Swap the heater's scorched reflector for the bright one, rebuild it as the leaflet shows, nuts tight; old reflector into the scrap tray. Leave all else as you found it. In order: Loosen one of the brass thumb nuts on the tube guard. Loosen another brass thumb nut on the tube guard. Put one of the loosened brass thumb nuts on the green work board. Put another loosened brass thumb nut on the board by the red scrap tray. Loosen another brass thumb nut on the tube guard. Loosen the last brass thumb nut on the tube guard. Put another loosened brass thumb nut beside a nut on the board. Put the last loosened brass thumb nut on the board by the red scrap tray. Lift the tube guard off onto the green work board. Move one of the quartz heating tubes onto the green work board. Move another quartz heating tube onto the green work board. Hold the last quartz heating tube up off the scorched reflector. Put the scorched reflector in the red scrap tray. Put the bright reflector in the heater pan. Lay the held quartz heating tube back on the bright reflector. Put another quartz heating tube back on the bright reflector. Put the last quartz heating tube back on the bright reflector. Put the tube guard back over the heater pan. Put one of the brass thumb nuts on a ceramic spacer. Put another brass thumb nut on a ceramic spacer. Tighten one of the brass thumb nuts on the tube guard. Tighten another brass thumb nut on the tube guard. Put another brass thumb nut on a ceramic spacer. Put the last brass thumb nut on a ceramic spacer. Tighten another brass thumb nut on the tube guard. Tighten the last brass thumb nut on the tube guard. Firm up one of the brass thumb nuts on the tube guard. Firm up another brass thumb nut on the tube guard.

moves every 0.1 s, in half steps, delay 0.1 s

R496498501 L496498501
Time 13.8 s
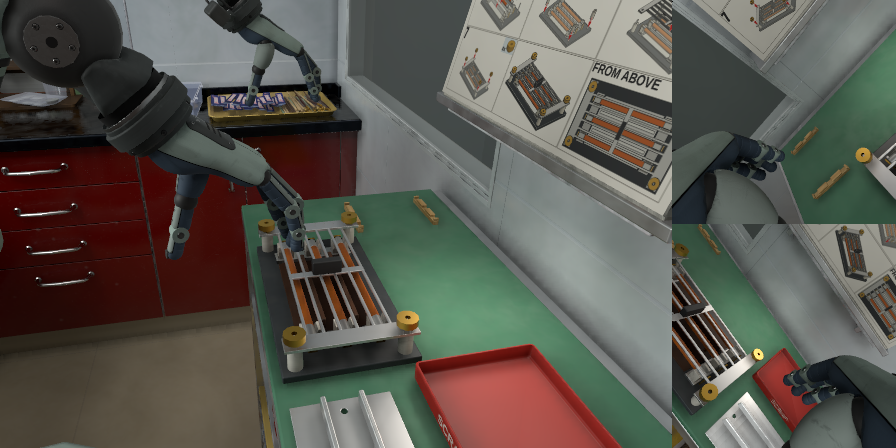C528 R480558349501600501594499534081t513490603i518589604m503590605r489590602e397497363 L482550441500600499406500466081t513510603i518411604m503411605r489410602e386506443

B503497498
B510488494
B520476489
B529465485
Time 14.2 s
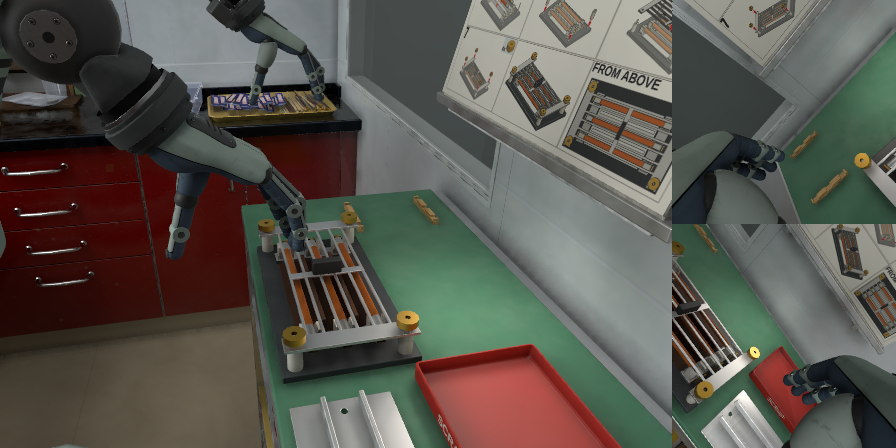C528 R481557346501600500594499533081t513490603i518589604m503590605r489590602e399497362 L485549439501600499406500467081t513510603i518411604m503411605r489410602e389506442

B535459481
L504502494 B537456480
B535458481
B530463483
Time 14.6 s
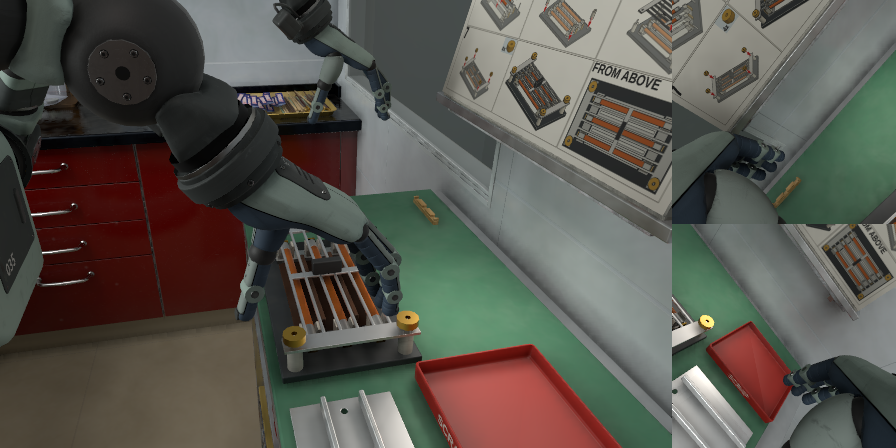C528 R501559326500600501596500528081t513490603i518589604m503590605r489590602e416497348 L509551418499600500404499472081t513510603i518411604m503411605r489410602e410506429

B523472486
B514483492
hold
hold
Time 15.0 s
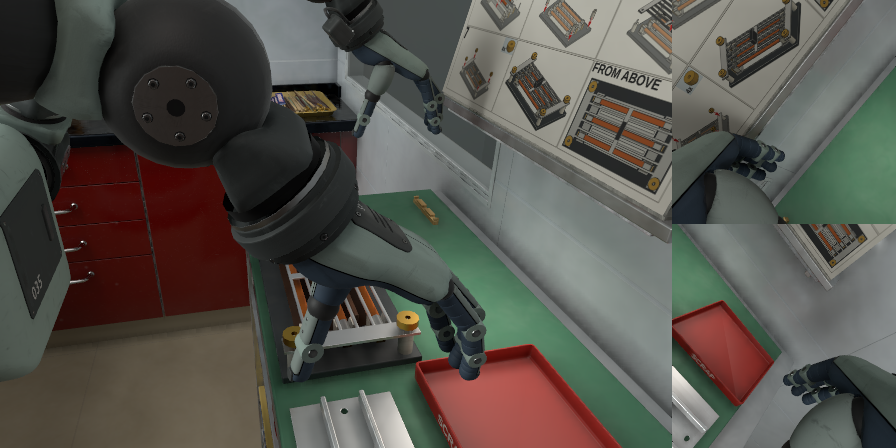C528 R510559313500600501597499525081t513490603i518589604m503590605r489590602e427497337 L521550405500600500403500475081t513510603i518411604m503411605r489410602e425505418

hold
hold
hold
hold
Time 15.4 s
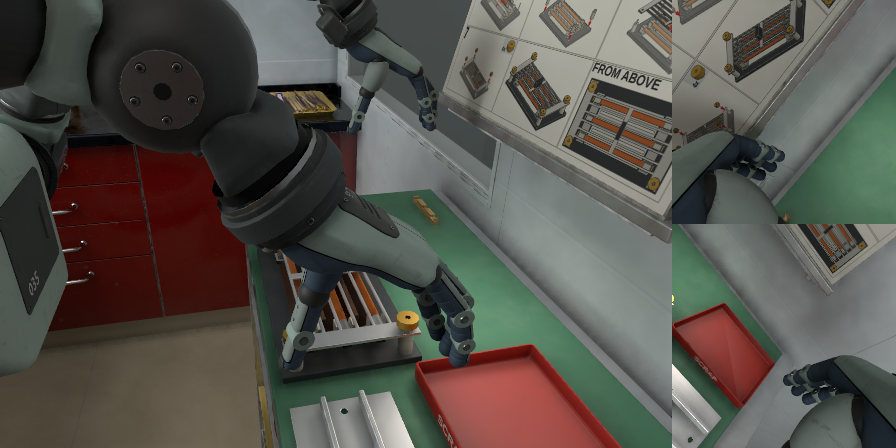C528 R508558315501600500597499525081t513490603i518589604m503590605r489590602e428497337 L520550407500600499403500475081t513510603i518411604m503411605r489410602e425506418

hold
hold
hold
R498490501e504492499 L498492501e504494499
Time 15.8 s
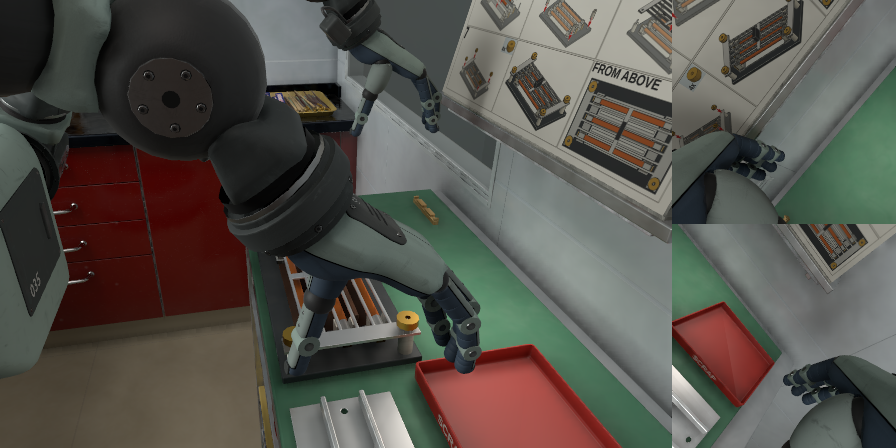C528 R509558314501600501597499525081t513490603i518589604m503590605r489590602e428497337 L520550407500600499403500475081t513510603i518411604m503411605r489410602e425506418

R500476500e504478499 L500478500e504480499
R498464501e504464499 L498462501e504466499
R496460501e504460501 L496458501e504460501
R496466501e504466501 L494466502e504468501
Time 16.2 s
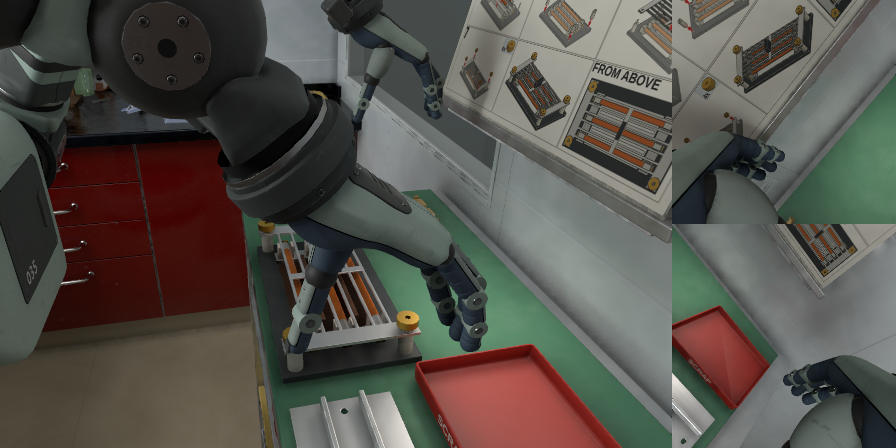C528 R509553314501600501597499525081t513490603i518589604m503590605r489590602e428493337 L521544406500600499403500475081t513510603i518411604m503411605r489410602e425502418

R497482503e504484501 L497484503e504484501
hold
hold
hold
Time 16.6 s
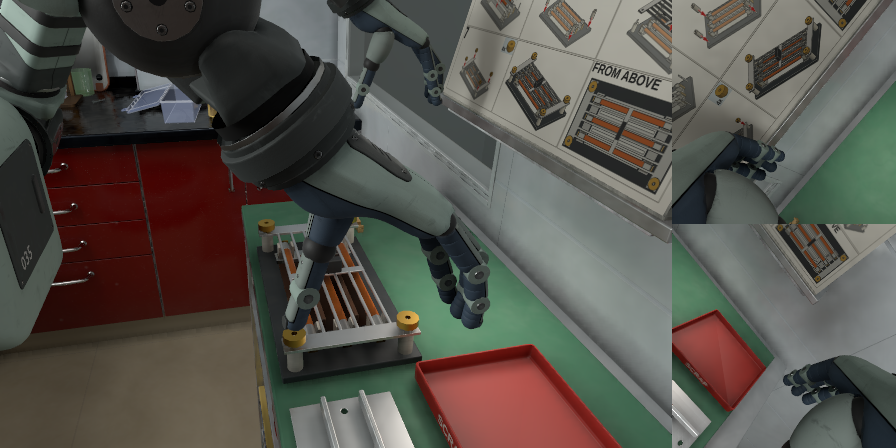C528 R509550314501600501597499525081t513490603i518589604m503590605r489590602e428488337 L521542406500600499403500475081t513510603i518411604m503411605r489410602e425497418

hold
hold
Lr500501500
R498498501 Li501500500r500515501
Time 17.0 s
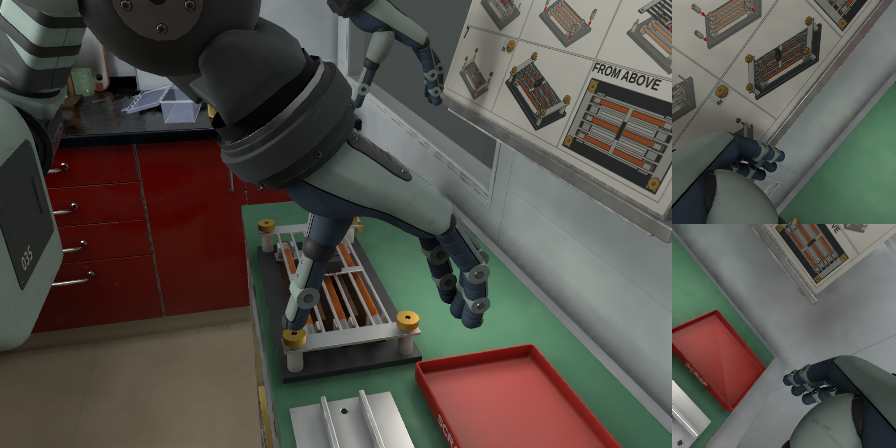C528 R509549314501600501597499525081t513490603i518589604m503590605r489590602e428489337 L521541406500600499403500475081t513510603i518411604m503411605r489410602e425497418

Li502500500m501500500r500540492
Lm502500500r502554468
Lr502540454
Lr502518462
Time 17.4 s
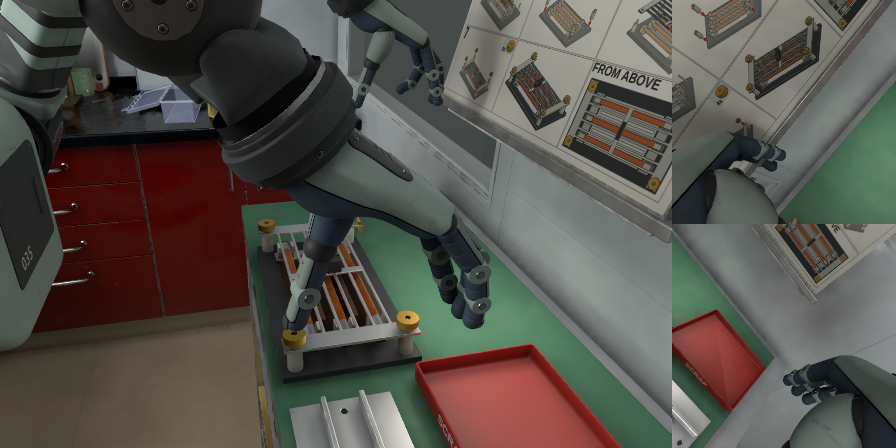C528 R509549314501600501597499525081t513490603i518589604m503590605r489590602e428489337 L521542406500600499403500475081t513510603i519411604m505411605r490459585e425497418

hold
Lr500500494
hold
Rr500499500
Ri501500500r500485501
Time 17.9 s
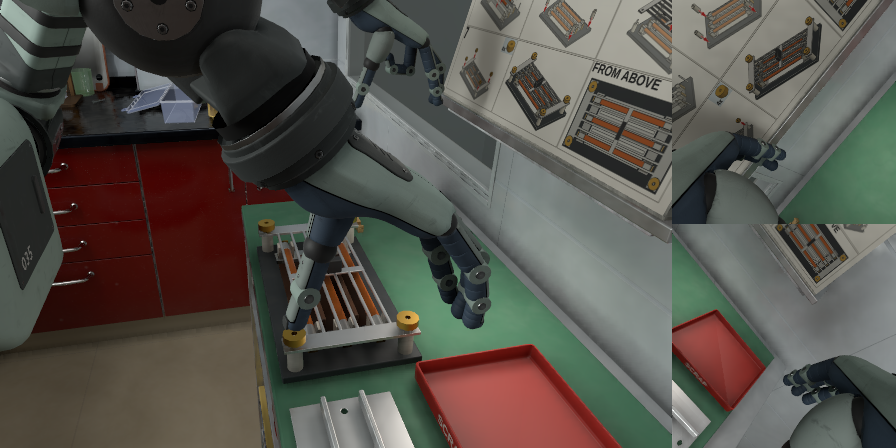C528 R509549314501600501597499525081t513490603i518589604m503590605r489590602e428489337 L521542406500600499403500475081t513511603i520411604m505411605r491466556e425497418

Ri502500500m501500500r501459492
Rm502500500r502447467
Rr502461457
Rr502482465
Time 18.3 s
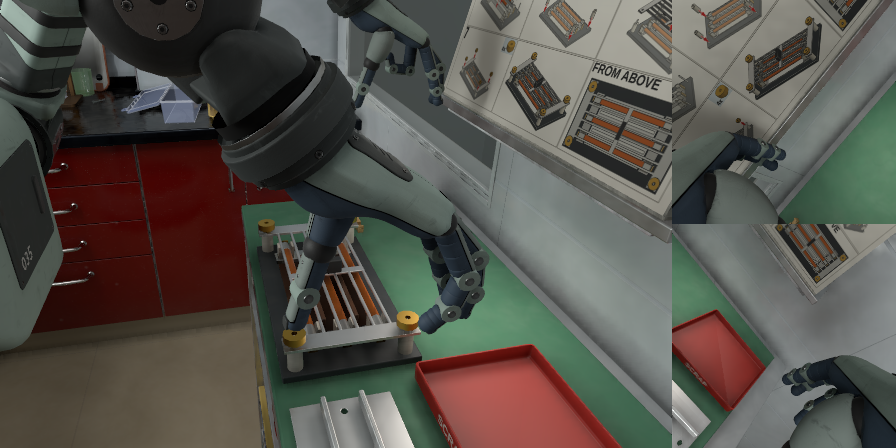C528 R509549314501600501597499525081t513490603i519589604m504590605r490551594e428489337 L521541406500600499403500475081t513511603i520411604m505411605r491466555e425497418

Rr501497484
Rr500499494
R497500503t500501500i500496501m500499500r500500495 L496500501t500499500i500504501m500501500
R500508515t500504501i500493501m500495500 L496506506500510500500t500495501i500508501m500505500
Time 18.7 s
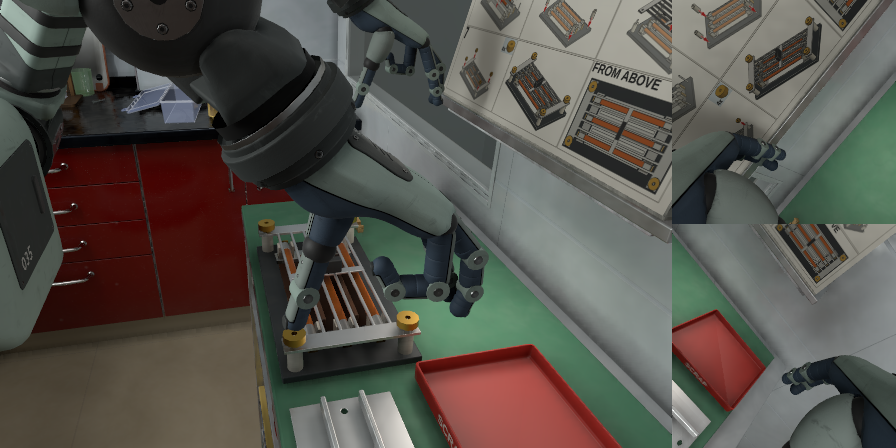C528 R509549314501600501597499525081t513489603i520589604m505590605r492533559e428489337 L521541406500600499403500475081t513511603i520411604m505411605r491466555e425497418

R506518532500502500500t500508501i500490501m500492500 L491514511500520500500t500492501i500510501m500508500
R513532555500504500500t500510501i500489500m500489500 L488528521500536500500t500490501i500511500m500511500
R518544574500504500500t500511500i500489500m500489500 L486540530500550500500t500489500i500510500m500511500
R519554586500504500500t500511500i500489500m500489500e515520552 L484550535498562501500t500489500i500511500m500511500
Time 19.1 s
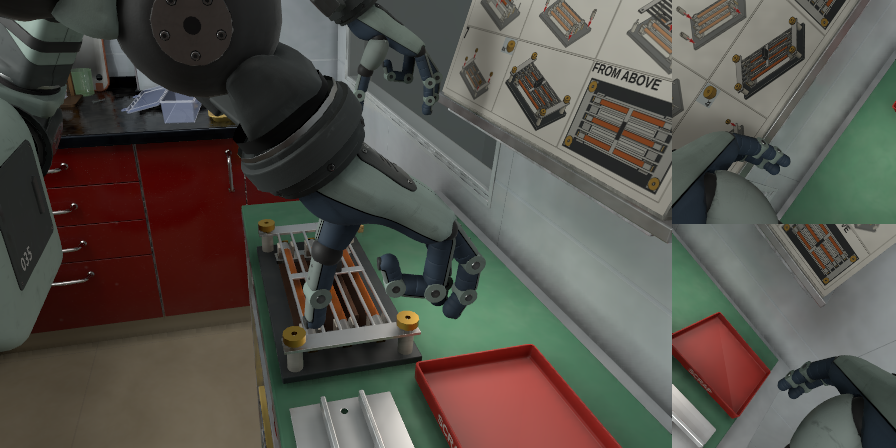C528 R511554320500600501597499523071t513497604i520578606m505582605r492533556e429490342 L519545408500600500401500490070t513503604i520422606m505418605r491466555e424496425

R523558591499506498500t500511500i500489500m500489500e508514537 L483556537498570501500t500489500i500511500m500511500
R523560591499506498500t500512500i500496500m500489500e505508522 L481558538498574501500t500489500i500506500m500511500
R523558589499506498500t500506500i500496500m500495500e510508511 L481558538498574501500t500495500i500504500m500505500
R522560587500506500500t500504500i500497500m500495500e519510507 L481558538500576500500t500496500i500503500m500505500
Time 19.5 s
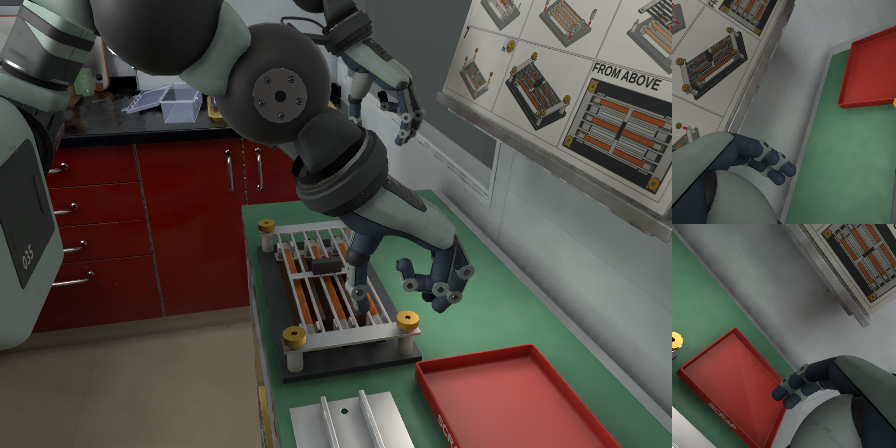C528 R516566339500600500598500520045t513510605i520566605m505569605r492533556e431493350 L516557417500600500408500538045t513490605i520434605m505432605r491466555e424498444

R522558587502506499500t500503500m500496500e529510505 L483558537500576500500t500497500m500503500
R519552580501510497500t500504500m500497500e532512509 L483558537500574500500t500501500i500501500m500501500
R518544568499516498500t501518497i500491499m500491498r500501498e530516514 L483560537498574501500t500491499i500505499m500505499r500500499
R510530545500524500500t500501500i500499500m500499500r500501500e521516514 L483560537498574501500t500499500i500501500m500501500r501500500
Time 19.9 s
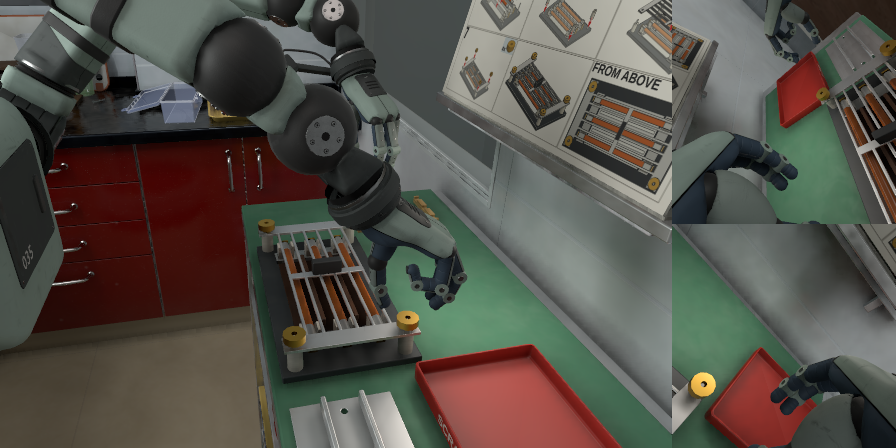C528 R521579358500600500599500514036t513515605i520563606m505563605r492533556e436495351 L513570425500600500442500582037t513486605i520437605m505436605r491466555e430506456

R504514524500532500500m500501500e513510513 L483558539500574500500t500496500i500502500m500502500
R502506514500536500500r500500501e511508507 L483550533500566500500t500501500i500498500m500499500r500500501
R501506510500538500500e516508503 L486544528500556500500
R501508508500538500500t500499500e521510501 L490534520500542500500
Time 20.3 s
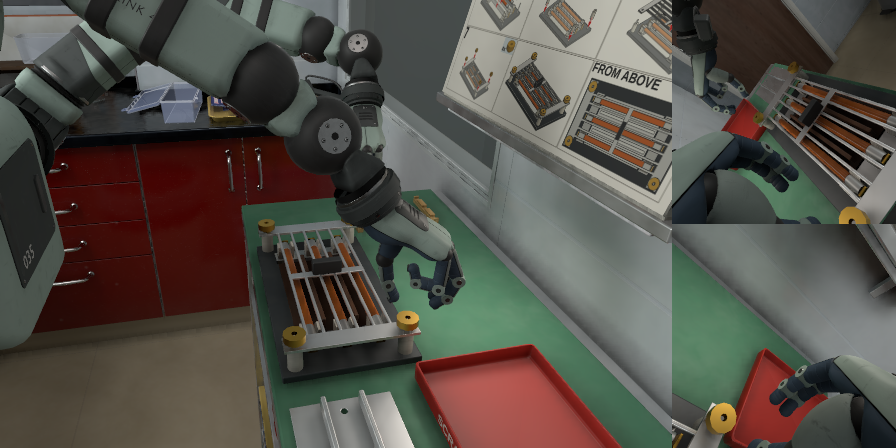C528 R523584365500600500600500492032t513517604i520562605m505562605r492534555e439497354 L509583433500600500492500600032t513483604i520439605m505438605r492466555e439519460

R501508510500538500500e528512502 L494522513500528500500
R501506510500540500500e532516502 L495510504500514500500
R501506510500540500500e535520504
R501508510500538500500e538524507
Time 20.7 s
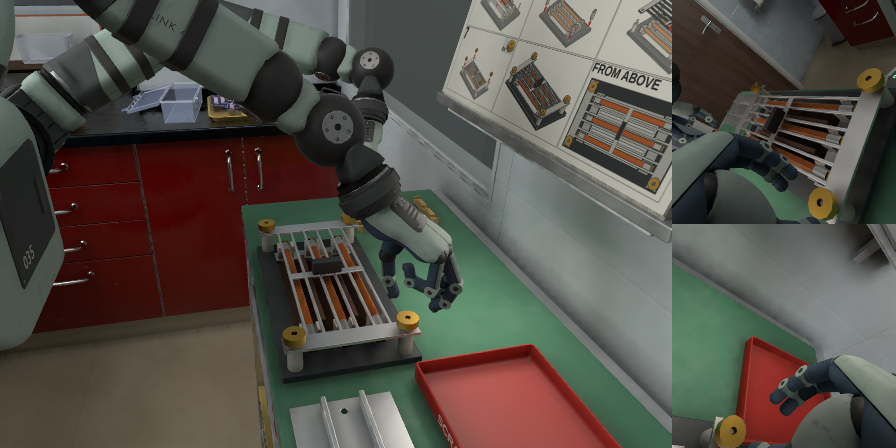C528 R524586368500600500593500464034t513516604i520562605m505563605r492534555e443499354 L508589437500600500515500599033t513483604i520437605m505437605r491466556e443525461

R501508510500538500500e539528511
R501508508500538500500e537530516
R501506508498534501500e533534519
R500504506498526501500e526530517 L497498499
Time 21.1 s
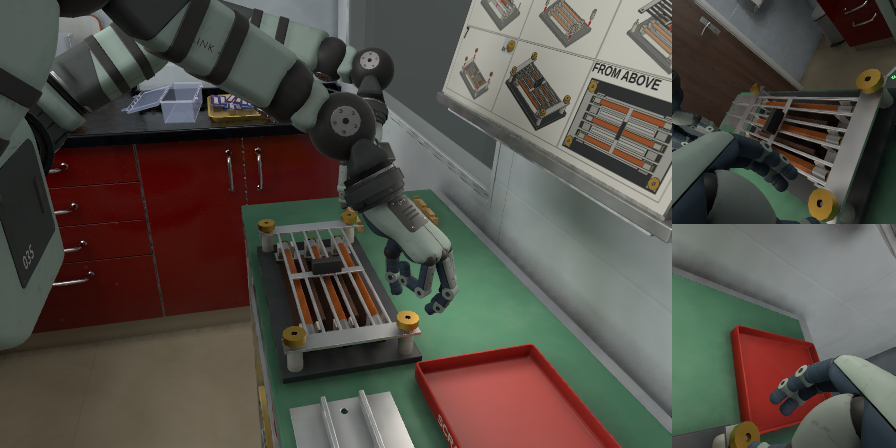C528 R524587370500600500579500439034t513516604i520562605m505563605r492534555e450504355 L508588437500600500515500599033t513484604i520437605m505437605r491466556e443525461

R499504503500518500500
hold
R497500499500502500500
hold
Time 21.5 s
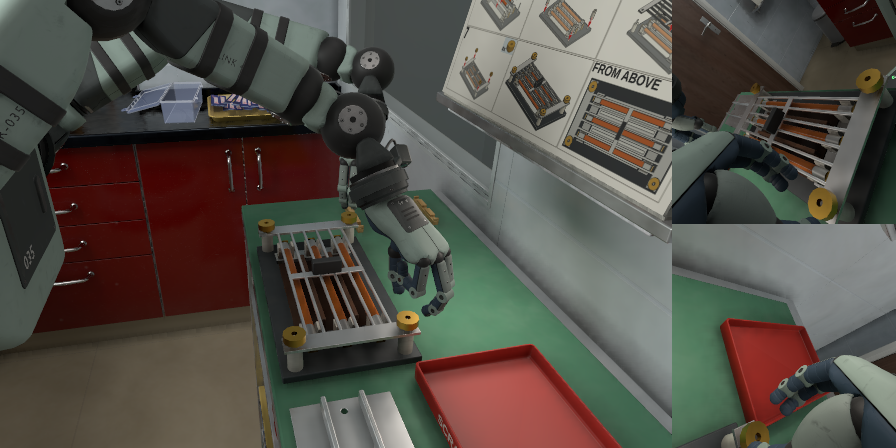C528 R525588371500600500570500429034t513516604i520562605m505563605r492534555e454508358 L508588437500600500515500599033t513484604i520437605m505437605r491466556e443525461

hold
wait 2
R499498496 L497498497
R498496494
L497498497
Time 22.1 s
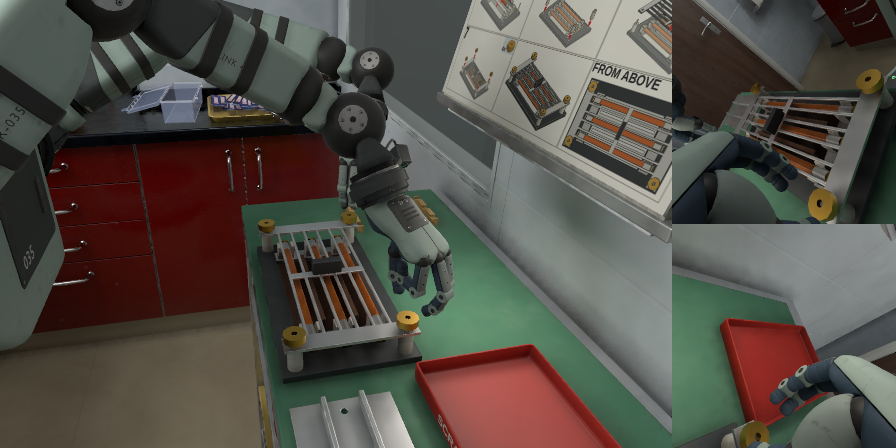C528 R525588371500600500570500428034t513516604i520562605m505563605r492534555e454508358 L508588437500600500515500599033t513484604i520437605m505437605r491466556e443525461

hold
R497500499 L497498497
hold
R495502497 L497504497
R492508496e513506494 L495514497
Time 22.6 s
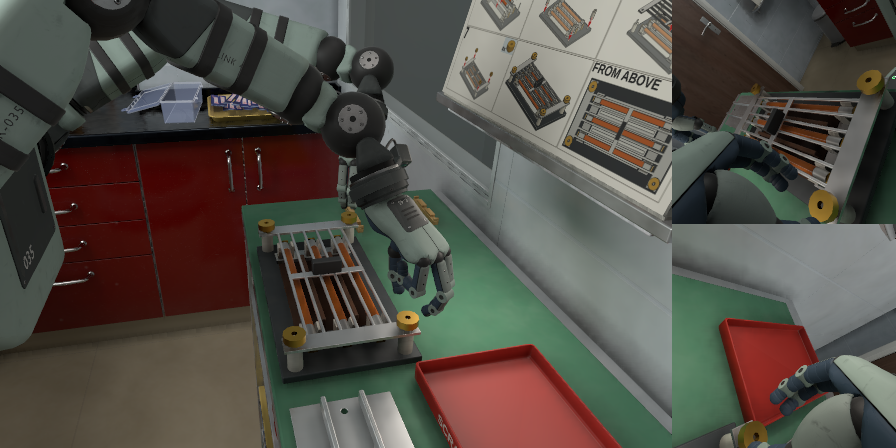C528 R524588371500600500570500429034t513516604i520562605m505563605r492534555e454508357 L508588436500600500515500599033t513484604i520437605m505437605r491466556e443525461

R491514497e516506491 L495520497502500499500
R492516496e517508493 L497518497
R494514496e513510496 L497516497
R495514497 L497516499
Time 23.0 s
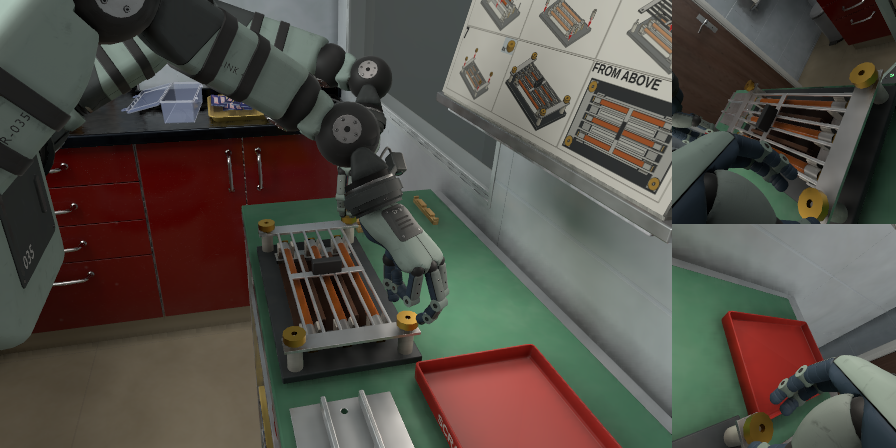C528 R523591371500600500570500429034t513516604i520562605m505563605r492534555e456508356 L507592436500600500515500599033t513484604i520437605m505437605r491466556e443525460

R497514497t500503500i500496500m500497500 L497516499t500498500i500502500m500502500
R497514499t500507500i500493500m500494500 L499514498t500494500i500506500m500506500
R499512498t500510500i500490500m500491500 L499512496t500491500i500509500m500509500
Rt500509500i500494500 Li500508500
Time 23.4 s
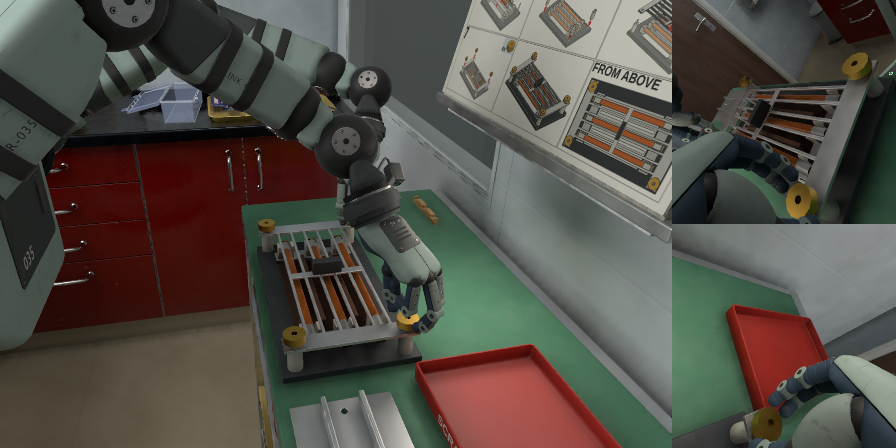C528 R523594371500600500570500429026t513520604i520558606m505559605r492534555e457509356 L507596436500600500515500599027t513480604i520441605m505441605r491466556e444526460

Rt500504500i500499500m501500500 Lt500496500i500501500m500501500r500500499
Rt500502499i500497499m500499499 Lt501490497i500502499m500502499r500500498
Rt501510497i499493498m500495498r500500498 Lt502482494i499506498m500505497r500500497
Rt502516494i499489496m499490496 Li499507498
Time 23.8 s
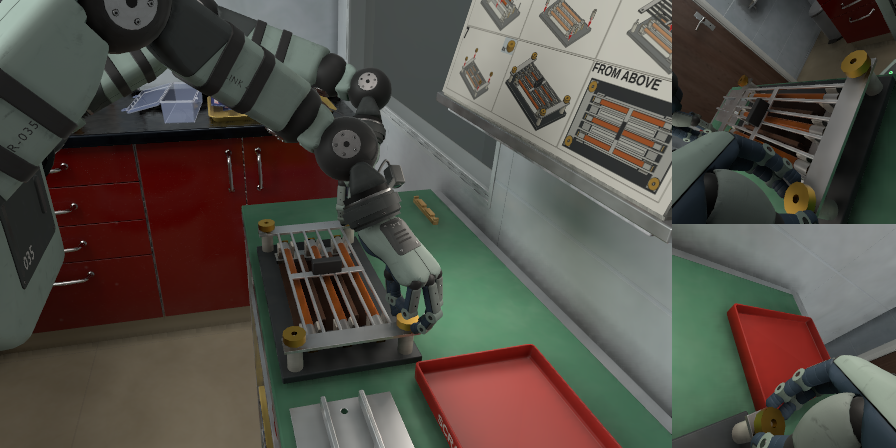C528 R523595371500600500570500429020t513524605i520555606m506557605r492534555e458510356 L507596436500600501515499599020t513477604i520444605m505445605r491466555e444527460

Rt502518493m499490496r500500497 L497498497499498498500t501481494i499510497m500508497r500500498
R497498497502486499500t502518494i498489497m499489496 L496498495499486498500r500500498
R497498497502468499500i498490497r500500498 L496498495500468500500r500500498
R497498497500448500500m500490497r500500498 L496498495500448500500m499506498r500500498
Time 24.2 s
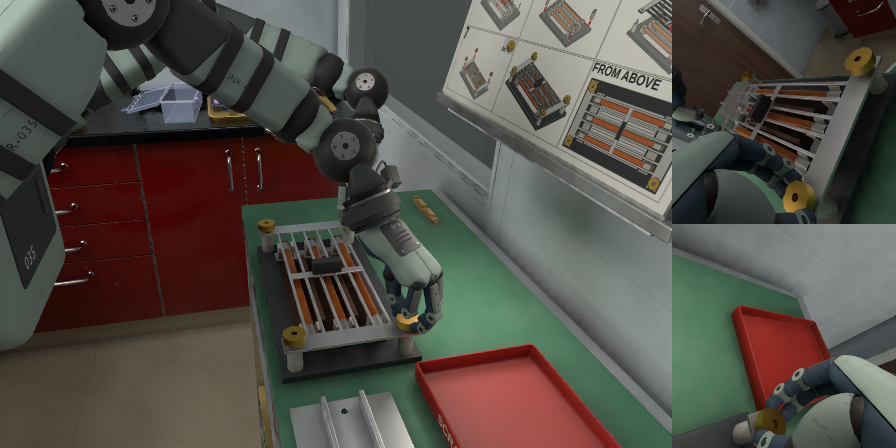C528 R523595371500600500575500434017t514525604i520554605m504555605r492534552e457509355 L507597436500600500508500600018t512476604i520445605m506447604r492466552e443526461

R499498498500432500500t500518494r500500498 L496498495500432500500t503481494i498508498r500500498
R499498498502420499500 L497498497500422500500
R499500496502416499500t499518494r500500498 L497498497500416500500t507481494r500499498
R499500496502414499500 L498500494500412500500
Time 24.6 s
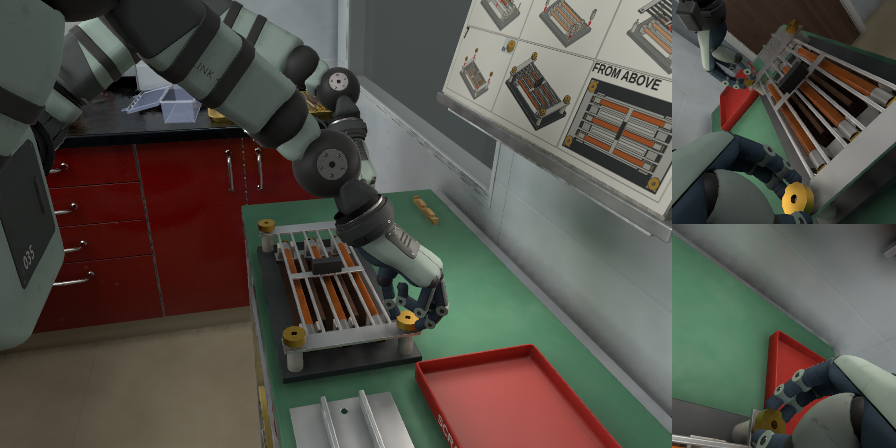C528 R523595371500600500598500480017t514525604i520553605m504555605r492534550e456503344 L507596436500600500458500591017t509476604i520446605m505447604r492466550e436517463

R501500496500414500500 L499500496500412500500
R501500496500418500500r500501498 L497500497500416500500t507481494r500499498
R501500496502422499500 L497500497502422499500e487474479
R501500496502436499500 L497500497502436499500
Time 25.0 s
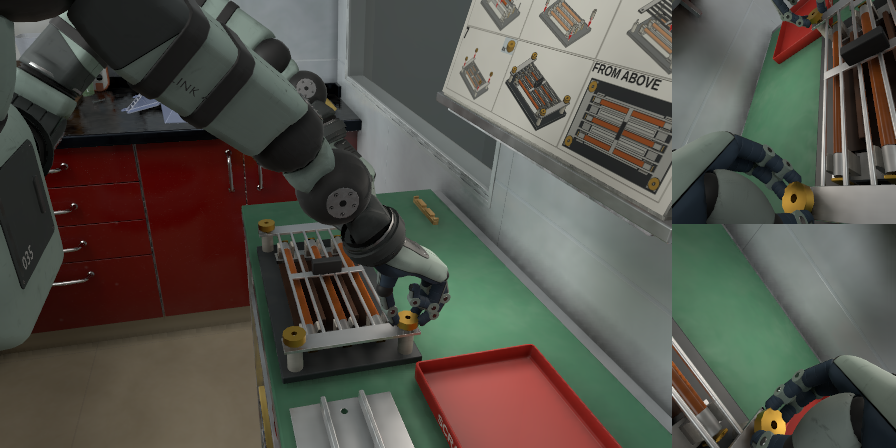C528 R522595371500600500591500540017t514524604i520553605m504554605r492535548e458501327 L507596437500600500413500549017t511476604i519445605m504446604r491465548e428509461

R503500497500452500500 L497500497500454500500
R503500497500474500500t499519493r499501499 L497500497500474500500
L499500496500490500500
Lt506482494i499510497r500499500
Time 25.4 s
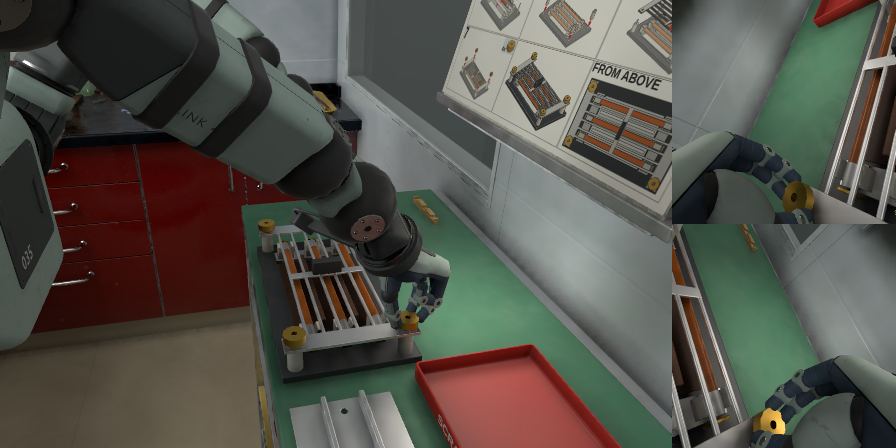C528 R522595371500600501576500565017t515524604i520553605m505554605r491536547e461503318 L507596436500600501402500522017t511475604i519445605m504446604r491465547e427505457

R501500497498500501500
Rt497519493m500493497
hold
R501500497500500500500 L499500496500498500500
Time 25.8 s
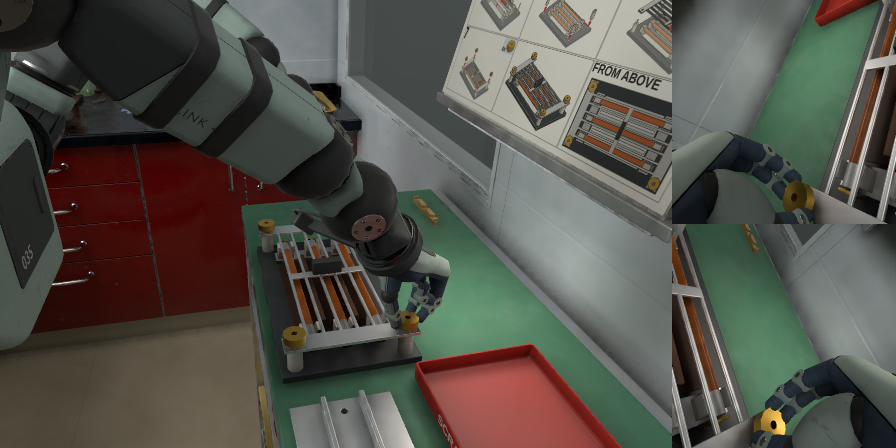C528 R522595371500600500575500566017t514524604i520553605m505554605r491536547e461503318 L507596437500600500402500521017t512475604i520445605m504446604r491464547e427505457

R501500496500486500500 L499502496500484500500
R501500496500470500500 L499502498500468500500
R500502494500450500500 L501502497501448502500
R503502495500434500500 L501504497501432502500
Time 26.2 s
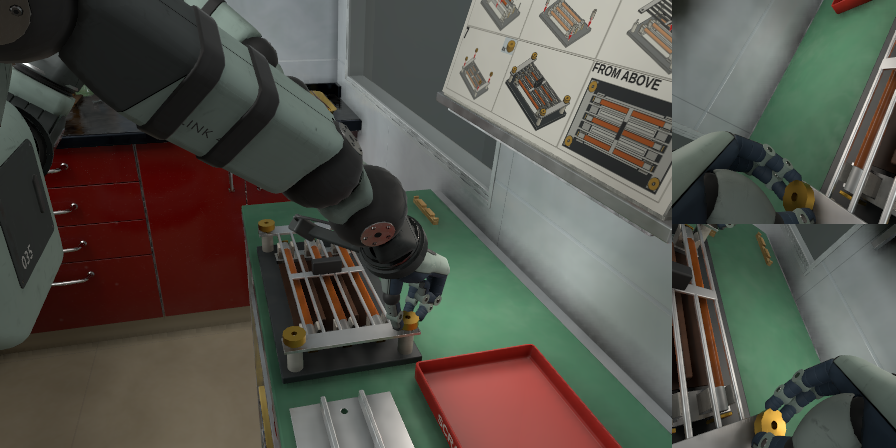C528 R522595371500600500564500577017t513524604i520552605m505555605r491536547e462504316 L507596437500600500400500505017t513475604i520445605m505447604r491464547e428504455

R503502495498422501500 L499504498500420500500
R504500494498416501500 L499502498499414498500
R505502496500414500500 L502502499502412499500
R505502496500414500500 L502502499502412499500
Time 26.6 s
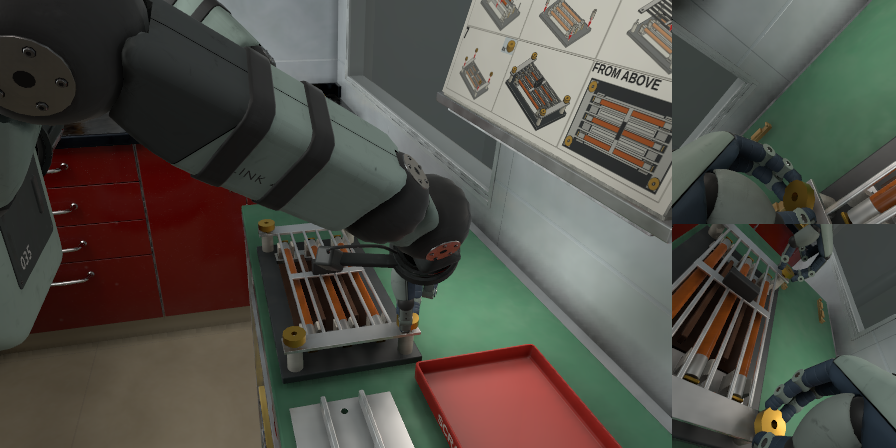C528 R522595371500600500511500599017t513525604i520553605m505555605r491536547e468511313 L507596436499600499414499449017t513476604i520445605m505447604r491464547e432503440

R505500496498416501500 L502502499502416499500
R506502498498422501500t499514496i499492498m500492498 L502502499500422500500t504485496i499508498m500504499
R506502498498438501500t499505499i499496499m500496499 L500502500499434498500t501494499i499503500m500501500
R504500499498454501500t500499500i500499500m500499500 L500502500499450498500t501500500i500499500m500499500
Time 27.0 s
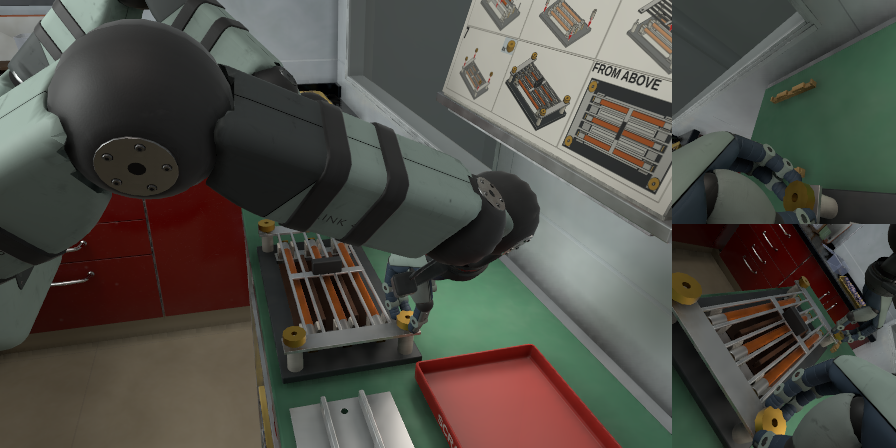C528 R522595370500600501453499588017t513526604i520554606m505556605r491536547e477522317 L507596436499600500457499410017t513476604i520445605m505447604r491464547e440508425

R502502499498474501500t499498500i499499499m500500499 L500502500500472500500t501500500
R502502499i500499499 Lt501500500i500499500
Rt499498500i499499499m500500499 Lt501500500i500499500m500499500
Rt499497500i499500500m500502500 Lt501502500i500497500m500497500
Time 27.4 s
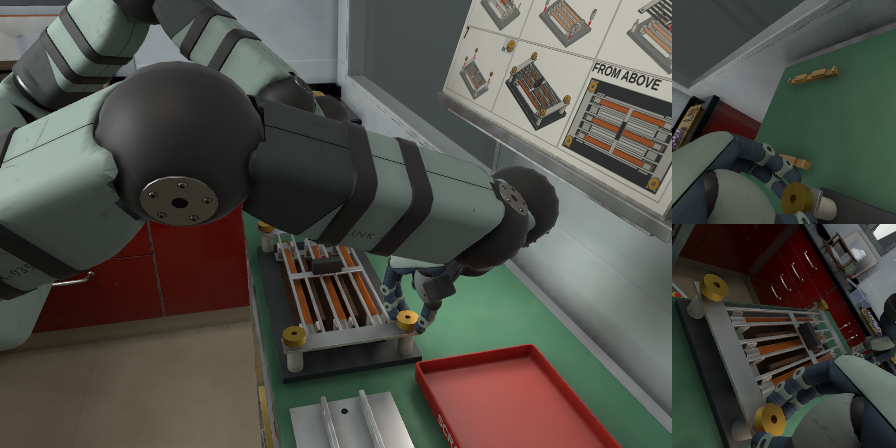C528 R523595370500600501439499579021t513524604i521557606m505558605r491536547e480528320 L507596436499600499473499404021t512478605i520444605m504446604r491464547e443512420

Rt500495500i499502500m500503500 Lt502504500i500496500m500495500
Rt500496500m500503500 Lt502504499i500497500
Ri499501499 Lt500502499r500501502
R496500501498504501500i499499499 L496500501500504500500t499501500m500499501r500502505
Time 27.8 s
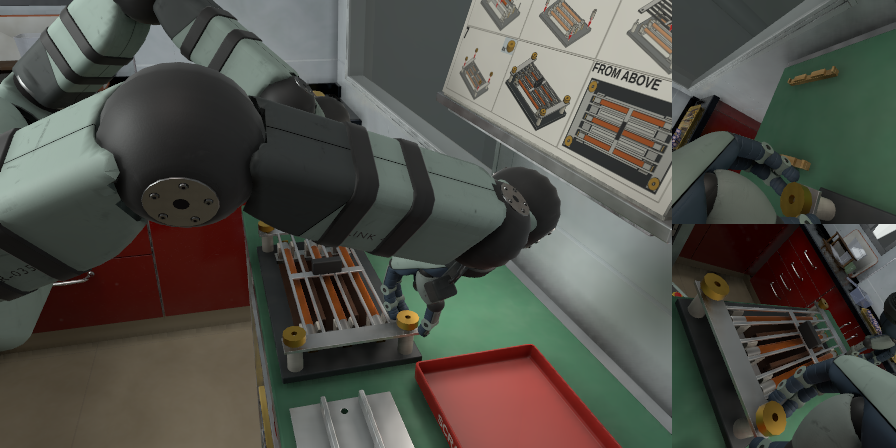C528 R523595370500600501439500579029t513519604i520560606m505561605r491536547e480528319 L507597435499600500473499404028t514482604i520440605m505441604r491464547e443512420

R494500502498516501500m500499500 L497500503500516500500m501499501r500502506
R492498502498532501500 L495498504500532500500i500499500r500501505
R492496502500552500500i500498500 L495498504500550500500r500501504
R494498502500568500500 L497498503500566500500m500499500
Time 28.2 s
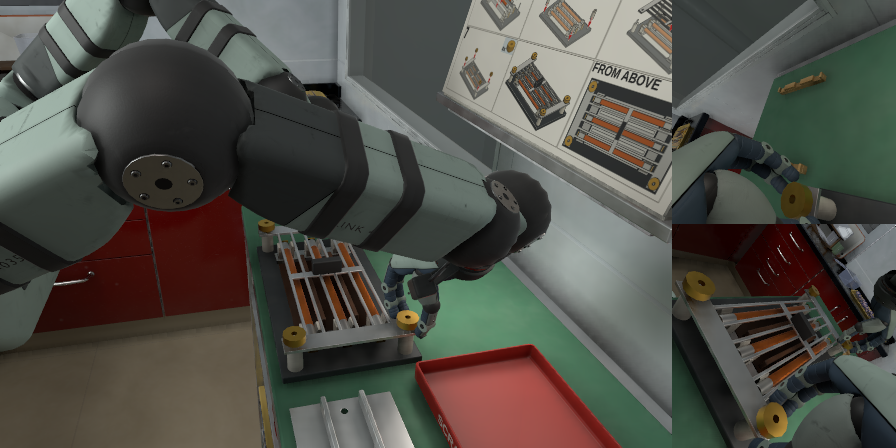C528 R523595370499600500454500589029t513519604i519560605m505561605r491536547e478524319 L507597436499600500457500410030t513482604i520440605m505440605r492466553e441510423

R496498501500580500500e464452474 L499498503500580500500
R497498503498590501500i501500500 L501500502498592501500r500500501
R497498503497598499500i501502500r500499502 L498500501498598501500
R497498503497600499500r500499504 L498500501498602501500
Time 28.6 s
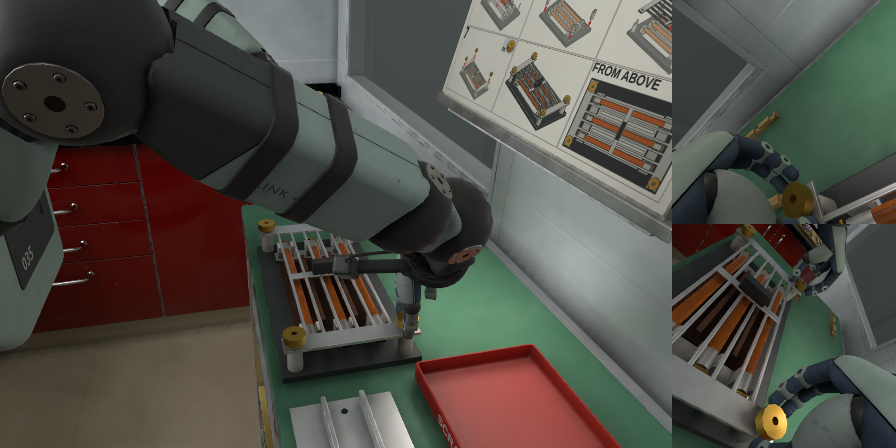C528 R522595370499600500514500599028t513519604i520559605m505560605r491536547e470513313 L508597436499600500412499452030t512482604i520439605m505439605r492467555e434503435

R499498503499604498500 L498498501498604501500
R499498503499606498500r501499505 L500498500497606499500
R499498503499604498500r501499504e472470562 L500498500497606499500
R501496502500604500500t500499500r501499504 L500498500498606501500
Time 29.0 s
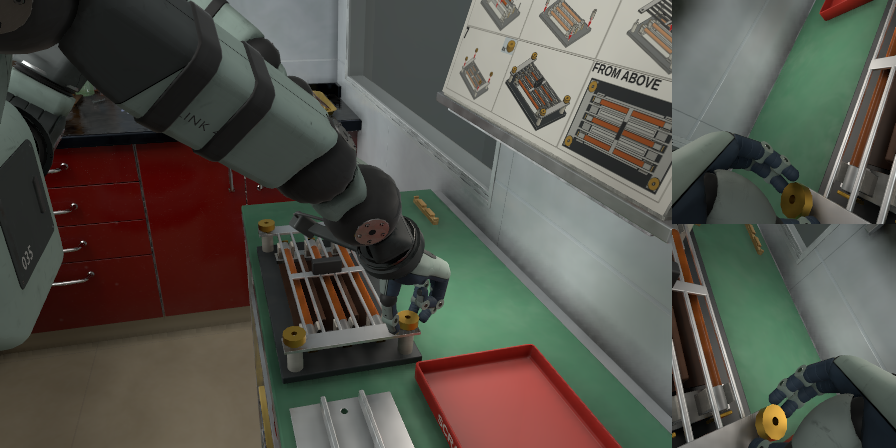C528 R522595370499600500580501561029t513519604i520560605m505560605r491535552e461503318 L508597436500600501404500526030t512482604i520439605m505439605r492466555e428505455

R501496502500604500500 L500500500500604500500
R501498502500604500500r500500502 L500500500500602500500
R498498501500600500500 L497498499500600500500
R498500501498594501500t500501500i500499500m501498500 L497498499500592500500t500497500i500502500m500502500
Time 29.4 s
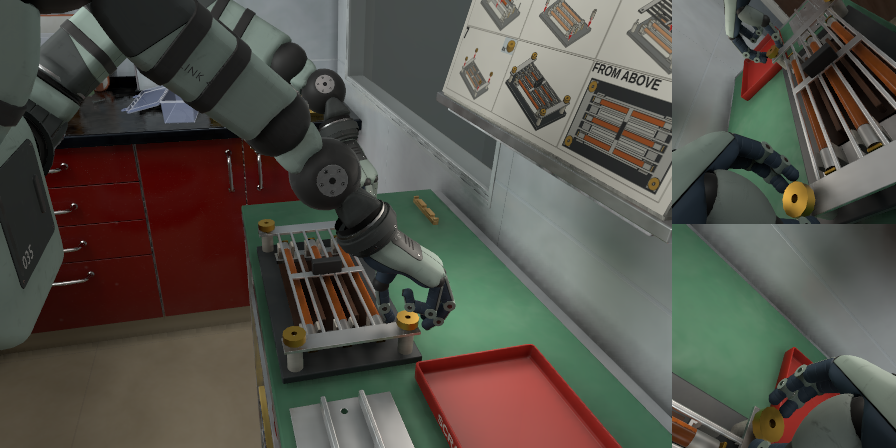C528 R523595370500600501599500489030t513518604i520560605m505560605r492534555e456501336 L508597437500600501449500586030t512482604i520439605m505439605r492466555e432513463

R498500501498584501500t500505500i500495500m501494500 L497498497500582500500t500494500i500506500m500506500
R498500501500570500500t500508500i500492500m500495500 L497498497501570502500t500495500i500509500m500509500
R498500501500552500500t500509500i500495500m500495500 L497500497501552502500t500495500i500505500m500505500
R497500499500530500500t500498501i499496501m499500500 L497500497500530500500t500501500i500500499m500505500
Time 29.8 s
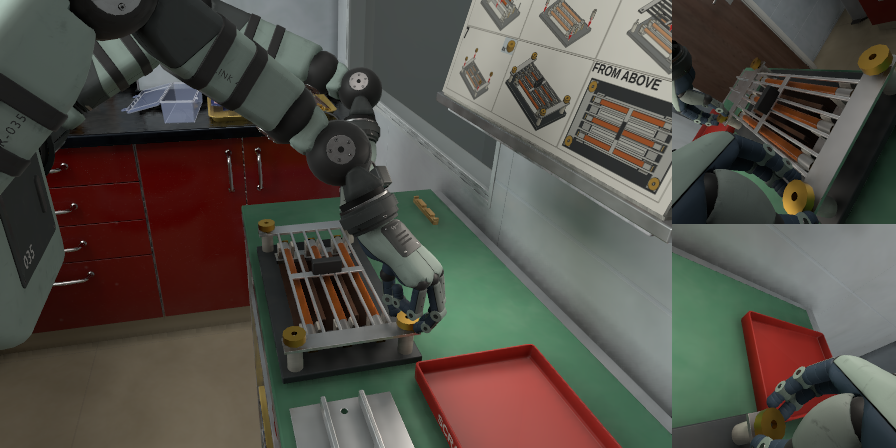C528 R523595371500600500577500437021t512522604i521555605m505557605r492534555e457507352 L508597436500600501505499600021t513478605i520444606m505445605r492466555e442523461

R497500499500500500500t501503500i499499500m500497499 L497498499500500500500t500494499i499503499m500501499
R497500497500472500500t502511497i499495498m500493497r500500498 L497498499500472500500t501487496i499507498m500504498r500500498
R497498497500450500500t502516495i499494497m500492497 L496498499500448500500t501485496m500504498
R497498499500432500500t501513496m500494498r500500497 L497498499500432500500t502486496i499508498m500506498r500500497
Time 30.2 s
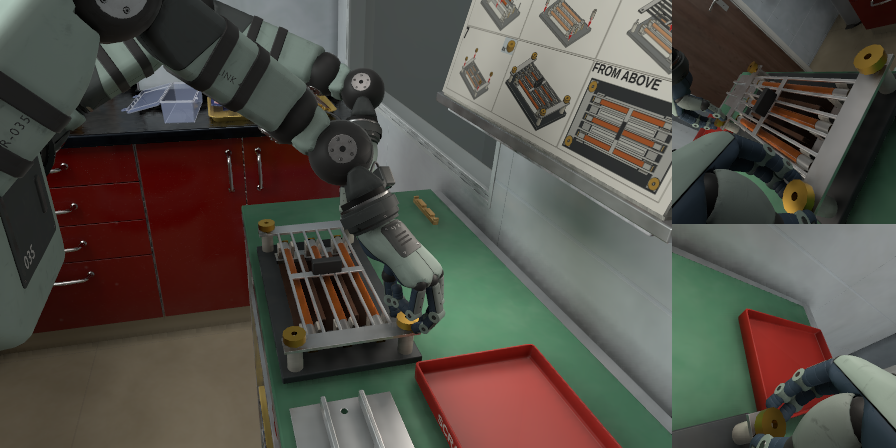C528 R523595371500600500581500441020t513523604i520555605m505555605r492534555e457507353 L508597437500600500499500600018t512476604i520445605m505446605r492466555e443524461

R497498499502418499500t500514496i499492498m500492498 L497498499500418500500i499508498e455460517
R499498496502408499500r500500498 L497498497500408500500t504485495i499509497m500508497r500500498
R499498496502402499500t500514496r500500498 L497498497500402500500t504486496i499508498m499506498r500500498
R497500497502398499500t500515495r500500498 L497500499500398500500t504484495i499508498m499507497r500500498
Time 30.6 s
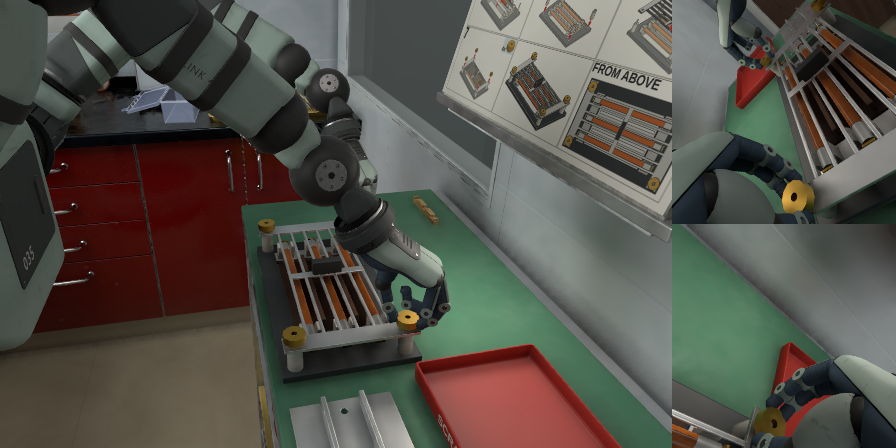C528 R523595371500600500600500500019t513523604i520554605m505555605r492534552e456501339 L508597437500600500440500580017t511476604i520446605m506447605r492466552e433515464

R497500497502396499500t501516495r500500498 L497500499502396499500t504482495i498509498m499508497r500500498
R497500499500394500500t501517495i499491498m499492497r500500498 L497500499503396501500t504481494i498510497r500500498
R499500498500394500500t501518494i498490497m499490496r500500498 L497500499502394499500r500499498
R499500498500394500500t501519494r500501498 L497502499502394499500r500499498e524480419
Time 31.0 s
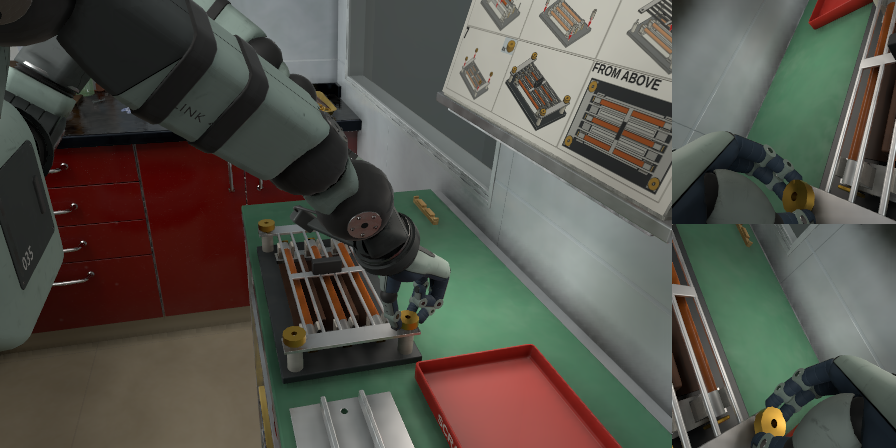C528 R522595371500600500572500569018t513524604i521554605m505555605r492534550e460503319 L507596437499600500401499516017t512476604i520446605m505448605r492466550e427506457

R499500498502394499500 L498502501500394500500
R499500498502396499500 L498502501500396500500
R499500498500400500500r499501499 L498500501502400499500r500499499
R499500498498408501500 L498500501502406499500
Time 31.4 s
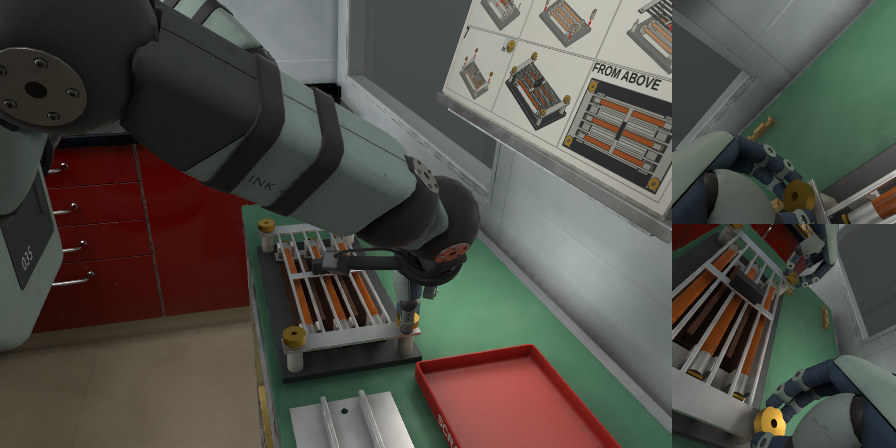C528 R522595371500600501503499600018t513524604i520555605m505554605r492535548e469512313 L507596436499600500418499443017t512477604i520446605m505448605r492465548e433503439

R499500498498418501500 L498500501502416499500
R499500498498430501500t499512497i499492498m500494498 L497500499502428499500t502487496i499506498m500504498
R499500498498448501500t500502499i500498499m500498499 L499500498500446500500t501496500i500501500m500501500
R500500500498470501500t500499500i500499500m500499500r501500500 L500500500500466500500t501500500i500499500m500499500
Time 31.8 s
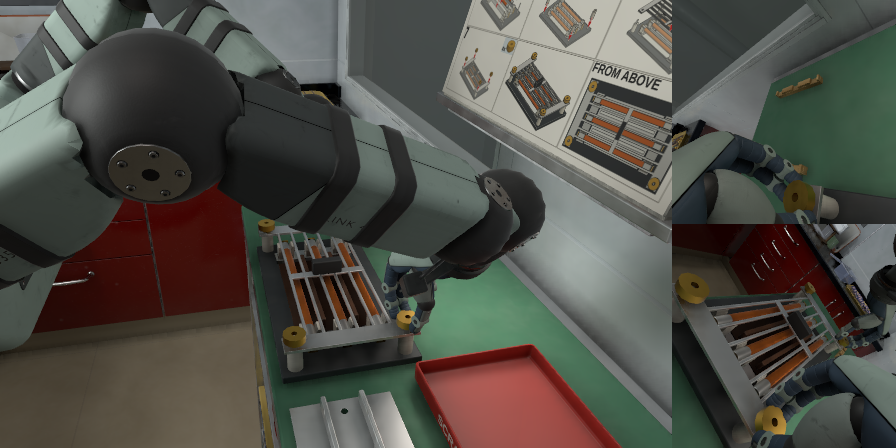C528 R522595370500600500448500586018t513525604i520556606m504555606r491536547e478523318 L507596436499600500461500408017t512477604i520446605m505448605r492464547e441509424

R498500501498500501500t500498500i499500500m500499500 L498500501500498500500t501500500m500499500
R498500501498528501500t500498500i499500500m500500499 L498502501500526500500t501500500i500498500m500499500
R496500501498552501500t500498500m500500499 L498500501500550500500i500498500m500498500
R496500501498568501500t500496500i500503499m500502499 L500500500500568500500t501502499i500496500m500496500
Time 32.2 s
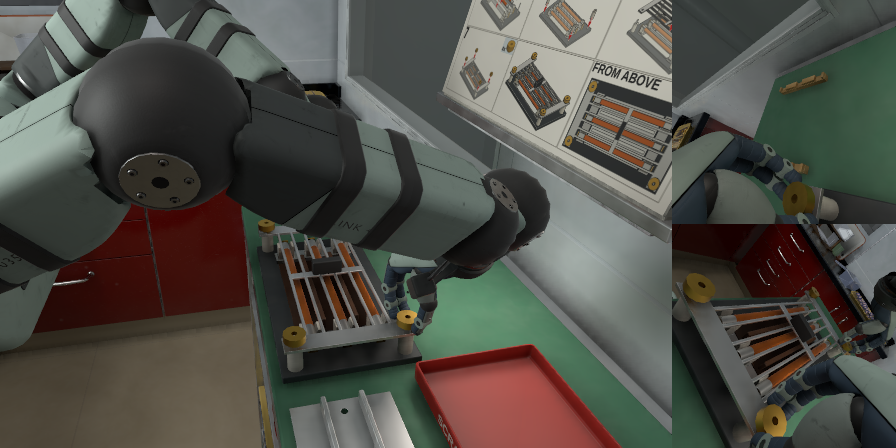C528 R523595370500600500453500588022t513523604i520558606m504557606r492536547e478524318 L507597436499600500457500410021t512480605i520445605m505447605r492464547e441510423

R497498503500582500500t500496500i500504499m500504499r500499503 L500500500498582501500t501504499i500495500m500493500r500501503
R497498503500592500500m501504499r500498505e458448476 L498500501498590501500r500501504
R497498503498598501500t499498500i500501500m501502500r500498506 L496498501498596501500t500502500r500501505
R497498503497602499500r500499505 L498498501498602501500t500500501r500501505
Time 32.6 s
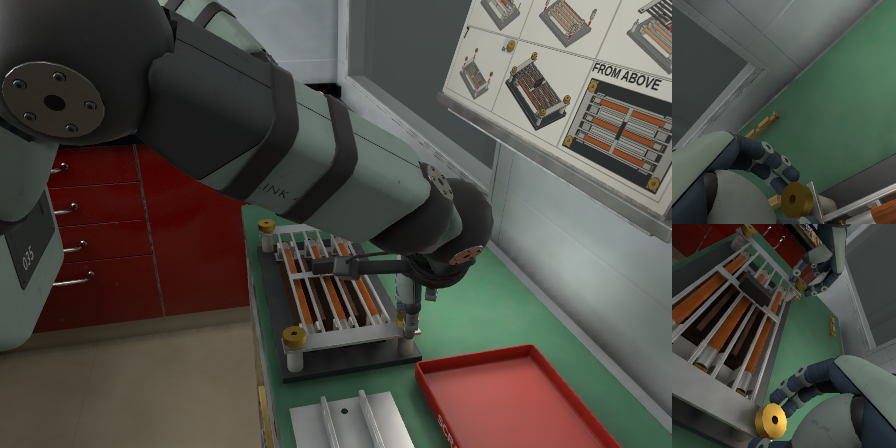C528 R522595370499600500514500599030t513519604i520561605m505561605r492534551e470513313 L507597436499600500413499452030t513483604i520440605m505440605r492465550e434503436

R497498503497604499500 L500498500498604501500r500501504
R499498503497604499500r500500502 L500500500498606501500t500499500
R499498503500606500500 L500498500497606499500m501500500
R498496501500606500500 L500498500497606499500r500500501
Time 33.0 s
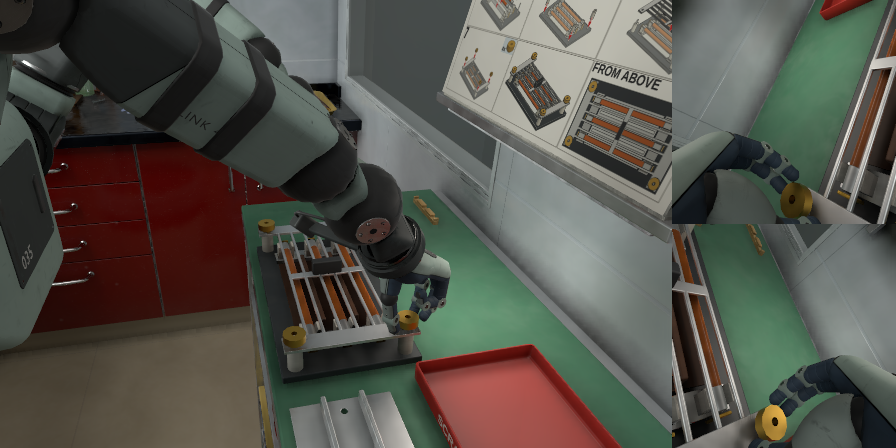C528 R522595370499600500579501561030t513518604i520561605m505561605r492534555e461503318 L508597436499600500404499526030t513482605i520440605m505440605r492467555e428505455

R498496501499604498500 L498498501500606500500
R501498502499602498500 L498500501500604500500
R501500502500600500500 L497498499500598500500
R500500500500594500500t500502500i500498500m500498500 L497500499500592500500t500498500i500502500m500502500
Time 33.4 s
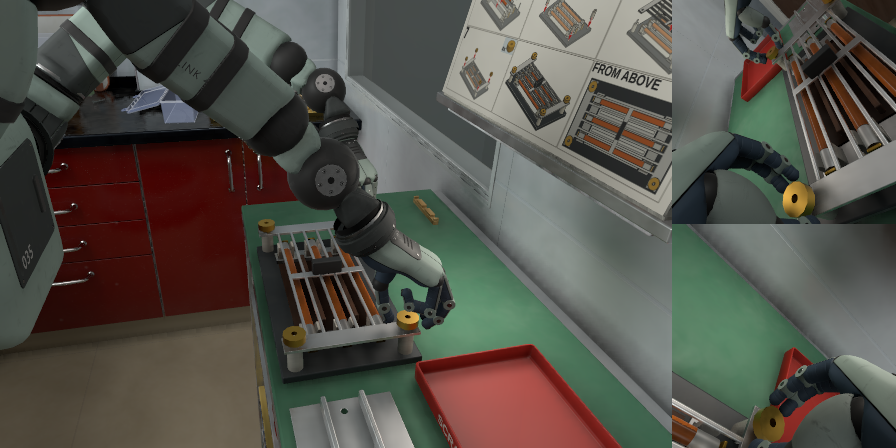C528 R523595370500600500599500489030t513518604i520561605m505561605r492534555e456500337 L508596437500600500449500586030t513482604i520440605m506440605r492467555e432513463

R498500501500584500500t500505500i500495500m500495500 L499498496500582500500t500495500i500506500m500505500
R497498499500570500500t500508500i500492500m500491500 L497498497500570500500t500491500i500506500
R497498499501552502500t500501500i500499500m500499500 L497498497500552500500t500496500i500505500m500505500
R497500499501534502500t501506499i500498499m500498499r500500499 L497500497501534502500i499500500m500505500
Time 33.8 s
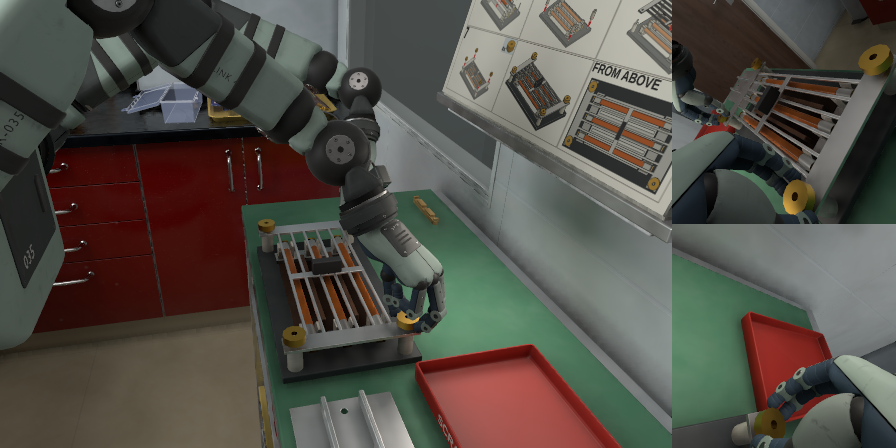C528 R523595371500600500577500437021t512523604i520555605m505556605r492534555e456507353 L508596437501600500505500600021t513478605i520443606m506444605r492467555e442523461

R497500499498518501500t502513496i499495498m500494497r500500498 L497500497501516502500t499498499i500502499m500501499
Rt502519494i499492498m499491497 Lt500490497i499506498m499503498r500499499
R497498499500500500500m499491497r500500497 Lt500482494i499509497m499506497r500500497
Ri499492498m499490497 Lt500483495
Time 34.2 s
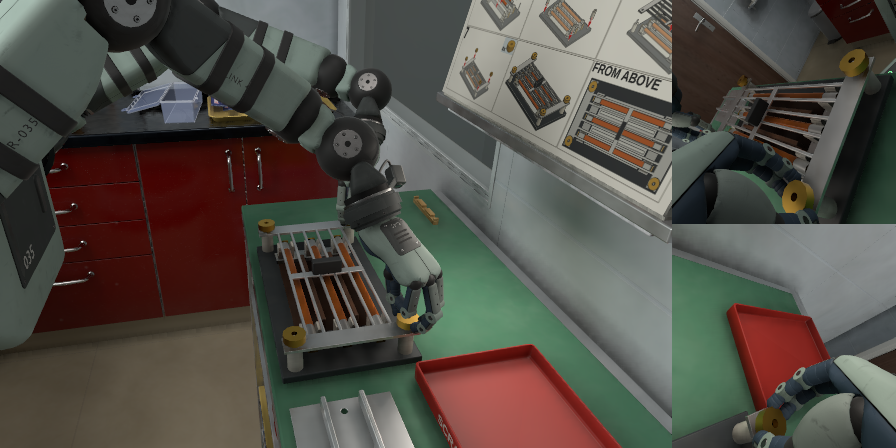C528 R523595371500600500569500428018t513525604i520555605m505557605r492534553e457510357 L507597437500600500515500599019t514477604i520444605m505445605r492466555e445527460

R499498496500496500500i499491498r500500498 L497498497500496500500i499509498m500507498r500500498
R497500497500484500500m500489496r500500498 L497496497500484500500t500484495r500500498
R496500495500468500500t501517494r500500498 L497496497500468500500t500483495r500500498
R496498495502448499500 L497496497500448500500m500508497r500500498
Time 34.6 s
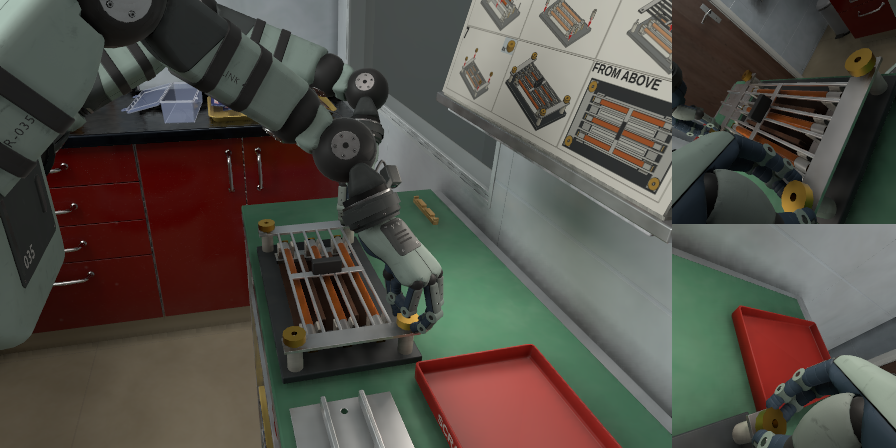C528 R523595371500600500575500434017t514525604i520554605m505556605r492534551e457509355 L507597437500600500507500600018t513476604i520445605m505445605r492466552e444526460

R497498497502432499500t499517494r500500498 L497496497502432499500r500500498
R497498497502418499500 L499496496502420499500t503483495r500500498e454458515
R499498496500408500500e508478413 L499498498502410499500t503487497i499505499m500505498r500499498
R499498496500402500500r500501499 L499498498499402498500t504485496i498506498m500506498r500499498
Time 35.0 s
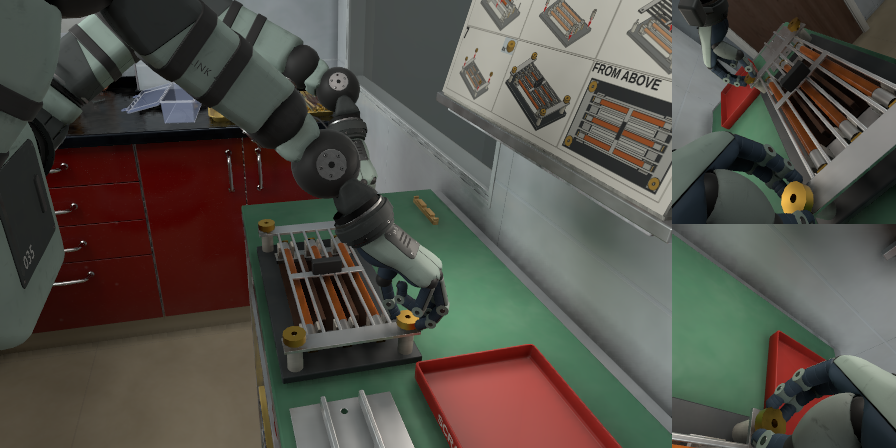C528 R522595371500600500598500481017t514525604i520554605m505555605r492534548e455502344 L507596437499600500456499590018t511476604i520446605m505446605r492466549e436517463

R499500496502398499500 L499498498501398497500t504484495i498507498m500507497
R499500496502394499500 L499498498502396499500t504482494i498508497m500508497r500499499
R499500496502394499500 L500500500502396499500r500499499
R501500496502392499500t498517494m500491497r499501499 L500500500500396500500t503482494
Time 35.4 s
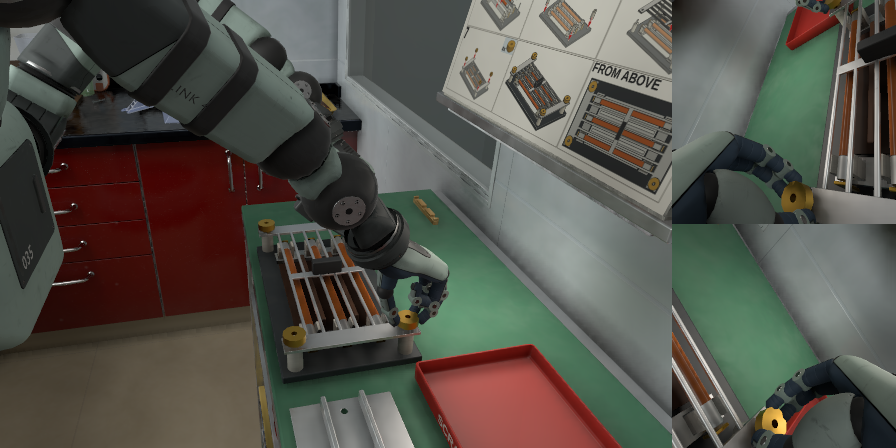C528 R522595371500600500584501554017t514525604i520554605m505555605r492535548e459501323 L507596437499600500406499534018t512476604i520445605m505445605r492465548e427508461

R501500496502392499500 L500500500500396500500r500499499
R501500496500394500500 L500500500502394499500
R501500497500396500500 L499500503502396499500
R501500497500400500500 L499500503501400497500
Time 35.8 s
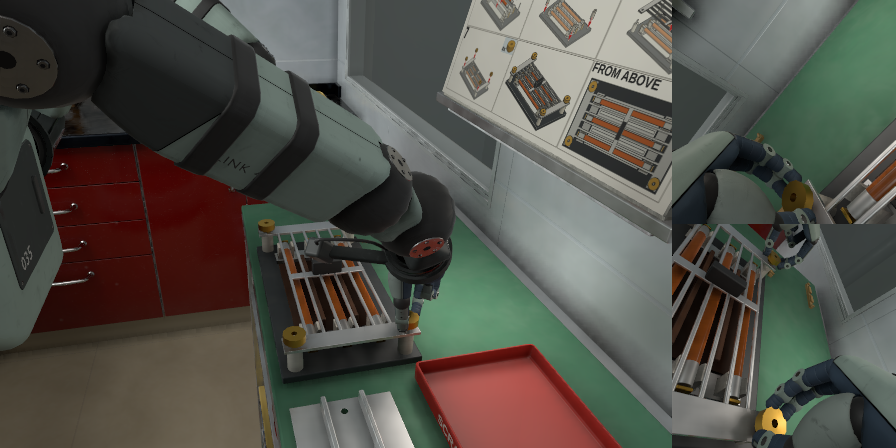C528 R522594370500600500522500597017t514525604i520554605m505556605r491536547e466509313 L507596436499600500409499459018t512476604i520445605m505445605r492464547e431502443

R501500497500406500500 L499500503501406497500
R501500497500418500500 L499500503500416500500
R502500499500430500500t498511497i499495499m500494498 L497500503500428500500t502488497i499506499m500505498
R502500499500448500500t500502500i500499500m500498500 L496500501500446500500t500497500i500501500m500501500
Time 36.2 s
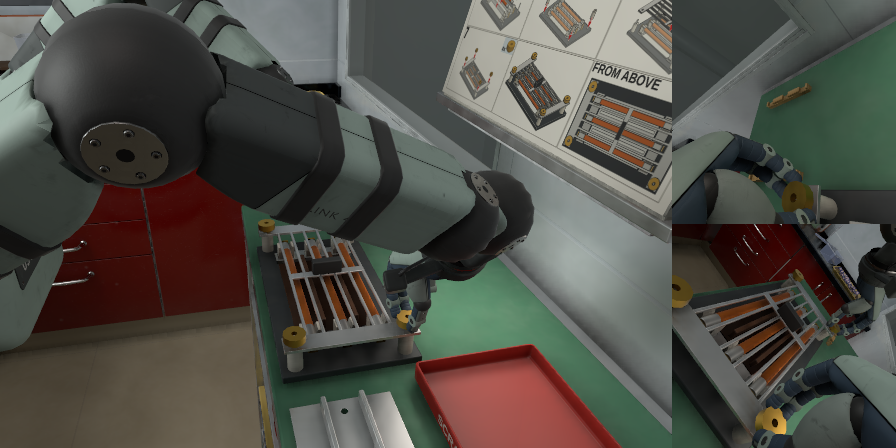C528 R522594370500600500459500591017t513526604i520554605m505556605r491536547e476520317 L507596436500600500452500412018t512476604i520445605m505446605r492464547e439507426

R499500498498468501500t500499500i500500499m500501500 L496500501500468500500t500501500i500499500m500499500
R498500501498498501500i500500499 L497500503500498500500
R498500501498526501500t499498500 L497500503500526500500i500499500m500499500
R497498499500550500500i499500500m500501500 L498500501498550501500t500500499i500499500m500499500
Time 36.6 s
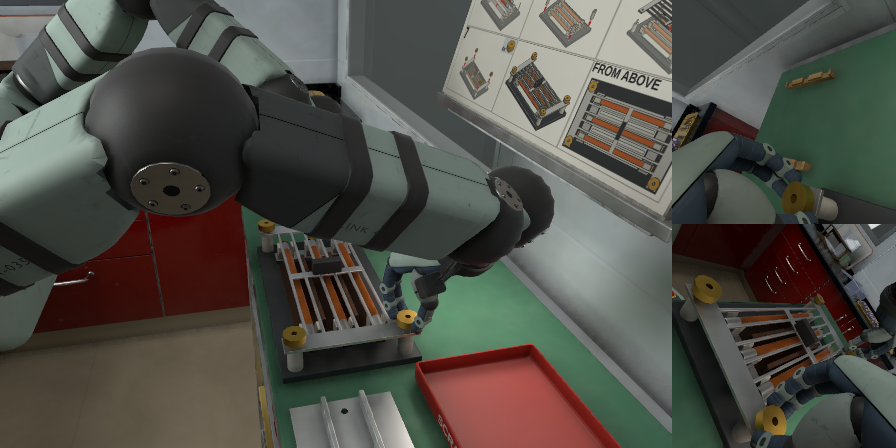C528 R523595370500600500446500584021t514524604i520557605m505558606r491536547e479526319 L507596436500600500465500406022t512479605i520444605m505445605r492464547e442510421

R496498501500568500500t500496500i499503500m500503499 L499500503498568501500t500503500i500496500m500496500
R499498503498582501500i499504500m500503499 L499500503500582500500e468472571
R499498503497592499500m500503499e459450477 L501498502500592500500t500503500i500498500
R497498503499598498500t500498500i500502500m500501500r500500501 L500498500498600501500i500499500r500501503
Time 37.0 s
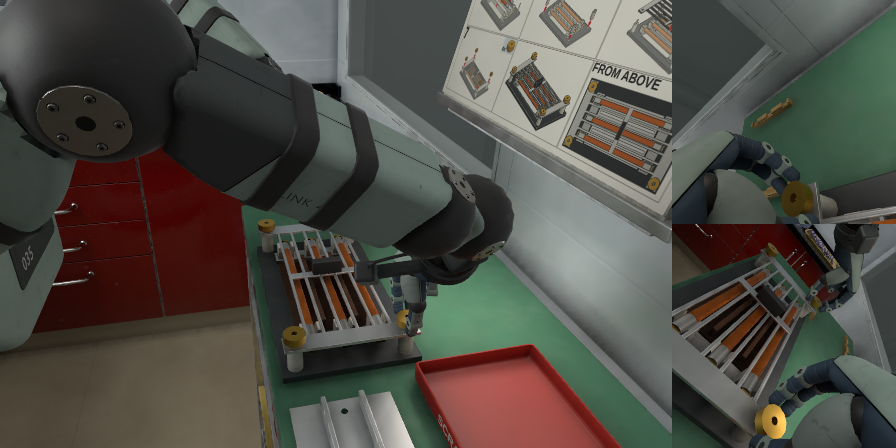C528 R523595370499600500496500600027t514521604i519560605m505561605r491536547e473516315 L507596436499600500423500436027t513481604i520441605m505441605r492464547e436504431

R496498501499602498500m500499500r500499504 L498498501498602501500t500501500m500499500r500501504
R496498501500604500500t499498500 L498498501498604501500i500499500r500501504
R499498503498604501500r500499505 L498498501498606501500r500501505
R499498503497604499500r500499505 L500498500497606499500r500501504
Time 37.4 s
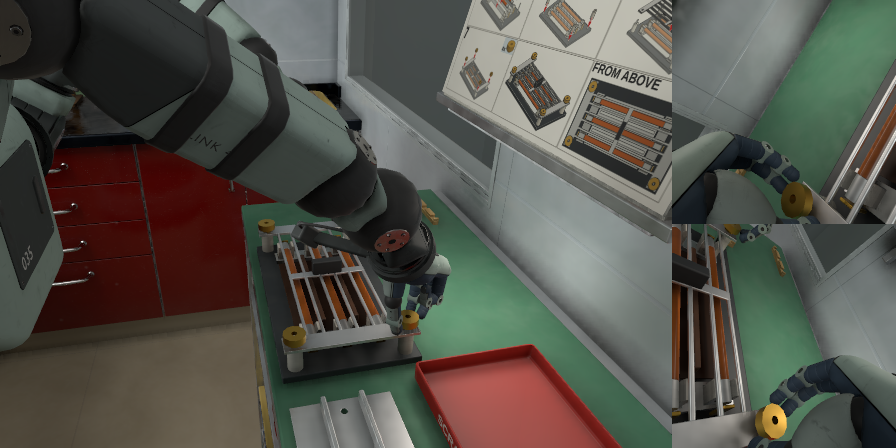C528 R522595370499600500566500575029t513519604i519561605m505561605r491535550e463506314 L507596436499600501400499507030t513482604i520440605m505440605r492465551e429504451

R499498503499604498500 L500498500497606499500r500501504
R499498503500604500500 L498498501500606500500
R501498502500604500500 L498498501500604500500
R500500500500600500500r501500501 L497498499498598501500
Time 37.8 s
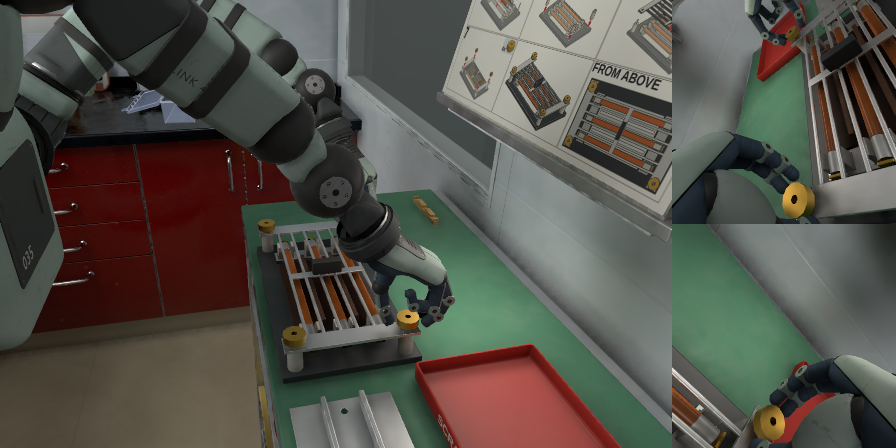C528 R522595370499600500600501508030t513518604i519561605m505561605r491534555e457500331 L507596436500600501434499575030t513482604i520440605m505440605r492466555e430511463

R498500501500594500500t500501500i500499500m500498500 L497498499500592500500t500497500i500502500m500502500
R498500501500584500500t500505500i500495500m500495500 L497498497500582500500t500494500i500505500m500504500
R498500501500570500500t500508500i500492500m500492500 L496498495500570500500t500495500i500509500m500504500
R497500499500552500500t500508500i500491500m500496500 L497500497500552500500t500495500i500504500m500504500
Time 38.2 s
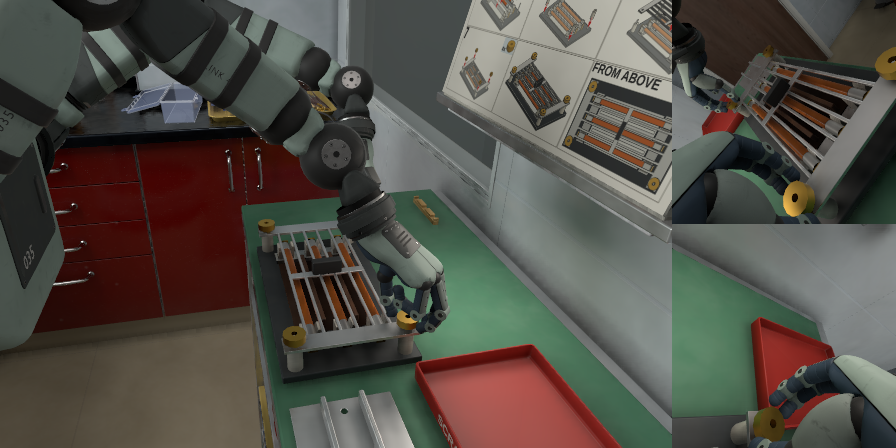C528 R523595370500600501584500445025t513521604i519558605m505558605r492534555e456505349 L507596437501600500494500600024t513479604i520443605m505442605r492466555e439521462

R497500499498530501500t500498500i500496500m500501500 L497500497500530500500t500501500i500502500m500504500
R497500499498502501500t501504499i500499499m500498499 L497498499501500502500t500501500i499499500m500504500
R497500499500474500500t502512497i499497499m500494498r500500498 L497498499501472502500t500499500i499502500m500501500
R497498497502448499500t502514496i499495498m500493498 L497498499500448500500t501490498i499505499m500503499r500500499
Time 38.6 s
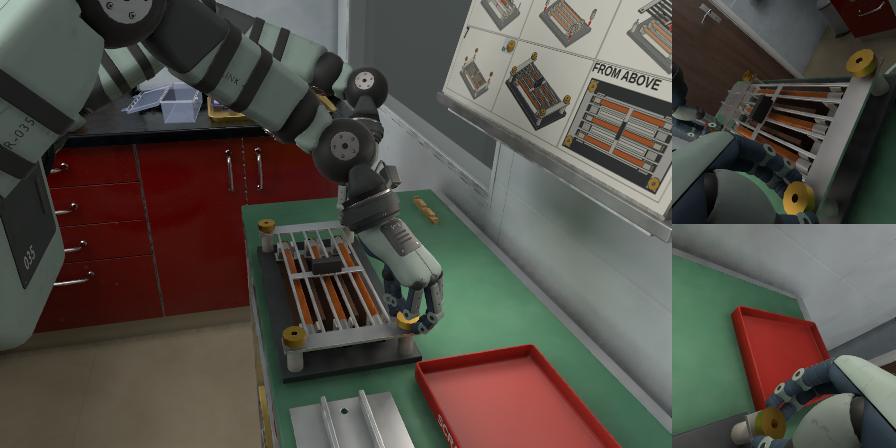C528 R523595371500600500575500434021t512522604i520555605m505556605r492534555e457509355 L507596436500600500508500600021t513479605i520444606m505446605r492466555e443525461

R497496497502432499500t502514496i499494498r500500497 L497498499500432500500t501486497i499508498m500505498r500500497
R497498499500418500500i499493498m500494498 L497498499500420500500
R499498498500408500500r500500498 L499500498502410499500t502486496i499507498m500506497
R499498498502402499500m500493498r500500498 L499500498502402499500t503485495i499508497r500500498e456458501
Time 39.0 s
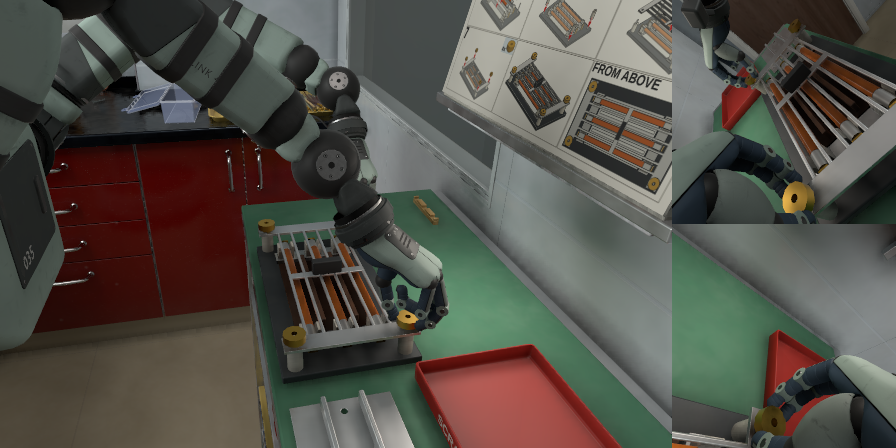C528 R522595370500600499598500482019t513524604i520556605m505555605r492534552e455502344 L507596437500600500456500590018t511477605i520446605m505446605r492466553e436517463

R499498498502398499500i499492498r500500498 L499500498502398499500t503484495m500506497r500500498
R497498499502396499500 L499500498500396500500t504482494i499509497m499507497r500500498
R497498499502394499500t500514496r500500498 L497500499502394499500t504481494r500500498
R497498499500392500500r500500498 L498500501502394499500r500500498
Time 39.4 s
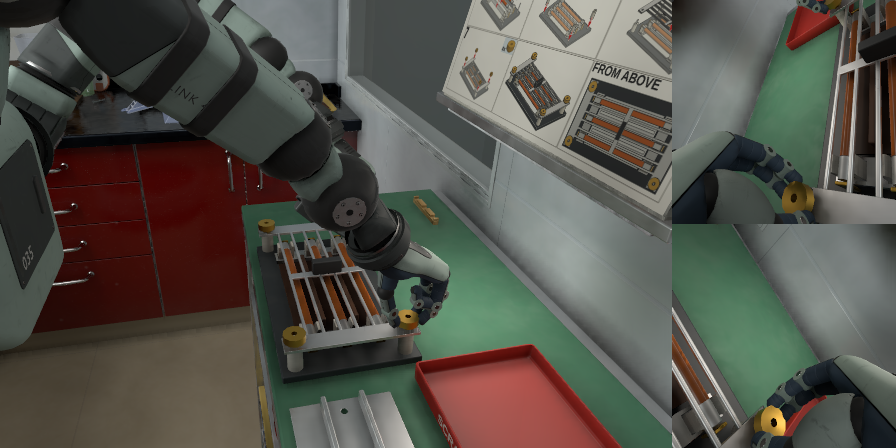C528 R522595370500600500585500553019t513524604i519555605m505555605r492534550e459501324 L507596437499600500406499534017t511476604i520446605m505447604r492466550e428508461

R497498499500394500500t500515496 L498500501502396499500r500499498
R499498498502394499500t500515495i499491498m500492497r499501498 L498500501502396499500t505481494r500499498
R499498498502396499500t501517494i499490497 L498500501501398497500
R499500498500402500500t501518494m499491496 L498500501501400497500
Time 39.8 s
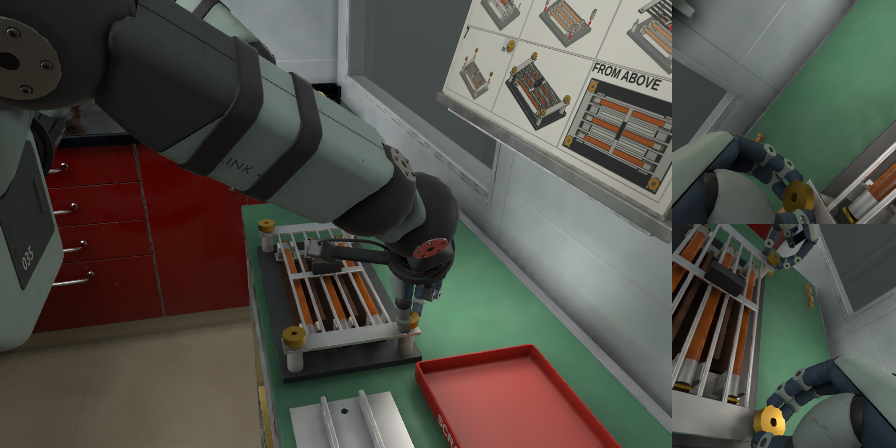C528 R522594370500600500522500598018t513525604i520556605m506555605r492534548e466509313 L507596436499600500409499459017t512476604i521446605m504447604r492465548e431502443

R497500499500408500500i499489497r500501499 L498500501499406498500i498510497r500499499
R497498499500418500500m499490496 L498500501500416500500
R497498499500432500500t500511497i499493498m500494498 L498500501500430500500t502487496i498506498m500504498
R498500501498448501500t500502499i499498499m501498499 L498500501500446500500t500497500i500501500m500501500r500501500
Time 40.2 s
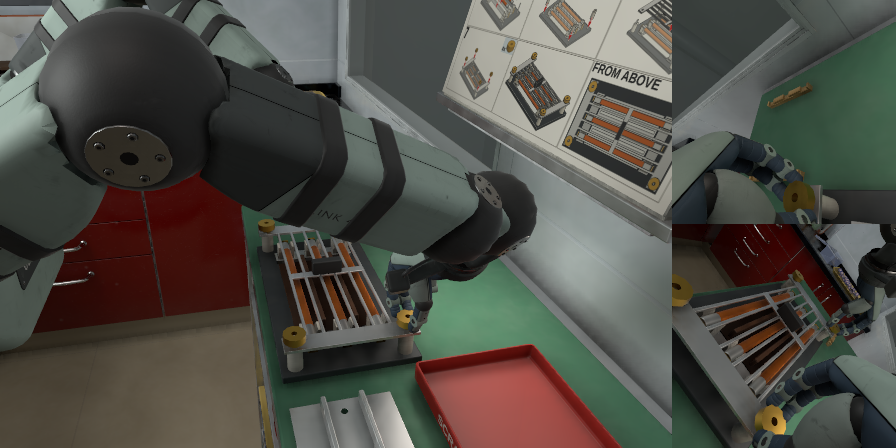C528 R523594370500600501458499591018t513526604i520556606m504555605r491535547e476521316 L507596436500600500452500412017t513477604i520446605m504448604r492464547e439507426

R498500501498466501500t500499500i499500500m501500500r500499501 L498500501500464500500t500501500i500499500m500499500r500501501
R497498499498484501500t500499500i499500500m501500500 L498500501500482500500
Rt500499500i500500499 Lt501500500i500499500m500499500
R496500501t500498500i500500499m500500499 Lt501500500i500498500m500499500
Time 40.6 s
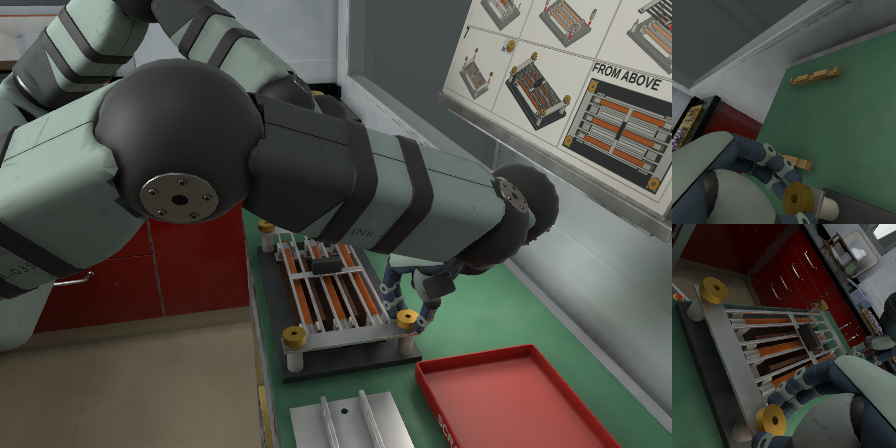C528 R523594370500600500439500579022t513524604i519559606m505558606r491535548e480527319 L507596436500600500473500404021t512479605i520445605m504446604r492465548e443511420

Rt500496500i500502500m500502499 Lt501503500i500496500m500496500
Ri500503500 L497500499t501504499i500496500m500496500
Rm500502499
Ri500501500m500501500 Lt500501500i500498500m500497500r500501503
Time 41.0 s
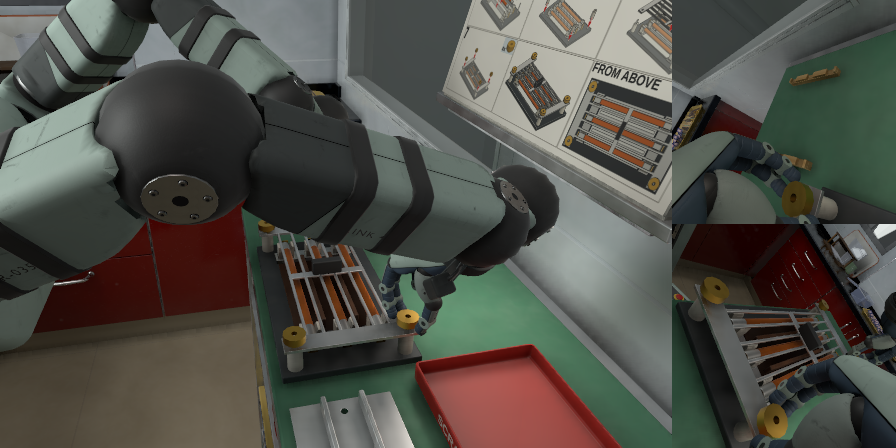C528 R523595370500600500439500579027t513521604i520561605m505560605r491535548e480527320 L507596436500600500473500404027t513482604i520441605m504443604r492465548e443511420

R496498501500504500500m500501500 L496498501500502500500r500501505
R495498504500516500500 L497498503500514500500
R495498504499530498500t500499500i500499500r500500503 L499498504500530500500m501499501r500500504e492486528
R495498504499548498500t500498500m500499500r500499505 L497500503500550500500m501499501r500500503
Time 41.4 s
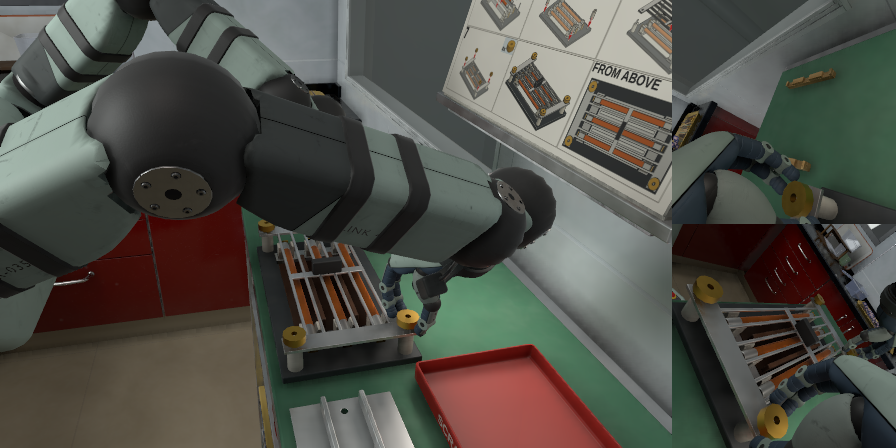C528 R523595370499600500446500584028t513520604i520561605m505561605r491535548e479526319 L507596436500600500466500406029t513482604i520440605m505441604r492466552e442511421

R495498504500566500500 L497500503498566501500
R495498504500580500500t500498501r500500504e464454472 L499498503498580501500
R496496501500590500500r500500503 L499498503498590501500r500500501
R496496501499596498500 L498500501498598501500
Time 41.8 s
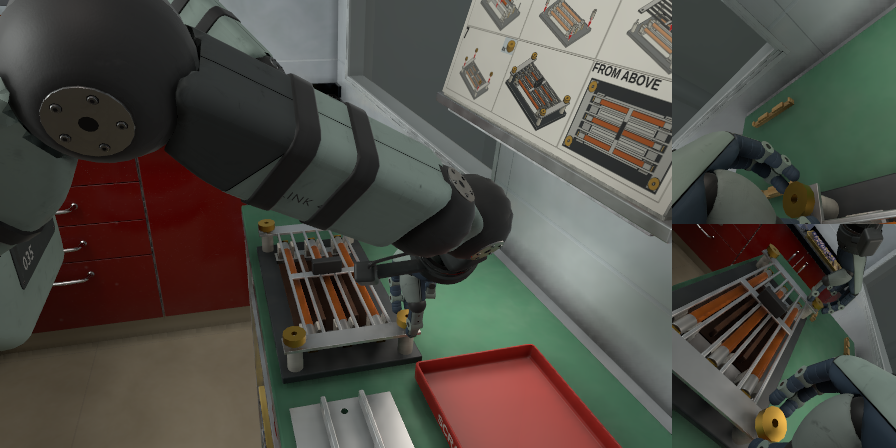C528 R522595371499600500495500600030t513518604i520561605m505560605r491534553e473516315 L507596436499600500424499435030t513482605i520440605m505440605r492466555e436505431

R499498503497600499500 L498498501498602501500
R499498503498604501500r500500501 L498498501499604498500
R499498503500604500500 L500498500497604499500
R499498503499606498500 L500500500498606501500
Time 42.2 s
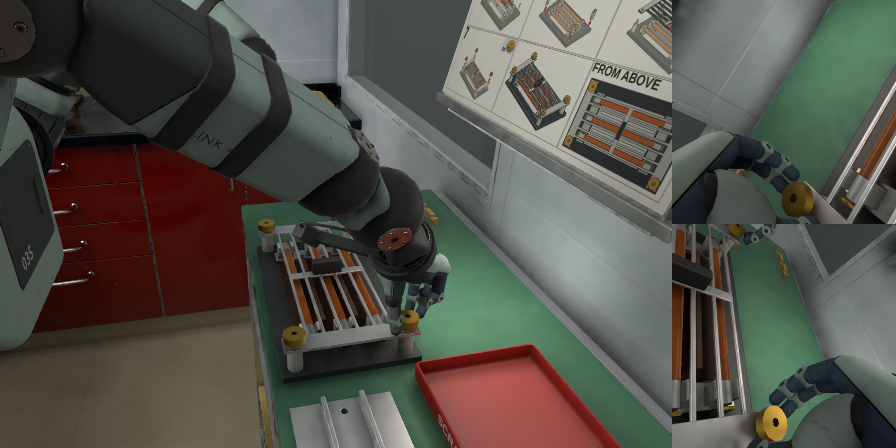C528 R522595370499600500565501576030t513518605i520561605m505560605r491534555e463506314 L507596436500600501400500505030t513482605i520440605m505440605r492466555e428503451

R501498502497606499500 L500498500500606500500
R501498502499604498500 L498498501500606500500
R499498503500602500500 L498498501500604500500
R498500501500600500500 L498498501498600501500
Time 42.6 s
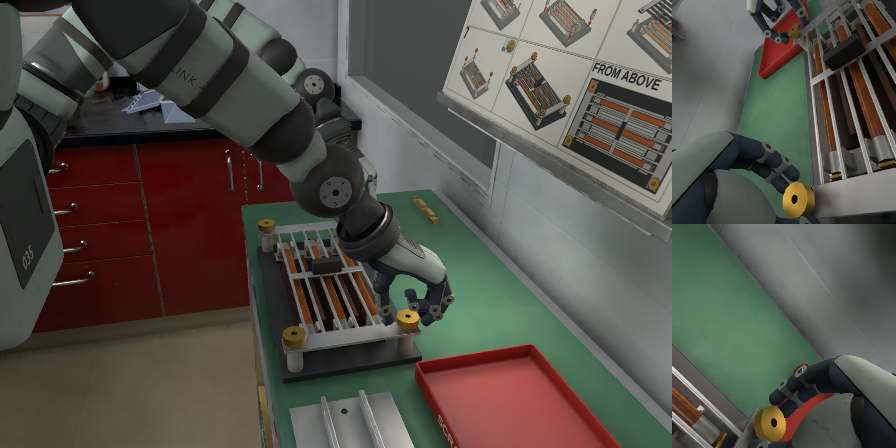C528 R522595370500600500600500510030t513518605i520561605m505560605r491534555e457500331 L507596437500600501433499574030t513482605i520440605m505440605r492466555e429511463

R498500501500594500500t500503500i500498500m500498500 L497500499498592501500t500497500i499502500m500502500
R498500501500584500500t500506500i500494500m500495500 L497500497500582500500t500495500i499505500m500505500
R498500501500572500500i500495500 L497498497500572500500t500495500m500505500
R497500499500554500500t500506500i500495500m500496500 L497498497500554500500t500495500i500504500m500505500
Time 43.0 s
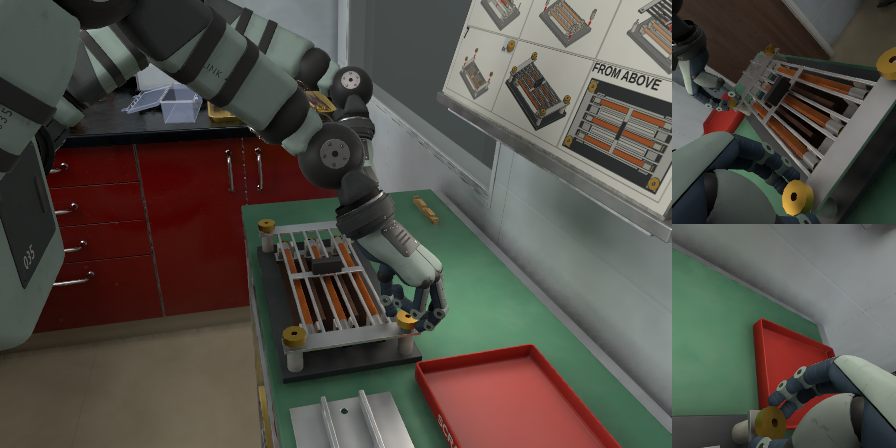C528 R523595371500600500584500447024t513521605i520557605m505558605r491534555e455505349 L507596437501600500492500600024t513479605i520442605m505442605r492466555e439521462

R497500499500534500500t500505500i500495500m500501500 L495498497500532500500t500496500i500499500m500505500
R496500499500504500500t500501500i500499500m500499500 L495498497500502500500t500497499i500502499m500502499
R495498497500476500500t501508497i499496498m500495498r500500499 L497498499501476502500t500489497i499506499m500505498r500500498
R497498497500452500500t502515495i499493498m500490497r500500497 L497498499501452502500t501486496i499507499m500506497
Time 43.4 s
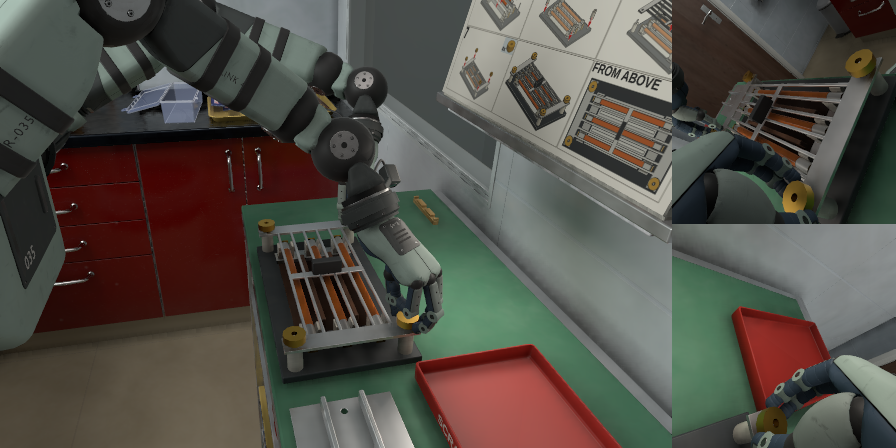C528 R523595371501600500575500434020t513524605i520556606m505558606r491534555e456508355 L507596437501600500508500600021t513477605i520444605m505445606r492466555e443525461

R497498497500434500500t502519493i499489497m500489496 L497498499502434499500i499506499r500500497
R497498499500418500500t500518494 L497498499502420499500t502486496i499507498m499508497
R497498499500408500500r500500498 L499500498500410500500r500500498e454458513
R499498498502402499500i498490497r500500498 L499500498500402500500r500500498
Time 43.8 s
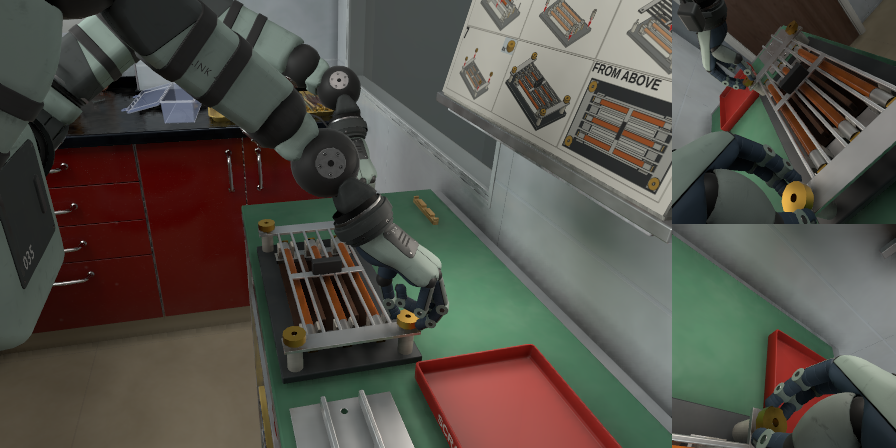C528 R522595371500600499598500480017t514526604i521554605m506556605r491534553e455502345 L507596437500600500458500591018t512476604i520445605m505445605r492466552e436517463

R499498498503398501500r500500498 L500500500502398499500t502485495m500508497r500500498
R499498496502396499500 L500500500502396499500t502484495i499507498r500500498
R499498496502394499500t500518493m499490496r500500498 L500500500502394499500t502482494i499508497m500509496r500500498
R499498498500394500500 L499502503502394499500t502481494r500500498
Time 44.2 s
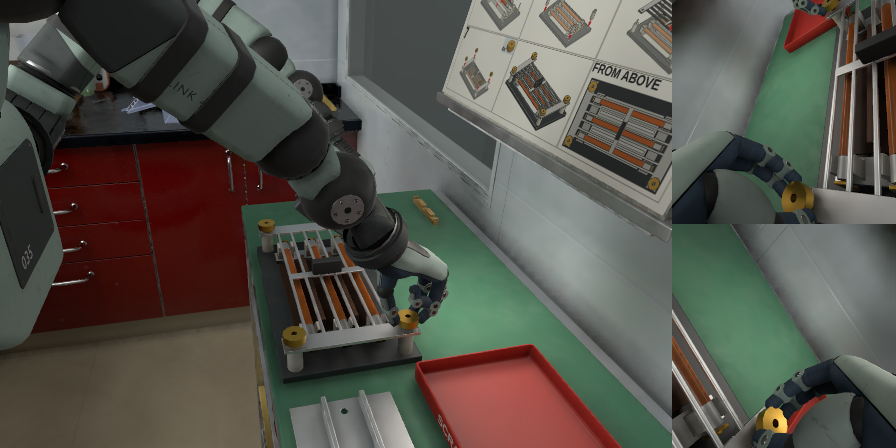C528 R522595371500600500585500552017t514526604i520554605m506556605r491534550e458501325 L507596437499600500407499536018t513476604i520445605m505445605r492466550e428508461

R499498498500394500500 L499502503502394499500i499509497m499510496r500499498
R499498498502394499500r500501498 L499500503502396499500i499508498
R500498500502396499500 L499500503501398497500e539506407
R500498500500400500500 L497500505499400498500
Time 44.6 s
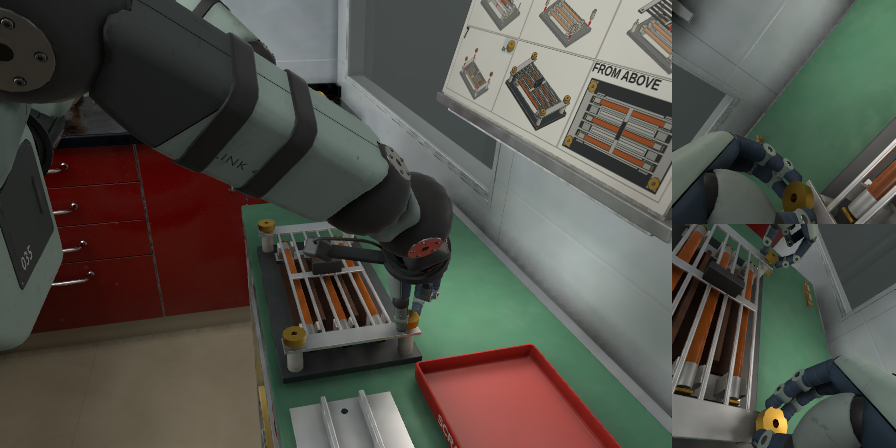C528 R522594370500600501524500597017t514526604i520554605m505556605r491534548e466508314 L507596436499600500408499461018t513476604i520446605m505446605r492465548e431502443

R501498502500406500500 L497500505499404498500t502480493m500509497r500499499
R501498502500416500500r500501499 L497502503500414500500
R500498500498428501500t499513496i499493498m500493498 L497500503500426500500t501485496i499505499m500506498
R499498503497446499500t500504499i500498499m500498499r500501500 L497500503500444500500t500496499i500502500m500502499
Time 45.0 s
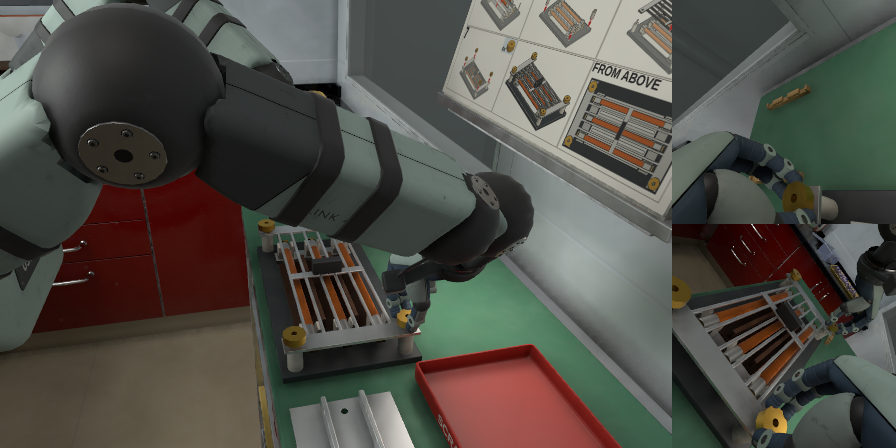C528 R522594370500600501459499591016t514526604i520554605m505556605r491535547e476520316 L507596436500600500451500413018t513476604i520446605m505446605r492464547e439507427

R499498503498466501500t500499500i499500500m500500499r500499501 L497502503500466500500t500501500i500499500m500500499r500501501
R496498501498496501500i499500500m500501500 L497502503500496500500m500499500
R497500503498524501500t499499500i499500500 L497500503501524502500t501500500i500498500m500499500
R497498503500548500500t499499500i500500499m500501500 L497498503500548500500t501500500m500498500
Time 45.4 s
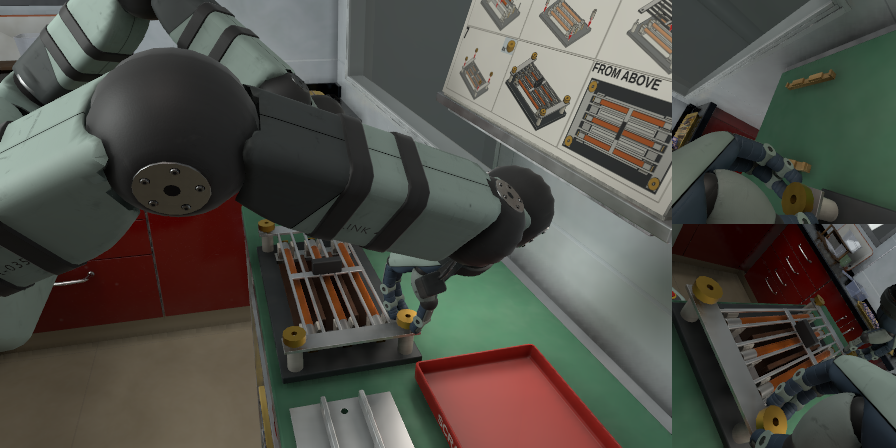C528 R522594370500600500445500584020t515524604i520556606m505558605r491535548e479526319 L507596436500600500466500406021t512479605i520445605m505445605r492465548e442511422

R497498503500566500500t499497500i500503500m500503500 L499500503498566501500t500502500i500496500m500496500
R497498503498580501500t499494500i500505500m500505500r500500502e460448473 L499500503498580501500t499503500
R497498503498590501500t499493500i500505500r500499505 L499500503498592501500t499503499
R496498501499596498500t499496500i500503500m501501500 L498498501498598501500m500498500r500500501
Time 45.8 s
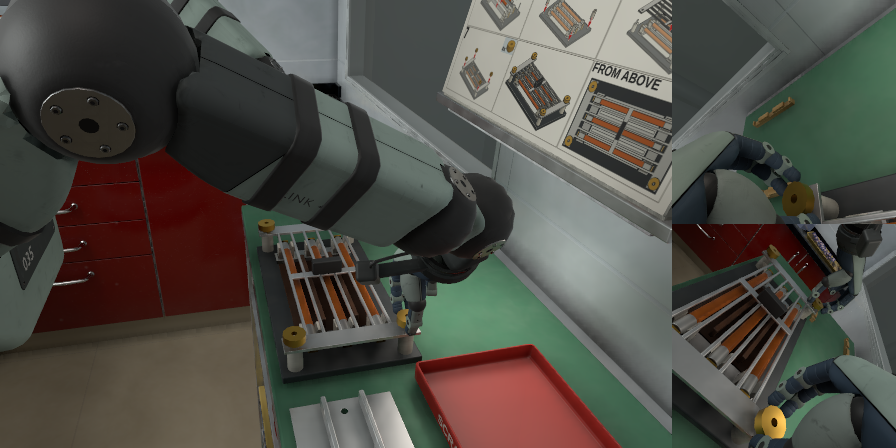C528 R522594371499600500494500600028t513520604i520560606m505562605r491534549e473516315 L507596436499600500424499435027t513481605i521441605m505442605r492465548e436505431

R496498501499602498500i500501500m501499500r500500505 L497498499498602501500t500501500i500499500r500501504
R499498503497604499500i500499500m500498500 L498498501498604501500t500499500r500501505
R499498503498604501500t500501500 L500498500497606499500r500501505
R499498503500606500500m500499500r500500501 L500498500497606499500t500499500i499499500r500500504
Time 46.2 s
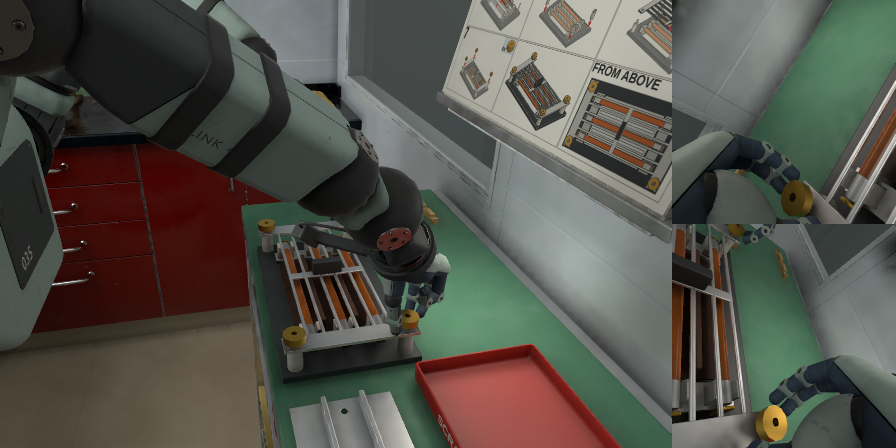C528 R522595370499600500565501576031t513517604i520561606m505561605r491534554e463506315 L507596436499600501400499505030t513483604i521440605m505440605r492466552e428503451

R499498503499606498500 L500498500498606501500m501499500
R499498503499604498500 L500498500500606500500
R501498502500602500500r500500501 L498498501499604498500
R500498500500600500500 L497498499498600501500
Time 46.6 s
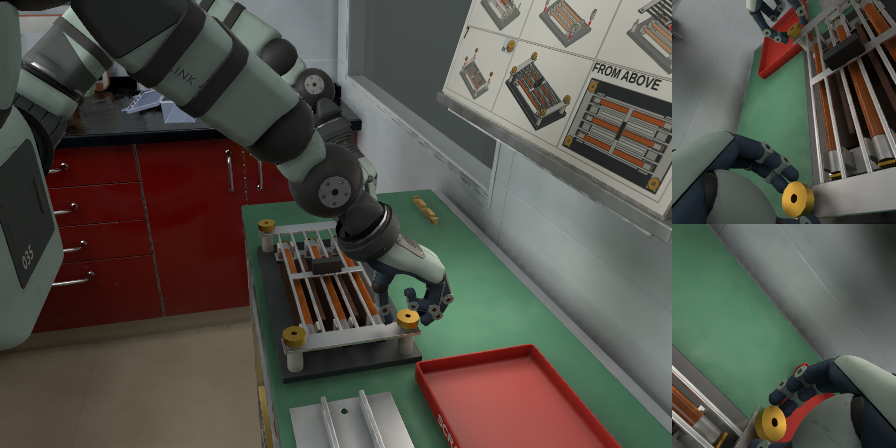C528 R522594371500600500600500510030t513518604i520561606m505561605r491534555e456500331 L507596437500600501433499574030t513482604i520440605m506439605r492466555e429511462

R498500501500594500500t500501500i500497500m500498500 L497498499498592501500t500498500i500501500m500502500
R498500501500584500500t500505500i500494500m500495500 L497498499500582500500t500495500i500505500m500505500
R498500501500572500500t500508500m500495500 L497498497500572500500t500492500i500508500m500508500
R497500499500554500500t500504500i500494500m500495500 L497498497500554500500t499496500i500504500m500505500
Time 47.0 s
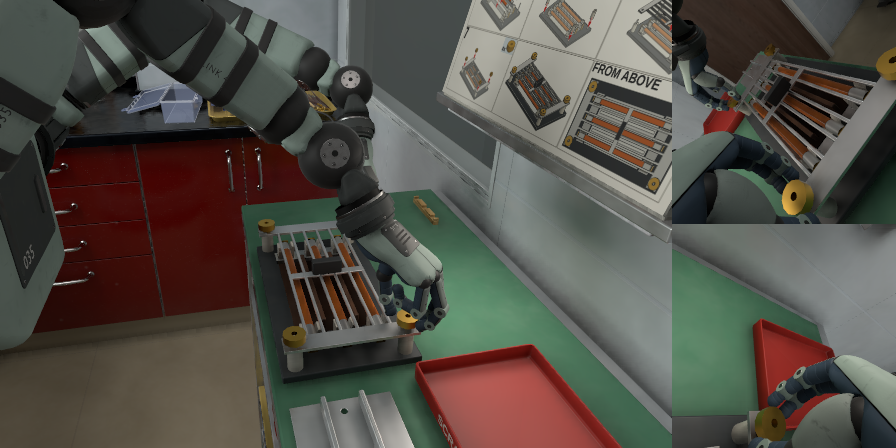C528 R523594371500600500585500447025t513520604i520557606m505558605r491534556e455504349 L507596437501600500492500600024t513479604i520442605m506442605r492466555e439520462

R497500499501538502500t500504500i500499500m500501500 L497498497500536500500t499496500i500499500m500505500
R496500499499520503500t501504499i499496499m500497499r500500499 L495498497500518500500t500496499i500502499m500501499
R496500499t501512497i499493498m500493498r500500497 Lt501488497i499507498m499504498r500500498
Rt501512496i499492497m499491497 Lt501487496m499505497
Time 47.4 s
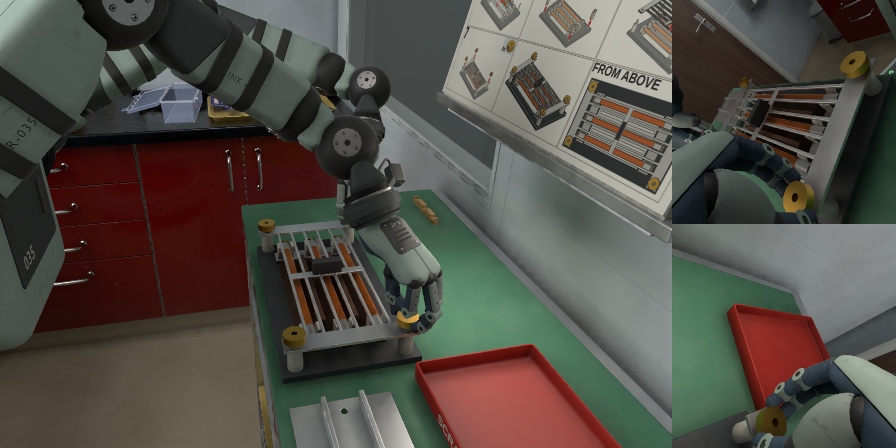C528 R523595371500600500569500428020t513524604i520556606m506558606r491534555e457509356 L507596437501600500516500599020t513477605i520443605m506445605r492466555e444526460

Rt501513496i499491497 Lt501487496m500506498r500500497
R497500497502496499500t501515495i498490497m499490496r500500498 L495498497501496502500t501486495i499507498
R497498497502484499500t501516495i498490497r500500498 L495498497500484500500t502484495i499508498m500507498r500500498
R497498497500468500500r500500498 L495498497500470500500t502483494i499509498m500508497r500500498
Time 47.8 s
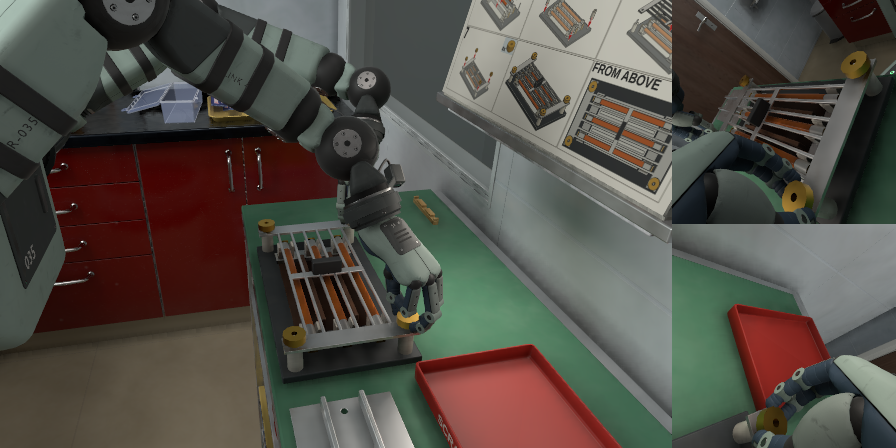C528 R523595371500600500571500430018t513525604i520554605m505556605r491534552e457509356 L507596437500600500513500599018t512476604i519444605m505446605r492466552e444526460

R497498497500450500500t501516494r500500498 L497496497502452499500r500500498
R497498497500434500500 L497498497502434499500t504482494i499509498m500509497r500500498
R496496495502418499500r500501498 L497498497500418500500r500500498e455458517
R496496495502408499500 L497498499500408500500
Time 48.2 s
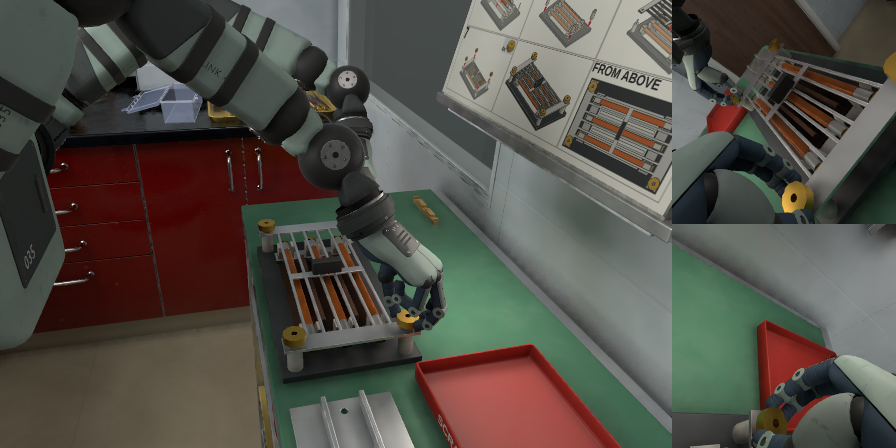C528 R523595371499600500593500463017t514525604i520554605m504556605r491534550e455504349 L507596437500600501474500596017t511476604i520445605m506446605r492466550e438519462

R497498497502402499500 L497498499500402500500
R499498496502396499500t499516495r500501498 L497500499502398499500r500499499
R499498496502394499500 L497500499502394499500
R499498496502394499500 L497500499502394499500
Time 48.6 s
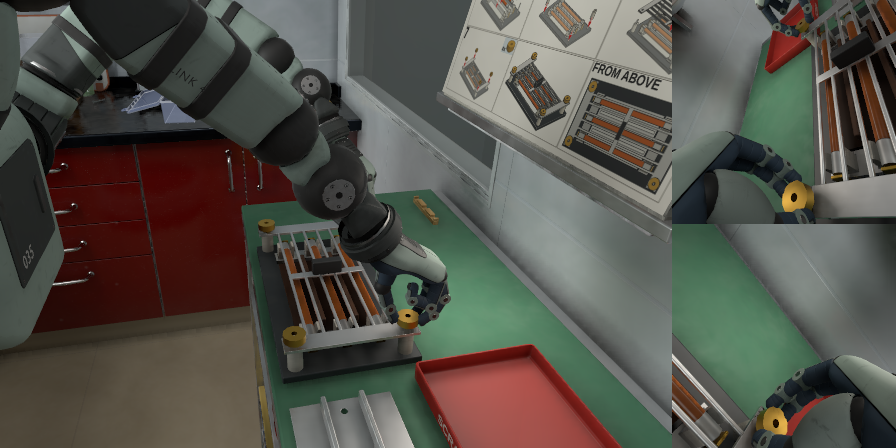C528 R522595371499600500594501534017t514525604i520554605m504556605r491535548e457500330 L507596437500600500416500555017t512475604i520445605m506446605r492466548e428510463

R499498496502392499500 L498502501502392499500e509472436
R501498496502392499500 L498502501502392499500i499509497r500499499
R501498496502394499500 L498502501502394499500
R501498497502396499500 L499502503502396499500
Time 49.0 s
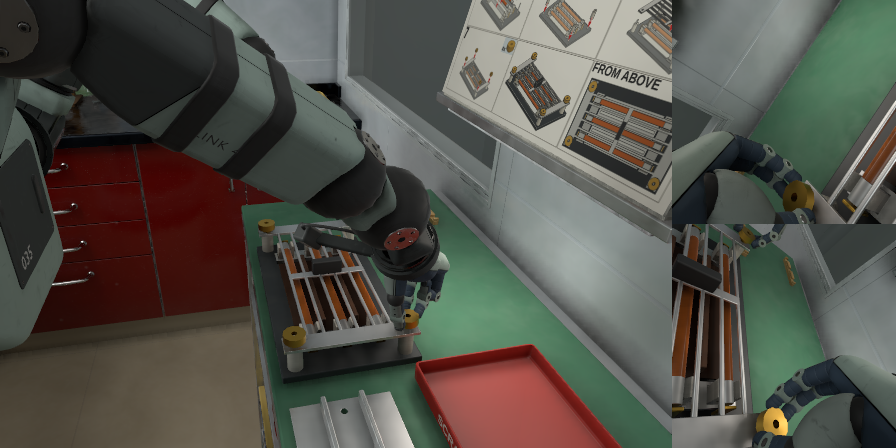C528 R522594371499600499543501590017t513525604i520554605m504556605r491536547e464506315 L507596436499600500402499479017t512476604i520445605m506446605r492465548e429503450

R501498497502400499500 L499502503502400499500
R502498499502404499500 L496500501501404497500
R502498499502414499500 L496500501501414497500
R500498500502428499500t500512496i499494498m500494497 L496500501500426500500t503486496i499506499m499505498
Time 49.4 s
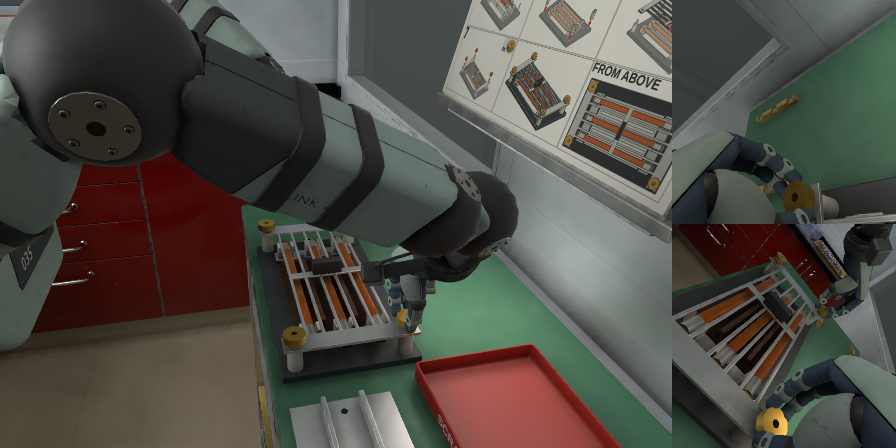C528 R522594370499600500472500596017t513525604i520554605m504556605r491536547e473517316 L507596436500600500440500420017t513476604i520445605m506447605r492464547e437505430

R500498500500446500500t500503499i500498499m500498499 L496500501500444500500t501496499i500502499m500502499
R500498500499466498500t500499500i500501500m500501500 L496502501500466500500t500501500i500500499m500499500
R498498501499494498500 L496500501500496500500i500499500
R498498501500522500500t499499500 L497500503500524500500t500501500m500499500
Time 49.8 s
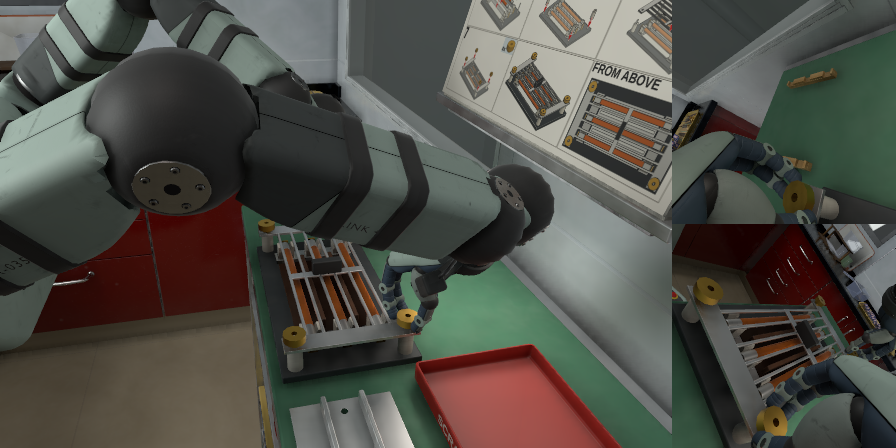C528 R522594370500600500442500582020t513524604i520556605m504557605r491536547e479526319 L507596436500600499470499405020t512478604i520445605m506446605r492464547e442510421

R496498501500548500500t499499500i499500500m500501500 L499500503500548500500i500499500m500499500
R496498501500566500500t499496500i500503500m500503500 L499500503500566500500t500503500i500497500m500496500
R496498501500580500500t500496500i500504500m500504500e462450472 L499498503500580500500t500504500i500496500m500496500
R497498503499590498500t500497500 L498498501500590500500t500504500m500496500
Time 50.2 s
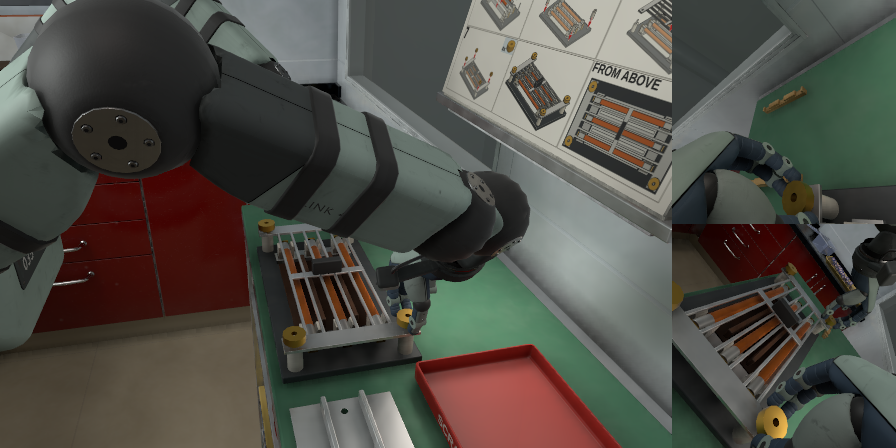C528 R522594370499600500478500597024t513522604i520558605m505559605r491536547e475519317 L507596436499600500436500424024t513480604i520442605m506443605r492464547e438506428

R497498503499596498500t500498500m500501500r500499502 L498498501498598501500t500502500i500499500
R497496503497600499500r500499504 L498498501498602501500m500498500r500501504
R499496503498604501500r500499504 L499498503498604501500i499500500r500502505
R499498503500604500500t500499500m501499500r500499505 L500498500498604501500r500502506
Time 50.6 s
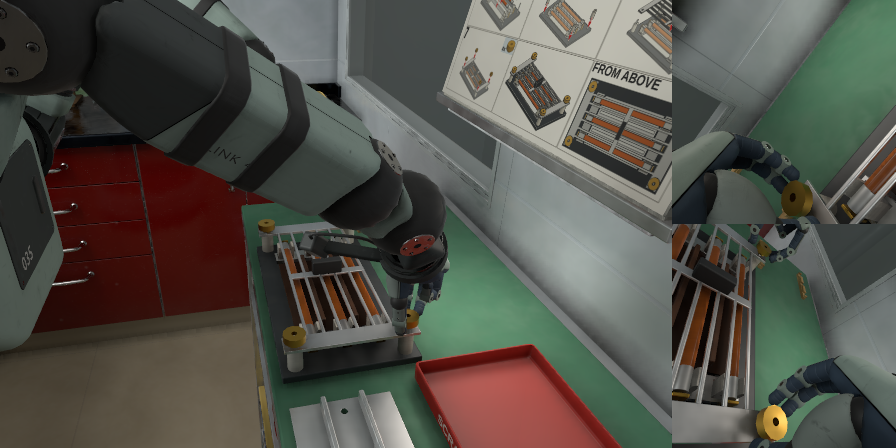C528 R522594370499600499548501588029t512519604i520560605m505561605r491535550e465508314 L507596436499600501401499486030t513482604i520440605m506440605r492465549e430502445

R501498502499606498500r500499504e471470560 L500498500497606499500i500499500r500501505
R501498502499596498500r500499504 L500498500497596499500
R498498501499558498500 L499498503500560500500
Lr500500501
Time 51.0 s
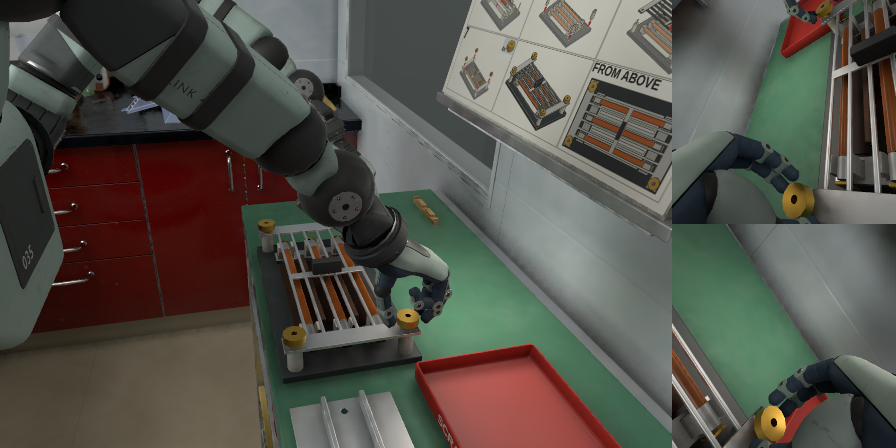C528 R522594371500600500594500535029t512519604i520560605m505560605r492534555e458501325 L507596437500600500416500554030t513483604i520439605m506440605r492466555e427508461

R499498496
hold
hold
hold
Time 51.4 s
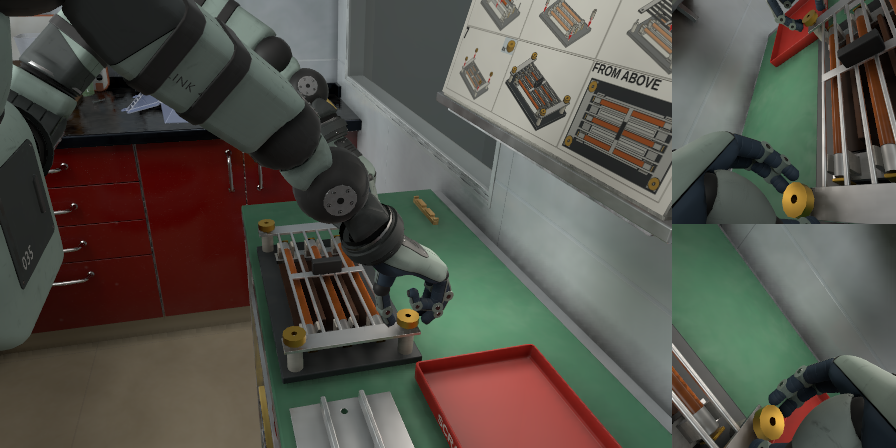C528 R522594370500600500595500531029t512518604i520560605m505560605r492533555e457500327 L507596436500600501418499557030t513483604i520439605m506440605r492466555e428509462

R497500503 L499500503
R497500503
hold
hold
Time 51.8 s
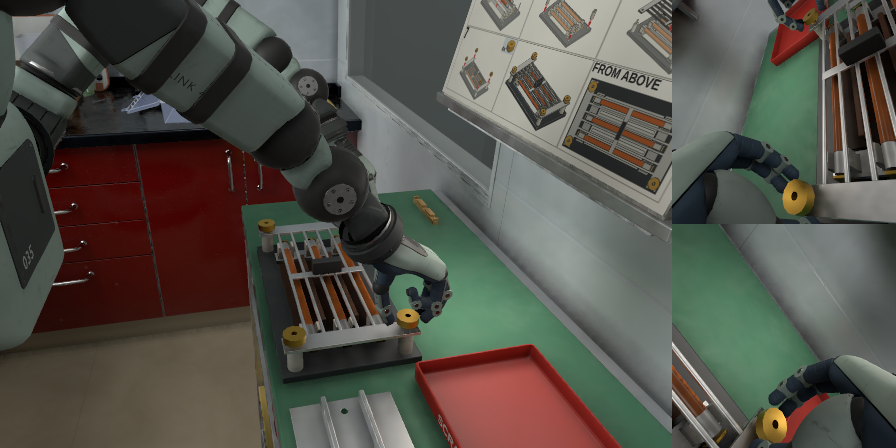C528 R522594371500600500595500532029t512518604i520560605m505560605r492533555e457500328 L507596437500600501418499557030t513483604i520439605m506440605r492466555e428509462

R499498498500508500500 L497500499500508500500
R500500500500544500500 L499498498500542500500
R498500501500580500500 L499498498500580500500
R497498503500596500500 L499500503498596501500
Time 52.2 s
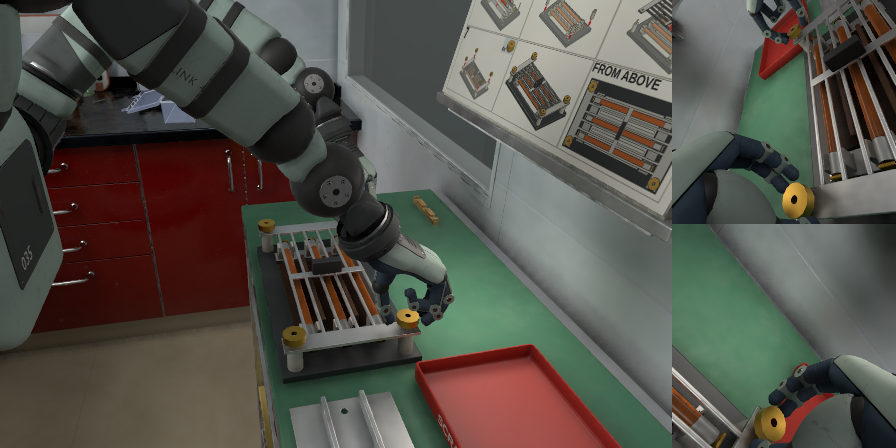C528 R522595370500600500599500511029t512518604i520560605m505560605r492533555e457500331 L507595436500600501431499573030t513483604i520439605m506440605r492466555e429510463

R499498503500596500500t500500501i500498500m500498500 L497500503498594501500t500498500i500501500m500501500
R500500500500586500500t500504501i500495500m500495500 L496498499500584500500t500495500i500505500m500505500
R499500498500574500500t500508500i500495500m500495500 L496498495500572500500t500492500i500508500m500508500
R497500497500556500500t500506500i500495500m500495500 L496498495500556500500t500496500i500505500m500502500
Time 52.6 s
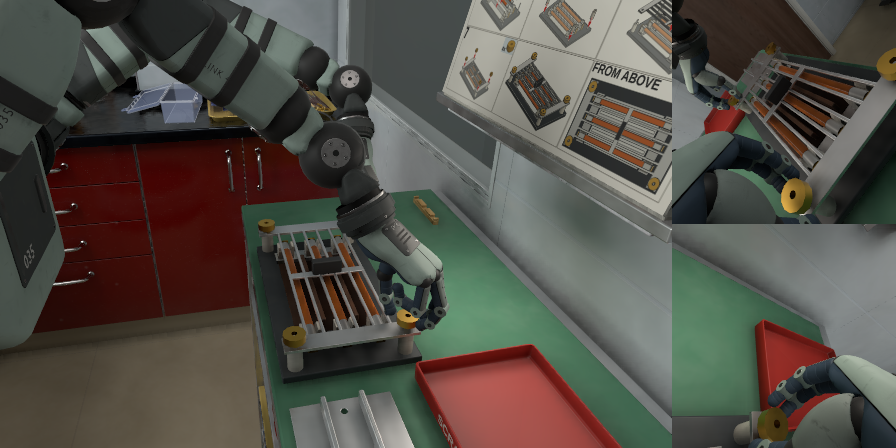C528 R523595371500600500585500447026t512520605i520557605m506558606r492533555e456505349 L507596437500600501491499600026t513480604i520441605m506442605r492466555e439520462

R496500499500536500500t500505500i500495500m500500499 L495498497500536500500t500496500i500499500m500498500
R495498497498506501500t500501500i500499500m499498499 L496498499500506500500t500497499i499502499m500502499
R495498497498478501500t501508498i499496499m499494498r500500499 L497498499500478500500t501489497i499506498m500507498r500500498
R495498497500452500500t502514495i498493497m499489497r500500497 L497498497500452500500t501483494i498510497m499511496
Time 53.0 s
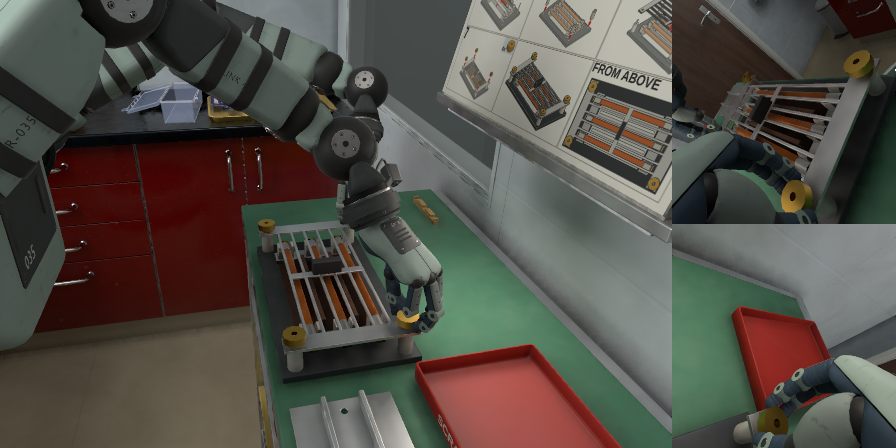C528 R523595371500600500574500433020t512524605i521555606m505559606r492533555e457509355 L507596437500600500509500600021t513477604i520443605m506443605r492466555e443525461

R495498497502434499500t502518493i498490497m500488496 L497498499500436500500t502482494i499510497r500500497
R497498497502418499500t500517494 L499498498500422500500t501485495i499508498m499509497e457460516
R497498499500408500500t499517494i499489497m500488496r500500498 L499498498502410499500t501489497i499506499m500507498r500500498
R497498499502400499500t498517494r500500498 L500498500502402499500r500500498
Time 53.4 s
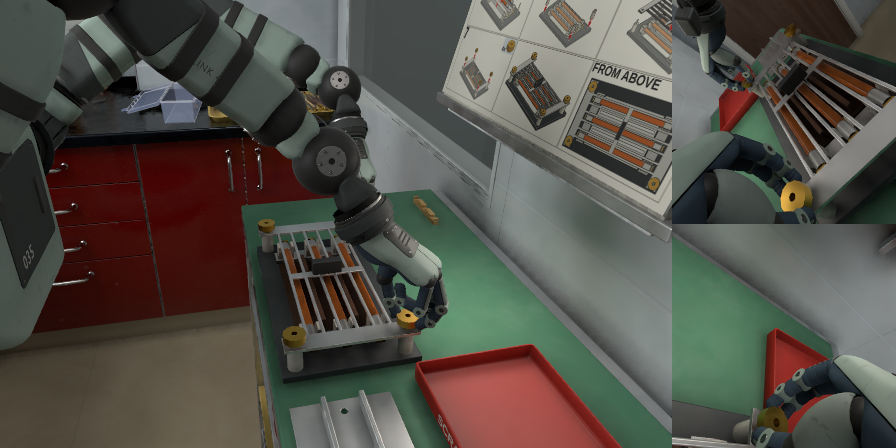C528 R522595371499600500597500477017t515526604i520555605m505557605r492533553e455503345 L507596437500600500459500591018t513475604i520445605m505445605r492466552e436517463

R497498499502396499500r500500498 L502500499500398500500r500500498
R499498498502394499500r500500498 L500500500502396499500r500500498
R499498498502392499500 L501500502502396499500r500500498
R499498498502392499500r500501498 L501502502502394499500r500500498e506472439
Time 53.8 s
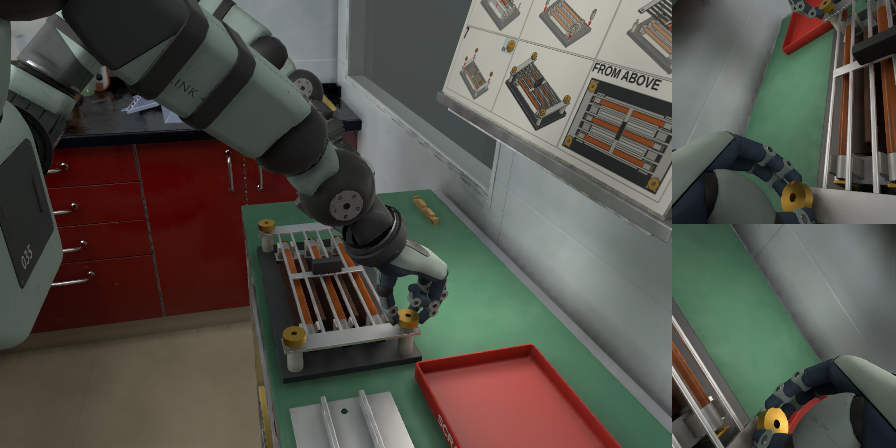C528 R522595371499600499586501550016t514526604i520553605m505556606r492533550e458501326 L507596436499600500408499538018t513476604i520445605m505445605r492466550e427508461

R499498498502394499500 L499502504502394499500r500499498
R500498500502396499500 L499502504502396499500t501485495i499506498
R500498500502396499500i498492497m500490496r500501499 L499502504502396499500t501483495i499507498m500508497
R500498500502400499500 L497502505499400498500t500481494i499508498r500499499
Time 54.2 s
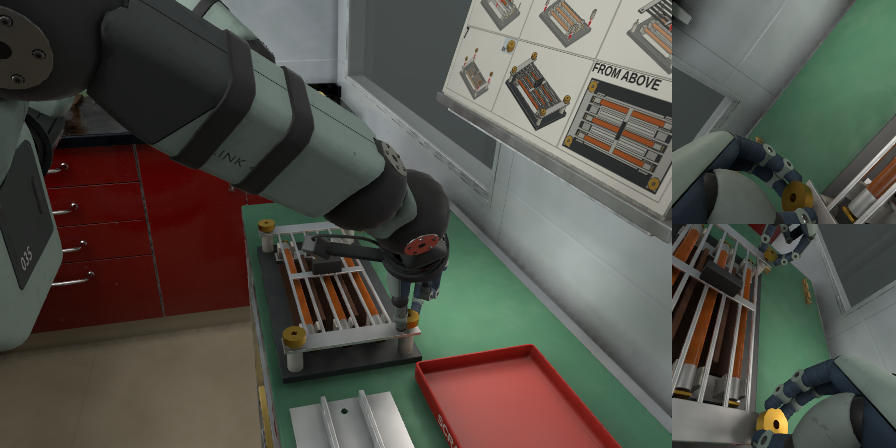C528 R522594371500600500526500597016t514525604i520553605m505556605r492534549e466508314 L507596436499600500407499463018t514476604i520446605m505445605r492465548e430502445

R501500502500406500500 L497502505499404498500
R501498502500416500500 L496500506500414500500m499508497
R501498502500426500500t498519493r500501499 L496500506500426500500r500499499
R499498503500444500500 L495500504500442500500
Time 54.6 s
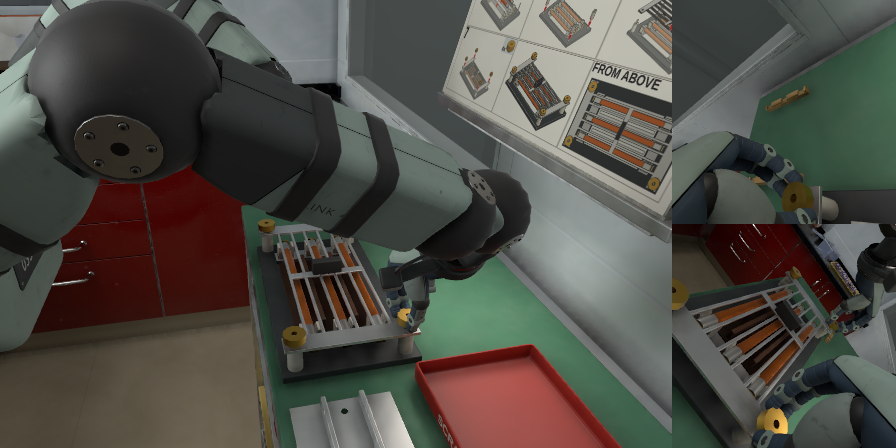C528 R522594370500600500460500592017t513525604i520553605m506556606r491535548e475519317 L507596436500600500450500414018t513476604i520446605m506446605r492465547e438506427

R499496503500462500500 L495498504500460500500
R499492504500480500500 L496494506501478502500
R497490505 L496494506
R497492505 L496494506
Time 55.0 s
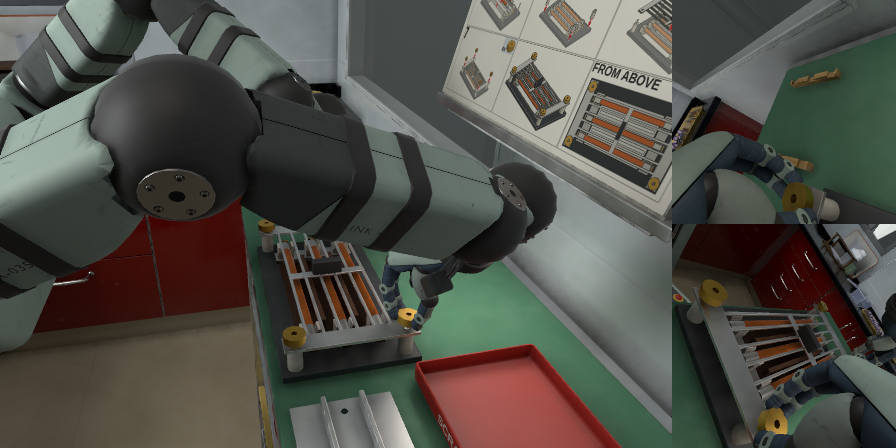C528 R522594370500600500439500579017t512526604i520553605m506557606r491536547e479526320 L507595436500600500473500404018t513476604i520446605m505446605r492464546e442511421

hold
hold
R499488504500504500500 L496490506498502501500
R502480506500508500500 L494482506498506501500
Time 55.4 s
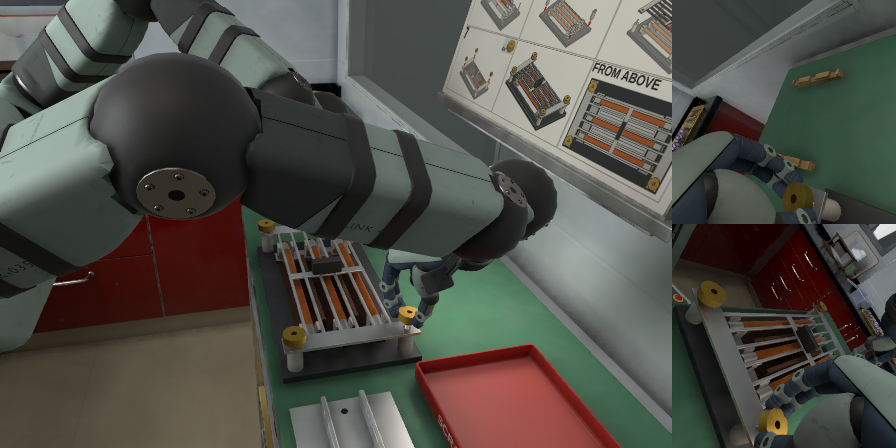C528 R522593370500600500439500579017t511526604i520553605m506557606r491536547e479526320 L507595436500600500473500404018t513476604i520446605m505446605r492464546e442511420

R508482506500516500500t501518494m499488496 L490482507500514500500
R514490506498524501500 L486492509498526501500t500484495i499506498m500507497
R529494505498542501500 L483496512498542501500t500488496i499504498m500506497
R541496510500558500500 L477496514498556501500
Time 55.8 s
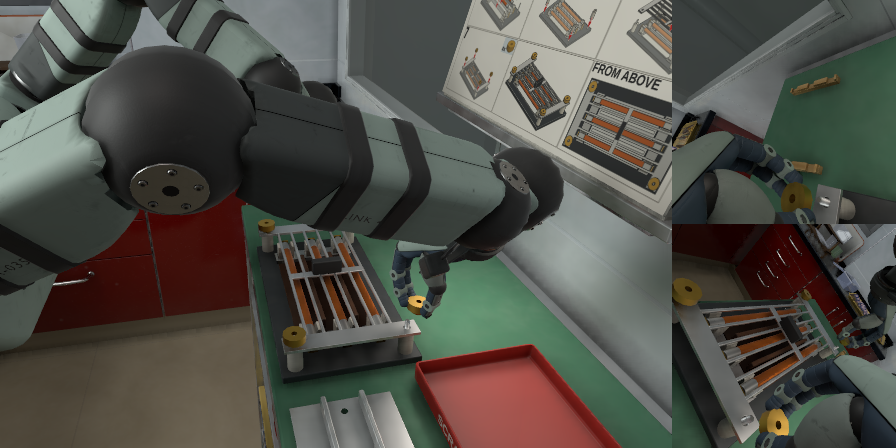C528 R526590372499600500451500587016t510526604i520553605m506557606r491536547e479525319 L505592437500600500460500408018t512476604i520446605m505445605r492464546e439507423

R548496512499570498500t503518494m499487495 L470496518500568500500
R552494513499576498500 L467496521500574500500i499505499m500507498
R554494512499578498500 L467494521498576501500t502487496
R557494513499580498500 L467494521498578501500t502485495i499507498m500508497
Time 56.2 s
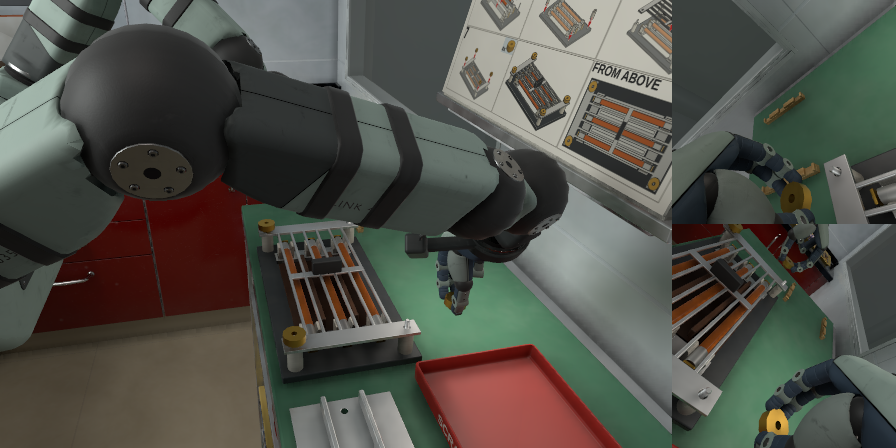C528 R537590374499600500502500600016t511526604i520553605m505557606r491536547e477523318 L499591441500600500420500440018t512476604i520445605m505444605r492464546e428499437

R557496513500580500500 L467496521500578500500t502483495i499508498m500510497
R556496511500578500500 L469496521500576500500t502483494m499510496e441518605
R554496510499574498500 L470496518500572500500t502486496i499507499m499509497
R548498512499568498500 L474500517500566500500t502489497i499505499m499507497
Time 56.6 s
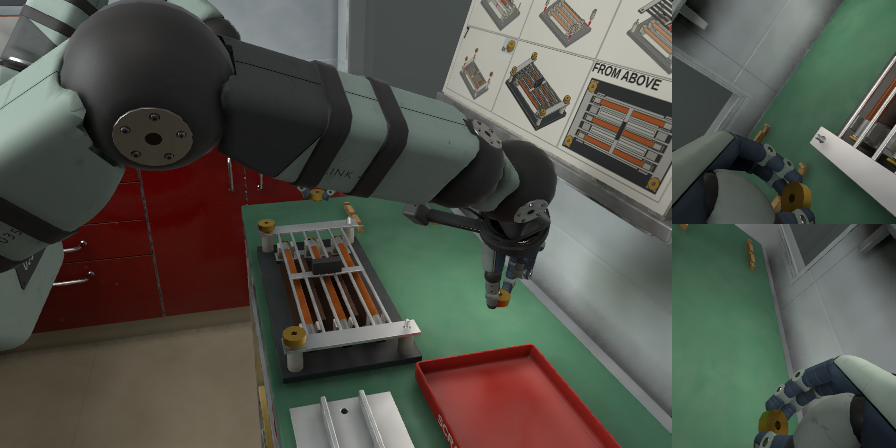C528 R549589376499600500556500583016t511526604i519553605m505557606r491536547e476520322 L493591446500600500400500492017t512475604i520446605m505444605r492464546e415499459

R537518509499554498500 L479520513500552500500
R527542504497540499500 L486544509501536502500t501488497
R515560500498522501500 L492560502501520502500
R504564499e520538504 L497560499
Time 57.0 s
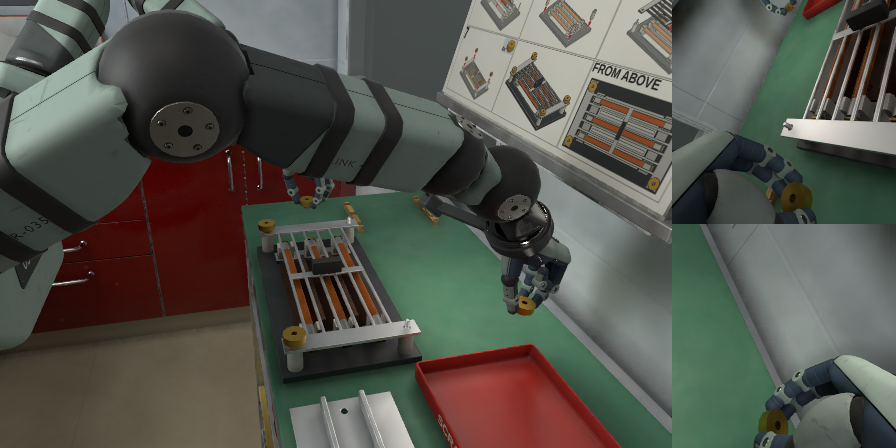C528 R557595378500600500582500557016t511526604i519553605m505557606r491536547e477522330 L489597449500600500403500526018t513476604i520446605m505445605r492464546e410506472

R497550499 L499546496
R497532497 L497528497
R495518497 L497518499
R496514499t502514495i499494498m500491496 L497514499t501491498i499504499m500505499
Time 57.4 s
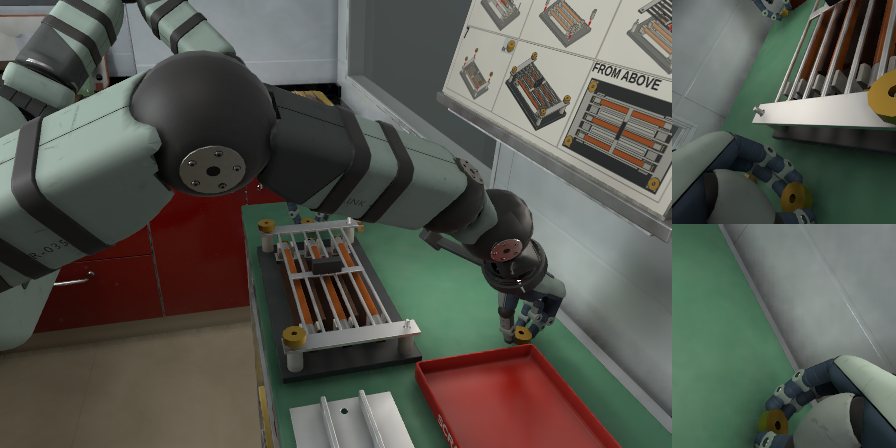C528 R558605378499600500583501556016t511526604i519553605m505557606r491536547e480528331 L489607449499600501404499527018t512476604i520446605m505445605r492464546e415510474

R497508499t500505499i500498500m500497499 L497508499t500497499i500501499m500502499
Rt500499500i500501500m500501500 Lt500501500i500499500m500499500
hold
Ri500501500m500501500 Li500499500m500499500
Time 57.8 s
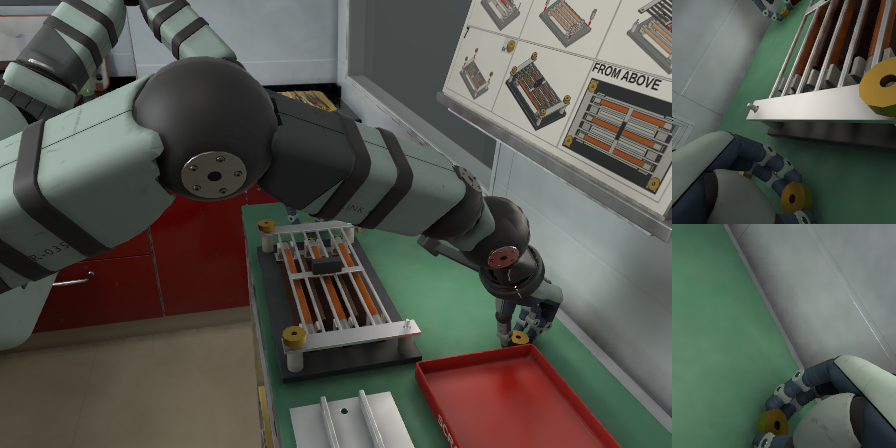C528 R557606378500600500583500556019t512524604i520554605m505557606r491536547e481529331 L489608449500600501404499527021t512478604i520445605m505444605r492464546e416511474

Rt500499500i500501500m500501500 Lt500501500i500499500m500499500
Rt500497500i500503500m500503500 Lt500503500i500497500m500497500
Rt500492500i500508500m500507500r500499502 Lt500507500i500493500m500494500r500501503
Rm500505499r500499504 Lt500506500r500502505
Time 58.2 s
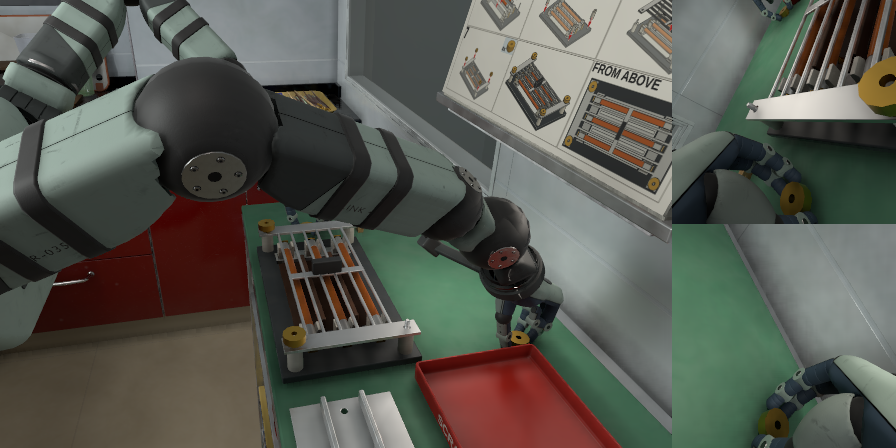C528 R557606378499600500583501556023t512522604i520556605m505560606r491536547e481529331 L489608449499600501404499527024t512479604i520443605m505442605r492464546e416511474

Rt501495500m500502499r500499504 Lr500502506
Rr500499505 Lr500501505
Rr500499504 Lr500500504
Rr500499504 Lt501500500r500500503
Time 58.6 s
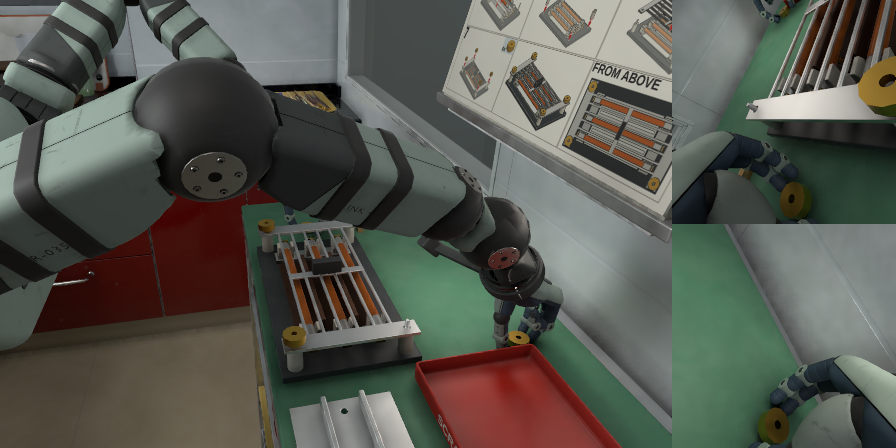C528 R557606378499600500583501556034t512516604i520562605m505563605r492535552e481529331 L489608449499600501404499527034t512484604i520437605m505437605r492466553e416511474

Rm501500500
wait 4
R497498497 L499498498
hold
hold
hold
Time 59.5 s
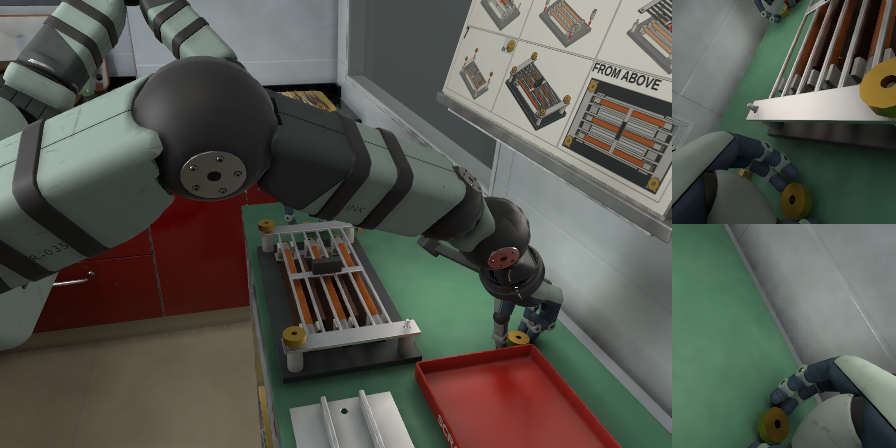C528 R557606378499600500583500556034t512516604i520562605m506563605r492534555e480529330 L489608448499600501404499527035t513484604i520437605m505437605r492466555e416511474

R499482498 L497482499
R497460499 L497462499
R491434497500504500500 L495436497500504500500
R477418495502512499500 L493420492500512500500
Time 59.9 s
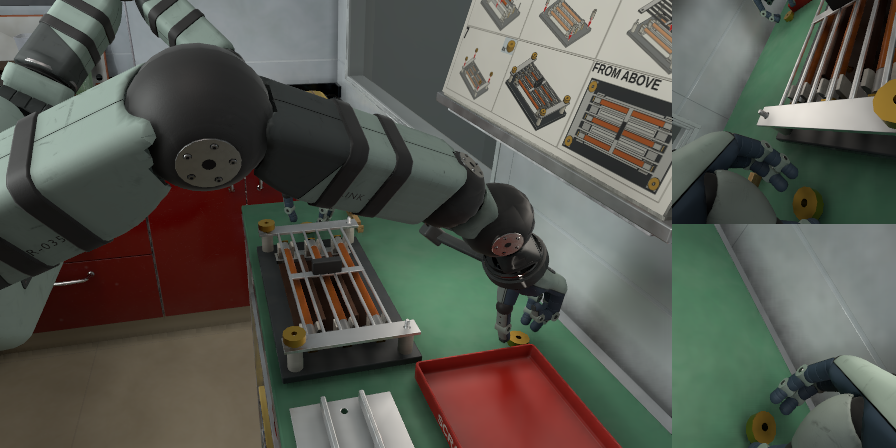C528 R557601378499600500583501556034t513516604i520562605m506563605r492534555e480527330 L489603448499600500404499527035t513484604i520437605m505437605r492466555e414509474

R442426489500532500500 L486428482500536500500
R408448481500554500500 L476450470500560500500
R386474478500568500500 L472474465500572500500
R376492475498574501500 L474490464500576500500
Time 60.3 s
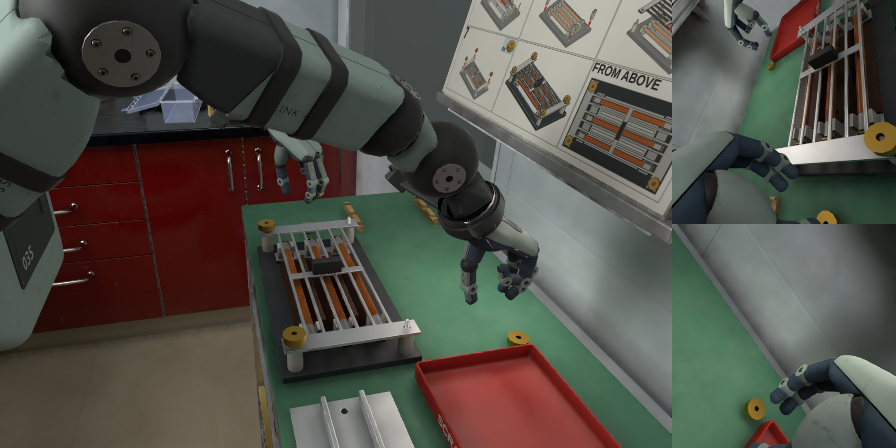C528 R543588375500600501595500530035t513516604i520562605m506563605r492534555e469511328 L486590444500600500417500556035t513484604i520437605m505437605r492466555e406505473

R376500473498574501500 L473500462500576500500
R378500472498574501500 L473500462500576500500
R377498470499574503500 L473498461500576500500
R378498472499574503500 L473500462501574502500
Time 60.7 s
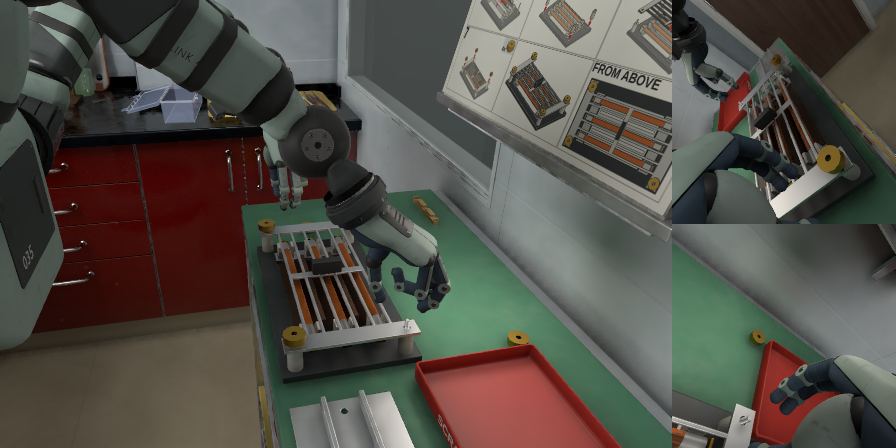C528 R517588368500600500597500476035t513516604i520562605m506563605r492534555e455499333 L480589436501600501461500592035t513484604i520437605m505437605r492466555e410506473

R389500475498568501500 L476500466501566502500
R405500478498558501500 L480498471500556500500
R427500483501542502500 L484500478500542500500
R452500488501528502500 L489500485500526500500
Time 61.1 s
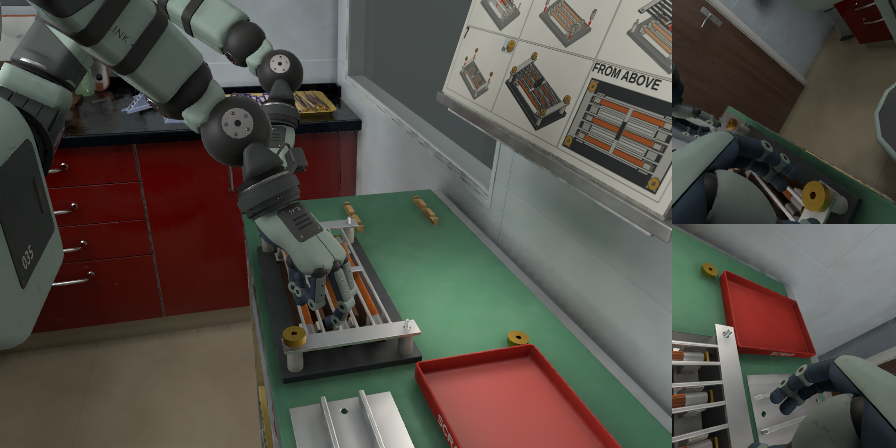C528 R495587363501600500576499435035t513516604i520562605m506563605r492534555e445495340 L476589429501600501507499600035t513484604i520437605m505437605r492466555e417506467

R475500493499516503500 L493498492500512500500
L497498497
hold
L499500498500500500500
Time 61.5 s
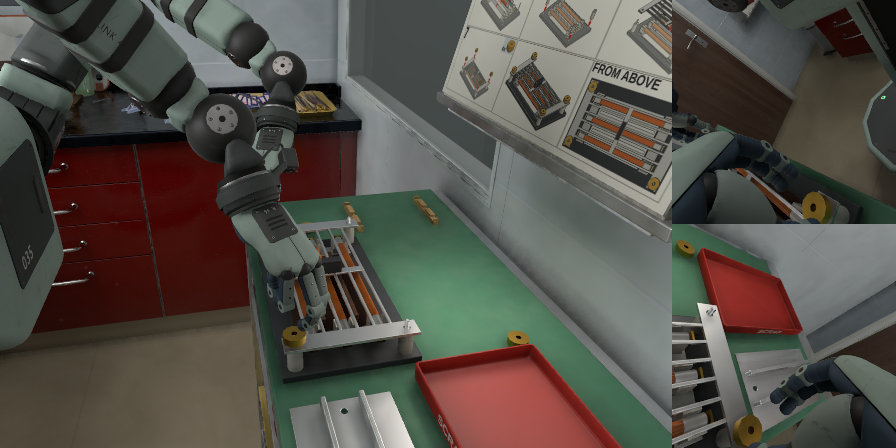C528 R491587362500600500570500428035t513516604i520562605m506563605r492534555e443494341 L475589428501600500515499599035t513484604i520437605m505437605r492466555e419505465

hold
hold
R497510499 L499506498e507510508
R497520499502500499500 L500514500499500503500e511514509
R499522498 L500518500
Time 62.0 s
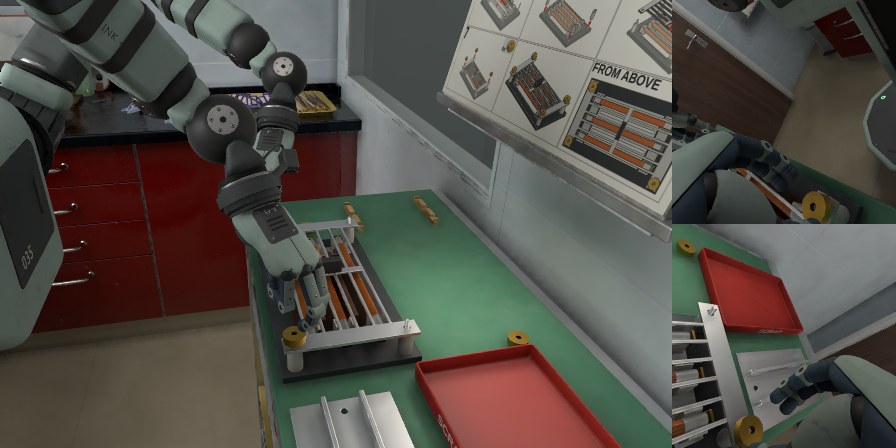C528 R491588362500600500570500428035t513516604i520562605m506563605r492534555e444495342 L475590428501600501515499599035t513484604i520437605m505437605r492466555e420506466

R499516498 L502518499t500499500i500502500m500502500
R497514497 L499518498t500495500i500505500m500505500
R497516497t500502500i500499500m500499500 L497516499t500492500i500509500m500508500
R499516498t500505500i500495500m500495500 L497510497t500489500i500511500m500510500
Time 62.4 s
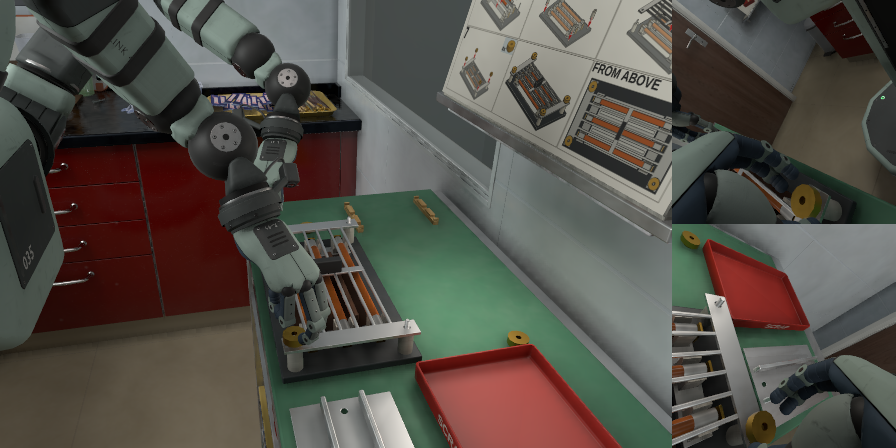C528 R491592362500600500570500428035t513516604i520562605m506563605r492534555e446496343 L476594428499600500515500599032t513483604i520439605m505439605r492466555e422508467

R499514498t500509500i500492500m500492500 Lt500497500i499502500m500502500
R497508499t500511500i500490500m500489500 Lt500493498i499502499m500503498r500500499
Rt500503500i500499500m500499500 L498500501t501486495i498504498m500505497r500500497
Rt501508498i499497499m499497498r500500499 Lt501482494i499507497m500508496
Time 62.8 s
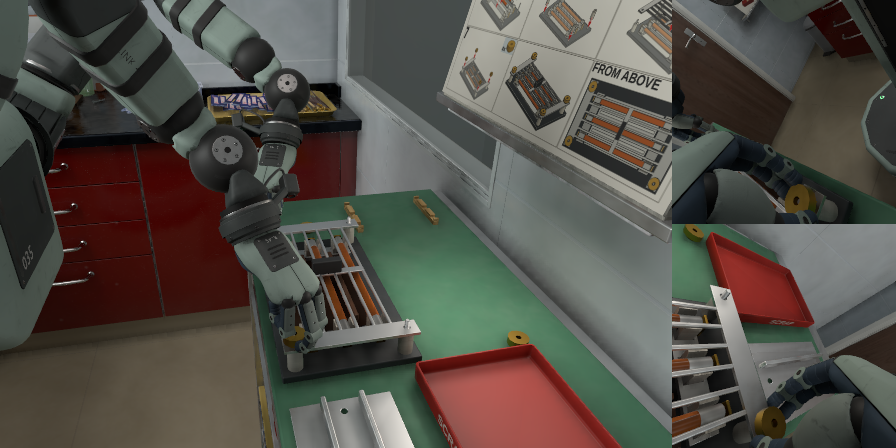C528 R491595362500600500570500428021t513523605i520556605m506557605r492534555e448498344 L475595428499600500515500599021t513478605i520445605m505444605r492466555e423508466

R497500499t502515495i499494498m499493497r500500497 Lt501484495m500508497
Rt502518493i499492497m499491496 Lt502483495i499509498m500510497r500500498
Rt501518494i499490497m500489496 Li499509498r500500498
R499498496500492500500t501517494r500500498 L499498498500492500500r500500498
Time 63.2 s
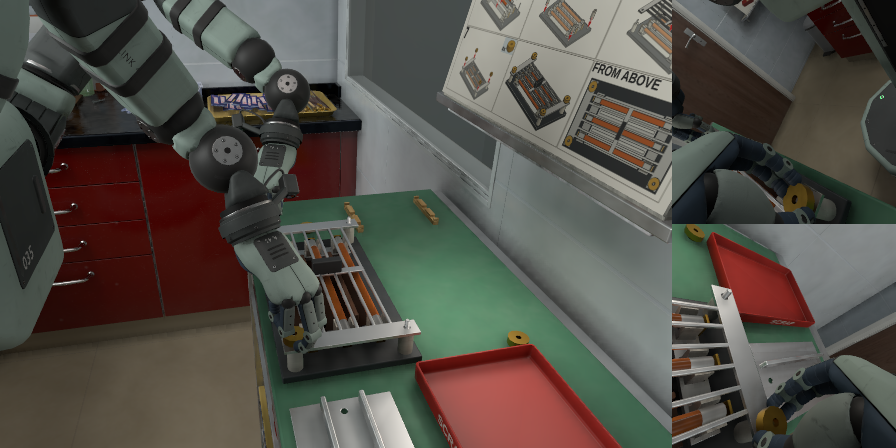C528 R491596362500600501570500428018t513525604i520555605m505557605r492534553e448498344 L475596428499600500515500599018t513475604i520445605m505444605r492466552e423509467

R499498496500478500500r500500498 L499498498500480500500
R497498499499462498500i499492498r500500498 L499498498501462497500r500500498
R497498499501444497500e501488458 L499500498502444499500
R499498498502428499500m499491497r500500498 L499500498500428500500
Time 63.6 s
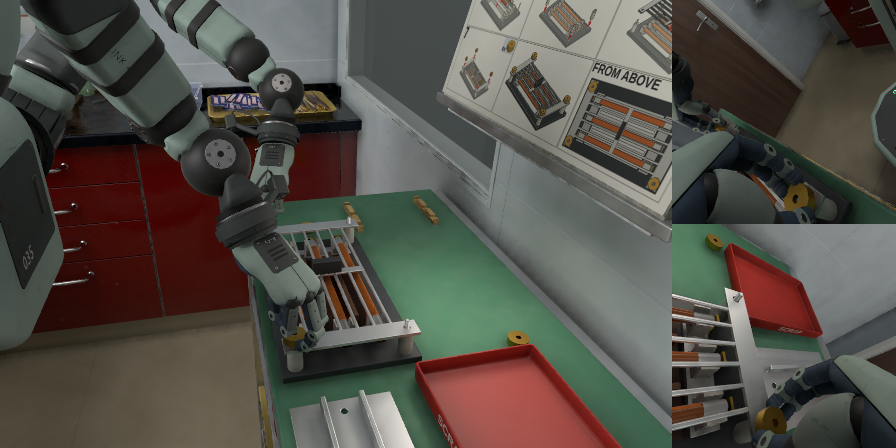C528 R491596362500600500580500440017t514525604i520554605m505555605r492534551e447496341 L475595428500600500500500600017t513475604i521446605m505444605r492466550e420508469

R499498498500416500500 L502500499500416500500r500499498
R499498496500410500500 L502500499502408499500
R499498496502406499500t500517494r500501498 L502500499502406499500
R499498496502406499500e530542345 L502500499501406497500
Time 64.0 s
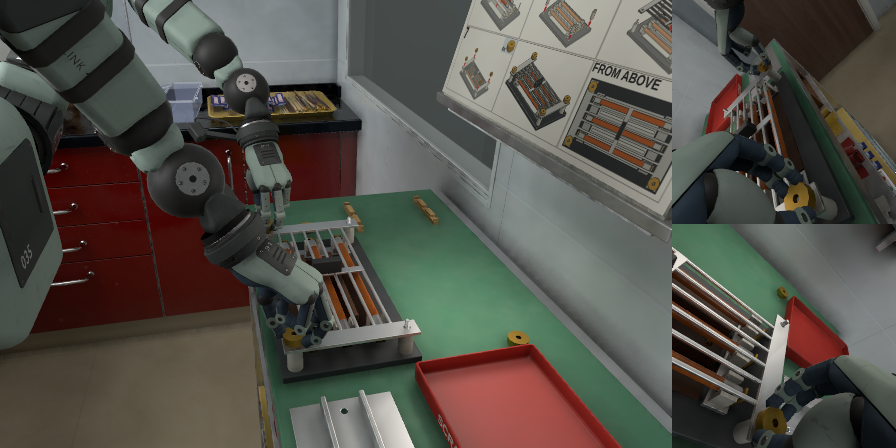C528 R490595362500600500600500495017t514525604i520554605m505556605r492534549e449495324 L475595428499600500444500583017t514475604i521446605m505445605r492465548e410506472

R499500496500406500500 L501502502501406497500t500483494r500499499
R499500496500408500500 L501502502500408500500e511468444
R499500498500406500500t499517494r500501499 L501502504500406500500e530478444
R499500498500404500500 L502502506502404499500e549486438
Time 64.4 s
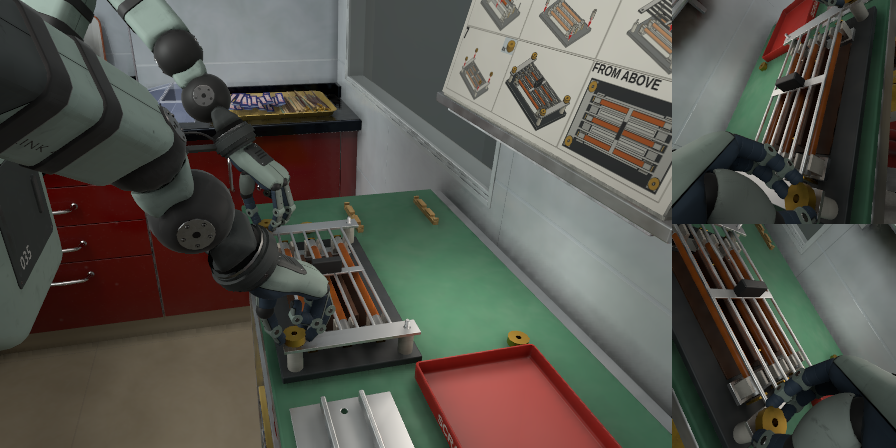C528 R490595362500600501580500560017t514526604i520554605m504556605r492535547e454506293 L475595428500600500404500528017t514476604i521446605m505445605r492464547e408499463

R499500498500402500500 L502502506502404499500e567494426
R499500498500400500500 L502502506501402497500e565494403
R500498500500402500500 L500502506501402497500
R500498500500404500500t497516494i498491497 L497500505502402499500i498506498m500505498
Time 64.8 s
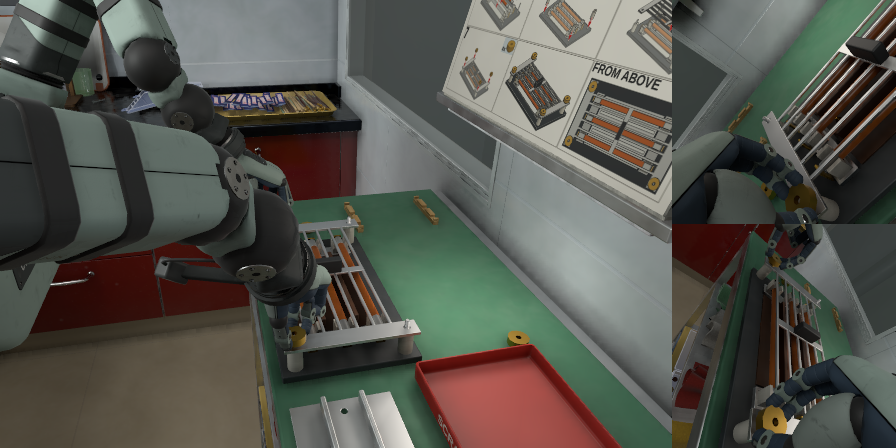C528 R490595362500600500521500598017t514526604i520555605m504556605r492536547e457518281 L476595427500600499409500459017t514477604i521447605m505447605r492464546e419496448

R500498500498412501500 L497500505502410499500e541510413
R499498503498422501500t498515495i499492497 L497502505500422500500t500482494
R499498503498438501500t499506498i500496499m500495498 L496502506500438500500t500492498i500502499m500503499
R499498503498454501500t501500500i501500500m500499500 L495500504501454502500t501500500i501500500m500501500
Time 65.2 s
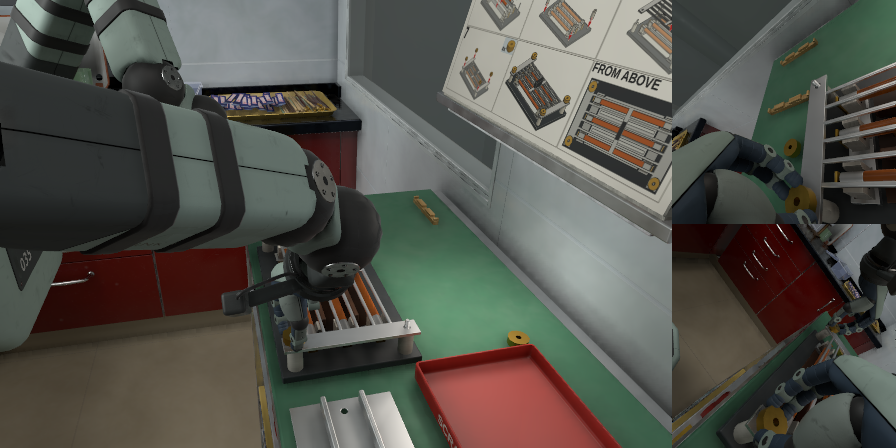C528 R490595362500600500458500591017t513526604i520555605m504556605r492536546e463517290 L476595427501600500452500412018t513478604i520447605m505447605r492464546e427497429

R499498503498474501500t501499500i500501500m500501500 L495500504501472502500t501500500i501499500m500499500
R498498501498490501500i500501500 Lt501500500i500499500
Rt499499500m500501500 Lt501499500i500498500m500498500
Rt499498500i500502500m500502500 L497502499t501500500i500497500m500497500
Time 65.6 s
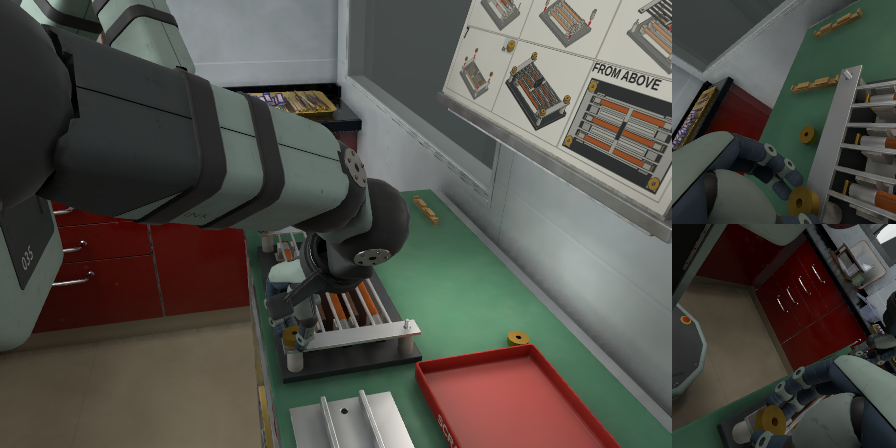C528 R491595362500600500439500580020t515524604i520556605m504557605r492536547e466515296 L475595428501600500473501404022t513481605i521447605m505446605r492464546e429499425

Rt499496500i500504500m500504500 Lt500502499i500495500m500496500
hold
R497498503t499497500m500502500r500499503 Lt500502499i500498500
Rt499498500m501500500r500498505 L496502501t500501500i500498500m500498500r500501502
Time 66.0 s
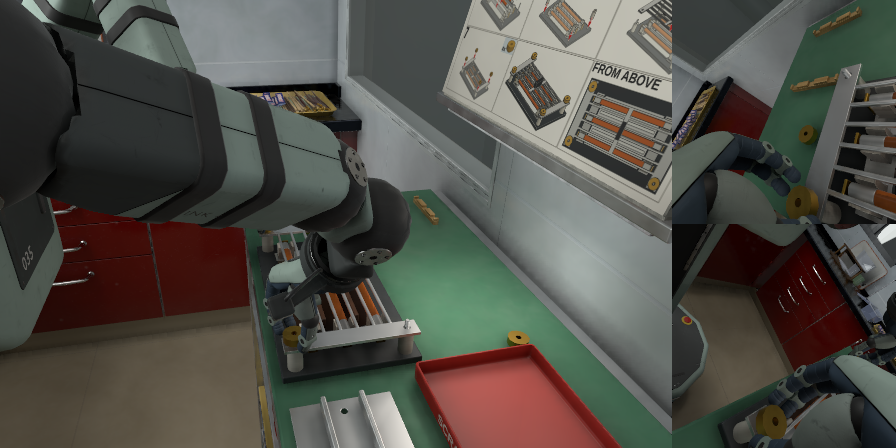C528 R491595362500600499439500580028t514521604i520560605m504561605r492536547e466515296 L475595428500600500473500404028t513483604i521442605m505442605r492464546e429499425

R497500503t499498500r500498507 Lt500499500m500498500r500501504
Li499498501r500501505
Rr500500504 Lt499499501r500501505
Lr500501505
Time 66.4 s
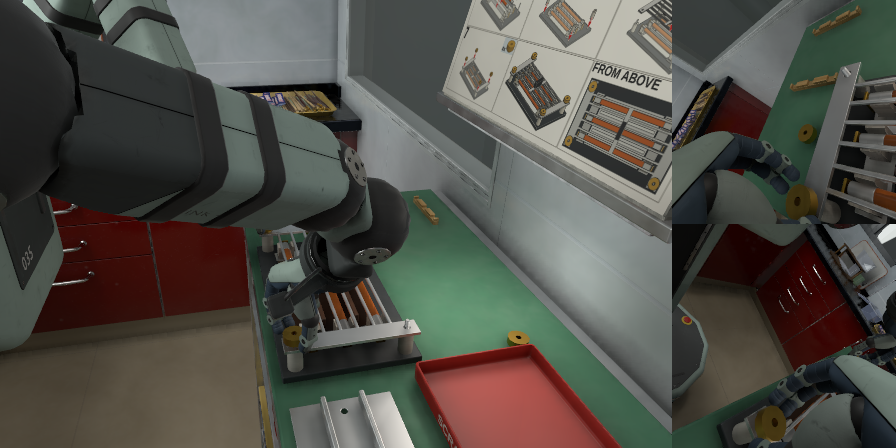C528 R491595362500600499439500579030t513519604i520561605m505561605r492533553e466515296 L475596428500600500473500404030t513482604i520440605m505440605r492465551e429499425

R496498501500504500500 L498500501500504500500
R496498501500516500500r500500501 L497500499500516500500
R496498501500532500500 L497500499500532500500r500500501
R496498501500550500500 L497500499500550500500
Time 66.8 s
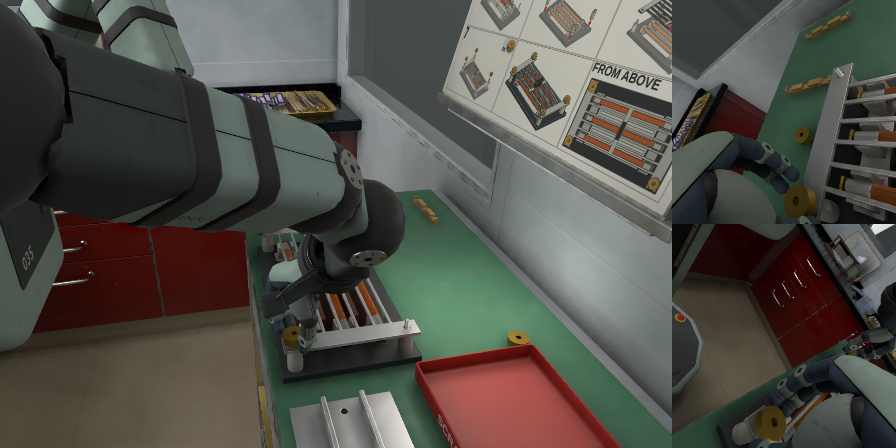C528 R491595362500600499446500584030t513518604i520561605m505561605r492534555e465515295 L475596427500600500465500406030t512482605i520440606m505440605r492466555e429499425

R496498501500566500500 L498500501498566501500
R496498501498580501500e473514448 L499498503498580501500
R497500503498590501500 L499498503498590501500
R497498503497596499500 L497500503500596500500
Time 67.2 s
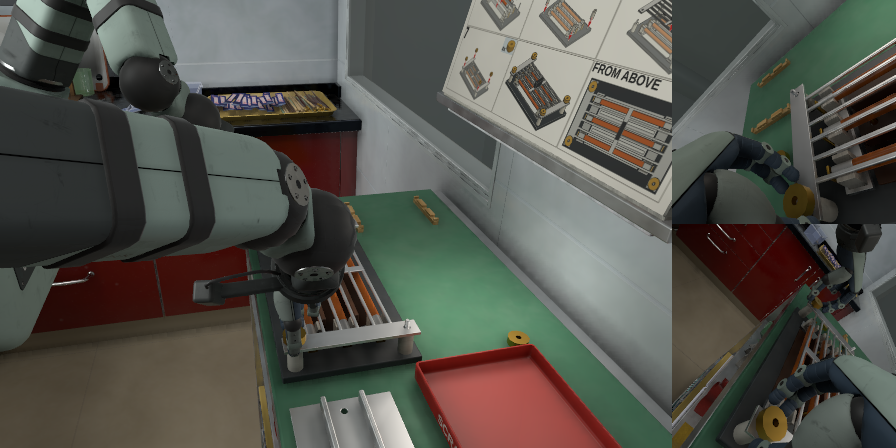C528 R490595362499600500496500600030t513518604i520561605m505561605r492534555e460518285 L476596427500600500423500437030t512482605i520440606m505440605r492466555e423496435

R499498503497596499500 L499500503500598500500
R499498503500594500500 L499498503500596500500e455556653
R499498503500594500500 L499498503500594500500
R499498503499592498500 L498498501500592500500
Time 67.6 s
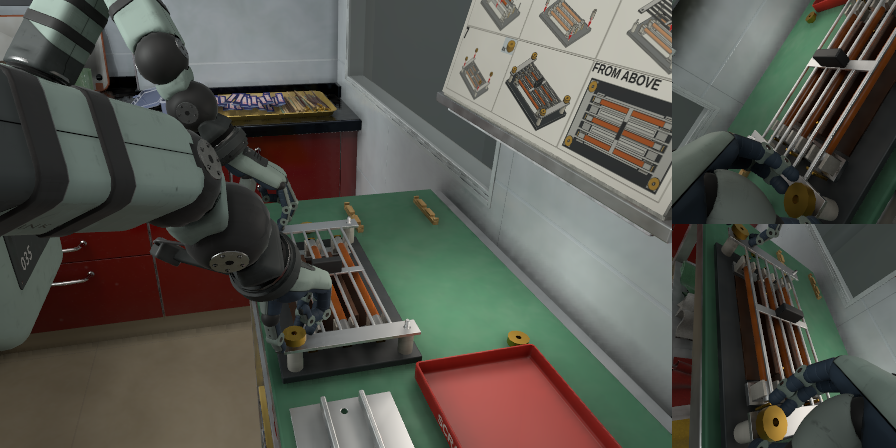C528 R490595362499600500562501579030t513518604i520561605m505561605r492534555e455514283 L476596428500600500400500502030t512482605i520440606m505440605r492466555e414502464

R499496503499592498500 L498498501500592500500
R498498501500594500500 L498498501500594500500
R498498501500594500500e479450650 L498498501500594500500
R500498500500594500500 L497496499500594500500
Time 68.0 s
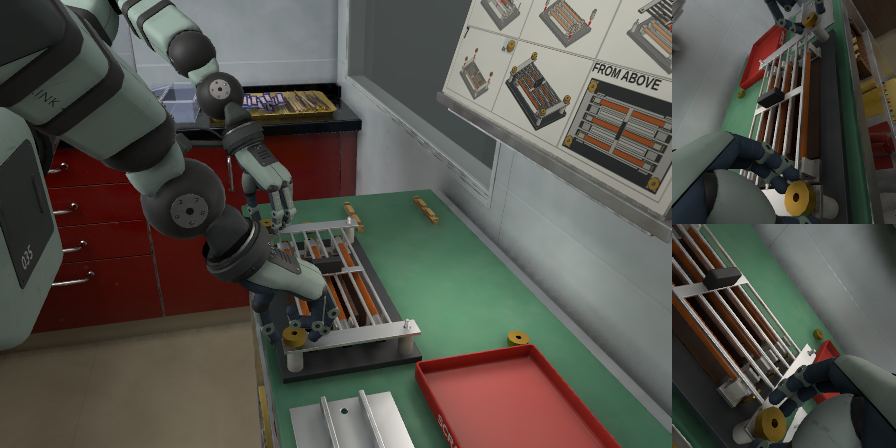C528 R490595362499600500598501522030t513518604i520561605m505561605r492534555e452498308 L476596428499600499424500565030t512482605i520440606m505440605r492466555e407515483

R500500500500596500500 L497496499500594500500
R499500498502592499500t500502500i500498500m500497500 L497498497500590500500t500496500i500504500m500502501
R499500498502582499500t500505500i500494500m500495500 L497498497500582500500t500493500i500506500m500505501
R499500498500568500500t500508500i500491500m500495500 L497498497500570500500i500506499
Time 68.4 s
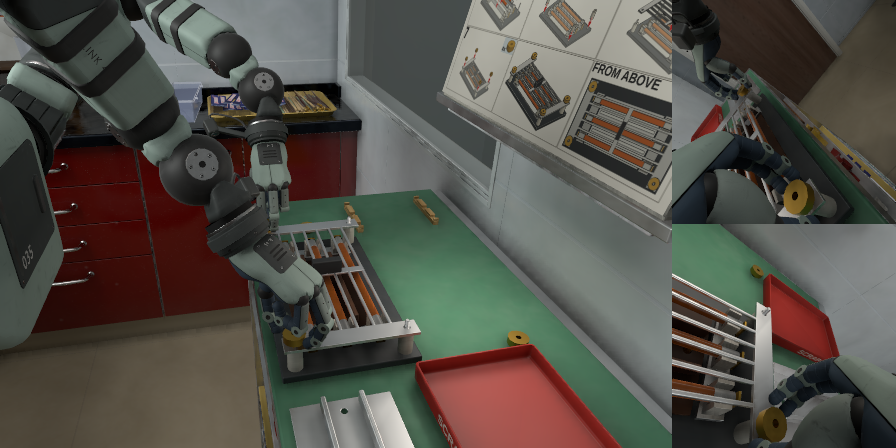C528 R491595362500600501590500456028t513519604i520560605m505560605r492534555e447495334 L475596429500600499481501598027t512481605i520441606m505441605r492466555e413517482

R499500498500550500500t500503500i500495500m500499499 L497498497502550499500t500494500i500502500m500506500
R497498499500528500500t500498500i499499500m500499499 L497500499502528499500t500498499i500503499m500502499
R495498497500498500500t501505499i499498499m500496499r500500499 L497500499501498502500t501490497i499506499m500505498r500500499
R496498499500470500500t501513497i498494498m500492498r500500497 L496500499501470502500t501484494i499510497m500507496r500500497
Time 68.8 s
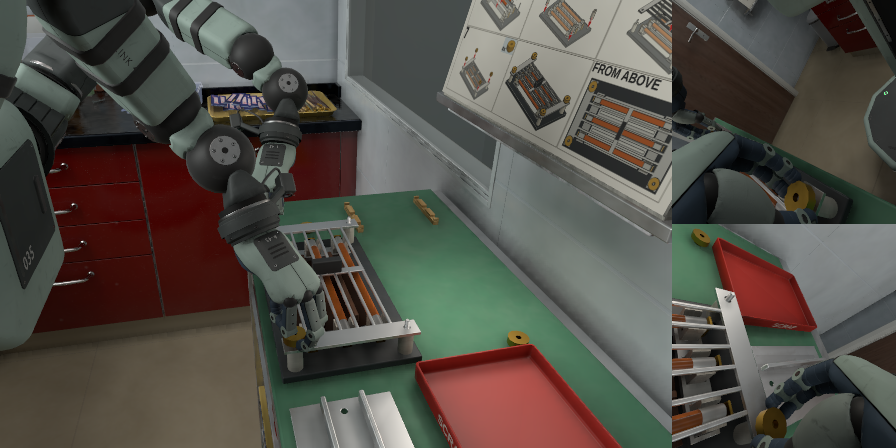C528 R491595362500600501572500431022t513522604i520555606m505558605r492534555e448497343 L476595428500600500512500599020t513476605i520443606m505444606r492466555e421515475

R497498499500448500500t501516495i499492497m499491497 L496498499500448500500t502480493i498512497m500510496e465516534
R497498499500430500500e504490440 L497498499499430498500t503483494i498510497m500509496
R497498499502418499500t501515495i499491497m500490496r500500498 L499498498499416498500t504481494i498511497r500500498
R497498497502410499500t501517495i499490498r500500498 L499498498502408499500t504482494r500500498
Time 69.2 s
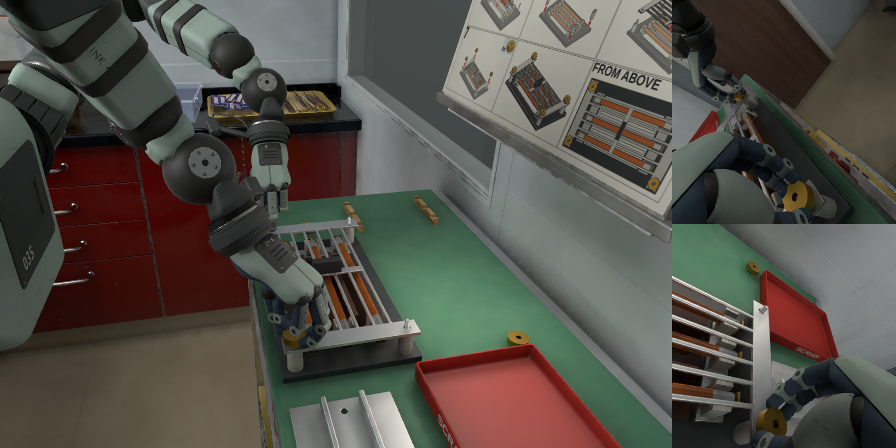C528 R491595362499600500594501467018t513525604i520554605m505556605r492534553e447495335 L475596429500600499470501596017t511475604i520444605m505445605r492466552e414518481

R497498497502406499500r500500498 L499500498502406499500r500500498
R499498496500406500500i498490497m499490496r500500498 L501500497499406498500r500500498
R499500496500406500500r500500498e531558347 L502500499499406498500
R499500496500406500500 L502502499500408500500r500500498e525450446
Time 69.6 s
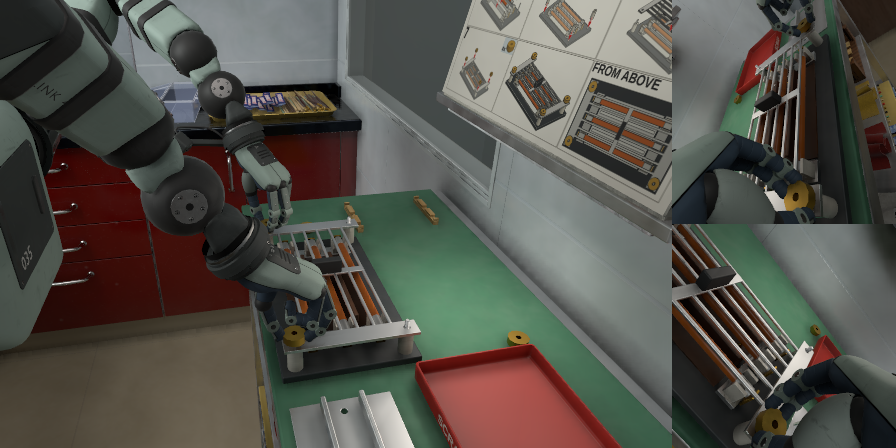C528 R490595362499600500594501534017t513525604i520554605m505556605r492534550e451498310 L475596428500600499416500554017t512475604i520445605m505446605r492466550e407516483

R499500496500408500500r500501498 L502502499502408499500t502481493r500499498
R499500498500408500500 L500502500502408499500m500507498
R499500498502406499500 L501502502500406500500
R499500498502402499500t500517494i499491497m500491497r500501499 L501502502499402498500e554454354
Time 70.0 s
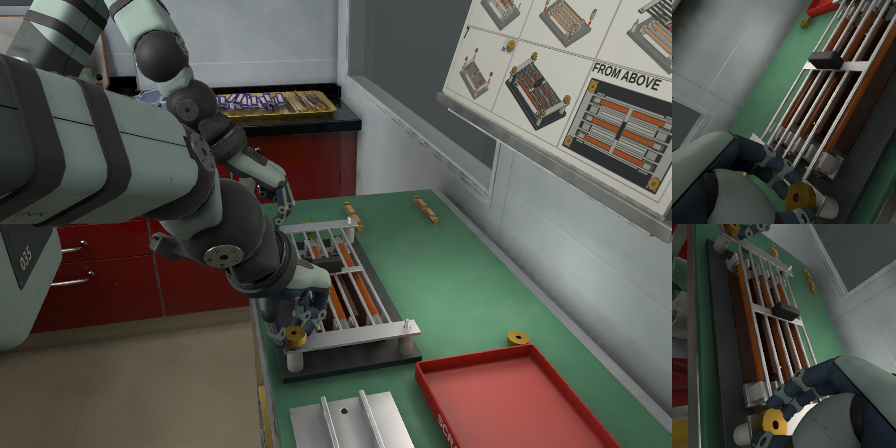C528 R490595362499600500551501586017t514524604i520554605m504555605r492535548e455512285 L475595428500600500401500490017t512476604i520445605m505446605r492465548e413503466

R500500500500402500500 L501502502501400497500t503480493r499499499
R500500500500404500500 L499502503502402499500
R501500502500408500500 L499502503500408500500
R501500502500418500500 L499504503500418500500
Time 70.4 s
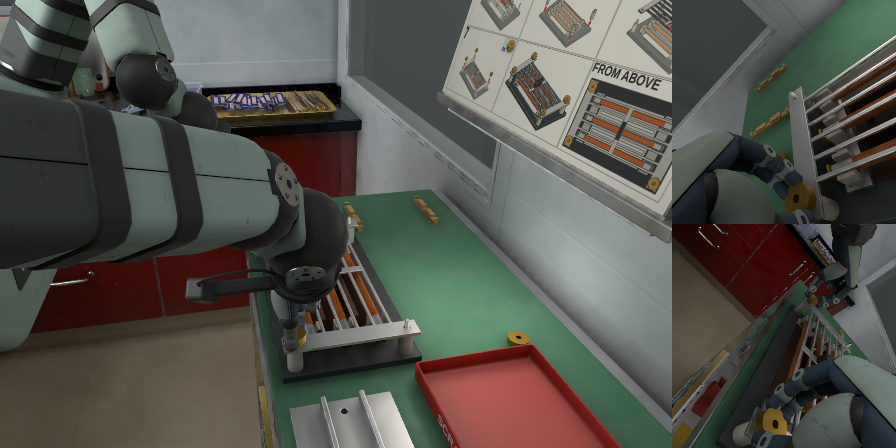C528 R490595362500600500483500599017t514525604i520554605m505555605r492535547e459518284 L475595427500600500431500427017t512476604i520446605m505447605r491464547e423496437

R501500504500432500500t499510497i499495498m500495498 L499502503500432500500t502488497i499505499m500503499
R499500504498450501500t500501500i500499500m500499500 L498502501500450500500t500499500i500501500m500501500
R499500504498474501500t500499500i500501500m500501500 L496504501500474500500t501500500i500499500m500499500
R499500503498504501500e503506495 L497504503499504503500t501500500i500499500e506504506
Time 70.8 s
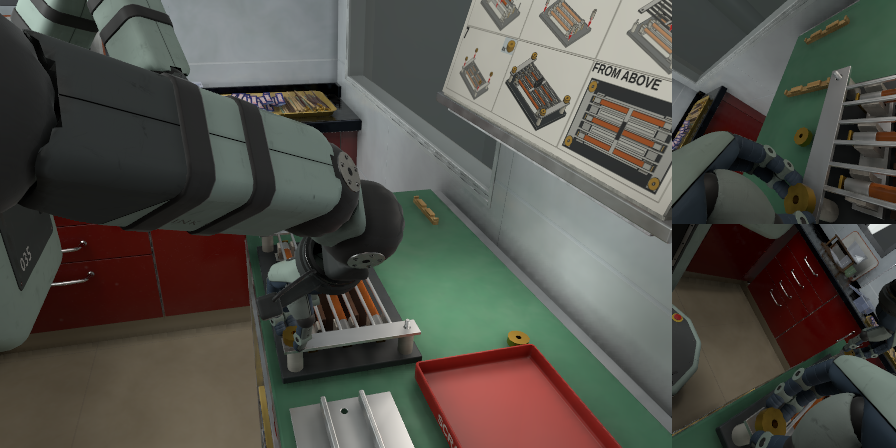C528 R490595362499600500442500582020t515523604i520555605m505555605r492536547e465515294 L475595427501600500469501405019t510478605i520446605m506446605r491464547e428498425

R496500501497532499500t499500500i500501500m500502500 L498502501499532503500t501500500i500498500m500499500e495496523
R496500501497554499500t499500500i500501500 L498500501501554502500i500498500m500498500
R496498501498570501500t499497500i500504500m500504500 L497500503501570502500t501503500i500495500m500495500
R496498501498584501500m500503500 L497500503498582501500t501504499i500495500m500494500r500501504
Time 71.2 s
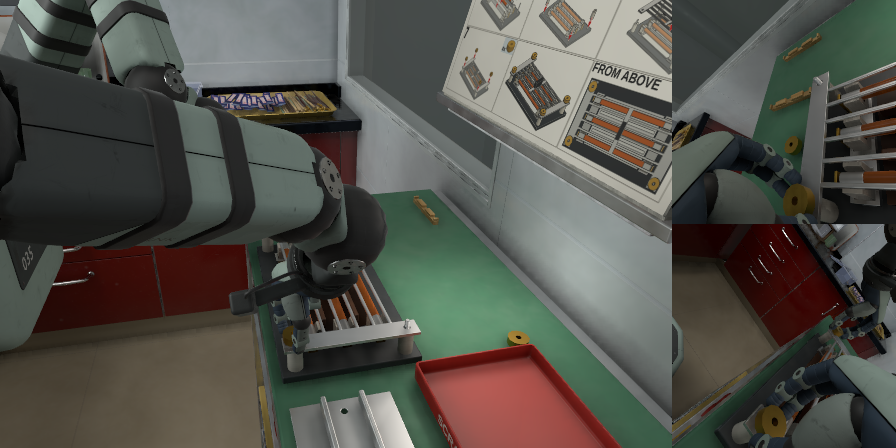C528 R491595362500600500467500594023t514522604i520556605m505557605r492536547e463517289 L475596427500600500444500417023t511480605i520444605m506444605r491464547e427497429

R496498501498592501500r500499502 L499500503498592501500t501504499m500496500
R497498503498596501500r500499504 L499500503500596500500t501501500r500500505
R497498503498596501500t499499500i500501500r500499505 L498498501500596500500r501501505
R499498503497594499500m501501500r500499505 L498498501500596500500
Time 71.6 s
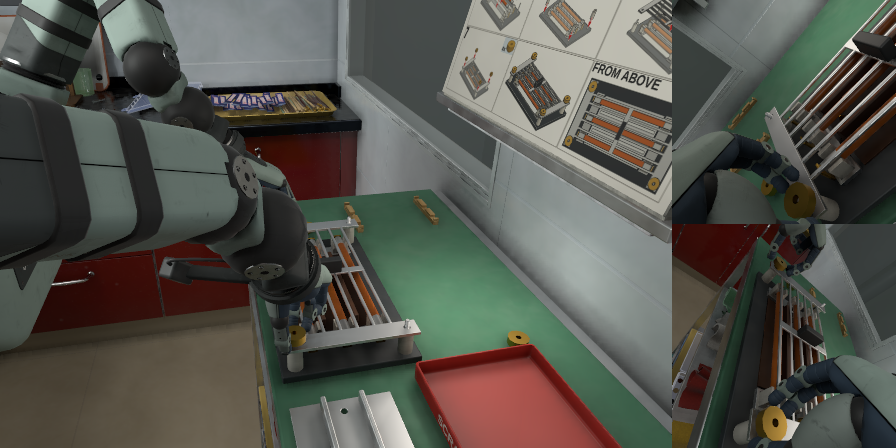C528 R490595362499600500534501594028t513519604i520560605m505560605r492534550e457517281 L476596428500600500404500471031t512483604i520440605m506440605r491465551e419497449

R499498503499592498500r500499504e494448559 L498498501500594500500t500499500r501501503
R499498503499592498500r500500503 L498498501500592500500
R498498501500594500500t500499500r500500502 L500498500500594500500r500500501
R498498501500594500500 L498498501500594500500e488556554
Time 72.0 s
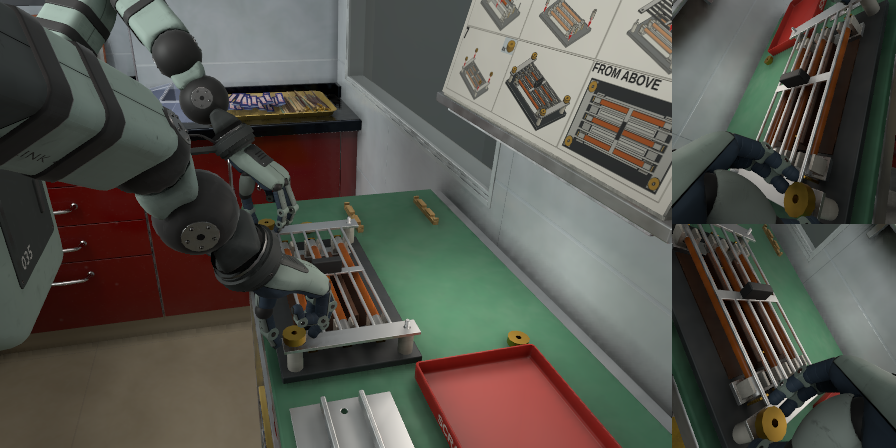C528 R490595362499600500586501551029t513519604i520560605m506561605r492534555e454506293 L476596428500600500408500538030t513482604i520439605m506440605r492466555e409510477

R499498503500594500500 L498498501500594500500
R501498502502594499500 L498498501502594499500
R499498498502596499500 L497498499502594499500
R499500496500590500500t500503500i500496500m500496500 L497496497500590500500t500497500i500504500m500503500
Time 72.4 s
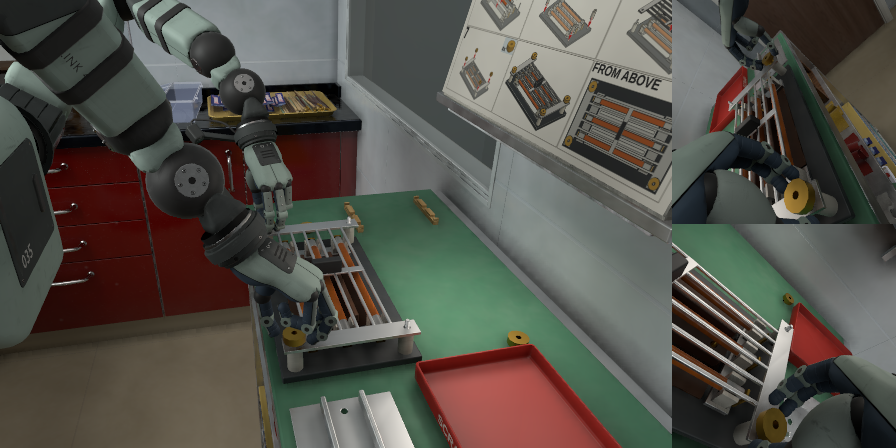C528 R491595362499600501599501484030t513518604i520560605m506561605r492534555e449495324 L476596429500600500454500589030t513482604i520439605m506440605r492466555e409518484

R499500498500580500500t500507500i500495500m500493500 L497496497501580502500t500493500i500506500m500505500
R499500498500564500500t500507500i500495500m500495500e510518549 L497498497501564502500t500493500
R499500498500548500500t500504500i500495500m500499500 L497500497501546502500t500496500i500501500m500499500
R497500499500530500500t500499500i500495500 L496500499500528500500t500496500m500499500
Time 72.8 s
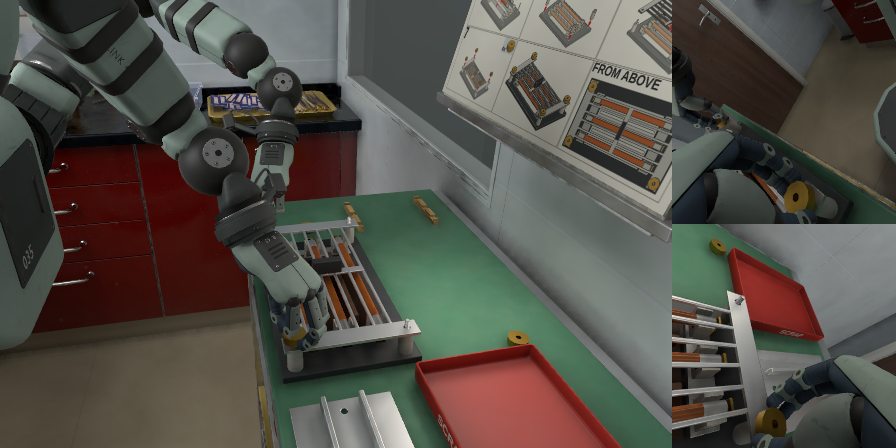C528 R491595362500600501576500435021t513523605i520556605m506557606r492534555e448496341 L475595428500600500506500600021t513477605i520443606m505443606r492466555e419516477

Rt501504499i499498500m499496499 L496498499500512500500t500497499i499504499m500503499
Rt502511497i499496498m499492497r500500498 Lt501489497i499508498m500508498r500500498
Rt502518495i498492497m499489496 Lt502483494i499512497m499511496
Rt502518494i498490497m500489496r500500497 Lt502482493r500500497
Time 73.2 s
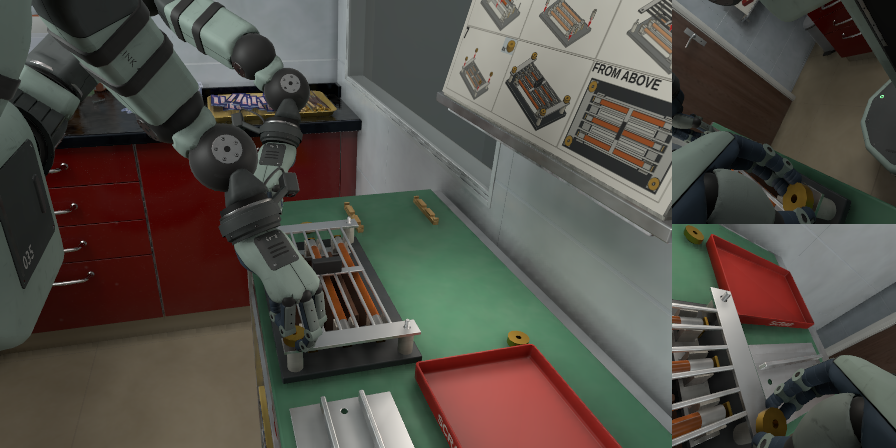C528 R491595362500600501570500428019t513524604i520554605m505557605r492534555e449498343 L475595428499600500515500599018t513475604i520445605m506443605r492466554e421515475

Rt500511496i499494498m500492497 Lt501482493m499510496
Rr500500498 Lr500500498
Rt500513496i499493498m500491497r500500498 L499496496i498510497r500500498
Rt500515496i499492498m500490497r500500498 Lr500500498
Rt501517494i499492497m500489496r500500498
Rr500500498 Lt501482494i498509497r500500498
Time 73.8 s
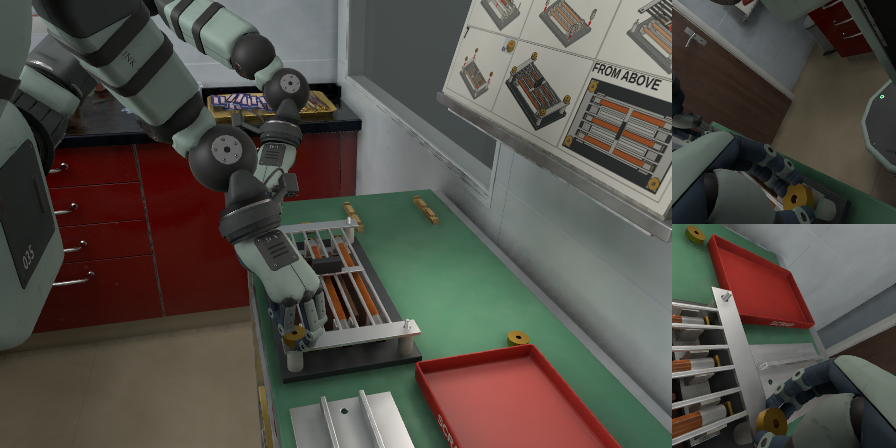C528 R491595362500600500570500429018t513525604i520554605m506557605r492534551e449498343 L475595428499600500515500599017t513474604i520446605m505444605r492466550e421515475

Rm499489496r500501498 L499496498
R497498499500498500500t500512497i499494499m499491497r500501498
R497498497500486500500t500510497i499495499m499492497 L501496497499488498500r500499498
R497498497500472500500t500512496i499494498m499491496r500501499 L501498497499472498500
R497498497502454499500t499511497i499495498m500492497r500501499 L501498497501452497500
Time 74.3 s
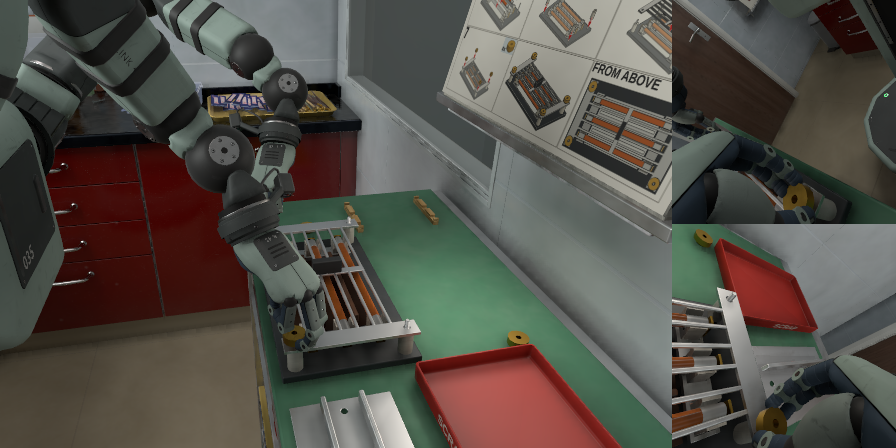C528 R491595362500600500575500434018t514525604i520554605m505557605r492535548e448497343 L475595428500600499509501600017t513475604i520446605m505444605r492465548e421515476

R497498497502436499500t498513496i498493498m500491497 L501498497502434499500e461516536
R497498497500420500500t498514496r500501499 L503498497500420500500r499499499
R497498497500410500500t499516494i498492497m500490496 L504498499499410498500
R498498494502406499500i499491497m500489496e524512372 L504498499501404497500
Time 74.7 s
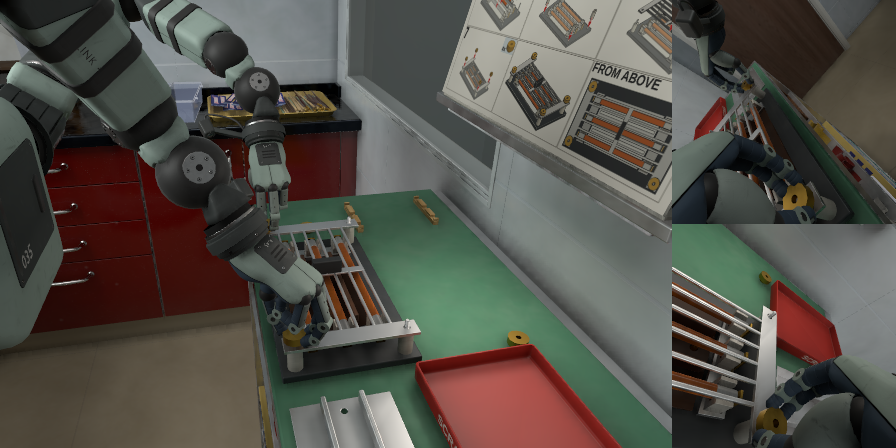C528 R490595362499600500598501478017t513526604i520554605m505557605r492536547e448495332 L475595428499600500460500592017t514475604i520446605m505444605r491464547e412518483

R498498494502406499500 L504498499501404497500
R500500494500406500500t498515495 L504498499499404498500
R501500496500406500500 L504500501499404498500
R501500496502408499500 L504500501501406497500
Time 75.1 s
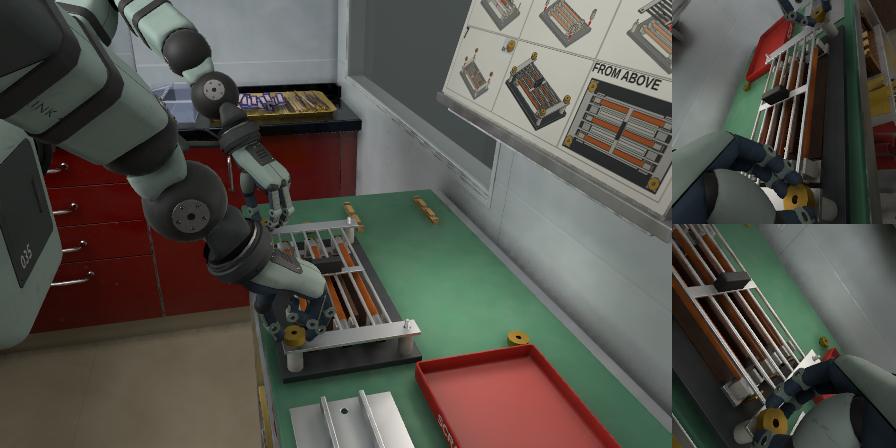C528 R490595362499600500589501545017t513526604i520554605m506557605r492536547e453500304 L475595428499600499410500544017t514475604i520446605m505445605r491464546e407514482

R501500496502408499500e511580396 L503500503502406499500t499481493m500508497e545434397
R501500496502406499500 L503500503501406497500
R501500497502402499500 L502500506501402497500
R499500498500402500500 L500500506501400497500
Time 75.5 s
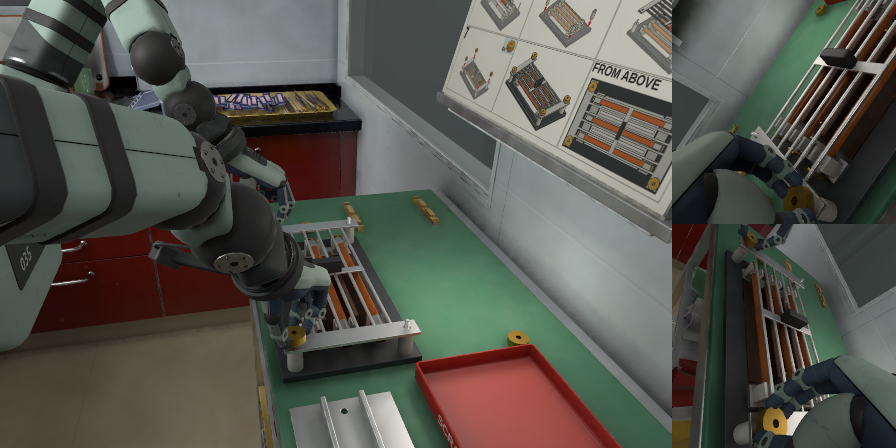C528 R490595362499600500540500591017t513525604i520553605m506556605r492536547e455515282 L475595427500600499402499478017t512476604i520447605m505445605r491464546e415501461

R500500500500404500500 L500500506501402497500
R500500500500406500500 L498500507501406497500e543504398
R501498502502414499500t499516494i499493498 L497500505501414497500
R501498502503428501500t499512496i499495499m499492497 L495500504502426499500t501486496i499505499m500506498
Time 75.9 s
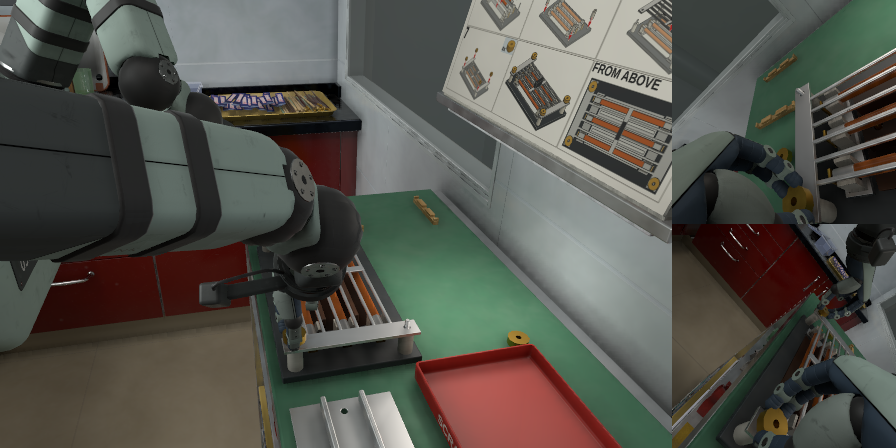C528 R490595362500600499472501596017t513525604i520553605m506556605r492536547e461517286 L476595426500600499439500421017t511476604i520448605m505445605r491464546e424496434

R501498502500446500500t500504499i500499500m500498499 L495500504502444499500t501496499i500501499m500502499
R499498503500466500500t500499500i500501500m500501500 L495500504500464500500t501501500i500500499m500501500
R499498503500496500500 L495500504500494500500i500500499m500500499
R498500501500524500500i500501500m500501500 L497500503500524500500t500501500i500499500
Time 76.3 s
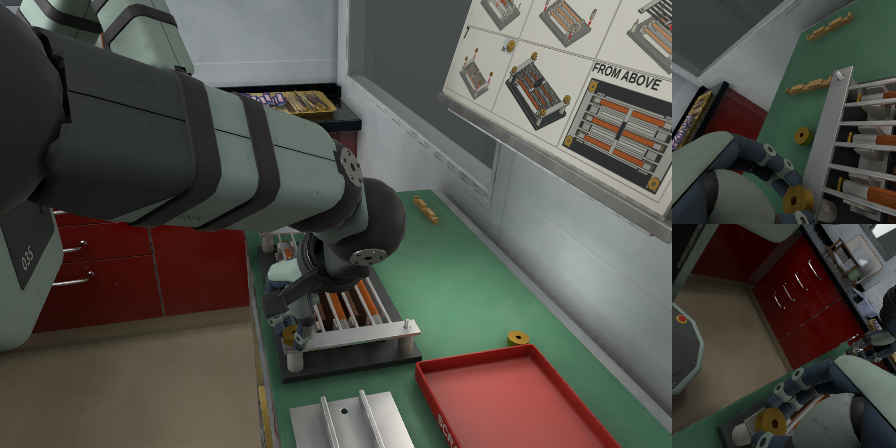C528 R490595362499600500442500581020t514523604i521554605m506557605r492536547e465515295 L476595427500600500470500405020t511477604i520446604m505444605r491464546e429499425

R498498501499548498500t499500500m500501500 L496500501500548500500t500501500m500499500
R496498501498564501500t499497500i500503500m500504500e480516450 L497500503500566500500t499503500i500496501m500496501
R496500501498580501500t500496500i499504500m500504500 L499500504500580500500t499504499i500496500m500495500
R498500501498590501500 L499498504500590500500t499504500m500497500
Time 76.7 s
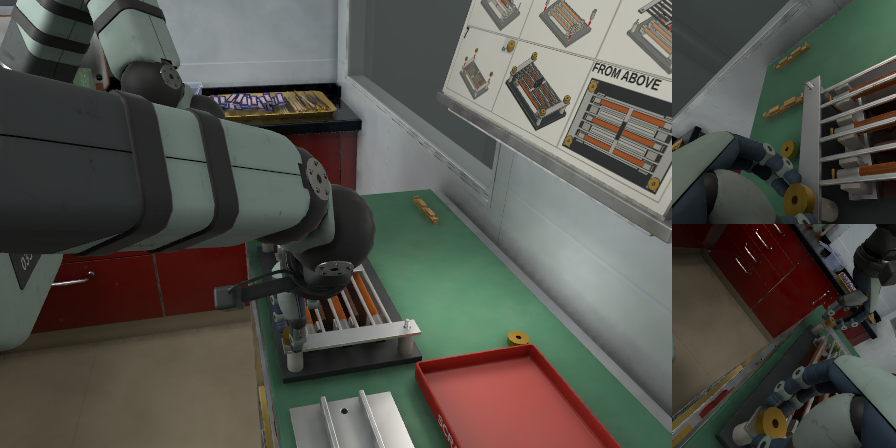C528 R490595362499600500477500597024t512522604i521557605m506560606r492536547e462517287 L476595427500600500436500424025t511480604i520444605m505442605r491464546e425496431

R498498501498594501500m500501500r500499502 L499498503498596501500t500502500i500498500r500501502
R497498503497596499500t500499500i500501500m500499500r500498505 L498498501498598501500t501500500i500498500r500501504e459532648
R497498503499596498500t500499500i500501500r500498506 L498500501500596500500t501499500
R499498503499594498500r500499505 L499500503502594499500r501501505
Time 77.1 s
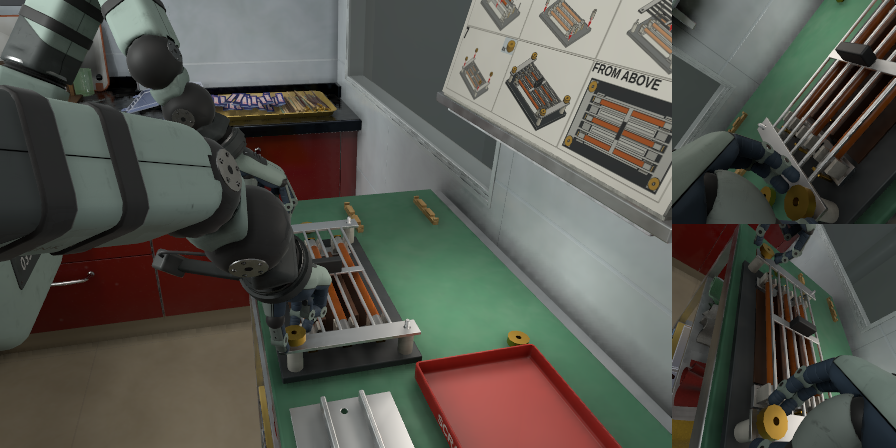C528 R490595362499600499546501589029t512519604i520559605m506562606r492535550e456516281 L476595427500600499401500483030t511483604i520441605m505440605r491465549e417498455

R501498502500592500500r500499504 L498498501500592500500r501501505
R501498502500592500500 L498496501500592500500t501500500
R499498503500594500500r500500502e486434639 L498498501500594500500r500500503
R498498501500594500500 L498498501502594499500
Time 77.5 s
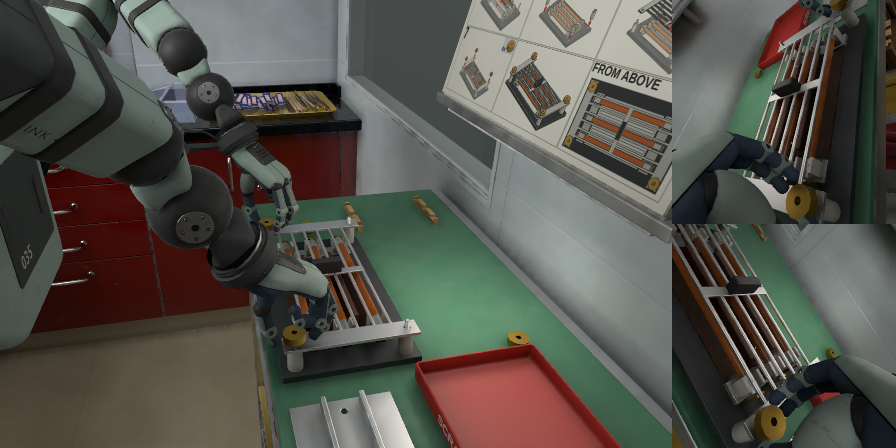C528 R490595362499600500592501540029t512519604i520560605m506561606r492533555e453503298 L476595428500600499413500549029t512482604i520440605m505440605r492466554e408512480

R500498500500594500500 L497498499500594500500
R500498500500596500500 L497498499500594500500
R499500498500592500500t500501500i500498500m500497499 L497498499500592500500t500499500i500501500m500502500
R499500498500584500500t500505500i500495500m500494499 L497498497500584500500t500495500i500504500m500505500
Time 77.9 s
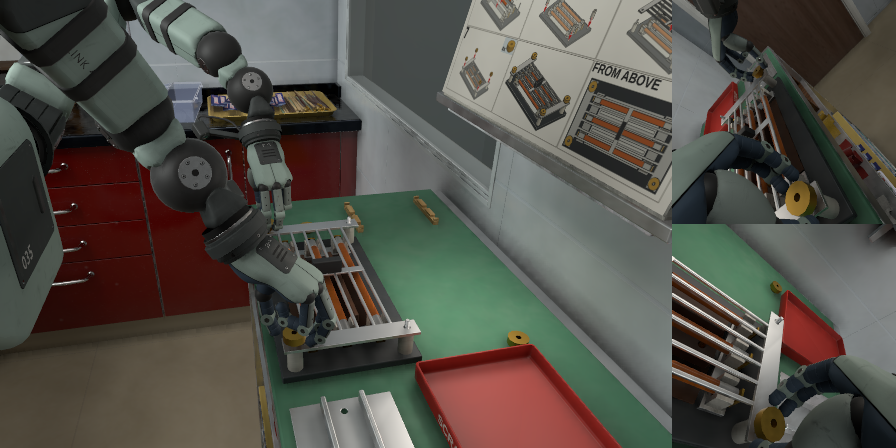C528 R491595362499600500596501472029t512519604i520560605m506561606r492534555e448495328 L476595428500600499464501593029t513482604i520440605m505440605r492466555e410518483

R499500498500570500500t500508500m500495500 L497498497501570502500t500492500i500508500m500508500
R497500499500552500500t500504500i500496500m500496500 L497498497503552501500t500491500i500506500m500504500
R497500499500530500500t500498500i500495500m500501500 L497498497502530499500t500497500i500498500m500499500
R497500499500500500500t501500500i500499500m500499500 L496500499500500500500t500499500i499501500m500501500
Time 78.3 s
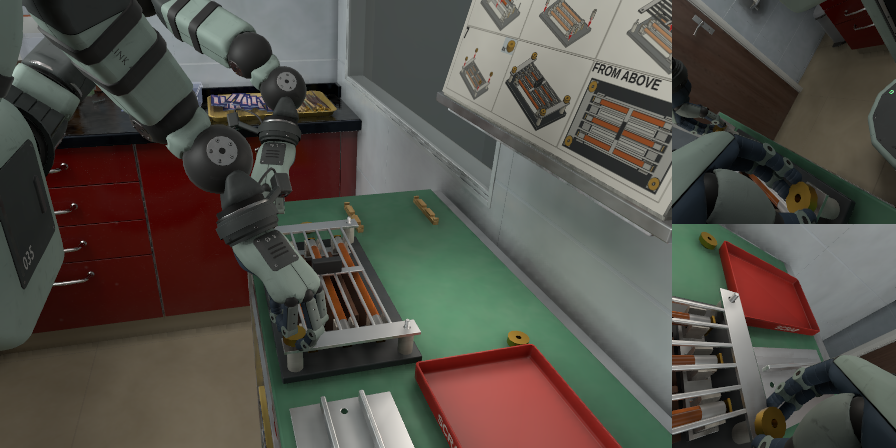C528 R491595362500600500573500432021t512522604i520556605m506557605r492534555e448497342 L476595428500600500510500599020t513476605i521444605m505445605r492466555e420515476

R497498497500474500500t501508498i499497499m499495498r500500499 L497500499500474500500t501492498i499505499m500505499r500500499e485514524
R497498497502450499500t501513497i499495498m499493498r500500497 L497498499500450500500t502485495i499510498m500509497r500500497
R497498499502432499500t501509498i499496499m500495499e502490442 L499500498500432500500t502482494i499510497m500510496
R497498499501418497500t500510498i499495499m500495499 L499500498500418500500t503481494i498511497m499511496
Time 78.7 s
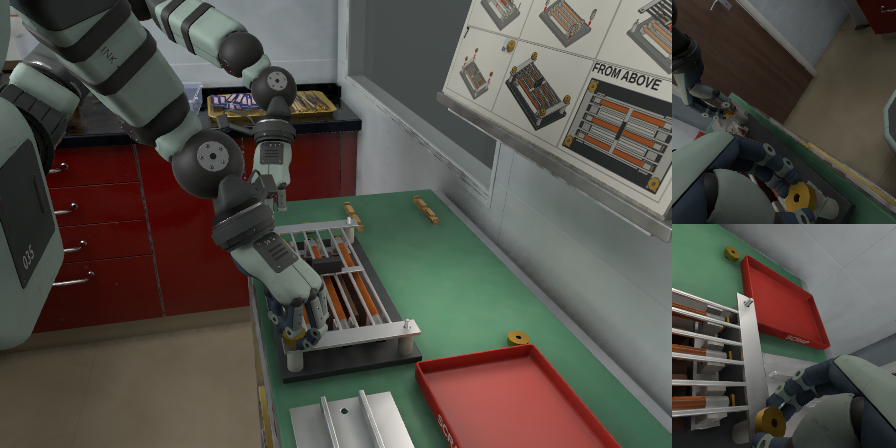C528 R491595362499600501588501452019t513523604i520555605m505555605r492534554e447496339 L476595428499600500486500599018t512475604i520444605m505445605r492466554e417517480

R497498499502410499500t500512497i499494498m500494498r500500498 L499498498501410497500t503482494r500500498
R497498497500406500500i499493498r500500498 L499500498501406497500r500500498
R499500496500406500500r500500498e531536354 L501500497500406500500r500500498
R499500496500406500500t500512496m500493497r500500498 L501500497500406500500
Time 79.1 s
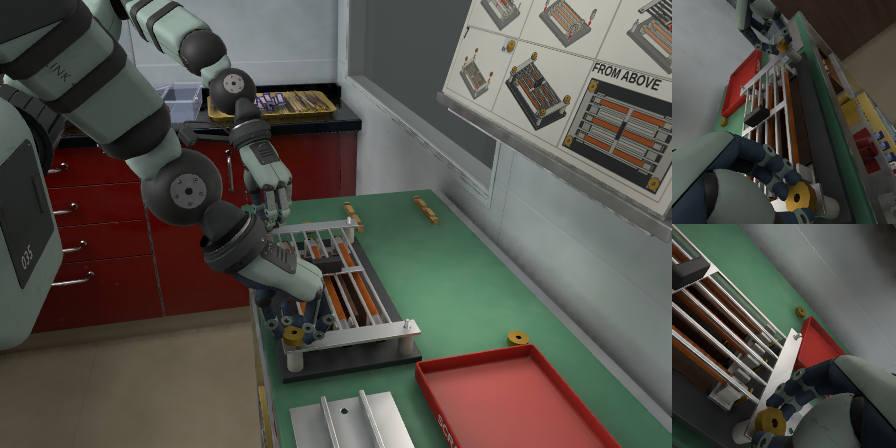C528 R490595362499600500599501516019t513524604i520555605m505556605r492534551e450495318 L475595428500600500428500569017t512475604i520445605m504447605r492466551e408518484

R499500496502408499500t500514496i499492498m500492497r500500498 L501500497499408498500t503481493m501508497r500500498
R499500496502408499500t499512496i499494498m500493497r500501498 L500502500499408498500
R499500496500406500500t499513496i499493498r500501498 L500502500500408500500e550430389
R499500498500404500500t499512496 L500502500502406499500r500499498
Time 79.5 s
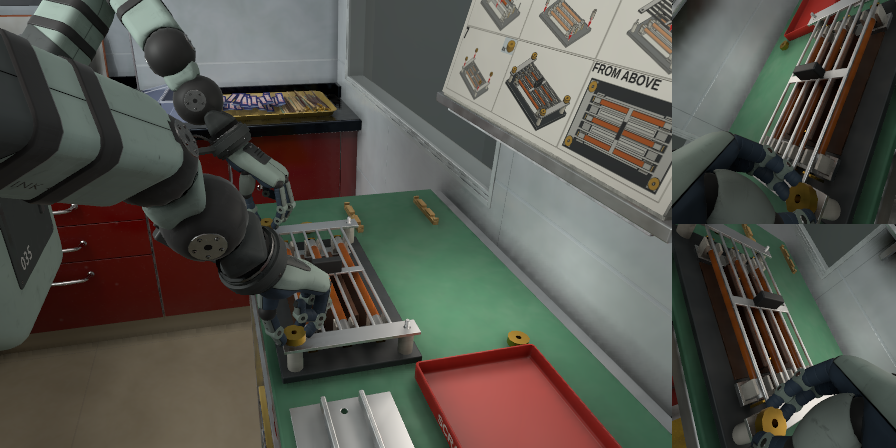C528 R490595362499600500567500575018t513524604i520554605m505556605r492534549e454509288 L476595428500600499400500508017t512476604i520446605m506447605r492466549e410507473

R499500498500404500500t500514496i499492498m500492497r500501499 L500502500502404499500
R499500498500404500500t500517494i499491497m500491496r500501499 L500502500500402500500e549472358
R500500500500404500500 L500502500499402498500
R500500500500408500500 L500502500499406498500i499508498r500499499
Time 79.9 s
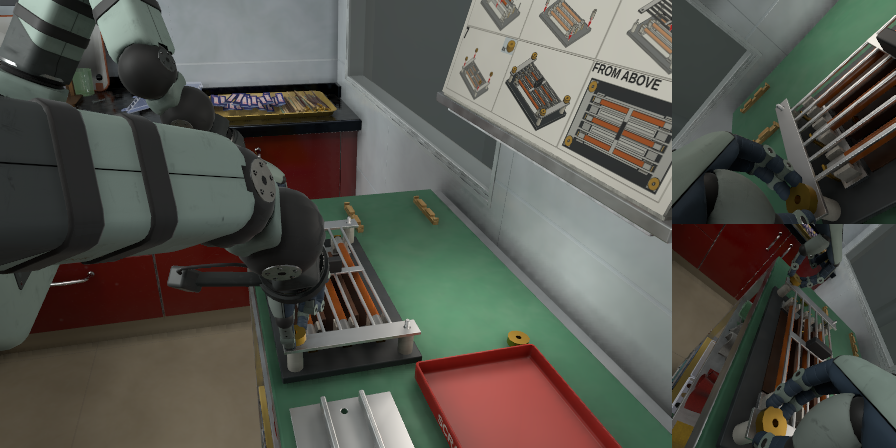C528 R490595362499600500502500600018t512525604i520554605m505556605r492536547e458518282 L475595427500600499419500442017t511477604i520447605m506447605r492465548e420496444

R498498501500418500500 L500502500500416500500
R499498503500430500500t500510497i499495498m500494498 L497502499500430500500t503487497i500504499m499505498
R499498503500448500500t500501500i500499500m500498500e522496543 L497502499500448500500t501498500i500501500m500501500r500501501e528518470
R499498503500466500500t501499500i500501500m499500500 L497502499500466500500t501501500i500499500m500499500r500501501
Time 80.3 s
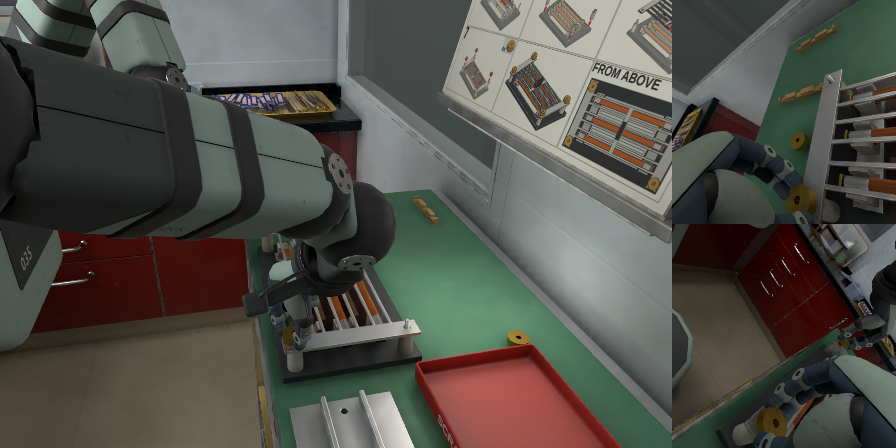C528 R490595362499600500448500585018t512524604i520554605m506556605r492536547e464516292 L475595427501600500463500407017t510477604i520447605m505447605r492464547e427497427

Rm500501500
Rt500500499i500501500 Lt501500500i499498500m500499500
Rt499500500i500501500m500501500 Lt501501500
Rt499497500i500503500m500504500 Lt501504500i499495500m500496500
Rt499497500 Lt502505500i500495500m500493500r500501503
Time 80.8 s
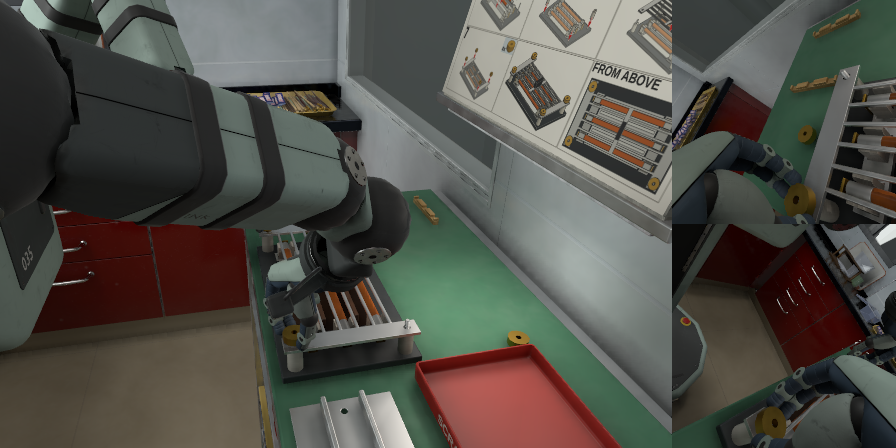C528 R491595362499600500439500580022t513522604i520556605m506557605r492536547e466516295 L475595427501600500473500404022t510479604i520444605m506445605r492465548e429499425

Rm500502500 Lt502503500m500493499r500501505
Ri500502500r500499503 L497500503m500497500
Rt500499500r500498505 L497502503t501499500r500500505
Rr500498506
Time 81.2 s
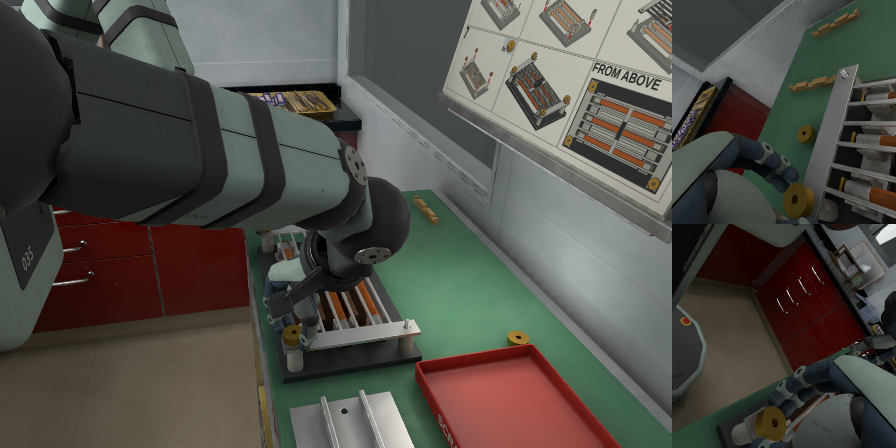C528 R491595362499600500439500580028t512519604i520559605m505560605r492536547e466516295 L475595427501600500472500404031t512483604i519440605m506438605r492466552e429499425

Rt500499501r500499505
Rr500500504
hold
R496500501499510498500 L496498501500510500500
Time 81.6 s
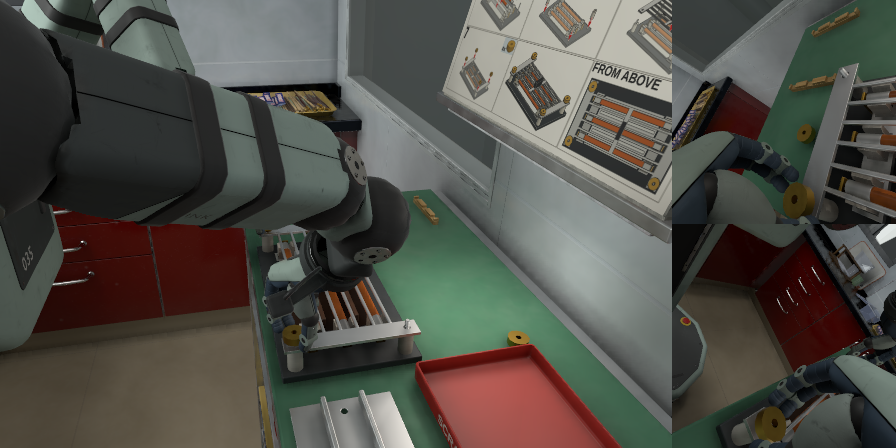C528 R491595362499600500440500580029t512518604i520560605m505560605r492534554e466516295 L475596427501600500472500404030t512482604i520439605m506439605r492466555e430499425

R497500503499524498500 L497498503500524500500
R496498501500544500500 L499498503500544500500
R496498501498560501500 L499500503501560502500
R496498501498576501500 L499500503499576503500
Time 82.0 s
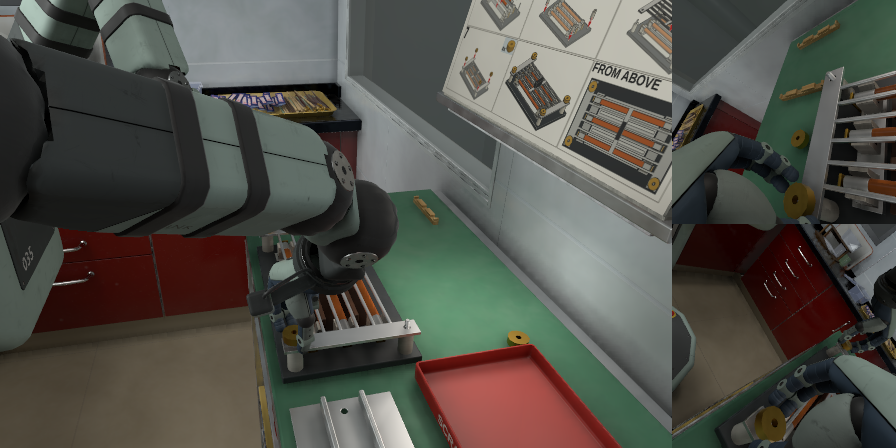C528 R491595362500600500455500589029t512518605i520560605m505560605r492534555e464517291 L475595427501600500456500410030t512482604i520439605m506439605r492466555e427498428

R496498501500588500500 L499500503498588501500
R497498503500594500500 L497500503498594501500
R499500503498596501500e479492486 L497498503500596500500
R499500503498596501500 L499498503500596500500
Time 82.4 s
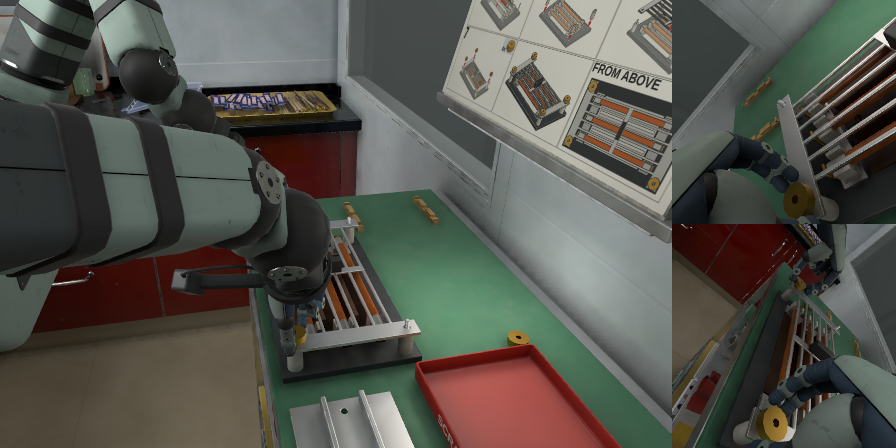C528 R490595362499600500515500599029t512518605i520560605m505560605r492534555e457518281 L475596427499600500412499453030t512482604i520439605m506439605r492466555e420496445

R499498503499594498500 L500500500500594500500
R499496503499592498500 L498498501500594500500
R499496503500592500500 L498498501500594500500e464578602
R499498503500594500500 L498498501500594500500
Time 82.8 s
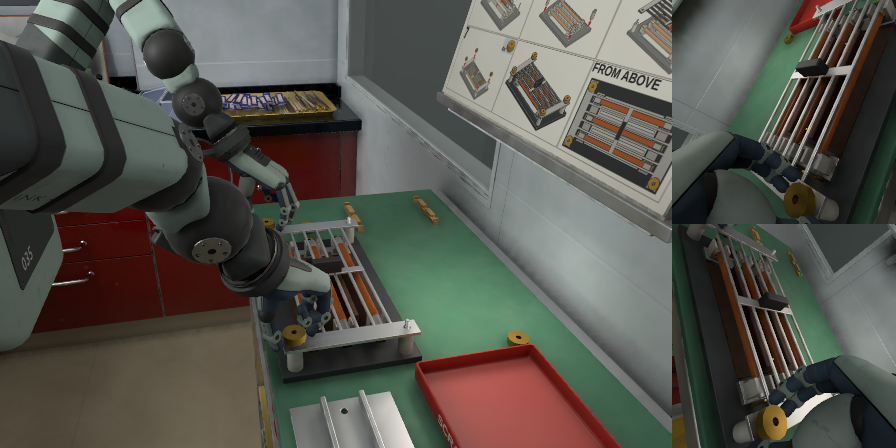C528 R490595362499600500575501566029t512518605i520560605m505560605r492534555e454509289 L476595428500600500402500520030t512482604i520439605m506439605r492466555e410508474

R499498503500596500500 L498498501500596500500
R500498500500598500500 L498498501500598500500
R499498498500598500500 L497498499500596500500
R499500498500594500500t500503500i500499500m500498500e490500612 L497498499500594500500t500499500i500502500m500502500
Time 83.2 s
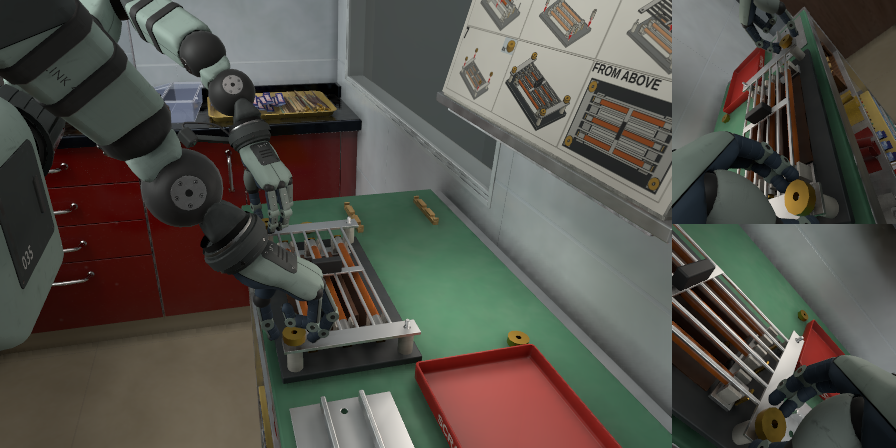C528 R490595362499600500600501502029t512518605i520560605m505560605r492534555e449495320 L475595429499600499439500579030t513482604i520439605m506439605r492466555e408518484

R499500498500584500500t500506500i500495500m500495500 L497498497500584500500t500495500i500505500m500506500
R499500498500574500500 L497498497500572500500t500492500
R499500498500556500500t500506500i500495500m500495500 L497498497502556499500t500496500i501500500m500503500
R497500499500536500500t501500500i500495500m500500499 L496498499502536499500t500496500m500499499
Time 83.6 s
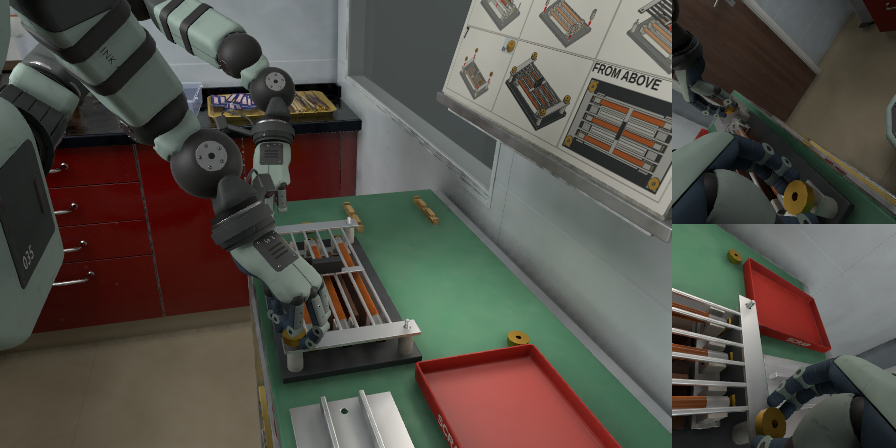C528 R491595362500600500582500442022t512522605i520557605m505558606r492534555e448496339 L476595429500600499497501600024t513478604i520442606m505442606r492466555e417517479

R496500499500506500500t502505499i499499500m500497499 L496498499500506500500t500501500i500502499m500502499
R496500499500478500500t503512496i499496498m500494497r500500498 L497500499500478500500t501493498i499507499m500506498
R497498499502454499500t502516495i498494498m500492498 L497498499500454500500t501486496i499510498m499510498r500500497
R497498499502436499500t502514496i499493498r500500497 L499498498500436500500t502482493i499511497m499511496e461516536
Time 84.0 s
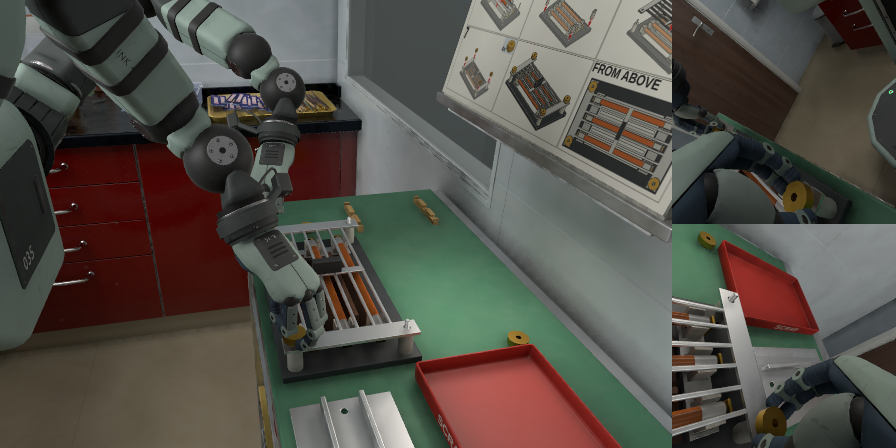C528 R491595362500600500577500436020t512524605i520556606m505557605r492534555e448497341 L475595429500600500505500600020t513476604i520443605m506442605r492466555e419516477

R499498498500420500500t500512496 L502498499500420500500t502483494
R499498498500410500500i499492498r500500498e516498400 L502500499500410500500t501485495i499508498m500510496r500500498
R497498499502404499500r500500498 L502500499501404497500t500488496i498507498m500509497r500500498
R499500498502404499500t500513496r500500498 L502500499501402497500t500485495i498508498m500510497r500500498
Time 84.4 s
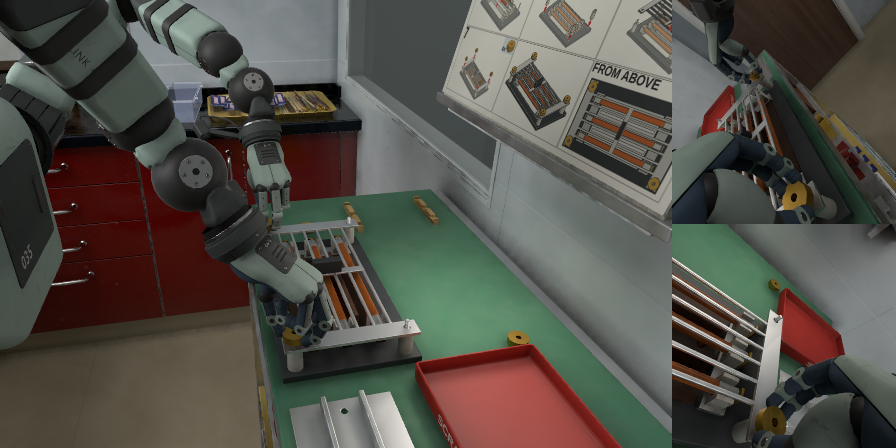C528 R490595362499600500599501487019t513525604i520555605m505556605r492534552e449495326 L475595428499600499451500587017t514474604i521445605m505444605r492466552e410519484

R499498498502404499500 L502500499500404500500t500482494i498509497r500500498
R497500499500406500500r500500498e521574350 L503500501500406500500r500500498e520452451
R497500499500406500500 L501500504502406499500r500500498
R497500499500406500500 L501502504501406497500i499508498r500499498
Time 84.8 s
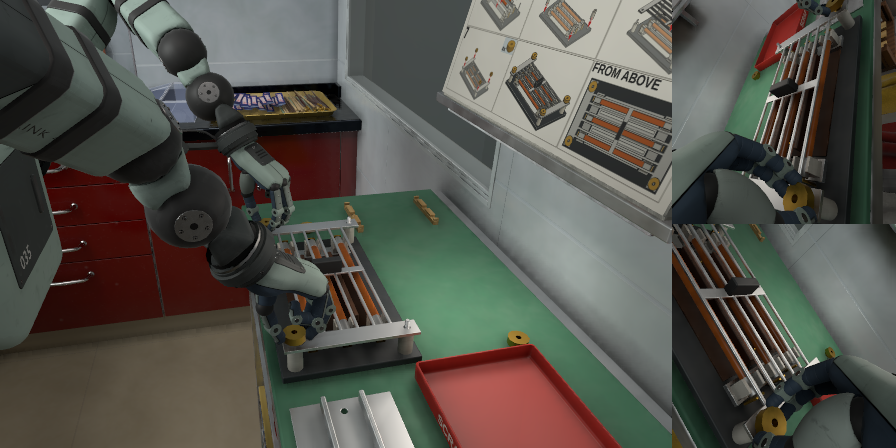C528 R490595362499600501584500554018t512525604i520555605m505556605r492534550e454505295 L475595428499600499406499535017t513475604i520446605m505445605r492466549e408512479

R497500499500406500500i499494498m500493497r500501498 L501502504502406499500
R498500501500404500500 L500502506502404499500
R498500501502402499500t501515495i498492497m500491496 L500502506502402499500e551468358
R498500501502404499500t502518494i498491497r500501499 L498502507502402499500i498506498r500499499
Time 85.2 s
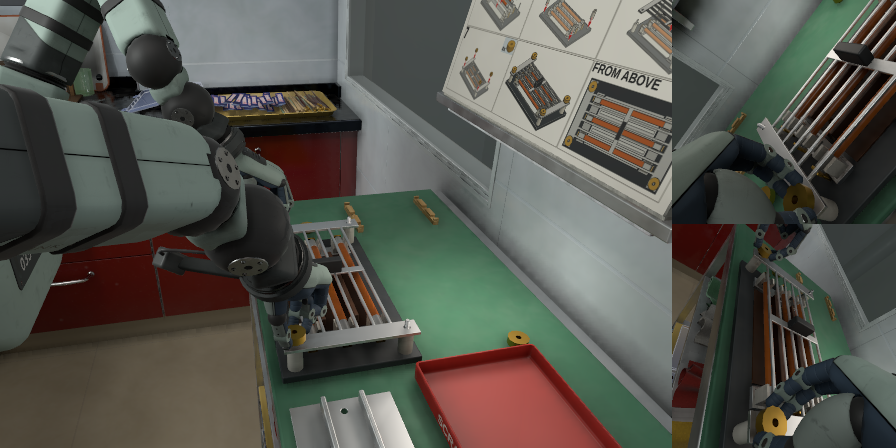C528 R490595362499600500530501595018t512525604i521555605m505556605r492535548e456517281 L475595427500600499406499467017t513476604i520447605m505445605r492465548e418498452

R499500503499408498500m499490496 L497502505502406499500
R499498503499416498500 L497502505502414499500
R497498503500430500500t501512497i499494499m500494498 L495502504502428499500t501487496i499504499m500505498
R497498503500448500500t500503500i500499500m501499500 L495502504502446499500t500497500i500501500m500501500
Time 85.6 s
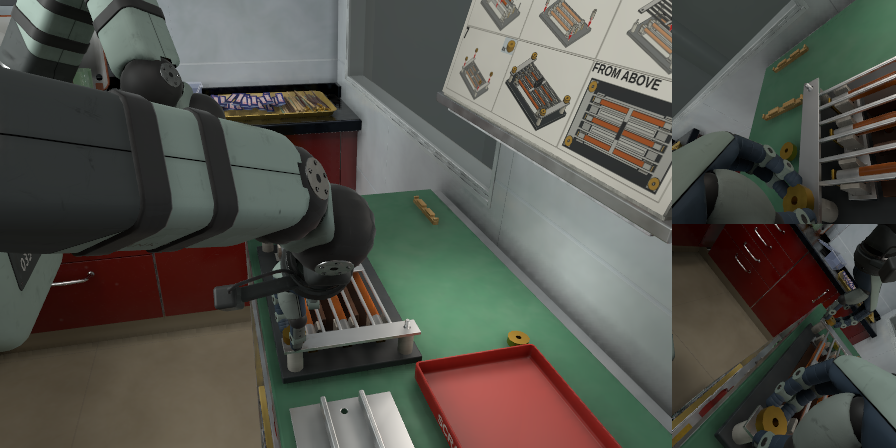C528 R491595362500600499464500593018t513525604i520555605m504556605r492536547e463517289 L476595427500600500447500415017t513476604i520447605m505446605r492464547e426497430

R497498503500470500500t499500500i500501500m501501500 L495502504500468500500t500501500i501500500m500499500
R496498501500500500500t499500500m501501500 L495502504501498502500i500499500
R496500501500526500500t499500500i500501500m500501500 L494502502501526502500t501500500m500499500e497498518
R496500501500550500500t499500499i500501500m500502500e485516454 L496500501501550502500t501500500i500498500m500499500
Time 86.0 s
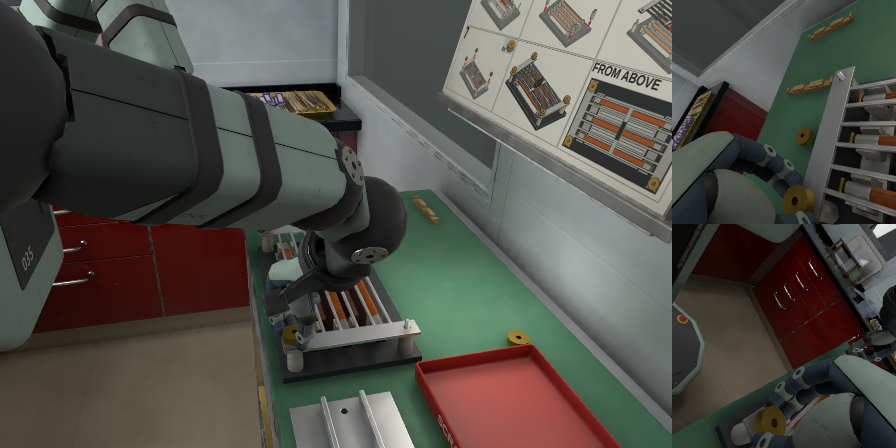C528 R491595362499600499444500583021t513523605i520556605m505557605r492536547e465515294 L476595427500600500468500405021t512479605i520446605m505445605r492464547e429498426

R496498501498568501500t500497499i500504500m500504500 L497500503500566500500t500502500i500496500m500496500
R496498501498582501500i500503500m500503500 L497500503500582500500t499504499i500495500m500495500r500502504
R496498501499590498500i500501500 L497498503499592503500m500496500r500501504
R497498503497594499500t500498500i500501500r500499503 L499498503499596503500t499502500i500497500r500501504
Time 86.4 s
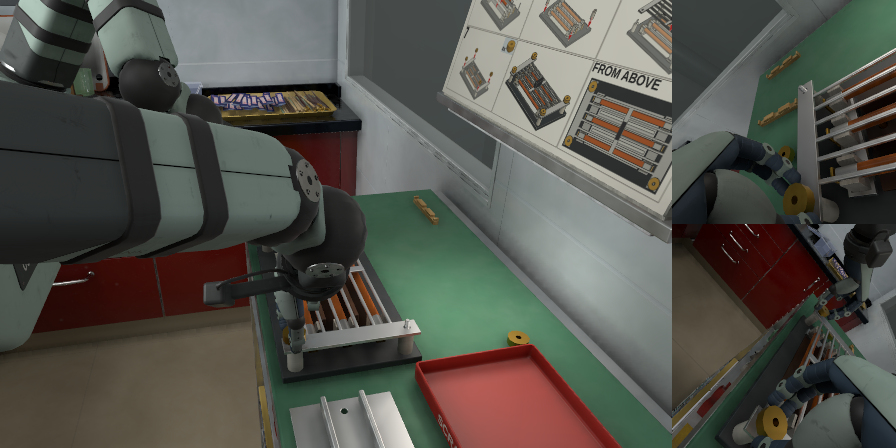C528 R490595362499600500487500599026t512521604i520559605m505560605r492536547e460518284 L475595427500600500428500430026t513481605i520442605m505441605r492464547e423496436

R499498503498596501500r500499504e480484496 L499500503500596500500t499500500r500501505
R499498503500596500500t500498501r500499504 L499500503500596500500t500499500
R499498503499594498500r500499505 L498498501500594500500t500499500r500501504
R499498503497592499500r500499504 L498498501500592500500
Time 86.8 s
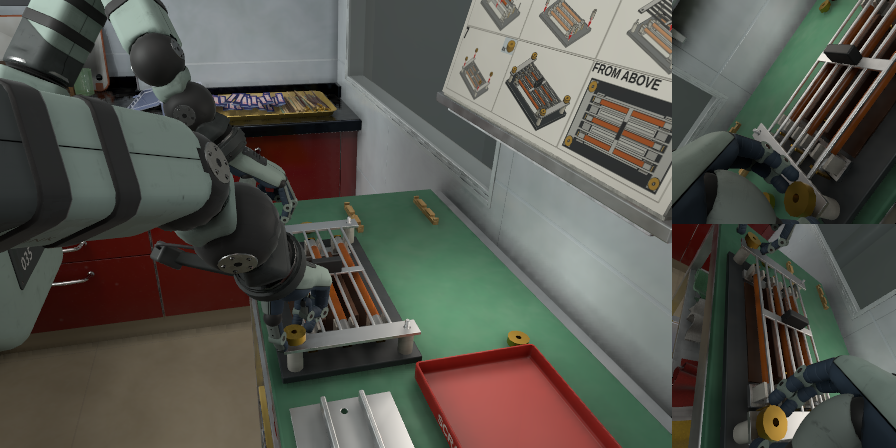C528 R490595362499600500555501584029t512519604i520560605m505561605r492535550e455514283 L476595428500600500400500493030t512483604i520440605m505439605r492466553e414502464

R499498503500592500500r500499504 L498498501500592500500
R498498501500594500500r500500502 L498498501500594500500
R500498500500596500500 L498498501500598500500
R501498502502598499500e480468647 L498498501500598500500
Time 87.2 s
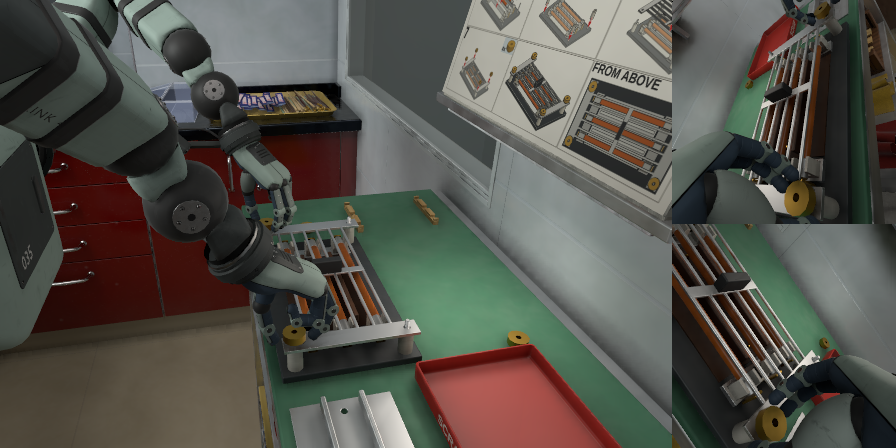C528 R490595362499600500595501530030t512518605i520560605m505561605r492534555e452499307 L476595428499600500418500558030t512482604i520440605m505439605r492467555e407515483

R500500500502598499500 L499498498500596500500
R499500498500592500500t500504500i499498500m500497500 L499498496500590500500t500497500i500502500m500503500e550502478
R499500496500582500500t500506500i499494500m500494500 L497498497500582500500t500494500i500506500m500505500
R497500499500566500500i500491500m500495500 L495498497500566500500t500491500i500509500m500505500
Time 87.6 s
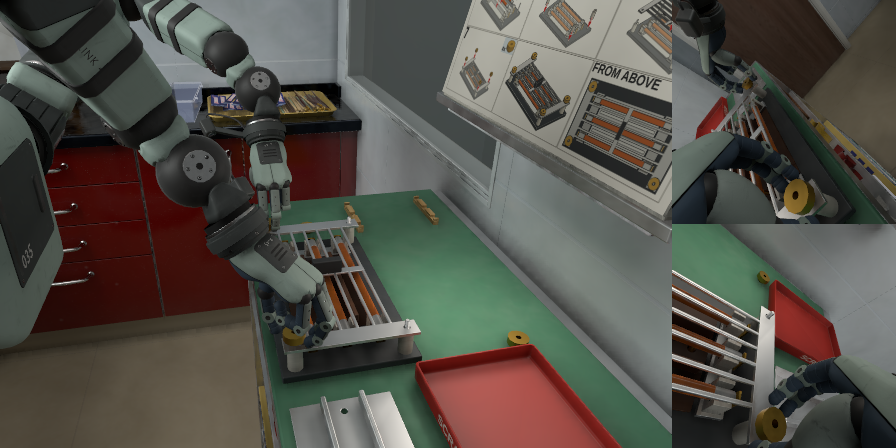C528 R491595362500600500592500461029t512518605i520560605m505560605r492534555e448495334 L476595429500600499475500597029t512482604i520440605m505440605r492467555e414518482

R497500499500548500500t500505500i500496500m500495500 L495498497502548499500t500496500i500504500m500505500
R497500499500530500500t500505500i501500500m500501500 L496500499503532501500t500496500i500498500m500499500
R497498499500514500500t501506498i499498499m500496498 Lt501495499i499504499m500503499
R497498499t502513496i499494498m500493497r500500498 Lt502488496i499508498m500507497r500500498
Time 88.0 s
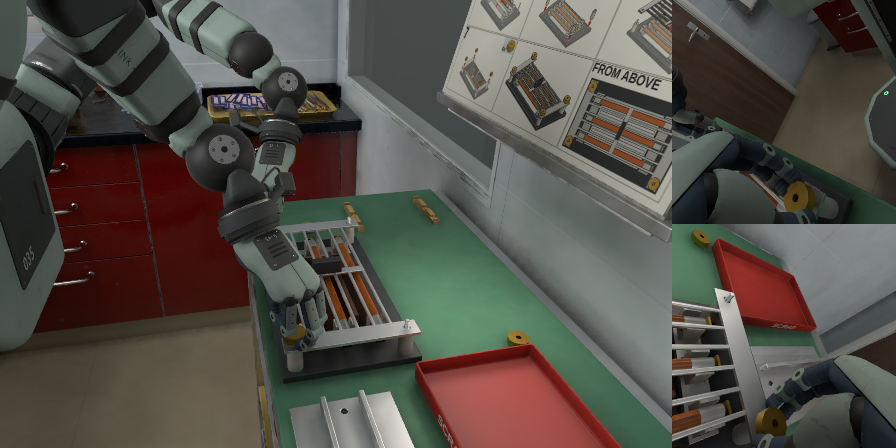C528 R491595362500600501571500430020t512523605i520555605m505557606r492534555e448498343 L475595428500600500514500599021t512476605i520443606m505443606r492467555e421516476

Rt503519493i498490497m499488496 L496498499500500500500t502482494i498513497m500511496
Rr500500497 Lt502483494r500500497
Ri498490497 Lt502483494m499511496
Rr500500498 Lr500500498
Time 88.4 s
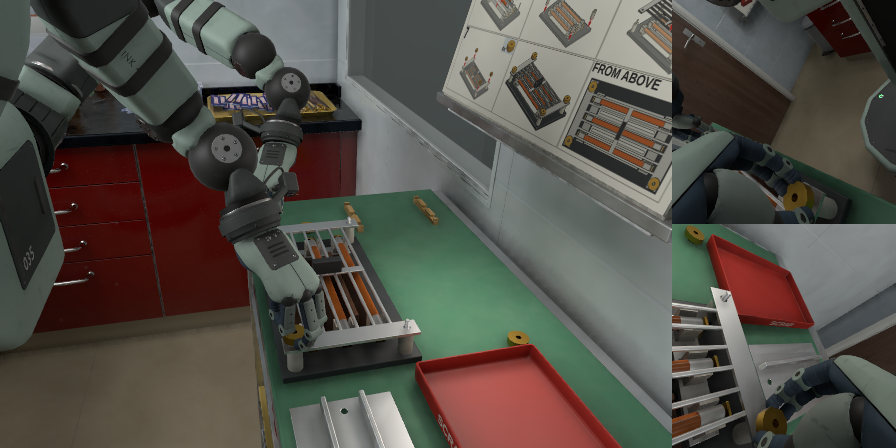C528 R491595362500600501570500429017t513525604i520554605m505556605r492534553e448498343 L475595429500600500516500599018t512474604i520444606m506444605r492467553e421516475

Rr500500498 Lr500500498
R497498497t501518493r500500498 Lr500500498
R496498495
Rr500500498 Lt503483494r500500498
hold
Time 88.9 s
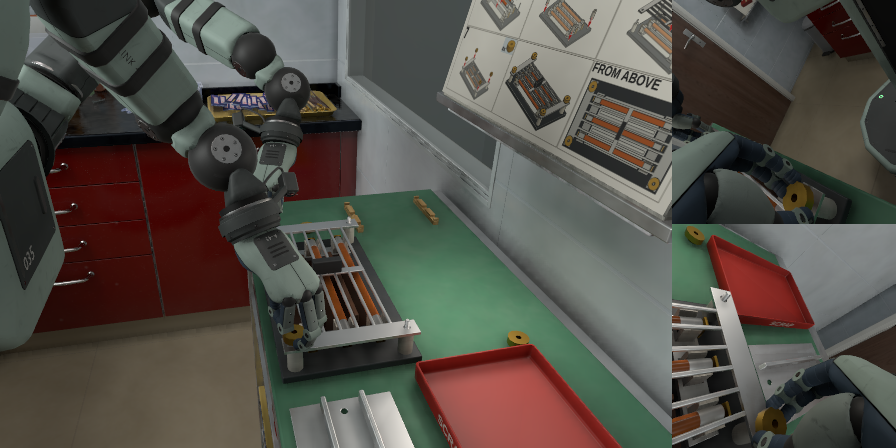C528 R491595362500600501570500429017t513525604i519553605m505555605r492534550e448498343 L475595429500600500516500599017t512474604i520444606m504444605r492466550e421516475

hold
R497498497500488500500t500519494r500501498 L497498499500486500500i499512496r500499498
R495496497500472500500 L497500499500468500500
R494496496500452500500 L497500499501450497500
R496498495500434500500e503488444 L497498499502434499500
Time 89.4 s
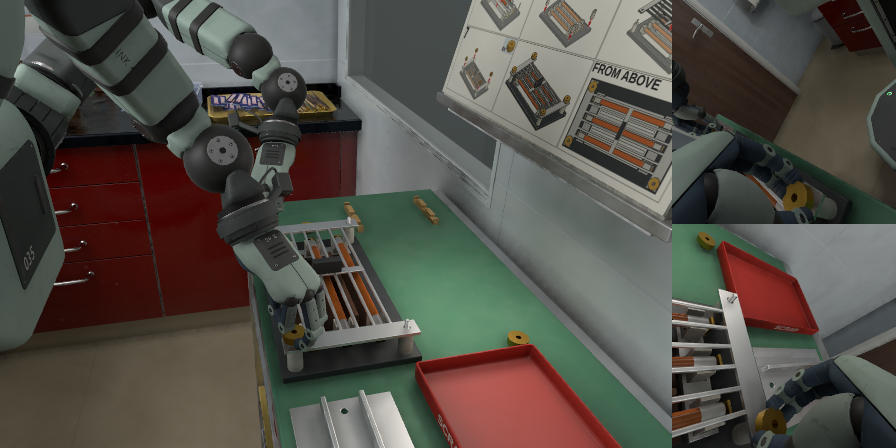C528 R491595362500600501577500436017t514525604i519554605m504555605r492535548e448497341 L475595429499600499505501600017t511474604i520444605m504444605r492466548e419516477

R496496495500420500500r500501499 L499498498500420500500i498511497r499499500e455516536
R496498495500410500500 L499500498499410498500
R496498495502404499500 L499500498501402497500
R496498495502402499500t498518493 L501500497502402499500
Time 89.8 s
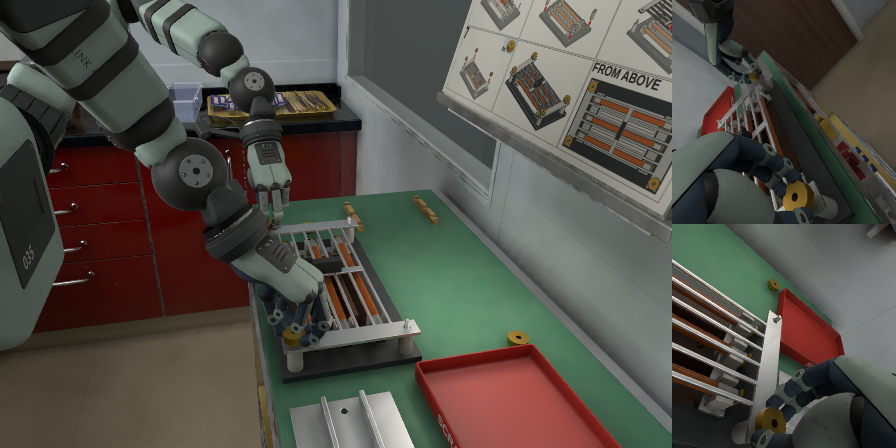C528 R491595362499600500599501487017t514525604i519554605m504555605r492536547e449495326 L475595429500600499452500588017t512474604i520444605m504445605r491465547e409519484

R498498494502404499500e529556342 L501500497500404500500
R498498494500406500500 L500502500499406498500
R498498494500406500500 L500502500501406497500t502481493m501507497r500499499e537440425
R499500496502406499500t497517494m501489495 L500502500502408499500
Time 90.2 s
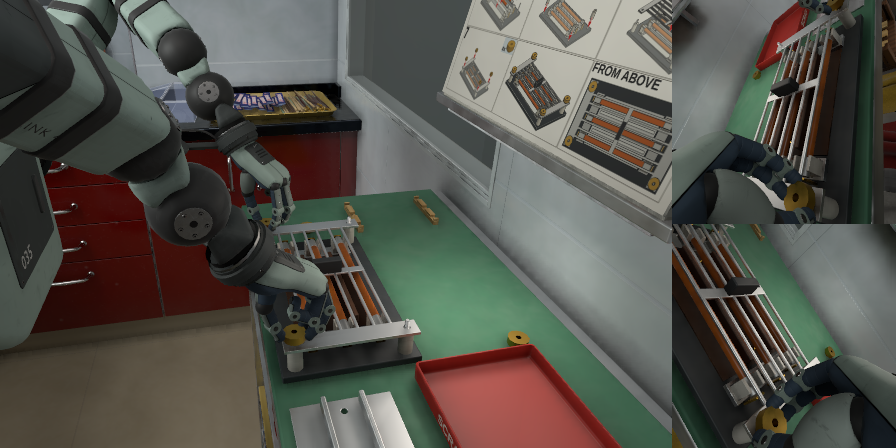C528 R490595362499600500584501554017t514526604i519554605m504556606r492536546e454505295 L475595428500600499406500535017t513475604i520445605m504446605r491465547e408511479

R499500496502406499500 L501502502500406500500
R499498496502402499500 L501502502500404500500
R499498498502402499500 L499502503502402499500
R501498497502404499500 L499502503502402499500
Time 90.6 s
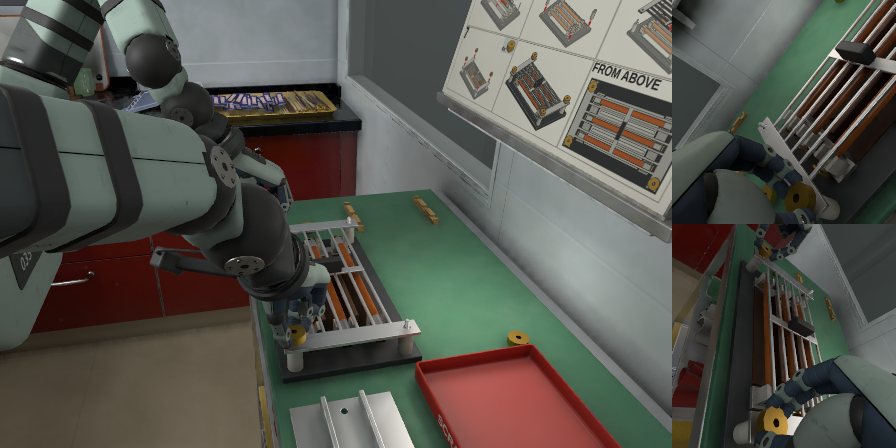C528 R490594362500600500530500595017t511526604i520554605m506557606r492536546e456517281 L475595427500600499406500467017t512476604i520446605m506446605r491464547e418498453

R502498499500408500500 L499502503502406499500e543504400
R500498500500416500500t502516495i499490497m499487495 L498502501500416500500
R501498502500428500500t501511497i499494498m499491497 L496502501500428500500t502487496i499505498m499504498
R501498502500446500500t500503500i500499500m500498500 L496502501500446500500t501497500i500501500m500501500
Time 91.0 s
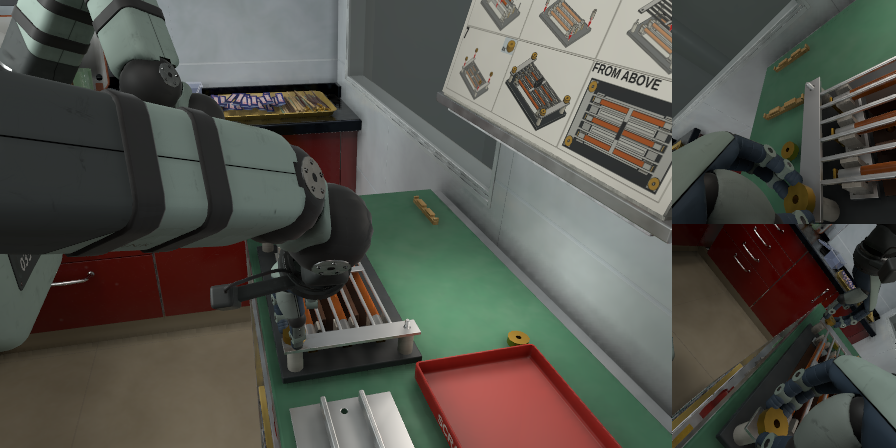C528 R490594362500600500464500593017t510526604i520553605m506557605r492536546e462517288 L475595427500600500447500415017t511476604i520447605m506446605r491464547e426497431

R498498501500468500500t500501500i500501500m500501500 L496502501500468500500t501500500i500499500m501500500
R498498501500498500500t499500499i500501500e505506496 L496502501500498500500t501501500i500499500m501500500
R498498501500526500500i500501500m500501500 L496502501501526502500i500499500m500499500
R498498501500550500500t500500499i500501500m500501500 L498500501501550502500t501500500i500498500m500498500
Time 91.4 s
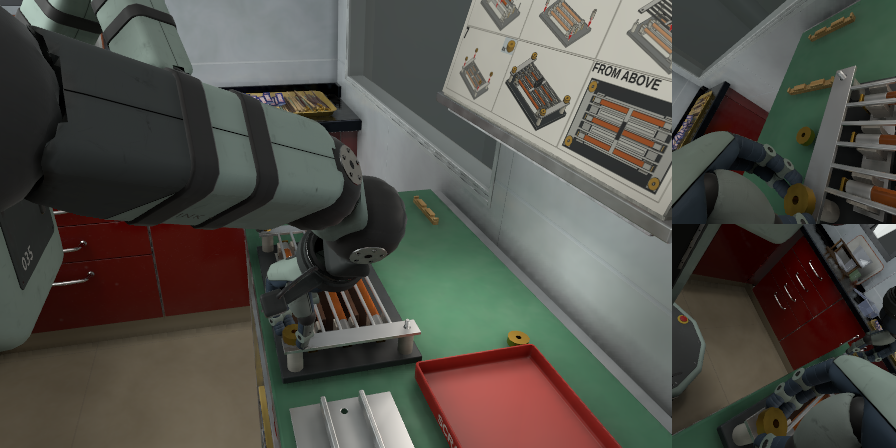C528 R490594362500600499443500582020t511524604i520555605m506558606r492536546e465516294 L475595427501600500468500405020t510479604i520445605m506446605r491464547e429499426

R498498501500568500500t500497500i499504500m500504500 L499500503501568502500t501503500i500496500m500496500
R497498503498582501500t501494500i499506499m500504499r500499503 L499500503499582503500t501504500i500495500m500494500r500501503
R499500503497590499500t502495501i499506500m500504499r500498505 L499500503498590501500t501504500r501502505e466500603
R497498503497594499500i500503500m499501500r500498507 L497500503498594501500t501501500m499498500r501502506
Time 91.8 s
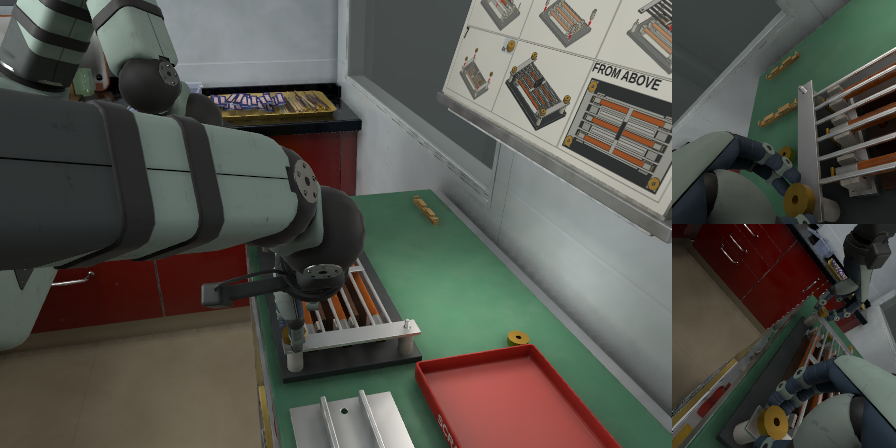C528 R490594361499600500487500599026t510522604i519559605m506562606r492536547e460518283 L476595427500600500428500430026t512481604i520442605m506442605r491464547e423496436

R497498503500598500500i501500500m499498500 L497500503500598500500r500501505
R497498503500596500500t501499500r500500504 L498498501500596500500r500501504
R498498501498594501500 L498498501500594500500
R501498502497592499500 L498498501500592500500r500500502
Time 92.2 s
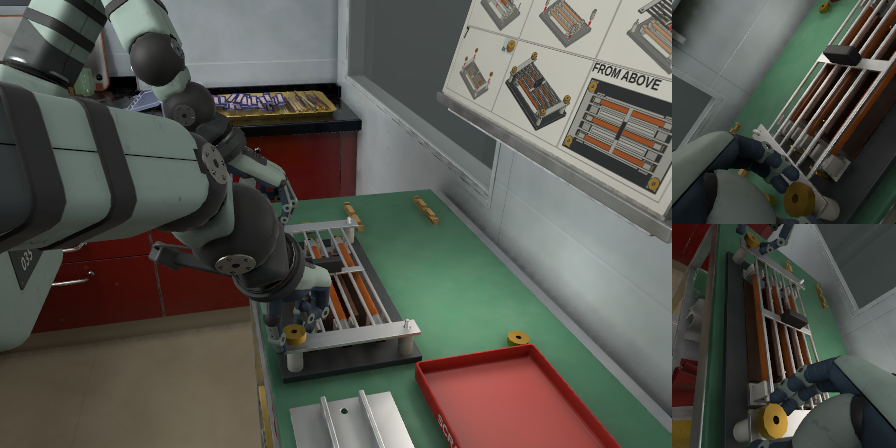C528 R490594362499600500555500584031t512519605i520561605m505562605r492534554e455514282 L476595428500600500400500493030t513482604i520440605m505439605r491466554e414502464

R499498503499592498500r500500501 L499498503500592500500
R499498503502572499500e493448603 L499498503500574500500
R498498501502536499500 L500498500499538498500
hold
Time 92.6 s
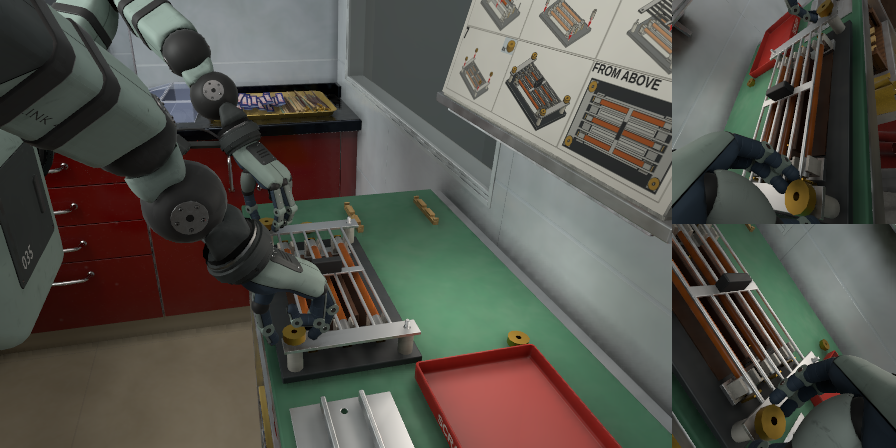C528 R490594362500600500593500536031t512518604i520561605m505561605r492534555e452500303 L475595429500600499415500553030t513482604i520440605m505440605r492466555e407515483

hold
R499498496
hold
hold
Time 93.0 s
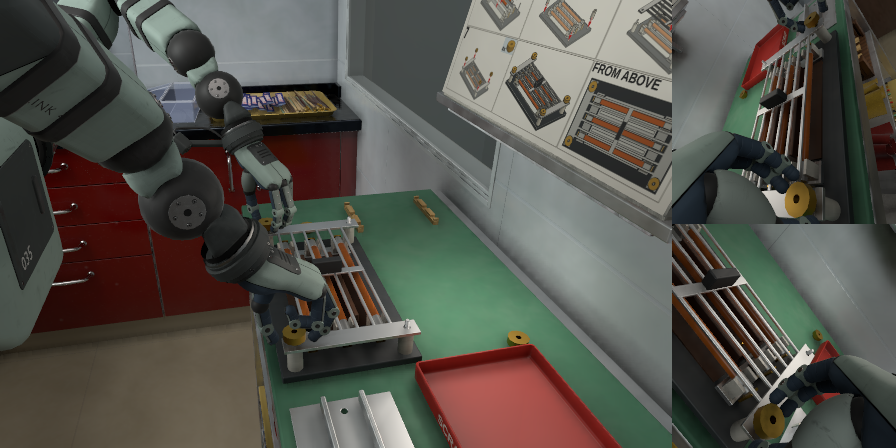C528 R490594361500600501595500532031t512518604i520561605m505561605r492534555e452500305 L476595428500600499418501557030t513482604i520440605m505440605r492466555e406516483

R499500503
hold
hold
L497498499
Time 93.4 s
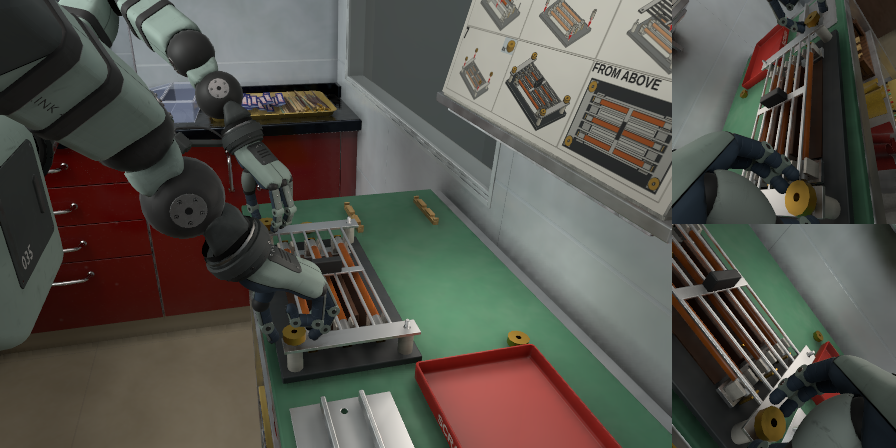C528 R490594362500600501595500532031t512518604i520561605m505561605r492534555e452500305 L476595428500600499418501557030t513482604i520440605m505440605r492466555e406516483

hold
R499498498500506500500 L497498499500506500500
R500498500500540500500 L497498499503538501500
R498498501500574500500 L497500499503574501500
R497498503498590501500 L497500503500590500500
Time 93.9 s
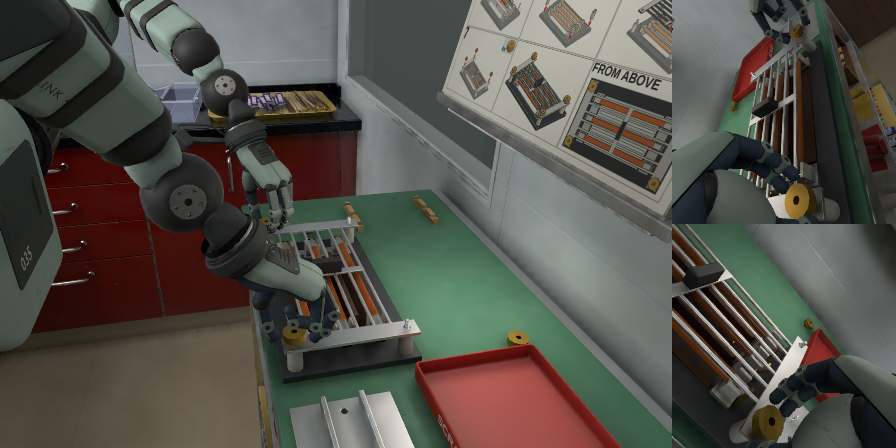C528 R491594362499600501599501513031t512518604i520561605m505561605r492534555e451498311 L476595428500600501430499572030t513482604i520440605m505440605r492466555e407517484

R499500503498594501500m500499500 L497500503498592501500t500499500i500501500
R500500500500588500500t500504500i500497500m500495500 L497498499500586500500t500496500i500504500m500504500
R499500496500576500500t500507500i500493500m500492500 L499498496500576500500t500492500i500505500m500508500e551496469
R498500494500558500500t500510500i500490500m500495500 L496498495501560502500t500496500i499500500m500502500
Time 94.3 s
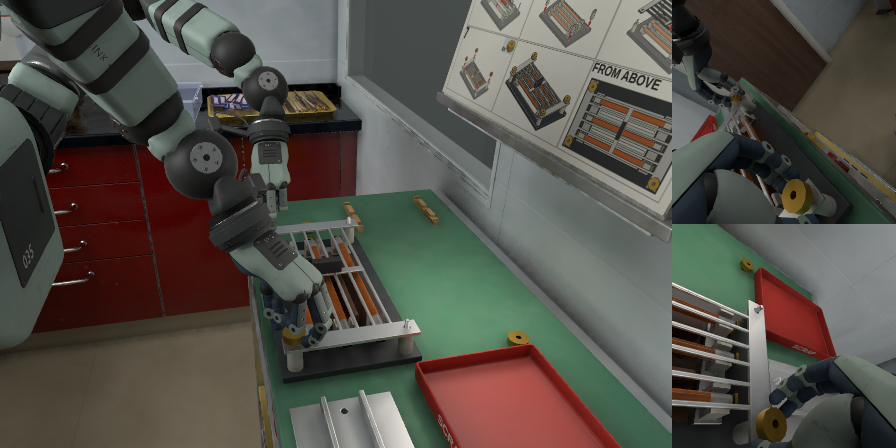C528 R491594362500600500586501450027t513519604i520560605m505559605r492534555e448495336 L475595429500600500488500599027t513480604i520441605m505441605r492466555e414517481

R497500499500540500500t500504500i500496500m500494499 L495498497501542502500t500496500m500498500
R497498499499512498500t500499500m500501500 L496498499500512500500t500499500i499502500m500502500
R497498499500484500500t502506498i499498499m500495498e507498489 L497498499500484500500t501491498i500507499m500506499r500500499
R497498499500458500500t503514496i499494498m500492497r500500498 L499498498500458500500t501487496i500509498m500509497r500500497
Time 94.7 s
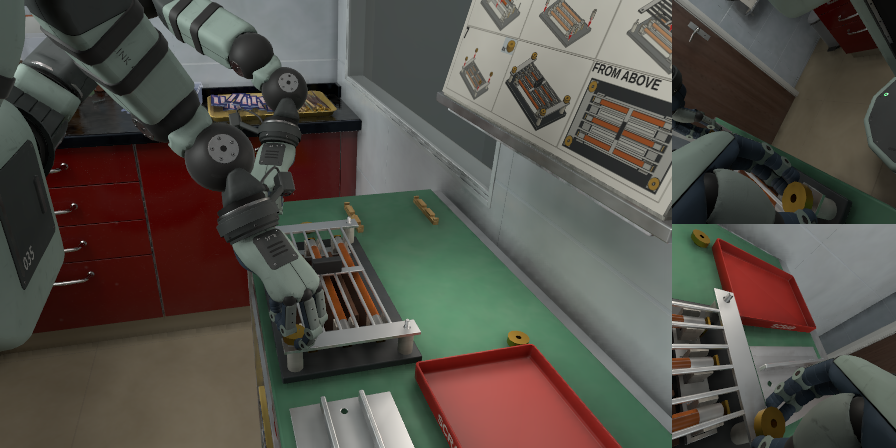C528 R491595362500600500574500433022t512522605i520555605m505556606r492534555e448497342 L475595429500600500509500600022t513476605i519442605m505442606r492466555e420516476

R497500499502440499500t503520493i498491497m500488495 L499500498502438499500
R497498499502424499500t502517494m500491496r500500497 L499498498501422497500t501487496i499507498m500509497e453518536
R498498501502412499500t501513496i499493498m500493497 L502498499499412498500r500500498
R498498501500406500500t500512497r500500498 L502498499499406498500t501487496r500500498
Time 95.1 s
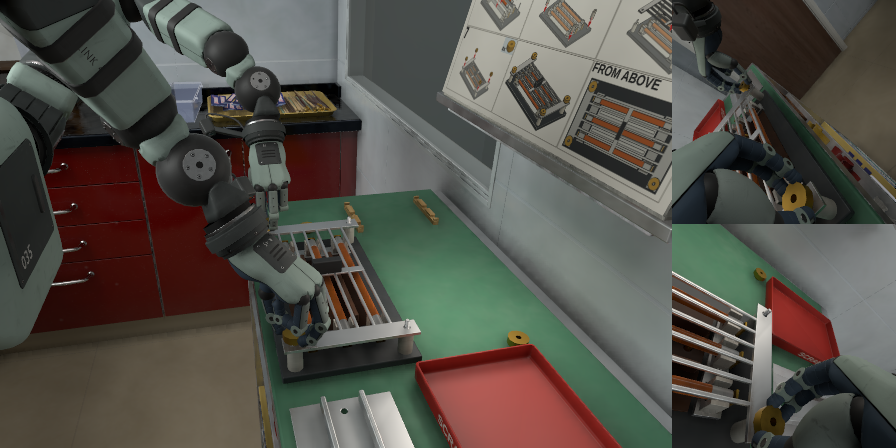C528 R490595362499600500597501475018t513525604i520555605m505555605r492534553e448495332 L475595428500600500462500592018t513475604i520445605m506444605r492466553e413518483

R497498499500402500500t500514496i499492498m500492497r500500498e529530354 L502500499500404500500m499509497r500500498
R497500499502402499500t501516495i499491498m499491497r500500498 L502500499499404498500t501484494i499508498m499510496r500500498
R497500499502406499500t502518494i498490497m499490496r500500498 L502500499501406497500t501482494m499511496r500500498
R497500499500408500500r500500498 L501500502502406499500t501481493m500510496r500499498
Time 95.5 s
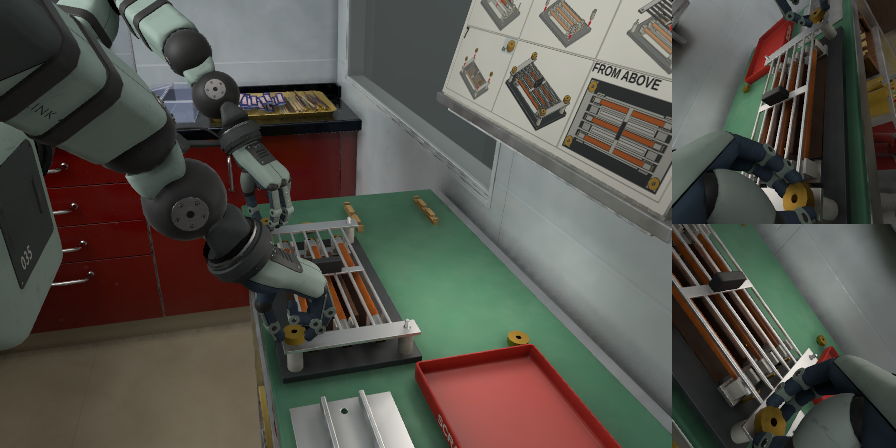C528 R490594362499600500590500544018t512525604i520555605m505555605r492534551e453500303 L475595428500600499411500545017t514475604i520446605m505445605r492466550e407516483

R497500499500406500500t501515495i499491497r500500498 L501502504500408500500i498507498r500499498
R497500499500406500500t501513496i499492498m501492497r500501498 L501502504500406500500r500499498e554434375
R498500501500404500500t501512497m501493498 L499502504502404499500t500481494
R498500501500402500500t501515495i499491497m500491497 L499502504502402499500
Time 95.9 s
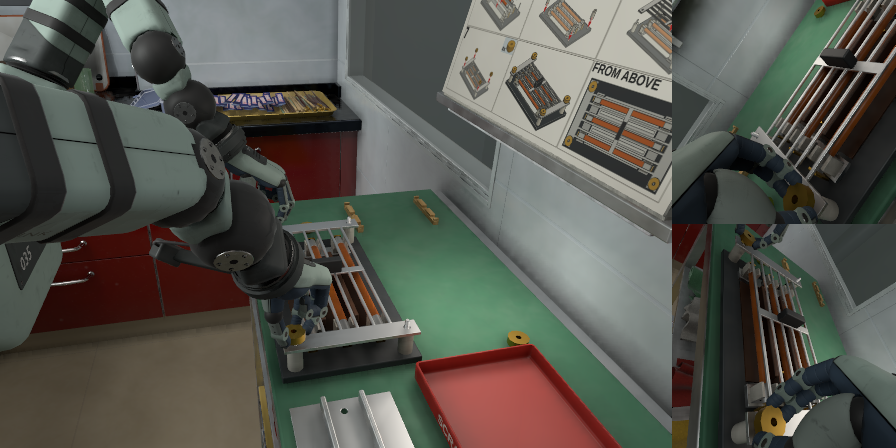C528 R490594362499600500542500591018t512524604i520555605m505555605r492534548e455515282 L475595427499600499402499479017t514476604i520446605m506445605r492465548e415501463

R498500501502404499500t501518494i499490497m500490496r500501499 L497502505501402497500
R498500501502406499500 L497502503501404497500
R496500501500414500500 L497502503500414500500e540514422
R497500503500428500500r499501499 L496502501500426500500t500479493m499508497r500499499
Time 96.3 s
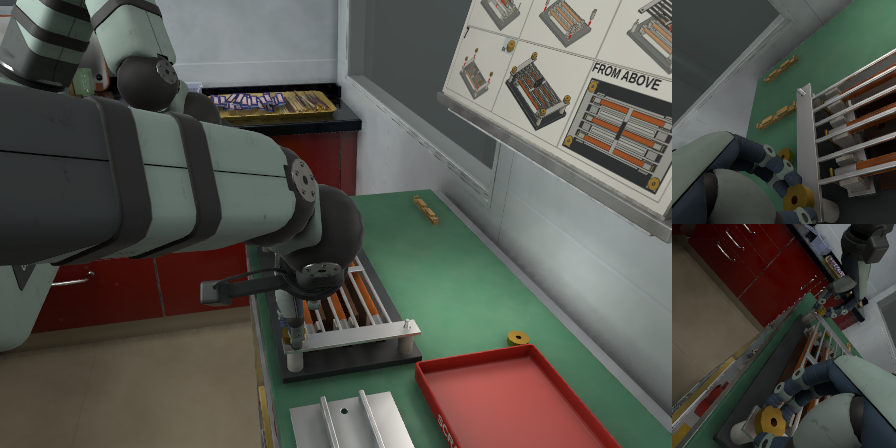C528 R491594362500600500473500596018t511525604i520555605m505555605r492536547e461518285 L476595427501600500439501421017t514476604i520447605m506446605r492465547e424496434

R497498503500446500500 L494500502500442500500
R496494501500462500500 L494498502501460502500
R496492501500480500500t503515496i498493498m499492497 L494496502501478502500
R496492501t503512497i499494499m499493498 L494494502
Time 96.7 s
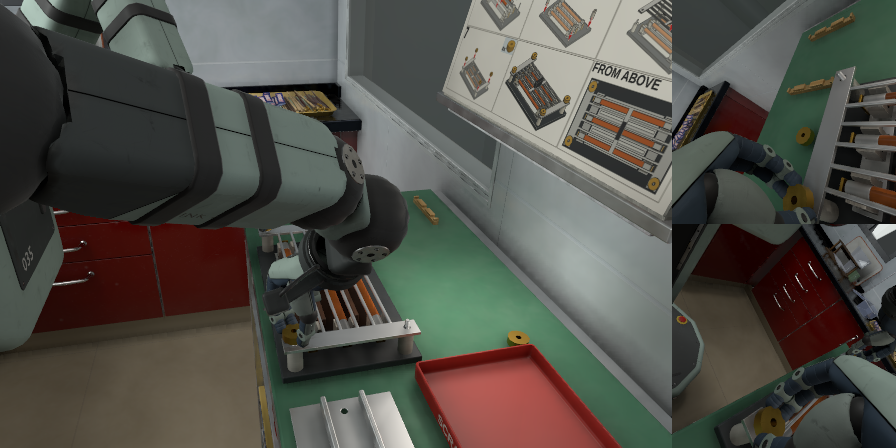C528 R491594362499600500440500580018t511524604i520554605m506555605r491536546e465515295 L475595427501600500472500404017t513476604i519446605m505445605r491464546e429499426

Ri499494498
R496496501499500498500
Rt501512496 Lt500483494i499506498
Lt500481493i499507498m500510496
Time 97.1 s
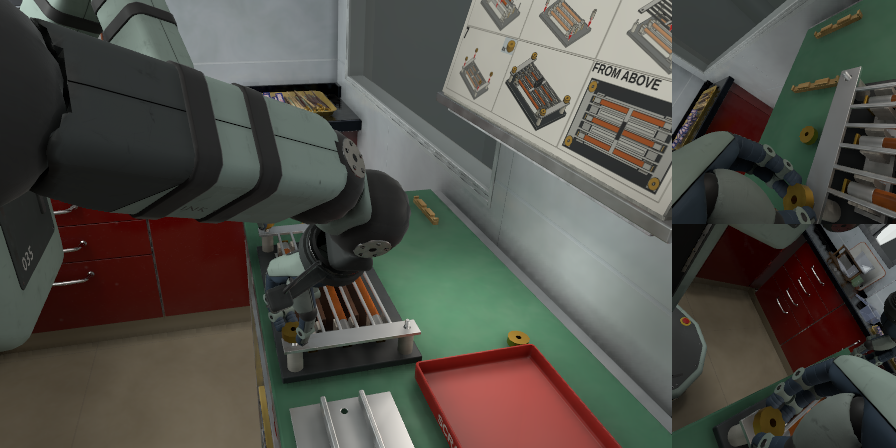C528 R491593362500600500439500579018t513524604i520555605m505554605r491536546e465515295 L475594427501600500473500404017t513475604i520446605m505445606r491464546e429499425

R498496501 L496498501
R501490502500502500500 L497490503500502500500
R503482503500506500500 L496482506500506500500
R512484505500514500500 L494484508500514500500
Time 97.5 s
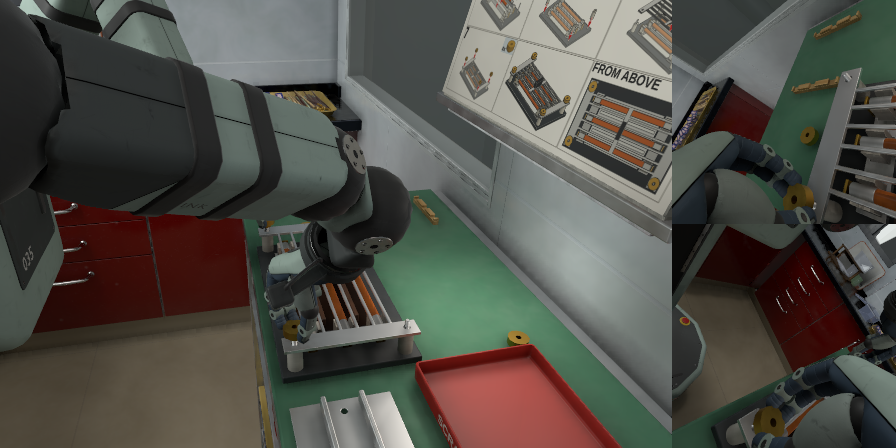C528 R491592362500600500440500580018t512524604i520555605m505554606r491536546e465515295 L475593427500600500472500404017t513475604i520446605m506445606r491464546e428498426

R525492507500524500500e508514491 L497492509500524500500t501484495i499506499m499509497
R545496509498542501500e511520488 L499496517500540500500t501487496i500505499m499508497
R565496513498558501500 L497496524498556501500
R576496515500570500500 L495496529498568501500
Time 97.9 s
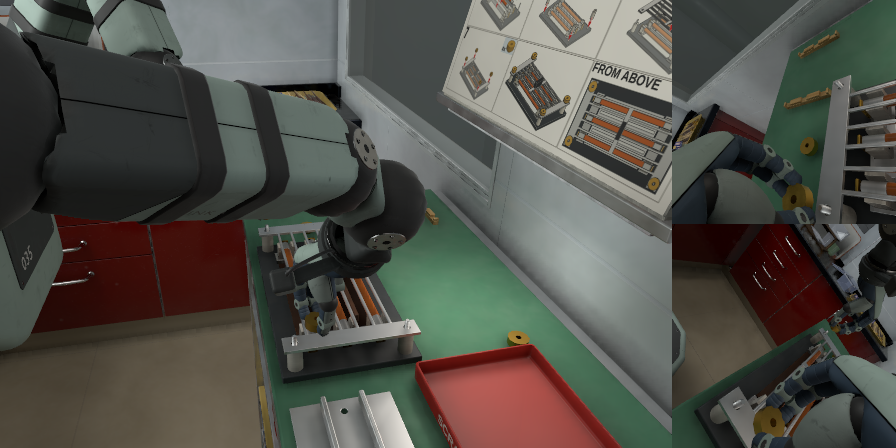C528 R499590363499600499461500592018t512524604i520555605m505554606r491536546e465517293 L475591430500600500451500413017t513475604i520445605m505444606r491464546e424496430

R581496518499576498500t501513496m500494497 L493496530500574500500
R586496519497580499500t501515496i498492498m500493497 L493496530500578500500t501484495i499507498m500510496
R588496518498580501500t501517495i498491498m500492497 L495494531500578500500t501482494e444534638
R588494518499580498500t501518494i498491497m500491496 L496494533500578500500i498508497m500511495
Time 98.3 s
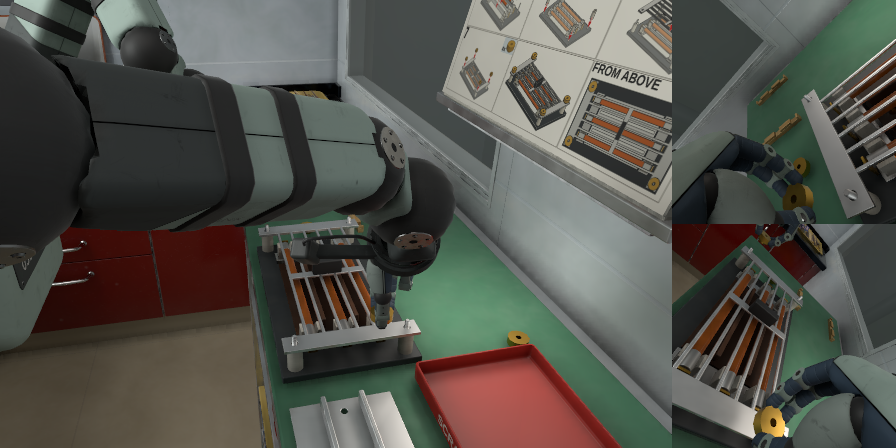C528 R517590367499600500516501599018t512524604i520555605m505554605r491536546e468519294 L474591436500600500412500452017t513475604i520446605m505444606r491464546e414495451

R586494519499578498500 L495496531500578500500
R581496518499574498500 L494496527502574499500e439596629
R574500516499568498500 L495498525502566499500e456610611
R558520511499554498500 L498520520500552500500e478592574
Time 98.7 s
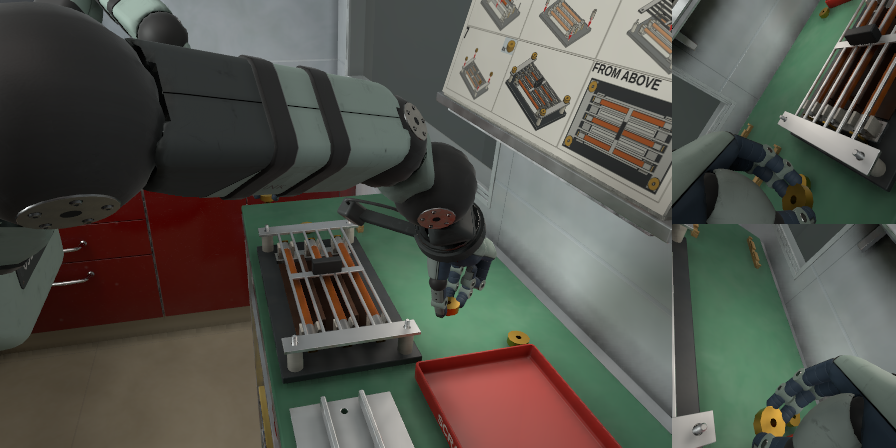C528 R535589371499600500566500575018t512524604i519555605m505554605r491536546e472519303 L473590443500600500400500505017t513475604i520446605m505445605r491464546e400510480

R540542506499538498500 L498544513500536500500e496564541
R521558501499520498500 L499558504500518500500e511542522
R506564498t500512497i500494498m500494498 L499558498500506500500t500487496i500504499m500508497e521530512
R499550496500502500500 L497546497
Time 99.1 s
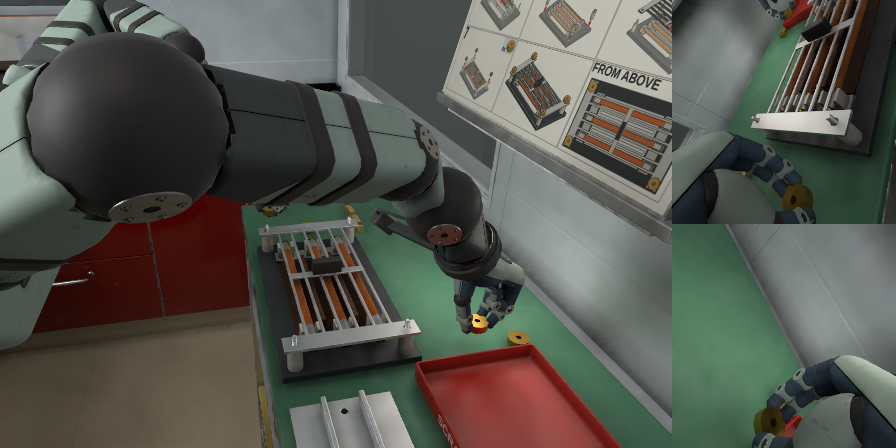C528 R543599373500600500582500557018t512524604i519555605m505554605r491536546e477523311 L473600446500600499404500527017t513475604i520446605m505445605r491464546e397525492

R497532497 L497530497
R496520499 L497518499
R497516499t501510497i499496499m500496498 L497514499t500490497i499503499m499506498
Rt500503500i500499500m500498500 Lt500497499i500501500m500502499
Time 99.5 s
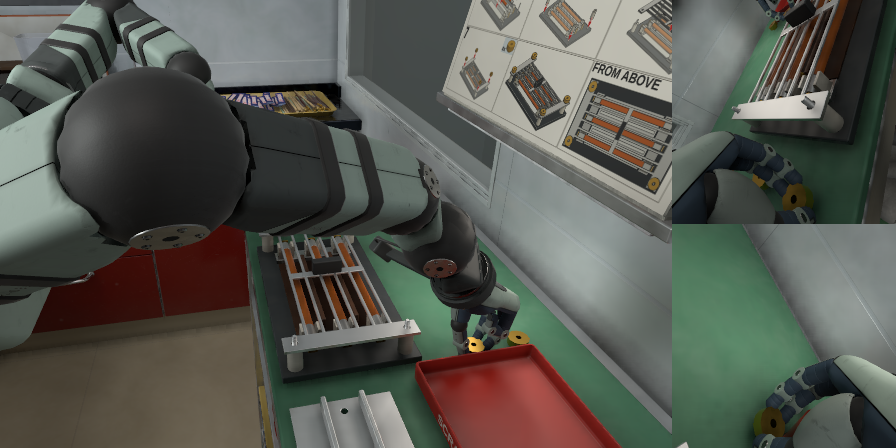C528 R543606373499600501583500556018t511523604i520554605m505554605r491536546e479527312 L473607446500600499404500527017t513475604i520446605m506444605r491464546e400529493

Rt500499500i500501500m500501500 L499502498t500501500i500499500m500499500
hold
Ri500501500m500501500 Lt500501500i500499500m500499500
Rt500499500i500501500m500501500 Li500499500
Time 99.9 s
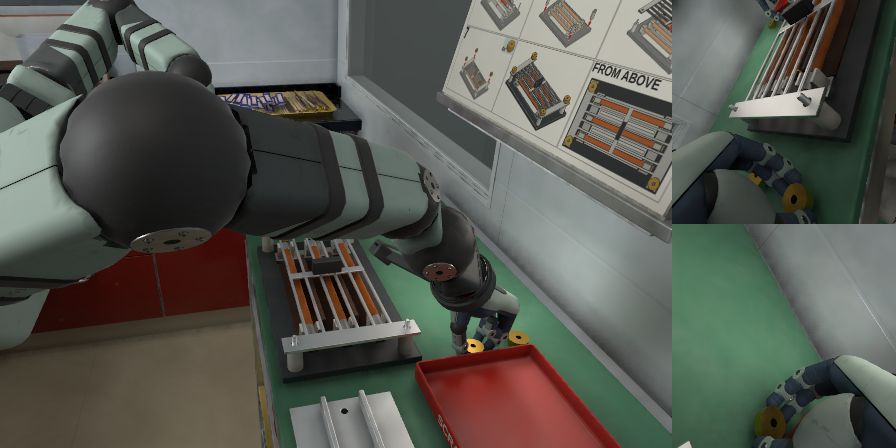C528 R543606373499600501583500556021t511522604i520556605m505555605r491536546e479528312 L473608446500600499404500527021t513477604i520444605m505443606r491464546e401529493

R497500499t500497500i500503500m500503500 Lt500503500i500497500m500497500
Rt501493500i500507500m500507500r500499502 Lt500507500i500493500m500494500r500501503
Rt501495500r501498505 Lt500507500i500494500m500495500r500502505
Rr501498506 Lt500505500r500502506
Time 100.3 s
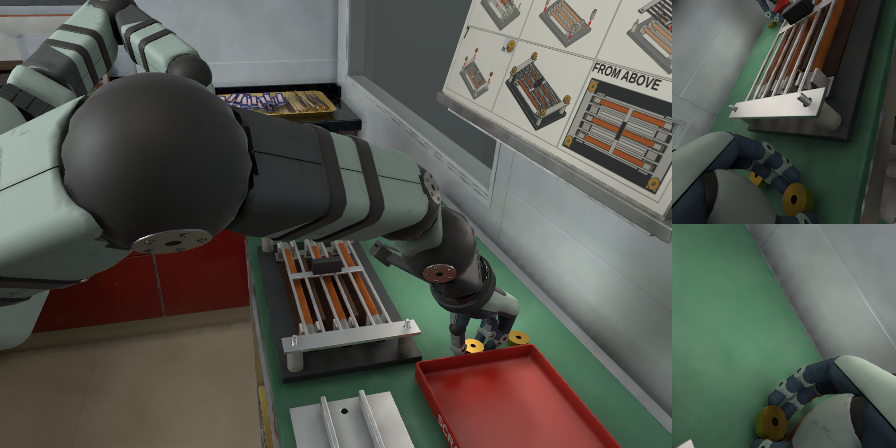C528 R543607373499600501583500556030t512518604i520560605m505559605r491536547e479528312 L473608446500600499404500527029t513481604i521440605m506439606r492464548e401529493

Ri499501501m501502500r501498506 Lt500502500r500501505
Rr500499504 Lr500500504
Rr500500503 L498498501i499500500r500500503
hold
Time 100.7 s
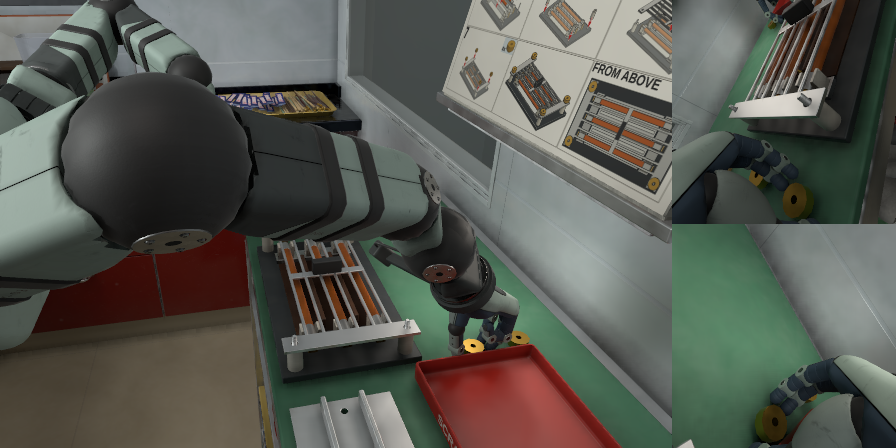C528 R543607373499600501583500556034t512516604i520563606m505563605r492533554e479528312 L473608446500600499404500527034t512484604i521438605m506437606r492466554e401529493

hold
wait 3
R497498497 L499498496
hold
L499498496
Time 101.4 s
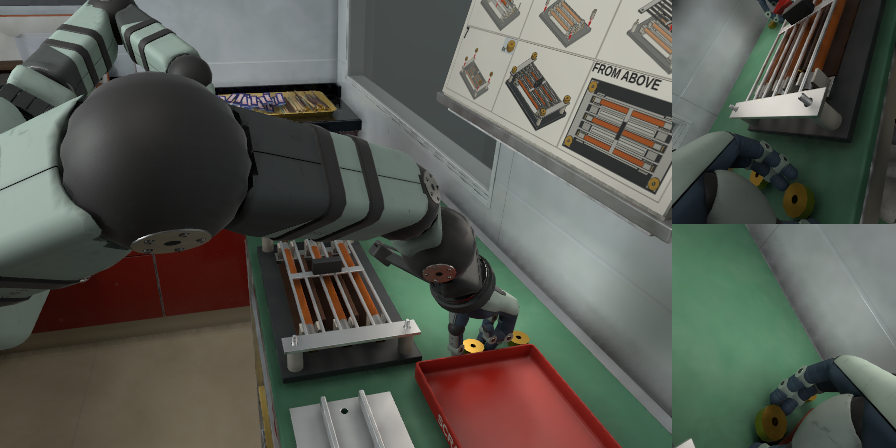C528 R543607373499600501583500556034t512516604i520562606m506563605r492534555e479528312 L473607446500600499404500527034t512484604i520438605m506437606r492466555e401529493

R499500498
hold
R497496499 L498496501
R497484499 L498486501
R497466499 L497470499
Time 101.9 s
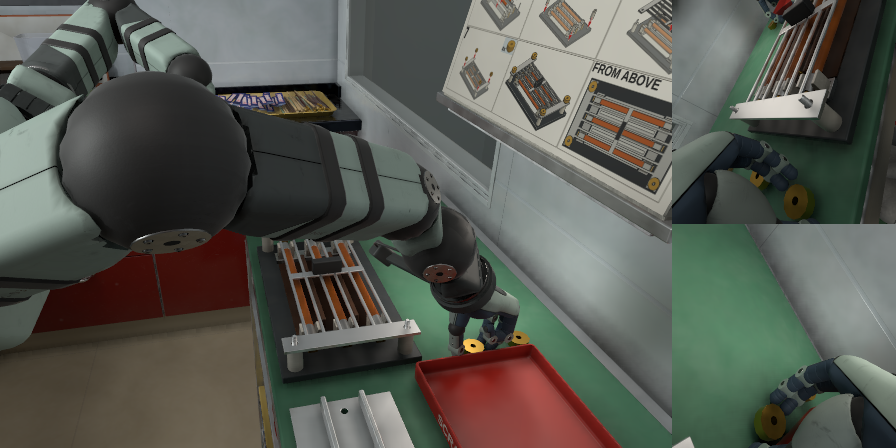C528 R543606373499600501583500556034t512516604i520562606m506563605r492534555e479528312 L473607446500600499404500527034t512484604i520438605m506437606r492466555e401529493

R496444501499498498500 L497450499
R489426506499492496500t500502500i500497500m500498500e482472495 L501436502502498499500t500498500i500501500m500503499
R462426519498474492500t501501500i500498500m500499500 L518426515502488499500t500495500i500504500m500506499
R435440532496454487500t501506499i500496499m500497499 L535428529500478500500m500506500
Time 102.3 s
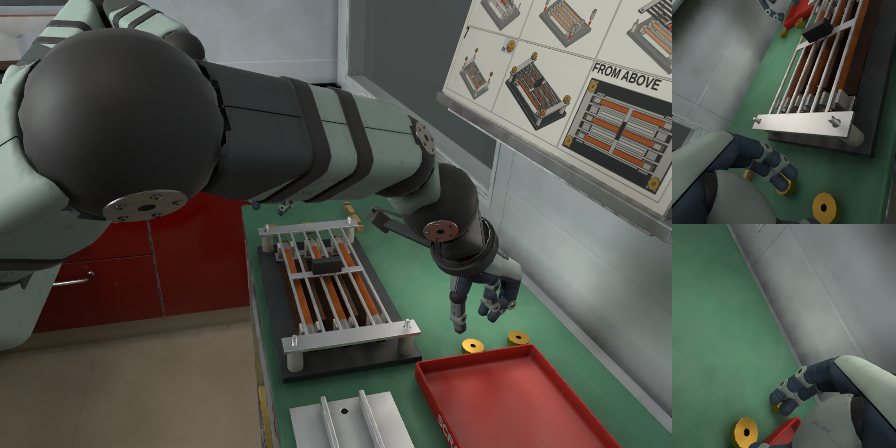C528 R542594374501600500580499560032t512517604i520561606m506562605r492534555e476522311 L474596446501600500403501525033t513484604i520438605m505438605r492466555e397525491

R417464542494442481500t500501500i500498500m500498500 L544448538500474500500t500496500i500504500m500505500
R408488548491436480500t500501500i500498500m500499500 L546472540500472500500t500496500i500504500m500504500
R407498549491434480500t500507499i500495499m500496499r500500499 L538490532500476500500t500496500i500504500
R406498547493432479500t500500501i501500500m500499500r500500501 L524496522500484500500t500496499i500501499m500502499
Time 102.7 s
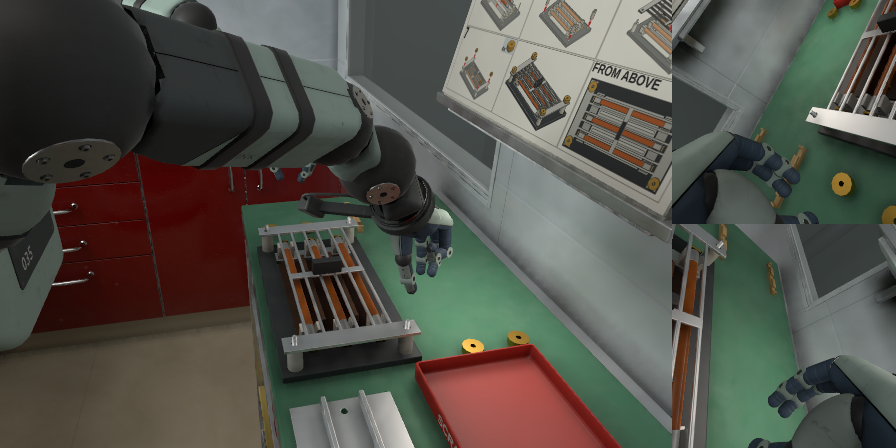C528 R524588383516599497546495589028t513519604i520558606m506560605r492534555e470516307 L484586454500600499400500506022t513478604i520443605m505445605r492466555e399519487

R404496548493432479500t500503500i500499500m500498500r499500500e493492498 L509498510t500500501i500501500m500501500
R405498545494434481500t500498501i500503501m500501501r500500501 Lt500499500
R416498540494442483500t500499500 Lt501492498i500504500m500504499r500500499
R433498532495452485500i500501500 Lt500499500i500501500m500499500r500500501
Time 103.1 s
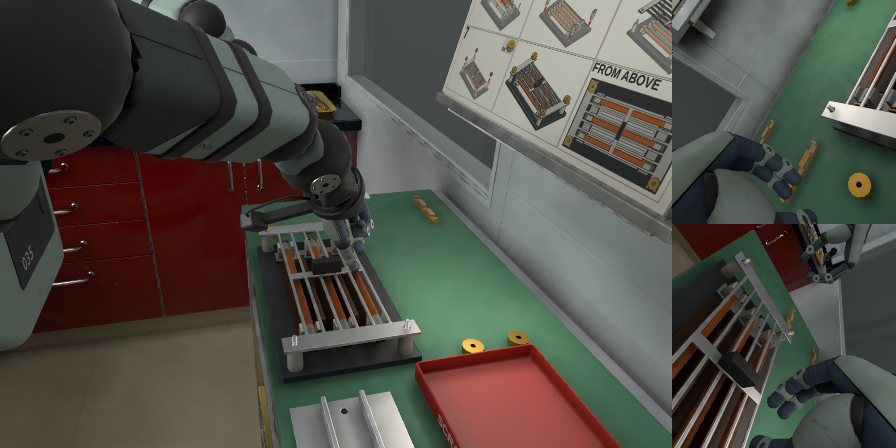C528 R504588393531595504498497600025t513521605i520558606m506558605r491534555e468513306 L486586456500600499400500501019t513476605i520444605m505446605r492466555e401517486

R451500524495466491500
R467500515498478494500 Lr500500501
R483498506499488496500
hold
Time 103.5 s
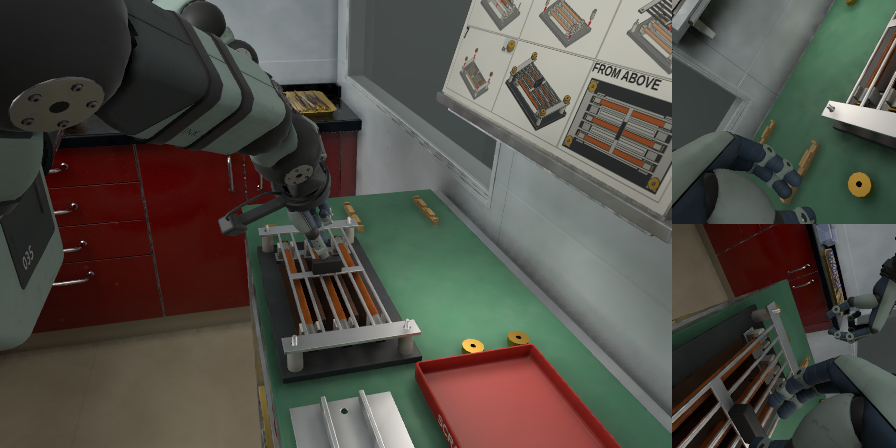C528 R495588398536593509475500597026t513520605i520558605m506559606r492534556e467511309 L486586456500600499400500501017t513475605i520445605m505445605r492466556e401518486

hold
hold
R503510501
R505520503502500499500
R506522500
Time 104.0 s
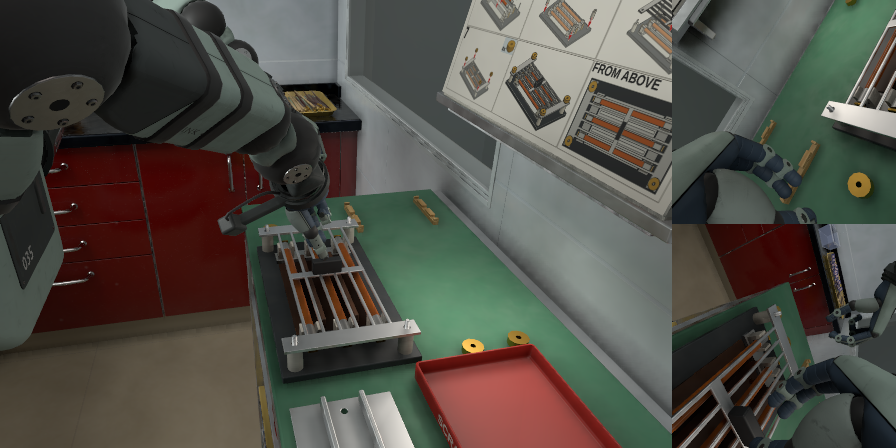C528 R495588398536593509474501597026t513520605i520558605m506559606r492534556e467511310 L486586456500600499400500502018t513476605i520445605m505445605r492466556e401518486

R504518499 L499498498
R504514501
R504514501t500502500i500498500m500498500
R504516501t500506500i500494500m500494500
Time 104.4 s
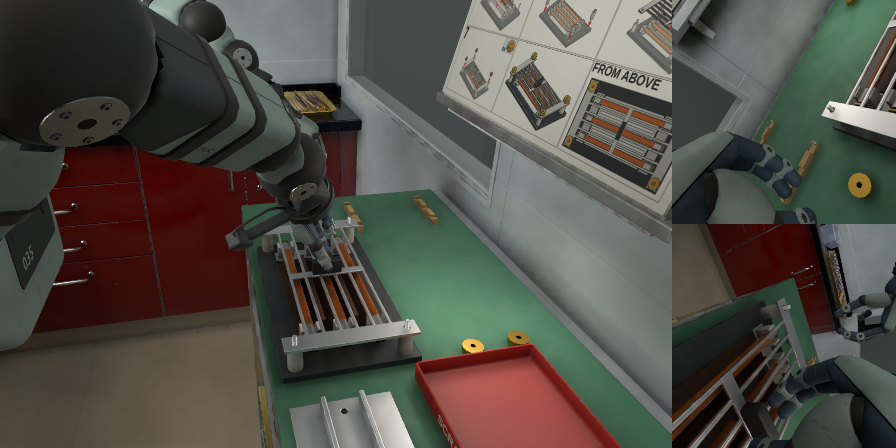C528 R497593398536593510474500597026t513520605i520558605m506559606r492534556e469513311 L486586456500600499400500501018t513476605i520445605m505445605r492466556e401517486

R504514499
R502508499t500505500i500494500m500494500
Rt500505500i500494500m500494500
Rt500504500i500494500m500494500
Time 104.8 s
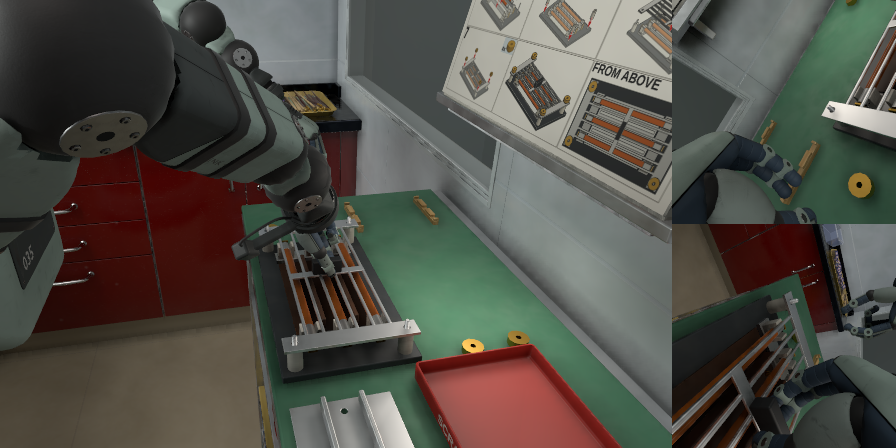C528 R498596399536593510474500597015t513525605i520553606m506553606r492534556e471515312 L486586456500600499400500501018t513476605i520445605m505445605r492466556e401517486

Rt500505500i500499500m500499500
Rt500501499i500498499m500498499
Rt501509497i499494498m499495497r500500499
R499498496t502516493i498490496m499490495r500500497
R497488497t502521491i498488495m499488494
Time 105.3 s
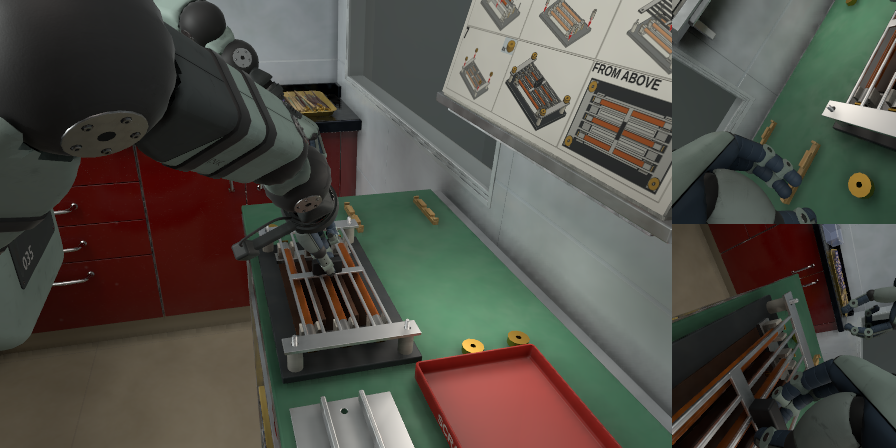C528 R498596399536593510474500597009t513528604i520550606m506550606r492534556e471515312 L486586456500600499400500501018t513476605i520445605m505445605r492466556e401517486

R497478497t502520492
R497472499m499489495r500500498
R499470498502502499500r500500498
R499472498m499490495r500500498
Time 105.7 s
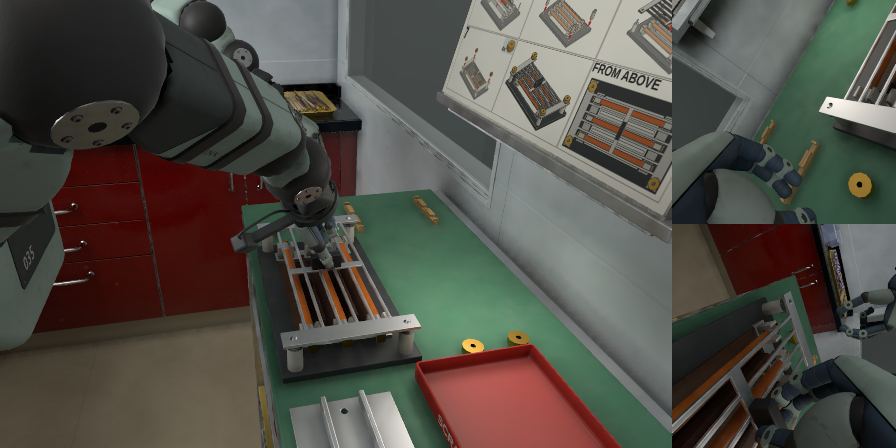C528 R498593399536593509474500597007t513530604i521549605m505549605r492534553e470513311 L486586456500600499400500501018t513476605i520445605m505445605r492466556e401517486

R497476499
R497470499r500500498
R500464500
R509468503
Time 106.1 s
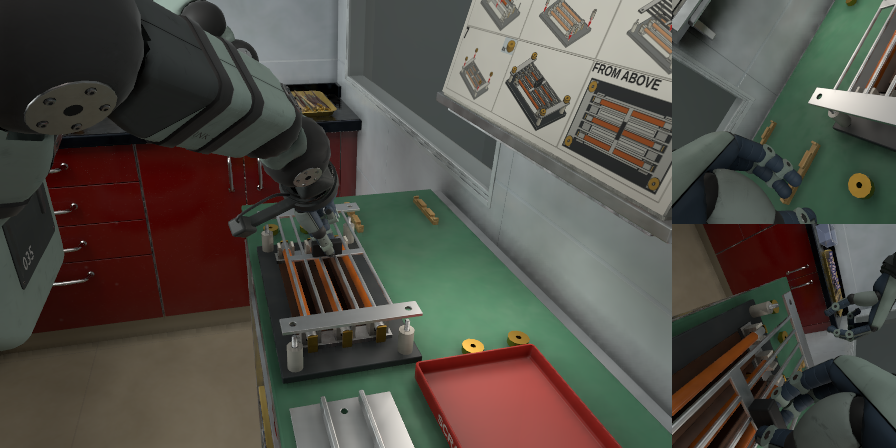C528 R498587399536593510475500597007t513529604i521549605m505549605r492534551e467511310 L486586456500600499400500502018t513476605i520445605m505445605r492466556e401517486

R523478507r500501498
R542490514501500502500
R560500523e529526533
R584508532
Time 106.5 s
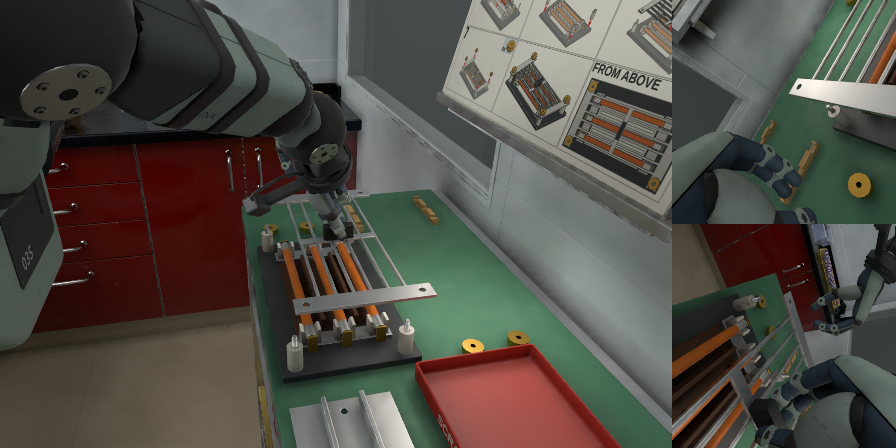C528 R503583401536593510475499597007t513529604i521549605m505549605r492535548e468511312 L486586456500600499400500501018t513476605i520445605m505445605r492466556e401517486

R601510539r500501499
R610510542500502500500
R610508540501502502500
R597514534
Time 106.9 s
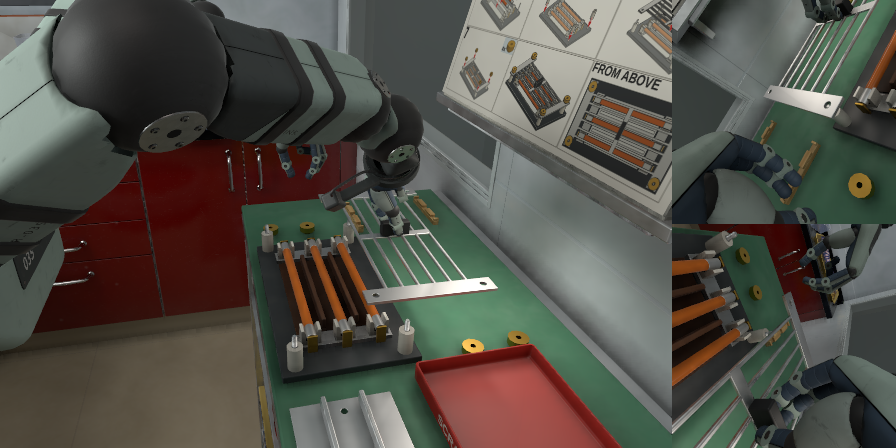C528 R524585410535593510475499597007t513529604i521549605m505549605r492536547e475519326 L486586456500600499400500501018t513476605i520445605m505445605r492466556e401517486

R578522527
R549542516
R523560505
R508558499
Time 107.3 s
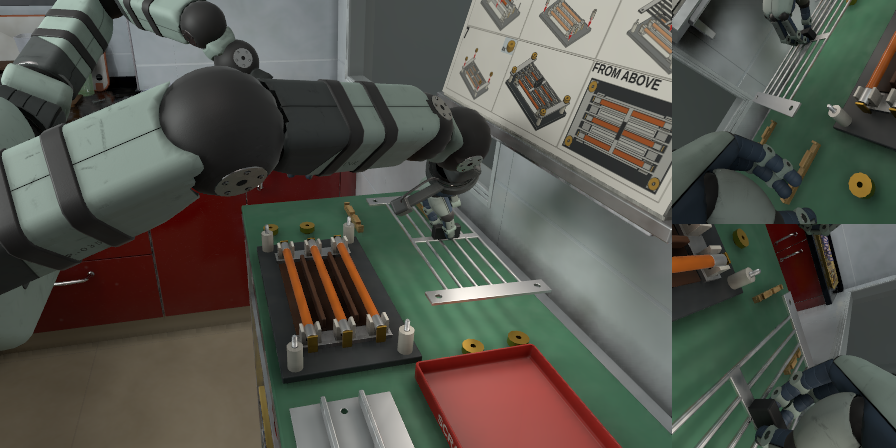C528 R541592416533594510475499597007t513529604i521549605m505549605r492536547e481533340 L486586457500600499400500501018t513476605i520445605m505445605r492466556e401517486

R501542497
R499520496
hold
hold
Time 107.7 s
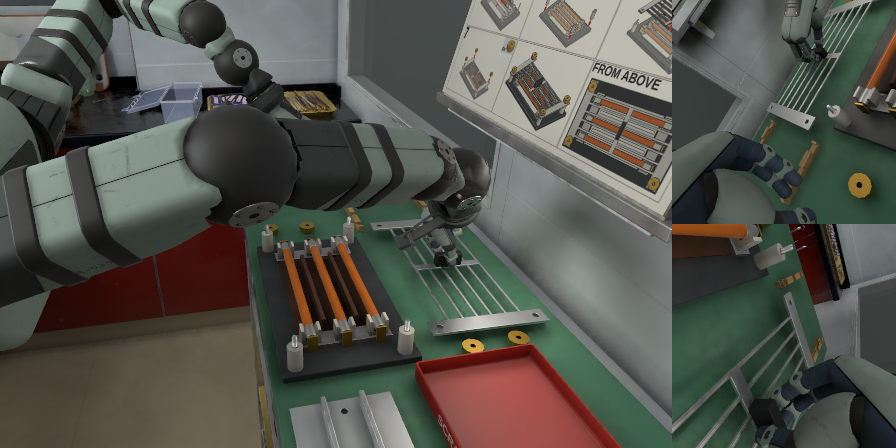C528 R542602417534594510475499597007t513529604i521549605m505549605r492536547e482539341 L486586456500600499400500502018t513476605i520445605m505445605r492466556e401517486

hold
hold
hold
hold
R497494497
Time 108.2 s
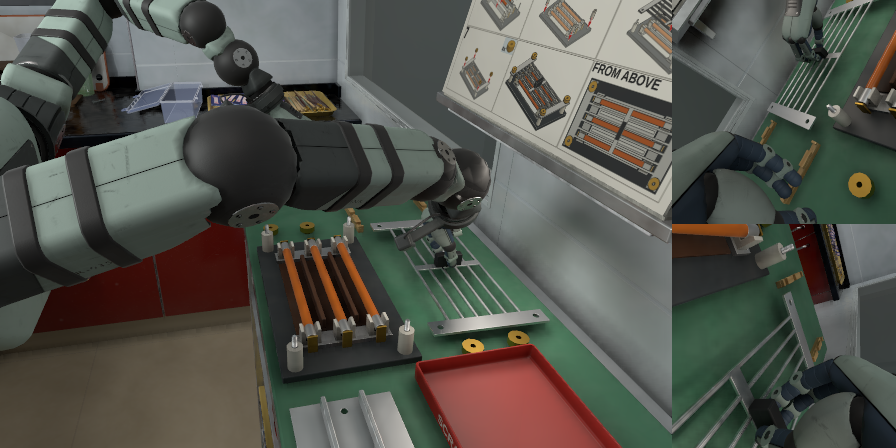C528 R542602417534593510475499597007t513529604i521549605m505549605r492536547e483539341 L486586456500600499400500501018t513476605i520445605m505445605r492466556e401517486

hold
hold
hold
R497502497499500498500 L496498482501498497500
R495510497 L496500461502494493500
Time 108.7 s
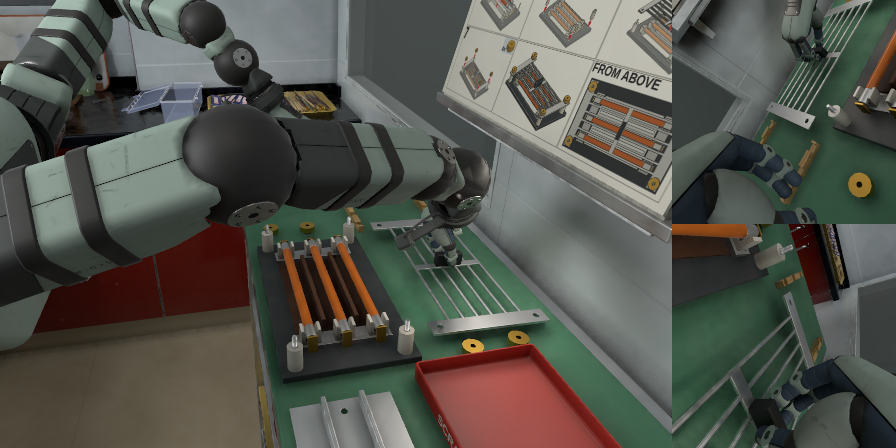C528 R542601417534593510475499597007t513529604i521549605m505549605r492536547e482539341 L486586456500600499400500501018t513476605i520445605m505445605r492466556e401517486

R495512497499498498500 L496500436503492489500
R496512495 L494502416502490487500e546468460
R496510495 L494502397501488485500e563454434
R497510497t501520492i497488496 L492504391501486483500e570448410
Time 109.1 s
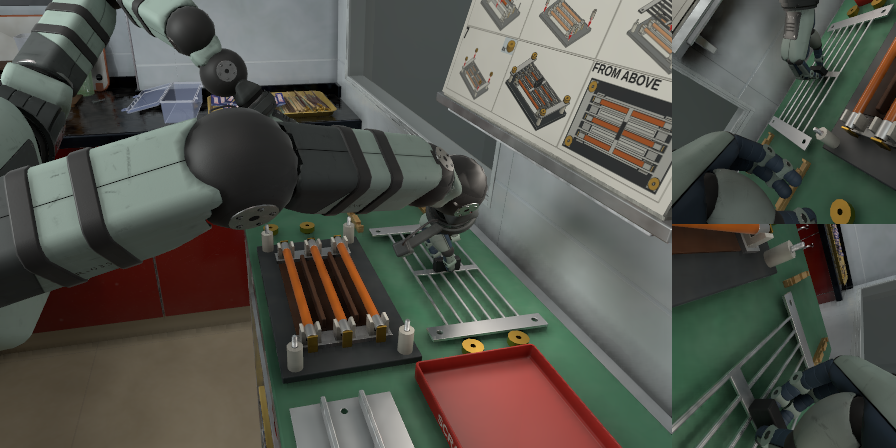C528 R542604417535593510475499597007t513529604i521549605m505549605r492536547e483540341 L486587444507600501400507496018t513476605i520445605m505445605r492466556e406512480

R497506497 L493502427500490487500e552474439
Le529508491
R498500501t501517493i498490496m500492496 L499498496499500498500e519522515
Rt500507498i499496499m500497499 L497500463502496493500e539498464
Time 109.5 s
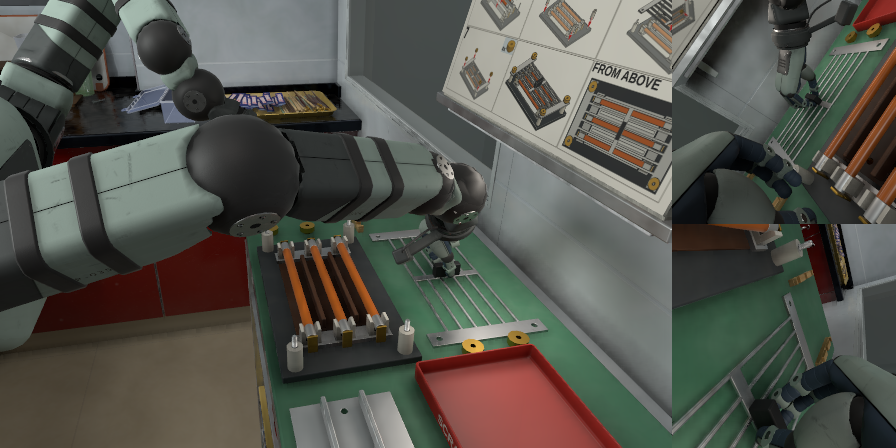C528 R542606416535593510475499597007t512529604i520548606m505549605r492536547e483541341 L485587429515599503402515489018t513476605i520445605m505445605r492466556e417506469

Rt501500500i500501500m500501500 L495502413502488487500
R498500494t501500500 L494504384503486482500
Ri501502500m500501500 L496502384502486480500
Rt500499500m500501500 L495504405501488485500e521484338
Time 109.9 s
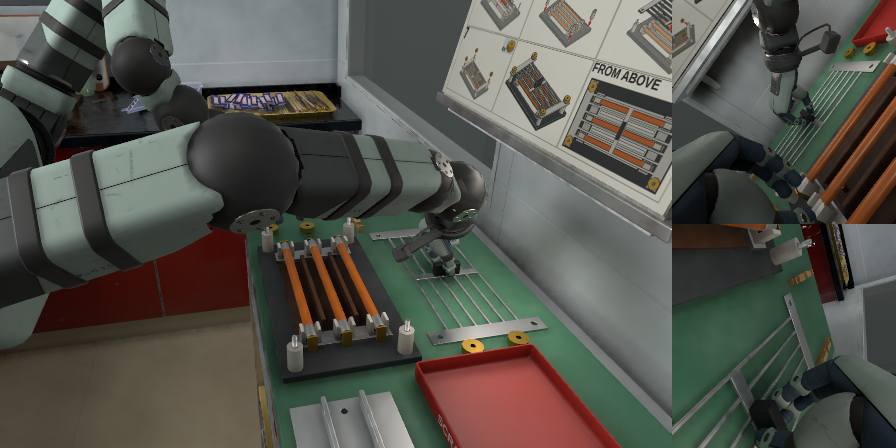C528 R542606417535593510475499597010t512528604i520550606m505550606r492536547e483541341 L485587414523597505404524483018t513476605i520445605m505445605r492466556e427501448

Rt500498500i500502500m500502500 L494504428500490487500e508498375
Rt500494500i500507499m500506499r500499502 L495512453501492491500
Rt500493500i500510499m500508499r500499504 L498524469500496494500
Ri500510499m500506500r500498505 L498530482
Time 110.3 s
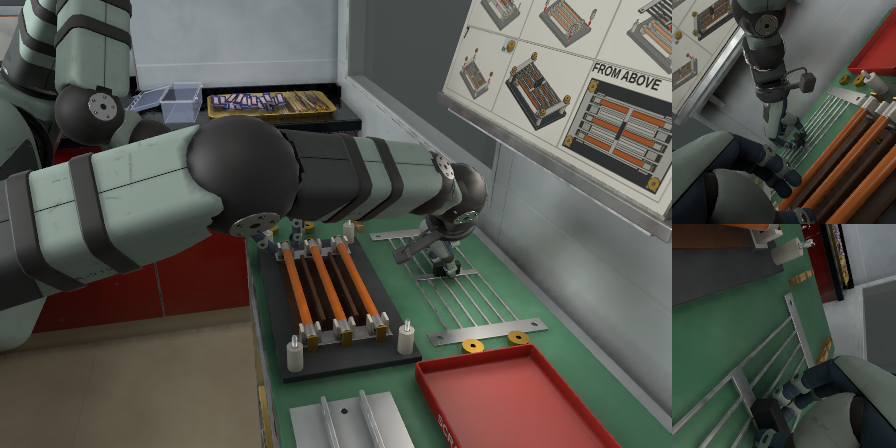C528 R542606416535593510475499597014t513526604i520552606m505553605r492536547e483541341 L485589397532594509409533477018t513476605i520445605m505445605r492466556e430500419

Ri500508499r500499505 L498530494
Rr500499504 L498520501
Ri500499501r500500503
Ri500496501r500500502
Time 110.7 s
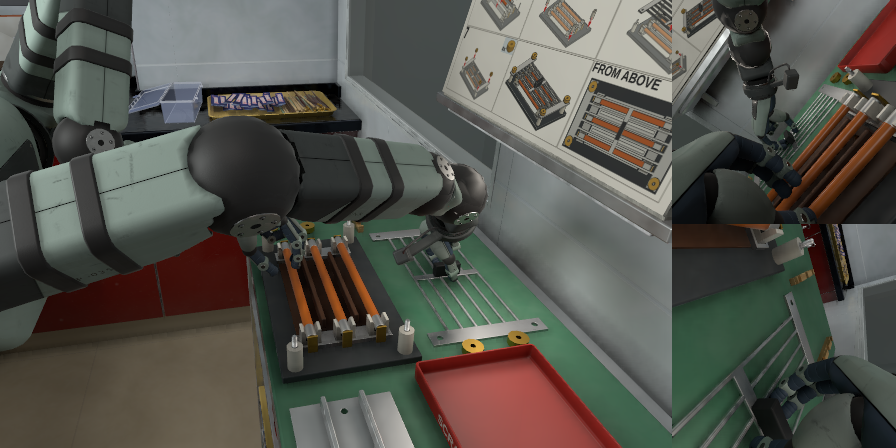C528 R542606416535593510475499597028t513521604i520563604m505559605r492534553e483541341 L485595395533594508409534476018t513476605i520445605m505445605r492466556e433503413

hold
Ri500497500
hold
L496500501
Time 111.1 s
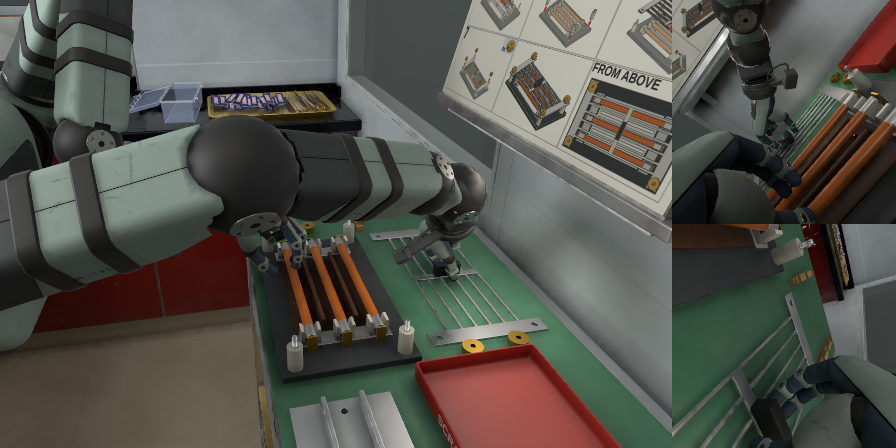C528 R542606416535593510475499597026t512520604i520559605m505559605r492534555e483541341 L485595395533594508409534476018t513476605i520445605m505445605r492466556e433503413

R497500503
hold
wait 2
R497496499
R497494499t500498500i500503500m500502500
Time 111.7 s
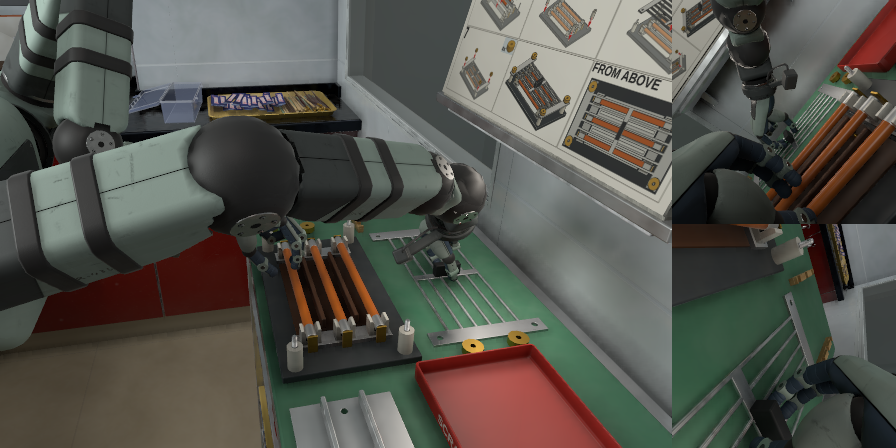C528 R542606417535593510475499597026t512520604i520558605m505559605r492534555e483541342 L485595395533594508409534476018t513476605i520445605m505445605r492466556e433504413

hold
Ri500502500
R496498501
hold
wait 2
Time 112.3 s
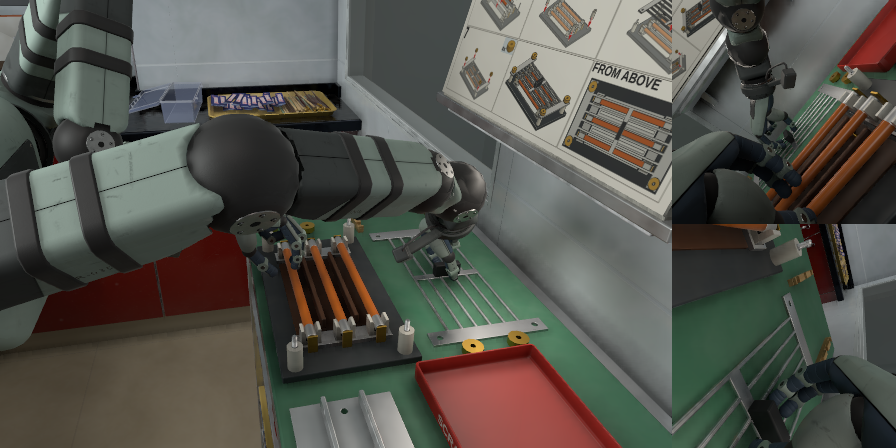C528 R542606417535593510475499597030t512518604i520561605m505561605r492534555e483541342 L485595395533594508409534476018t513476605i520445605m505445605r492466556e433504413

L507508502e522516510
L513518502e537530516
L514520504500498500500e533528510
L509516503e520520504
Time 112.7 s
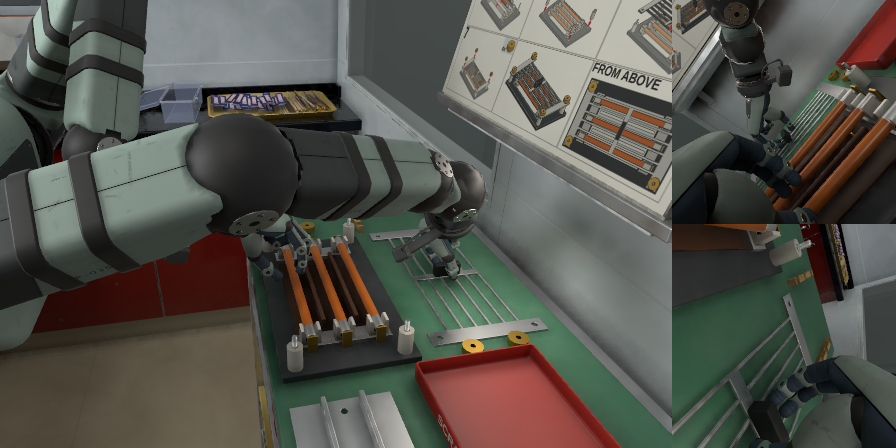C528 R542606417535593510475499597030t512518604i520561605m505561605r492534555e483541342 L487598395533594508409534476018t513476605i520445605m505445605r492466556e437506414

L504512501e518518503
L503514501t500497500i500501500m500501500e521520506
L504514501t500494500i500504500m500504500e518518505
L505514503
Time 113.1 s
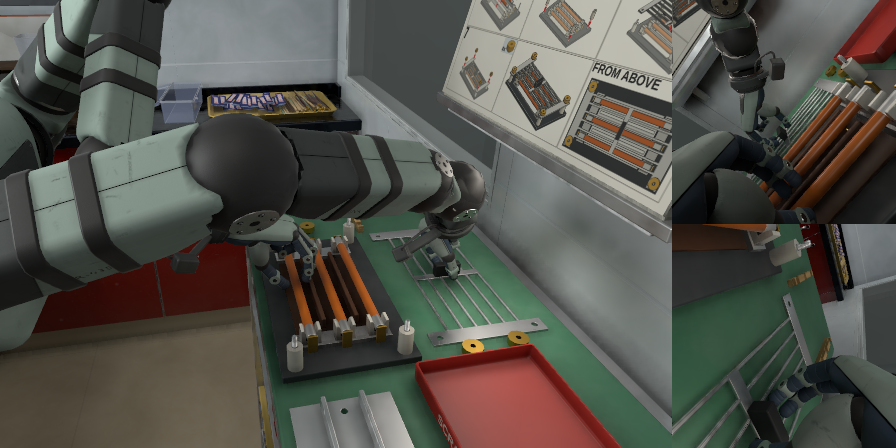C528 R542605417535593510475499597030t512518604i520561605m505561605r492534555e483541342 L489601396533594509409534475016t513475605i520446605m505445605r492466556e441510415

L501508502t500495500i500504500m500504500
L498502501t500499499i500504500m500504500
Lt500497499i501500500m499500500
Lt501492497i500502499m500502499r500500499
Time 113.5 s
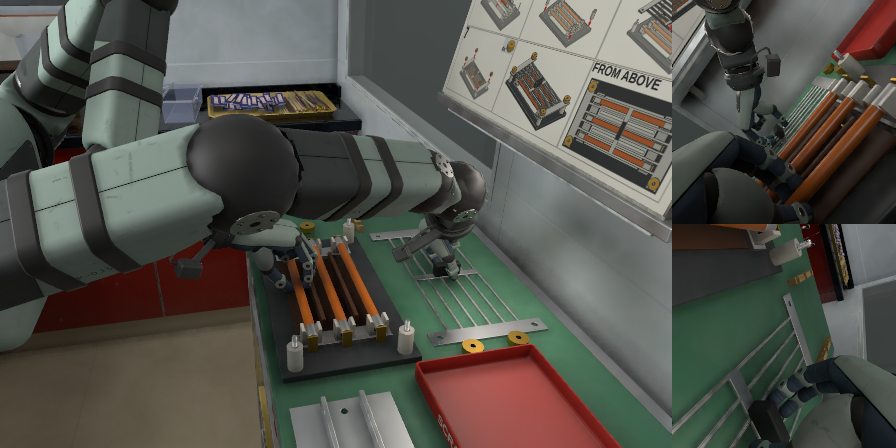C528 R542606417535593510475499597030t512518604i520561605m505561605r492534555e483541342 L489602396533594509409534475010t513472605i520450605m506450605r492466556e442512414

Lt501486496i499503498m500503498r500500497
Lt501486495i499505498m500505497
R493488498 L498492501t501488496
R489472497 L498484501i499506498r500500498e488484502
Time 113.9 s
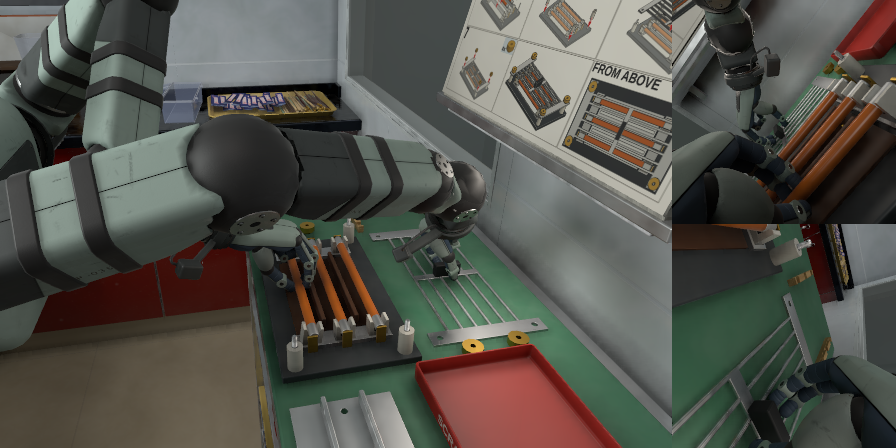C528 R542605417535593510475499597030t512518604i520561605m505561605r492534555e483541342 L489603396533594509409534475007t513469604i520449605m506449605r492466553e442512414

R479448494500502500500 L496480501r500500498e481478500
R469430487500504500500t500499500i500501500m500501500 L496480499r500500498e481480500
R461426464504520505500t500495500i500504500m500504500e483436440 L496472499e482480510
R454436437506540511500t500492500i500508500m500508500e477432411 L498464501r500500498e480476521
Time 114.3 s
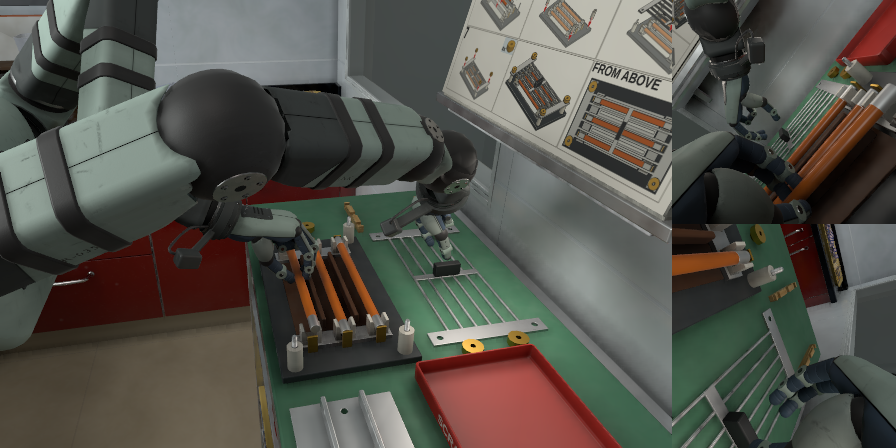C528 R537594414535593509478499597031t512518604i520561605m505561605r492534555e481532337 L489598396533594509409534475007t513469604i520449605m505449604r492466551e439508414

R452456415506556513500t500489500i500510500m500510500e473442397 L501460510503506501500e481476546
R454476403507566515500t500490500i500510500m500510500e470456400 L505460523504514505500e483478579
R457488400508570518500 L515472546505526509500r500499498e489488621
R460492402510570518500 L525488563506536513500e488506657
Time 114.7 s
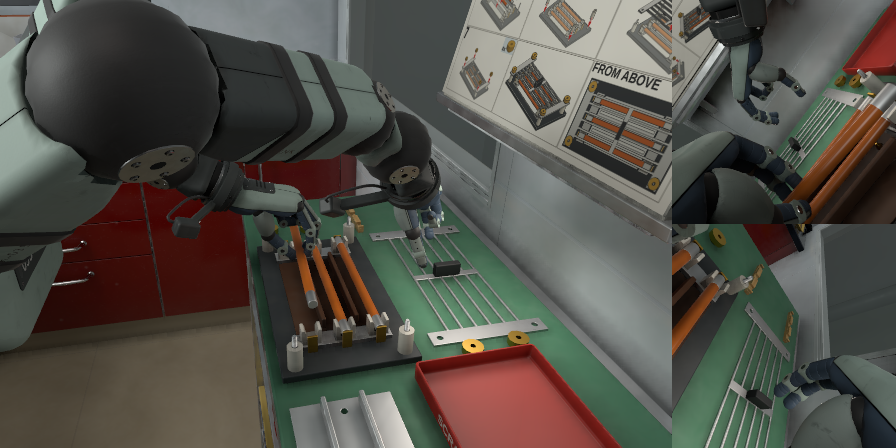C528 R528586394528596501521493597052t512507604i520572605m505572605r492534555e475519316 L490590399531595508407532483007t513469604i520449605m505449604r492466550e434503423

R462492409507566517500 L527498577507542517500e470520669
R465492417507560515500 L530498585510546518500e449522653
R465492419507558515500 L533496590510552518500r500499499e439520623
R463492411507562515500 L538494597512560519500e447532603
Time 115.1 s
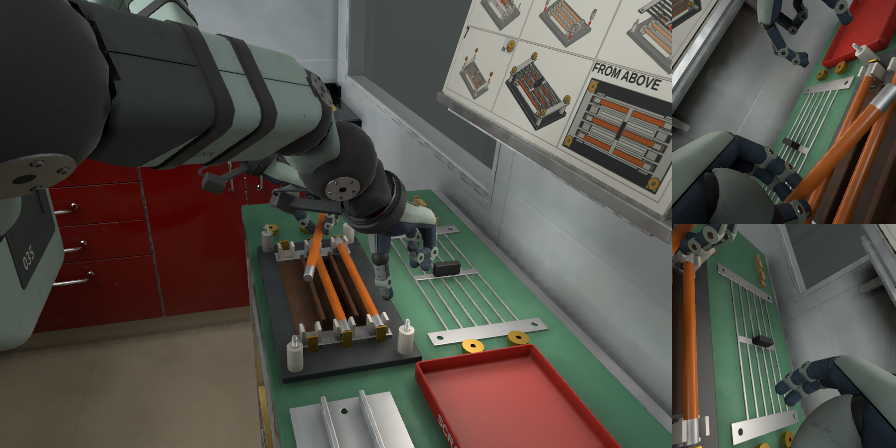C528 R520585375516599497565492576057t512505604i520574605m505574605r492534555e467515300 L497590417521598506403520514007t513469604i520449605m505449604r492465548e428505456

R463492405507566517500 L543494608513566521500e468544584
R467492412505562515500 L548496615514568523500
R472494425504552513500 L548496615514568523500
R478496446503536510500 L546498609513566521500
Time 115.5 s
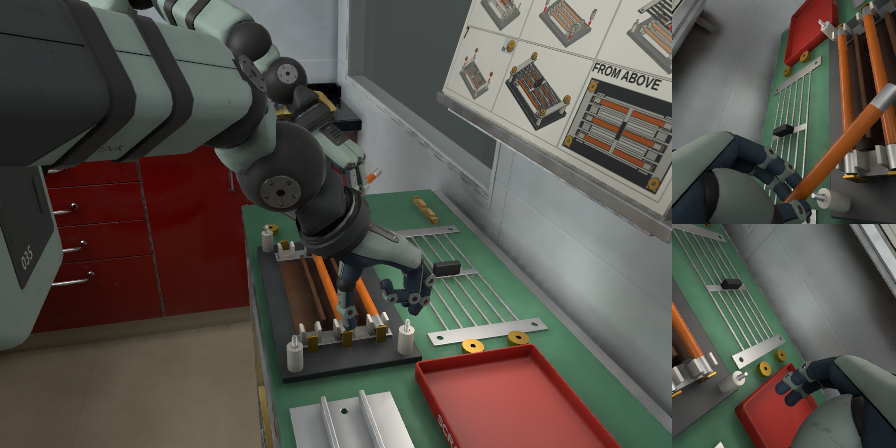C528 R513583356504600498592497539057t512505604i520574605m505574605r492534555e459512290 L506590441509599508419503559007t513469604i520449605m505449604r492464547e420512473

R486498464502522508500 L542498604511562520500
R492498482501512504500 L536498591510554518500
L531500578509546516500
L527504571509540514500
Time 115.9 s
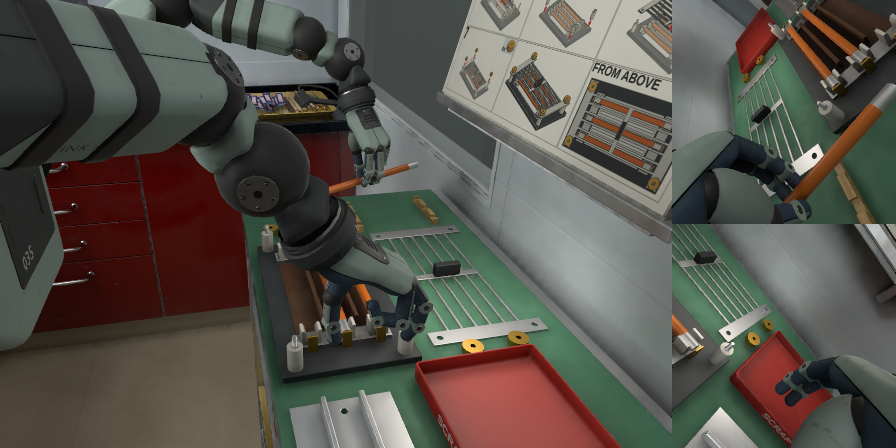C528 R511583349500600500597500525057t512505604i520574605m505574605r492534555e455511287 L514590463499599514452487587007t513469604i520449605m505449604r492464547e433520469

L523526560508534512500
L517548545507526508500
L507550523504514505500
L498536507
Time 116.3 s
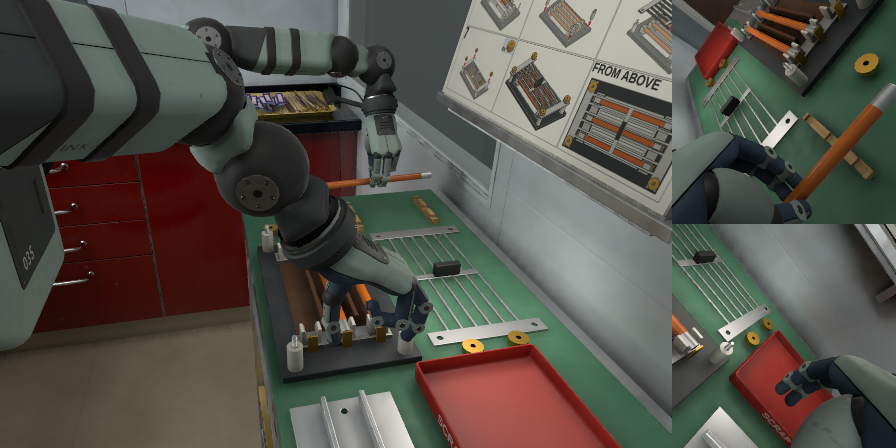C528 R511583349500600500597500525057t512505604i520574605m505574605r492534555e455511287 L519597474495598520475480595007t513469604i520449605m505449604r492464547e447537463

L496516499
hold
hold
hold
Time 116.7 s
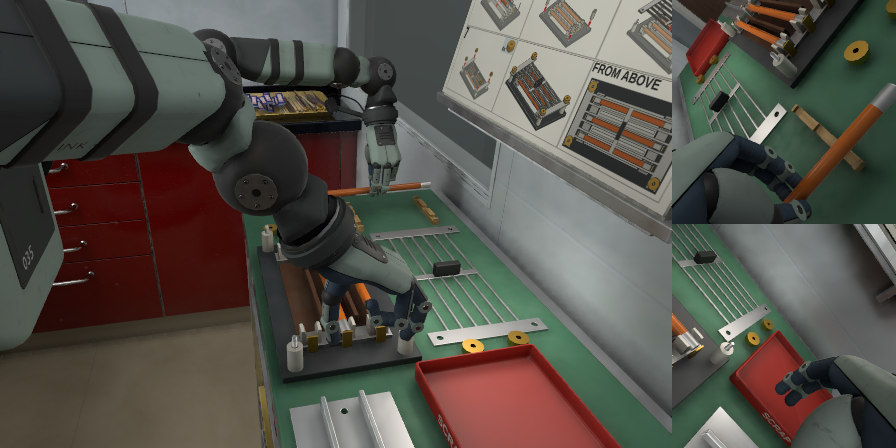C528 R510583349500600500597500525057t512505604i520574605m505574605r492534555e455511287 L519601475495598520476479595007t513469604i520449605m505449604r492464547e449541463

hold
hold
L495498497
Lt501490497i499507498
hold
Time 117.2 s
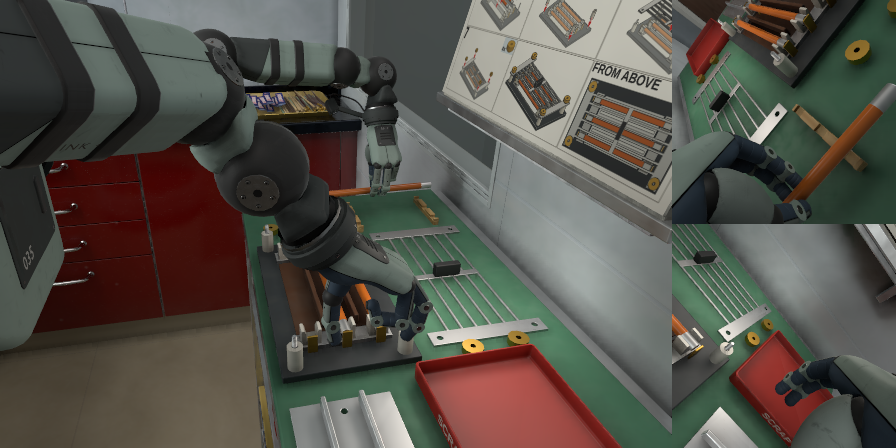C528 R511583349500600500597500525057t512505604i520574605m505574605r492534555e455511287 L519601474495598520475479595007t513469604i520449605m505449604r492464547e449541463

hold
L496500499
L491506499500498500500
L489514499
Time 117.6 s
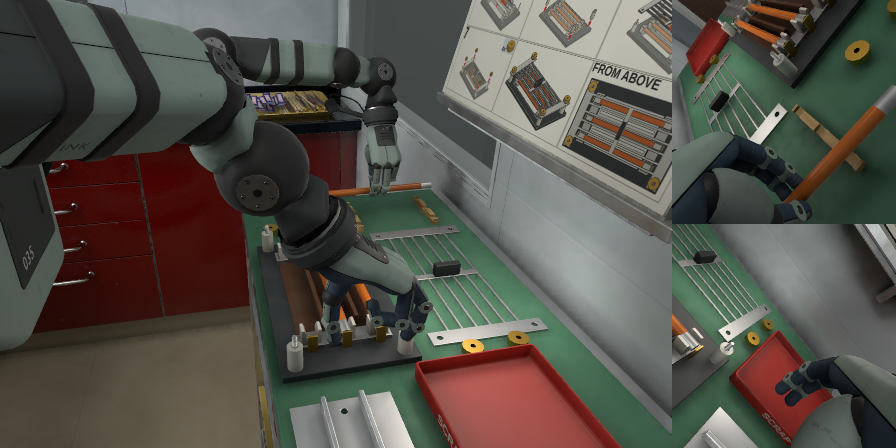C528 R511583349500600500597500525057t512505604i520574605m505574605r492534555e455511287 L519601474495598520475479595007t513469604i520450605m505449604r492464547e449541463

L489518499500498500500
L492518501
L496516499500498500500
L496516499t501492498i499505499m500504499
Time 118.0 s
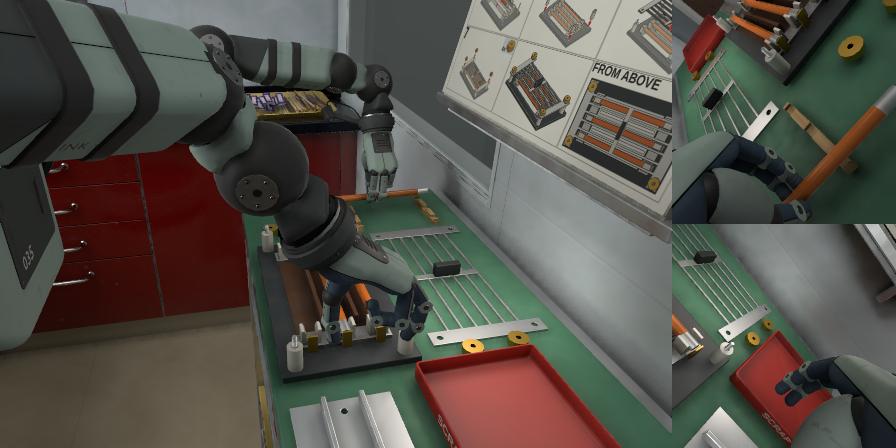C528 R511583349500600500597500525057t512505604i520574605m505574605r492534555e455511287 L517605475494598520474479594007t513469604i520450605m505449604r492464547e448540465

L496510499t500497499i500502499m500501499
Lt500501500i500500499m500499500
Li500499500
Lt500501500m500499500
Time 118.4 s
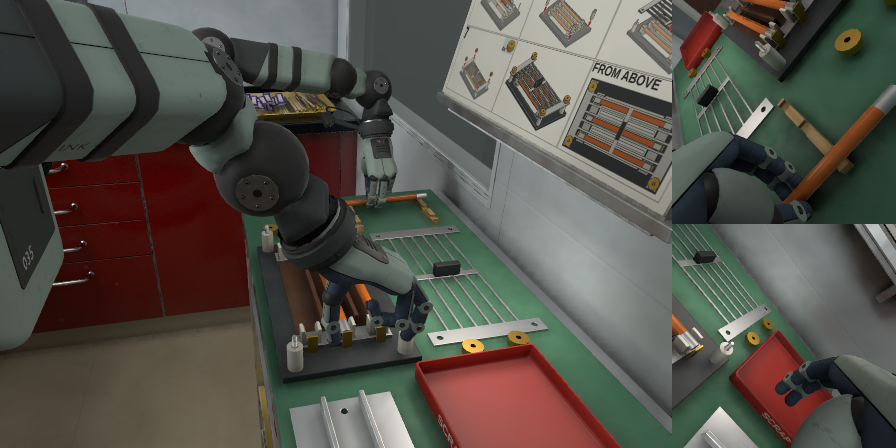C528 R511583349500600500597500525057t512505604i520574605m505574605r492534555e455511287 L517607474494598520474479594009t512470604i520449605m506448604r492464547e448541465

Lt500501500i500499500m500499500
Lt500503500i500497500m500497500
Lt500504500i500496500m500496500
Lt500503500m500497500
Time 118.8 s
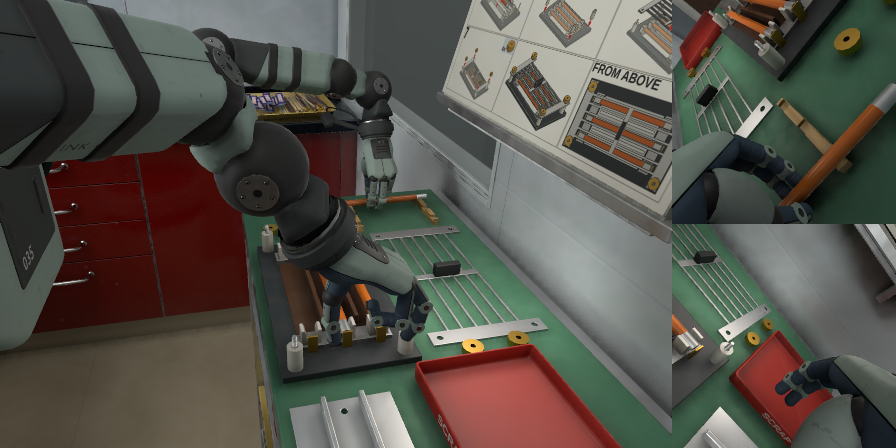C528 R511583349500600500597500525057t512505604i520574605m505574605r492534555e455511287 L517607475494598520474479594012t512472604i520447605m506447605r492464547e448541465

Lt500504500i500499500m500499500r500501504
hold
Lr500501504
Lm500501501r500501504
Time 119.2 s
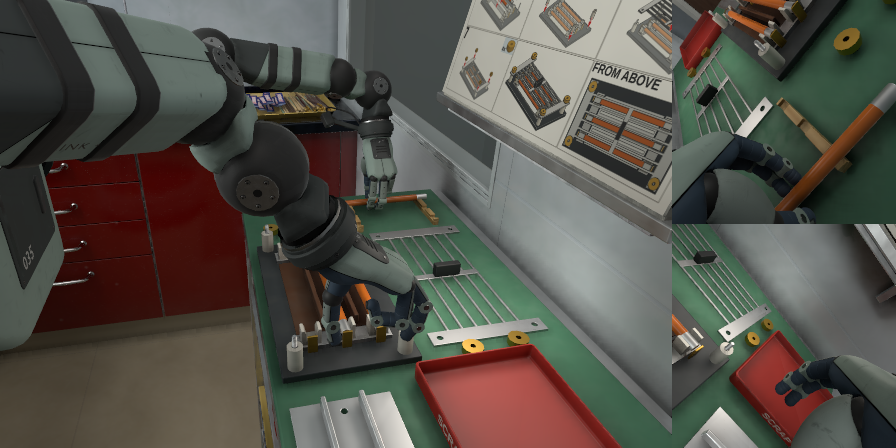C528 R511583349500600500597500525057t512505604i520574605m505574605r492534555e455511287 L517607475494598520473479594019t512476604i520444605m506444605r492465550e448541465

Lr500501504
hold
L497496499r500500502
L497482499
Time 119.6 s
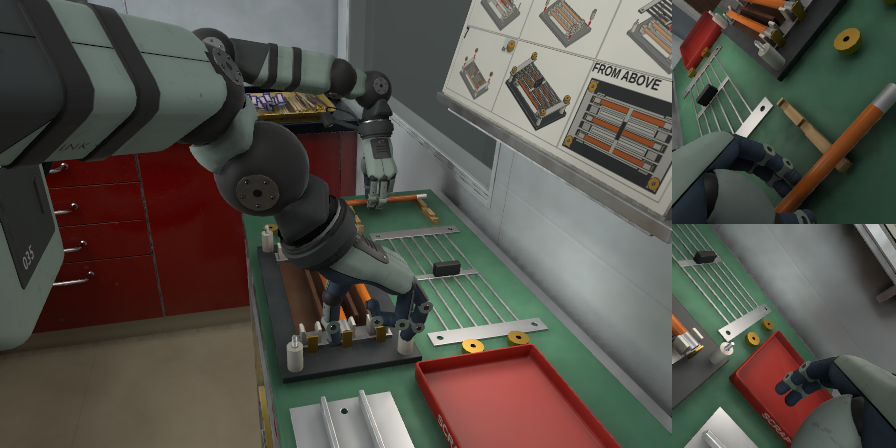C528 R511583349500600500597500525057t512505604i520574605m505574605r492534555e455511287 L517607475494598520474479594019t512477604i520444605m506445605r492466554e448541465

L497464497
L496438493501496502500
L494422481501490502500t500499500i500501500
L494430447501468504500
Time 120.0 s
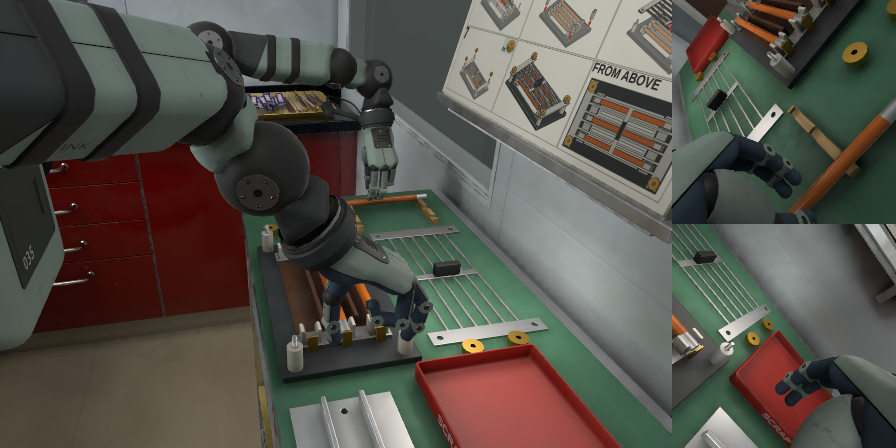C528 R511583349500600500597500525057t512505604i520574605m505574605r492534555e455511287 L517600474493598520473479594019t512477604i520444605m506445606r492466555e447537464

L490450411504446505500
L489472388506434504500
L489490382506428504500e480450477
L492500383504426507500
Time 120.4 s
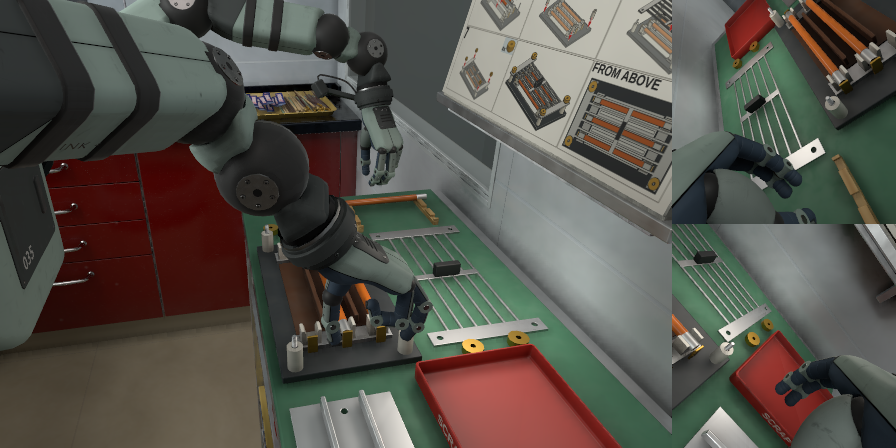C528 R510583349500600500597500525057t512505604i520574605m505574605r492534555e455511287 L516589458484597518443476579018t512476604i520445605m506445605r492466555e440521460

L492500385504426507500
L492500383504426505500
L490500384504428505500
L489498388504430505500
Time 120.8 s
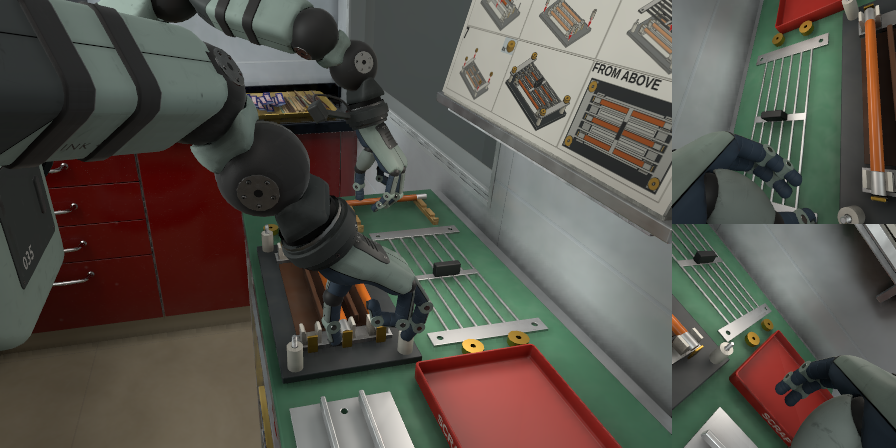C528 R511583349500600500597500525057t512505604i520574605m505574605r492534555e455511287 L515589432472596508412471536018t512476604i520445605m506445605r492466555e440514452

L490500396504432505500
L492502416503444503500
L494504437503458503500
L495512458501472502500
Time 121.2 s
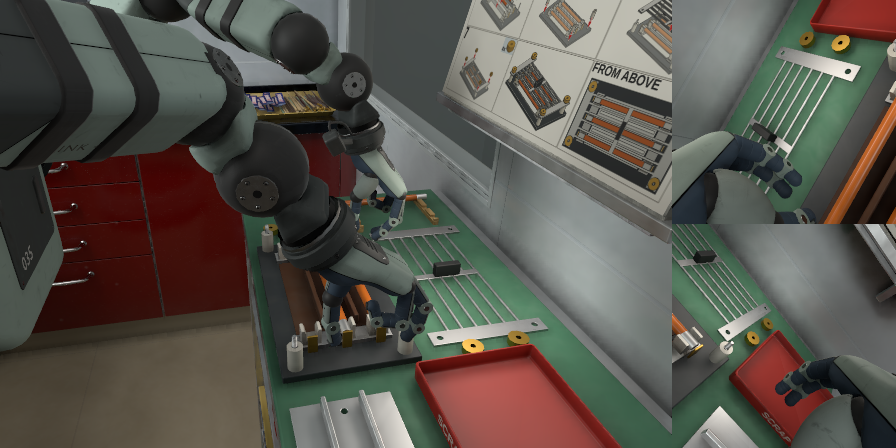C528 R511583349500600500597500525057t512505604i520574605m505574605r492534555e455511287 L513589409467594496406467491018t512476604i520445605m506445605r492466555e444513436

L495522472500482500500
L496528489500490500500
L497528499
L498518501
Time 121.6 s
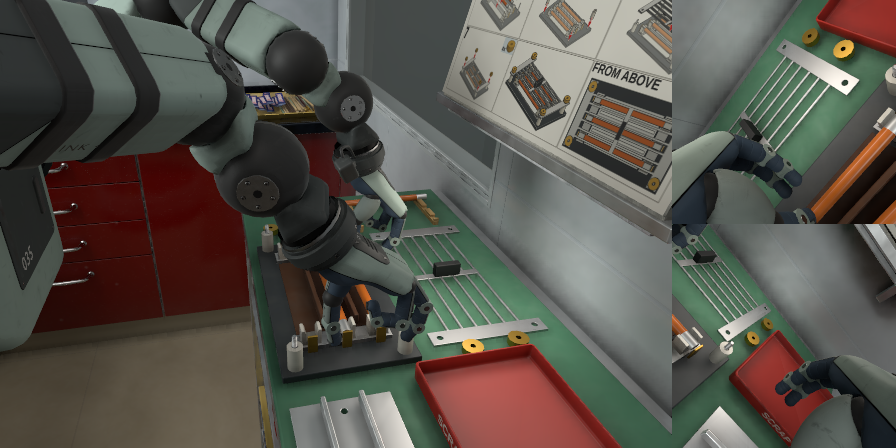C528 R511583349500600500597500525057t512505604i520574605m505574605r492534555e455511287 L513593402467594492409466476018t512476604i520445605m506445605r492466555e447516430

hold
hold
hold
hold
hold
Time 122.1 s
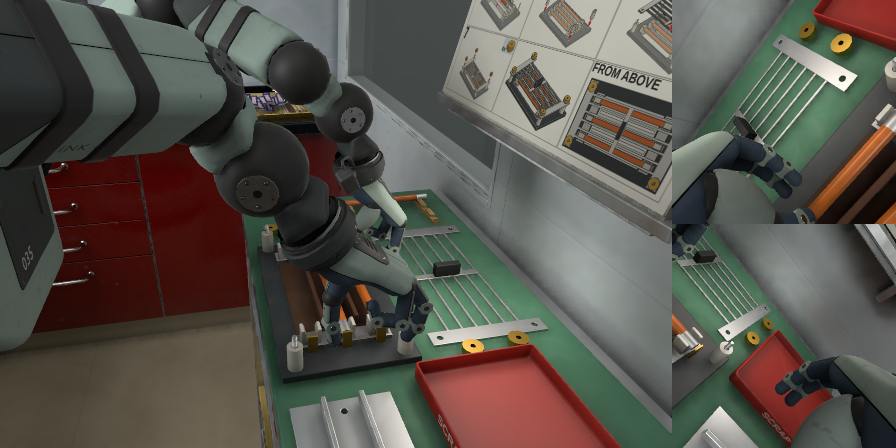C528 R511583349500600500597500525057t512505604i520574605m505574605r492534555e455511287 L513595402467594492409466476018t512476604i520445605m506445605r492466555e447517430

L497500505
hold
hold
hold
L494508502
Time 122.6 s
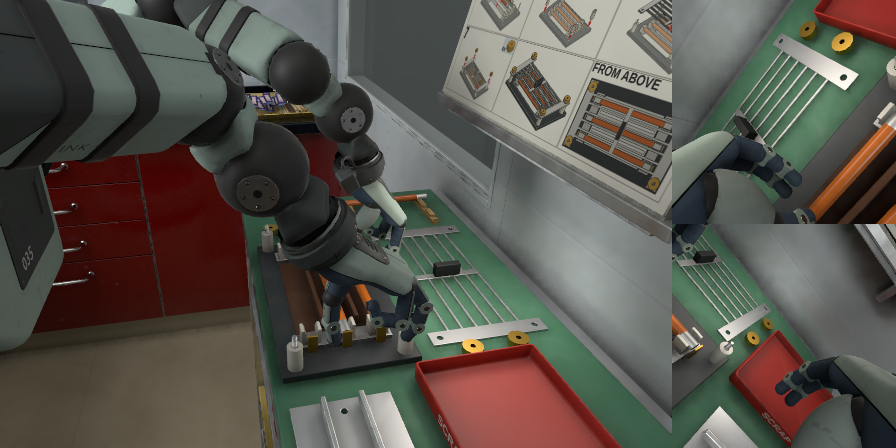C528 R511583349500600500597500525057t512505604i520574605m505574605r492534555e455511287 L513596402467594492409466476018t512476604i520445605m506445605r492466555e447517430

L490516503500502500500
L490518503
L492514502
L492514502498500501500
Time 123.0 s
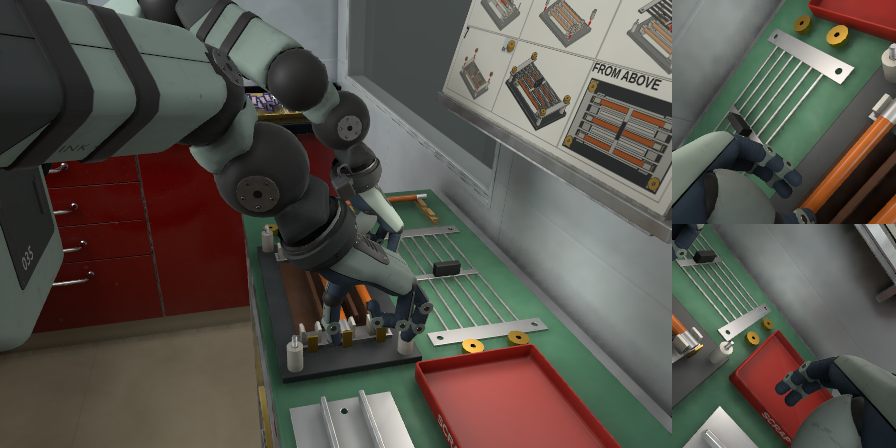C528 R511583349500600500597500525057t512505604i520574605m505574605r492534555e455511287 L512598403467594492409466477018t512476604i520445605m506445605r492466555e448517431

L492514501t500499500i500501500m500502500
L492514501t500495500i500504500m500506500
L494512500
L494506500i500505500m500506500
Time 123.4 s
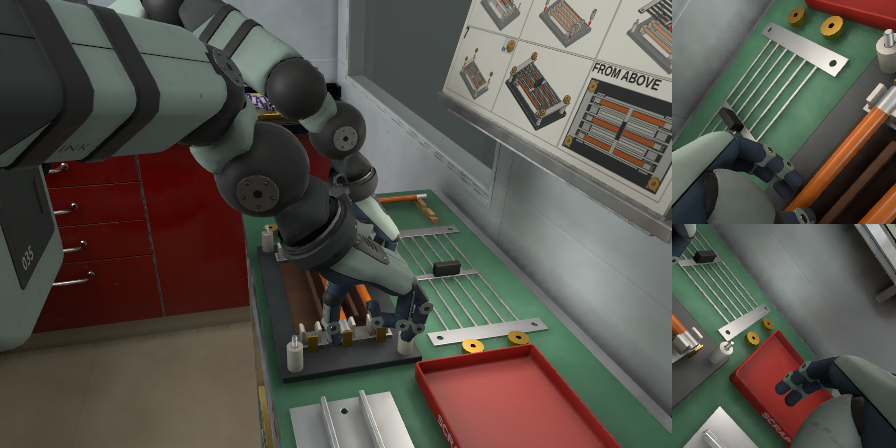C528 R511583349500600500597500525057t512505604i520574605m505574605r492534555e455511287 L511602402466594491409465477015t512475604i520446605m506447606r492466555e448518432

L496502501t500496500i500505500
Lt501496499i500501500m500502499
Lt501491497i499502499m499504498r500500498
Lt502487495i499503498m499505497
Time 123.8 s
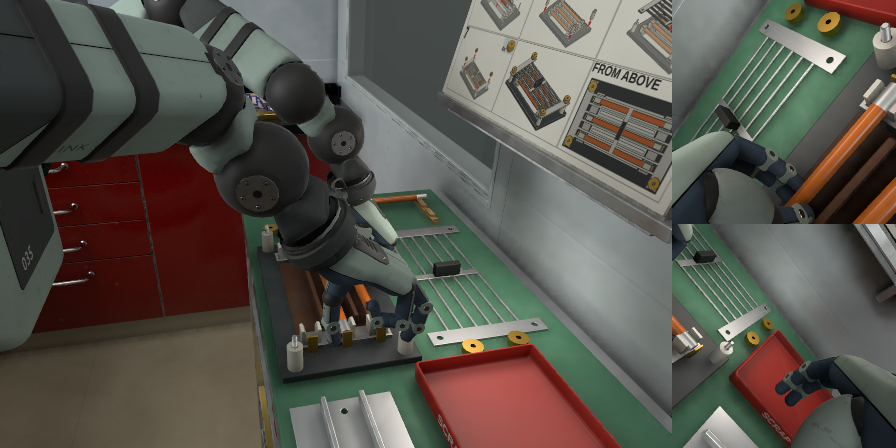C528 R511583349500600500597500525057t512505604i520574605m505574605r492534555e455511287 L510603402466594491409465477009t512472605i520451606m506451606r492466555e449519433

Li499504498r500500497
L498492501t501487496i499506498m500507497
L498484501t501488496r500500498
L498478501r500500498
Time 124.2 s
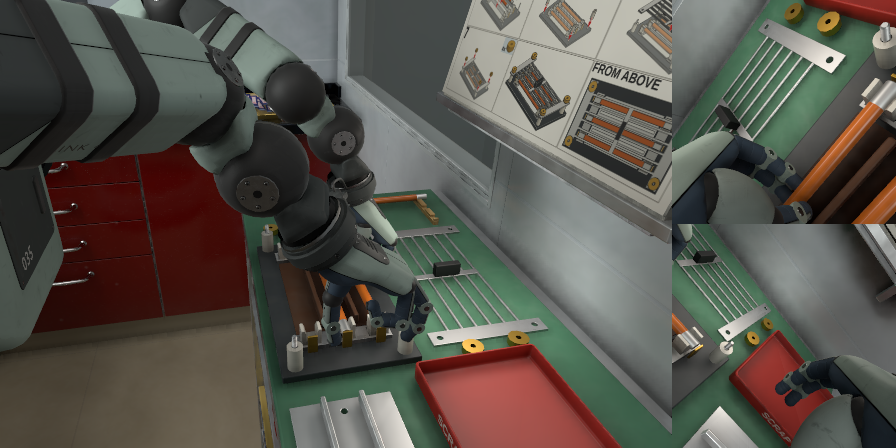C528 R511583349500600500597500525057t512505604i520574605m505574605r492534555e455511287 L510602402466594491409465477007t513470604i520450605m505451605r492466552e448519432

L496478501r500500498
L496470501
L497460503r500500498
L500458515499508498500
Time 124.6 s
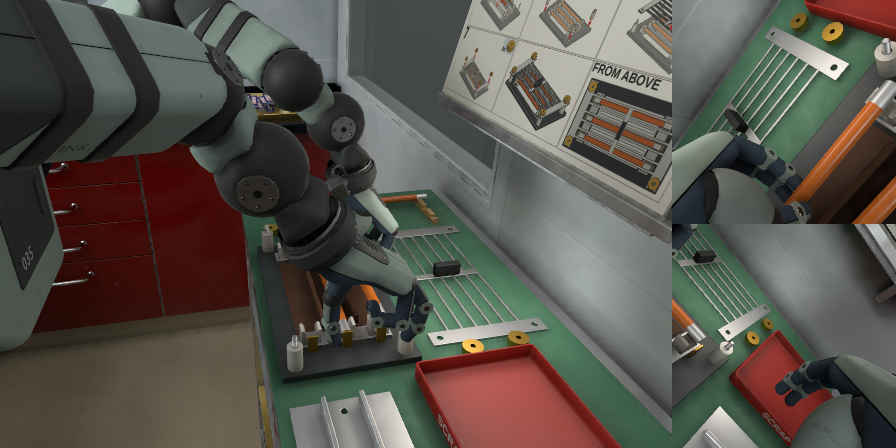C528 R511583349500600500597500525057t512505604i520574605m505574605r492534555e455511287 L510597402466594491409465477007t513470604i520451605m506451605r492466550e447516432

L503462528499520498500e489490525
L505476547499534498500r500499498
L508490565497548497500
L510496583496560495500
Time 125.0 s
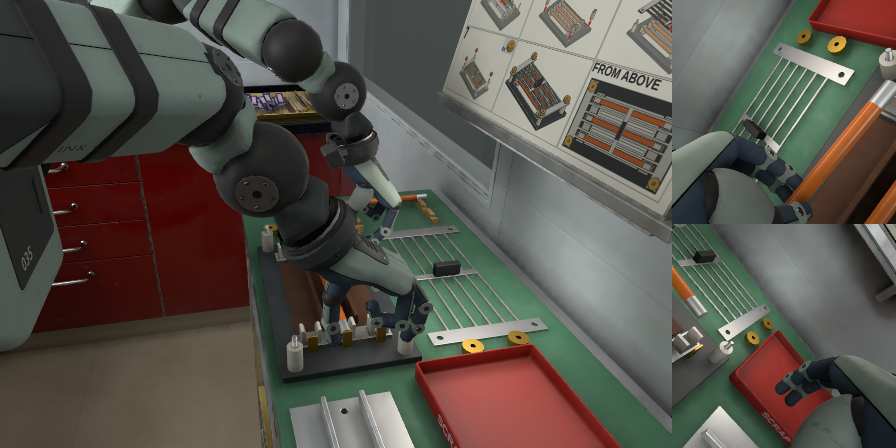C528 R511583349500600500597500525057t512505604i520574605m505574605r492534555e455511287 L511590408467594496406466490007t513470604i520451605m506451605r492466549e444513437

L512498597496570495500
L513498605496576493500r500499499
L513498607494580494500
L513498607494580494500
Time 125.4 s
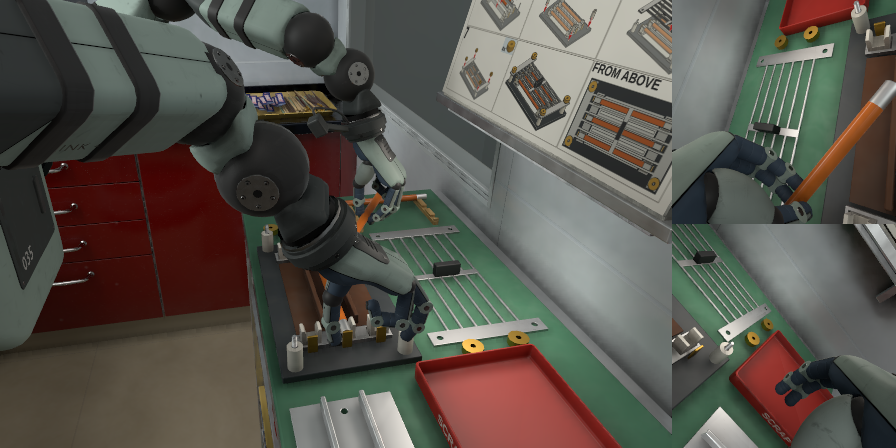C528 R511583349500600500597500525057t512505604i520574605m505574605r492534555e455511287 L514590428472596509412471537007t513470604i520451605m506451605r492465547e440514451

L515498606496578493500
L514498603496576493500
L512500597496572493500
L509522579498558494500
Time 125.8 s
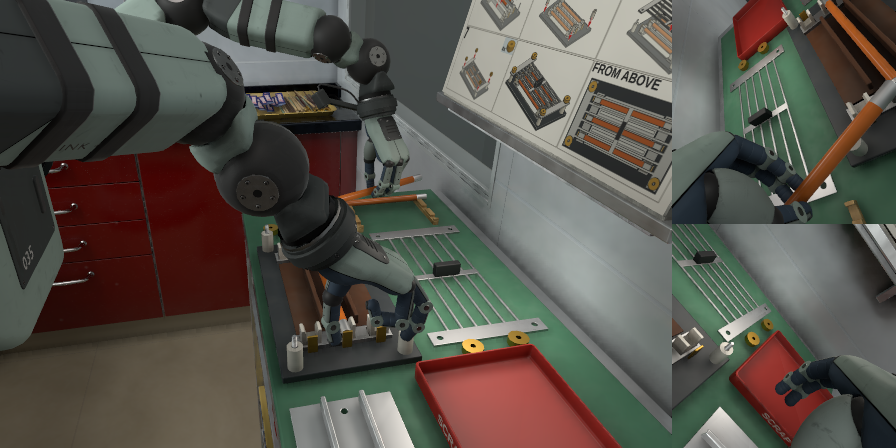C528 R511583349500600500597500525057t512505604i520574605m505574605r492534555e455511287 L518590452485597518446477581007t513470604i520451605m506451605r492464546e443522458

L504546559499542496500
L502552533499524498500
L499544511
L497524499
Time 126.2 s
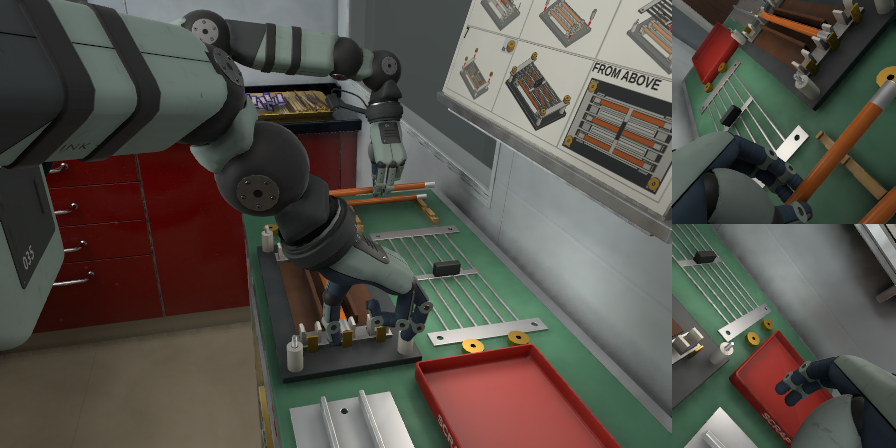C528 R511583349500600500597500525057t512505604i520574605m505574605r492534555e455511287 L520598465494598520475479594007t513470604i520451605m506451605r492464546e448535460

hold
hold
hold
hold
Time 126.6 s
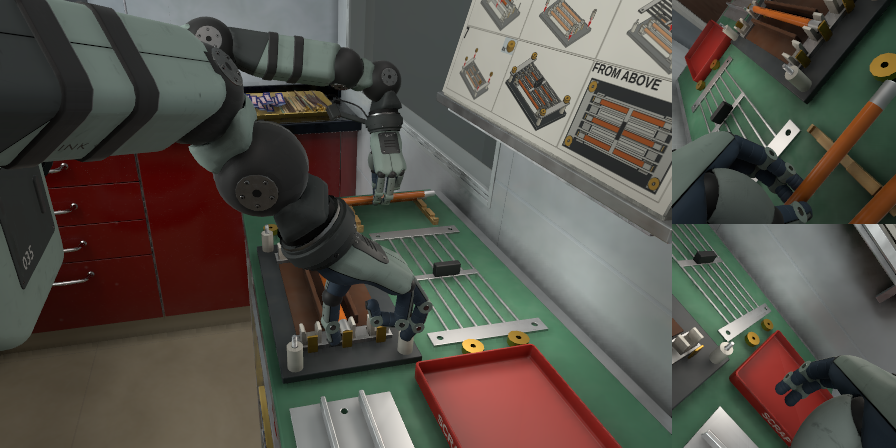C528 R511583349500600500597500525057t512505604i520574605m505574605r492534555e455511287 L520601465494598521475479595007t513470604i520451605m506451605r492464546e449536460

hold
Lt500488496m499508496
L495498497
hold
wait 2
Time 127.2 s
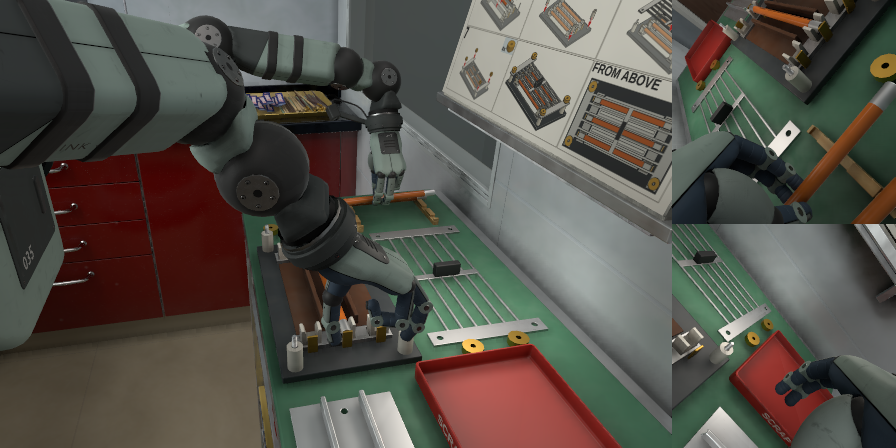C528 R511583349500600500597500525057t512505604i520574605m505574605r492534555e455511287 L520601465494598521475479594007t512470604i520451605m505451605r492464546e449536460

L499508498500502500500
L499516496500504500500
L499520496
L499518498
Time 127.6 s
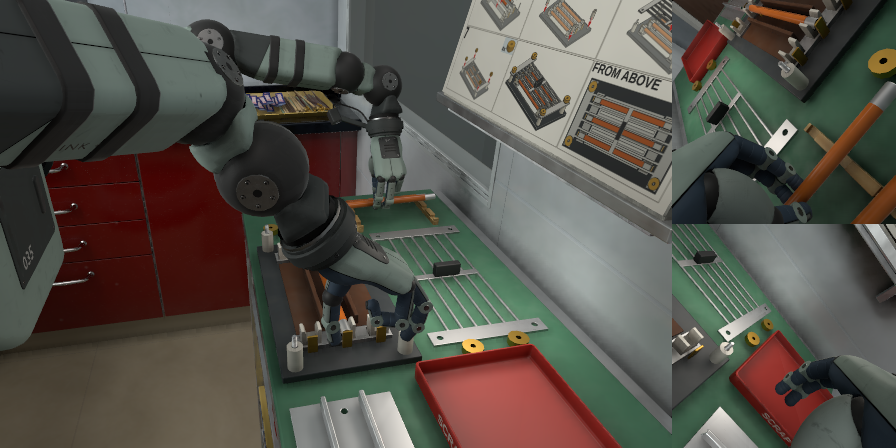C528 R511583349500600500597500525057t512505604i520574605m505574605r492534555e455511287 L520603464495598521477479595007t512471604i520451605m505451605r492464546e449537460

L497516499
L497514499t500491497i500504499m500505498
Lt500497499i500501499m500502499
Lt500501500i500499500m500499500
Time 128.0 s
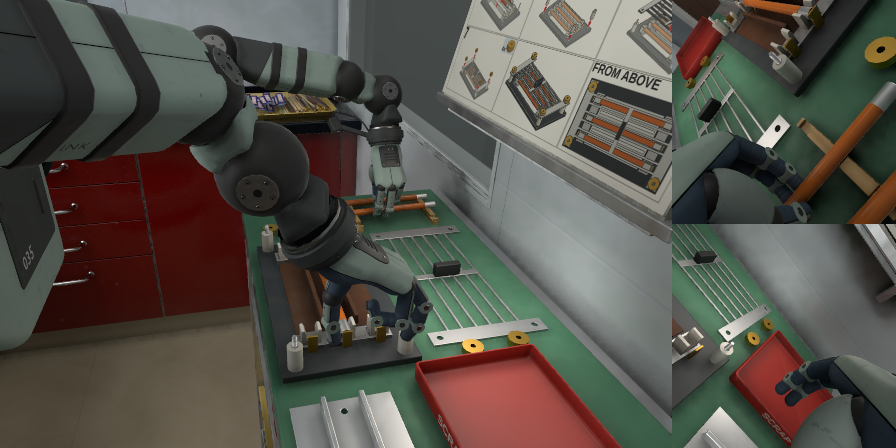C528 R511583349500600500597500525057t512505604i520574605m505574605r492534555e455511287 L520607464495598521477479595007t512471604i520451605m505451605r492464546e450539460

hold
Lt500501500i500499500m500499500
Li500499500m500499500
Lt500503500i500497500m500497500
Lt500504500i500496500m500496500
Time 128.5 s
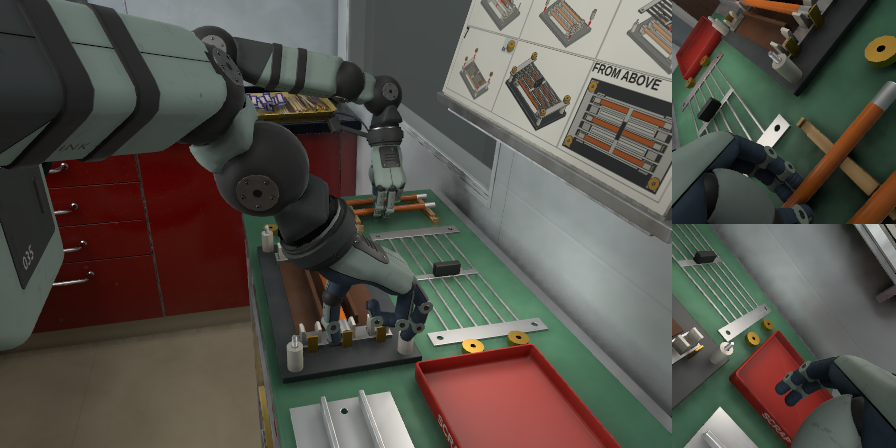C528 R511583349500600500597500525057t512505604i520574605m505574605r492534555e455511287 L520607464495598521477479595011t512473604i520449605m505449605r492464546e450539460

Li500497500
Li500498500m500497500r500501504
Lr500502506
Lr500502507
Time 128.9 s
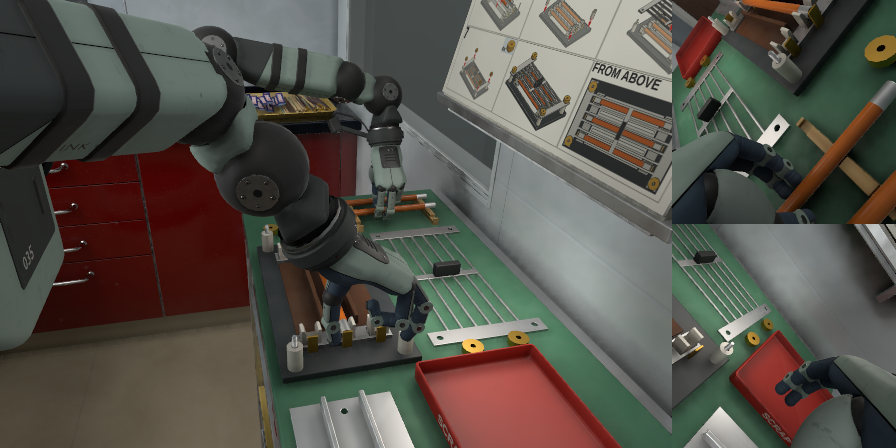C528 R511583349500600500597500525057t512505604i520574605m505574605r492534555e455511287 L520607464495598521477479595018t512476604i520445605m505445605r492465548e450539460

Li500499500
Lr500500503
Lr500500502
L496496499
L496482499
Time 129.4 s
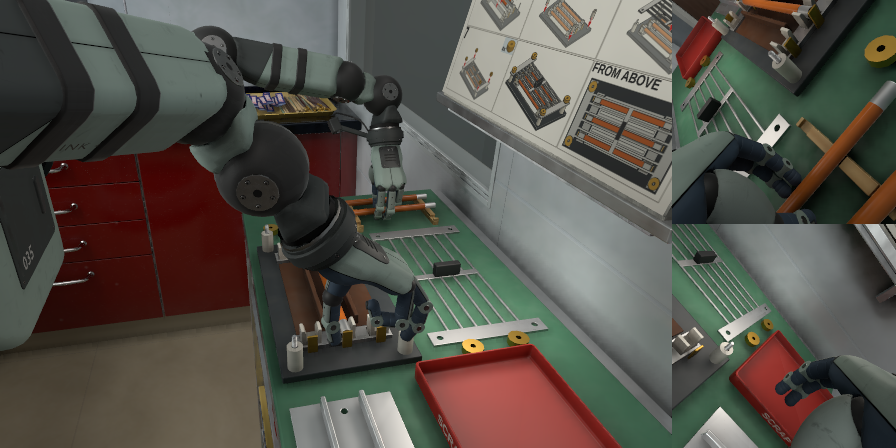C528 R511583349500600500597500525057t512505604i520574605m505574605r492534555e455511287 L520607464495598521477479595019t512477604i520444605m505445605r492466555e450539460

L496464499
L496438493499496498500
L491422484497490497500t500499500i500501500m500502500
L481434460496474493500i500499500m500501500
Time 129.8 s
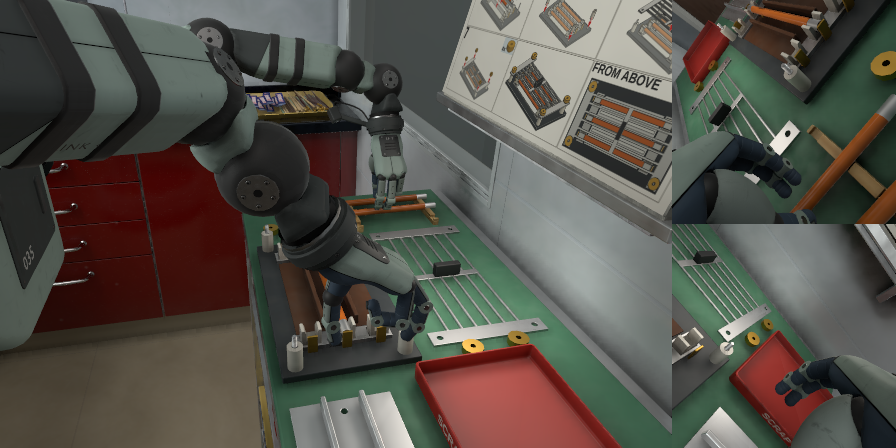C528 R511583349500600500597500525057t512505604i520574605m505574605r492534555e455511287 L520600464495598520476479595019t512477604i520444605m505445605r492466555e449535460

L473458437495458491500t501495499i500501500m500503499e444430522
L469474422494448487500t500498500m500502500
L463486411493438485500i499500500
L459494400490430482500t501495499i500502500m500503499r500500499
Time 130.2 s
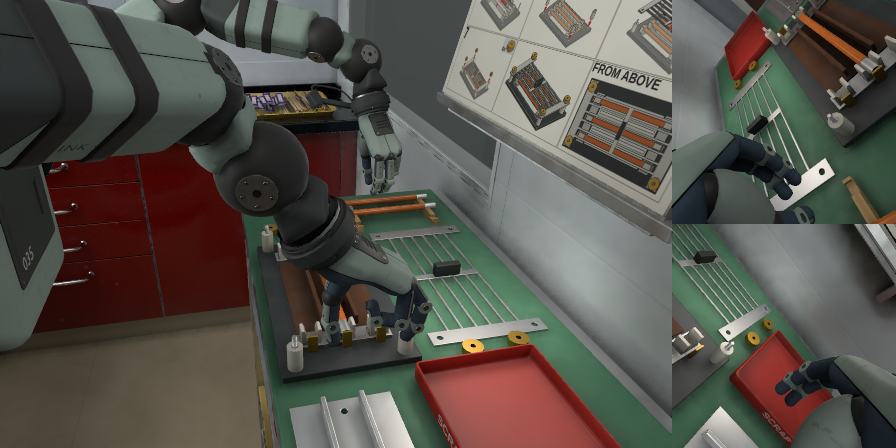C528 R510583349500600500597500525057t512505604i520574605m505574605r492534555e455511287 L516590452497599515449485585015t513474604i520445605m505447605r492466555e437520465

L457498394489428480500t500500501i500501500m501500500r500500501
L457500394489428480500t500499500i501500500m500501500r500500501
L460500395488426483500t500503501i500501501m500498501r500500501
L461500397488428483500i500501500m500499500
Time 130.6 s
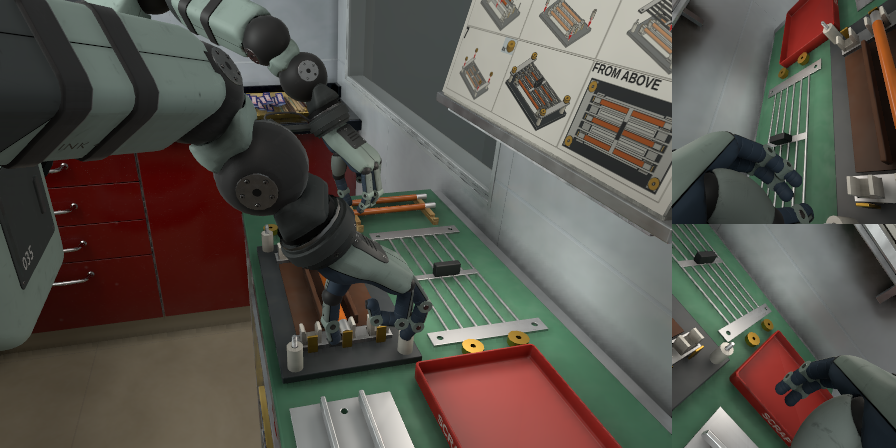C528 R510583349500600500597500525057t512505604i520574605m505574605r492534555e455511287 L508589430504600508412499547013t513473604i520446605m506448605r492466556e427513468

L462502401490430482500t500501500i500502500m500499500
L467502412491436484500
L473500429491450486500e528480384
L479504448494462489500e521494409
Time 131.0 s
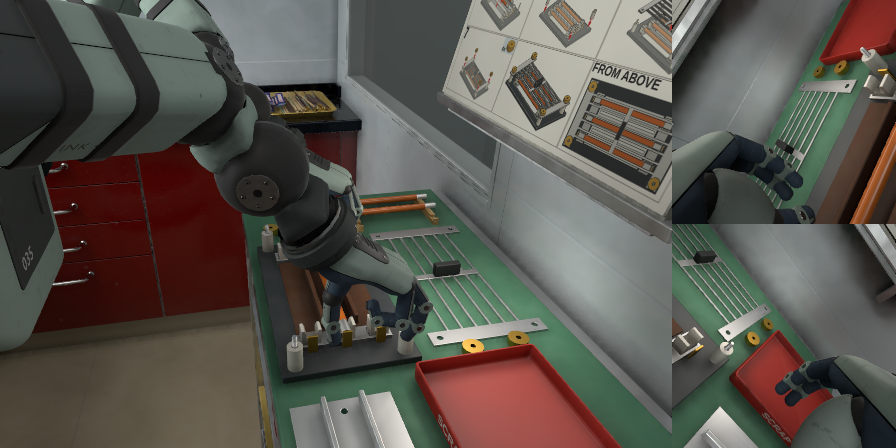C528 R511583349500600500597500525057t512505604i520574605m505574605r492534555e455511287 L501589408513599505401513498014t513474604i520447605m506447605r492466556e432504446

L485514467496474493500e520504431
L490524482497484497500
L496528493497492499500
L497526499
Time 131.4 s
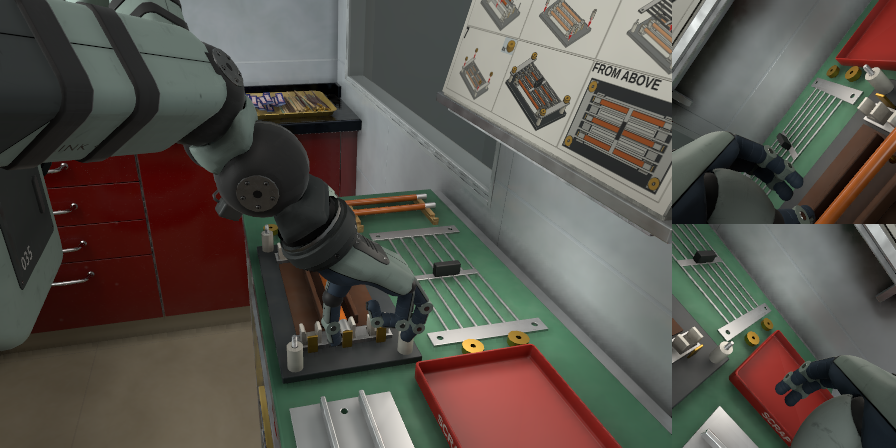C528 R511583349500600500597500525057t512505604i520574605m505574605r492534555e456511287 L498592399517598505404518477014t513474604i520448605m506447605r492466556e436504430

L498514501
hold
hold
hold
hold
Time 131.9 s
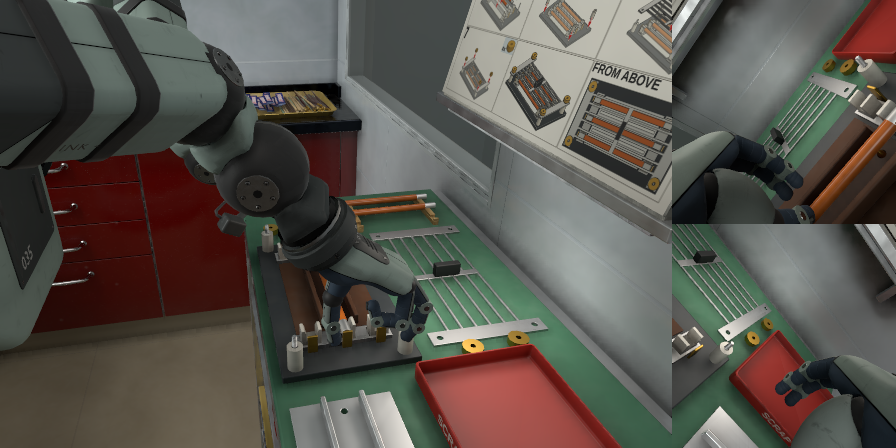C528 R511583349500600500597500525057t512505604i520574605m505574605r492534555e455511287 L498595399517598505405518476014t513474604i520448605m506447605r492466556e438506429

hold
L497500505
hold
hold
L498498501
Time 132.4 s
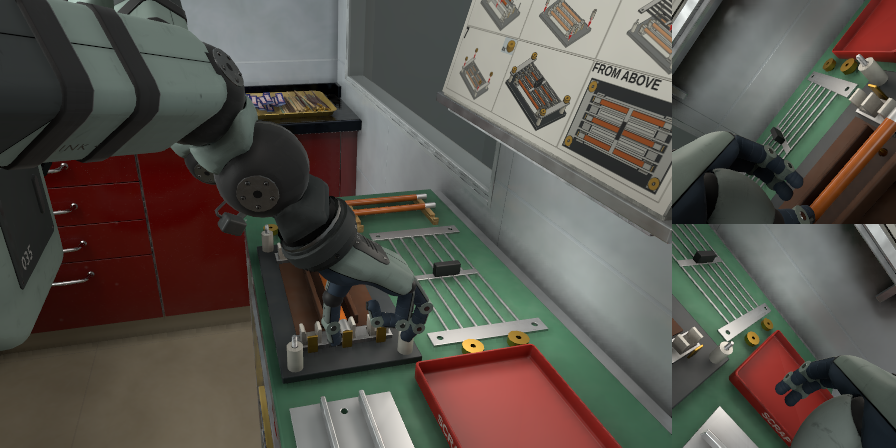C528 R511583349500600500597500525057t512505604i520574605m505574605r492534555e455511287 L498596399517598505405518476014t513474604i520448605m506447605r492466556e438506429

hold
L498502501
L500510500
L501516497500498500500
L502516499
L502514499
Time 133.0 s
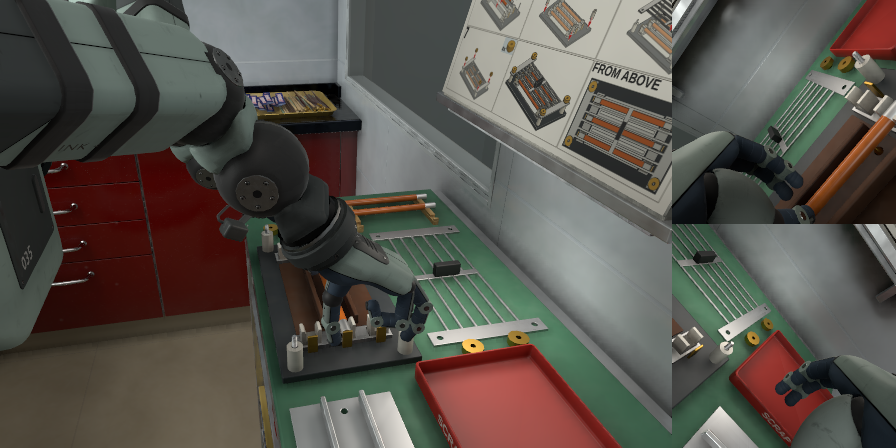C528 R511583349500600500597500525057t512505604i520574605m505574605r492534555e455511287 L499598399517598505405518476014t513474604i520448605m506447605r492466556e439507428

L501514502
L501514502
L501514502
L499512503t500498500i500502500m500503500
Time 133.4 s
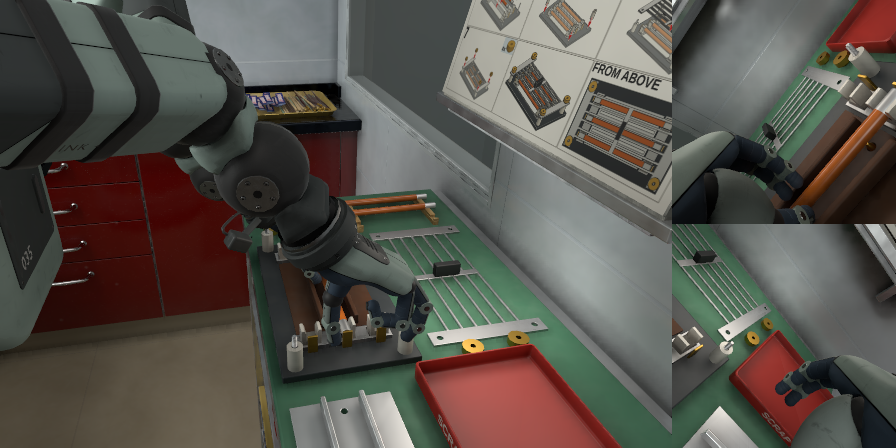C528 R511583349500600500597500525057t512505604i520574605m505574605r492534555e455511287 L499601399517598505405518475013t513473604i520448605m506447605r492466556e441509427

Lt500496500i500505500m500505500
L496504501
Lt500499500i500501500m500500499
Lt501494497i499502498m499502498r500500498
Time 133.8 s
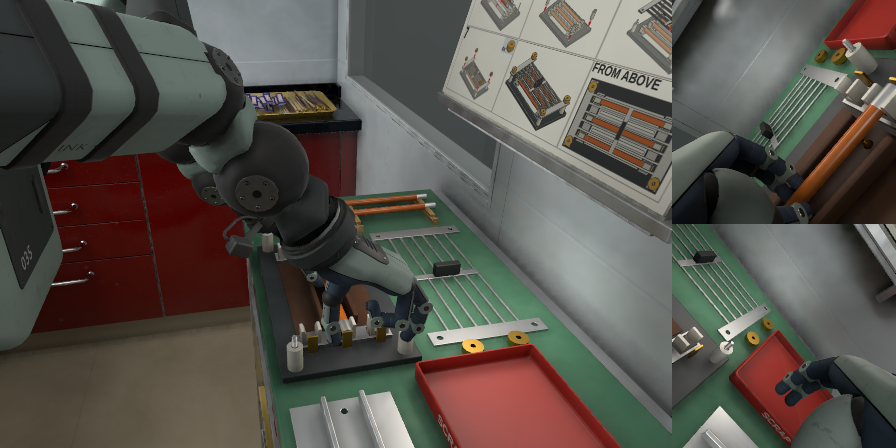C528 R511583349500600500597500525057t512505604i520574605m505574605r492534555e455511287 L500602399517598505405518475009t513471604i520450606m506450605r492466556e442510426

Lt501489496i499504498m499504498
Li499505498m500505498r500500497
hold
Li499506498m500505498r500500498
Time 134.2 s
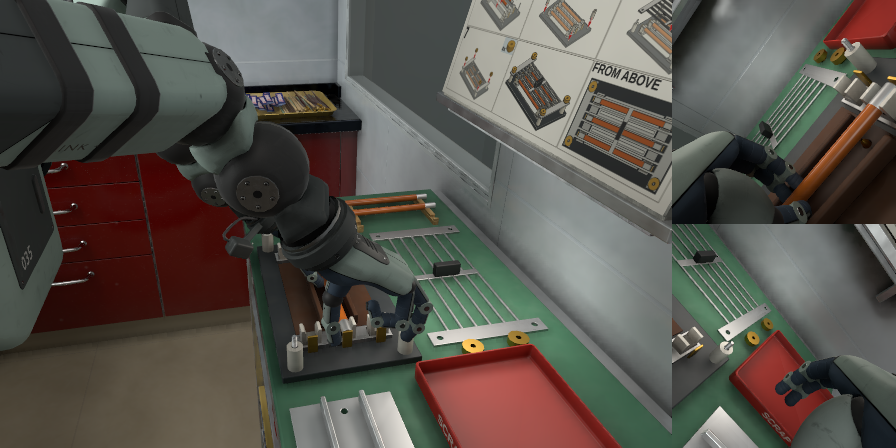C528 R511583349500600500597500525057t512505604i520574605m505574605r492534555e456511287 L500603399517598505405518475007t513470604i520450605m506450605r492466553e442510426

Lr500500498
Lr500500498
L499498503
L499490503r500500498
L498482501
L498480501
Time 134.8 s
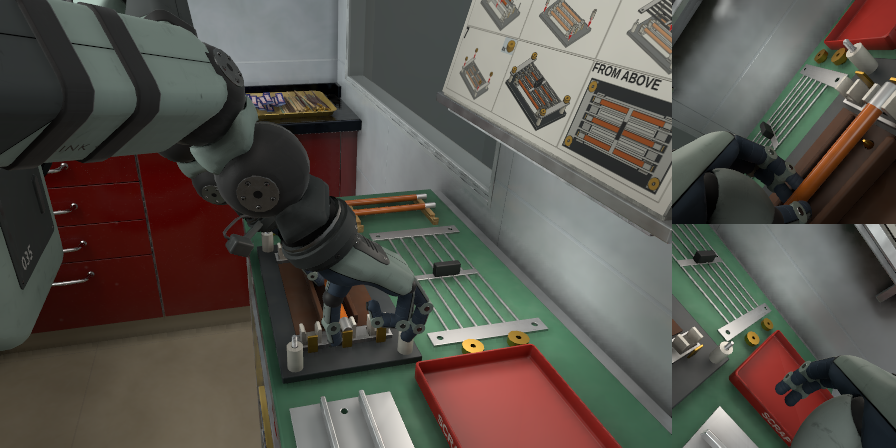C528 R511583349500600500597500525057t512505604i520574605m505574605r492534555e455511287 L500601399517598505405518475007t513470604i520450605m505450605r492466550e442509426

L496478501r500499498
L497474503
L497474509
L493480519
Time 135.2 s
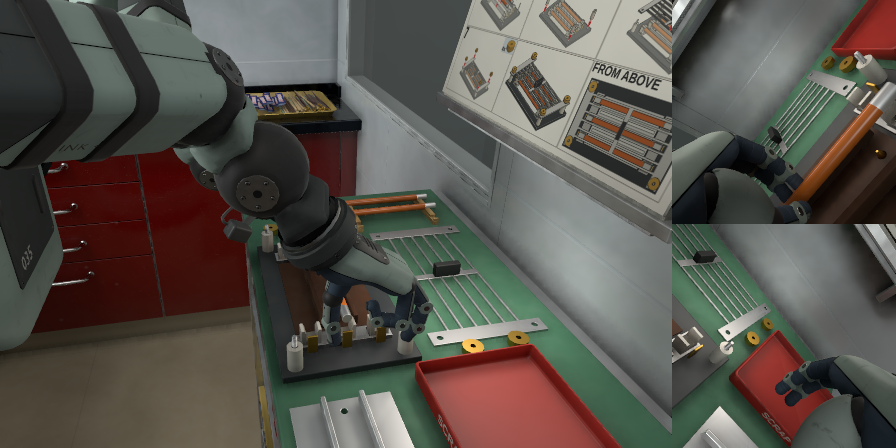C528 R511583349500600500597500525057t512505604i520574605m505574605r492534555e455511287 L500597399517598505405518475007t513470604i520450605m505450605r492465548e439507428

R496498508 L491488530r500499499
R493500523 L486494549
R487502544 L482498569
R480504569 L476498590e476500588
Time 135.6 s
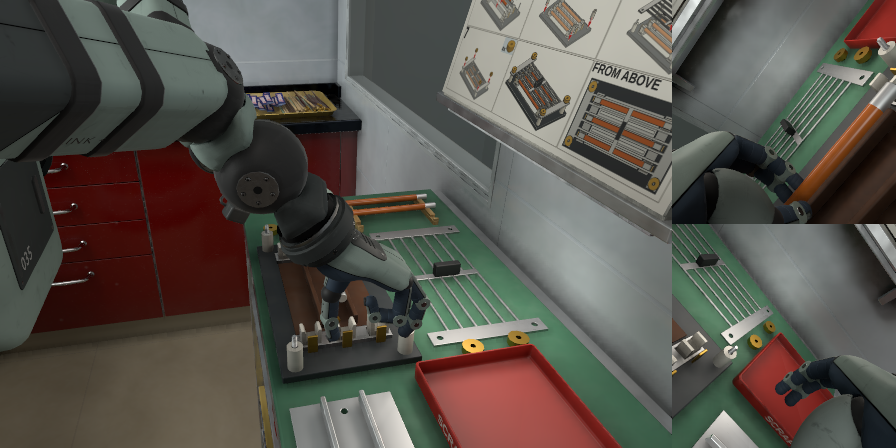C528 R510583352500600500597500525057t512505604i520574605m505574605r492534555e456510289 L498595407517598505405518475007t513470604i520450605m505450605r492464547e436504434

R475508592 L473498605
R472508610 L471498612
R468510617 L471498612
R468510615 L471498612
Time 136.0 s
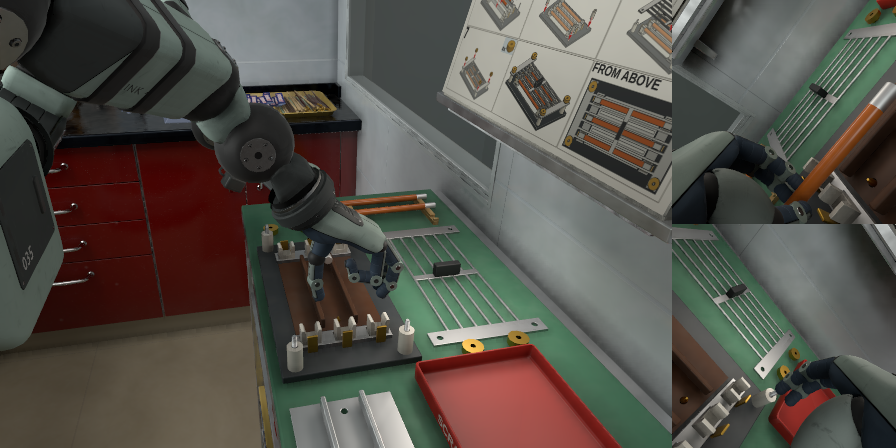C528 R505585372500600500597500525057t512505604i520574605m505574605r492534555e460505307 L492595430517598505405518475007t513470604i520450605m505450605r492464547e428505454

R471510606500498500500 L473498605
R476508588e507508586 L475498592
R482512567 L480496574500500500500
R487524544 L487498550
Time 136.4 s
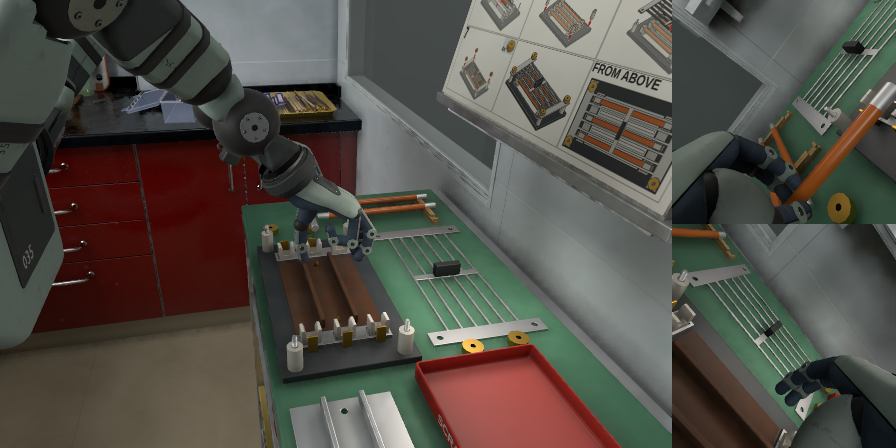C528 R499588394500600499597501526057t512505604i520574605m505574605r492534555e461504330 L487595452517598505405517475007t513470604i520450605m505450605r492464547e412511476

R492532526 L493498530
R497534509
R498528501
R499516496
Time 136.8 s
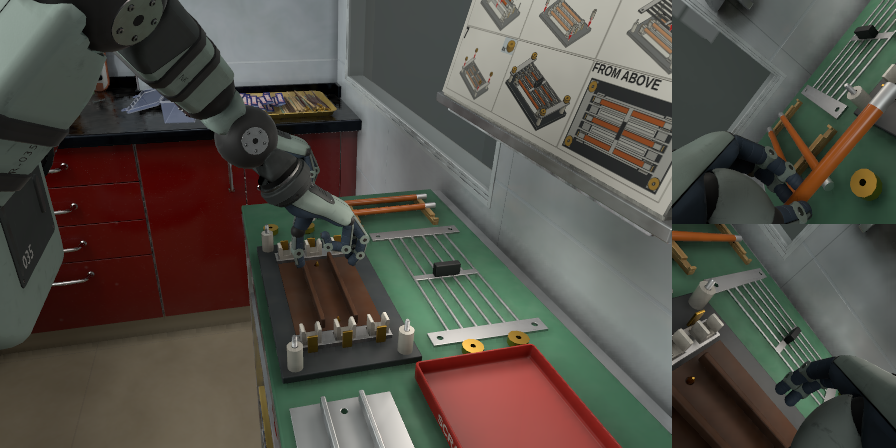C528 R498595399499600499597501526057t512505604i520574605m505574605r492534555e463507338 L485595458517598505405517475007t513470604i520450605m505450605r492464547e405515483

L497498499
hold
hold
L499498496500502500500
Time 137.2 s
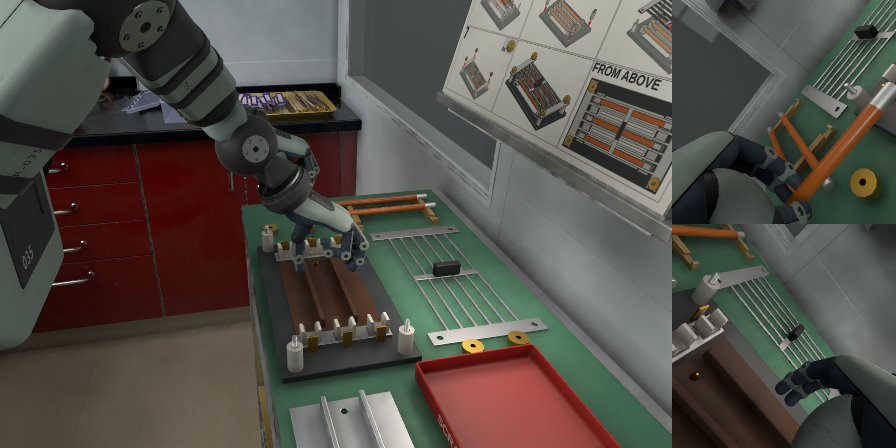C528 R498596399499600499597501526057t512505604i520574605m505574605r492534555e464508339 L485595458517598505405517475007t513470604i520450605m505450605r492464547e405515483

hold
R499498496
R499498496
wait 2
R499508496
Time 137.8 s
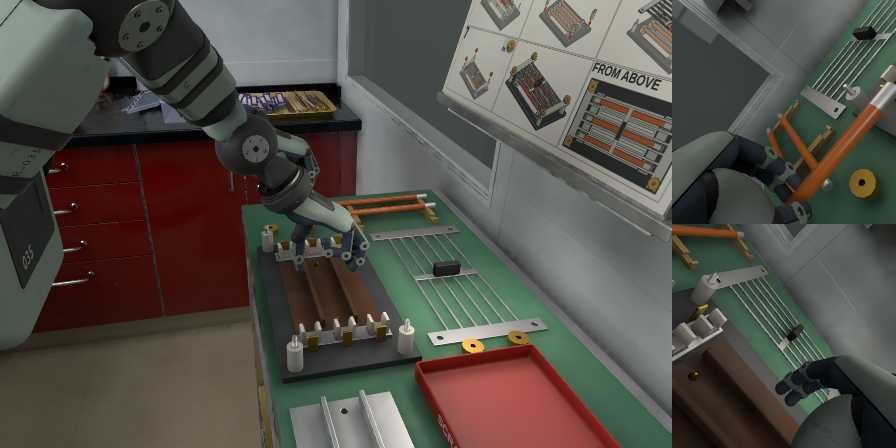C528 R498596399500600500597501526057t512505604i520574605m505574605r492534555e464508339 L485595458517598504404517476007t513470604i520450605m505450605r492464547e405516484

R499516496501500497500
R499520498
R499518498
R499516498
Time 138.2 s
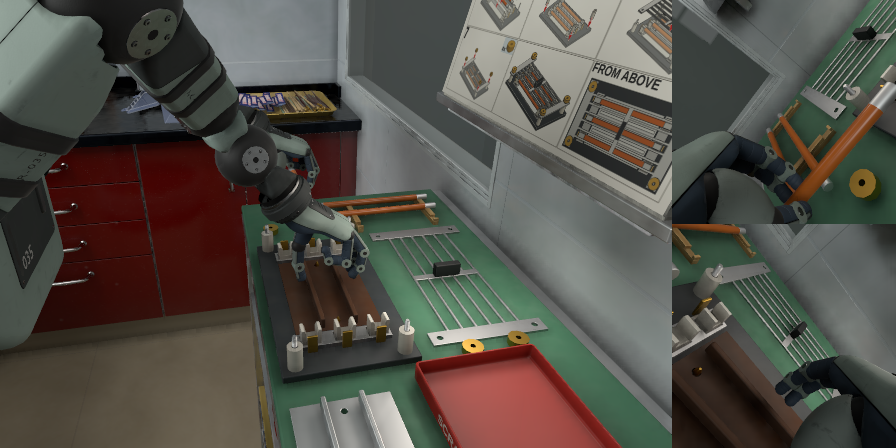C528 R498599399501600500597499526057t512505604i520574605m505574605r492534555e465509340 L485595458517598504404517476007t513470604i520450605m505450605r492464547e405516484

R497514499t500503500i500498500m500498500
R497514497t500506500i500494500m500495500
R499514496t500509500i500491500m500491500
R499510498t500510500i500489500m500489500
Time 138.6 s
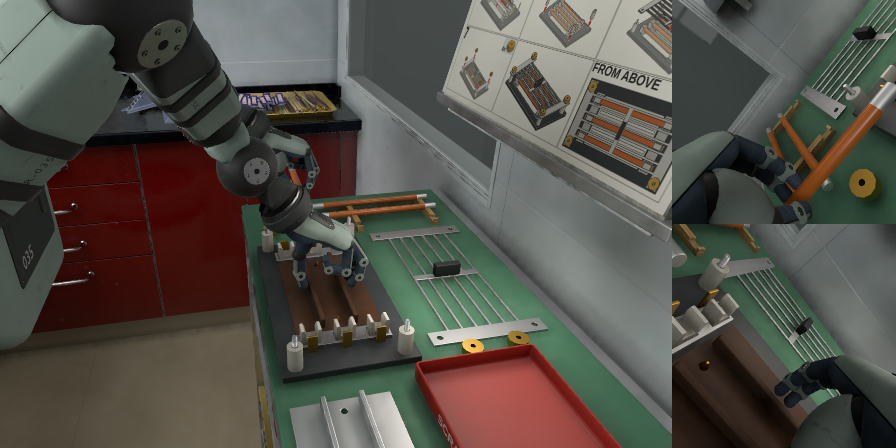C528 R498602399501600500597499526050t512508604i520571605m505571605r492534555e466510341 L485595458517599504404517476007t513470604i520450605m505450605r492464547e405516484

Rt501500500i500495500m500495500
Rt501504500i500499500m500499499
Rt502516498i499495499m500495498r500500498
Rt502526495i499490498m500490497
Rt502527494i499488498m500488497r500500497
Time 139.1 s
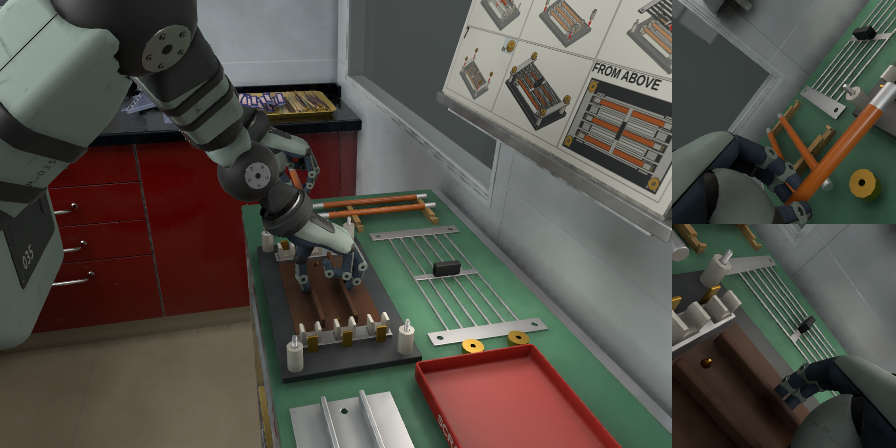C528 R498603399500600500597500526044t512511604i520567605m505567605r492534554e466511342 L485595458517598504404517476007t513470604i520450605m505450605r492464547e405516484

Rt502527494i499486498m500487497
Rr500500498
R499494498r500500498
R497486499r500500498
R497480499
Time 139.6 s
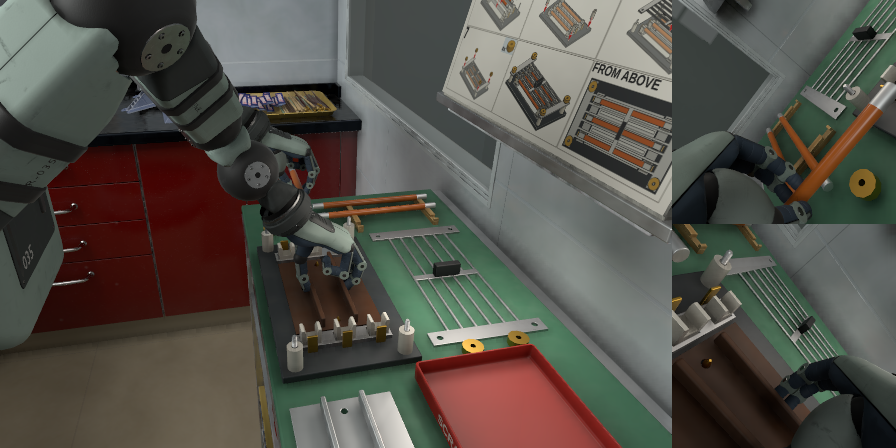C528 R498603399500600500597500526042t512512604i520566605m505567605r492534551e466511341 L485595458517599504404517476007t513470604i520450605m505450605r492464547e405516484

R497476497r500500498
R501466496
R503450495
R512446484r500501498
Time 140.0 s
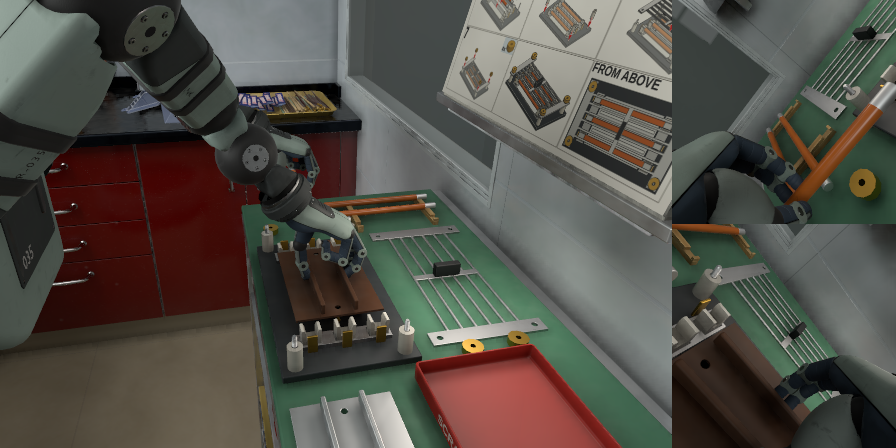C528 R498597399501600500597500526042t512512604i520566605m505567605r492534549e464508340 L485595458517599504404517476007t513470604i520450605m505450605r492464547e405516484

R527458466
R546476447e515504441
R563490429
R575498415r499501500
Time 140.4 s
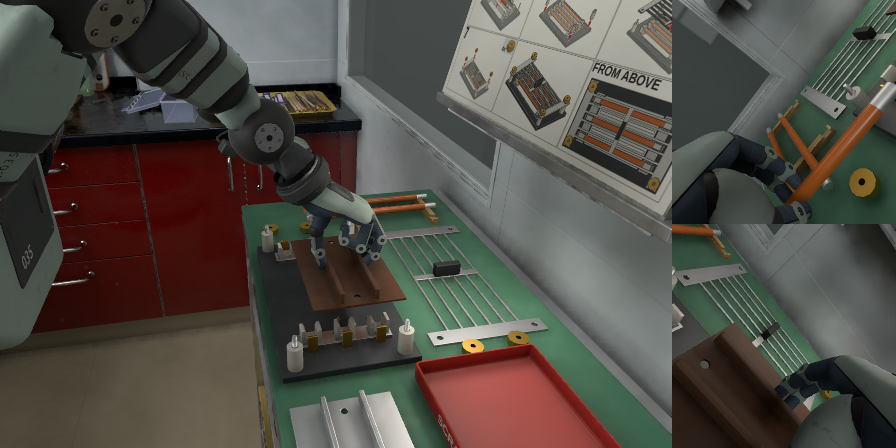C528 R506589391501600500597499526042t512512604i520566605m505567605r492535547e464506330 L485595458517598504404517476007t513470604i520450605m505450605r492464547e405516484

R581500407
R583500404500502500500
R584500403
R587500405
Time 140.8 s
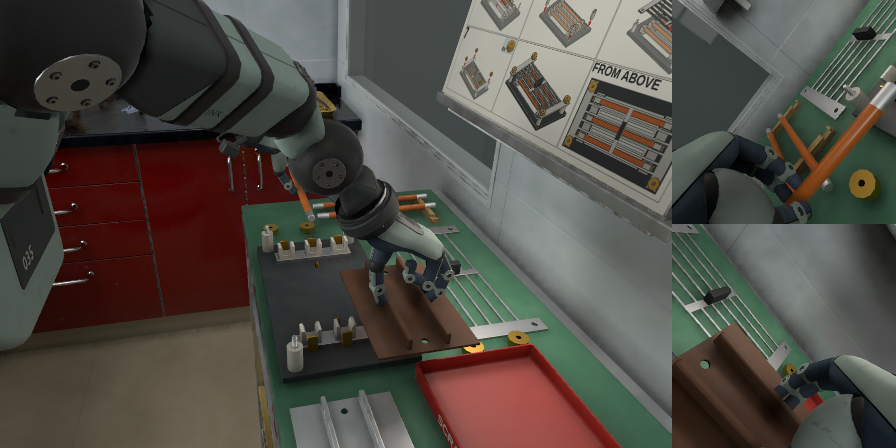C528 R524589372500600500597500525042t512512604i520566605m505567605r491536547e467510314 L485595458517598504404517476007t513470604i520450605m505450605r492464547e405516484

R587500405
R580500409
R572500416500500500500
R558510431
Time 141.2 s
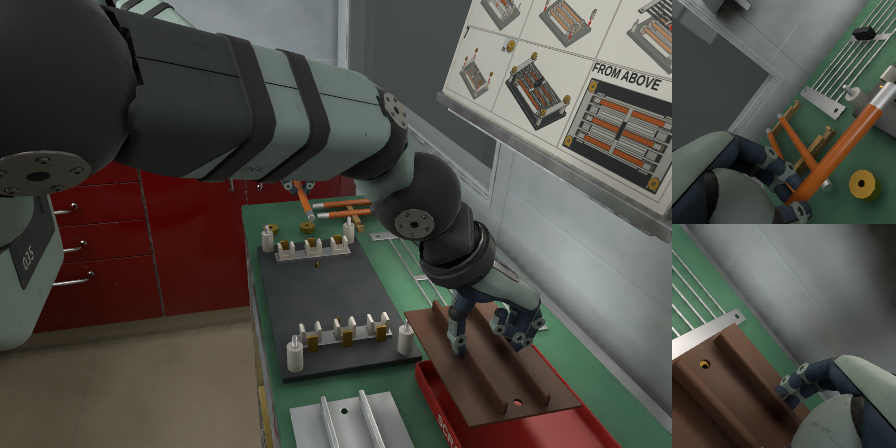C528 R542590352500600500597500525042t512512604i520566605m505567605r491536547e469515303 L485595458517599504404517476007t513470604i520450605m505450605r492464547e405516484

R542528449
R526538471e520534491
R510540486
R501530496
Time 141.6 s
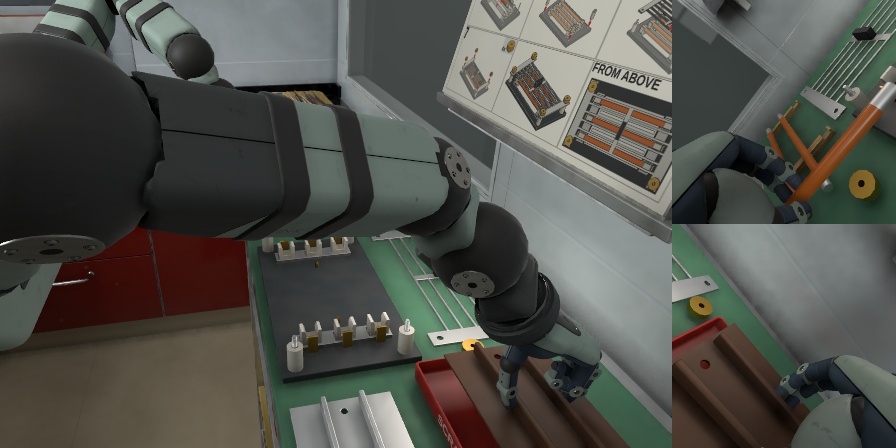C528 R551596343500600500597500525042t512512604i520566605m505567605r491536547e472522300 L485595458517598504404517476007t513470604i520450605m505450605r492464547e405516484

hold
hold
hold
L498498501
R498498501
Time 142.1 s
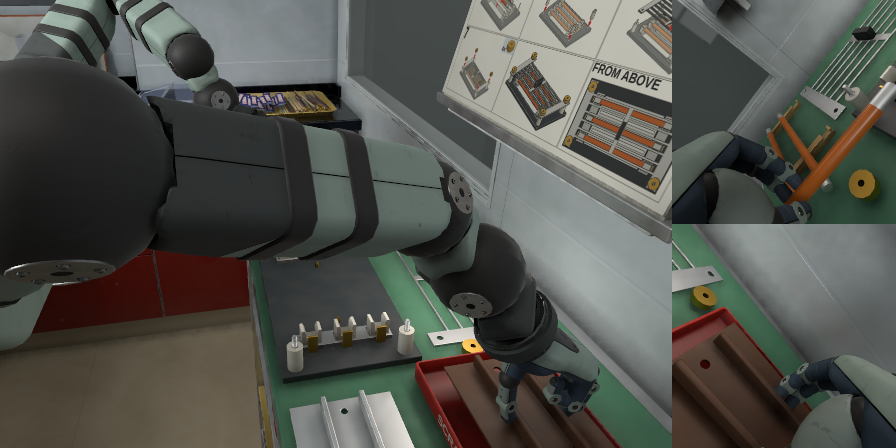C528 R551599343500600500597500525042t512512604i520566605m505567605r491536547e473524299 L485595458517599504404517476007t513470604i520450605m505450605r492464547e405516484

R497498503
hold
hold
hold
R492500501501500502500
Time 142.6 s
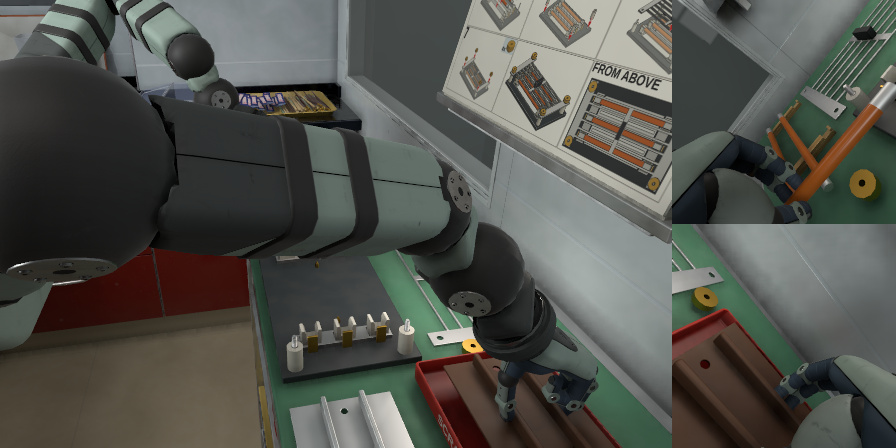C528 R551599343500600500597500525042t512512604i520566605m505567605r491536547e473524299 L485595458517599504404517476007t513470604i520450605m505450605r492464547e405516484

R488504502502500506500
R490510501
R494516502501500502500
R496520501
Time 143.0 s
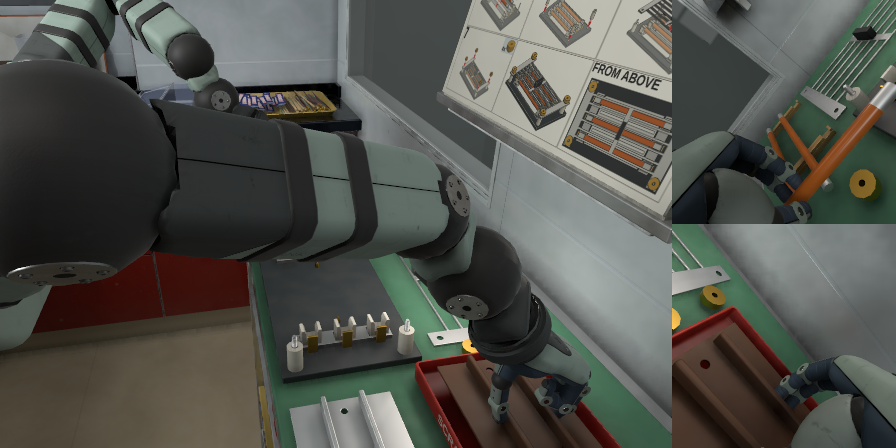C528 R549601343498600501597502525042t512512604i520566605m505567605r491536547e474524299 L485595458517598504404517476007t513470604i520450605m505450605r492464547e405516484

R497520499t502521496i499490499m500491498
R497512499t501507500i500497500m500497500
R497502499t500499500i500501500m500501500
hold
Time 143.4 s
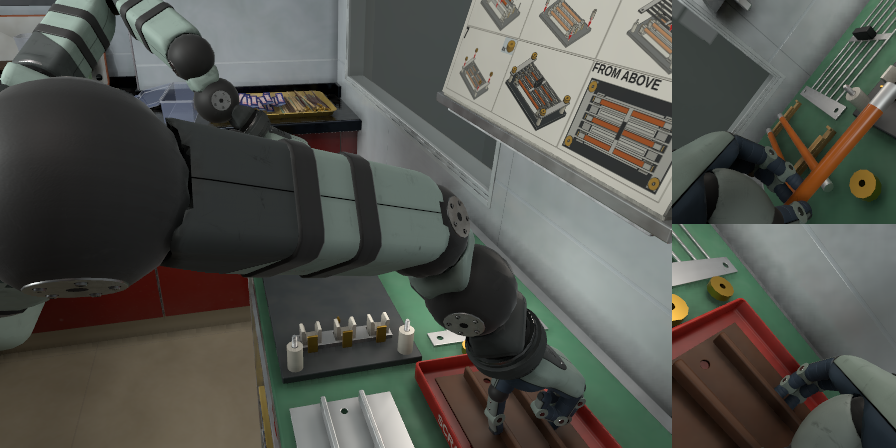C528 R549604344498600501597502525044t512510605i520567605m505567605r491536547e475526299 L485595458517599504404517476007t513470604i520450605m505450605r492464547e405516484

Ri500501500m500501500
Rt500500499i500501500m500501500
Rt500498500i500503500m500503500
Rt500493500i500506500m500507500r500499502
Rm500506500r500499504
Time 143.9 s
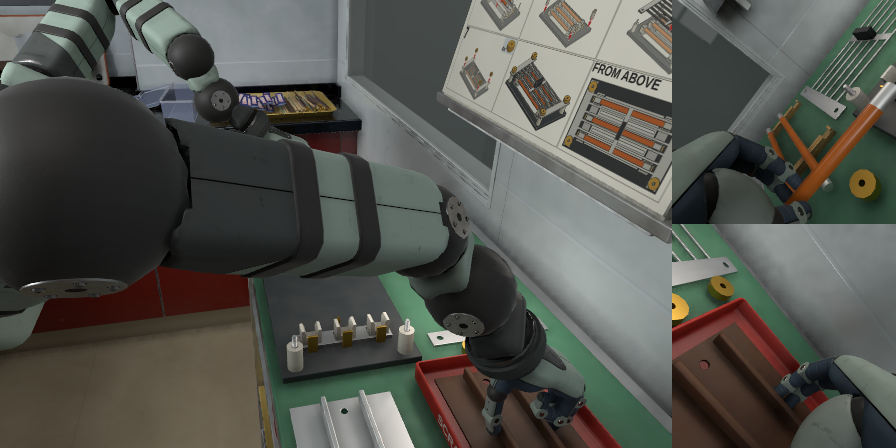C528 R549604344497600501597502525049t512508604i520570605m505570605r491536547e475526299 L485595458517598504404517476007t513470604i520450605m505450605r492464547e405516484

Rt500497500m500503500r500499504
Rr501499505
Rr501499504
Rr500499504
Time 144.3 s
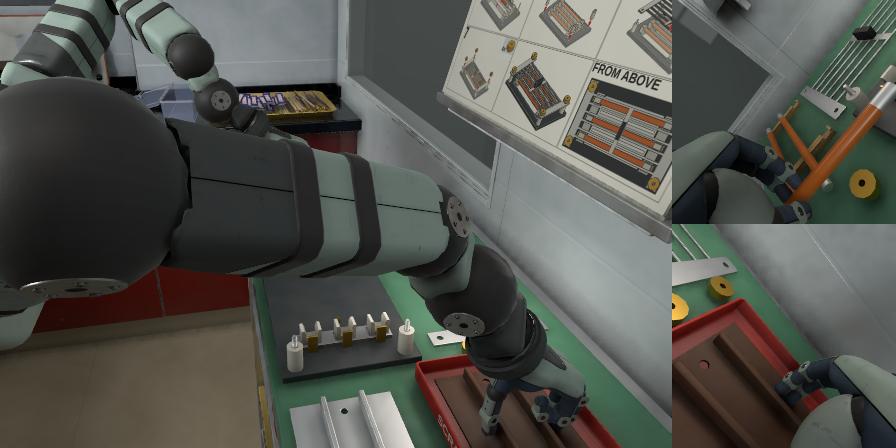C528 R549604344497600501597502525058t512504604i520574605m505574605r491534552e475526299 L485595458517599504404517476007t513470604i520450605m505450605r492464547e405516484

Rr500500502
hold
R497496499
R497484499
R497470499
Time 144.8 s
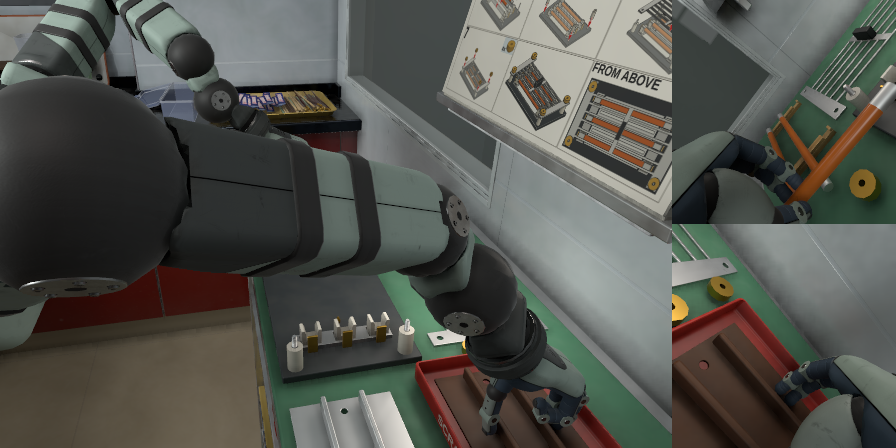C528 R549604343497600501597502525058t512504604i520574605m505574605r492534555e475526299 L485595458517599504404517476007t513470604i520450605m505450605r492464547e405516484

R493462498
R484464497
R470476493
R455490489
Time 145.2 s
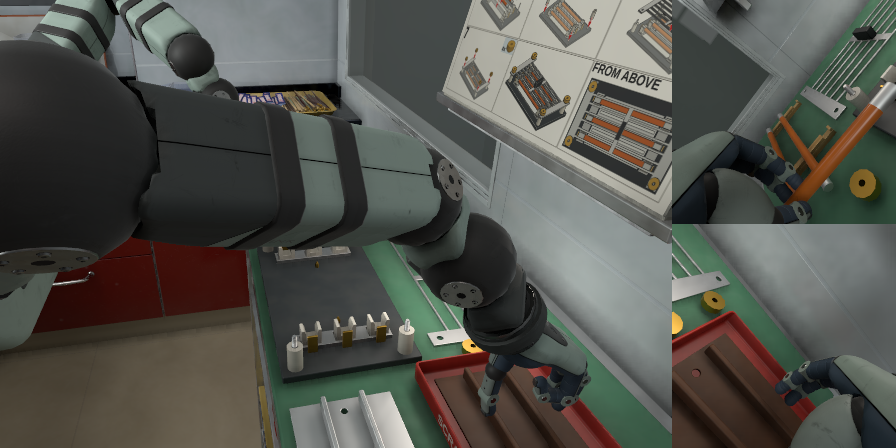C528 R547597343498600501597502525058t512504604i520574605m505574605r492534555e472522298 L485595458517599504404517476007t513470604i520450605m505450605r492464547e405516484

R434496484
R415496479499500498500
R399498474e452496436
R395498473499500498500
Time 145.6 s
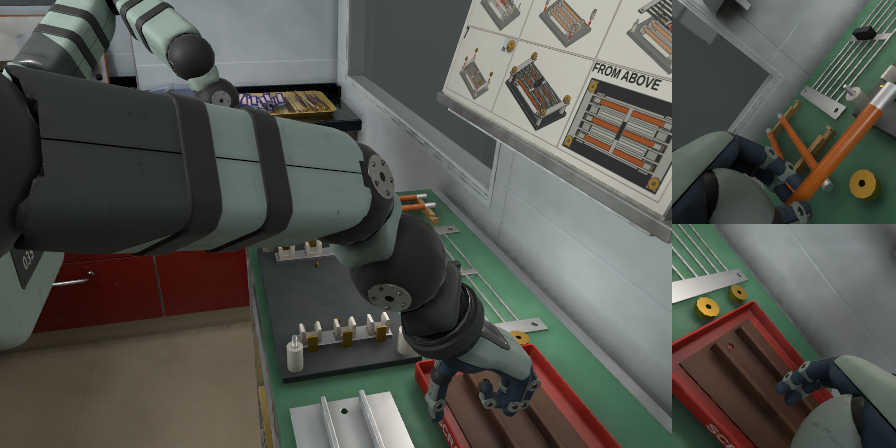C528 R532596339499600501597501525058t512504604i520574605m505574605r492534555e465519289 L485595458517599504404517476007t513470604i520450605m505450605r492464547e405516484

R406498476499500498500
R424500480
R448502487
R468502493
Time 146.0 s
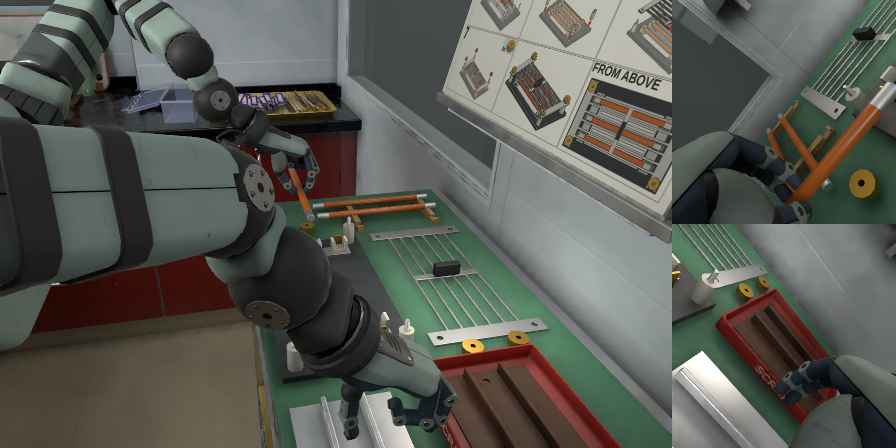C528 R514596334500600501597500524058t512504604i520574605m505574605r492534555e454519277 L485595458517598504404517476007t513470604i520450605m505450605r492464547e405516484

R484508497498500501500
R493514498
R497510499
R498504501
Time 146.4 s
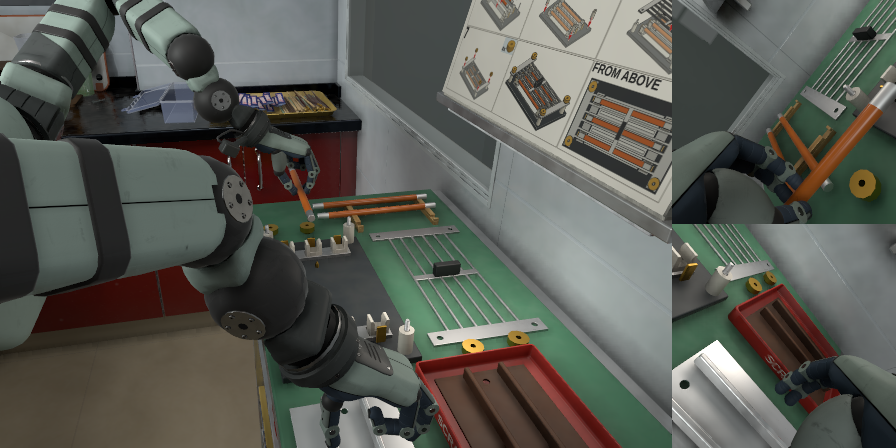C528 R511598333500600500597500524058t512504604i520574605m505574605r492534555e453520275 L485595458517599504404517476007t513470604i520450605m505450605r492464547e405516484

hold
hold
R493504498
R488512495502498499500
R488514495
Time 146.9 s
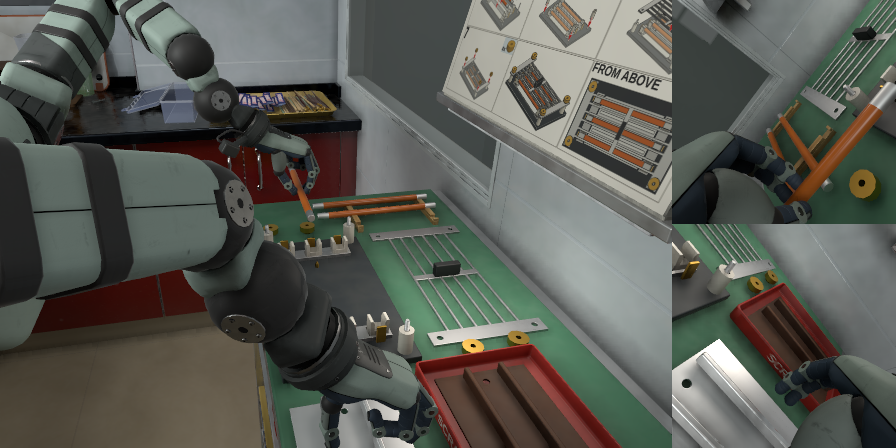C528 R511599333500600500597500524058t512504604i520574605m505574605r492534555e453521275 L485595458517599504404517476007t513470604i520450605m505450605r492464547e405516484

R492514496499498498500
R495514497
R496514499t500502500i500498500m500498500
R498516501t500506500i500495500m500495500
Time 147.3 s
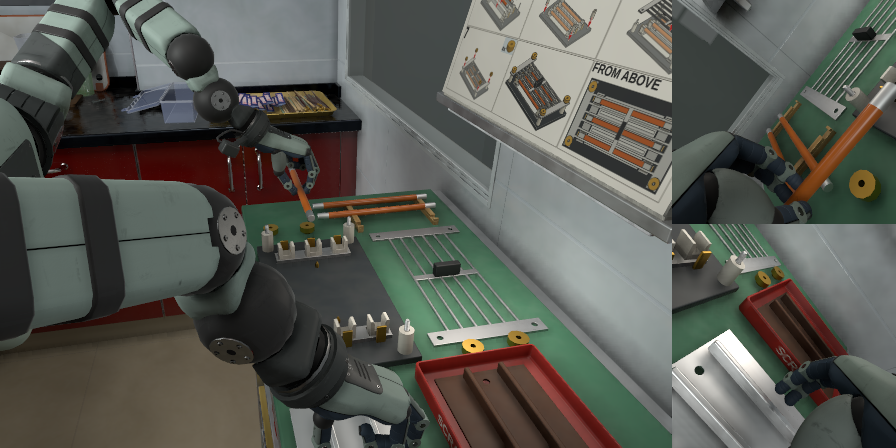C528 R509602332501600500597499526058t512504604i520574605m505574605r492534555e453523273 L485595458517598504404517476007t513470604i520450605m505450605r492464547e405516484

R498514501t500509500i500491500m500492500
R497508499t500511500i500489500m500490500
Rt500504500i500498500m500498500
Rt501512499i499495500m500495499r500500499
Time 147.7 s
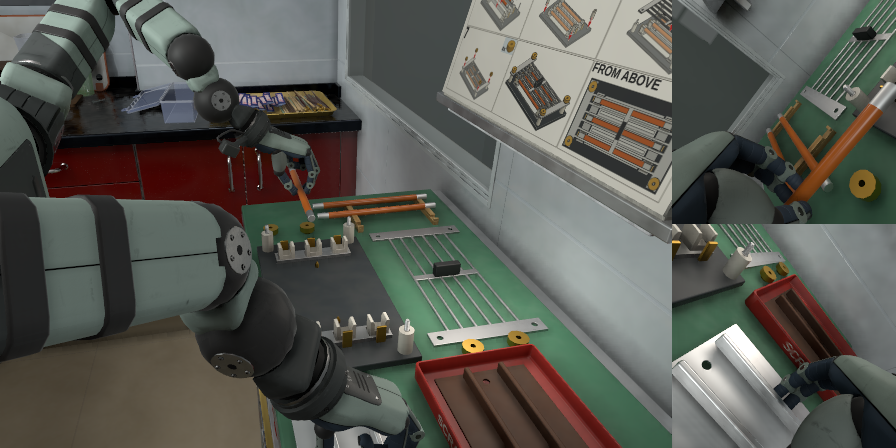C528 R509605332501600500597499526045t512510604i520568605m505568605r492534555e454524273 L485595458517599504404517476007t513470604i520450605m505450605r492464547e405516484

Rt502522496i499491499m500491497r500500497
Rt502526494i499488498m500488496
Rt502527494i499486498m499486497
R500496500i499485498m499486497r500500498
R498482501r500500498
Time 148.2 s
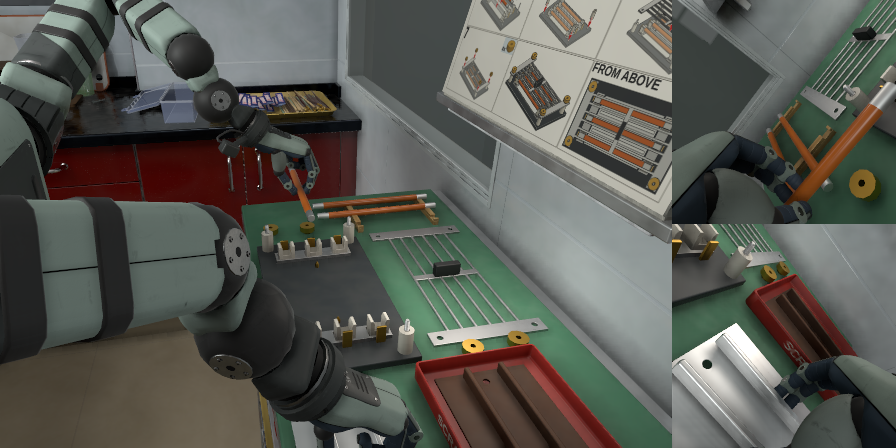C528 R509605332501600500597499526042t513512604i520567605m506567605r492534552e454524273 L485595458517598504404517476007t513470604i520450605m505450605r492464547e405516484

R498462501r500500498
R498442501
R497430505r500500498e479480500
R495440518e489476512
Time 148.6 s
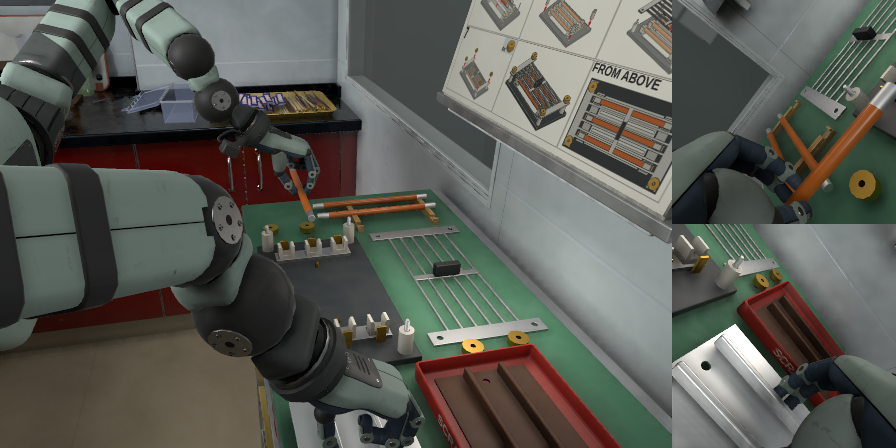C528 R509599332500600500597500526042t512512605i520567606m505567605r492534550e451521273 L486595458517599504404517476007t513470604i520450605m505450605r492464547e405516484

R494458533e501466529
R492476555r500501498
R489490575
R481496598
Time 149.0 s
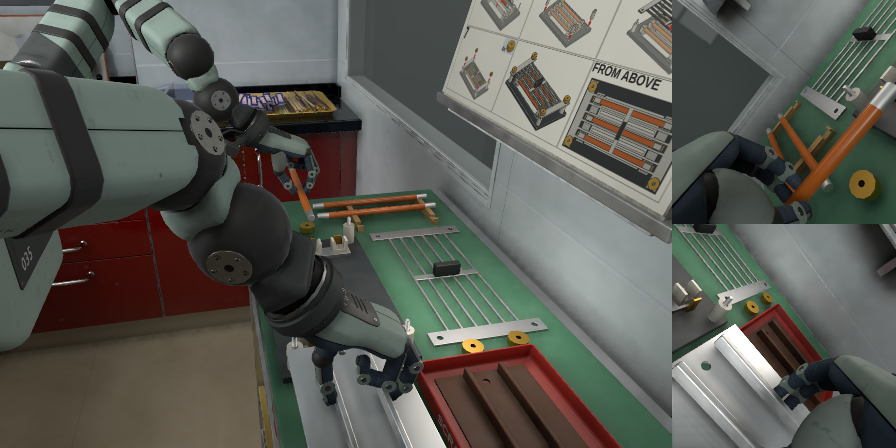C528 R508589339501600500597499526042t512512605i520566606m505567605r492534549e451514279 L485595458517598505404517476007t513470604i520450605m505450605r492464547e405516484

R479496616
R477496625r500501499
R477498625
R477496625502500499500e520486622
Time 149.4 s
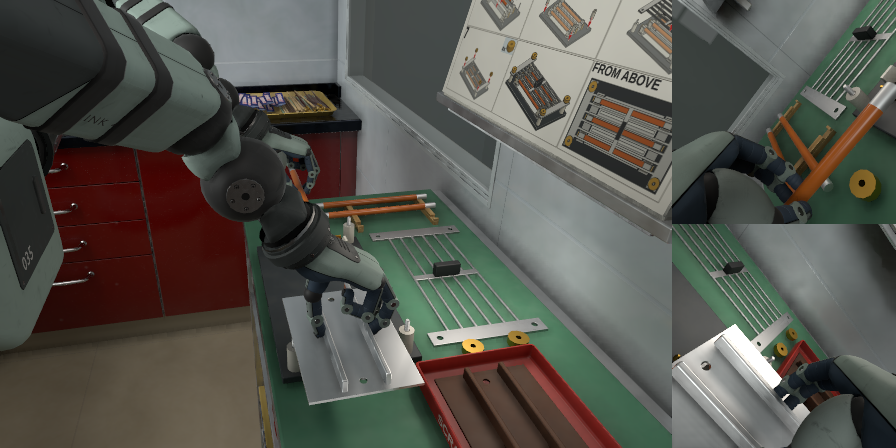C528 R504589363500600500597500526042t512512605i520566606m505567605r492535547e458504303 L485595458517599504404517476007t513470604i520450605m505450605r492464547e405516484

R478496621
R481498605
R484500587
R487506565
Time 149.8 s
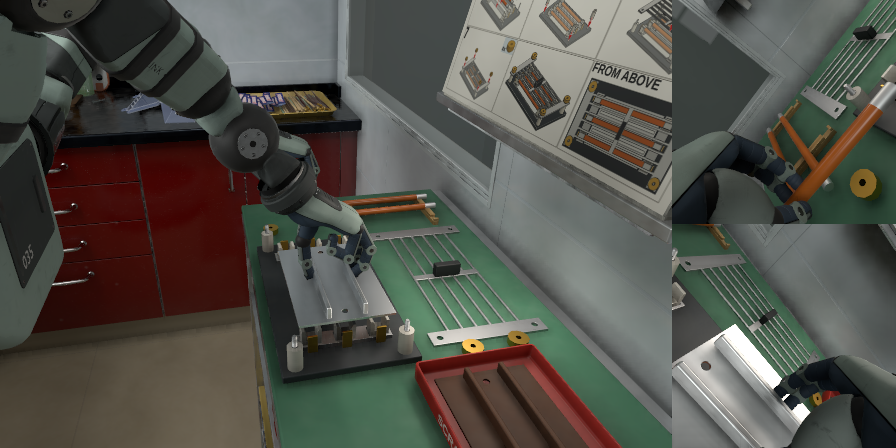C528 R500589388500600500597500526042t512512605i520566606m505567605r492536546e460502328 L485595458517598504404517476007t513470604i520450605m505450605r492464547e405516484

R491516543
R496526520
R497530505
R499518498
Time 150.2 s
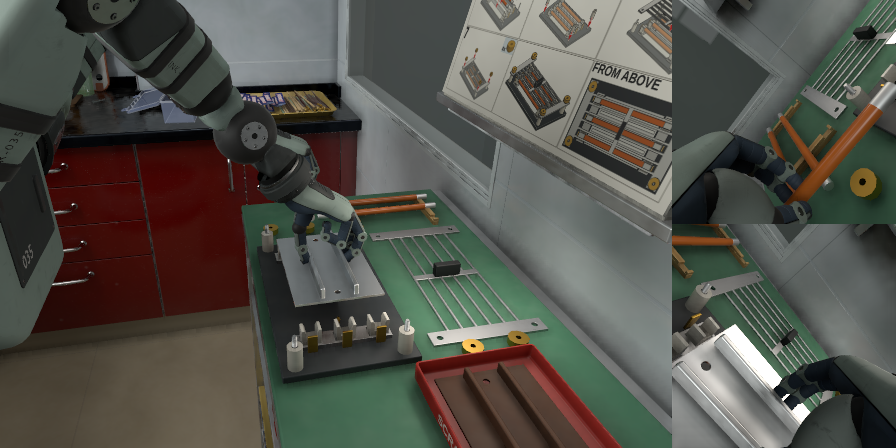C528 R498593399500600500597500526042t512512605i520566606m505567605r492536546e460504339 L485595458517598504404517476007t513470604i520450605m505450605r492464547e405516484

hold
hold
R497498497
R497500497
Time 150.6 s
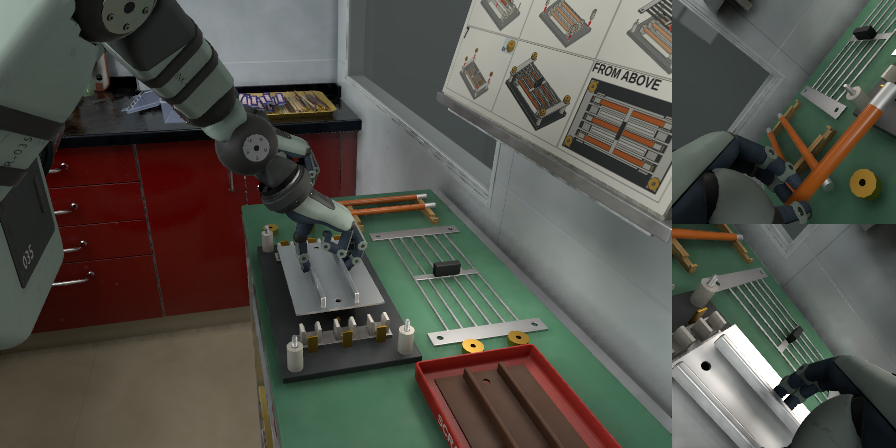C528 R498596399500600500597500526042t512512605i520566606m505567605r492536546e461505340 L485595458517599504404517476007t513470604i520450605m505450605r492464547e405516484

R499506498
R501512497
R501516497502502499500
R501516497
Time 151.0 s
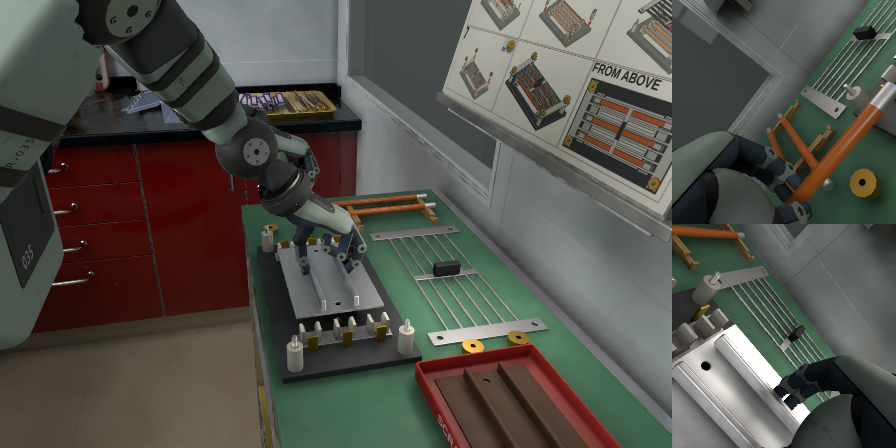C528 R498597399500600500597500526042t512512605i520566606m505567605r492536546e462506341 L485595458517598504404517476007t513470604i520450605m505450605r492464547e405516484

R499516498
R497518497
R497518497
R499518498t502521496i499490498m500490498
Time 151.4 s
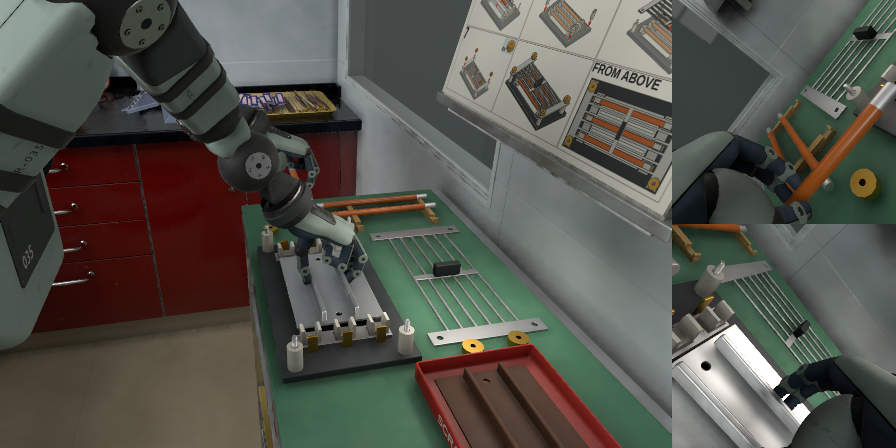C528 R498601399500600501597500525042t512512605i520566606m505567605r492536546e463508342 L485595458517599504404517476007t513470604i520450605m505450605r492464547e405516484

R499510498t501507499i499496499m500497499
Rt500499500i500501500m500501500
hold
Rt500499500i500501500m500501500
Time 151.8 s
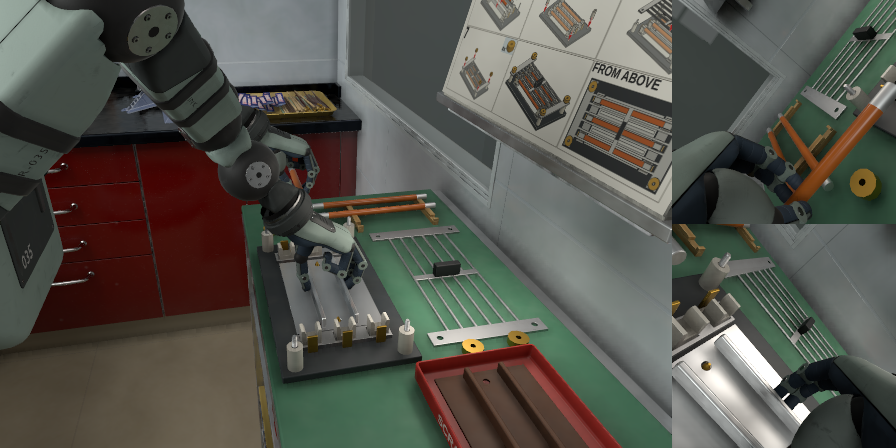C528 R498603399500600501597499525044t512510604i520567605m505568605r492536546e464509343 L485595458517598504404517476007t513470604i520450605m505450605r492464547e405516484

Ri500501500m500501500
Rt500498500i500503500m500503500
Rt500494500i500506500m500506500r500499503
Rt501494500m500506500r500498505
Rt501496500m500503500r500498507
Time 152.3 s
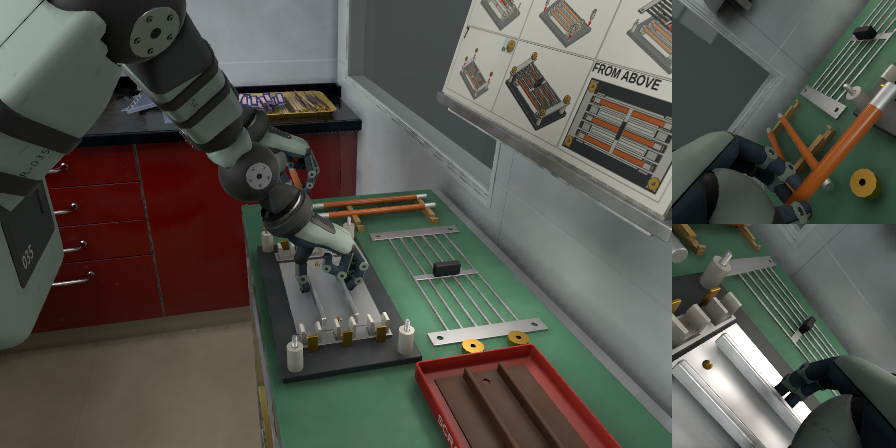C528 R498604399500600501597500525051t512507605i520571606m505571605r492536547e464509343 L485595458517599504404517476007t513470604i520450605m505450605r492464547e405516484

Rt500499500
Rr500500504
Rt500501500
hold
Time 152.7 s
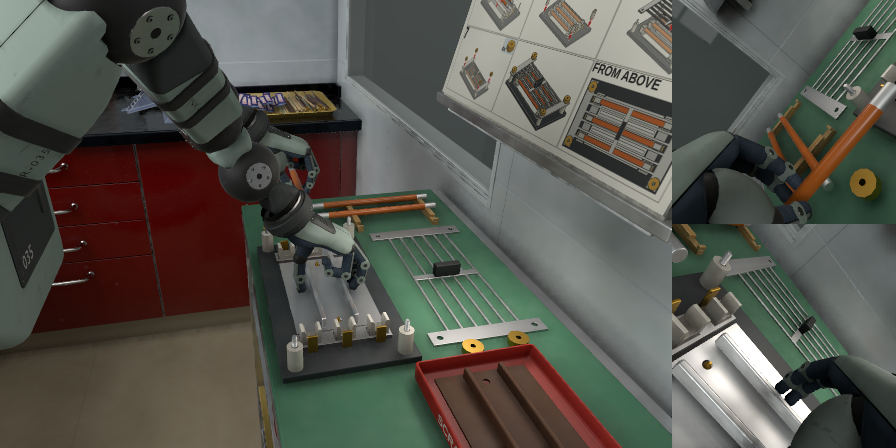C528 R498604399500600501597500525058t512504605i520574605m505574605r492534554e464509343 L485595458517598504404517476007t513470604i520450605m505450605r492464547e405516484

Rr500500501
hold
hold
hold
R499500496
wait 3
R499482498
R499464496
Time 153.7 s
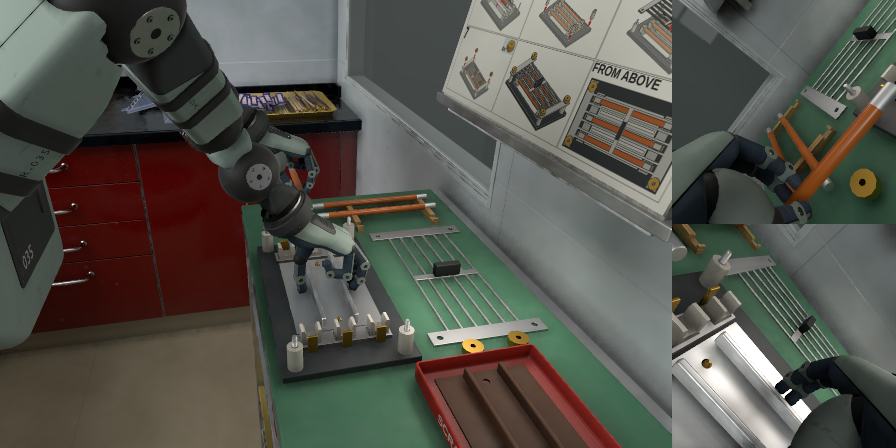C528 R498604399500600501597500525057t512504604i520574605m505574605r492534555e464509343 L485595458517599504404517476007t513470604i520450605m505450605r492464547e405516484

R501442489
R503428476t500502500i500499500m500498500e482472451
R511434442t500505500i500495500m500495500
R519450410t500508500i500492500m500492500
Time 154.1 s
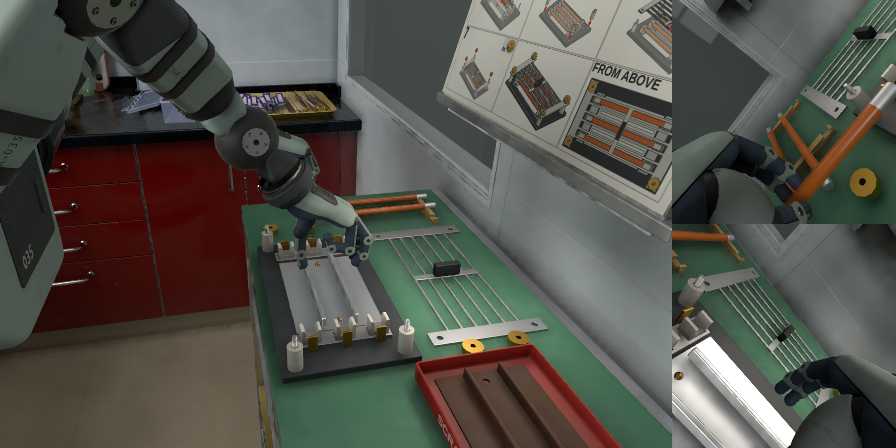C528 R499591396500600501597499525056t513505604i520574605m505573605r492534555e461504337 L485595458517599504404517476007t513470604i520450605m505450605r492464547e405516484

R524470391499500503500t500511500i500489500m500490500
R526484385t500511500i500489500m500489500 L500498494
R526490385t500503500i499499500m500498500 L501500485
R525490387t500507499i499497499m500496499r500500498 L503500470
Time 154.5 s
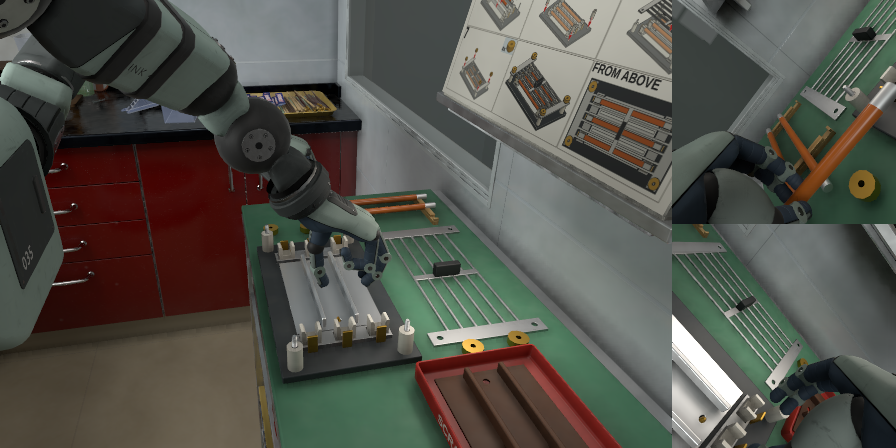C528 R505585373500600501597500525033t513516605i520562605m505562605r492534555e458502314 L486595457517598504404517476007t513470604i520450605m505450605r492464547e405516483

R520490399t500499500i500497500m500498500r499500500 L508498447e548476461
R517492415498500501500t500503500m500496500r500500501 L512498427500498500500e564468439
R514494439t500502500i500499500m500498500r500500501 L517500410e577462414
R510496459t500501500i500499500m500499500 L519500397e578464397
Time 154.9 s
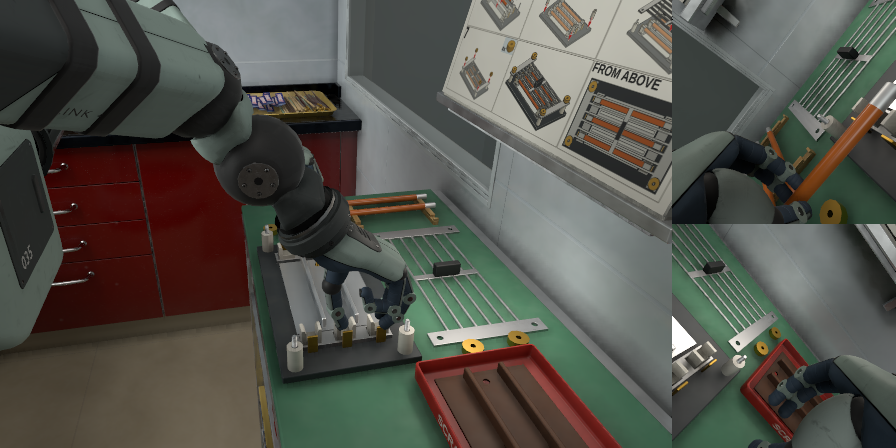C528 R510583353499600500597500525029t513518604i520559605m505559605r491534555e454506294 L488595445517599504405517475007t513470604i520450605m505450605r492464547e414511475

R504496480t500501500i500498500m500499500 L520500393e571472389
Rt500505499i500496499m500497499r500500499 L519500391e562484387
Rt500501500i500499500m500499500r500500499 L520500393e553492390
Ri500501500m500501500r500500501 L519500395e542500396
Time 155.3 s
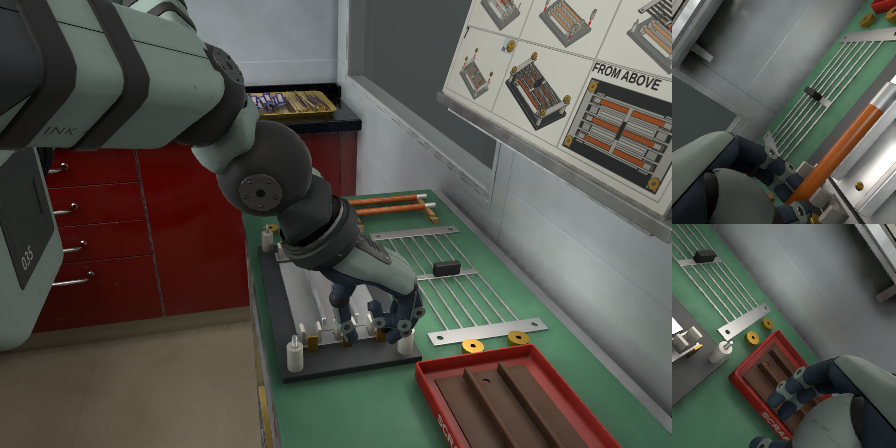C528 R511583349499600500597501525023t513521604i520557605m505557605r492534555e453507289 L493595421517599504405517475007t513470604i520450605m505450605r492464547e429504452

Rr500500501 L517500408e531506412
L513500424e522508430
Rt500499500 L508498447e516508451
L504498465e511508469
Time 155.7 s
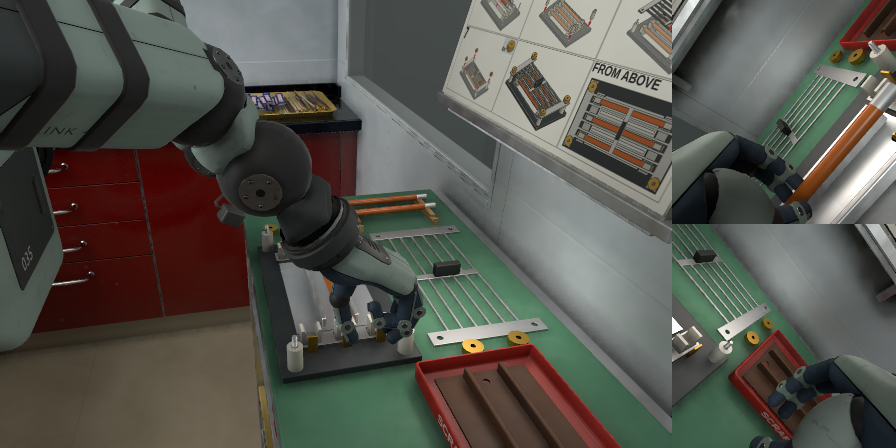C528 R511583349499600500597501525025t513521604i520558605m505559605r492534556e453507290 L497595402517599504405517475007t513470604i520450605m505450605r492464547e436504432

L501498485
L499498496500500500500
hold
hold
hold
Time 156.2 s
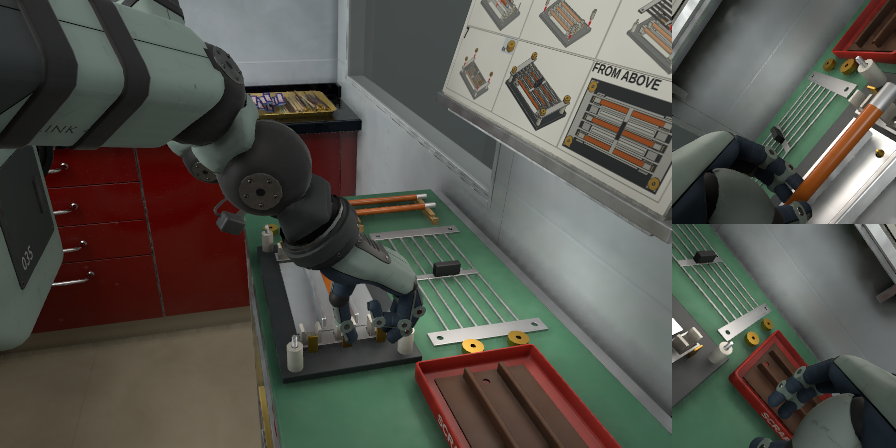C528 R511583349499600500597501525026t512520604i520559605m505559605r492534556e453507290 L498595399516599504405517475007t513470604i520450605m505450605r492464547e437505428

hold
R497498503
hold
R497498503
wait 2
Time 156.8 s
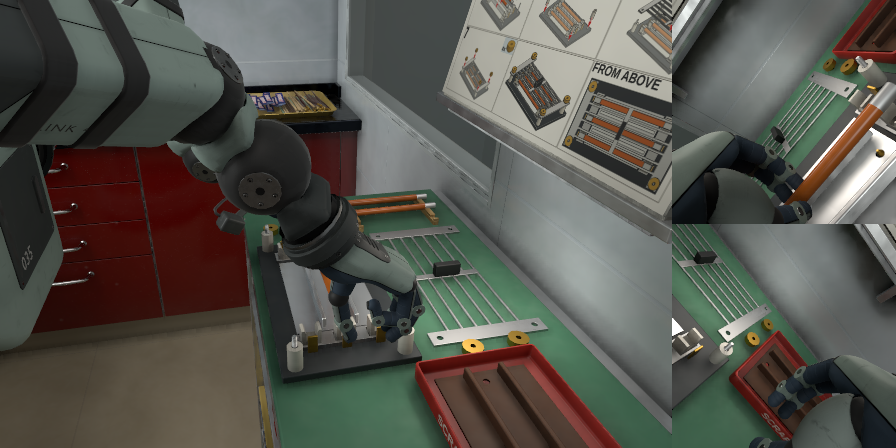C528 R511583349499600500597501525026t512520604i520559605m505559605r492534556e453507290 L498595399517599504405517475007t513470604i520450605m505450605r492464547e437505428

L503508501502498499500
L509516501
L509518501
L504514501
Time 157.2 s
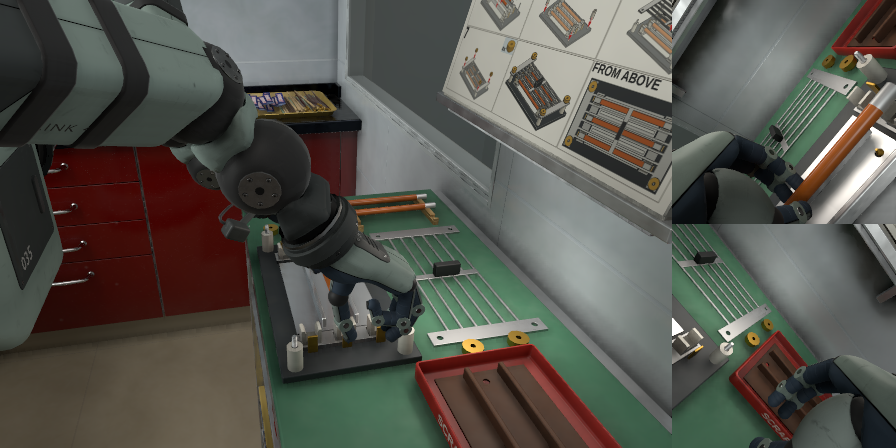C528 R511583349499600500597501525026t512520604i520559605m505559605r492534556e453507290 L499597399517598506405517474007t513470604i520450605m505450605r492464547e438506427

L501514502
L499514503
L498514501
L498514501500500500500t501493498i499505498m500504498
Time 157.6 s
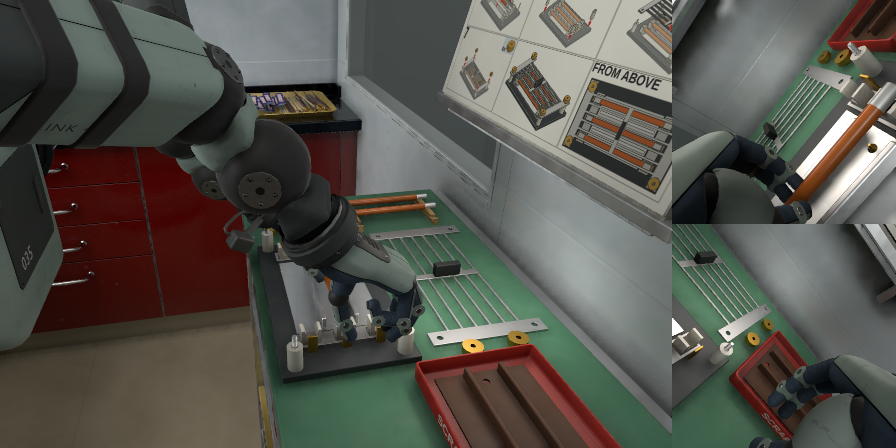C528 R511583349499600500597501525026t512520604i520559605m505559605r492534556e453507290 L500601399517598506405517474007t513470604i520450605m505450605r492464547e441508426

Lt500498499i500502499m500501499
Lt500501500i500499500m500499500
hold
Li500499500m500499500
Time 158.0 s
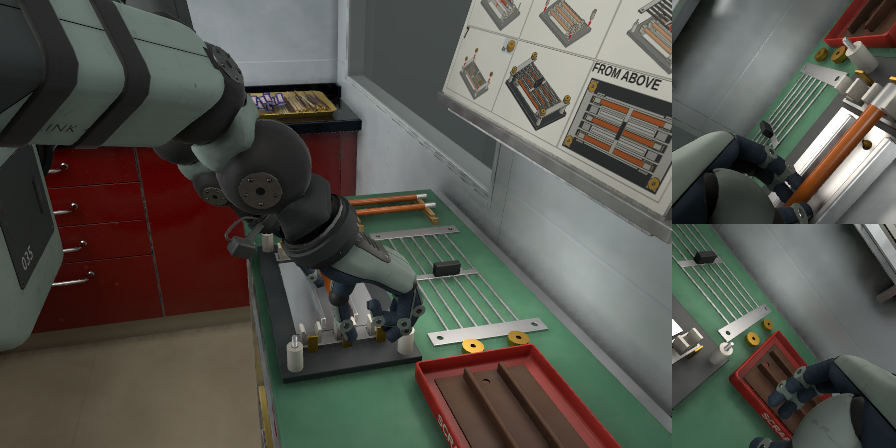C528 R511583349499600500597501525026t512520604i520559605m505559605r492534556e453507290 L500602399516598506405517474009t513472604i520449605m505449604r492464547e442510425

hold
hold
L496492501t500503500i500497500m500497500
L496484499t500504500i500496500m500496500
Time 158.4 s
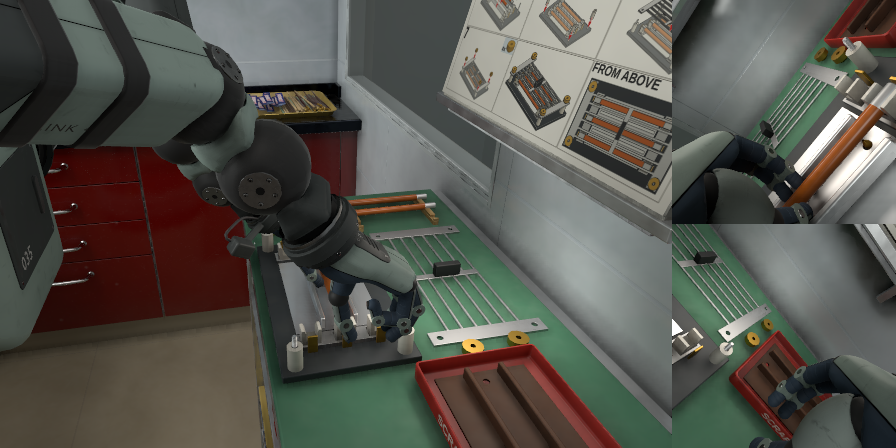C528 R511583349499600500597501525026t512520604i520559605m505559605r492534556e453507290 L500602399516598506405517474010t513472604i520449605m505449604r492464547e442510425

L494474500t500503500i500497500m500497500
L492466501500502500500t500502500r500501503
L494458508501506502500t500502501m500499501r500502505
L497452518503514503500i500499501r500502506
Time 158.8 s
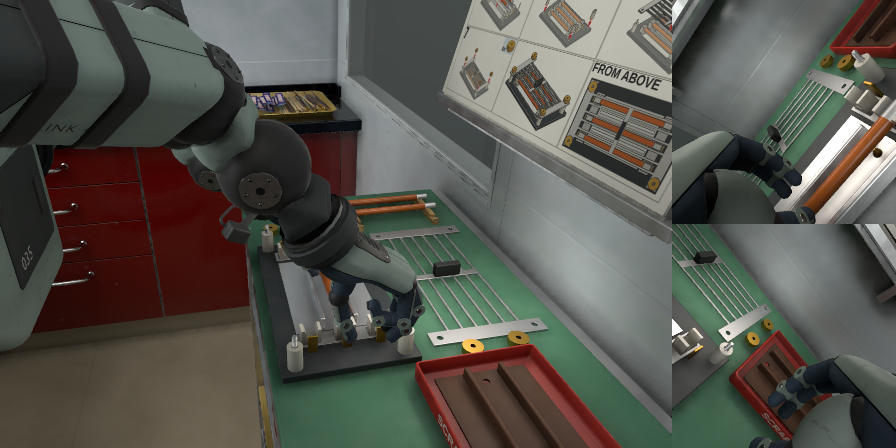C528 R511583349499600500597501525026t512520604i520559605m505559605r492534556e453507290 L499596399516599506405517476017t513475604i520445605m505445604r492465548e439507427

L505466536504526507500r500501505
L516484556505538509500r500500504
L526496576506552513500
L533498590507564517500
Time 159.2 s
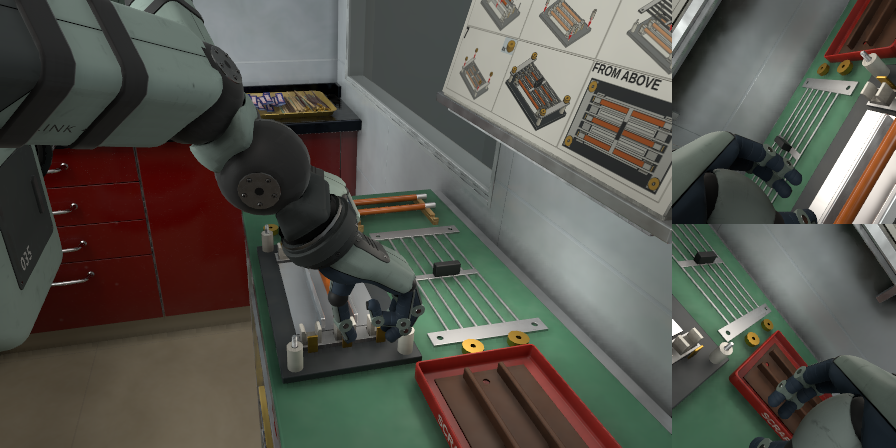C528 R511583349499600500597501525026t512520604i520559605m505559605r492534556e453507290 L501591408512599506401512498020t512477605i520444606m505444605r492466555e433504441

L536498600507570517500
L536496604509574516500
L538496603510574518500
L539498601510574518500
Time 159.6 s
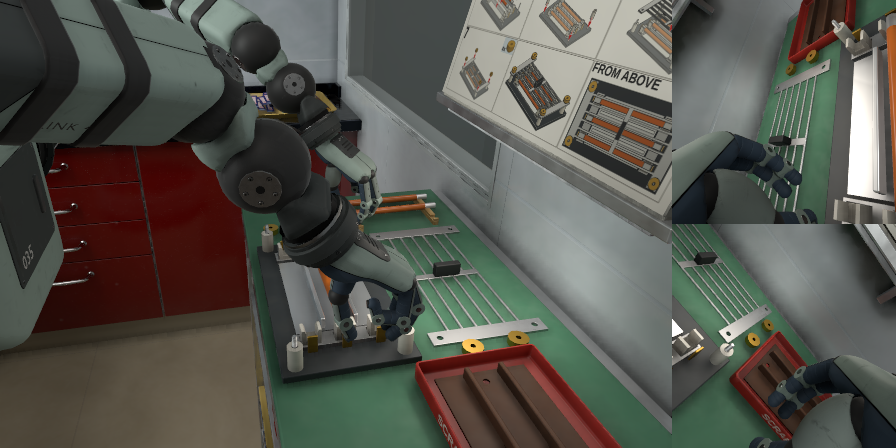C528 R511582350500600500597501525026t512520604i520559605m505559605r492534556e453507290 L509591430503600508412499548020t512477605i520444606m505444605r492466555e428512466

L539500601510572518500
L536500600509570516500
L531498589507562515500
L525500572506552513500
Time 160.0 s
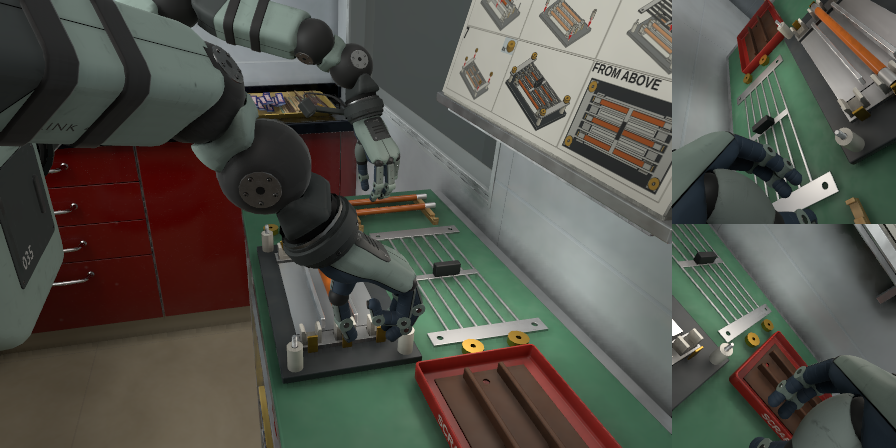C528 R511583349500600500597501525026t512520604i520559605m505559605r492534556e453507290 L517591452496599515449485585020t512477605i520444606m505444605r492466555e436520465

L517514553505540509500
L512530536504528505500
L504536520503514503500
L500532506
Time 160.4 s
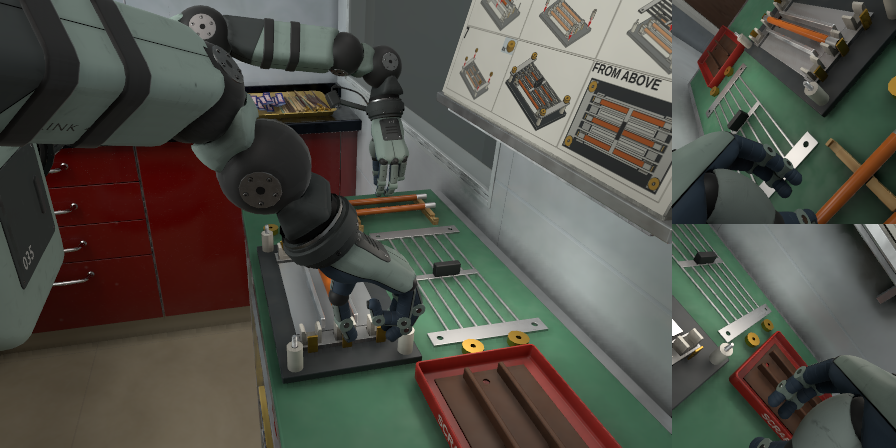C528 R511583349499600500597501525026t512520604i520559605m505559605r492534556e453507290 L521596463495598520475480595020t512477605i520444606m505444605r492466555e448532460

L497518499500500500500
hold
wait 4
L496498499
hold
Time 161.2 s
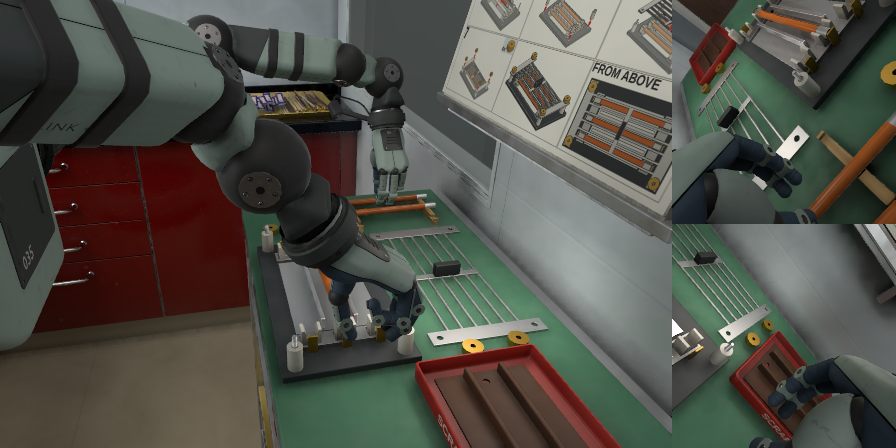C528 R511583349499600500597501525026t512520604i520559605m505559605r492534556e453507290 L521599463495598520475479595020t512477605i520444606m505444605r492466555e449535459

hold
hold
L496508499
L496518501
L496520501
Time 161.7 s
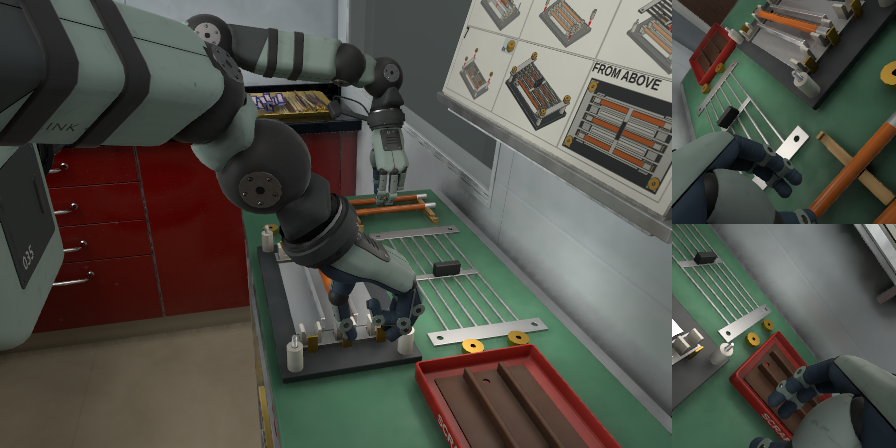C528 R511583349499600500597501525026t512520604i520559605m505559605r492534556e453507290 L521600463495598520475479595020t512477605i520444606m505444605r492466555e449535460

L497516503
L496514501500502500500
L497514503t500497500i500503500m500502500
L497516503t500494500i500506500m500505500
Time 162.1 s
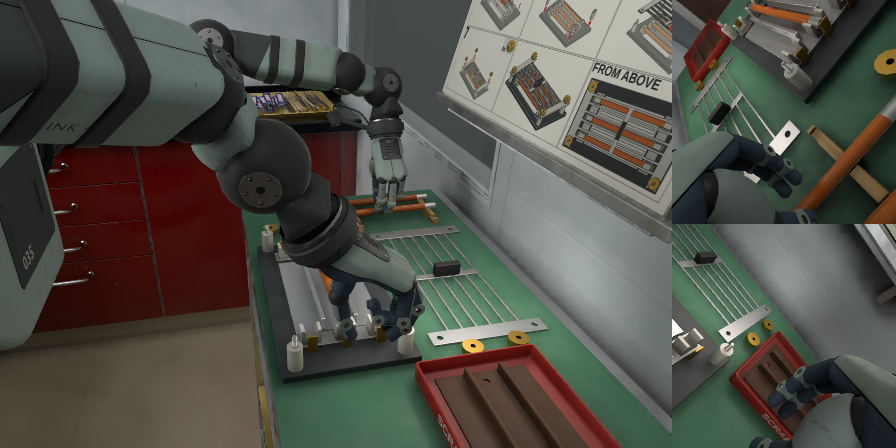C528 R511583349499600500597501525026t512520604i520559605m505559605r492534556e453507290 L521604463495598520476479595020t512477605i520444606m505444605r492466555e449537460

L497514503t500494500i500506500m500505500
L496508501t500494500i500506500m500505500
Lt500498499i499502499m500501499
Lt501493498i499504499m500502499r500500499
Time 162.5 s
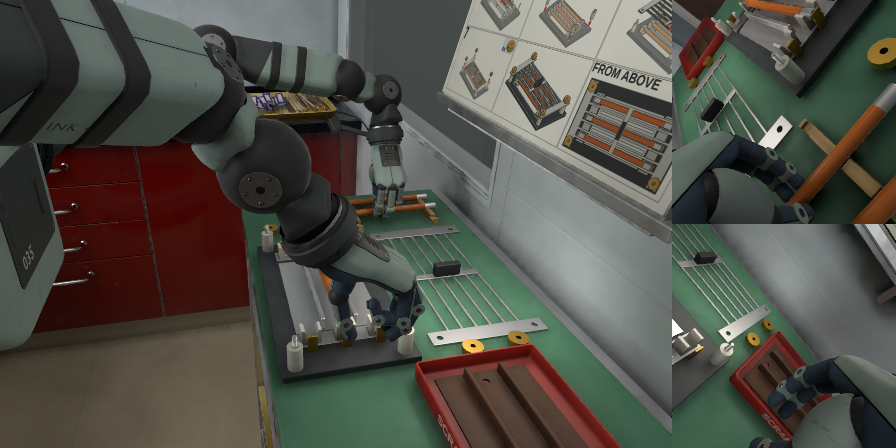C528 R511583349499600500597501525026t512520604i520559605m505559605r492534556e453507290 L521607464495598520476479595009t513472605i520450606m505449605r492466555e450539460

Lt501488496i499506498m500504498r500500497
Lt501487496i499507498m499505498
Lt501487495i499508497m499506498
L496496499r500500498
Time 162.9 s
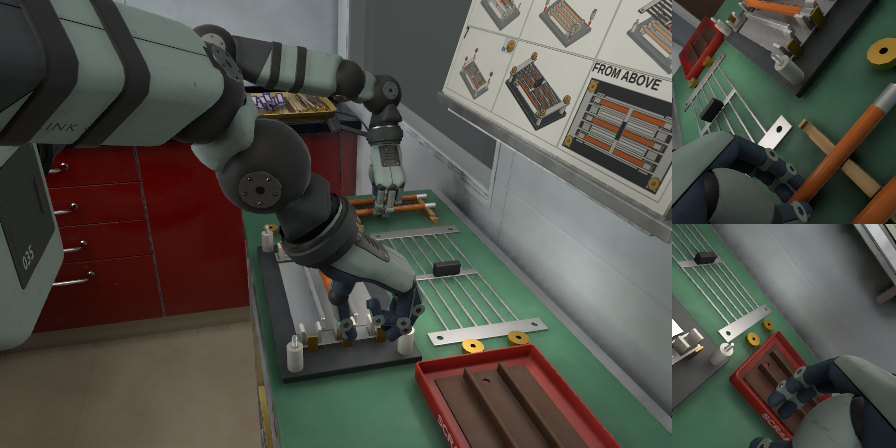C528 R511583349499600500597501525026t512520604i520559605m505559605r492534556e453507290 L520607464495598520476479595007t513470604i520451606m505450605r492466553e450539460

L496488499r500500498
L497482499r500500498
L497478499
L497470499r500500498
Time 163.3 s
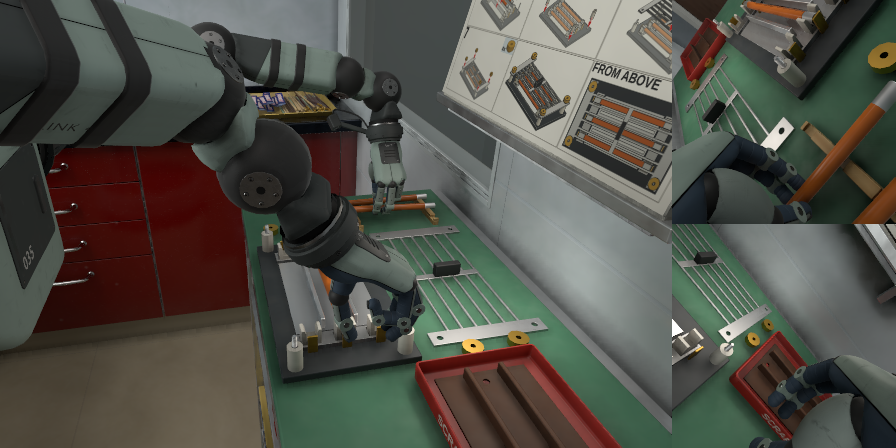C528 R511583349499600500597501525026t512520604i520559605m505559605r492534556e453507290 L520605464495598520476479595006t512470604i521451605m505451605r492466551e450538460

L496456499
L495444491500494500500
L494438475503482501500t502487496r500499498
L489450453503466503500
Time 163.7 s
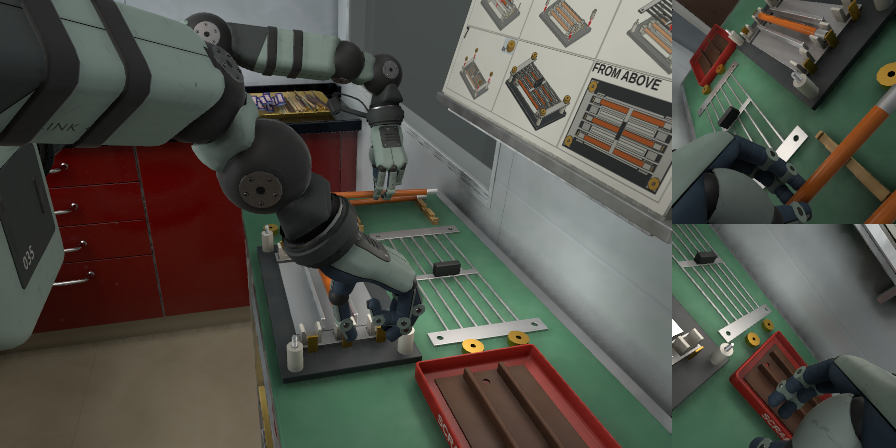C528 R511583349499600500597501525026t512520604i520559605m505559605r492534556e453507290 L520596463495598520474479594006t512470604i521451605m505451605r492466549e448534460

L486472431503452503500
L484492417504440505500
L483498407504432505500r500499499e482468491
L481498403504428505500
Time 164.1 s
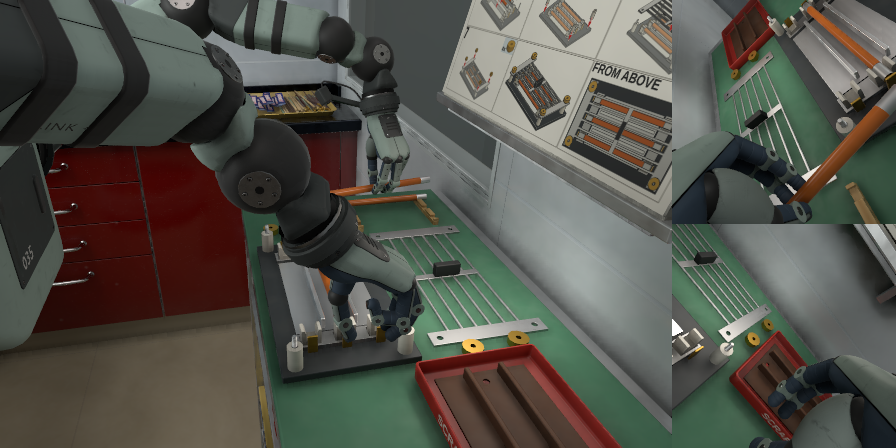C528 R511582349499600500597501525026t512520604i520559605m505559605r492534556e453507290 L518590450485597519445476580006t512470604i521451605m505451605r492465548e442521457

L481498403504428505500
L481498403504426505500
L481500401504426505500
L482500405504430505500
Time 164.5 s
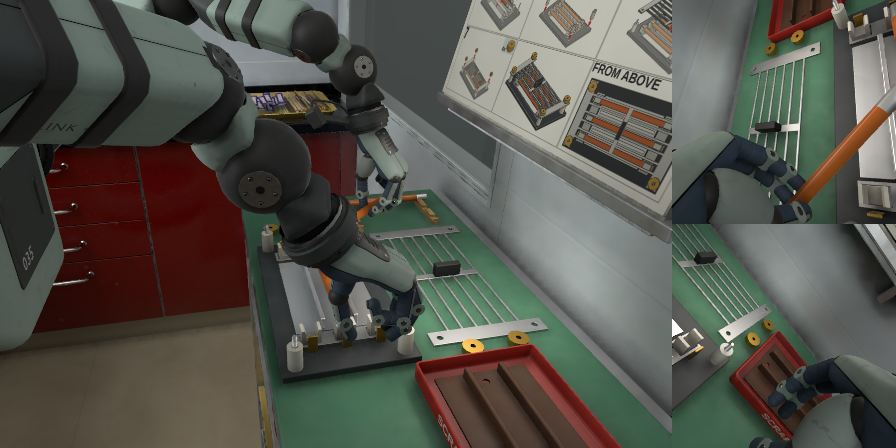C528 R511582349499600500597501525026t512520604i520559605m505559605r492534556e453507290 L514590429473596509413472540006t512470604i521451605m505451605r492464547e441516453

L484500411504434505500
L486500425502442506500
L487500441501454504500
L489506459501466502500
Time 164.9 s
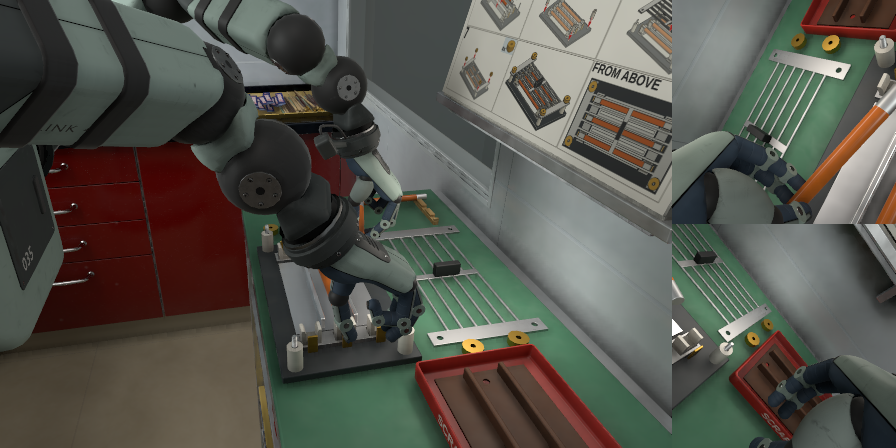C528 R511583349499600500597501525026t512520604i520559605m505559605r492534556e453507290 L511590409467594497406467494006t512470604i521451605m505451605r492464547e444514439

L492516475501478502500
L494524487501488502500
L496528495500496500500
L497522499
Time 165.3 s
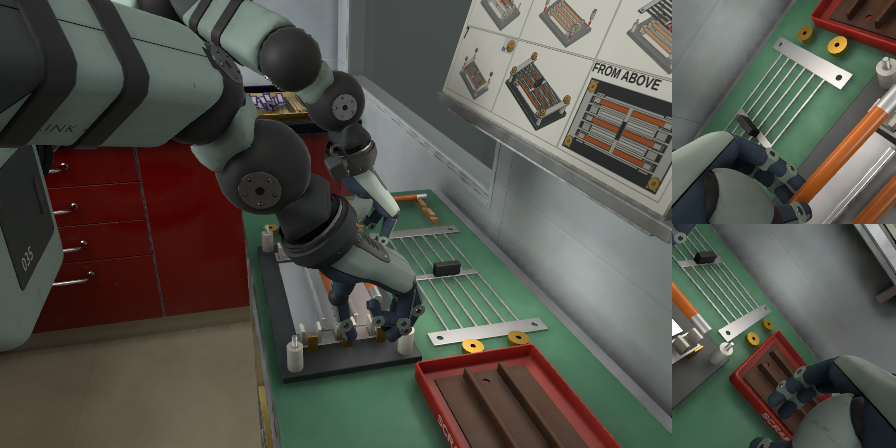C528 R511583349499600500597501525026t512520604i520559605m505559605r492534556e453507290 L510593402467594492409466477006t512470604i521451605m505451605r492464547e446516432

hold
L499502503t503487496m500506497
hold
hold
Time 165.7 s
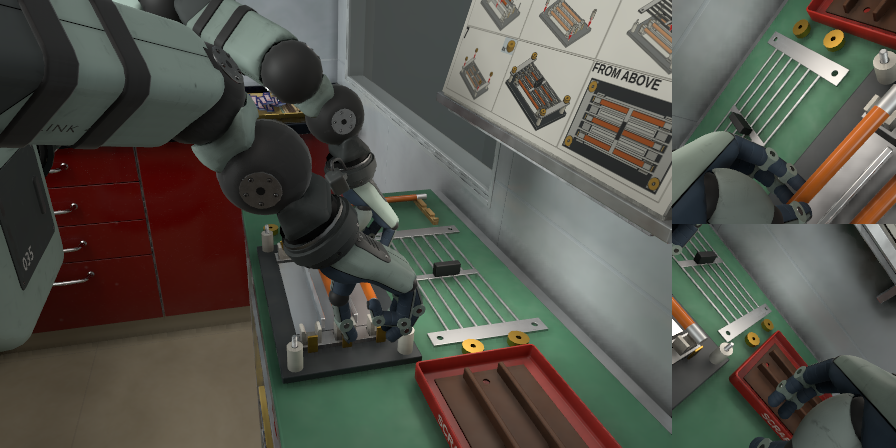C528 R511583349499600500597501525026t512520604i520559605m505559605r492534556e453507290 L510596402467594492409466477006t512470604i521451605m505451605r492464547e447517432

hold
hold
L497498503
hold
hold
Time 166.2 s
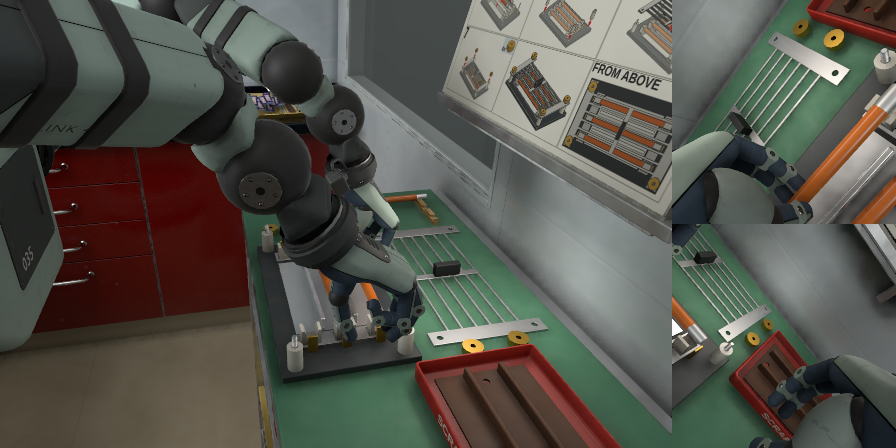C528 R511583349499600500597501525026t512520604i520559605m505559605r492534556e453507290 L510596402467594492409466477006t513470605i521451605m505451605r492464547e447517433

hold
L499504503500498500500
L499510504502496499500
L499514504
L499514503
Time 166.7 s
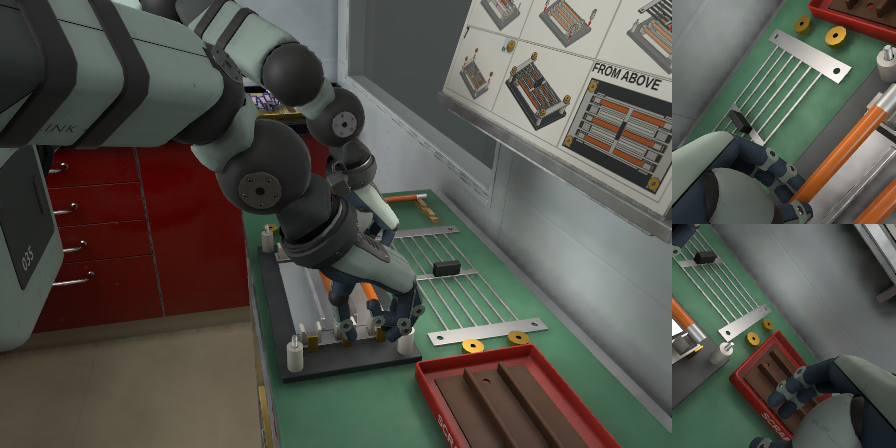C528 R511583349499600500597501525026t512520604i520559605m505559605r492534556e453507290 L510597402467594492409466475006t513470605i521451605m505451605r492464547e448518432

L497514503
L497514503
L496512501
L498512501t501490497i498505498m500504498
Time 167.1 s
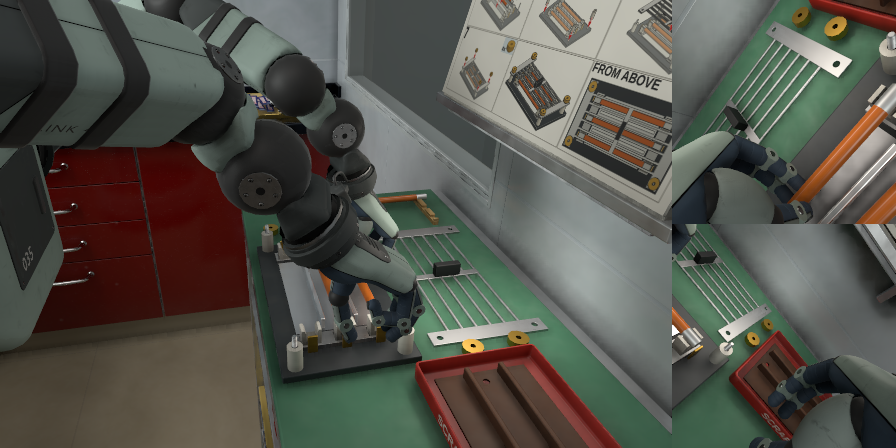C528 R511583349499600500597501525026t512520604i520559605m505559605r492534556e453507290 L511601403467594492409466475006t513470605i521451605m505451605r492464547e449519433

Lt500497499i499502499m500501499
Lt500501500i500499500m500499500
hold
L496500501m500499500
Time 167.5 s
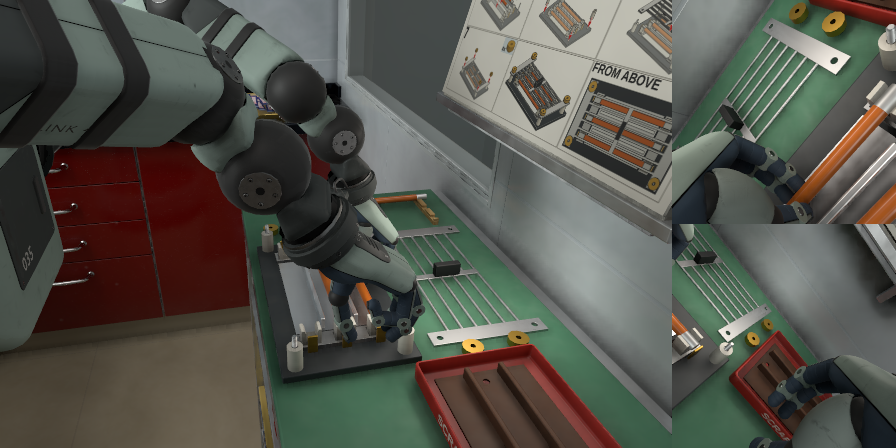C528 R511583349499600500597501525026t512520604i520559605m505559605r492534556e453507290 L511602403467594492409466475008t512472605i520451605m505450605r492464547e449520433

Lt500501500i500499500m500499500
Lt500503500i500497500m500497500
Lt500505500i500494500m500495501r500501502
Li500495500r500502505
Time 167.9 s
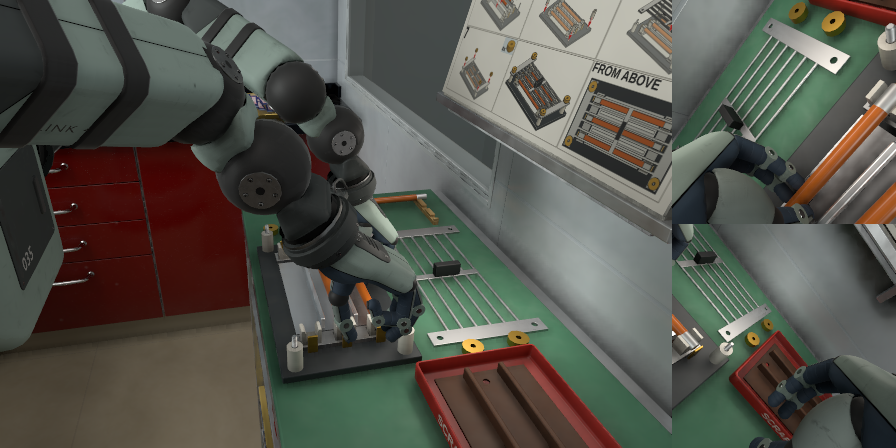C528 R511583349499600500597501525026t512520604i520559605m505559605r492534556e453507290 L510602403467594492409466475012t512473605i520449605m505449605r492464547e449520433

Lt500502500i500497500m500498500r500502505
Lr500501505
Lr500500504
Lr500500503
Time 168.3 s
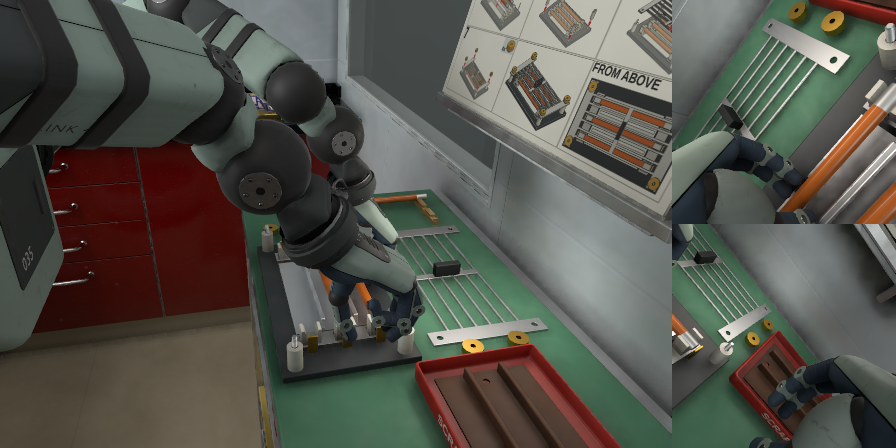C528 R511583349499600500597501525026t512520604i520559605m505559605r492534556e453507290 L510603403467594492409466475019t512477605i520444605m505445605r492466552e449520433

Lr500500502
hold
Lr500500501
hold
L498496501
L503484503
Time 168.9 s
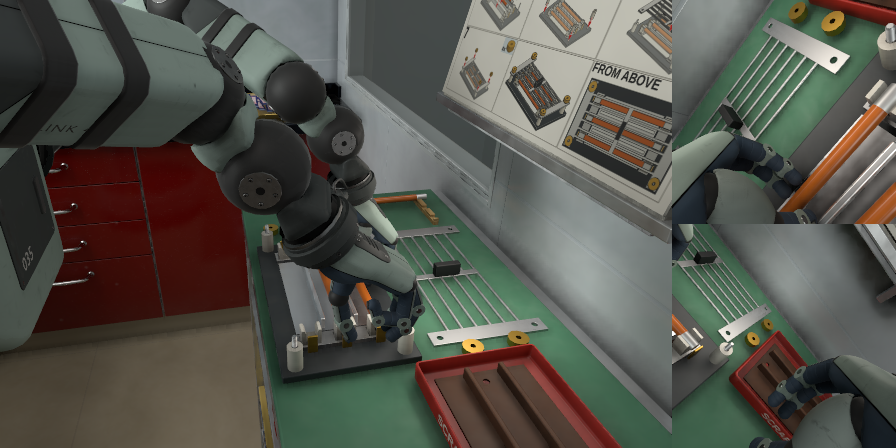C528 R511583349499600500597501525026t512520604i520559605m505559605r492534556e453507290 L510602403467594492409466475019t512477605i520444605m505445605r492466555e449520433

L508468506m500499500
L515452514500506500500
L517446526500514500500
L513460548497530499500
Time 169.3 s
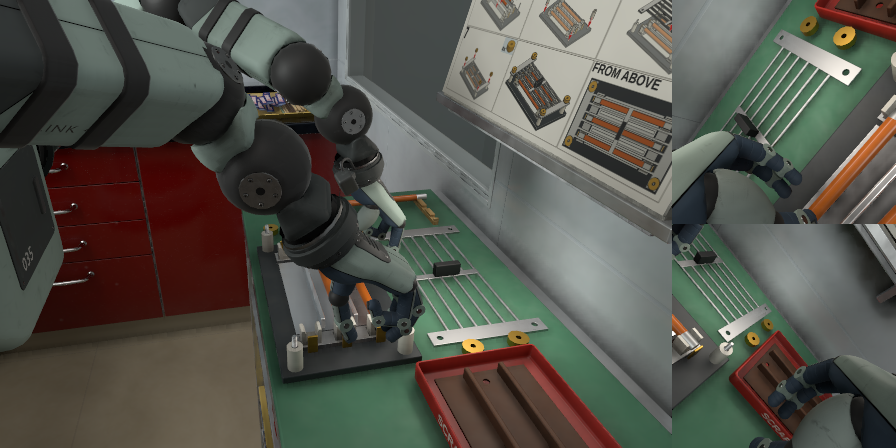C528 R511583349499600500597501525026t512520604i520559605m505559605r492534556e453507290 L513595404467594493409466478020t512477605i520444605m505445605r492466555e448518432

L508480569497544497500e487496563
L504492589496558495500
L503496600496566495500
L503498606496570495500
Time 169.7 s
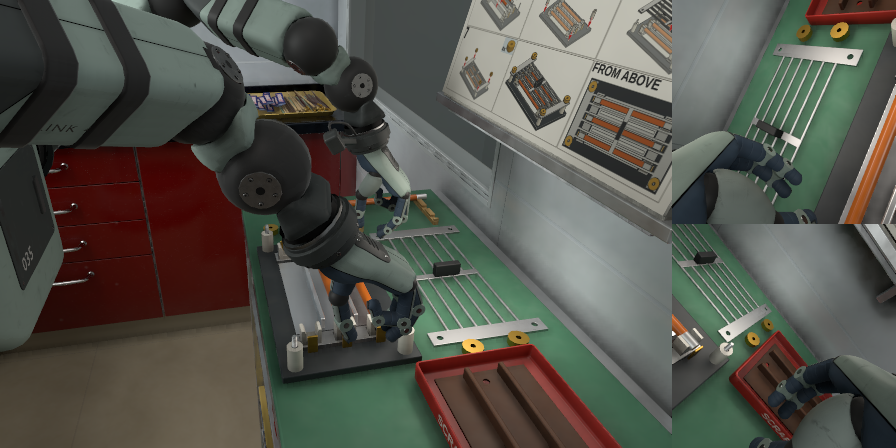C528 R511583349499600500597501525026t512520604i520559605m505559605r492534556e453507290 L515591421469595503406469512020t512477605i520444605m505444605r492466555e444516443

L503498606494574494500
L503498608494574494500
L504498610496572493500
L504500610496572495500
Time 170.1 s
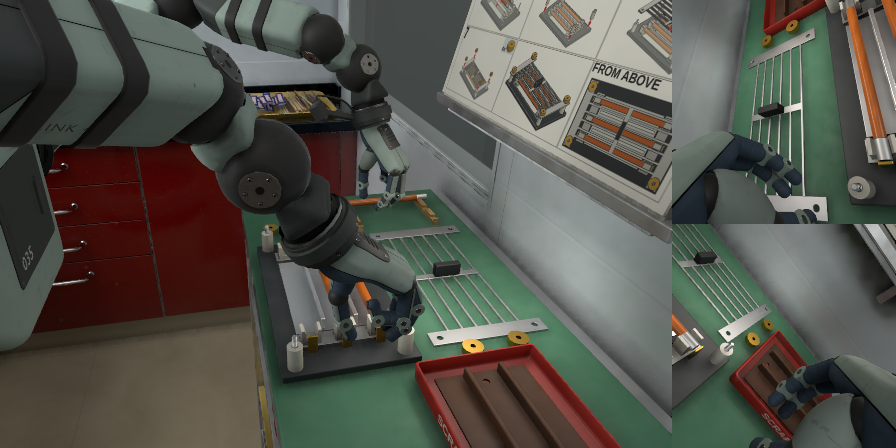C528 R511583349499600500597501525026t512520604i520559605m505559605r492534556e453507290 L517591444478597514424474560020t512477605i520444605m505444605r492466555e441518457

L502500604496570495500
L502500590496562495500
L501502575496552495500
L499516555499538496500
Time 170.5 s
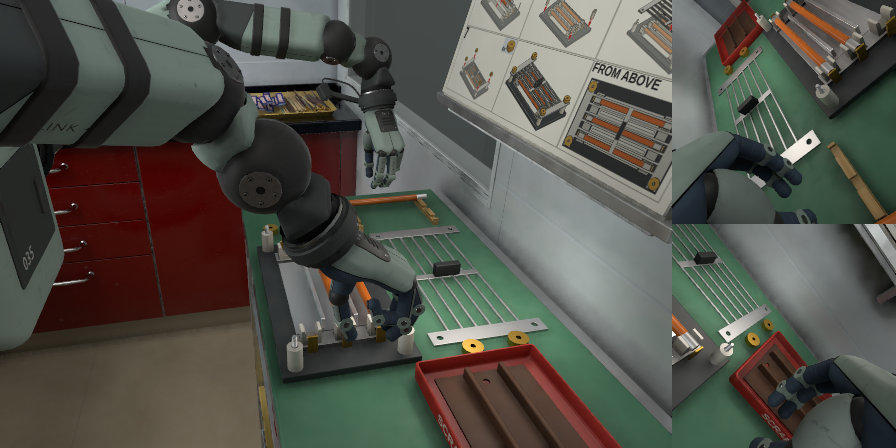C528 R511583349499600500597501525026t512520604i520559605m505559605r492534556e453507290 L518591466490598519460478589020t512477605i520444605m505444605r492466555e444527461

L498532539499524498500
L500538519500512500500
L497534505500504500500
L497518497
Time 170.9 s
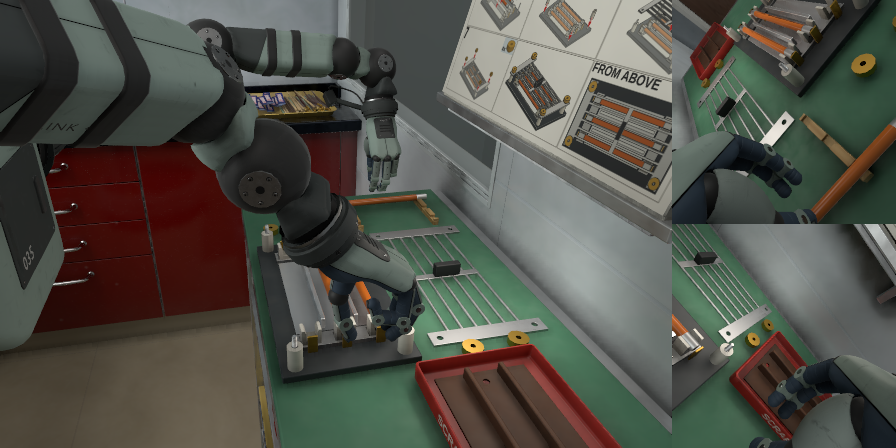C528 R511583349499600500597501525026t512520604i520559605m505559605r492534556e453507290 L518598473494598520475479595020t512477605i520444605m505444605r492466555e448537463

hold
hold
L497500499
hold
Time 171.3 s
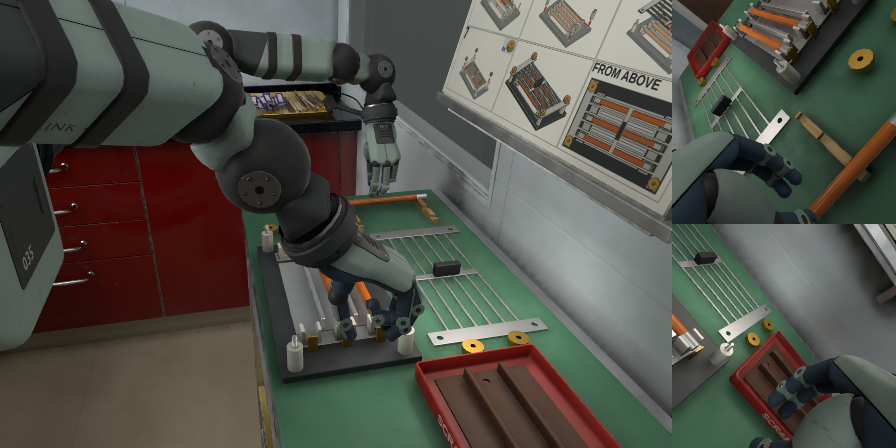C528 R511582349500600500597501525026t512520604i520559605m505559605r492534556e453507290 L518599473494598520475479595020t512477605i520444605m505444605r492466555e448538463

L496508501
L494516502
L494518502499502498500
L494516502
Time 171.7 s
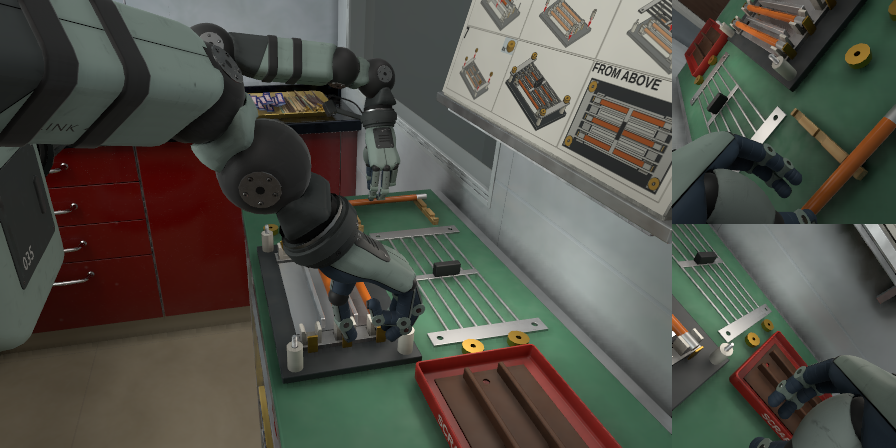C528 R511583349499600500597501525026t512520604i520559605m505559605r492534556e453507290 L518602473495598520475479595020t512477605i520444605m505444605r492466555e448539463

L496514501
L496514501t500497500i499502500m500501500
L496514501t500494500i499506500m500504500
L494514502
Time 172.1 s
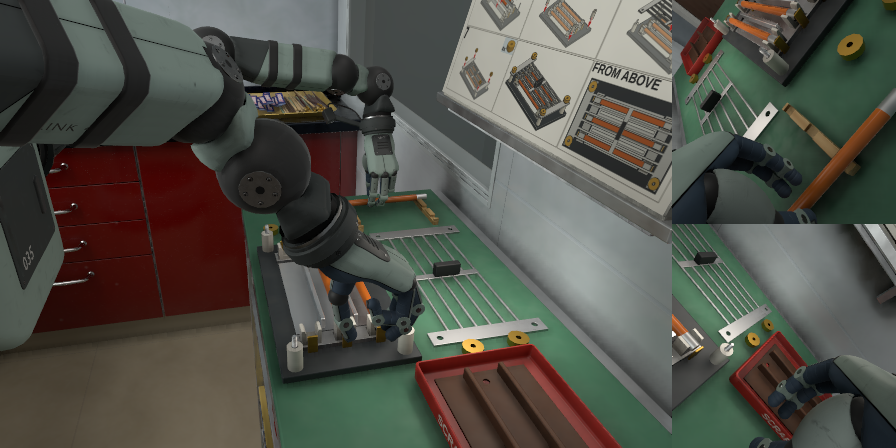C528 R511583349499600500597501525026t512520604i520559605m505559605r492534556e453507290 L518605474495598520476480595018t512475605i520445605m505445605r492466555e448540464

L496508501t500494500i500506500m500505500
Li500504500m500505500
Lt500499499i500501499m500505500
Lt501494498i500503499m500501499
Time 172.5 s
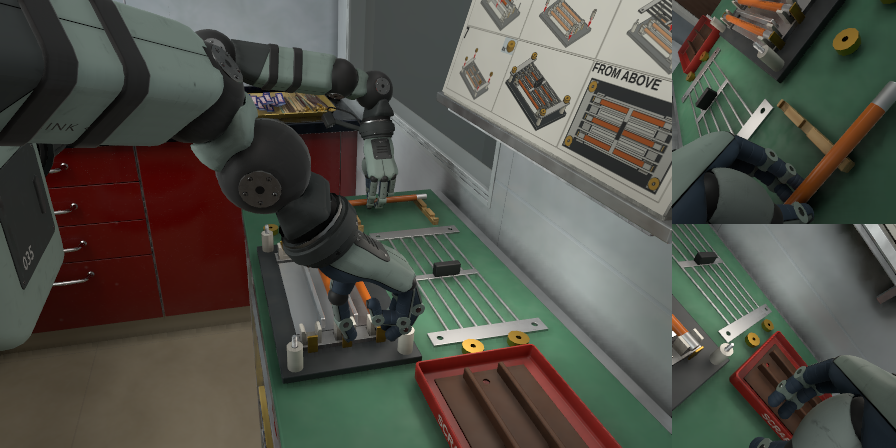C528 R511582349499600500597501525026t512520604i520559605m505559605r492534556e453507290 L518607474495598520476480595009t512472605i520450606m505450605r492466555e448541464

Lt501488496i499505498m500502498r500500498
Lt502484495i499507498m500503498
Lt501486495m500504498r500500497
L495498497m499505498
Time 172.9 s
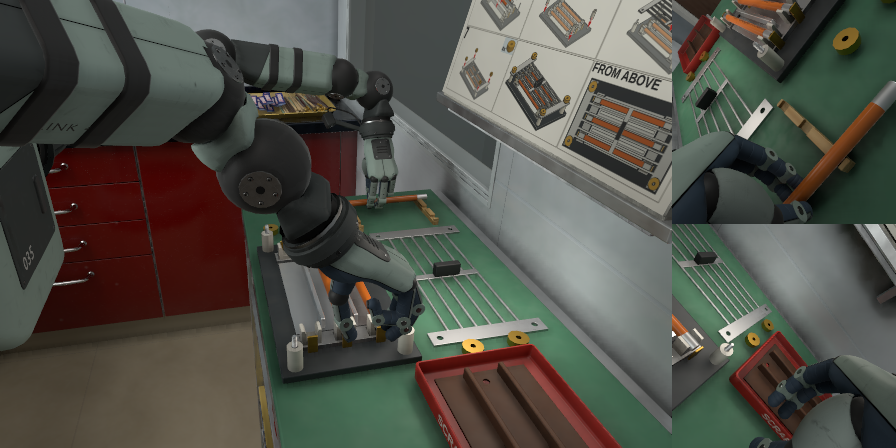C528 R511583349499600500597501525026t512520604i520559605m505559605r492534556e453507290 L518607474495598520476480595007t513470605i520450606m506450605r492466554e448541464

Lr500500498
Li499508497r500500498
hold
Lr500500498
R501500508499494498500 L497494499
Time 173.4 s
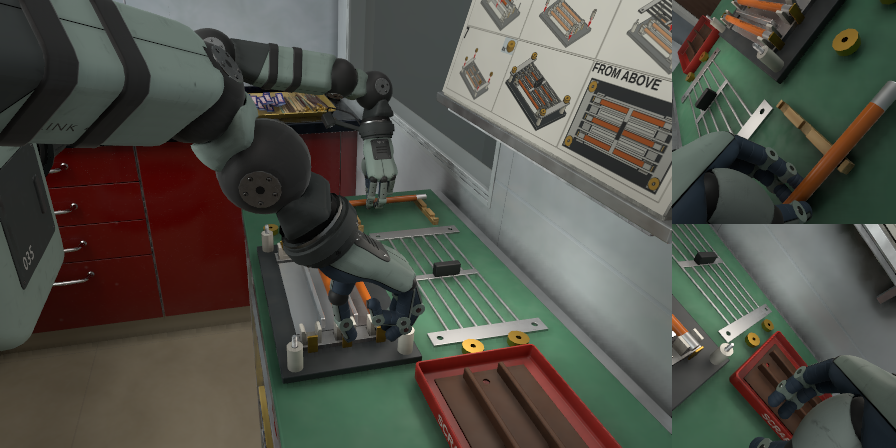C528 R511583349499600500597501525026t512520604i520559605m505559605r492534556e453507290 L517607474495598520476480595007t512470604i521451605m505450605r492466551e448541464

R507502523499484496500 L497486499r500500498
R516506543496470493500 L497480499
R526510567494454489500e541514531 L497478499
R535512588493442485500e551520540 L496468499r500499499
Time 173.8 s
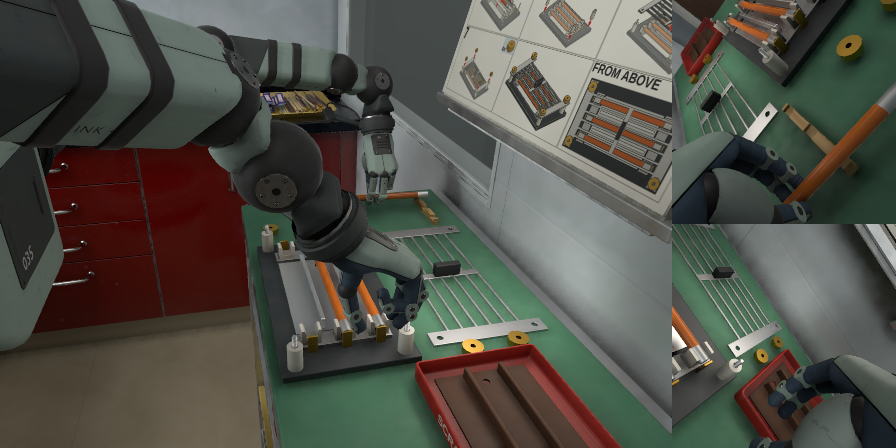C528 R513584356503600498591498540026t512520604i520559605m505559605r492534556e455507292 L518604474495598520476480595007t512470604i521451605m505450605r492466549e448540464

R541514600490432482500e555524552 L495450497
R543516608490426482500 L491440484499492498500
R543516608492426482500 L481442462496478493500
R540514605492428482500 L472456440492466488500t502487496m500505498r500499499
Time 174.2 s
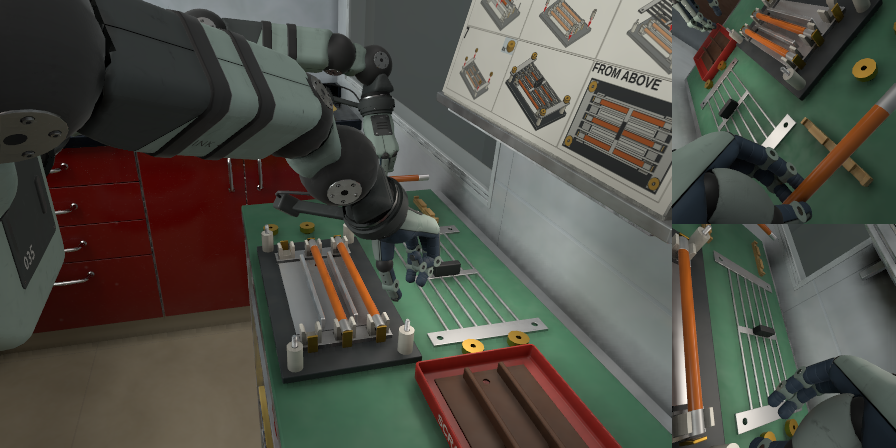C528 R523587378517598495560494580026t512520604i520559605m505559605r492534556e466512303 L517594472496598519471480594007t512470604i521451605m505450605r492465548e446534464

R538512597492432482500 L464478421491456484500e424440544
R536512591493436483500 L461494412491450484500e424464550
R537514589493438485500 L455498401490444482500e427478549
R536514585493440485500 L454498389489440478500
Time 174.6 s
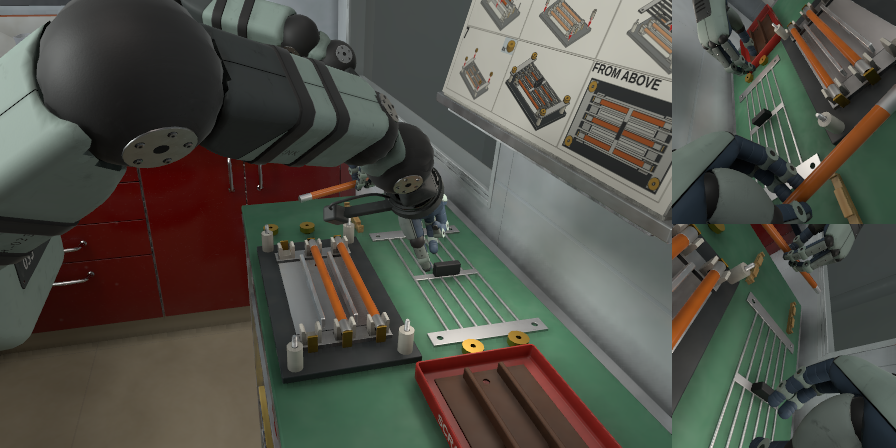C528 R532590400530595501513495599026t512520604i520559605m505559605r492534556e475519319 L510590455502599512440492579007t512470605i521451605m505450605r492464547e430520472

R528510569494450487500 L449498382488436475500
R520508548497464490500 L449500382486434475500
R513510527498478494500 L454500389486436477500
R507516515499486496500 L459502398488442481500
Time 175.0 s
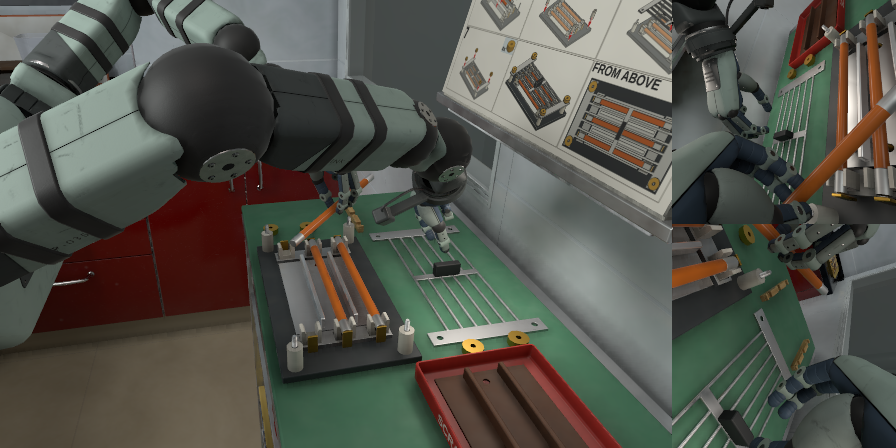C528 R537593414536593507480500598026t512520604i520559605m505559605r492534556e479528335 L501590430515599506410511542007t512470605i521451605m505450605r492464547e420515476

R504520507 L461502405488446481500
R501522502 L465500412490450482500e550450354
R497522499 L467500416490452482500e547464333
R497512497 L470500426490456482500e533482336
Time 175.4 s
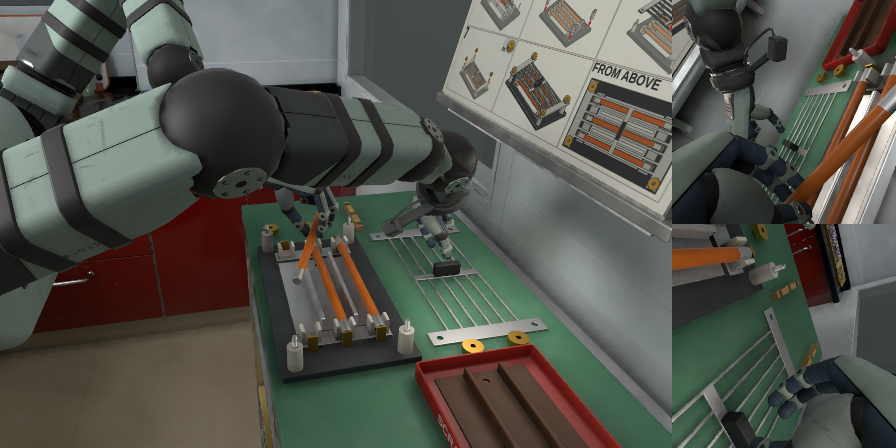C528 R539597416536593509475501597026t512520604i520559605m505559605r492534556e481532339 L494590410526596507403525504007t512470605i521451605m505450605r492464547e428504452

L473500437491462486500
L481508454493472490500
L486518471496482493500
L494526487497490497500t503487495i498508497r500499499
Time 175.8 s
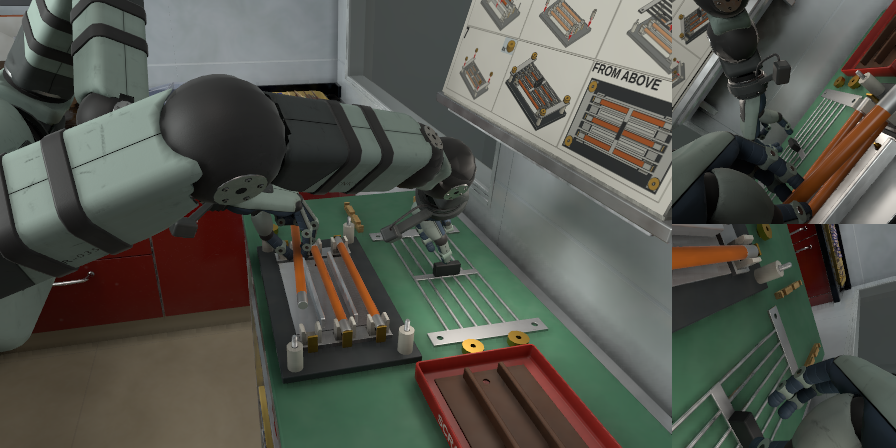C528 R538598415536593509476500597026t512520604i520559605m505559605r492534556e481533339 L489591397533594508408534480007t512470605i521451605m505450605r492464547e432501421

L497530497
L498520501
hold
hold
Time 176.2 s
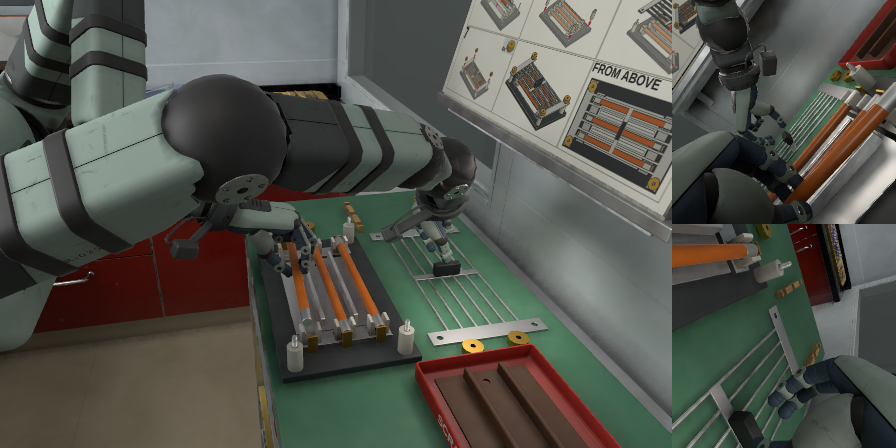C528 R539599416536593509476500597026t512520604i520559605m505559605r492534556e481533339 L489596396533594509409534476007t513470604i520451605m505450605r492463546e435505414

hold
hold
L498500501
L499500503
hold
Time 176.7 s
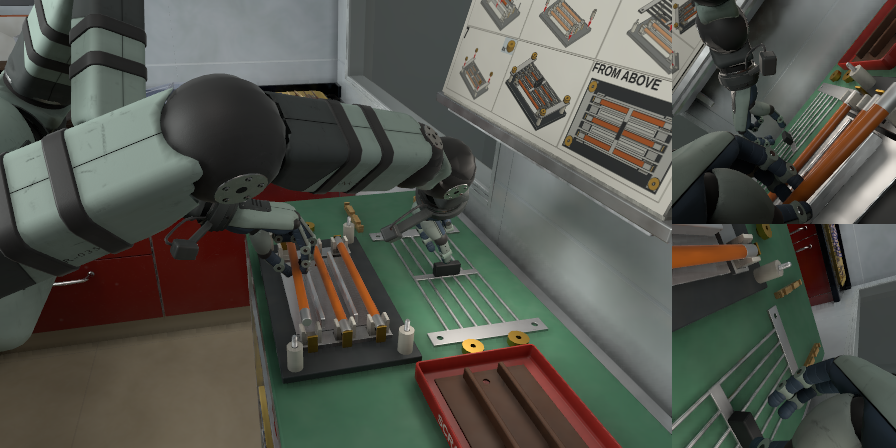C528 R539598416536593509476500597026t512520604i520559605m505559605r492534556e481533339 L489596396533594509409534477007t513470604i520451605m505450605r492463546e435505414

hold
hold
Le511506507
Le520514517
L497498499e527520525
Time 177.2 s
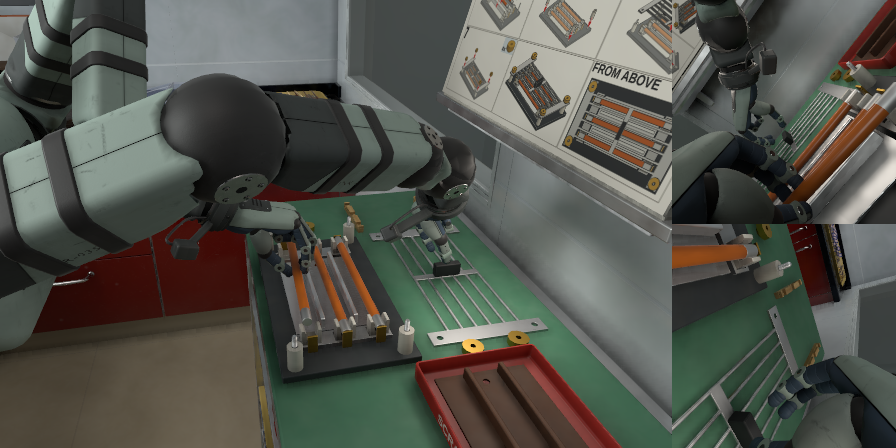C528 R538598416536593509476500597026t512520604i520559605m505559605r492534556e481533339 L489596396533594509409534477007t513470604i520451605m505450605r492463546e435505414

R498500501500498500500 L498500501e524520522
L497504499499496498500e510512499
L495506497499492498500e503508482
L493508498499494498500e506510487
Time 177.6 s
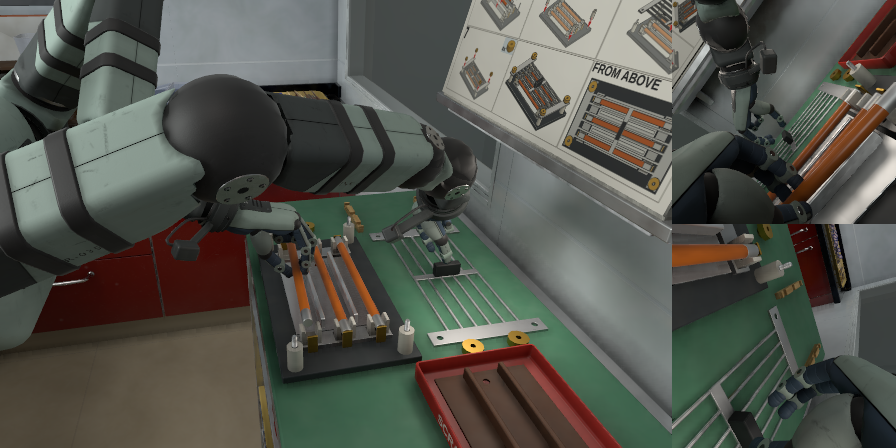C528 R539599416536593509475500597026t512520604i520559605m505559605r492534556e481533339 L489597397533594509409534475007t513470604i520451605m505450605r492463546e439508417

L496510499498496501500e513514496
L498514501e514514498
L498516501e513516496
L498514501e515518500
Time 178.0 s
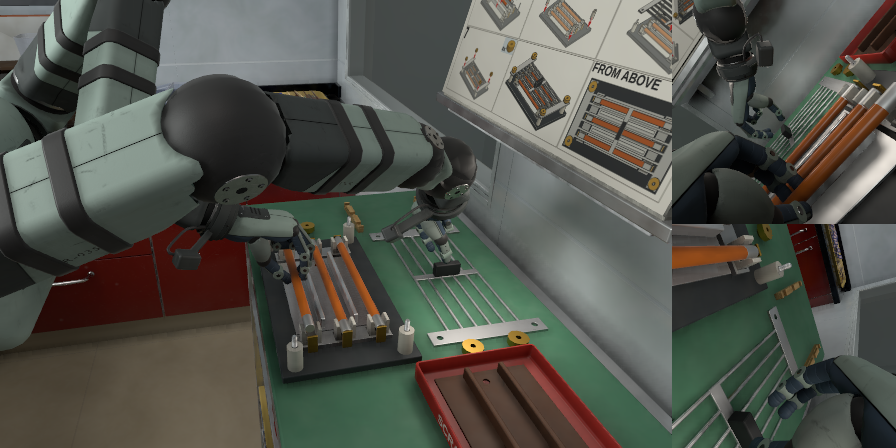C528 R539598416536593509475500597026t512520604i520559605m505559605r492534556e481533339 L488600396533594509410534472007t513470604i520451605m505450605r492463546e441510415

L498510501t502491497i498505498m500503498e516518503
L496506501t500498500i500501500m500501500e509512503
Lt500501500i500499500m500499500e504506501
hold
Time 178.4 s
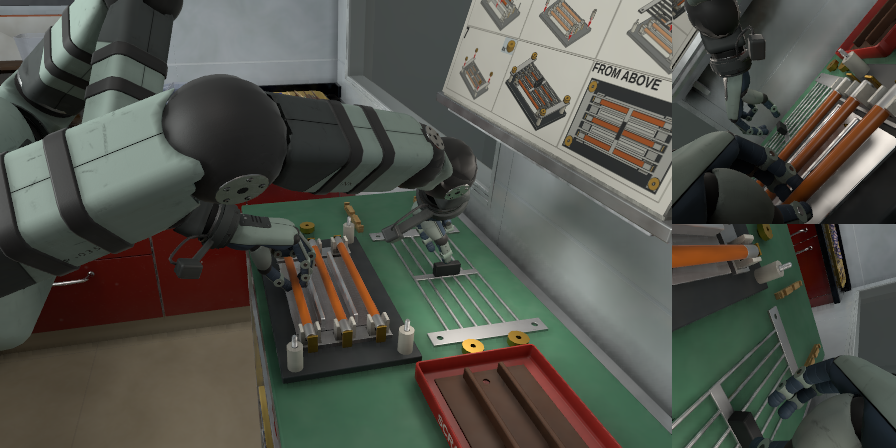C528 R539598416536593509475500597026t512520604i520559605m505559605r492534556e481533339 L488602396533594509410534472008t512471604i520451605m505450605r492463546e443513414

Lt500500499i500499500m500499500
Lt500501500i500499500m500499500
Lt500504500i500496500m500496500
hold
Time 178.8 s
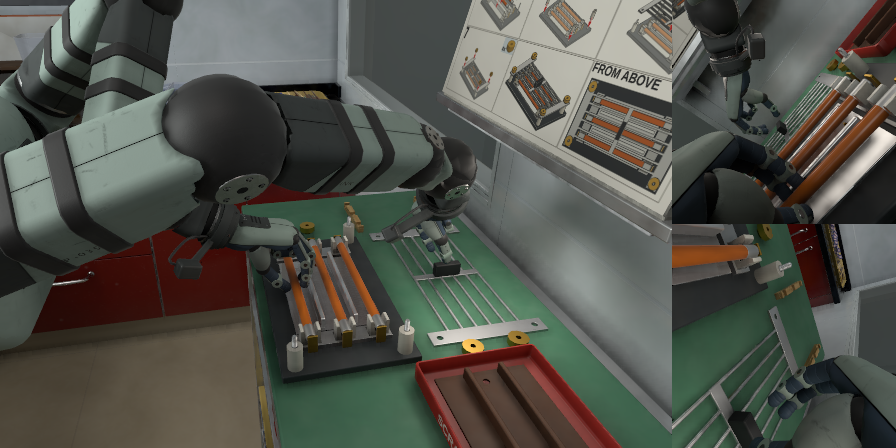C528 R539598416536593509475500597026t512520604i520559605m505559605r492534556e481533339 L488602396533594509410534472011t512472604i520449605m505448605r492463546e443513414

Lr500501502
Lm500499500r500502505
Li500499500r500502506
Lr500502506
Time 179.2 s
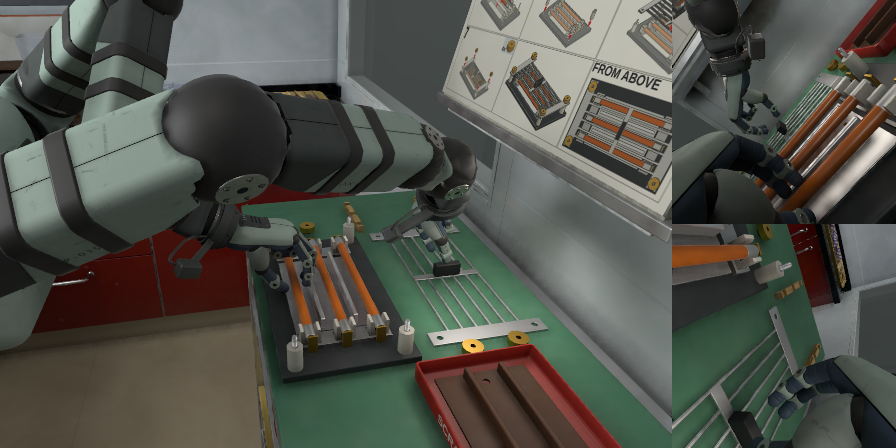C528 R539598416536593509475500597026t512520604i520559605m505559605r492534556e481533339 L488602396533594509410534472018t512476604i520446605m505445605r492464548e443513414

Lr500501504
Lr500500503
hold
R498500501 L497494499r500500501
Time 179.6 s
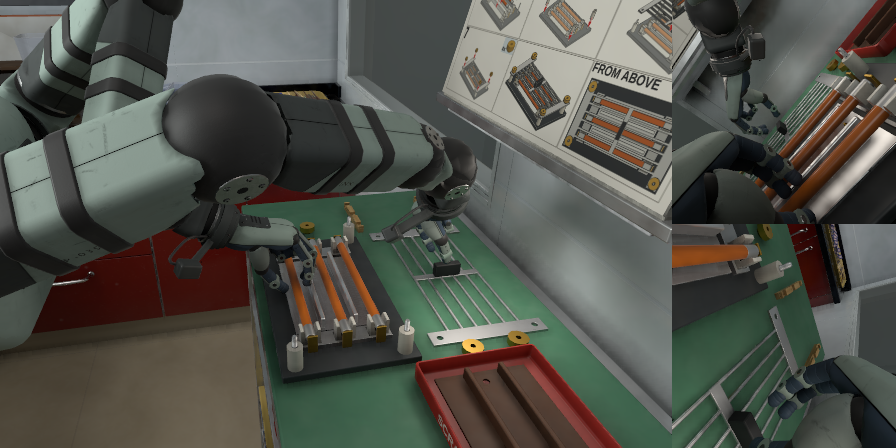C528 R539598416536593509475500597026t512520604i520559605m505559605r492534556e481533339 L488602396533594509410534472018t512476604i520445605m505445605r492466555e443513414

R500508500 L493482498
R501516497 L485466500t500503500i500498500m500498500e470468505
R501516497 L480446509500502500500t500506500i500494500m500494500e443442512
R502514499502502499500 L476438524501506504500t500508500i500493500m500493500e434434542
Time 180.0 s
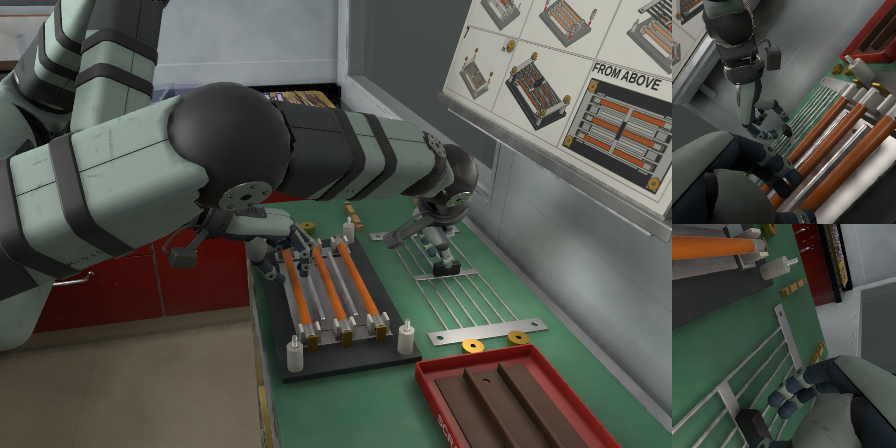C528 R539601415536593509475500597026t512520604i520559605m505559605r492534556e481535339 L487597396533594509410534472020t512477604i520444605m505444605r492466555e440510415

R501512502 L482452554501516510500e452452606
R503514503t500502500i500498500m500498500 L492472585500524515500
R506516504t500505500i500496500m500495500 L502488604500526519500e461508698
R503514503i500496500 L503494608500528519500
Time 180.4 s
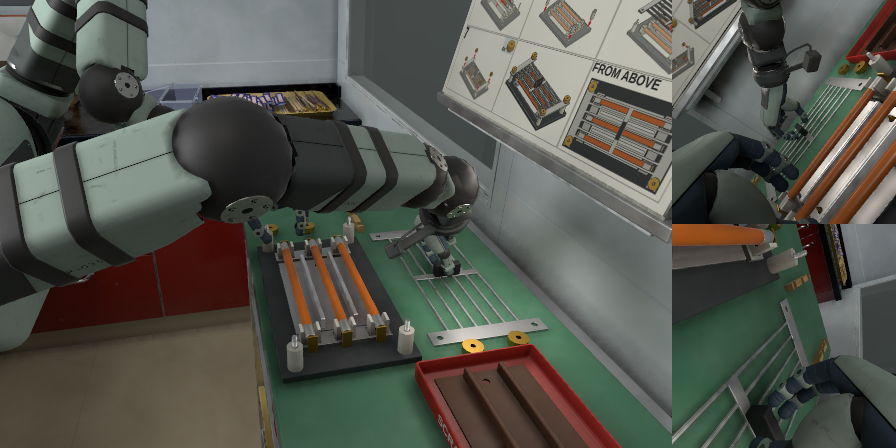C528 R540604415536593510476499597025t512521604i520558605m505558605r492534556e482537340 L484588409526596506405527484033t512484604i520438605m505438605r492466555e429499435

Rt500504500i500495500m500495500 L501494607499530517500
R497498497499500498500t500504500i500495500m500495500 L501492607501530516500
Ri500495500m500495500 L505492608502530518500
Rt500504500i500495500m500495500 L507492607502530518500
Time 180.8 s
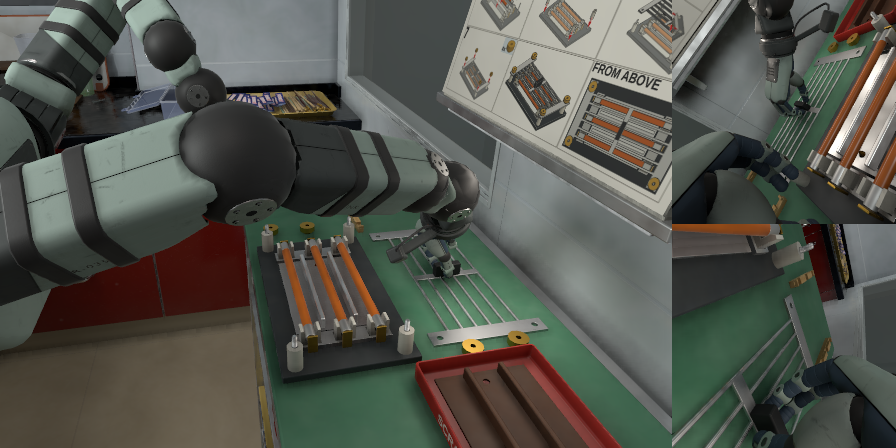C528 R541605416537593509476500597013t513526604i520552605m505552605r492534556e483538340 L485588433514599501401514505034t512484604i520438605m505438605r492466555e414511476

Rt500504500i500495500m500495500 L506494597501528516500
Rt500502500i500499500m500500499 L503494581502522514500
R499500496t501507498i499497499m500497498r500500499 L504496558503516510500
Rt501515494i498493497m499493496r500500497 L503496535502510506500
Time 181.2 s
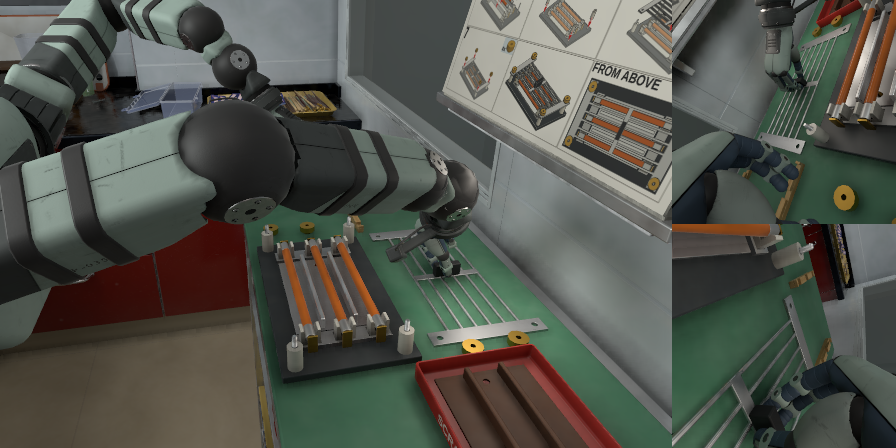C528 R541605416537593509476500597010t513527605i520549606m505550605r492534556e482538340 L485587453502600500403502523034t512484604i520438605m505438605r492466555e401523490

Rt502520491i498490495m499490495 L501498516501506504500
Rt502519492i498490496
Ri498489496m500489495r500500498
Rm500490496r500500498
Rr500500498
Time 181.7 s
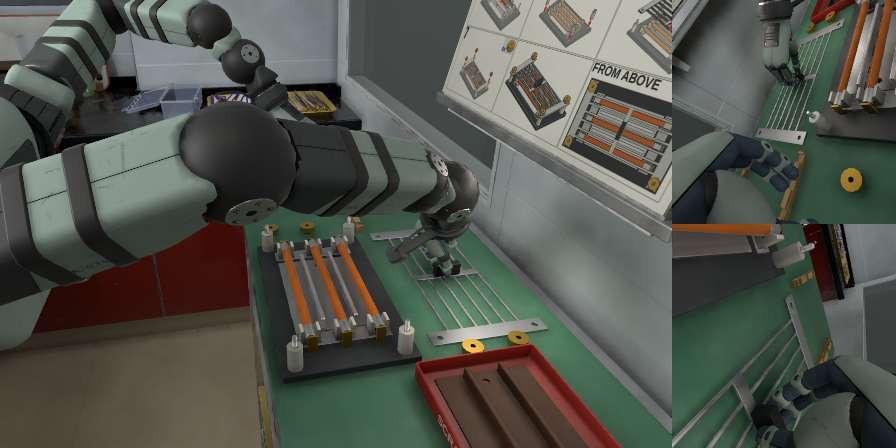C528 R541605416537593509476500597007t513529604i519549605m506549605r492534552e483538340 L486587457500600500404500527034t512484604i520438605m505438605r492466555e400524491

Rr500500498
R498498494 L498498494
Rt502519492i499490496r500500498
R500500494
L499496496
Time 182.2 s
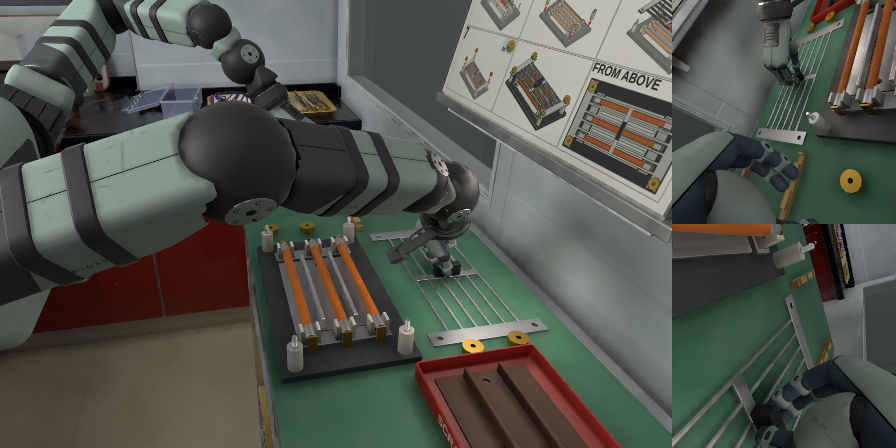C528 R541605416537593509476500597007t513529604i520548605m506549605r492534550e483538340 L486587456500600500404500527034t512484604i520438605m505438605r492466555e400524490

Rr500501498
hold
R499496496
R497488497
R497480497r500501499
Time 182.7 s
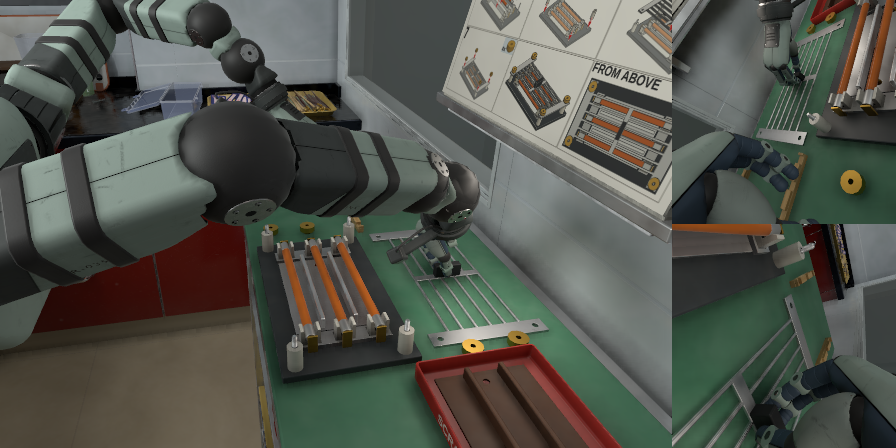C528 R541605416537593509476500597007t513529604i520548605m506549605r492535547e483538340 L486587456500600500404500527034t512484604i520438605m505438605r492466555e400524490

R497470499
R497456499
R497436499
R491428497
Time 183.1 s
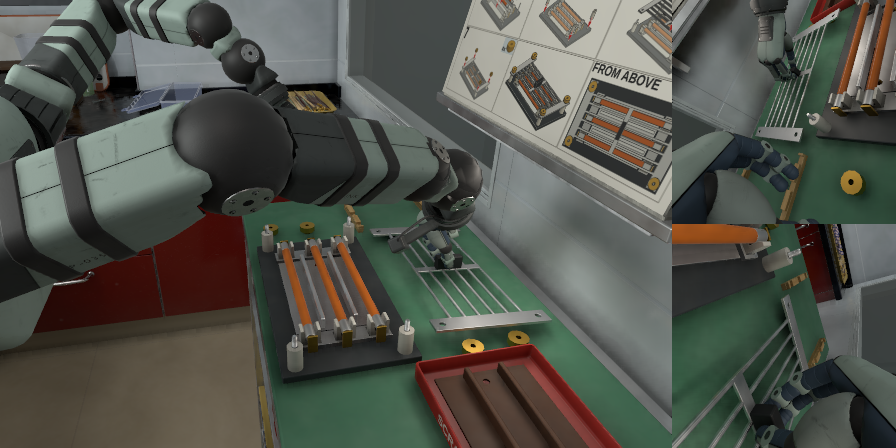C528 R541600415537593509476500597007t513529604i520548605m506549605r492536547e482535339 L486587456500600500404500527034t512484604i520438605m505438605r492466555e400524490

R479430492
R459448484
R440472475
R418488468e482456438
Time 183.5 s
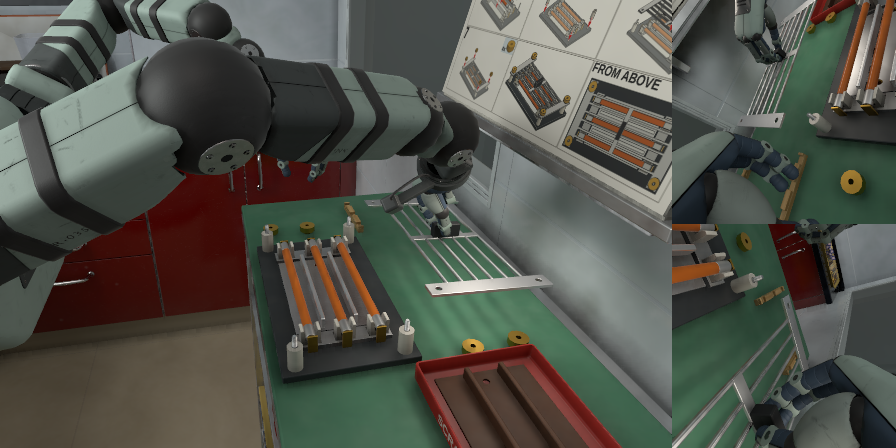C528 R537587414537593509476500597007t513529604i520548605m506549605r492536547e478526336 L486587456500600500404500527034t512484604i520438605m505438605r492466555e400524490

R399494461503498501500e477456430
R390496458e470454432
R389496456e466460440
R402496462e469470449
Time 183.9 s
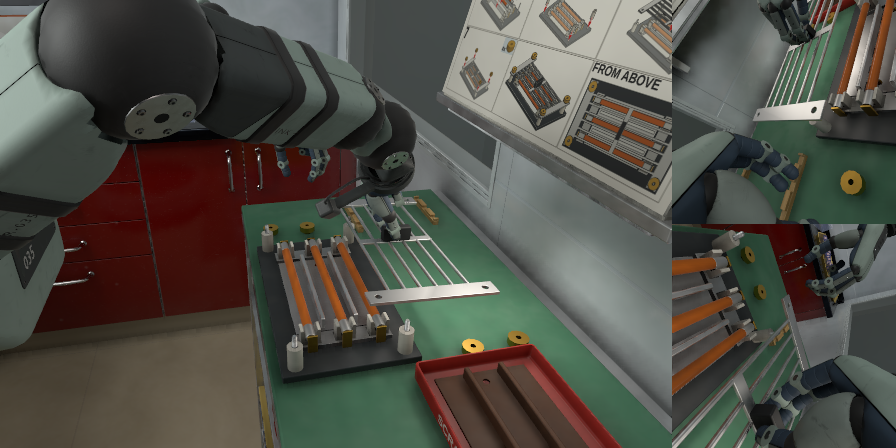C528 R517586406537592510475499597007t513529604i520548605m506549605r492536547e472515321 L486587456500600500404500527034t512484604i520438605m505438605r492466555e400524490

R421498471
R445500480
R466502486
R480506492
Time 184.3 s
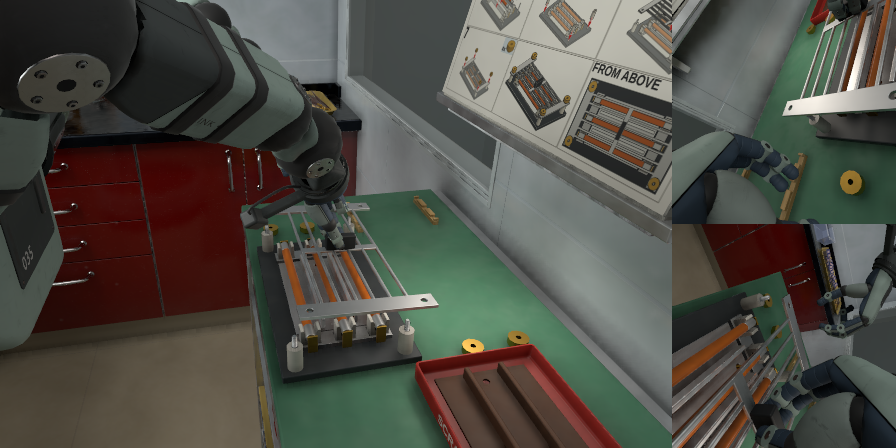C528 R500586399537592510475499597007t513529604i520548605m506549605r492536547e466509312 L486587456500600500404500527034t512484604i520438605m505438605r492466555e400524490

R490510495
R495510497
hold
hold
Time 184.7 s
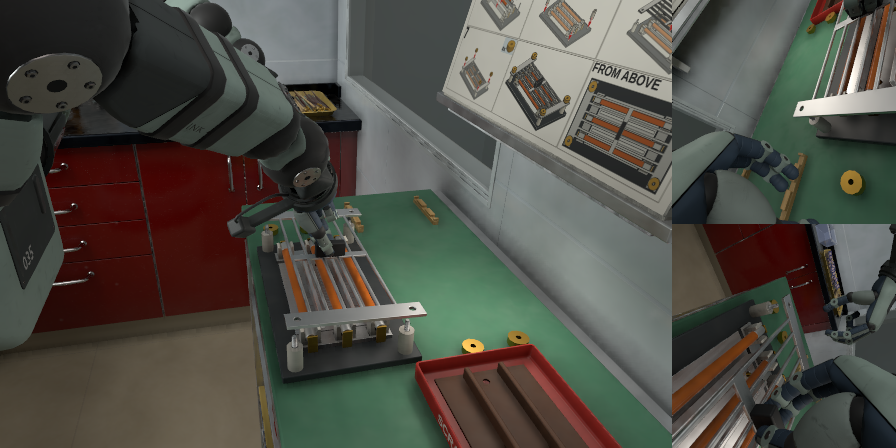C528 R498588398536593510475499597007t513529604i520548605m506549605r492536547e466509312 L486587456500600500404500527034t512484604i520438605m505438605r492466555e400524490

hold
R496502499503498497500
R494508502507498496500
R494510502509500495500
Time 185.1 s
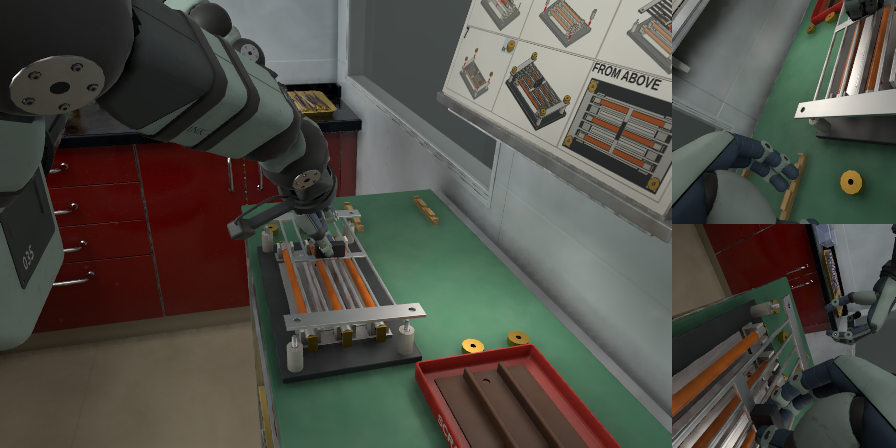C528 R497589399537592511475499597007t513529604i520548605m506549605r492536547e467510311 L486587456500600500404500527034t512484604i520438605m505438605r492466555e400524490

R494508502507500496500
Rt502519493m499489495
hold
R497496499502500499500
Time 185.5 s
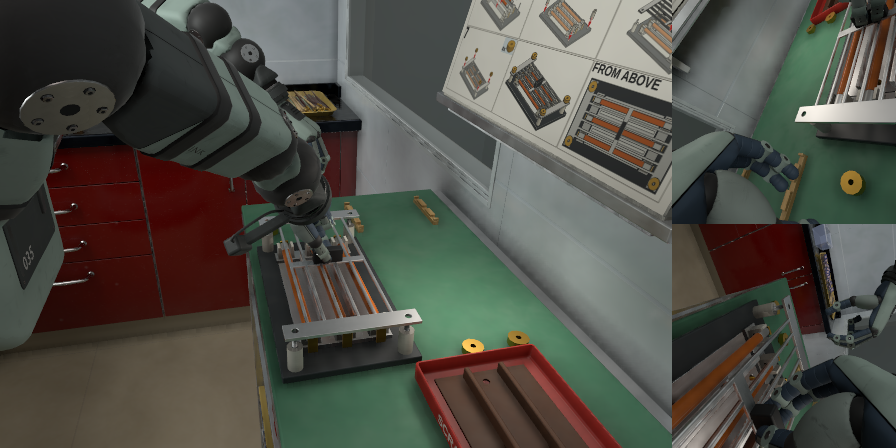C528 R497591399539591515474495597007t513529604i520548605m506549605r492536547e468512311 L486587456500600500404500527034t512484604i520438605m505438605r492466555e400524490

hold
hold
hold
hold
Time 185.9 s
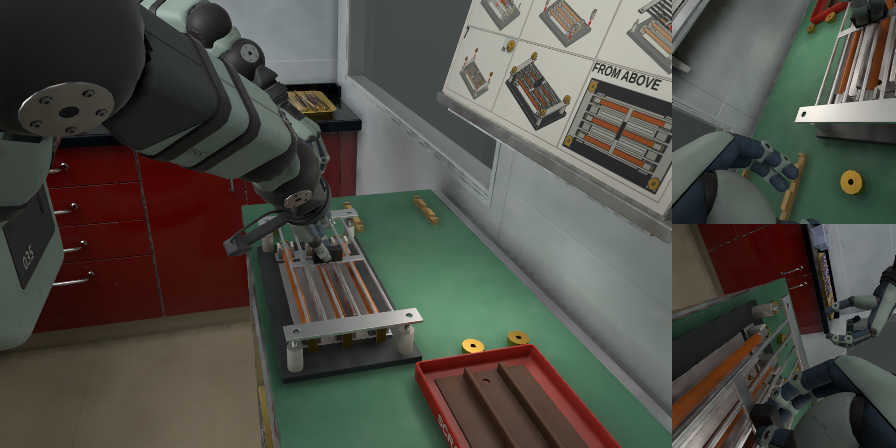C528 R497591400539591516474495596007t513529604i520548605m507549605r492536547e468512310 L486587456500600500404500527034t512484604i520438605m505438605r492466555e400524490

R497498499
R496502499498502501500
R496506499498504501500
R496508499498502501500
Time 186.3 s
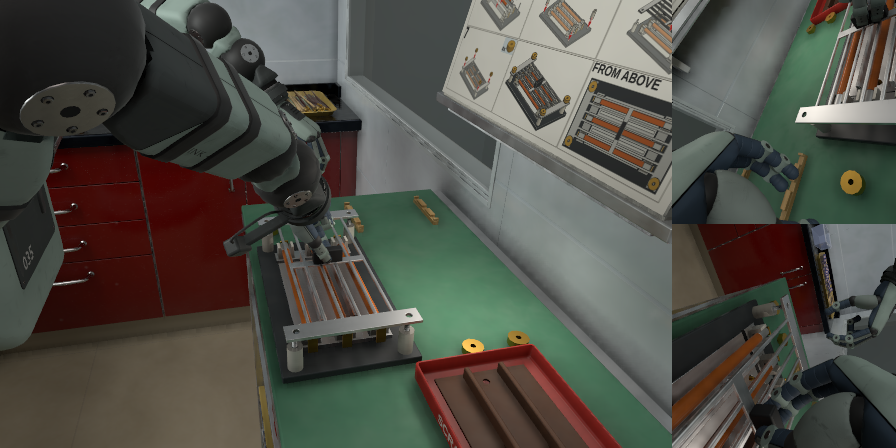C528 R496592400539591515475495597007t513529604i520548605m507549605r492536547e468512311 L486587456500600500404500527034t512484604i520438605m505438605r492466555e400524490

R497512497
R499498498500500500500
hold
R497498499
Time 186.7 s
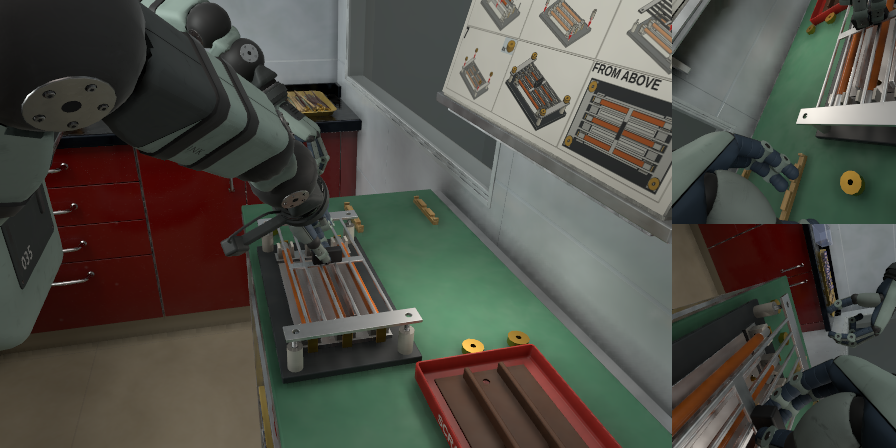C528 R496592400539591514476495597007t512529604i520548605m506548605r492536547e468511311 L486587456500600500404500527034t512484604i520438605m505438605r492466555e400524490

hold
hold
hold
hold
R499500496499502503500t503520492i498492497m498489494
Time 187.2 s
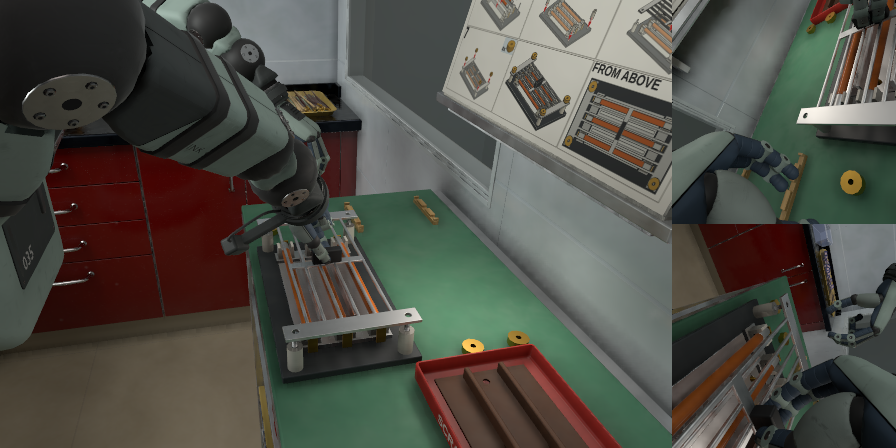C528 R496592400539591514476495597007t513529604i520548605m507548605r492536547e468511311 L486587456500600500404500527034t512484604i520438605m505438605r492466555e400524490

R499504498500502506500
R499508498
R499512496
R499516498
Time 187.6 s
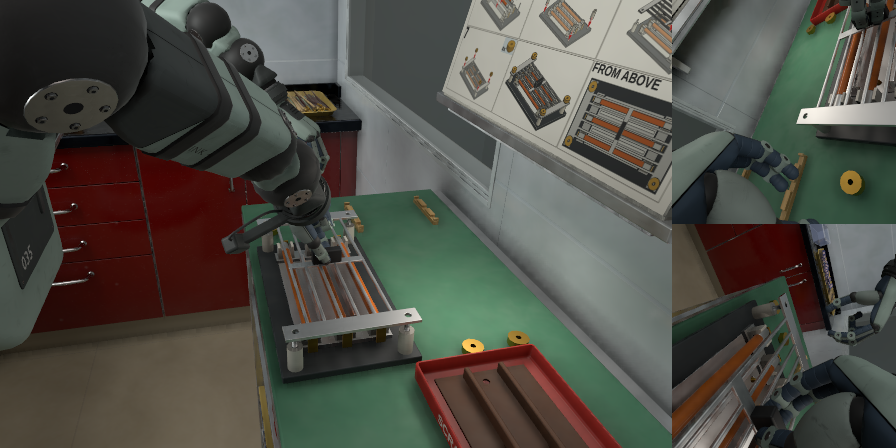C528 R496592400537592514477495597007t512529604i520548605m506548605r492536547e468512311 L486587456500600500404500527034t512484604i520438605m505438605r492466555e400524490

R499498498
hold
hold
hold
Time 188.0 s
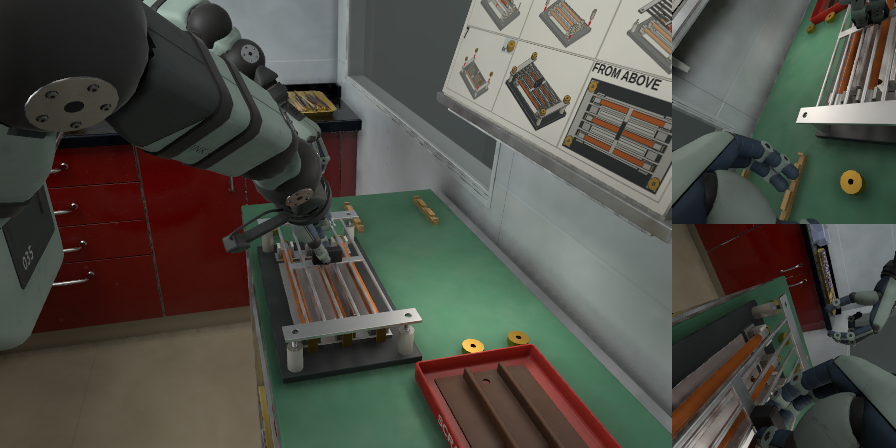C528 R496592400537592514477495597007t512529604i520548605m505548605r492536547e468512311 L486587456500600500404500527034t512484604i520438605m505438605r492466555e400524490

hold
hold
R497500497501502502500
R497504497503502503500
R499508496
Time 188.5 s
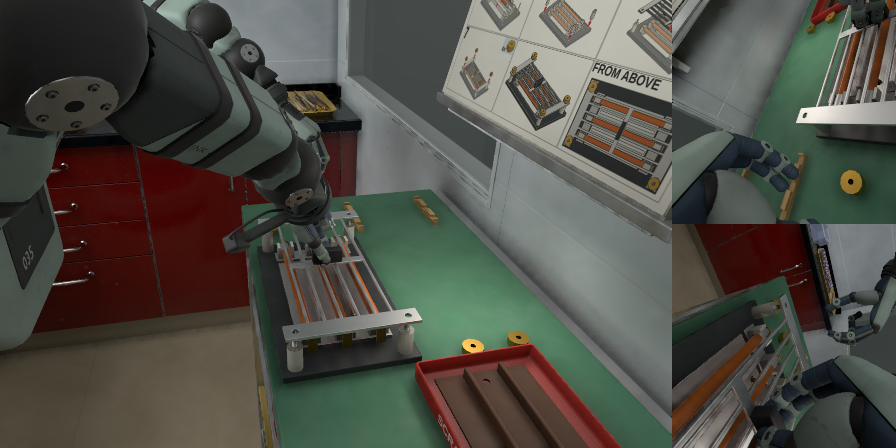C528 R496592400537592513477495597007t512529604i520548605m505548605r492536547e468511311 L486587456500600500404500527034t512484604i520438605m505438605r492466555e400524490

R499512498
R499518498t505520492
R499498498
hold
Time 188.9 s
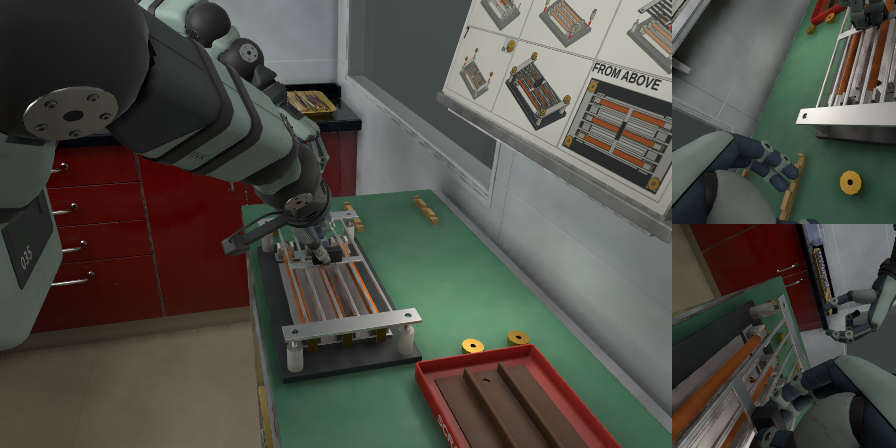C528 R496592400536592515478493597007t512528604i520547605m505548605r492536547e469512311 L485587456500600500404500527034t512484604i520438605m505438605r492466555e400524490

Rt503520492i498490496m499490495
hold
hold
hold
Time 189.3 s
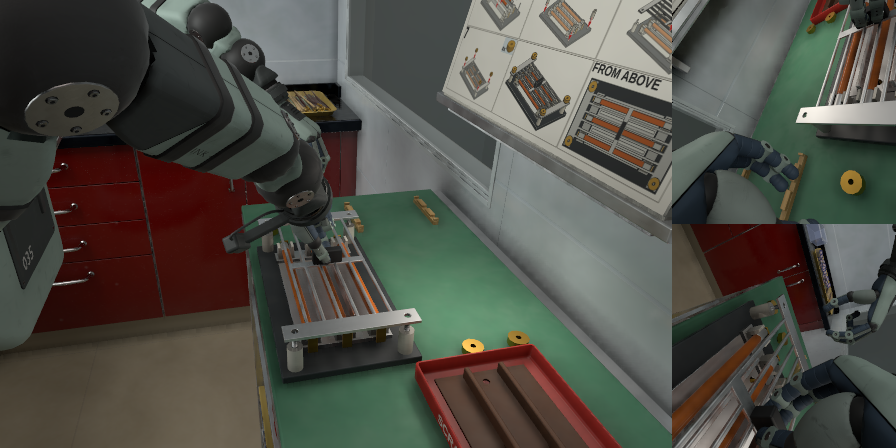C528 R496592400536592514478494597007t512529604i520548605m505548605r492536547e468512311 L486587456500600500404500527034t512484604i520438605m505438605r492466555e400524490

R499500498501502502500
R499504498501502504500
R499508498
R499512496501500502500
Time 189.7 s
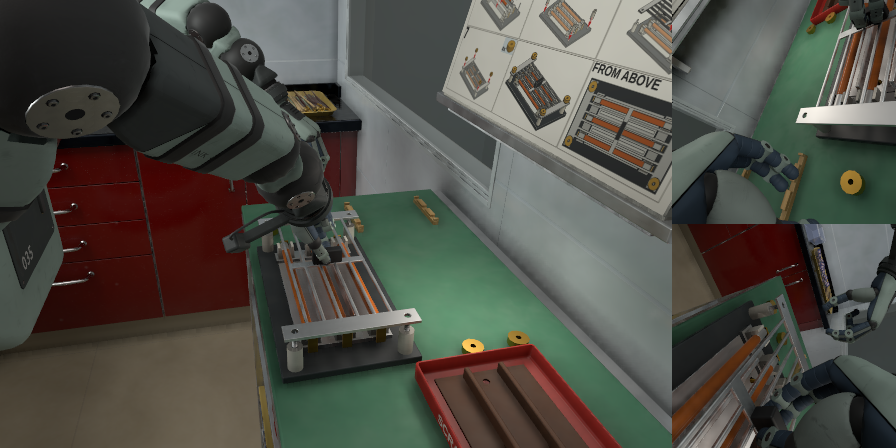C528 R496592400534593515479493597007t511529604i519547605m505548605r492536547e469512311 L486587456500600500404500527034t512484604i520438605m505438605r492466555e400524490

R499516496
R499498498
hold
hold
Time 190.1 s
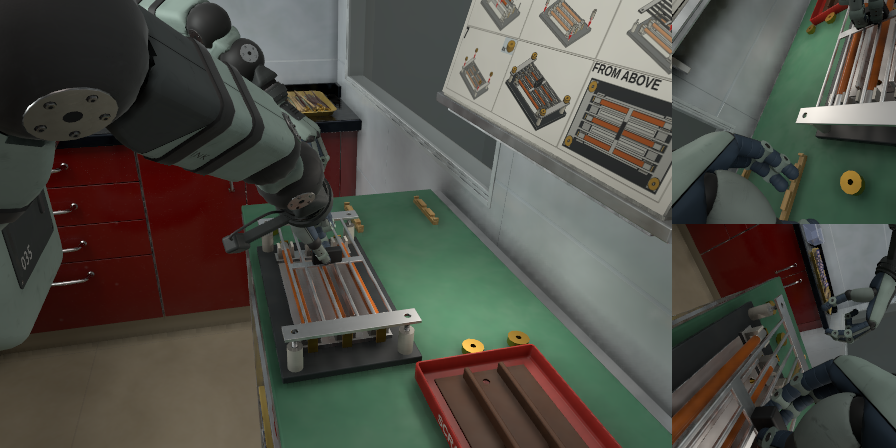C528 R496592400534593514479493597007t512529604i519548605m505548605r492536547e469512311 L486587456500600500404500527034t512484604i520438605m505438605r492466555e400524490

hold
hold
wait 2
R497502497499502503500
R497504497
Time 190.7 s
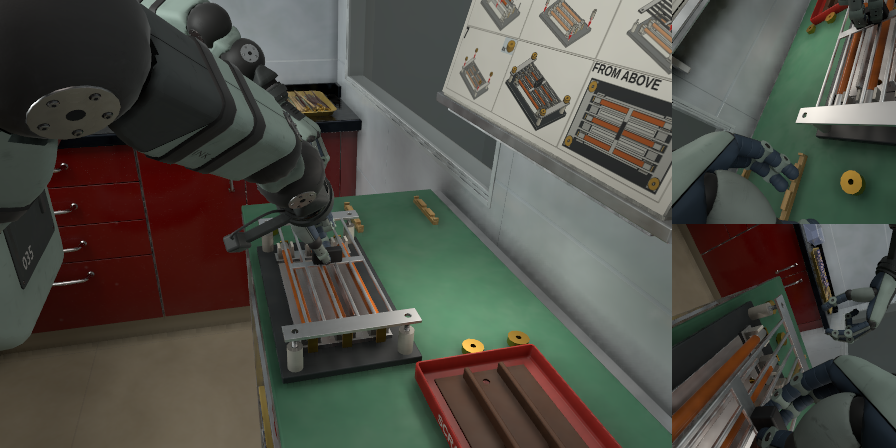C528 R496592400534593514479493597007t511529604i519548605m505548605r492536547e469512311 L486587456500600500404500527034t512484604i520438605m505438605r492466555e400524490

R497508497499502503500
R497512497
R497518497
R499498496500500500500
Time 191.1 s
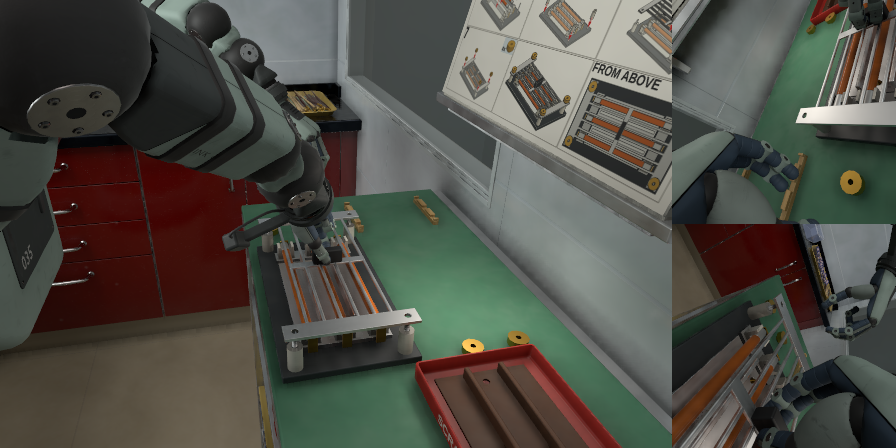C528 R496592400533593514480493598006t511529604i519547605m505548605r492536547e469512311 L486587456500600500404500527034t512484604i520438605m505438605r492466555e400524490

hold
R499498498
hold
hold
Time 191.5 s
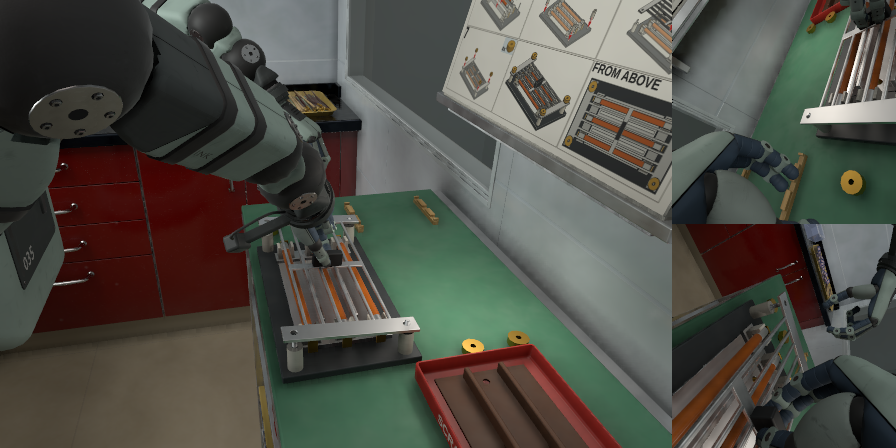C528 R496593399533594513480493598007t512529604i519547605m505548605r492536547e469512311 L486587456500600500404500527034t512484604i520438605m505438605r492466555e400524490

hold
R494490500
R492486502501502502500
R492488502
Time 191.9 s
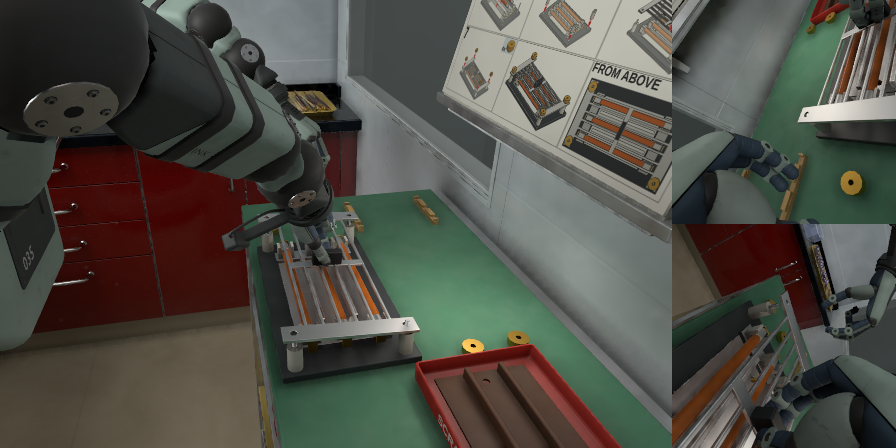C528 R496592399533594513481493598007t512528604i519547605m505548605r492536547e468512311 L486587456500600500404500527034t512484604i520438605m505438605r492466555e400524490

R494492502
Rt502521492i499492497m500492496
hold
R494494502499500498500
R493496504498500494500
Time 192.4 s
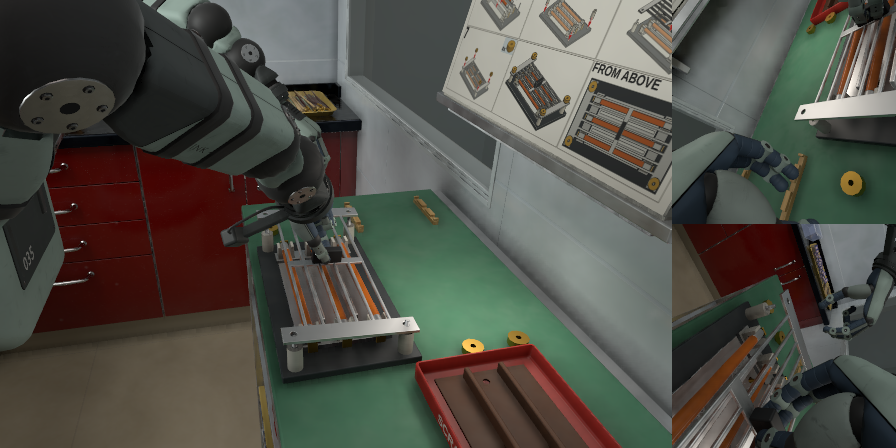C528 R496591399532594513481493598007t511528604i520546605m506548605r492536547e468511311 L486587456500600500404500527034t512484604i520438605m505438605r492466555e400524490

R492498507496500489500
R492500507496500489500
R492502507497500490500
R492504507
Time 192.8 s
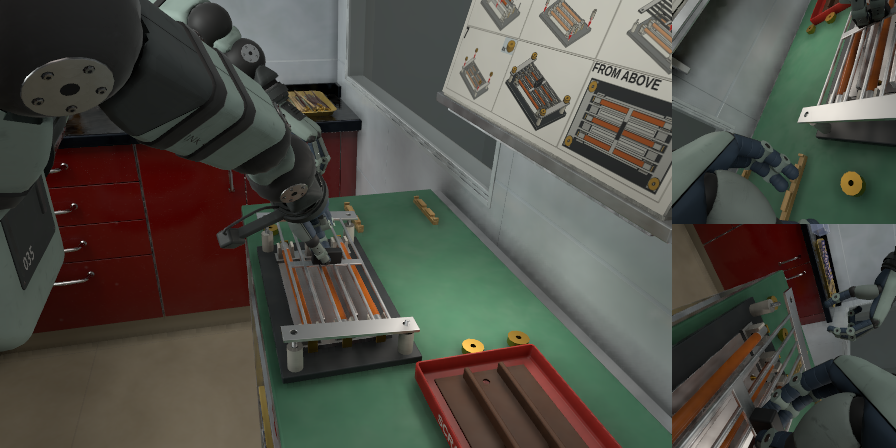C528 R496592399538592510482496598007t511527605i520546605m506547605r492536547e467510313 L486587456500600500404500527034t512484604i520438605m505438605r492466555e400524490

R491506505
R493508504500498500500
R493508504
R492512502
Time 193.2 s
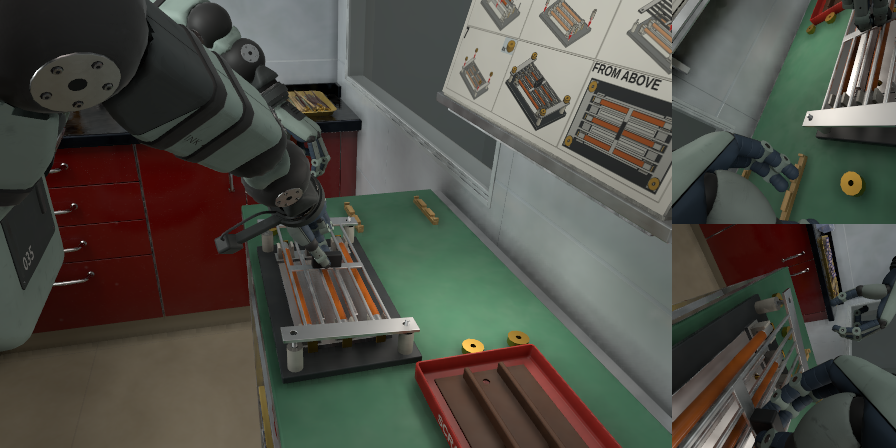C528 R496593400540591510482497598007t511527605i520545604m506547604r492536547e467510314 L486587456500600500404500527034t512484604i520438605m505438605r492466555e400524490

R493512504
R495508504
R497496499500500500500t503523491i498494497
R496496501
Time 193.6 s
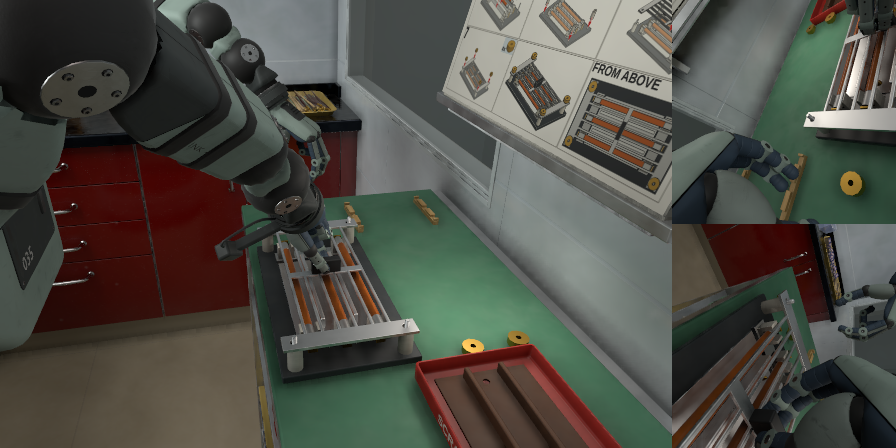C528 R496595400540591510481497598007t511527605i520545604m506546604r492536547e468511315 L486587456500600500404500527034t512484604i520438605m505438605r492466555e400524490

hold
hold
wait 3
R498496507
hold
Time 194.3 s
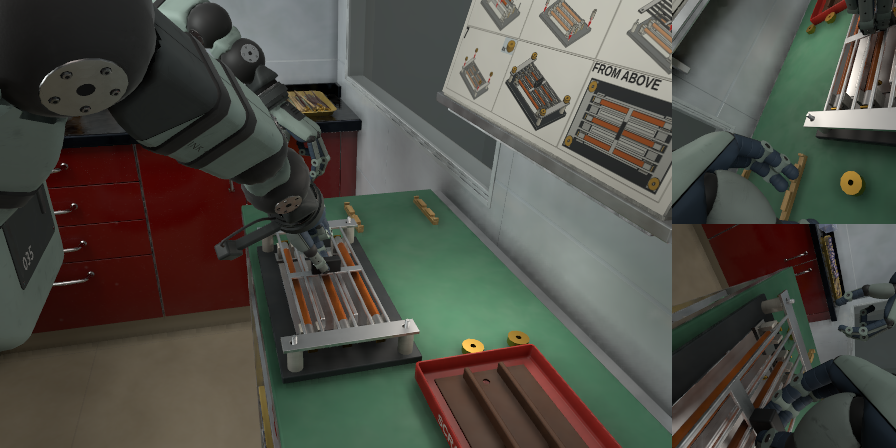C528 R496595400539591509482498598007t511527604i519546604m506547604r492536547e468511315 L486587456500600500404500527034t512484604i520438605m505438605r492466555e400524490

R500498506502498499500
R500504506
R500506506
R498498501
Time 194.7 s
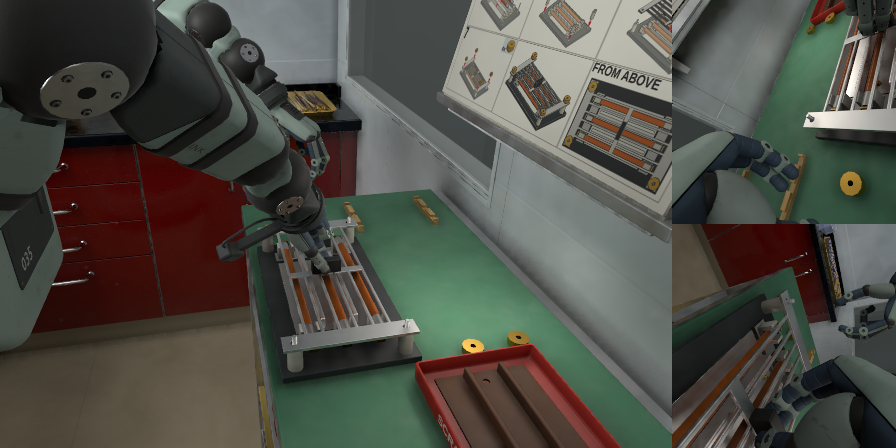C528 R496596400539591510481497598007t511527605i519546604m506546604r492536547e468511315 L486587456500600500404500527034t512484604i520438605m505438605r492466555e400524490

R499496504i500495498m499494497
R499498504
hold
hold
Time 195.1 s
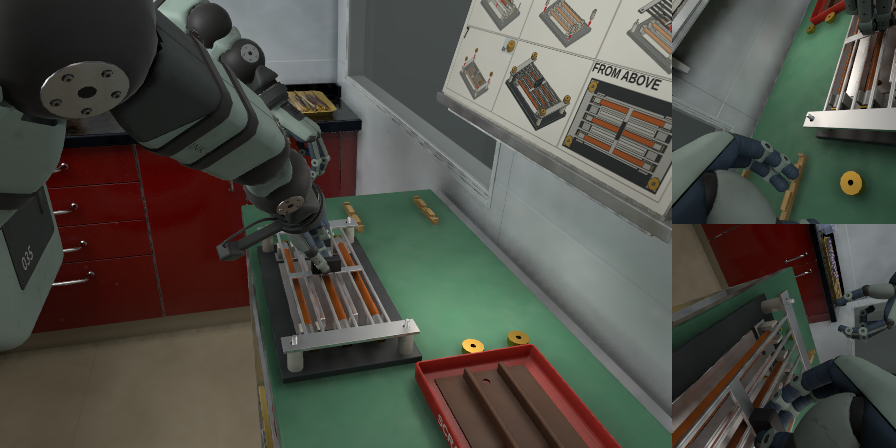C528 R496595400539591510481498598007t511527604i520546604m506547604r492536547e468511315 L486587456500600500404500527034t512484604i520438605m505438605r492466555e400524490

hold
R498484507
R499472509
R497472511
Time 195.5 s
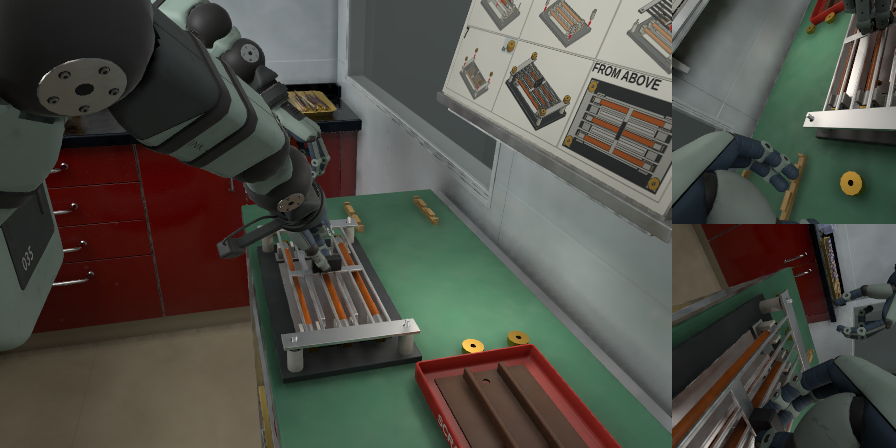C528 R496594400539592510481498598007t511527604i520546604m506547604r492536547e468510315 L486587456500600500404500527034t512484604i520438605m505438605r492466555e400524490

R499478515
Rm499494498
Rm499495498
hold
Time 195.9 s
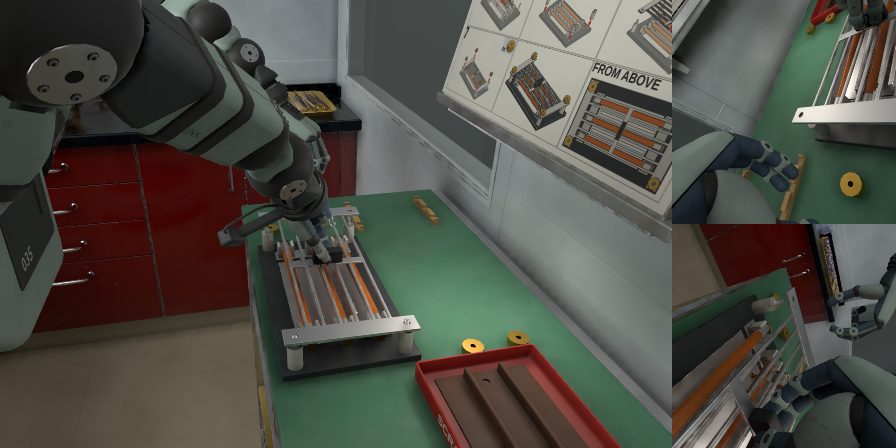C528 R496592400539592509481498598007t512526605i520545604m505546604r492536547e467509315 L486587456500600500404500527034t512484604i520438605m505438605r492466555e400524490

Ri499496499
hold
R495490510499496496500
R494492513498494494500
R492496513
R493500511t501524490
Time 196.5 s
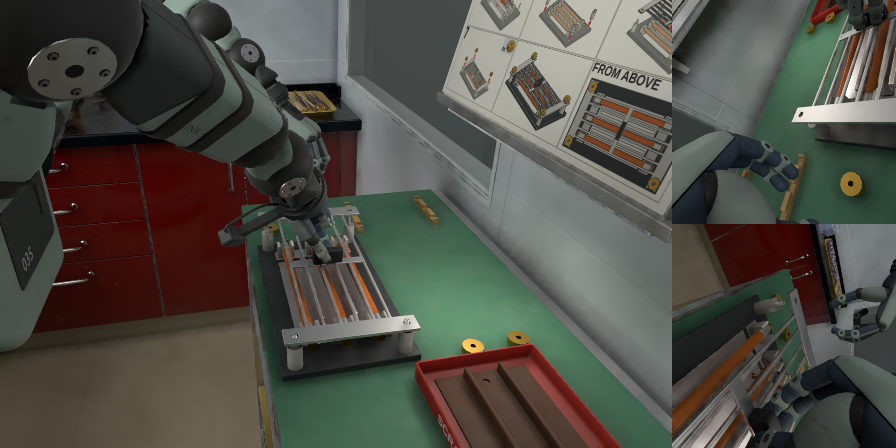C528 R496592401540591509479500598007t512526605i520545605m505546604r492536547e466509316 L486587456500600500404500527034t512484604i520438605m505438605r492466555e400524490

R494504508
R494506508
R494506508i499495498
R496506506
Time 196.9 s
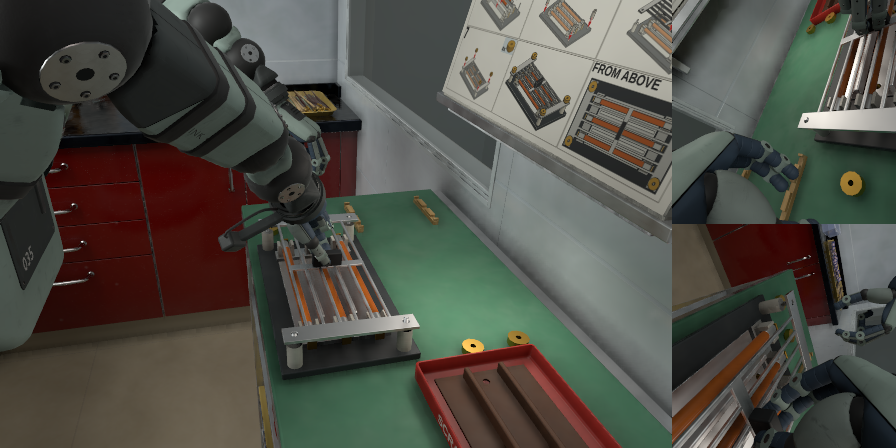C528 R496594401541591509479500598007t512526605i520546605m505546604r492536547e467509317 L486587456500600500404500527034t512484604i520438605m505438605r492466555e400524490

R496508506
R496508506
R496504506500498500500
hold
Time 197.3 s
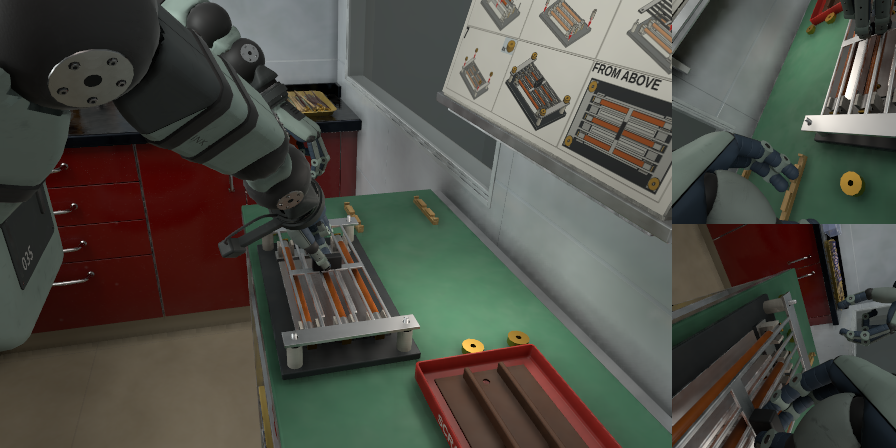C528 R496595401541591509479499598007t511526604i520545604m505546604r492536547e468510317 L486587456500600500404500527034t512484604i520438605m505438605r492466555e400524490

R497498503500500500500
hold
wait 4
R496498506500498500500
R497494505
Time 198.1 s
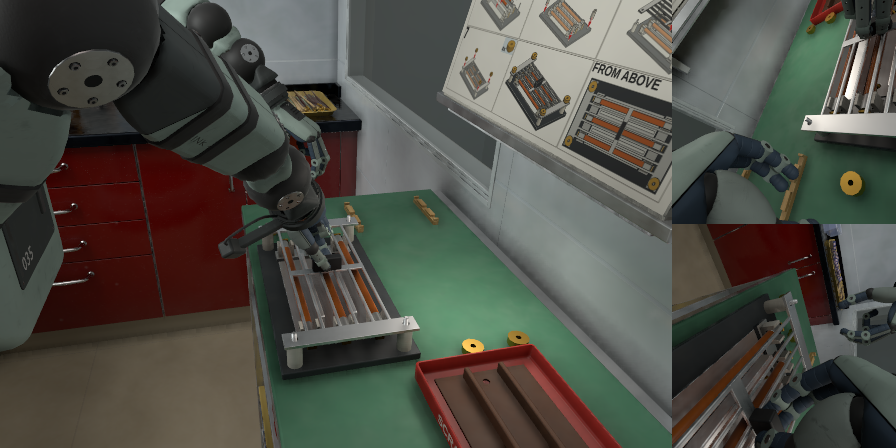C528 R496595401541591509479499598007t511527604i520546605m505546604r492536547e468510317 L486587456500600500404500527034t512484604i520438605m505438605r492466555e400524490

R499494503
R501498502501498497500
R501502502
R498506501
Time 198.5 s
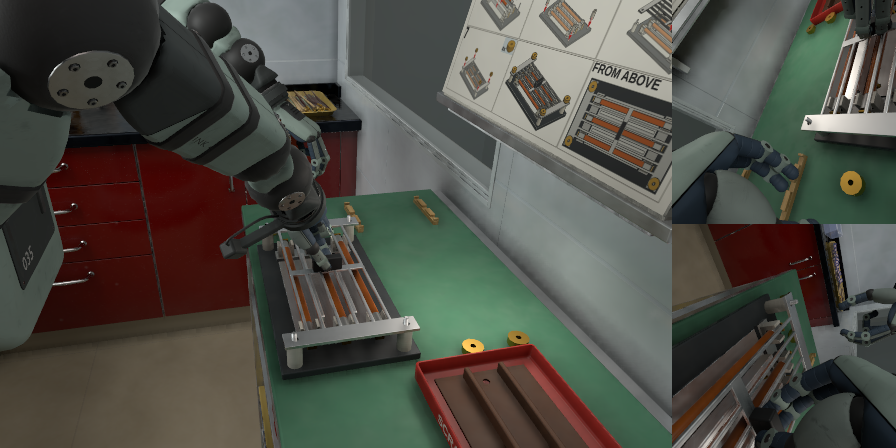C528 R496595401541591510478499597007t511527604i520546605m505547604r492536547e468510317 L486587456500600500404500527034t512484604i520438605m505438605r492466555e400524490

R499508503
hold
R500498500
hold
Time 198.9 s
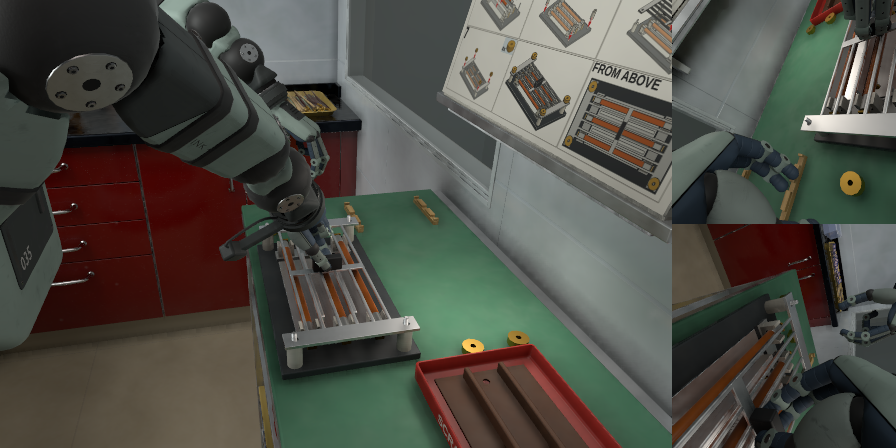C528 R496595401542590510478499597007t511527604i520546605m505546604r492536547e468511317 L486587456500600500404500527034t512484604i520438605m505438605r492466555e400524490

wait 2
Rt501523491
hold
R499498503
R498496501
R497494499500498500500
R497498497
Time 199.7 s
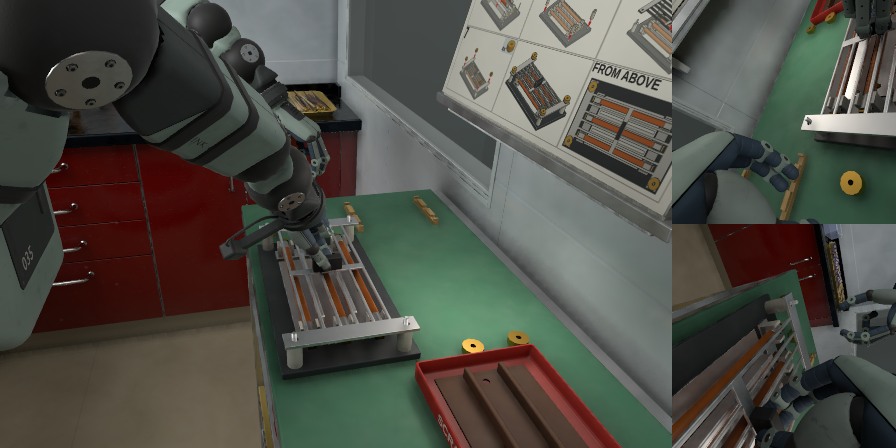C528 R496595401541591510478499597007t511528604i520547605m505547605r492536547e468510317 L486587456500600500404500527034t512484604i520438605m505438605r492466555e400524490

R497502499i498493497
R497506499
R497508499
R499508498
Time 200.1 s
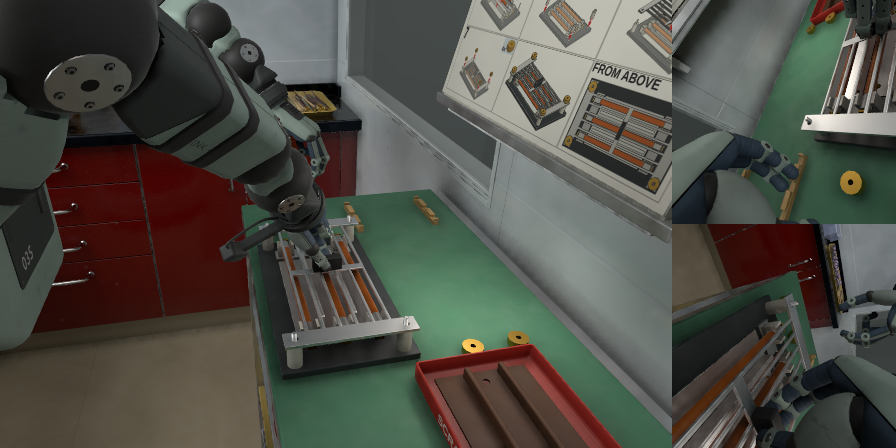C528 R496595401541590511477499597007t511528604i519547605m505548605r492536547e468511316 L486587456500600500404500527034t512484604i520438605m505438605r492466555e400524490

R499508498
R499498498
hold
hold
hold
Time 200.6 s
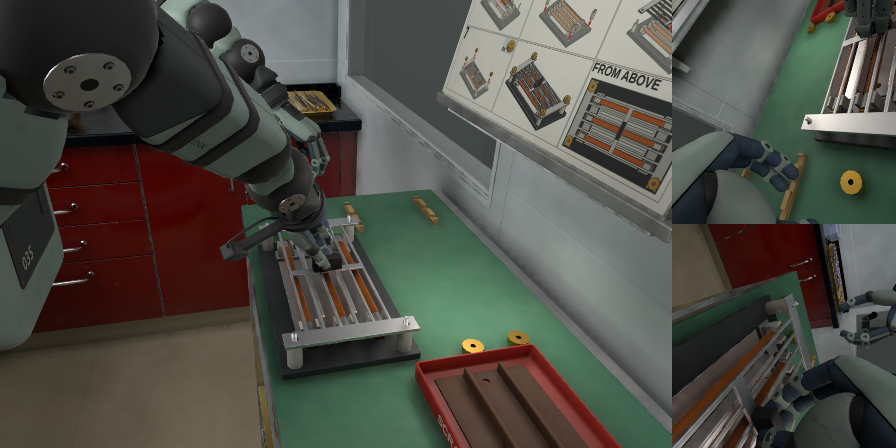C528 R496595401541591511477499597007t511528604i519547605m505548605r492536547e468510316 L486587456500600500404500527034t512484604i520438605m505438605r492466555e400524490

hold
hold
R497484499
R497472499
R500474494
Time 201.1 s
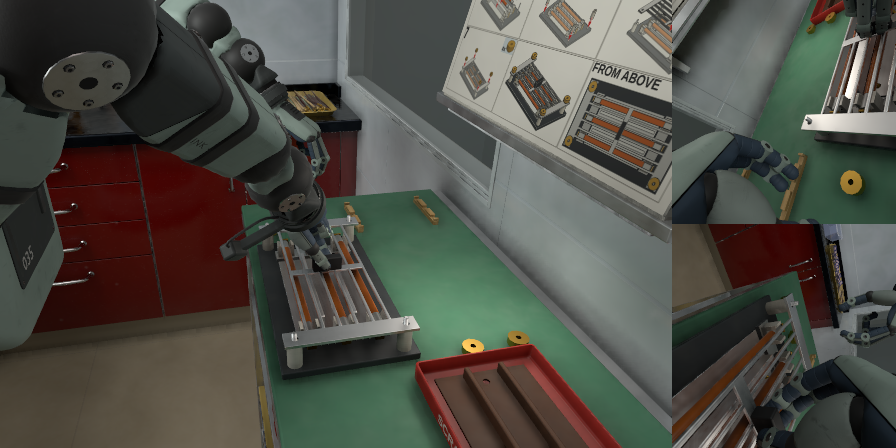C528 R496595401541591510477499597007t511529604i519548605m505548605r492536547e468510316 L486587456500600500404500527034t512484604i520438605m505438605r492466555e400524490

R501484489500498500500
R501492489t501520492i499491497m500491496
hold
Rt500518492i498488495m500488494
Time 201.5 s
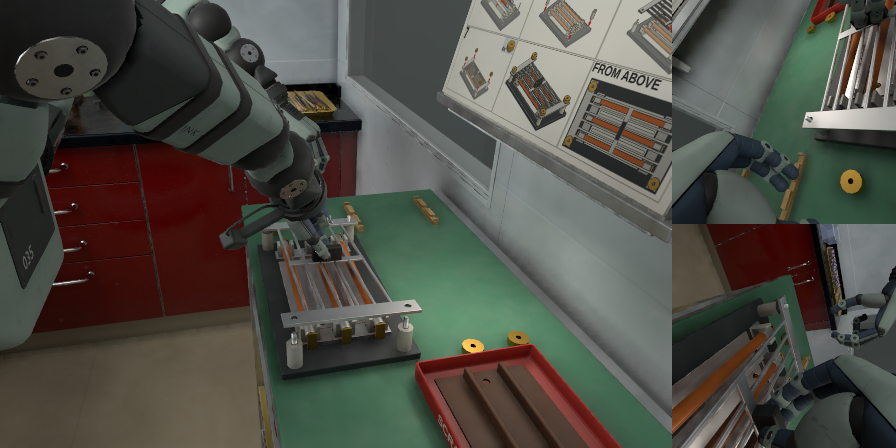C528 R496591400541591511476499597007t511531604i520550606m505550606r492536547e466509314 L486587456500600500404500527034t512484604i520438605m505438605r492466555e400524490

hold
hold
R499498490504502499500
R500500487508502499500
R499502484513502500500
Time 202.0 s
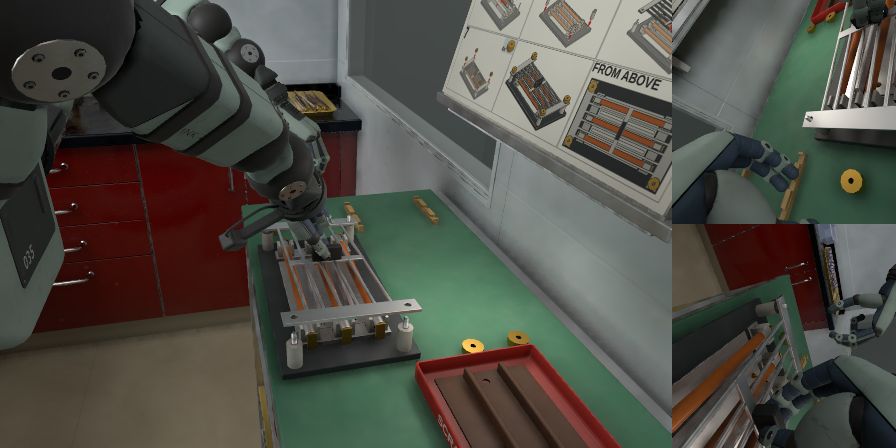C528 R496591400541590513476497597006t511531603i520550605m506550606r492536547e466509313 L486587457500600500404500527034t512484604i520438605m505438605r492466555e400524490

R500502481513502500500
R501504483508502499500t501516493
R500506485
R499508490
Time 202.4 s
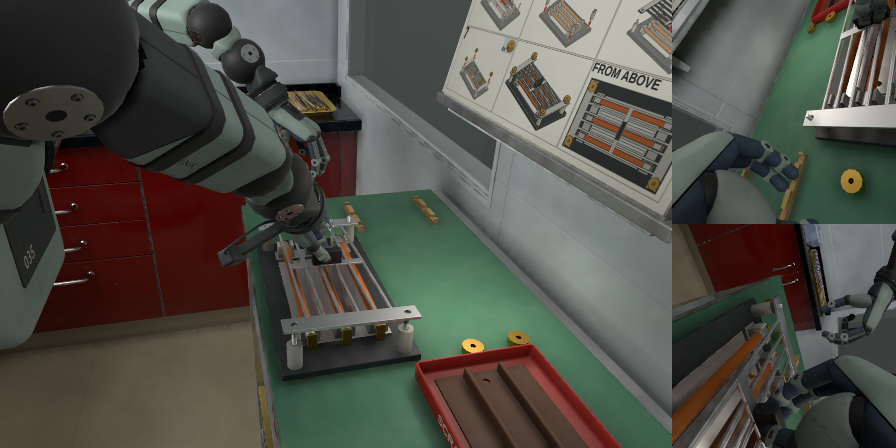C528 R496592399541589519477490597006t510532603i520551606m507552606r492536547e468512308 L486587457500600500404500527034t512484604i520438605m505438605r492466555e400524490

R499512490500500500500
R499512490
R499512492t502515494i498486495m498486493
R499512492
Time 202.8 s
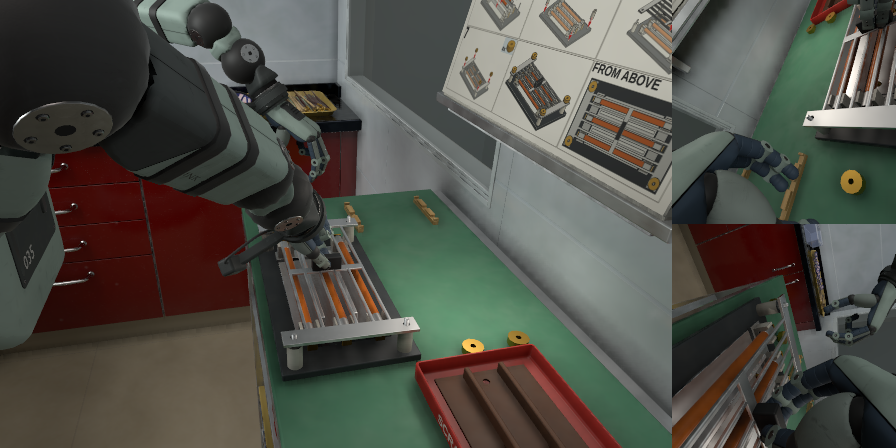C528 R496594399541589520477489597006t510532603i520551606m507552606r492536547e469513308 L486587456500600500404500527034t512484604i520438605m505438605r492466555e400524490

R499512492
hold
R499498496500500500500
hold
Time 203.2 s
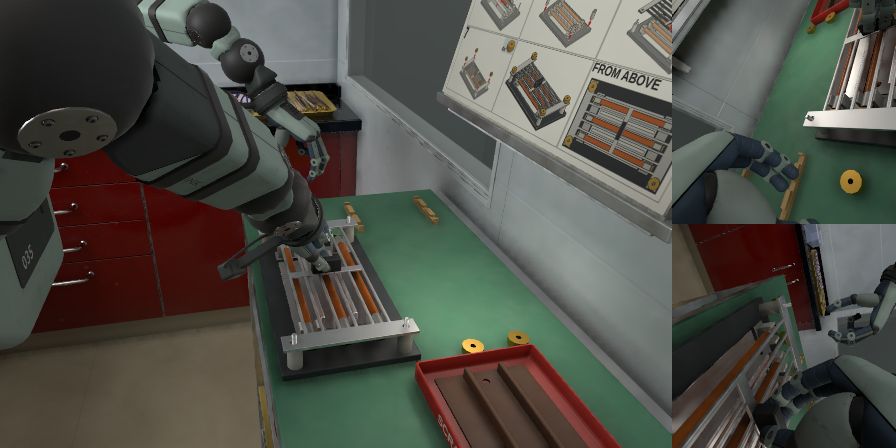C528 R496595399541589520477489597006t511532603i520550606m506551606r492536547e470514309 L486587456500600500404500527034t512484604i520438605m505438605r492466555e400524490

hold
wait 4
R499498496t503517493
R500494500
R500496500
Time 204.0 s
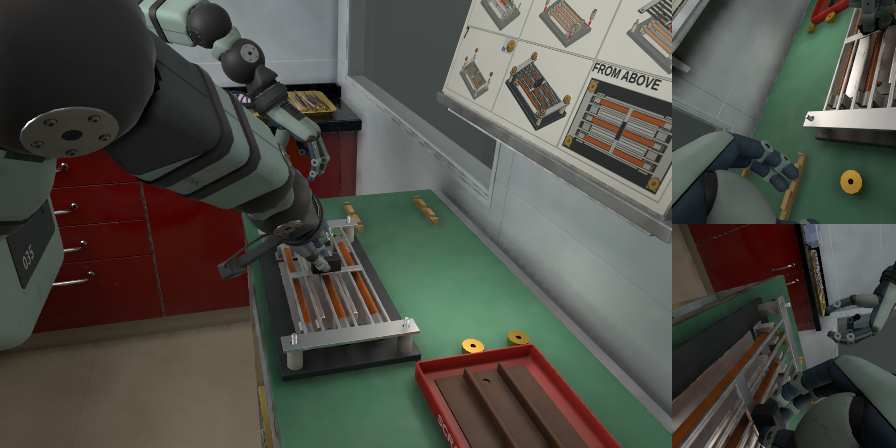C528 R496595399541589520477489597006t511531603i520549605m506550605r492536547e469514309 L486587456500600500404500527034t512484604i520438605m505438605r492466555e400524490

R498500501
R498506501
R498508501
R497508499
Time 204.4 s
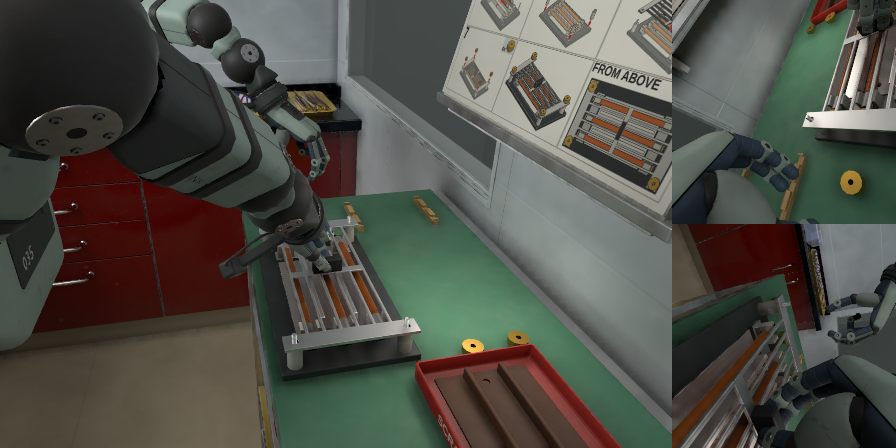C528 R496595399541589520477489597006t511529604i520548605m506549605r492536547e470514310 L486587456500600500404500527034t512484604i520438605m505438605r492466555e400524490

R499498498500500500500
hold
hold
hold
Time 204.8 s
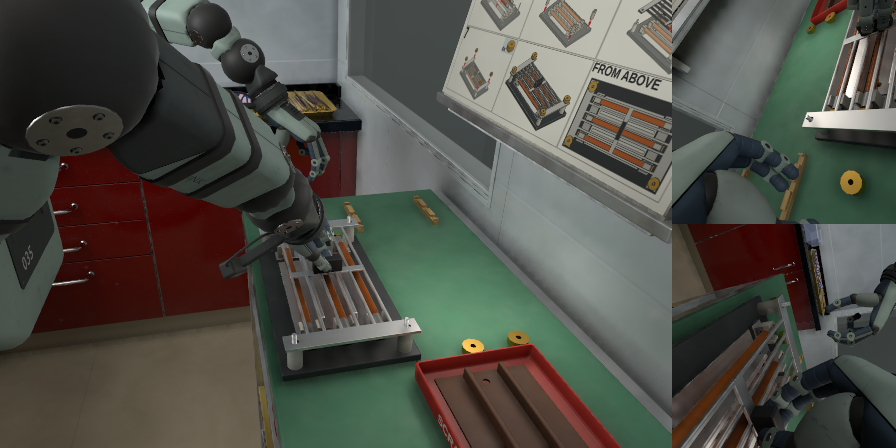C528 R496595400541589520477489597006t511529604i520548605m506549605r492536547e470514310 L486587456500600500404500527034t512484604i520438605m505438605r492466555e400524490

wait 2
R497498499t504518493i498490496m499490495 L499500496
R497500499t502509497i499495498m499495498 L505504482
Rt499500500i499500500m499500500 L510514467
Rt500499500i500501500m500501500 L512536460
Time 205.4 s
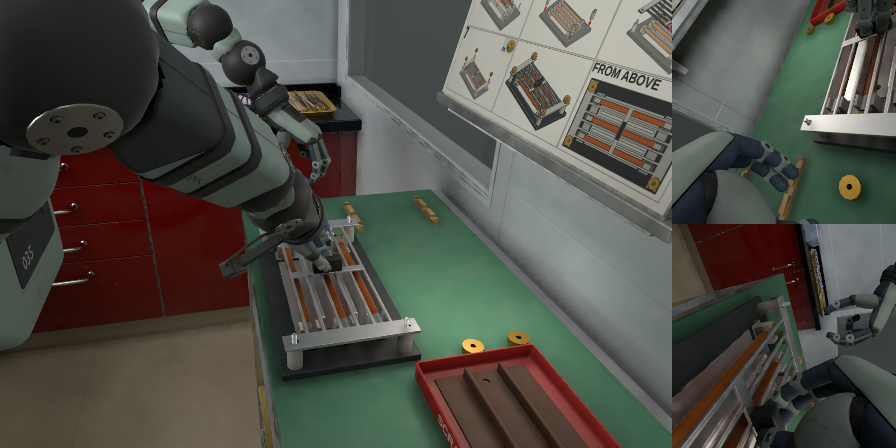C528 R496595400541589520477489597007t511528604i520548605m506549605r492536547e470514310 L487588454500600500404500527034t512484604i520438605m505438605r492466555e401524490

R497498497i500501500 L513554462
R492486494t500499500i500501500m501501500 L507554477
R487472492t501500500m500500499 L501542491
R486464490500502500500t500497500i500503500m500503500 L497522497
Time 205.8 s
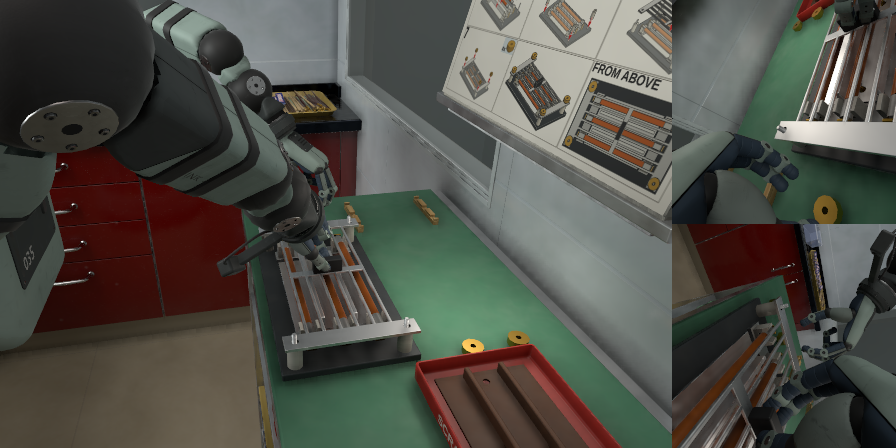C528 R495594399541589520477489597011t511527604i520550606m506551606r492536547e469513309 L489598448500600501404500527034t512484604i520438605m505438605r492466555e409524488

R492470488501506502500t501493500i500509499m500507499r500499503
R508482487502512506500t501490500i500512499m500510500r500498505
R528492483501520510500t501491500i500510500m500509500r500498506
R550496473501534516500r500499505
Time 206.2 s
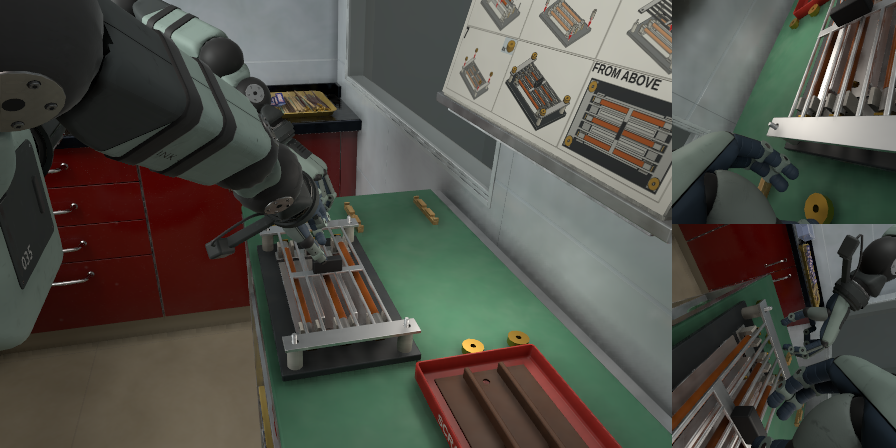C528 R496588397540590518484487598026t512520604i520559605m506558605r492534550e465510306 L489600448500600501404500527034t512484604i520438605m505438605r492466555e410525488

R570498463502546520500m499503500r500500504
R588498455504558524500t501499500
R599500449503568528500r500500502
R605500447503570530500
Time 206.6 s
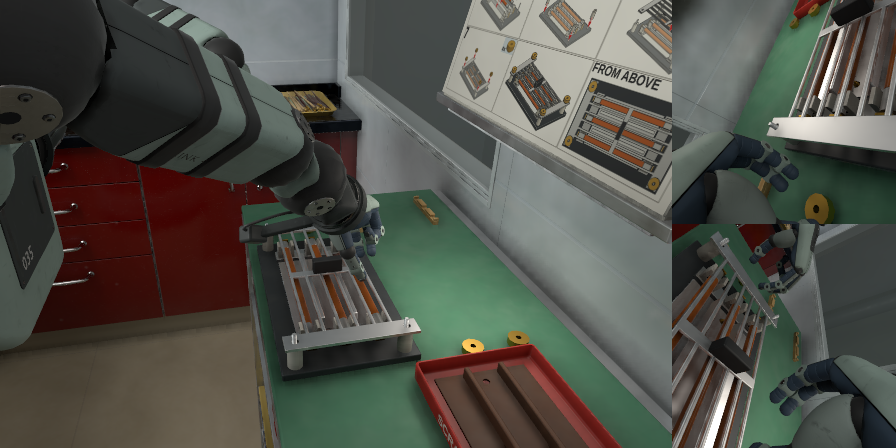C528 R512588388529595507522486597034t512516604i520563605m505563605r492534555e466511305 L489600448500600501404500527034t512484604i520438605m505438605r492466555e410525488

R607498447505570530500
R600500447505568528500
R591504450502562525500
R570526463502548520500
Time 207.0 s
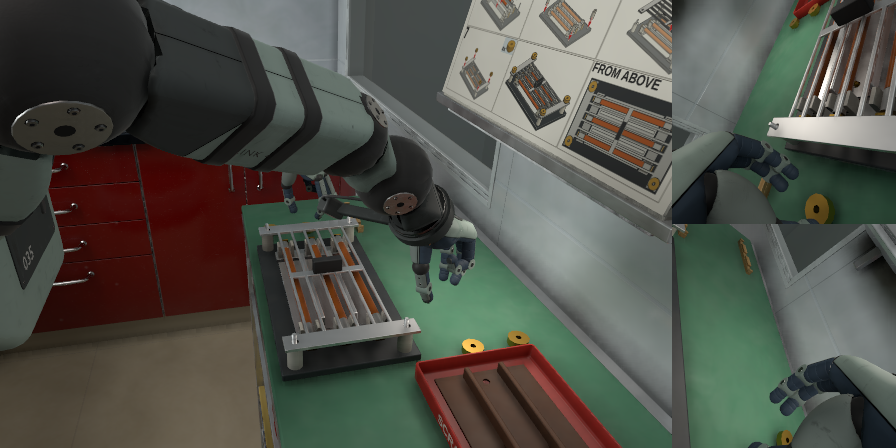C528 R534589377508600500569494572034t513516604i520563605m505563605r492534555e469513309 L489600448500600501404500527034t512484604i520438605m505438605r492466555e410525488

R548546474502534514500
R525550486500518506500e527538512
R506538494
R497520499
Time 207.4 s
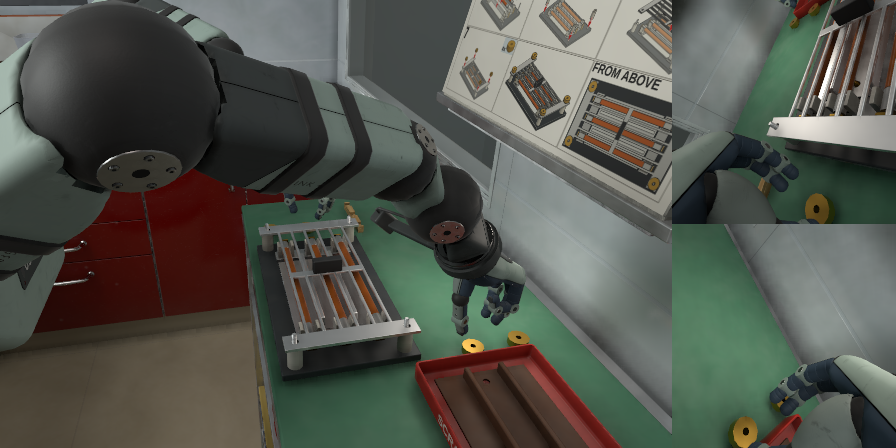C528 R543598373499600500583500556034t513516604i520563605m505563605r492534555e475520314 L489600448500600501404500527034t512484604i520438605m505438605r492466555e410525488

hold
R497498499
hold
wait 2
R497508499 L498510501
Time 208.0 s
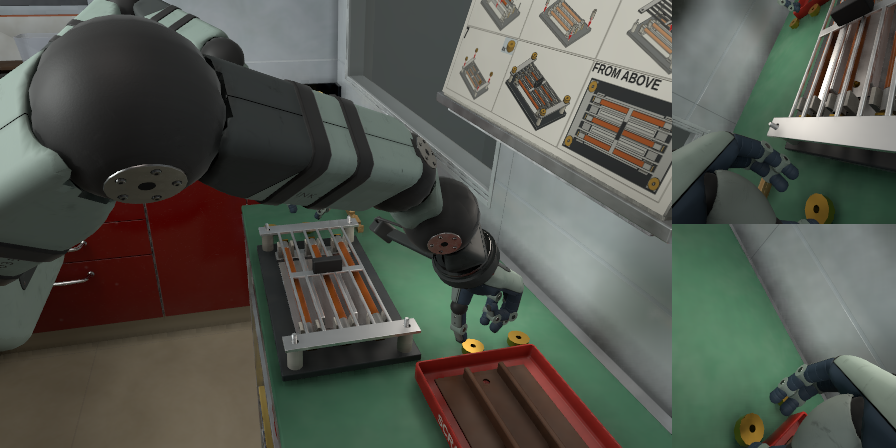C528 R543599373500600500583500556034t513516604i520563605m505563605r492534555e476521314 L489600448500600500404500527034t512484604i520438605m505438605r492466555e410525488

R498516501 L499520503
R498520501 L501522504498500501500
R498518501 L501516502
R497516499 L498514501
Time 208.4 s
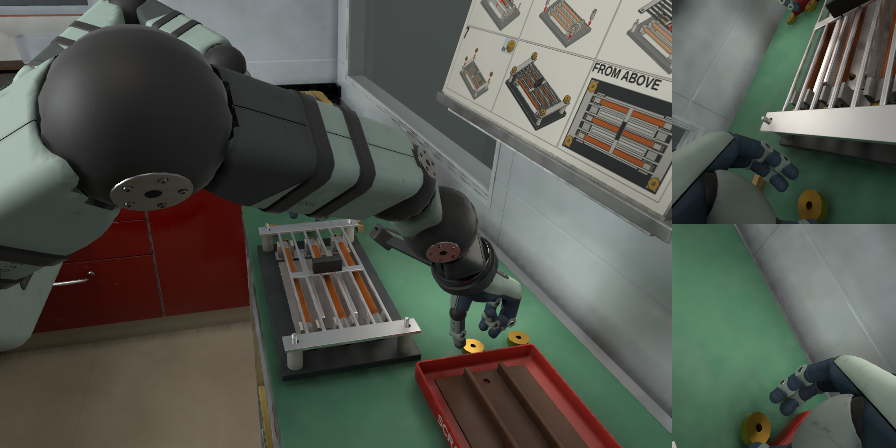C528 R543602373500600500583500556034t513516604i520563605m505563605r492534555e477523314 L489604449500600500404500527034t512484604i520438605m505438605r492466555e411527489

R497514499t500501500i500498500m500499500 L497514499t501497500i500502500m500501500
R497514499t500504500i500495500m500495500 L497516499t501494500i500506500m500505500
R497514499t500508500i500491500m500492500 L497516499t500491500i500509500m500508500
R499508498t500510500i500490500m500489500 Lt500490500i500506500m500510500
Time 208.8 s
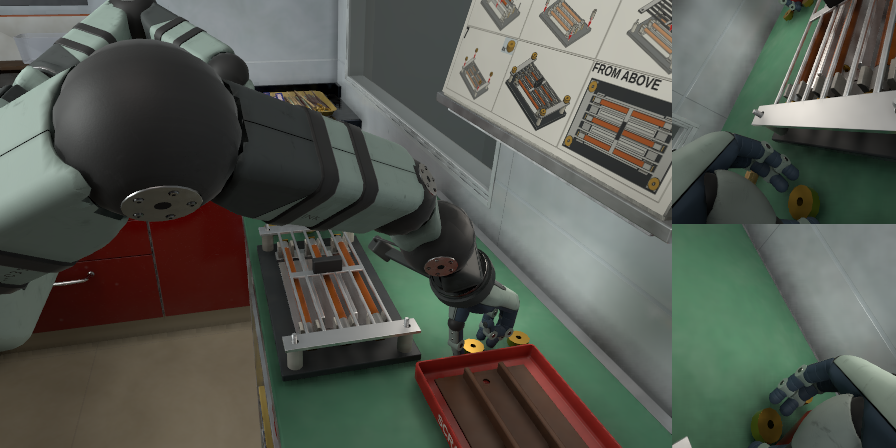C528 R543606373500600500583500556032t513517604i520561605m505562605r492534555e478524315 L489607449500600500404500527030t513482604i520440605m505439605r492466555e412528489

Rt500509500i500495500m500495500 Lt500501500i499506500m500505500
Rt500497500i499499500 L499498498t500499500i499502500m500500499
Rt501505499i499496499m500498499r500500499 Lt501492497i499505498m500503498r500500499
Rt501512496i498492497m500494497r500500498 Lt502483495i499506498m500505498r500500497
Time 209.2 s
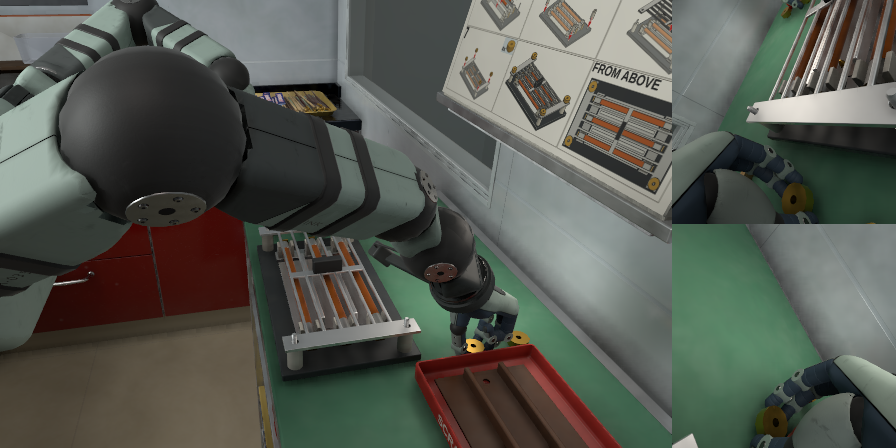C528 R543607373500600500583500556021t513522605i521555606m505555606r492534555e478525315 L489608449500600500404500527021t512479605i520446606m505445605r492466555e412529489

Rt502519494i499490497m500492497 Lt502483495m500506498
R497490499i499491497m500493497r500500497 L497488499t501488497
R497474499t502518494i499490497m500492497 L497472499r500500498
R497454499t501517495r500500498 L497450499r500500498
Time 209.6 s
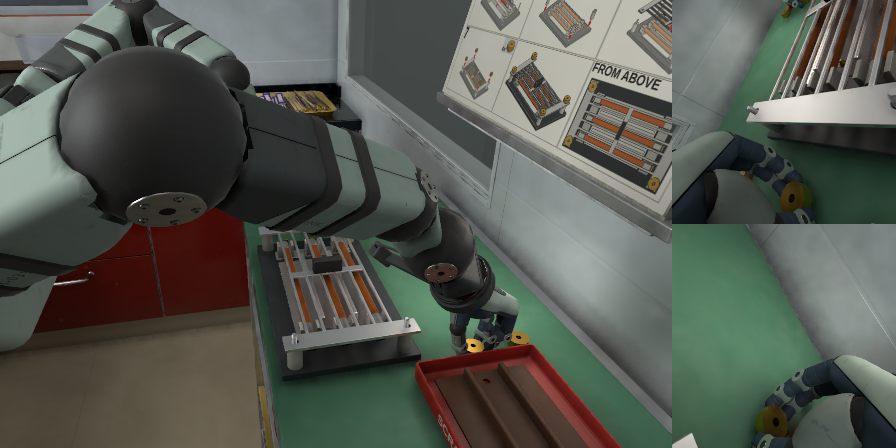C528 R543606373500600500583500556018t513523604i520554605m505554605r492534553e478525315 L489608449500600500404500527018t513476604i520446605m505445605r492466553e412529489

R497436499r500500498 L497430499r500500498
R496430499499494498500r500500498 L501428497500492500500
R492438501500486500500 L506440494502478499500t500489497r500500498e505470482
R487458498500474500500t502517495r500500498 L513460489502460499500
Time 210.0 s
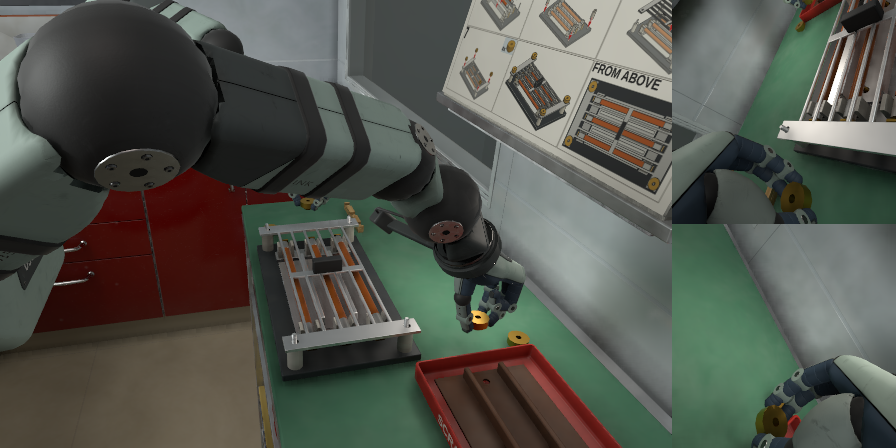C528 R543595373500600500582500558018t512523604i521553605m505553605r492534551e474519314 L490595449500600499403500525018t513476604i520446605m505445605r492466550e408523487

R482480497502460499500 L522484484500446500500
R477496495500448500500 L527496481500434500500r500499498
R473500494501438502500r500501499 L529500480500426500500
R467500496503430501500 L529500480499422498500t501487496
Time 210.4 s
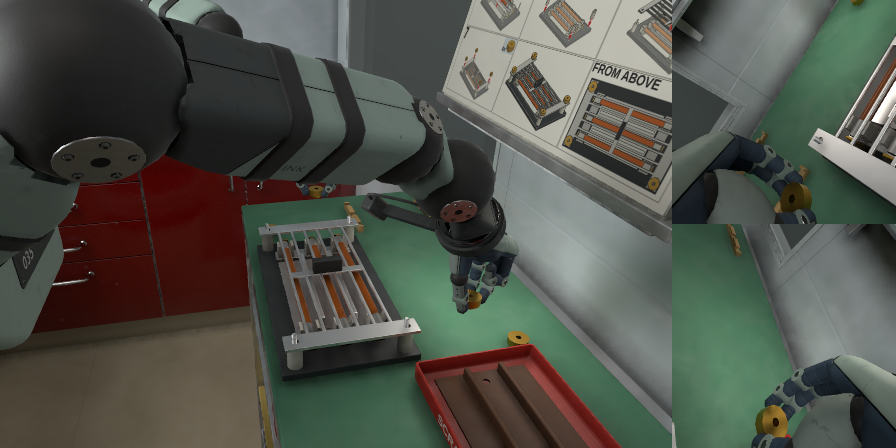C528 R539589373500600500563500578018t512523604i521553605m505553605r492534549e473517310 L494590446500600500401500487018t512476604i520446605m505445605r492466549e416515478

R465498496502428499500 L529500480499422498500t501486496i499507498m499507497r500499499
R465498496500428500500 L529500480500420500500t501485496m499508497
R466500498500428500500t503518495r500501499 L529502480500420500500t502484495i499508498e568494371
R466500498500426500500 L525502481500424500500i499508497r500499500e551496364
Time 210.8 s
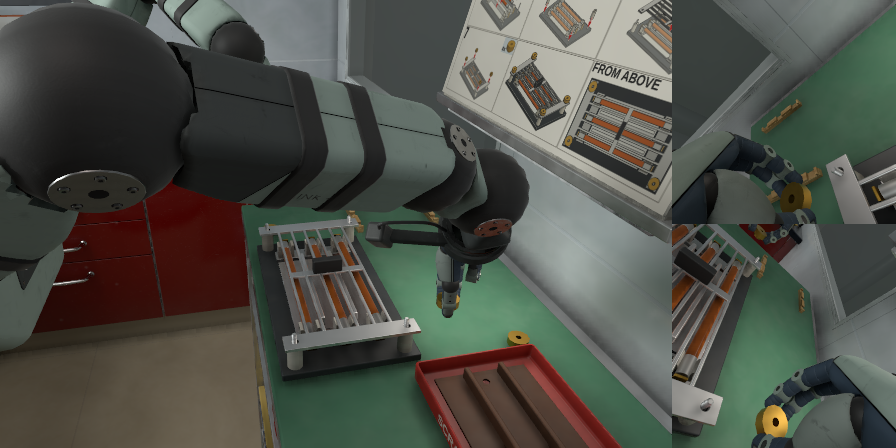C528 R533589372500600500515500599018t512523604i521553605m505553605r492535548e474520308 L501590442500600500424500435018t512476604i520446605m505445605r492465547e433509455

R465498496500428500500 L525498486501432497500t501483494i499509497m500510496e540510378
R466498498500432500500 L519496488501446497500e532520404
R470498499500440500500 L512498492500464500500e523522436
R475500502501454502500 L505500496500480500500e516516465
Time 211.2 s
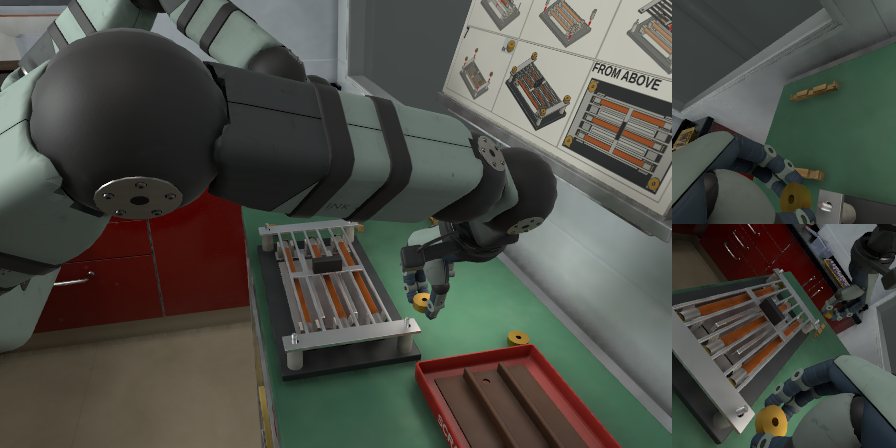C528 R526589371500600500462500593018t513523604i521554605m505553605r492536547e477523313 L507591438500600500464500407017t512476604i520447605m505445605r492464547e442510430

R482498502501468502500
R488498502500482500500
hold
hold
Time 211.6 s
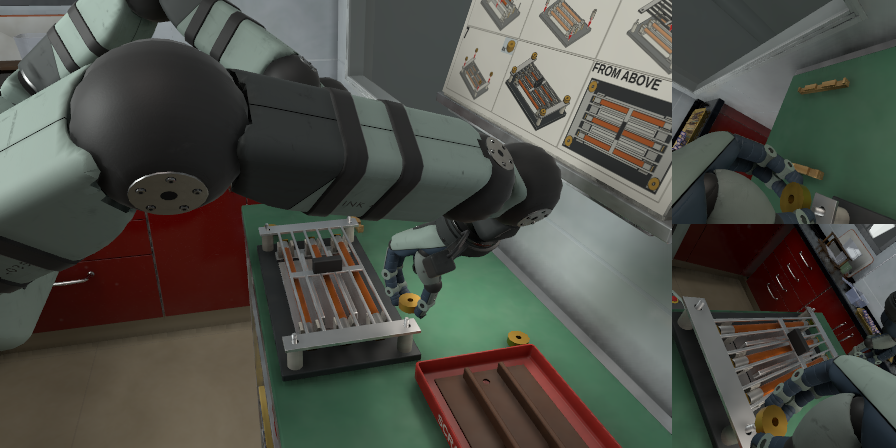C528 R523590371500600500440500580018t513523604i521554605m505553605r492536547e478524317 L508591437500600500473500404017t512476604i520447605m505445605r492464547e443512426

R498498501500500500500
hold
hold
hold
R496498501 L497498503
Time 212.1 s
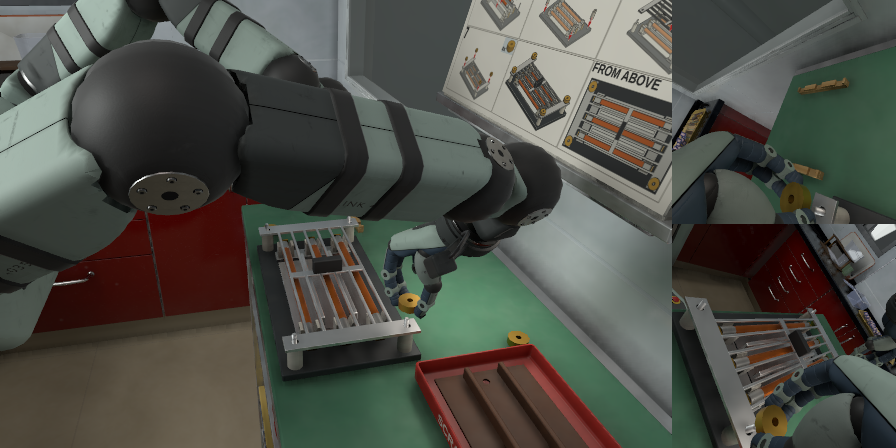C528 R523590371500600500439500579018t513523604i521554605m505553605r492536547e478524317 L508591437500600500472500404017t512476604i520447605m505445605r492464547e443512426

R495498504 L496498506
hold
hold
hold
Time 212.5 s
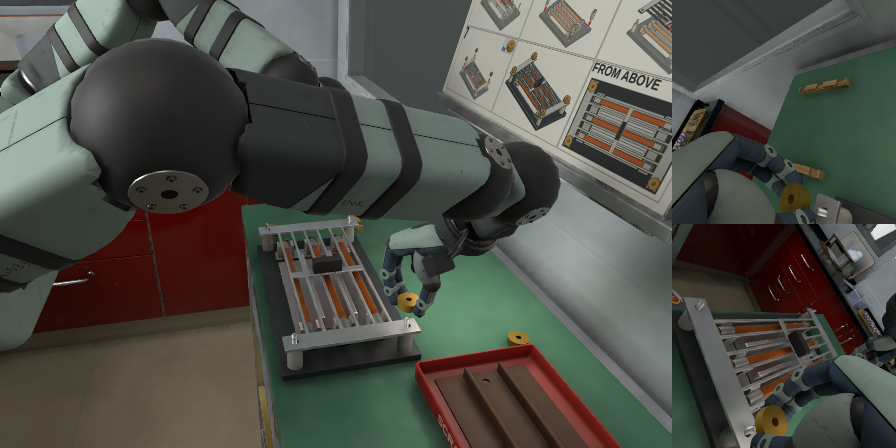C528 R522590371500600500439500580018t513523604i521554605m505553605r492536547e478524317 L508591438500600500472500404017t512476604i520447605m505445605r492464547e443511426

hold
R496502501 L497502499500498500500
R496506499 L499504496
R495508497 L498506492
R495510497 L498506492
R496510501 L497508497
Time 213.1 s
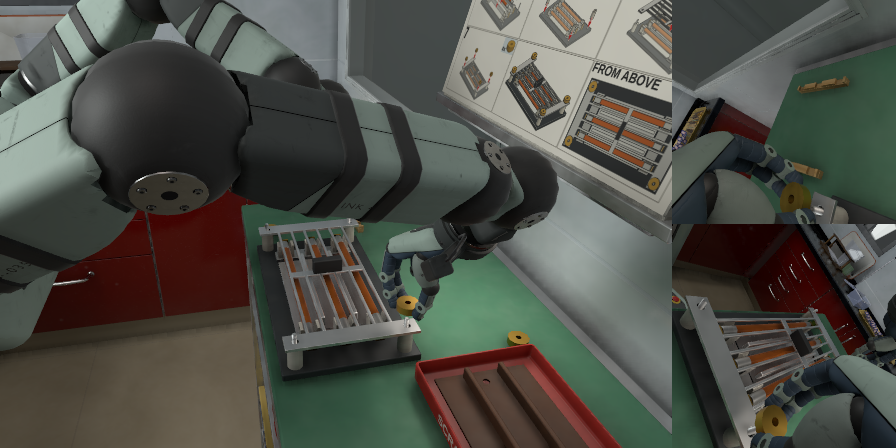C528 R522591371500600500439500580018t513523604i521554605m505553605r492536547e478524317 L508592437500600500473500404017t512476604i520447605m505445605r492464547e444512425

R497508503 L496510501
R497506505 L495508504
R497508503 L495506504
R496508501 L497506503
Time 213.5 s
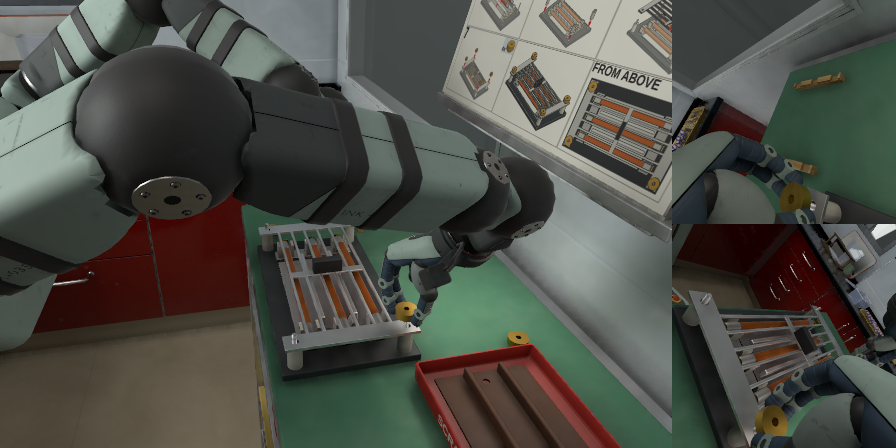C528 R522593371500600500439500580018t513523604i521554605m505553605r492536547e479525317 L508594436500600500473500404017t512476604i520447605m505445605r492464547e445513425

R497510499 L498508501
Rt502518494m499494498r500501499 L498508501
R497506499498500501500 L498506501
L498502501
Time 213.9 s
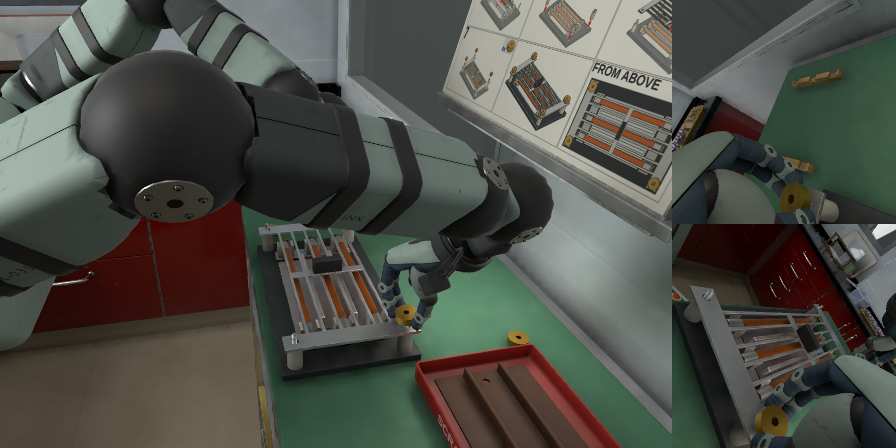C528 R522595372500600501439499579018t513523604i521554605m505553605r492536547e479526318 L507595436500600500473500404017t512476604i520447605m505445605r492464547e445514426

hold
hold
R496498499500514500500i498489497m500492497 L498498501500512500500t502482494
R494498500500530500500 L498498501500530500500t502481494m500510496
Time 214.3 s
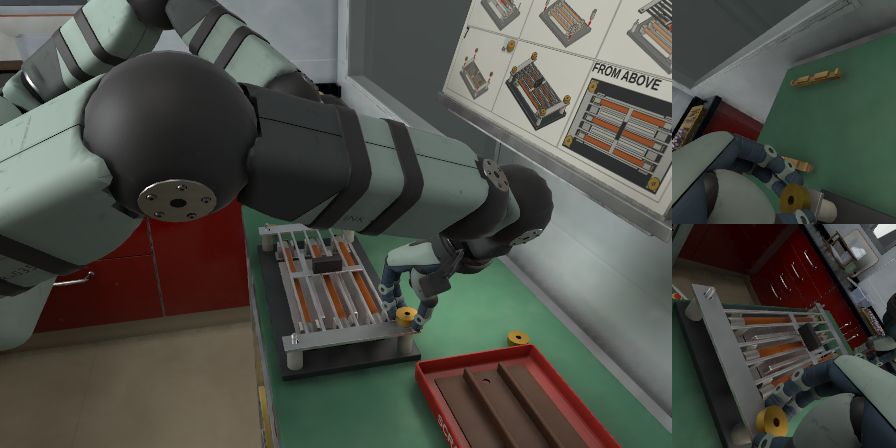C528 R522595372500600500440500580018t512524604i521554605m504554605r492537546e479526318 L508596436500600500472500404017t512476604i520448605m505446605r492464547e445514426

R494496500500548500500t504518494 L498498501497548499500
R494498500498564501500 L498498501497564499500
R494498502498580501500e475480447 L498498501500580500500
R494498502498590501500 L498498501500590500500
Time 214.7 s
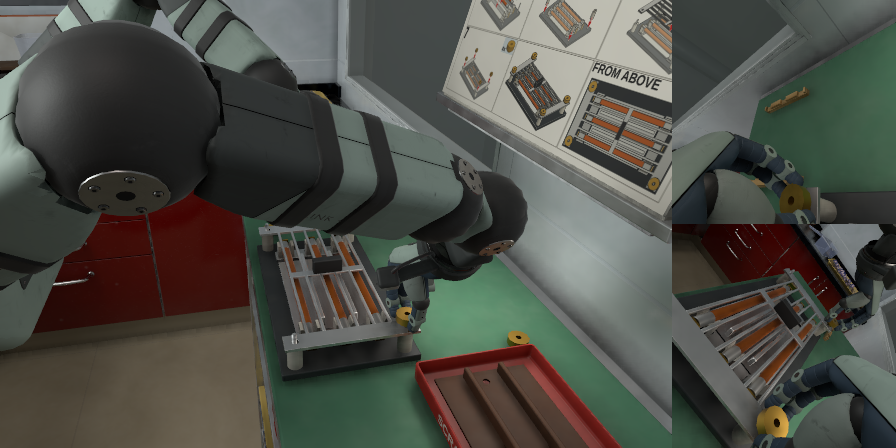C528 R522595372500600500476500597018t511524604i520553606m504554605r492537546e476521311 L508596436500600500437500422017t512477604i520448605m505446604r492464547e440509433

R494498502500596500500 L498498501498596501500
R494498502500602500500 L497498499498602501500
R494498502498606501500 L497498499498604501500
R494498502498608501500 L496498499498606501500
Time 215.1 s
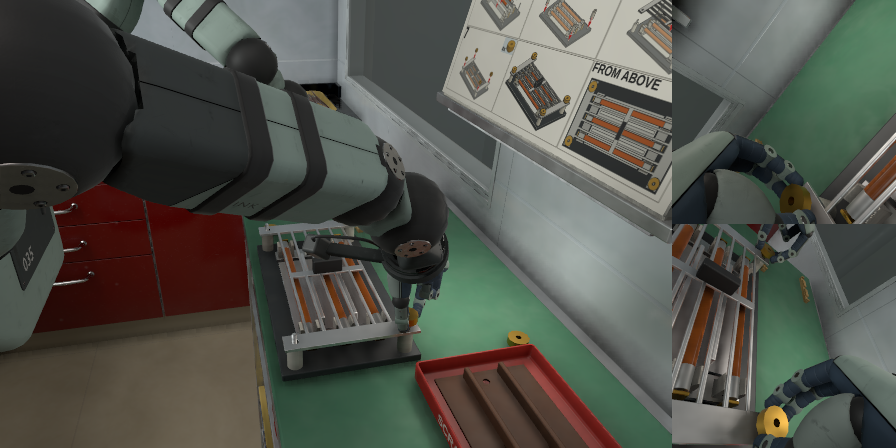C528 R522595372500600500546500589018t511524604i520554606m504554605r492537546e469516302 L507596436499600500401499483017t512477604i520448605m505446604r492464547e431506452

R494498502498606501500 L496496499497606499500
R496498501499606498500t506519494i498489496e495470583 L498496501499608498500
R496498501499606498500 L498496501499606498500
R496498501500604500500 L497496499500604500500
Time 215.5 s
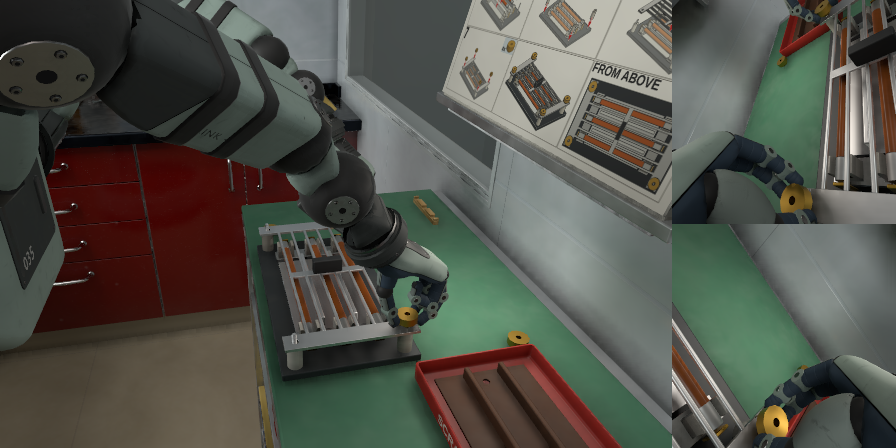C528 R522595372500600500595500531018t512524604i520554606m504554605r492537546e466509312 L507596437500600500418500558017t513477604i520448605m505447604r492464547e426512467

R497498503498602501500 L498496501500600500500
R497498503497598499500 L498496501500596500500
R497498503499586498500 L497496499500586500500
R498498501500574500500t503514495i498491497m500494497 L497496499500572500500t500485496i498507498m500507497
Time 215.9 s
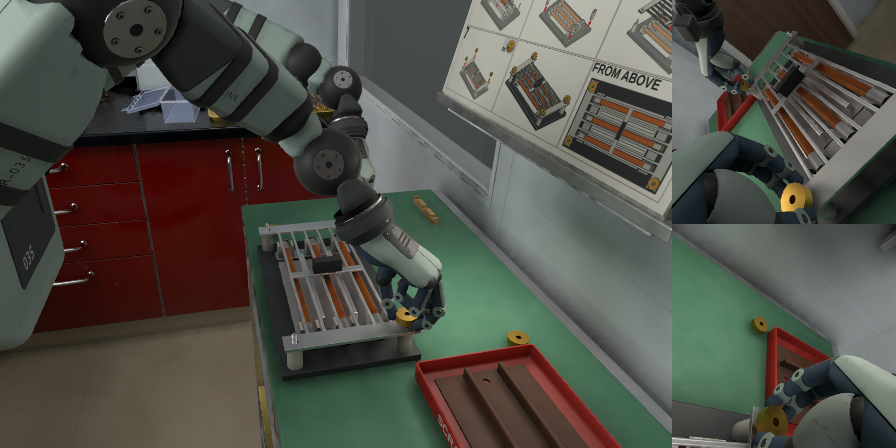C528 R523595371500600500592500460018t513524604i520554606m504554605r492537546e465508336 L507596437500600500477500597017t513476604i521447605m505446605r492464547e435519467

R498498501500558500500t501505499i499497499m500498499 L497496499500556500500t500495499i499502499m500503499
R497498503500540500500t500499500i500501500m500501500e496520552 L497496499500538500500t500501500i501500500m500500499
R497498503500522500500 L497496499501520502500i501500500m500499500
R496498501t501499500i500501500m500501500 Lt500501500i500500499
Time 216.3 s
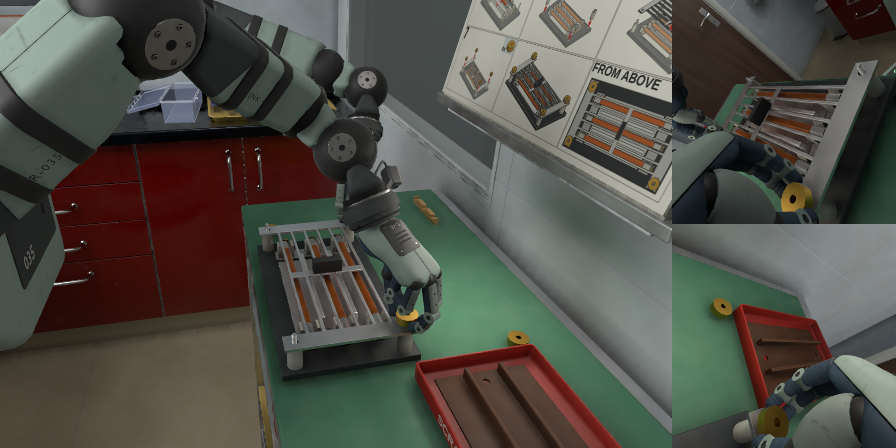C528 R523595372500600500571500430021t512522604i520555606m504556606r492537546e465513349 L507596437500600500513500599020t514478605i521446605m505445605r492464547e442525462

Rt501499500 Lt499501500i499499500
Rt501497500i500502500m500502500 Lt499503500i499497500m500498500
Rt500495500i500506499m500504499r500499503 Lt499504500i500494500m500495500r500501502
Rt500496500m501505499r500499504 Li500495500m500494500r500501504
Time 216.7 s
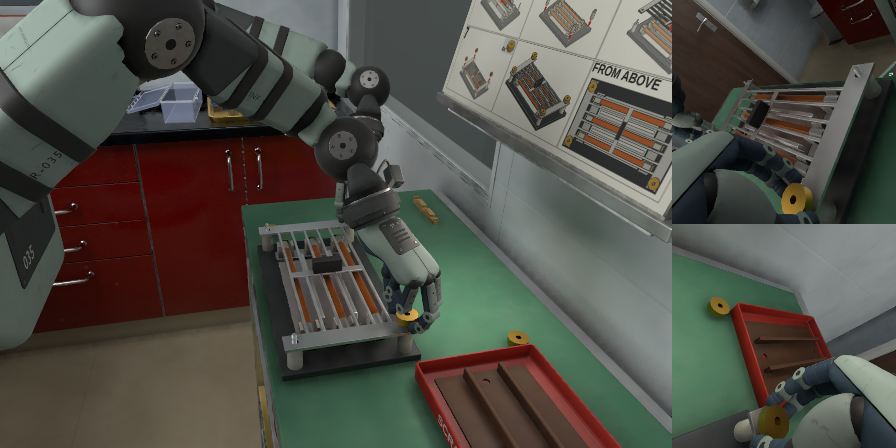C528 R523595372500600500570500429024t513521604i520558606m504558606r492537546e465514350 L507596438499600500515500599023t513479605i520444605m505443605r492464547e443526462

R499500496t500498500i500503499m501503499r500499504 L497498497m501497500r500501504
R500500494m501501500r500499505 L498500494r500501505
Ri500499500r500499504 Lr500501504
Rr500499504 Lr500501504
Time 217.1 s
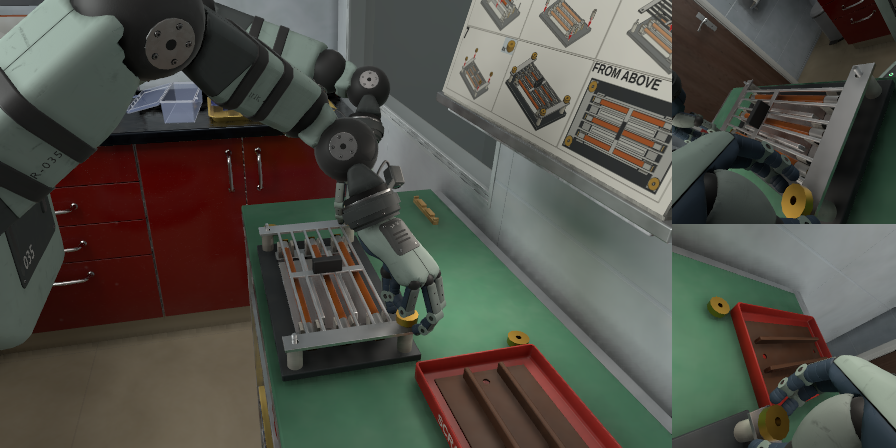C528 R523595372500600500570500429031t513518604i520562605m505562605r492535552e465514350 L507596437499600500514500599030t513482605i520440605m505439605r492465552e443526462

Rm500499500
Rr500499502
R497498497500492500500 L499496498499492498500
R496494495502480499500 L502494499499480498500
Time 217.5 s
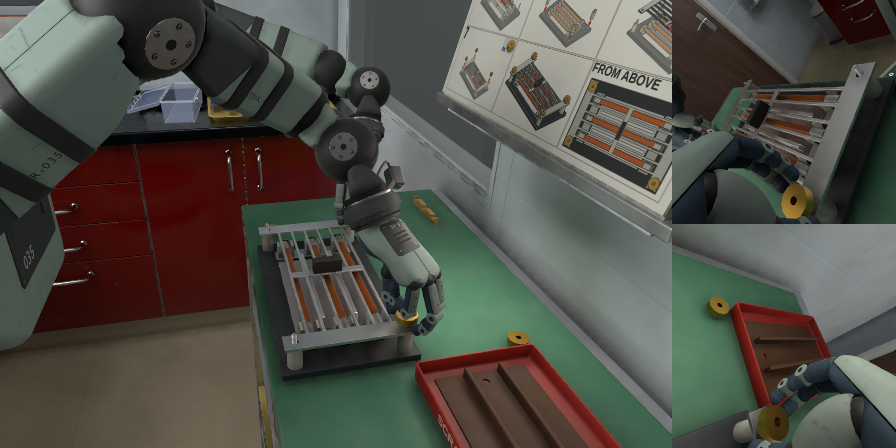C528 R523595372499600500570500429030t513518604i520561605m505561605r492534555e465514350 L507596437499600500514500599030t513482605i520439605m506439605r492466555e443526461

R496492495502462499500 L502494499502462499500
R497496497500444500500 L499496498502444499500
R499498498499428498500 L497498499500428500500
R499498498502416499500 L497498499500416500500e453474530
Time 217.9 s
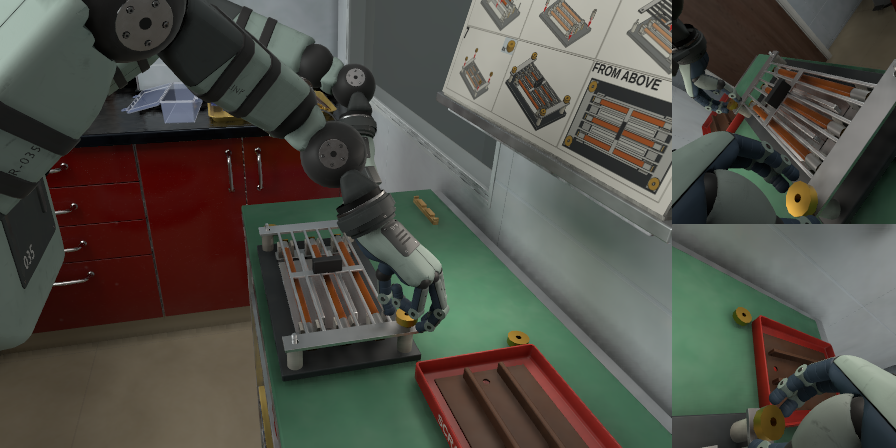C528 R522595371499600500590500456030t513518604i520561605m505561605r492533556e464509342 L508595437500600500481500598030t513482605i520439605m506439605r492466555e439522464

R497498497502406499500 L499498498500408500500
R497498497502400499500 L499498496502402499500
R499498496502398499500 L499498498502398499500
R499500498503396501500 L499498498501396497500
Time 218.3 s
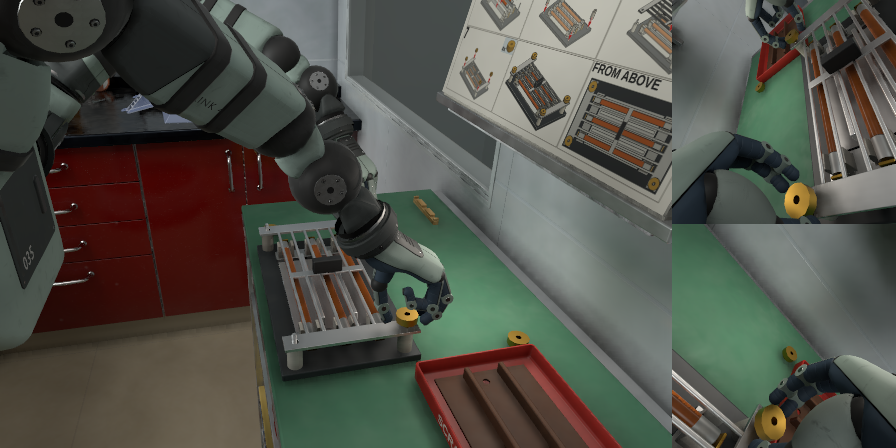C528 R522594371500600500597500524030t513518604i520561605m505561605r492533556e464505322 L507595437499600500422499563030t513482605i520439605m506439605r492466555e428515469

R499500498503394501500 L499500498501394497500
R499500498502394499500 L500500500500394500500
R499498498502394499500 L500498500500396500500e536478417
R499498498500394500500 L498498501501396497500
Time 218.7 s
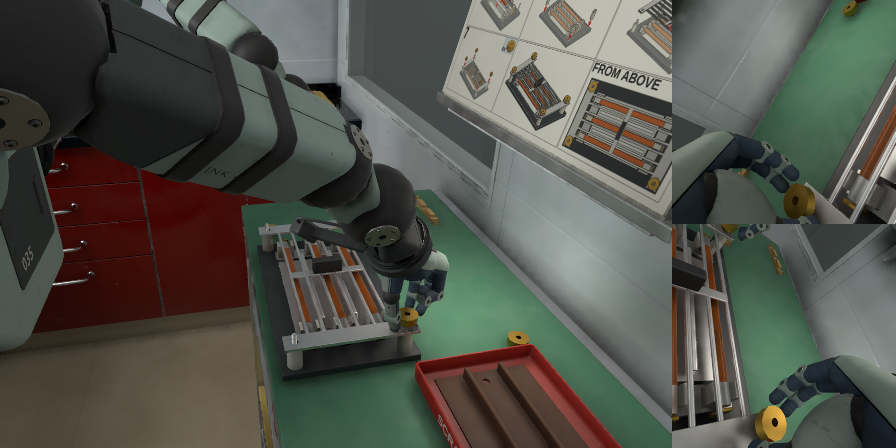C528 R522594371500600500552500585030t513518604i520561605m505561605r492533556e466511305 L507595437499600499401499490030t513482605i520439605m506439605r492466555e428507459

R499498498500398500500 L498500501501398497500
R500500500502402499500 L497500499500402500500
R498500501502412499500t500503500i500498500m500497500 L497500497500410500500t500496500i500503500m500503500
R498498501500422500500t500506500i500494500m500494500 L497500497500420500500t500495500i500507500m500507500
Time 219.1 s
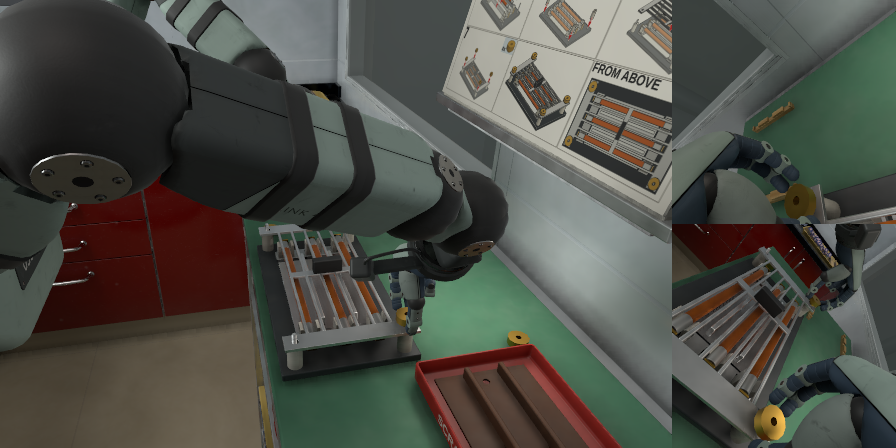C528 R522594371500600500481500598030t513518604i520561605m505561605r492533556e473519308 L507595437500600500433500426030t513482605i520439605m506439605r492466555e437506440

R496498501500436500500t500509500i500491500m500491500 L495498497500434500500t500495500i500505500m500510500
R496498501500452500500t500504500i500496500m500501500 L496498499500452500500t500495500i500505500m500505500
Rt500503500i499502500m500502500 Lt500498500i499500500m500499500
R496500499498508501500t500505498i499498499m500497498r500500499 L497500499500508500500t501493498i499504499m499503498
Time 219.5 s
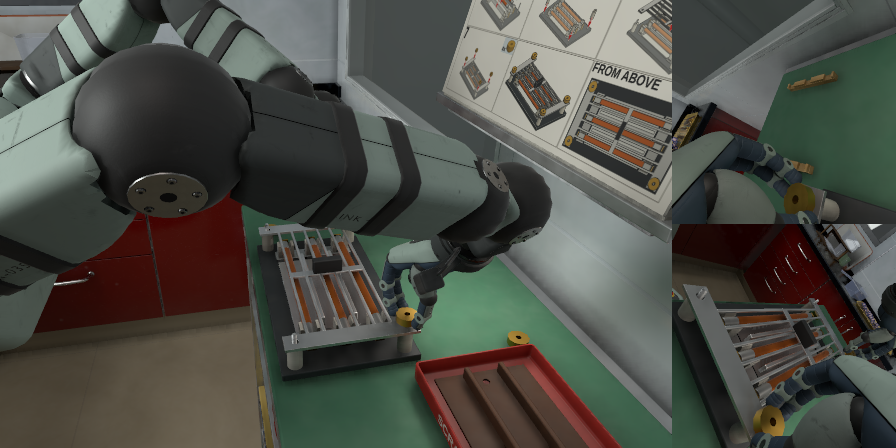C528 R523594371500600500442500581021t513523605i521556605m505557606r492533556e478525317 L507595436500600500470500405021t512478605i521445606m506444606r492466555e444512427

R496500499498536501500t500512496i499493498m500491497r500500498 L498500501500536500500t502486496i499507498m499508497r500500498
R496498501500558500500t501509497i499494499m500492498r500500497 L499500503500556500500i499508498
R496498501500574500500t502510497i499494499e476474451 L499498503500572500500i499509498r500500497
R498498501500584500500t502511497m499493498r500500498 L501498502500584500500i499508498e463480581
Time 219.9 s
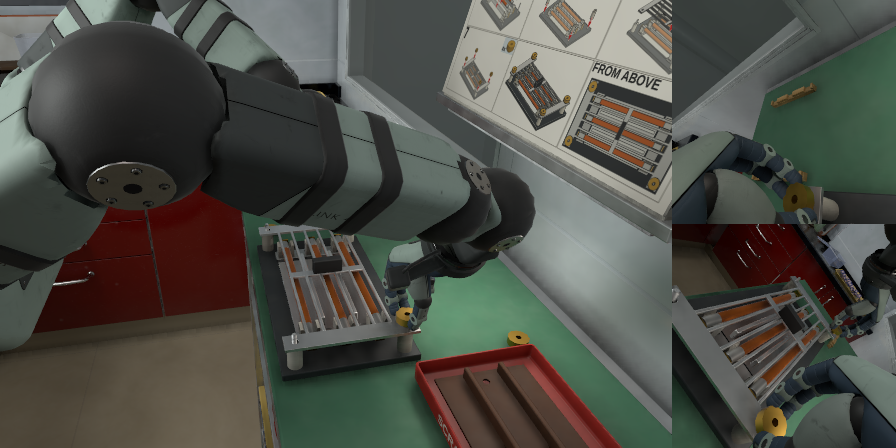C528 R522594371500600500469500595018t512525604i520555605m506557605r492534553e476522313 L507595436500600500444500417018t513476604i520445605m505446605r492466554e441509432

R498498501498592501500t502513497m499492498r500500498 L500500500498594501500t500487496r500500498
R498498501498600501500t502514496i499493498m499491497r500500498 L500500500498600501500i499507498r500500498
R498500501497604499500t502516495i499492498m500490497r500500498 L500500500498604501500
R497500499499604498500t502517494m500490496r500500498 L500500500500604500500t500486496r500500498
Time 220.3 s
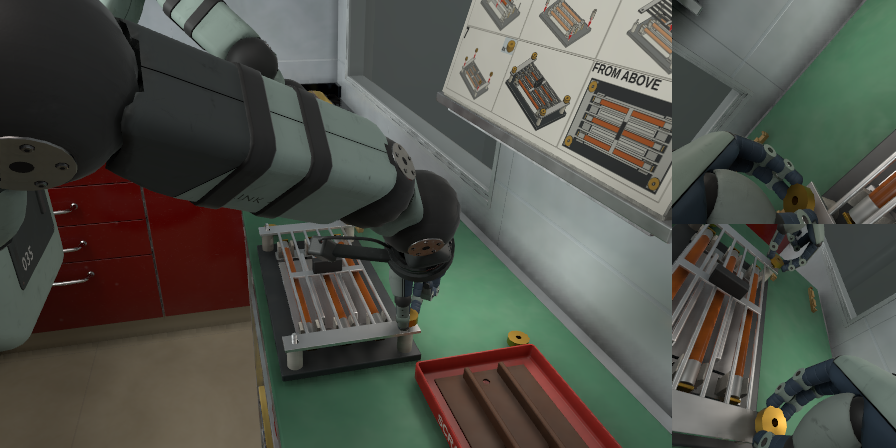C528 R522594371499600500538501593018t513525604i520555605m505556605r492534551e469515304 L507595437499600500404499474018t513477604i520446605m505446605r492466551e432506450

R499500498499604498500r500500498 L500498500499606498500t500484495r500500498
R499500498498606501500r500501498 L502498499498606501500t501482494i498508497m500507497r500500498
R499500498498606501500e495476594 L502498499498606501500t501480493i498509497r500499498
R501500497500606500500 L502498499500606500500m500507497
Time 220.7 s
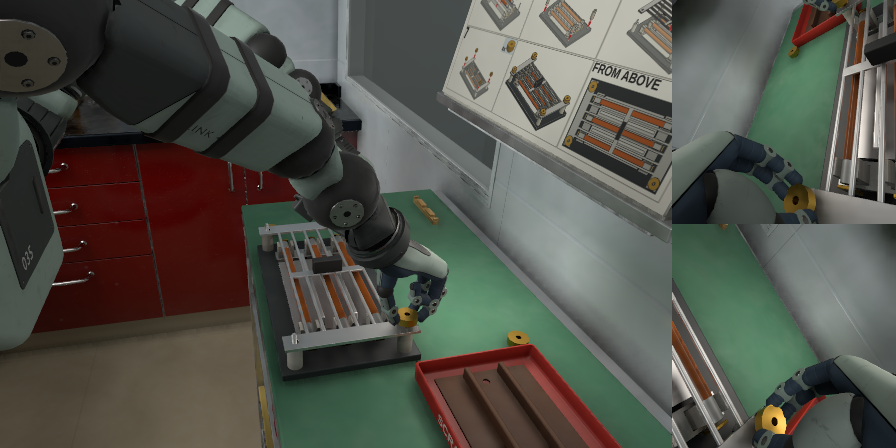C528 R522594371499600500592501540017t514526604i520555605m505556605r492534549e464508312 L507595437499600500413499549018t513477604i520446605m505447605r492466549e426512467

R501500497500602500500 L499498498500602500500t500480493
R501500496498598501500r500501499 L499496498500598500500i499510497r499499499
R501500496498592501500 L499498498500590500500
R498500494500582500500 L499498496500580500500t498482494
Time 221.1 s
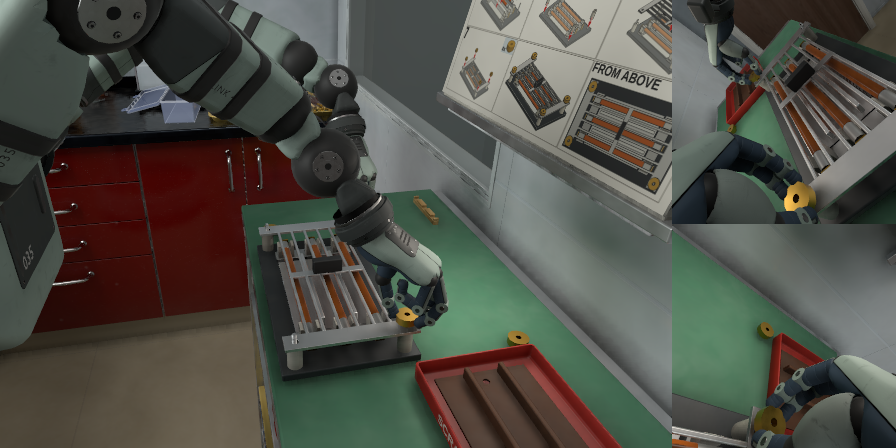C528 R522595372499600500595501468017t514525604i520554605m505555605r492535548e464507334 L507596438500600500469500595017t514476604i520445605m505447605r491465547e433519467

R498500494500566500500t500509498i499496499m500496499 L499496496501566502500t499491498i499506499m500504499
R498500494500548500500t500501500i500501500m500501500r500499501 L499496496503548501500t500501500i499500500m500501500r501501500
Rt500499500 Lm500500499
R497500497500492500500i500501500m500501500 L499498496501492502500t500501500i500500499m500500499
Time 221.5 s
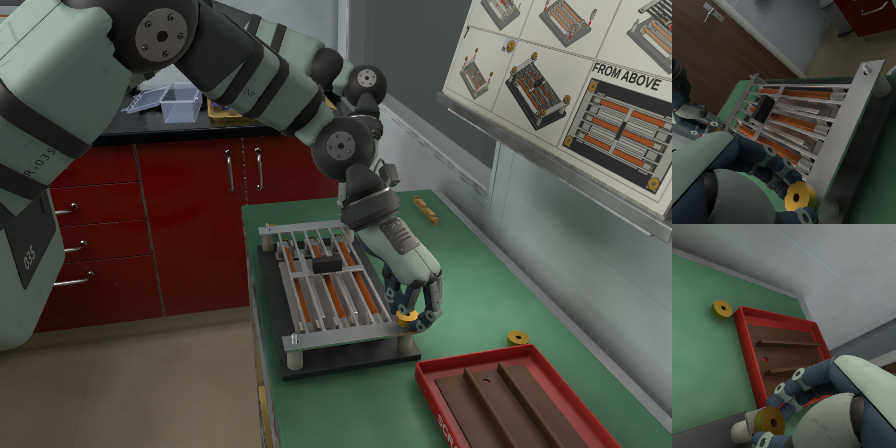C528 R523595371500600500572500431020t514523605i520555605m505556605r492535548e464512348 L507595437500600500511500599020t514477604i520444606m505446606r491465547e442525462

R497500497500464500500i500501500m500501500 L499498496501466502500t500501500i500500499m500499500
R499500496500442500500t500500499i500502500m500502500 L499498496500444500500t500501500i500499500m500499500
R499498496500428500500t499497500i500504500m500504500 L497498497502428499500t500504500i500496500m500496500
R497498497502416499500t499497500m500503500 L497498497502416499500t500504500m500496500e454470527
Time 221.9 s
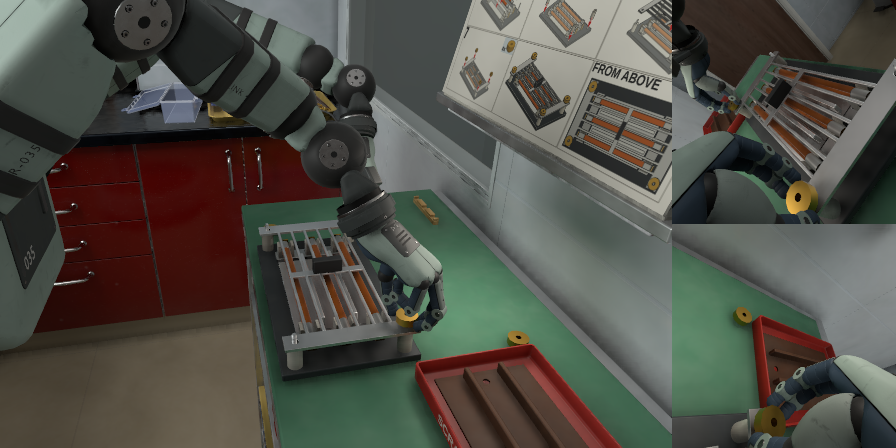C528 R523595371499600500590501455023t515521604i520557605m505558605r492534548e464509343 L508595437500600500481500598023t514479604i520443605m505445605r492465547e439522465

R497498499502406499500t499497500e506488395 L499498496500408500500
R497498499502398499500r500500503 L499498498500402500500t500501500m500498500r500500503
R499498498502396499500t499499500r500499505 L499500498502398499500t499500500m500498500r500501505
R499498498502394499500 L499500498502396499500
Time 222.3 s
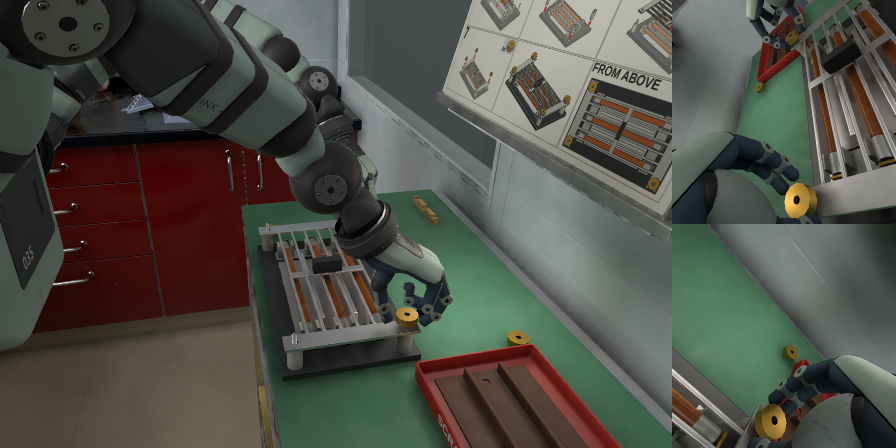C528 R522595371499600499597501524029t514519604i520560605m505560605r492534550e464506322 L508595437499600500422500563029t514482604i520440605m505441605r492465548e428515469

R499498498502394499500r500500504 L499498498502394499500r500501505
R499498498503394501500m500501500 L500498500501394497500r500500504
R501498497503394501500r500500502 L500498500501396497500
R499500498502396499500 L498500501499396498500
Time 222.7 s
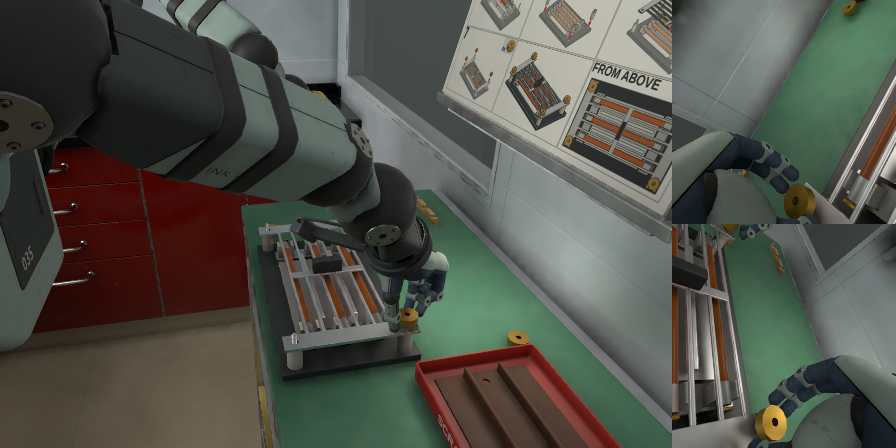C528 R522594371499600499552501585029t513518604i520560605m505560605r492534554e466512305 L507595437500600500401500490030t513482604i520440605m505439605r492466554e428508460

R500498500502398499500 L498498501499398498500e552504401
R498498501502402499500 L497500499500402500500
R498498501502410499500t500503500i500497500m500497500 L497500499500408500500t499497500i500503500m500503500
R496498501500420500500t500506500i500495500m500493500 L497500497500418500500t499493500i500507500m500507500
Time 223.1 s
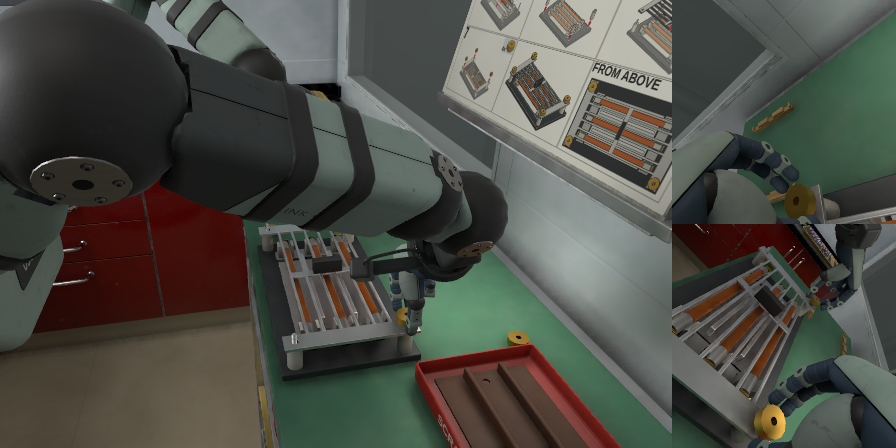C528 R522594371500600500481500598030t513518604i520560605m505561605r492534555e473519308 L507595437500600500433500426030t513482604i520440605m505439605r492466555e437507440

R496498501500436500500t500504500m500493500 L495498497500434500500t500490500i500505500
R496498501500454500500t500504500i500499500 L496500499500454500500t500496500i500505500
R496500499498472501500t500503500m500501500 L496500499500472500500t500501500i500503500m500501500
Rt499501500 Lt501494498i499504499m500504498
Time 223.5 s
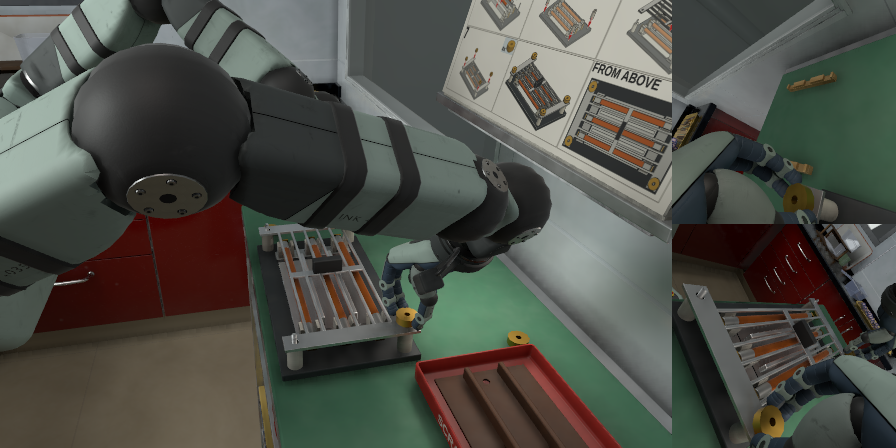C528 R523594372501600500441500581021t513523604i520557606m505556606r492534555e478525317 L507595436500600500471500404020t512477605i520445605m505444606r492466555e444512427

Rt500505499i499495499m500495498 Lt502485496i499506498m500508497r500500497
R496498499500500500500t501512497i499491498m500490497r500500498 L496500499500500500500t502480494i498509497m500510496
Rt501512496 Lt502482494
Rt502513496i499492498m500490497r500500497 Lt502482494i498510497m499511496r500500498
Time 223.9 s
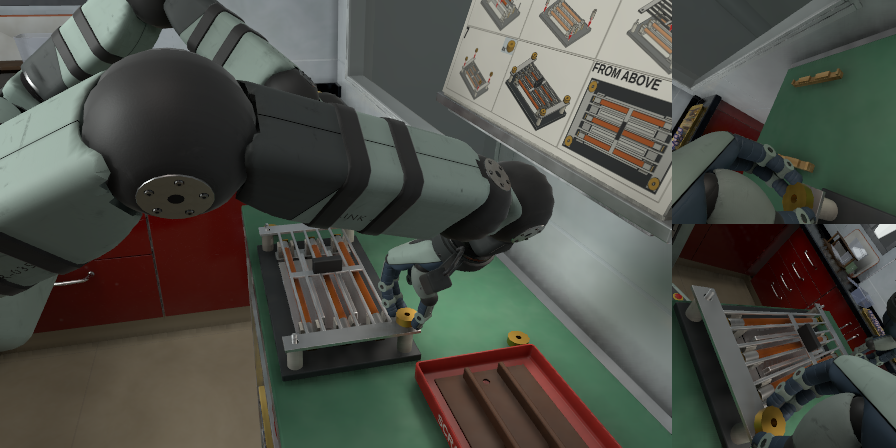C528 R522594371500600500439500579019t513524604i520556605m505556605r492534554e479526318 L507595436500600500474500403017t513475604i520446605m505444605r492466553e445514426

R497498499500508500500t502516495i498491498m500489496 L496498501500508500500r500500498
R496498499500522500500t502517494i498491497r500500498 L497500503500520500500t501483494r500500498
R496498499500540500500r500500498 L495500504500538500500m500511496r500500498
R496498499500556500500r500500498 L497500503500556500500
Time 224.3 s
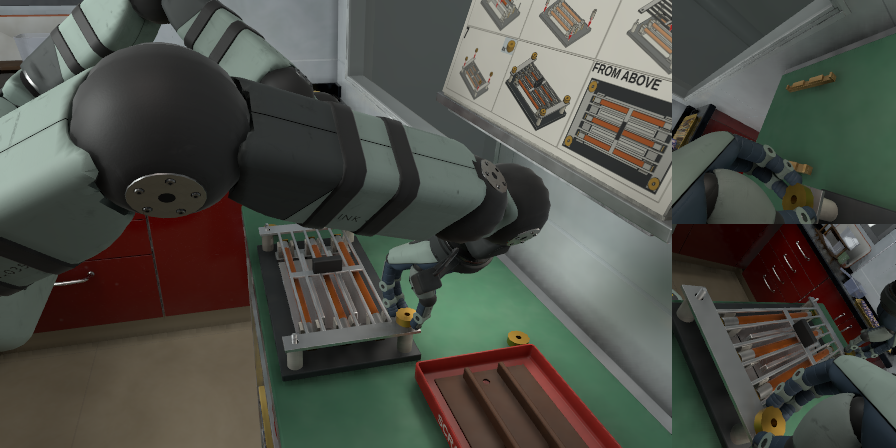C528 R522594371500600500447500585018t512525604i520555605m505555606r492534552e478525317 L507595436500600500464500407017t514475604i520446605m504445605r492466551e444512427

R496498499498572501500r500500498 L497500503500574500500t499481494m500509497r500500498
R496498499498586501500e471474448 L499500503500586500500
R497500499498596501500t504517494r500501498 L499500503498594501500
R497500499498602501500 L499500503498600501500t499481493i499509497r499499499
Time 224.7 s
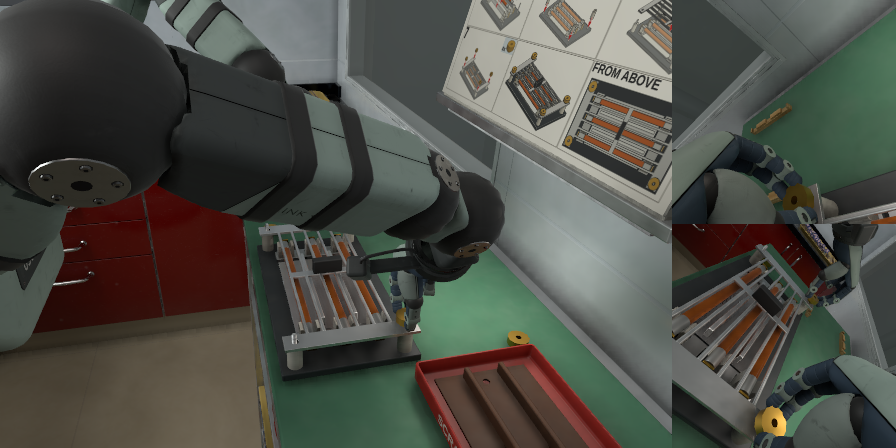C528 R522594371500600500500500600018t511525604i520555605m506556606r492534550e473519308 L507595436500600500420500440017t514476604i519447605m504446605r492466549e437506439

R498500501498606501500 L499500503500606500500e460516610
R496500501497606499500 L499500503500608500500
R496500499497606499500m499489495r500501499 L501500502497606499500
R497500499500608500500 L501498502497606499500t498481493r500499499
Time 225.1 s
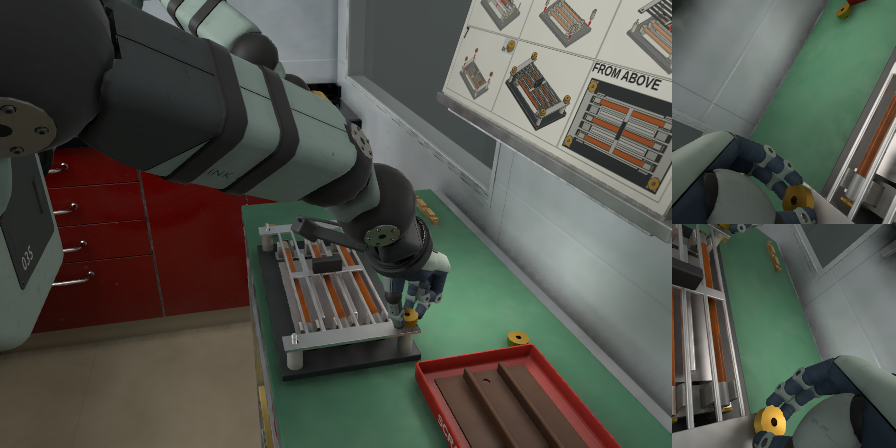C528 R522594371499600500569501572018t513525604i520555605m506555606r492535548e467512305 L507595437499600500401499512017t513476604i520447605m504446605r491465548e428508461

R497500499500608500500 L501498502499608498500
R497498499497606499500 L503498501499606498500
R497500499497604499500 L503498501499604498500
R499500498499600498500 L503498501499600498500
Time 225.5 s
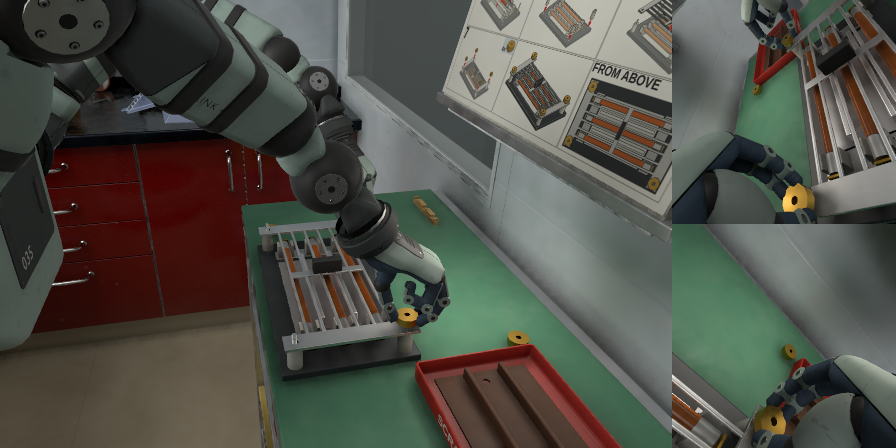C528 R522595371499600500600501503017t514525604i520555605m505555605r492535547e464506323 L507596437499600500437499578017t513476604i520447605m504446605r491464547e428515469

R499500496499592498500 L503498501499592498500
R499500496498582501500 L502498499500580500500
R499500496498566501500t500509498i499495499m500495499 L502498499500564500500t498490497i499504499m500505498
R499500496500548500500t499500500i500500501m500501500 L502498499499550498500t500501500i500501500m500501500
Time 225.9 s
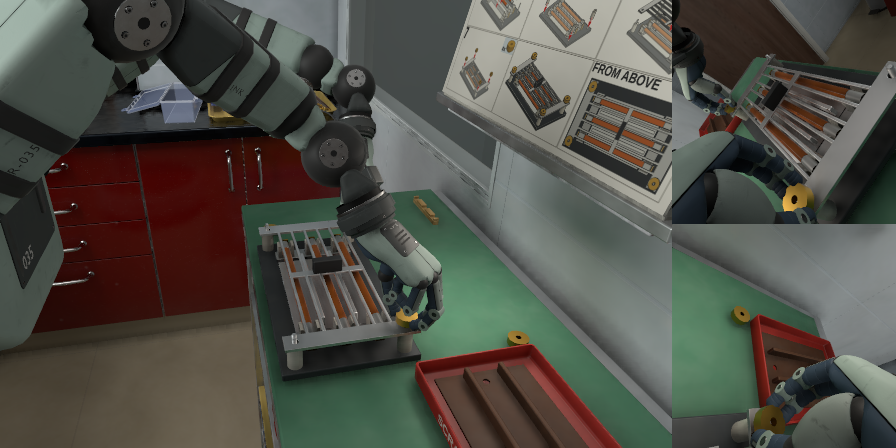C528 R522595371499600500582501442017t514525604i520555605m505554605r492535547e464509343 L507596437499600500495500600017t513476604i520447605m504446605r491464547e439523465

R497500497i500501500 L499498498499524498500i500500499m500499500
R497500499500492500500t500500499m500501500 L499498498500494500500t500501500i500500499
R497500499500464500500t500500499i500501500m500501500e504488467 L499498498500466500500t499501500
R497498497499444498500t500499500i500501500m500502500 L499498498501444497500t499501500i500499500m500499500
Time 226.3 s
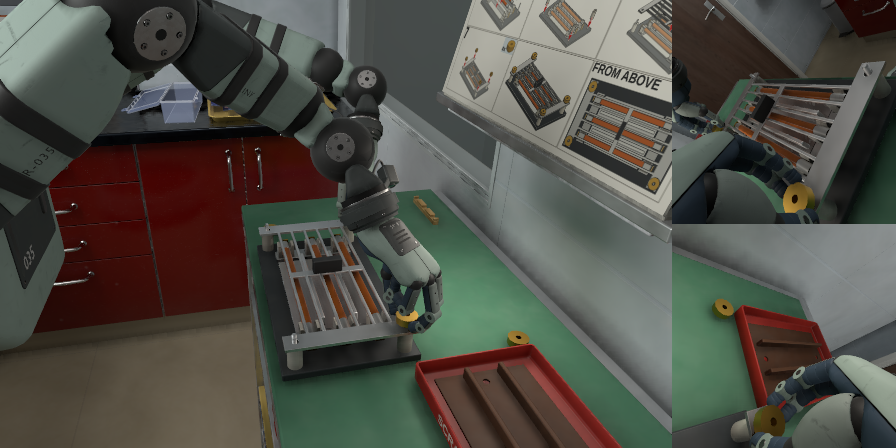C528 R523595371499600500577500436021t514523604i520557605m504556605r492535547e464512348 L507596437499600500504500600021t514478604i520445605m504444606r491464547e442525462

R499498496502428499500t500497500i500504500m500504500 L499496498501428497500t499505500i500495501m500495500
R499498498502414499500i500503500 L500496500500416500500t499505500i499494501r500501504e453472530
R497498499502406499500t500498500i500501500m500502500 L499498498500406500500t499503500
R497498499502400499500m500501500r500499503 L499500498502402499500t500501500i500498500m501499500r500501504
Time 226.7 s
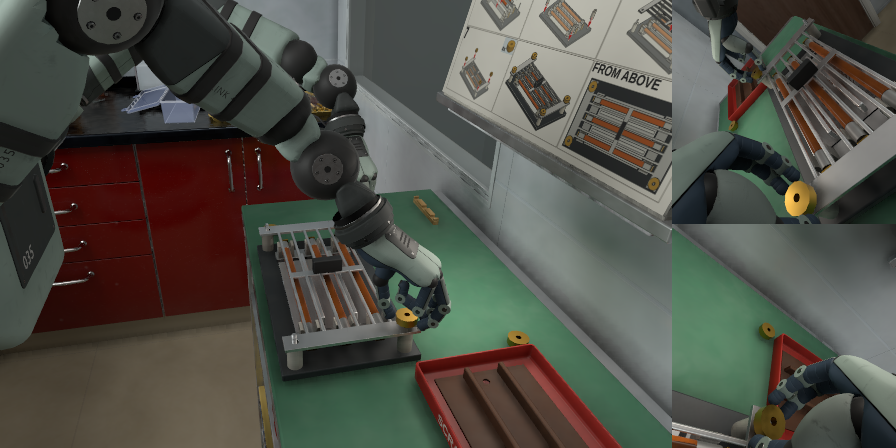C528 R522595371500600500599500487027t514520604i520560605m504559605r492535547e464506333 L507596438499600500450500587029t513482604i520440606m504440606r491465549e433519468

R499498498502396499500t499498501i499500500r500499504 L499500498502398499500r500501505
R499498496502394499500i500501500m501501500r500499505 L499498496501396497500i500501500
R499498496502394499500r500499505e517540415 L499498498501394497500r500501504
R499498498502394499500i500501500 L500498500499394498500
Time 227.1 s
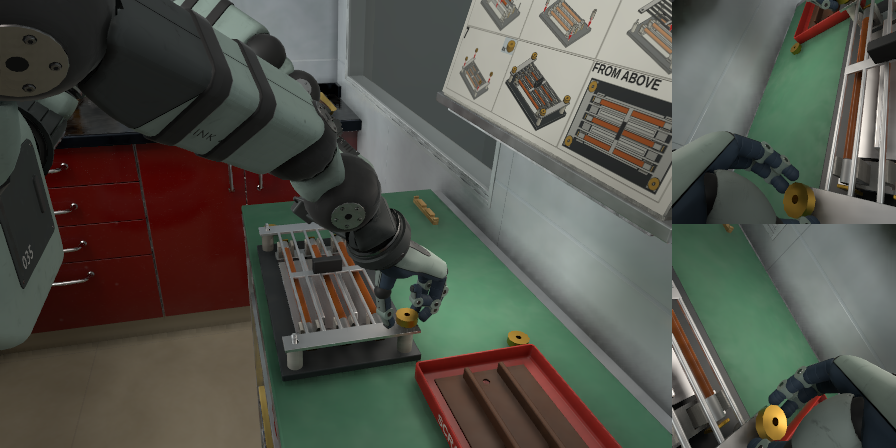C528 R522595371500600500581500559029t513518605i520560605m505560605r492534552e465508311 L507596437499600500404499528030t513482604i520439606m505439606r491466554e426511467

R501500497502394499500r500500503 L500498500500396500500e536478417
R500500500500396500500 L498500501500396500500
R500500500500400500500 L498500501502398499500
R498498501502402499500 L497500499501402497500
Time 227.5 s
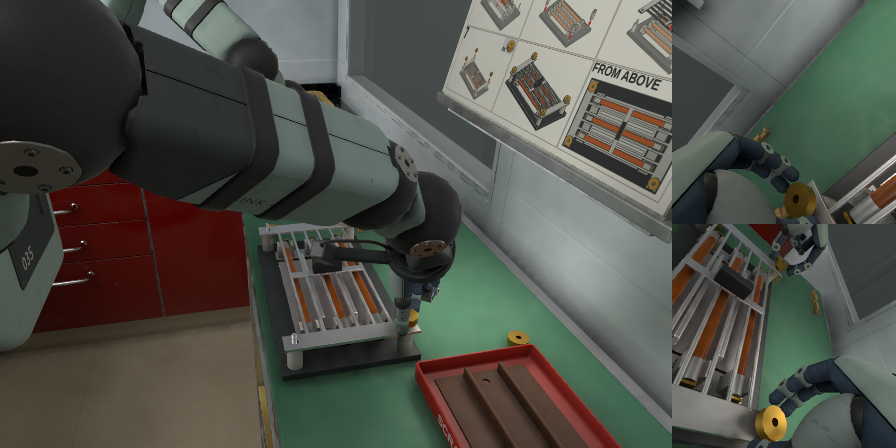C528 R522594371500600499516500599030t513518605i520561605m505561605r492534555e469516304 L507596437500600500412499453030t513482604i520440606m505439606r491466556e432506451

R497498499502410499500t499505500i500496500m500497500 L497498497499410498500t500497500i500505500m500504500
R497498499500420500500t499506500i500495500m500493500 L496500499500418500500t500493500i500506500m500506500
R496498501498436501500t500506500i500495500m500495500 L496500499500434500500t500490500i500506499
R496498501498454501500t500505500i500495500m499500500 L497500499500452500500t500496500i500506499m500506499
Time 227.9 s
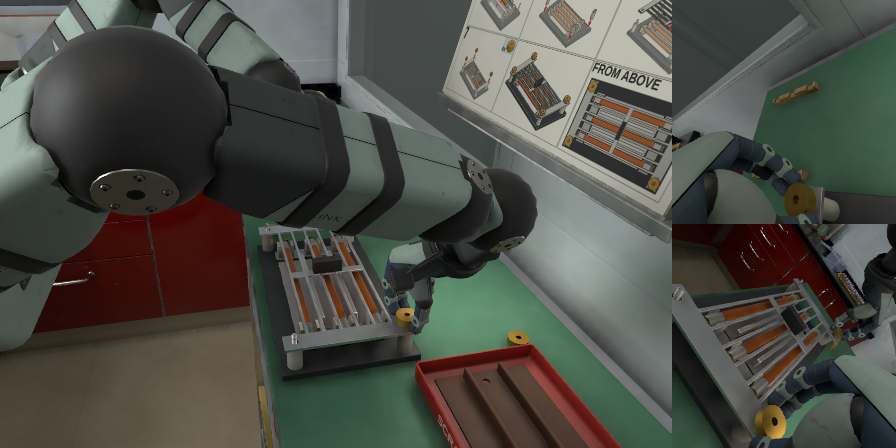C528 R522594371501600500454500589023t512522605i520557605m505557605r492534555e476522313 L507595437500600500457500410022t513479604i520444606m505443606r491466556e441510432

Rt500501500i500499500m500499500 Li500503499m500502499
R496500499501508502500t500508498i499496499m500496499r500500499 L496500501500508500500t502491497i499506499m500505498r500499498
R496500501500534500500t501514495i499493497m500491497r500500497 L496498501500536500500t504483494i499509497m500508496r500500497
R496498501500556500500t501515495i499492498 L498498501500556500500t504481493i499510497m499509496
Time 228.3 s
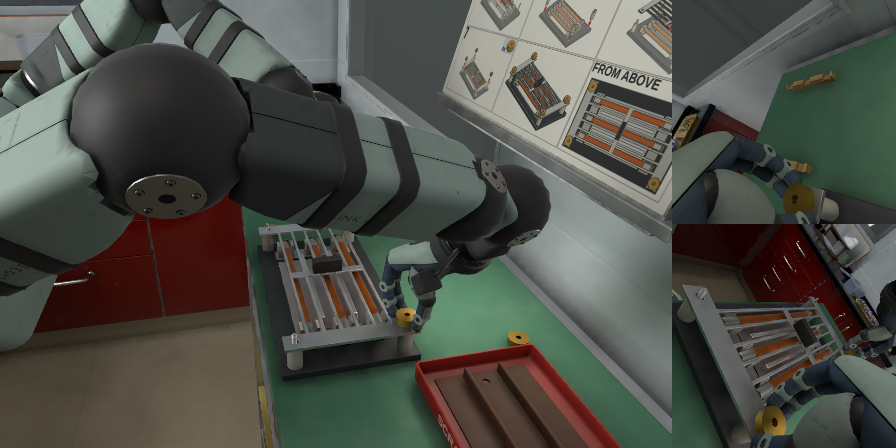C528 R522595371500600500447500585020t512524605i520556606m505556605r492534555e478525317 L507596437500600500464500407019t512477604i520445605m505446605r491466555e444512428

R496498501500574500500t502513496i499494498m500493497 L501498502500572500500t503481494i498512497m499509497r500500498e471478566
R496498501500586500500t503514496i499493499r500500498e471474448 L501498502500586500500t502481494r500500498
R496498501498594501500t503516495i499492498m500492497r500500498 L500498500498594501500r500500498
R496498501498600501500t504518494m500491497r500500498 L500500500498600501500m500507497r500500498
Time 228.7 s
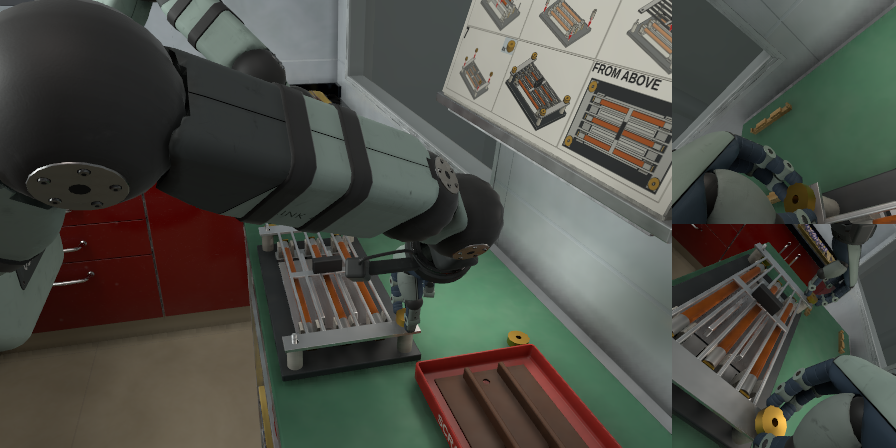C528 R522595371500600500501500600018t511524604i520555605m505556605r492534552e473519307 L507596437500600500420500440017t513477604i519446606m504448605r491466552e437507441

R498500501498604501500t504519493i499491497r500500498 L500500500498604501500
R498500501497606499500r500500498 L500498500500606500500r500499498
R498498501497606499500t504518494r500500498 L499498498500606500500
R498498501500606500500e490470566 L499498498498606501500
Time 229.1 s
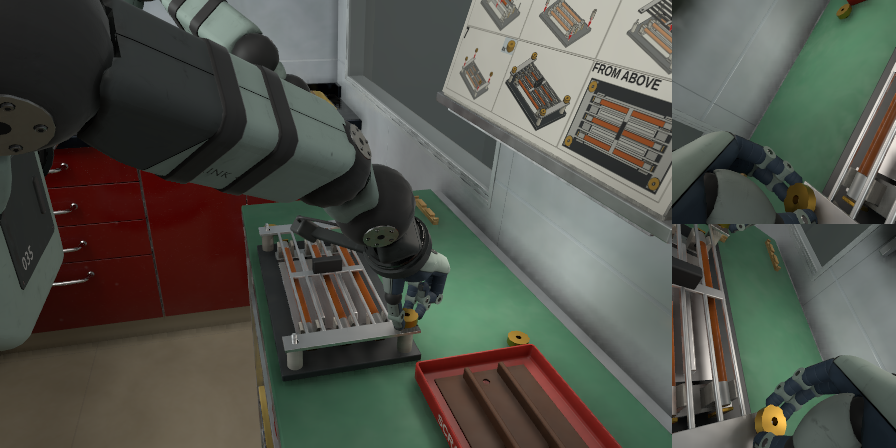C528 R522595371499600500570501571018t512525604i521555605m506556605r492534549e467512305 L507596437499600500401499512017t513477604i519446606m504448605r491466550e428508461

R498500501500606500500 L499498498498606501500i499511496r500499498
R497500499497604499500r500501499 L499498498499604498500
R499498498497602499500 L499498498499602498500
R499500498497600499500 L497498499500598500500
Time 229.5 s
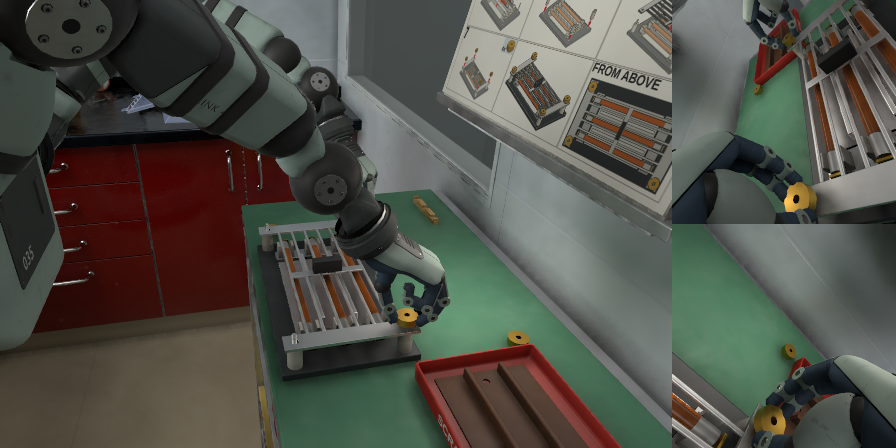C528 R522595371499600500600501503018t513525604i521555605m506555605r492535548e464506322 L508596437500600500437500578017t514477604i520446606m504448605r491465548e428516469

R499500498500592500500 L497498499500590500500
R499500498500580500500m499492497r500501499 L497498499500580500500
R499500496500564500500t501510498i499496499m499496499 L497496497503564501500t500491497i499507498m500504498
R499500496500548500500t500501500i500501500m500501500r500499500 L497498497503548501500t500501500i500501500m500501500
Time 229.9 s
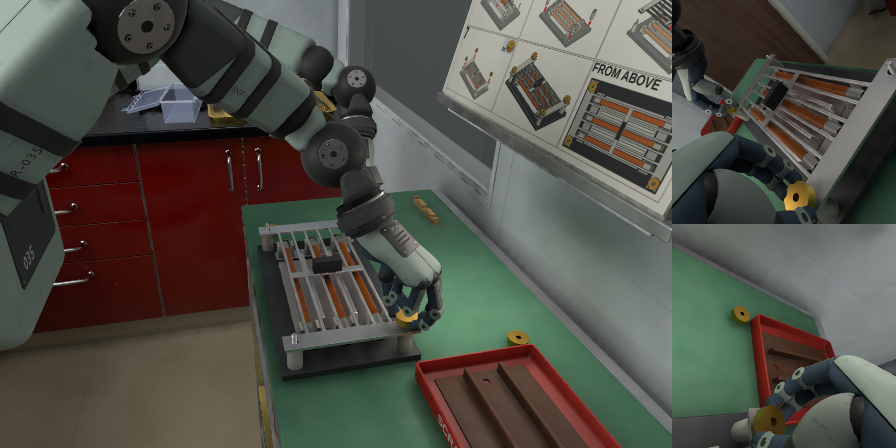C528 R522595371500600500582500443018t513524604i520555605m506554605r492536547e464510343 L507596438500600499496501600017t514476604i520445606m504447605r491464547e439523465

R499500496500530500500t500499500r500499501 L497498497501530502500i500500499m500500499
Ri500501500m501501500 Lt500501500i500499500m500500499
R497500499i500501500m500501500 Lt500501500m500500499
R497500499500500500500t501500499i500502500m500502500 Lt500502500m500499500
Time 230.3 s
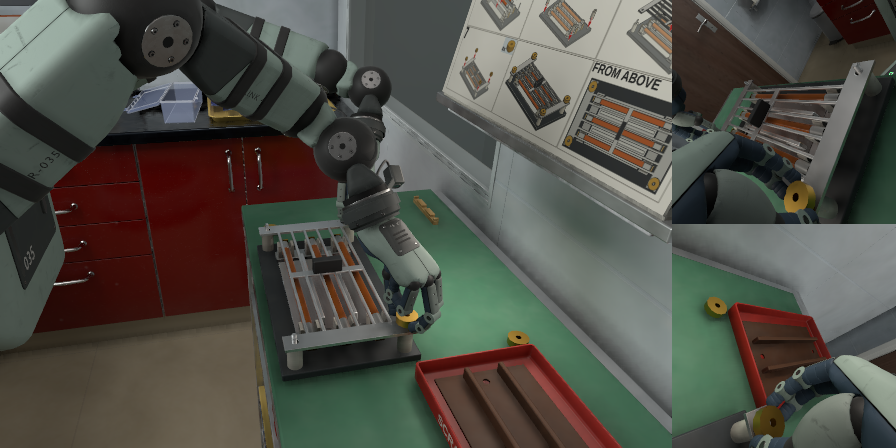C528 R523595371500600500570500429022t513521605i521556605m506556605r492535548e465513349 L507596438500600500515500599021t514478604i520443606m504445605r491464547e443527462

Rt501497499i500505500m500505500 Lt500505500i500496500m500495500
Rt501496500m500504500 L497498499t499505500i500495499m501494500r500501504
Ri500502500 Lt499503500i500496499m501494500r500502505
Rt499498500r500499503 Li500499499m501498500r500502506
R499498498500492500500r500499505 L497498497500492500500i500501500r500501505
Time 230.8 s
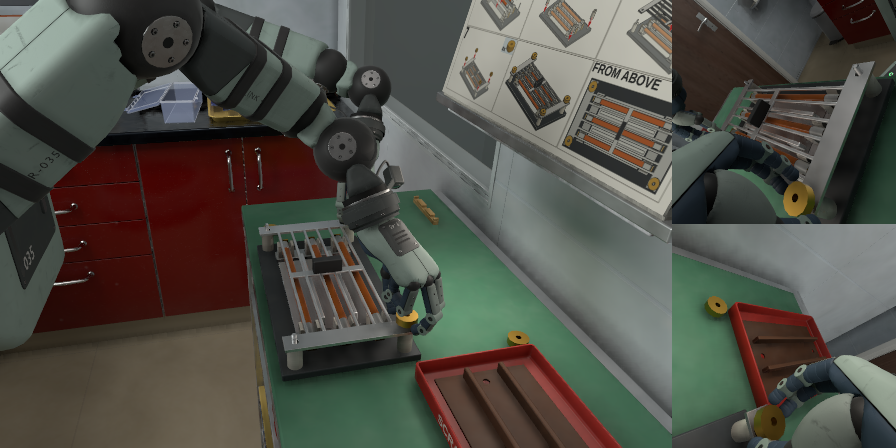C528 R523595371500600500570500429029t514518604i521561605m506560605r492535548e465513350 L507596438499600500515500599030t513482604i520439605m505439605r491466550e443527462

R499498498500480500500t499500500 L495498497500480500500
R497498499500462500500i499500500r500500504 L496498499501462497500
R497498499500444500500r500500503 L497498499501444497500
R497498497502428499500e503476425 L497496497500428500500
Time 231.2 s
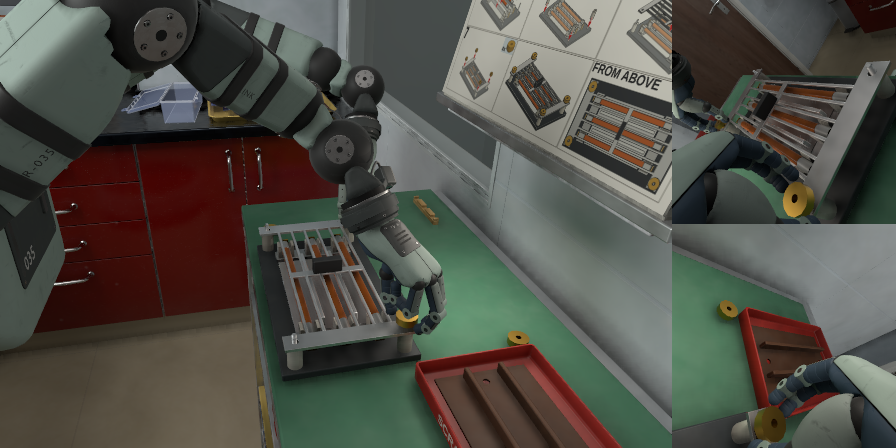C528 R523595371500600500580500440030t513518604i520560605m506560605r492534553e464511346 L507596438500600500499500600030t513482604i520440605m505439605r491467555e440524464

R497498497502416499500 L499498498500416500500e453474530
R499498496502406499500 L499498498500408500500
R499498498502400499500 L499500498502402499500
R497498499502398499500 L499498498502398499500
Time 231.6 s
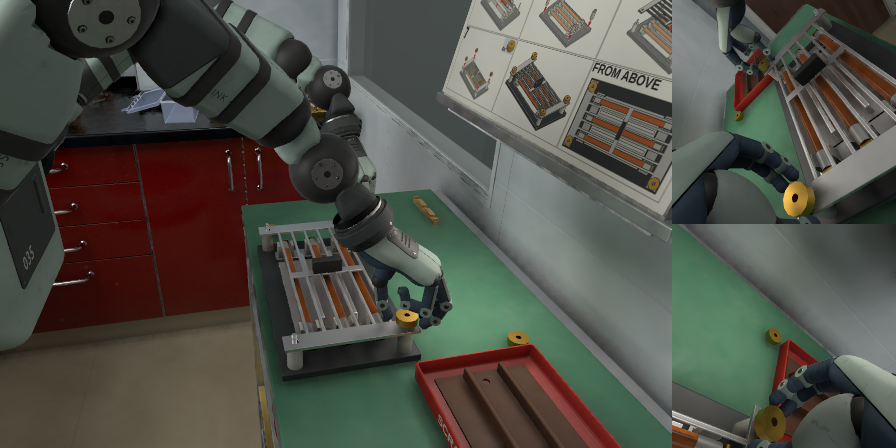C528 R522595371500600500600500496030t513518604i520560605m506560605r492534555e464506328 L507596438499600500443500582030t513482604i520440605m505439605r491467555e430517469

R499500496502396499500 L499498498502396499500
R499500496500394500500 L499500498501394497500
R499500498501394502500 L499500498501394497500e522472436
R499500498503394501500 L498498501499394498500
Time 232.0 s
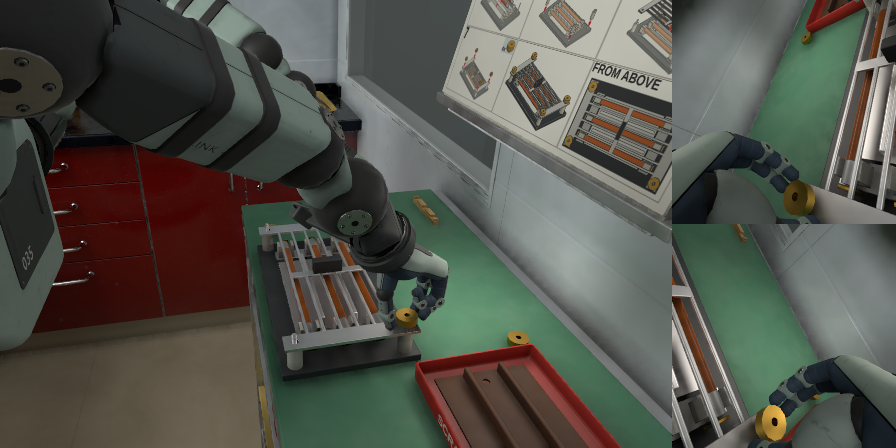C528 R522595371500600499575500566030t513518604i520560605m506560605r492534555e466510307 L507596437499600500402499519030t513482604i520440605m505439605r491467555e426510464

R499498498502394499500 L498500501500396500500
R499498498502398499500 L498500501502398499500
R499498498500402500500 L497500499502402499500
R498500501500410500500t500503500i500498500m500497500 L497498499499410498500t500497500i500503500m500503500
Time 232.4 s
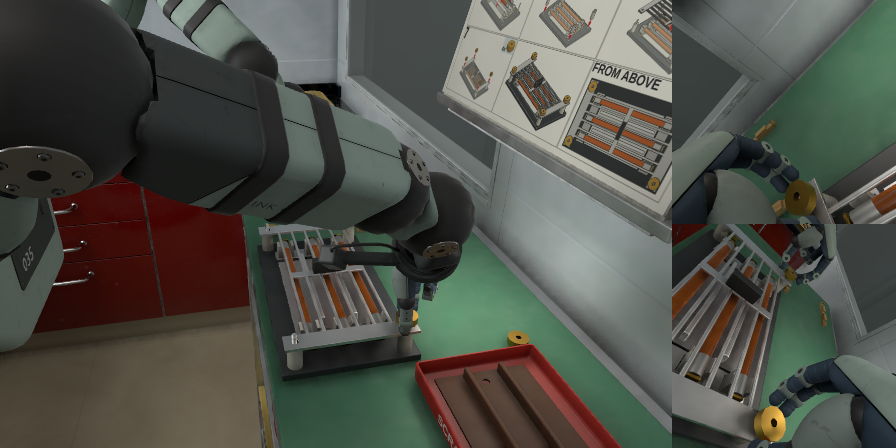C528 R522594371500600500507500600030t513518604i520560605m506560605r492534555e471517306 L507596437500600500416500445030t513482604i520440605m505439605r491467555e434506445

R497498503500422500500t500507500i500494500m500495500 L497500499499420498500t500494500i500507500m500506500
R496498501500436500500t500507500i500491500 L495500497500434500500t500490500i500505500m500509500
R496498499500454500500t500504500i500496500m500495500 L495500497500452500500t500496500i500505500m500504500
Rt500499500i500499500m500499500 Lt500502500i499500500m500502500
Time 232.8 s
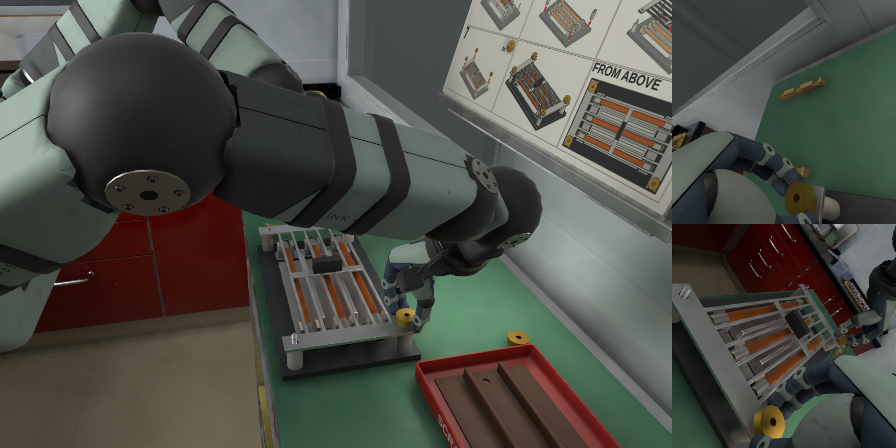C528 R523594371500600500450500586021t513523604i520556605m506557605r492534555e478524315 L507596437500600500461500408021t513478604i520444605m505444605r491467555e443511430

R496500499500508500500t500506498i500497499m499497499 L496500501500508500500t501494498i499505498m500503498
R496500499500536500500t501514496i499493498m499493497r500500498 L498500501501536502500t502486496i499508498m499506498r500500498
R497498499500556500500t501520493i499490497m499491496 L498498501501556502500t502482495i499509497m499507497
R498498501498572501500t501512496i499494498m500494497r500500497e478478452 L498498501500572500500r500500497e469476567
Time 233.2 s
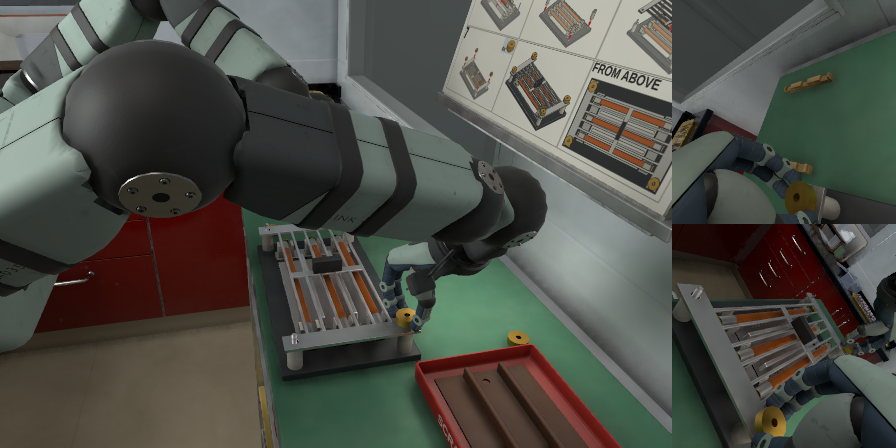C528 R522595371500600500452500588019t513524604i520555605m505556605r492534555e477524315 L507596437500600500460500408020t513477604i520445605m505446605r491467555e443511430

R498498501498584501500t502513496i499493498m500492497 L499498503498586501500i498510497m500507497
R498498501500594500500t502513496r500500498 L501498502498594501500t501482494i498511497m500508497r500500498
R498498501500600500500t502514496i498492498m500491497r500500498 L500498500498598501500r500500498
R498500501497602499500t502517495m500490497r500500498 L498498501498602501500r500500498
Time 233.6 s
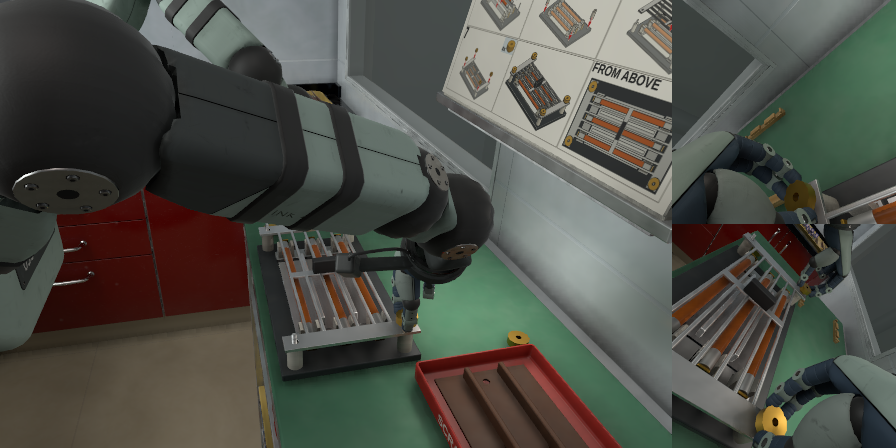C528 R522595371499600500510500599018t513525604i520555605m505556605r492534552e471518304 L507596437499600500415499448018t514476604i520445605m505446605r491467552e434506446

R498500501497604499500i498491497r500500498 L497498499497606499500t500482494r500500498
R500500500498606501500i499491497r500500498 L499498498499608498500
R499500498500606500500r500500498 L499498498500608500500r500499498
R499500498499606498500 L499498498500606500500t501485495i499510497m501507497
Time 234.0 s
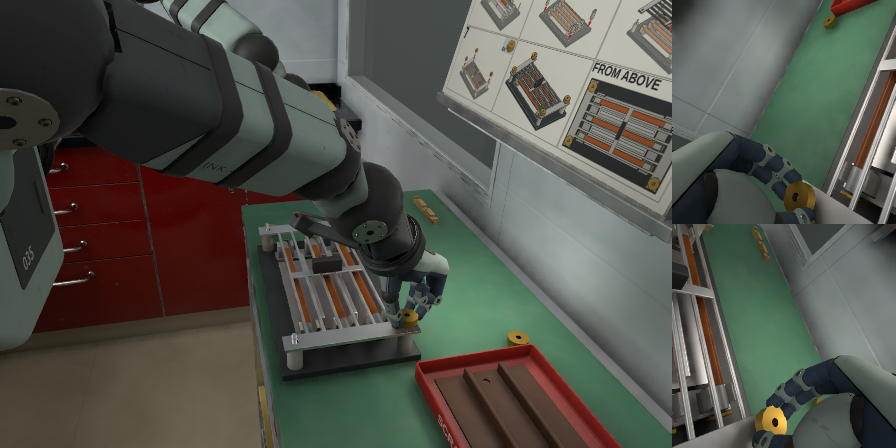C528 R522595371499600500577501564017t513525604i520554605m506556605r492534549e466511307 L507596438500600500402500522018t513476604i520445605m504446605r491467550e426510465

R499500498500606500500 L499496498500604500500t501487496i499509498m501506498
R499500498500602500500t501517494r500501499 L497496499500602500500t501485495i499510497m501507497r500499499
R501500496498598501500 L497496497500598500500t501483495i498511497m500508497
R499500496498592501500 L495498497500590500500t501482494m500509496r500499499
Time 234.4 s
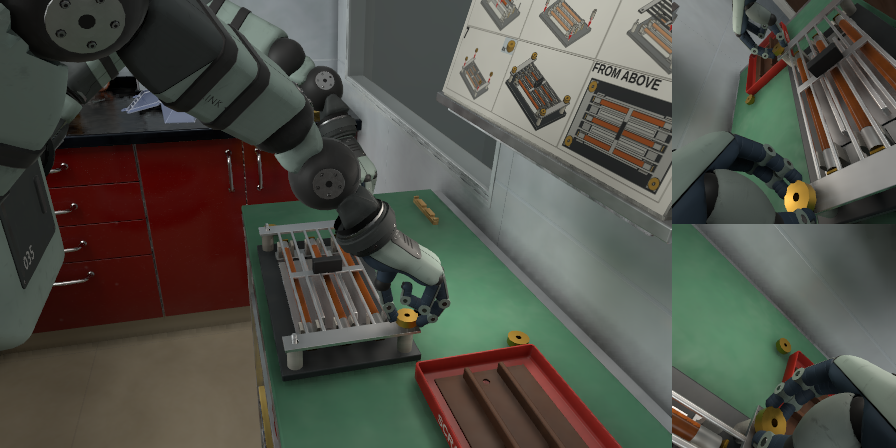C528 R522595372499600500600501493017t513525604i520554605m506555605r492534548e464506328 L507596438500600500445500584018t513476604i520445606m505446605r491465548e431517469

R498500494500582500500 L495496497500580500500r500499499
R498500494500566500500t501510497i499497499m500496498 L495496497500564500500t501491497i499506498m500505498
R498500494500548500500t500501500i500501500m500501500 L493496498501546502500t500501500i501500500m500501500r500501500
R497500497t500499500 Lm500499500r500501501
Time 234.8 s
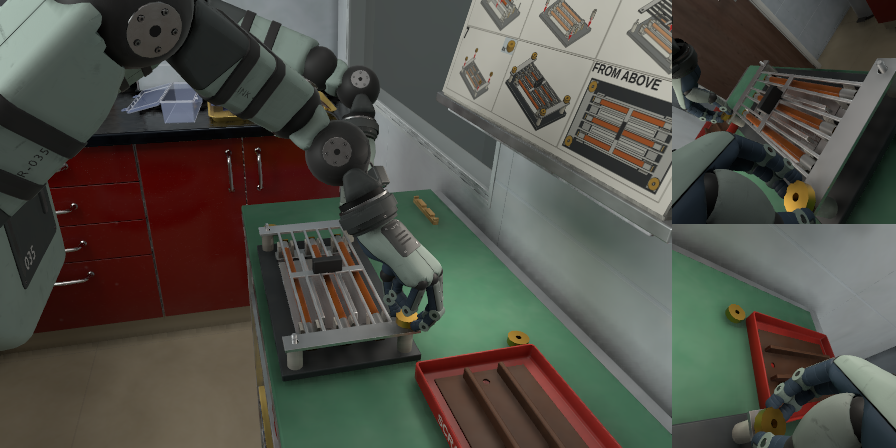C528 R523595371499600500579501438018t513524604i520553605m506555605r492535547e464511346 L507596438500600500502500600018t512476604i520445606m505445605r491464547e441524464

R497500497500492500500i500501500m500501500 L495498497501492502500t500501500i500499500
R497500497499464498500i500501500m500501500 L495498497500464500500t501501500
R497498497499444498500t500499500i500502500m500502500e504480446 L497498499502442499500i499498500m500500499
R497498497500428500500t500497500i500505500m500504500 L499498498502428499500t501504500i500495500m500496500
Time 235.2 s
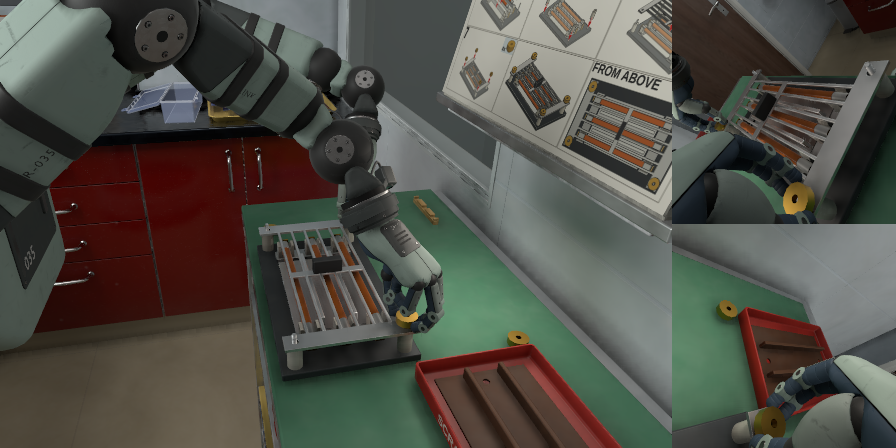C528 R523595371500600500580500440022t513522605i520555605m506556605r492535547e464511346 L507596438500600500500500600022t512478604i521444606m505443606r491465548e440524464

R499498498503414501500t499496500 L499498498500416500500t500504500m500497499e454474532
R499498498502404499500r500500501 L499500498500406500500m500497500r500500501
R497498499502400499500t500498500r500499504 L499498498502400499500m500499500r500501504
R497498499502398499500r500499505 L499498496502398499500i499500500r500501505
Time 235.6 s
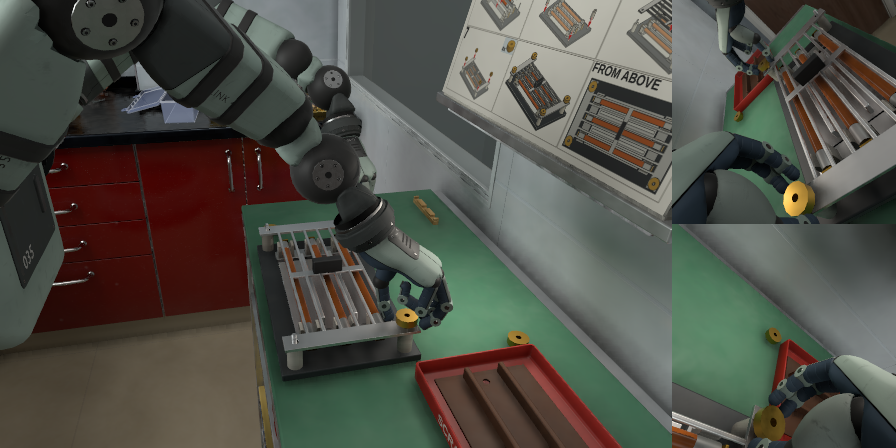C528 R522595371500600500600500496029t513518605i520560605m506560605r492535548e465506327 L507596438499600500443500582029t512481604i521439606m505440605r491465548e430517470

R499498498502396499500r500499505 L497498499501396497500r500501505
R499500496503394501500r500500504 L497500499501394497500r500500504
R499500498503392501500r500500503 L500500500500394500500e523472436
R499498498502394499500 L500498500500396500500
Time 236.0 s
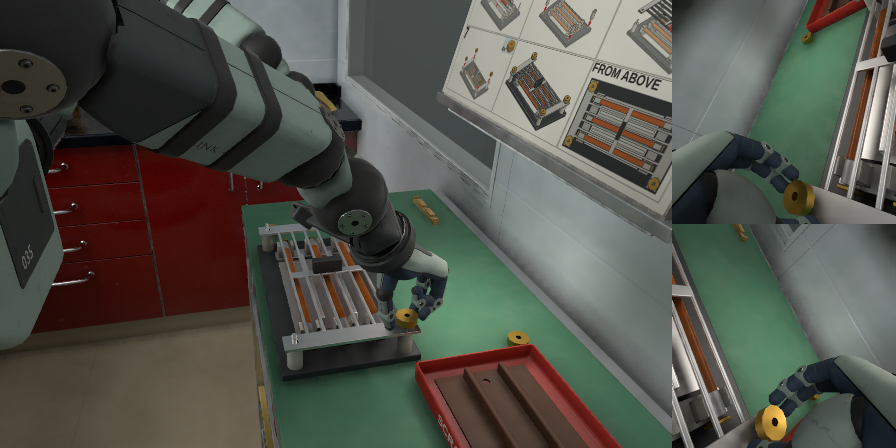C528 R522595371500600499575501566030t513518605i520560605m506560605r492534553e466510307 L507596437500600500402500518030t512482604i520439606m505439605r491466554e426510465

R500498500502396499500 L500500500502396499500
R500498500502398499500 L498498501501398497500
R499498498502402499500 L497498499501402497500
R497498499500410500500t500504500i500498500m499497500 L497500499500410500500t500497500i500504500m500503500
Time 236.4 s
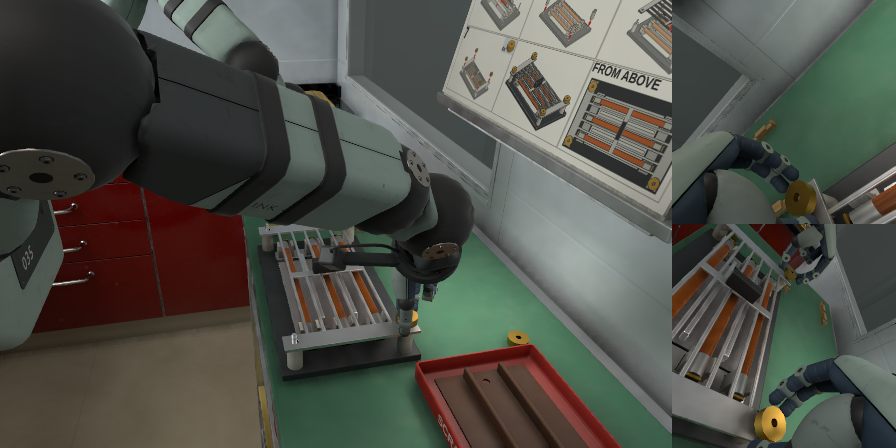C528 R522595371500600500507500600030t513518605i520560605m506560605r492534555e471517305 L507596437500600500416500445030t512482604i520439606m505439605r491466555e435506446

R496498501500420500500t500507500i500494500m499494500 L495500497500418500500t500494500i500506500m500507500
R497498503500436500500t499505500i500491500m500496500 L495500497500434500500t500491500i500506500m500505500
R496498501500454500500t499505500i500496500 L496500499500452500500t500496500i500506500m500505500
R496500499498472501500t500504500i499502500m500502500 L496500501500472500500t500502500i500501500m500505500
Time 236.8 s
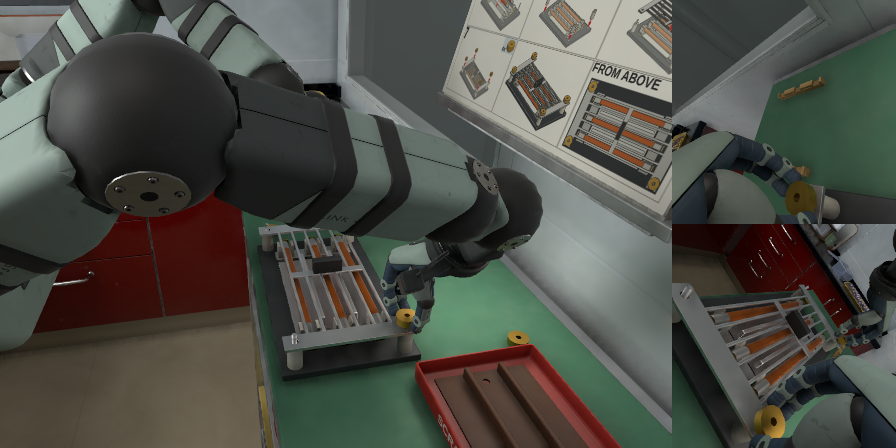C528 R523595371500600500450500587021t513523605i520557605m505556605r492534555e478524315 L507596437500600500461500408021t512477604i520444606m505444605r491466555e443511430

Rt500504499i499498499m500498499 L496500501500488500500t502494499i499504499m500503499
R496500499500498500500t501510497i499493498m500494498r500500498 Lt503486496i499507498m500505498r500500498
Rt502512496i499491498m500492498 Lt503479493i498510496m499507496
Rt502513496m500492498r500500497 Lr500500498
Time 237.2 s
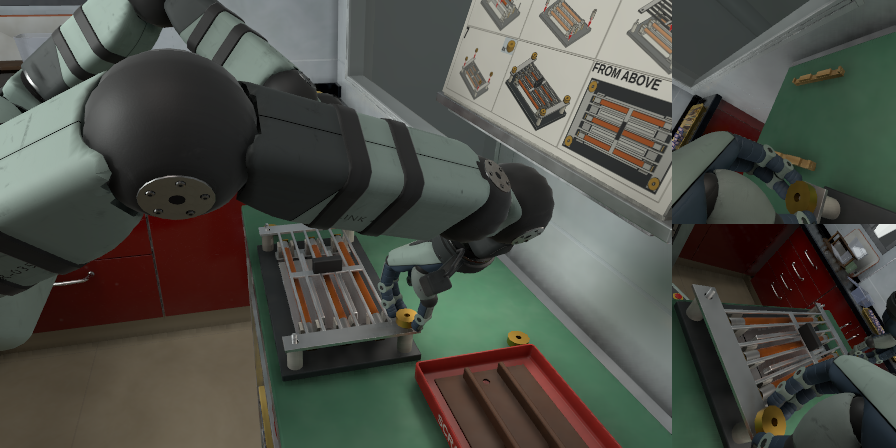C528 R522595371500600500439500579020t512524604i520556605m505557605r492534555e479526318 L506596437500600500474500403019t512477604i520445606m505446605r491466555e445513427

Rt502515495i499491498m500492497 Li498512496m500509496r500500498
Rt503517495m500491497r500500498 Lm500508497r500500498
Rt503518494i498490497r500500498 L497498503r500500498
Rr500500498 Lt503481494r500500498
Rr500500498 L497498503
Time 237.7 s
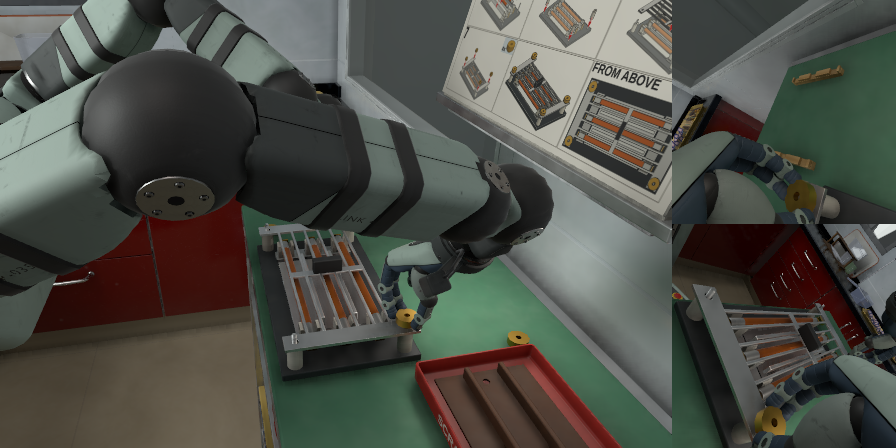C528 R522595371500600500439500579018t512525604i520555605m505556605r492534551e479526318 L506596437500600500473500404017t512476604i520445605m505447604r491466551e445513427

Lr500499498
Rm499491496r500501498
R497498499500502500500t503516494i499491497 L499498503500502500500
R498498501498514501500t503514495i499492498m500492497 L498498501500514500500t503483495i499510498m500505499r500499498
R496498501498530501500t503513496m500493498r499501499 L499498503500528500500t503484496i499509498
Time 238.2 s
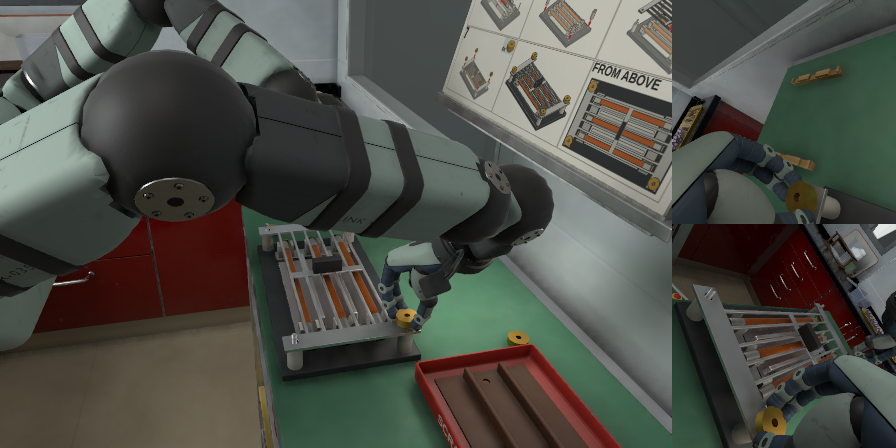C528 R522595371500600500440500580018t512525604i520555605m504555605r492535548e479526318 L506596437500600500472500404017t512476604i520446605m505448604r491465549e445513427

R496498501500548500500t502512497i499493498 L501498502500546500500t502485496i499508498m500504499
R496498499500564500500t502512497m500494498 L501500502500564500500t501486496
R496498499500580500500t502511497i499494498r500501499e473476448 L501500502499580498500m500503499
R498498501498590501500 L501500502497590499500i499507498
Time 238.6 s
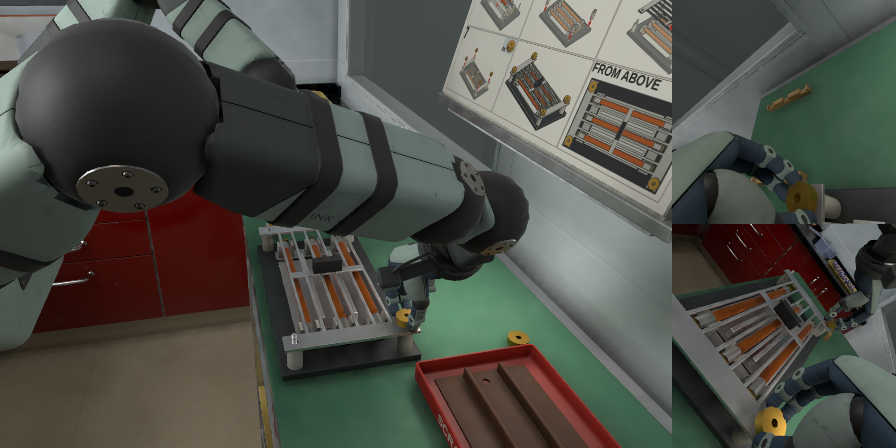C528 R522595371500600500475500597018t512524604i520555605m504555605r491536547e476521312 L507596437499600500438500422017t512477605i520446606m505448605r491464547e440509434

R498498501498598501500 L500500500498598501500t502486496
R498500501497602499500m500494498 L500500500500602500500
R498500501497606499500e475470495 L498500501500604500500t501487496
R497500499500606500500 L497500499498606501500
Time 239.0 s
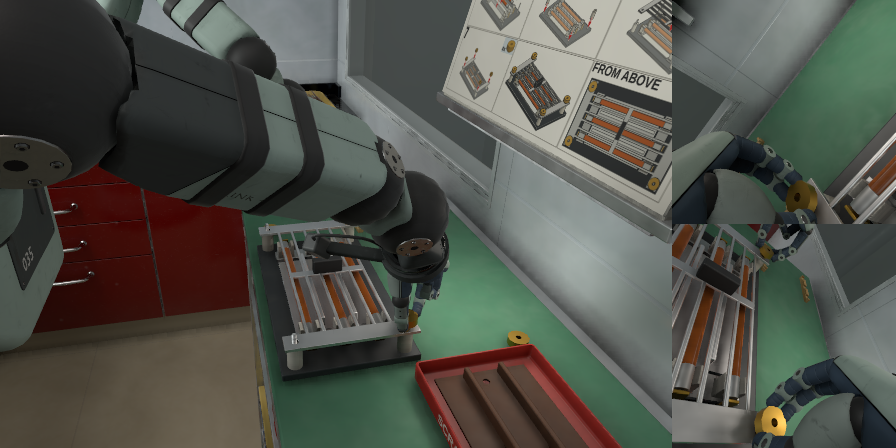C528 R522595371500600499546501589018t512524604i520555605m505555605r491536547e469515304 L507596438500600500402500483017t513476604i520445606m505448605r491464547e430506453

R497500499500606500500 L499500498498606501500
R497500499497606499500 L499498498500608500500m500504498
R497498499497606499500 L497498499500606500500
R499498498500604500500 L497498499500604500500
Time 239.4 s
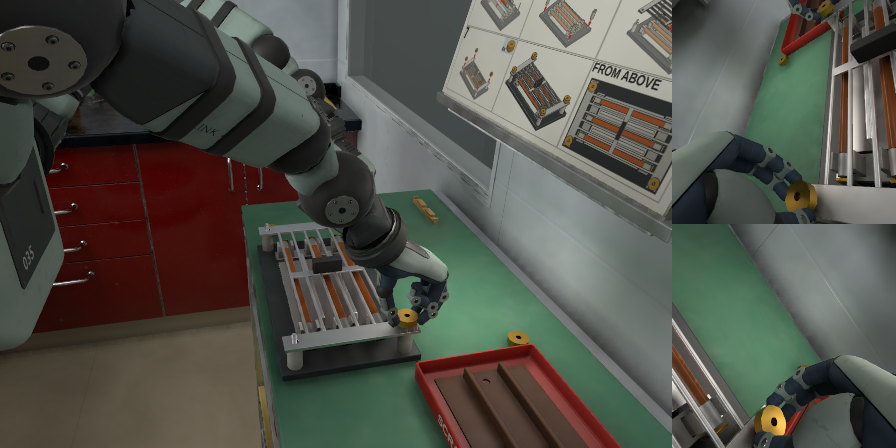C528 R522595371500600500595501531018t513525604i520556605m505555605r491536547e465508313 L507596438499600500418499558017t512476604i520445606m505447605r491464547e426512468

R499500498500600500500t502508498i499495499m500496499 L496498499500600500500
R499500498500596500500t502507498i499496499m500497499 L495498497500594500500
R499500498499586498500t501509498i499496499 L494498500500584500500
R497500497498574501500t501508498m500498499 L494498500500574500500t501492498i499507498m500504498
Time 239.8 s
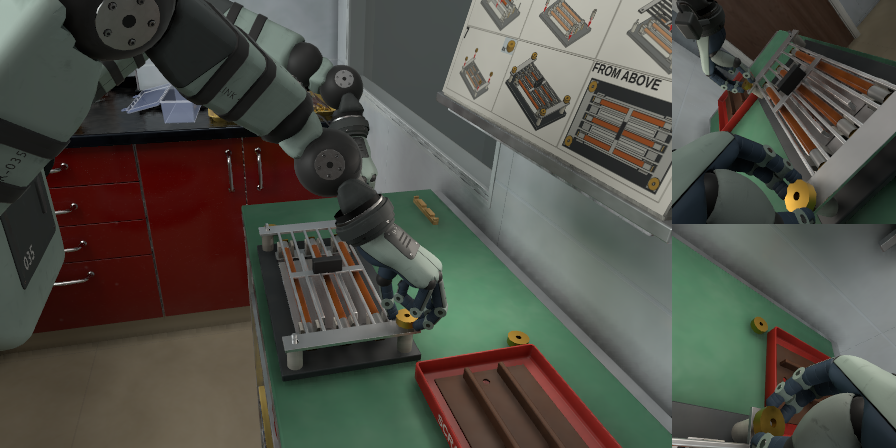C528 R523595371500600500592501460019t513523604i520555605m505554605r491536547e464508336 L508596438500600500477500597017t512475604i520444606m505446605r491464547e435520467

R497500497500556500500t500503500i500499500m500499500 L494498500501556502500t501497499i500503499m500502499
R497500499500538500500t501500500i500501500m500501500 L494498500501536502500t501501500i500499500m500501500
R497498499500508500500t501500500e495504518 L494496500501506502500m500501500
R497500499500478500500t501500500i500502500m500502500e491488492 L494498500503478501500t501501500m501500500
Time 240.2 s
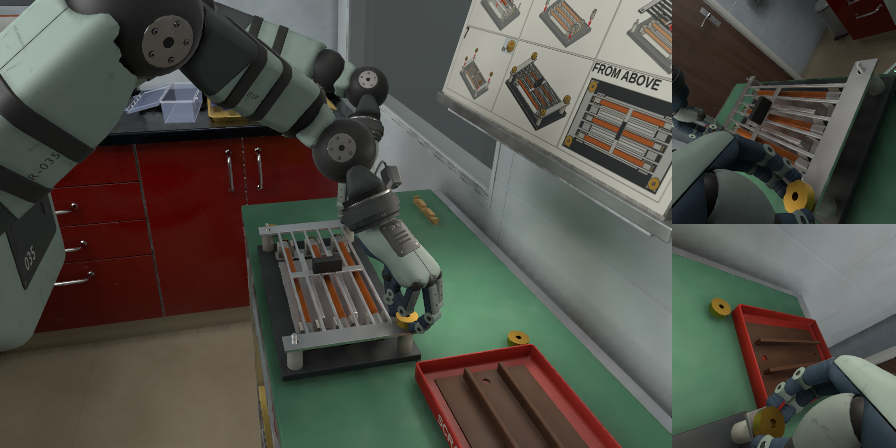C528 R523595371500600500572500430021t512522605i520556605m505555605r491536547e465513348 L507596438500600499512501599020t511476604i520443606m505444606r491464547e442526462

R497498499499452498500t501499500i500502500 L496498499503452501500t501501500i500499500m500500499
R497498499500436500500t500497500i500504500m500503500 L497498499501434502500t501504500i500497500m500498499
R497496499500420500500m500503500 L499498498500418500500t500506500i500495499m500496499r500501502
R497498499502410499500 L499500498502408499500t500504500i500497499r500501504
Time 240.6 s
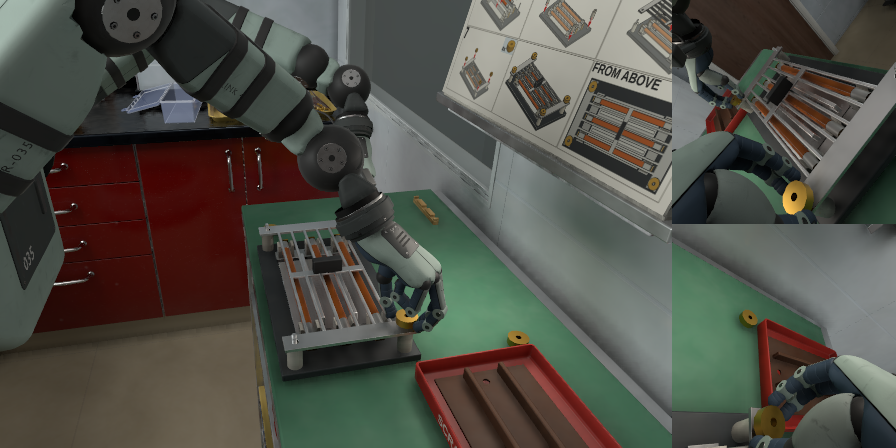C528 R522595371499600499593500462025t513520605i520559605m505557605r491536547e463508342 L507596438500600500475500597025t512478604i520440606m505441606r491464547e437522466

R497498497502404499500m500502500r500499502 L499500496502402499500i500499499r500501504e454468519
R499500496503398501500r500499504 L499498496500398500500i500501500r500501505
R499500498503396501500t500499500m500501500r500499505 L499498498500396500500t500501501m500501500r500501504
R499500498502394499500r500499505 L499500498502394499500r500501504
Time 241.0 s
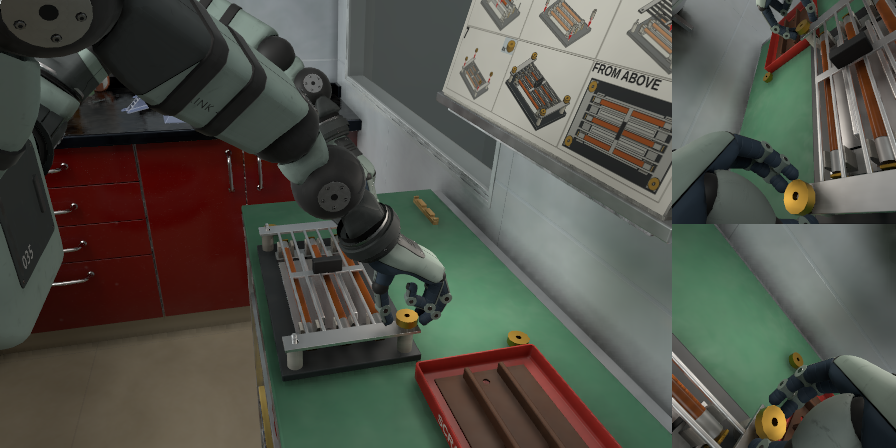C528 R522595371499600499594501533029t513519605i520560605m505560605r491535549e463505321 L507596438499600499416500555030t512481604i520439605m505438605r491466553e427514469

R499498498502394499500r500499504 L499500498502394499500
R499498496502394499500r500499504e526544452 L498498501502396499500
R499498496502394499500 L498498501502396499500
R499500498502396499500 L497498499501396497500
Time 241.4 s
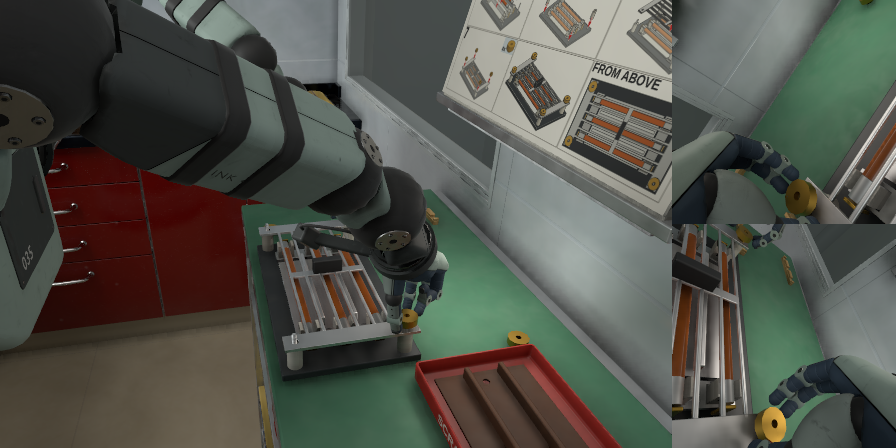C528 R522595371500600500544500590029t513518605i520560605m505560605r491534555e467511306 L507596438499600500402499480030t512482605i520439605m505440605r491467556e428507458

R500500500500400500500 L497500499501400497500
R500498500500406500500t500502500m501499501 L497500499500404500500t501497500i500502500m500502500
R498498501500416500500t500506500i500496501m501496501 L497500499500414500500t501494500i500505500m500505500e549534425
R496500501500428500500i500493500m500495500 L497500497500426500500t500494500i500505500
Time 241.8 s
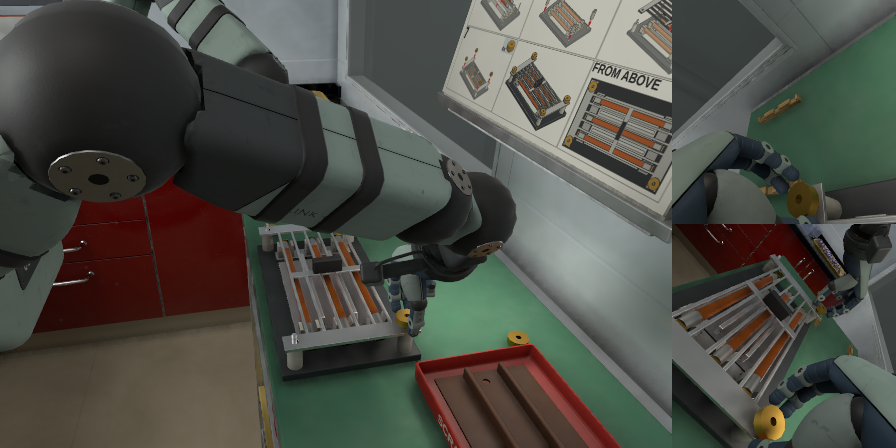C528 R523595371501600500473500596029t513519605i520560605m505560605r491534555e474519310 L507596437500600500439500420028t512481605i520440605m505440605r491467556e438507437

R496498501500444500500t500505500m500494500 L496500499500444500500t500499500i500505500m500505500
R496498501500462500500t500505500i500494500m500500499 L496500499500462500500i500505500m500505500
R496498499500482500500t500502499i499498499m500498499 L496498499500480500500i500505500m500505500
R496498499498494501500t500507498i499496499m500496498r500500499 Lt501493498i499502499m500501499
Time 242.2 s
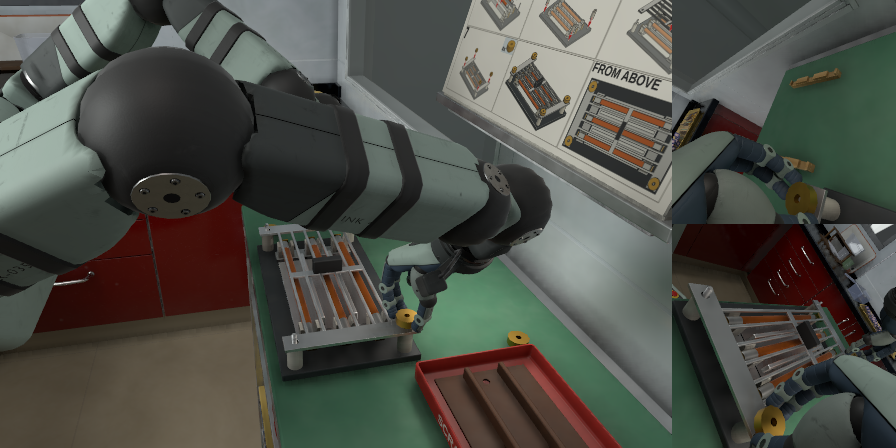C528 R522595371501600500440500580020t513523605i520555606m505557606r491534555e479525318 L507596437500600500473500404021t512479605i520445606m505447605r491467556e444513427

Rt500510497i499495498m500494498r500500497 Lt501488497i499504498m500502498r500500498
Lt502485496i499505497m500503497
Rt500510497m500494498 Lt501487497i499506498m500504498r500500497
Ri499495499r500500498 Lt501490498m500503499
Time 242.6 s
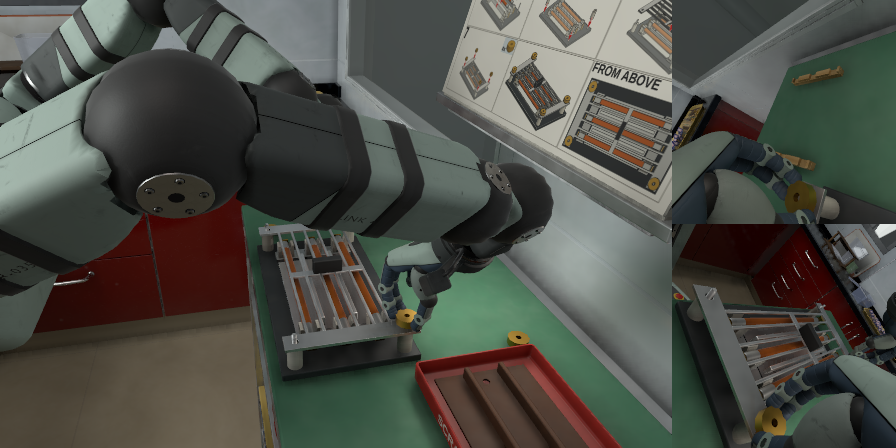C528 R522595371500600499439501579019t513524604i520555605m505556605r491534553e479526319 L507596437500600500473500404018t512476604i520445605m505447604r491467554e445513427

R498498501500508500500t501510497i499494499r500500498 L499498503500508500500t501493498i499505499r500500498
R496498501500524500500r500500498 L499498503500524500500r500500498
R496498501500536500500t500511497m499493498r500500498 L499500503500536500500t501492498m500502499r500500498
R496498501500542500500t501511497r500501498 L499500503500542500500r500500498
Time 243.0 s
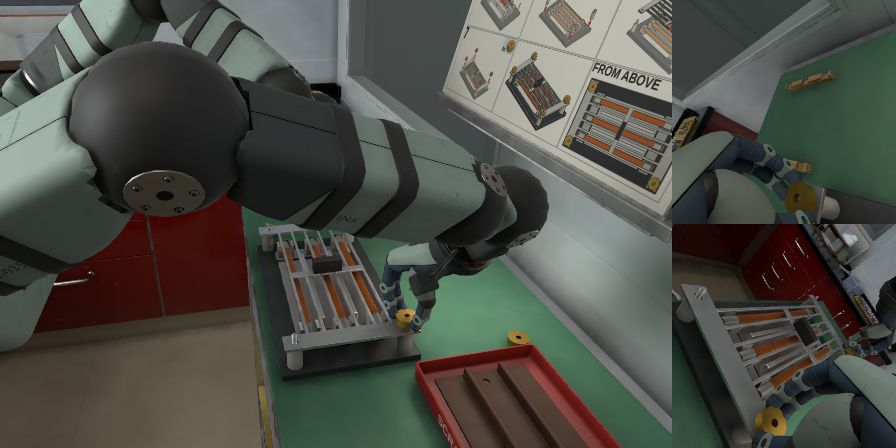C528 R522595371500600500449500586018t512524604i520554605m506556605r491534551e478525317 L507596437500600500462500407018t512477604i520445605m505447604r491467551e444512428

R498498501500546500500r500501498 L501498502500546500500
R498498501500550500500 L501500502500550500500r500499498
R498498501499552498500r500501498 L499500503499552498500
R498498501499554498500 L499498503500554500500t501490498r500499498
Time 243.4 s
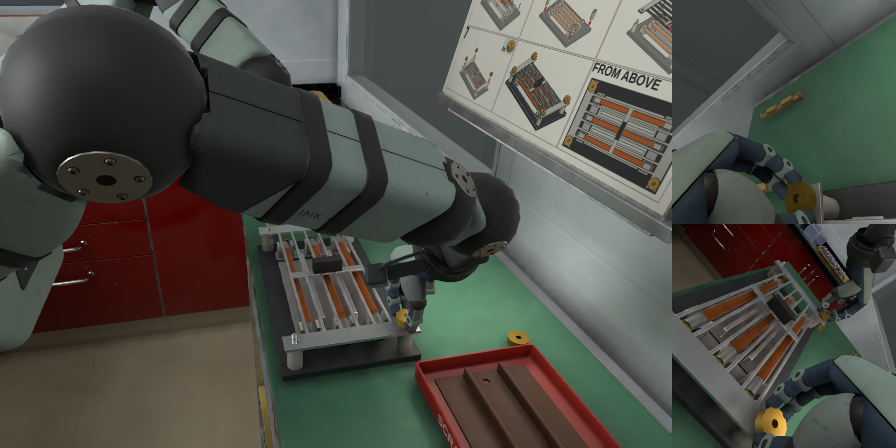C528 R522595371500600500482500598018t512524604i520554606m505556605r491535549e475520311 L507596437500600500433500426018t512477604i520445605m505447604r491466549e439508436

R498498501500554500500e483486474 L499498503498554501500t501491498
R498498501500554500500 L501500502498554501500r500499499
R498498501498554501500 L501500502500554500500t500489498i499505499r500499499
R498498501498554501500 L498498501500554500500t501488497i499506498m500503499
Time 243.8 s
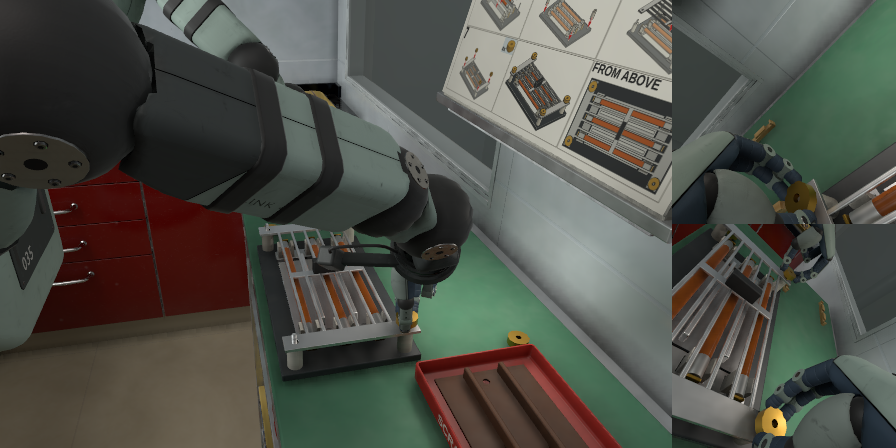C528 R522595371500600500522500598018t512524604i520554606m505556605r491536547e470516305 L507596437500600500409500458018t512477604i520445605m505447604r491465548e433506447

R500498500500554500500 L498498501500554500500r500499499
R499498498499554498500 L500498500500554500500
R497498499499554498500 L500498500498554501500
R499498498500554500500 L500498500498554501500t500490498i500506499m500502500
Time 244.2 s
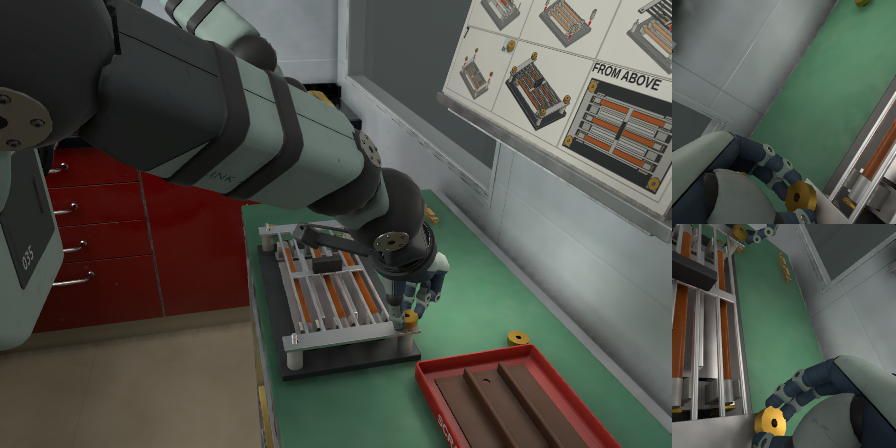C528 R522595371500600500559500581018t513524604i520554606m505556605r491536547e467512305 L507596438500600500400500497018t513476605i520445605m505447604r491464547e428507458

R499498498500542500500 L498498501499542498500t500489497
L498498501499522498500t499490497
L497498499500506500500t499489497m500503499
L499498498i498508498m500504498
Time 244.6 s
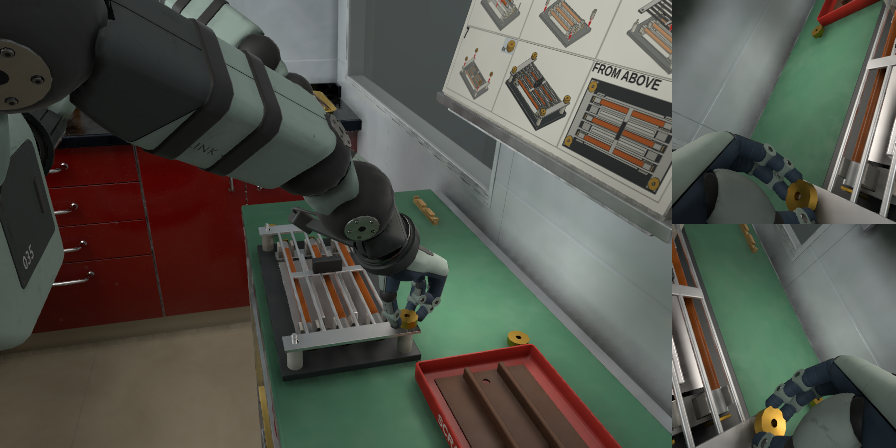C528 R522595371500600500576500565018t513524604i520554606m505556605r491536547e465509309 L507596438500600499402500522018t513476604i521444606m505447605r491464547e426509465

hold
R499498498498508501500 L499498498500506500500t499493498i499505498m500502499
R499498498498522501500 L497498499500520500500
R499498498500534500500 L498498501500534500500t500492498
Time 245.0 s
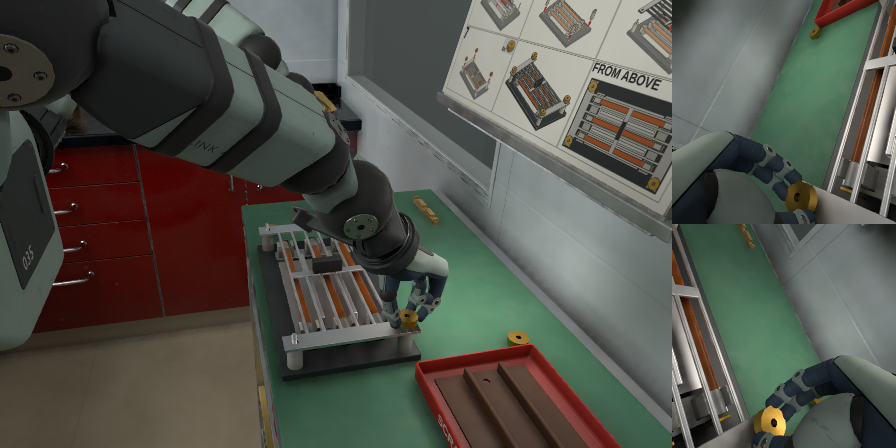C528 R522595371500600500579500561018t513524604i520554606m505556605r491536547e465508309 L507596438500600500403500525018t512476604i520445605m505447605r491464547e426509465

R497498499500544500500 L498498501500542500500i499505499
R497500499500548500500e499492542 L497498499500548500500
R499500498498550501500 L497498499500550500500t500491497i499507498
R499498498498550501500 L497498499500546500500t499492498i499506499
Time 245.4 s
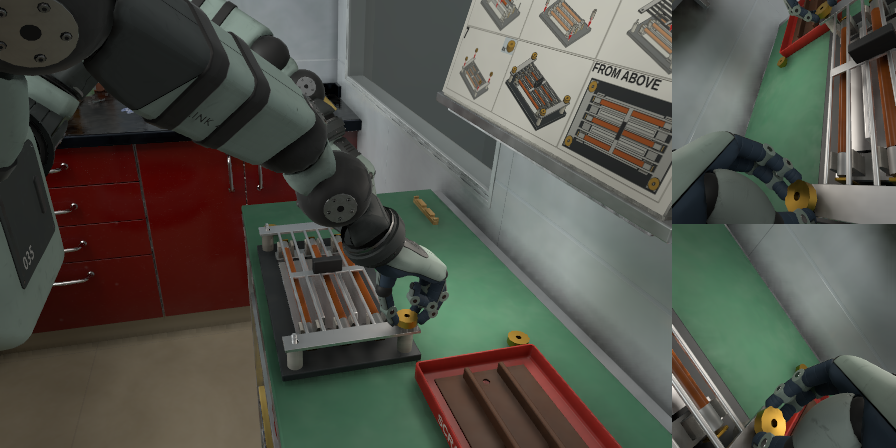C528 R522595372500600500594500533018t513524604i520554606m505555605r491536547e464506316 L507596438500600500416500554018t513476604i520444605m505447605r491464547e426512468

R499498498500550500500 L497498499500538500500t499493498
R499498496500550500500 L497498499500526500500t499492498
R497498497500550500500 L497498499500512500500i499508498m500503499
R497498497500540500500 Lt499490498m500504499
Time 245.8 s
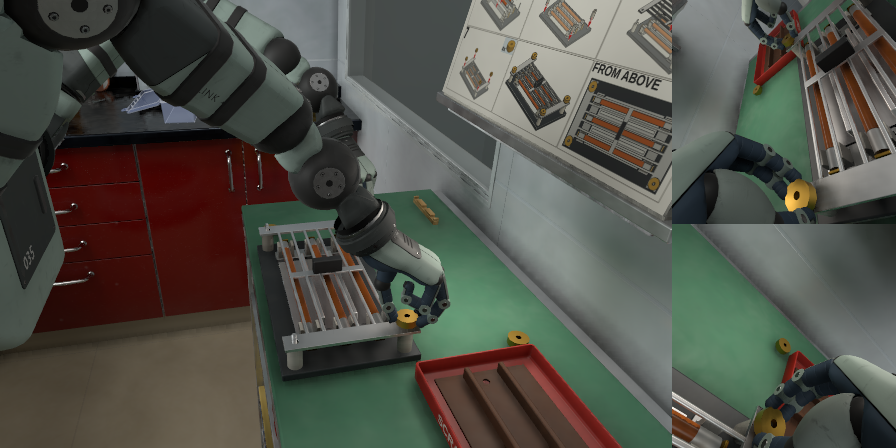C528 R522595372500600500600500497018t512524604i520554605m505555605r491536547e463505328 L507596438500600500432500573018t513475604i520443606m505446605r491464547e428515469

R497498497500520500500 Lt499490497i499509497
hold
hold
hold
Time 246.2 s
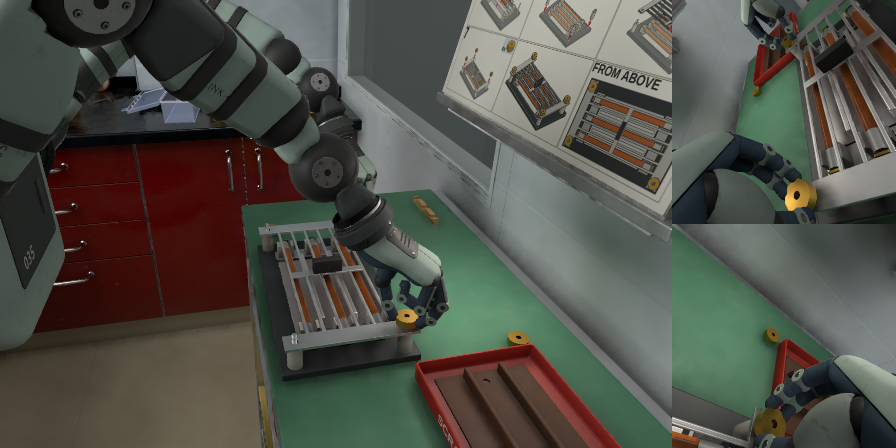C528 R522595372500600500599500484018t511524604i520554605m505556605r491536547e462505333 L507596438500600500432500573017t513475604i520444605m505447605r491464547e428515469

R497500497498514501500
R497500497498530501500
R497500497500540500500
R497500497501546502500t504512497i499495498m500494498
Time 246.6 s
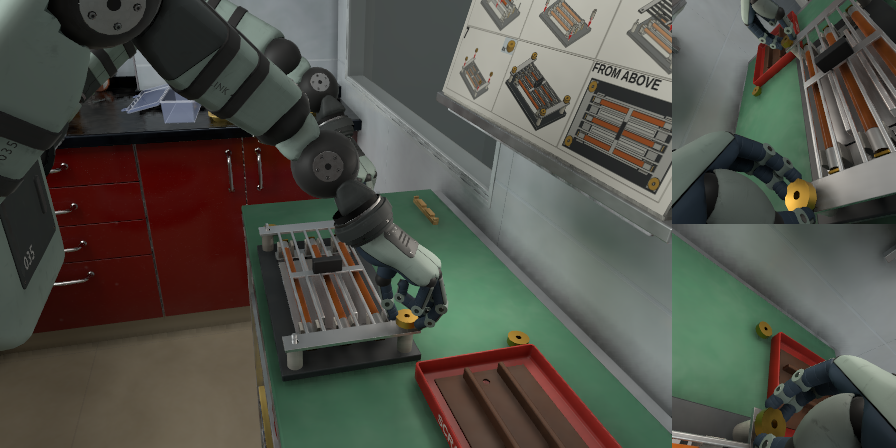C528 R523595372500600500595500470018t511524604i520554605m505556605r491536547e462506337 L507596438500600500432500573017t512475604i521444605m505446605r491464547e428515469

R496500495501550502500
R496500495500552500500
R497500497498546501500
R497500497499536503500
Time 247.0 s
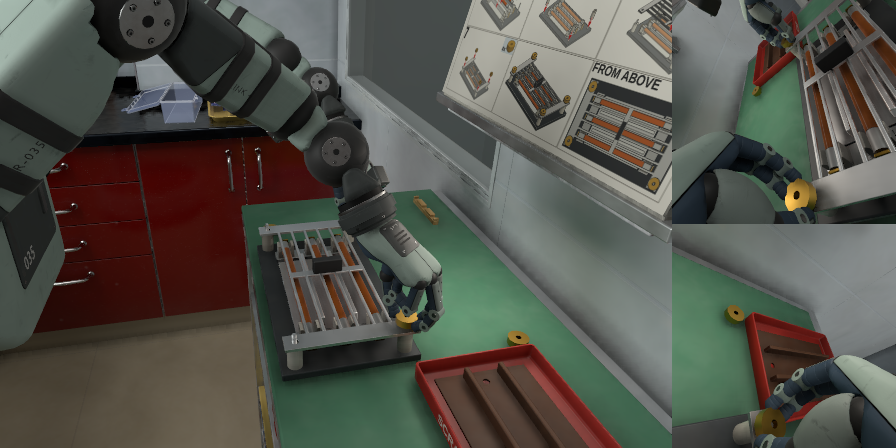C528 R523595372501600500579500438018t510524604i520553605m505556606r491536547e463510346 L507596438500600500432500573017t512475604i521444605m505446605r491464547e428515469

R497500497501520502500t507512497
hold
R496500495500502500500
hold
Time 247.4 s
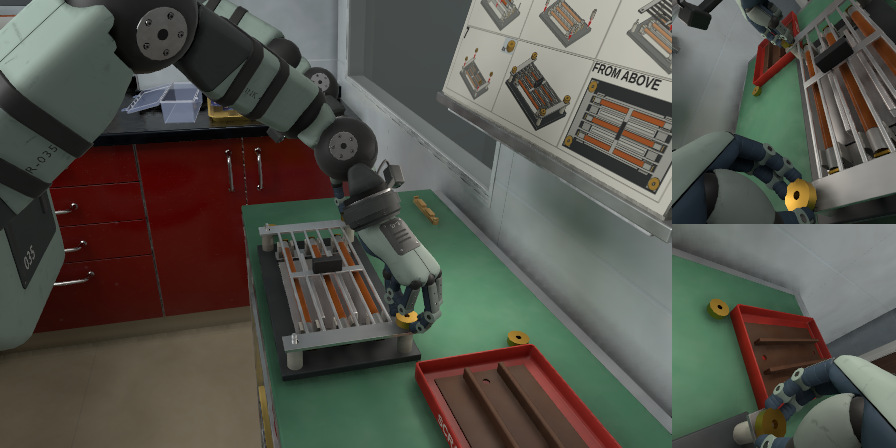C528 R523595372500600500570500429018t510524604i521553605m505556606r491536547e463512351 L507596438500600500432500573017t512475604i521444605m505446605r491464547e428515469

Rt506509498i499497499m500495498 Lt499493498i499507499m500503499
Rt502503500i499499500m500498500 Lt500498500i500502500m500501500
Rt500499500i500501500m500501500 Lt500501500i500499500m500499500
hold
Rt500499500i500501500m500501500 Lt500501500m500499500
Ri500501500m500501500 L497498497t500501500i500499500m500499500
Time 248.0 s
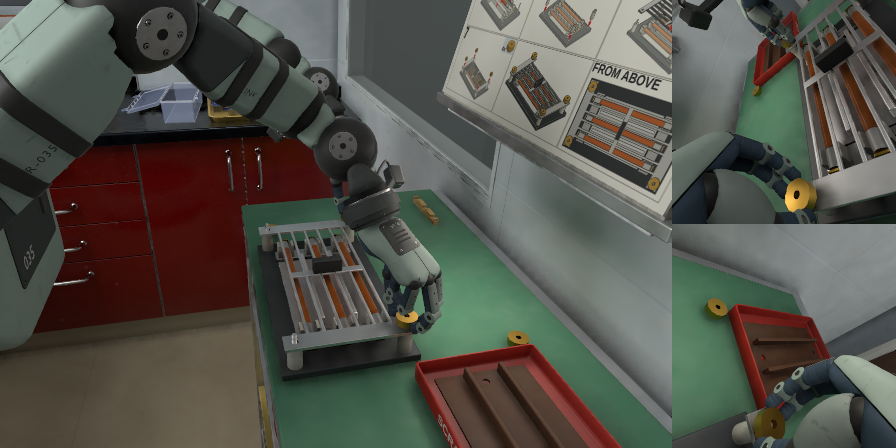C528 R523595371500600500570500428022t510522604i521555605m505557606r491536547e463513351 L507596438500600500432500573020t513476604i521442606m505445605r491464547e428515469

Rt500497500i500503500m500504500 Lt500503500i500497500m500497500
Rt501493500i499507500m500506500r500499502 Lt500507500i500494500m500492500r500501502
Rt502494500i499508500r500499504 Lm500491499r500502505
Ri499505500r500498505 Li499498500m500495500r501502506
Rt502499500m500500499r500499505 Lr501502505
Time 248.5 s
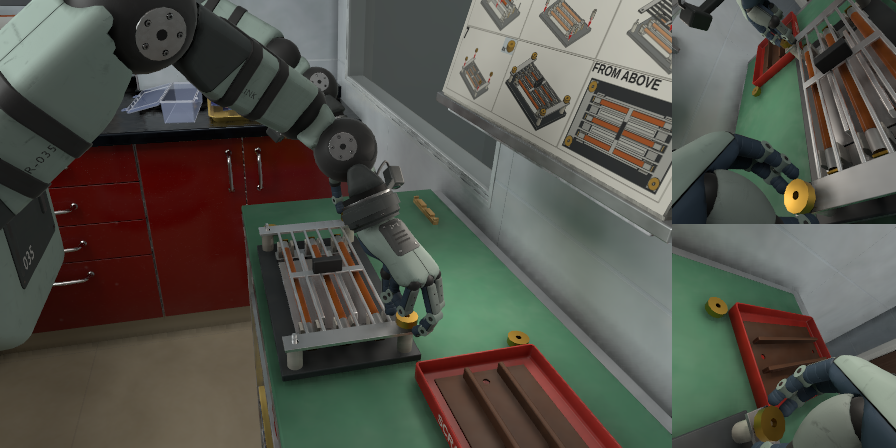C528 R523595371500600500570500429032t511517605i520561605m505562606r491535549e463513351 L507596438500600500432500573031t512482604i521437606m505438605r491465548e428515469

R497498499r500499504 Lt500501500m500501500r500500504
Rr500500503 Li500501500r500500503
hold
R497496499 L497496499
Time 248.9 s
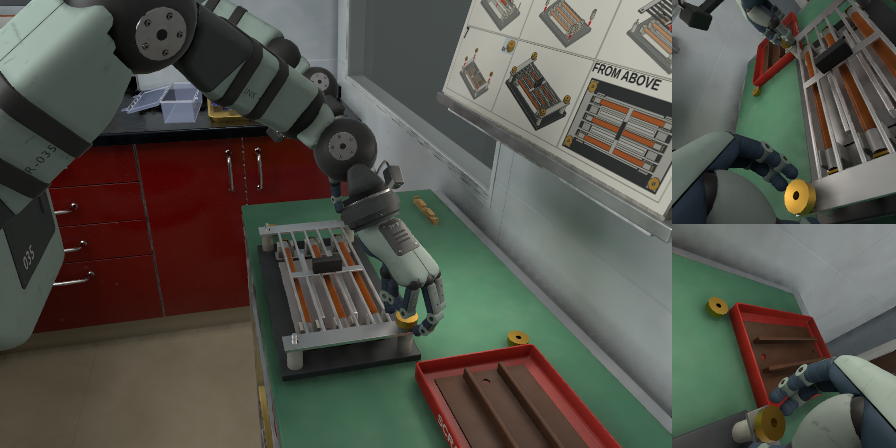C528 R523595371500600500570500429034t512516605i520563605m505562605r491534555e463513351 L507596438500600500432500573034t512483604i520437606m505437605r492466555e428515469

R499484498 L497482499
R499468498 L497468499
R503464497500496500500 L493464498500498500500
R508468498500490500500 L485470500500494500500
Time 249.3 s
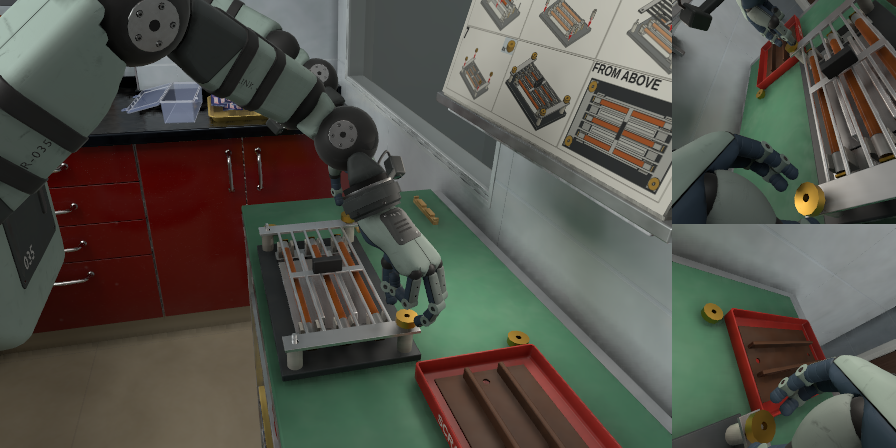C528 R523591372500600500570500429034t512516605i520563605m505562605r491534555e462511351 L507592438500600500432500573034t512483604i520437606m505437605r492466555e427514469

R516482499502480499500 L472482505502488499500e472488511
R526492502502470499500 L454492508502480499500
R539498504500454500500 L431496514500468500500
R552500506500438500500 L410498521500458500500
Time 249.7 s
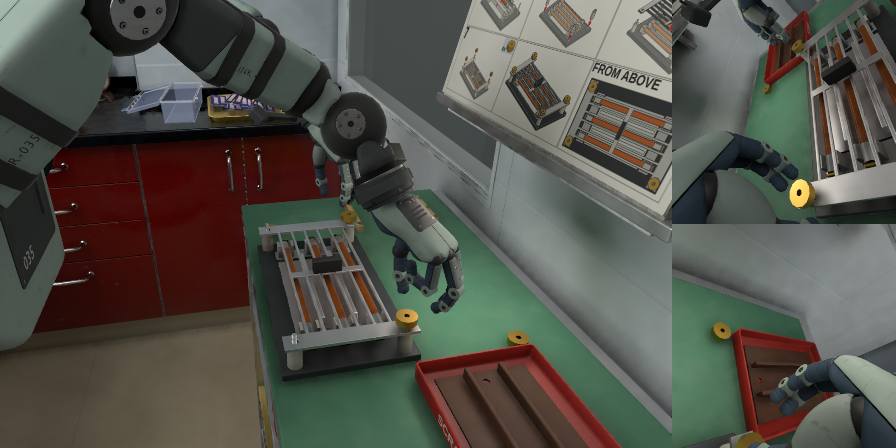C528 R528588372500600500582500443034t512516605i520563605m505562605r491534555e461509348 L500589440500600500424500564034t512483604i520437606m505437605r492466555e420510471

R561500506502428499500 L399500524500452500500
R567500506502424499500 L398506522500452500500
R571500506502422499500 L417528516501462502500
R571500506501422497500 L443548512501474502500
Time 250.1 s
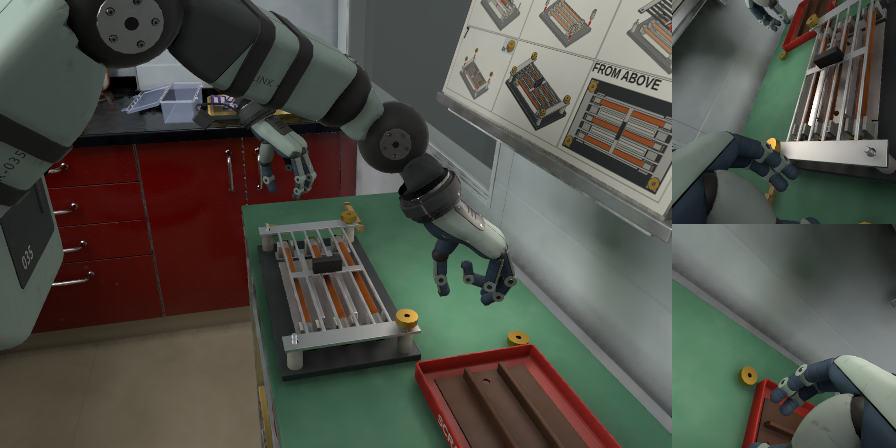C528 R541588374499600500600501492034t512516605i520563605m505562605r491534555e465509338 L479590445501600499406501535034t512484604i520437606m505437605r492466555e400506476

R569502505501424497500 L473550507501486502500
R563506505502430499500 L490540501
R549526503502442499500 L497522499
R534546502502458499500
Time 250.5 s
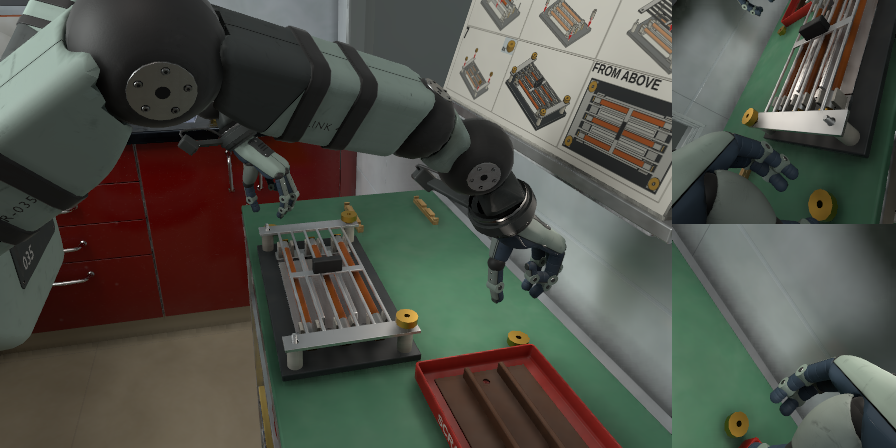C528 R555589376499600499590501544034t512516605i520563605m505562605r491534555e473517331 L474600446499600500403500526034t512484604i520437606m505437605r492466555e398509479

R515548501502478499500
R504538499
R497522499
hold
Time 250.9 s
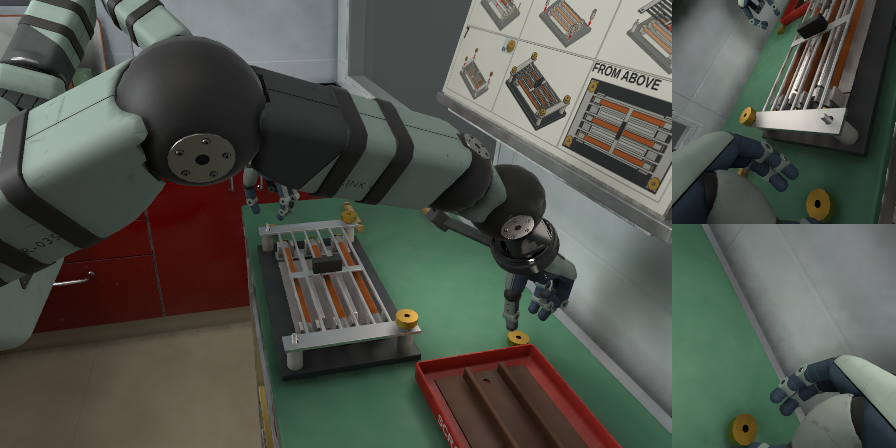C528 R559598377500600500582500557034t512516605i520563605m505562605r491534555e479526330 L474600446500600500404500526034t512484604i520437606m505437605r492466555e399509479

hold
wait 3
L499500496
hold
hold
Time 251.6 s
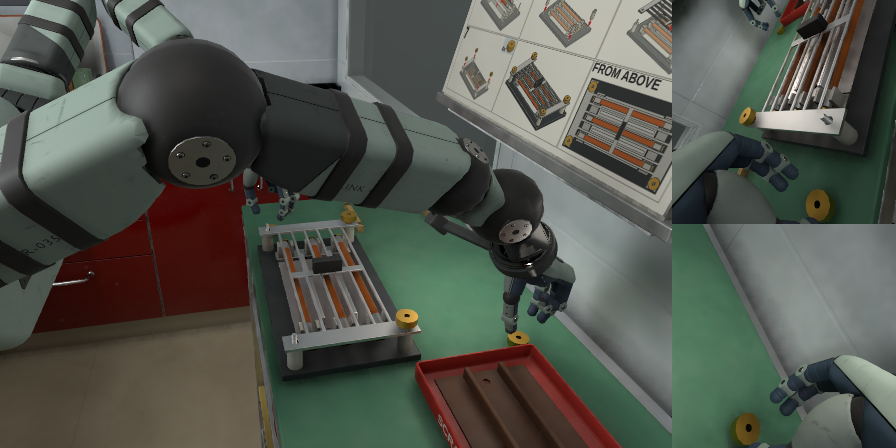C528 R558599377500600500583500556034t512516605i520563605m505562605r491534555e479526329 L474600446500600500404500526034t512484604i520437606m505437605r492466555e399509479

hold
R496510501 L499508498
R496520501499500498500 L499518498e516514510
R496522501 L499520498501502497500
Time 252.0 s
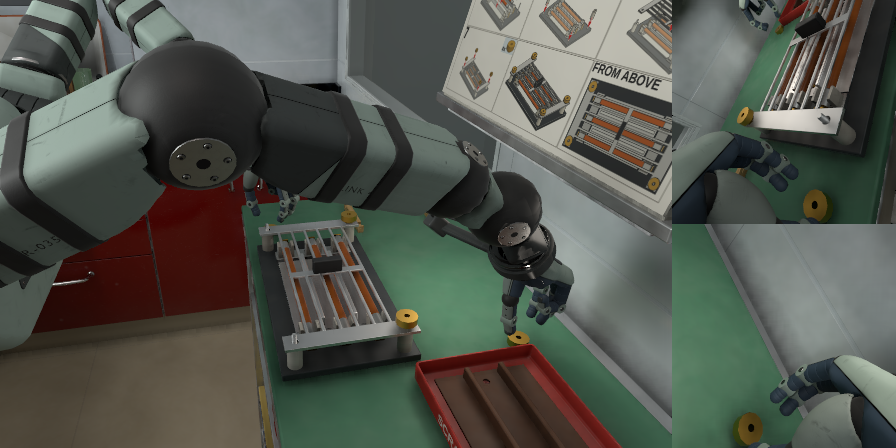C528 R558600377500600500583500556034t512516605i520563605m505562605r491534555e479526330 L474601446499600500404500527034t512484604i520437606m505437605r492466555e400509479

R498518501 L500516500
R497514499 L497514499
R497514499t500502500i500499500m500499500 L497514499t500499500i500503499m500501500
R497516499t500505500i500495500m500496500 L499516498t500495500i500507499m500505500
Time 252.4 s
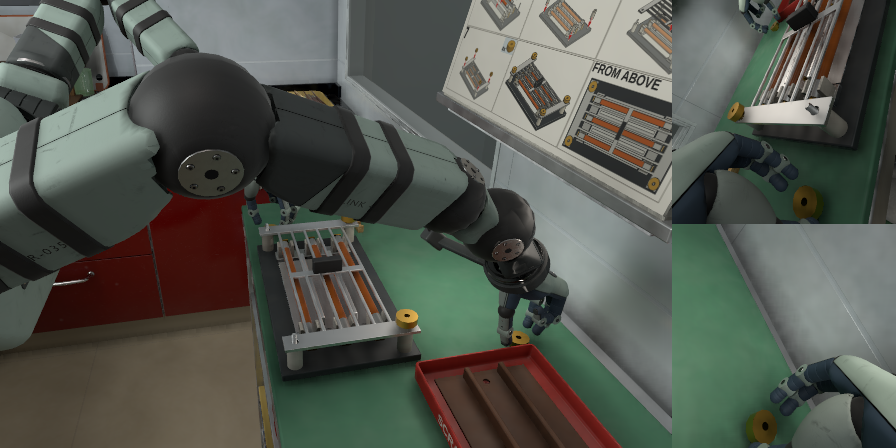C528 R558604378500600500583500556034t512516605i520563605m505562605r491534555e480528330 L474605446500600500404500527034t512484604i520437606m505437605r492466555e402512481

R497516499t500509500i500492500m500492500 L499514498t500492500i500510500m500508500
Rt500511500i500489500m500490500 L499508498t500490500i500509500m500510500
Rt500503500i500499500m500499500 Lt500496500i500504500m500504500
Rt501508498i499498499m500498499r500500499 Lt500502500i499500500m500502500
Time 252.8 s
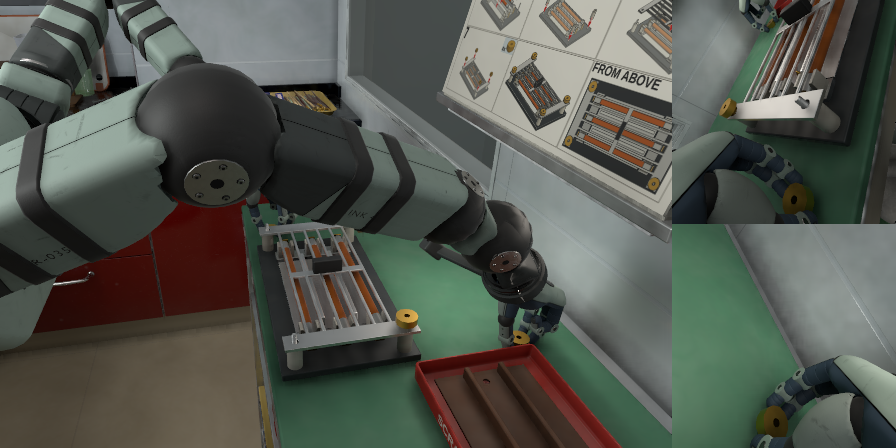C528 R558607378500600500583500556020t512523605i520555606m505556605r491534555e481530330 L474608446500600500404500527020t512478605i520446606m505445605r492466555e404513482

Rt502515495i499496498m500495497r500500497 Lt501494498i499504499m500502499
Rt502517494i499493498m500492497 L497498499t502486496i499507498m500505498r500500498
R497484499t501514496i499492498m500491497 L497482499t502480494i499510497m500508497
R497464499t500510497i499493498m500492497r500500498 L497462499t502482495r500500497
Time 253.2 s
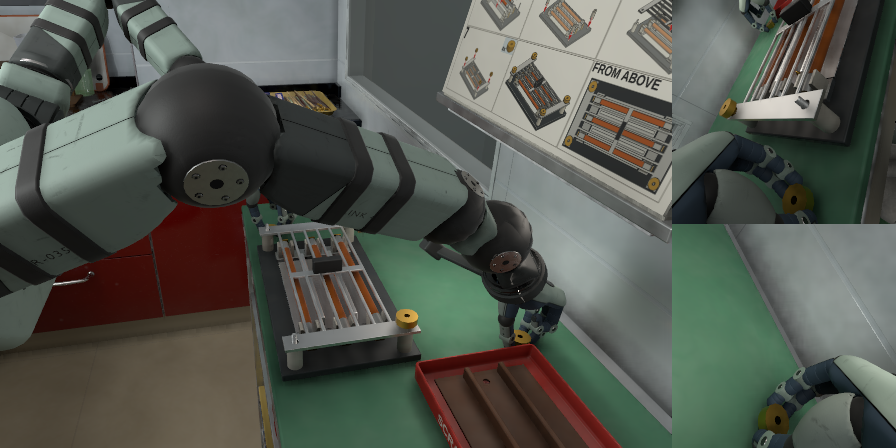C528 R558607378500600500583500556018t514526604i520556605m505557605r491534552e481530330 L474607446500600500404500527018t513477604i520447605m505445605r492466554e404513481

R497442499r500500498 L497438499i498510497m500509497
R495430497500498500500m499493498r500500498 L497426499500496500500r500500498
R484432495500490500500r500500498 L498434494500484500500r500500498
R470446493500480500500e485472473 L498450486500468500500t501483494r500500498
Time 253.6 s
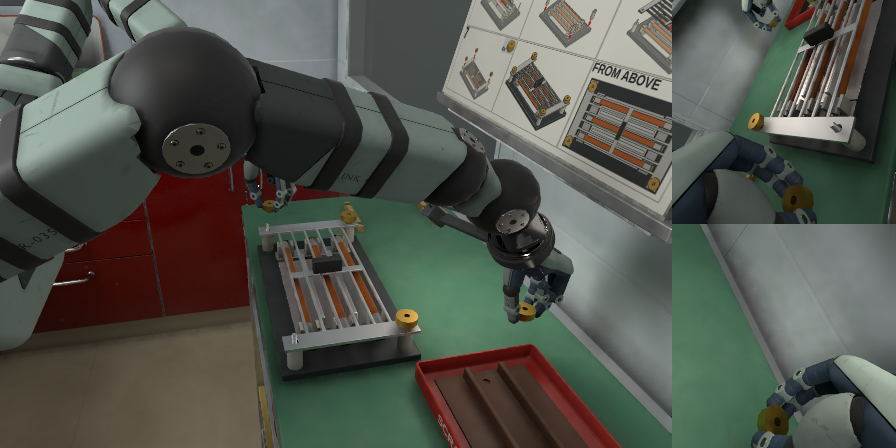C528 R558594378501600500582500557018t513525604i520555605m505556605r491534550e478525330 L474594446501600500403501525017t513476604i520447605m505445605r492466552e397508478

R452468488500466500500t499511497i499495499m500494498r500501498 L500474479500452500500
R434486484500454500500 L500492475500440500500r500500498e542452421
R415496479501442502500t499512497m500493498r500501498 L500500473501430502500e563462421
R401498479501434502500t500514495i500493498m500492497r500501499 L501500470502424499500e577478425
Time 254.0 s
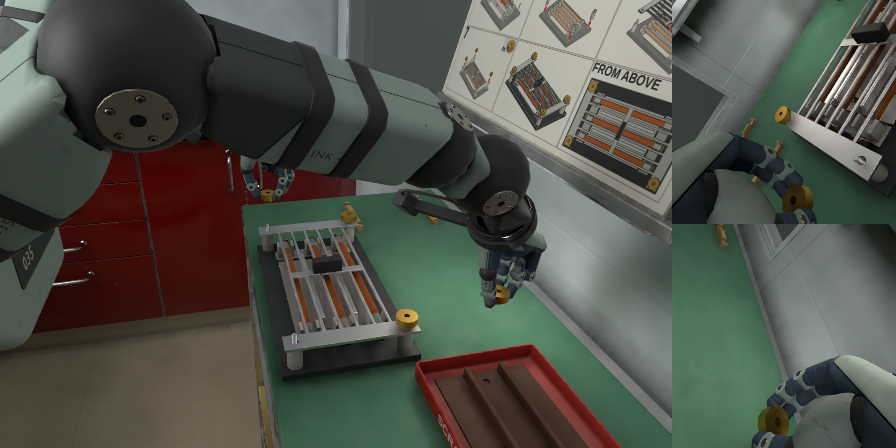C528 R546589375501600499563500578018t513524604i519555605m505556605r491535548e474517321 L474590441500600500401500487017t512476604i520447605m505445605r492466550e399498466

R395498479502428499500t501516495r500501499 L501498470501422497500m499509496r500499498e585492426
R392500478502426499500t501517494i499492498m500491496r500501499 L501498470499420498500e579494412
R392498478501426502500 L502498472499420498500e566496397
R390498479501426502500 L501500470501422497500
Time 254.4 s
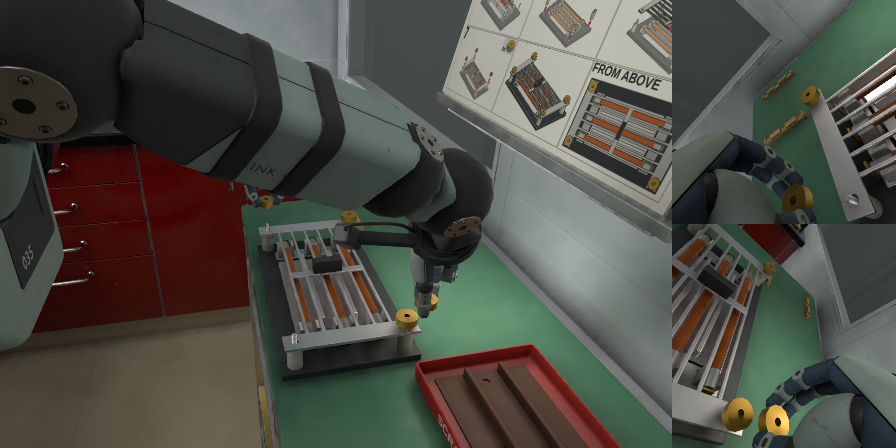C528 R524589370501600500515500599018t512525604i520554605m505556605r491536547e468512310 L475590435499600500424500435017t512476604i520447605m504446605r492465547e415495448

R392498478500426500500 L500500473499428498500r499499499
R393498480500428500500 L499500477499438498500
R405498485499434503500 L500500485499454498500
R420500486499444503500 L499498492500470500500
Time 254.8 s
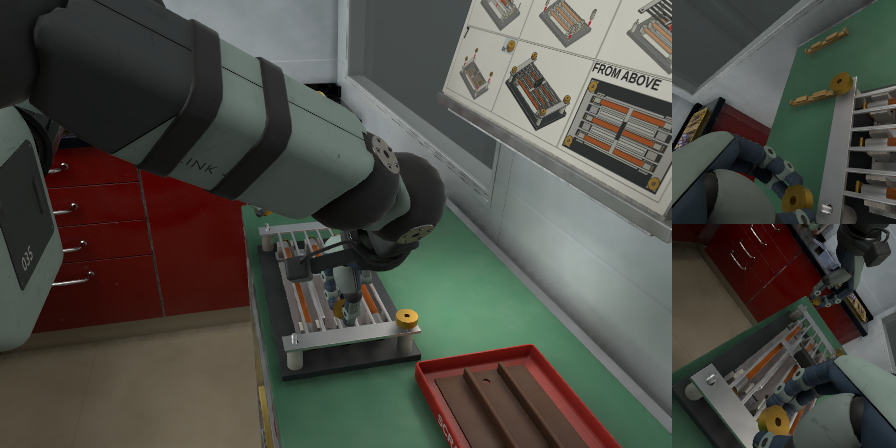C528 R502589365501600501463499593017t512525604i520555605m505556605r491536547e463507306 L475590428500600501464501407017t512476604i520447605m504446605r491464547e424496430

R442500489498460501500 L499498498500486500500
R460498494500474500500t500513496i499494498m500492497 L498500501
R479498499500486500500t500511497i499495499
Rt500510497m500493497
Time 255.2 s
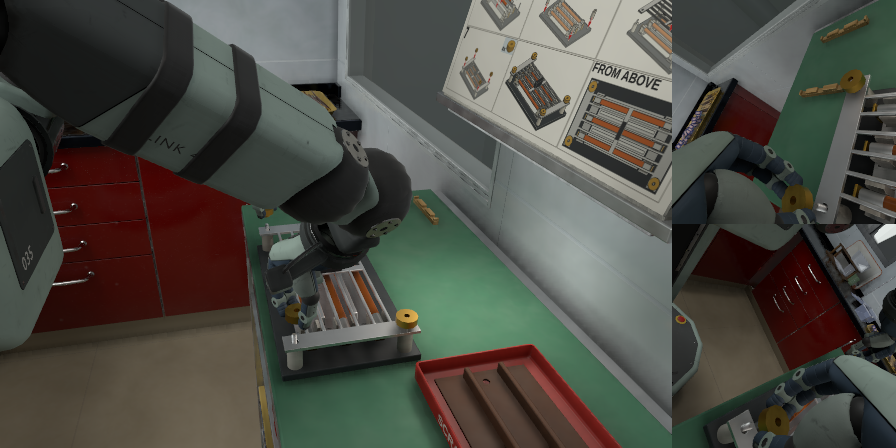C528 R491589363501600501440500580018t512525604i520554605m505556605r491536547e459504308 L475590428500600501473501404017t512476604i520447605m504446605r491464546e426497426

Rt500511497
R498498501
hold
hold
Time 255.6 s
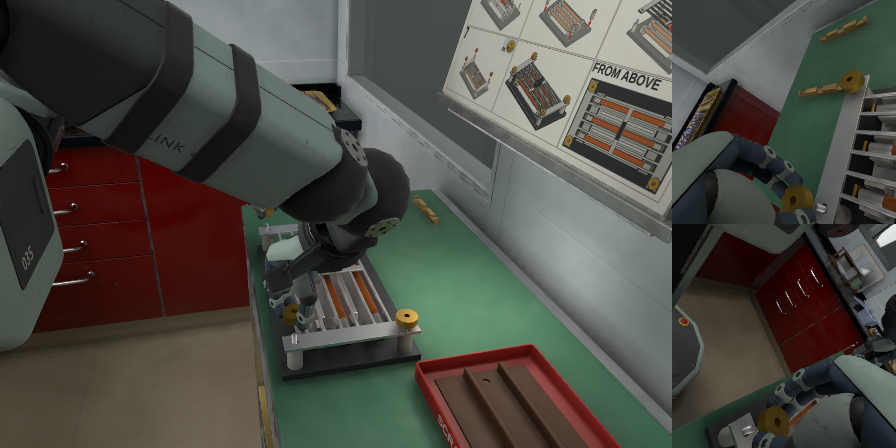C528 R490589363500600501439500579018t512524604i519554605m505555605r491536547e459504308 L475590428500600501473501404017t512476604i520447605m504446605r491464546e426497426

L496498501
R497498503 L495498504
hold
hold
Lt500483495
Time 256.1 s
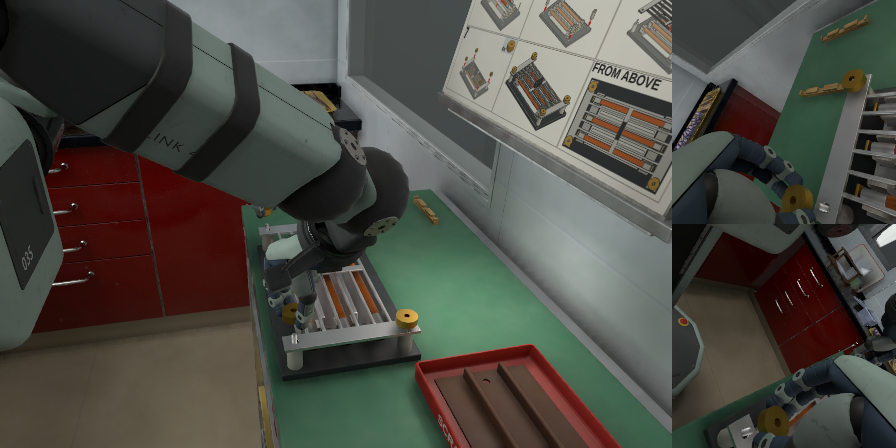C528 R490589363500600501439500579018t512524604i519554605m505555605r491536547e459504308 L475590428500600501473501404017t512476604i520447605m504446605r491464546e426497426

hold
R497500499 L498502501
R497504497 L499506498
R497508497498500501500 L501508497
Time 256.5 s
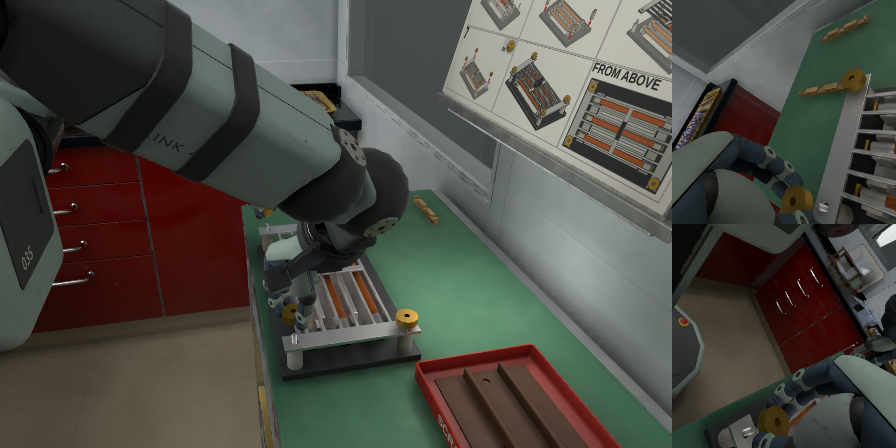C528 R490589363500600501439500579018t512524604i519554605m505555605r491536547e459504308 L475590428500600501473501404017t511477604i519448605m504446605r491464546e426497426

R499510496 L501508497498500501500
R499510496 L499510498
R497510499500502500500 L498510501
R497508503 L496508501
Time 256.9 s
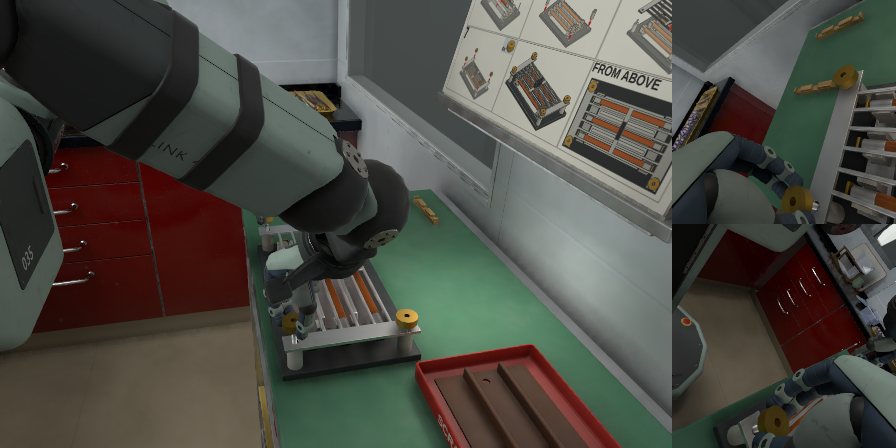C528 R490592362500600500439500579018t512524604i519554605m505555605r491536547e460504308 L476593427499600500473500404017t511477604i519448605m504446605r491464546e428498426

R497506503 L497506503
R497506505 L497506503
R497506503 L497508503
R499508503 L497512503
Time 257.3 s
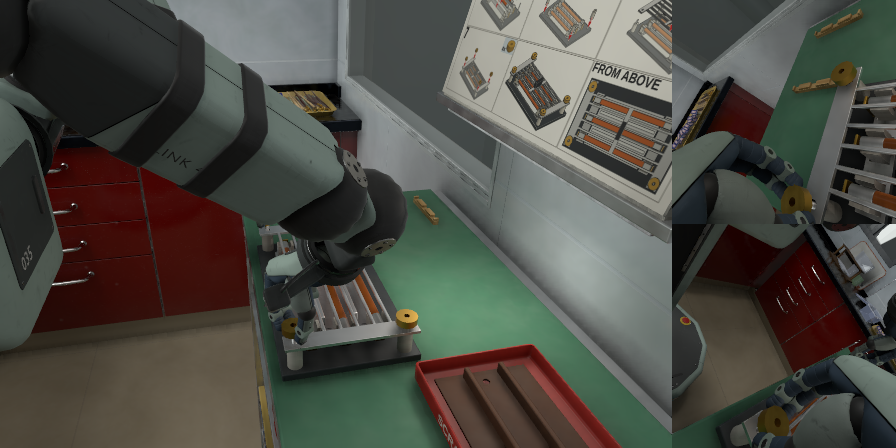C528 R490593362500600500440500580018t512524604i519554605m505555605r491536547e461505309 L475594428500600500473500404017t511477604i519448605m504446605r491464546e429499426

R499498503 L499498503
L499498503
Lt503481494i499507498
hold
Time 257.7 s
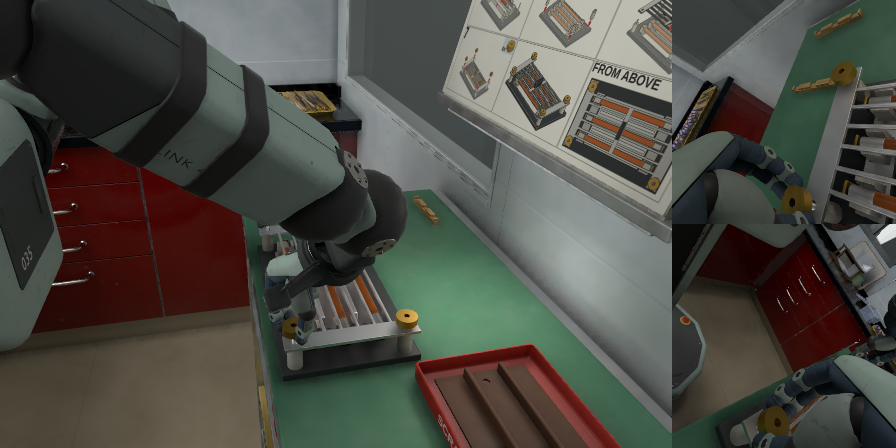C528 R490594362500600500440500580018t512524604i519554605m505555604r491536547e461505309 L476594428499600500473500404017t511477604i519448605m504446605r491464546e429499426

hold
hold
L496498501
R497494499 L496496501499500498500
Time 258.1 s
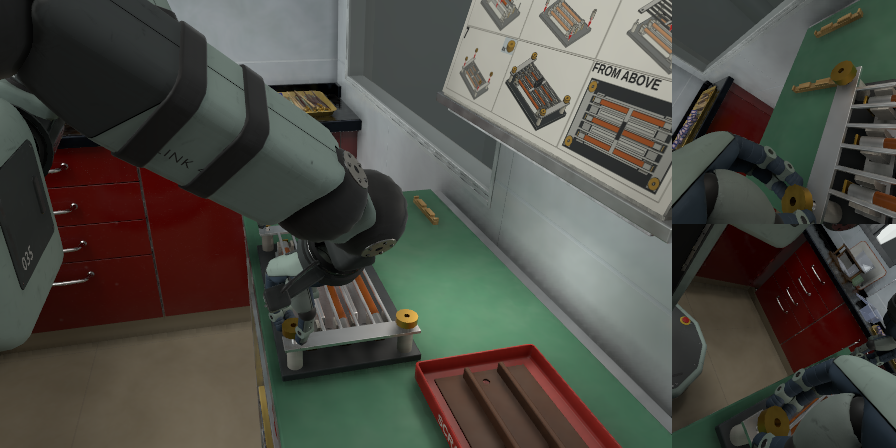C528 R490593362500600500440500580018t512524604i519554605m505555604r491536547e461505309 L475594428499600500473500404017t512477604i520448605m504446605r491464546e429499426

R497492497500498500500 L498496501
R496496499 L497500503
R499502503 L497506503
R499506504 L499510503
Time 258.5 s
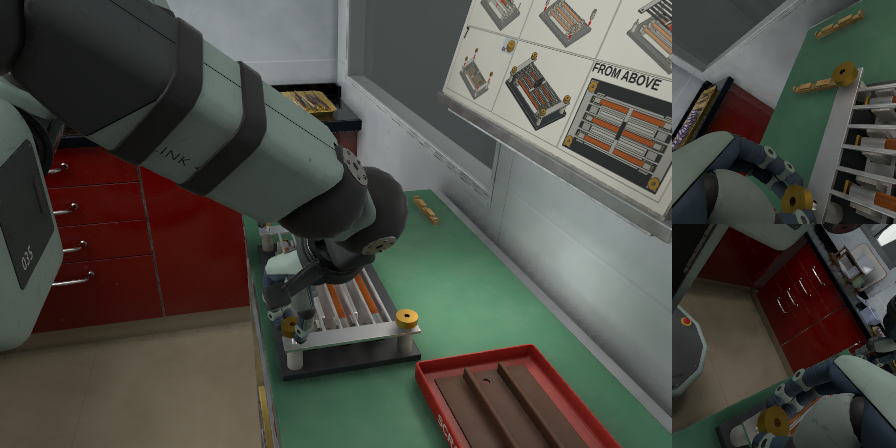C528 R490593362500600500439500579018t512524604i519554605m505555604r491536547e461505309 L475594428500600500473500404017t512477604i520448605m504446605r491464546e428498426

R499506503m500494499 L498510501
R496506501
R496508501t500513496i500495498m500494498 L496500501
R496498501t500515495i500494498m500492497
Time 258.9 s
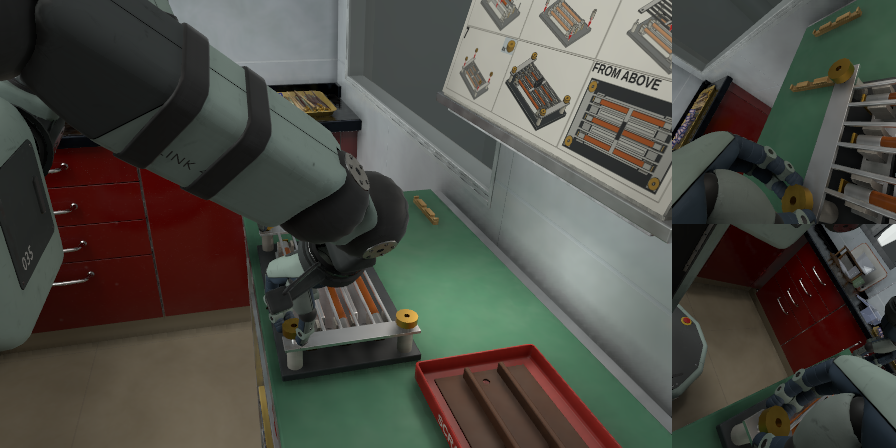C528 R490594362500600500439500579018t512524604i519554605m505555605r491536547e461505309 L476595428500600500473500404017t512477604i520448606m504446605r491464546e430499426

Rt501517495
hold
Rt501516495
hold
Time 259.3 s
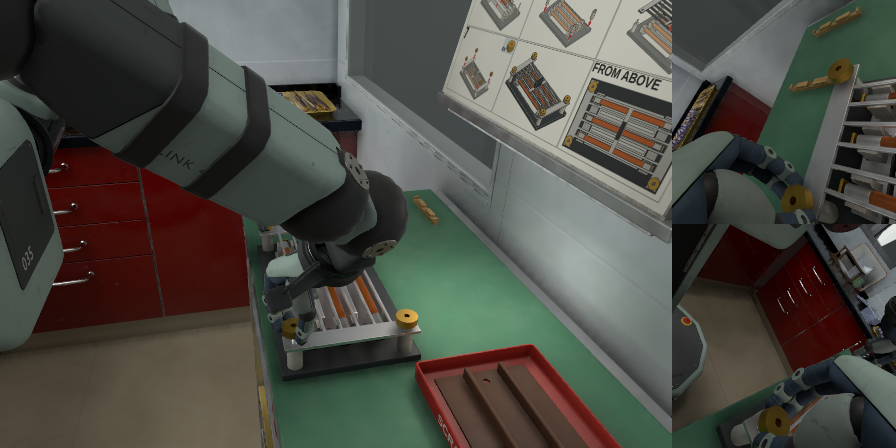C528 R490594362500600500439500579018t512524604i520554605m505555605r491536547e461505309 L476595428500600500473500404017t512477604i520448605m504446605r491464546e430499426

hold
Rt501513497i499496499m500493498
R498496501499500498500t501511497i499497499m500494498
R498494501
hold
R497500503
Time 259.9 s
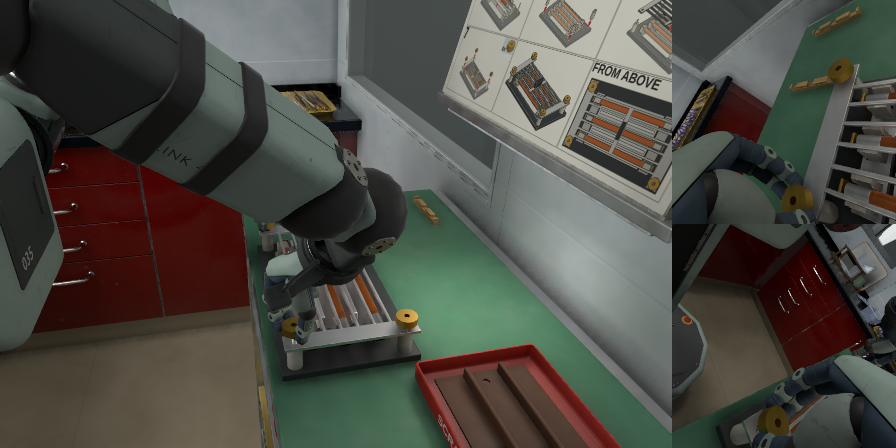C528 R490593362500600500439500579018t512524604i520554605m505556605r491536547e461505309 L476595428500600500473500404017t512477604i520448606m504446605r491464546e430499426

R497502505 Lt501483495i499509497
R497506503
R498508501
R497508499
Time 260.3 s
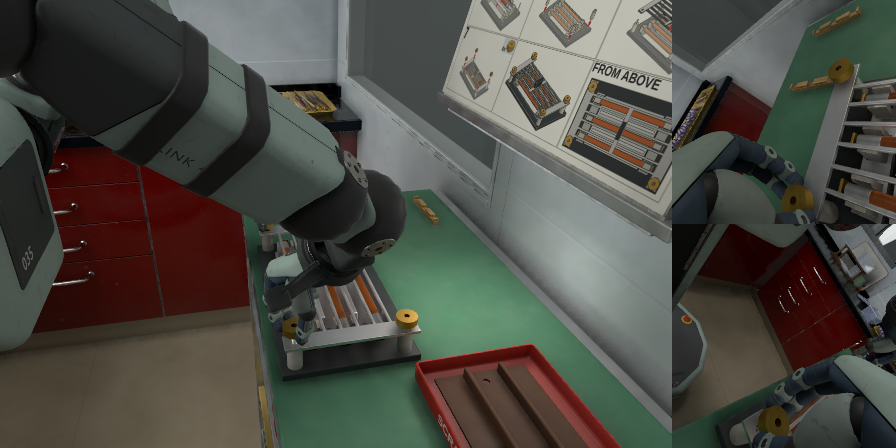C528 R490594362500600500439500579018t512524604i520554605m505556605r491536547e461505310 L476595428500600500473500404017t512477604i520448605m504446605r491464546e430499426

hold
hold
Rt501513497i499494499m500492497
Rt502514495i499493498m500491496
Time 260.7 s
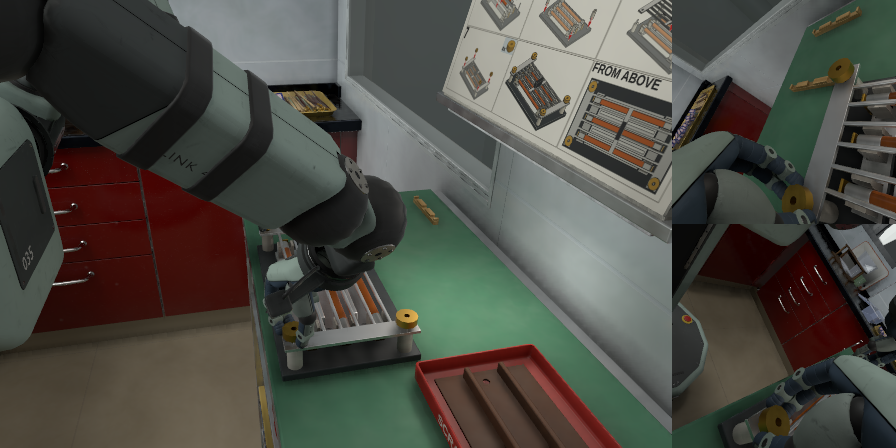C528 R490595362500600500439500579018t512525604i520555605m505556605r491536547e462505310 L476595428500600500473500404017t512477604i520448605m504446605r491464546e430499426

R497500499500502500500t502517495i499492498m499489496 Lt500481494
R497500499500514500500t502517494 L498500501500512500500
R496498499500528500500 L498500501502528499500
R496496499499546498500 L499500503500546500500
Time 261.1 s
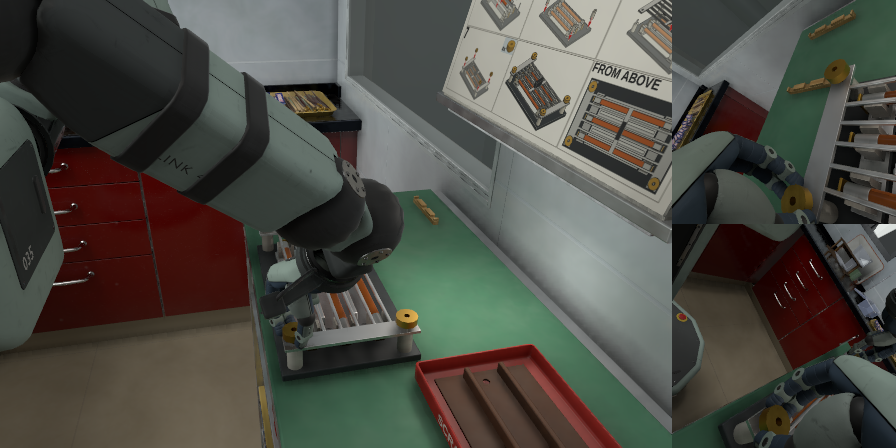C528 R490595362500600500444500583017t512526604i520554605m504556605r491536547e461505309 L476595428500600500467500406017t512477604i520448605m504446605r491464546e429499426

R496498501500562500500 L499500503500562500500
R494498502500578500500 L499500503500576500500
R494498502498588501500 L499502503500588500500
R495498504498596501500 L499500503500596500500
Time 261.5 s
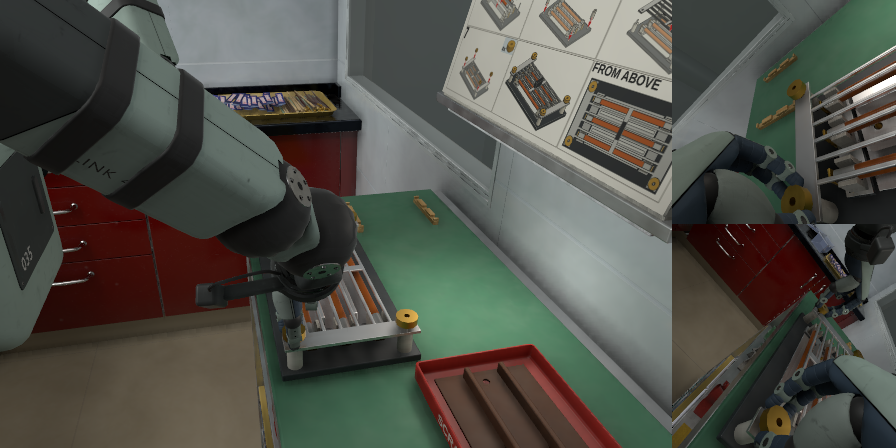C528 R490595362500600500490500600017t511526604i520554605m504557605r491536547e456503303 L476595428500600500427500432017t512477604i520448605m504446605r491464546e424496434

R495498504498598501500 L499500503500598500500
R495496504497598499500 L499500503500598500500
R495496504499596498500 L499500503500596500500
R497496503499594498500 L499500503498592501500e456580630
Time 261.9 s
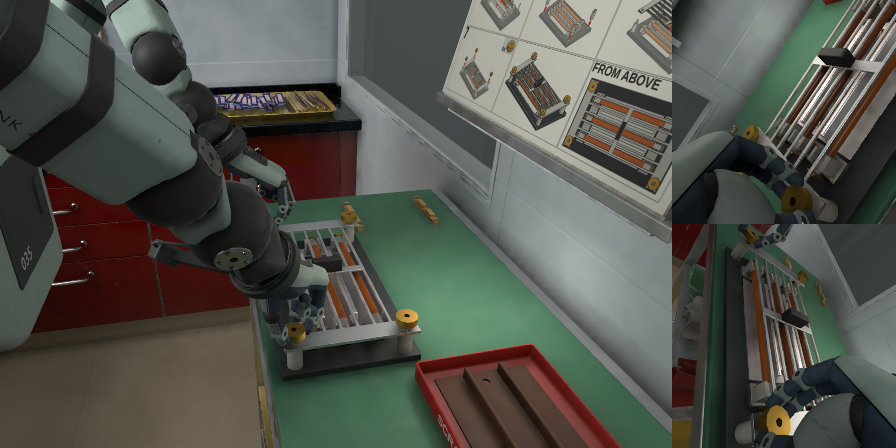C528 R490595363500600499558501582017t511526604i520554605m504557605r491536547e446496305 L476595428499600500400499497017t512477604i520448605m504446605r491464546e415500461

R497496505500592500500 L501498502498592501500
R497496505500592500500t503516495m501488495e455480622 L501498502499594498500
R497496503500596500500e478496595 L501498502499596498500
R499496503500598500500e508510571 L501498502500598500500
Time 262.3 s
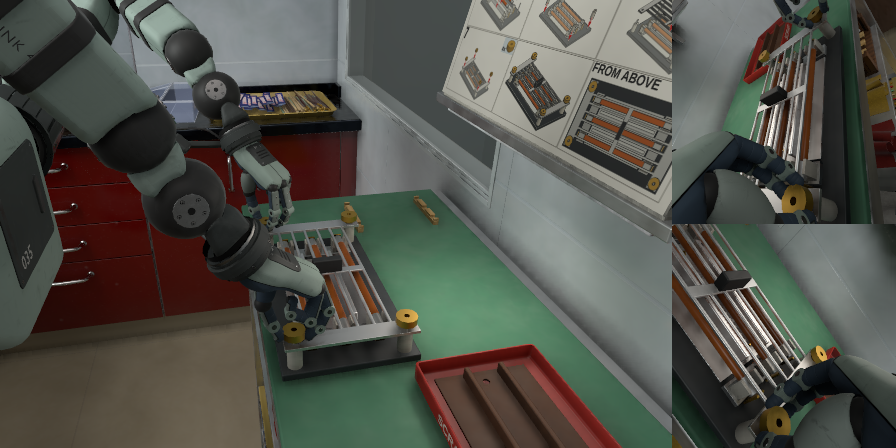C528 R490595363499600499596501527017t511526604i520554605m505557605r491536547e437490327 L475596428500600500421500561017t512477604i520448605m504446605r491464546e407515482

R501496502499598498500e530520555 L500498500500598500500
R501496502499596498500e543528547 L498498501500594500500
R499496503501586497500 L498496501498584501500
R499498503502574499500t503512496i499495498m499491496 L498498501498572501500t501486496i499507498m500506498
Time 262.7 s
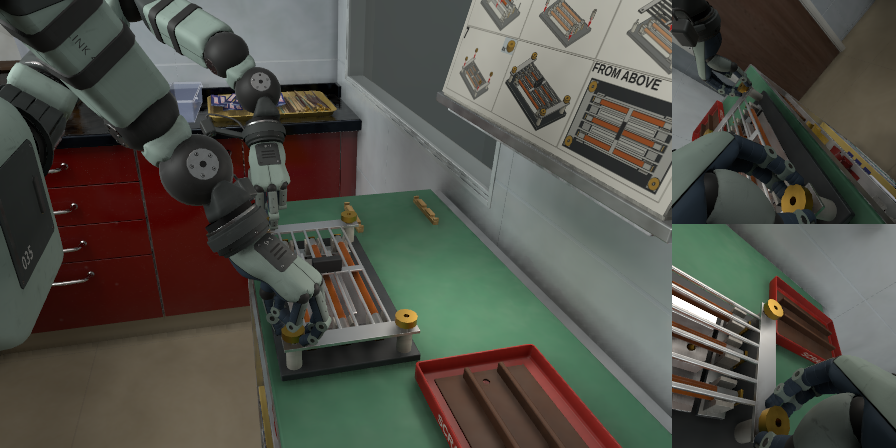C528 R490596363499600499591501459017t511525604i520554605m506557605r491536547e441493339 L475596429500600500478500598017t512476604i520448605m504446605r491464546e412518483

R499496503500556500500t501504499i500499499m500497499 L498498501500554500500t500496499i500502499m500502499
R499496503500538500500t500499500i500501500m500501500 L498498501500538500500t500501500i500499500m500500499
R499498503500518500500 L497498499500520500500m500499500
R498498501500506500500t500499500i500501500 Lt499501500
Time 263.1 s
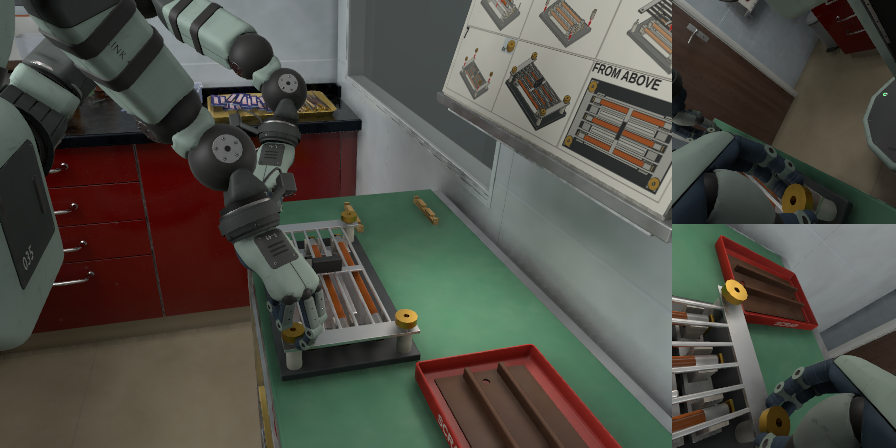C528 R491595363499600500571500429020t511524604i521555605m506559606r491536547e443497347 L475596429500600499514501599019t513478604i521446606m504445605r491464546e420516477

R498498501t501499500i500501500m500500499 Lt500501500i500499500m500499500
Rt501496500i500503500m500502500 Lt500503500i500497500m500497500
Rt501494500i500505500m500504499r500499503 Lt500505500i500493500m500494500r500501503
Ri499504500r500498505 Lt500504500m501495500r501502505
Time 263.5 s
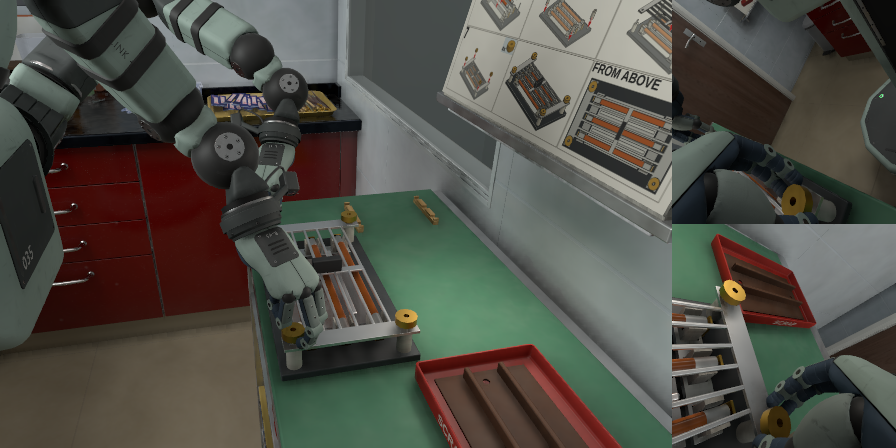C528 R491595364499600500570500428024t512522604i521557605m506561605r491536547e444497348 L475595429500600500515500599023t512480604i521445606m504443605r491464546e421516476

R499500496m500502500r500498506 Lt500502500m501498500r501502506
Rm500499500r500499505 L499498496r501501505
Rm500497500r500500504 Lt500499500i499500500r500500504
hold
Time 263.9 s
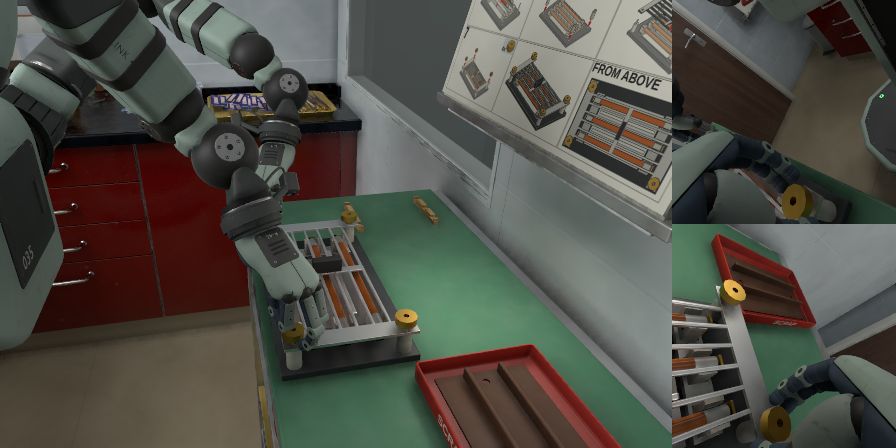C528 R491595364499600500570500428031t512518604i520560605m506563605r491534553e444497348 L475595429500600500515500599031t512483604i521439606m505439605r492466553e421516476

R499500498t501500500 Lr500500502
Lr500500501
R498496494500492500500 L502498499500492500500
R497494490500478500500 L504498501500478500500
R497494490502460499500e498486463 L502498499500460500500
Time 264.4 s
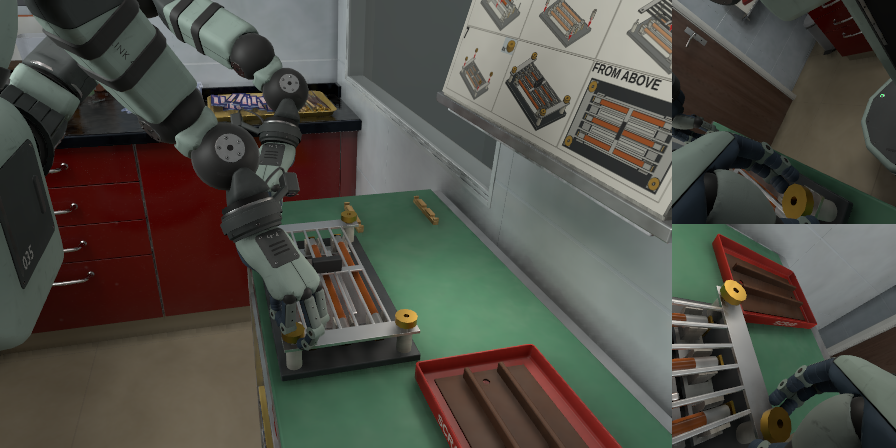C528 R491595363499600500571500430030t513518604i520560605m506560605r491534555e444497347 L475595429500600499513501599030t512482604i520440606m505440605r492466555e421516476

R498494492501442497500e499484452 L499498498502442499500
R499496496501426497500 L499498498502426499500
R499498496500414500500 L499498496499416498500
R497500497500408500500 L499498496499408498500
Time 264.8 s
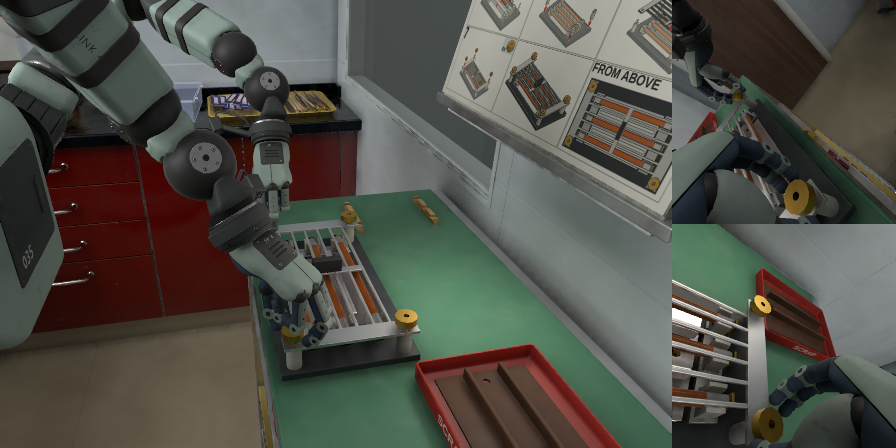C528 R491594362500600500593500464030t513518604i520560605m506560605r491534555e443493337 L476595429500600500472500596030t512482604i520440606m505440605r492466555e413518482

R499500496502404499500 L501500496500404500500e474494504
R499500496502404499500 L501500496500404500500
R501500496500406500500 L501500497499406498500
R499500496500406500500e531566362 L499498498501406497500
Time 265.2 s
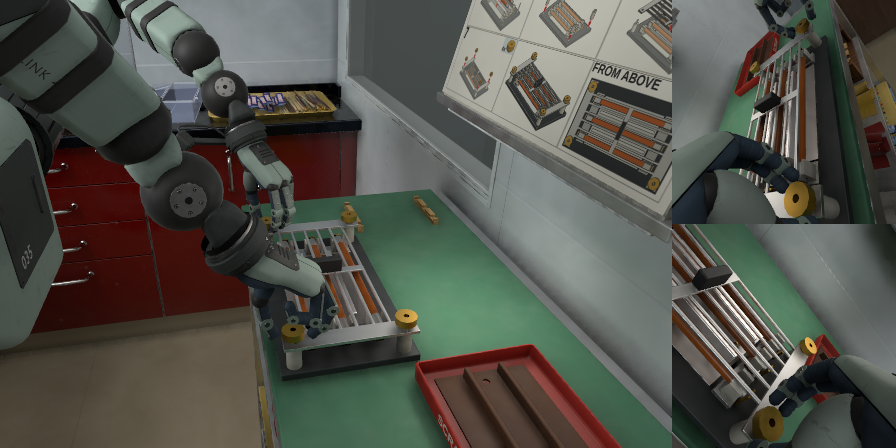C528 R490594363500600500595501532030t513518604i520560605m506560605r491534555e447495311 L476596429499600500417500556030t512482604i520440606m505440605r492466555e407516483

R499500496500406500500 L497500499502406499500
R499500496500408500500 L499498498500408500500
R499500498501406497500 L500498500499406498500e552444361
R498498501501402497500 L498500501499402498500
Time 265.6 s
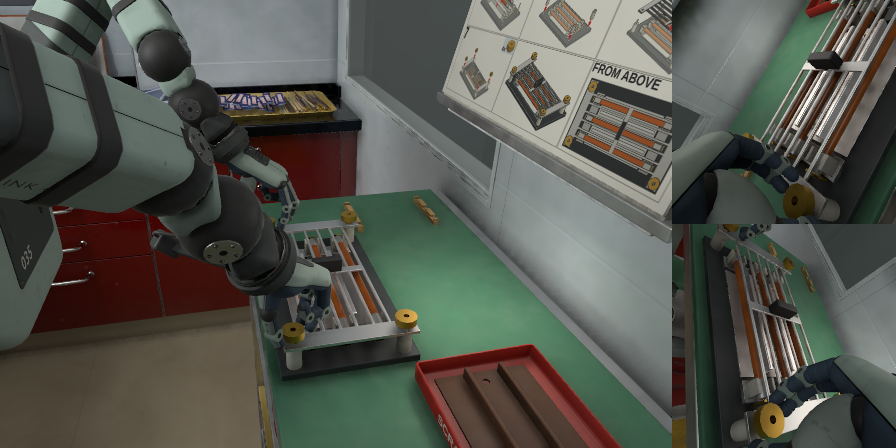C528 R490594362499600499553501585030t513518604i520560605m506560605r491534555e453509287 L476595428500600500400500491030t512482604i520440606m505440605r492466555e415501463

R498498501502402499500 L497500499499402498500
R499498503500406500500 L496498499499404498500t500499500i500502500
R499500503500414500500t500504500i500496500m500496500 L496498499499412498500t500495500i500505500m500504500e539510418
R497498503500424500500t500507500i500493500m500493500 L496500501499424498500i500506500m500507500
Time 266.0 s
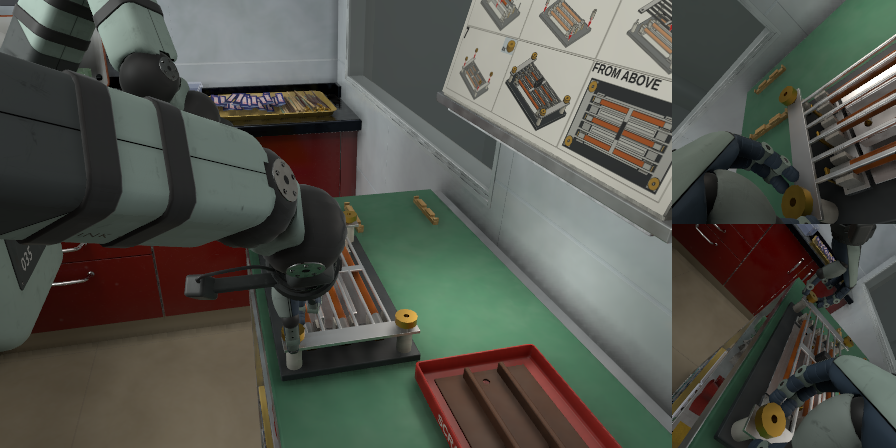C528 R490594362500600500484500599030t513518604i520561605m506560605r491534555e459513288 L476595428500600500430500428029t512482604i520440606m505440605r492466555e424496435

R497498503500440500500t500507500i500493500 L496500501499440498500t500495500i500506500
R498498501500458500500t500502500i500500499m499500500 L496500499500458500500t500498500i500506500m500499500
R497498499500488500500t501507498i499498499m499499499r500500498 L496498499500488500500t501493498i500503499m500501499
R495500497500518500500t501514495i499494498m499495497 L497500499500518500500t502486496i499506498m500505498r500500498
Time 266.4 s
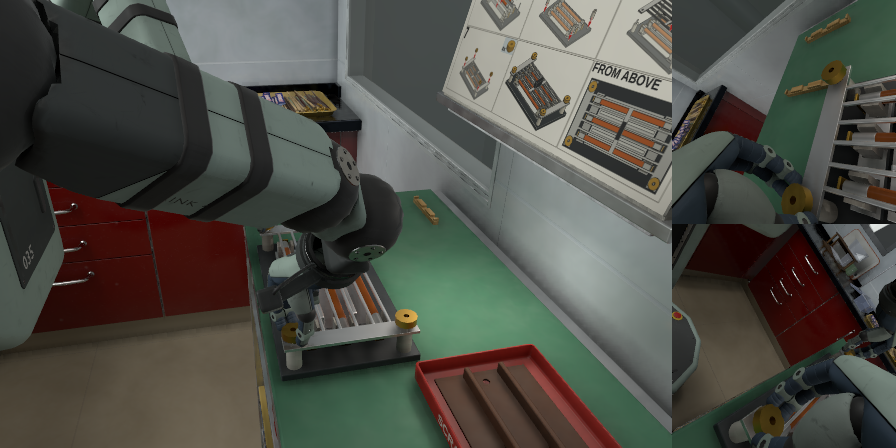C528 R491594363500600500442500582021t513523604i520557606m506556605r491534555e464512298 L475595428500600500470500405021t512478605i520445606m505444605r492466555e429499426

R495498497500544500500t501514495i499492498r500500498e487512460 L498500501500542500500t502488496m500505498
R496498499500560500500t502516495i499489498m500491497r500500498 L499498503500560500500i499506498r500500497
R496498501498576501500r500500498 L499498504500576500500t501488497i499506498m500505498
R496498501498588501500t504515495i499489497m500490497r500500498 L499498504500588500500t501487497i499507498m500505499r500500498
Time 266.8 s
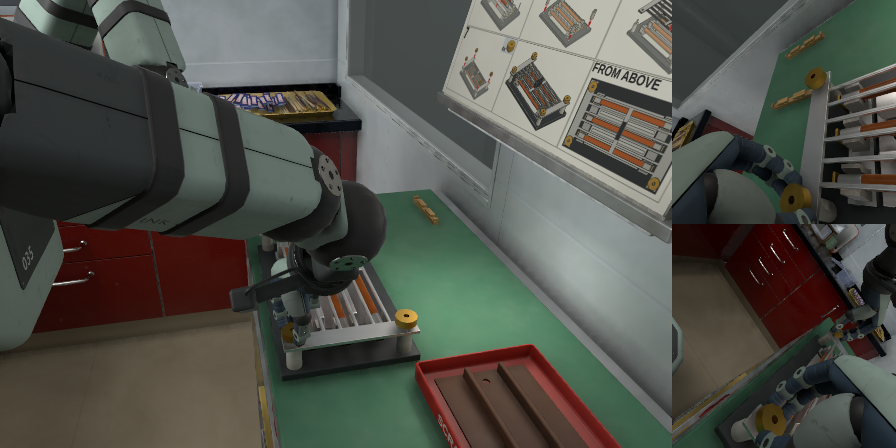C528 R491594362500600500466500594018t511526603i520557605m505556604r491534553e461514291 L476596427500600500445500416019t513476604i520446605m505444604r492466553e426497430

R496498501497596499500r500500498 L499498504498594501500t501485496m500505499r500500498
R496500501497600499500r500500498 L501498504498598501500t501483495i499507498m500506499r500500498e460528643
R498500501498598501500 L501498504500598500500t501480493i499509497m500507497r500500498
R498498501500596500500m500492497r500501498e484458543 L501498504500594500500r500500498
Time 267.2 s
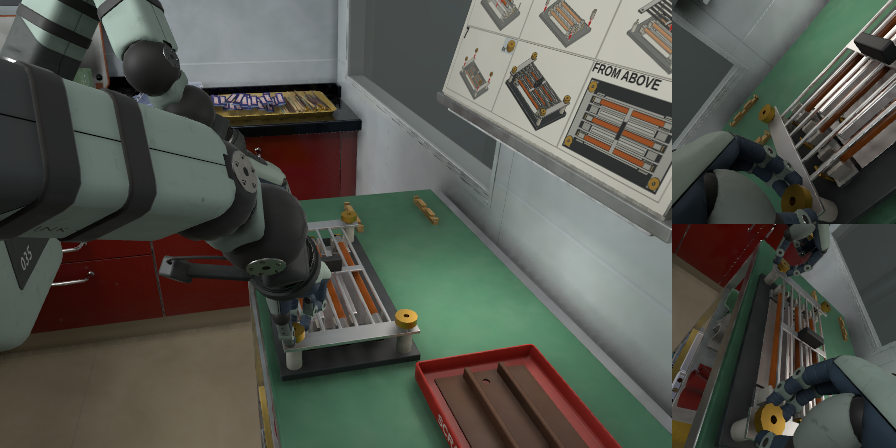C528 R490594362500600499532501595017t512526604i521556605m505555605r491534550e454512285 L476595428499600500405499469018t513477604i520447605m505445605r492466551e418498453

R497498499499594498500e494456565 L503498501500592500500t500480493r500500498
R498498501497592499500 L503498501499592498500r500499498
R500498500498592501500r500501498e491444627 L503496503497594499500m499506498
R500498500500596500500e494460632 L503496503498596501500
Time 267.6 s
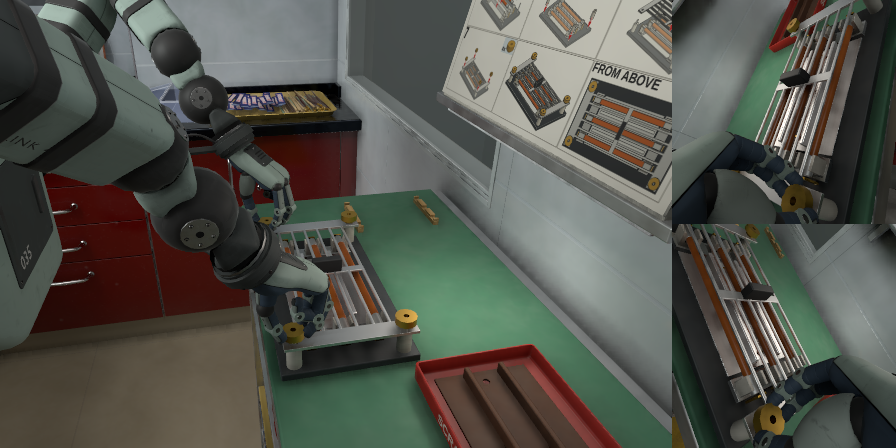C528 R490595362499600499585501552017t513526604i521556605m505555605r491535548e452501299 L475596428499600501407499537017t514477604i520448605m506446604r492466548e408512479

R502498499501598497500 L504496501500598500500
R502498499499598498500 L504496501500596500500r500499499
R501498497500596500500e489500609 L503496501500594500500
R501498497502586499500 L503496501500586500500t498481493
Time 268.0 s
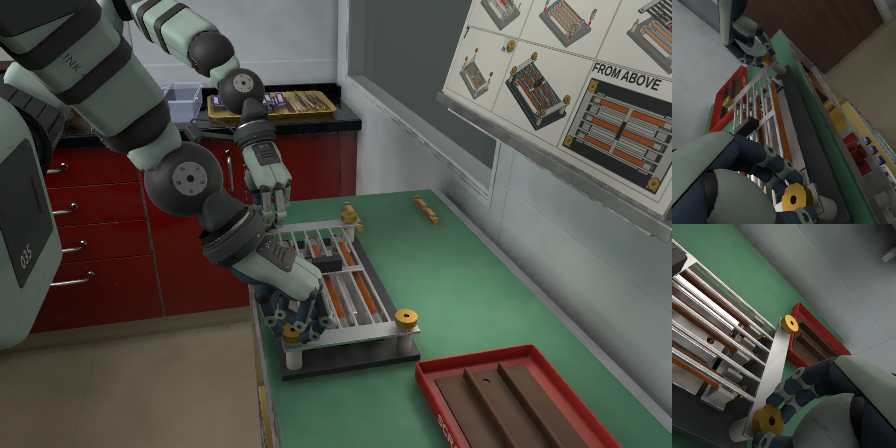C528 R490595362499600499599500484017t513525604i521555605m505554604r491536547e449495328 L475596429500600500453500588017t515476604i520447605m505446605r492465548e410518484

R503498497502574499500t503514496i498494498m500496498 L504496499500574500500t498486496i499508498m500505498
R501498497500558500500t501505499i499498500m500499500 L502496499500556500500t499496499i499503499m500502499
R501500497500538500500t500501500i500501500m500501500 L502496499500536500500t500501500i499500500m500501500
R501498497500508500500t501500500i501501500m500501500 L501496497501506502500t500501500i499500500m500500499
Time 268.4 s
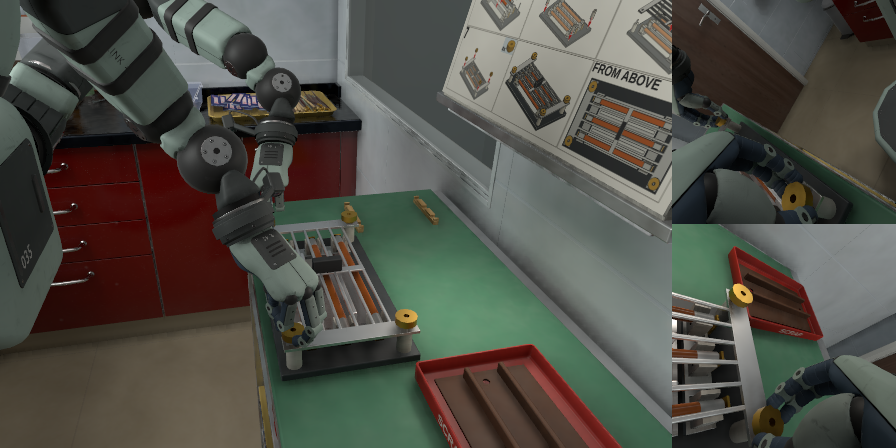C528 R490595362500600499576500435018t512523604i520555605m505554604r491536547e449497342 L475596429500600500506500600018t515476604i521445605m505444605r492464547e419516477

R501498496501478502500t501500500i501502500m500501500 L501496497501480502500t500501500i500500499m500499500
R499498496503454501500m500502500 L499496498500454500500t500501500
R499500496502436499500t501499499i500504500m500503500 L499498498500436500500t500503499i500498499m500497500e459518536
R497500497500420500500t500499499i500503500m500503500 L499498496500422500500t500504500i500497500m500496500
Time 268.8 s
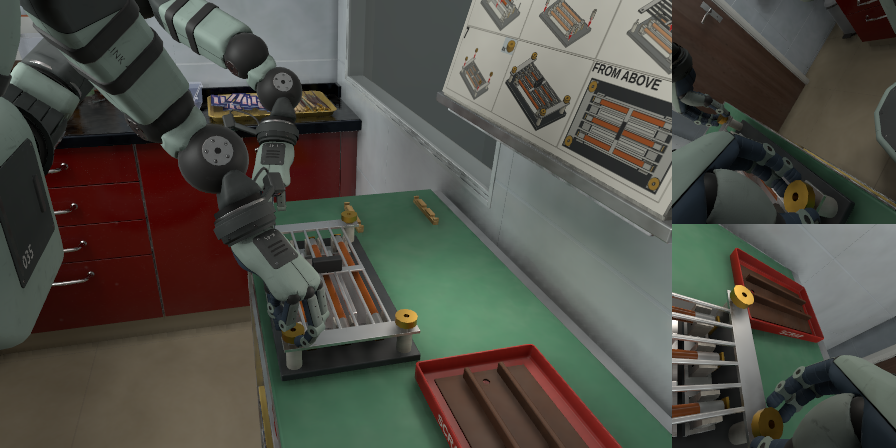C528 R491595362499600500583500444022t512521605i521556605m505555605r491536547e448496339 L476595429500600500495500600022t515478604i520443605m505443605r492464547e417517479

R497498499500410500500t500498499i500502500 L501498496499412498500t500503500i500496500m500498500
R499498496503406501500t500499500e525512374 L501500496501406497500m500499500
R499500496503404501500t500499500m500501500r500499502 L499500496502402499500t499501500r500501504
R499502496502404499500i499501500m500502500r500498505 L501500496500404500500t498501500m500499500r500502505
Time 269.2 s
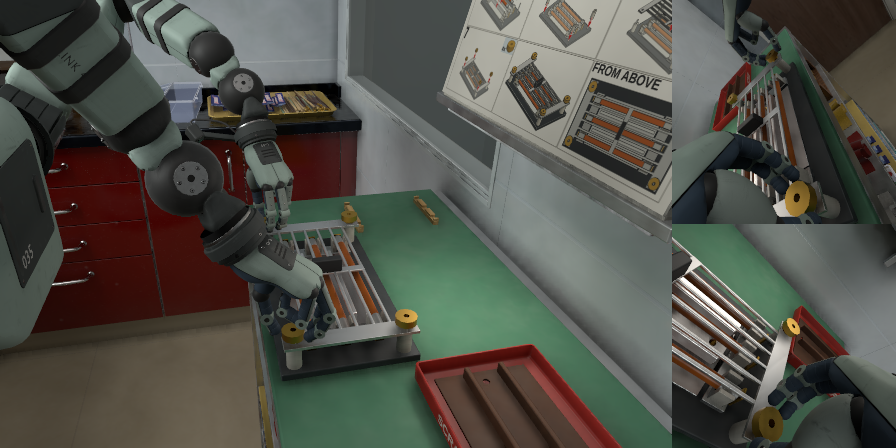C528 R490594363499600499600501504027t513519604i521559605m505558605r491536547e450495319 L476596429500600500436500577029t515481604i520440605m505440605r492464547e408518484

R499500496500406500500t500499501r500498507 L501500497499406498500r500502507e517456455
R499500496500406500500m500502501 L498500501499408498500
R497500499502406499500r500500504 L498498501500408500500r500500503
R497500499502406499500e515564434 L499498498500406500500r500500502
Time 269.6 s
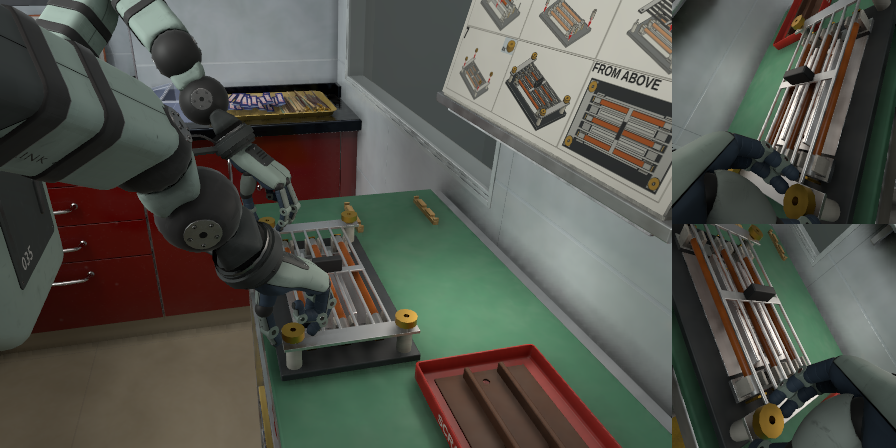C528 R490595362499600499574501568029t512518604i520560605m505560605r491534553e454508290 L476596429500600500402500518030t513482604i520439605m505440605r492467553e410509475

R499500498501404497500 L499498498499404498500
R500498500501402497500r500500501 L497500499499402498500
R498498501500404500500 L496500501499402498500e546488376
R499498503500408500500t500503500i500499501m500497500 L496498501499406498500t500498500i499501500m500502500
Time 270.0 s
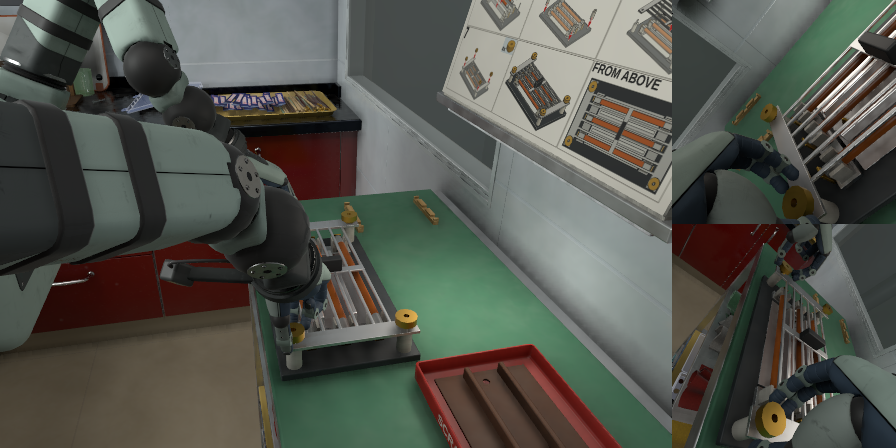C528 R490595362500600500512500599030t512518605i520560605m505561606r491534555e458518281 L476595428500600500413500451030t513482604i520439605m505439605r492467555e420496445

R499498503502418499500t500506500i500495501m500494500 L496500501499416498500t500495500i499505500m500505500
R497498503502430499500i500492500 L496500499499430498500t500492500i500508500m500508500
R496500501500448500500t500505500i500499500m500499500 L495498497500448500500i500509500m500504500
R496500499500466500500t500505500i500501499m500501499 L495498497500466500500t499497500i500504500m500499500
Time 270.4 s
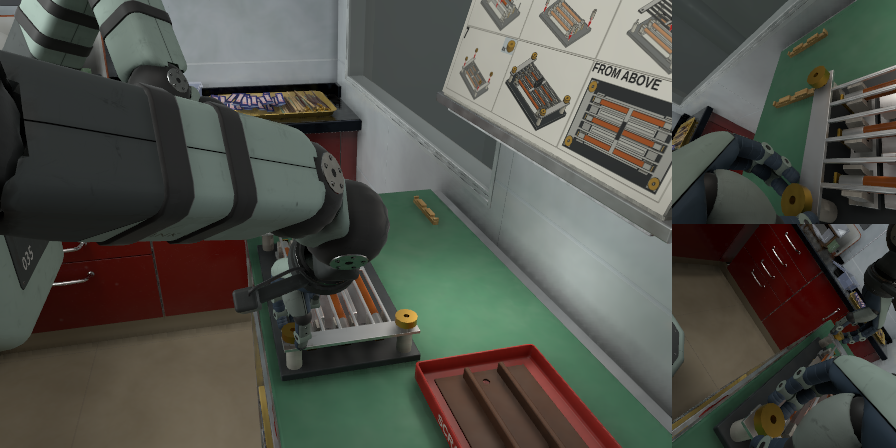C528 R491594363501600501453500588023t513523605i520558606m505558606r491534555e464516291 L476596428500600500458500409022t513478604i520443605m505443605r492467555e428498428

R497498499500484500500t500502499i500496499m500497499 L497500499500482500500i499501500m500503499
R496498499t501508497i499491498m500492497r500500499 L497500499t501490497i499504498m500508497r500500498
R496498501t501515494i499488497m500488496r500500497 Lt503483494i498508497m500512496
Rt502518494i498488497m500488496 L496500499500502500500t503483494i499509497r500500497
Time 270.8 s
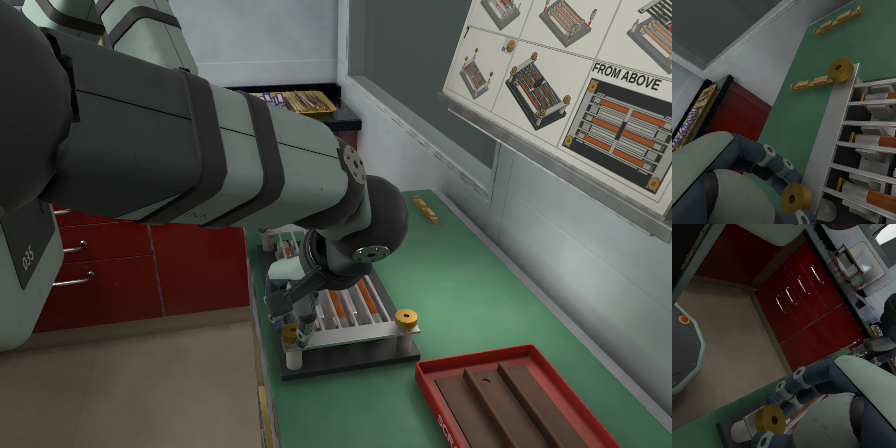C528 R491595363500600501439500580020t513525604i520557605m505557605r491534555e466515295 L476596427500600500474500403020t512476604i520445605m505443606r492467555e430499425

R497498499499504498500t501518494 L496498501500506500500t503483494i498510497m500512495
R496498499499516498500i498490497r500500498 L497498503500518500500r500500498
R496498501498532501500r500500498 L497498503500532500500r500500498
R496498501498550501500r500500498e486516456 L497498503500550500500t501483494m499511496r500500498
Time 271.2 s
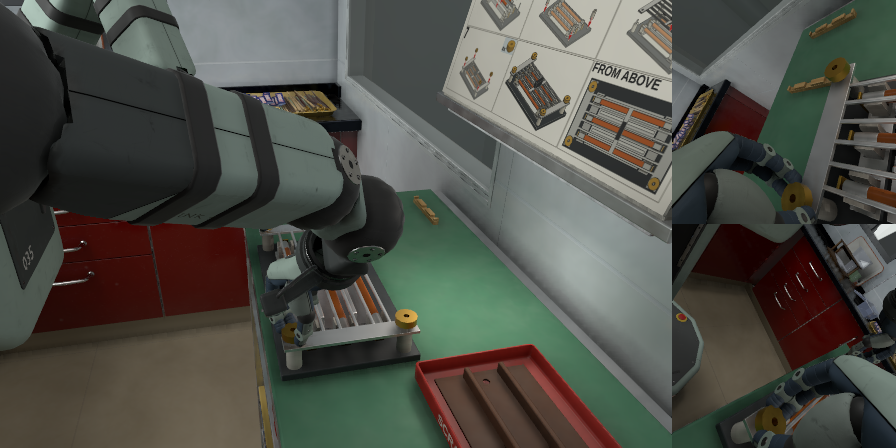C528 R490595363501600500443500582017t513525604i520555605m505556605r491534552e465516294 L475596428500600500468500405018t514475604i520446605m505444605r492466552e429499426

R498498501500568500500 L499500504500566500500
R497498499500582500500t503518494r500501498 L499500504500582500500t498486496i500507498m500508498r500500498e473492578
R497500499498590501500 L499498503500590500500t497486496m500506498r500500498
R498500501498594501500 L499500504498594501500t497484495m500507497
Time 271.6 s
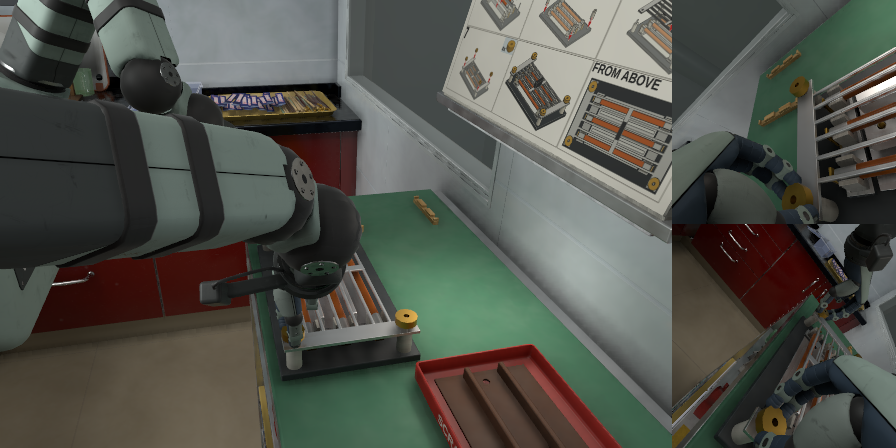C528 R490594363500600500487500599017t512526604i520555605m506556606r491534550e460519283 L475596428500600500428500430017t516476604i519446605m504446605r492466550e424496436

R498498501497594499500r500501498 L499500503498594501500t497481494i499508498m500509497r500499498
R500498500497594499500 L499500503500592500500
R499498498498594501500 L501500504500592500500
R499498498498594501500 L501498504500592500500m500509496r500499499
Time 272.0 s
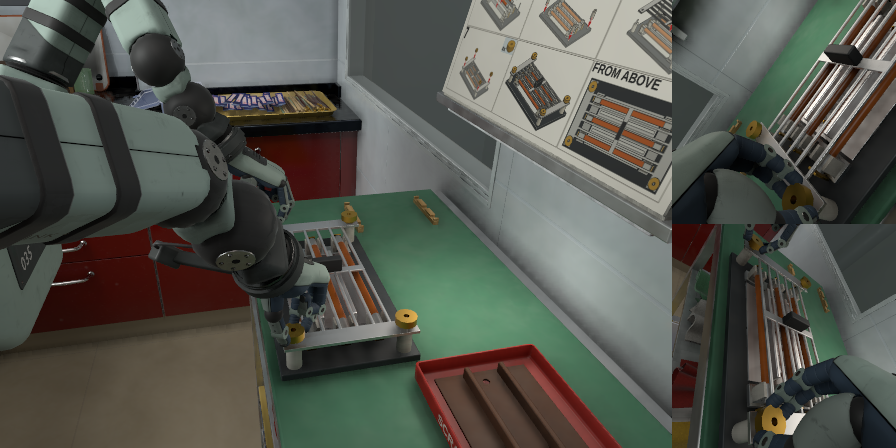C528 R490595363500600500553500585017t513526604i520555605m506556606r491536548e455514283 L475596428500600500400500492017t515476604i520447605m505446605r492466548e414502464

R499498498497592499500 L501498502500592500500
R499498498497594499500 L501498502500594500500
R501498497500596500500e480448652 L501498502500596500500
R501498497500598500500 L501498502500598500500
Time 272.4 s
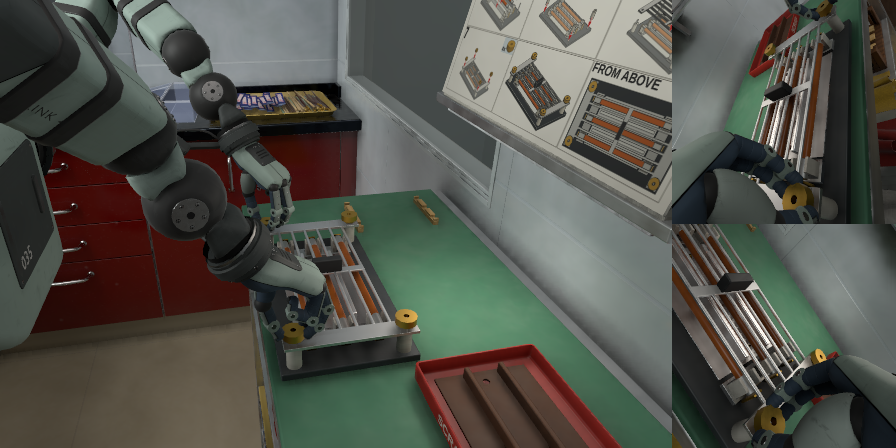C528 R490595363499600499595501532018t514525604i520555605m506556605r491536547e452499307 L475596429500600500417500556017t515476604i520447605m505446605r492465547e407515483

R501498496500598500500 L503498501501598502500t496482493r499499500
R501498496500592500500 L503498501501592502500e550502480
R501498496500582500500 L500496500501582502500
R501498496498570501500t500512497i499495499m499495498 L500496500501568502500t497490497i499505499m500506498
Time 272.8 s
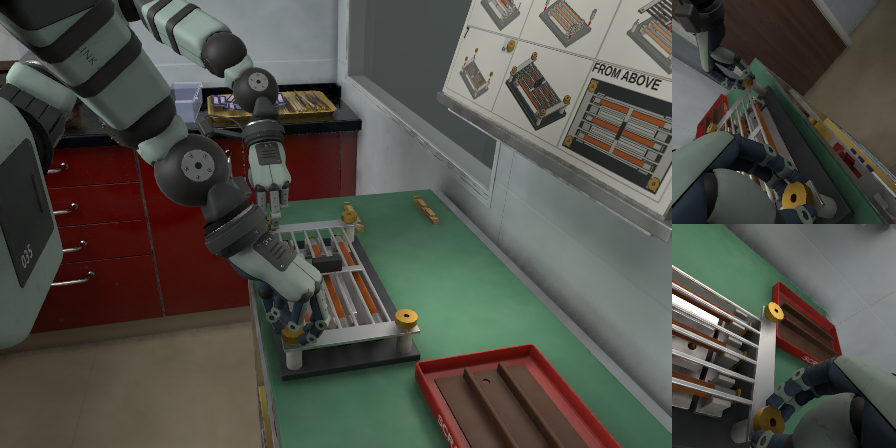C528 R490595363499600500593501463018t514524604i520554605m506555605r491536547e448495334 L475596429500600500474500597017t515475604i521446605m505444605r491464547e413518482

R500498494498552501500t500502500i500499500m500499500 L500496500501550502500t500499500i500501500m500502500r501500500
R498498494500530500500t501500500i500501500m500501500 L499496498500528500500t501501500i500499500m500501500
R498498494500500500500i500502500m501502500 L499498498500498500500t501501500m500500499
R497500497501470502500t501501499i500502500m500502500 L499498498501472502500t500501500
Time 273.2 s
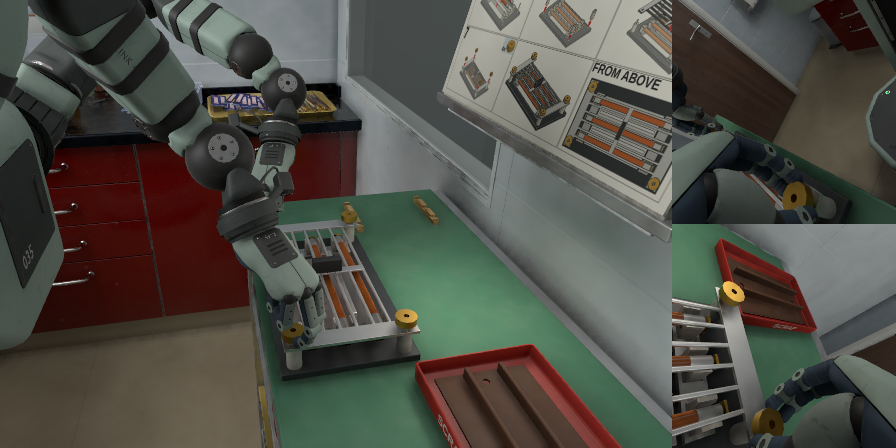C528 R491595362500600499572500431020t513521605i520554605m505555605r491536547e448497343 L475596429501600500511500599019t515476604i521445606m505443606r492464547e420516477

R497500499501448502500t500501499i500502500m500502500e503490457 L499498498500448500500t500501500i500499500m500499500
R499500498502432499500t500498499i500505500m500504500 L501498497500430500500t500504500i500496500m500497500
R499498498502416499500t498496499m500504500r500499503 L501498497500418500500t499505500i499495500m500496500r500502503
R497498497502408499500r500499504 L499500498500410500500t498504500i499495499m500497499r500501504
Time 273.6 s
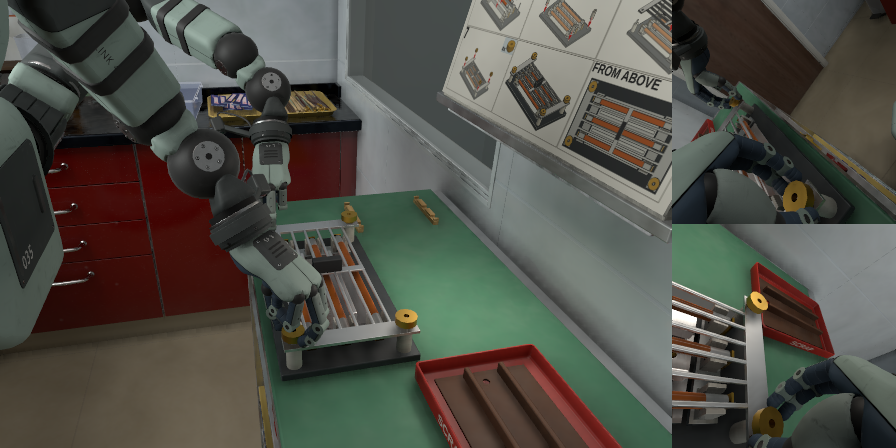C528 R491595363499600499591500459024t515520605i520557605m506557605r491536547e448495335 L476596429500600499477501597023t515478604i521442606m505442606r492464547e414518482

R497500497500404500500t498498500r500499505 L499500496502404499500i499498500m500499500r500501504e468498510
R497500497500404500500r500499505 L499498496502402499500r500501505
R499500496500406500500r500499504e532560345 L501498497499406498500i500501500r500501504
R499502496502406499500 L499500498499408498500r500501504
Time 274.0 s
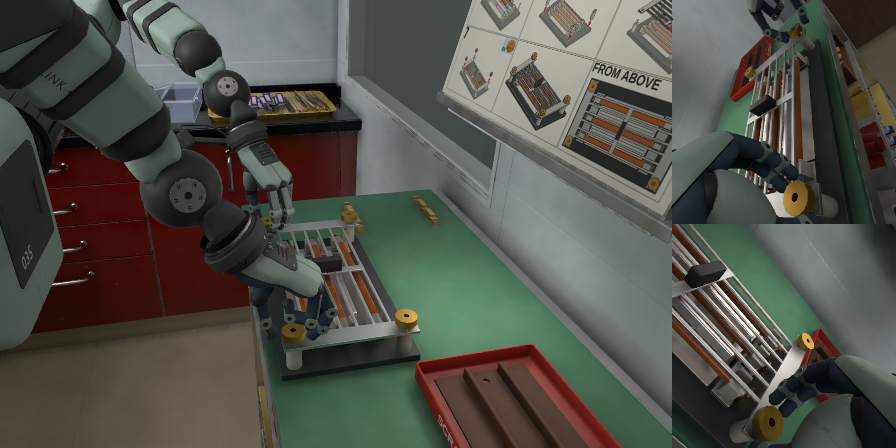C528 R490594363500600499596501527031t513517604i520560605m506561605r491534553e451498310 L476596429499600500420499560030t513482604i520438605m505439605r492465551e407517484

R499502496502406499500t500501500 L499500498500408500500
R497500499500406500500 L499498498500408500500t499500500
R498498501500406500500 L498500501499406498500
R498498501502406499500 L498500501499404498500e555452356
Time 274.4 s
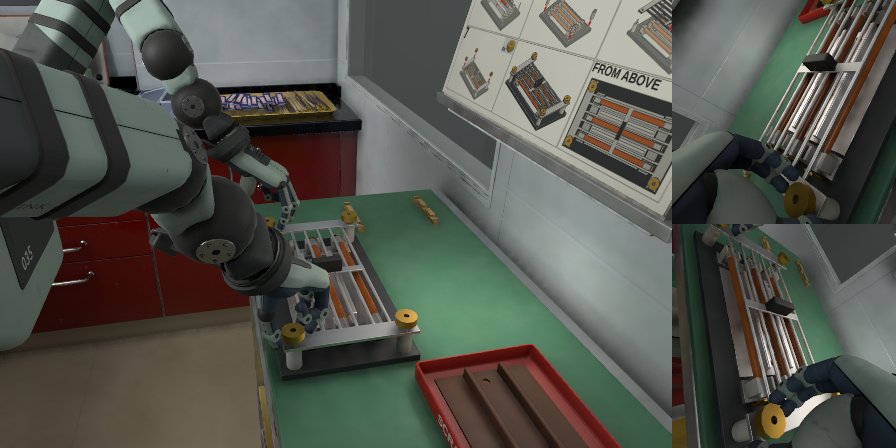C528 R490595363500600499557501582030t512518604i520560605m506561605r491534555e455513284 L476596429499600500400499496030t513482604i520439605m505439606r492466555e414503467

R500498500502406499500 L498500501499404498500
R500500500502406499500 L497498499499406498500
R498500501500410500500t500502500i500497500m500496500 L496498499499410498500t500497500i500503500m500504500
R497498503499420498500t500506500i500494500m500494500 L496500501500418500500t500494500i500506500m500506500e537516431
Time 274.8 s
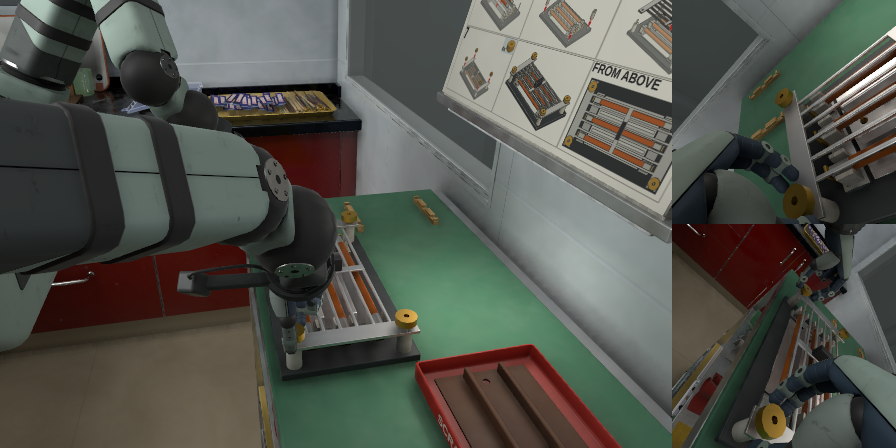C528 R490595362500600500491500600030t513518604i520560605m506561605r491534555e460518283 L476596428500600500426500433030t513482604i520439605m505439606r492466555e423496438

R497496503502434499500t500509500i500495500 L496500501500434500500t500496500i500509500
R497498503500452500500t500504500i500501500m500500499 L496500499499452498500t500496500i500505500m500506500
R496500499500476500500t500503500i500501500m500502499 L496498499501476497500t500501500i500505500m500505500
R496498499500504500500t500504499i499495499m500495499 L497498499500504500500t502493498i499502499m500503498
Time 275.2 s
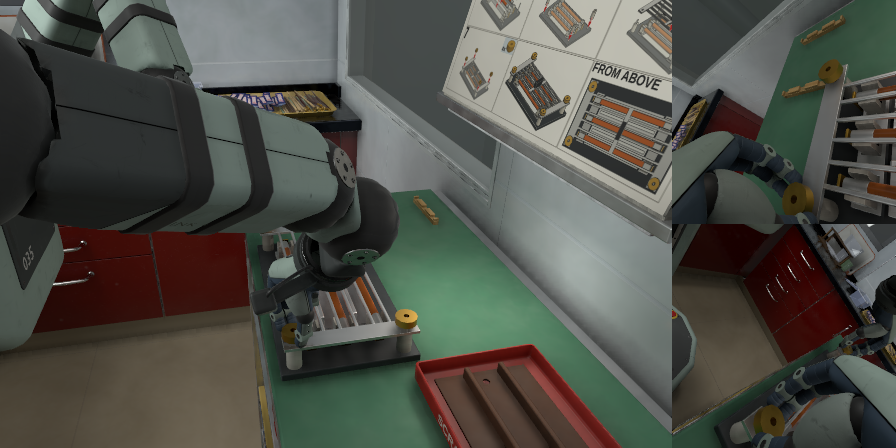C528 R490595363500600500445500583021t513524604i520558606m505557606r491534555e465516294 L475596428500600500467500406021t512479605i520446606m505445606r492466555e429499427

R496498499500532500500t501511496i499491498m500491497r500501498 L498498501501532502500t502486496i499506498m500506497r500500498
R496498499498554501500t502518494i499488497m499487496r500500497 L498500501500554500500t503479493i498509496m500509495
R497498499498572501500t503518494i499490497e477516449 L499498503500572500500t502481494r500500497
R497498499498584501500r500500498 L501498502498584501500t502481494i498510497
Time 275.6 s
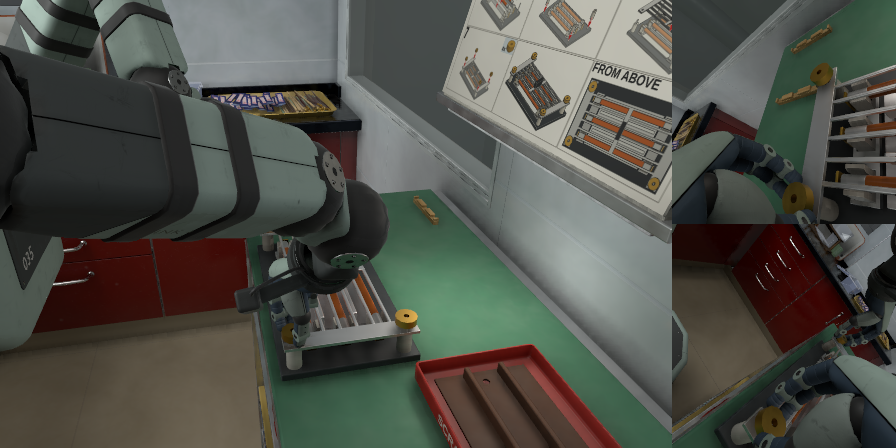C528 R490595363500600500461500592018t511525604i520555605m505556605r491534553e463517289 L475596428500600500450500413018t512477604i520446605m505446605r492466554e427497430

R498498501499592498500r500500498 L501498502498592501500r500500498
R498500501497596499500r500500498 L501498502500594500500r500500498e462518630
R497498499498594501500r500500498 L501498502500594500500t502484496i499507498m500506498r500500498
R499498498498594501500 L500498500500594500500t501486496m500505498r500500498
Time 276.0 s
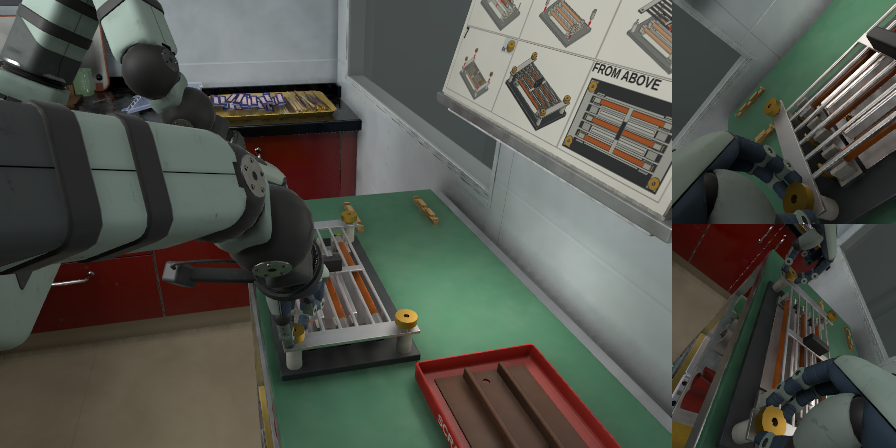C528 R490595363500600499525500597018t512525604i521555605m504556605r491534551e457518281 L475596428500600500408500462018t512477604i520446605m505447605r492466551e419498451

R499498498499594498500i498490497r500501498 L500498500500592500500t501483495i499508498m499506498r500500498
R499498498499594498500 L500498500500592500500t501481494r500500498
R499498498499594498500e492428625 L500496500500594500500t501480493i499509497m499507497r500499498
R499498498498594501500r500501498 L500496500500594500500i499510497
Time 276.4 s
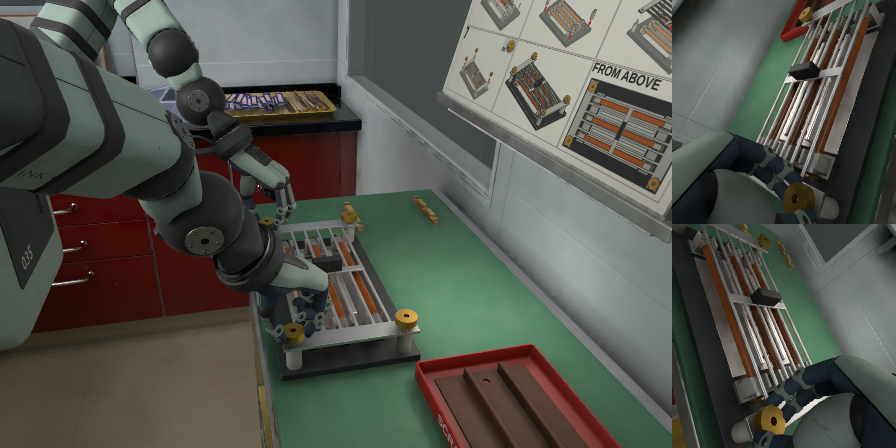C528 R490595363500600500581501559017t513525604i521556605m504555605r491535549e454506293 L476596429500600500404500528018t513477604i520446605m505447605r492466549e409511478

R499498498500596500500 L499498498500598500500
R501498497500598500500t501511496i498492498m501494498 L499496498500598500500
R501498497500598500500r500501499 L499496498501598502500t499482494i498511496r499499499
R501498496500590500500t501512496i499493498m500495498r500501500 L497496499501590502500
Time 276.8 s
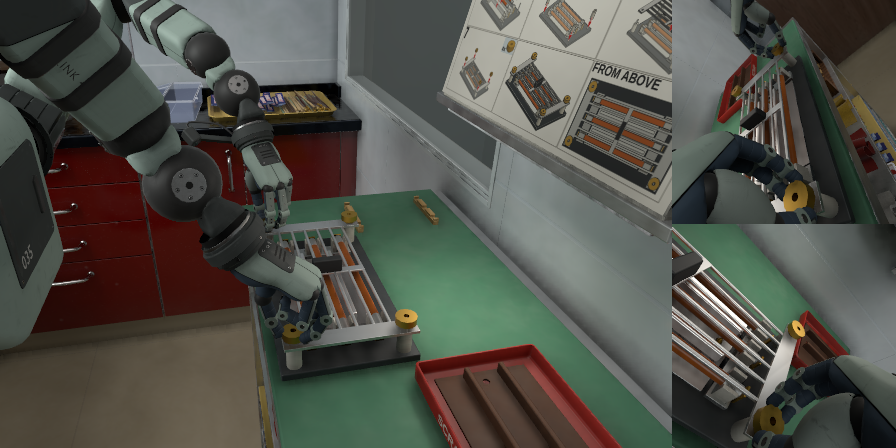C528 R490595363499600499600501493018t513525604i520555605m505554605r491536547e450495324 L476596429500600499445501584017t514476604i521445606m504447605r492465548e409519485

R499498496500580500500t502514496 L497496499501580502500
R499498496500566500500t501508498i500497499m500498499 L497496499503566501500t500491498i499506499m500504499
R499498498500548500500t500501500i500501500m500501500r500499500 L497496499503548501500t501500500i500501500m500501500r501501501
R499498496500528500500t501500500 L496496499501530502500t501501500i501500500m500500499
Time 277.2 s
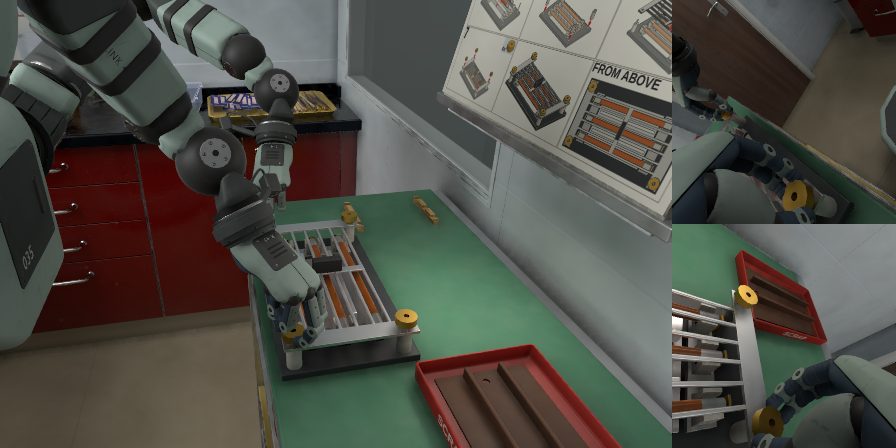C528 R491595362499600500579501438018t512523604i520554605m505553605r491536547e448497341 L476596429500600499501501600017t513475604i520444606m504446605r491464547e418517478

R499498498500512500500t501500500i499502500m500501500 L496498499501514502500t500501500i500500499
Rt501500500m500501500 L495498497t500501500m500500499
Ri500502500m500502500 Lt500502500i499500500m500499500
Rt501497499i500504500m500504500 Lt500505500i500496500m500495500
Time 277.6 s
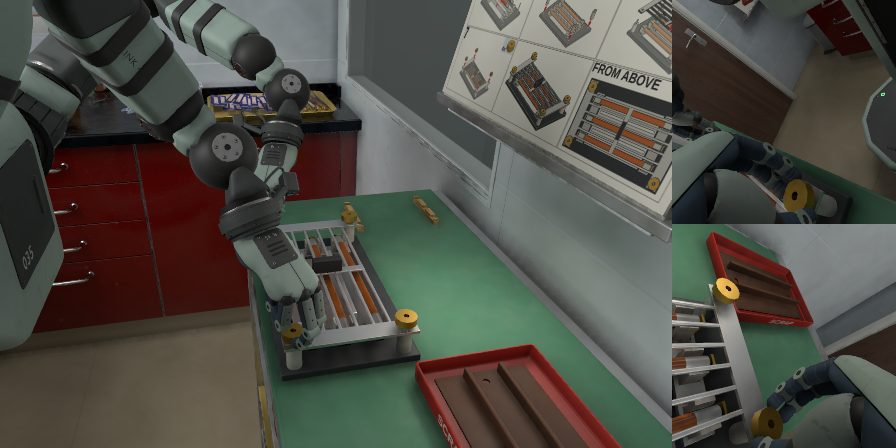C528 R491595362499600500570500428022t512521604i520556605m505555605r491535547e449498343 L476596429500600499515501599021t514477604i521442606m504445605r492465548e421516476

Lt499505500i499495500m501494500r500500503
Rt501497499i500502500 Li500497500r500501505
Rt500499500i500501500m500502500r500499502 Lm501498500r500500506
R497500499500492500500m500502500r500499504 L497498499500492500500i500501500r500500505
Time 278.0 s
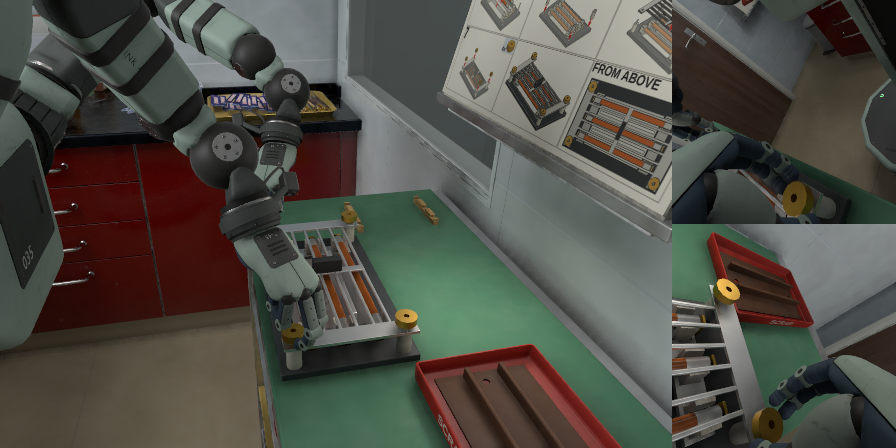C528 R491595362499600500570500428028t513518604i520560605m505558605r491535547e449498343 L475596429500600499515501599030t513482604i520438606m505439605r492466550e421516476

R498500501500478500500t500500501r500499507 L497498497500478500500m500501500e487510519
R496498501502460499500r500499506 L497498497500460500500
R496498501502442499500e500490456 L497498499502444499500
R497498499500426500500r500500502 L499498498501428497500
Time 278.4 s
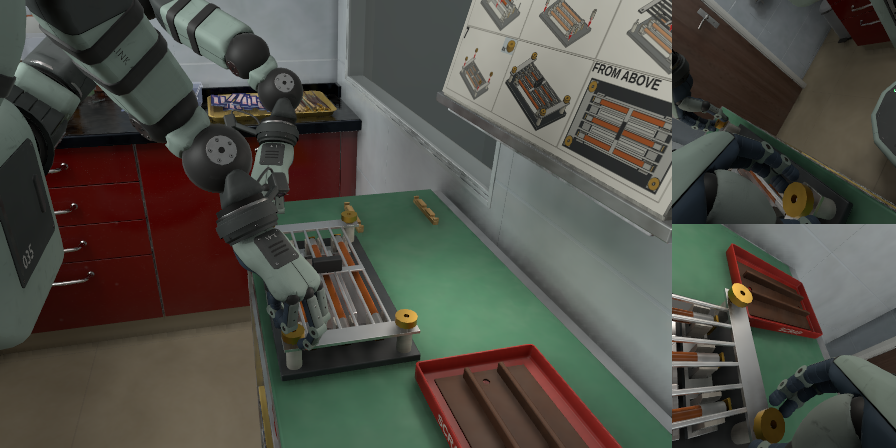C528 R491595363499600500580501440030t513518604i520560605m505560605r491534553e448496341 L475596429499600499499501600030t513482604i520439606m505439605r492466555e418517479

R499498496502414499500i500501500 L501498496499414498500
R497500497502408499500r500500501 L501498496500406500500
R497500497502404499500 L501500496500404500500e474494504
R499500496500404500500 L501500497499404498500
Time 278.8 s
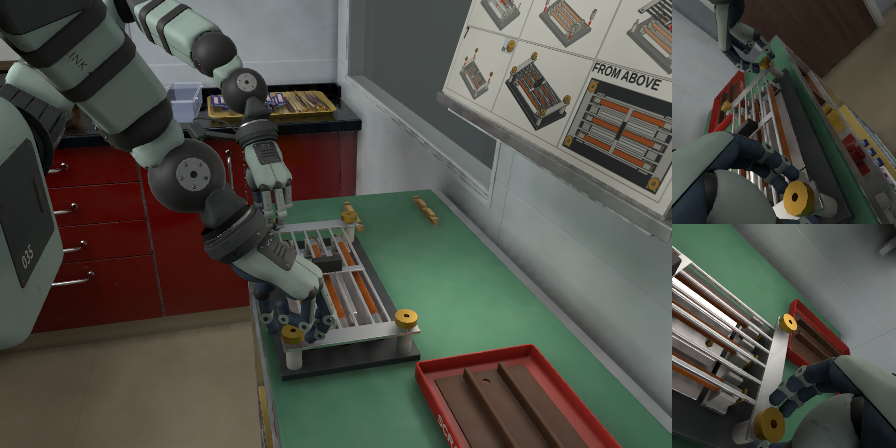C528 R490595363499600499600501497030t513518605i520561605m505560605r491534555e449495323 L475596429500600500442500581030t513482604i520439606m505440605r492466555e408519485

R501500496500406500500e529564350 L499498498499406498500
R499500496500406500500 L499500498502408499500
R499500498502406499500 L499500498500408500500
R499500498502408499500 L499498498499408498500
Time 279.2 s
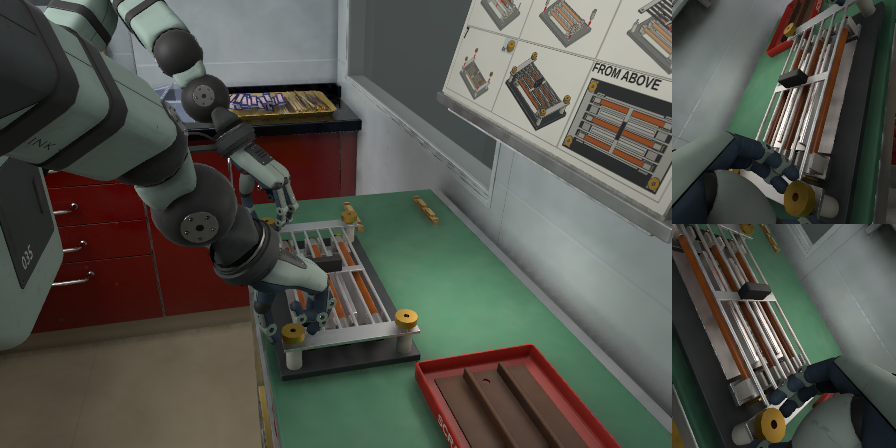C528 R490595363499600499578501562030t513518605i520561605m505560605r491534555e455507292 L475596429500600500403500525030t513482604i520439606m505440605r492466555e409510477

R497500499502406499500 L498498501499406498500e556440360
R498498501501406497500 L498500501499404498500
R498500501501406497500 L498500501499404498500
R499500503502406499500t500501500 L496500501499406498500i500502499
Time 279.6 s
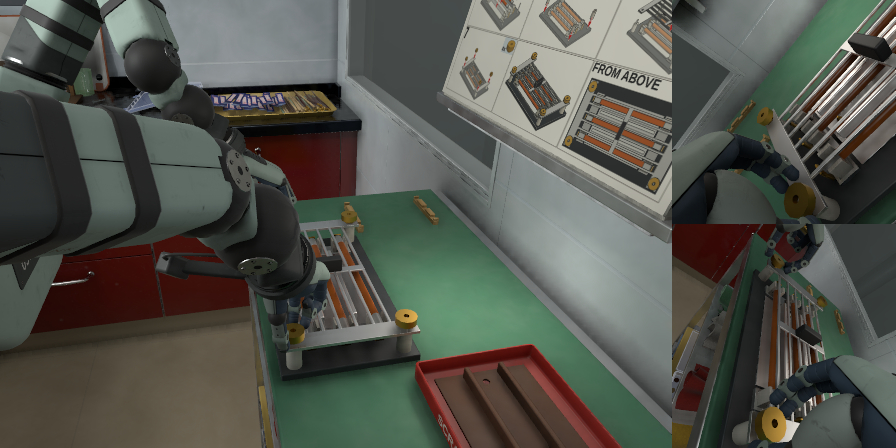C528 R490595363500600500521500598030t513518605i520561605m505560605r491534555e457517282 L476596428500600500409500458030t513482604i520439606m505440605r492466555e420497449

R499498503500412500500t500504500i500497500m500496500 L496498499499412498500t500497500i500505499m500504500e538510416
R499498503500424500500t500505500i500493500m500493500 L496500499500422500500t500493500i500505500m500507500
R497498503500440500500t500505500i500490500m500495500 L496500499500438500500t500490500m500505500
R496498501500456500500t500505500i500496500m500495500 L496500499499456498500t500496500i500504500m500505500
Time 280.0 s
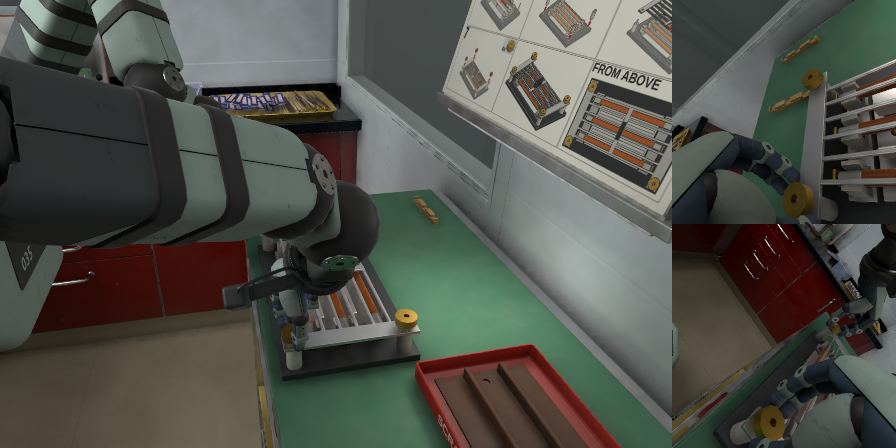C528 R490595363500600500458500591025t513521605i520558605m505557605r491534555e464517290 L475596428500600500453500412024t513480604i520443605m505443605r492466555e427498430

R496498501500484500500t500501500i500501500 L496498501499484498500t500501500i500501500m500501500
R496498501500514500500t500509498i499498499m500497499r500500499e500510485 L498498501500514500500t501494498i499504499m500505498r500500499
R496498499500540500500t500516495i499493498m500494497r500500497 L498500501501540502500t502486496i498507498m500508497r500500497
R497498499499560498500t500514496i499494499m500495498 L499500503501560502500t502481494i498509497m500510496
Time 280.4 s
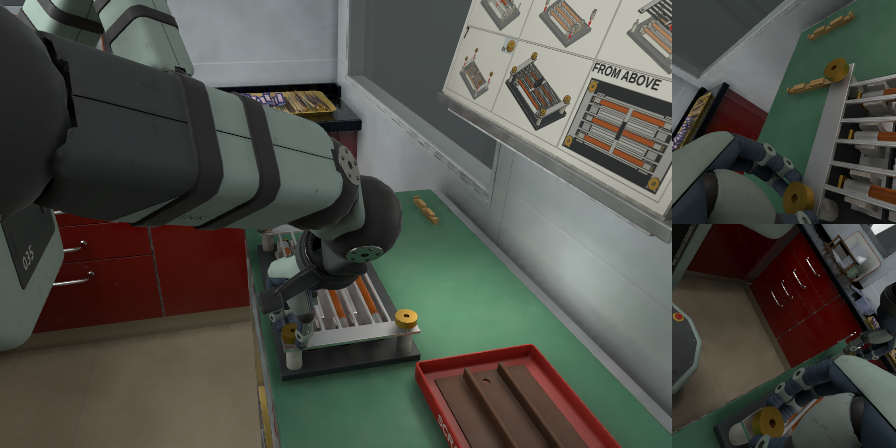C528 R490595363500600500446500584021t513521605i520555605m505554605r491534555e465516293 L475596428500600500466500406021t513477604i520444605m505444606r492466555e429499427

R496498501497576499500t501512497i500496499 L499498503498576501500t501483494
R497498503498586501500t502512496i499494498m499493497r500500498 L499498503498588501500t500488497i500506499m500507498r499500498
R499500503498592501500t503514496i499493498m499491497r500500498 L499498503500592500500r499500498
R498500501500594500500t504517495m499491496r500500498 L499500503500594500500r500500498e461524634
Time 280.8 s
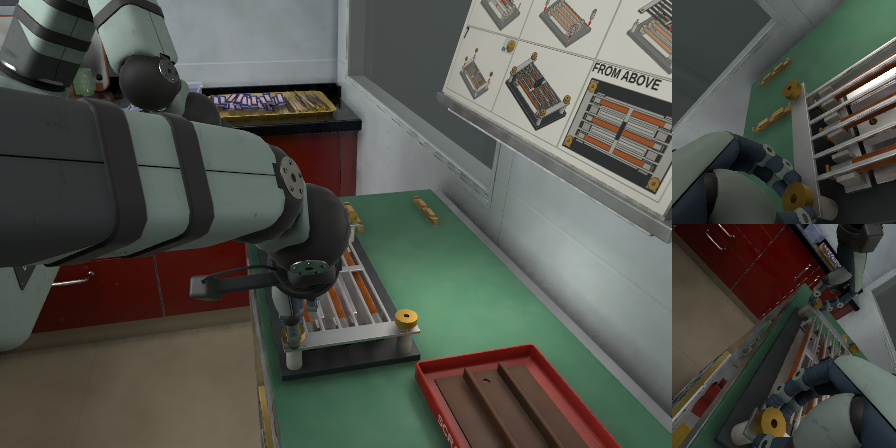C528 R490595363500600499496501600019t511523604i520554605m505555605r491534552e460518283 L475596428499600500423500437018t514476604i520446605m505445605r492466552e422496439

R498498501500592500500t503518494i499493498m500491496r500500498 L501500502498594501500t499487496r500500498
R498498501498592501500r500501498e491458538 L501498502498592501500
R498498501497592499500i499492497r500501498 L498498501500592500500r500499498
R498498501497592499500r500501498 L498498501502592499500t500484495i499506498m500507497r500499498
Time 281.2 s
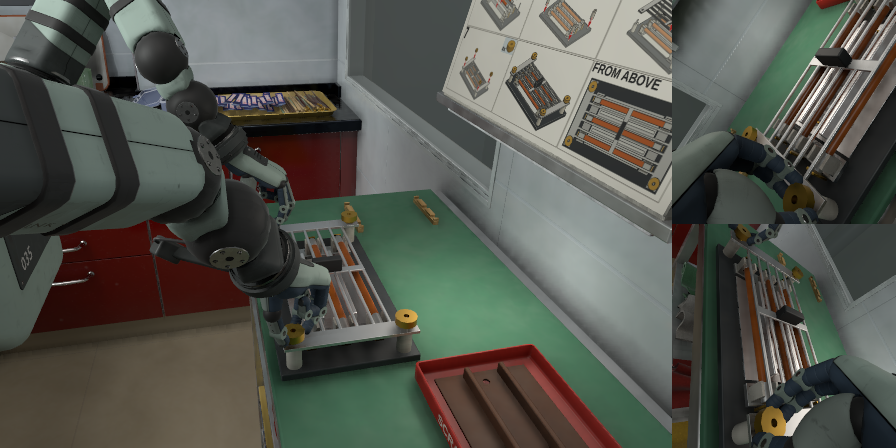C528 R490595363500600499561501580018t513524604i520554605m505555605r491534550e456513285 L476596429500600499400500500018t514477604i520446605m505446605r491466550e413504468

R498498501500592500500 L498498501500594500500t500481494i498507498m500508497
R498496501500596500500 L500498500500596500500m500509496r500499499
R500496500500598500500 L498498501500598500500r500499499
R500498500500598500500m499490496r500501499 L498496501501598502500i499508497
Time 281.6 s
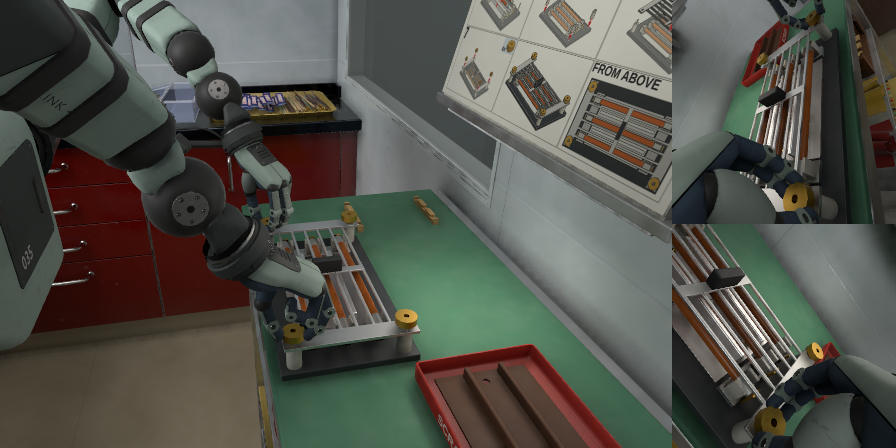C528 R490595363499600499597501523018t513524604i520554605m505555605r491535548e452498312 L475596429500600500423500563018t514476604i520446605m506446605r491465548e407517484

R500498500502596499500 L497496499501596502500
R499498498502588499500e498510585 L497498499501588502500
R499498498500578500500t502515495i499494498m500492497 L497496499501578502500t498485495i499508498m499508497
R499498498500560500500t501506499i500497500m500497499 L495496497503560501500t499494498i499503499m500504498
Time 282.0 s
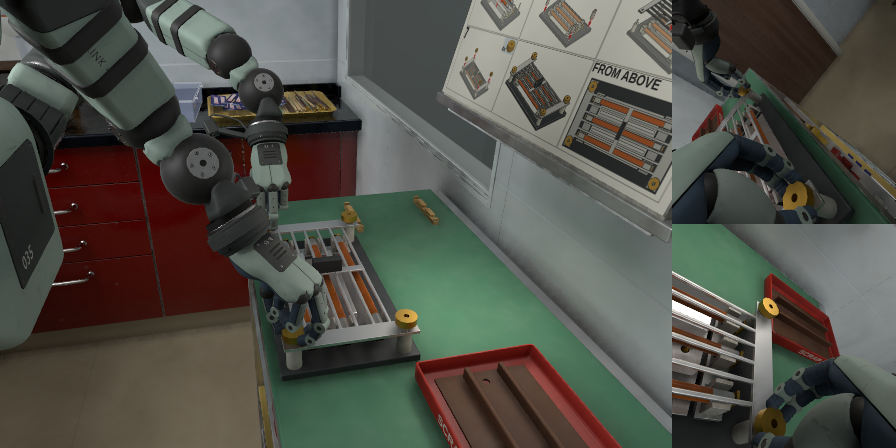C528 R490595363500600500590500456018t512524604i520554604m504555605r491536547e448496336 L475596429500600499481501598017t515475604i520445605m506445605r491464547e414518482

R497498499500542500500t501500500i500501500m500501500 L495496497503542501500t500501500i499500500m500501500
R497498499501514502500t501500500 L496496499501514502500i500499500m501500500
R497498499501484502500t501500500i500501500m500501500 L497498499500484500500t501501500m500499500
R497498499500458500500t500499500i500501500m500501500 L497498499500458500500t500501500i500499500e474516529
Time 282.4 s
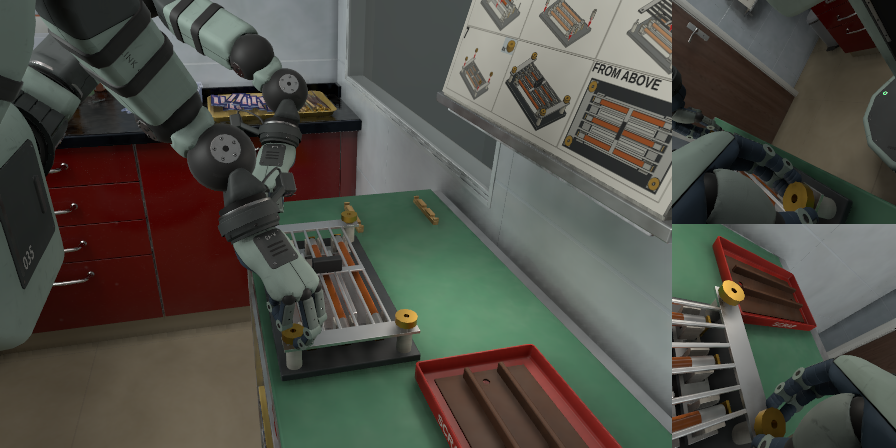C528 R491595363499600500572500431021t512522604i520555605m505556605r491536547e449498343 L475596429500600499511501599020t514477604i520444605m506444606r491464547e420516477

R497498499502438499500t500498500i500503500m500502500 L497498499500440500500t500502500i500498500m500498500
R497498499502422499500t500497500i500504500m500503500 L499498498500424500500t500505500i500495500m500496499r500501502
R497498497502412499500i500503500e512496408 L501498497502412499500t499504500i500495500m500496499r500501504
R499500496500406500500i500501500 L501500496502406499500m500498499r500501504
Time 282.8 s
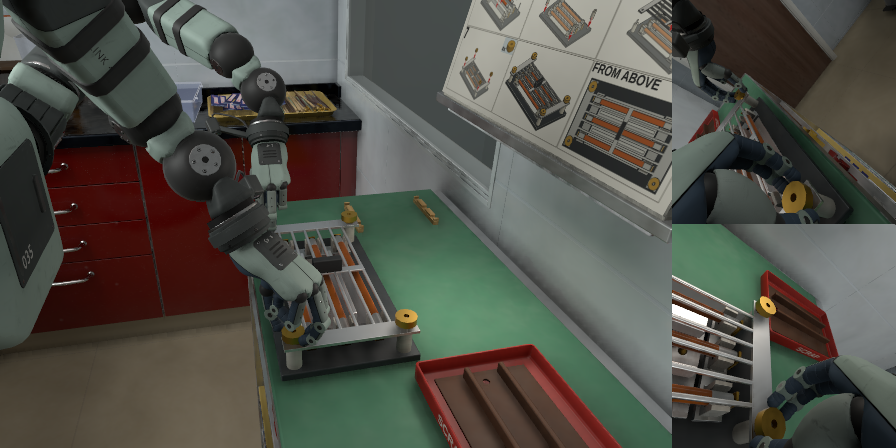C528 R490595363499600499594501467025t513520604i520557605m505558605r491536547e448495334 L475596430500600499470501595025t514479604i520441606m506441606r491464547e412519483

R499500496500404500500t500499500r500499502 L501500496500404500500t499501500i499500500r500501505
R499500496502404499500t500499500i500501500m500501500r500499504 L501498496499404498500t499501500i500501500r500501504
R497500497502406499500r500498506e527568348 L499498498499406498500r500501504e514458460
R499502496500408500500m501501500r500498505 L499500498499408498500
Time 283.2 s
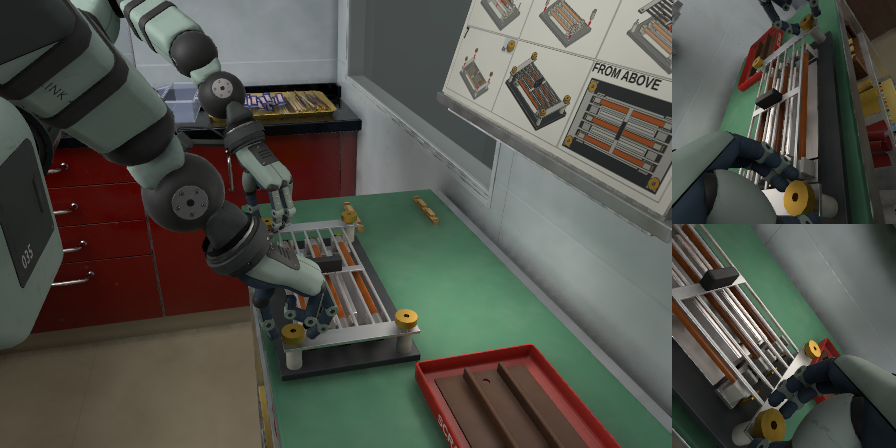C528 R490595363499600499593501536028t513519604i520559605m505560605r491535548e453500306 L476596429500600500415500553030t513482604i520439606m506439605r492466553e407516483

R499500498500408500500i500501501r500499504 L499500498500408500500
R499500498502406499500r500500503 L498498501500406500500
R497500499502406499500 L498498501499406498500e553444359
R497498499501406497500 L498500501499406498500
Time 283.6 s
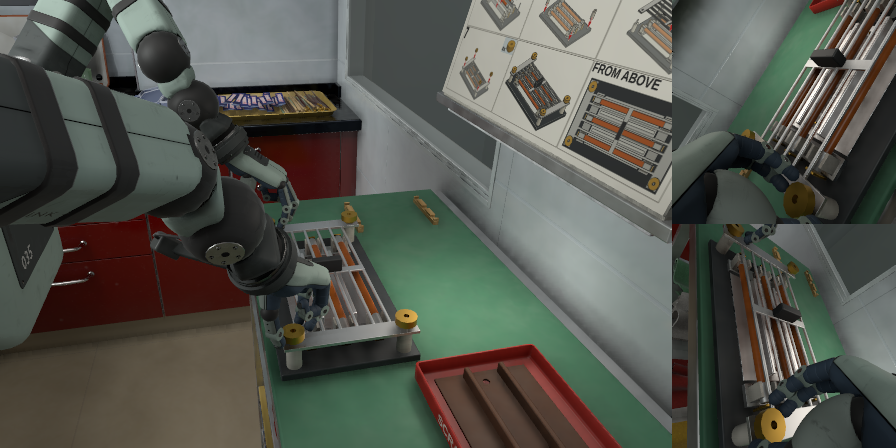C528 R490595363500600499550501587029t513518604i520560606m505560605r491533554e456515283 L476596429499600500401499487030t513482604i520439606m506439605r492466555e415501463

R498498501499406498500 L498500501499404498500
R499498503500406500500t500501500i500497500m500499500 L496498501499406498500t499499500i500502500m499501500
R499498503500414500500t500505500i500494500m500495500 L496500499499414498500t499496500i500506500m499504500e537512421
R499498503502426499500i500493500 L496500499500424500500t500492500m500508500
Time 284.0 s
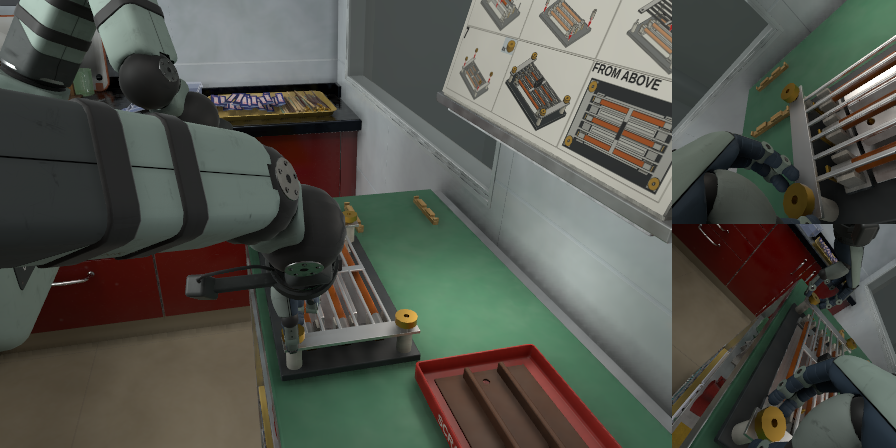C528 R490595363500600500483501598029t513518604i520560606m506560605r491534555e461518285 L475596428500600500432500427030t513482604i520439606m506439605r492466555e424496436

R497498503502442499500t500505500i500493500m500495500 L496500499500442500500t500496500i500506500m500510500
R496498501500460500500t500504500i500498499m500495500 L496498499500460500500t500496500i500506500m500504500
R496500501500478500500t500499500m500495500 L496498499500480500500i499503499m500500499
Rt500507498i499494498m500498499 L497500499500494500500t502490497i499506498m500503498r500500499
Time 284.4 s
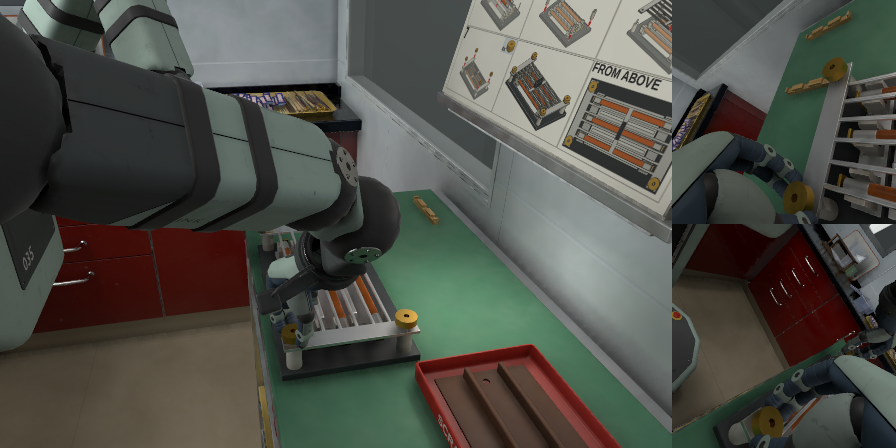C528 R490595363501600500442500581021t513522605i521555606m506555605r491534555e465516295 L475596428500600500470500405020t512478605i521445606m505445606r492466555e429499427

Rt501514496i498490498m499496498r500500498 Lt503483495i498509497m500507497r500500497
Rt501516496 Lt502487496i498508498m500506498
Rt501515496m500495498r500500497
R498498501i499490497 Lr500500498
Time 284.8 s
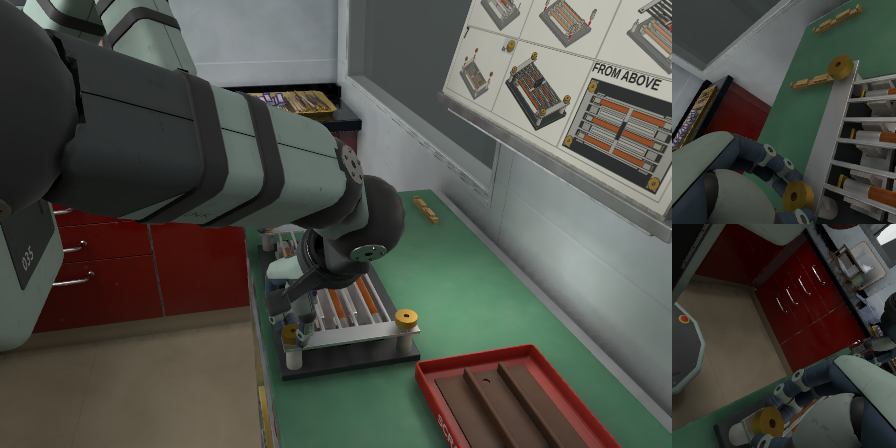C528 R490595363501600501439500579019t513523604i520554606m505554605r491534554e466516296 L475596428500600500473500404018t512475604i520445606m506445605r492466553e430500426

Rt501515496r500500498 L497498503t503489497i499509497r500500498
R496498501m500494498r500500498 Lr500500498
Rt501516495r500500498
Ri498490497r500500498 Li498508498r500500498
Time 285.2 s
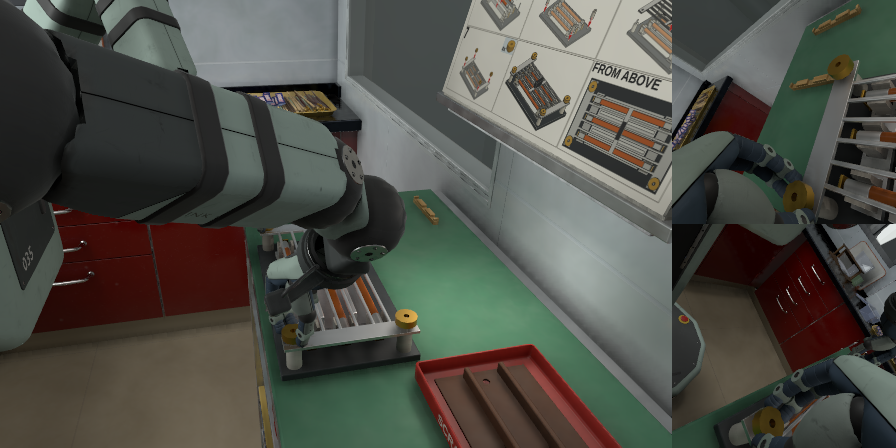C528 R490595363500600501439500580018t512523605i521554606m505553605r491534551e466516296 L475596428500600500473500404018t512476604i520445605m506445605r492466551e430500426

Rt502517495r500501498
Ri498489497r500501498
R496498501498506501500t502516495i498490497r500501498 L499498503500506500500t502490497i499507498m499504498r500499498
R497498499498518501500t502515496m500495498 L499498503500518500500
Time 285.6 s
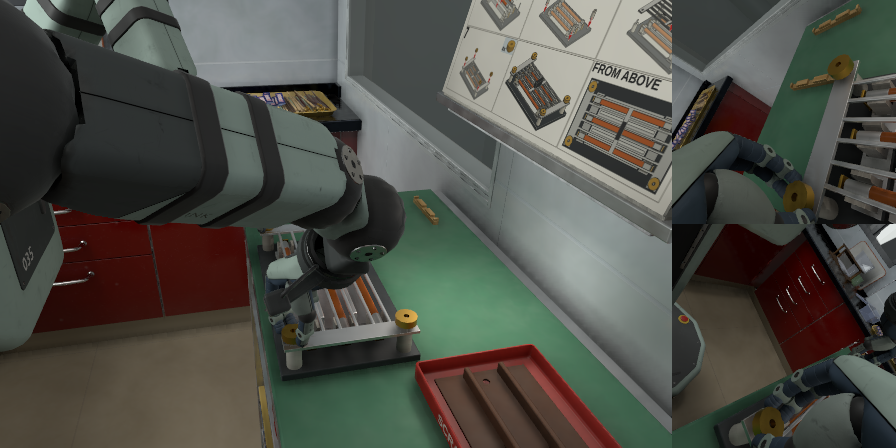C528 R490595363500600501439500580018t512523604i521554606m505553605r491535549e466516295 L475596428500600500473500404018t512476604i520445606m506445605r492466549e430499426

R497498499500536500500t502514496i498491497r500501499e490512463 L499498504499534498500t502491498i499506498m500503499
R497498499499554498500t503514496 L499498504500554500500m500502500r500499499
R497498499497570499500t505514496r500501499 L499498504500570500500
R497498499498584501500t505513496 L501500504500584500500t500488497r500499500
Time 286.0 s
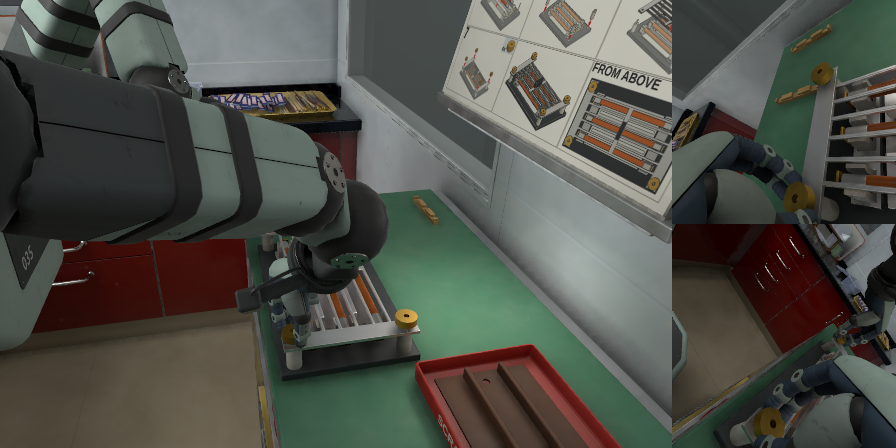C528 R490595363501600500461500592018t510523604i521553606m506554605r491536547e463517289 L475596428500600500450500413019t514478604i520446605m505447604r492465547e427497430

R496498499498592501500 L501500502500592500500t500486496m500502499r500499500e465504608
R496498499498596501500t506512497 L499498503500594500500t499487496m500501499
R496498499498596501500 L499500503498594501500
R496498499499594498500e490462526 L499498503500594500500
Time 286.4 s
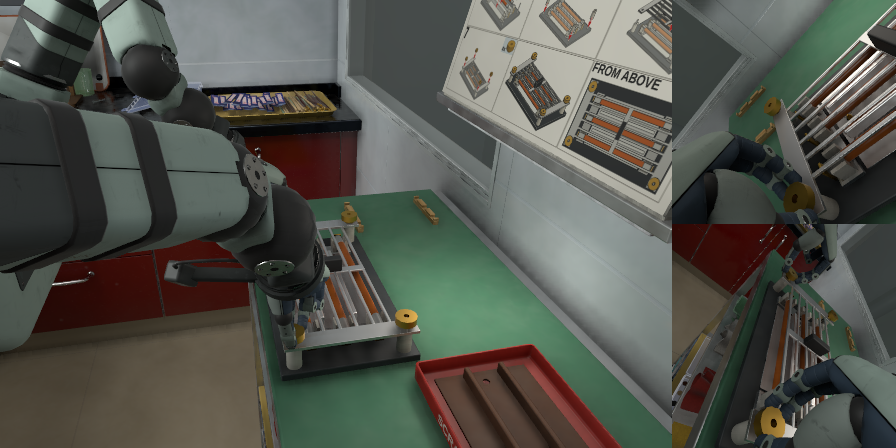C528 R490595363500600499525501597018t510524604i521554606m506555605r491536547e457518281 L475596429500600500408500461018t514477604i519446605m505447604r492464547e419498451

R496498499497592499500 L501498502499594498500
R496498499498592501500 L500498500499594498500
R496498501500594500500 L501496502500594500500
R497498499499596498500 L500496500500596500500
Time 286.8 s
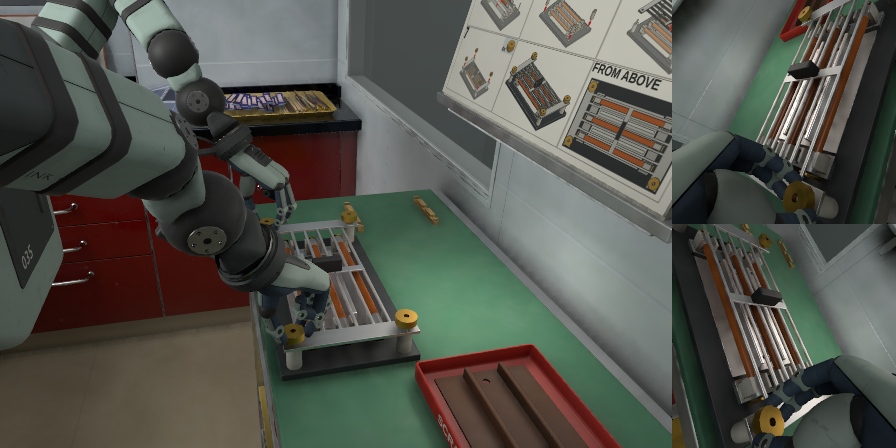C528 R490595363499600499580501560018t512524604i521555606m506555605r491536547e455506293 L475596429500600500404500528018t513477604i520445605m505446604r492464547e409511478

R497496499499598498500 L500496500498598501500t498489497i500507498
R498496501498598501500 L498496501498598501500
R498498501500596500500e483494623 L498496501500596500500
R498498501499590498500 L497496499500590500500
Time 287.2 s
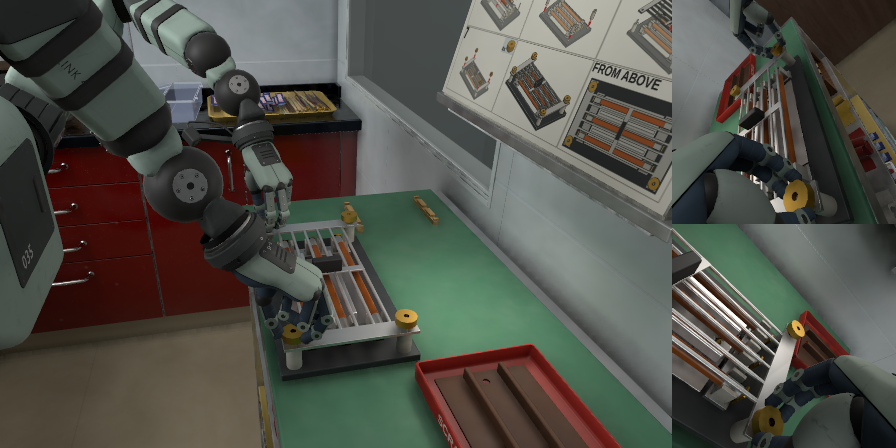C528 R490595362499600499600501493018t513524604i521554606m506554605r491536547e450495324 L475596430500600500446500584018t513475604i521444605m505445604r492464547e409519485

R498498501500582500500 L497496499500582500500t500492498i498508498m500505499
R498498501500566500500t502506499i499495499m500498499 L497496499501566502500t500496499i499504499m500502499
R498498501500548500500t500501500i500501500m500501500 L496496499501548502500t501500500i501500500m500501500
Rt501500500 Lt501501500i501500500m500499500
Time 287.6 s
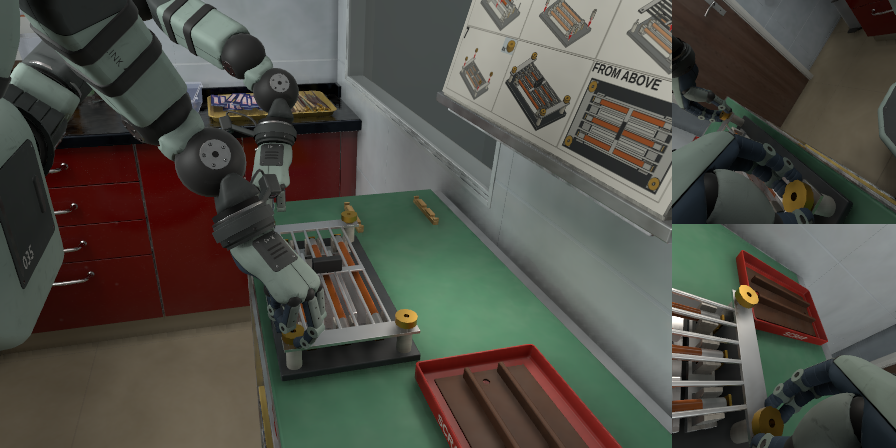C528 R491595362499600500579501439018t512523605i521554606m506554605r491536547e449497340 L476596430500600500502500600018t511475604i520444606m505444605r492464547e418517478

R498498501500494500500t501500500i500501500m500501500 L496498499500492500500i500499500
R497498499500466500500t501500500i500501500m500501500 L497498499500464500500t500501500i500499500m500499500
R497498499500444500500t501499500i500502500m500501500 L497498499500444500500t500501500i500498500m500499500e465518534
R497498499500428500500t500495500i500506500m500505500 L499498498500428500500t500504500i500497500m500497499
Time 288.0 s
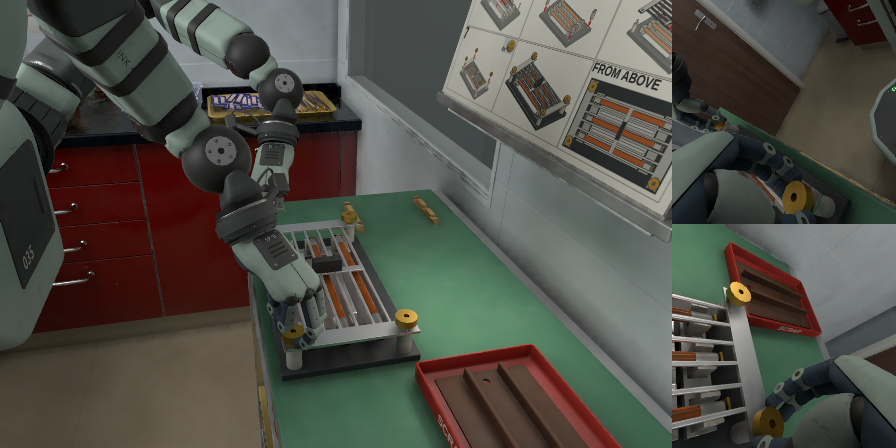C528 R491595363499600500580501440022t512521605i521556606m506555605r491536547e449497341 L475596430500600500500500600022t512477604i521442606m505443605r492464547e418517479

R497498499502416499500i499506499m500506499r500499504e510494415 L499498498500416500500t500503500m500497499
R497498499502408499500t500497500i499504500m500505500r500498505 L501498497499408498500
R499500496502404499500i499501500m500502500r500498506 L501500496499404498500m500499500
R499500496502402499500i500499500r500499505 L501500496500402500500t501501500m500501500r500501503
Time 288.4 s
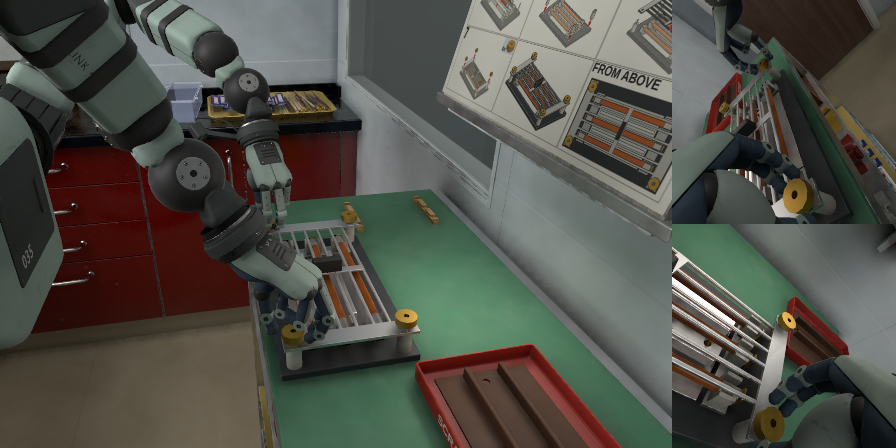C528 R490595363499600499600501495031t512517605i520561605m506561605r491535550e450495323 L475596430500600500444500583028t511480604i521440606m505439604r492464547e408519485

R499500496500406500500m500499500r500500504e529564348 L499498498502406499500i499500500m500501501r500502505e510460465
R499500496500406500500 L499498498501408497500t501502501m501500501r500502506
R499502496500406500500t500501500 L499500498499408498500r500501505
R499500498501408497500 L500500500500408500500r500501504
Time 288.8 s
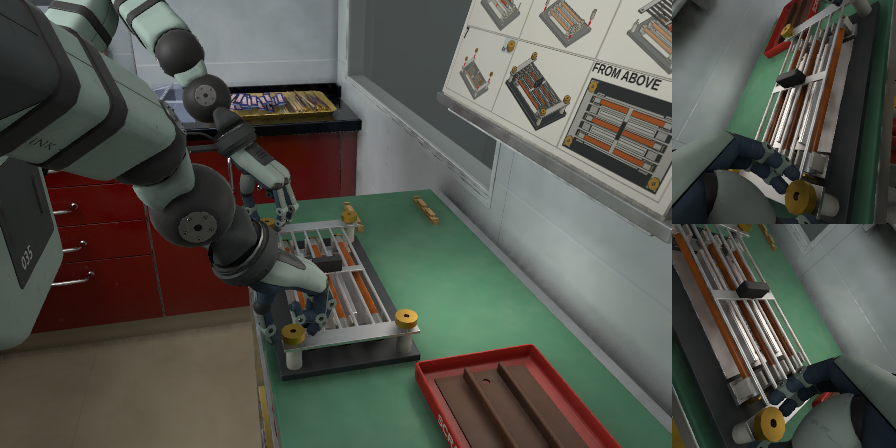C528 R490595363499600499579501561031t512517605i520561606m506561605r491534555e455507292 L476596429500600500404500526028t512481604i520439606m505440605r492466551e409511478

R497500499502408499500 L498500501500406500500
R497498499502406499500 L498498501499404498500e553456359
R498498501502404499500 L498498501499404498500
R499498503501406497500t500502500i500499500 L498500501499406498500t500498500i500502500m500501500
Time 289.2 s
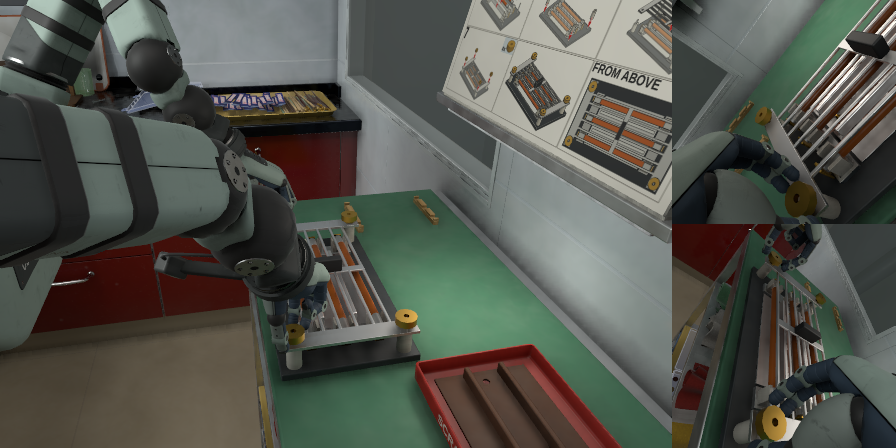C528 R490595363500600500523500597030t513518605i520561605m506561605r491534555e457518281 L476596429500600500409500459030t512482605i520439606m506440605r492467555e420498451

R499498503499412498500t500505500i500495500m500496500 L496500499499412498500t500495500i500505500m500504500
R497498503500422500500t500506500i500494500m500493500 L496500499499420498500t500494500i500506500m500505500
R497498503500438500500t500506500i500494500m500495500 L496498499499436498500t500499500i500507500m500505500
R499500503500454500500t500505500i500494500m500495500 L496498501500454500500i500506500m500506500
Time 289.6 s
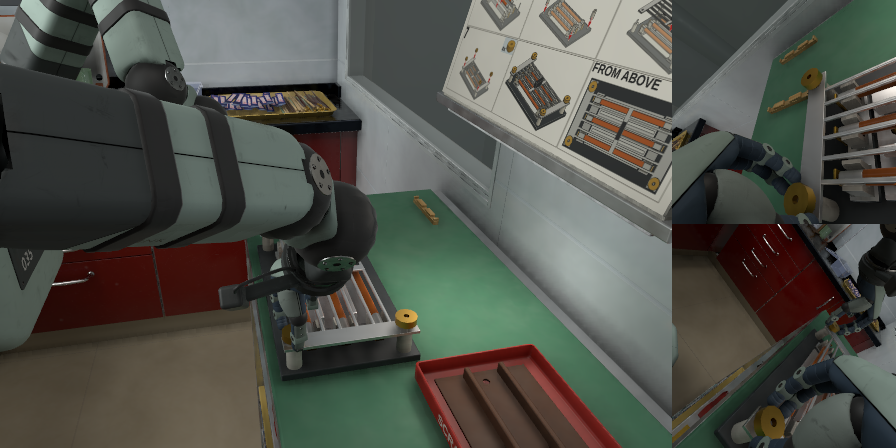C528 R490595363501600500459500591023t513522605i520557606m506558605r491534555e463517290 L475596428500600500452500412023t512479605i520443606m506443605r492467555e427498430

R498500501500472500500t500503499i500498500m500499500 L496498501500474500500t501497499i500503499m500501499
R496498501t499508498i499496499m499497499r500500499 L496500499500490500500t501492498i499504498m500503498
Rt499513496i499495498m499495498r500500497 Lt501487497i498506498m499504498r500500498
Rt499511496 Lt501490498
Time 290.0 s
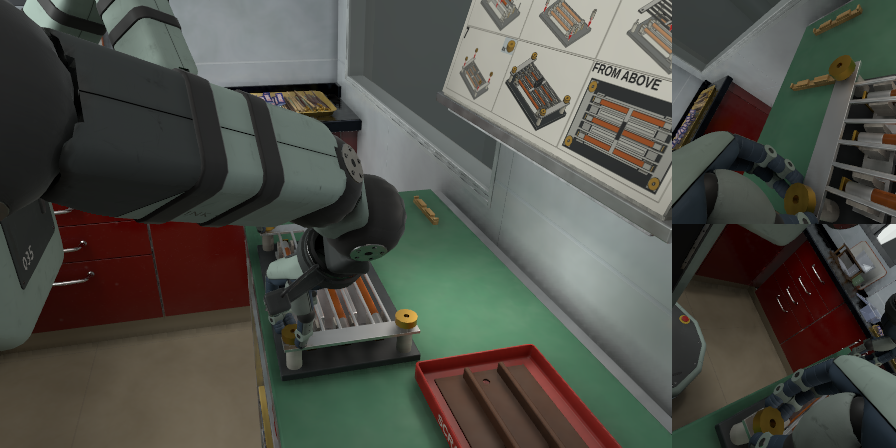C528 R490595363500600500439500579020t514523605i520554606m506556606r491534555e466516295 L475596428500600500473500404020t512478605i521445606m506445605r492467555e430499426

Rt499509497i499497498m500497498 Lr500500497
Rr500500498
Rr500500498 Lt501491498i499508498r500500498
R497498503m500497499r500500498 Lt501490497m500505498r500500498
Lt501488497i499509497r500500498
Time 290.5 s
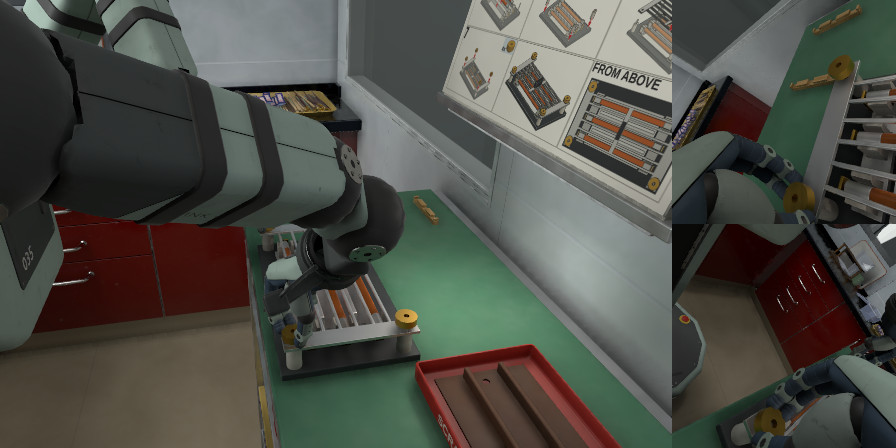C528 R490595363500600500440500580019t513524604i520555605m505555605r491534551e466516295 L475596428500600500473500404018t512477604i520445606m505446605r492467552e430499426

Ri500496500r500501498 Lr500500498
Rt499510497m500496499 Lr500500498
Rt499511497i500495499r500501498 Lr500499498
R497498503500502500500t499512497m500495499r500501498 L497498503500502500500
R497498503500516500500 L499500503500516500500
R497498503500532500500 L499500503500532500500t501490498i498507498m500504499r500499499e492496521
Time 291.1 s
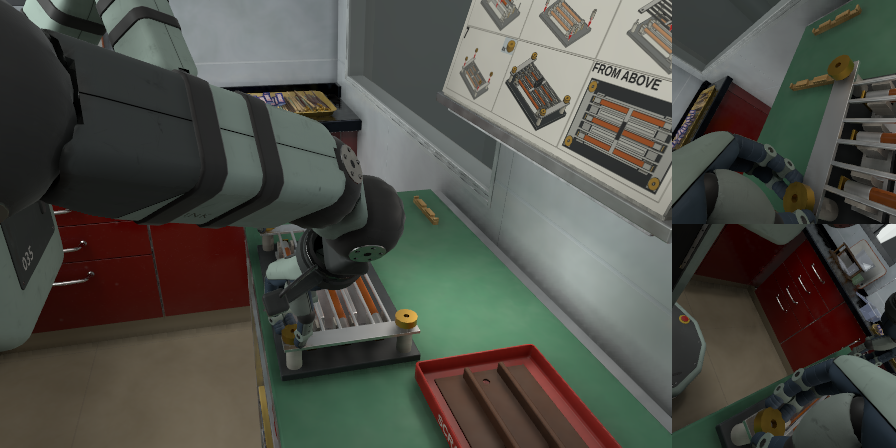C528 R490595363500600500440500580018t513523604i520554605m505555605r491535548e466516295 L475596428500600500472500404018t512476604i521446606m505446605r492466548e430499426

R496498501500540500500i499496499 L497498503500540500500t501492498i498506498m500502499
R497498503500544500500e488514462 L497498505500544500500r500499499
R499498503500550500500 L499500504500550500500r500499499
R499498503497552499500 L499500503500552500500t500490497
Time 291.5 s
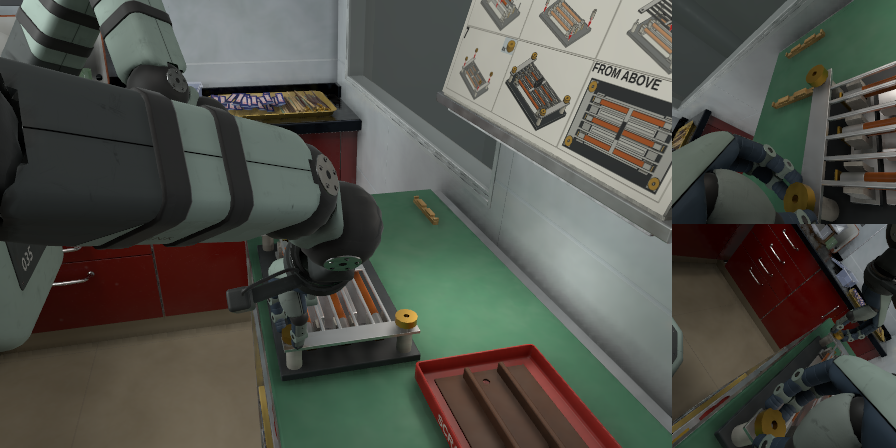C528 R490595363500600500464500593018t511523604i520553605m505555605r491536547e463518288 L475596428500600500447500415019t513477605i520446605m505447605r492465547e427498432

R499498503497554499500 L499500503500554500500t500489497m501502499
R499498503500554500500 L499500504500554500500t499490498m501502500
R498498501500554500500 L499498504500554500500t499489497i499507498
R498498501500554500500 L499498503500554500500t499488497m500503499
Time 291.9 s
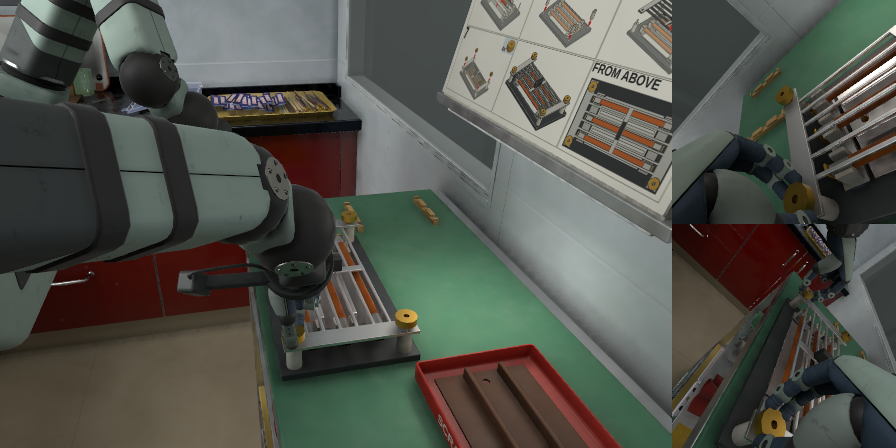C528 R490595363500600500503500600018t511524604i520553605m505555605r491536547e459519282 L475596428500600500418500442019t513477604i520446605m505447604r492464547e422496442

R498500501498554501500 L499500503498554501500t499487496i499508498
R498498501498554501500 L499500503498554501500
R498498501497554499500 L499498504500554500500
R498498501499554498500e498476526 L499498503500554500500
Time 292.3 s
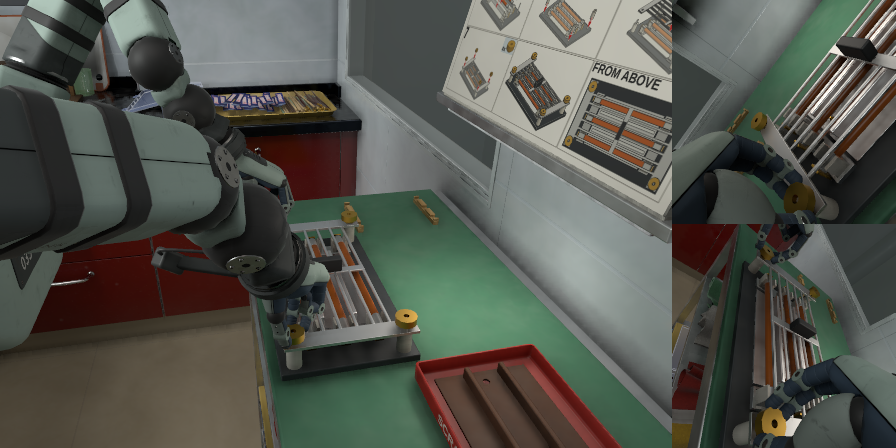C528 R490595363500600500542500591018t511524604i520554605m505556605r491536547e456516282 L476596429500600500402500479018t512477604i520446605m505447605r492464547e417500459

R498498501500554500500t503511497m500493497 L499498503500554500500
R500498500500548500500 L501498502500548500500
R500498500500528500500 L501498502499530498500
R497498499500510500500 Le494518521
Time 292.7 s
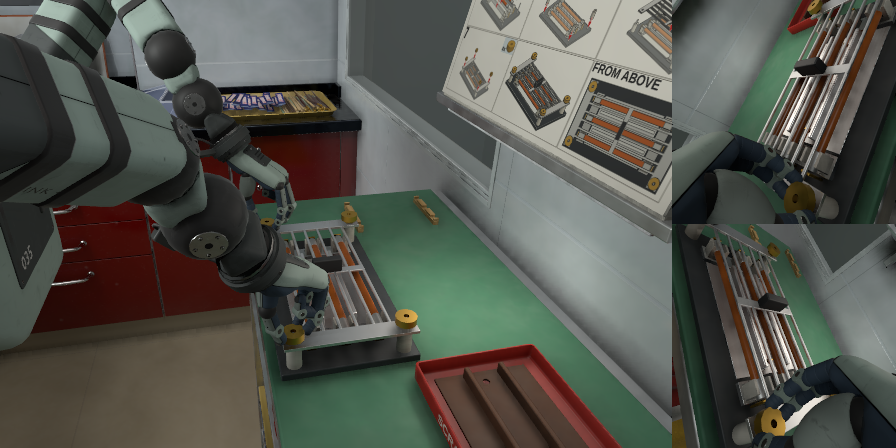C528 R490595363500600500573500568018t513524604i520554605m505555605r491536547e455510289 L476596429500600500401500517018t512477604i520446606m505446605r492464547e410508474

hold
L499498498500500500500
hold
hold
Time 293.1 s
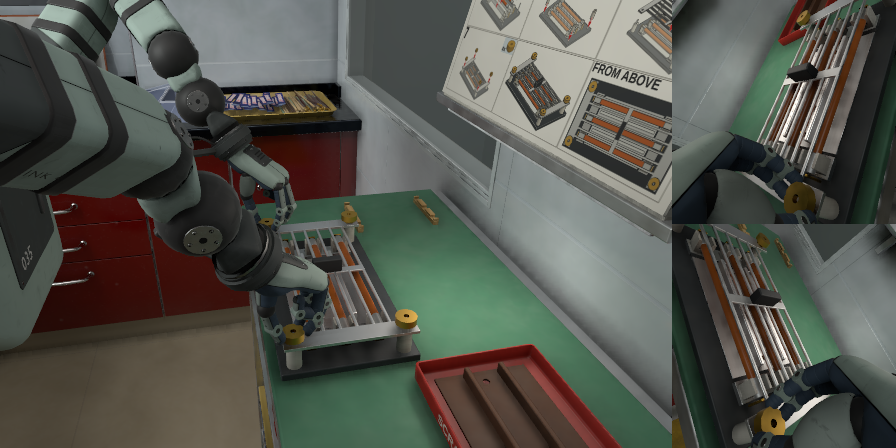C528 R490595363500600500576500565018t513524604i520554605m505556605r491536547e455509290 L476596429501600500403501522018t512477604i520446606m505446605r492464547e409510477

L498498501
hold
Lt499489497
R499498498500510500500 L500498500500508500500t499491498i499506498m500502500
R501500496502524499500 L500498500501520502500t499490497i499507498
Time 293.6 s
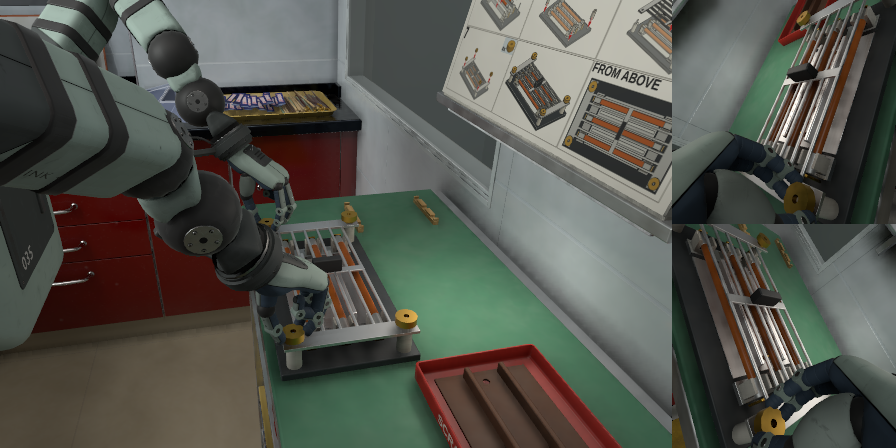C528 R490595363500600500577500564018t513524604i520554605m506556605r491536547e455509290 L476596429501600500403501523018t512477604i520446606m505446605r492464547e409510477

R499500496500536500500 L501498502501530502500t499488497m500503499
R499498496500544500500 L501498502501538502500t499487497
R499498498500550500500t499511497i498494498m500494498 L500498500500542500500i498508498
R499498498500552500500 L500498500500542500500
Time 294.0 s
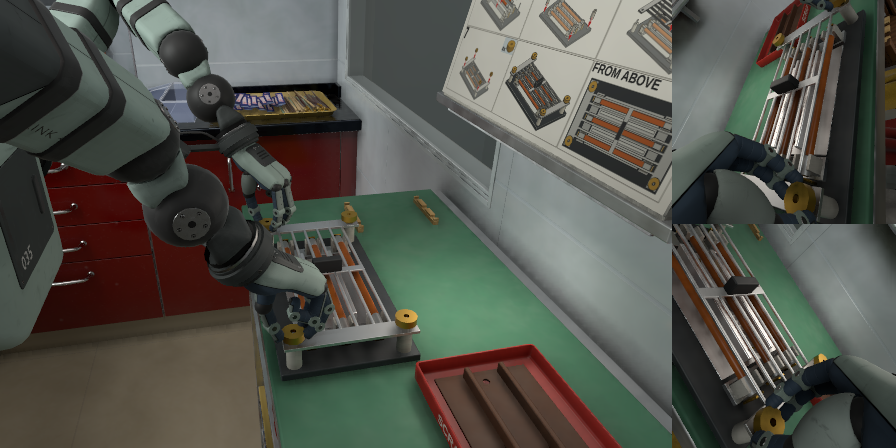C528 R490595363500600501591500541018t514524604i520554605m506555605r491536547e454503299 L476596429500600500411500545018t512477604i521446606m505447605r492464547e408514481

R499498498498550501500 L500498500500540500500
R499498496498550501500 L500498500500534500500
R499498496499552498500 L500498500500524500500
R499498496499552498500
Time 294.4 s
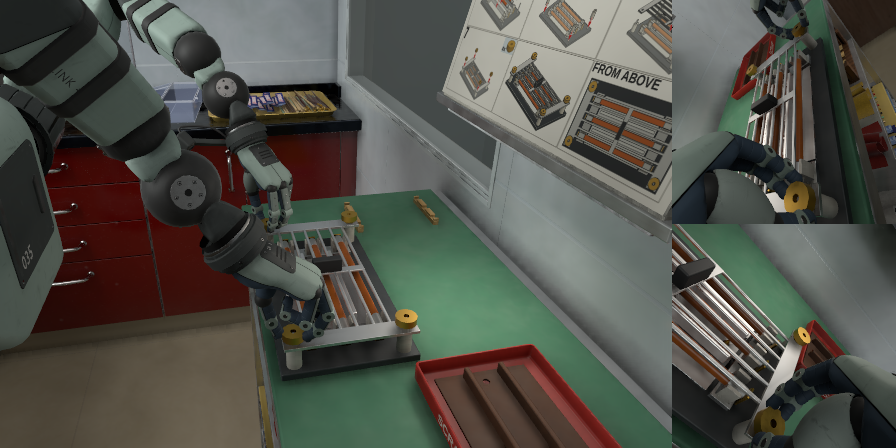C528 R490595363500600500600500505018t513524604i520554605m506555605r491536547e451497317 L476596429500600500426500567018t512477605i520445606m505446605r492464547e407518485

R499498496500538500500
hold
R498498494500504500500
hold
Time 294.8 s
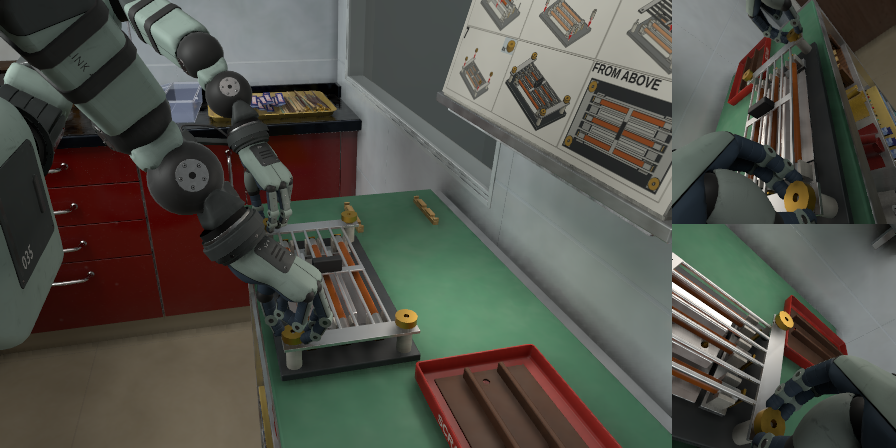C528 R490595363500600501599500484018t512524604i520554605m506556605r491536547e449495328 L476596429500600500428500569018t512476605i520445606m505446605r492464547e407518485

hold
R499498496498510501500
R499498496498524501500
R499498496500534500500
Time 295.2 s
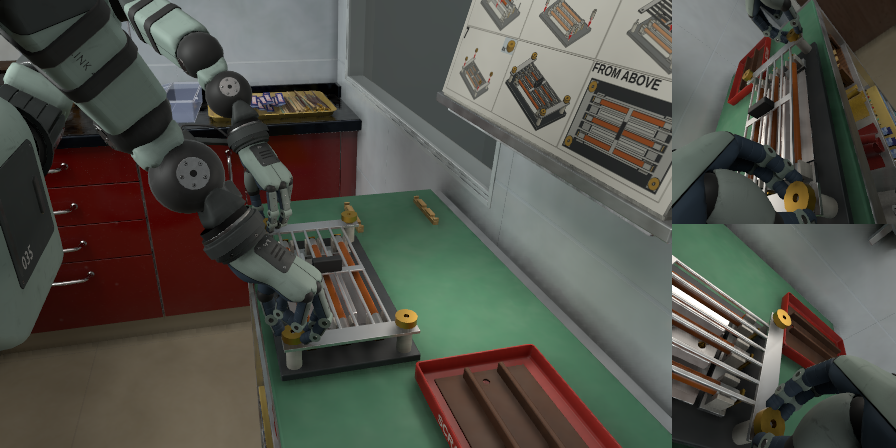C528 R490595363500600500598500479018t512524604i520554605m506556605r491536547e449495329 L476596429500600500428500569018t512476605i520445606m505446605r492464547e407518485

R500498494500540500500
R498498494498544501500e507510535 Lt497489496
R498498494498546501500
R498500494500548500500
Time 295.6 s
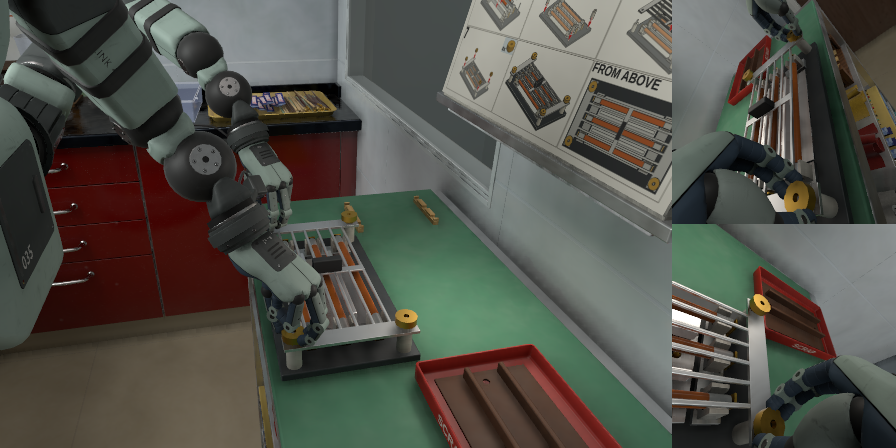C528 R491595363501600500587499451018t512524604i520554605m506556605r491536547e449496337 L476596429500600500428500569018t512476604i520445606m505446605r492464547e407518485

R498498494500546500500t503512497i500496499
R498498494499534503500
hold
R498500494500506500500
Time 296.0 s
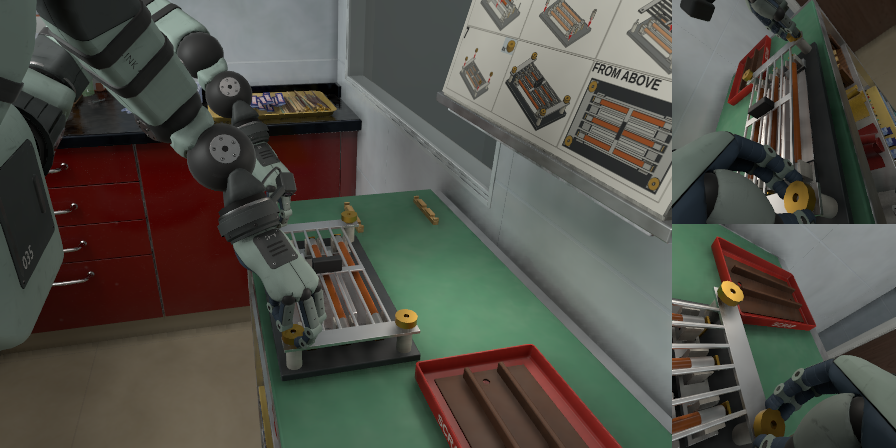C528 R491595363500600500571500429018t511524604i520553605m506556605r491536547e450498343 L476596429500600500428500569018t512476604i520445606m505446605r492464547e407518485

hold
Rt505513496
R499500498500500500500
hold
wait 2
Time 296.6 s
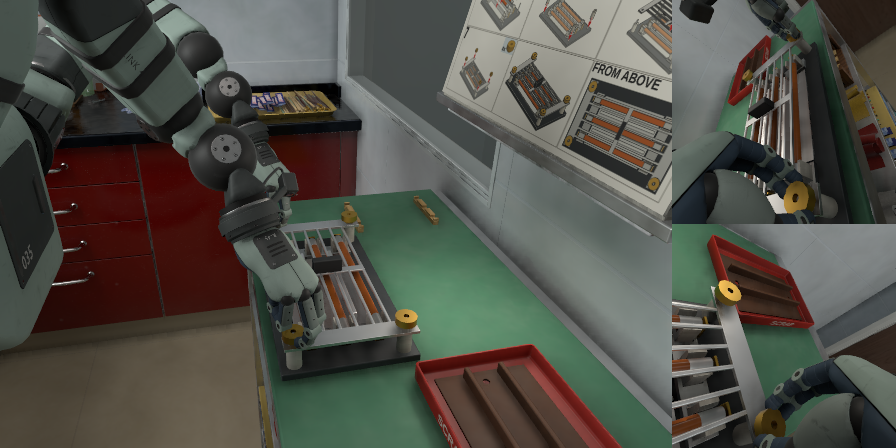C528 R491595363501600500570500428018t511524604i520553605m506556605r491536547e450499344 L476596429500600500428500569018t512476604i520445606m505446605r492464547e407518485

hold
Rt506512497m499493497
hold
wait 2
R499498496t504508498i499498499m499496498
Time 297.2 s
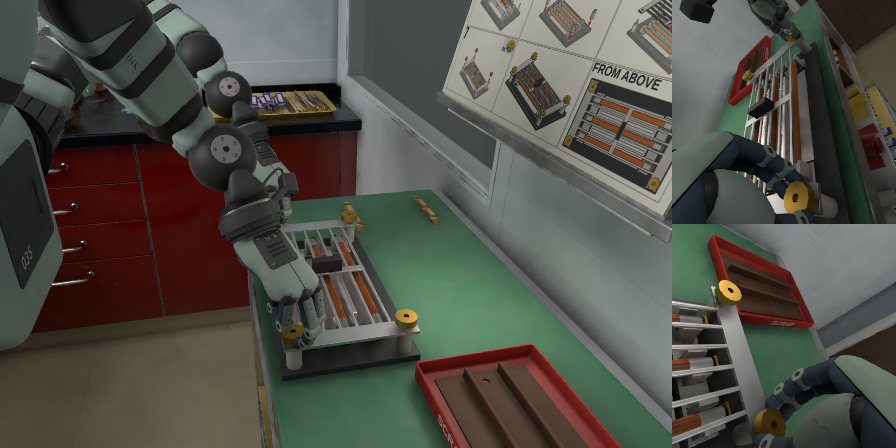C528 R491595363501600500570500428018t512523604i520553605m506555605r491536547e450499344 L476596429500600500428500569018t512476604i520445606m505446605r492464547e407518485

R498498494t501502500i500499500m500499500
R498498494500498500500t500499500i500501500m500501500
R496498495500492500500
R497500497500488500500i500501500m500501500
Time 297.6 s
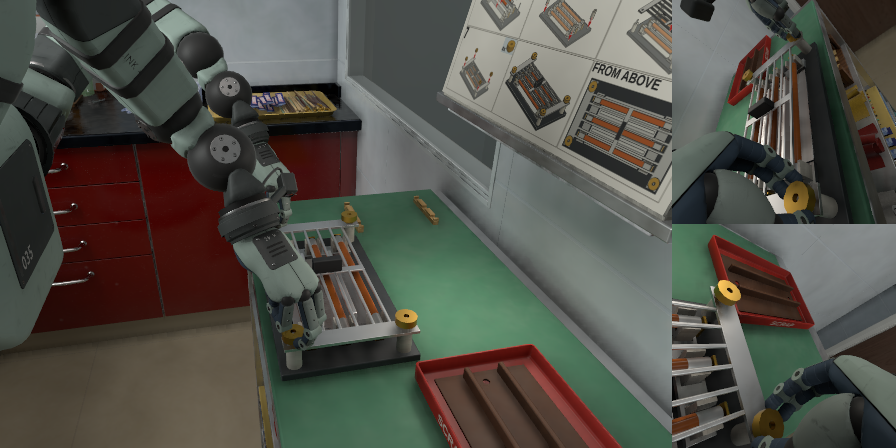C528 R491595362501600500571500430021t511521605i521554605m506556605r491536547e450498343 L476596429500600500428500569018t512476604i520445606m505446605r492464547e407518485

R497500499500482500500t500500499i500501500m500502500
R499498498500466500500t499497500i500504500m500504500
R497498499500448500500t499496500i500505500
R497498499500430500500t499496500i500503500
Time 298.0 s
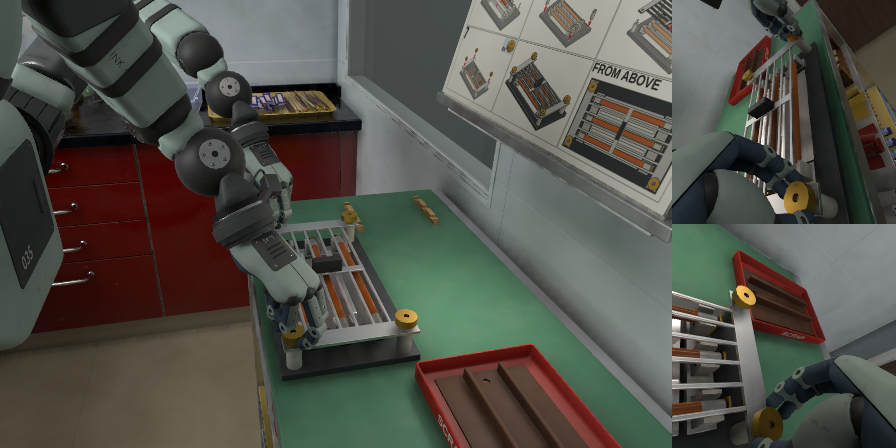C528 R491595362500600500584500445025t512520604i521556605m506559605r491536547e449497340 L476596429500600500428500569018t512476604i520445606m505446605r492464547e407518485

R497500499500414500500t500498500i500502500r500499502
R499500498502408499500t501500500r500499504e520506386
R499500496502408499500t501503500i499499500m499499500r500498508
R499500496500414500500t501506500i499496500m499495500
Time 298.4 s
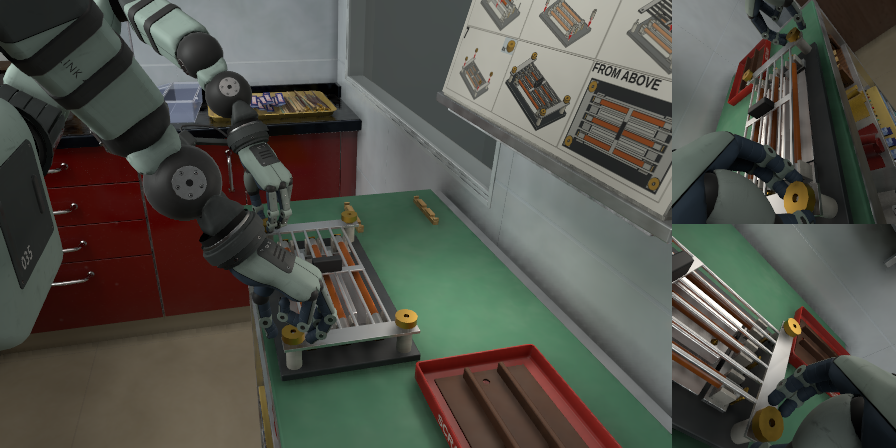C528 R490595363500600500600500505030t512517604i521559605m506560605r491535550e450496323 L476596429500600500428500569018t511476604i520445606m505446605r492464547e407519485

R497498499500424500500m500492500
R498498501500444500500t501505500i500496500m500496500
R499500498500462500500t500504500i500501500m500496500
R497500499500480500500t500499500i499500500m500499500
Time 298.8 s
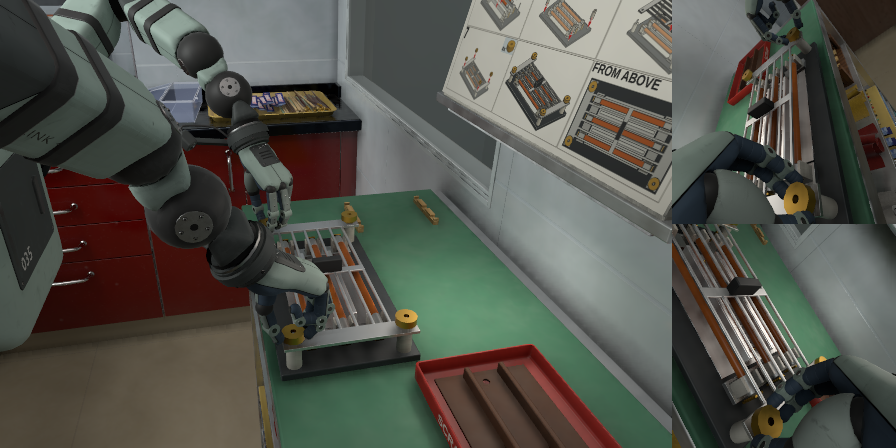C528 R490595363500600500586500551021t513523605i520556605m505555605r491534555e454504298 L476596429500600500428500569018t511477604i520446606m505446605r492464547e407519485

Rt500504499i499497499m500498499
Rt500508498i499494499m500496499r500500498
Rt501508498i500495499
Rm500496499r500500497
Rt501508498i500495499m500496498
R496500501500504500500t501509498i499494499m500495498r500500498
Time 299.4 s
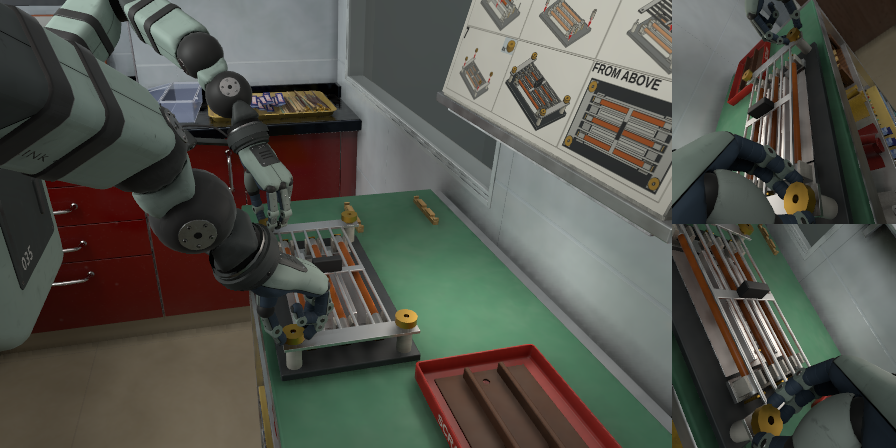C528 R490595362500600500583500556018t513524604i520556605m505554605r491534553e454506294 L476596429500600500428500569018t511477604i520446606m505446605r492464547e407519485

R496500501500518500500t501510497r500500498
R496498501500534500500r500500498
R498498501498550501500r500500498e496464579
R498498501498560501500
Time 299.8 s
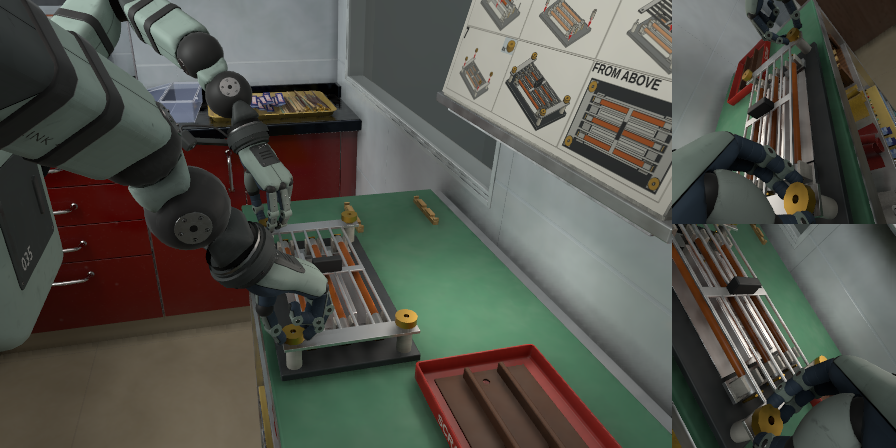C528 R490595362500600501589500545018t511525604i520556605m505554605r491534551e454503299 L476596429500600500428500569018t511477604i520446606m505446605r492464547e407518485

R498498501500562500500t504509497r500501498
R498498501499562498500
R498498501499556498500t507509498m499494498r500501498
R498498501500546500500
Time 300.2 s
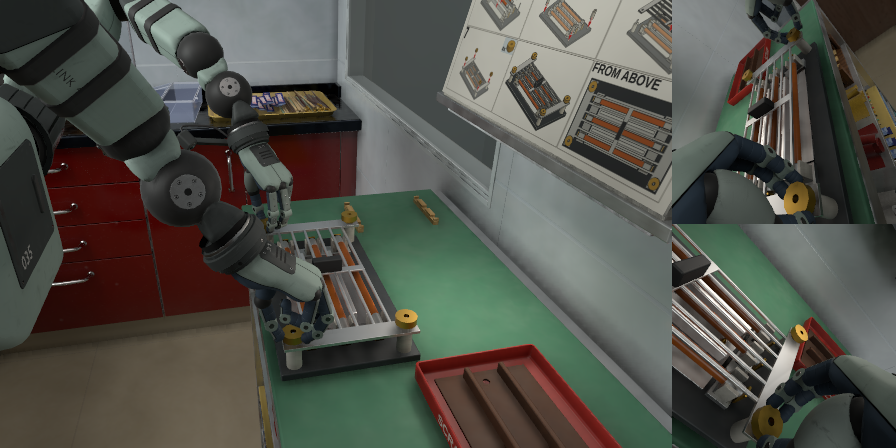C528 R490595362500600500600500502018t509525603i520555605m506554605r491535549e451496320 L476596429500600500428500569018t511477604i520446606m505446605r492464547e407518485

R500498500502526499500t509510498r500501499
hold
R498498501500502500500t510510498i499495498r500501499
hold
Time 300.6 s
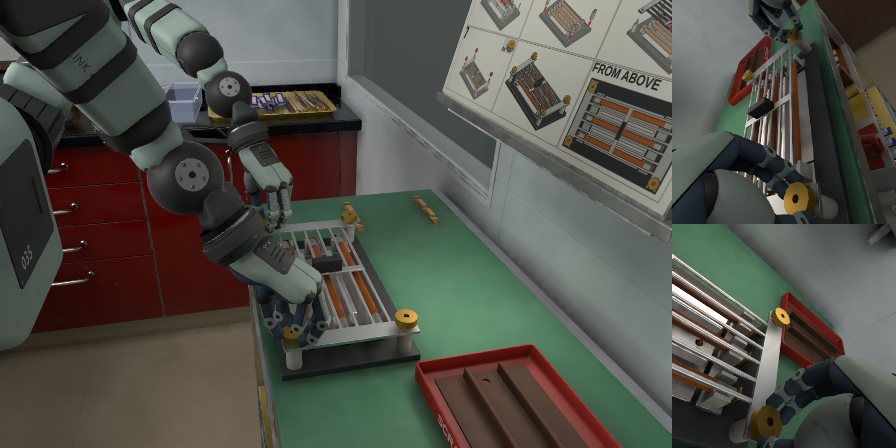C528 R490595362501600500598499481017t508524604i520555606m505553605r491536547e449495328 L476596429500600500428500569018t511477604i520446606m505446605r492464547e407518485

hold
R499498504502514499500t510511497i499492498m500498499
R499498504502528499500
R502498506500538500500
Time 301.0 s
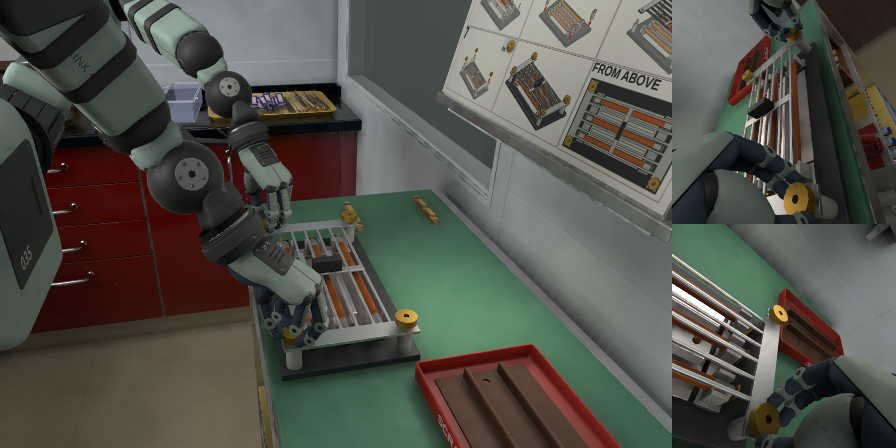C528 R490595362500600500597500477016t510525604i520556605m505551604r491536547e449495330 L476596429500600500428500569018t511477604i520446606m505446605r492464547e407518485

R502498506500544500500
R502498508502548499500 Lt500488497i499509497m500502500
R502498508502548499500t511511497
R504498507502544499500i498494498
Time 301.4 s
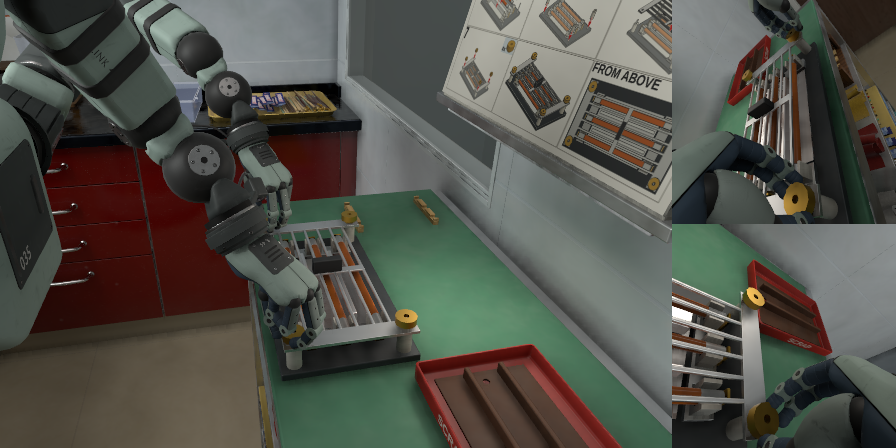C528 R490595361500600499585499448015t508525604i520555605m505550604r491536547e448496338 L476596429500600500428500569018t510477604i520446606m505446605r492464547e407518485

R503500503500534500500
R503500503500520500500
hold
hold
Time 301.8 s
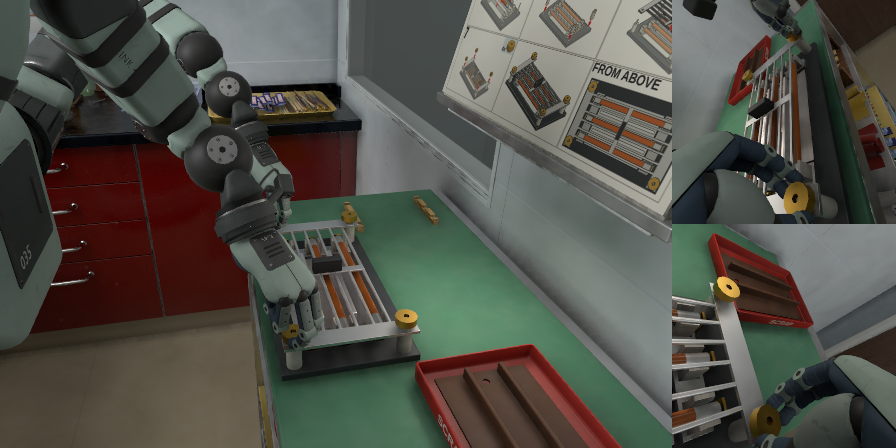C528 R490595362500600499570499429017t510525604i520555605m505552604r491536547e449498344 L476596429500600500428500569018t511476604i521446606m505446605r492464547e407518485

R500500500500500500500
Lt501489497m500504498
R500500500
hold
R499500498500500500500
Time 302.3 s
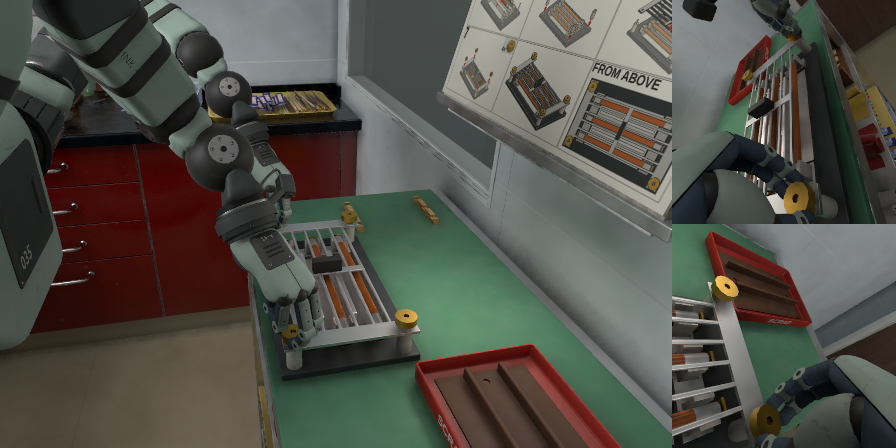C528 R490595362500600499570499428017t510525604i520555605m505552604r491536547e449498344 L476596429500600500428500569018t511477604i521446606m505446605r492464547e407518485

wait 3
Lm500502499
Rt504505499i499497499m500499500 Lt500495499i499504499m500501500
Rt500499500i500501500m500501500 Lt500501500i500499500m500501500
Lm500499500
Rt501499500i500501500m500501500 Lt500501500
Rt501499500i500501500m500501500 Lt500501500i500499500m500499500
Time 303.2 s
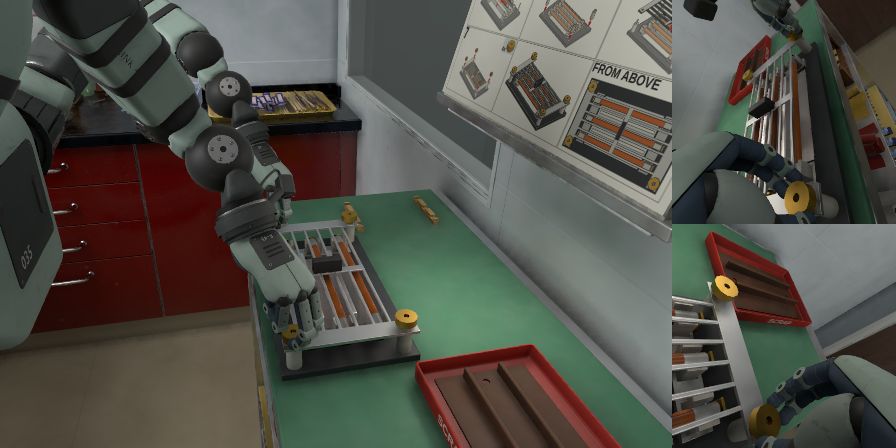C528 R490595362500600498570499428019t509523604i520556605m505553604r491536547e449498344 L476596429500600500428500569021t512478604i521444606m505446605r492464547e407518485

Rt501499500i500502500m500502500 Lt500502500i500499500m500498500
Rt502495500i500505500m500507500r500500501 Lt500505500i500494500m500494500r500500501
Rt503493500i500506500m500509500r500499504 Lt500505500i499494499m500493500r500501504
R497498499i500504500 Lt501504500r500502505
Rt502497500r500499504 Li499498500r500502506
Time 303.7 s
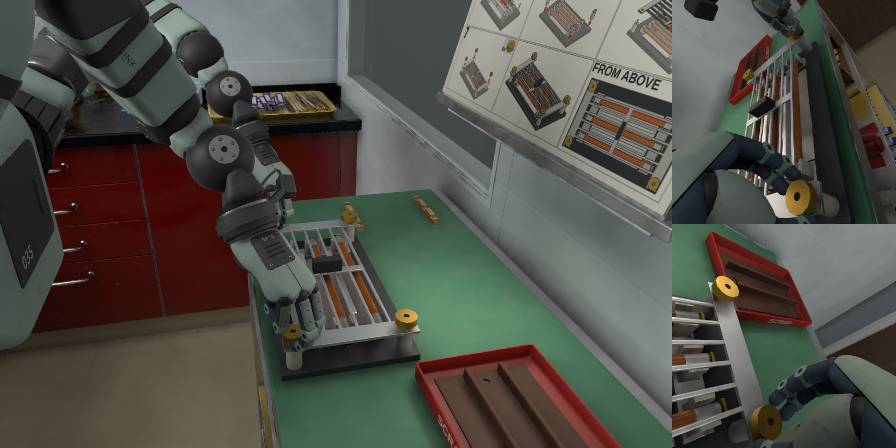C528 R490595362500600499570499428029t511519604i520561605m505559604r491536548e449498344 L476596430500600500428500569029t512482604i521439606m506440605r492464548e407518485

Rr500499504
Rr500499504 Lr500500504
Rm501500501r500499504
hold
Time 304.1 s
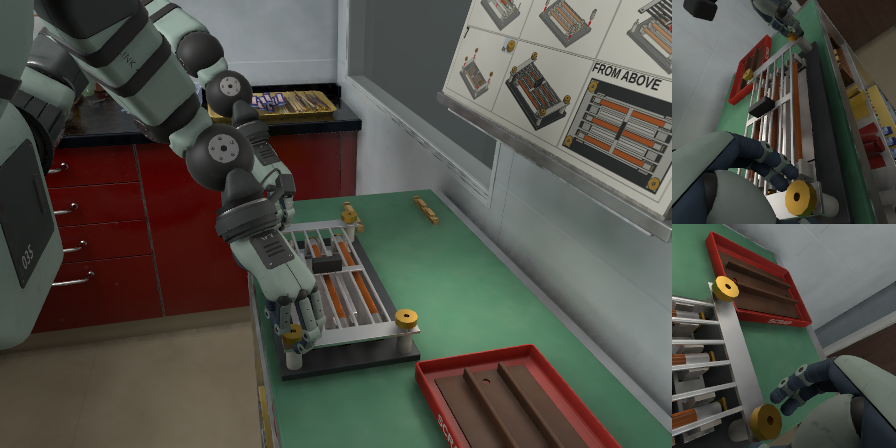C528 R490595362500600498570499428034t513516604i520563605m505563605r491534553e449498344 L476596429500600500428500569034t512484604i520437606m506438605r492466554e407518485

R499490498502500499500 L499488498
R502474499 L499474498
R504464499503498501500 L499468498502498499500
R504466499503492501500 L499472498502496499500
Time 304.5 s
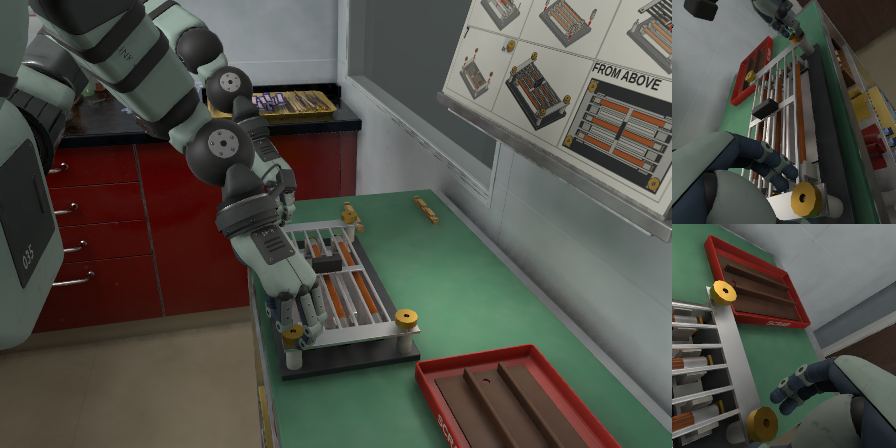C528 R490593362500600499570499428035t513516604i520563605m506563605r491534555e447497343 L476594430500600500428500569034t512484604i520437606m506438605r492466555e406517485

R508476499502484499500 L508480499500490500500
R513488502500476500500 L517490501500484500500
R520496504500464500500 L528496503500472500500
R527500504500448500500 L540498506500458500500
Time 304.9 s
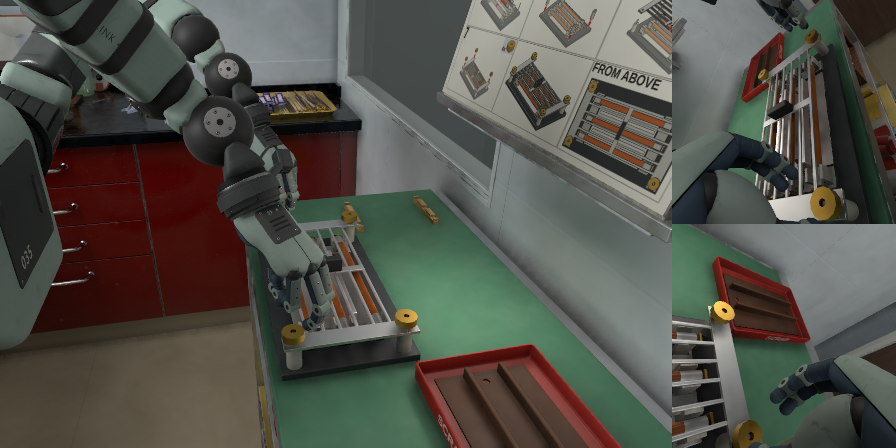C528 R492588363500600500577500436034t513516604i520563605m506563605r491534556e445495339 L478589430500600500423500564034t512484604i520437606m506438605r492466555e405515483

R533500504501436497500 L551498509499442498500
R535500505501428497500 L562498509499432498500
R537500505502424499500 L569498511502426499500
R540500506500424500500 L571498513502424499500e570478425
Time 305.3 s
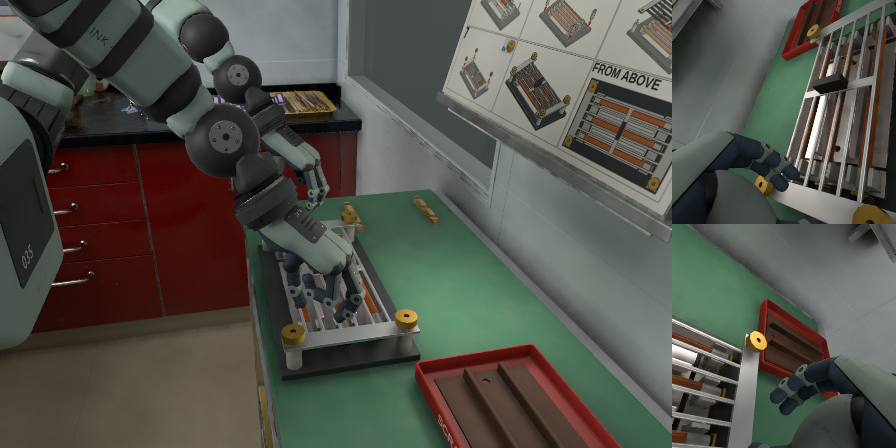C528 R499588365500600500597500476034t513516604i520563605m506563605r491534556e447494329 L489589432500600500404500529034t512484604i520437606m506438605r492466555e413510475

R540500506500424500500 L566498510499430498500
R538500509500422500500 L556498509499438498500
R538498509502422499500 L542498507499452498500
R538500507502422499500e539548431 L527498506500468500500
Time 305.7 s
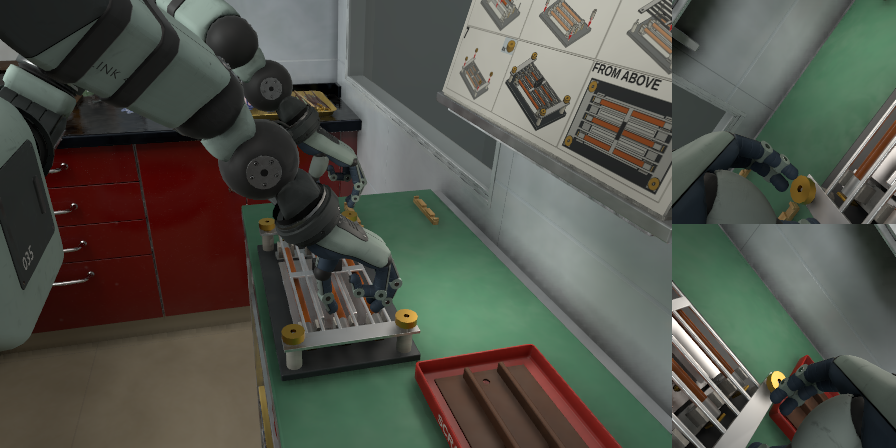C528 R508588367499600500595501533034t513516604i520563605m506563605r491534556e454499310 L503589435500600500403500477034t513484604i520437606m506438605r492466556e426506460

R536500507501422497500e539548452 L514498504500482500500
R537500509499424498500e538544475 L505498503
R535498510499428498500
R530498509502436499500
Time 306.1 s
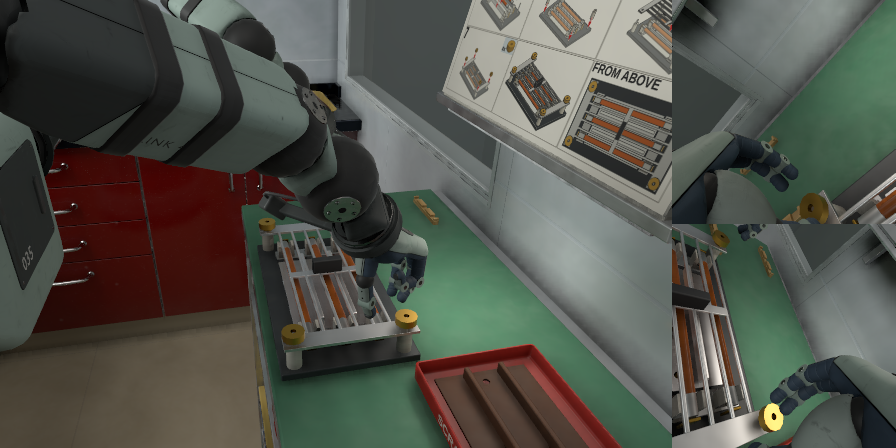C528 R516588369500600500562500578034t513516604i520563605m506563605r491534556e461508300 L508589435500600500407499462034t512484604i520437606m506438605r492466556e431507454

R523498507502450499500
R514498504500466500500
R505498503500482500500
R501498502
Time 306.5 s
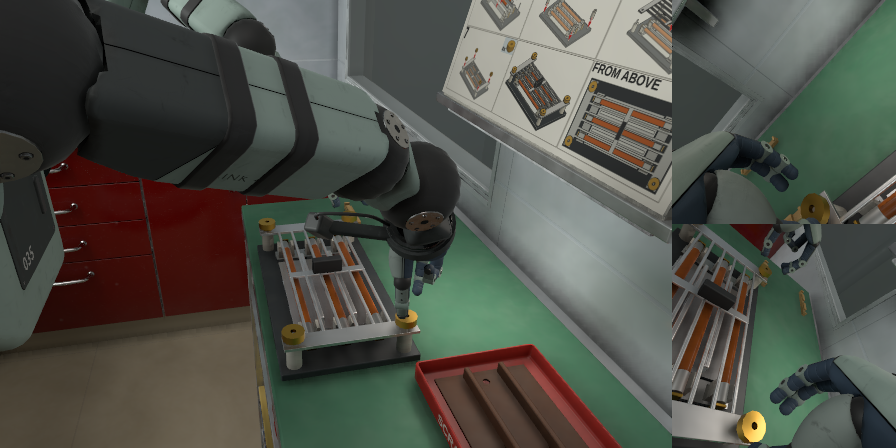C528 R522588370500600500528500596034t513516604i520563605m506563605r491534556e467514302 L508589436500600500407500462034t512484604i520437606m506438605r492466556e431507454

hold
hold
R497508503499500498500 L497508505500498500500
R496516506 L496516508
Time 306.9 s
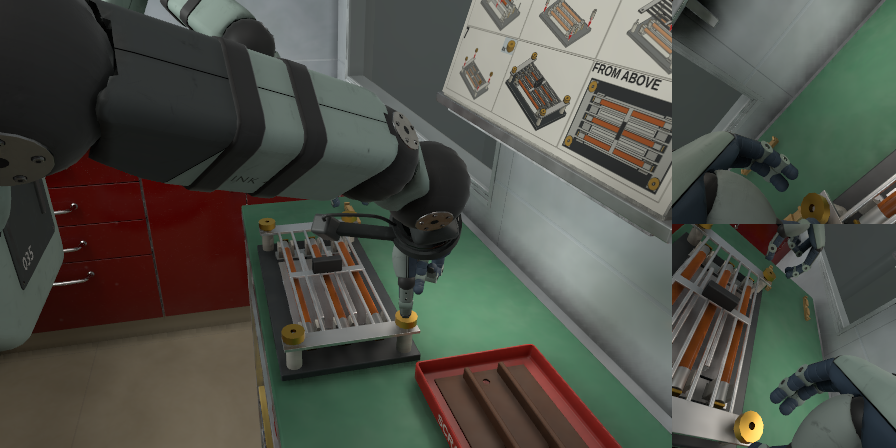C528 R522588371500600500526500597034t513516604i520563605m506563605r491534556e467514302 L507589436500600500407500462034t513484604i520437606m506438605r492466555e431507454

R495518504 L496518508
R497514503498498501500 L498516507
R498514501 L497514503
R498514501500500500500t500501501i500499501m500498500 L498514501501500497500t500499500i500503500m500501500
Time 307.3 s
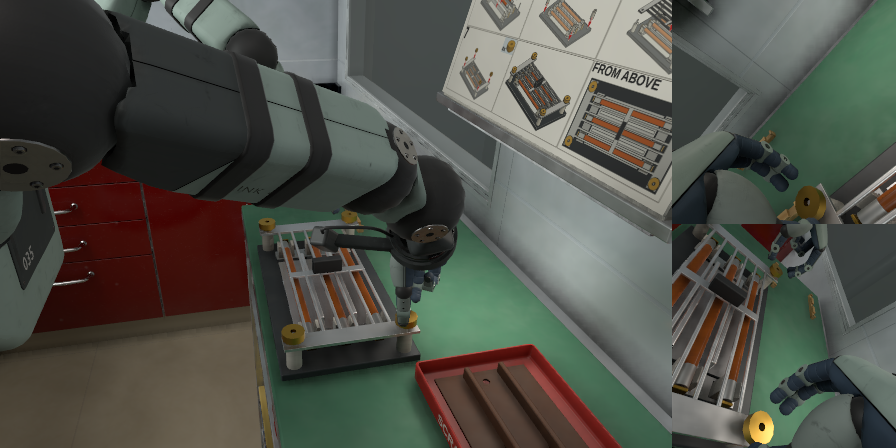C528 R522591372500600499525501597034t513516604i520563605m506563605r491534556e469515303 L507593437500600500408500461034t512484604i520437606m506438605r492466556e432508455

R497514499t500505501i500496501m500494500 L498514501t500495500i500506500m500505500
R497514499t500508500i500492500m500491500 L497514499500500500500t500492500i500509500m500508500
Rt500511500m500494500 Lt500489500i500506500m500510500
Rt500505500i500493500m500494500 L498502501t500496500i500506499m500505500
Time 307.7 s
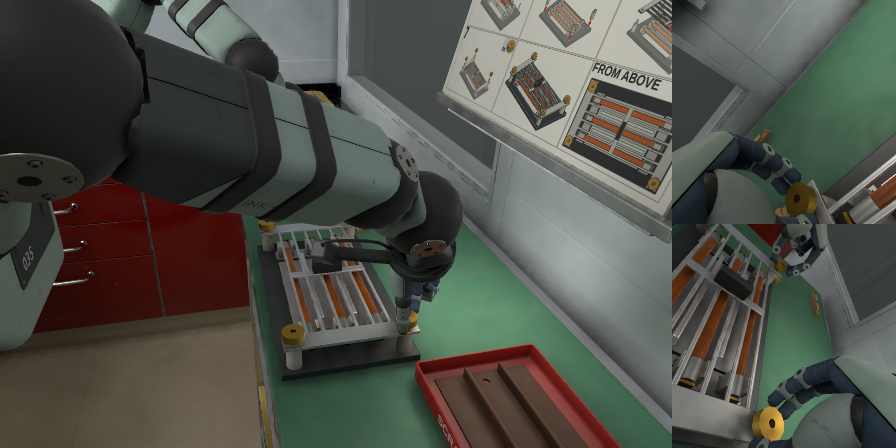C528 R522595371500600500525500597024t513521605i520558606m506556606r491534556e470516303 L507596437500600500408500461023t513479604i520444606m506443605r492466556e433509455

Rt500500499i500496500m500499500 Lt500501500i500502500
Rt500504498i500497499m500496498r500500499 Lt500496499i499504499m500502499r500500499
Rt501509497i499496498m499495497r500500498 Lt501490497i499506498m499504498r500500497
Rt501513497i499495498m499494497 Lt501486496i499507498m499505498
R497500499r500500497 L496500501i499506498
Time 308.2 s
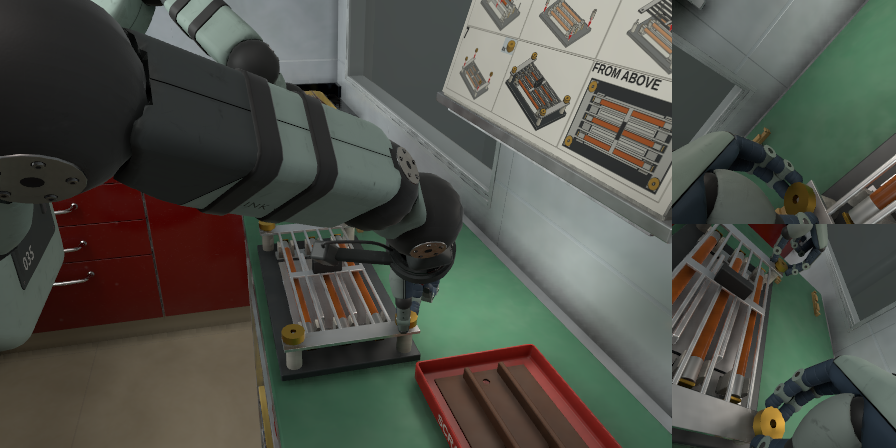C528 R522595372500600500525500597020t513522604i520554605m505555605r491534555e470516303 L507596437500600500408500461020t513479605i520446606m505446605r492466555e433509455

Rm500494498 Li499507498m500505498r500500498
Rr500500498 L496500501r500500498
R497498499r500500498 Lr500500498
Rr500500498
Lt500488497r500500498
R497500499500506500500i499494498r500501498 L496498501500506500500
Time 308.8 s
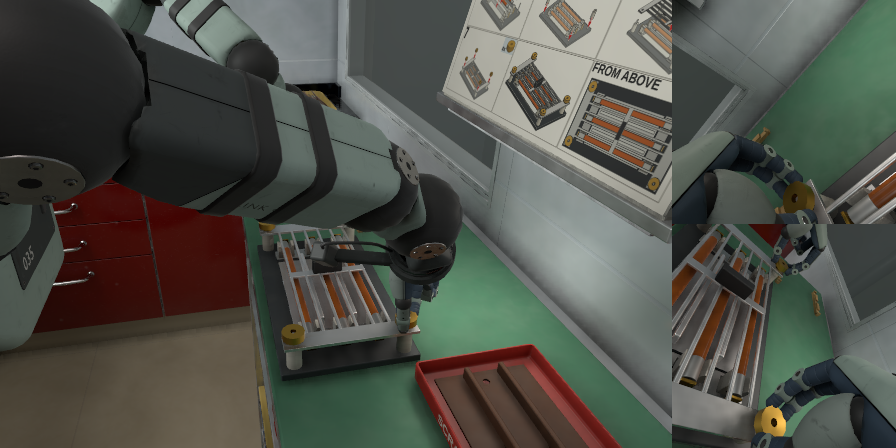C528 R522595371500600500525500597019t513524604i520555605m505555605r491534551e470516303 L507596437500600500408500461018t513477604i520446605m505446605r492466551e433509455

R497500499500516500500 L496498501500514500500
R498498501499524498500 L496498501500524500500r500499498
R498498501499532498500r500501498 L498498501500532500500
R497498499500536500500 L498498501500536500500
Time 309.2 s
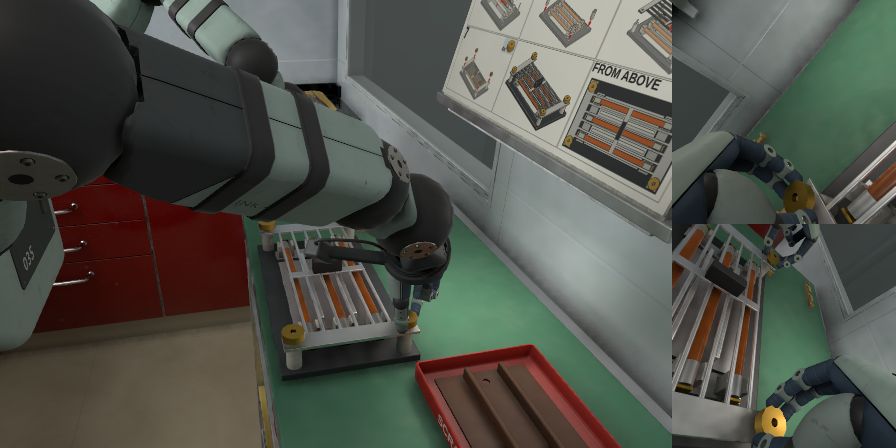C528 R522595371500600500534500594019t512524604i520554605m505555605r491535549e469515303 L507596437500600500404500470019t513477604i520445606m505446605r492466549e432510458

R499498498500536500500t502509498i499496499 L497498499500538500500
R499498498498534501500t503510497i499495499m500492497r500501499 L497498499500536500500t498491498m500503499r500499499
R499498498498530501500t504510497i499496499 L497498499500530500500t498490498i499509498m500504499
R501498497500522500500 L497498497499520498500t498490497
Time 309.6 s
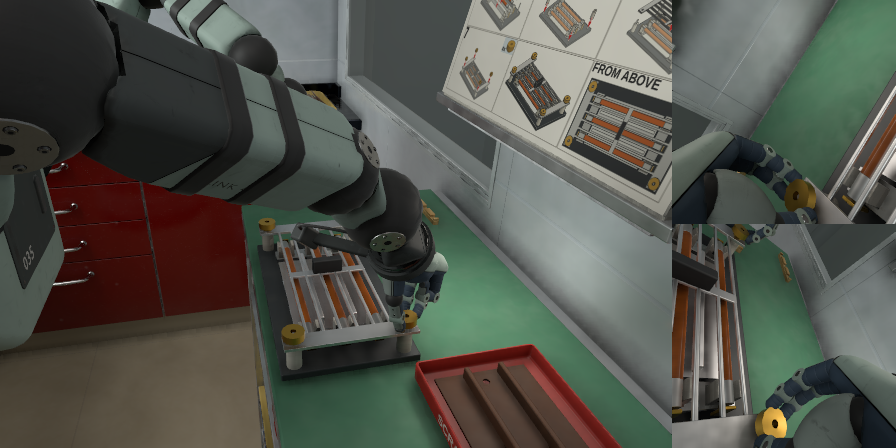C528 R522595372500600500557500582018t510524604i520553605m506556605r491536547e467513303 L507596438500600501400500496018t514476604i520445606m505447605r492465547e428511465

Rt505510497 Li499510497
hold
hold
R499498498500500500500t506511497
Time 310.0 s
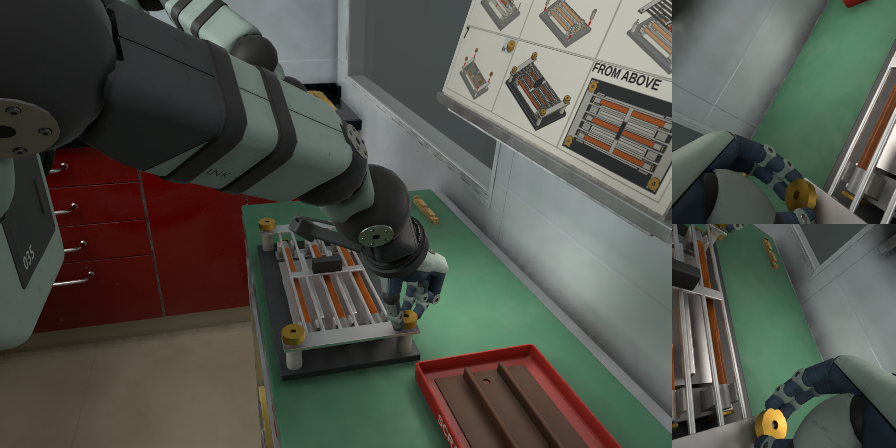C528 R522595372500600500565500576018t510524604i520553605m506556605r491536547e467512304 L507596438501600500400501505017t513476604i520445606m505447605r492464547e427512467

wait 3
Rt504507499i499498500m499495499 Lt499494499i499506499m500502499
R499498496t500501500i500499500m500499500 Lt500499500i500501500m500501500
Rt500499500i500501500m500501500 Lt500501500i500499500m500499500
hold
Rt500499500i500501500m500501500 Lt500501500i500499500m500499500
Rt500499500i500501500 Lt500501500m500499500
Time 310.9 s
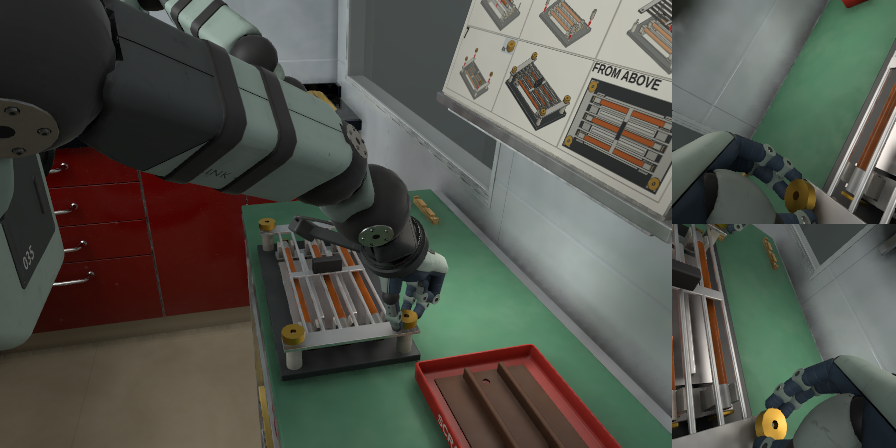C528 R522595372500600500564500576021t511522604i520554605m506558606r491536547e467512304 L507596438501600500400501505020t513477604i521443606m505446605r492464547e427512467

Rt500496500i500504500m500504500 Lt500504500i500496500m500496500
Rt501494500i499509500m499507499r500499503 Lt500506500i500494499m500491499r500501503
Ri499510499m499506499r500499504 Li500495499m500491499r500502505
Ri499507500m499503500r500499504 Lt500503500m500495500r500502506
Rt501498500i500502500r500499505 Li499500500m500499500r500501505
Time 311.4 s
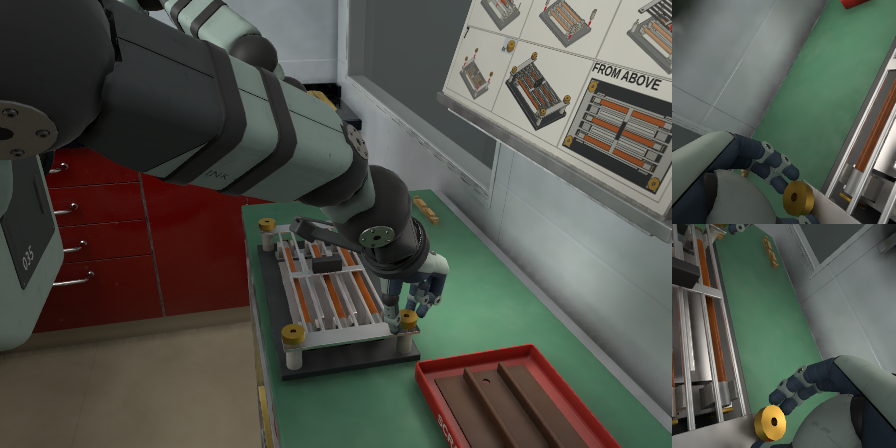C528 R522595371500600500565500576033t511517604i520562605m506563605r491535549e467512304 L507596437501600500400501505031t512482604i521438605m505438605r492465549e427512467

Rr500499504 Lr500500504
Rm500499500r500499504 Lm500501500
hold
R498494501 L498494501
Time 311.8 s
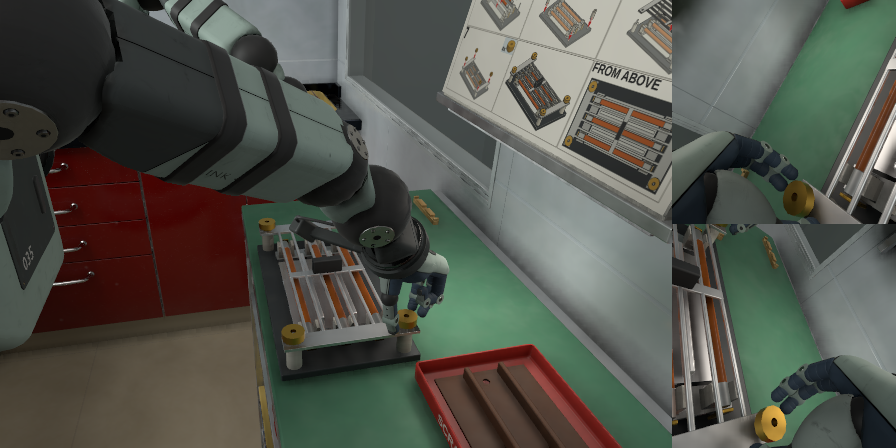C528 R522595371499600500565500576036t512516604i520564605m505564606r491534554e467512304 L507596437501600500400501505033t512483604i520438605m505437605r492466555e427512467

R498480501499500498500 L498480501
R497464497499502498500t501496501i500502501m500503500 L496466501t500503500i500497500m500497500
R492456494500504500500t501493501i500506501m500507500 L490458501500500500500t500507500i500493500m500493500
R486458488500506500500t501490500i500509500m500510500 L482458502t500510500i500490500m500490500
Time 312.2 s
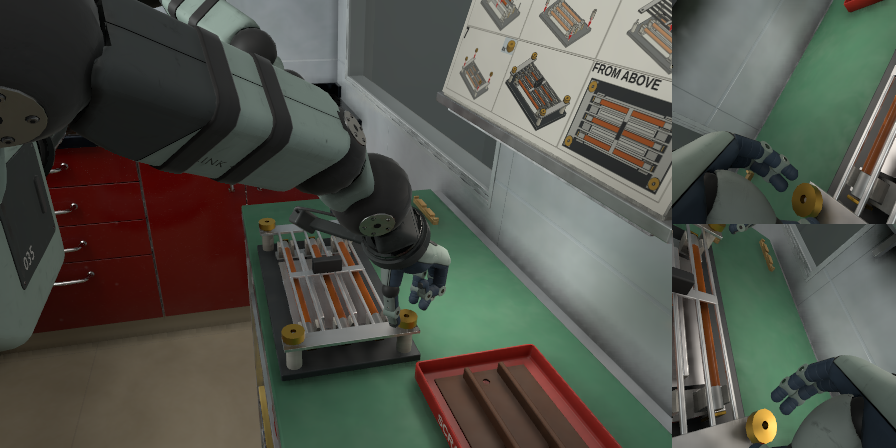C528 R522591371500600499565500576037t512515604i520565605m505564605r491534555e465510304 L507593438501600500400501505034t512484604i520438605m505437605r492466555e426511467

R476466476500510500500t500491500i500509500m500510500 L469466508500498500500t500511500i500489500m500489500
R464472465500514500500 L454472513500494500500m500493500
R451472451500522500500t500496500i500503500 L434472517500492500500
R438468438500528500500 L417468523500492500500
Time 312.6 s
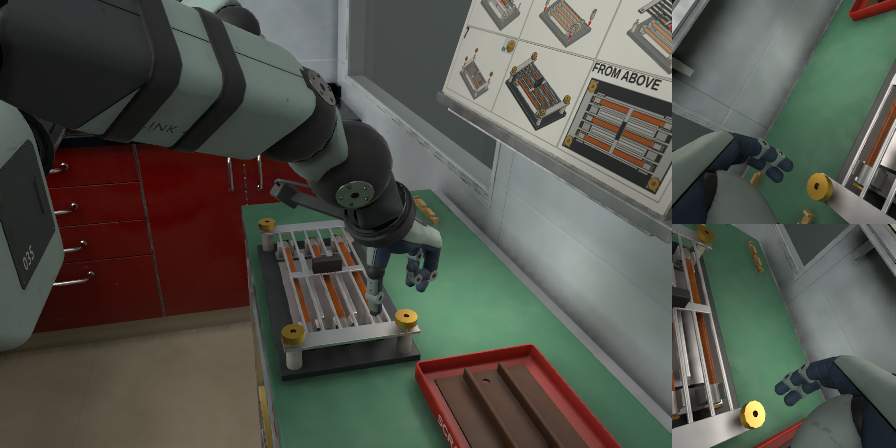C528 R517584366500600500570500571057t513505605i520575606m505575606r491534555e458506299 L501585439501600500400501503057t512495604i520426605m505425605r492466555e418507468

R427462429500532500500e429490437 L402464527500490500500
R427462429500532500500e436508426 L400464528501490502500e413510543
R435468435499528503500e462534422 L413468524503490501500e429528548
R449476447499524503500e488550430 L433476520503492501500e449534544
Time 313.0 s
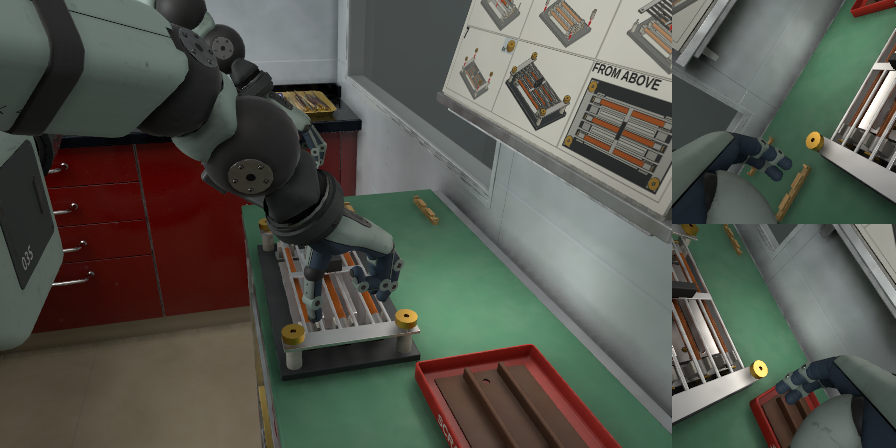C528 R503576352501600500584499554060t513503605i520575606m505576606r491534555e443504285 L481578444501600500400501497059t512497604i520425605m505425605r492466555e399506476

R466482460499518503500e499544450 L454484515501494502500e467532534
R479488475498510501500e500526475 L471488509e482522523
R488494489498504501500e501510491 L485492505e492510509
hold
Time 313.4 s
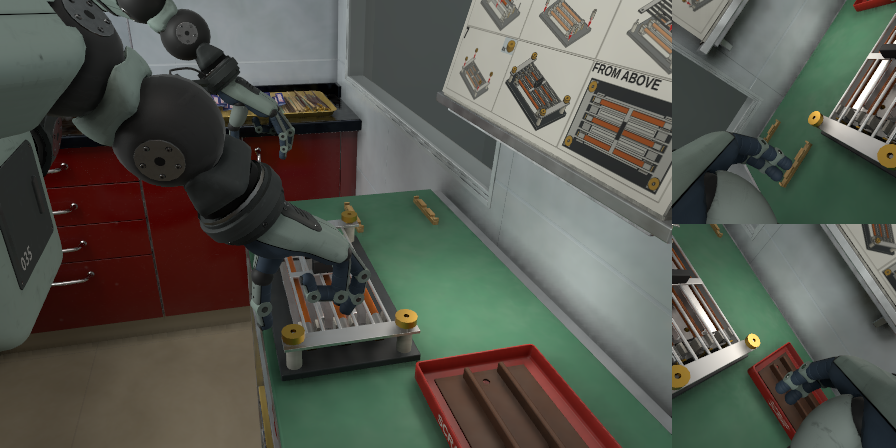C528 R495572343500600500591500542060t513503605i520575606m505576606r491534555e441513273 L471574447500600500400500492059t512497604i520425605m505425605r492466555e391512483

L497500499
hold
hold
hold
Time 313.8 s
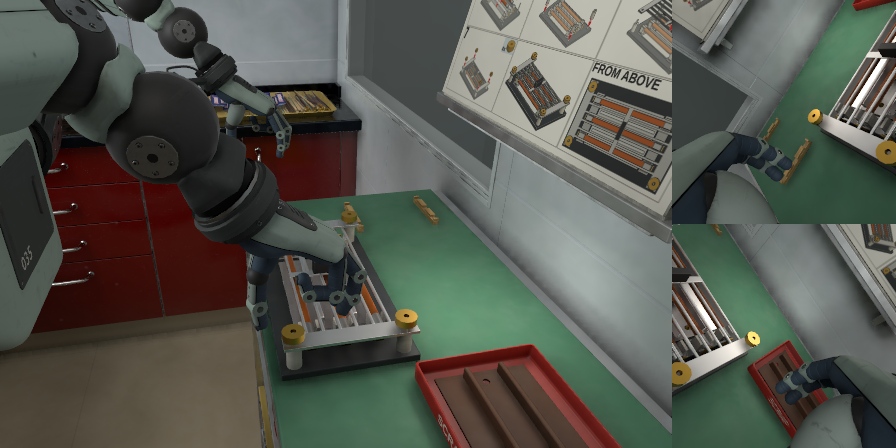C528 R495572343500600500591500541060t513503605i520575606m505576606r491534555e441513273 L470574447500600500400500492059t512497604i520425605m505425605r492466555e390513484

hold
hold
hold
hold
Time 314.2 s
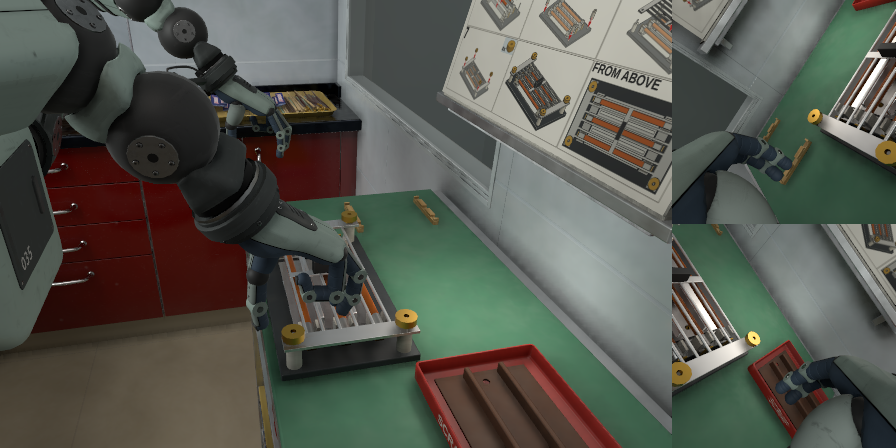C528 R495572343500600499591500541060t513503605i520575606m505576606r491534555e441513273 L470574447500600500400500492059t512497604i520425605m505425605r492466555e390513484

hold
hold
hold
hold
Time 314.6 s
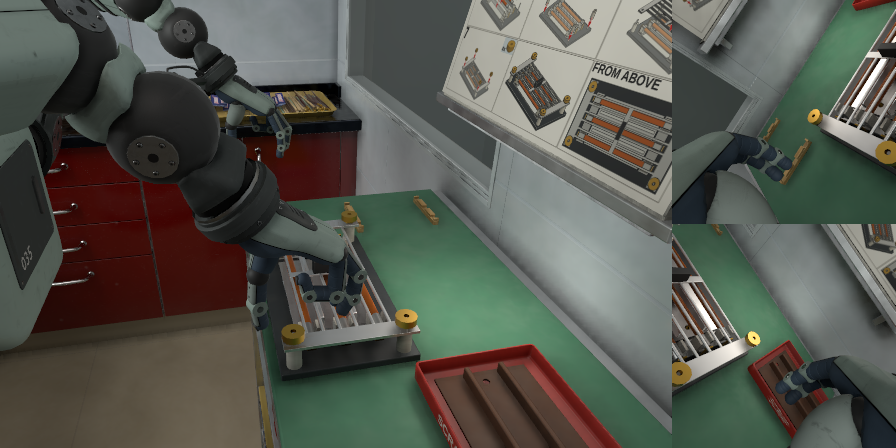C528 R495572343500600499591500541060t513503605i520575606m505576606r491534555e441513273 L470574447500600500400500492059t512497604i520425605m505425605r492466555e391513484

done
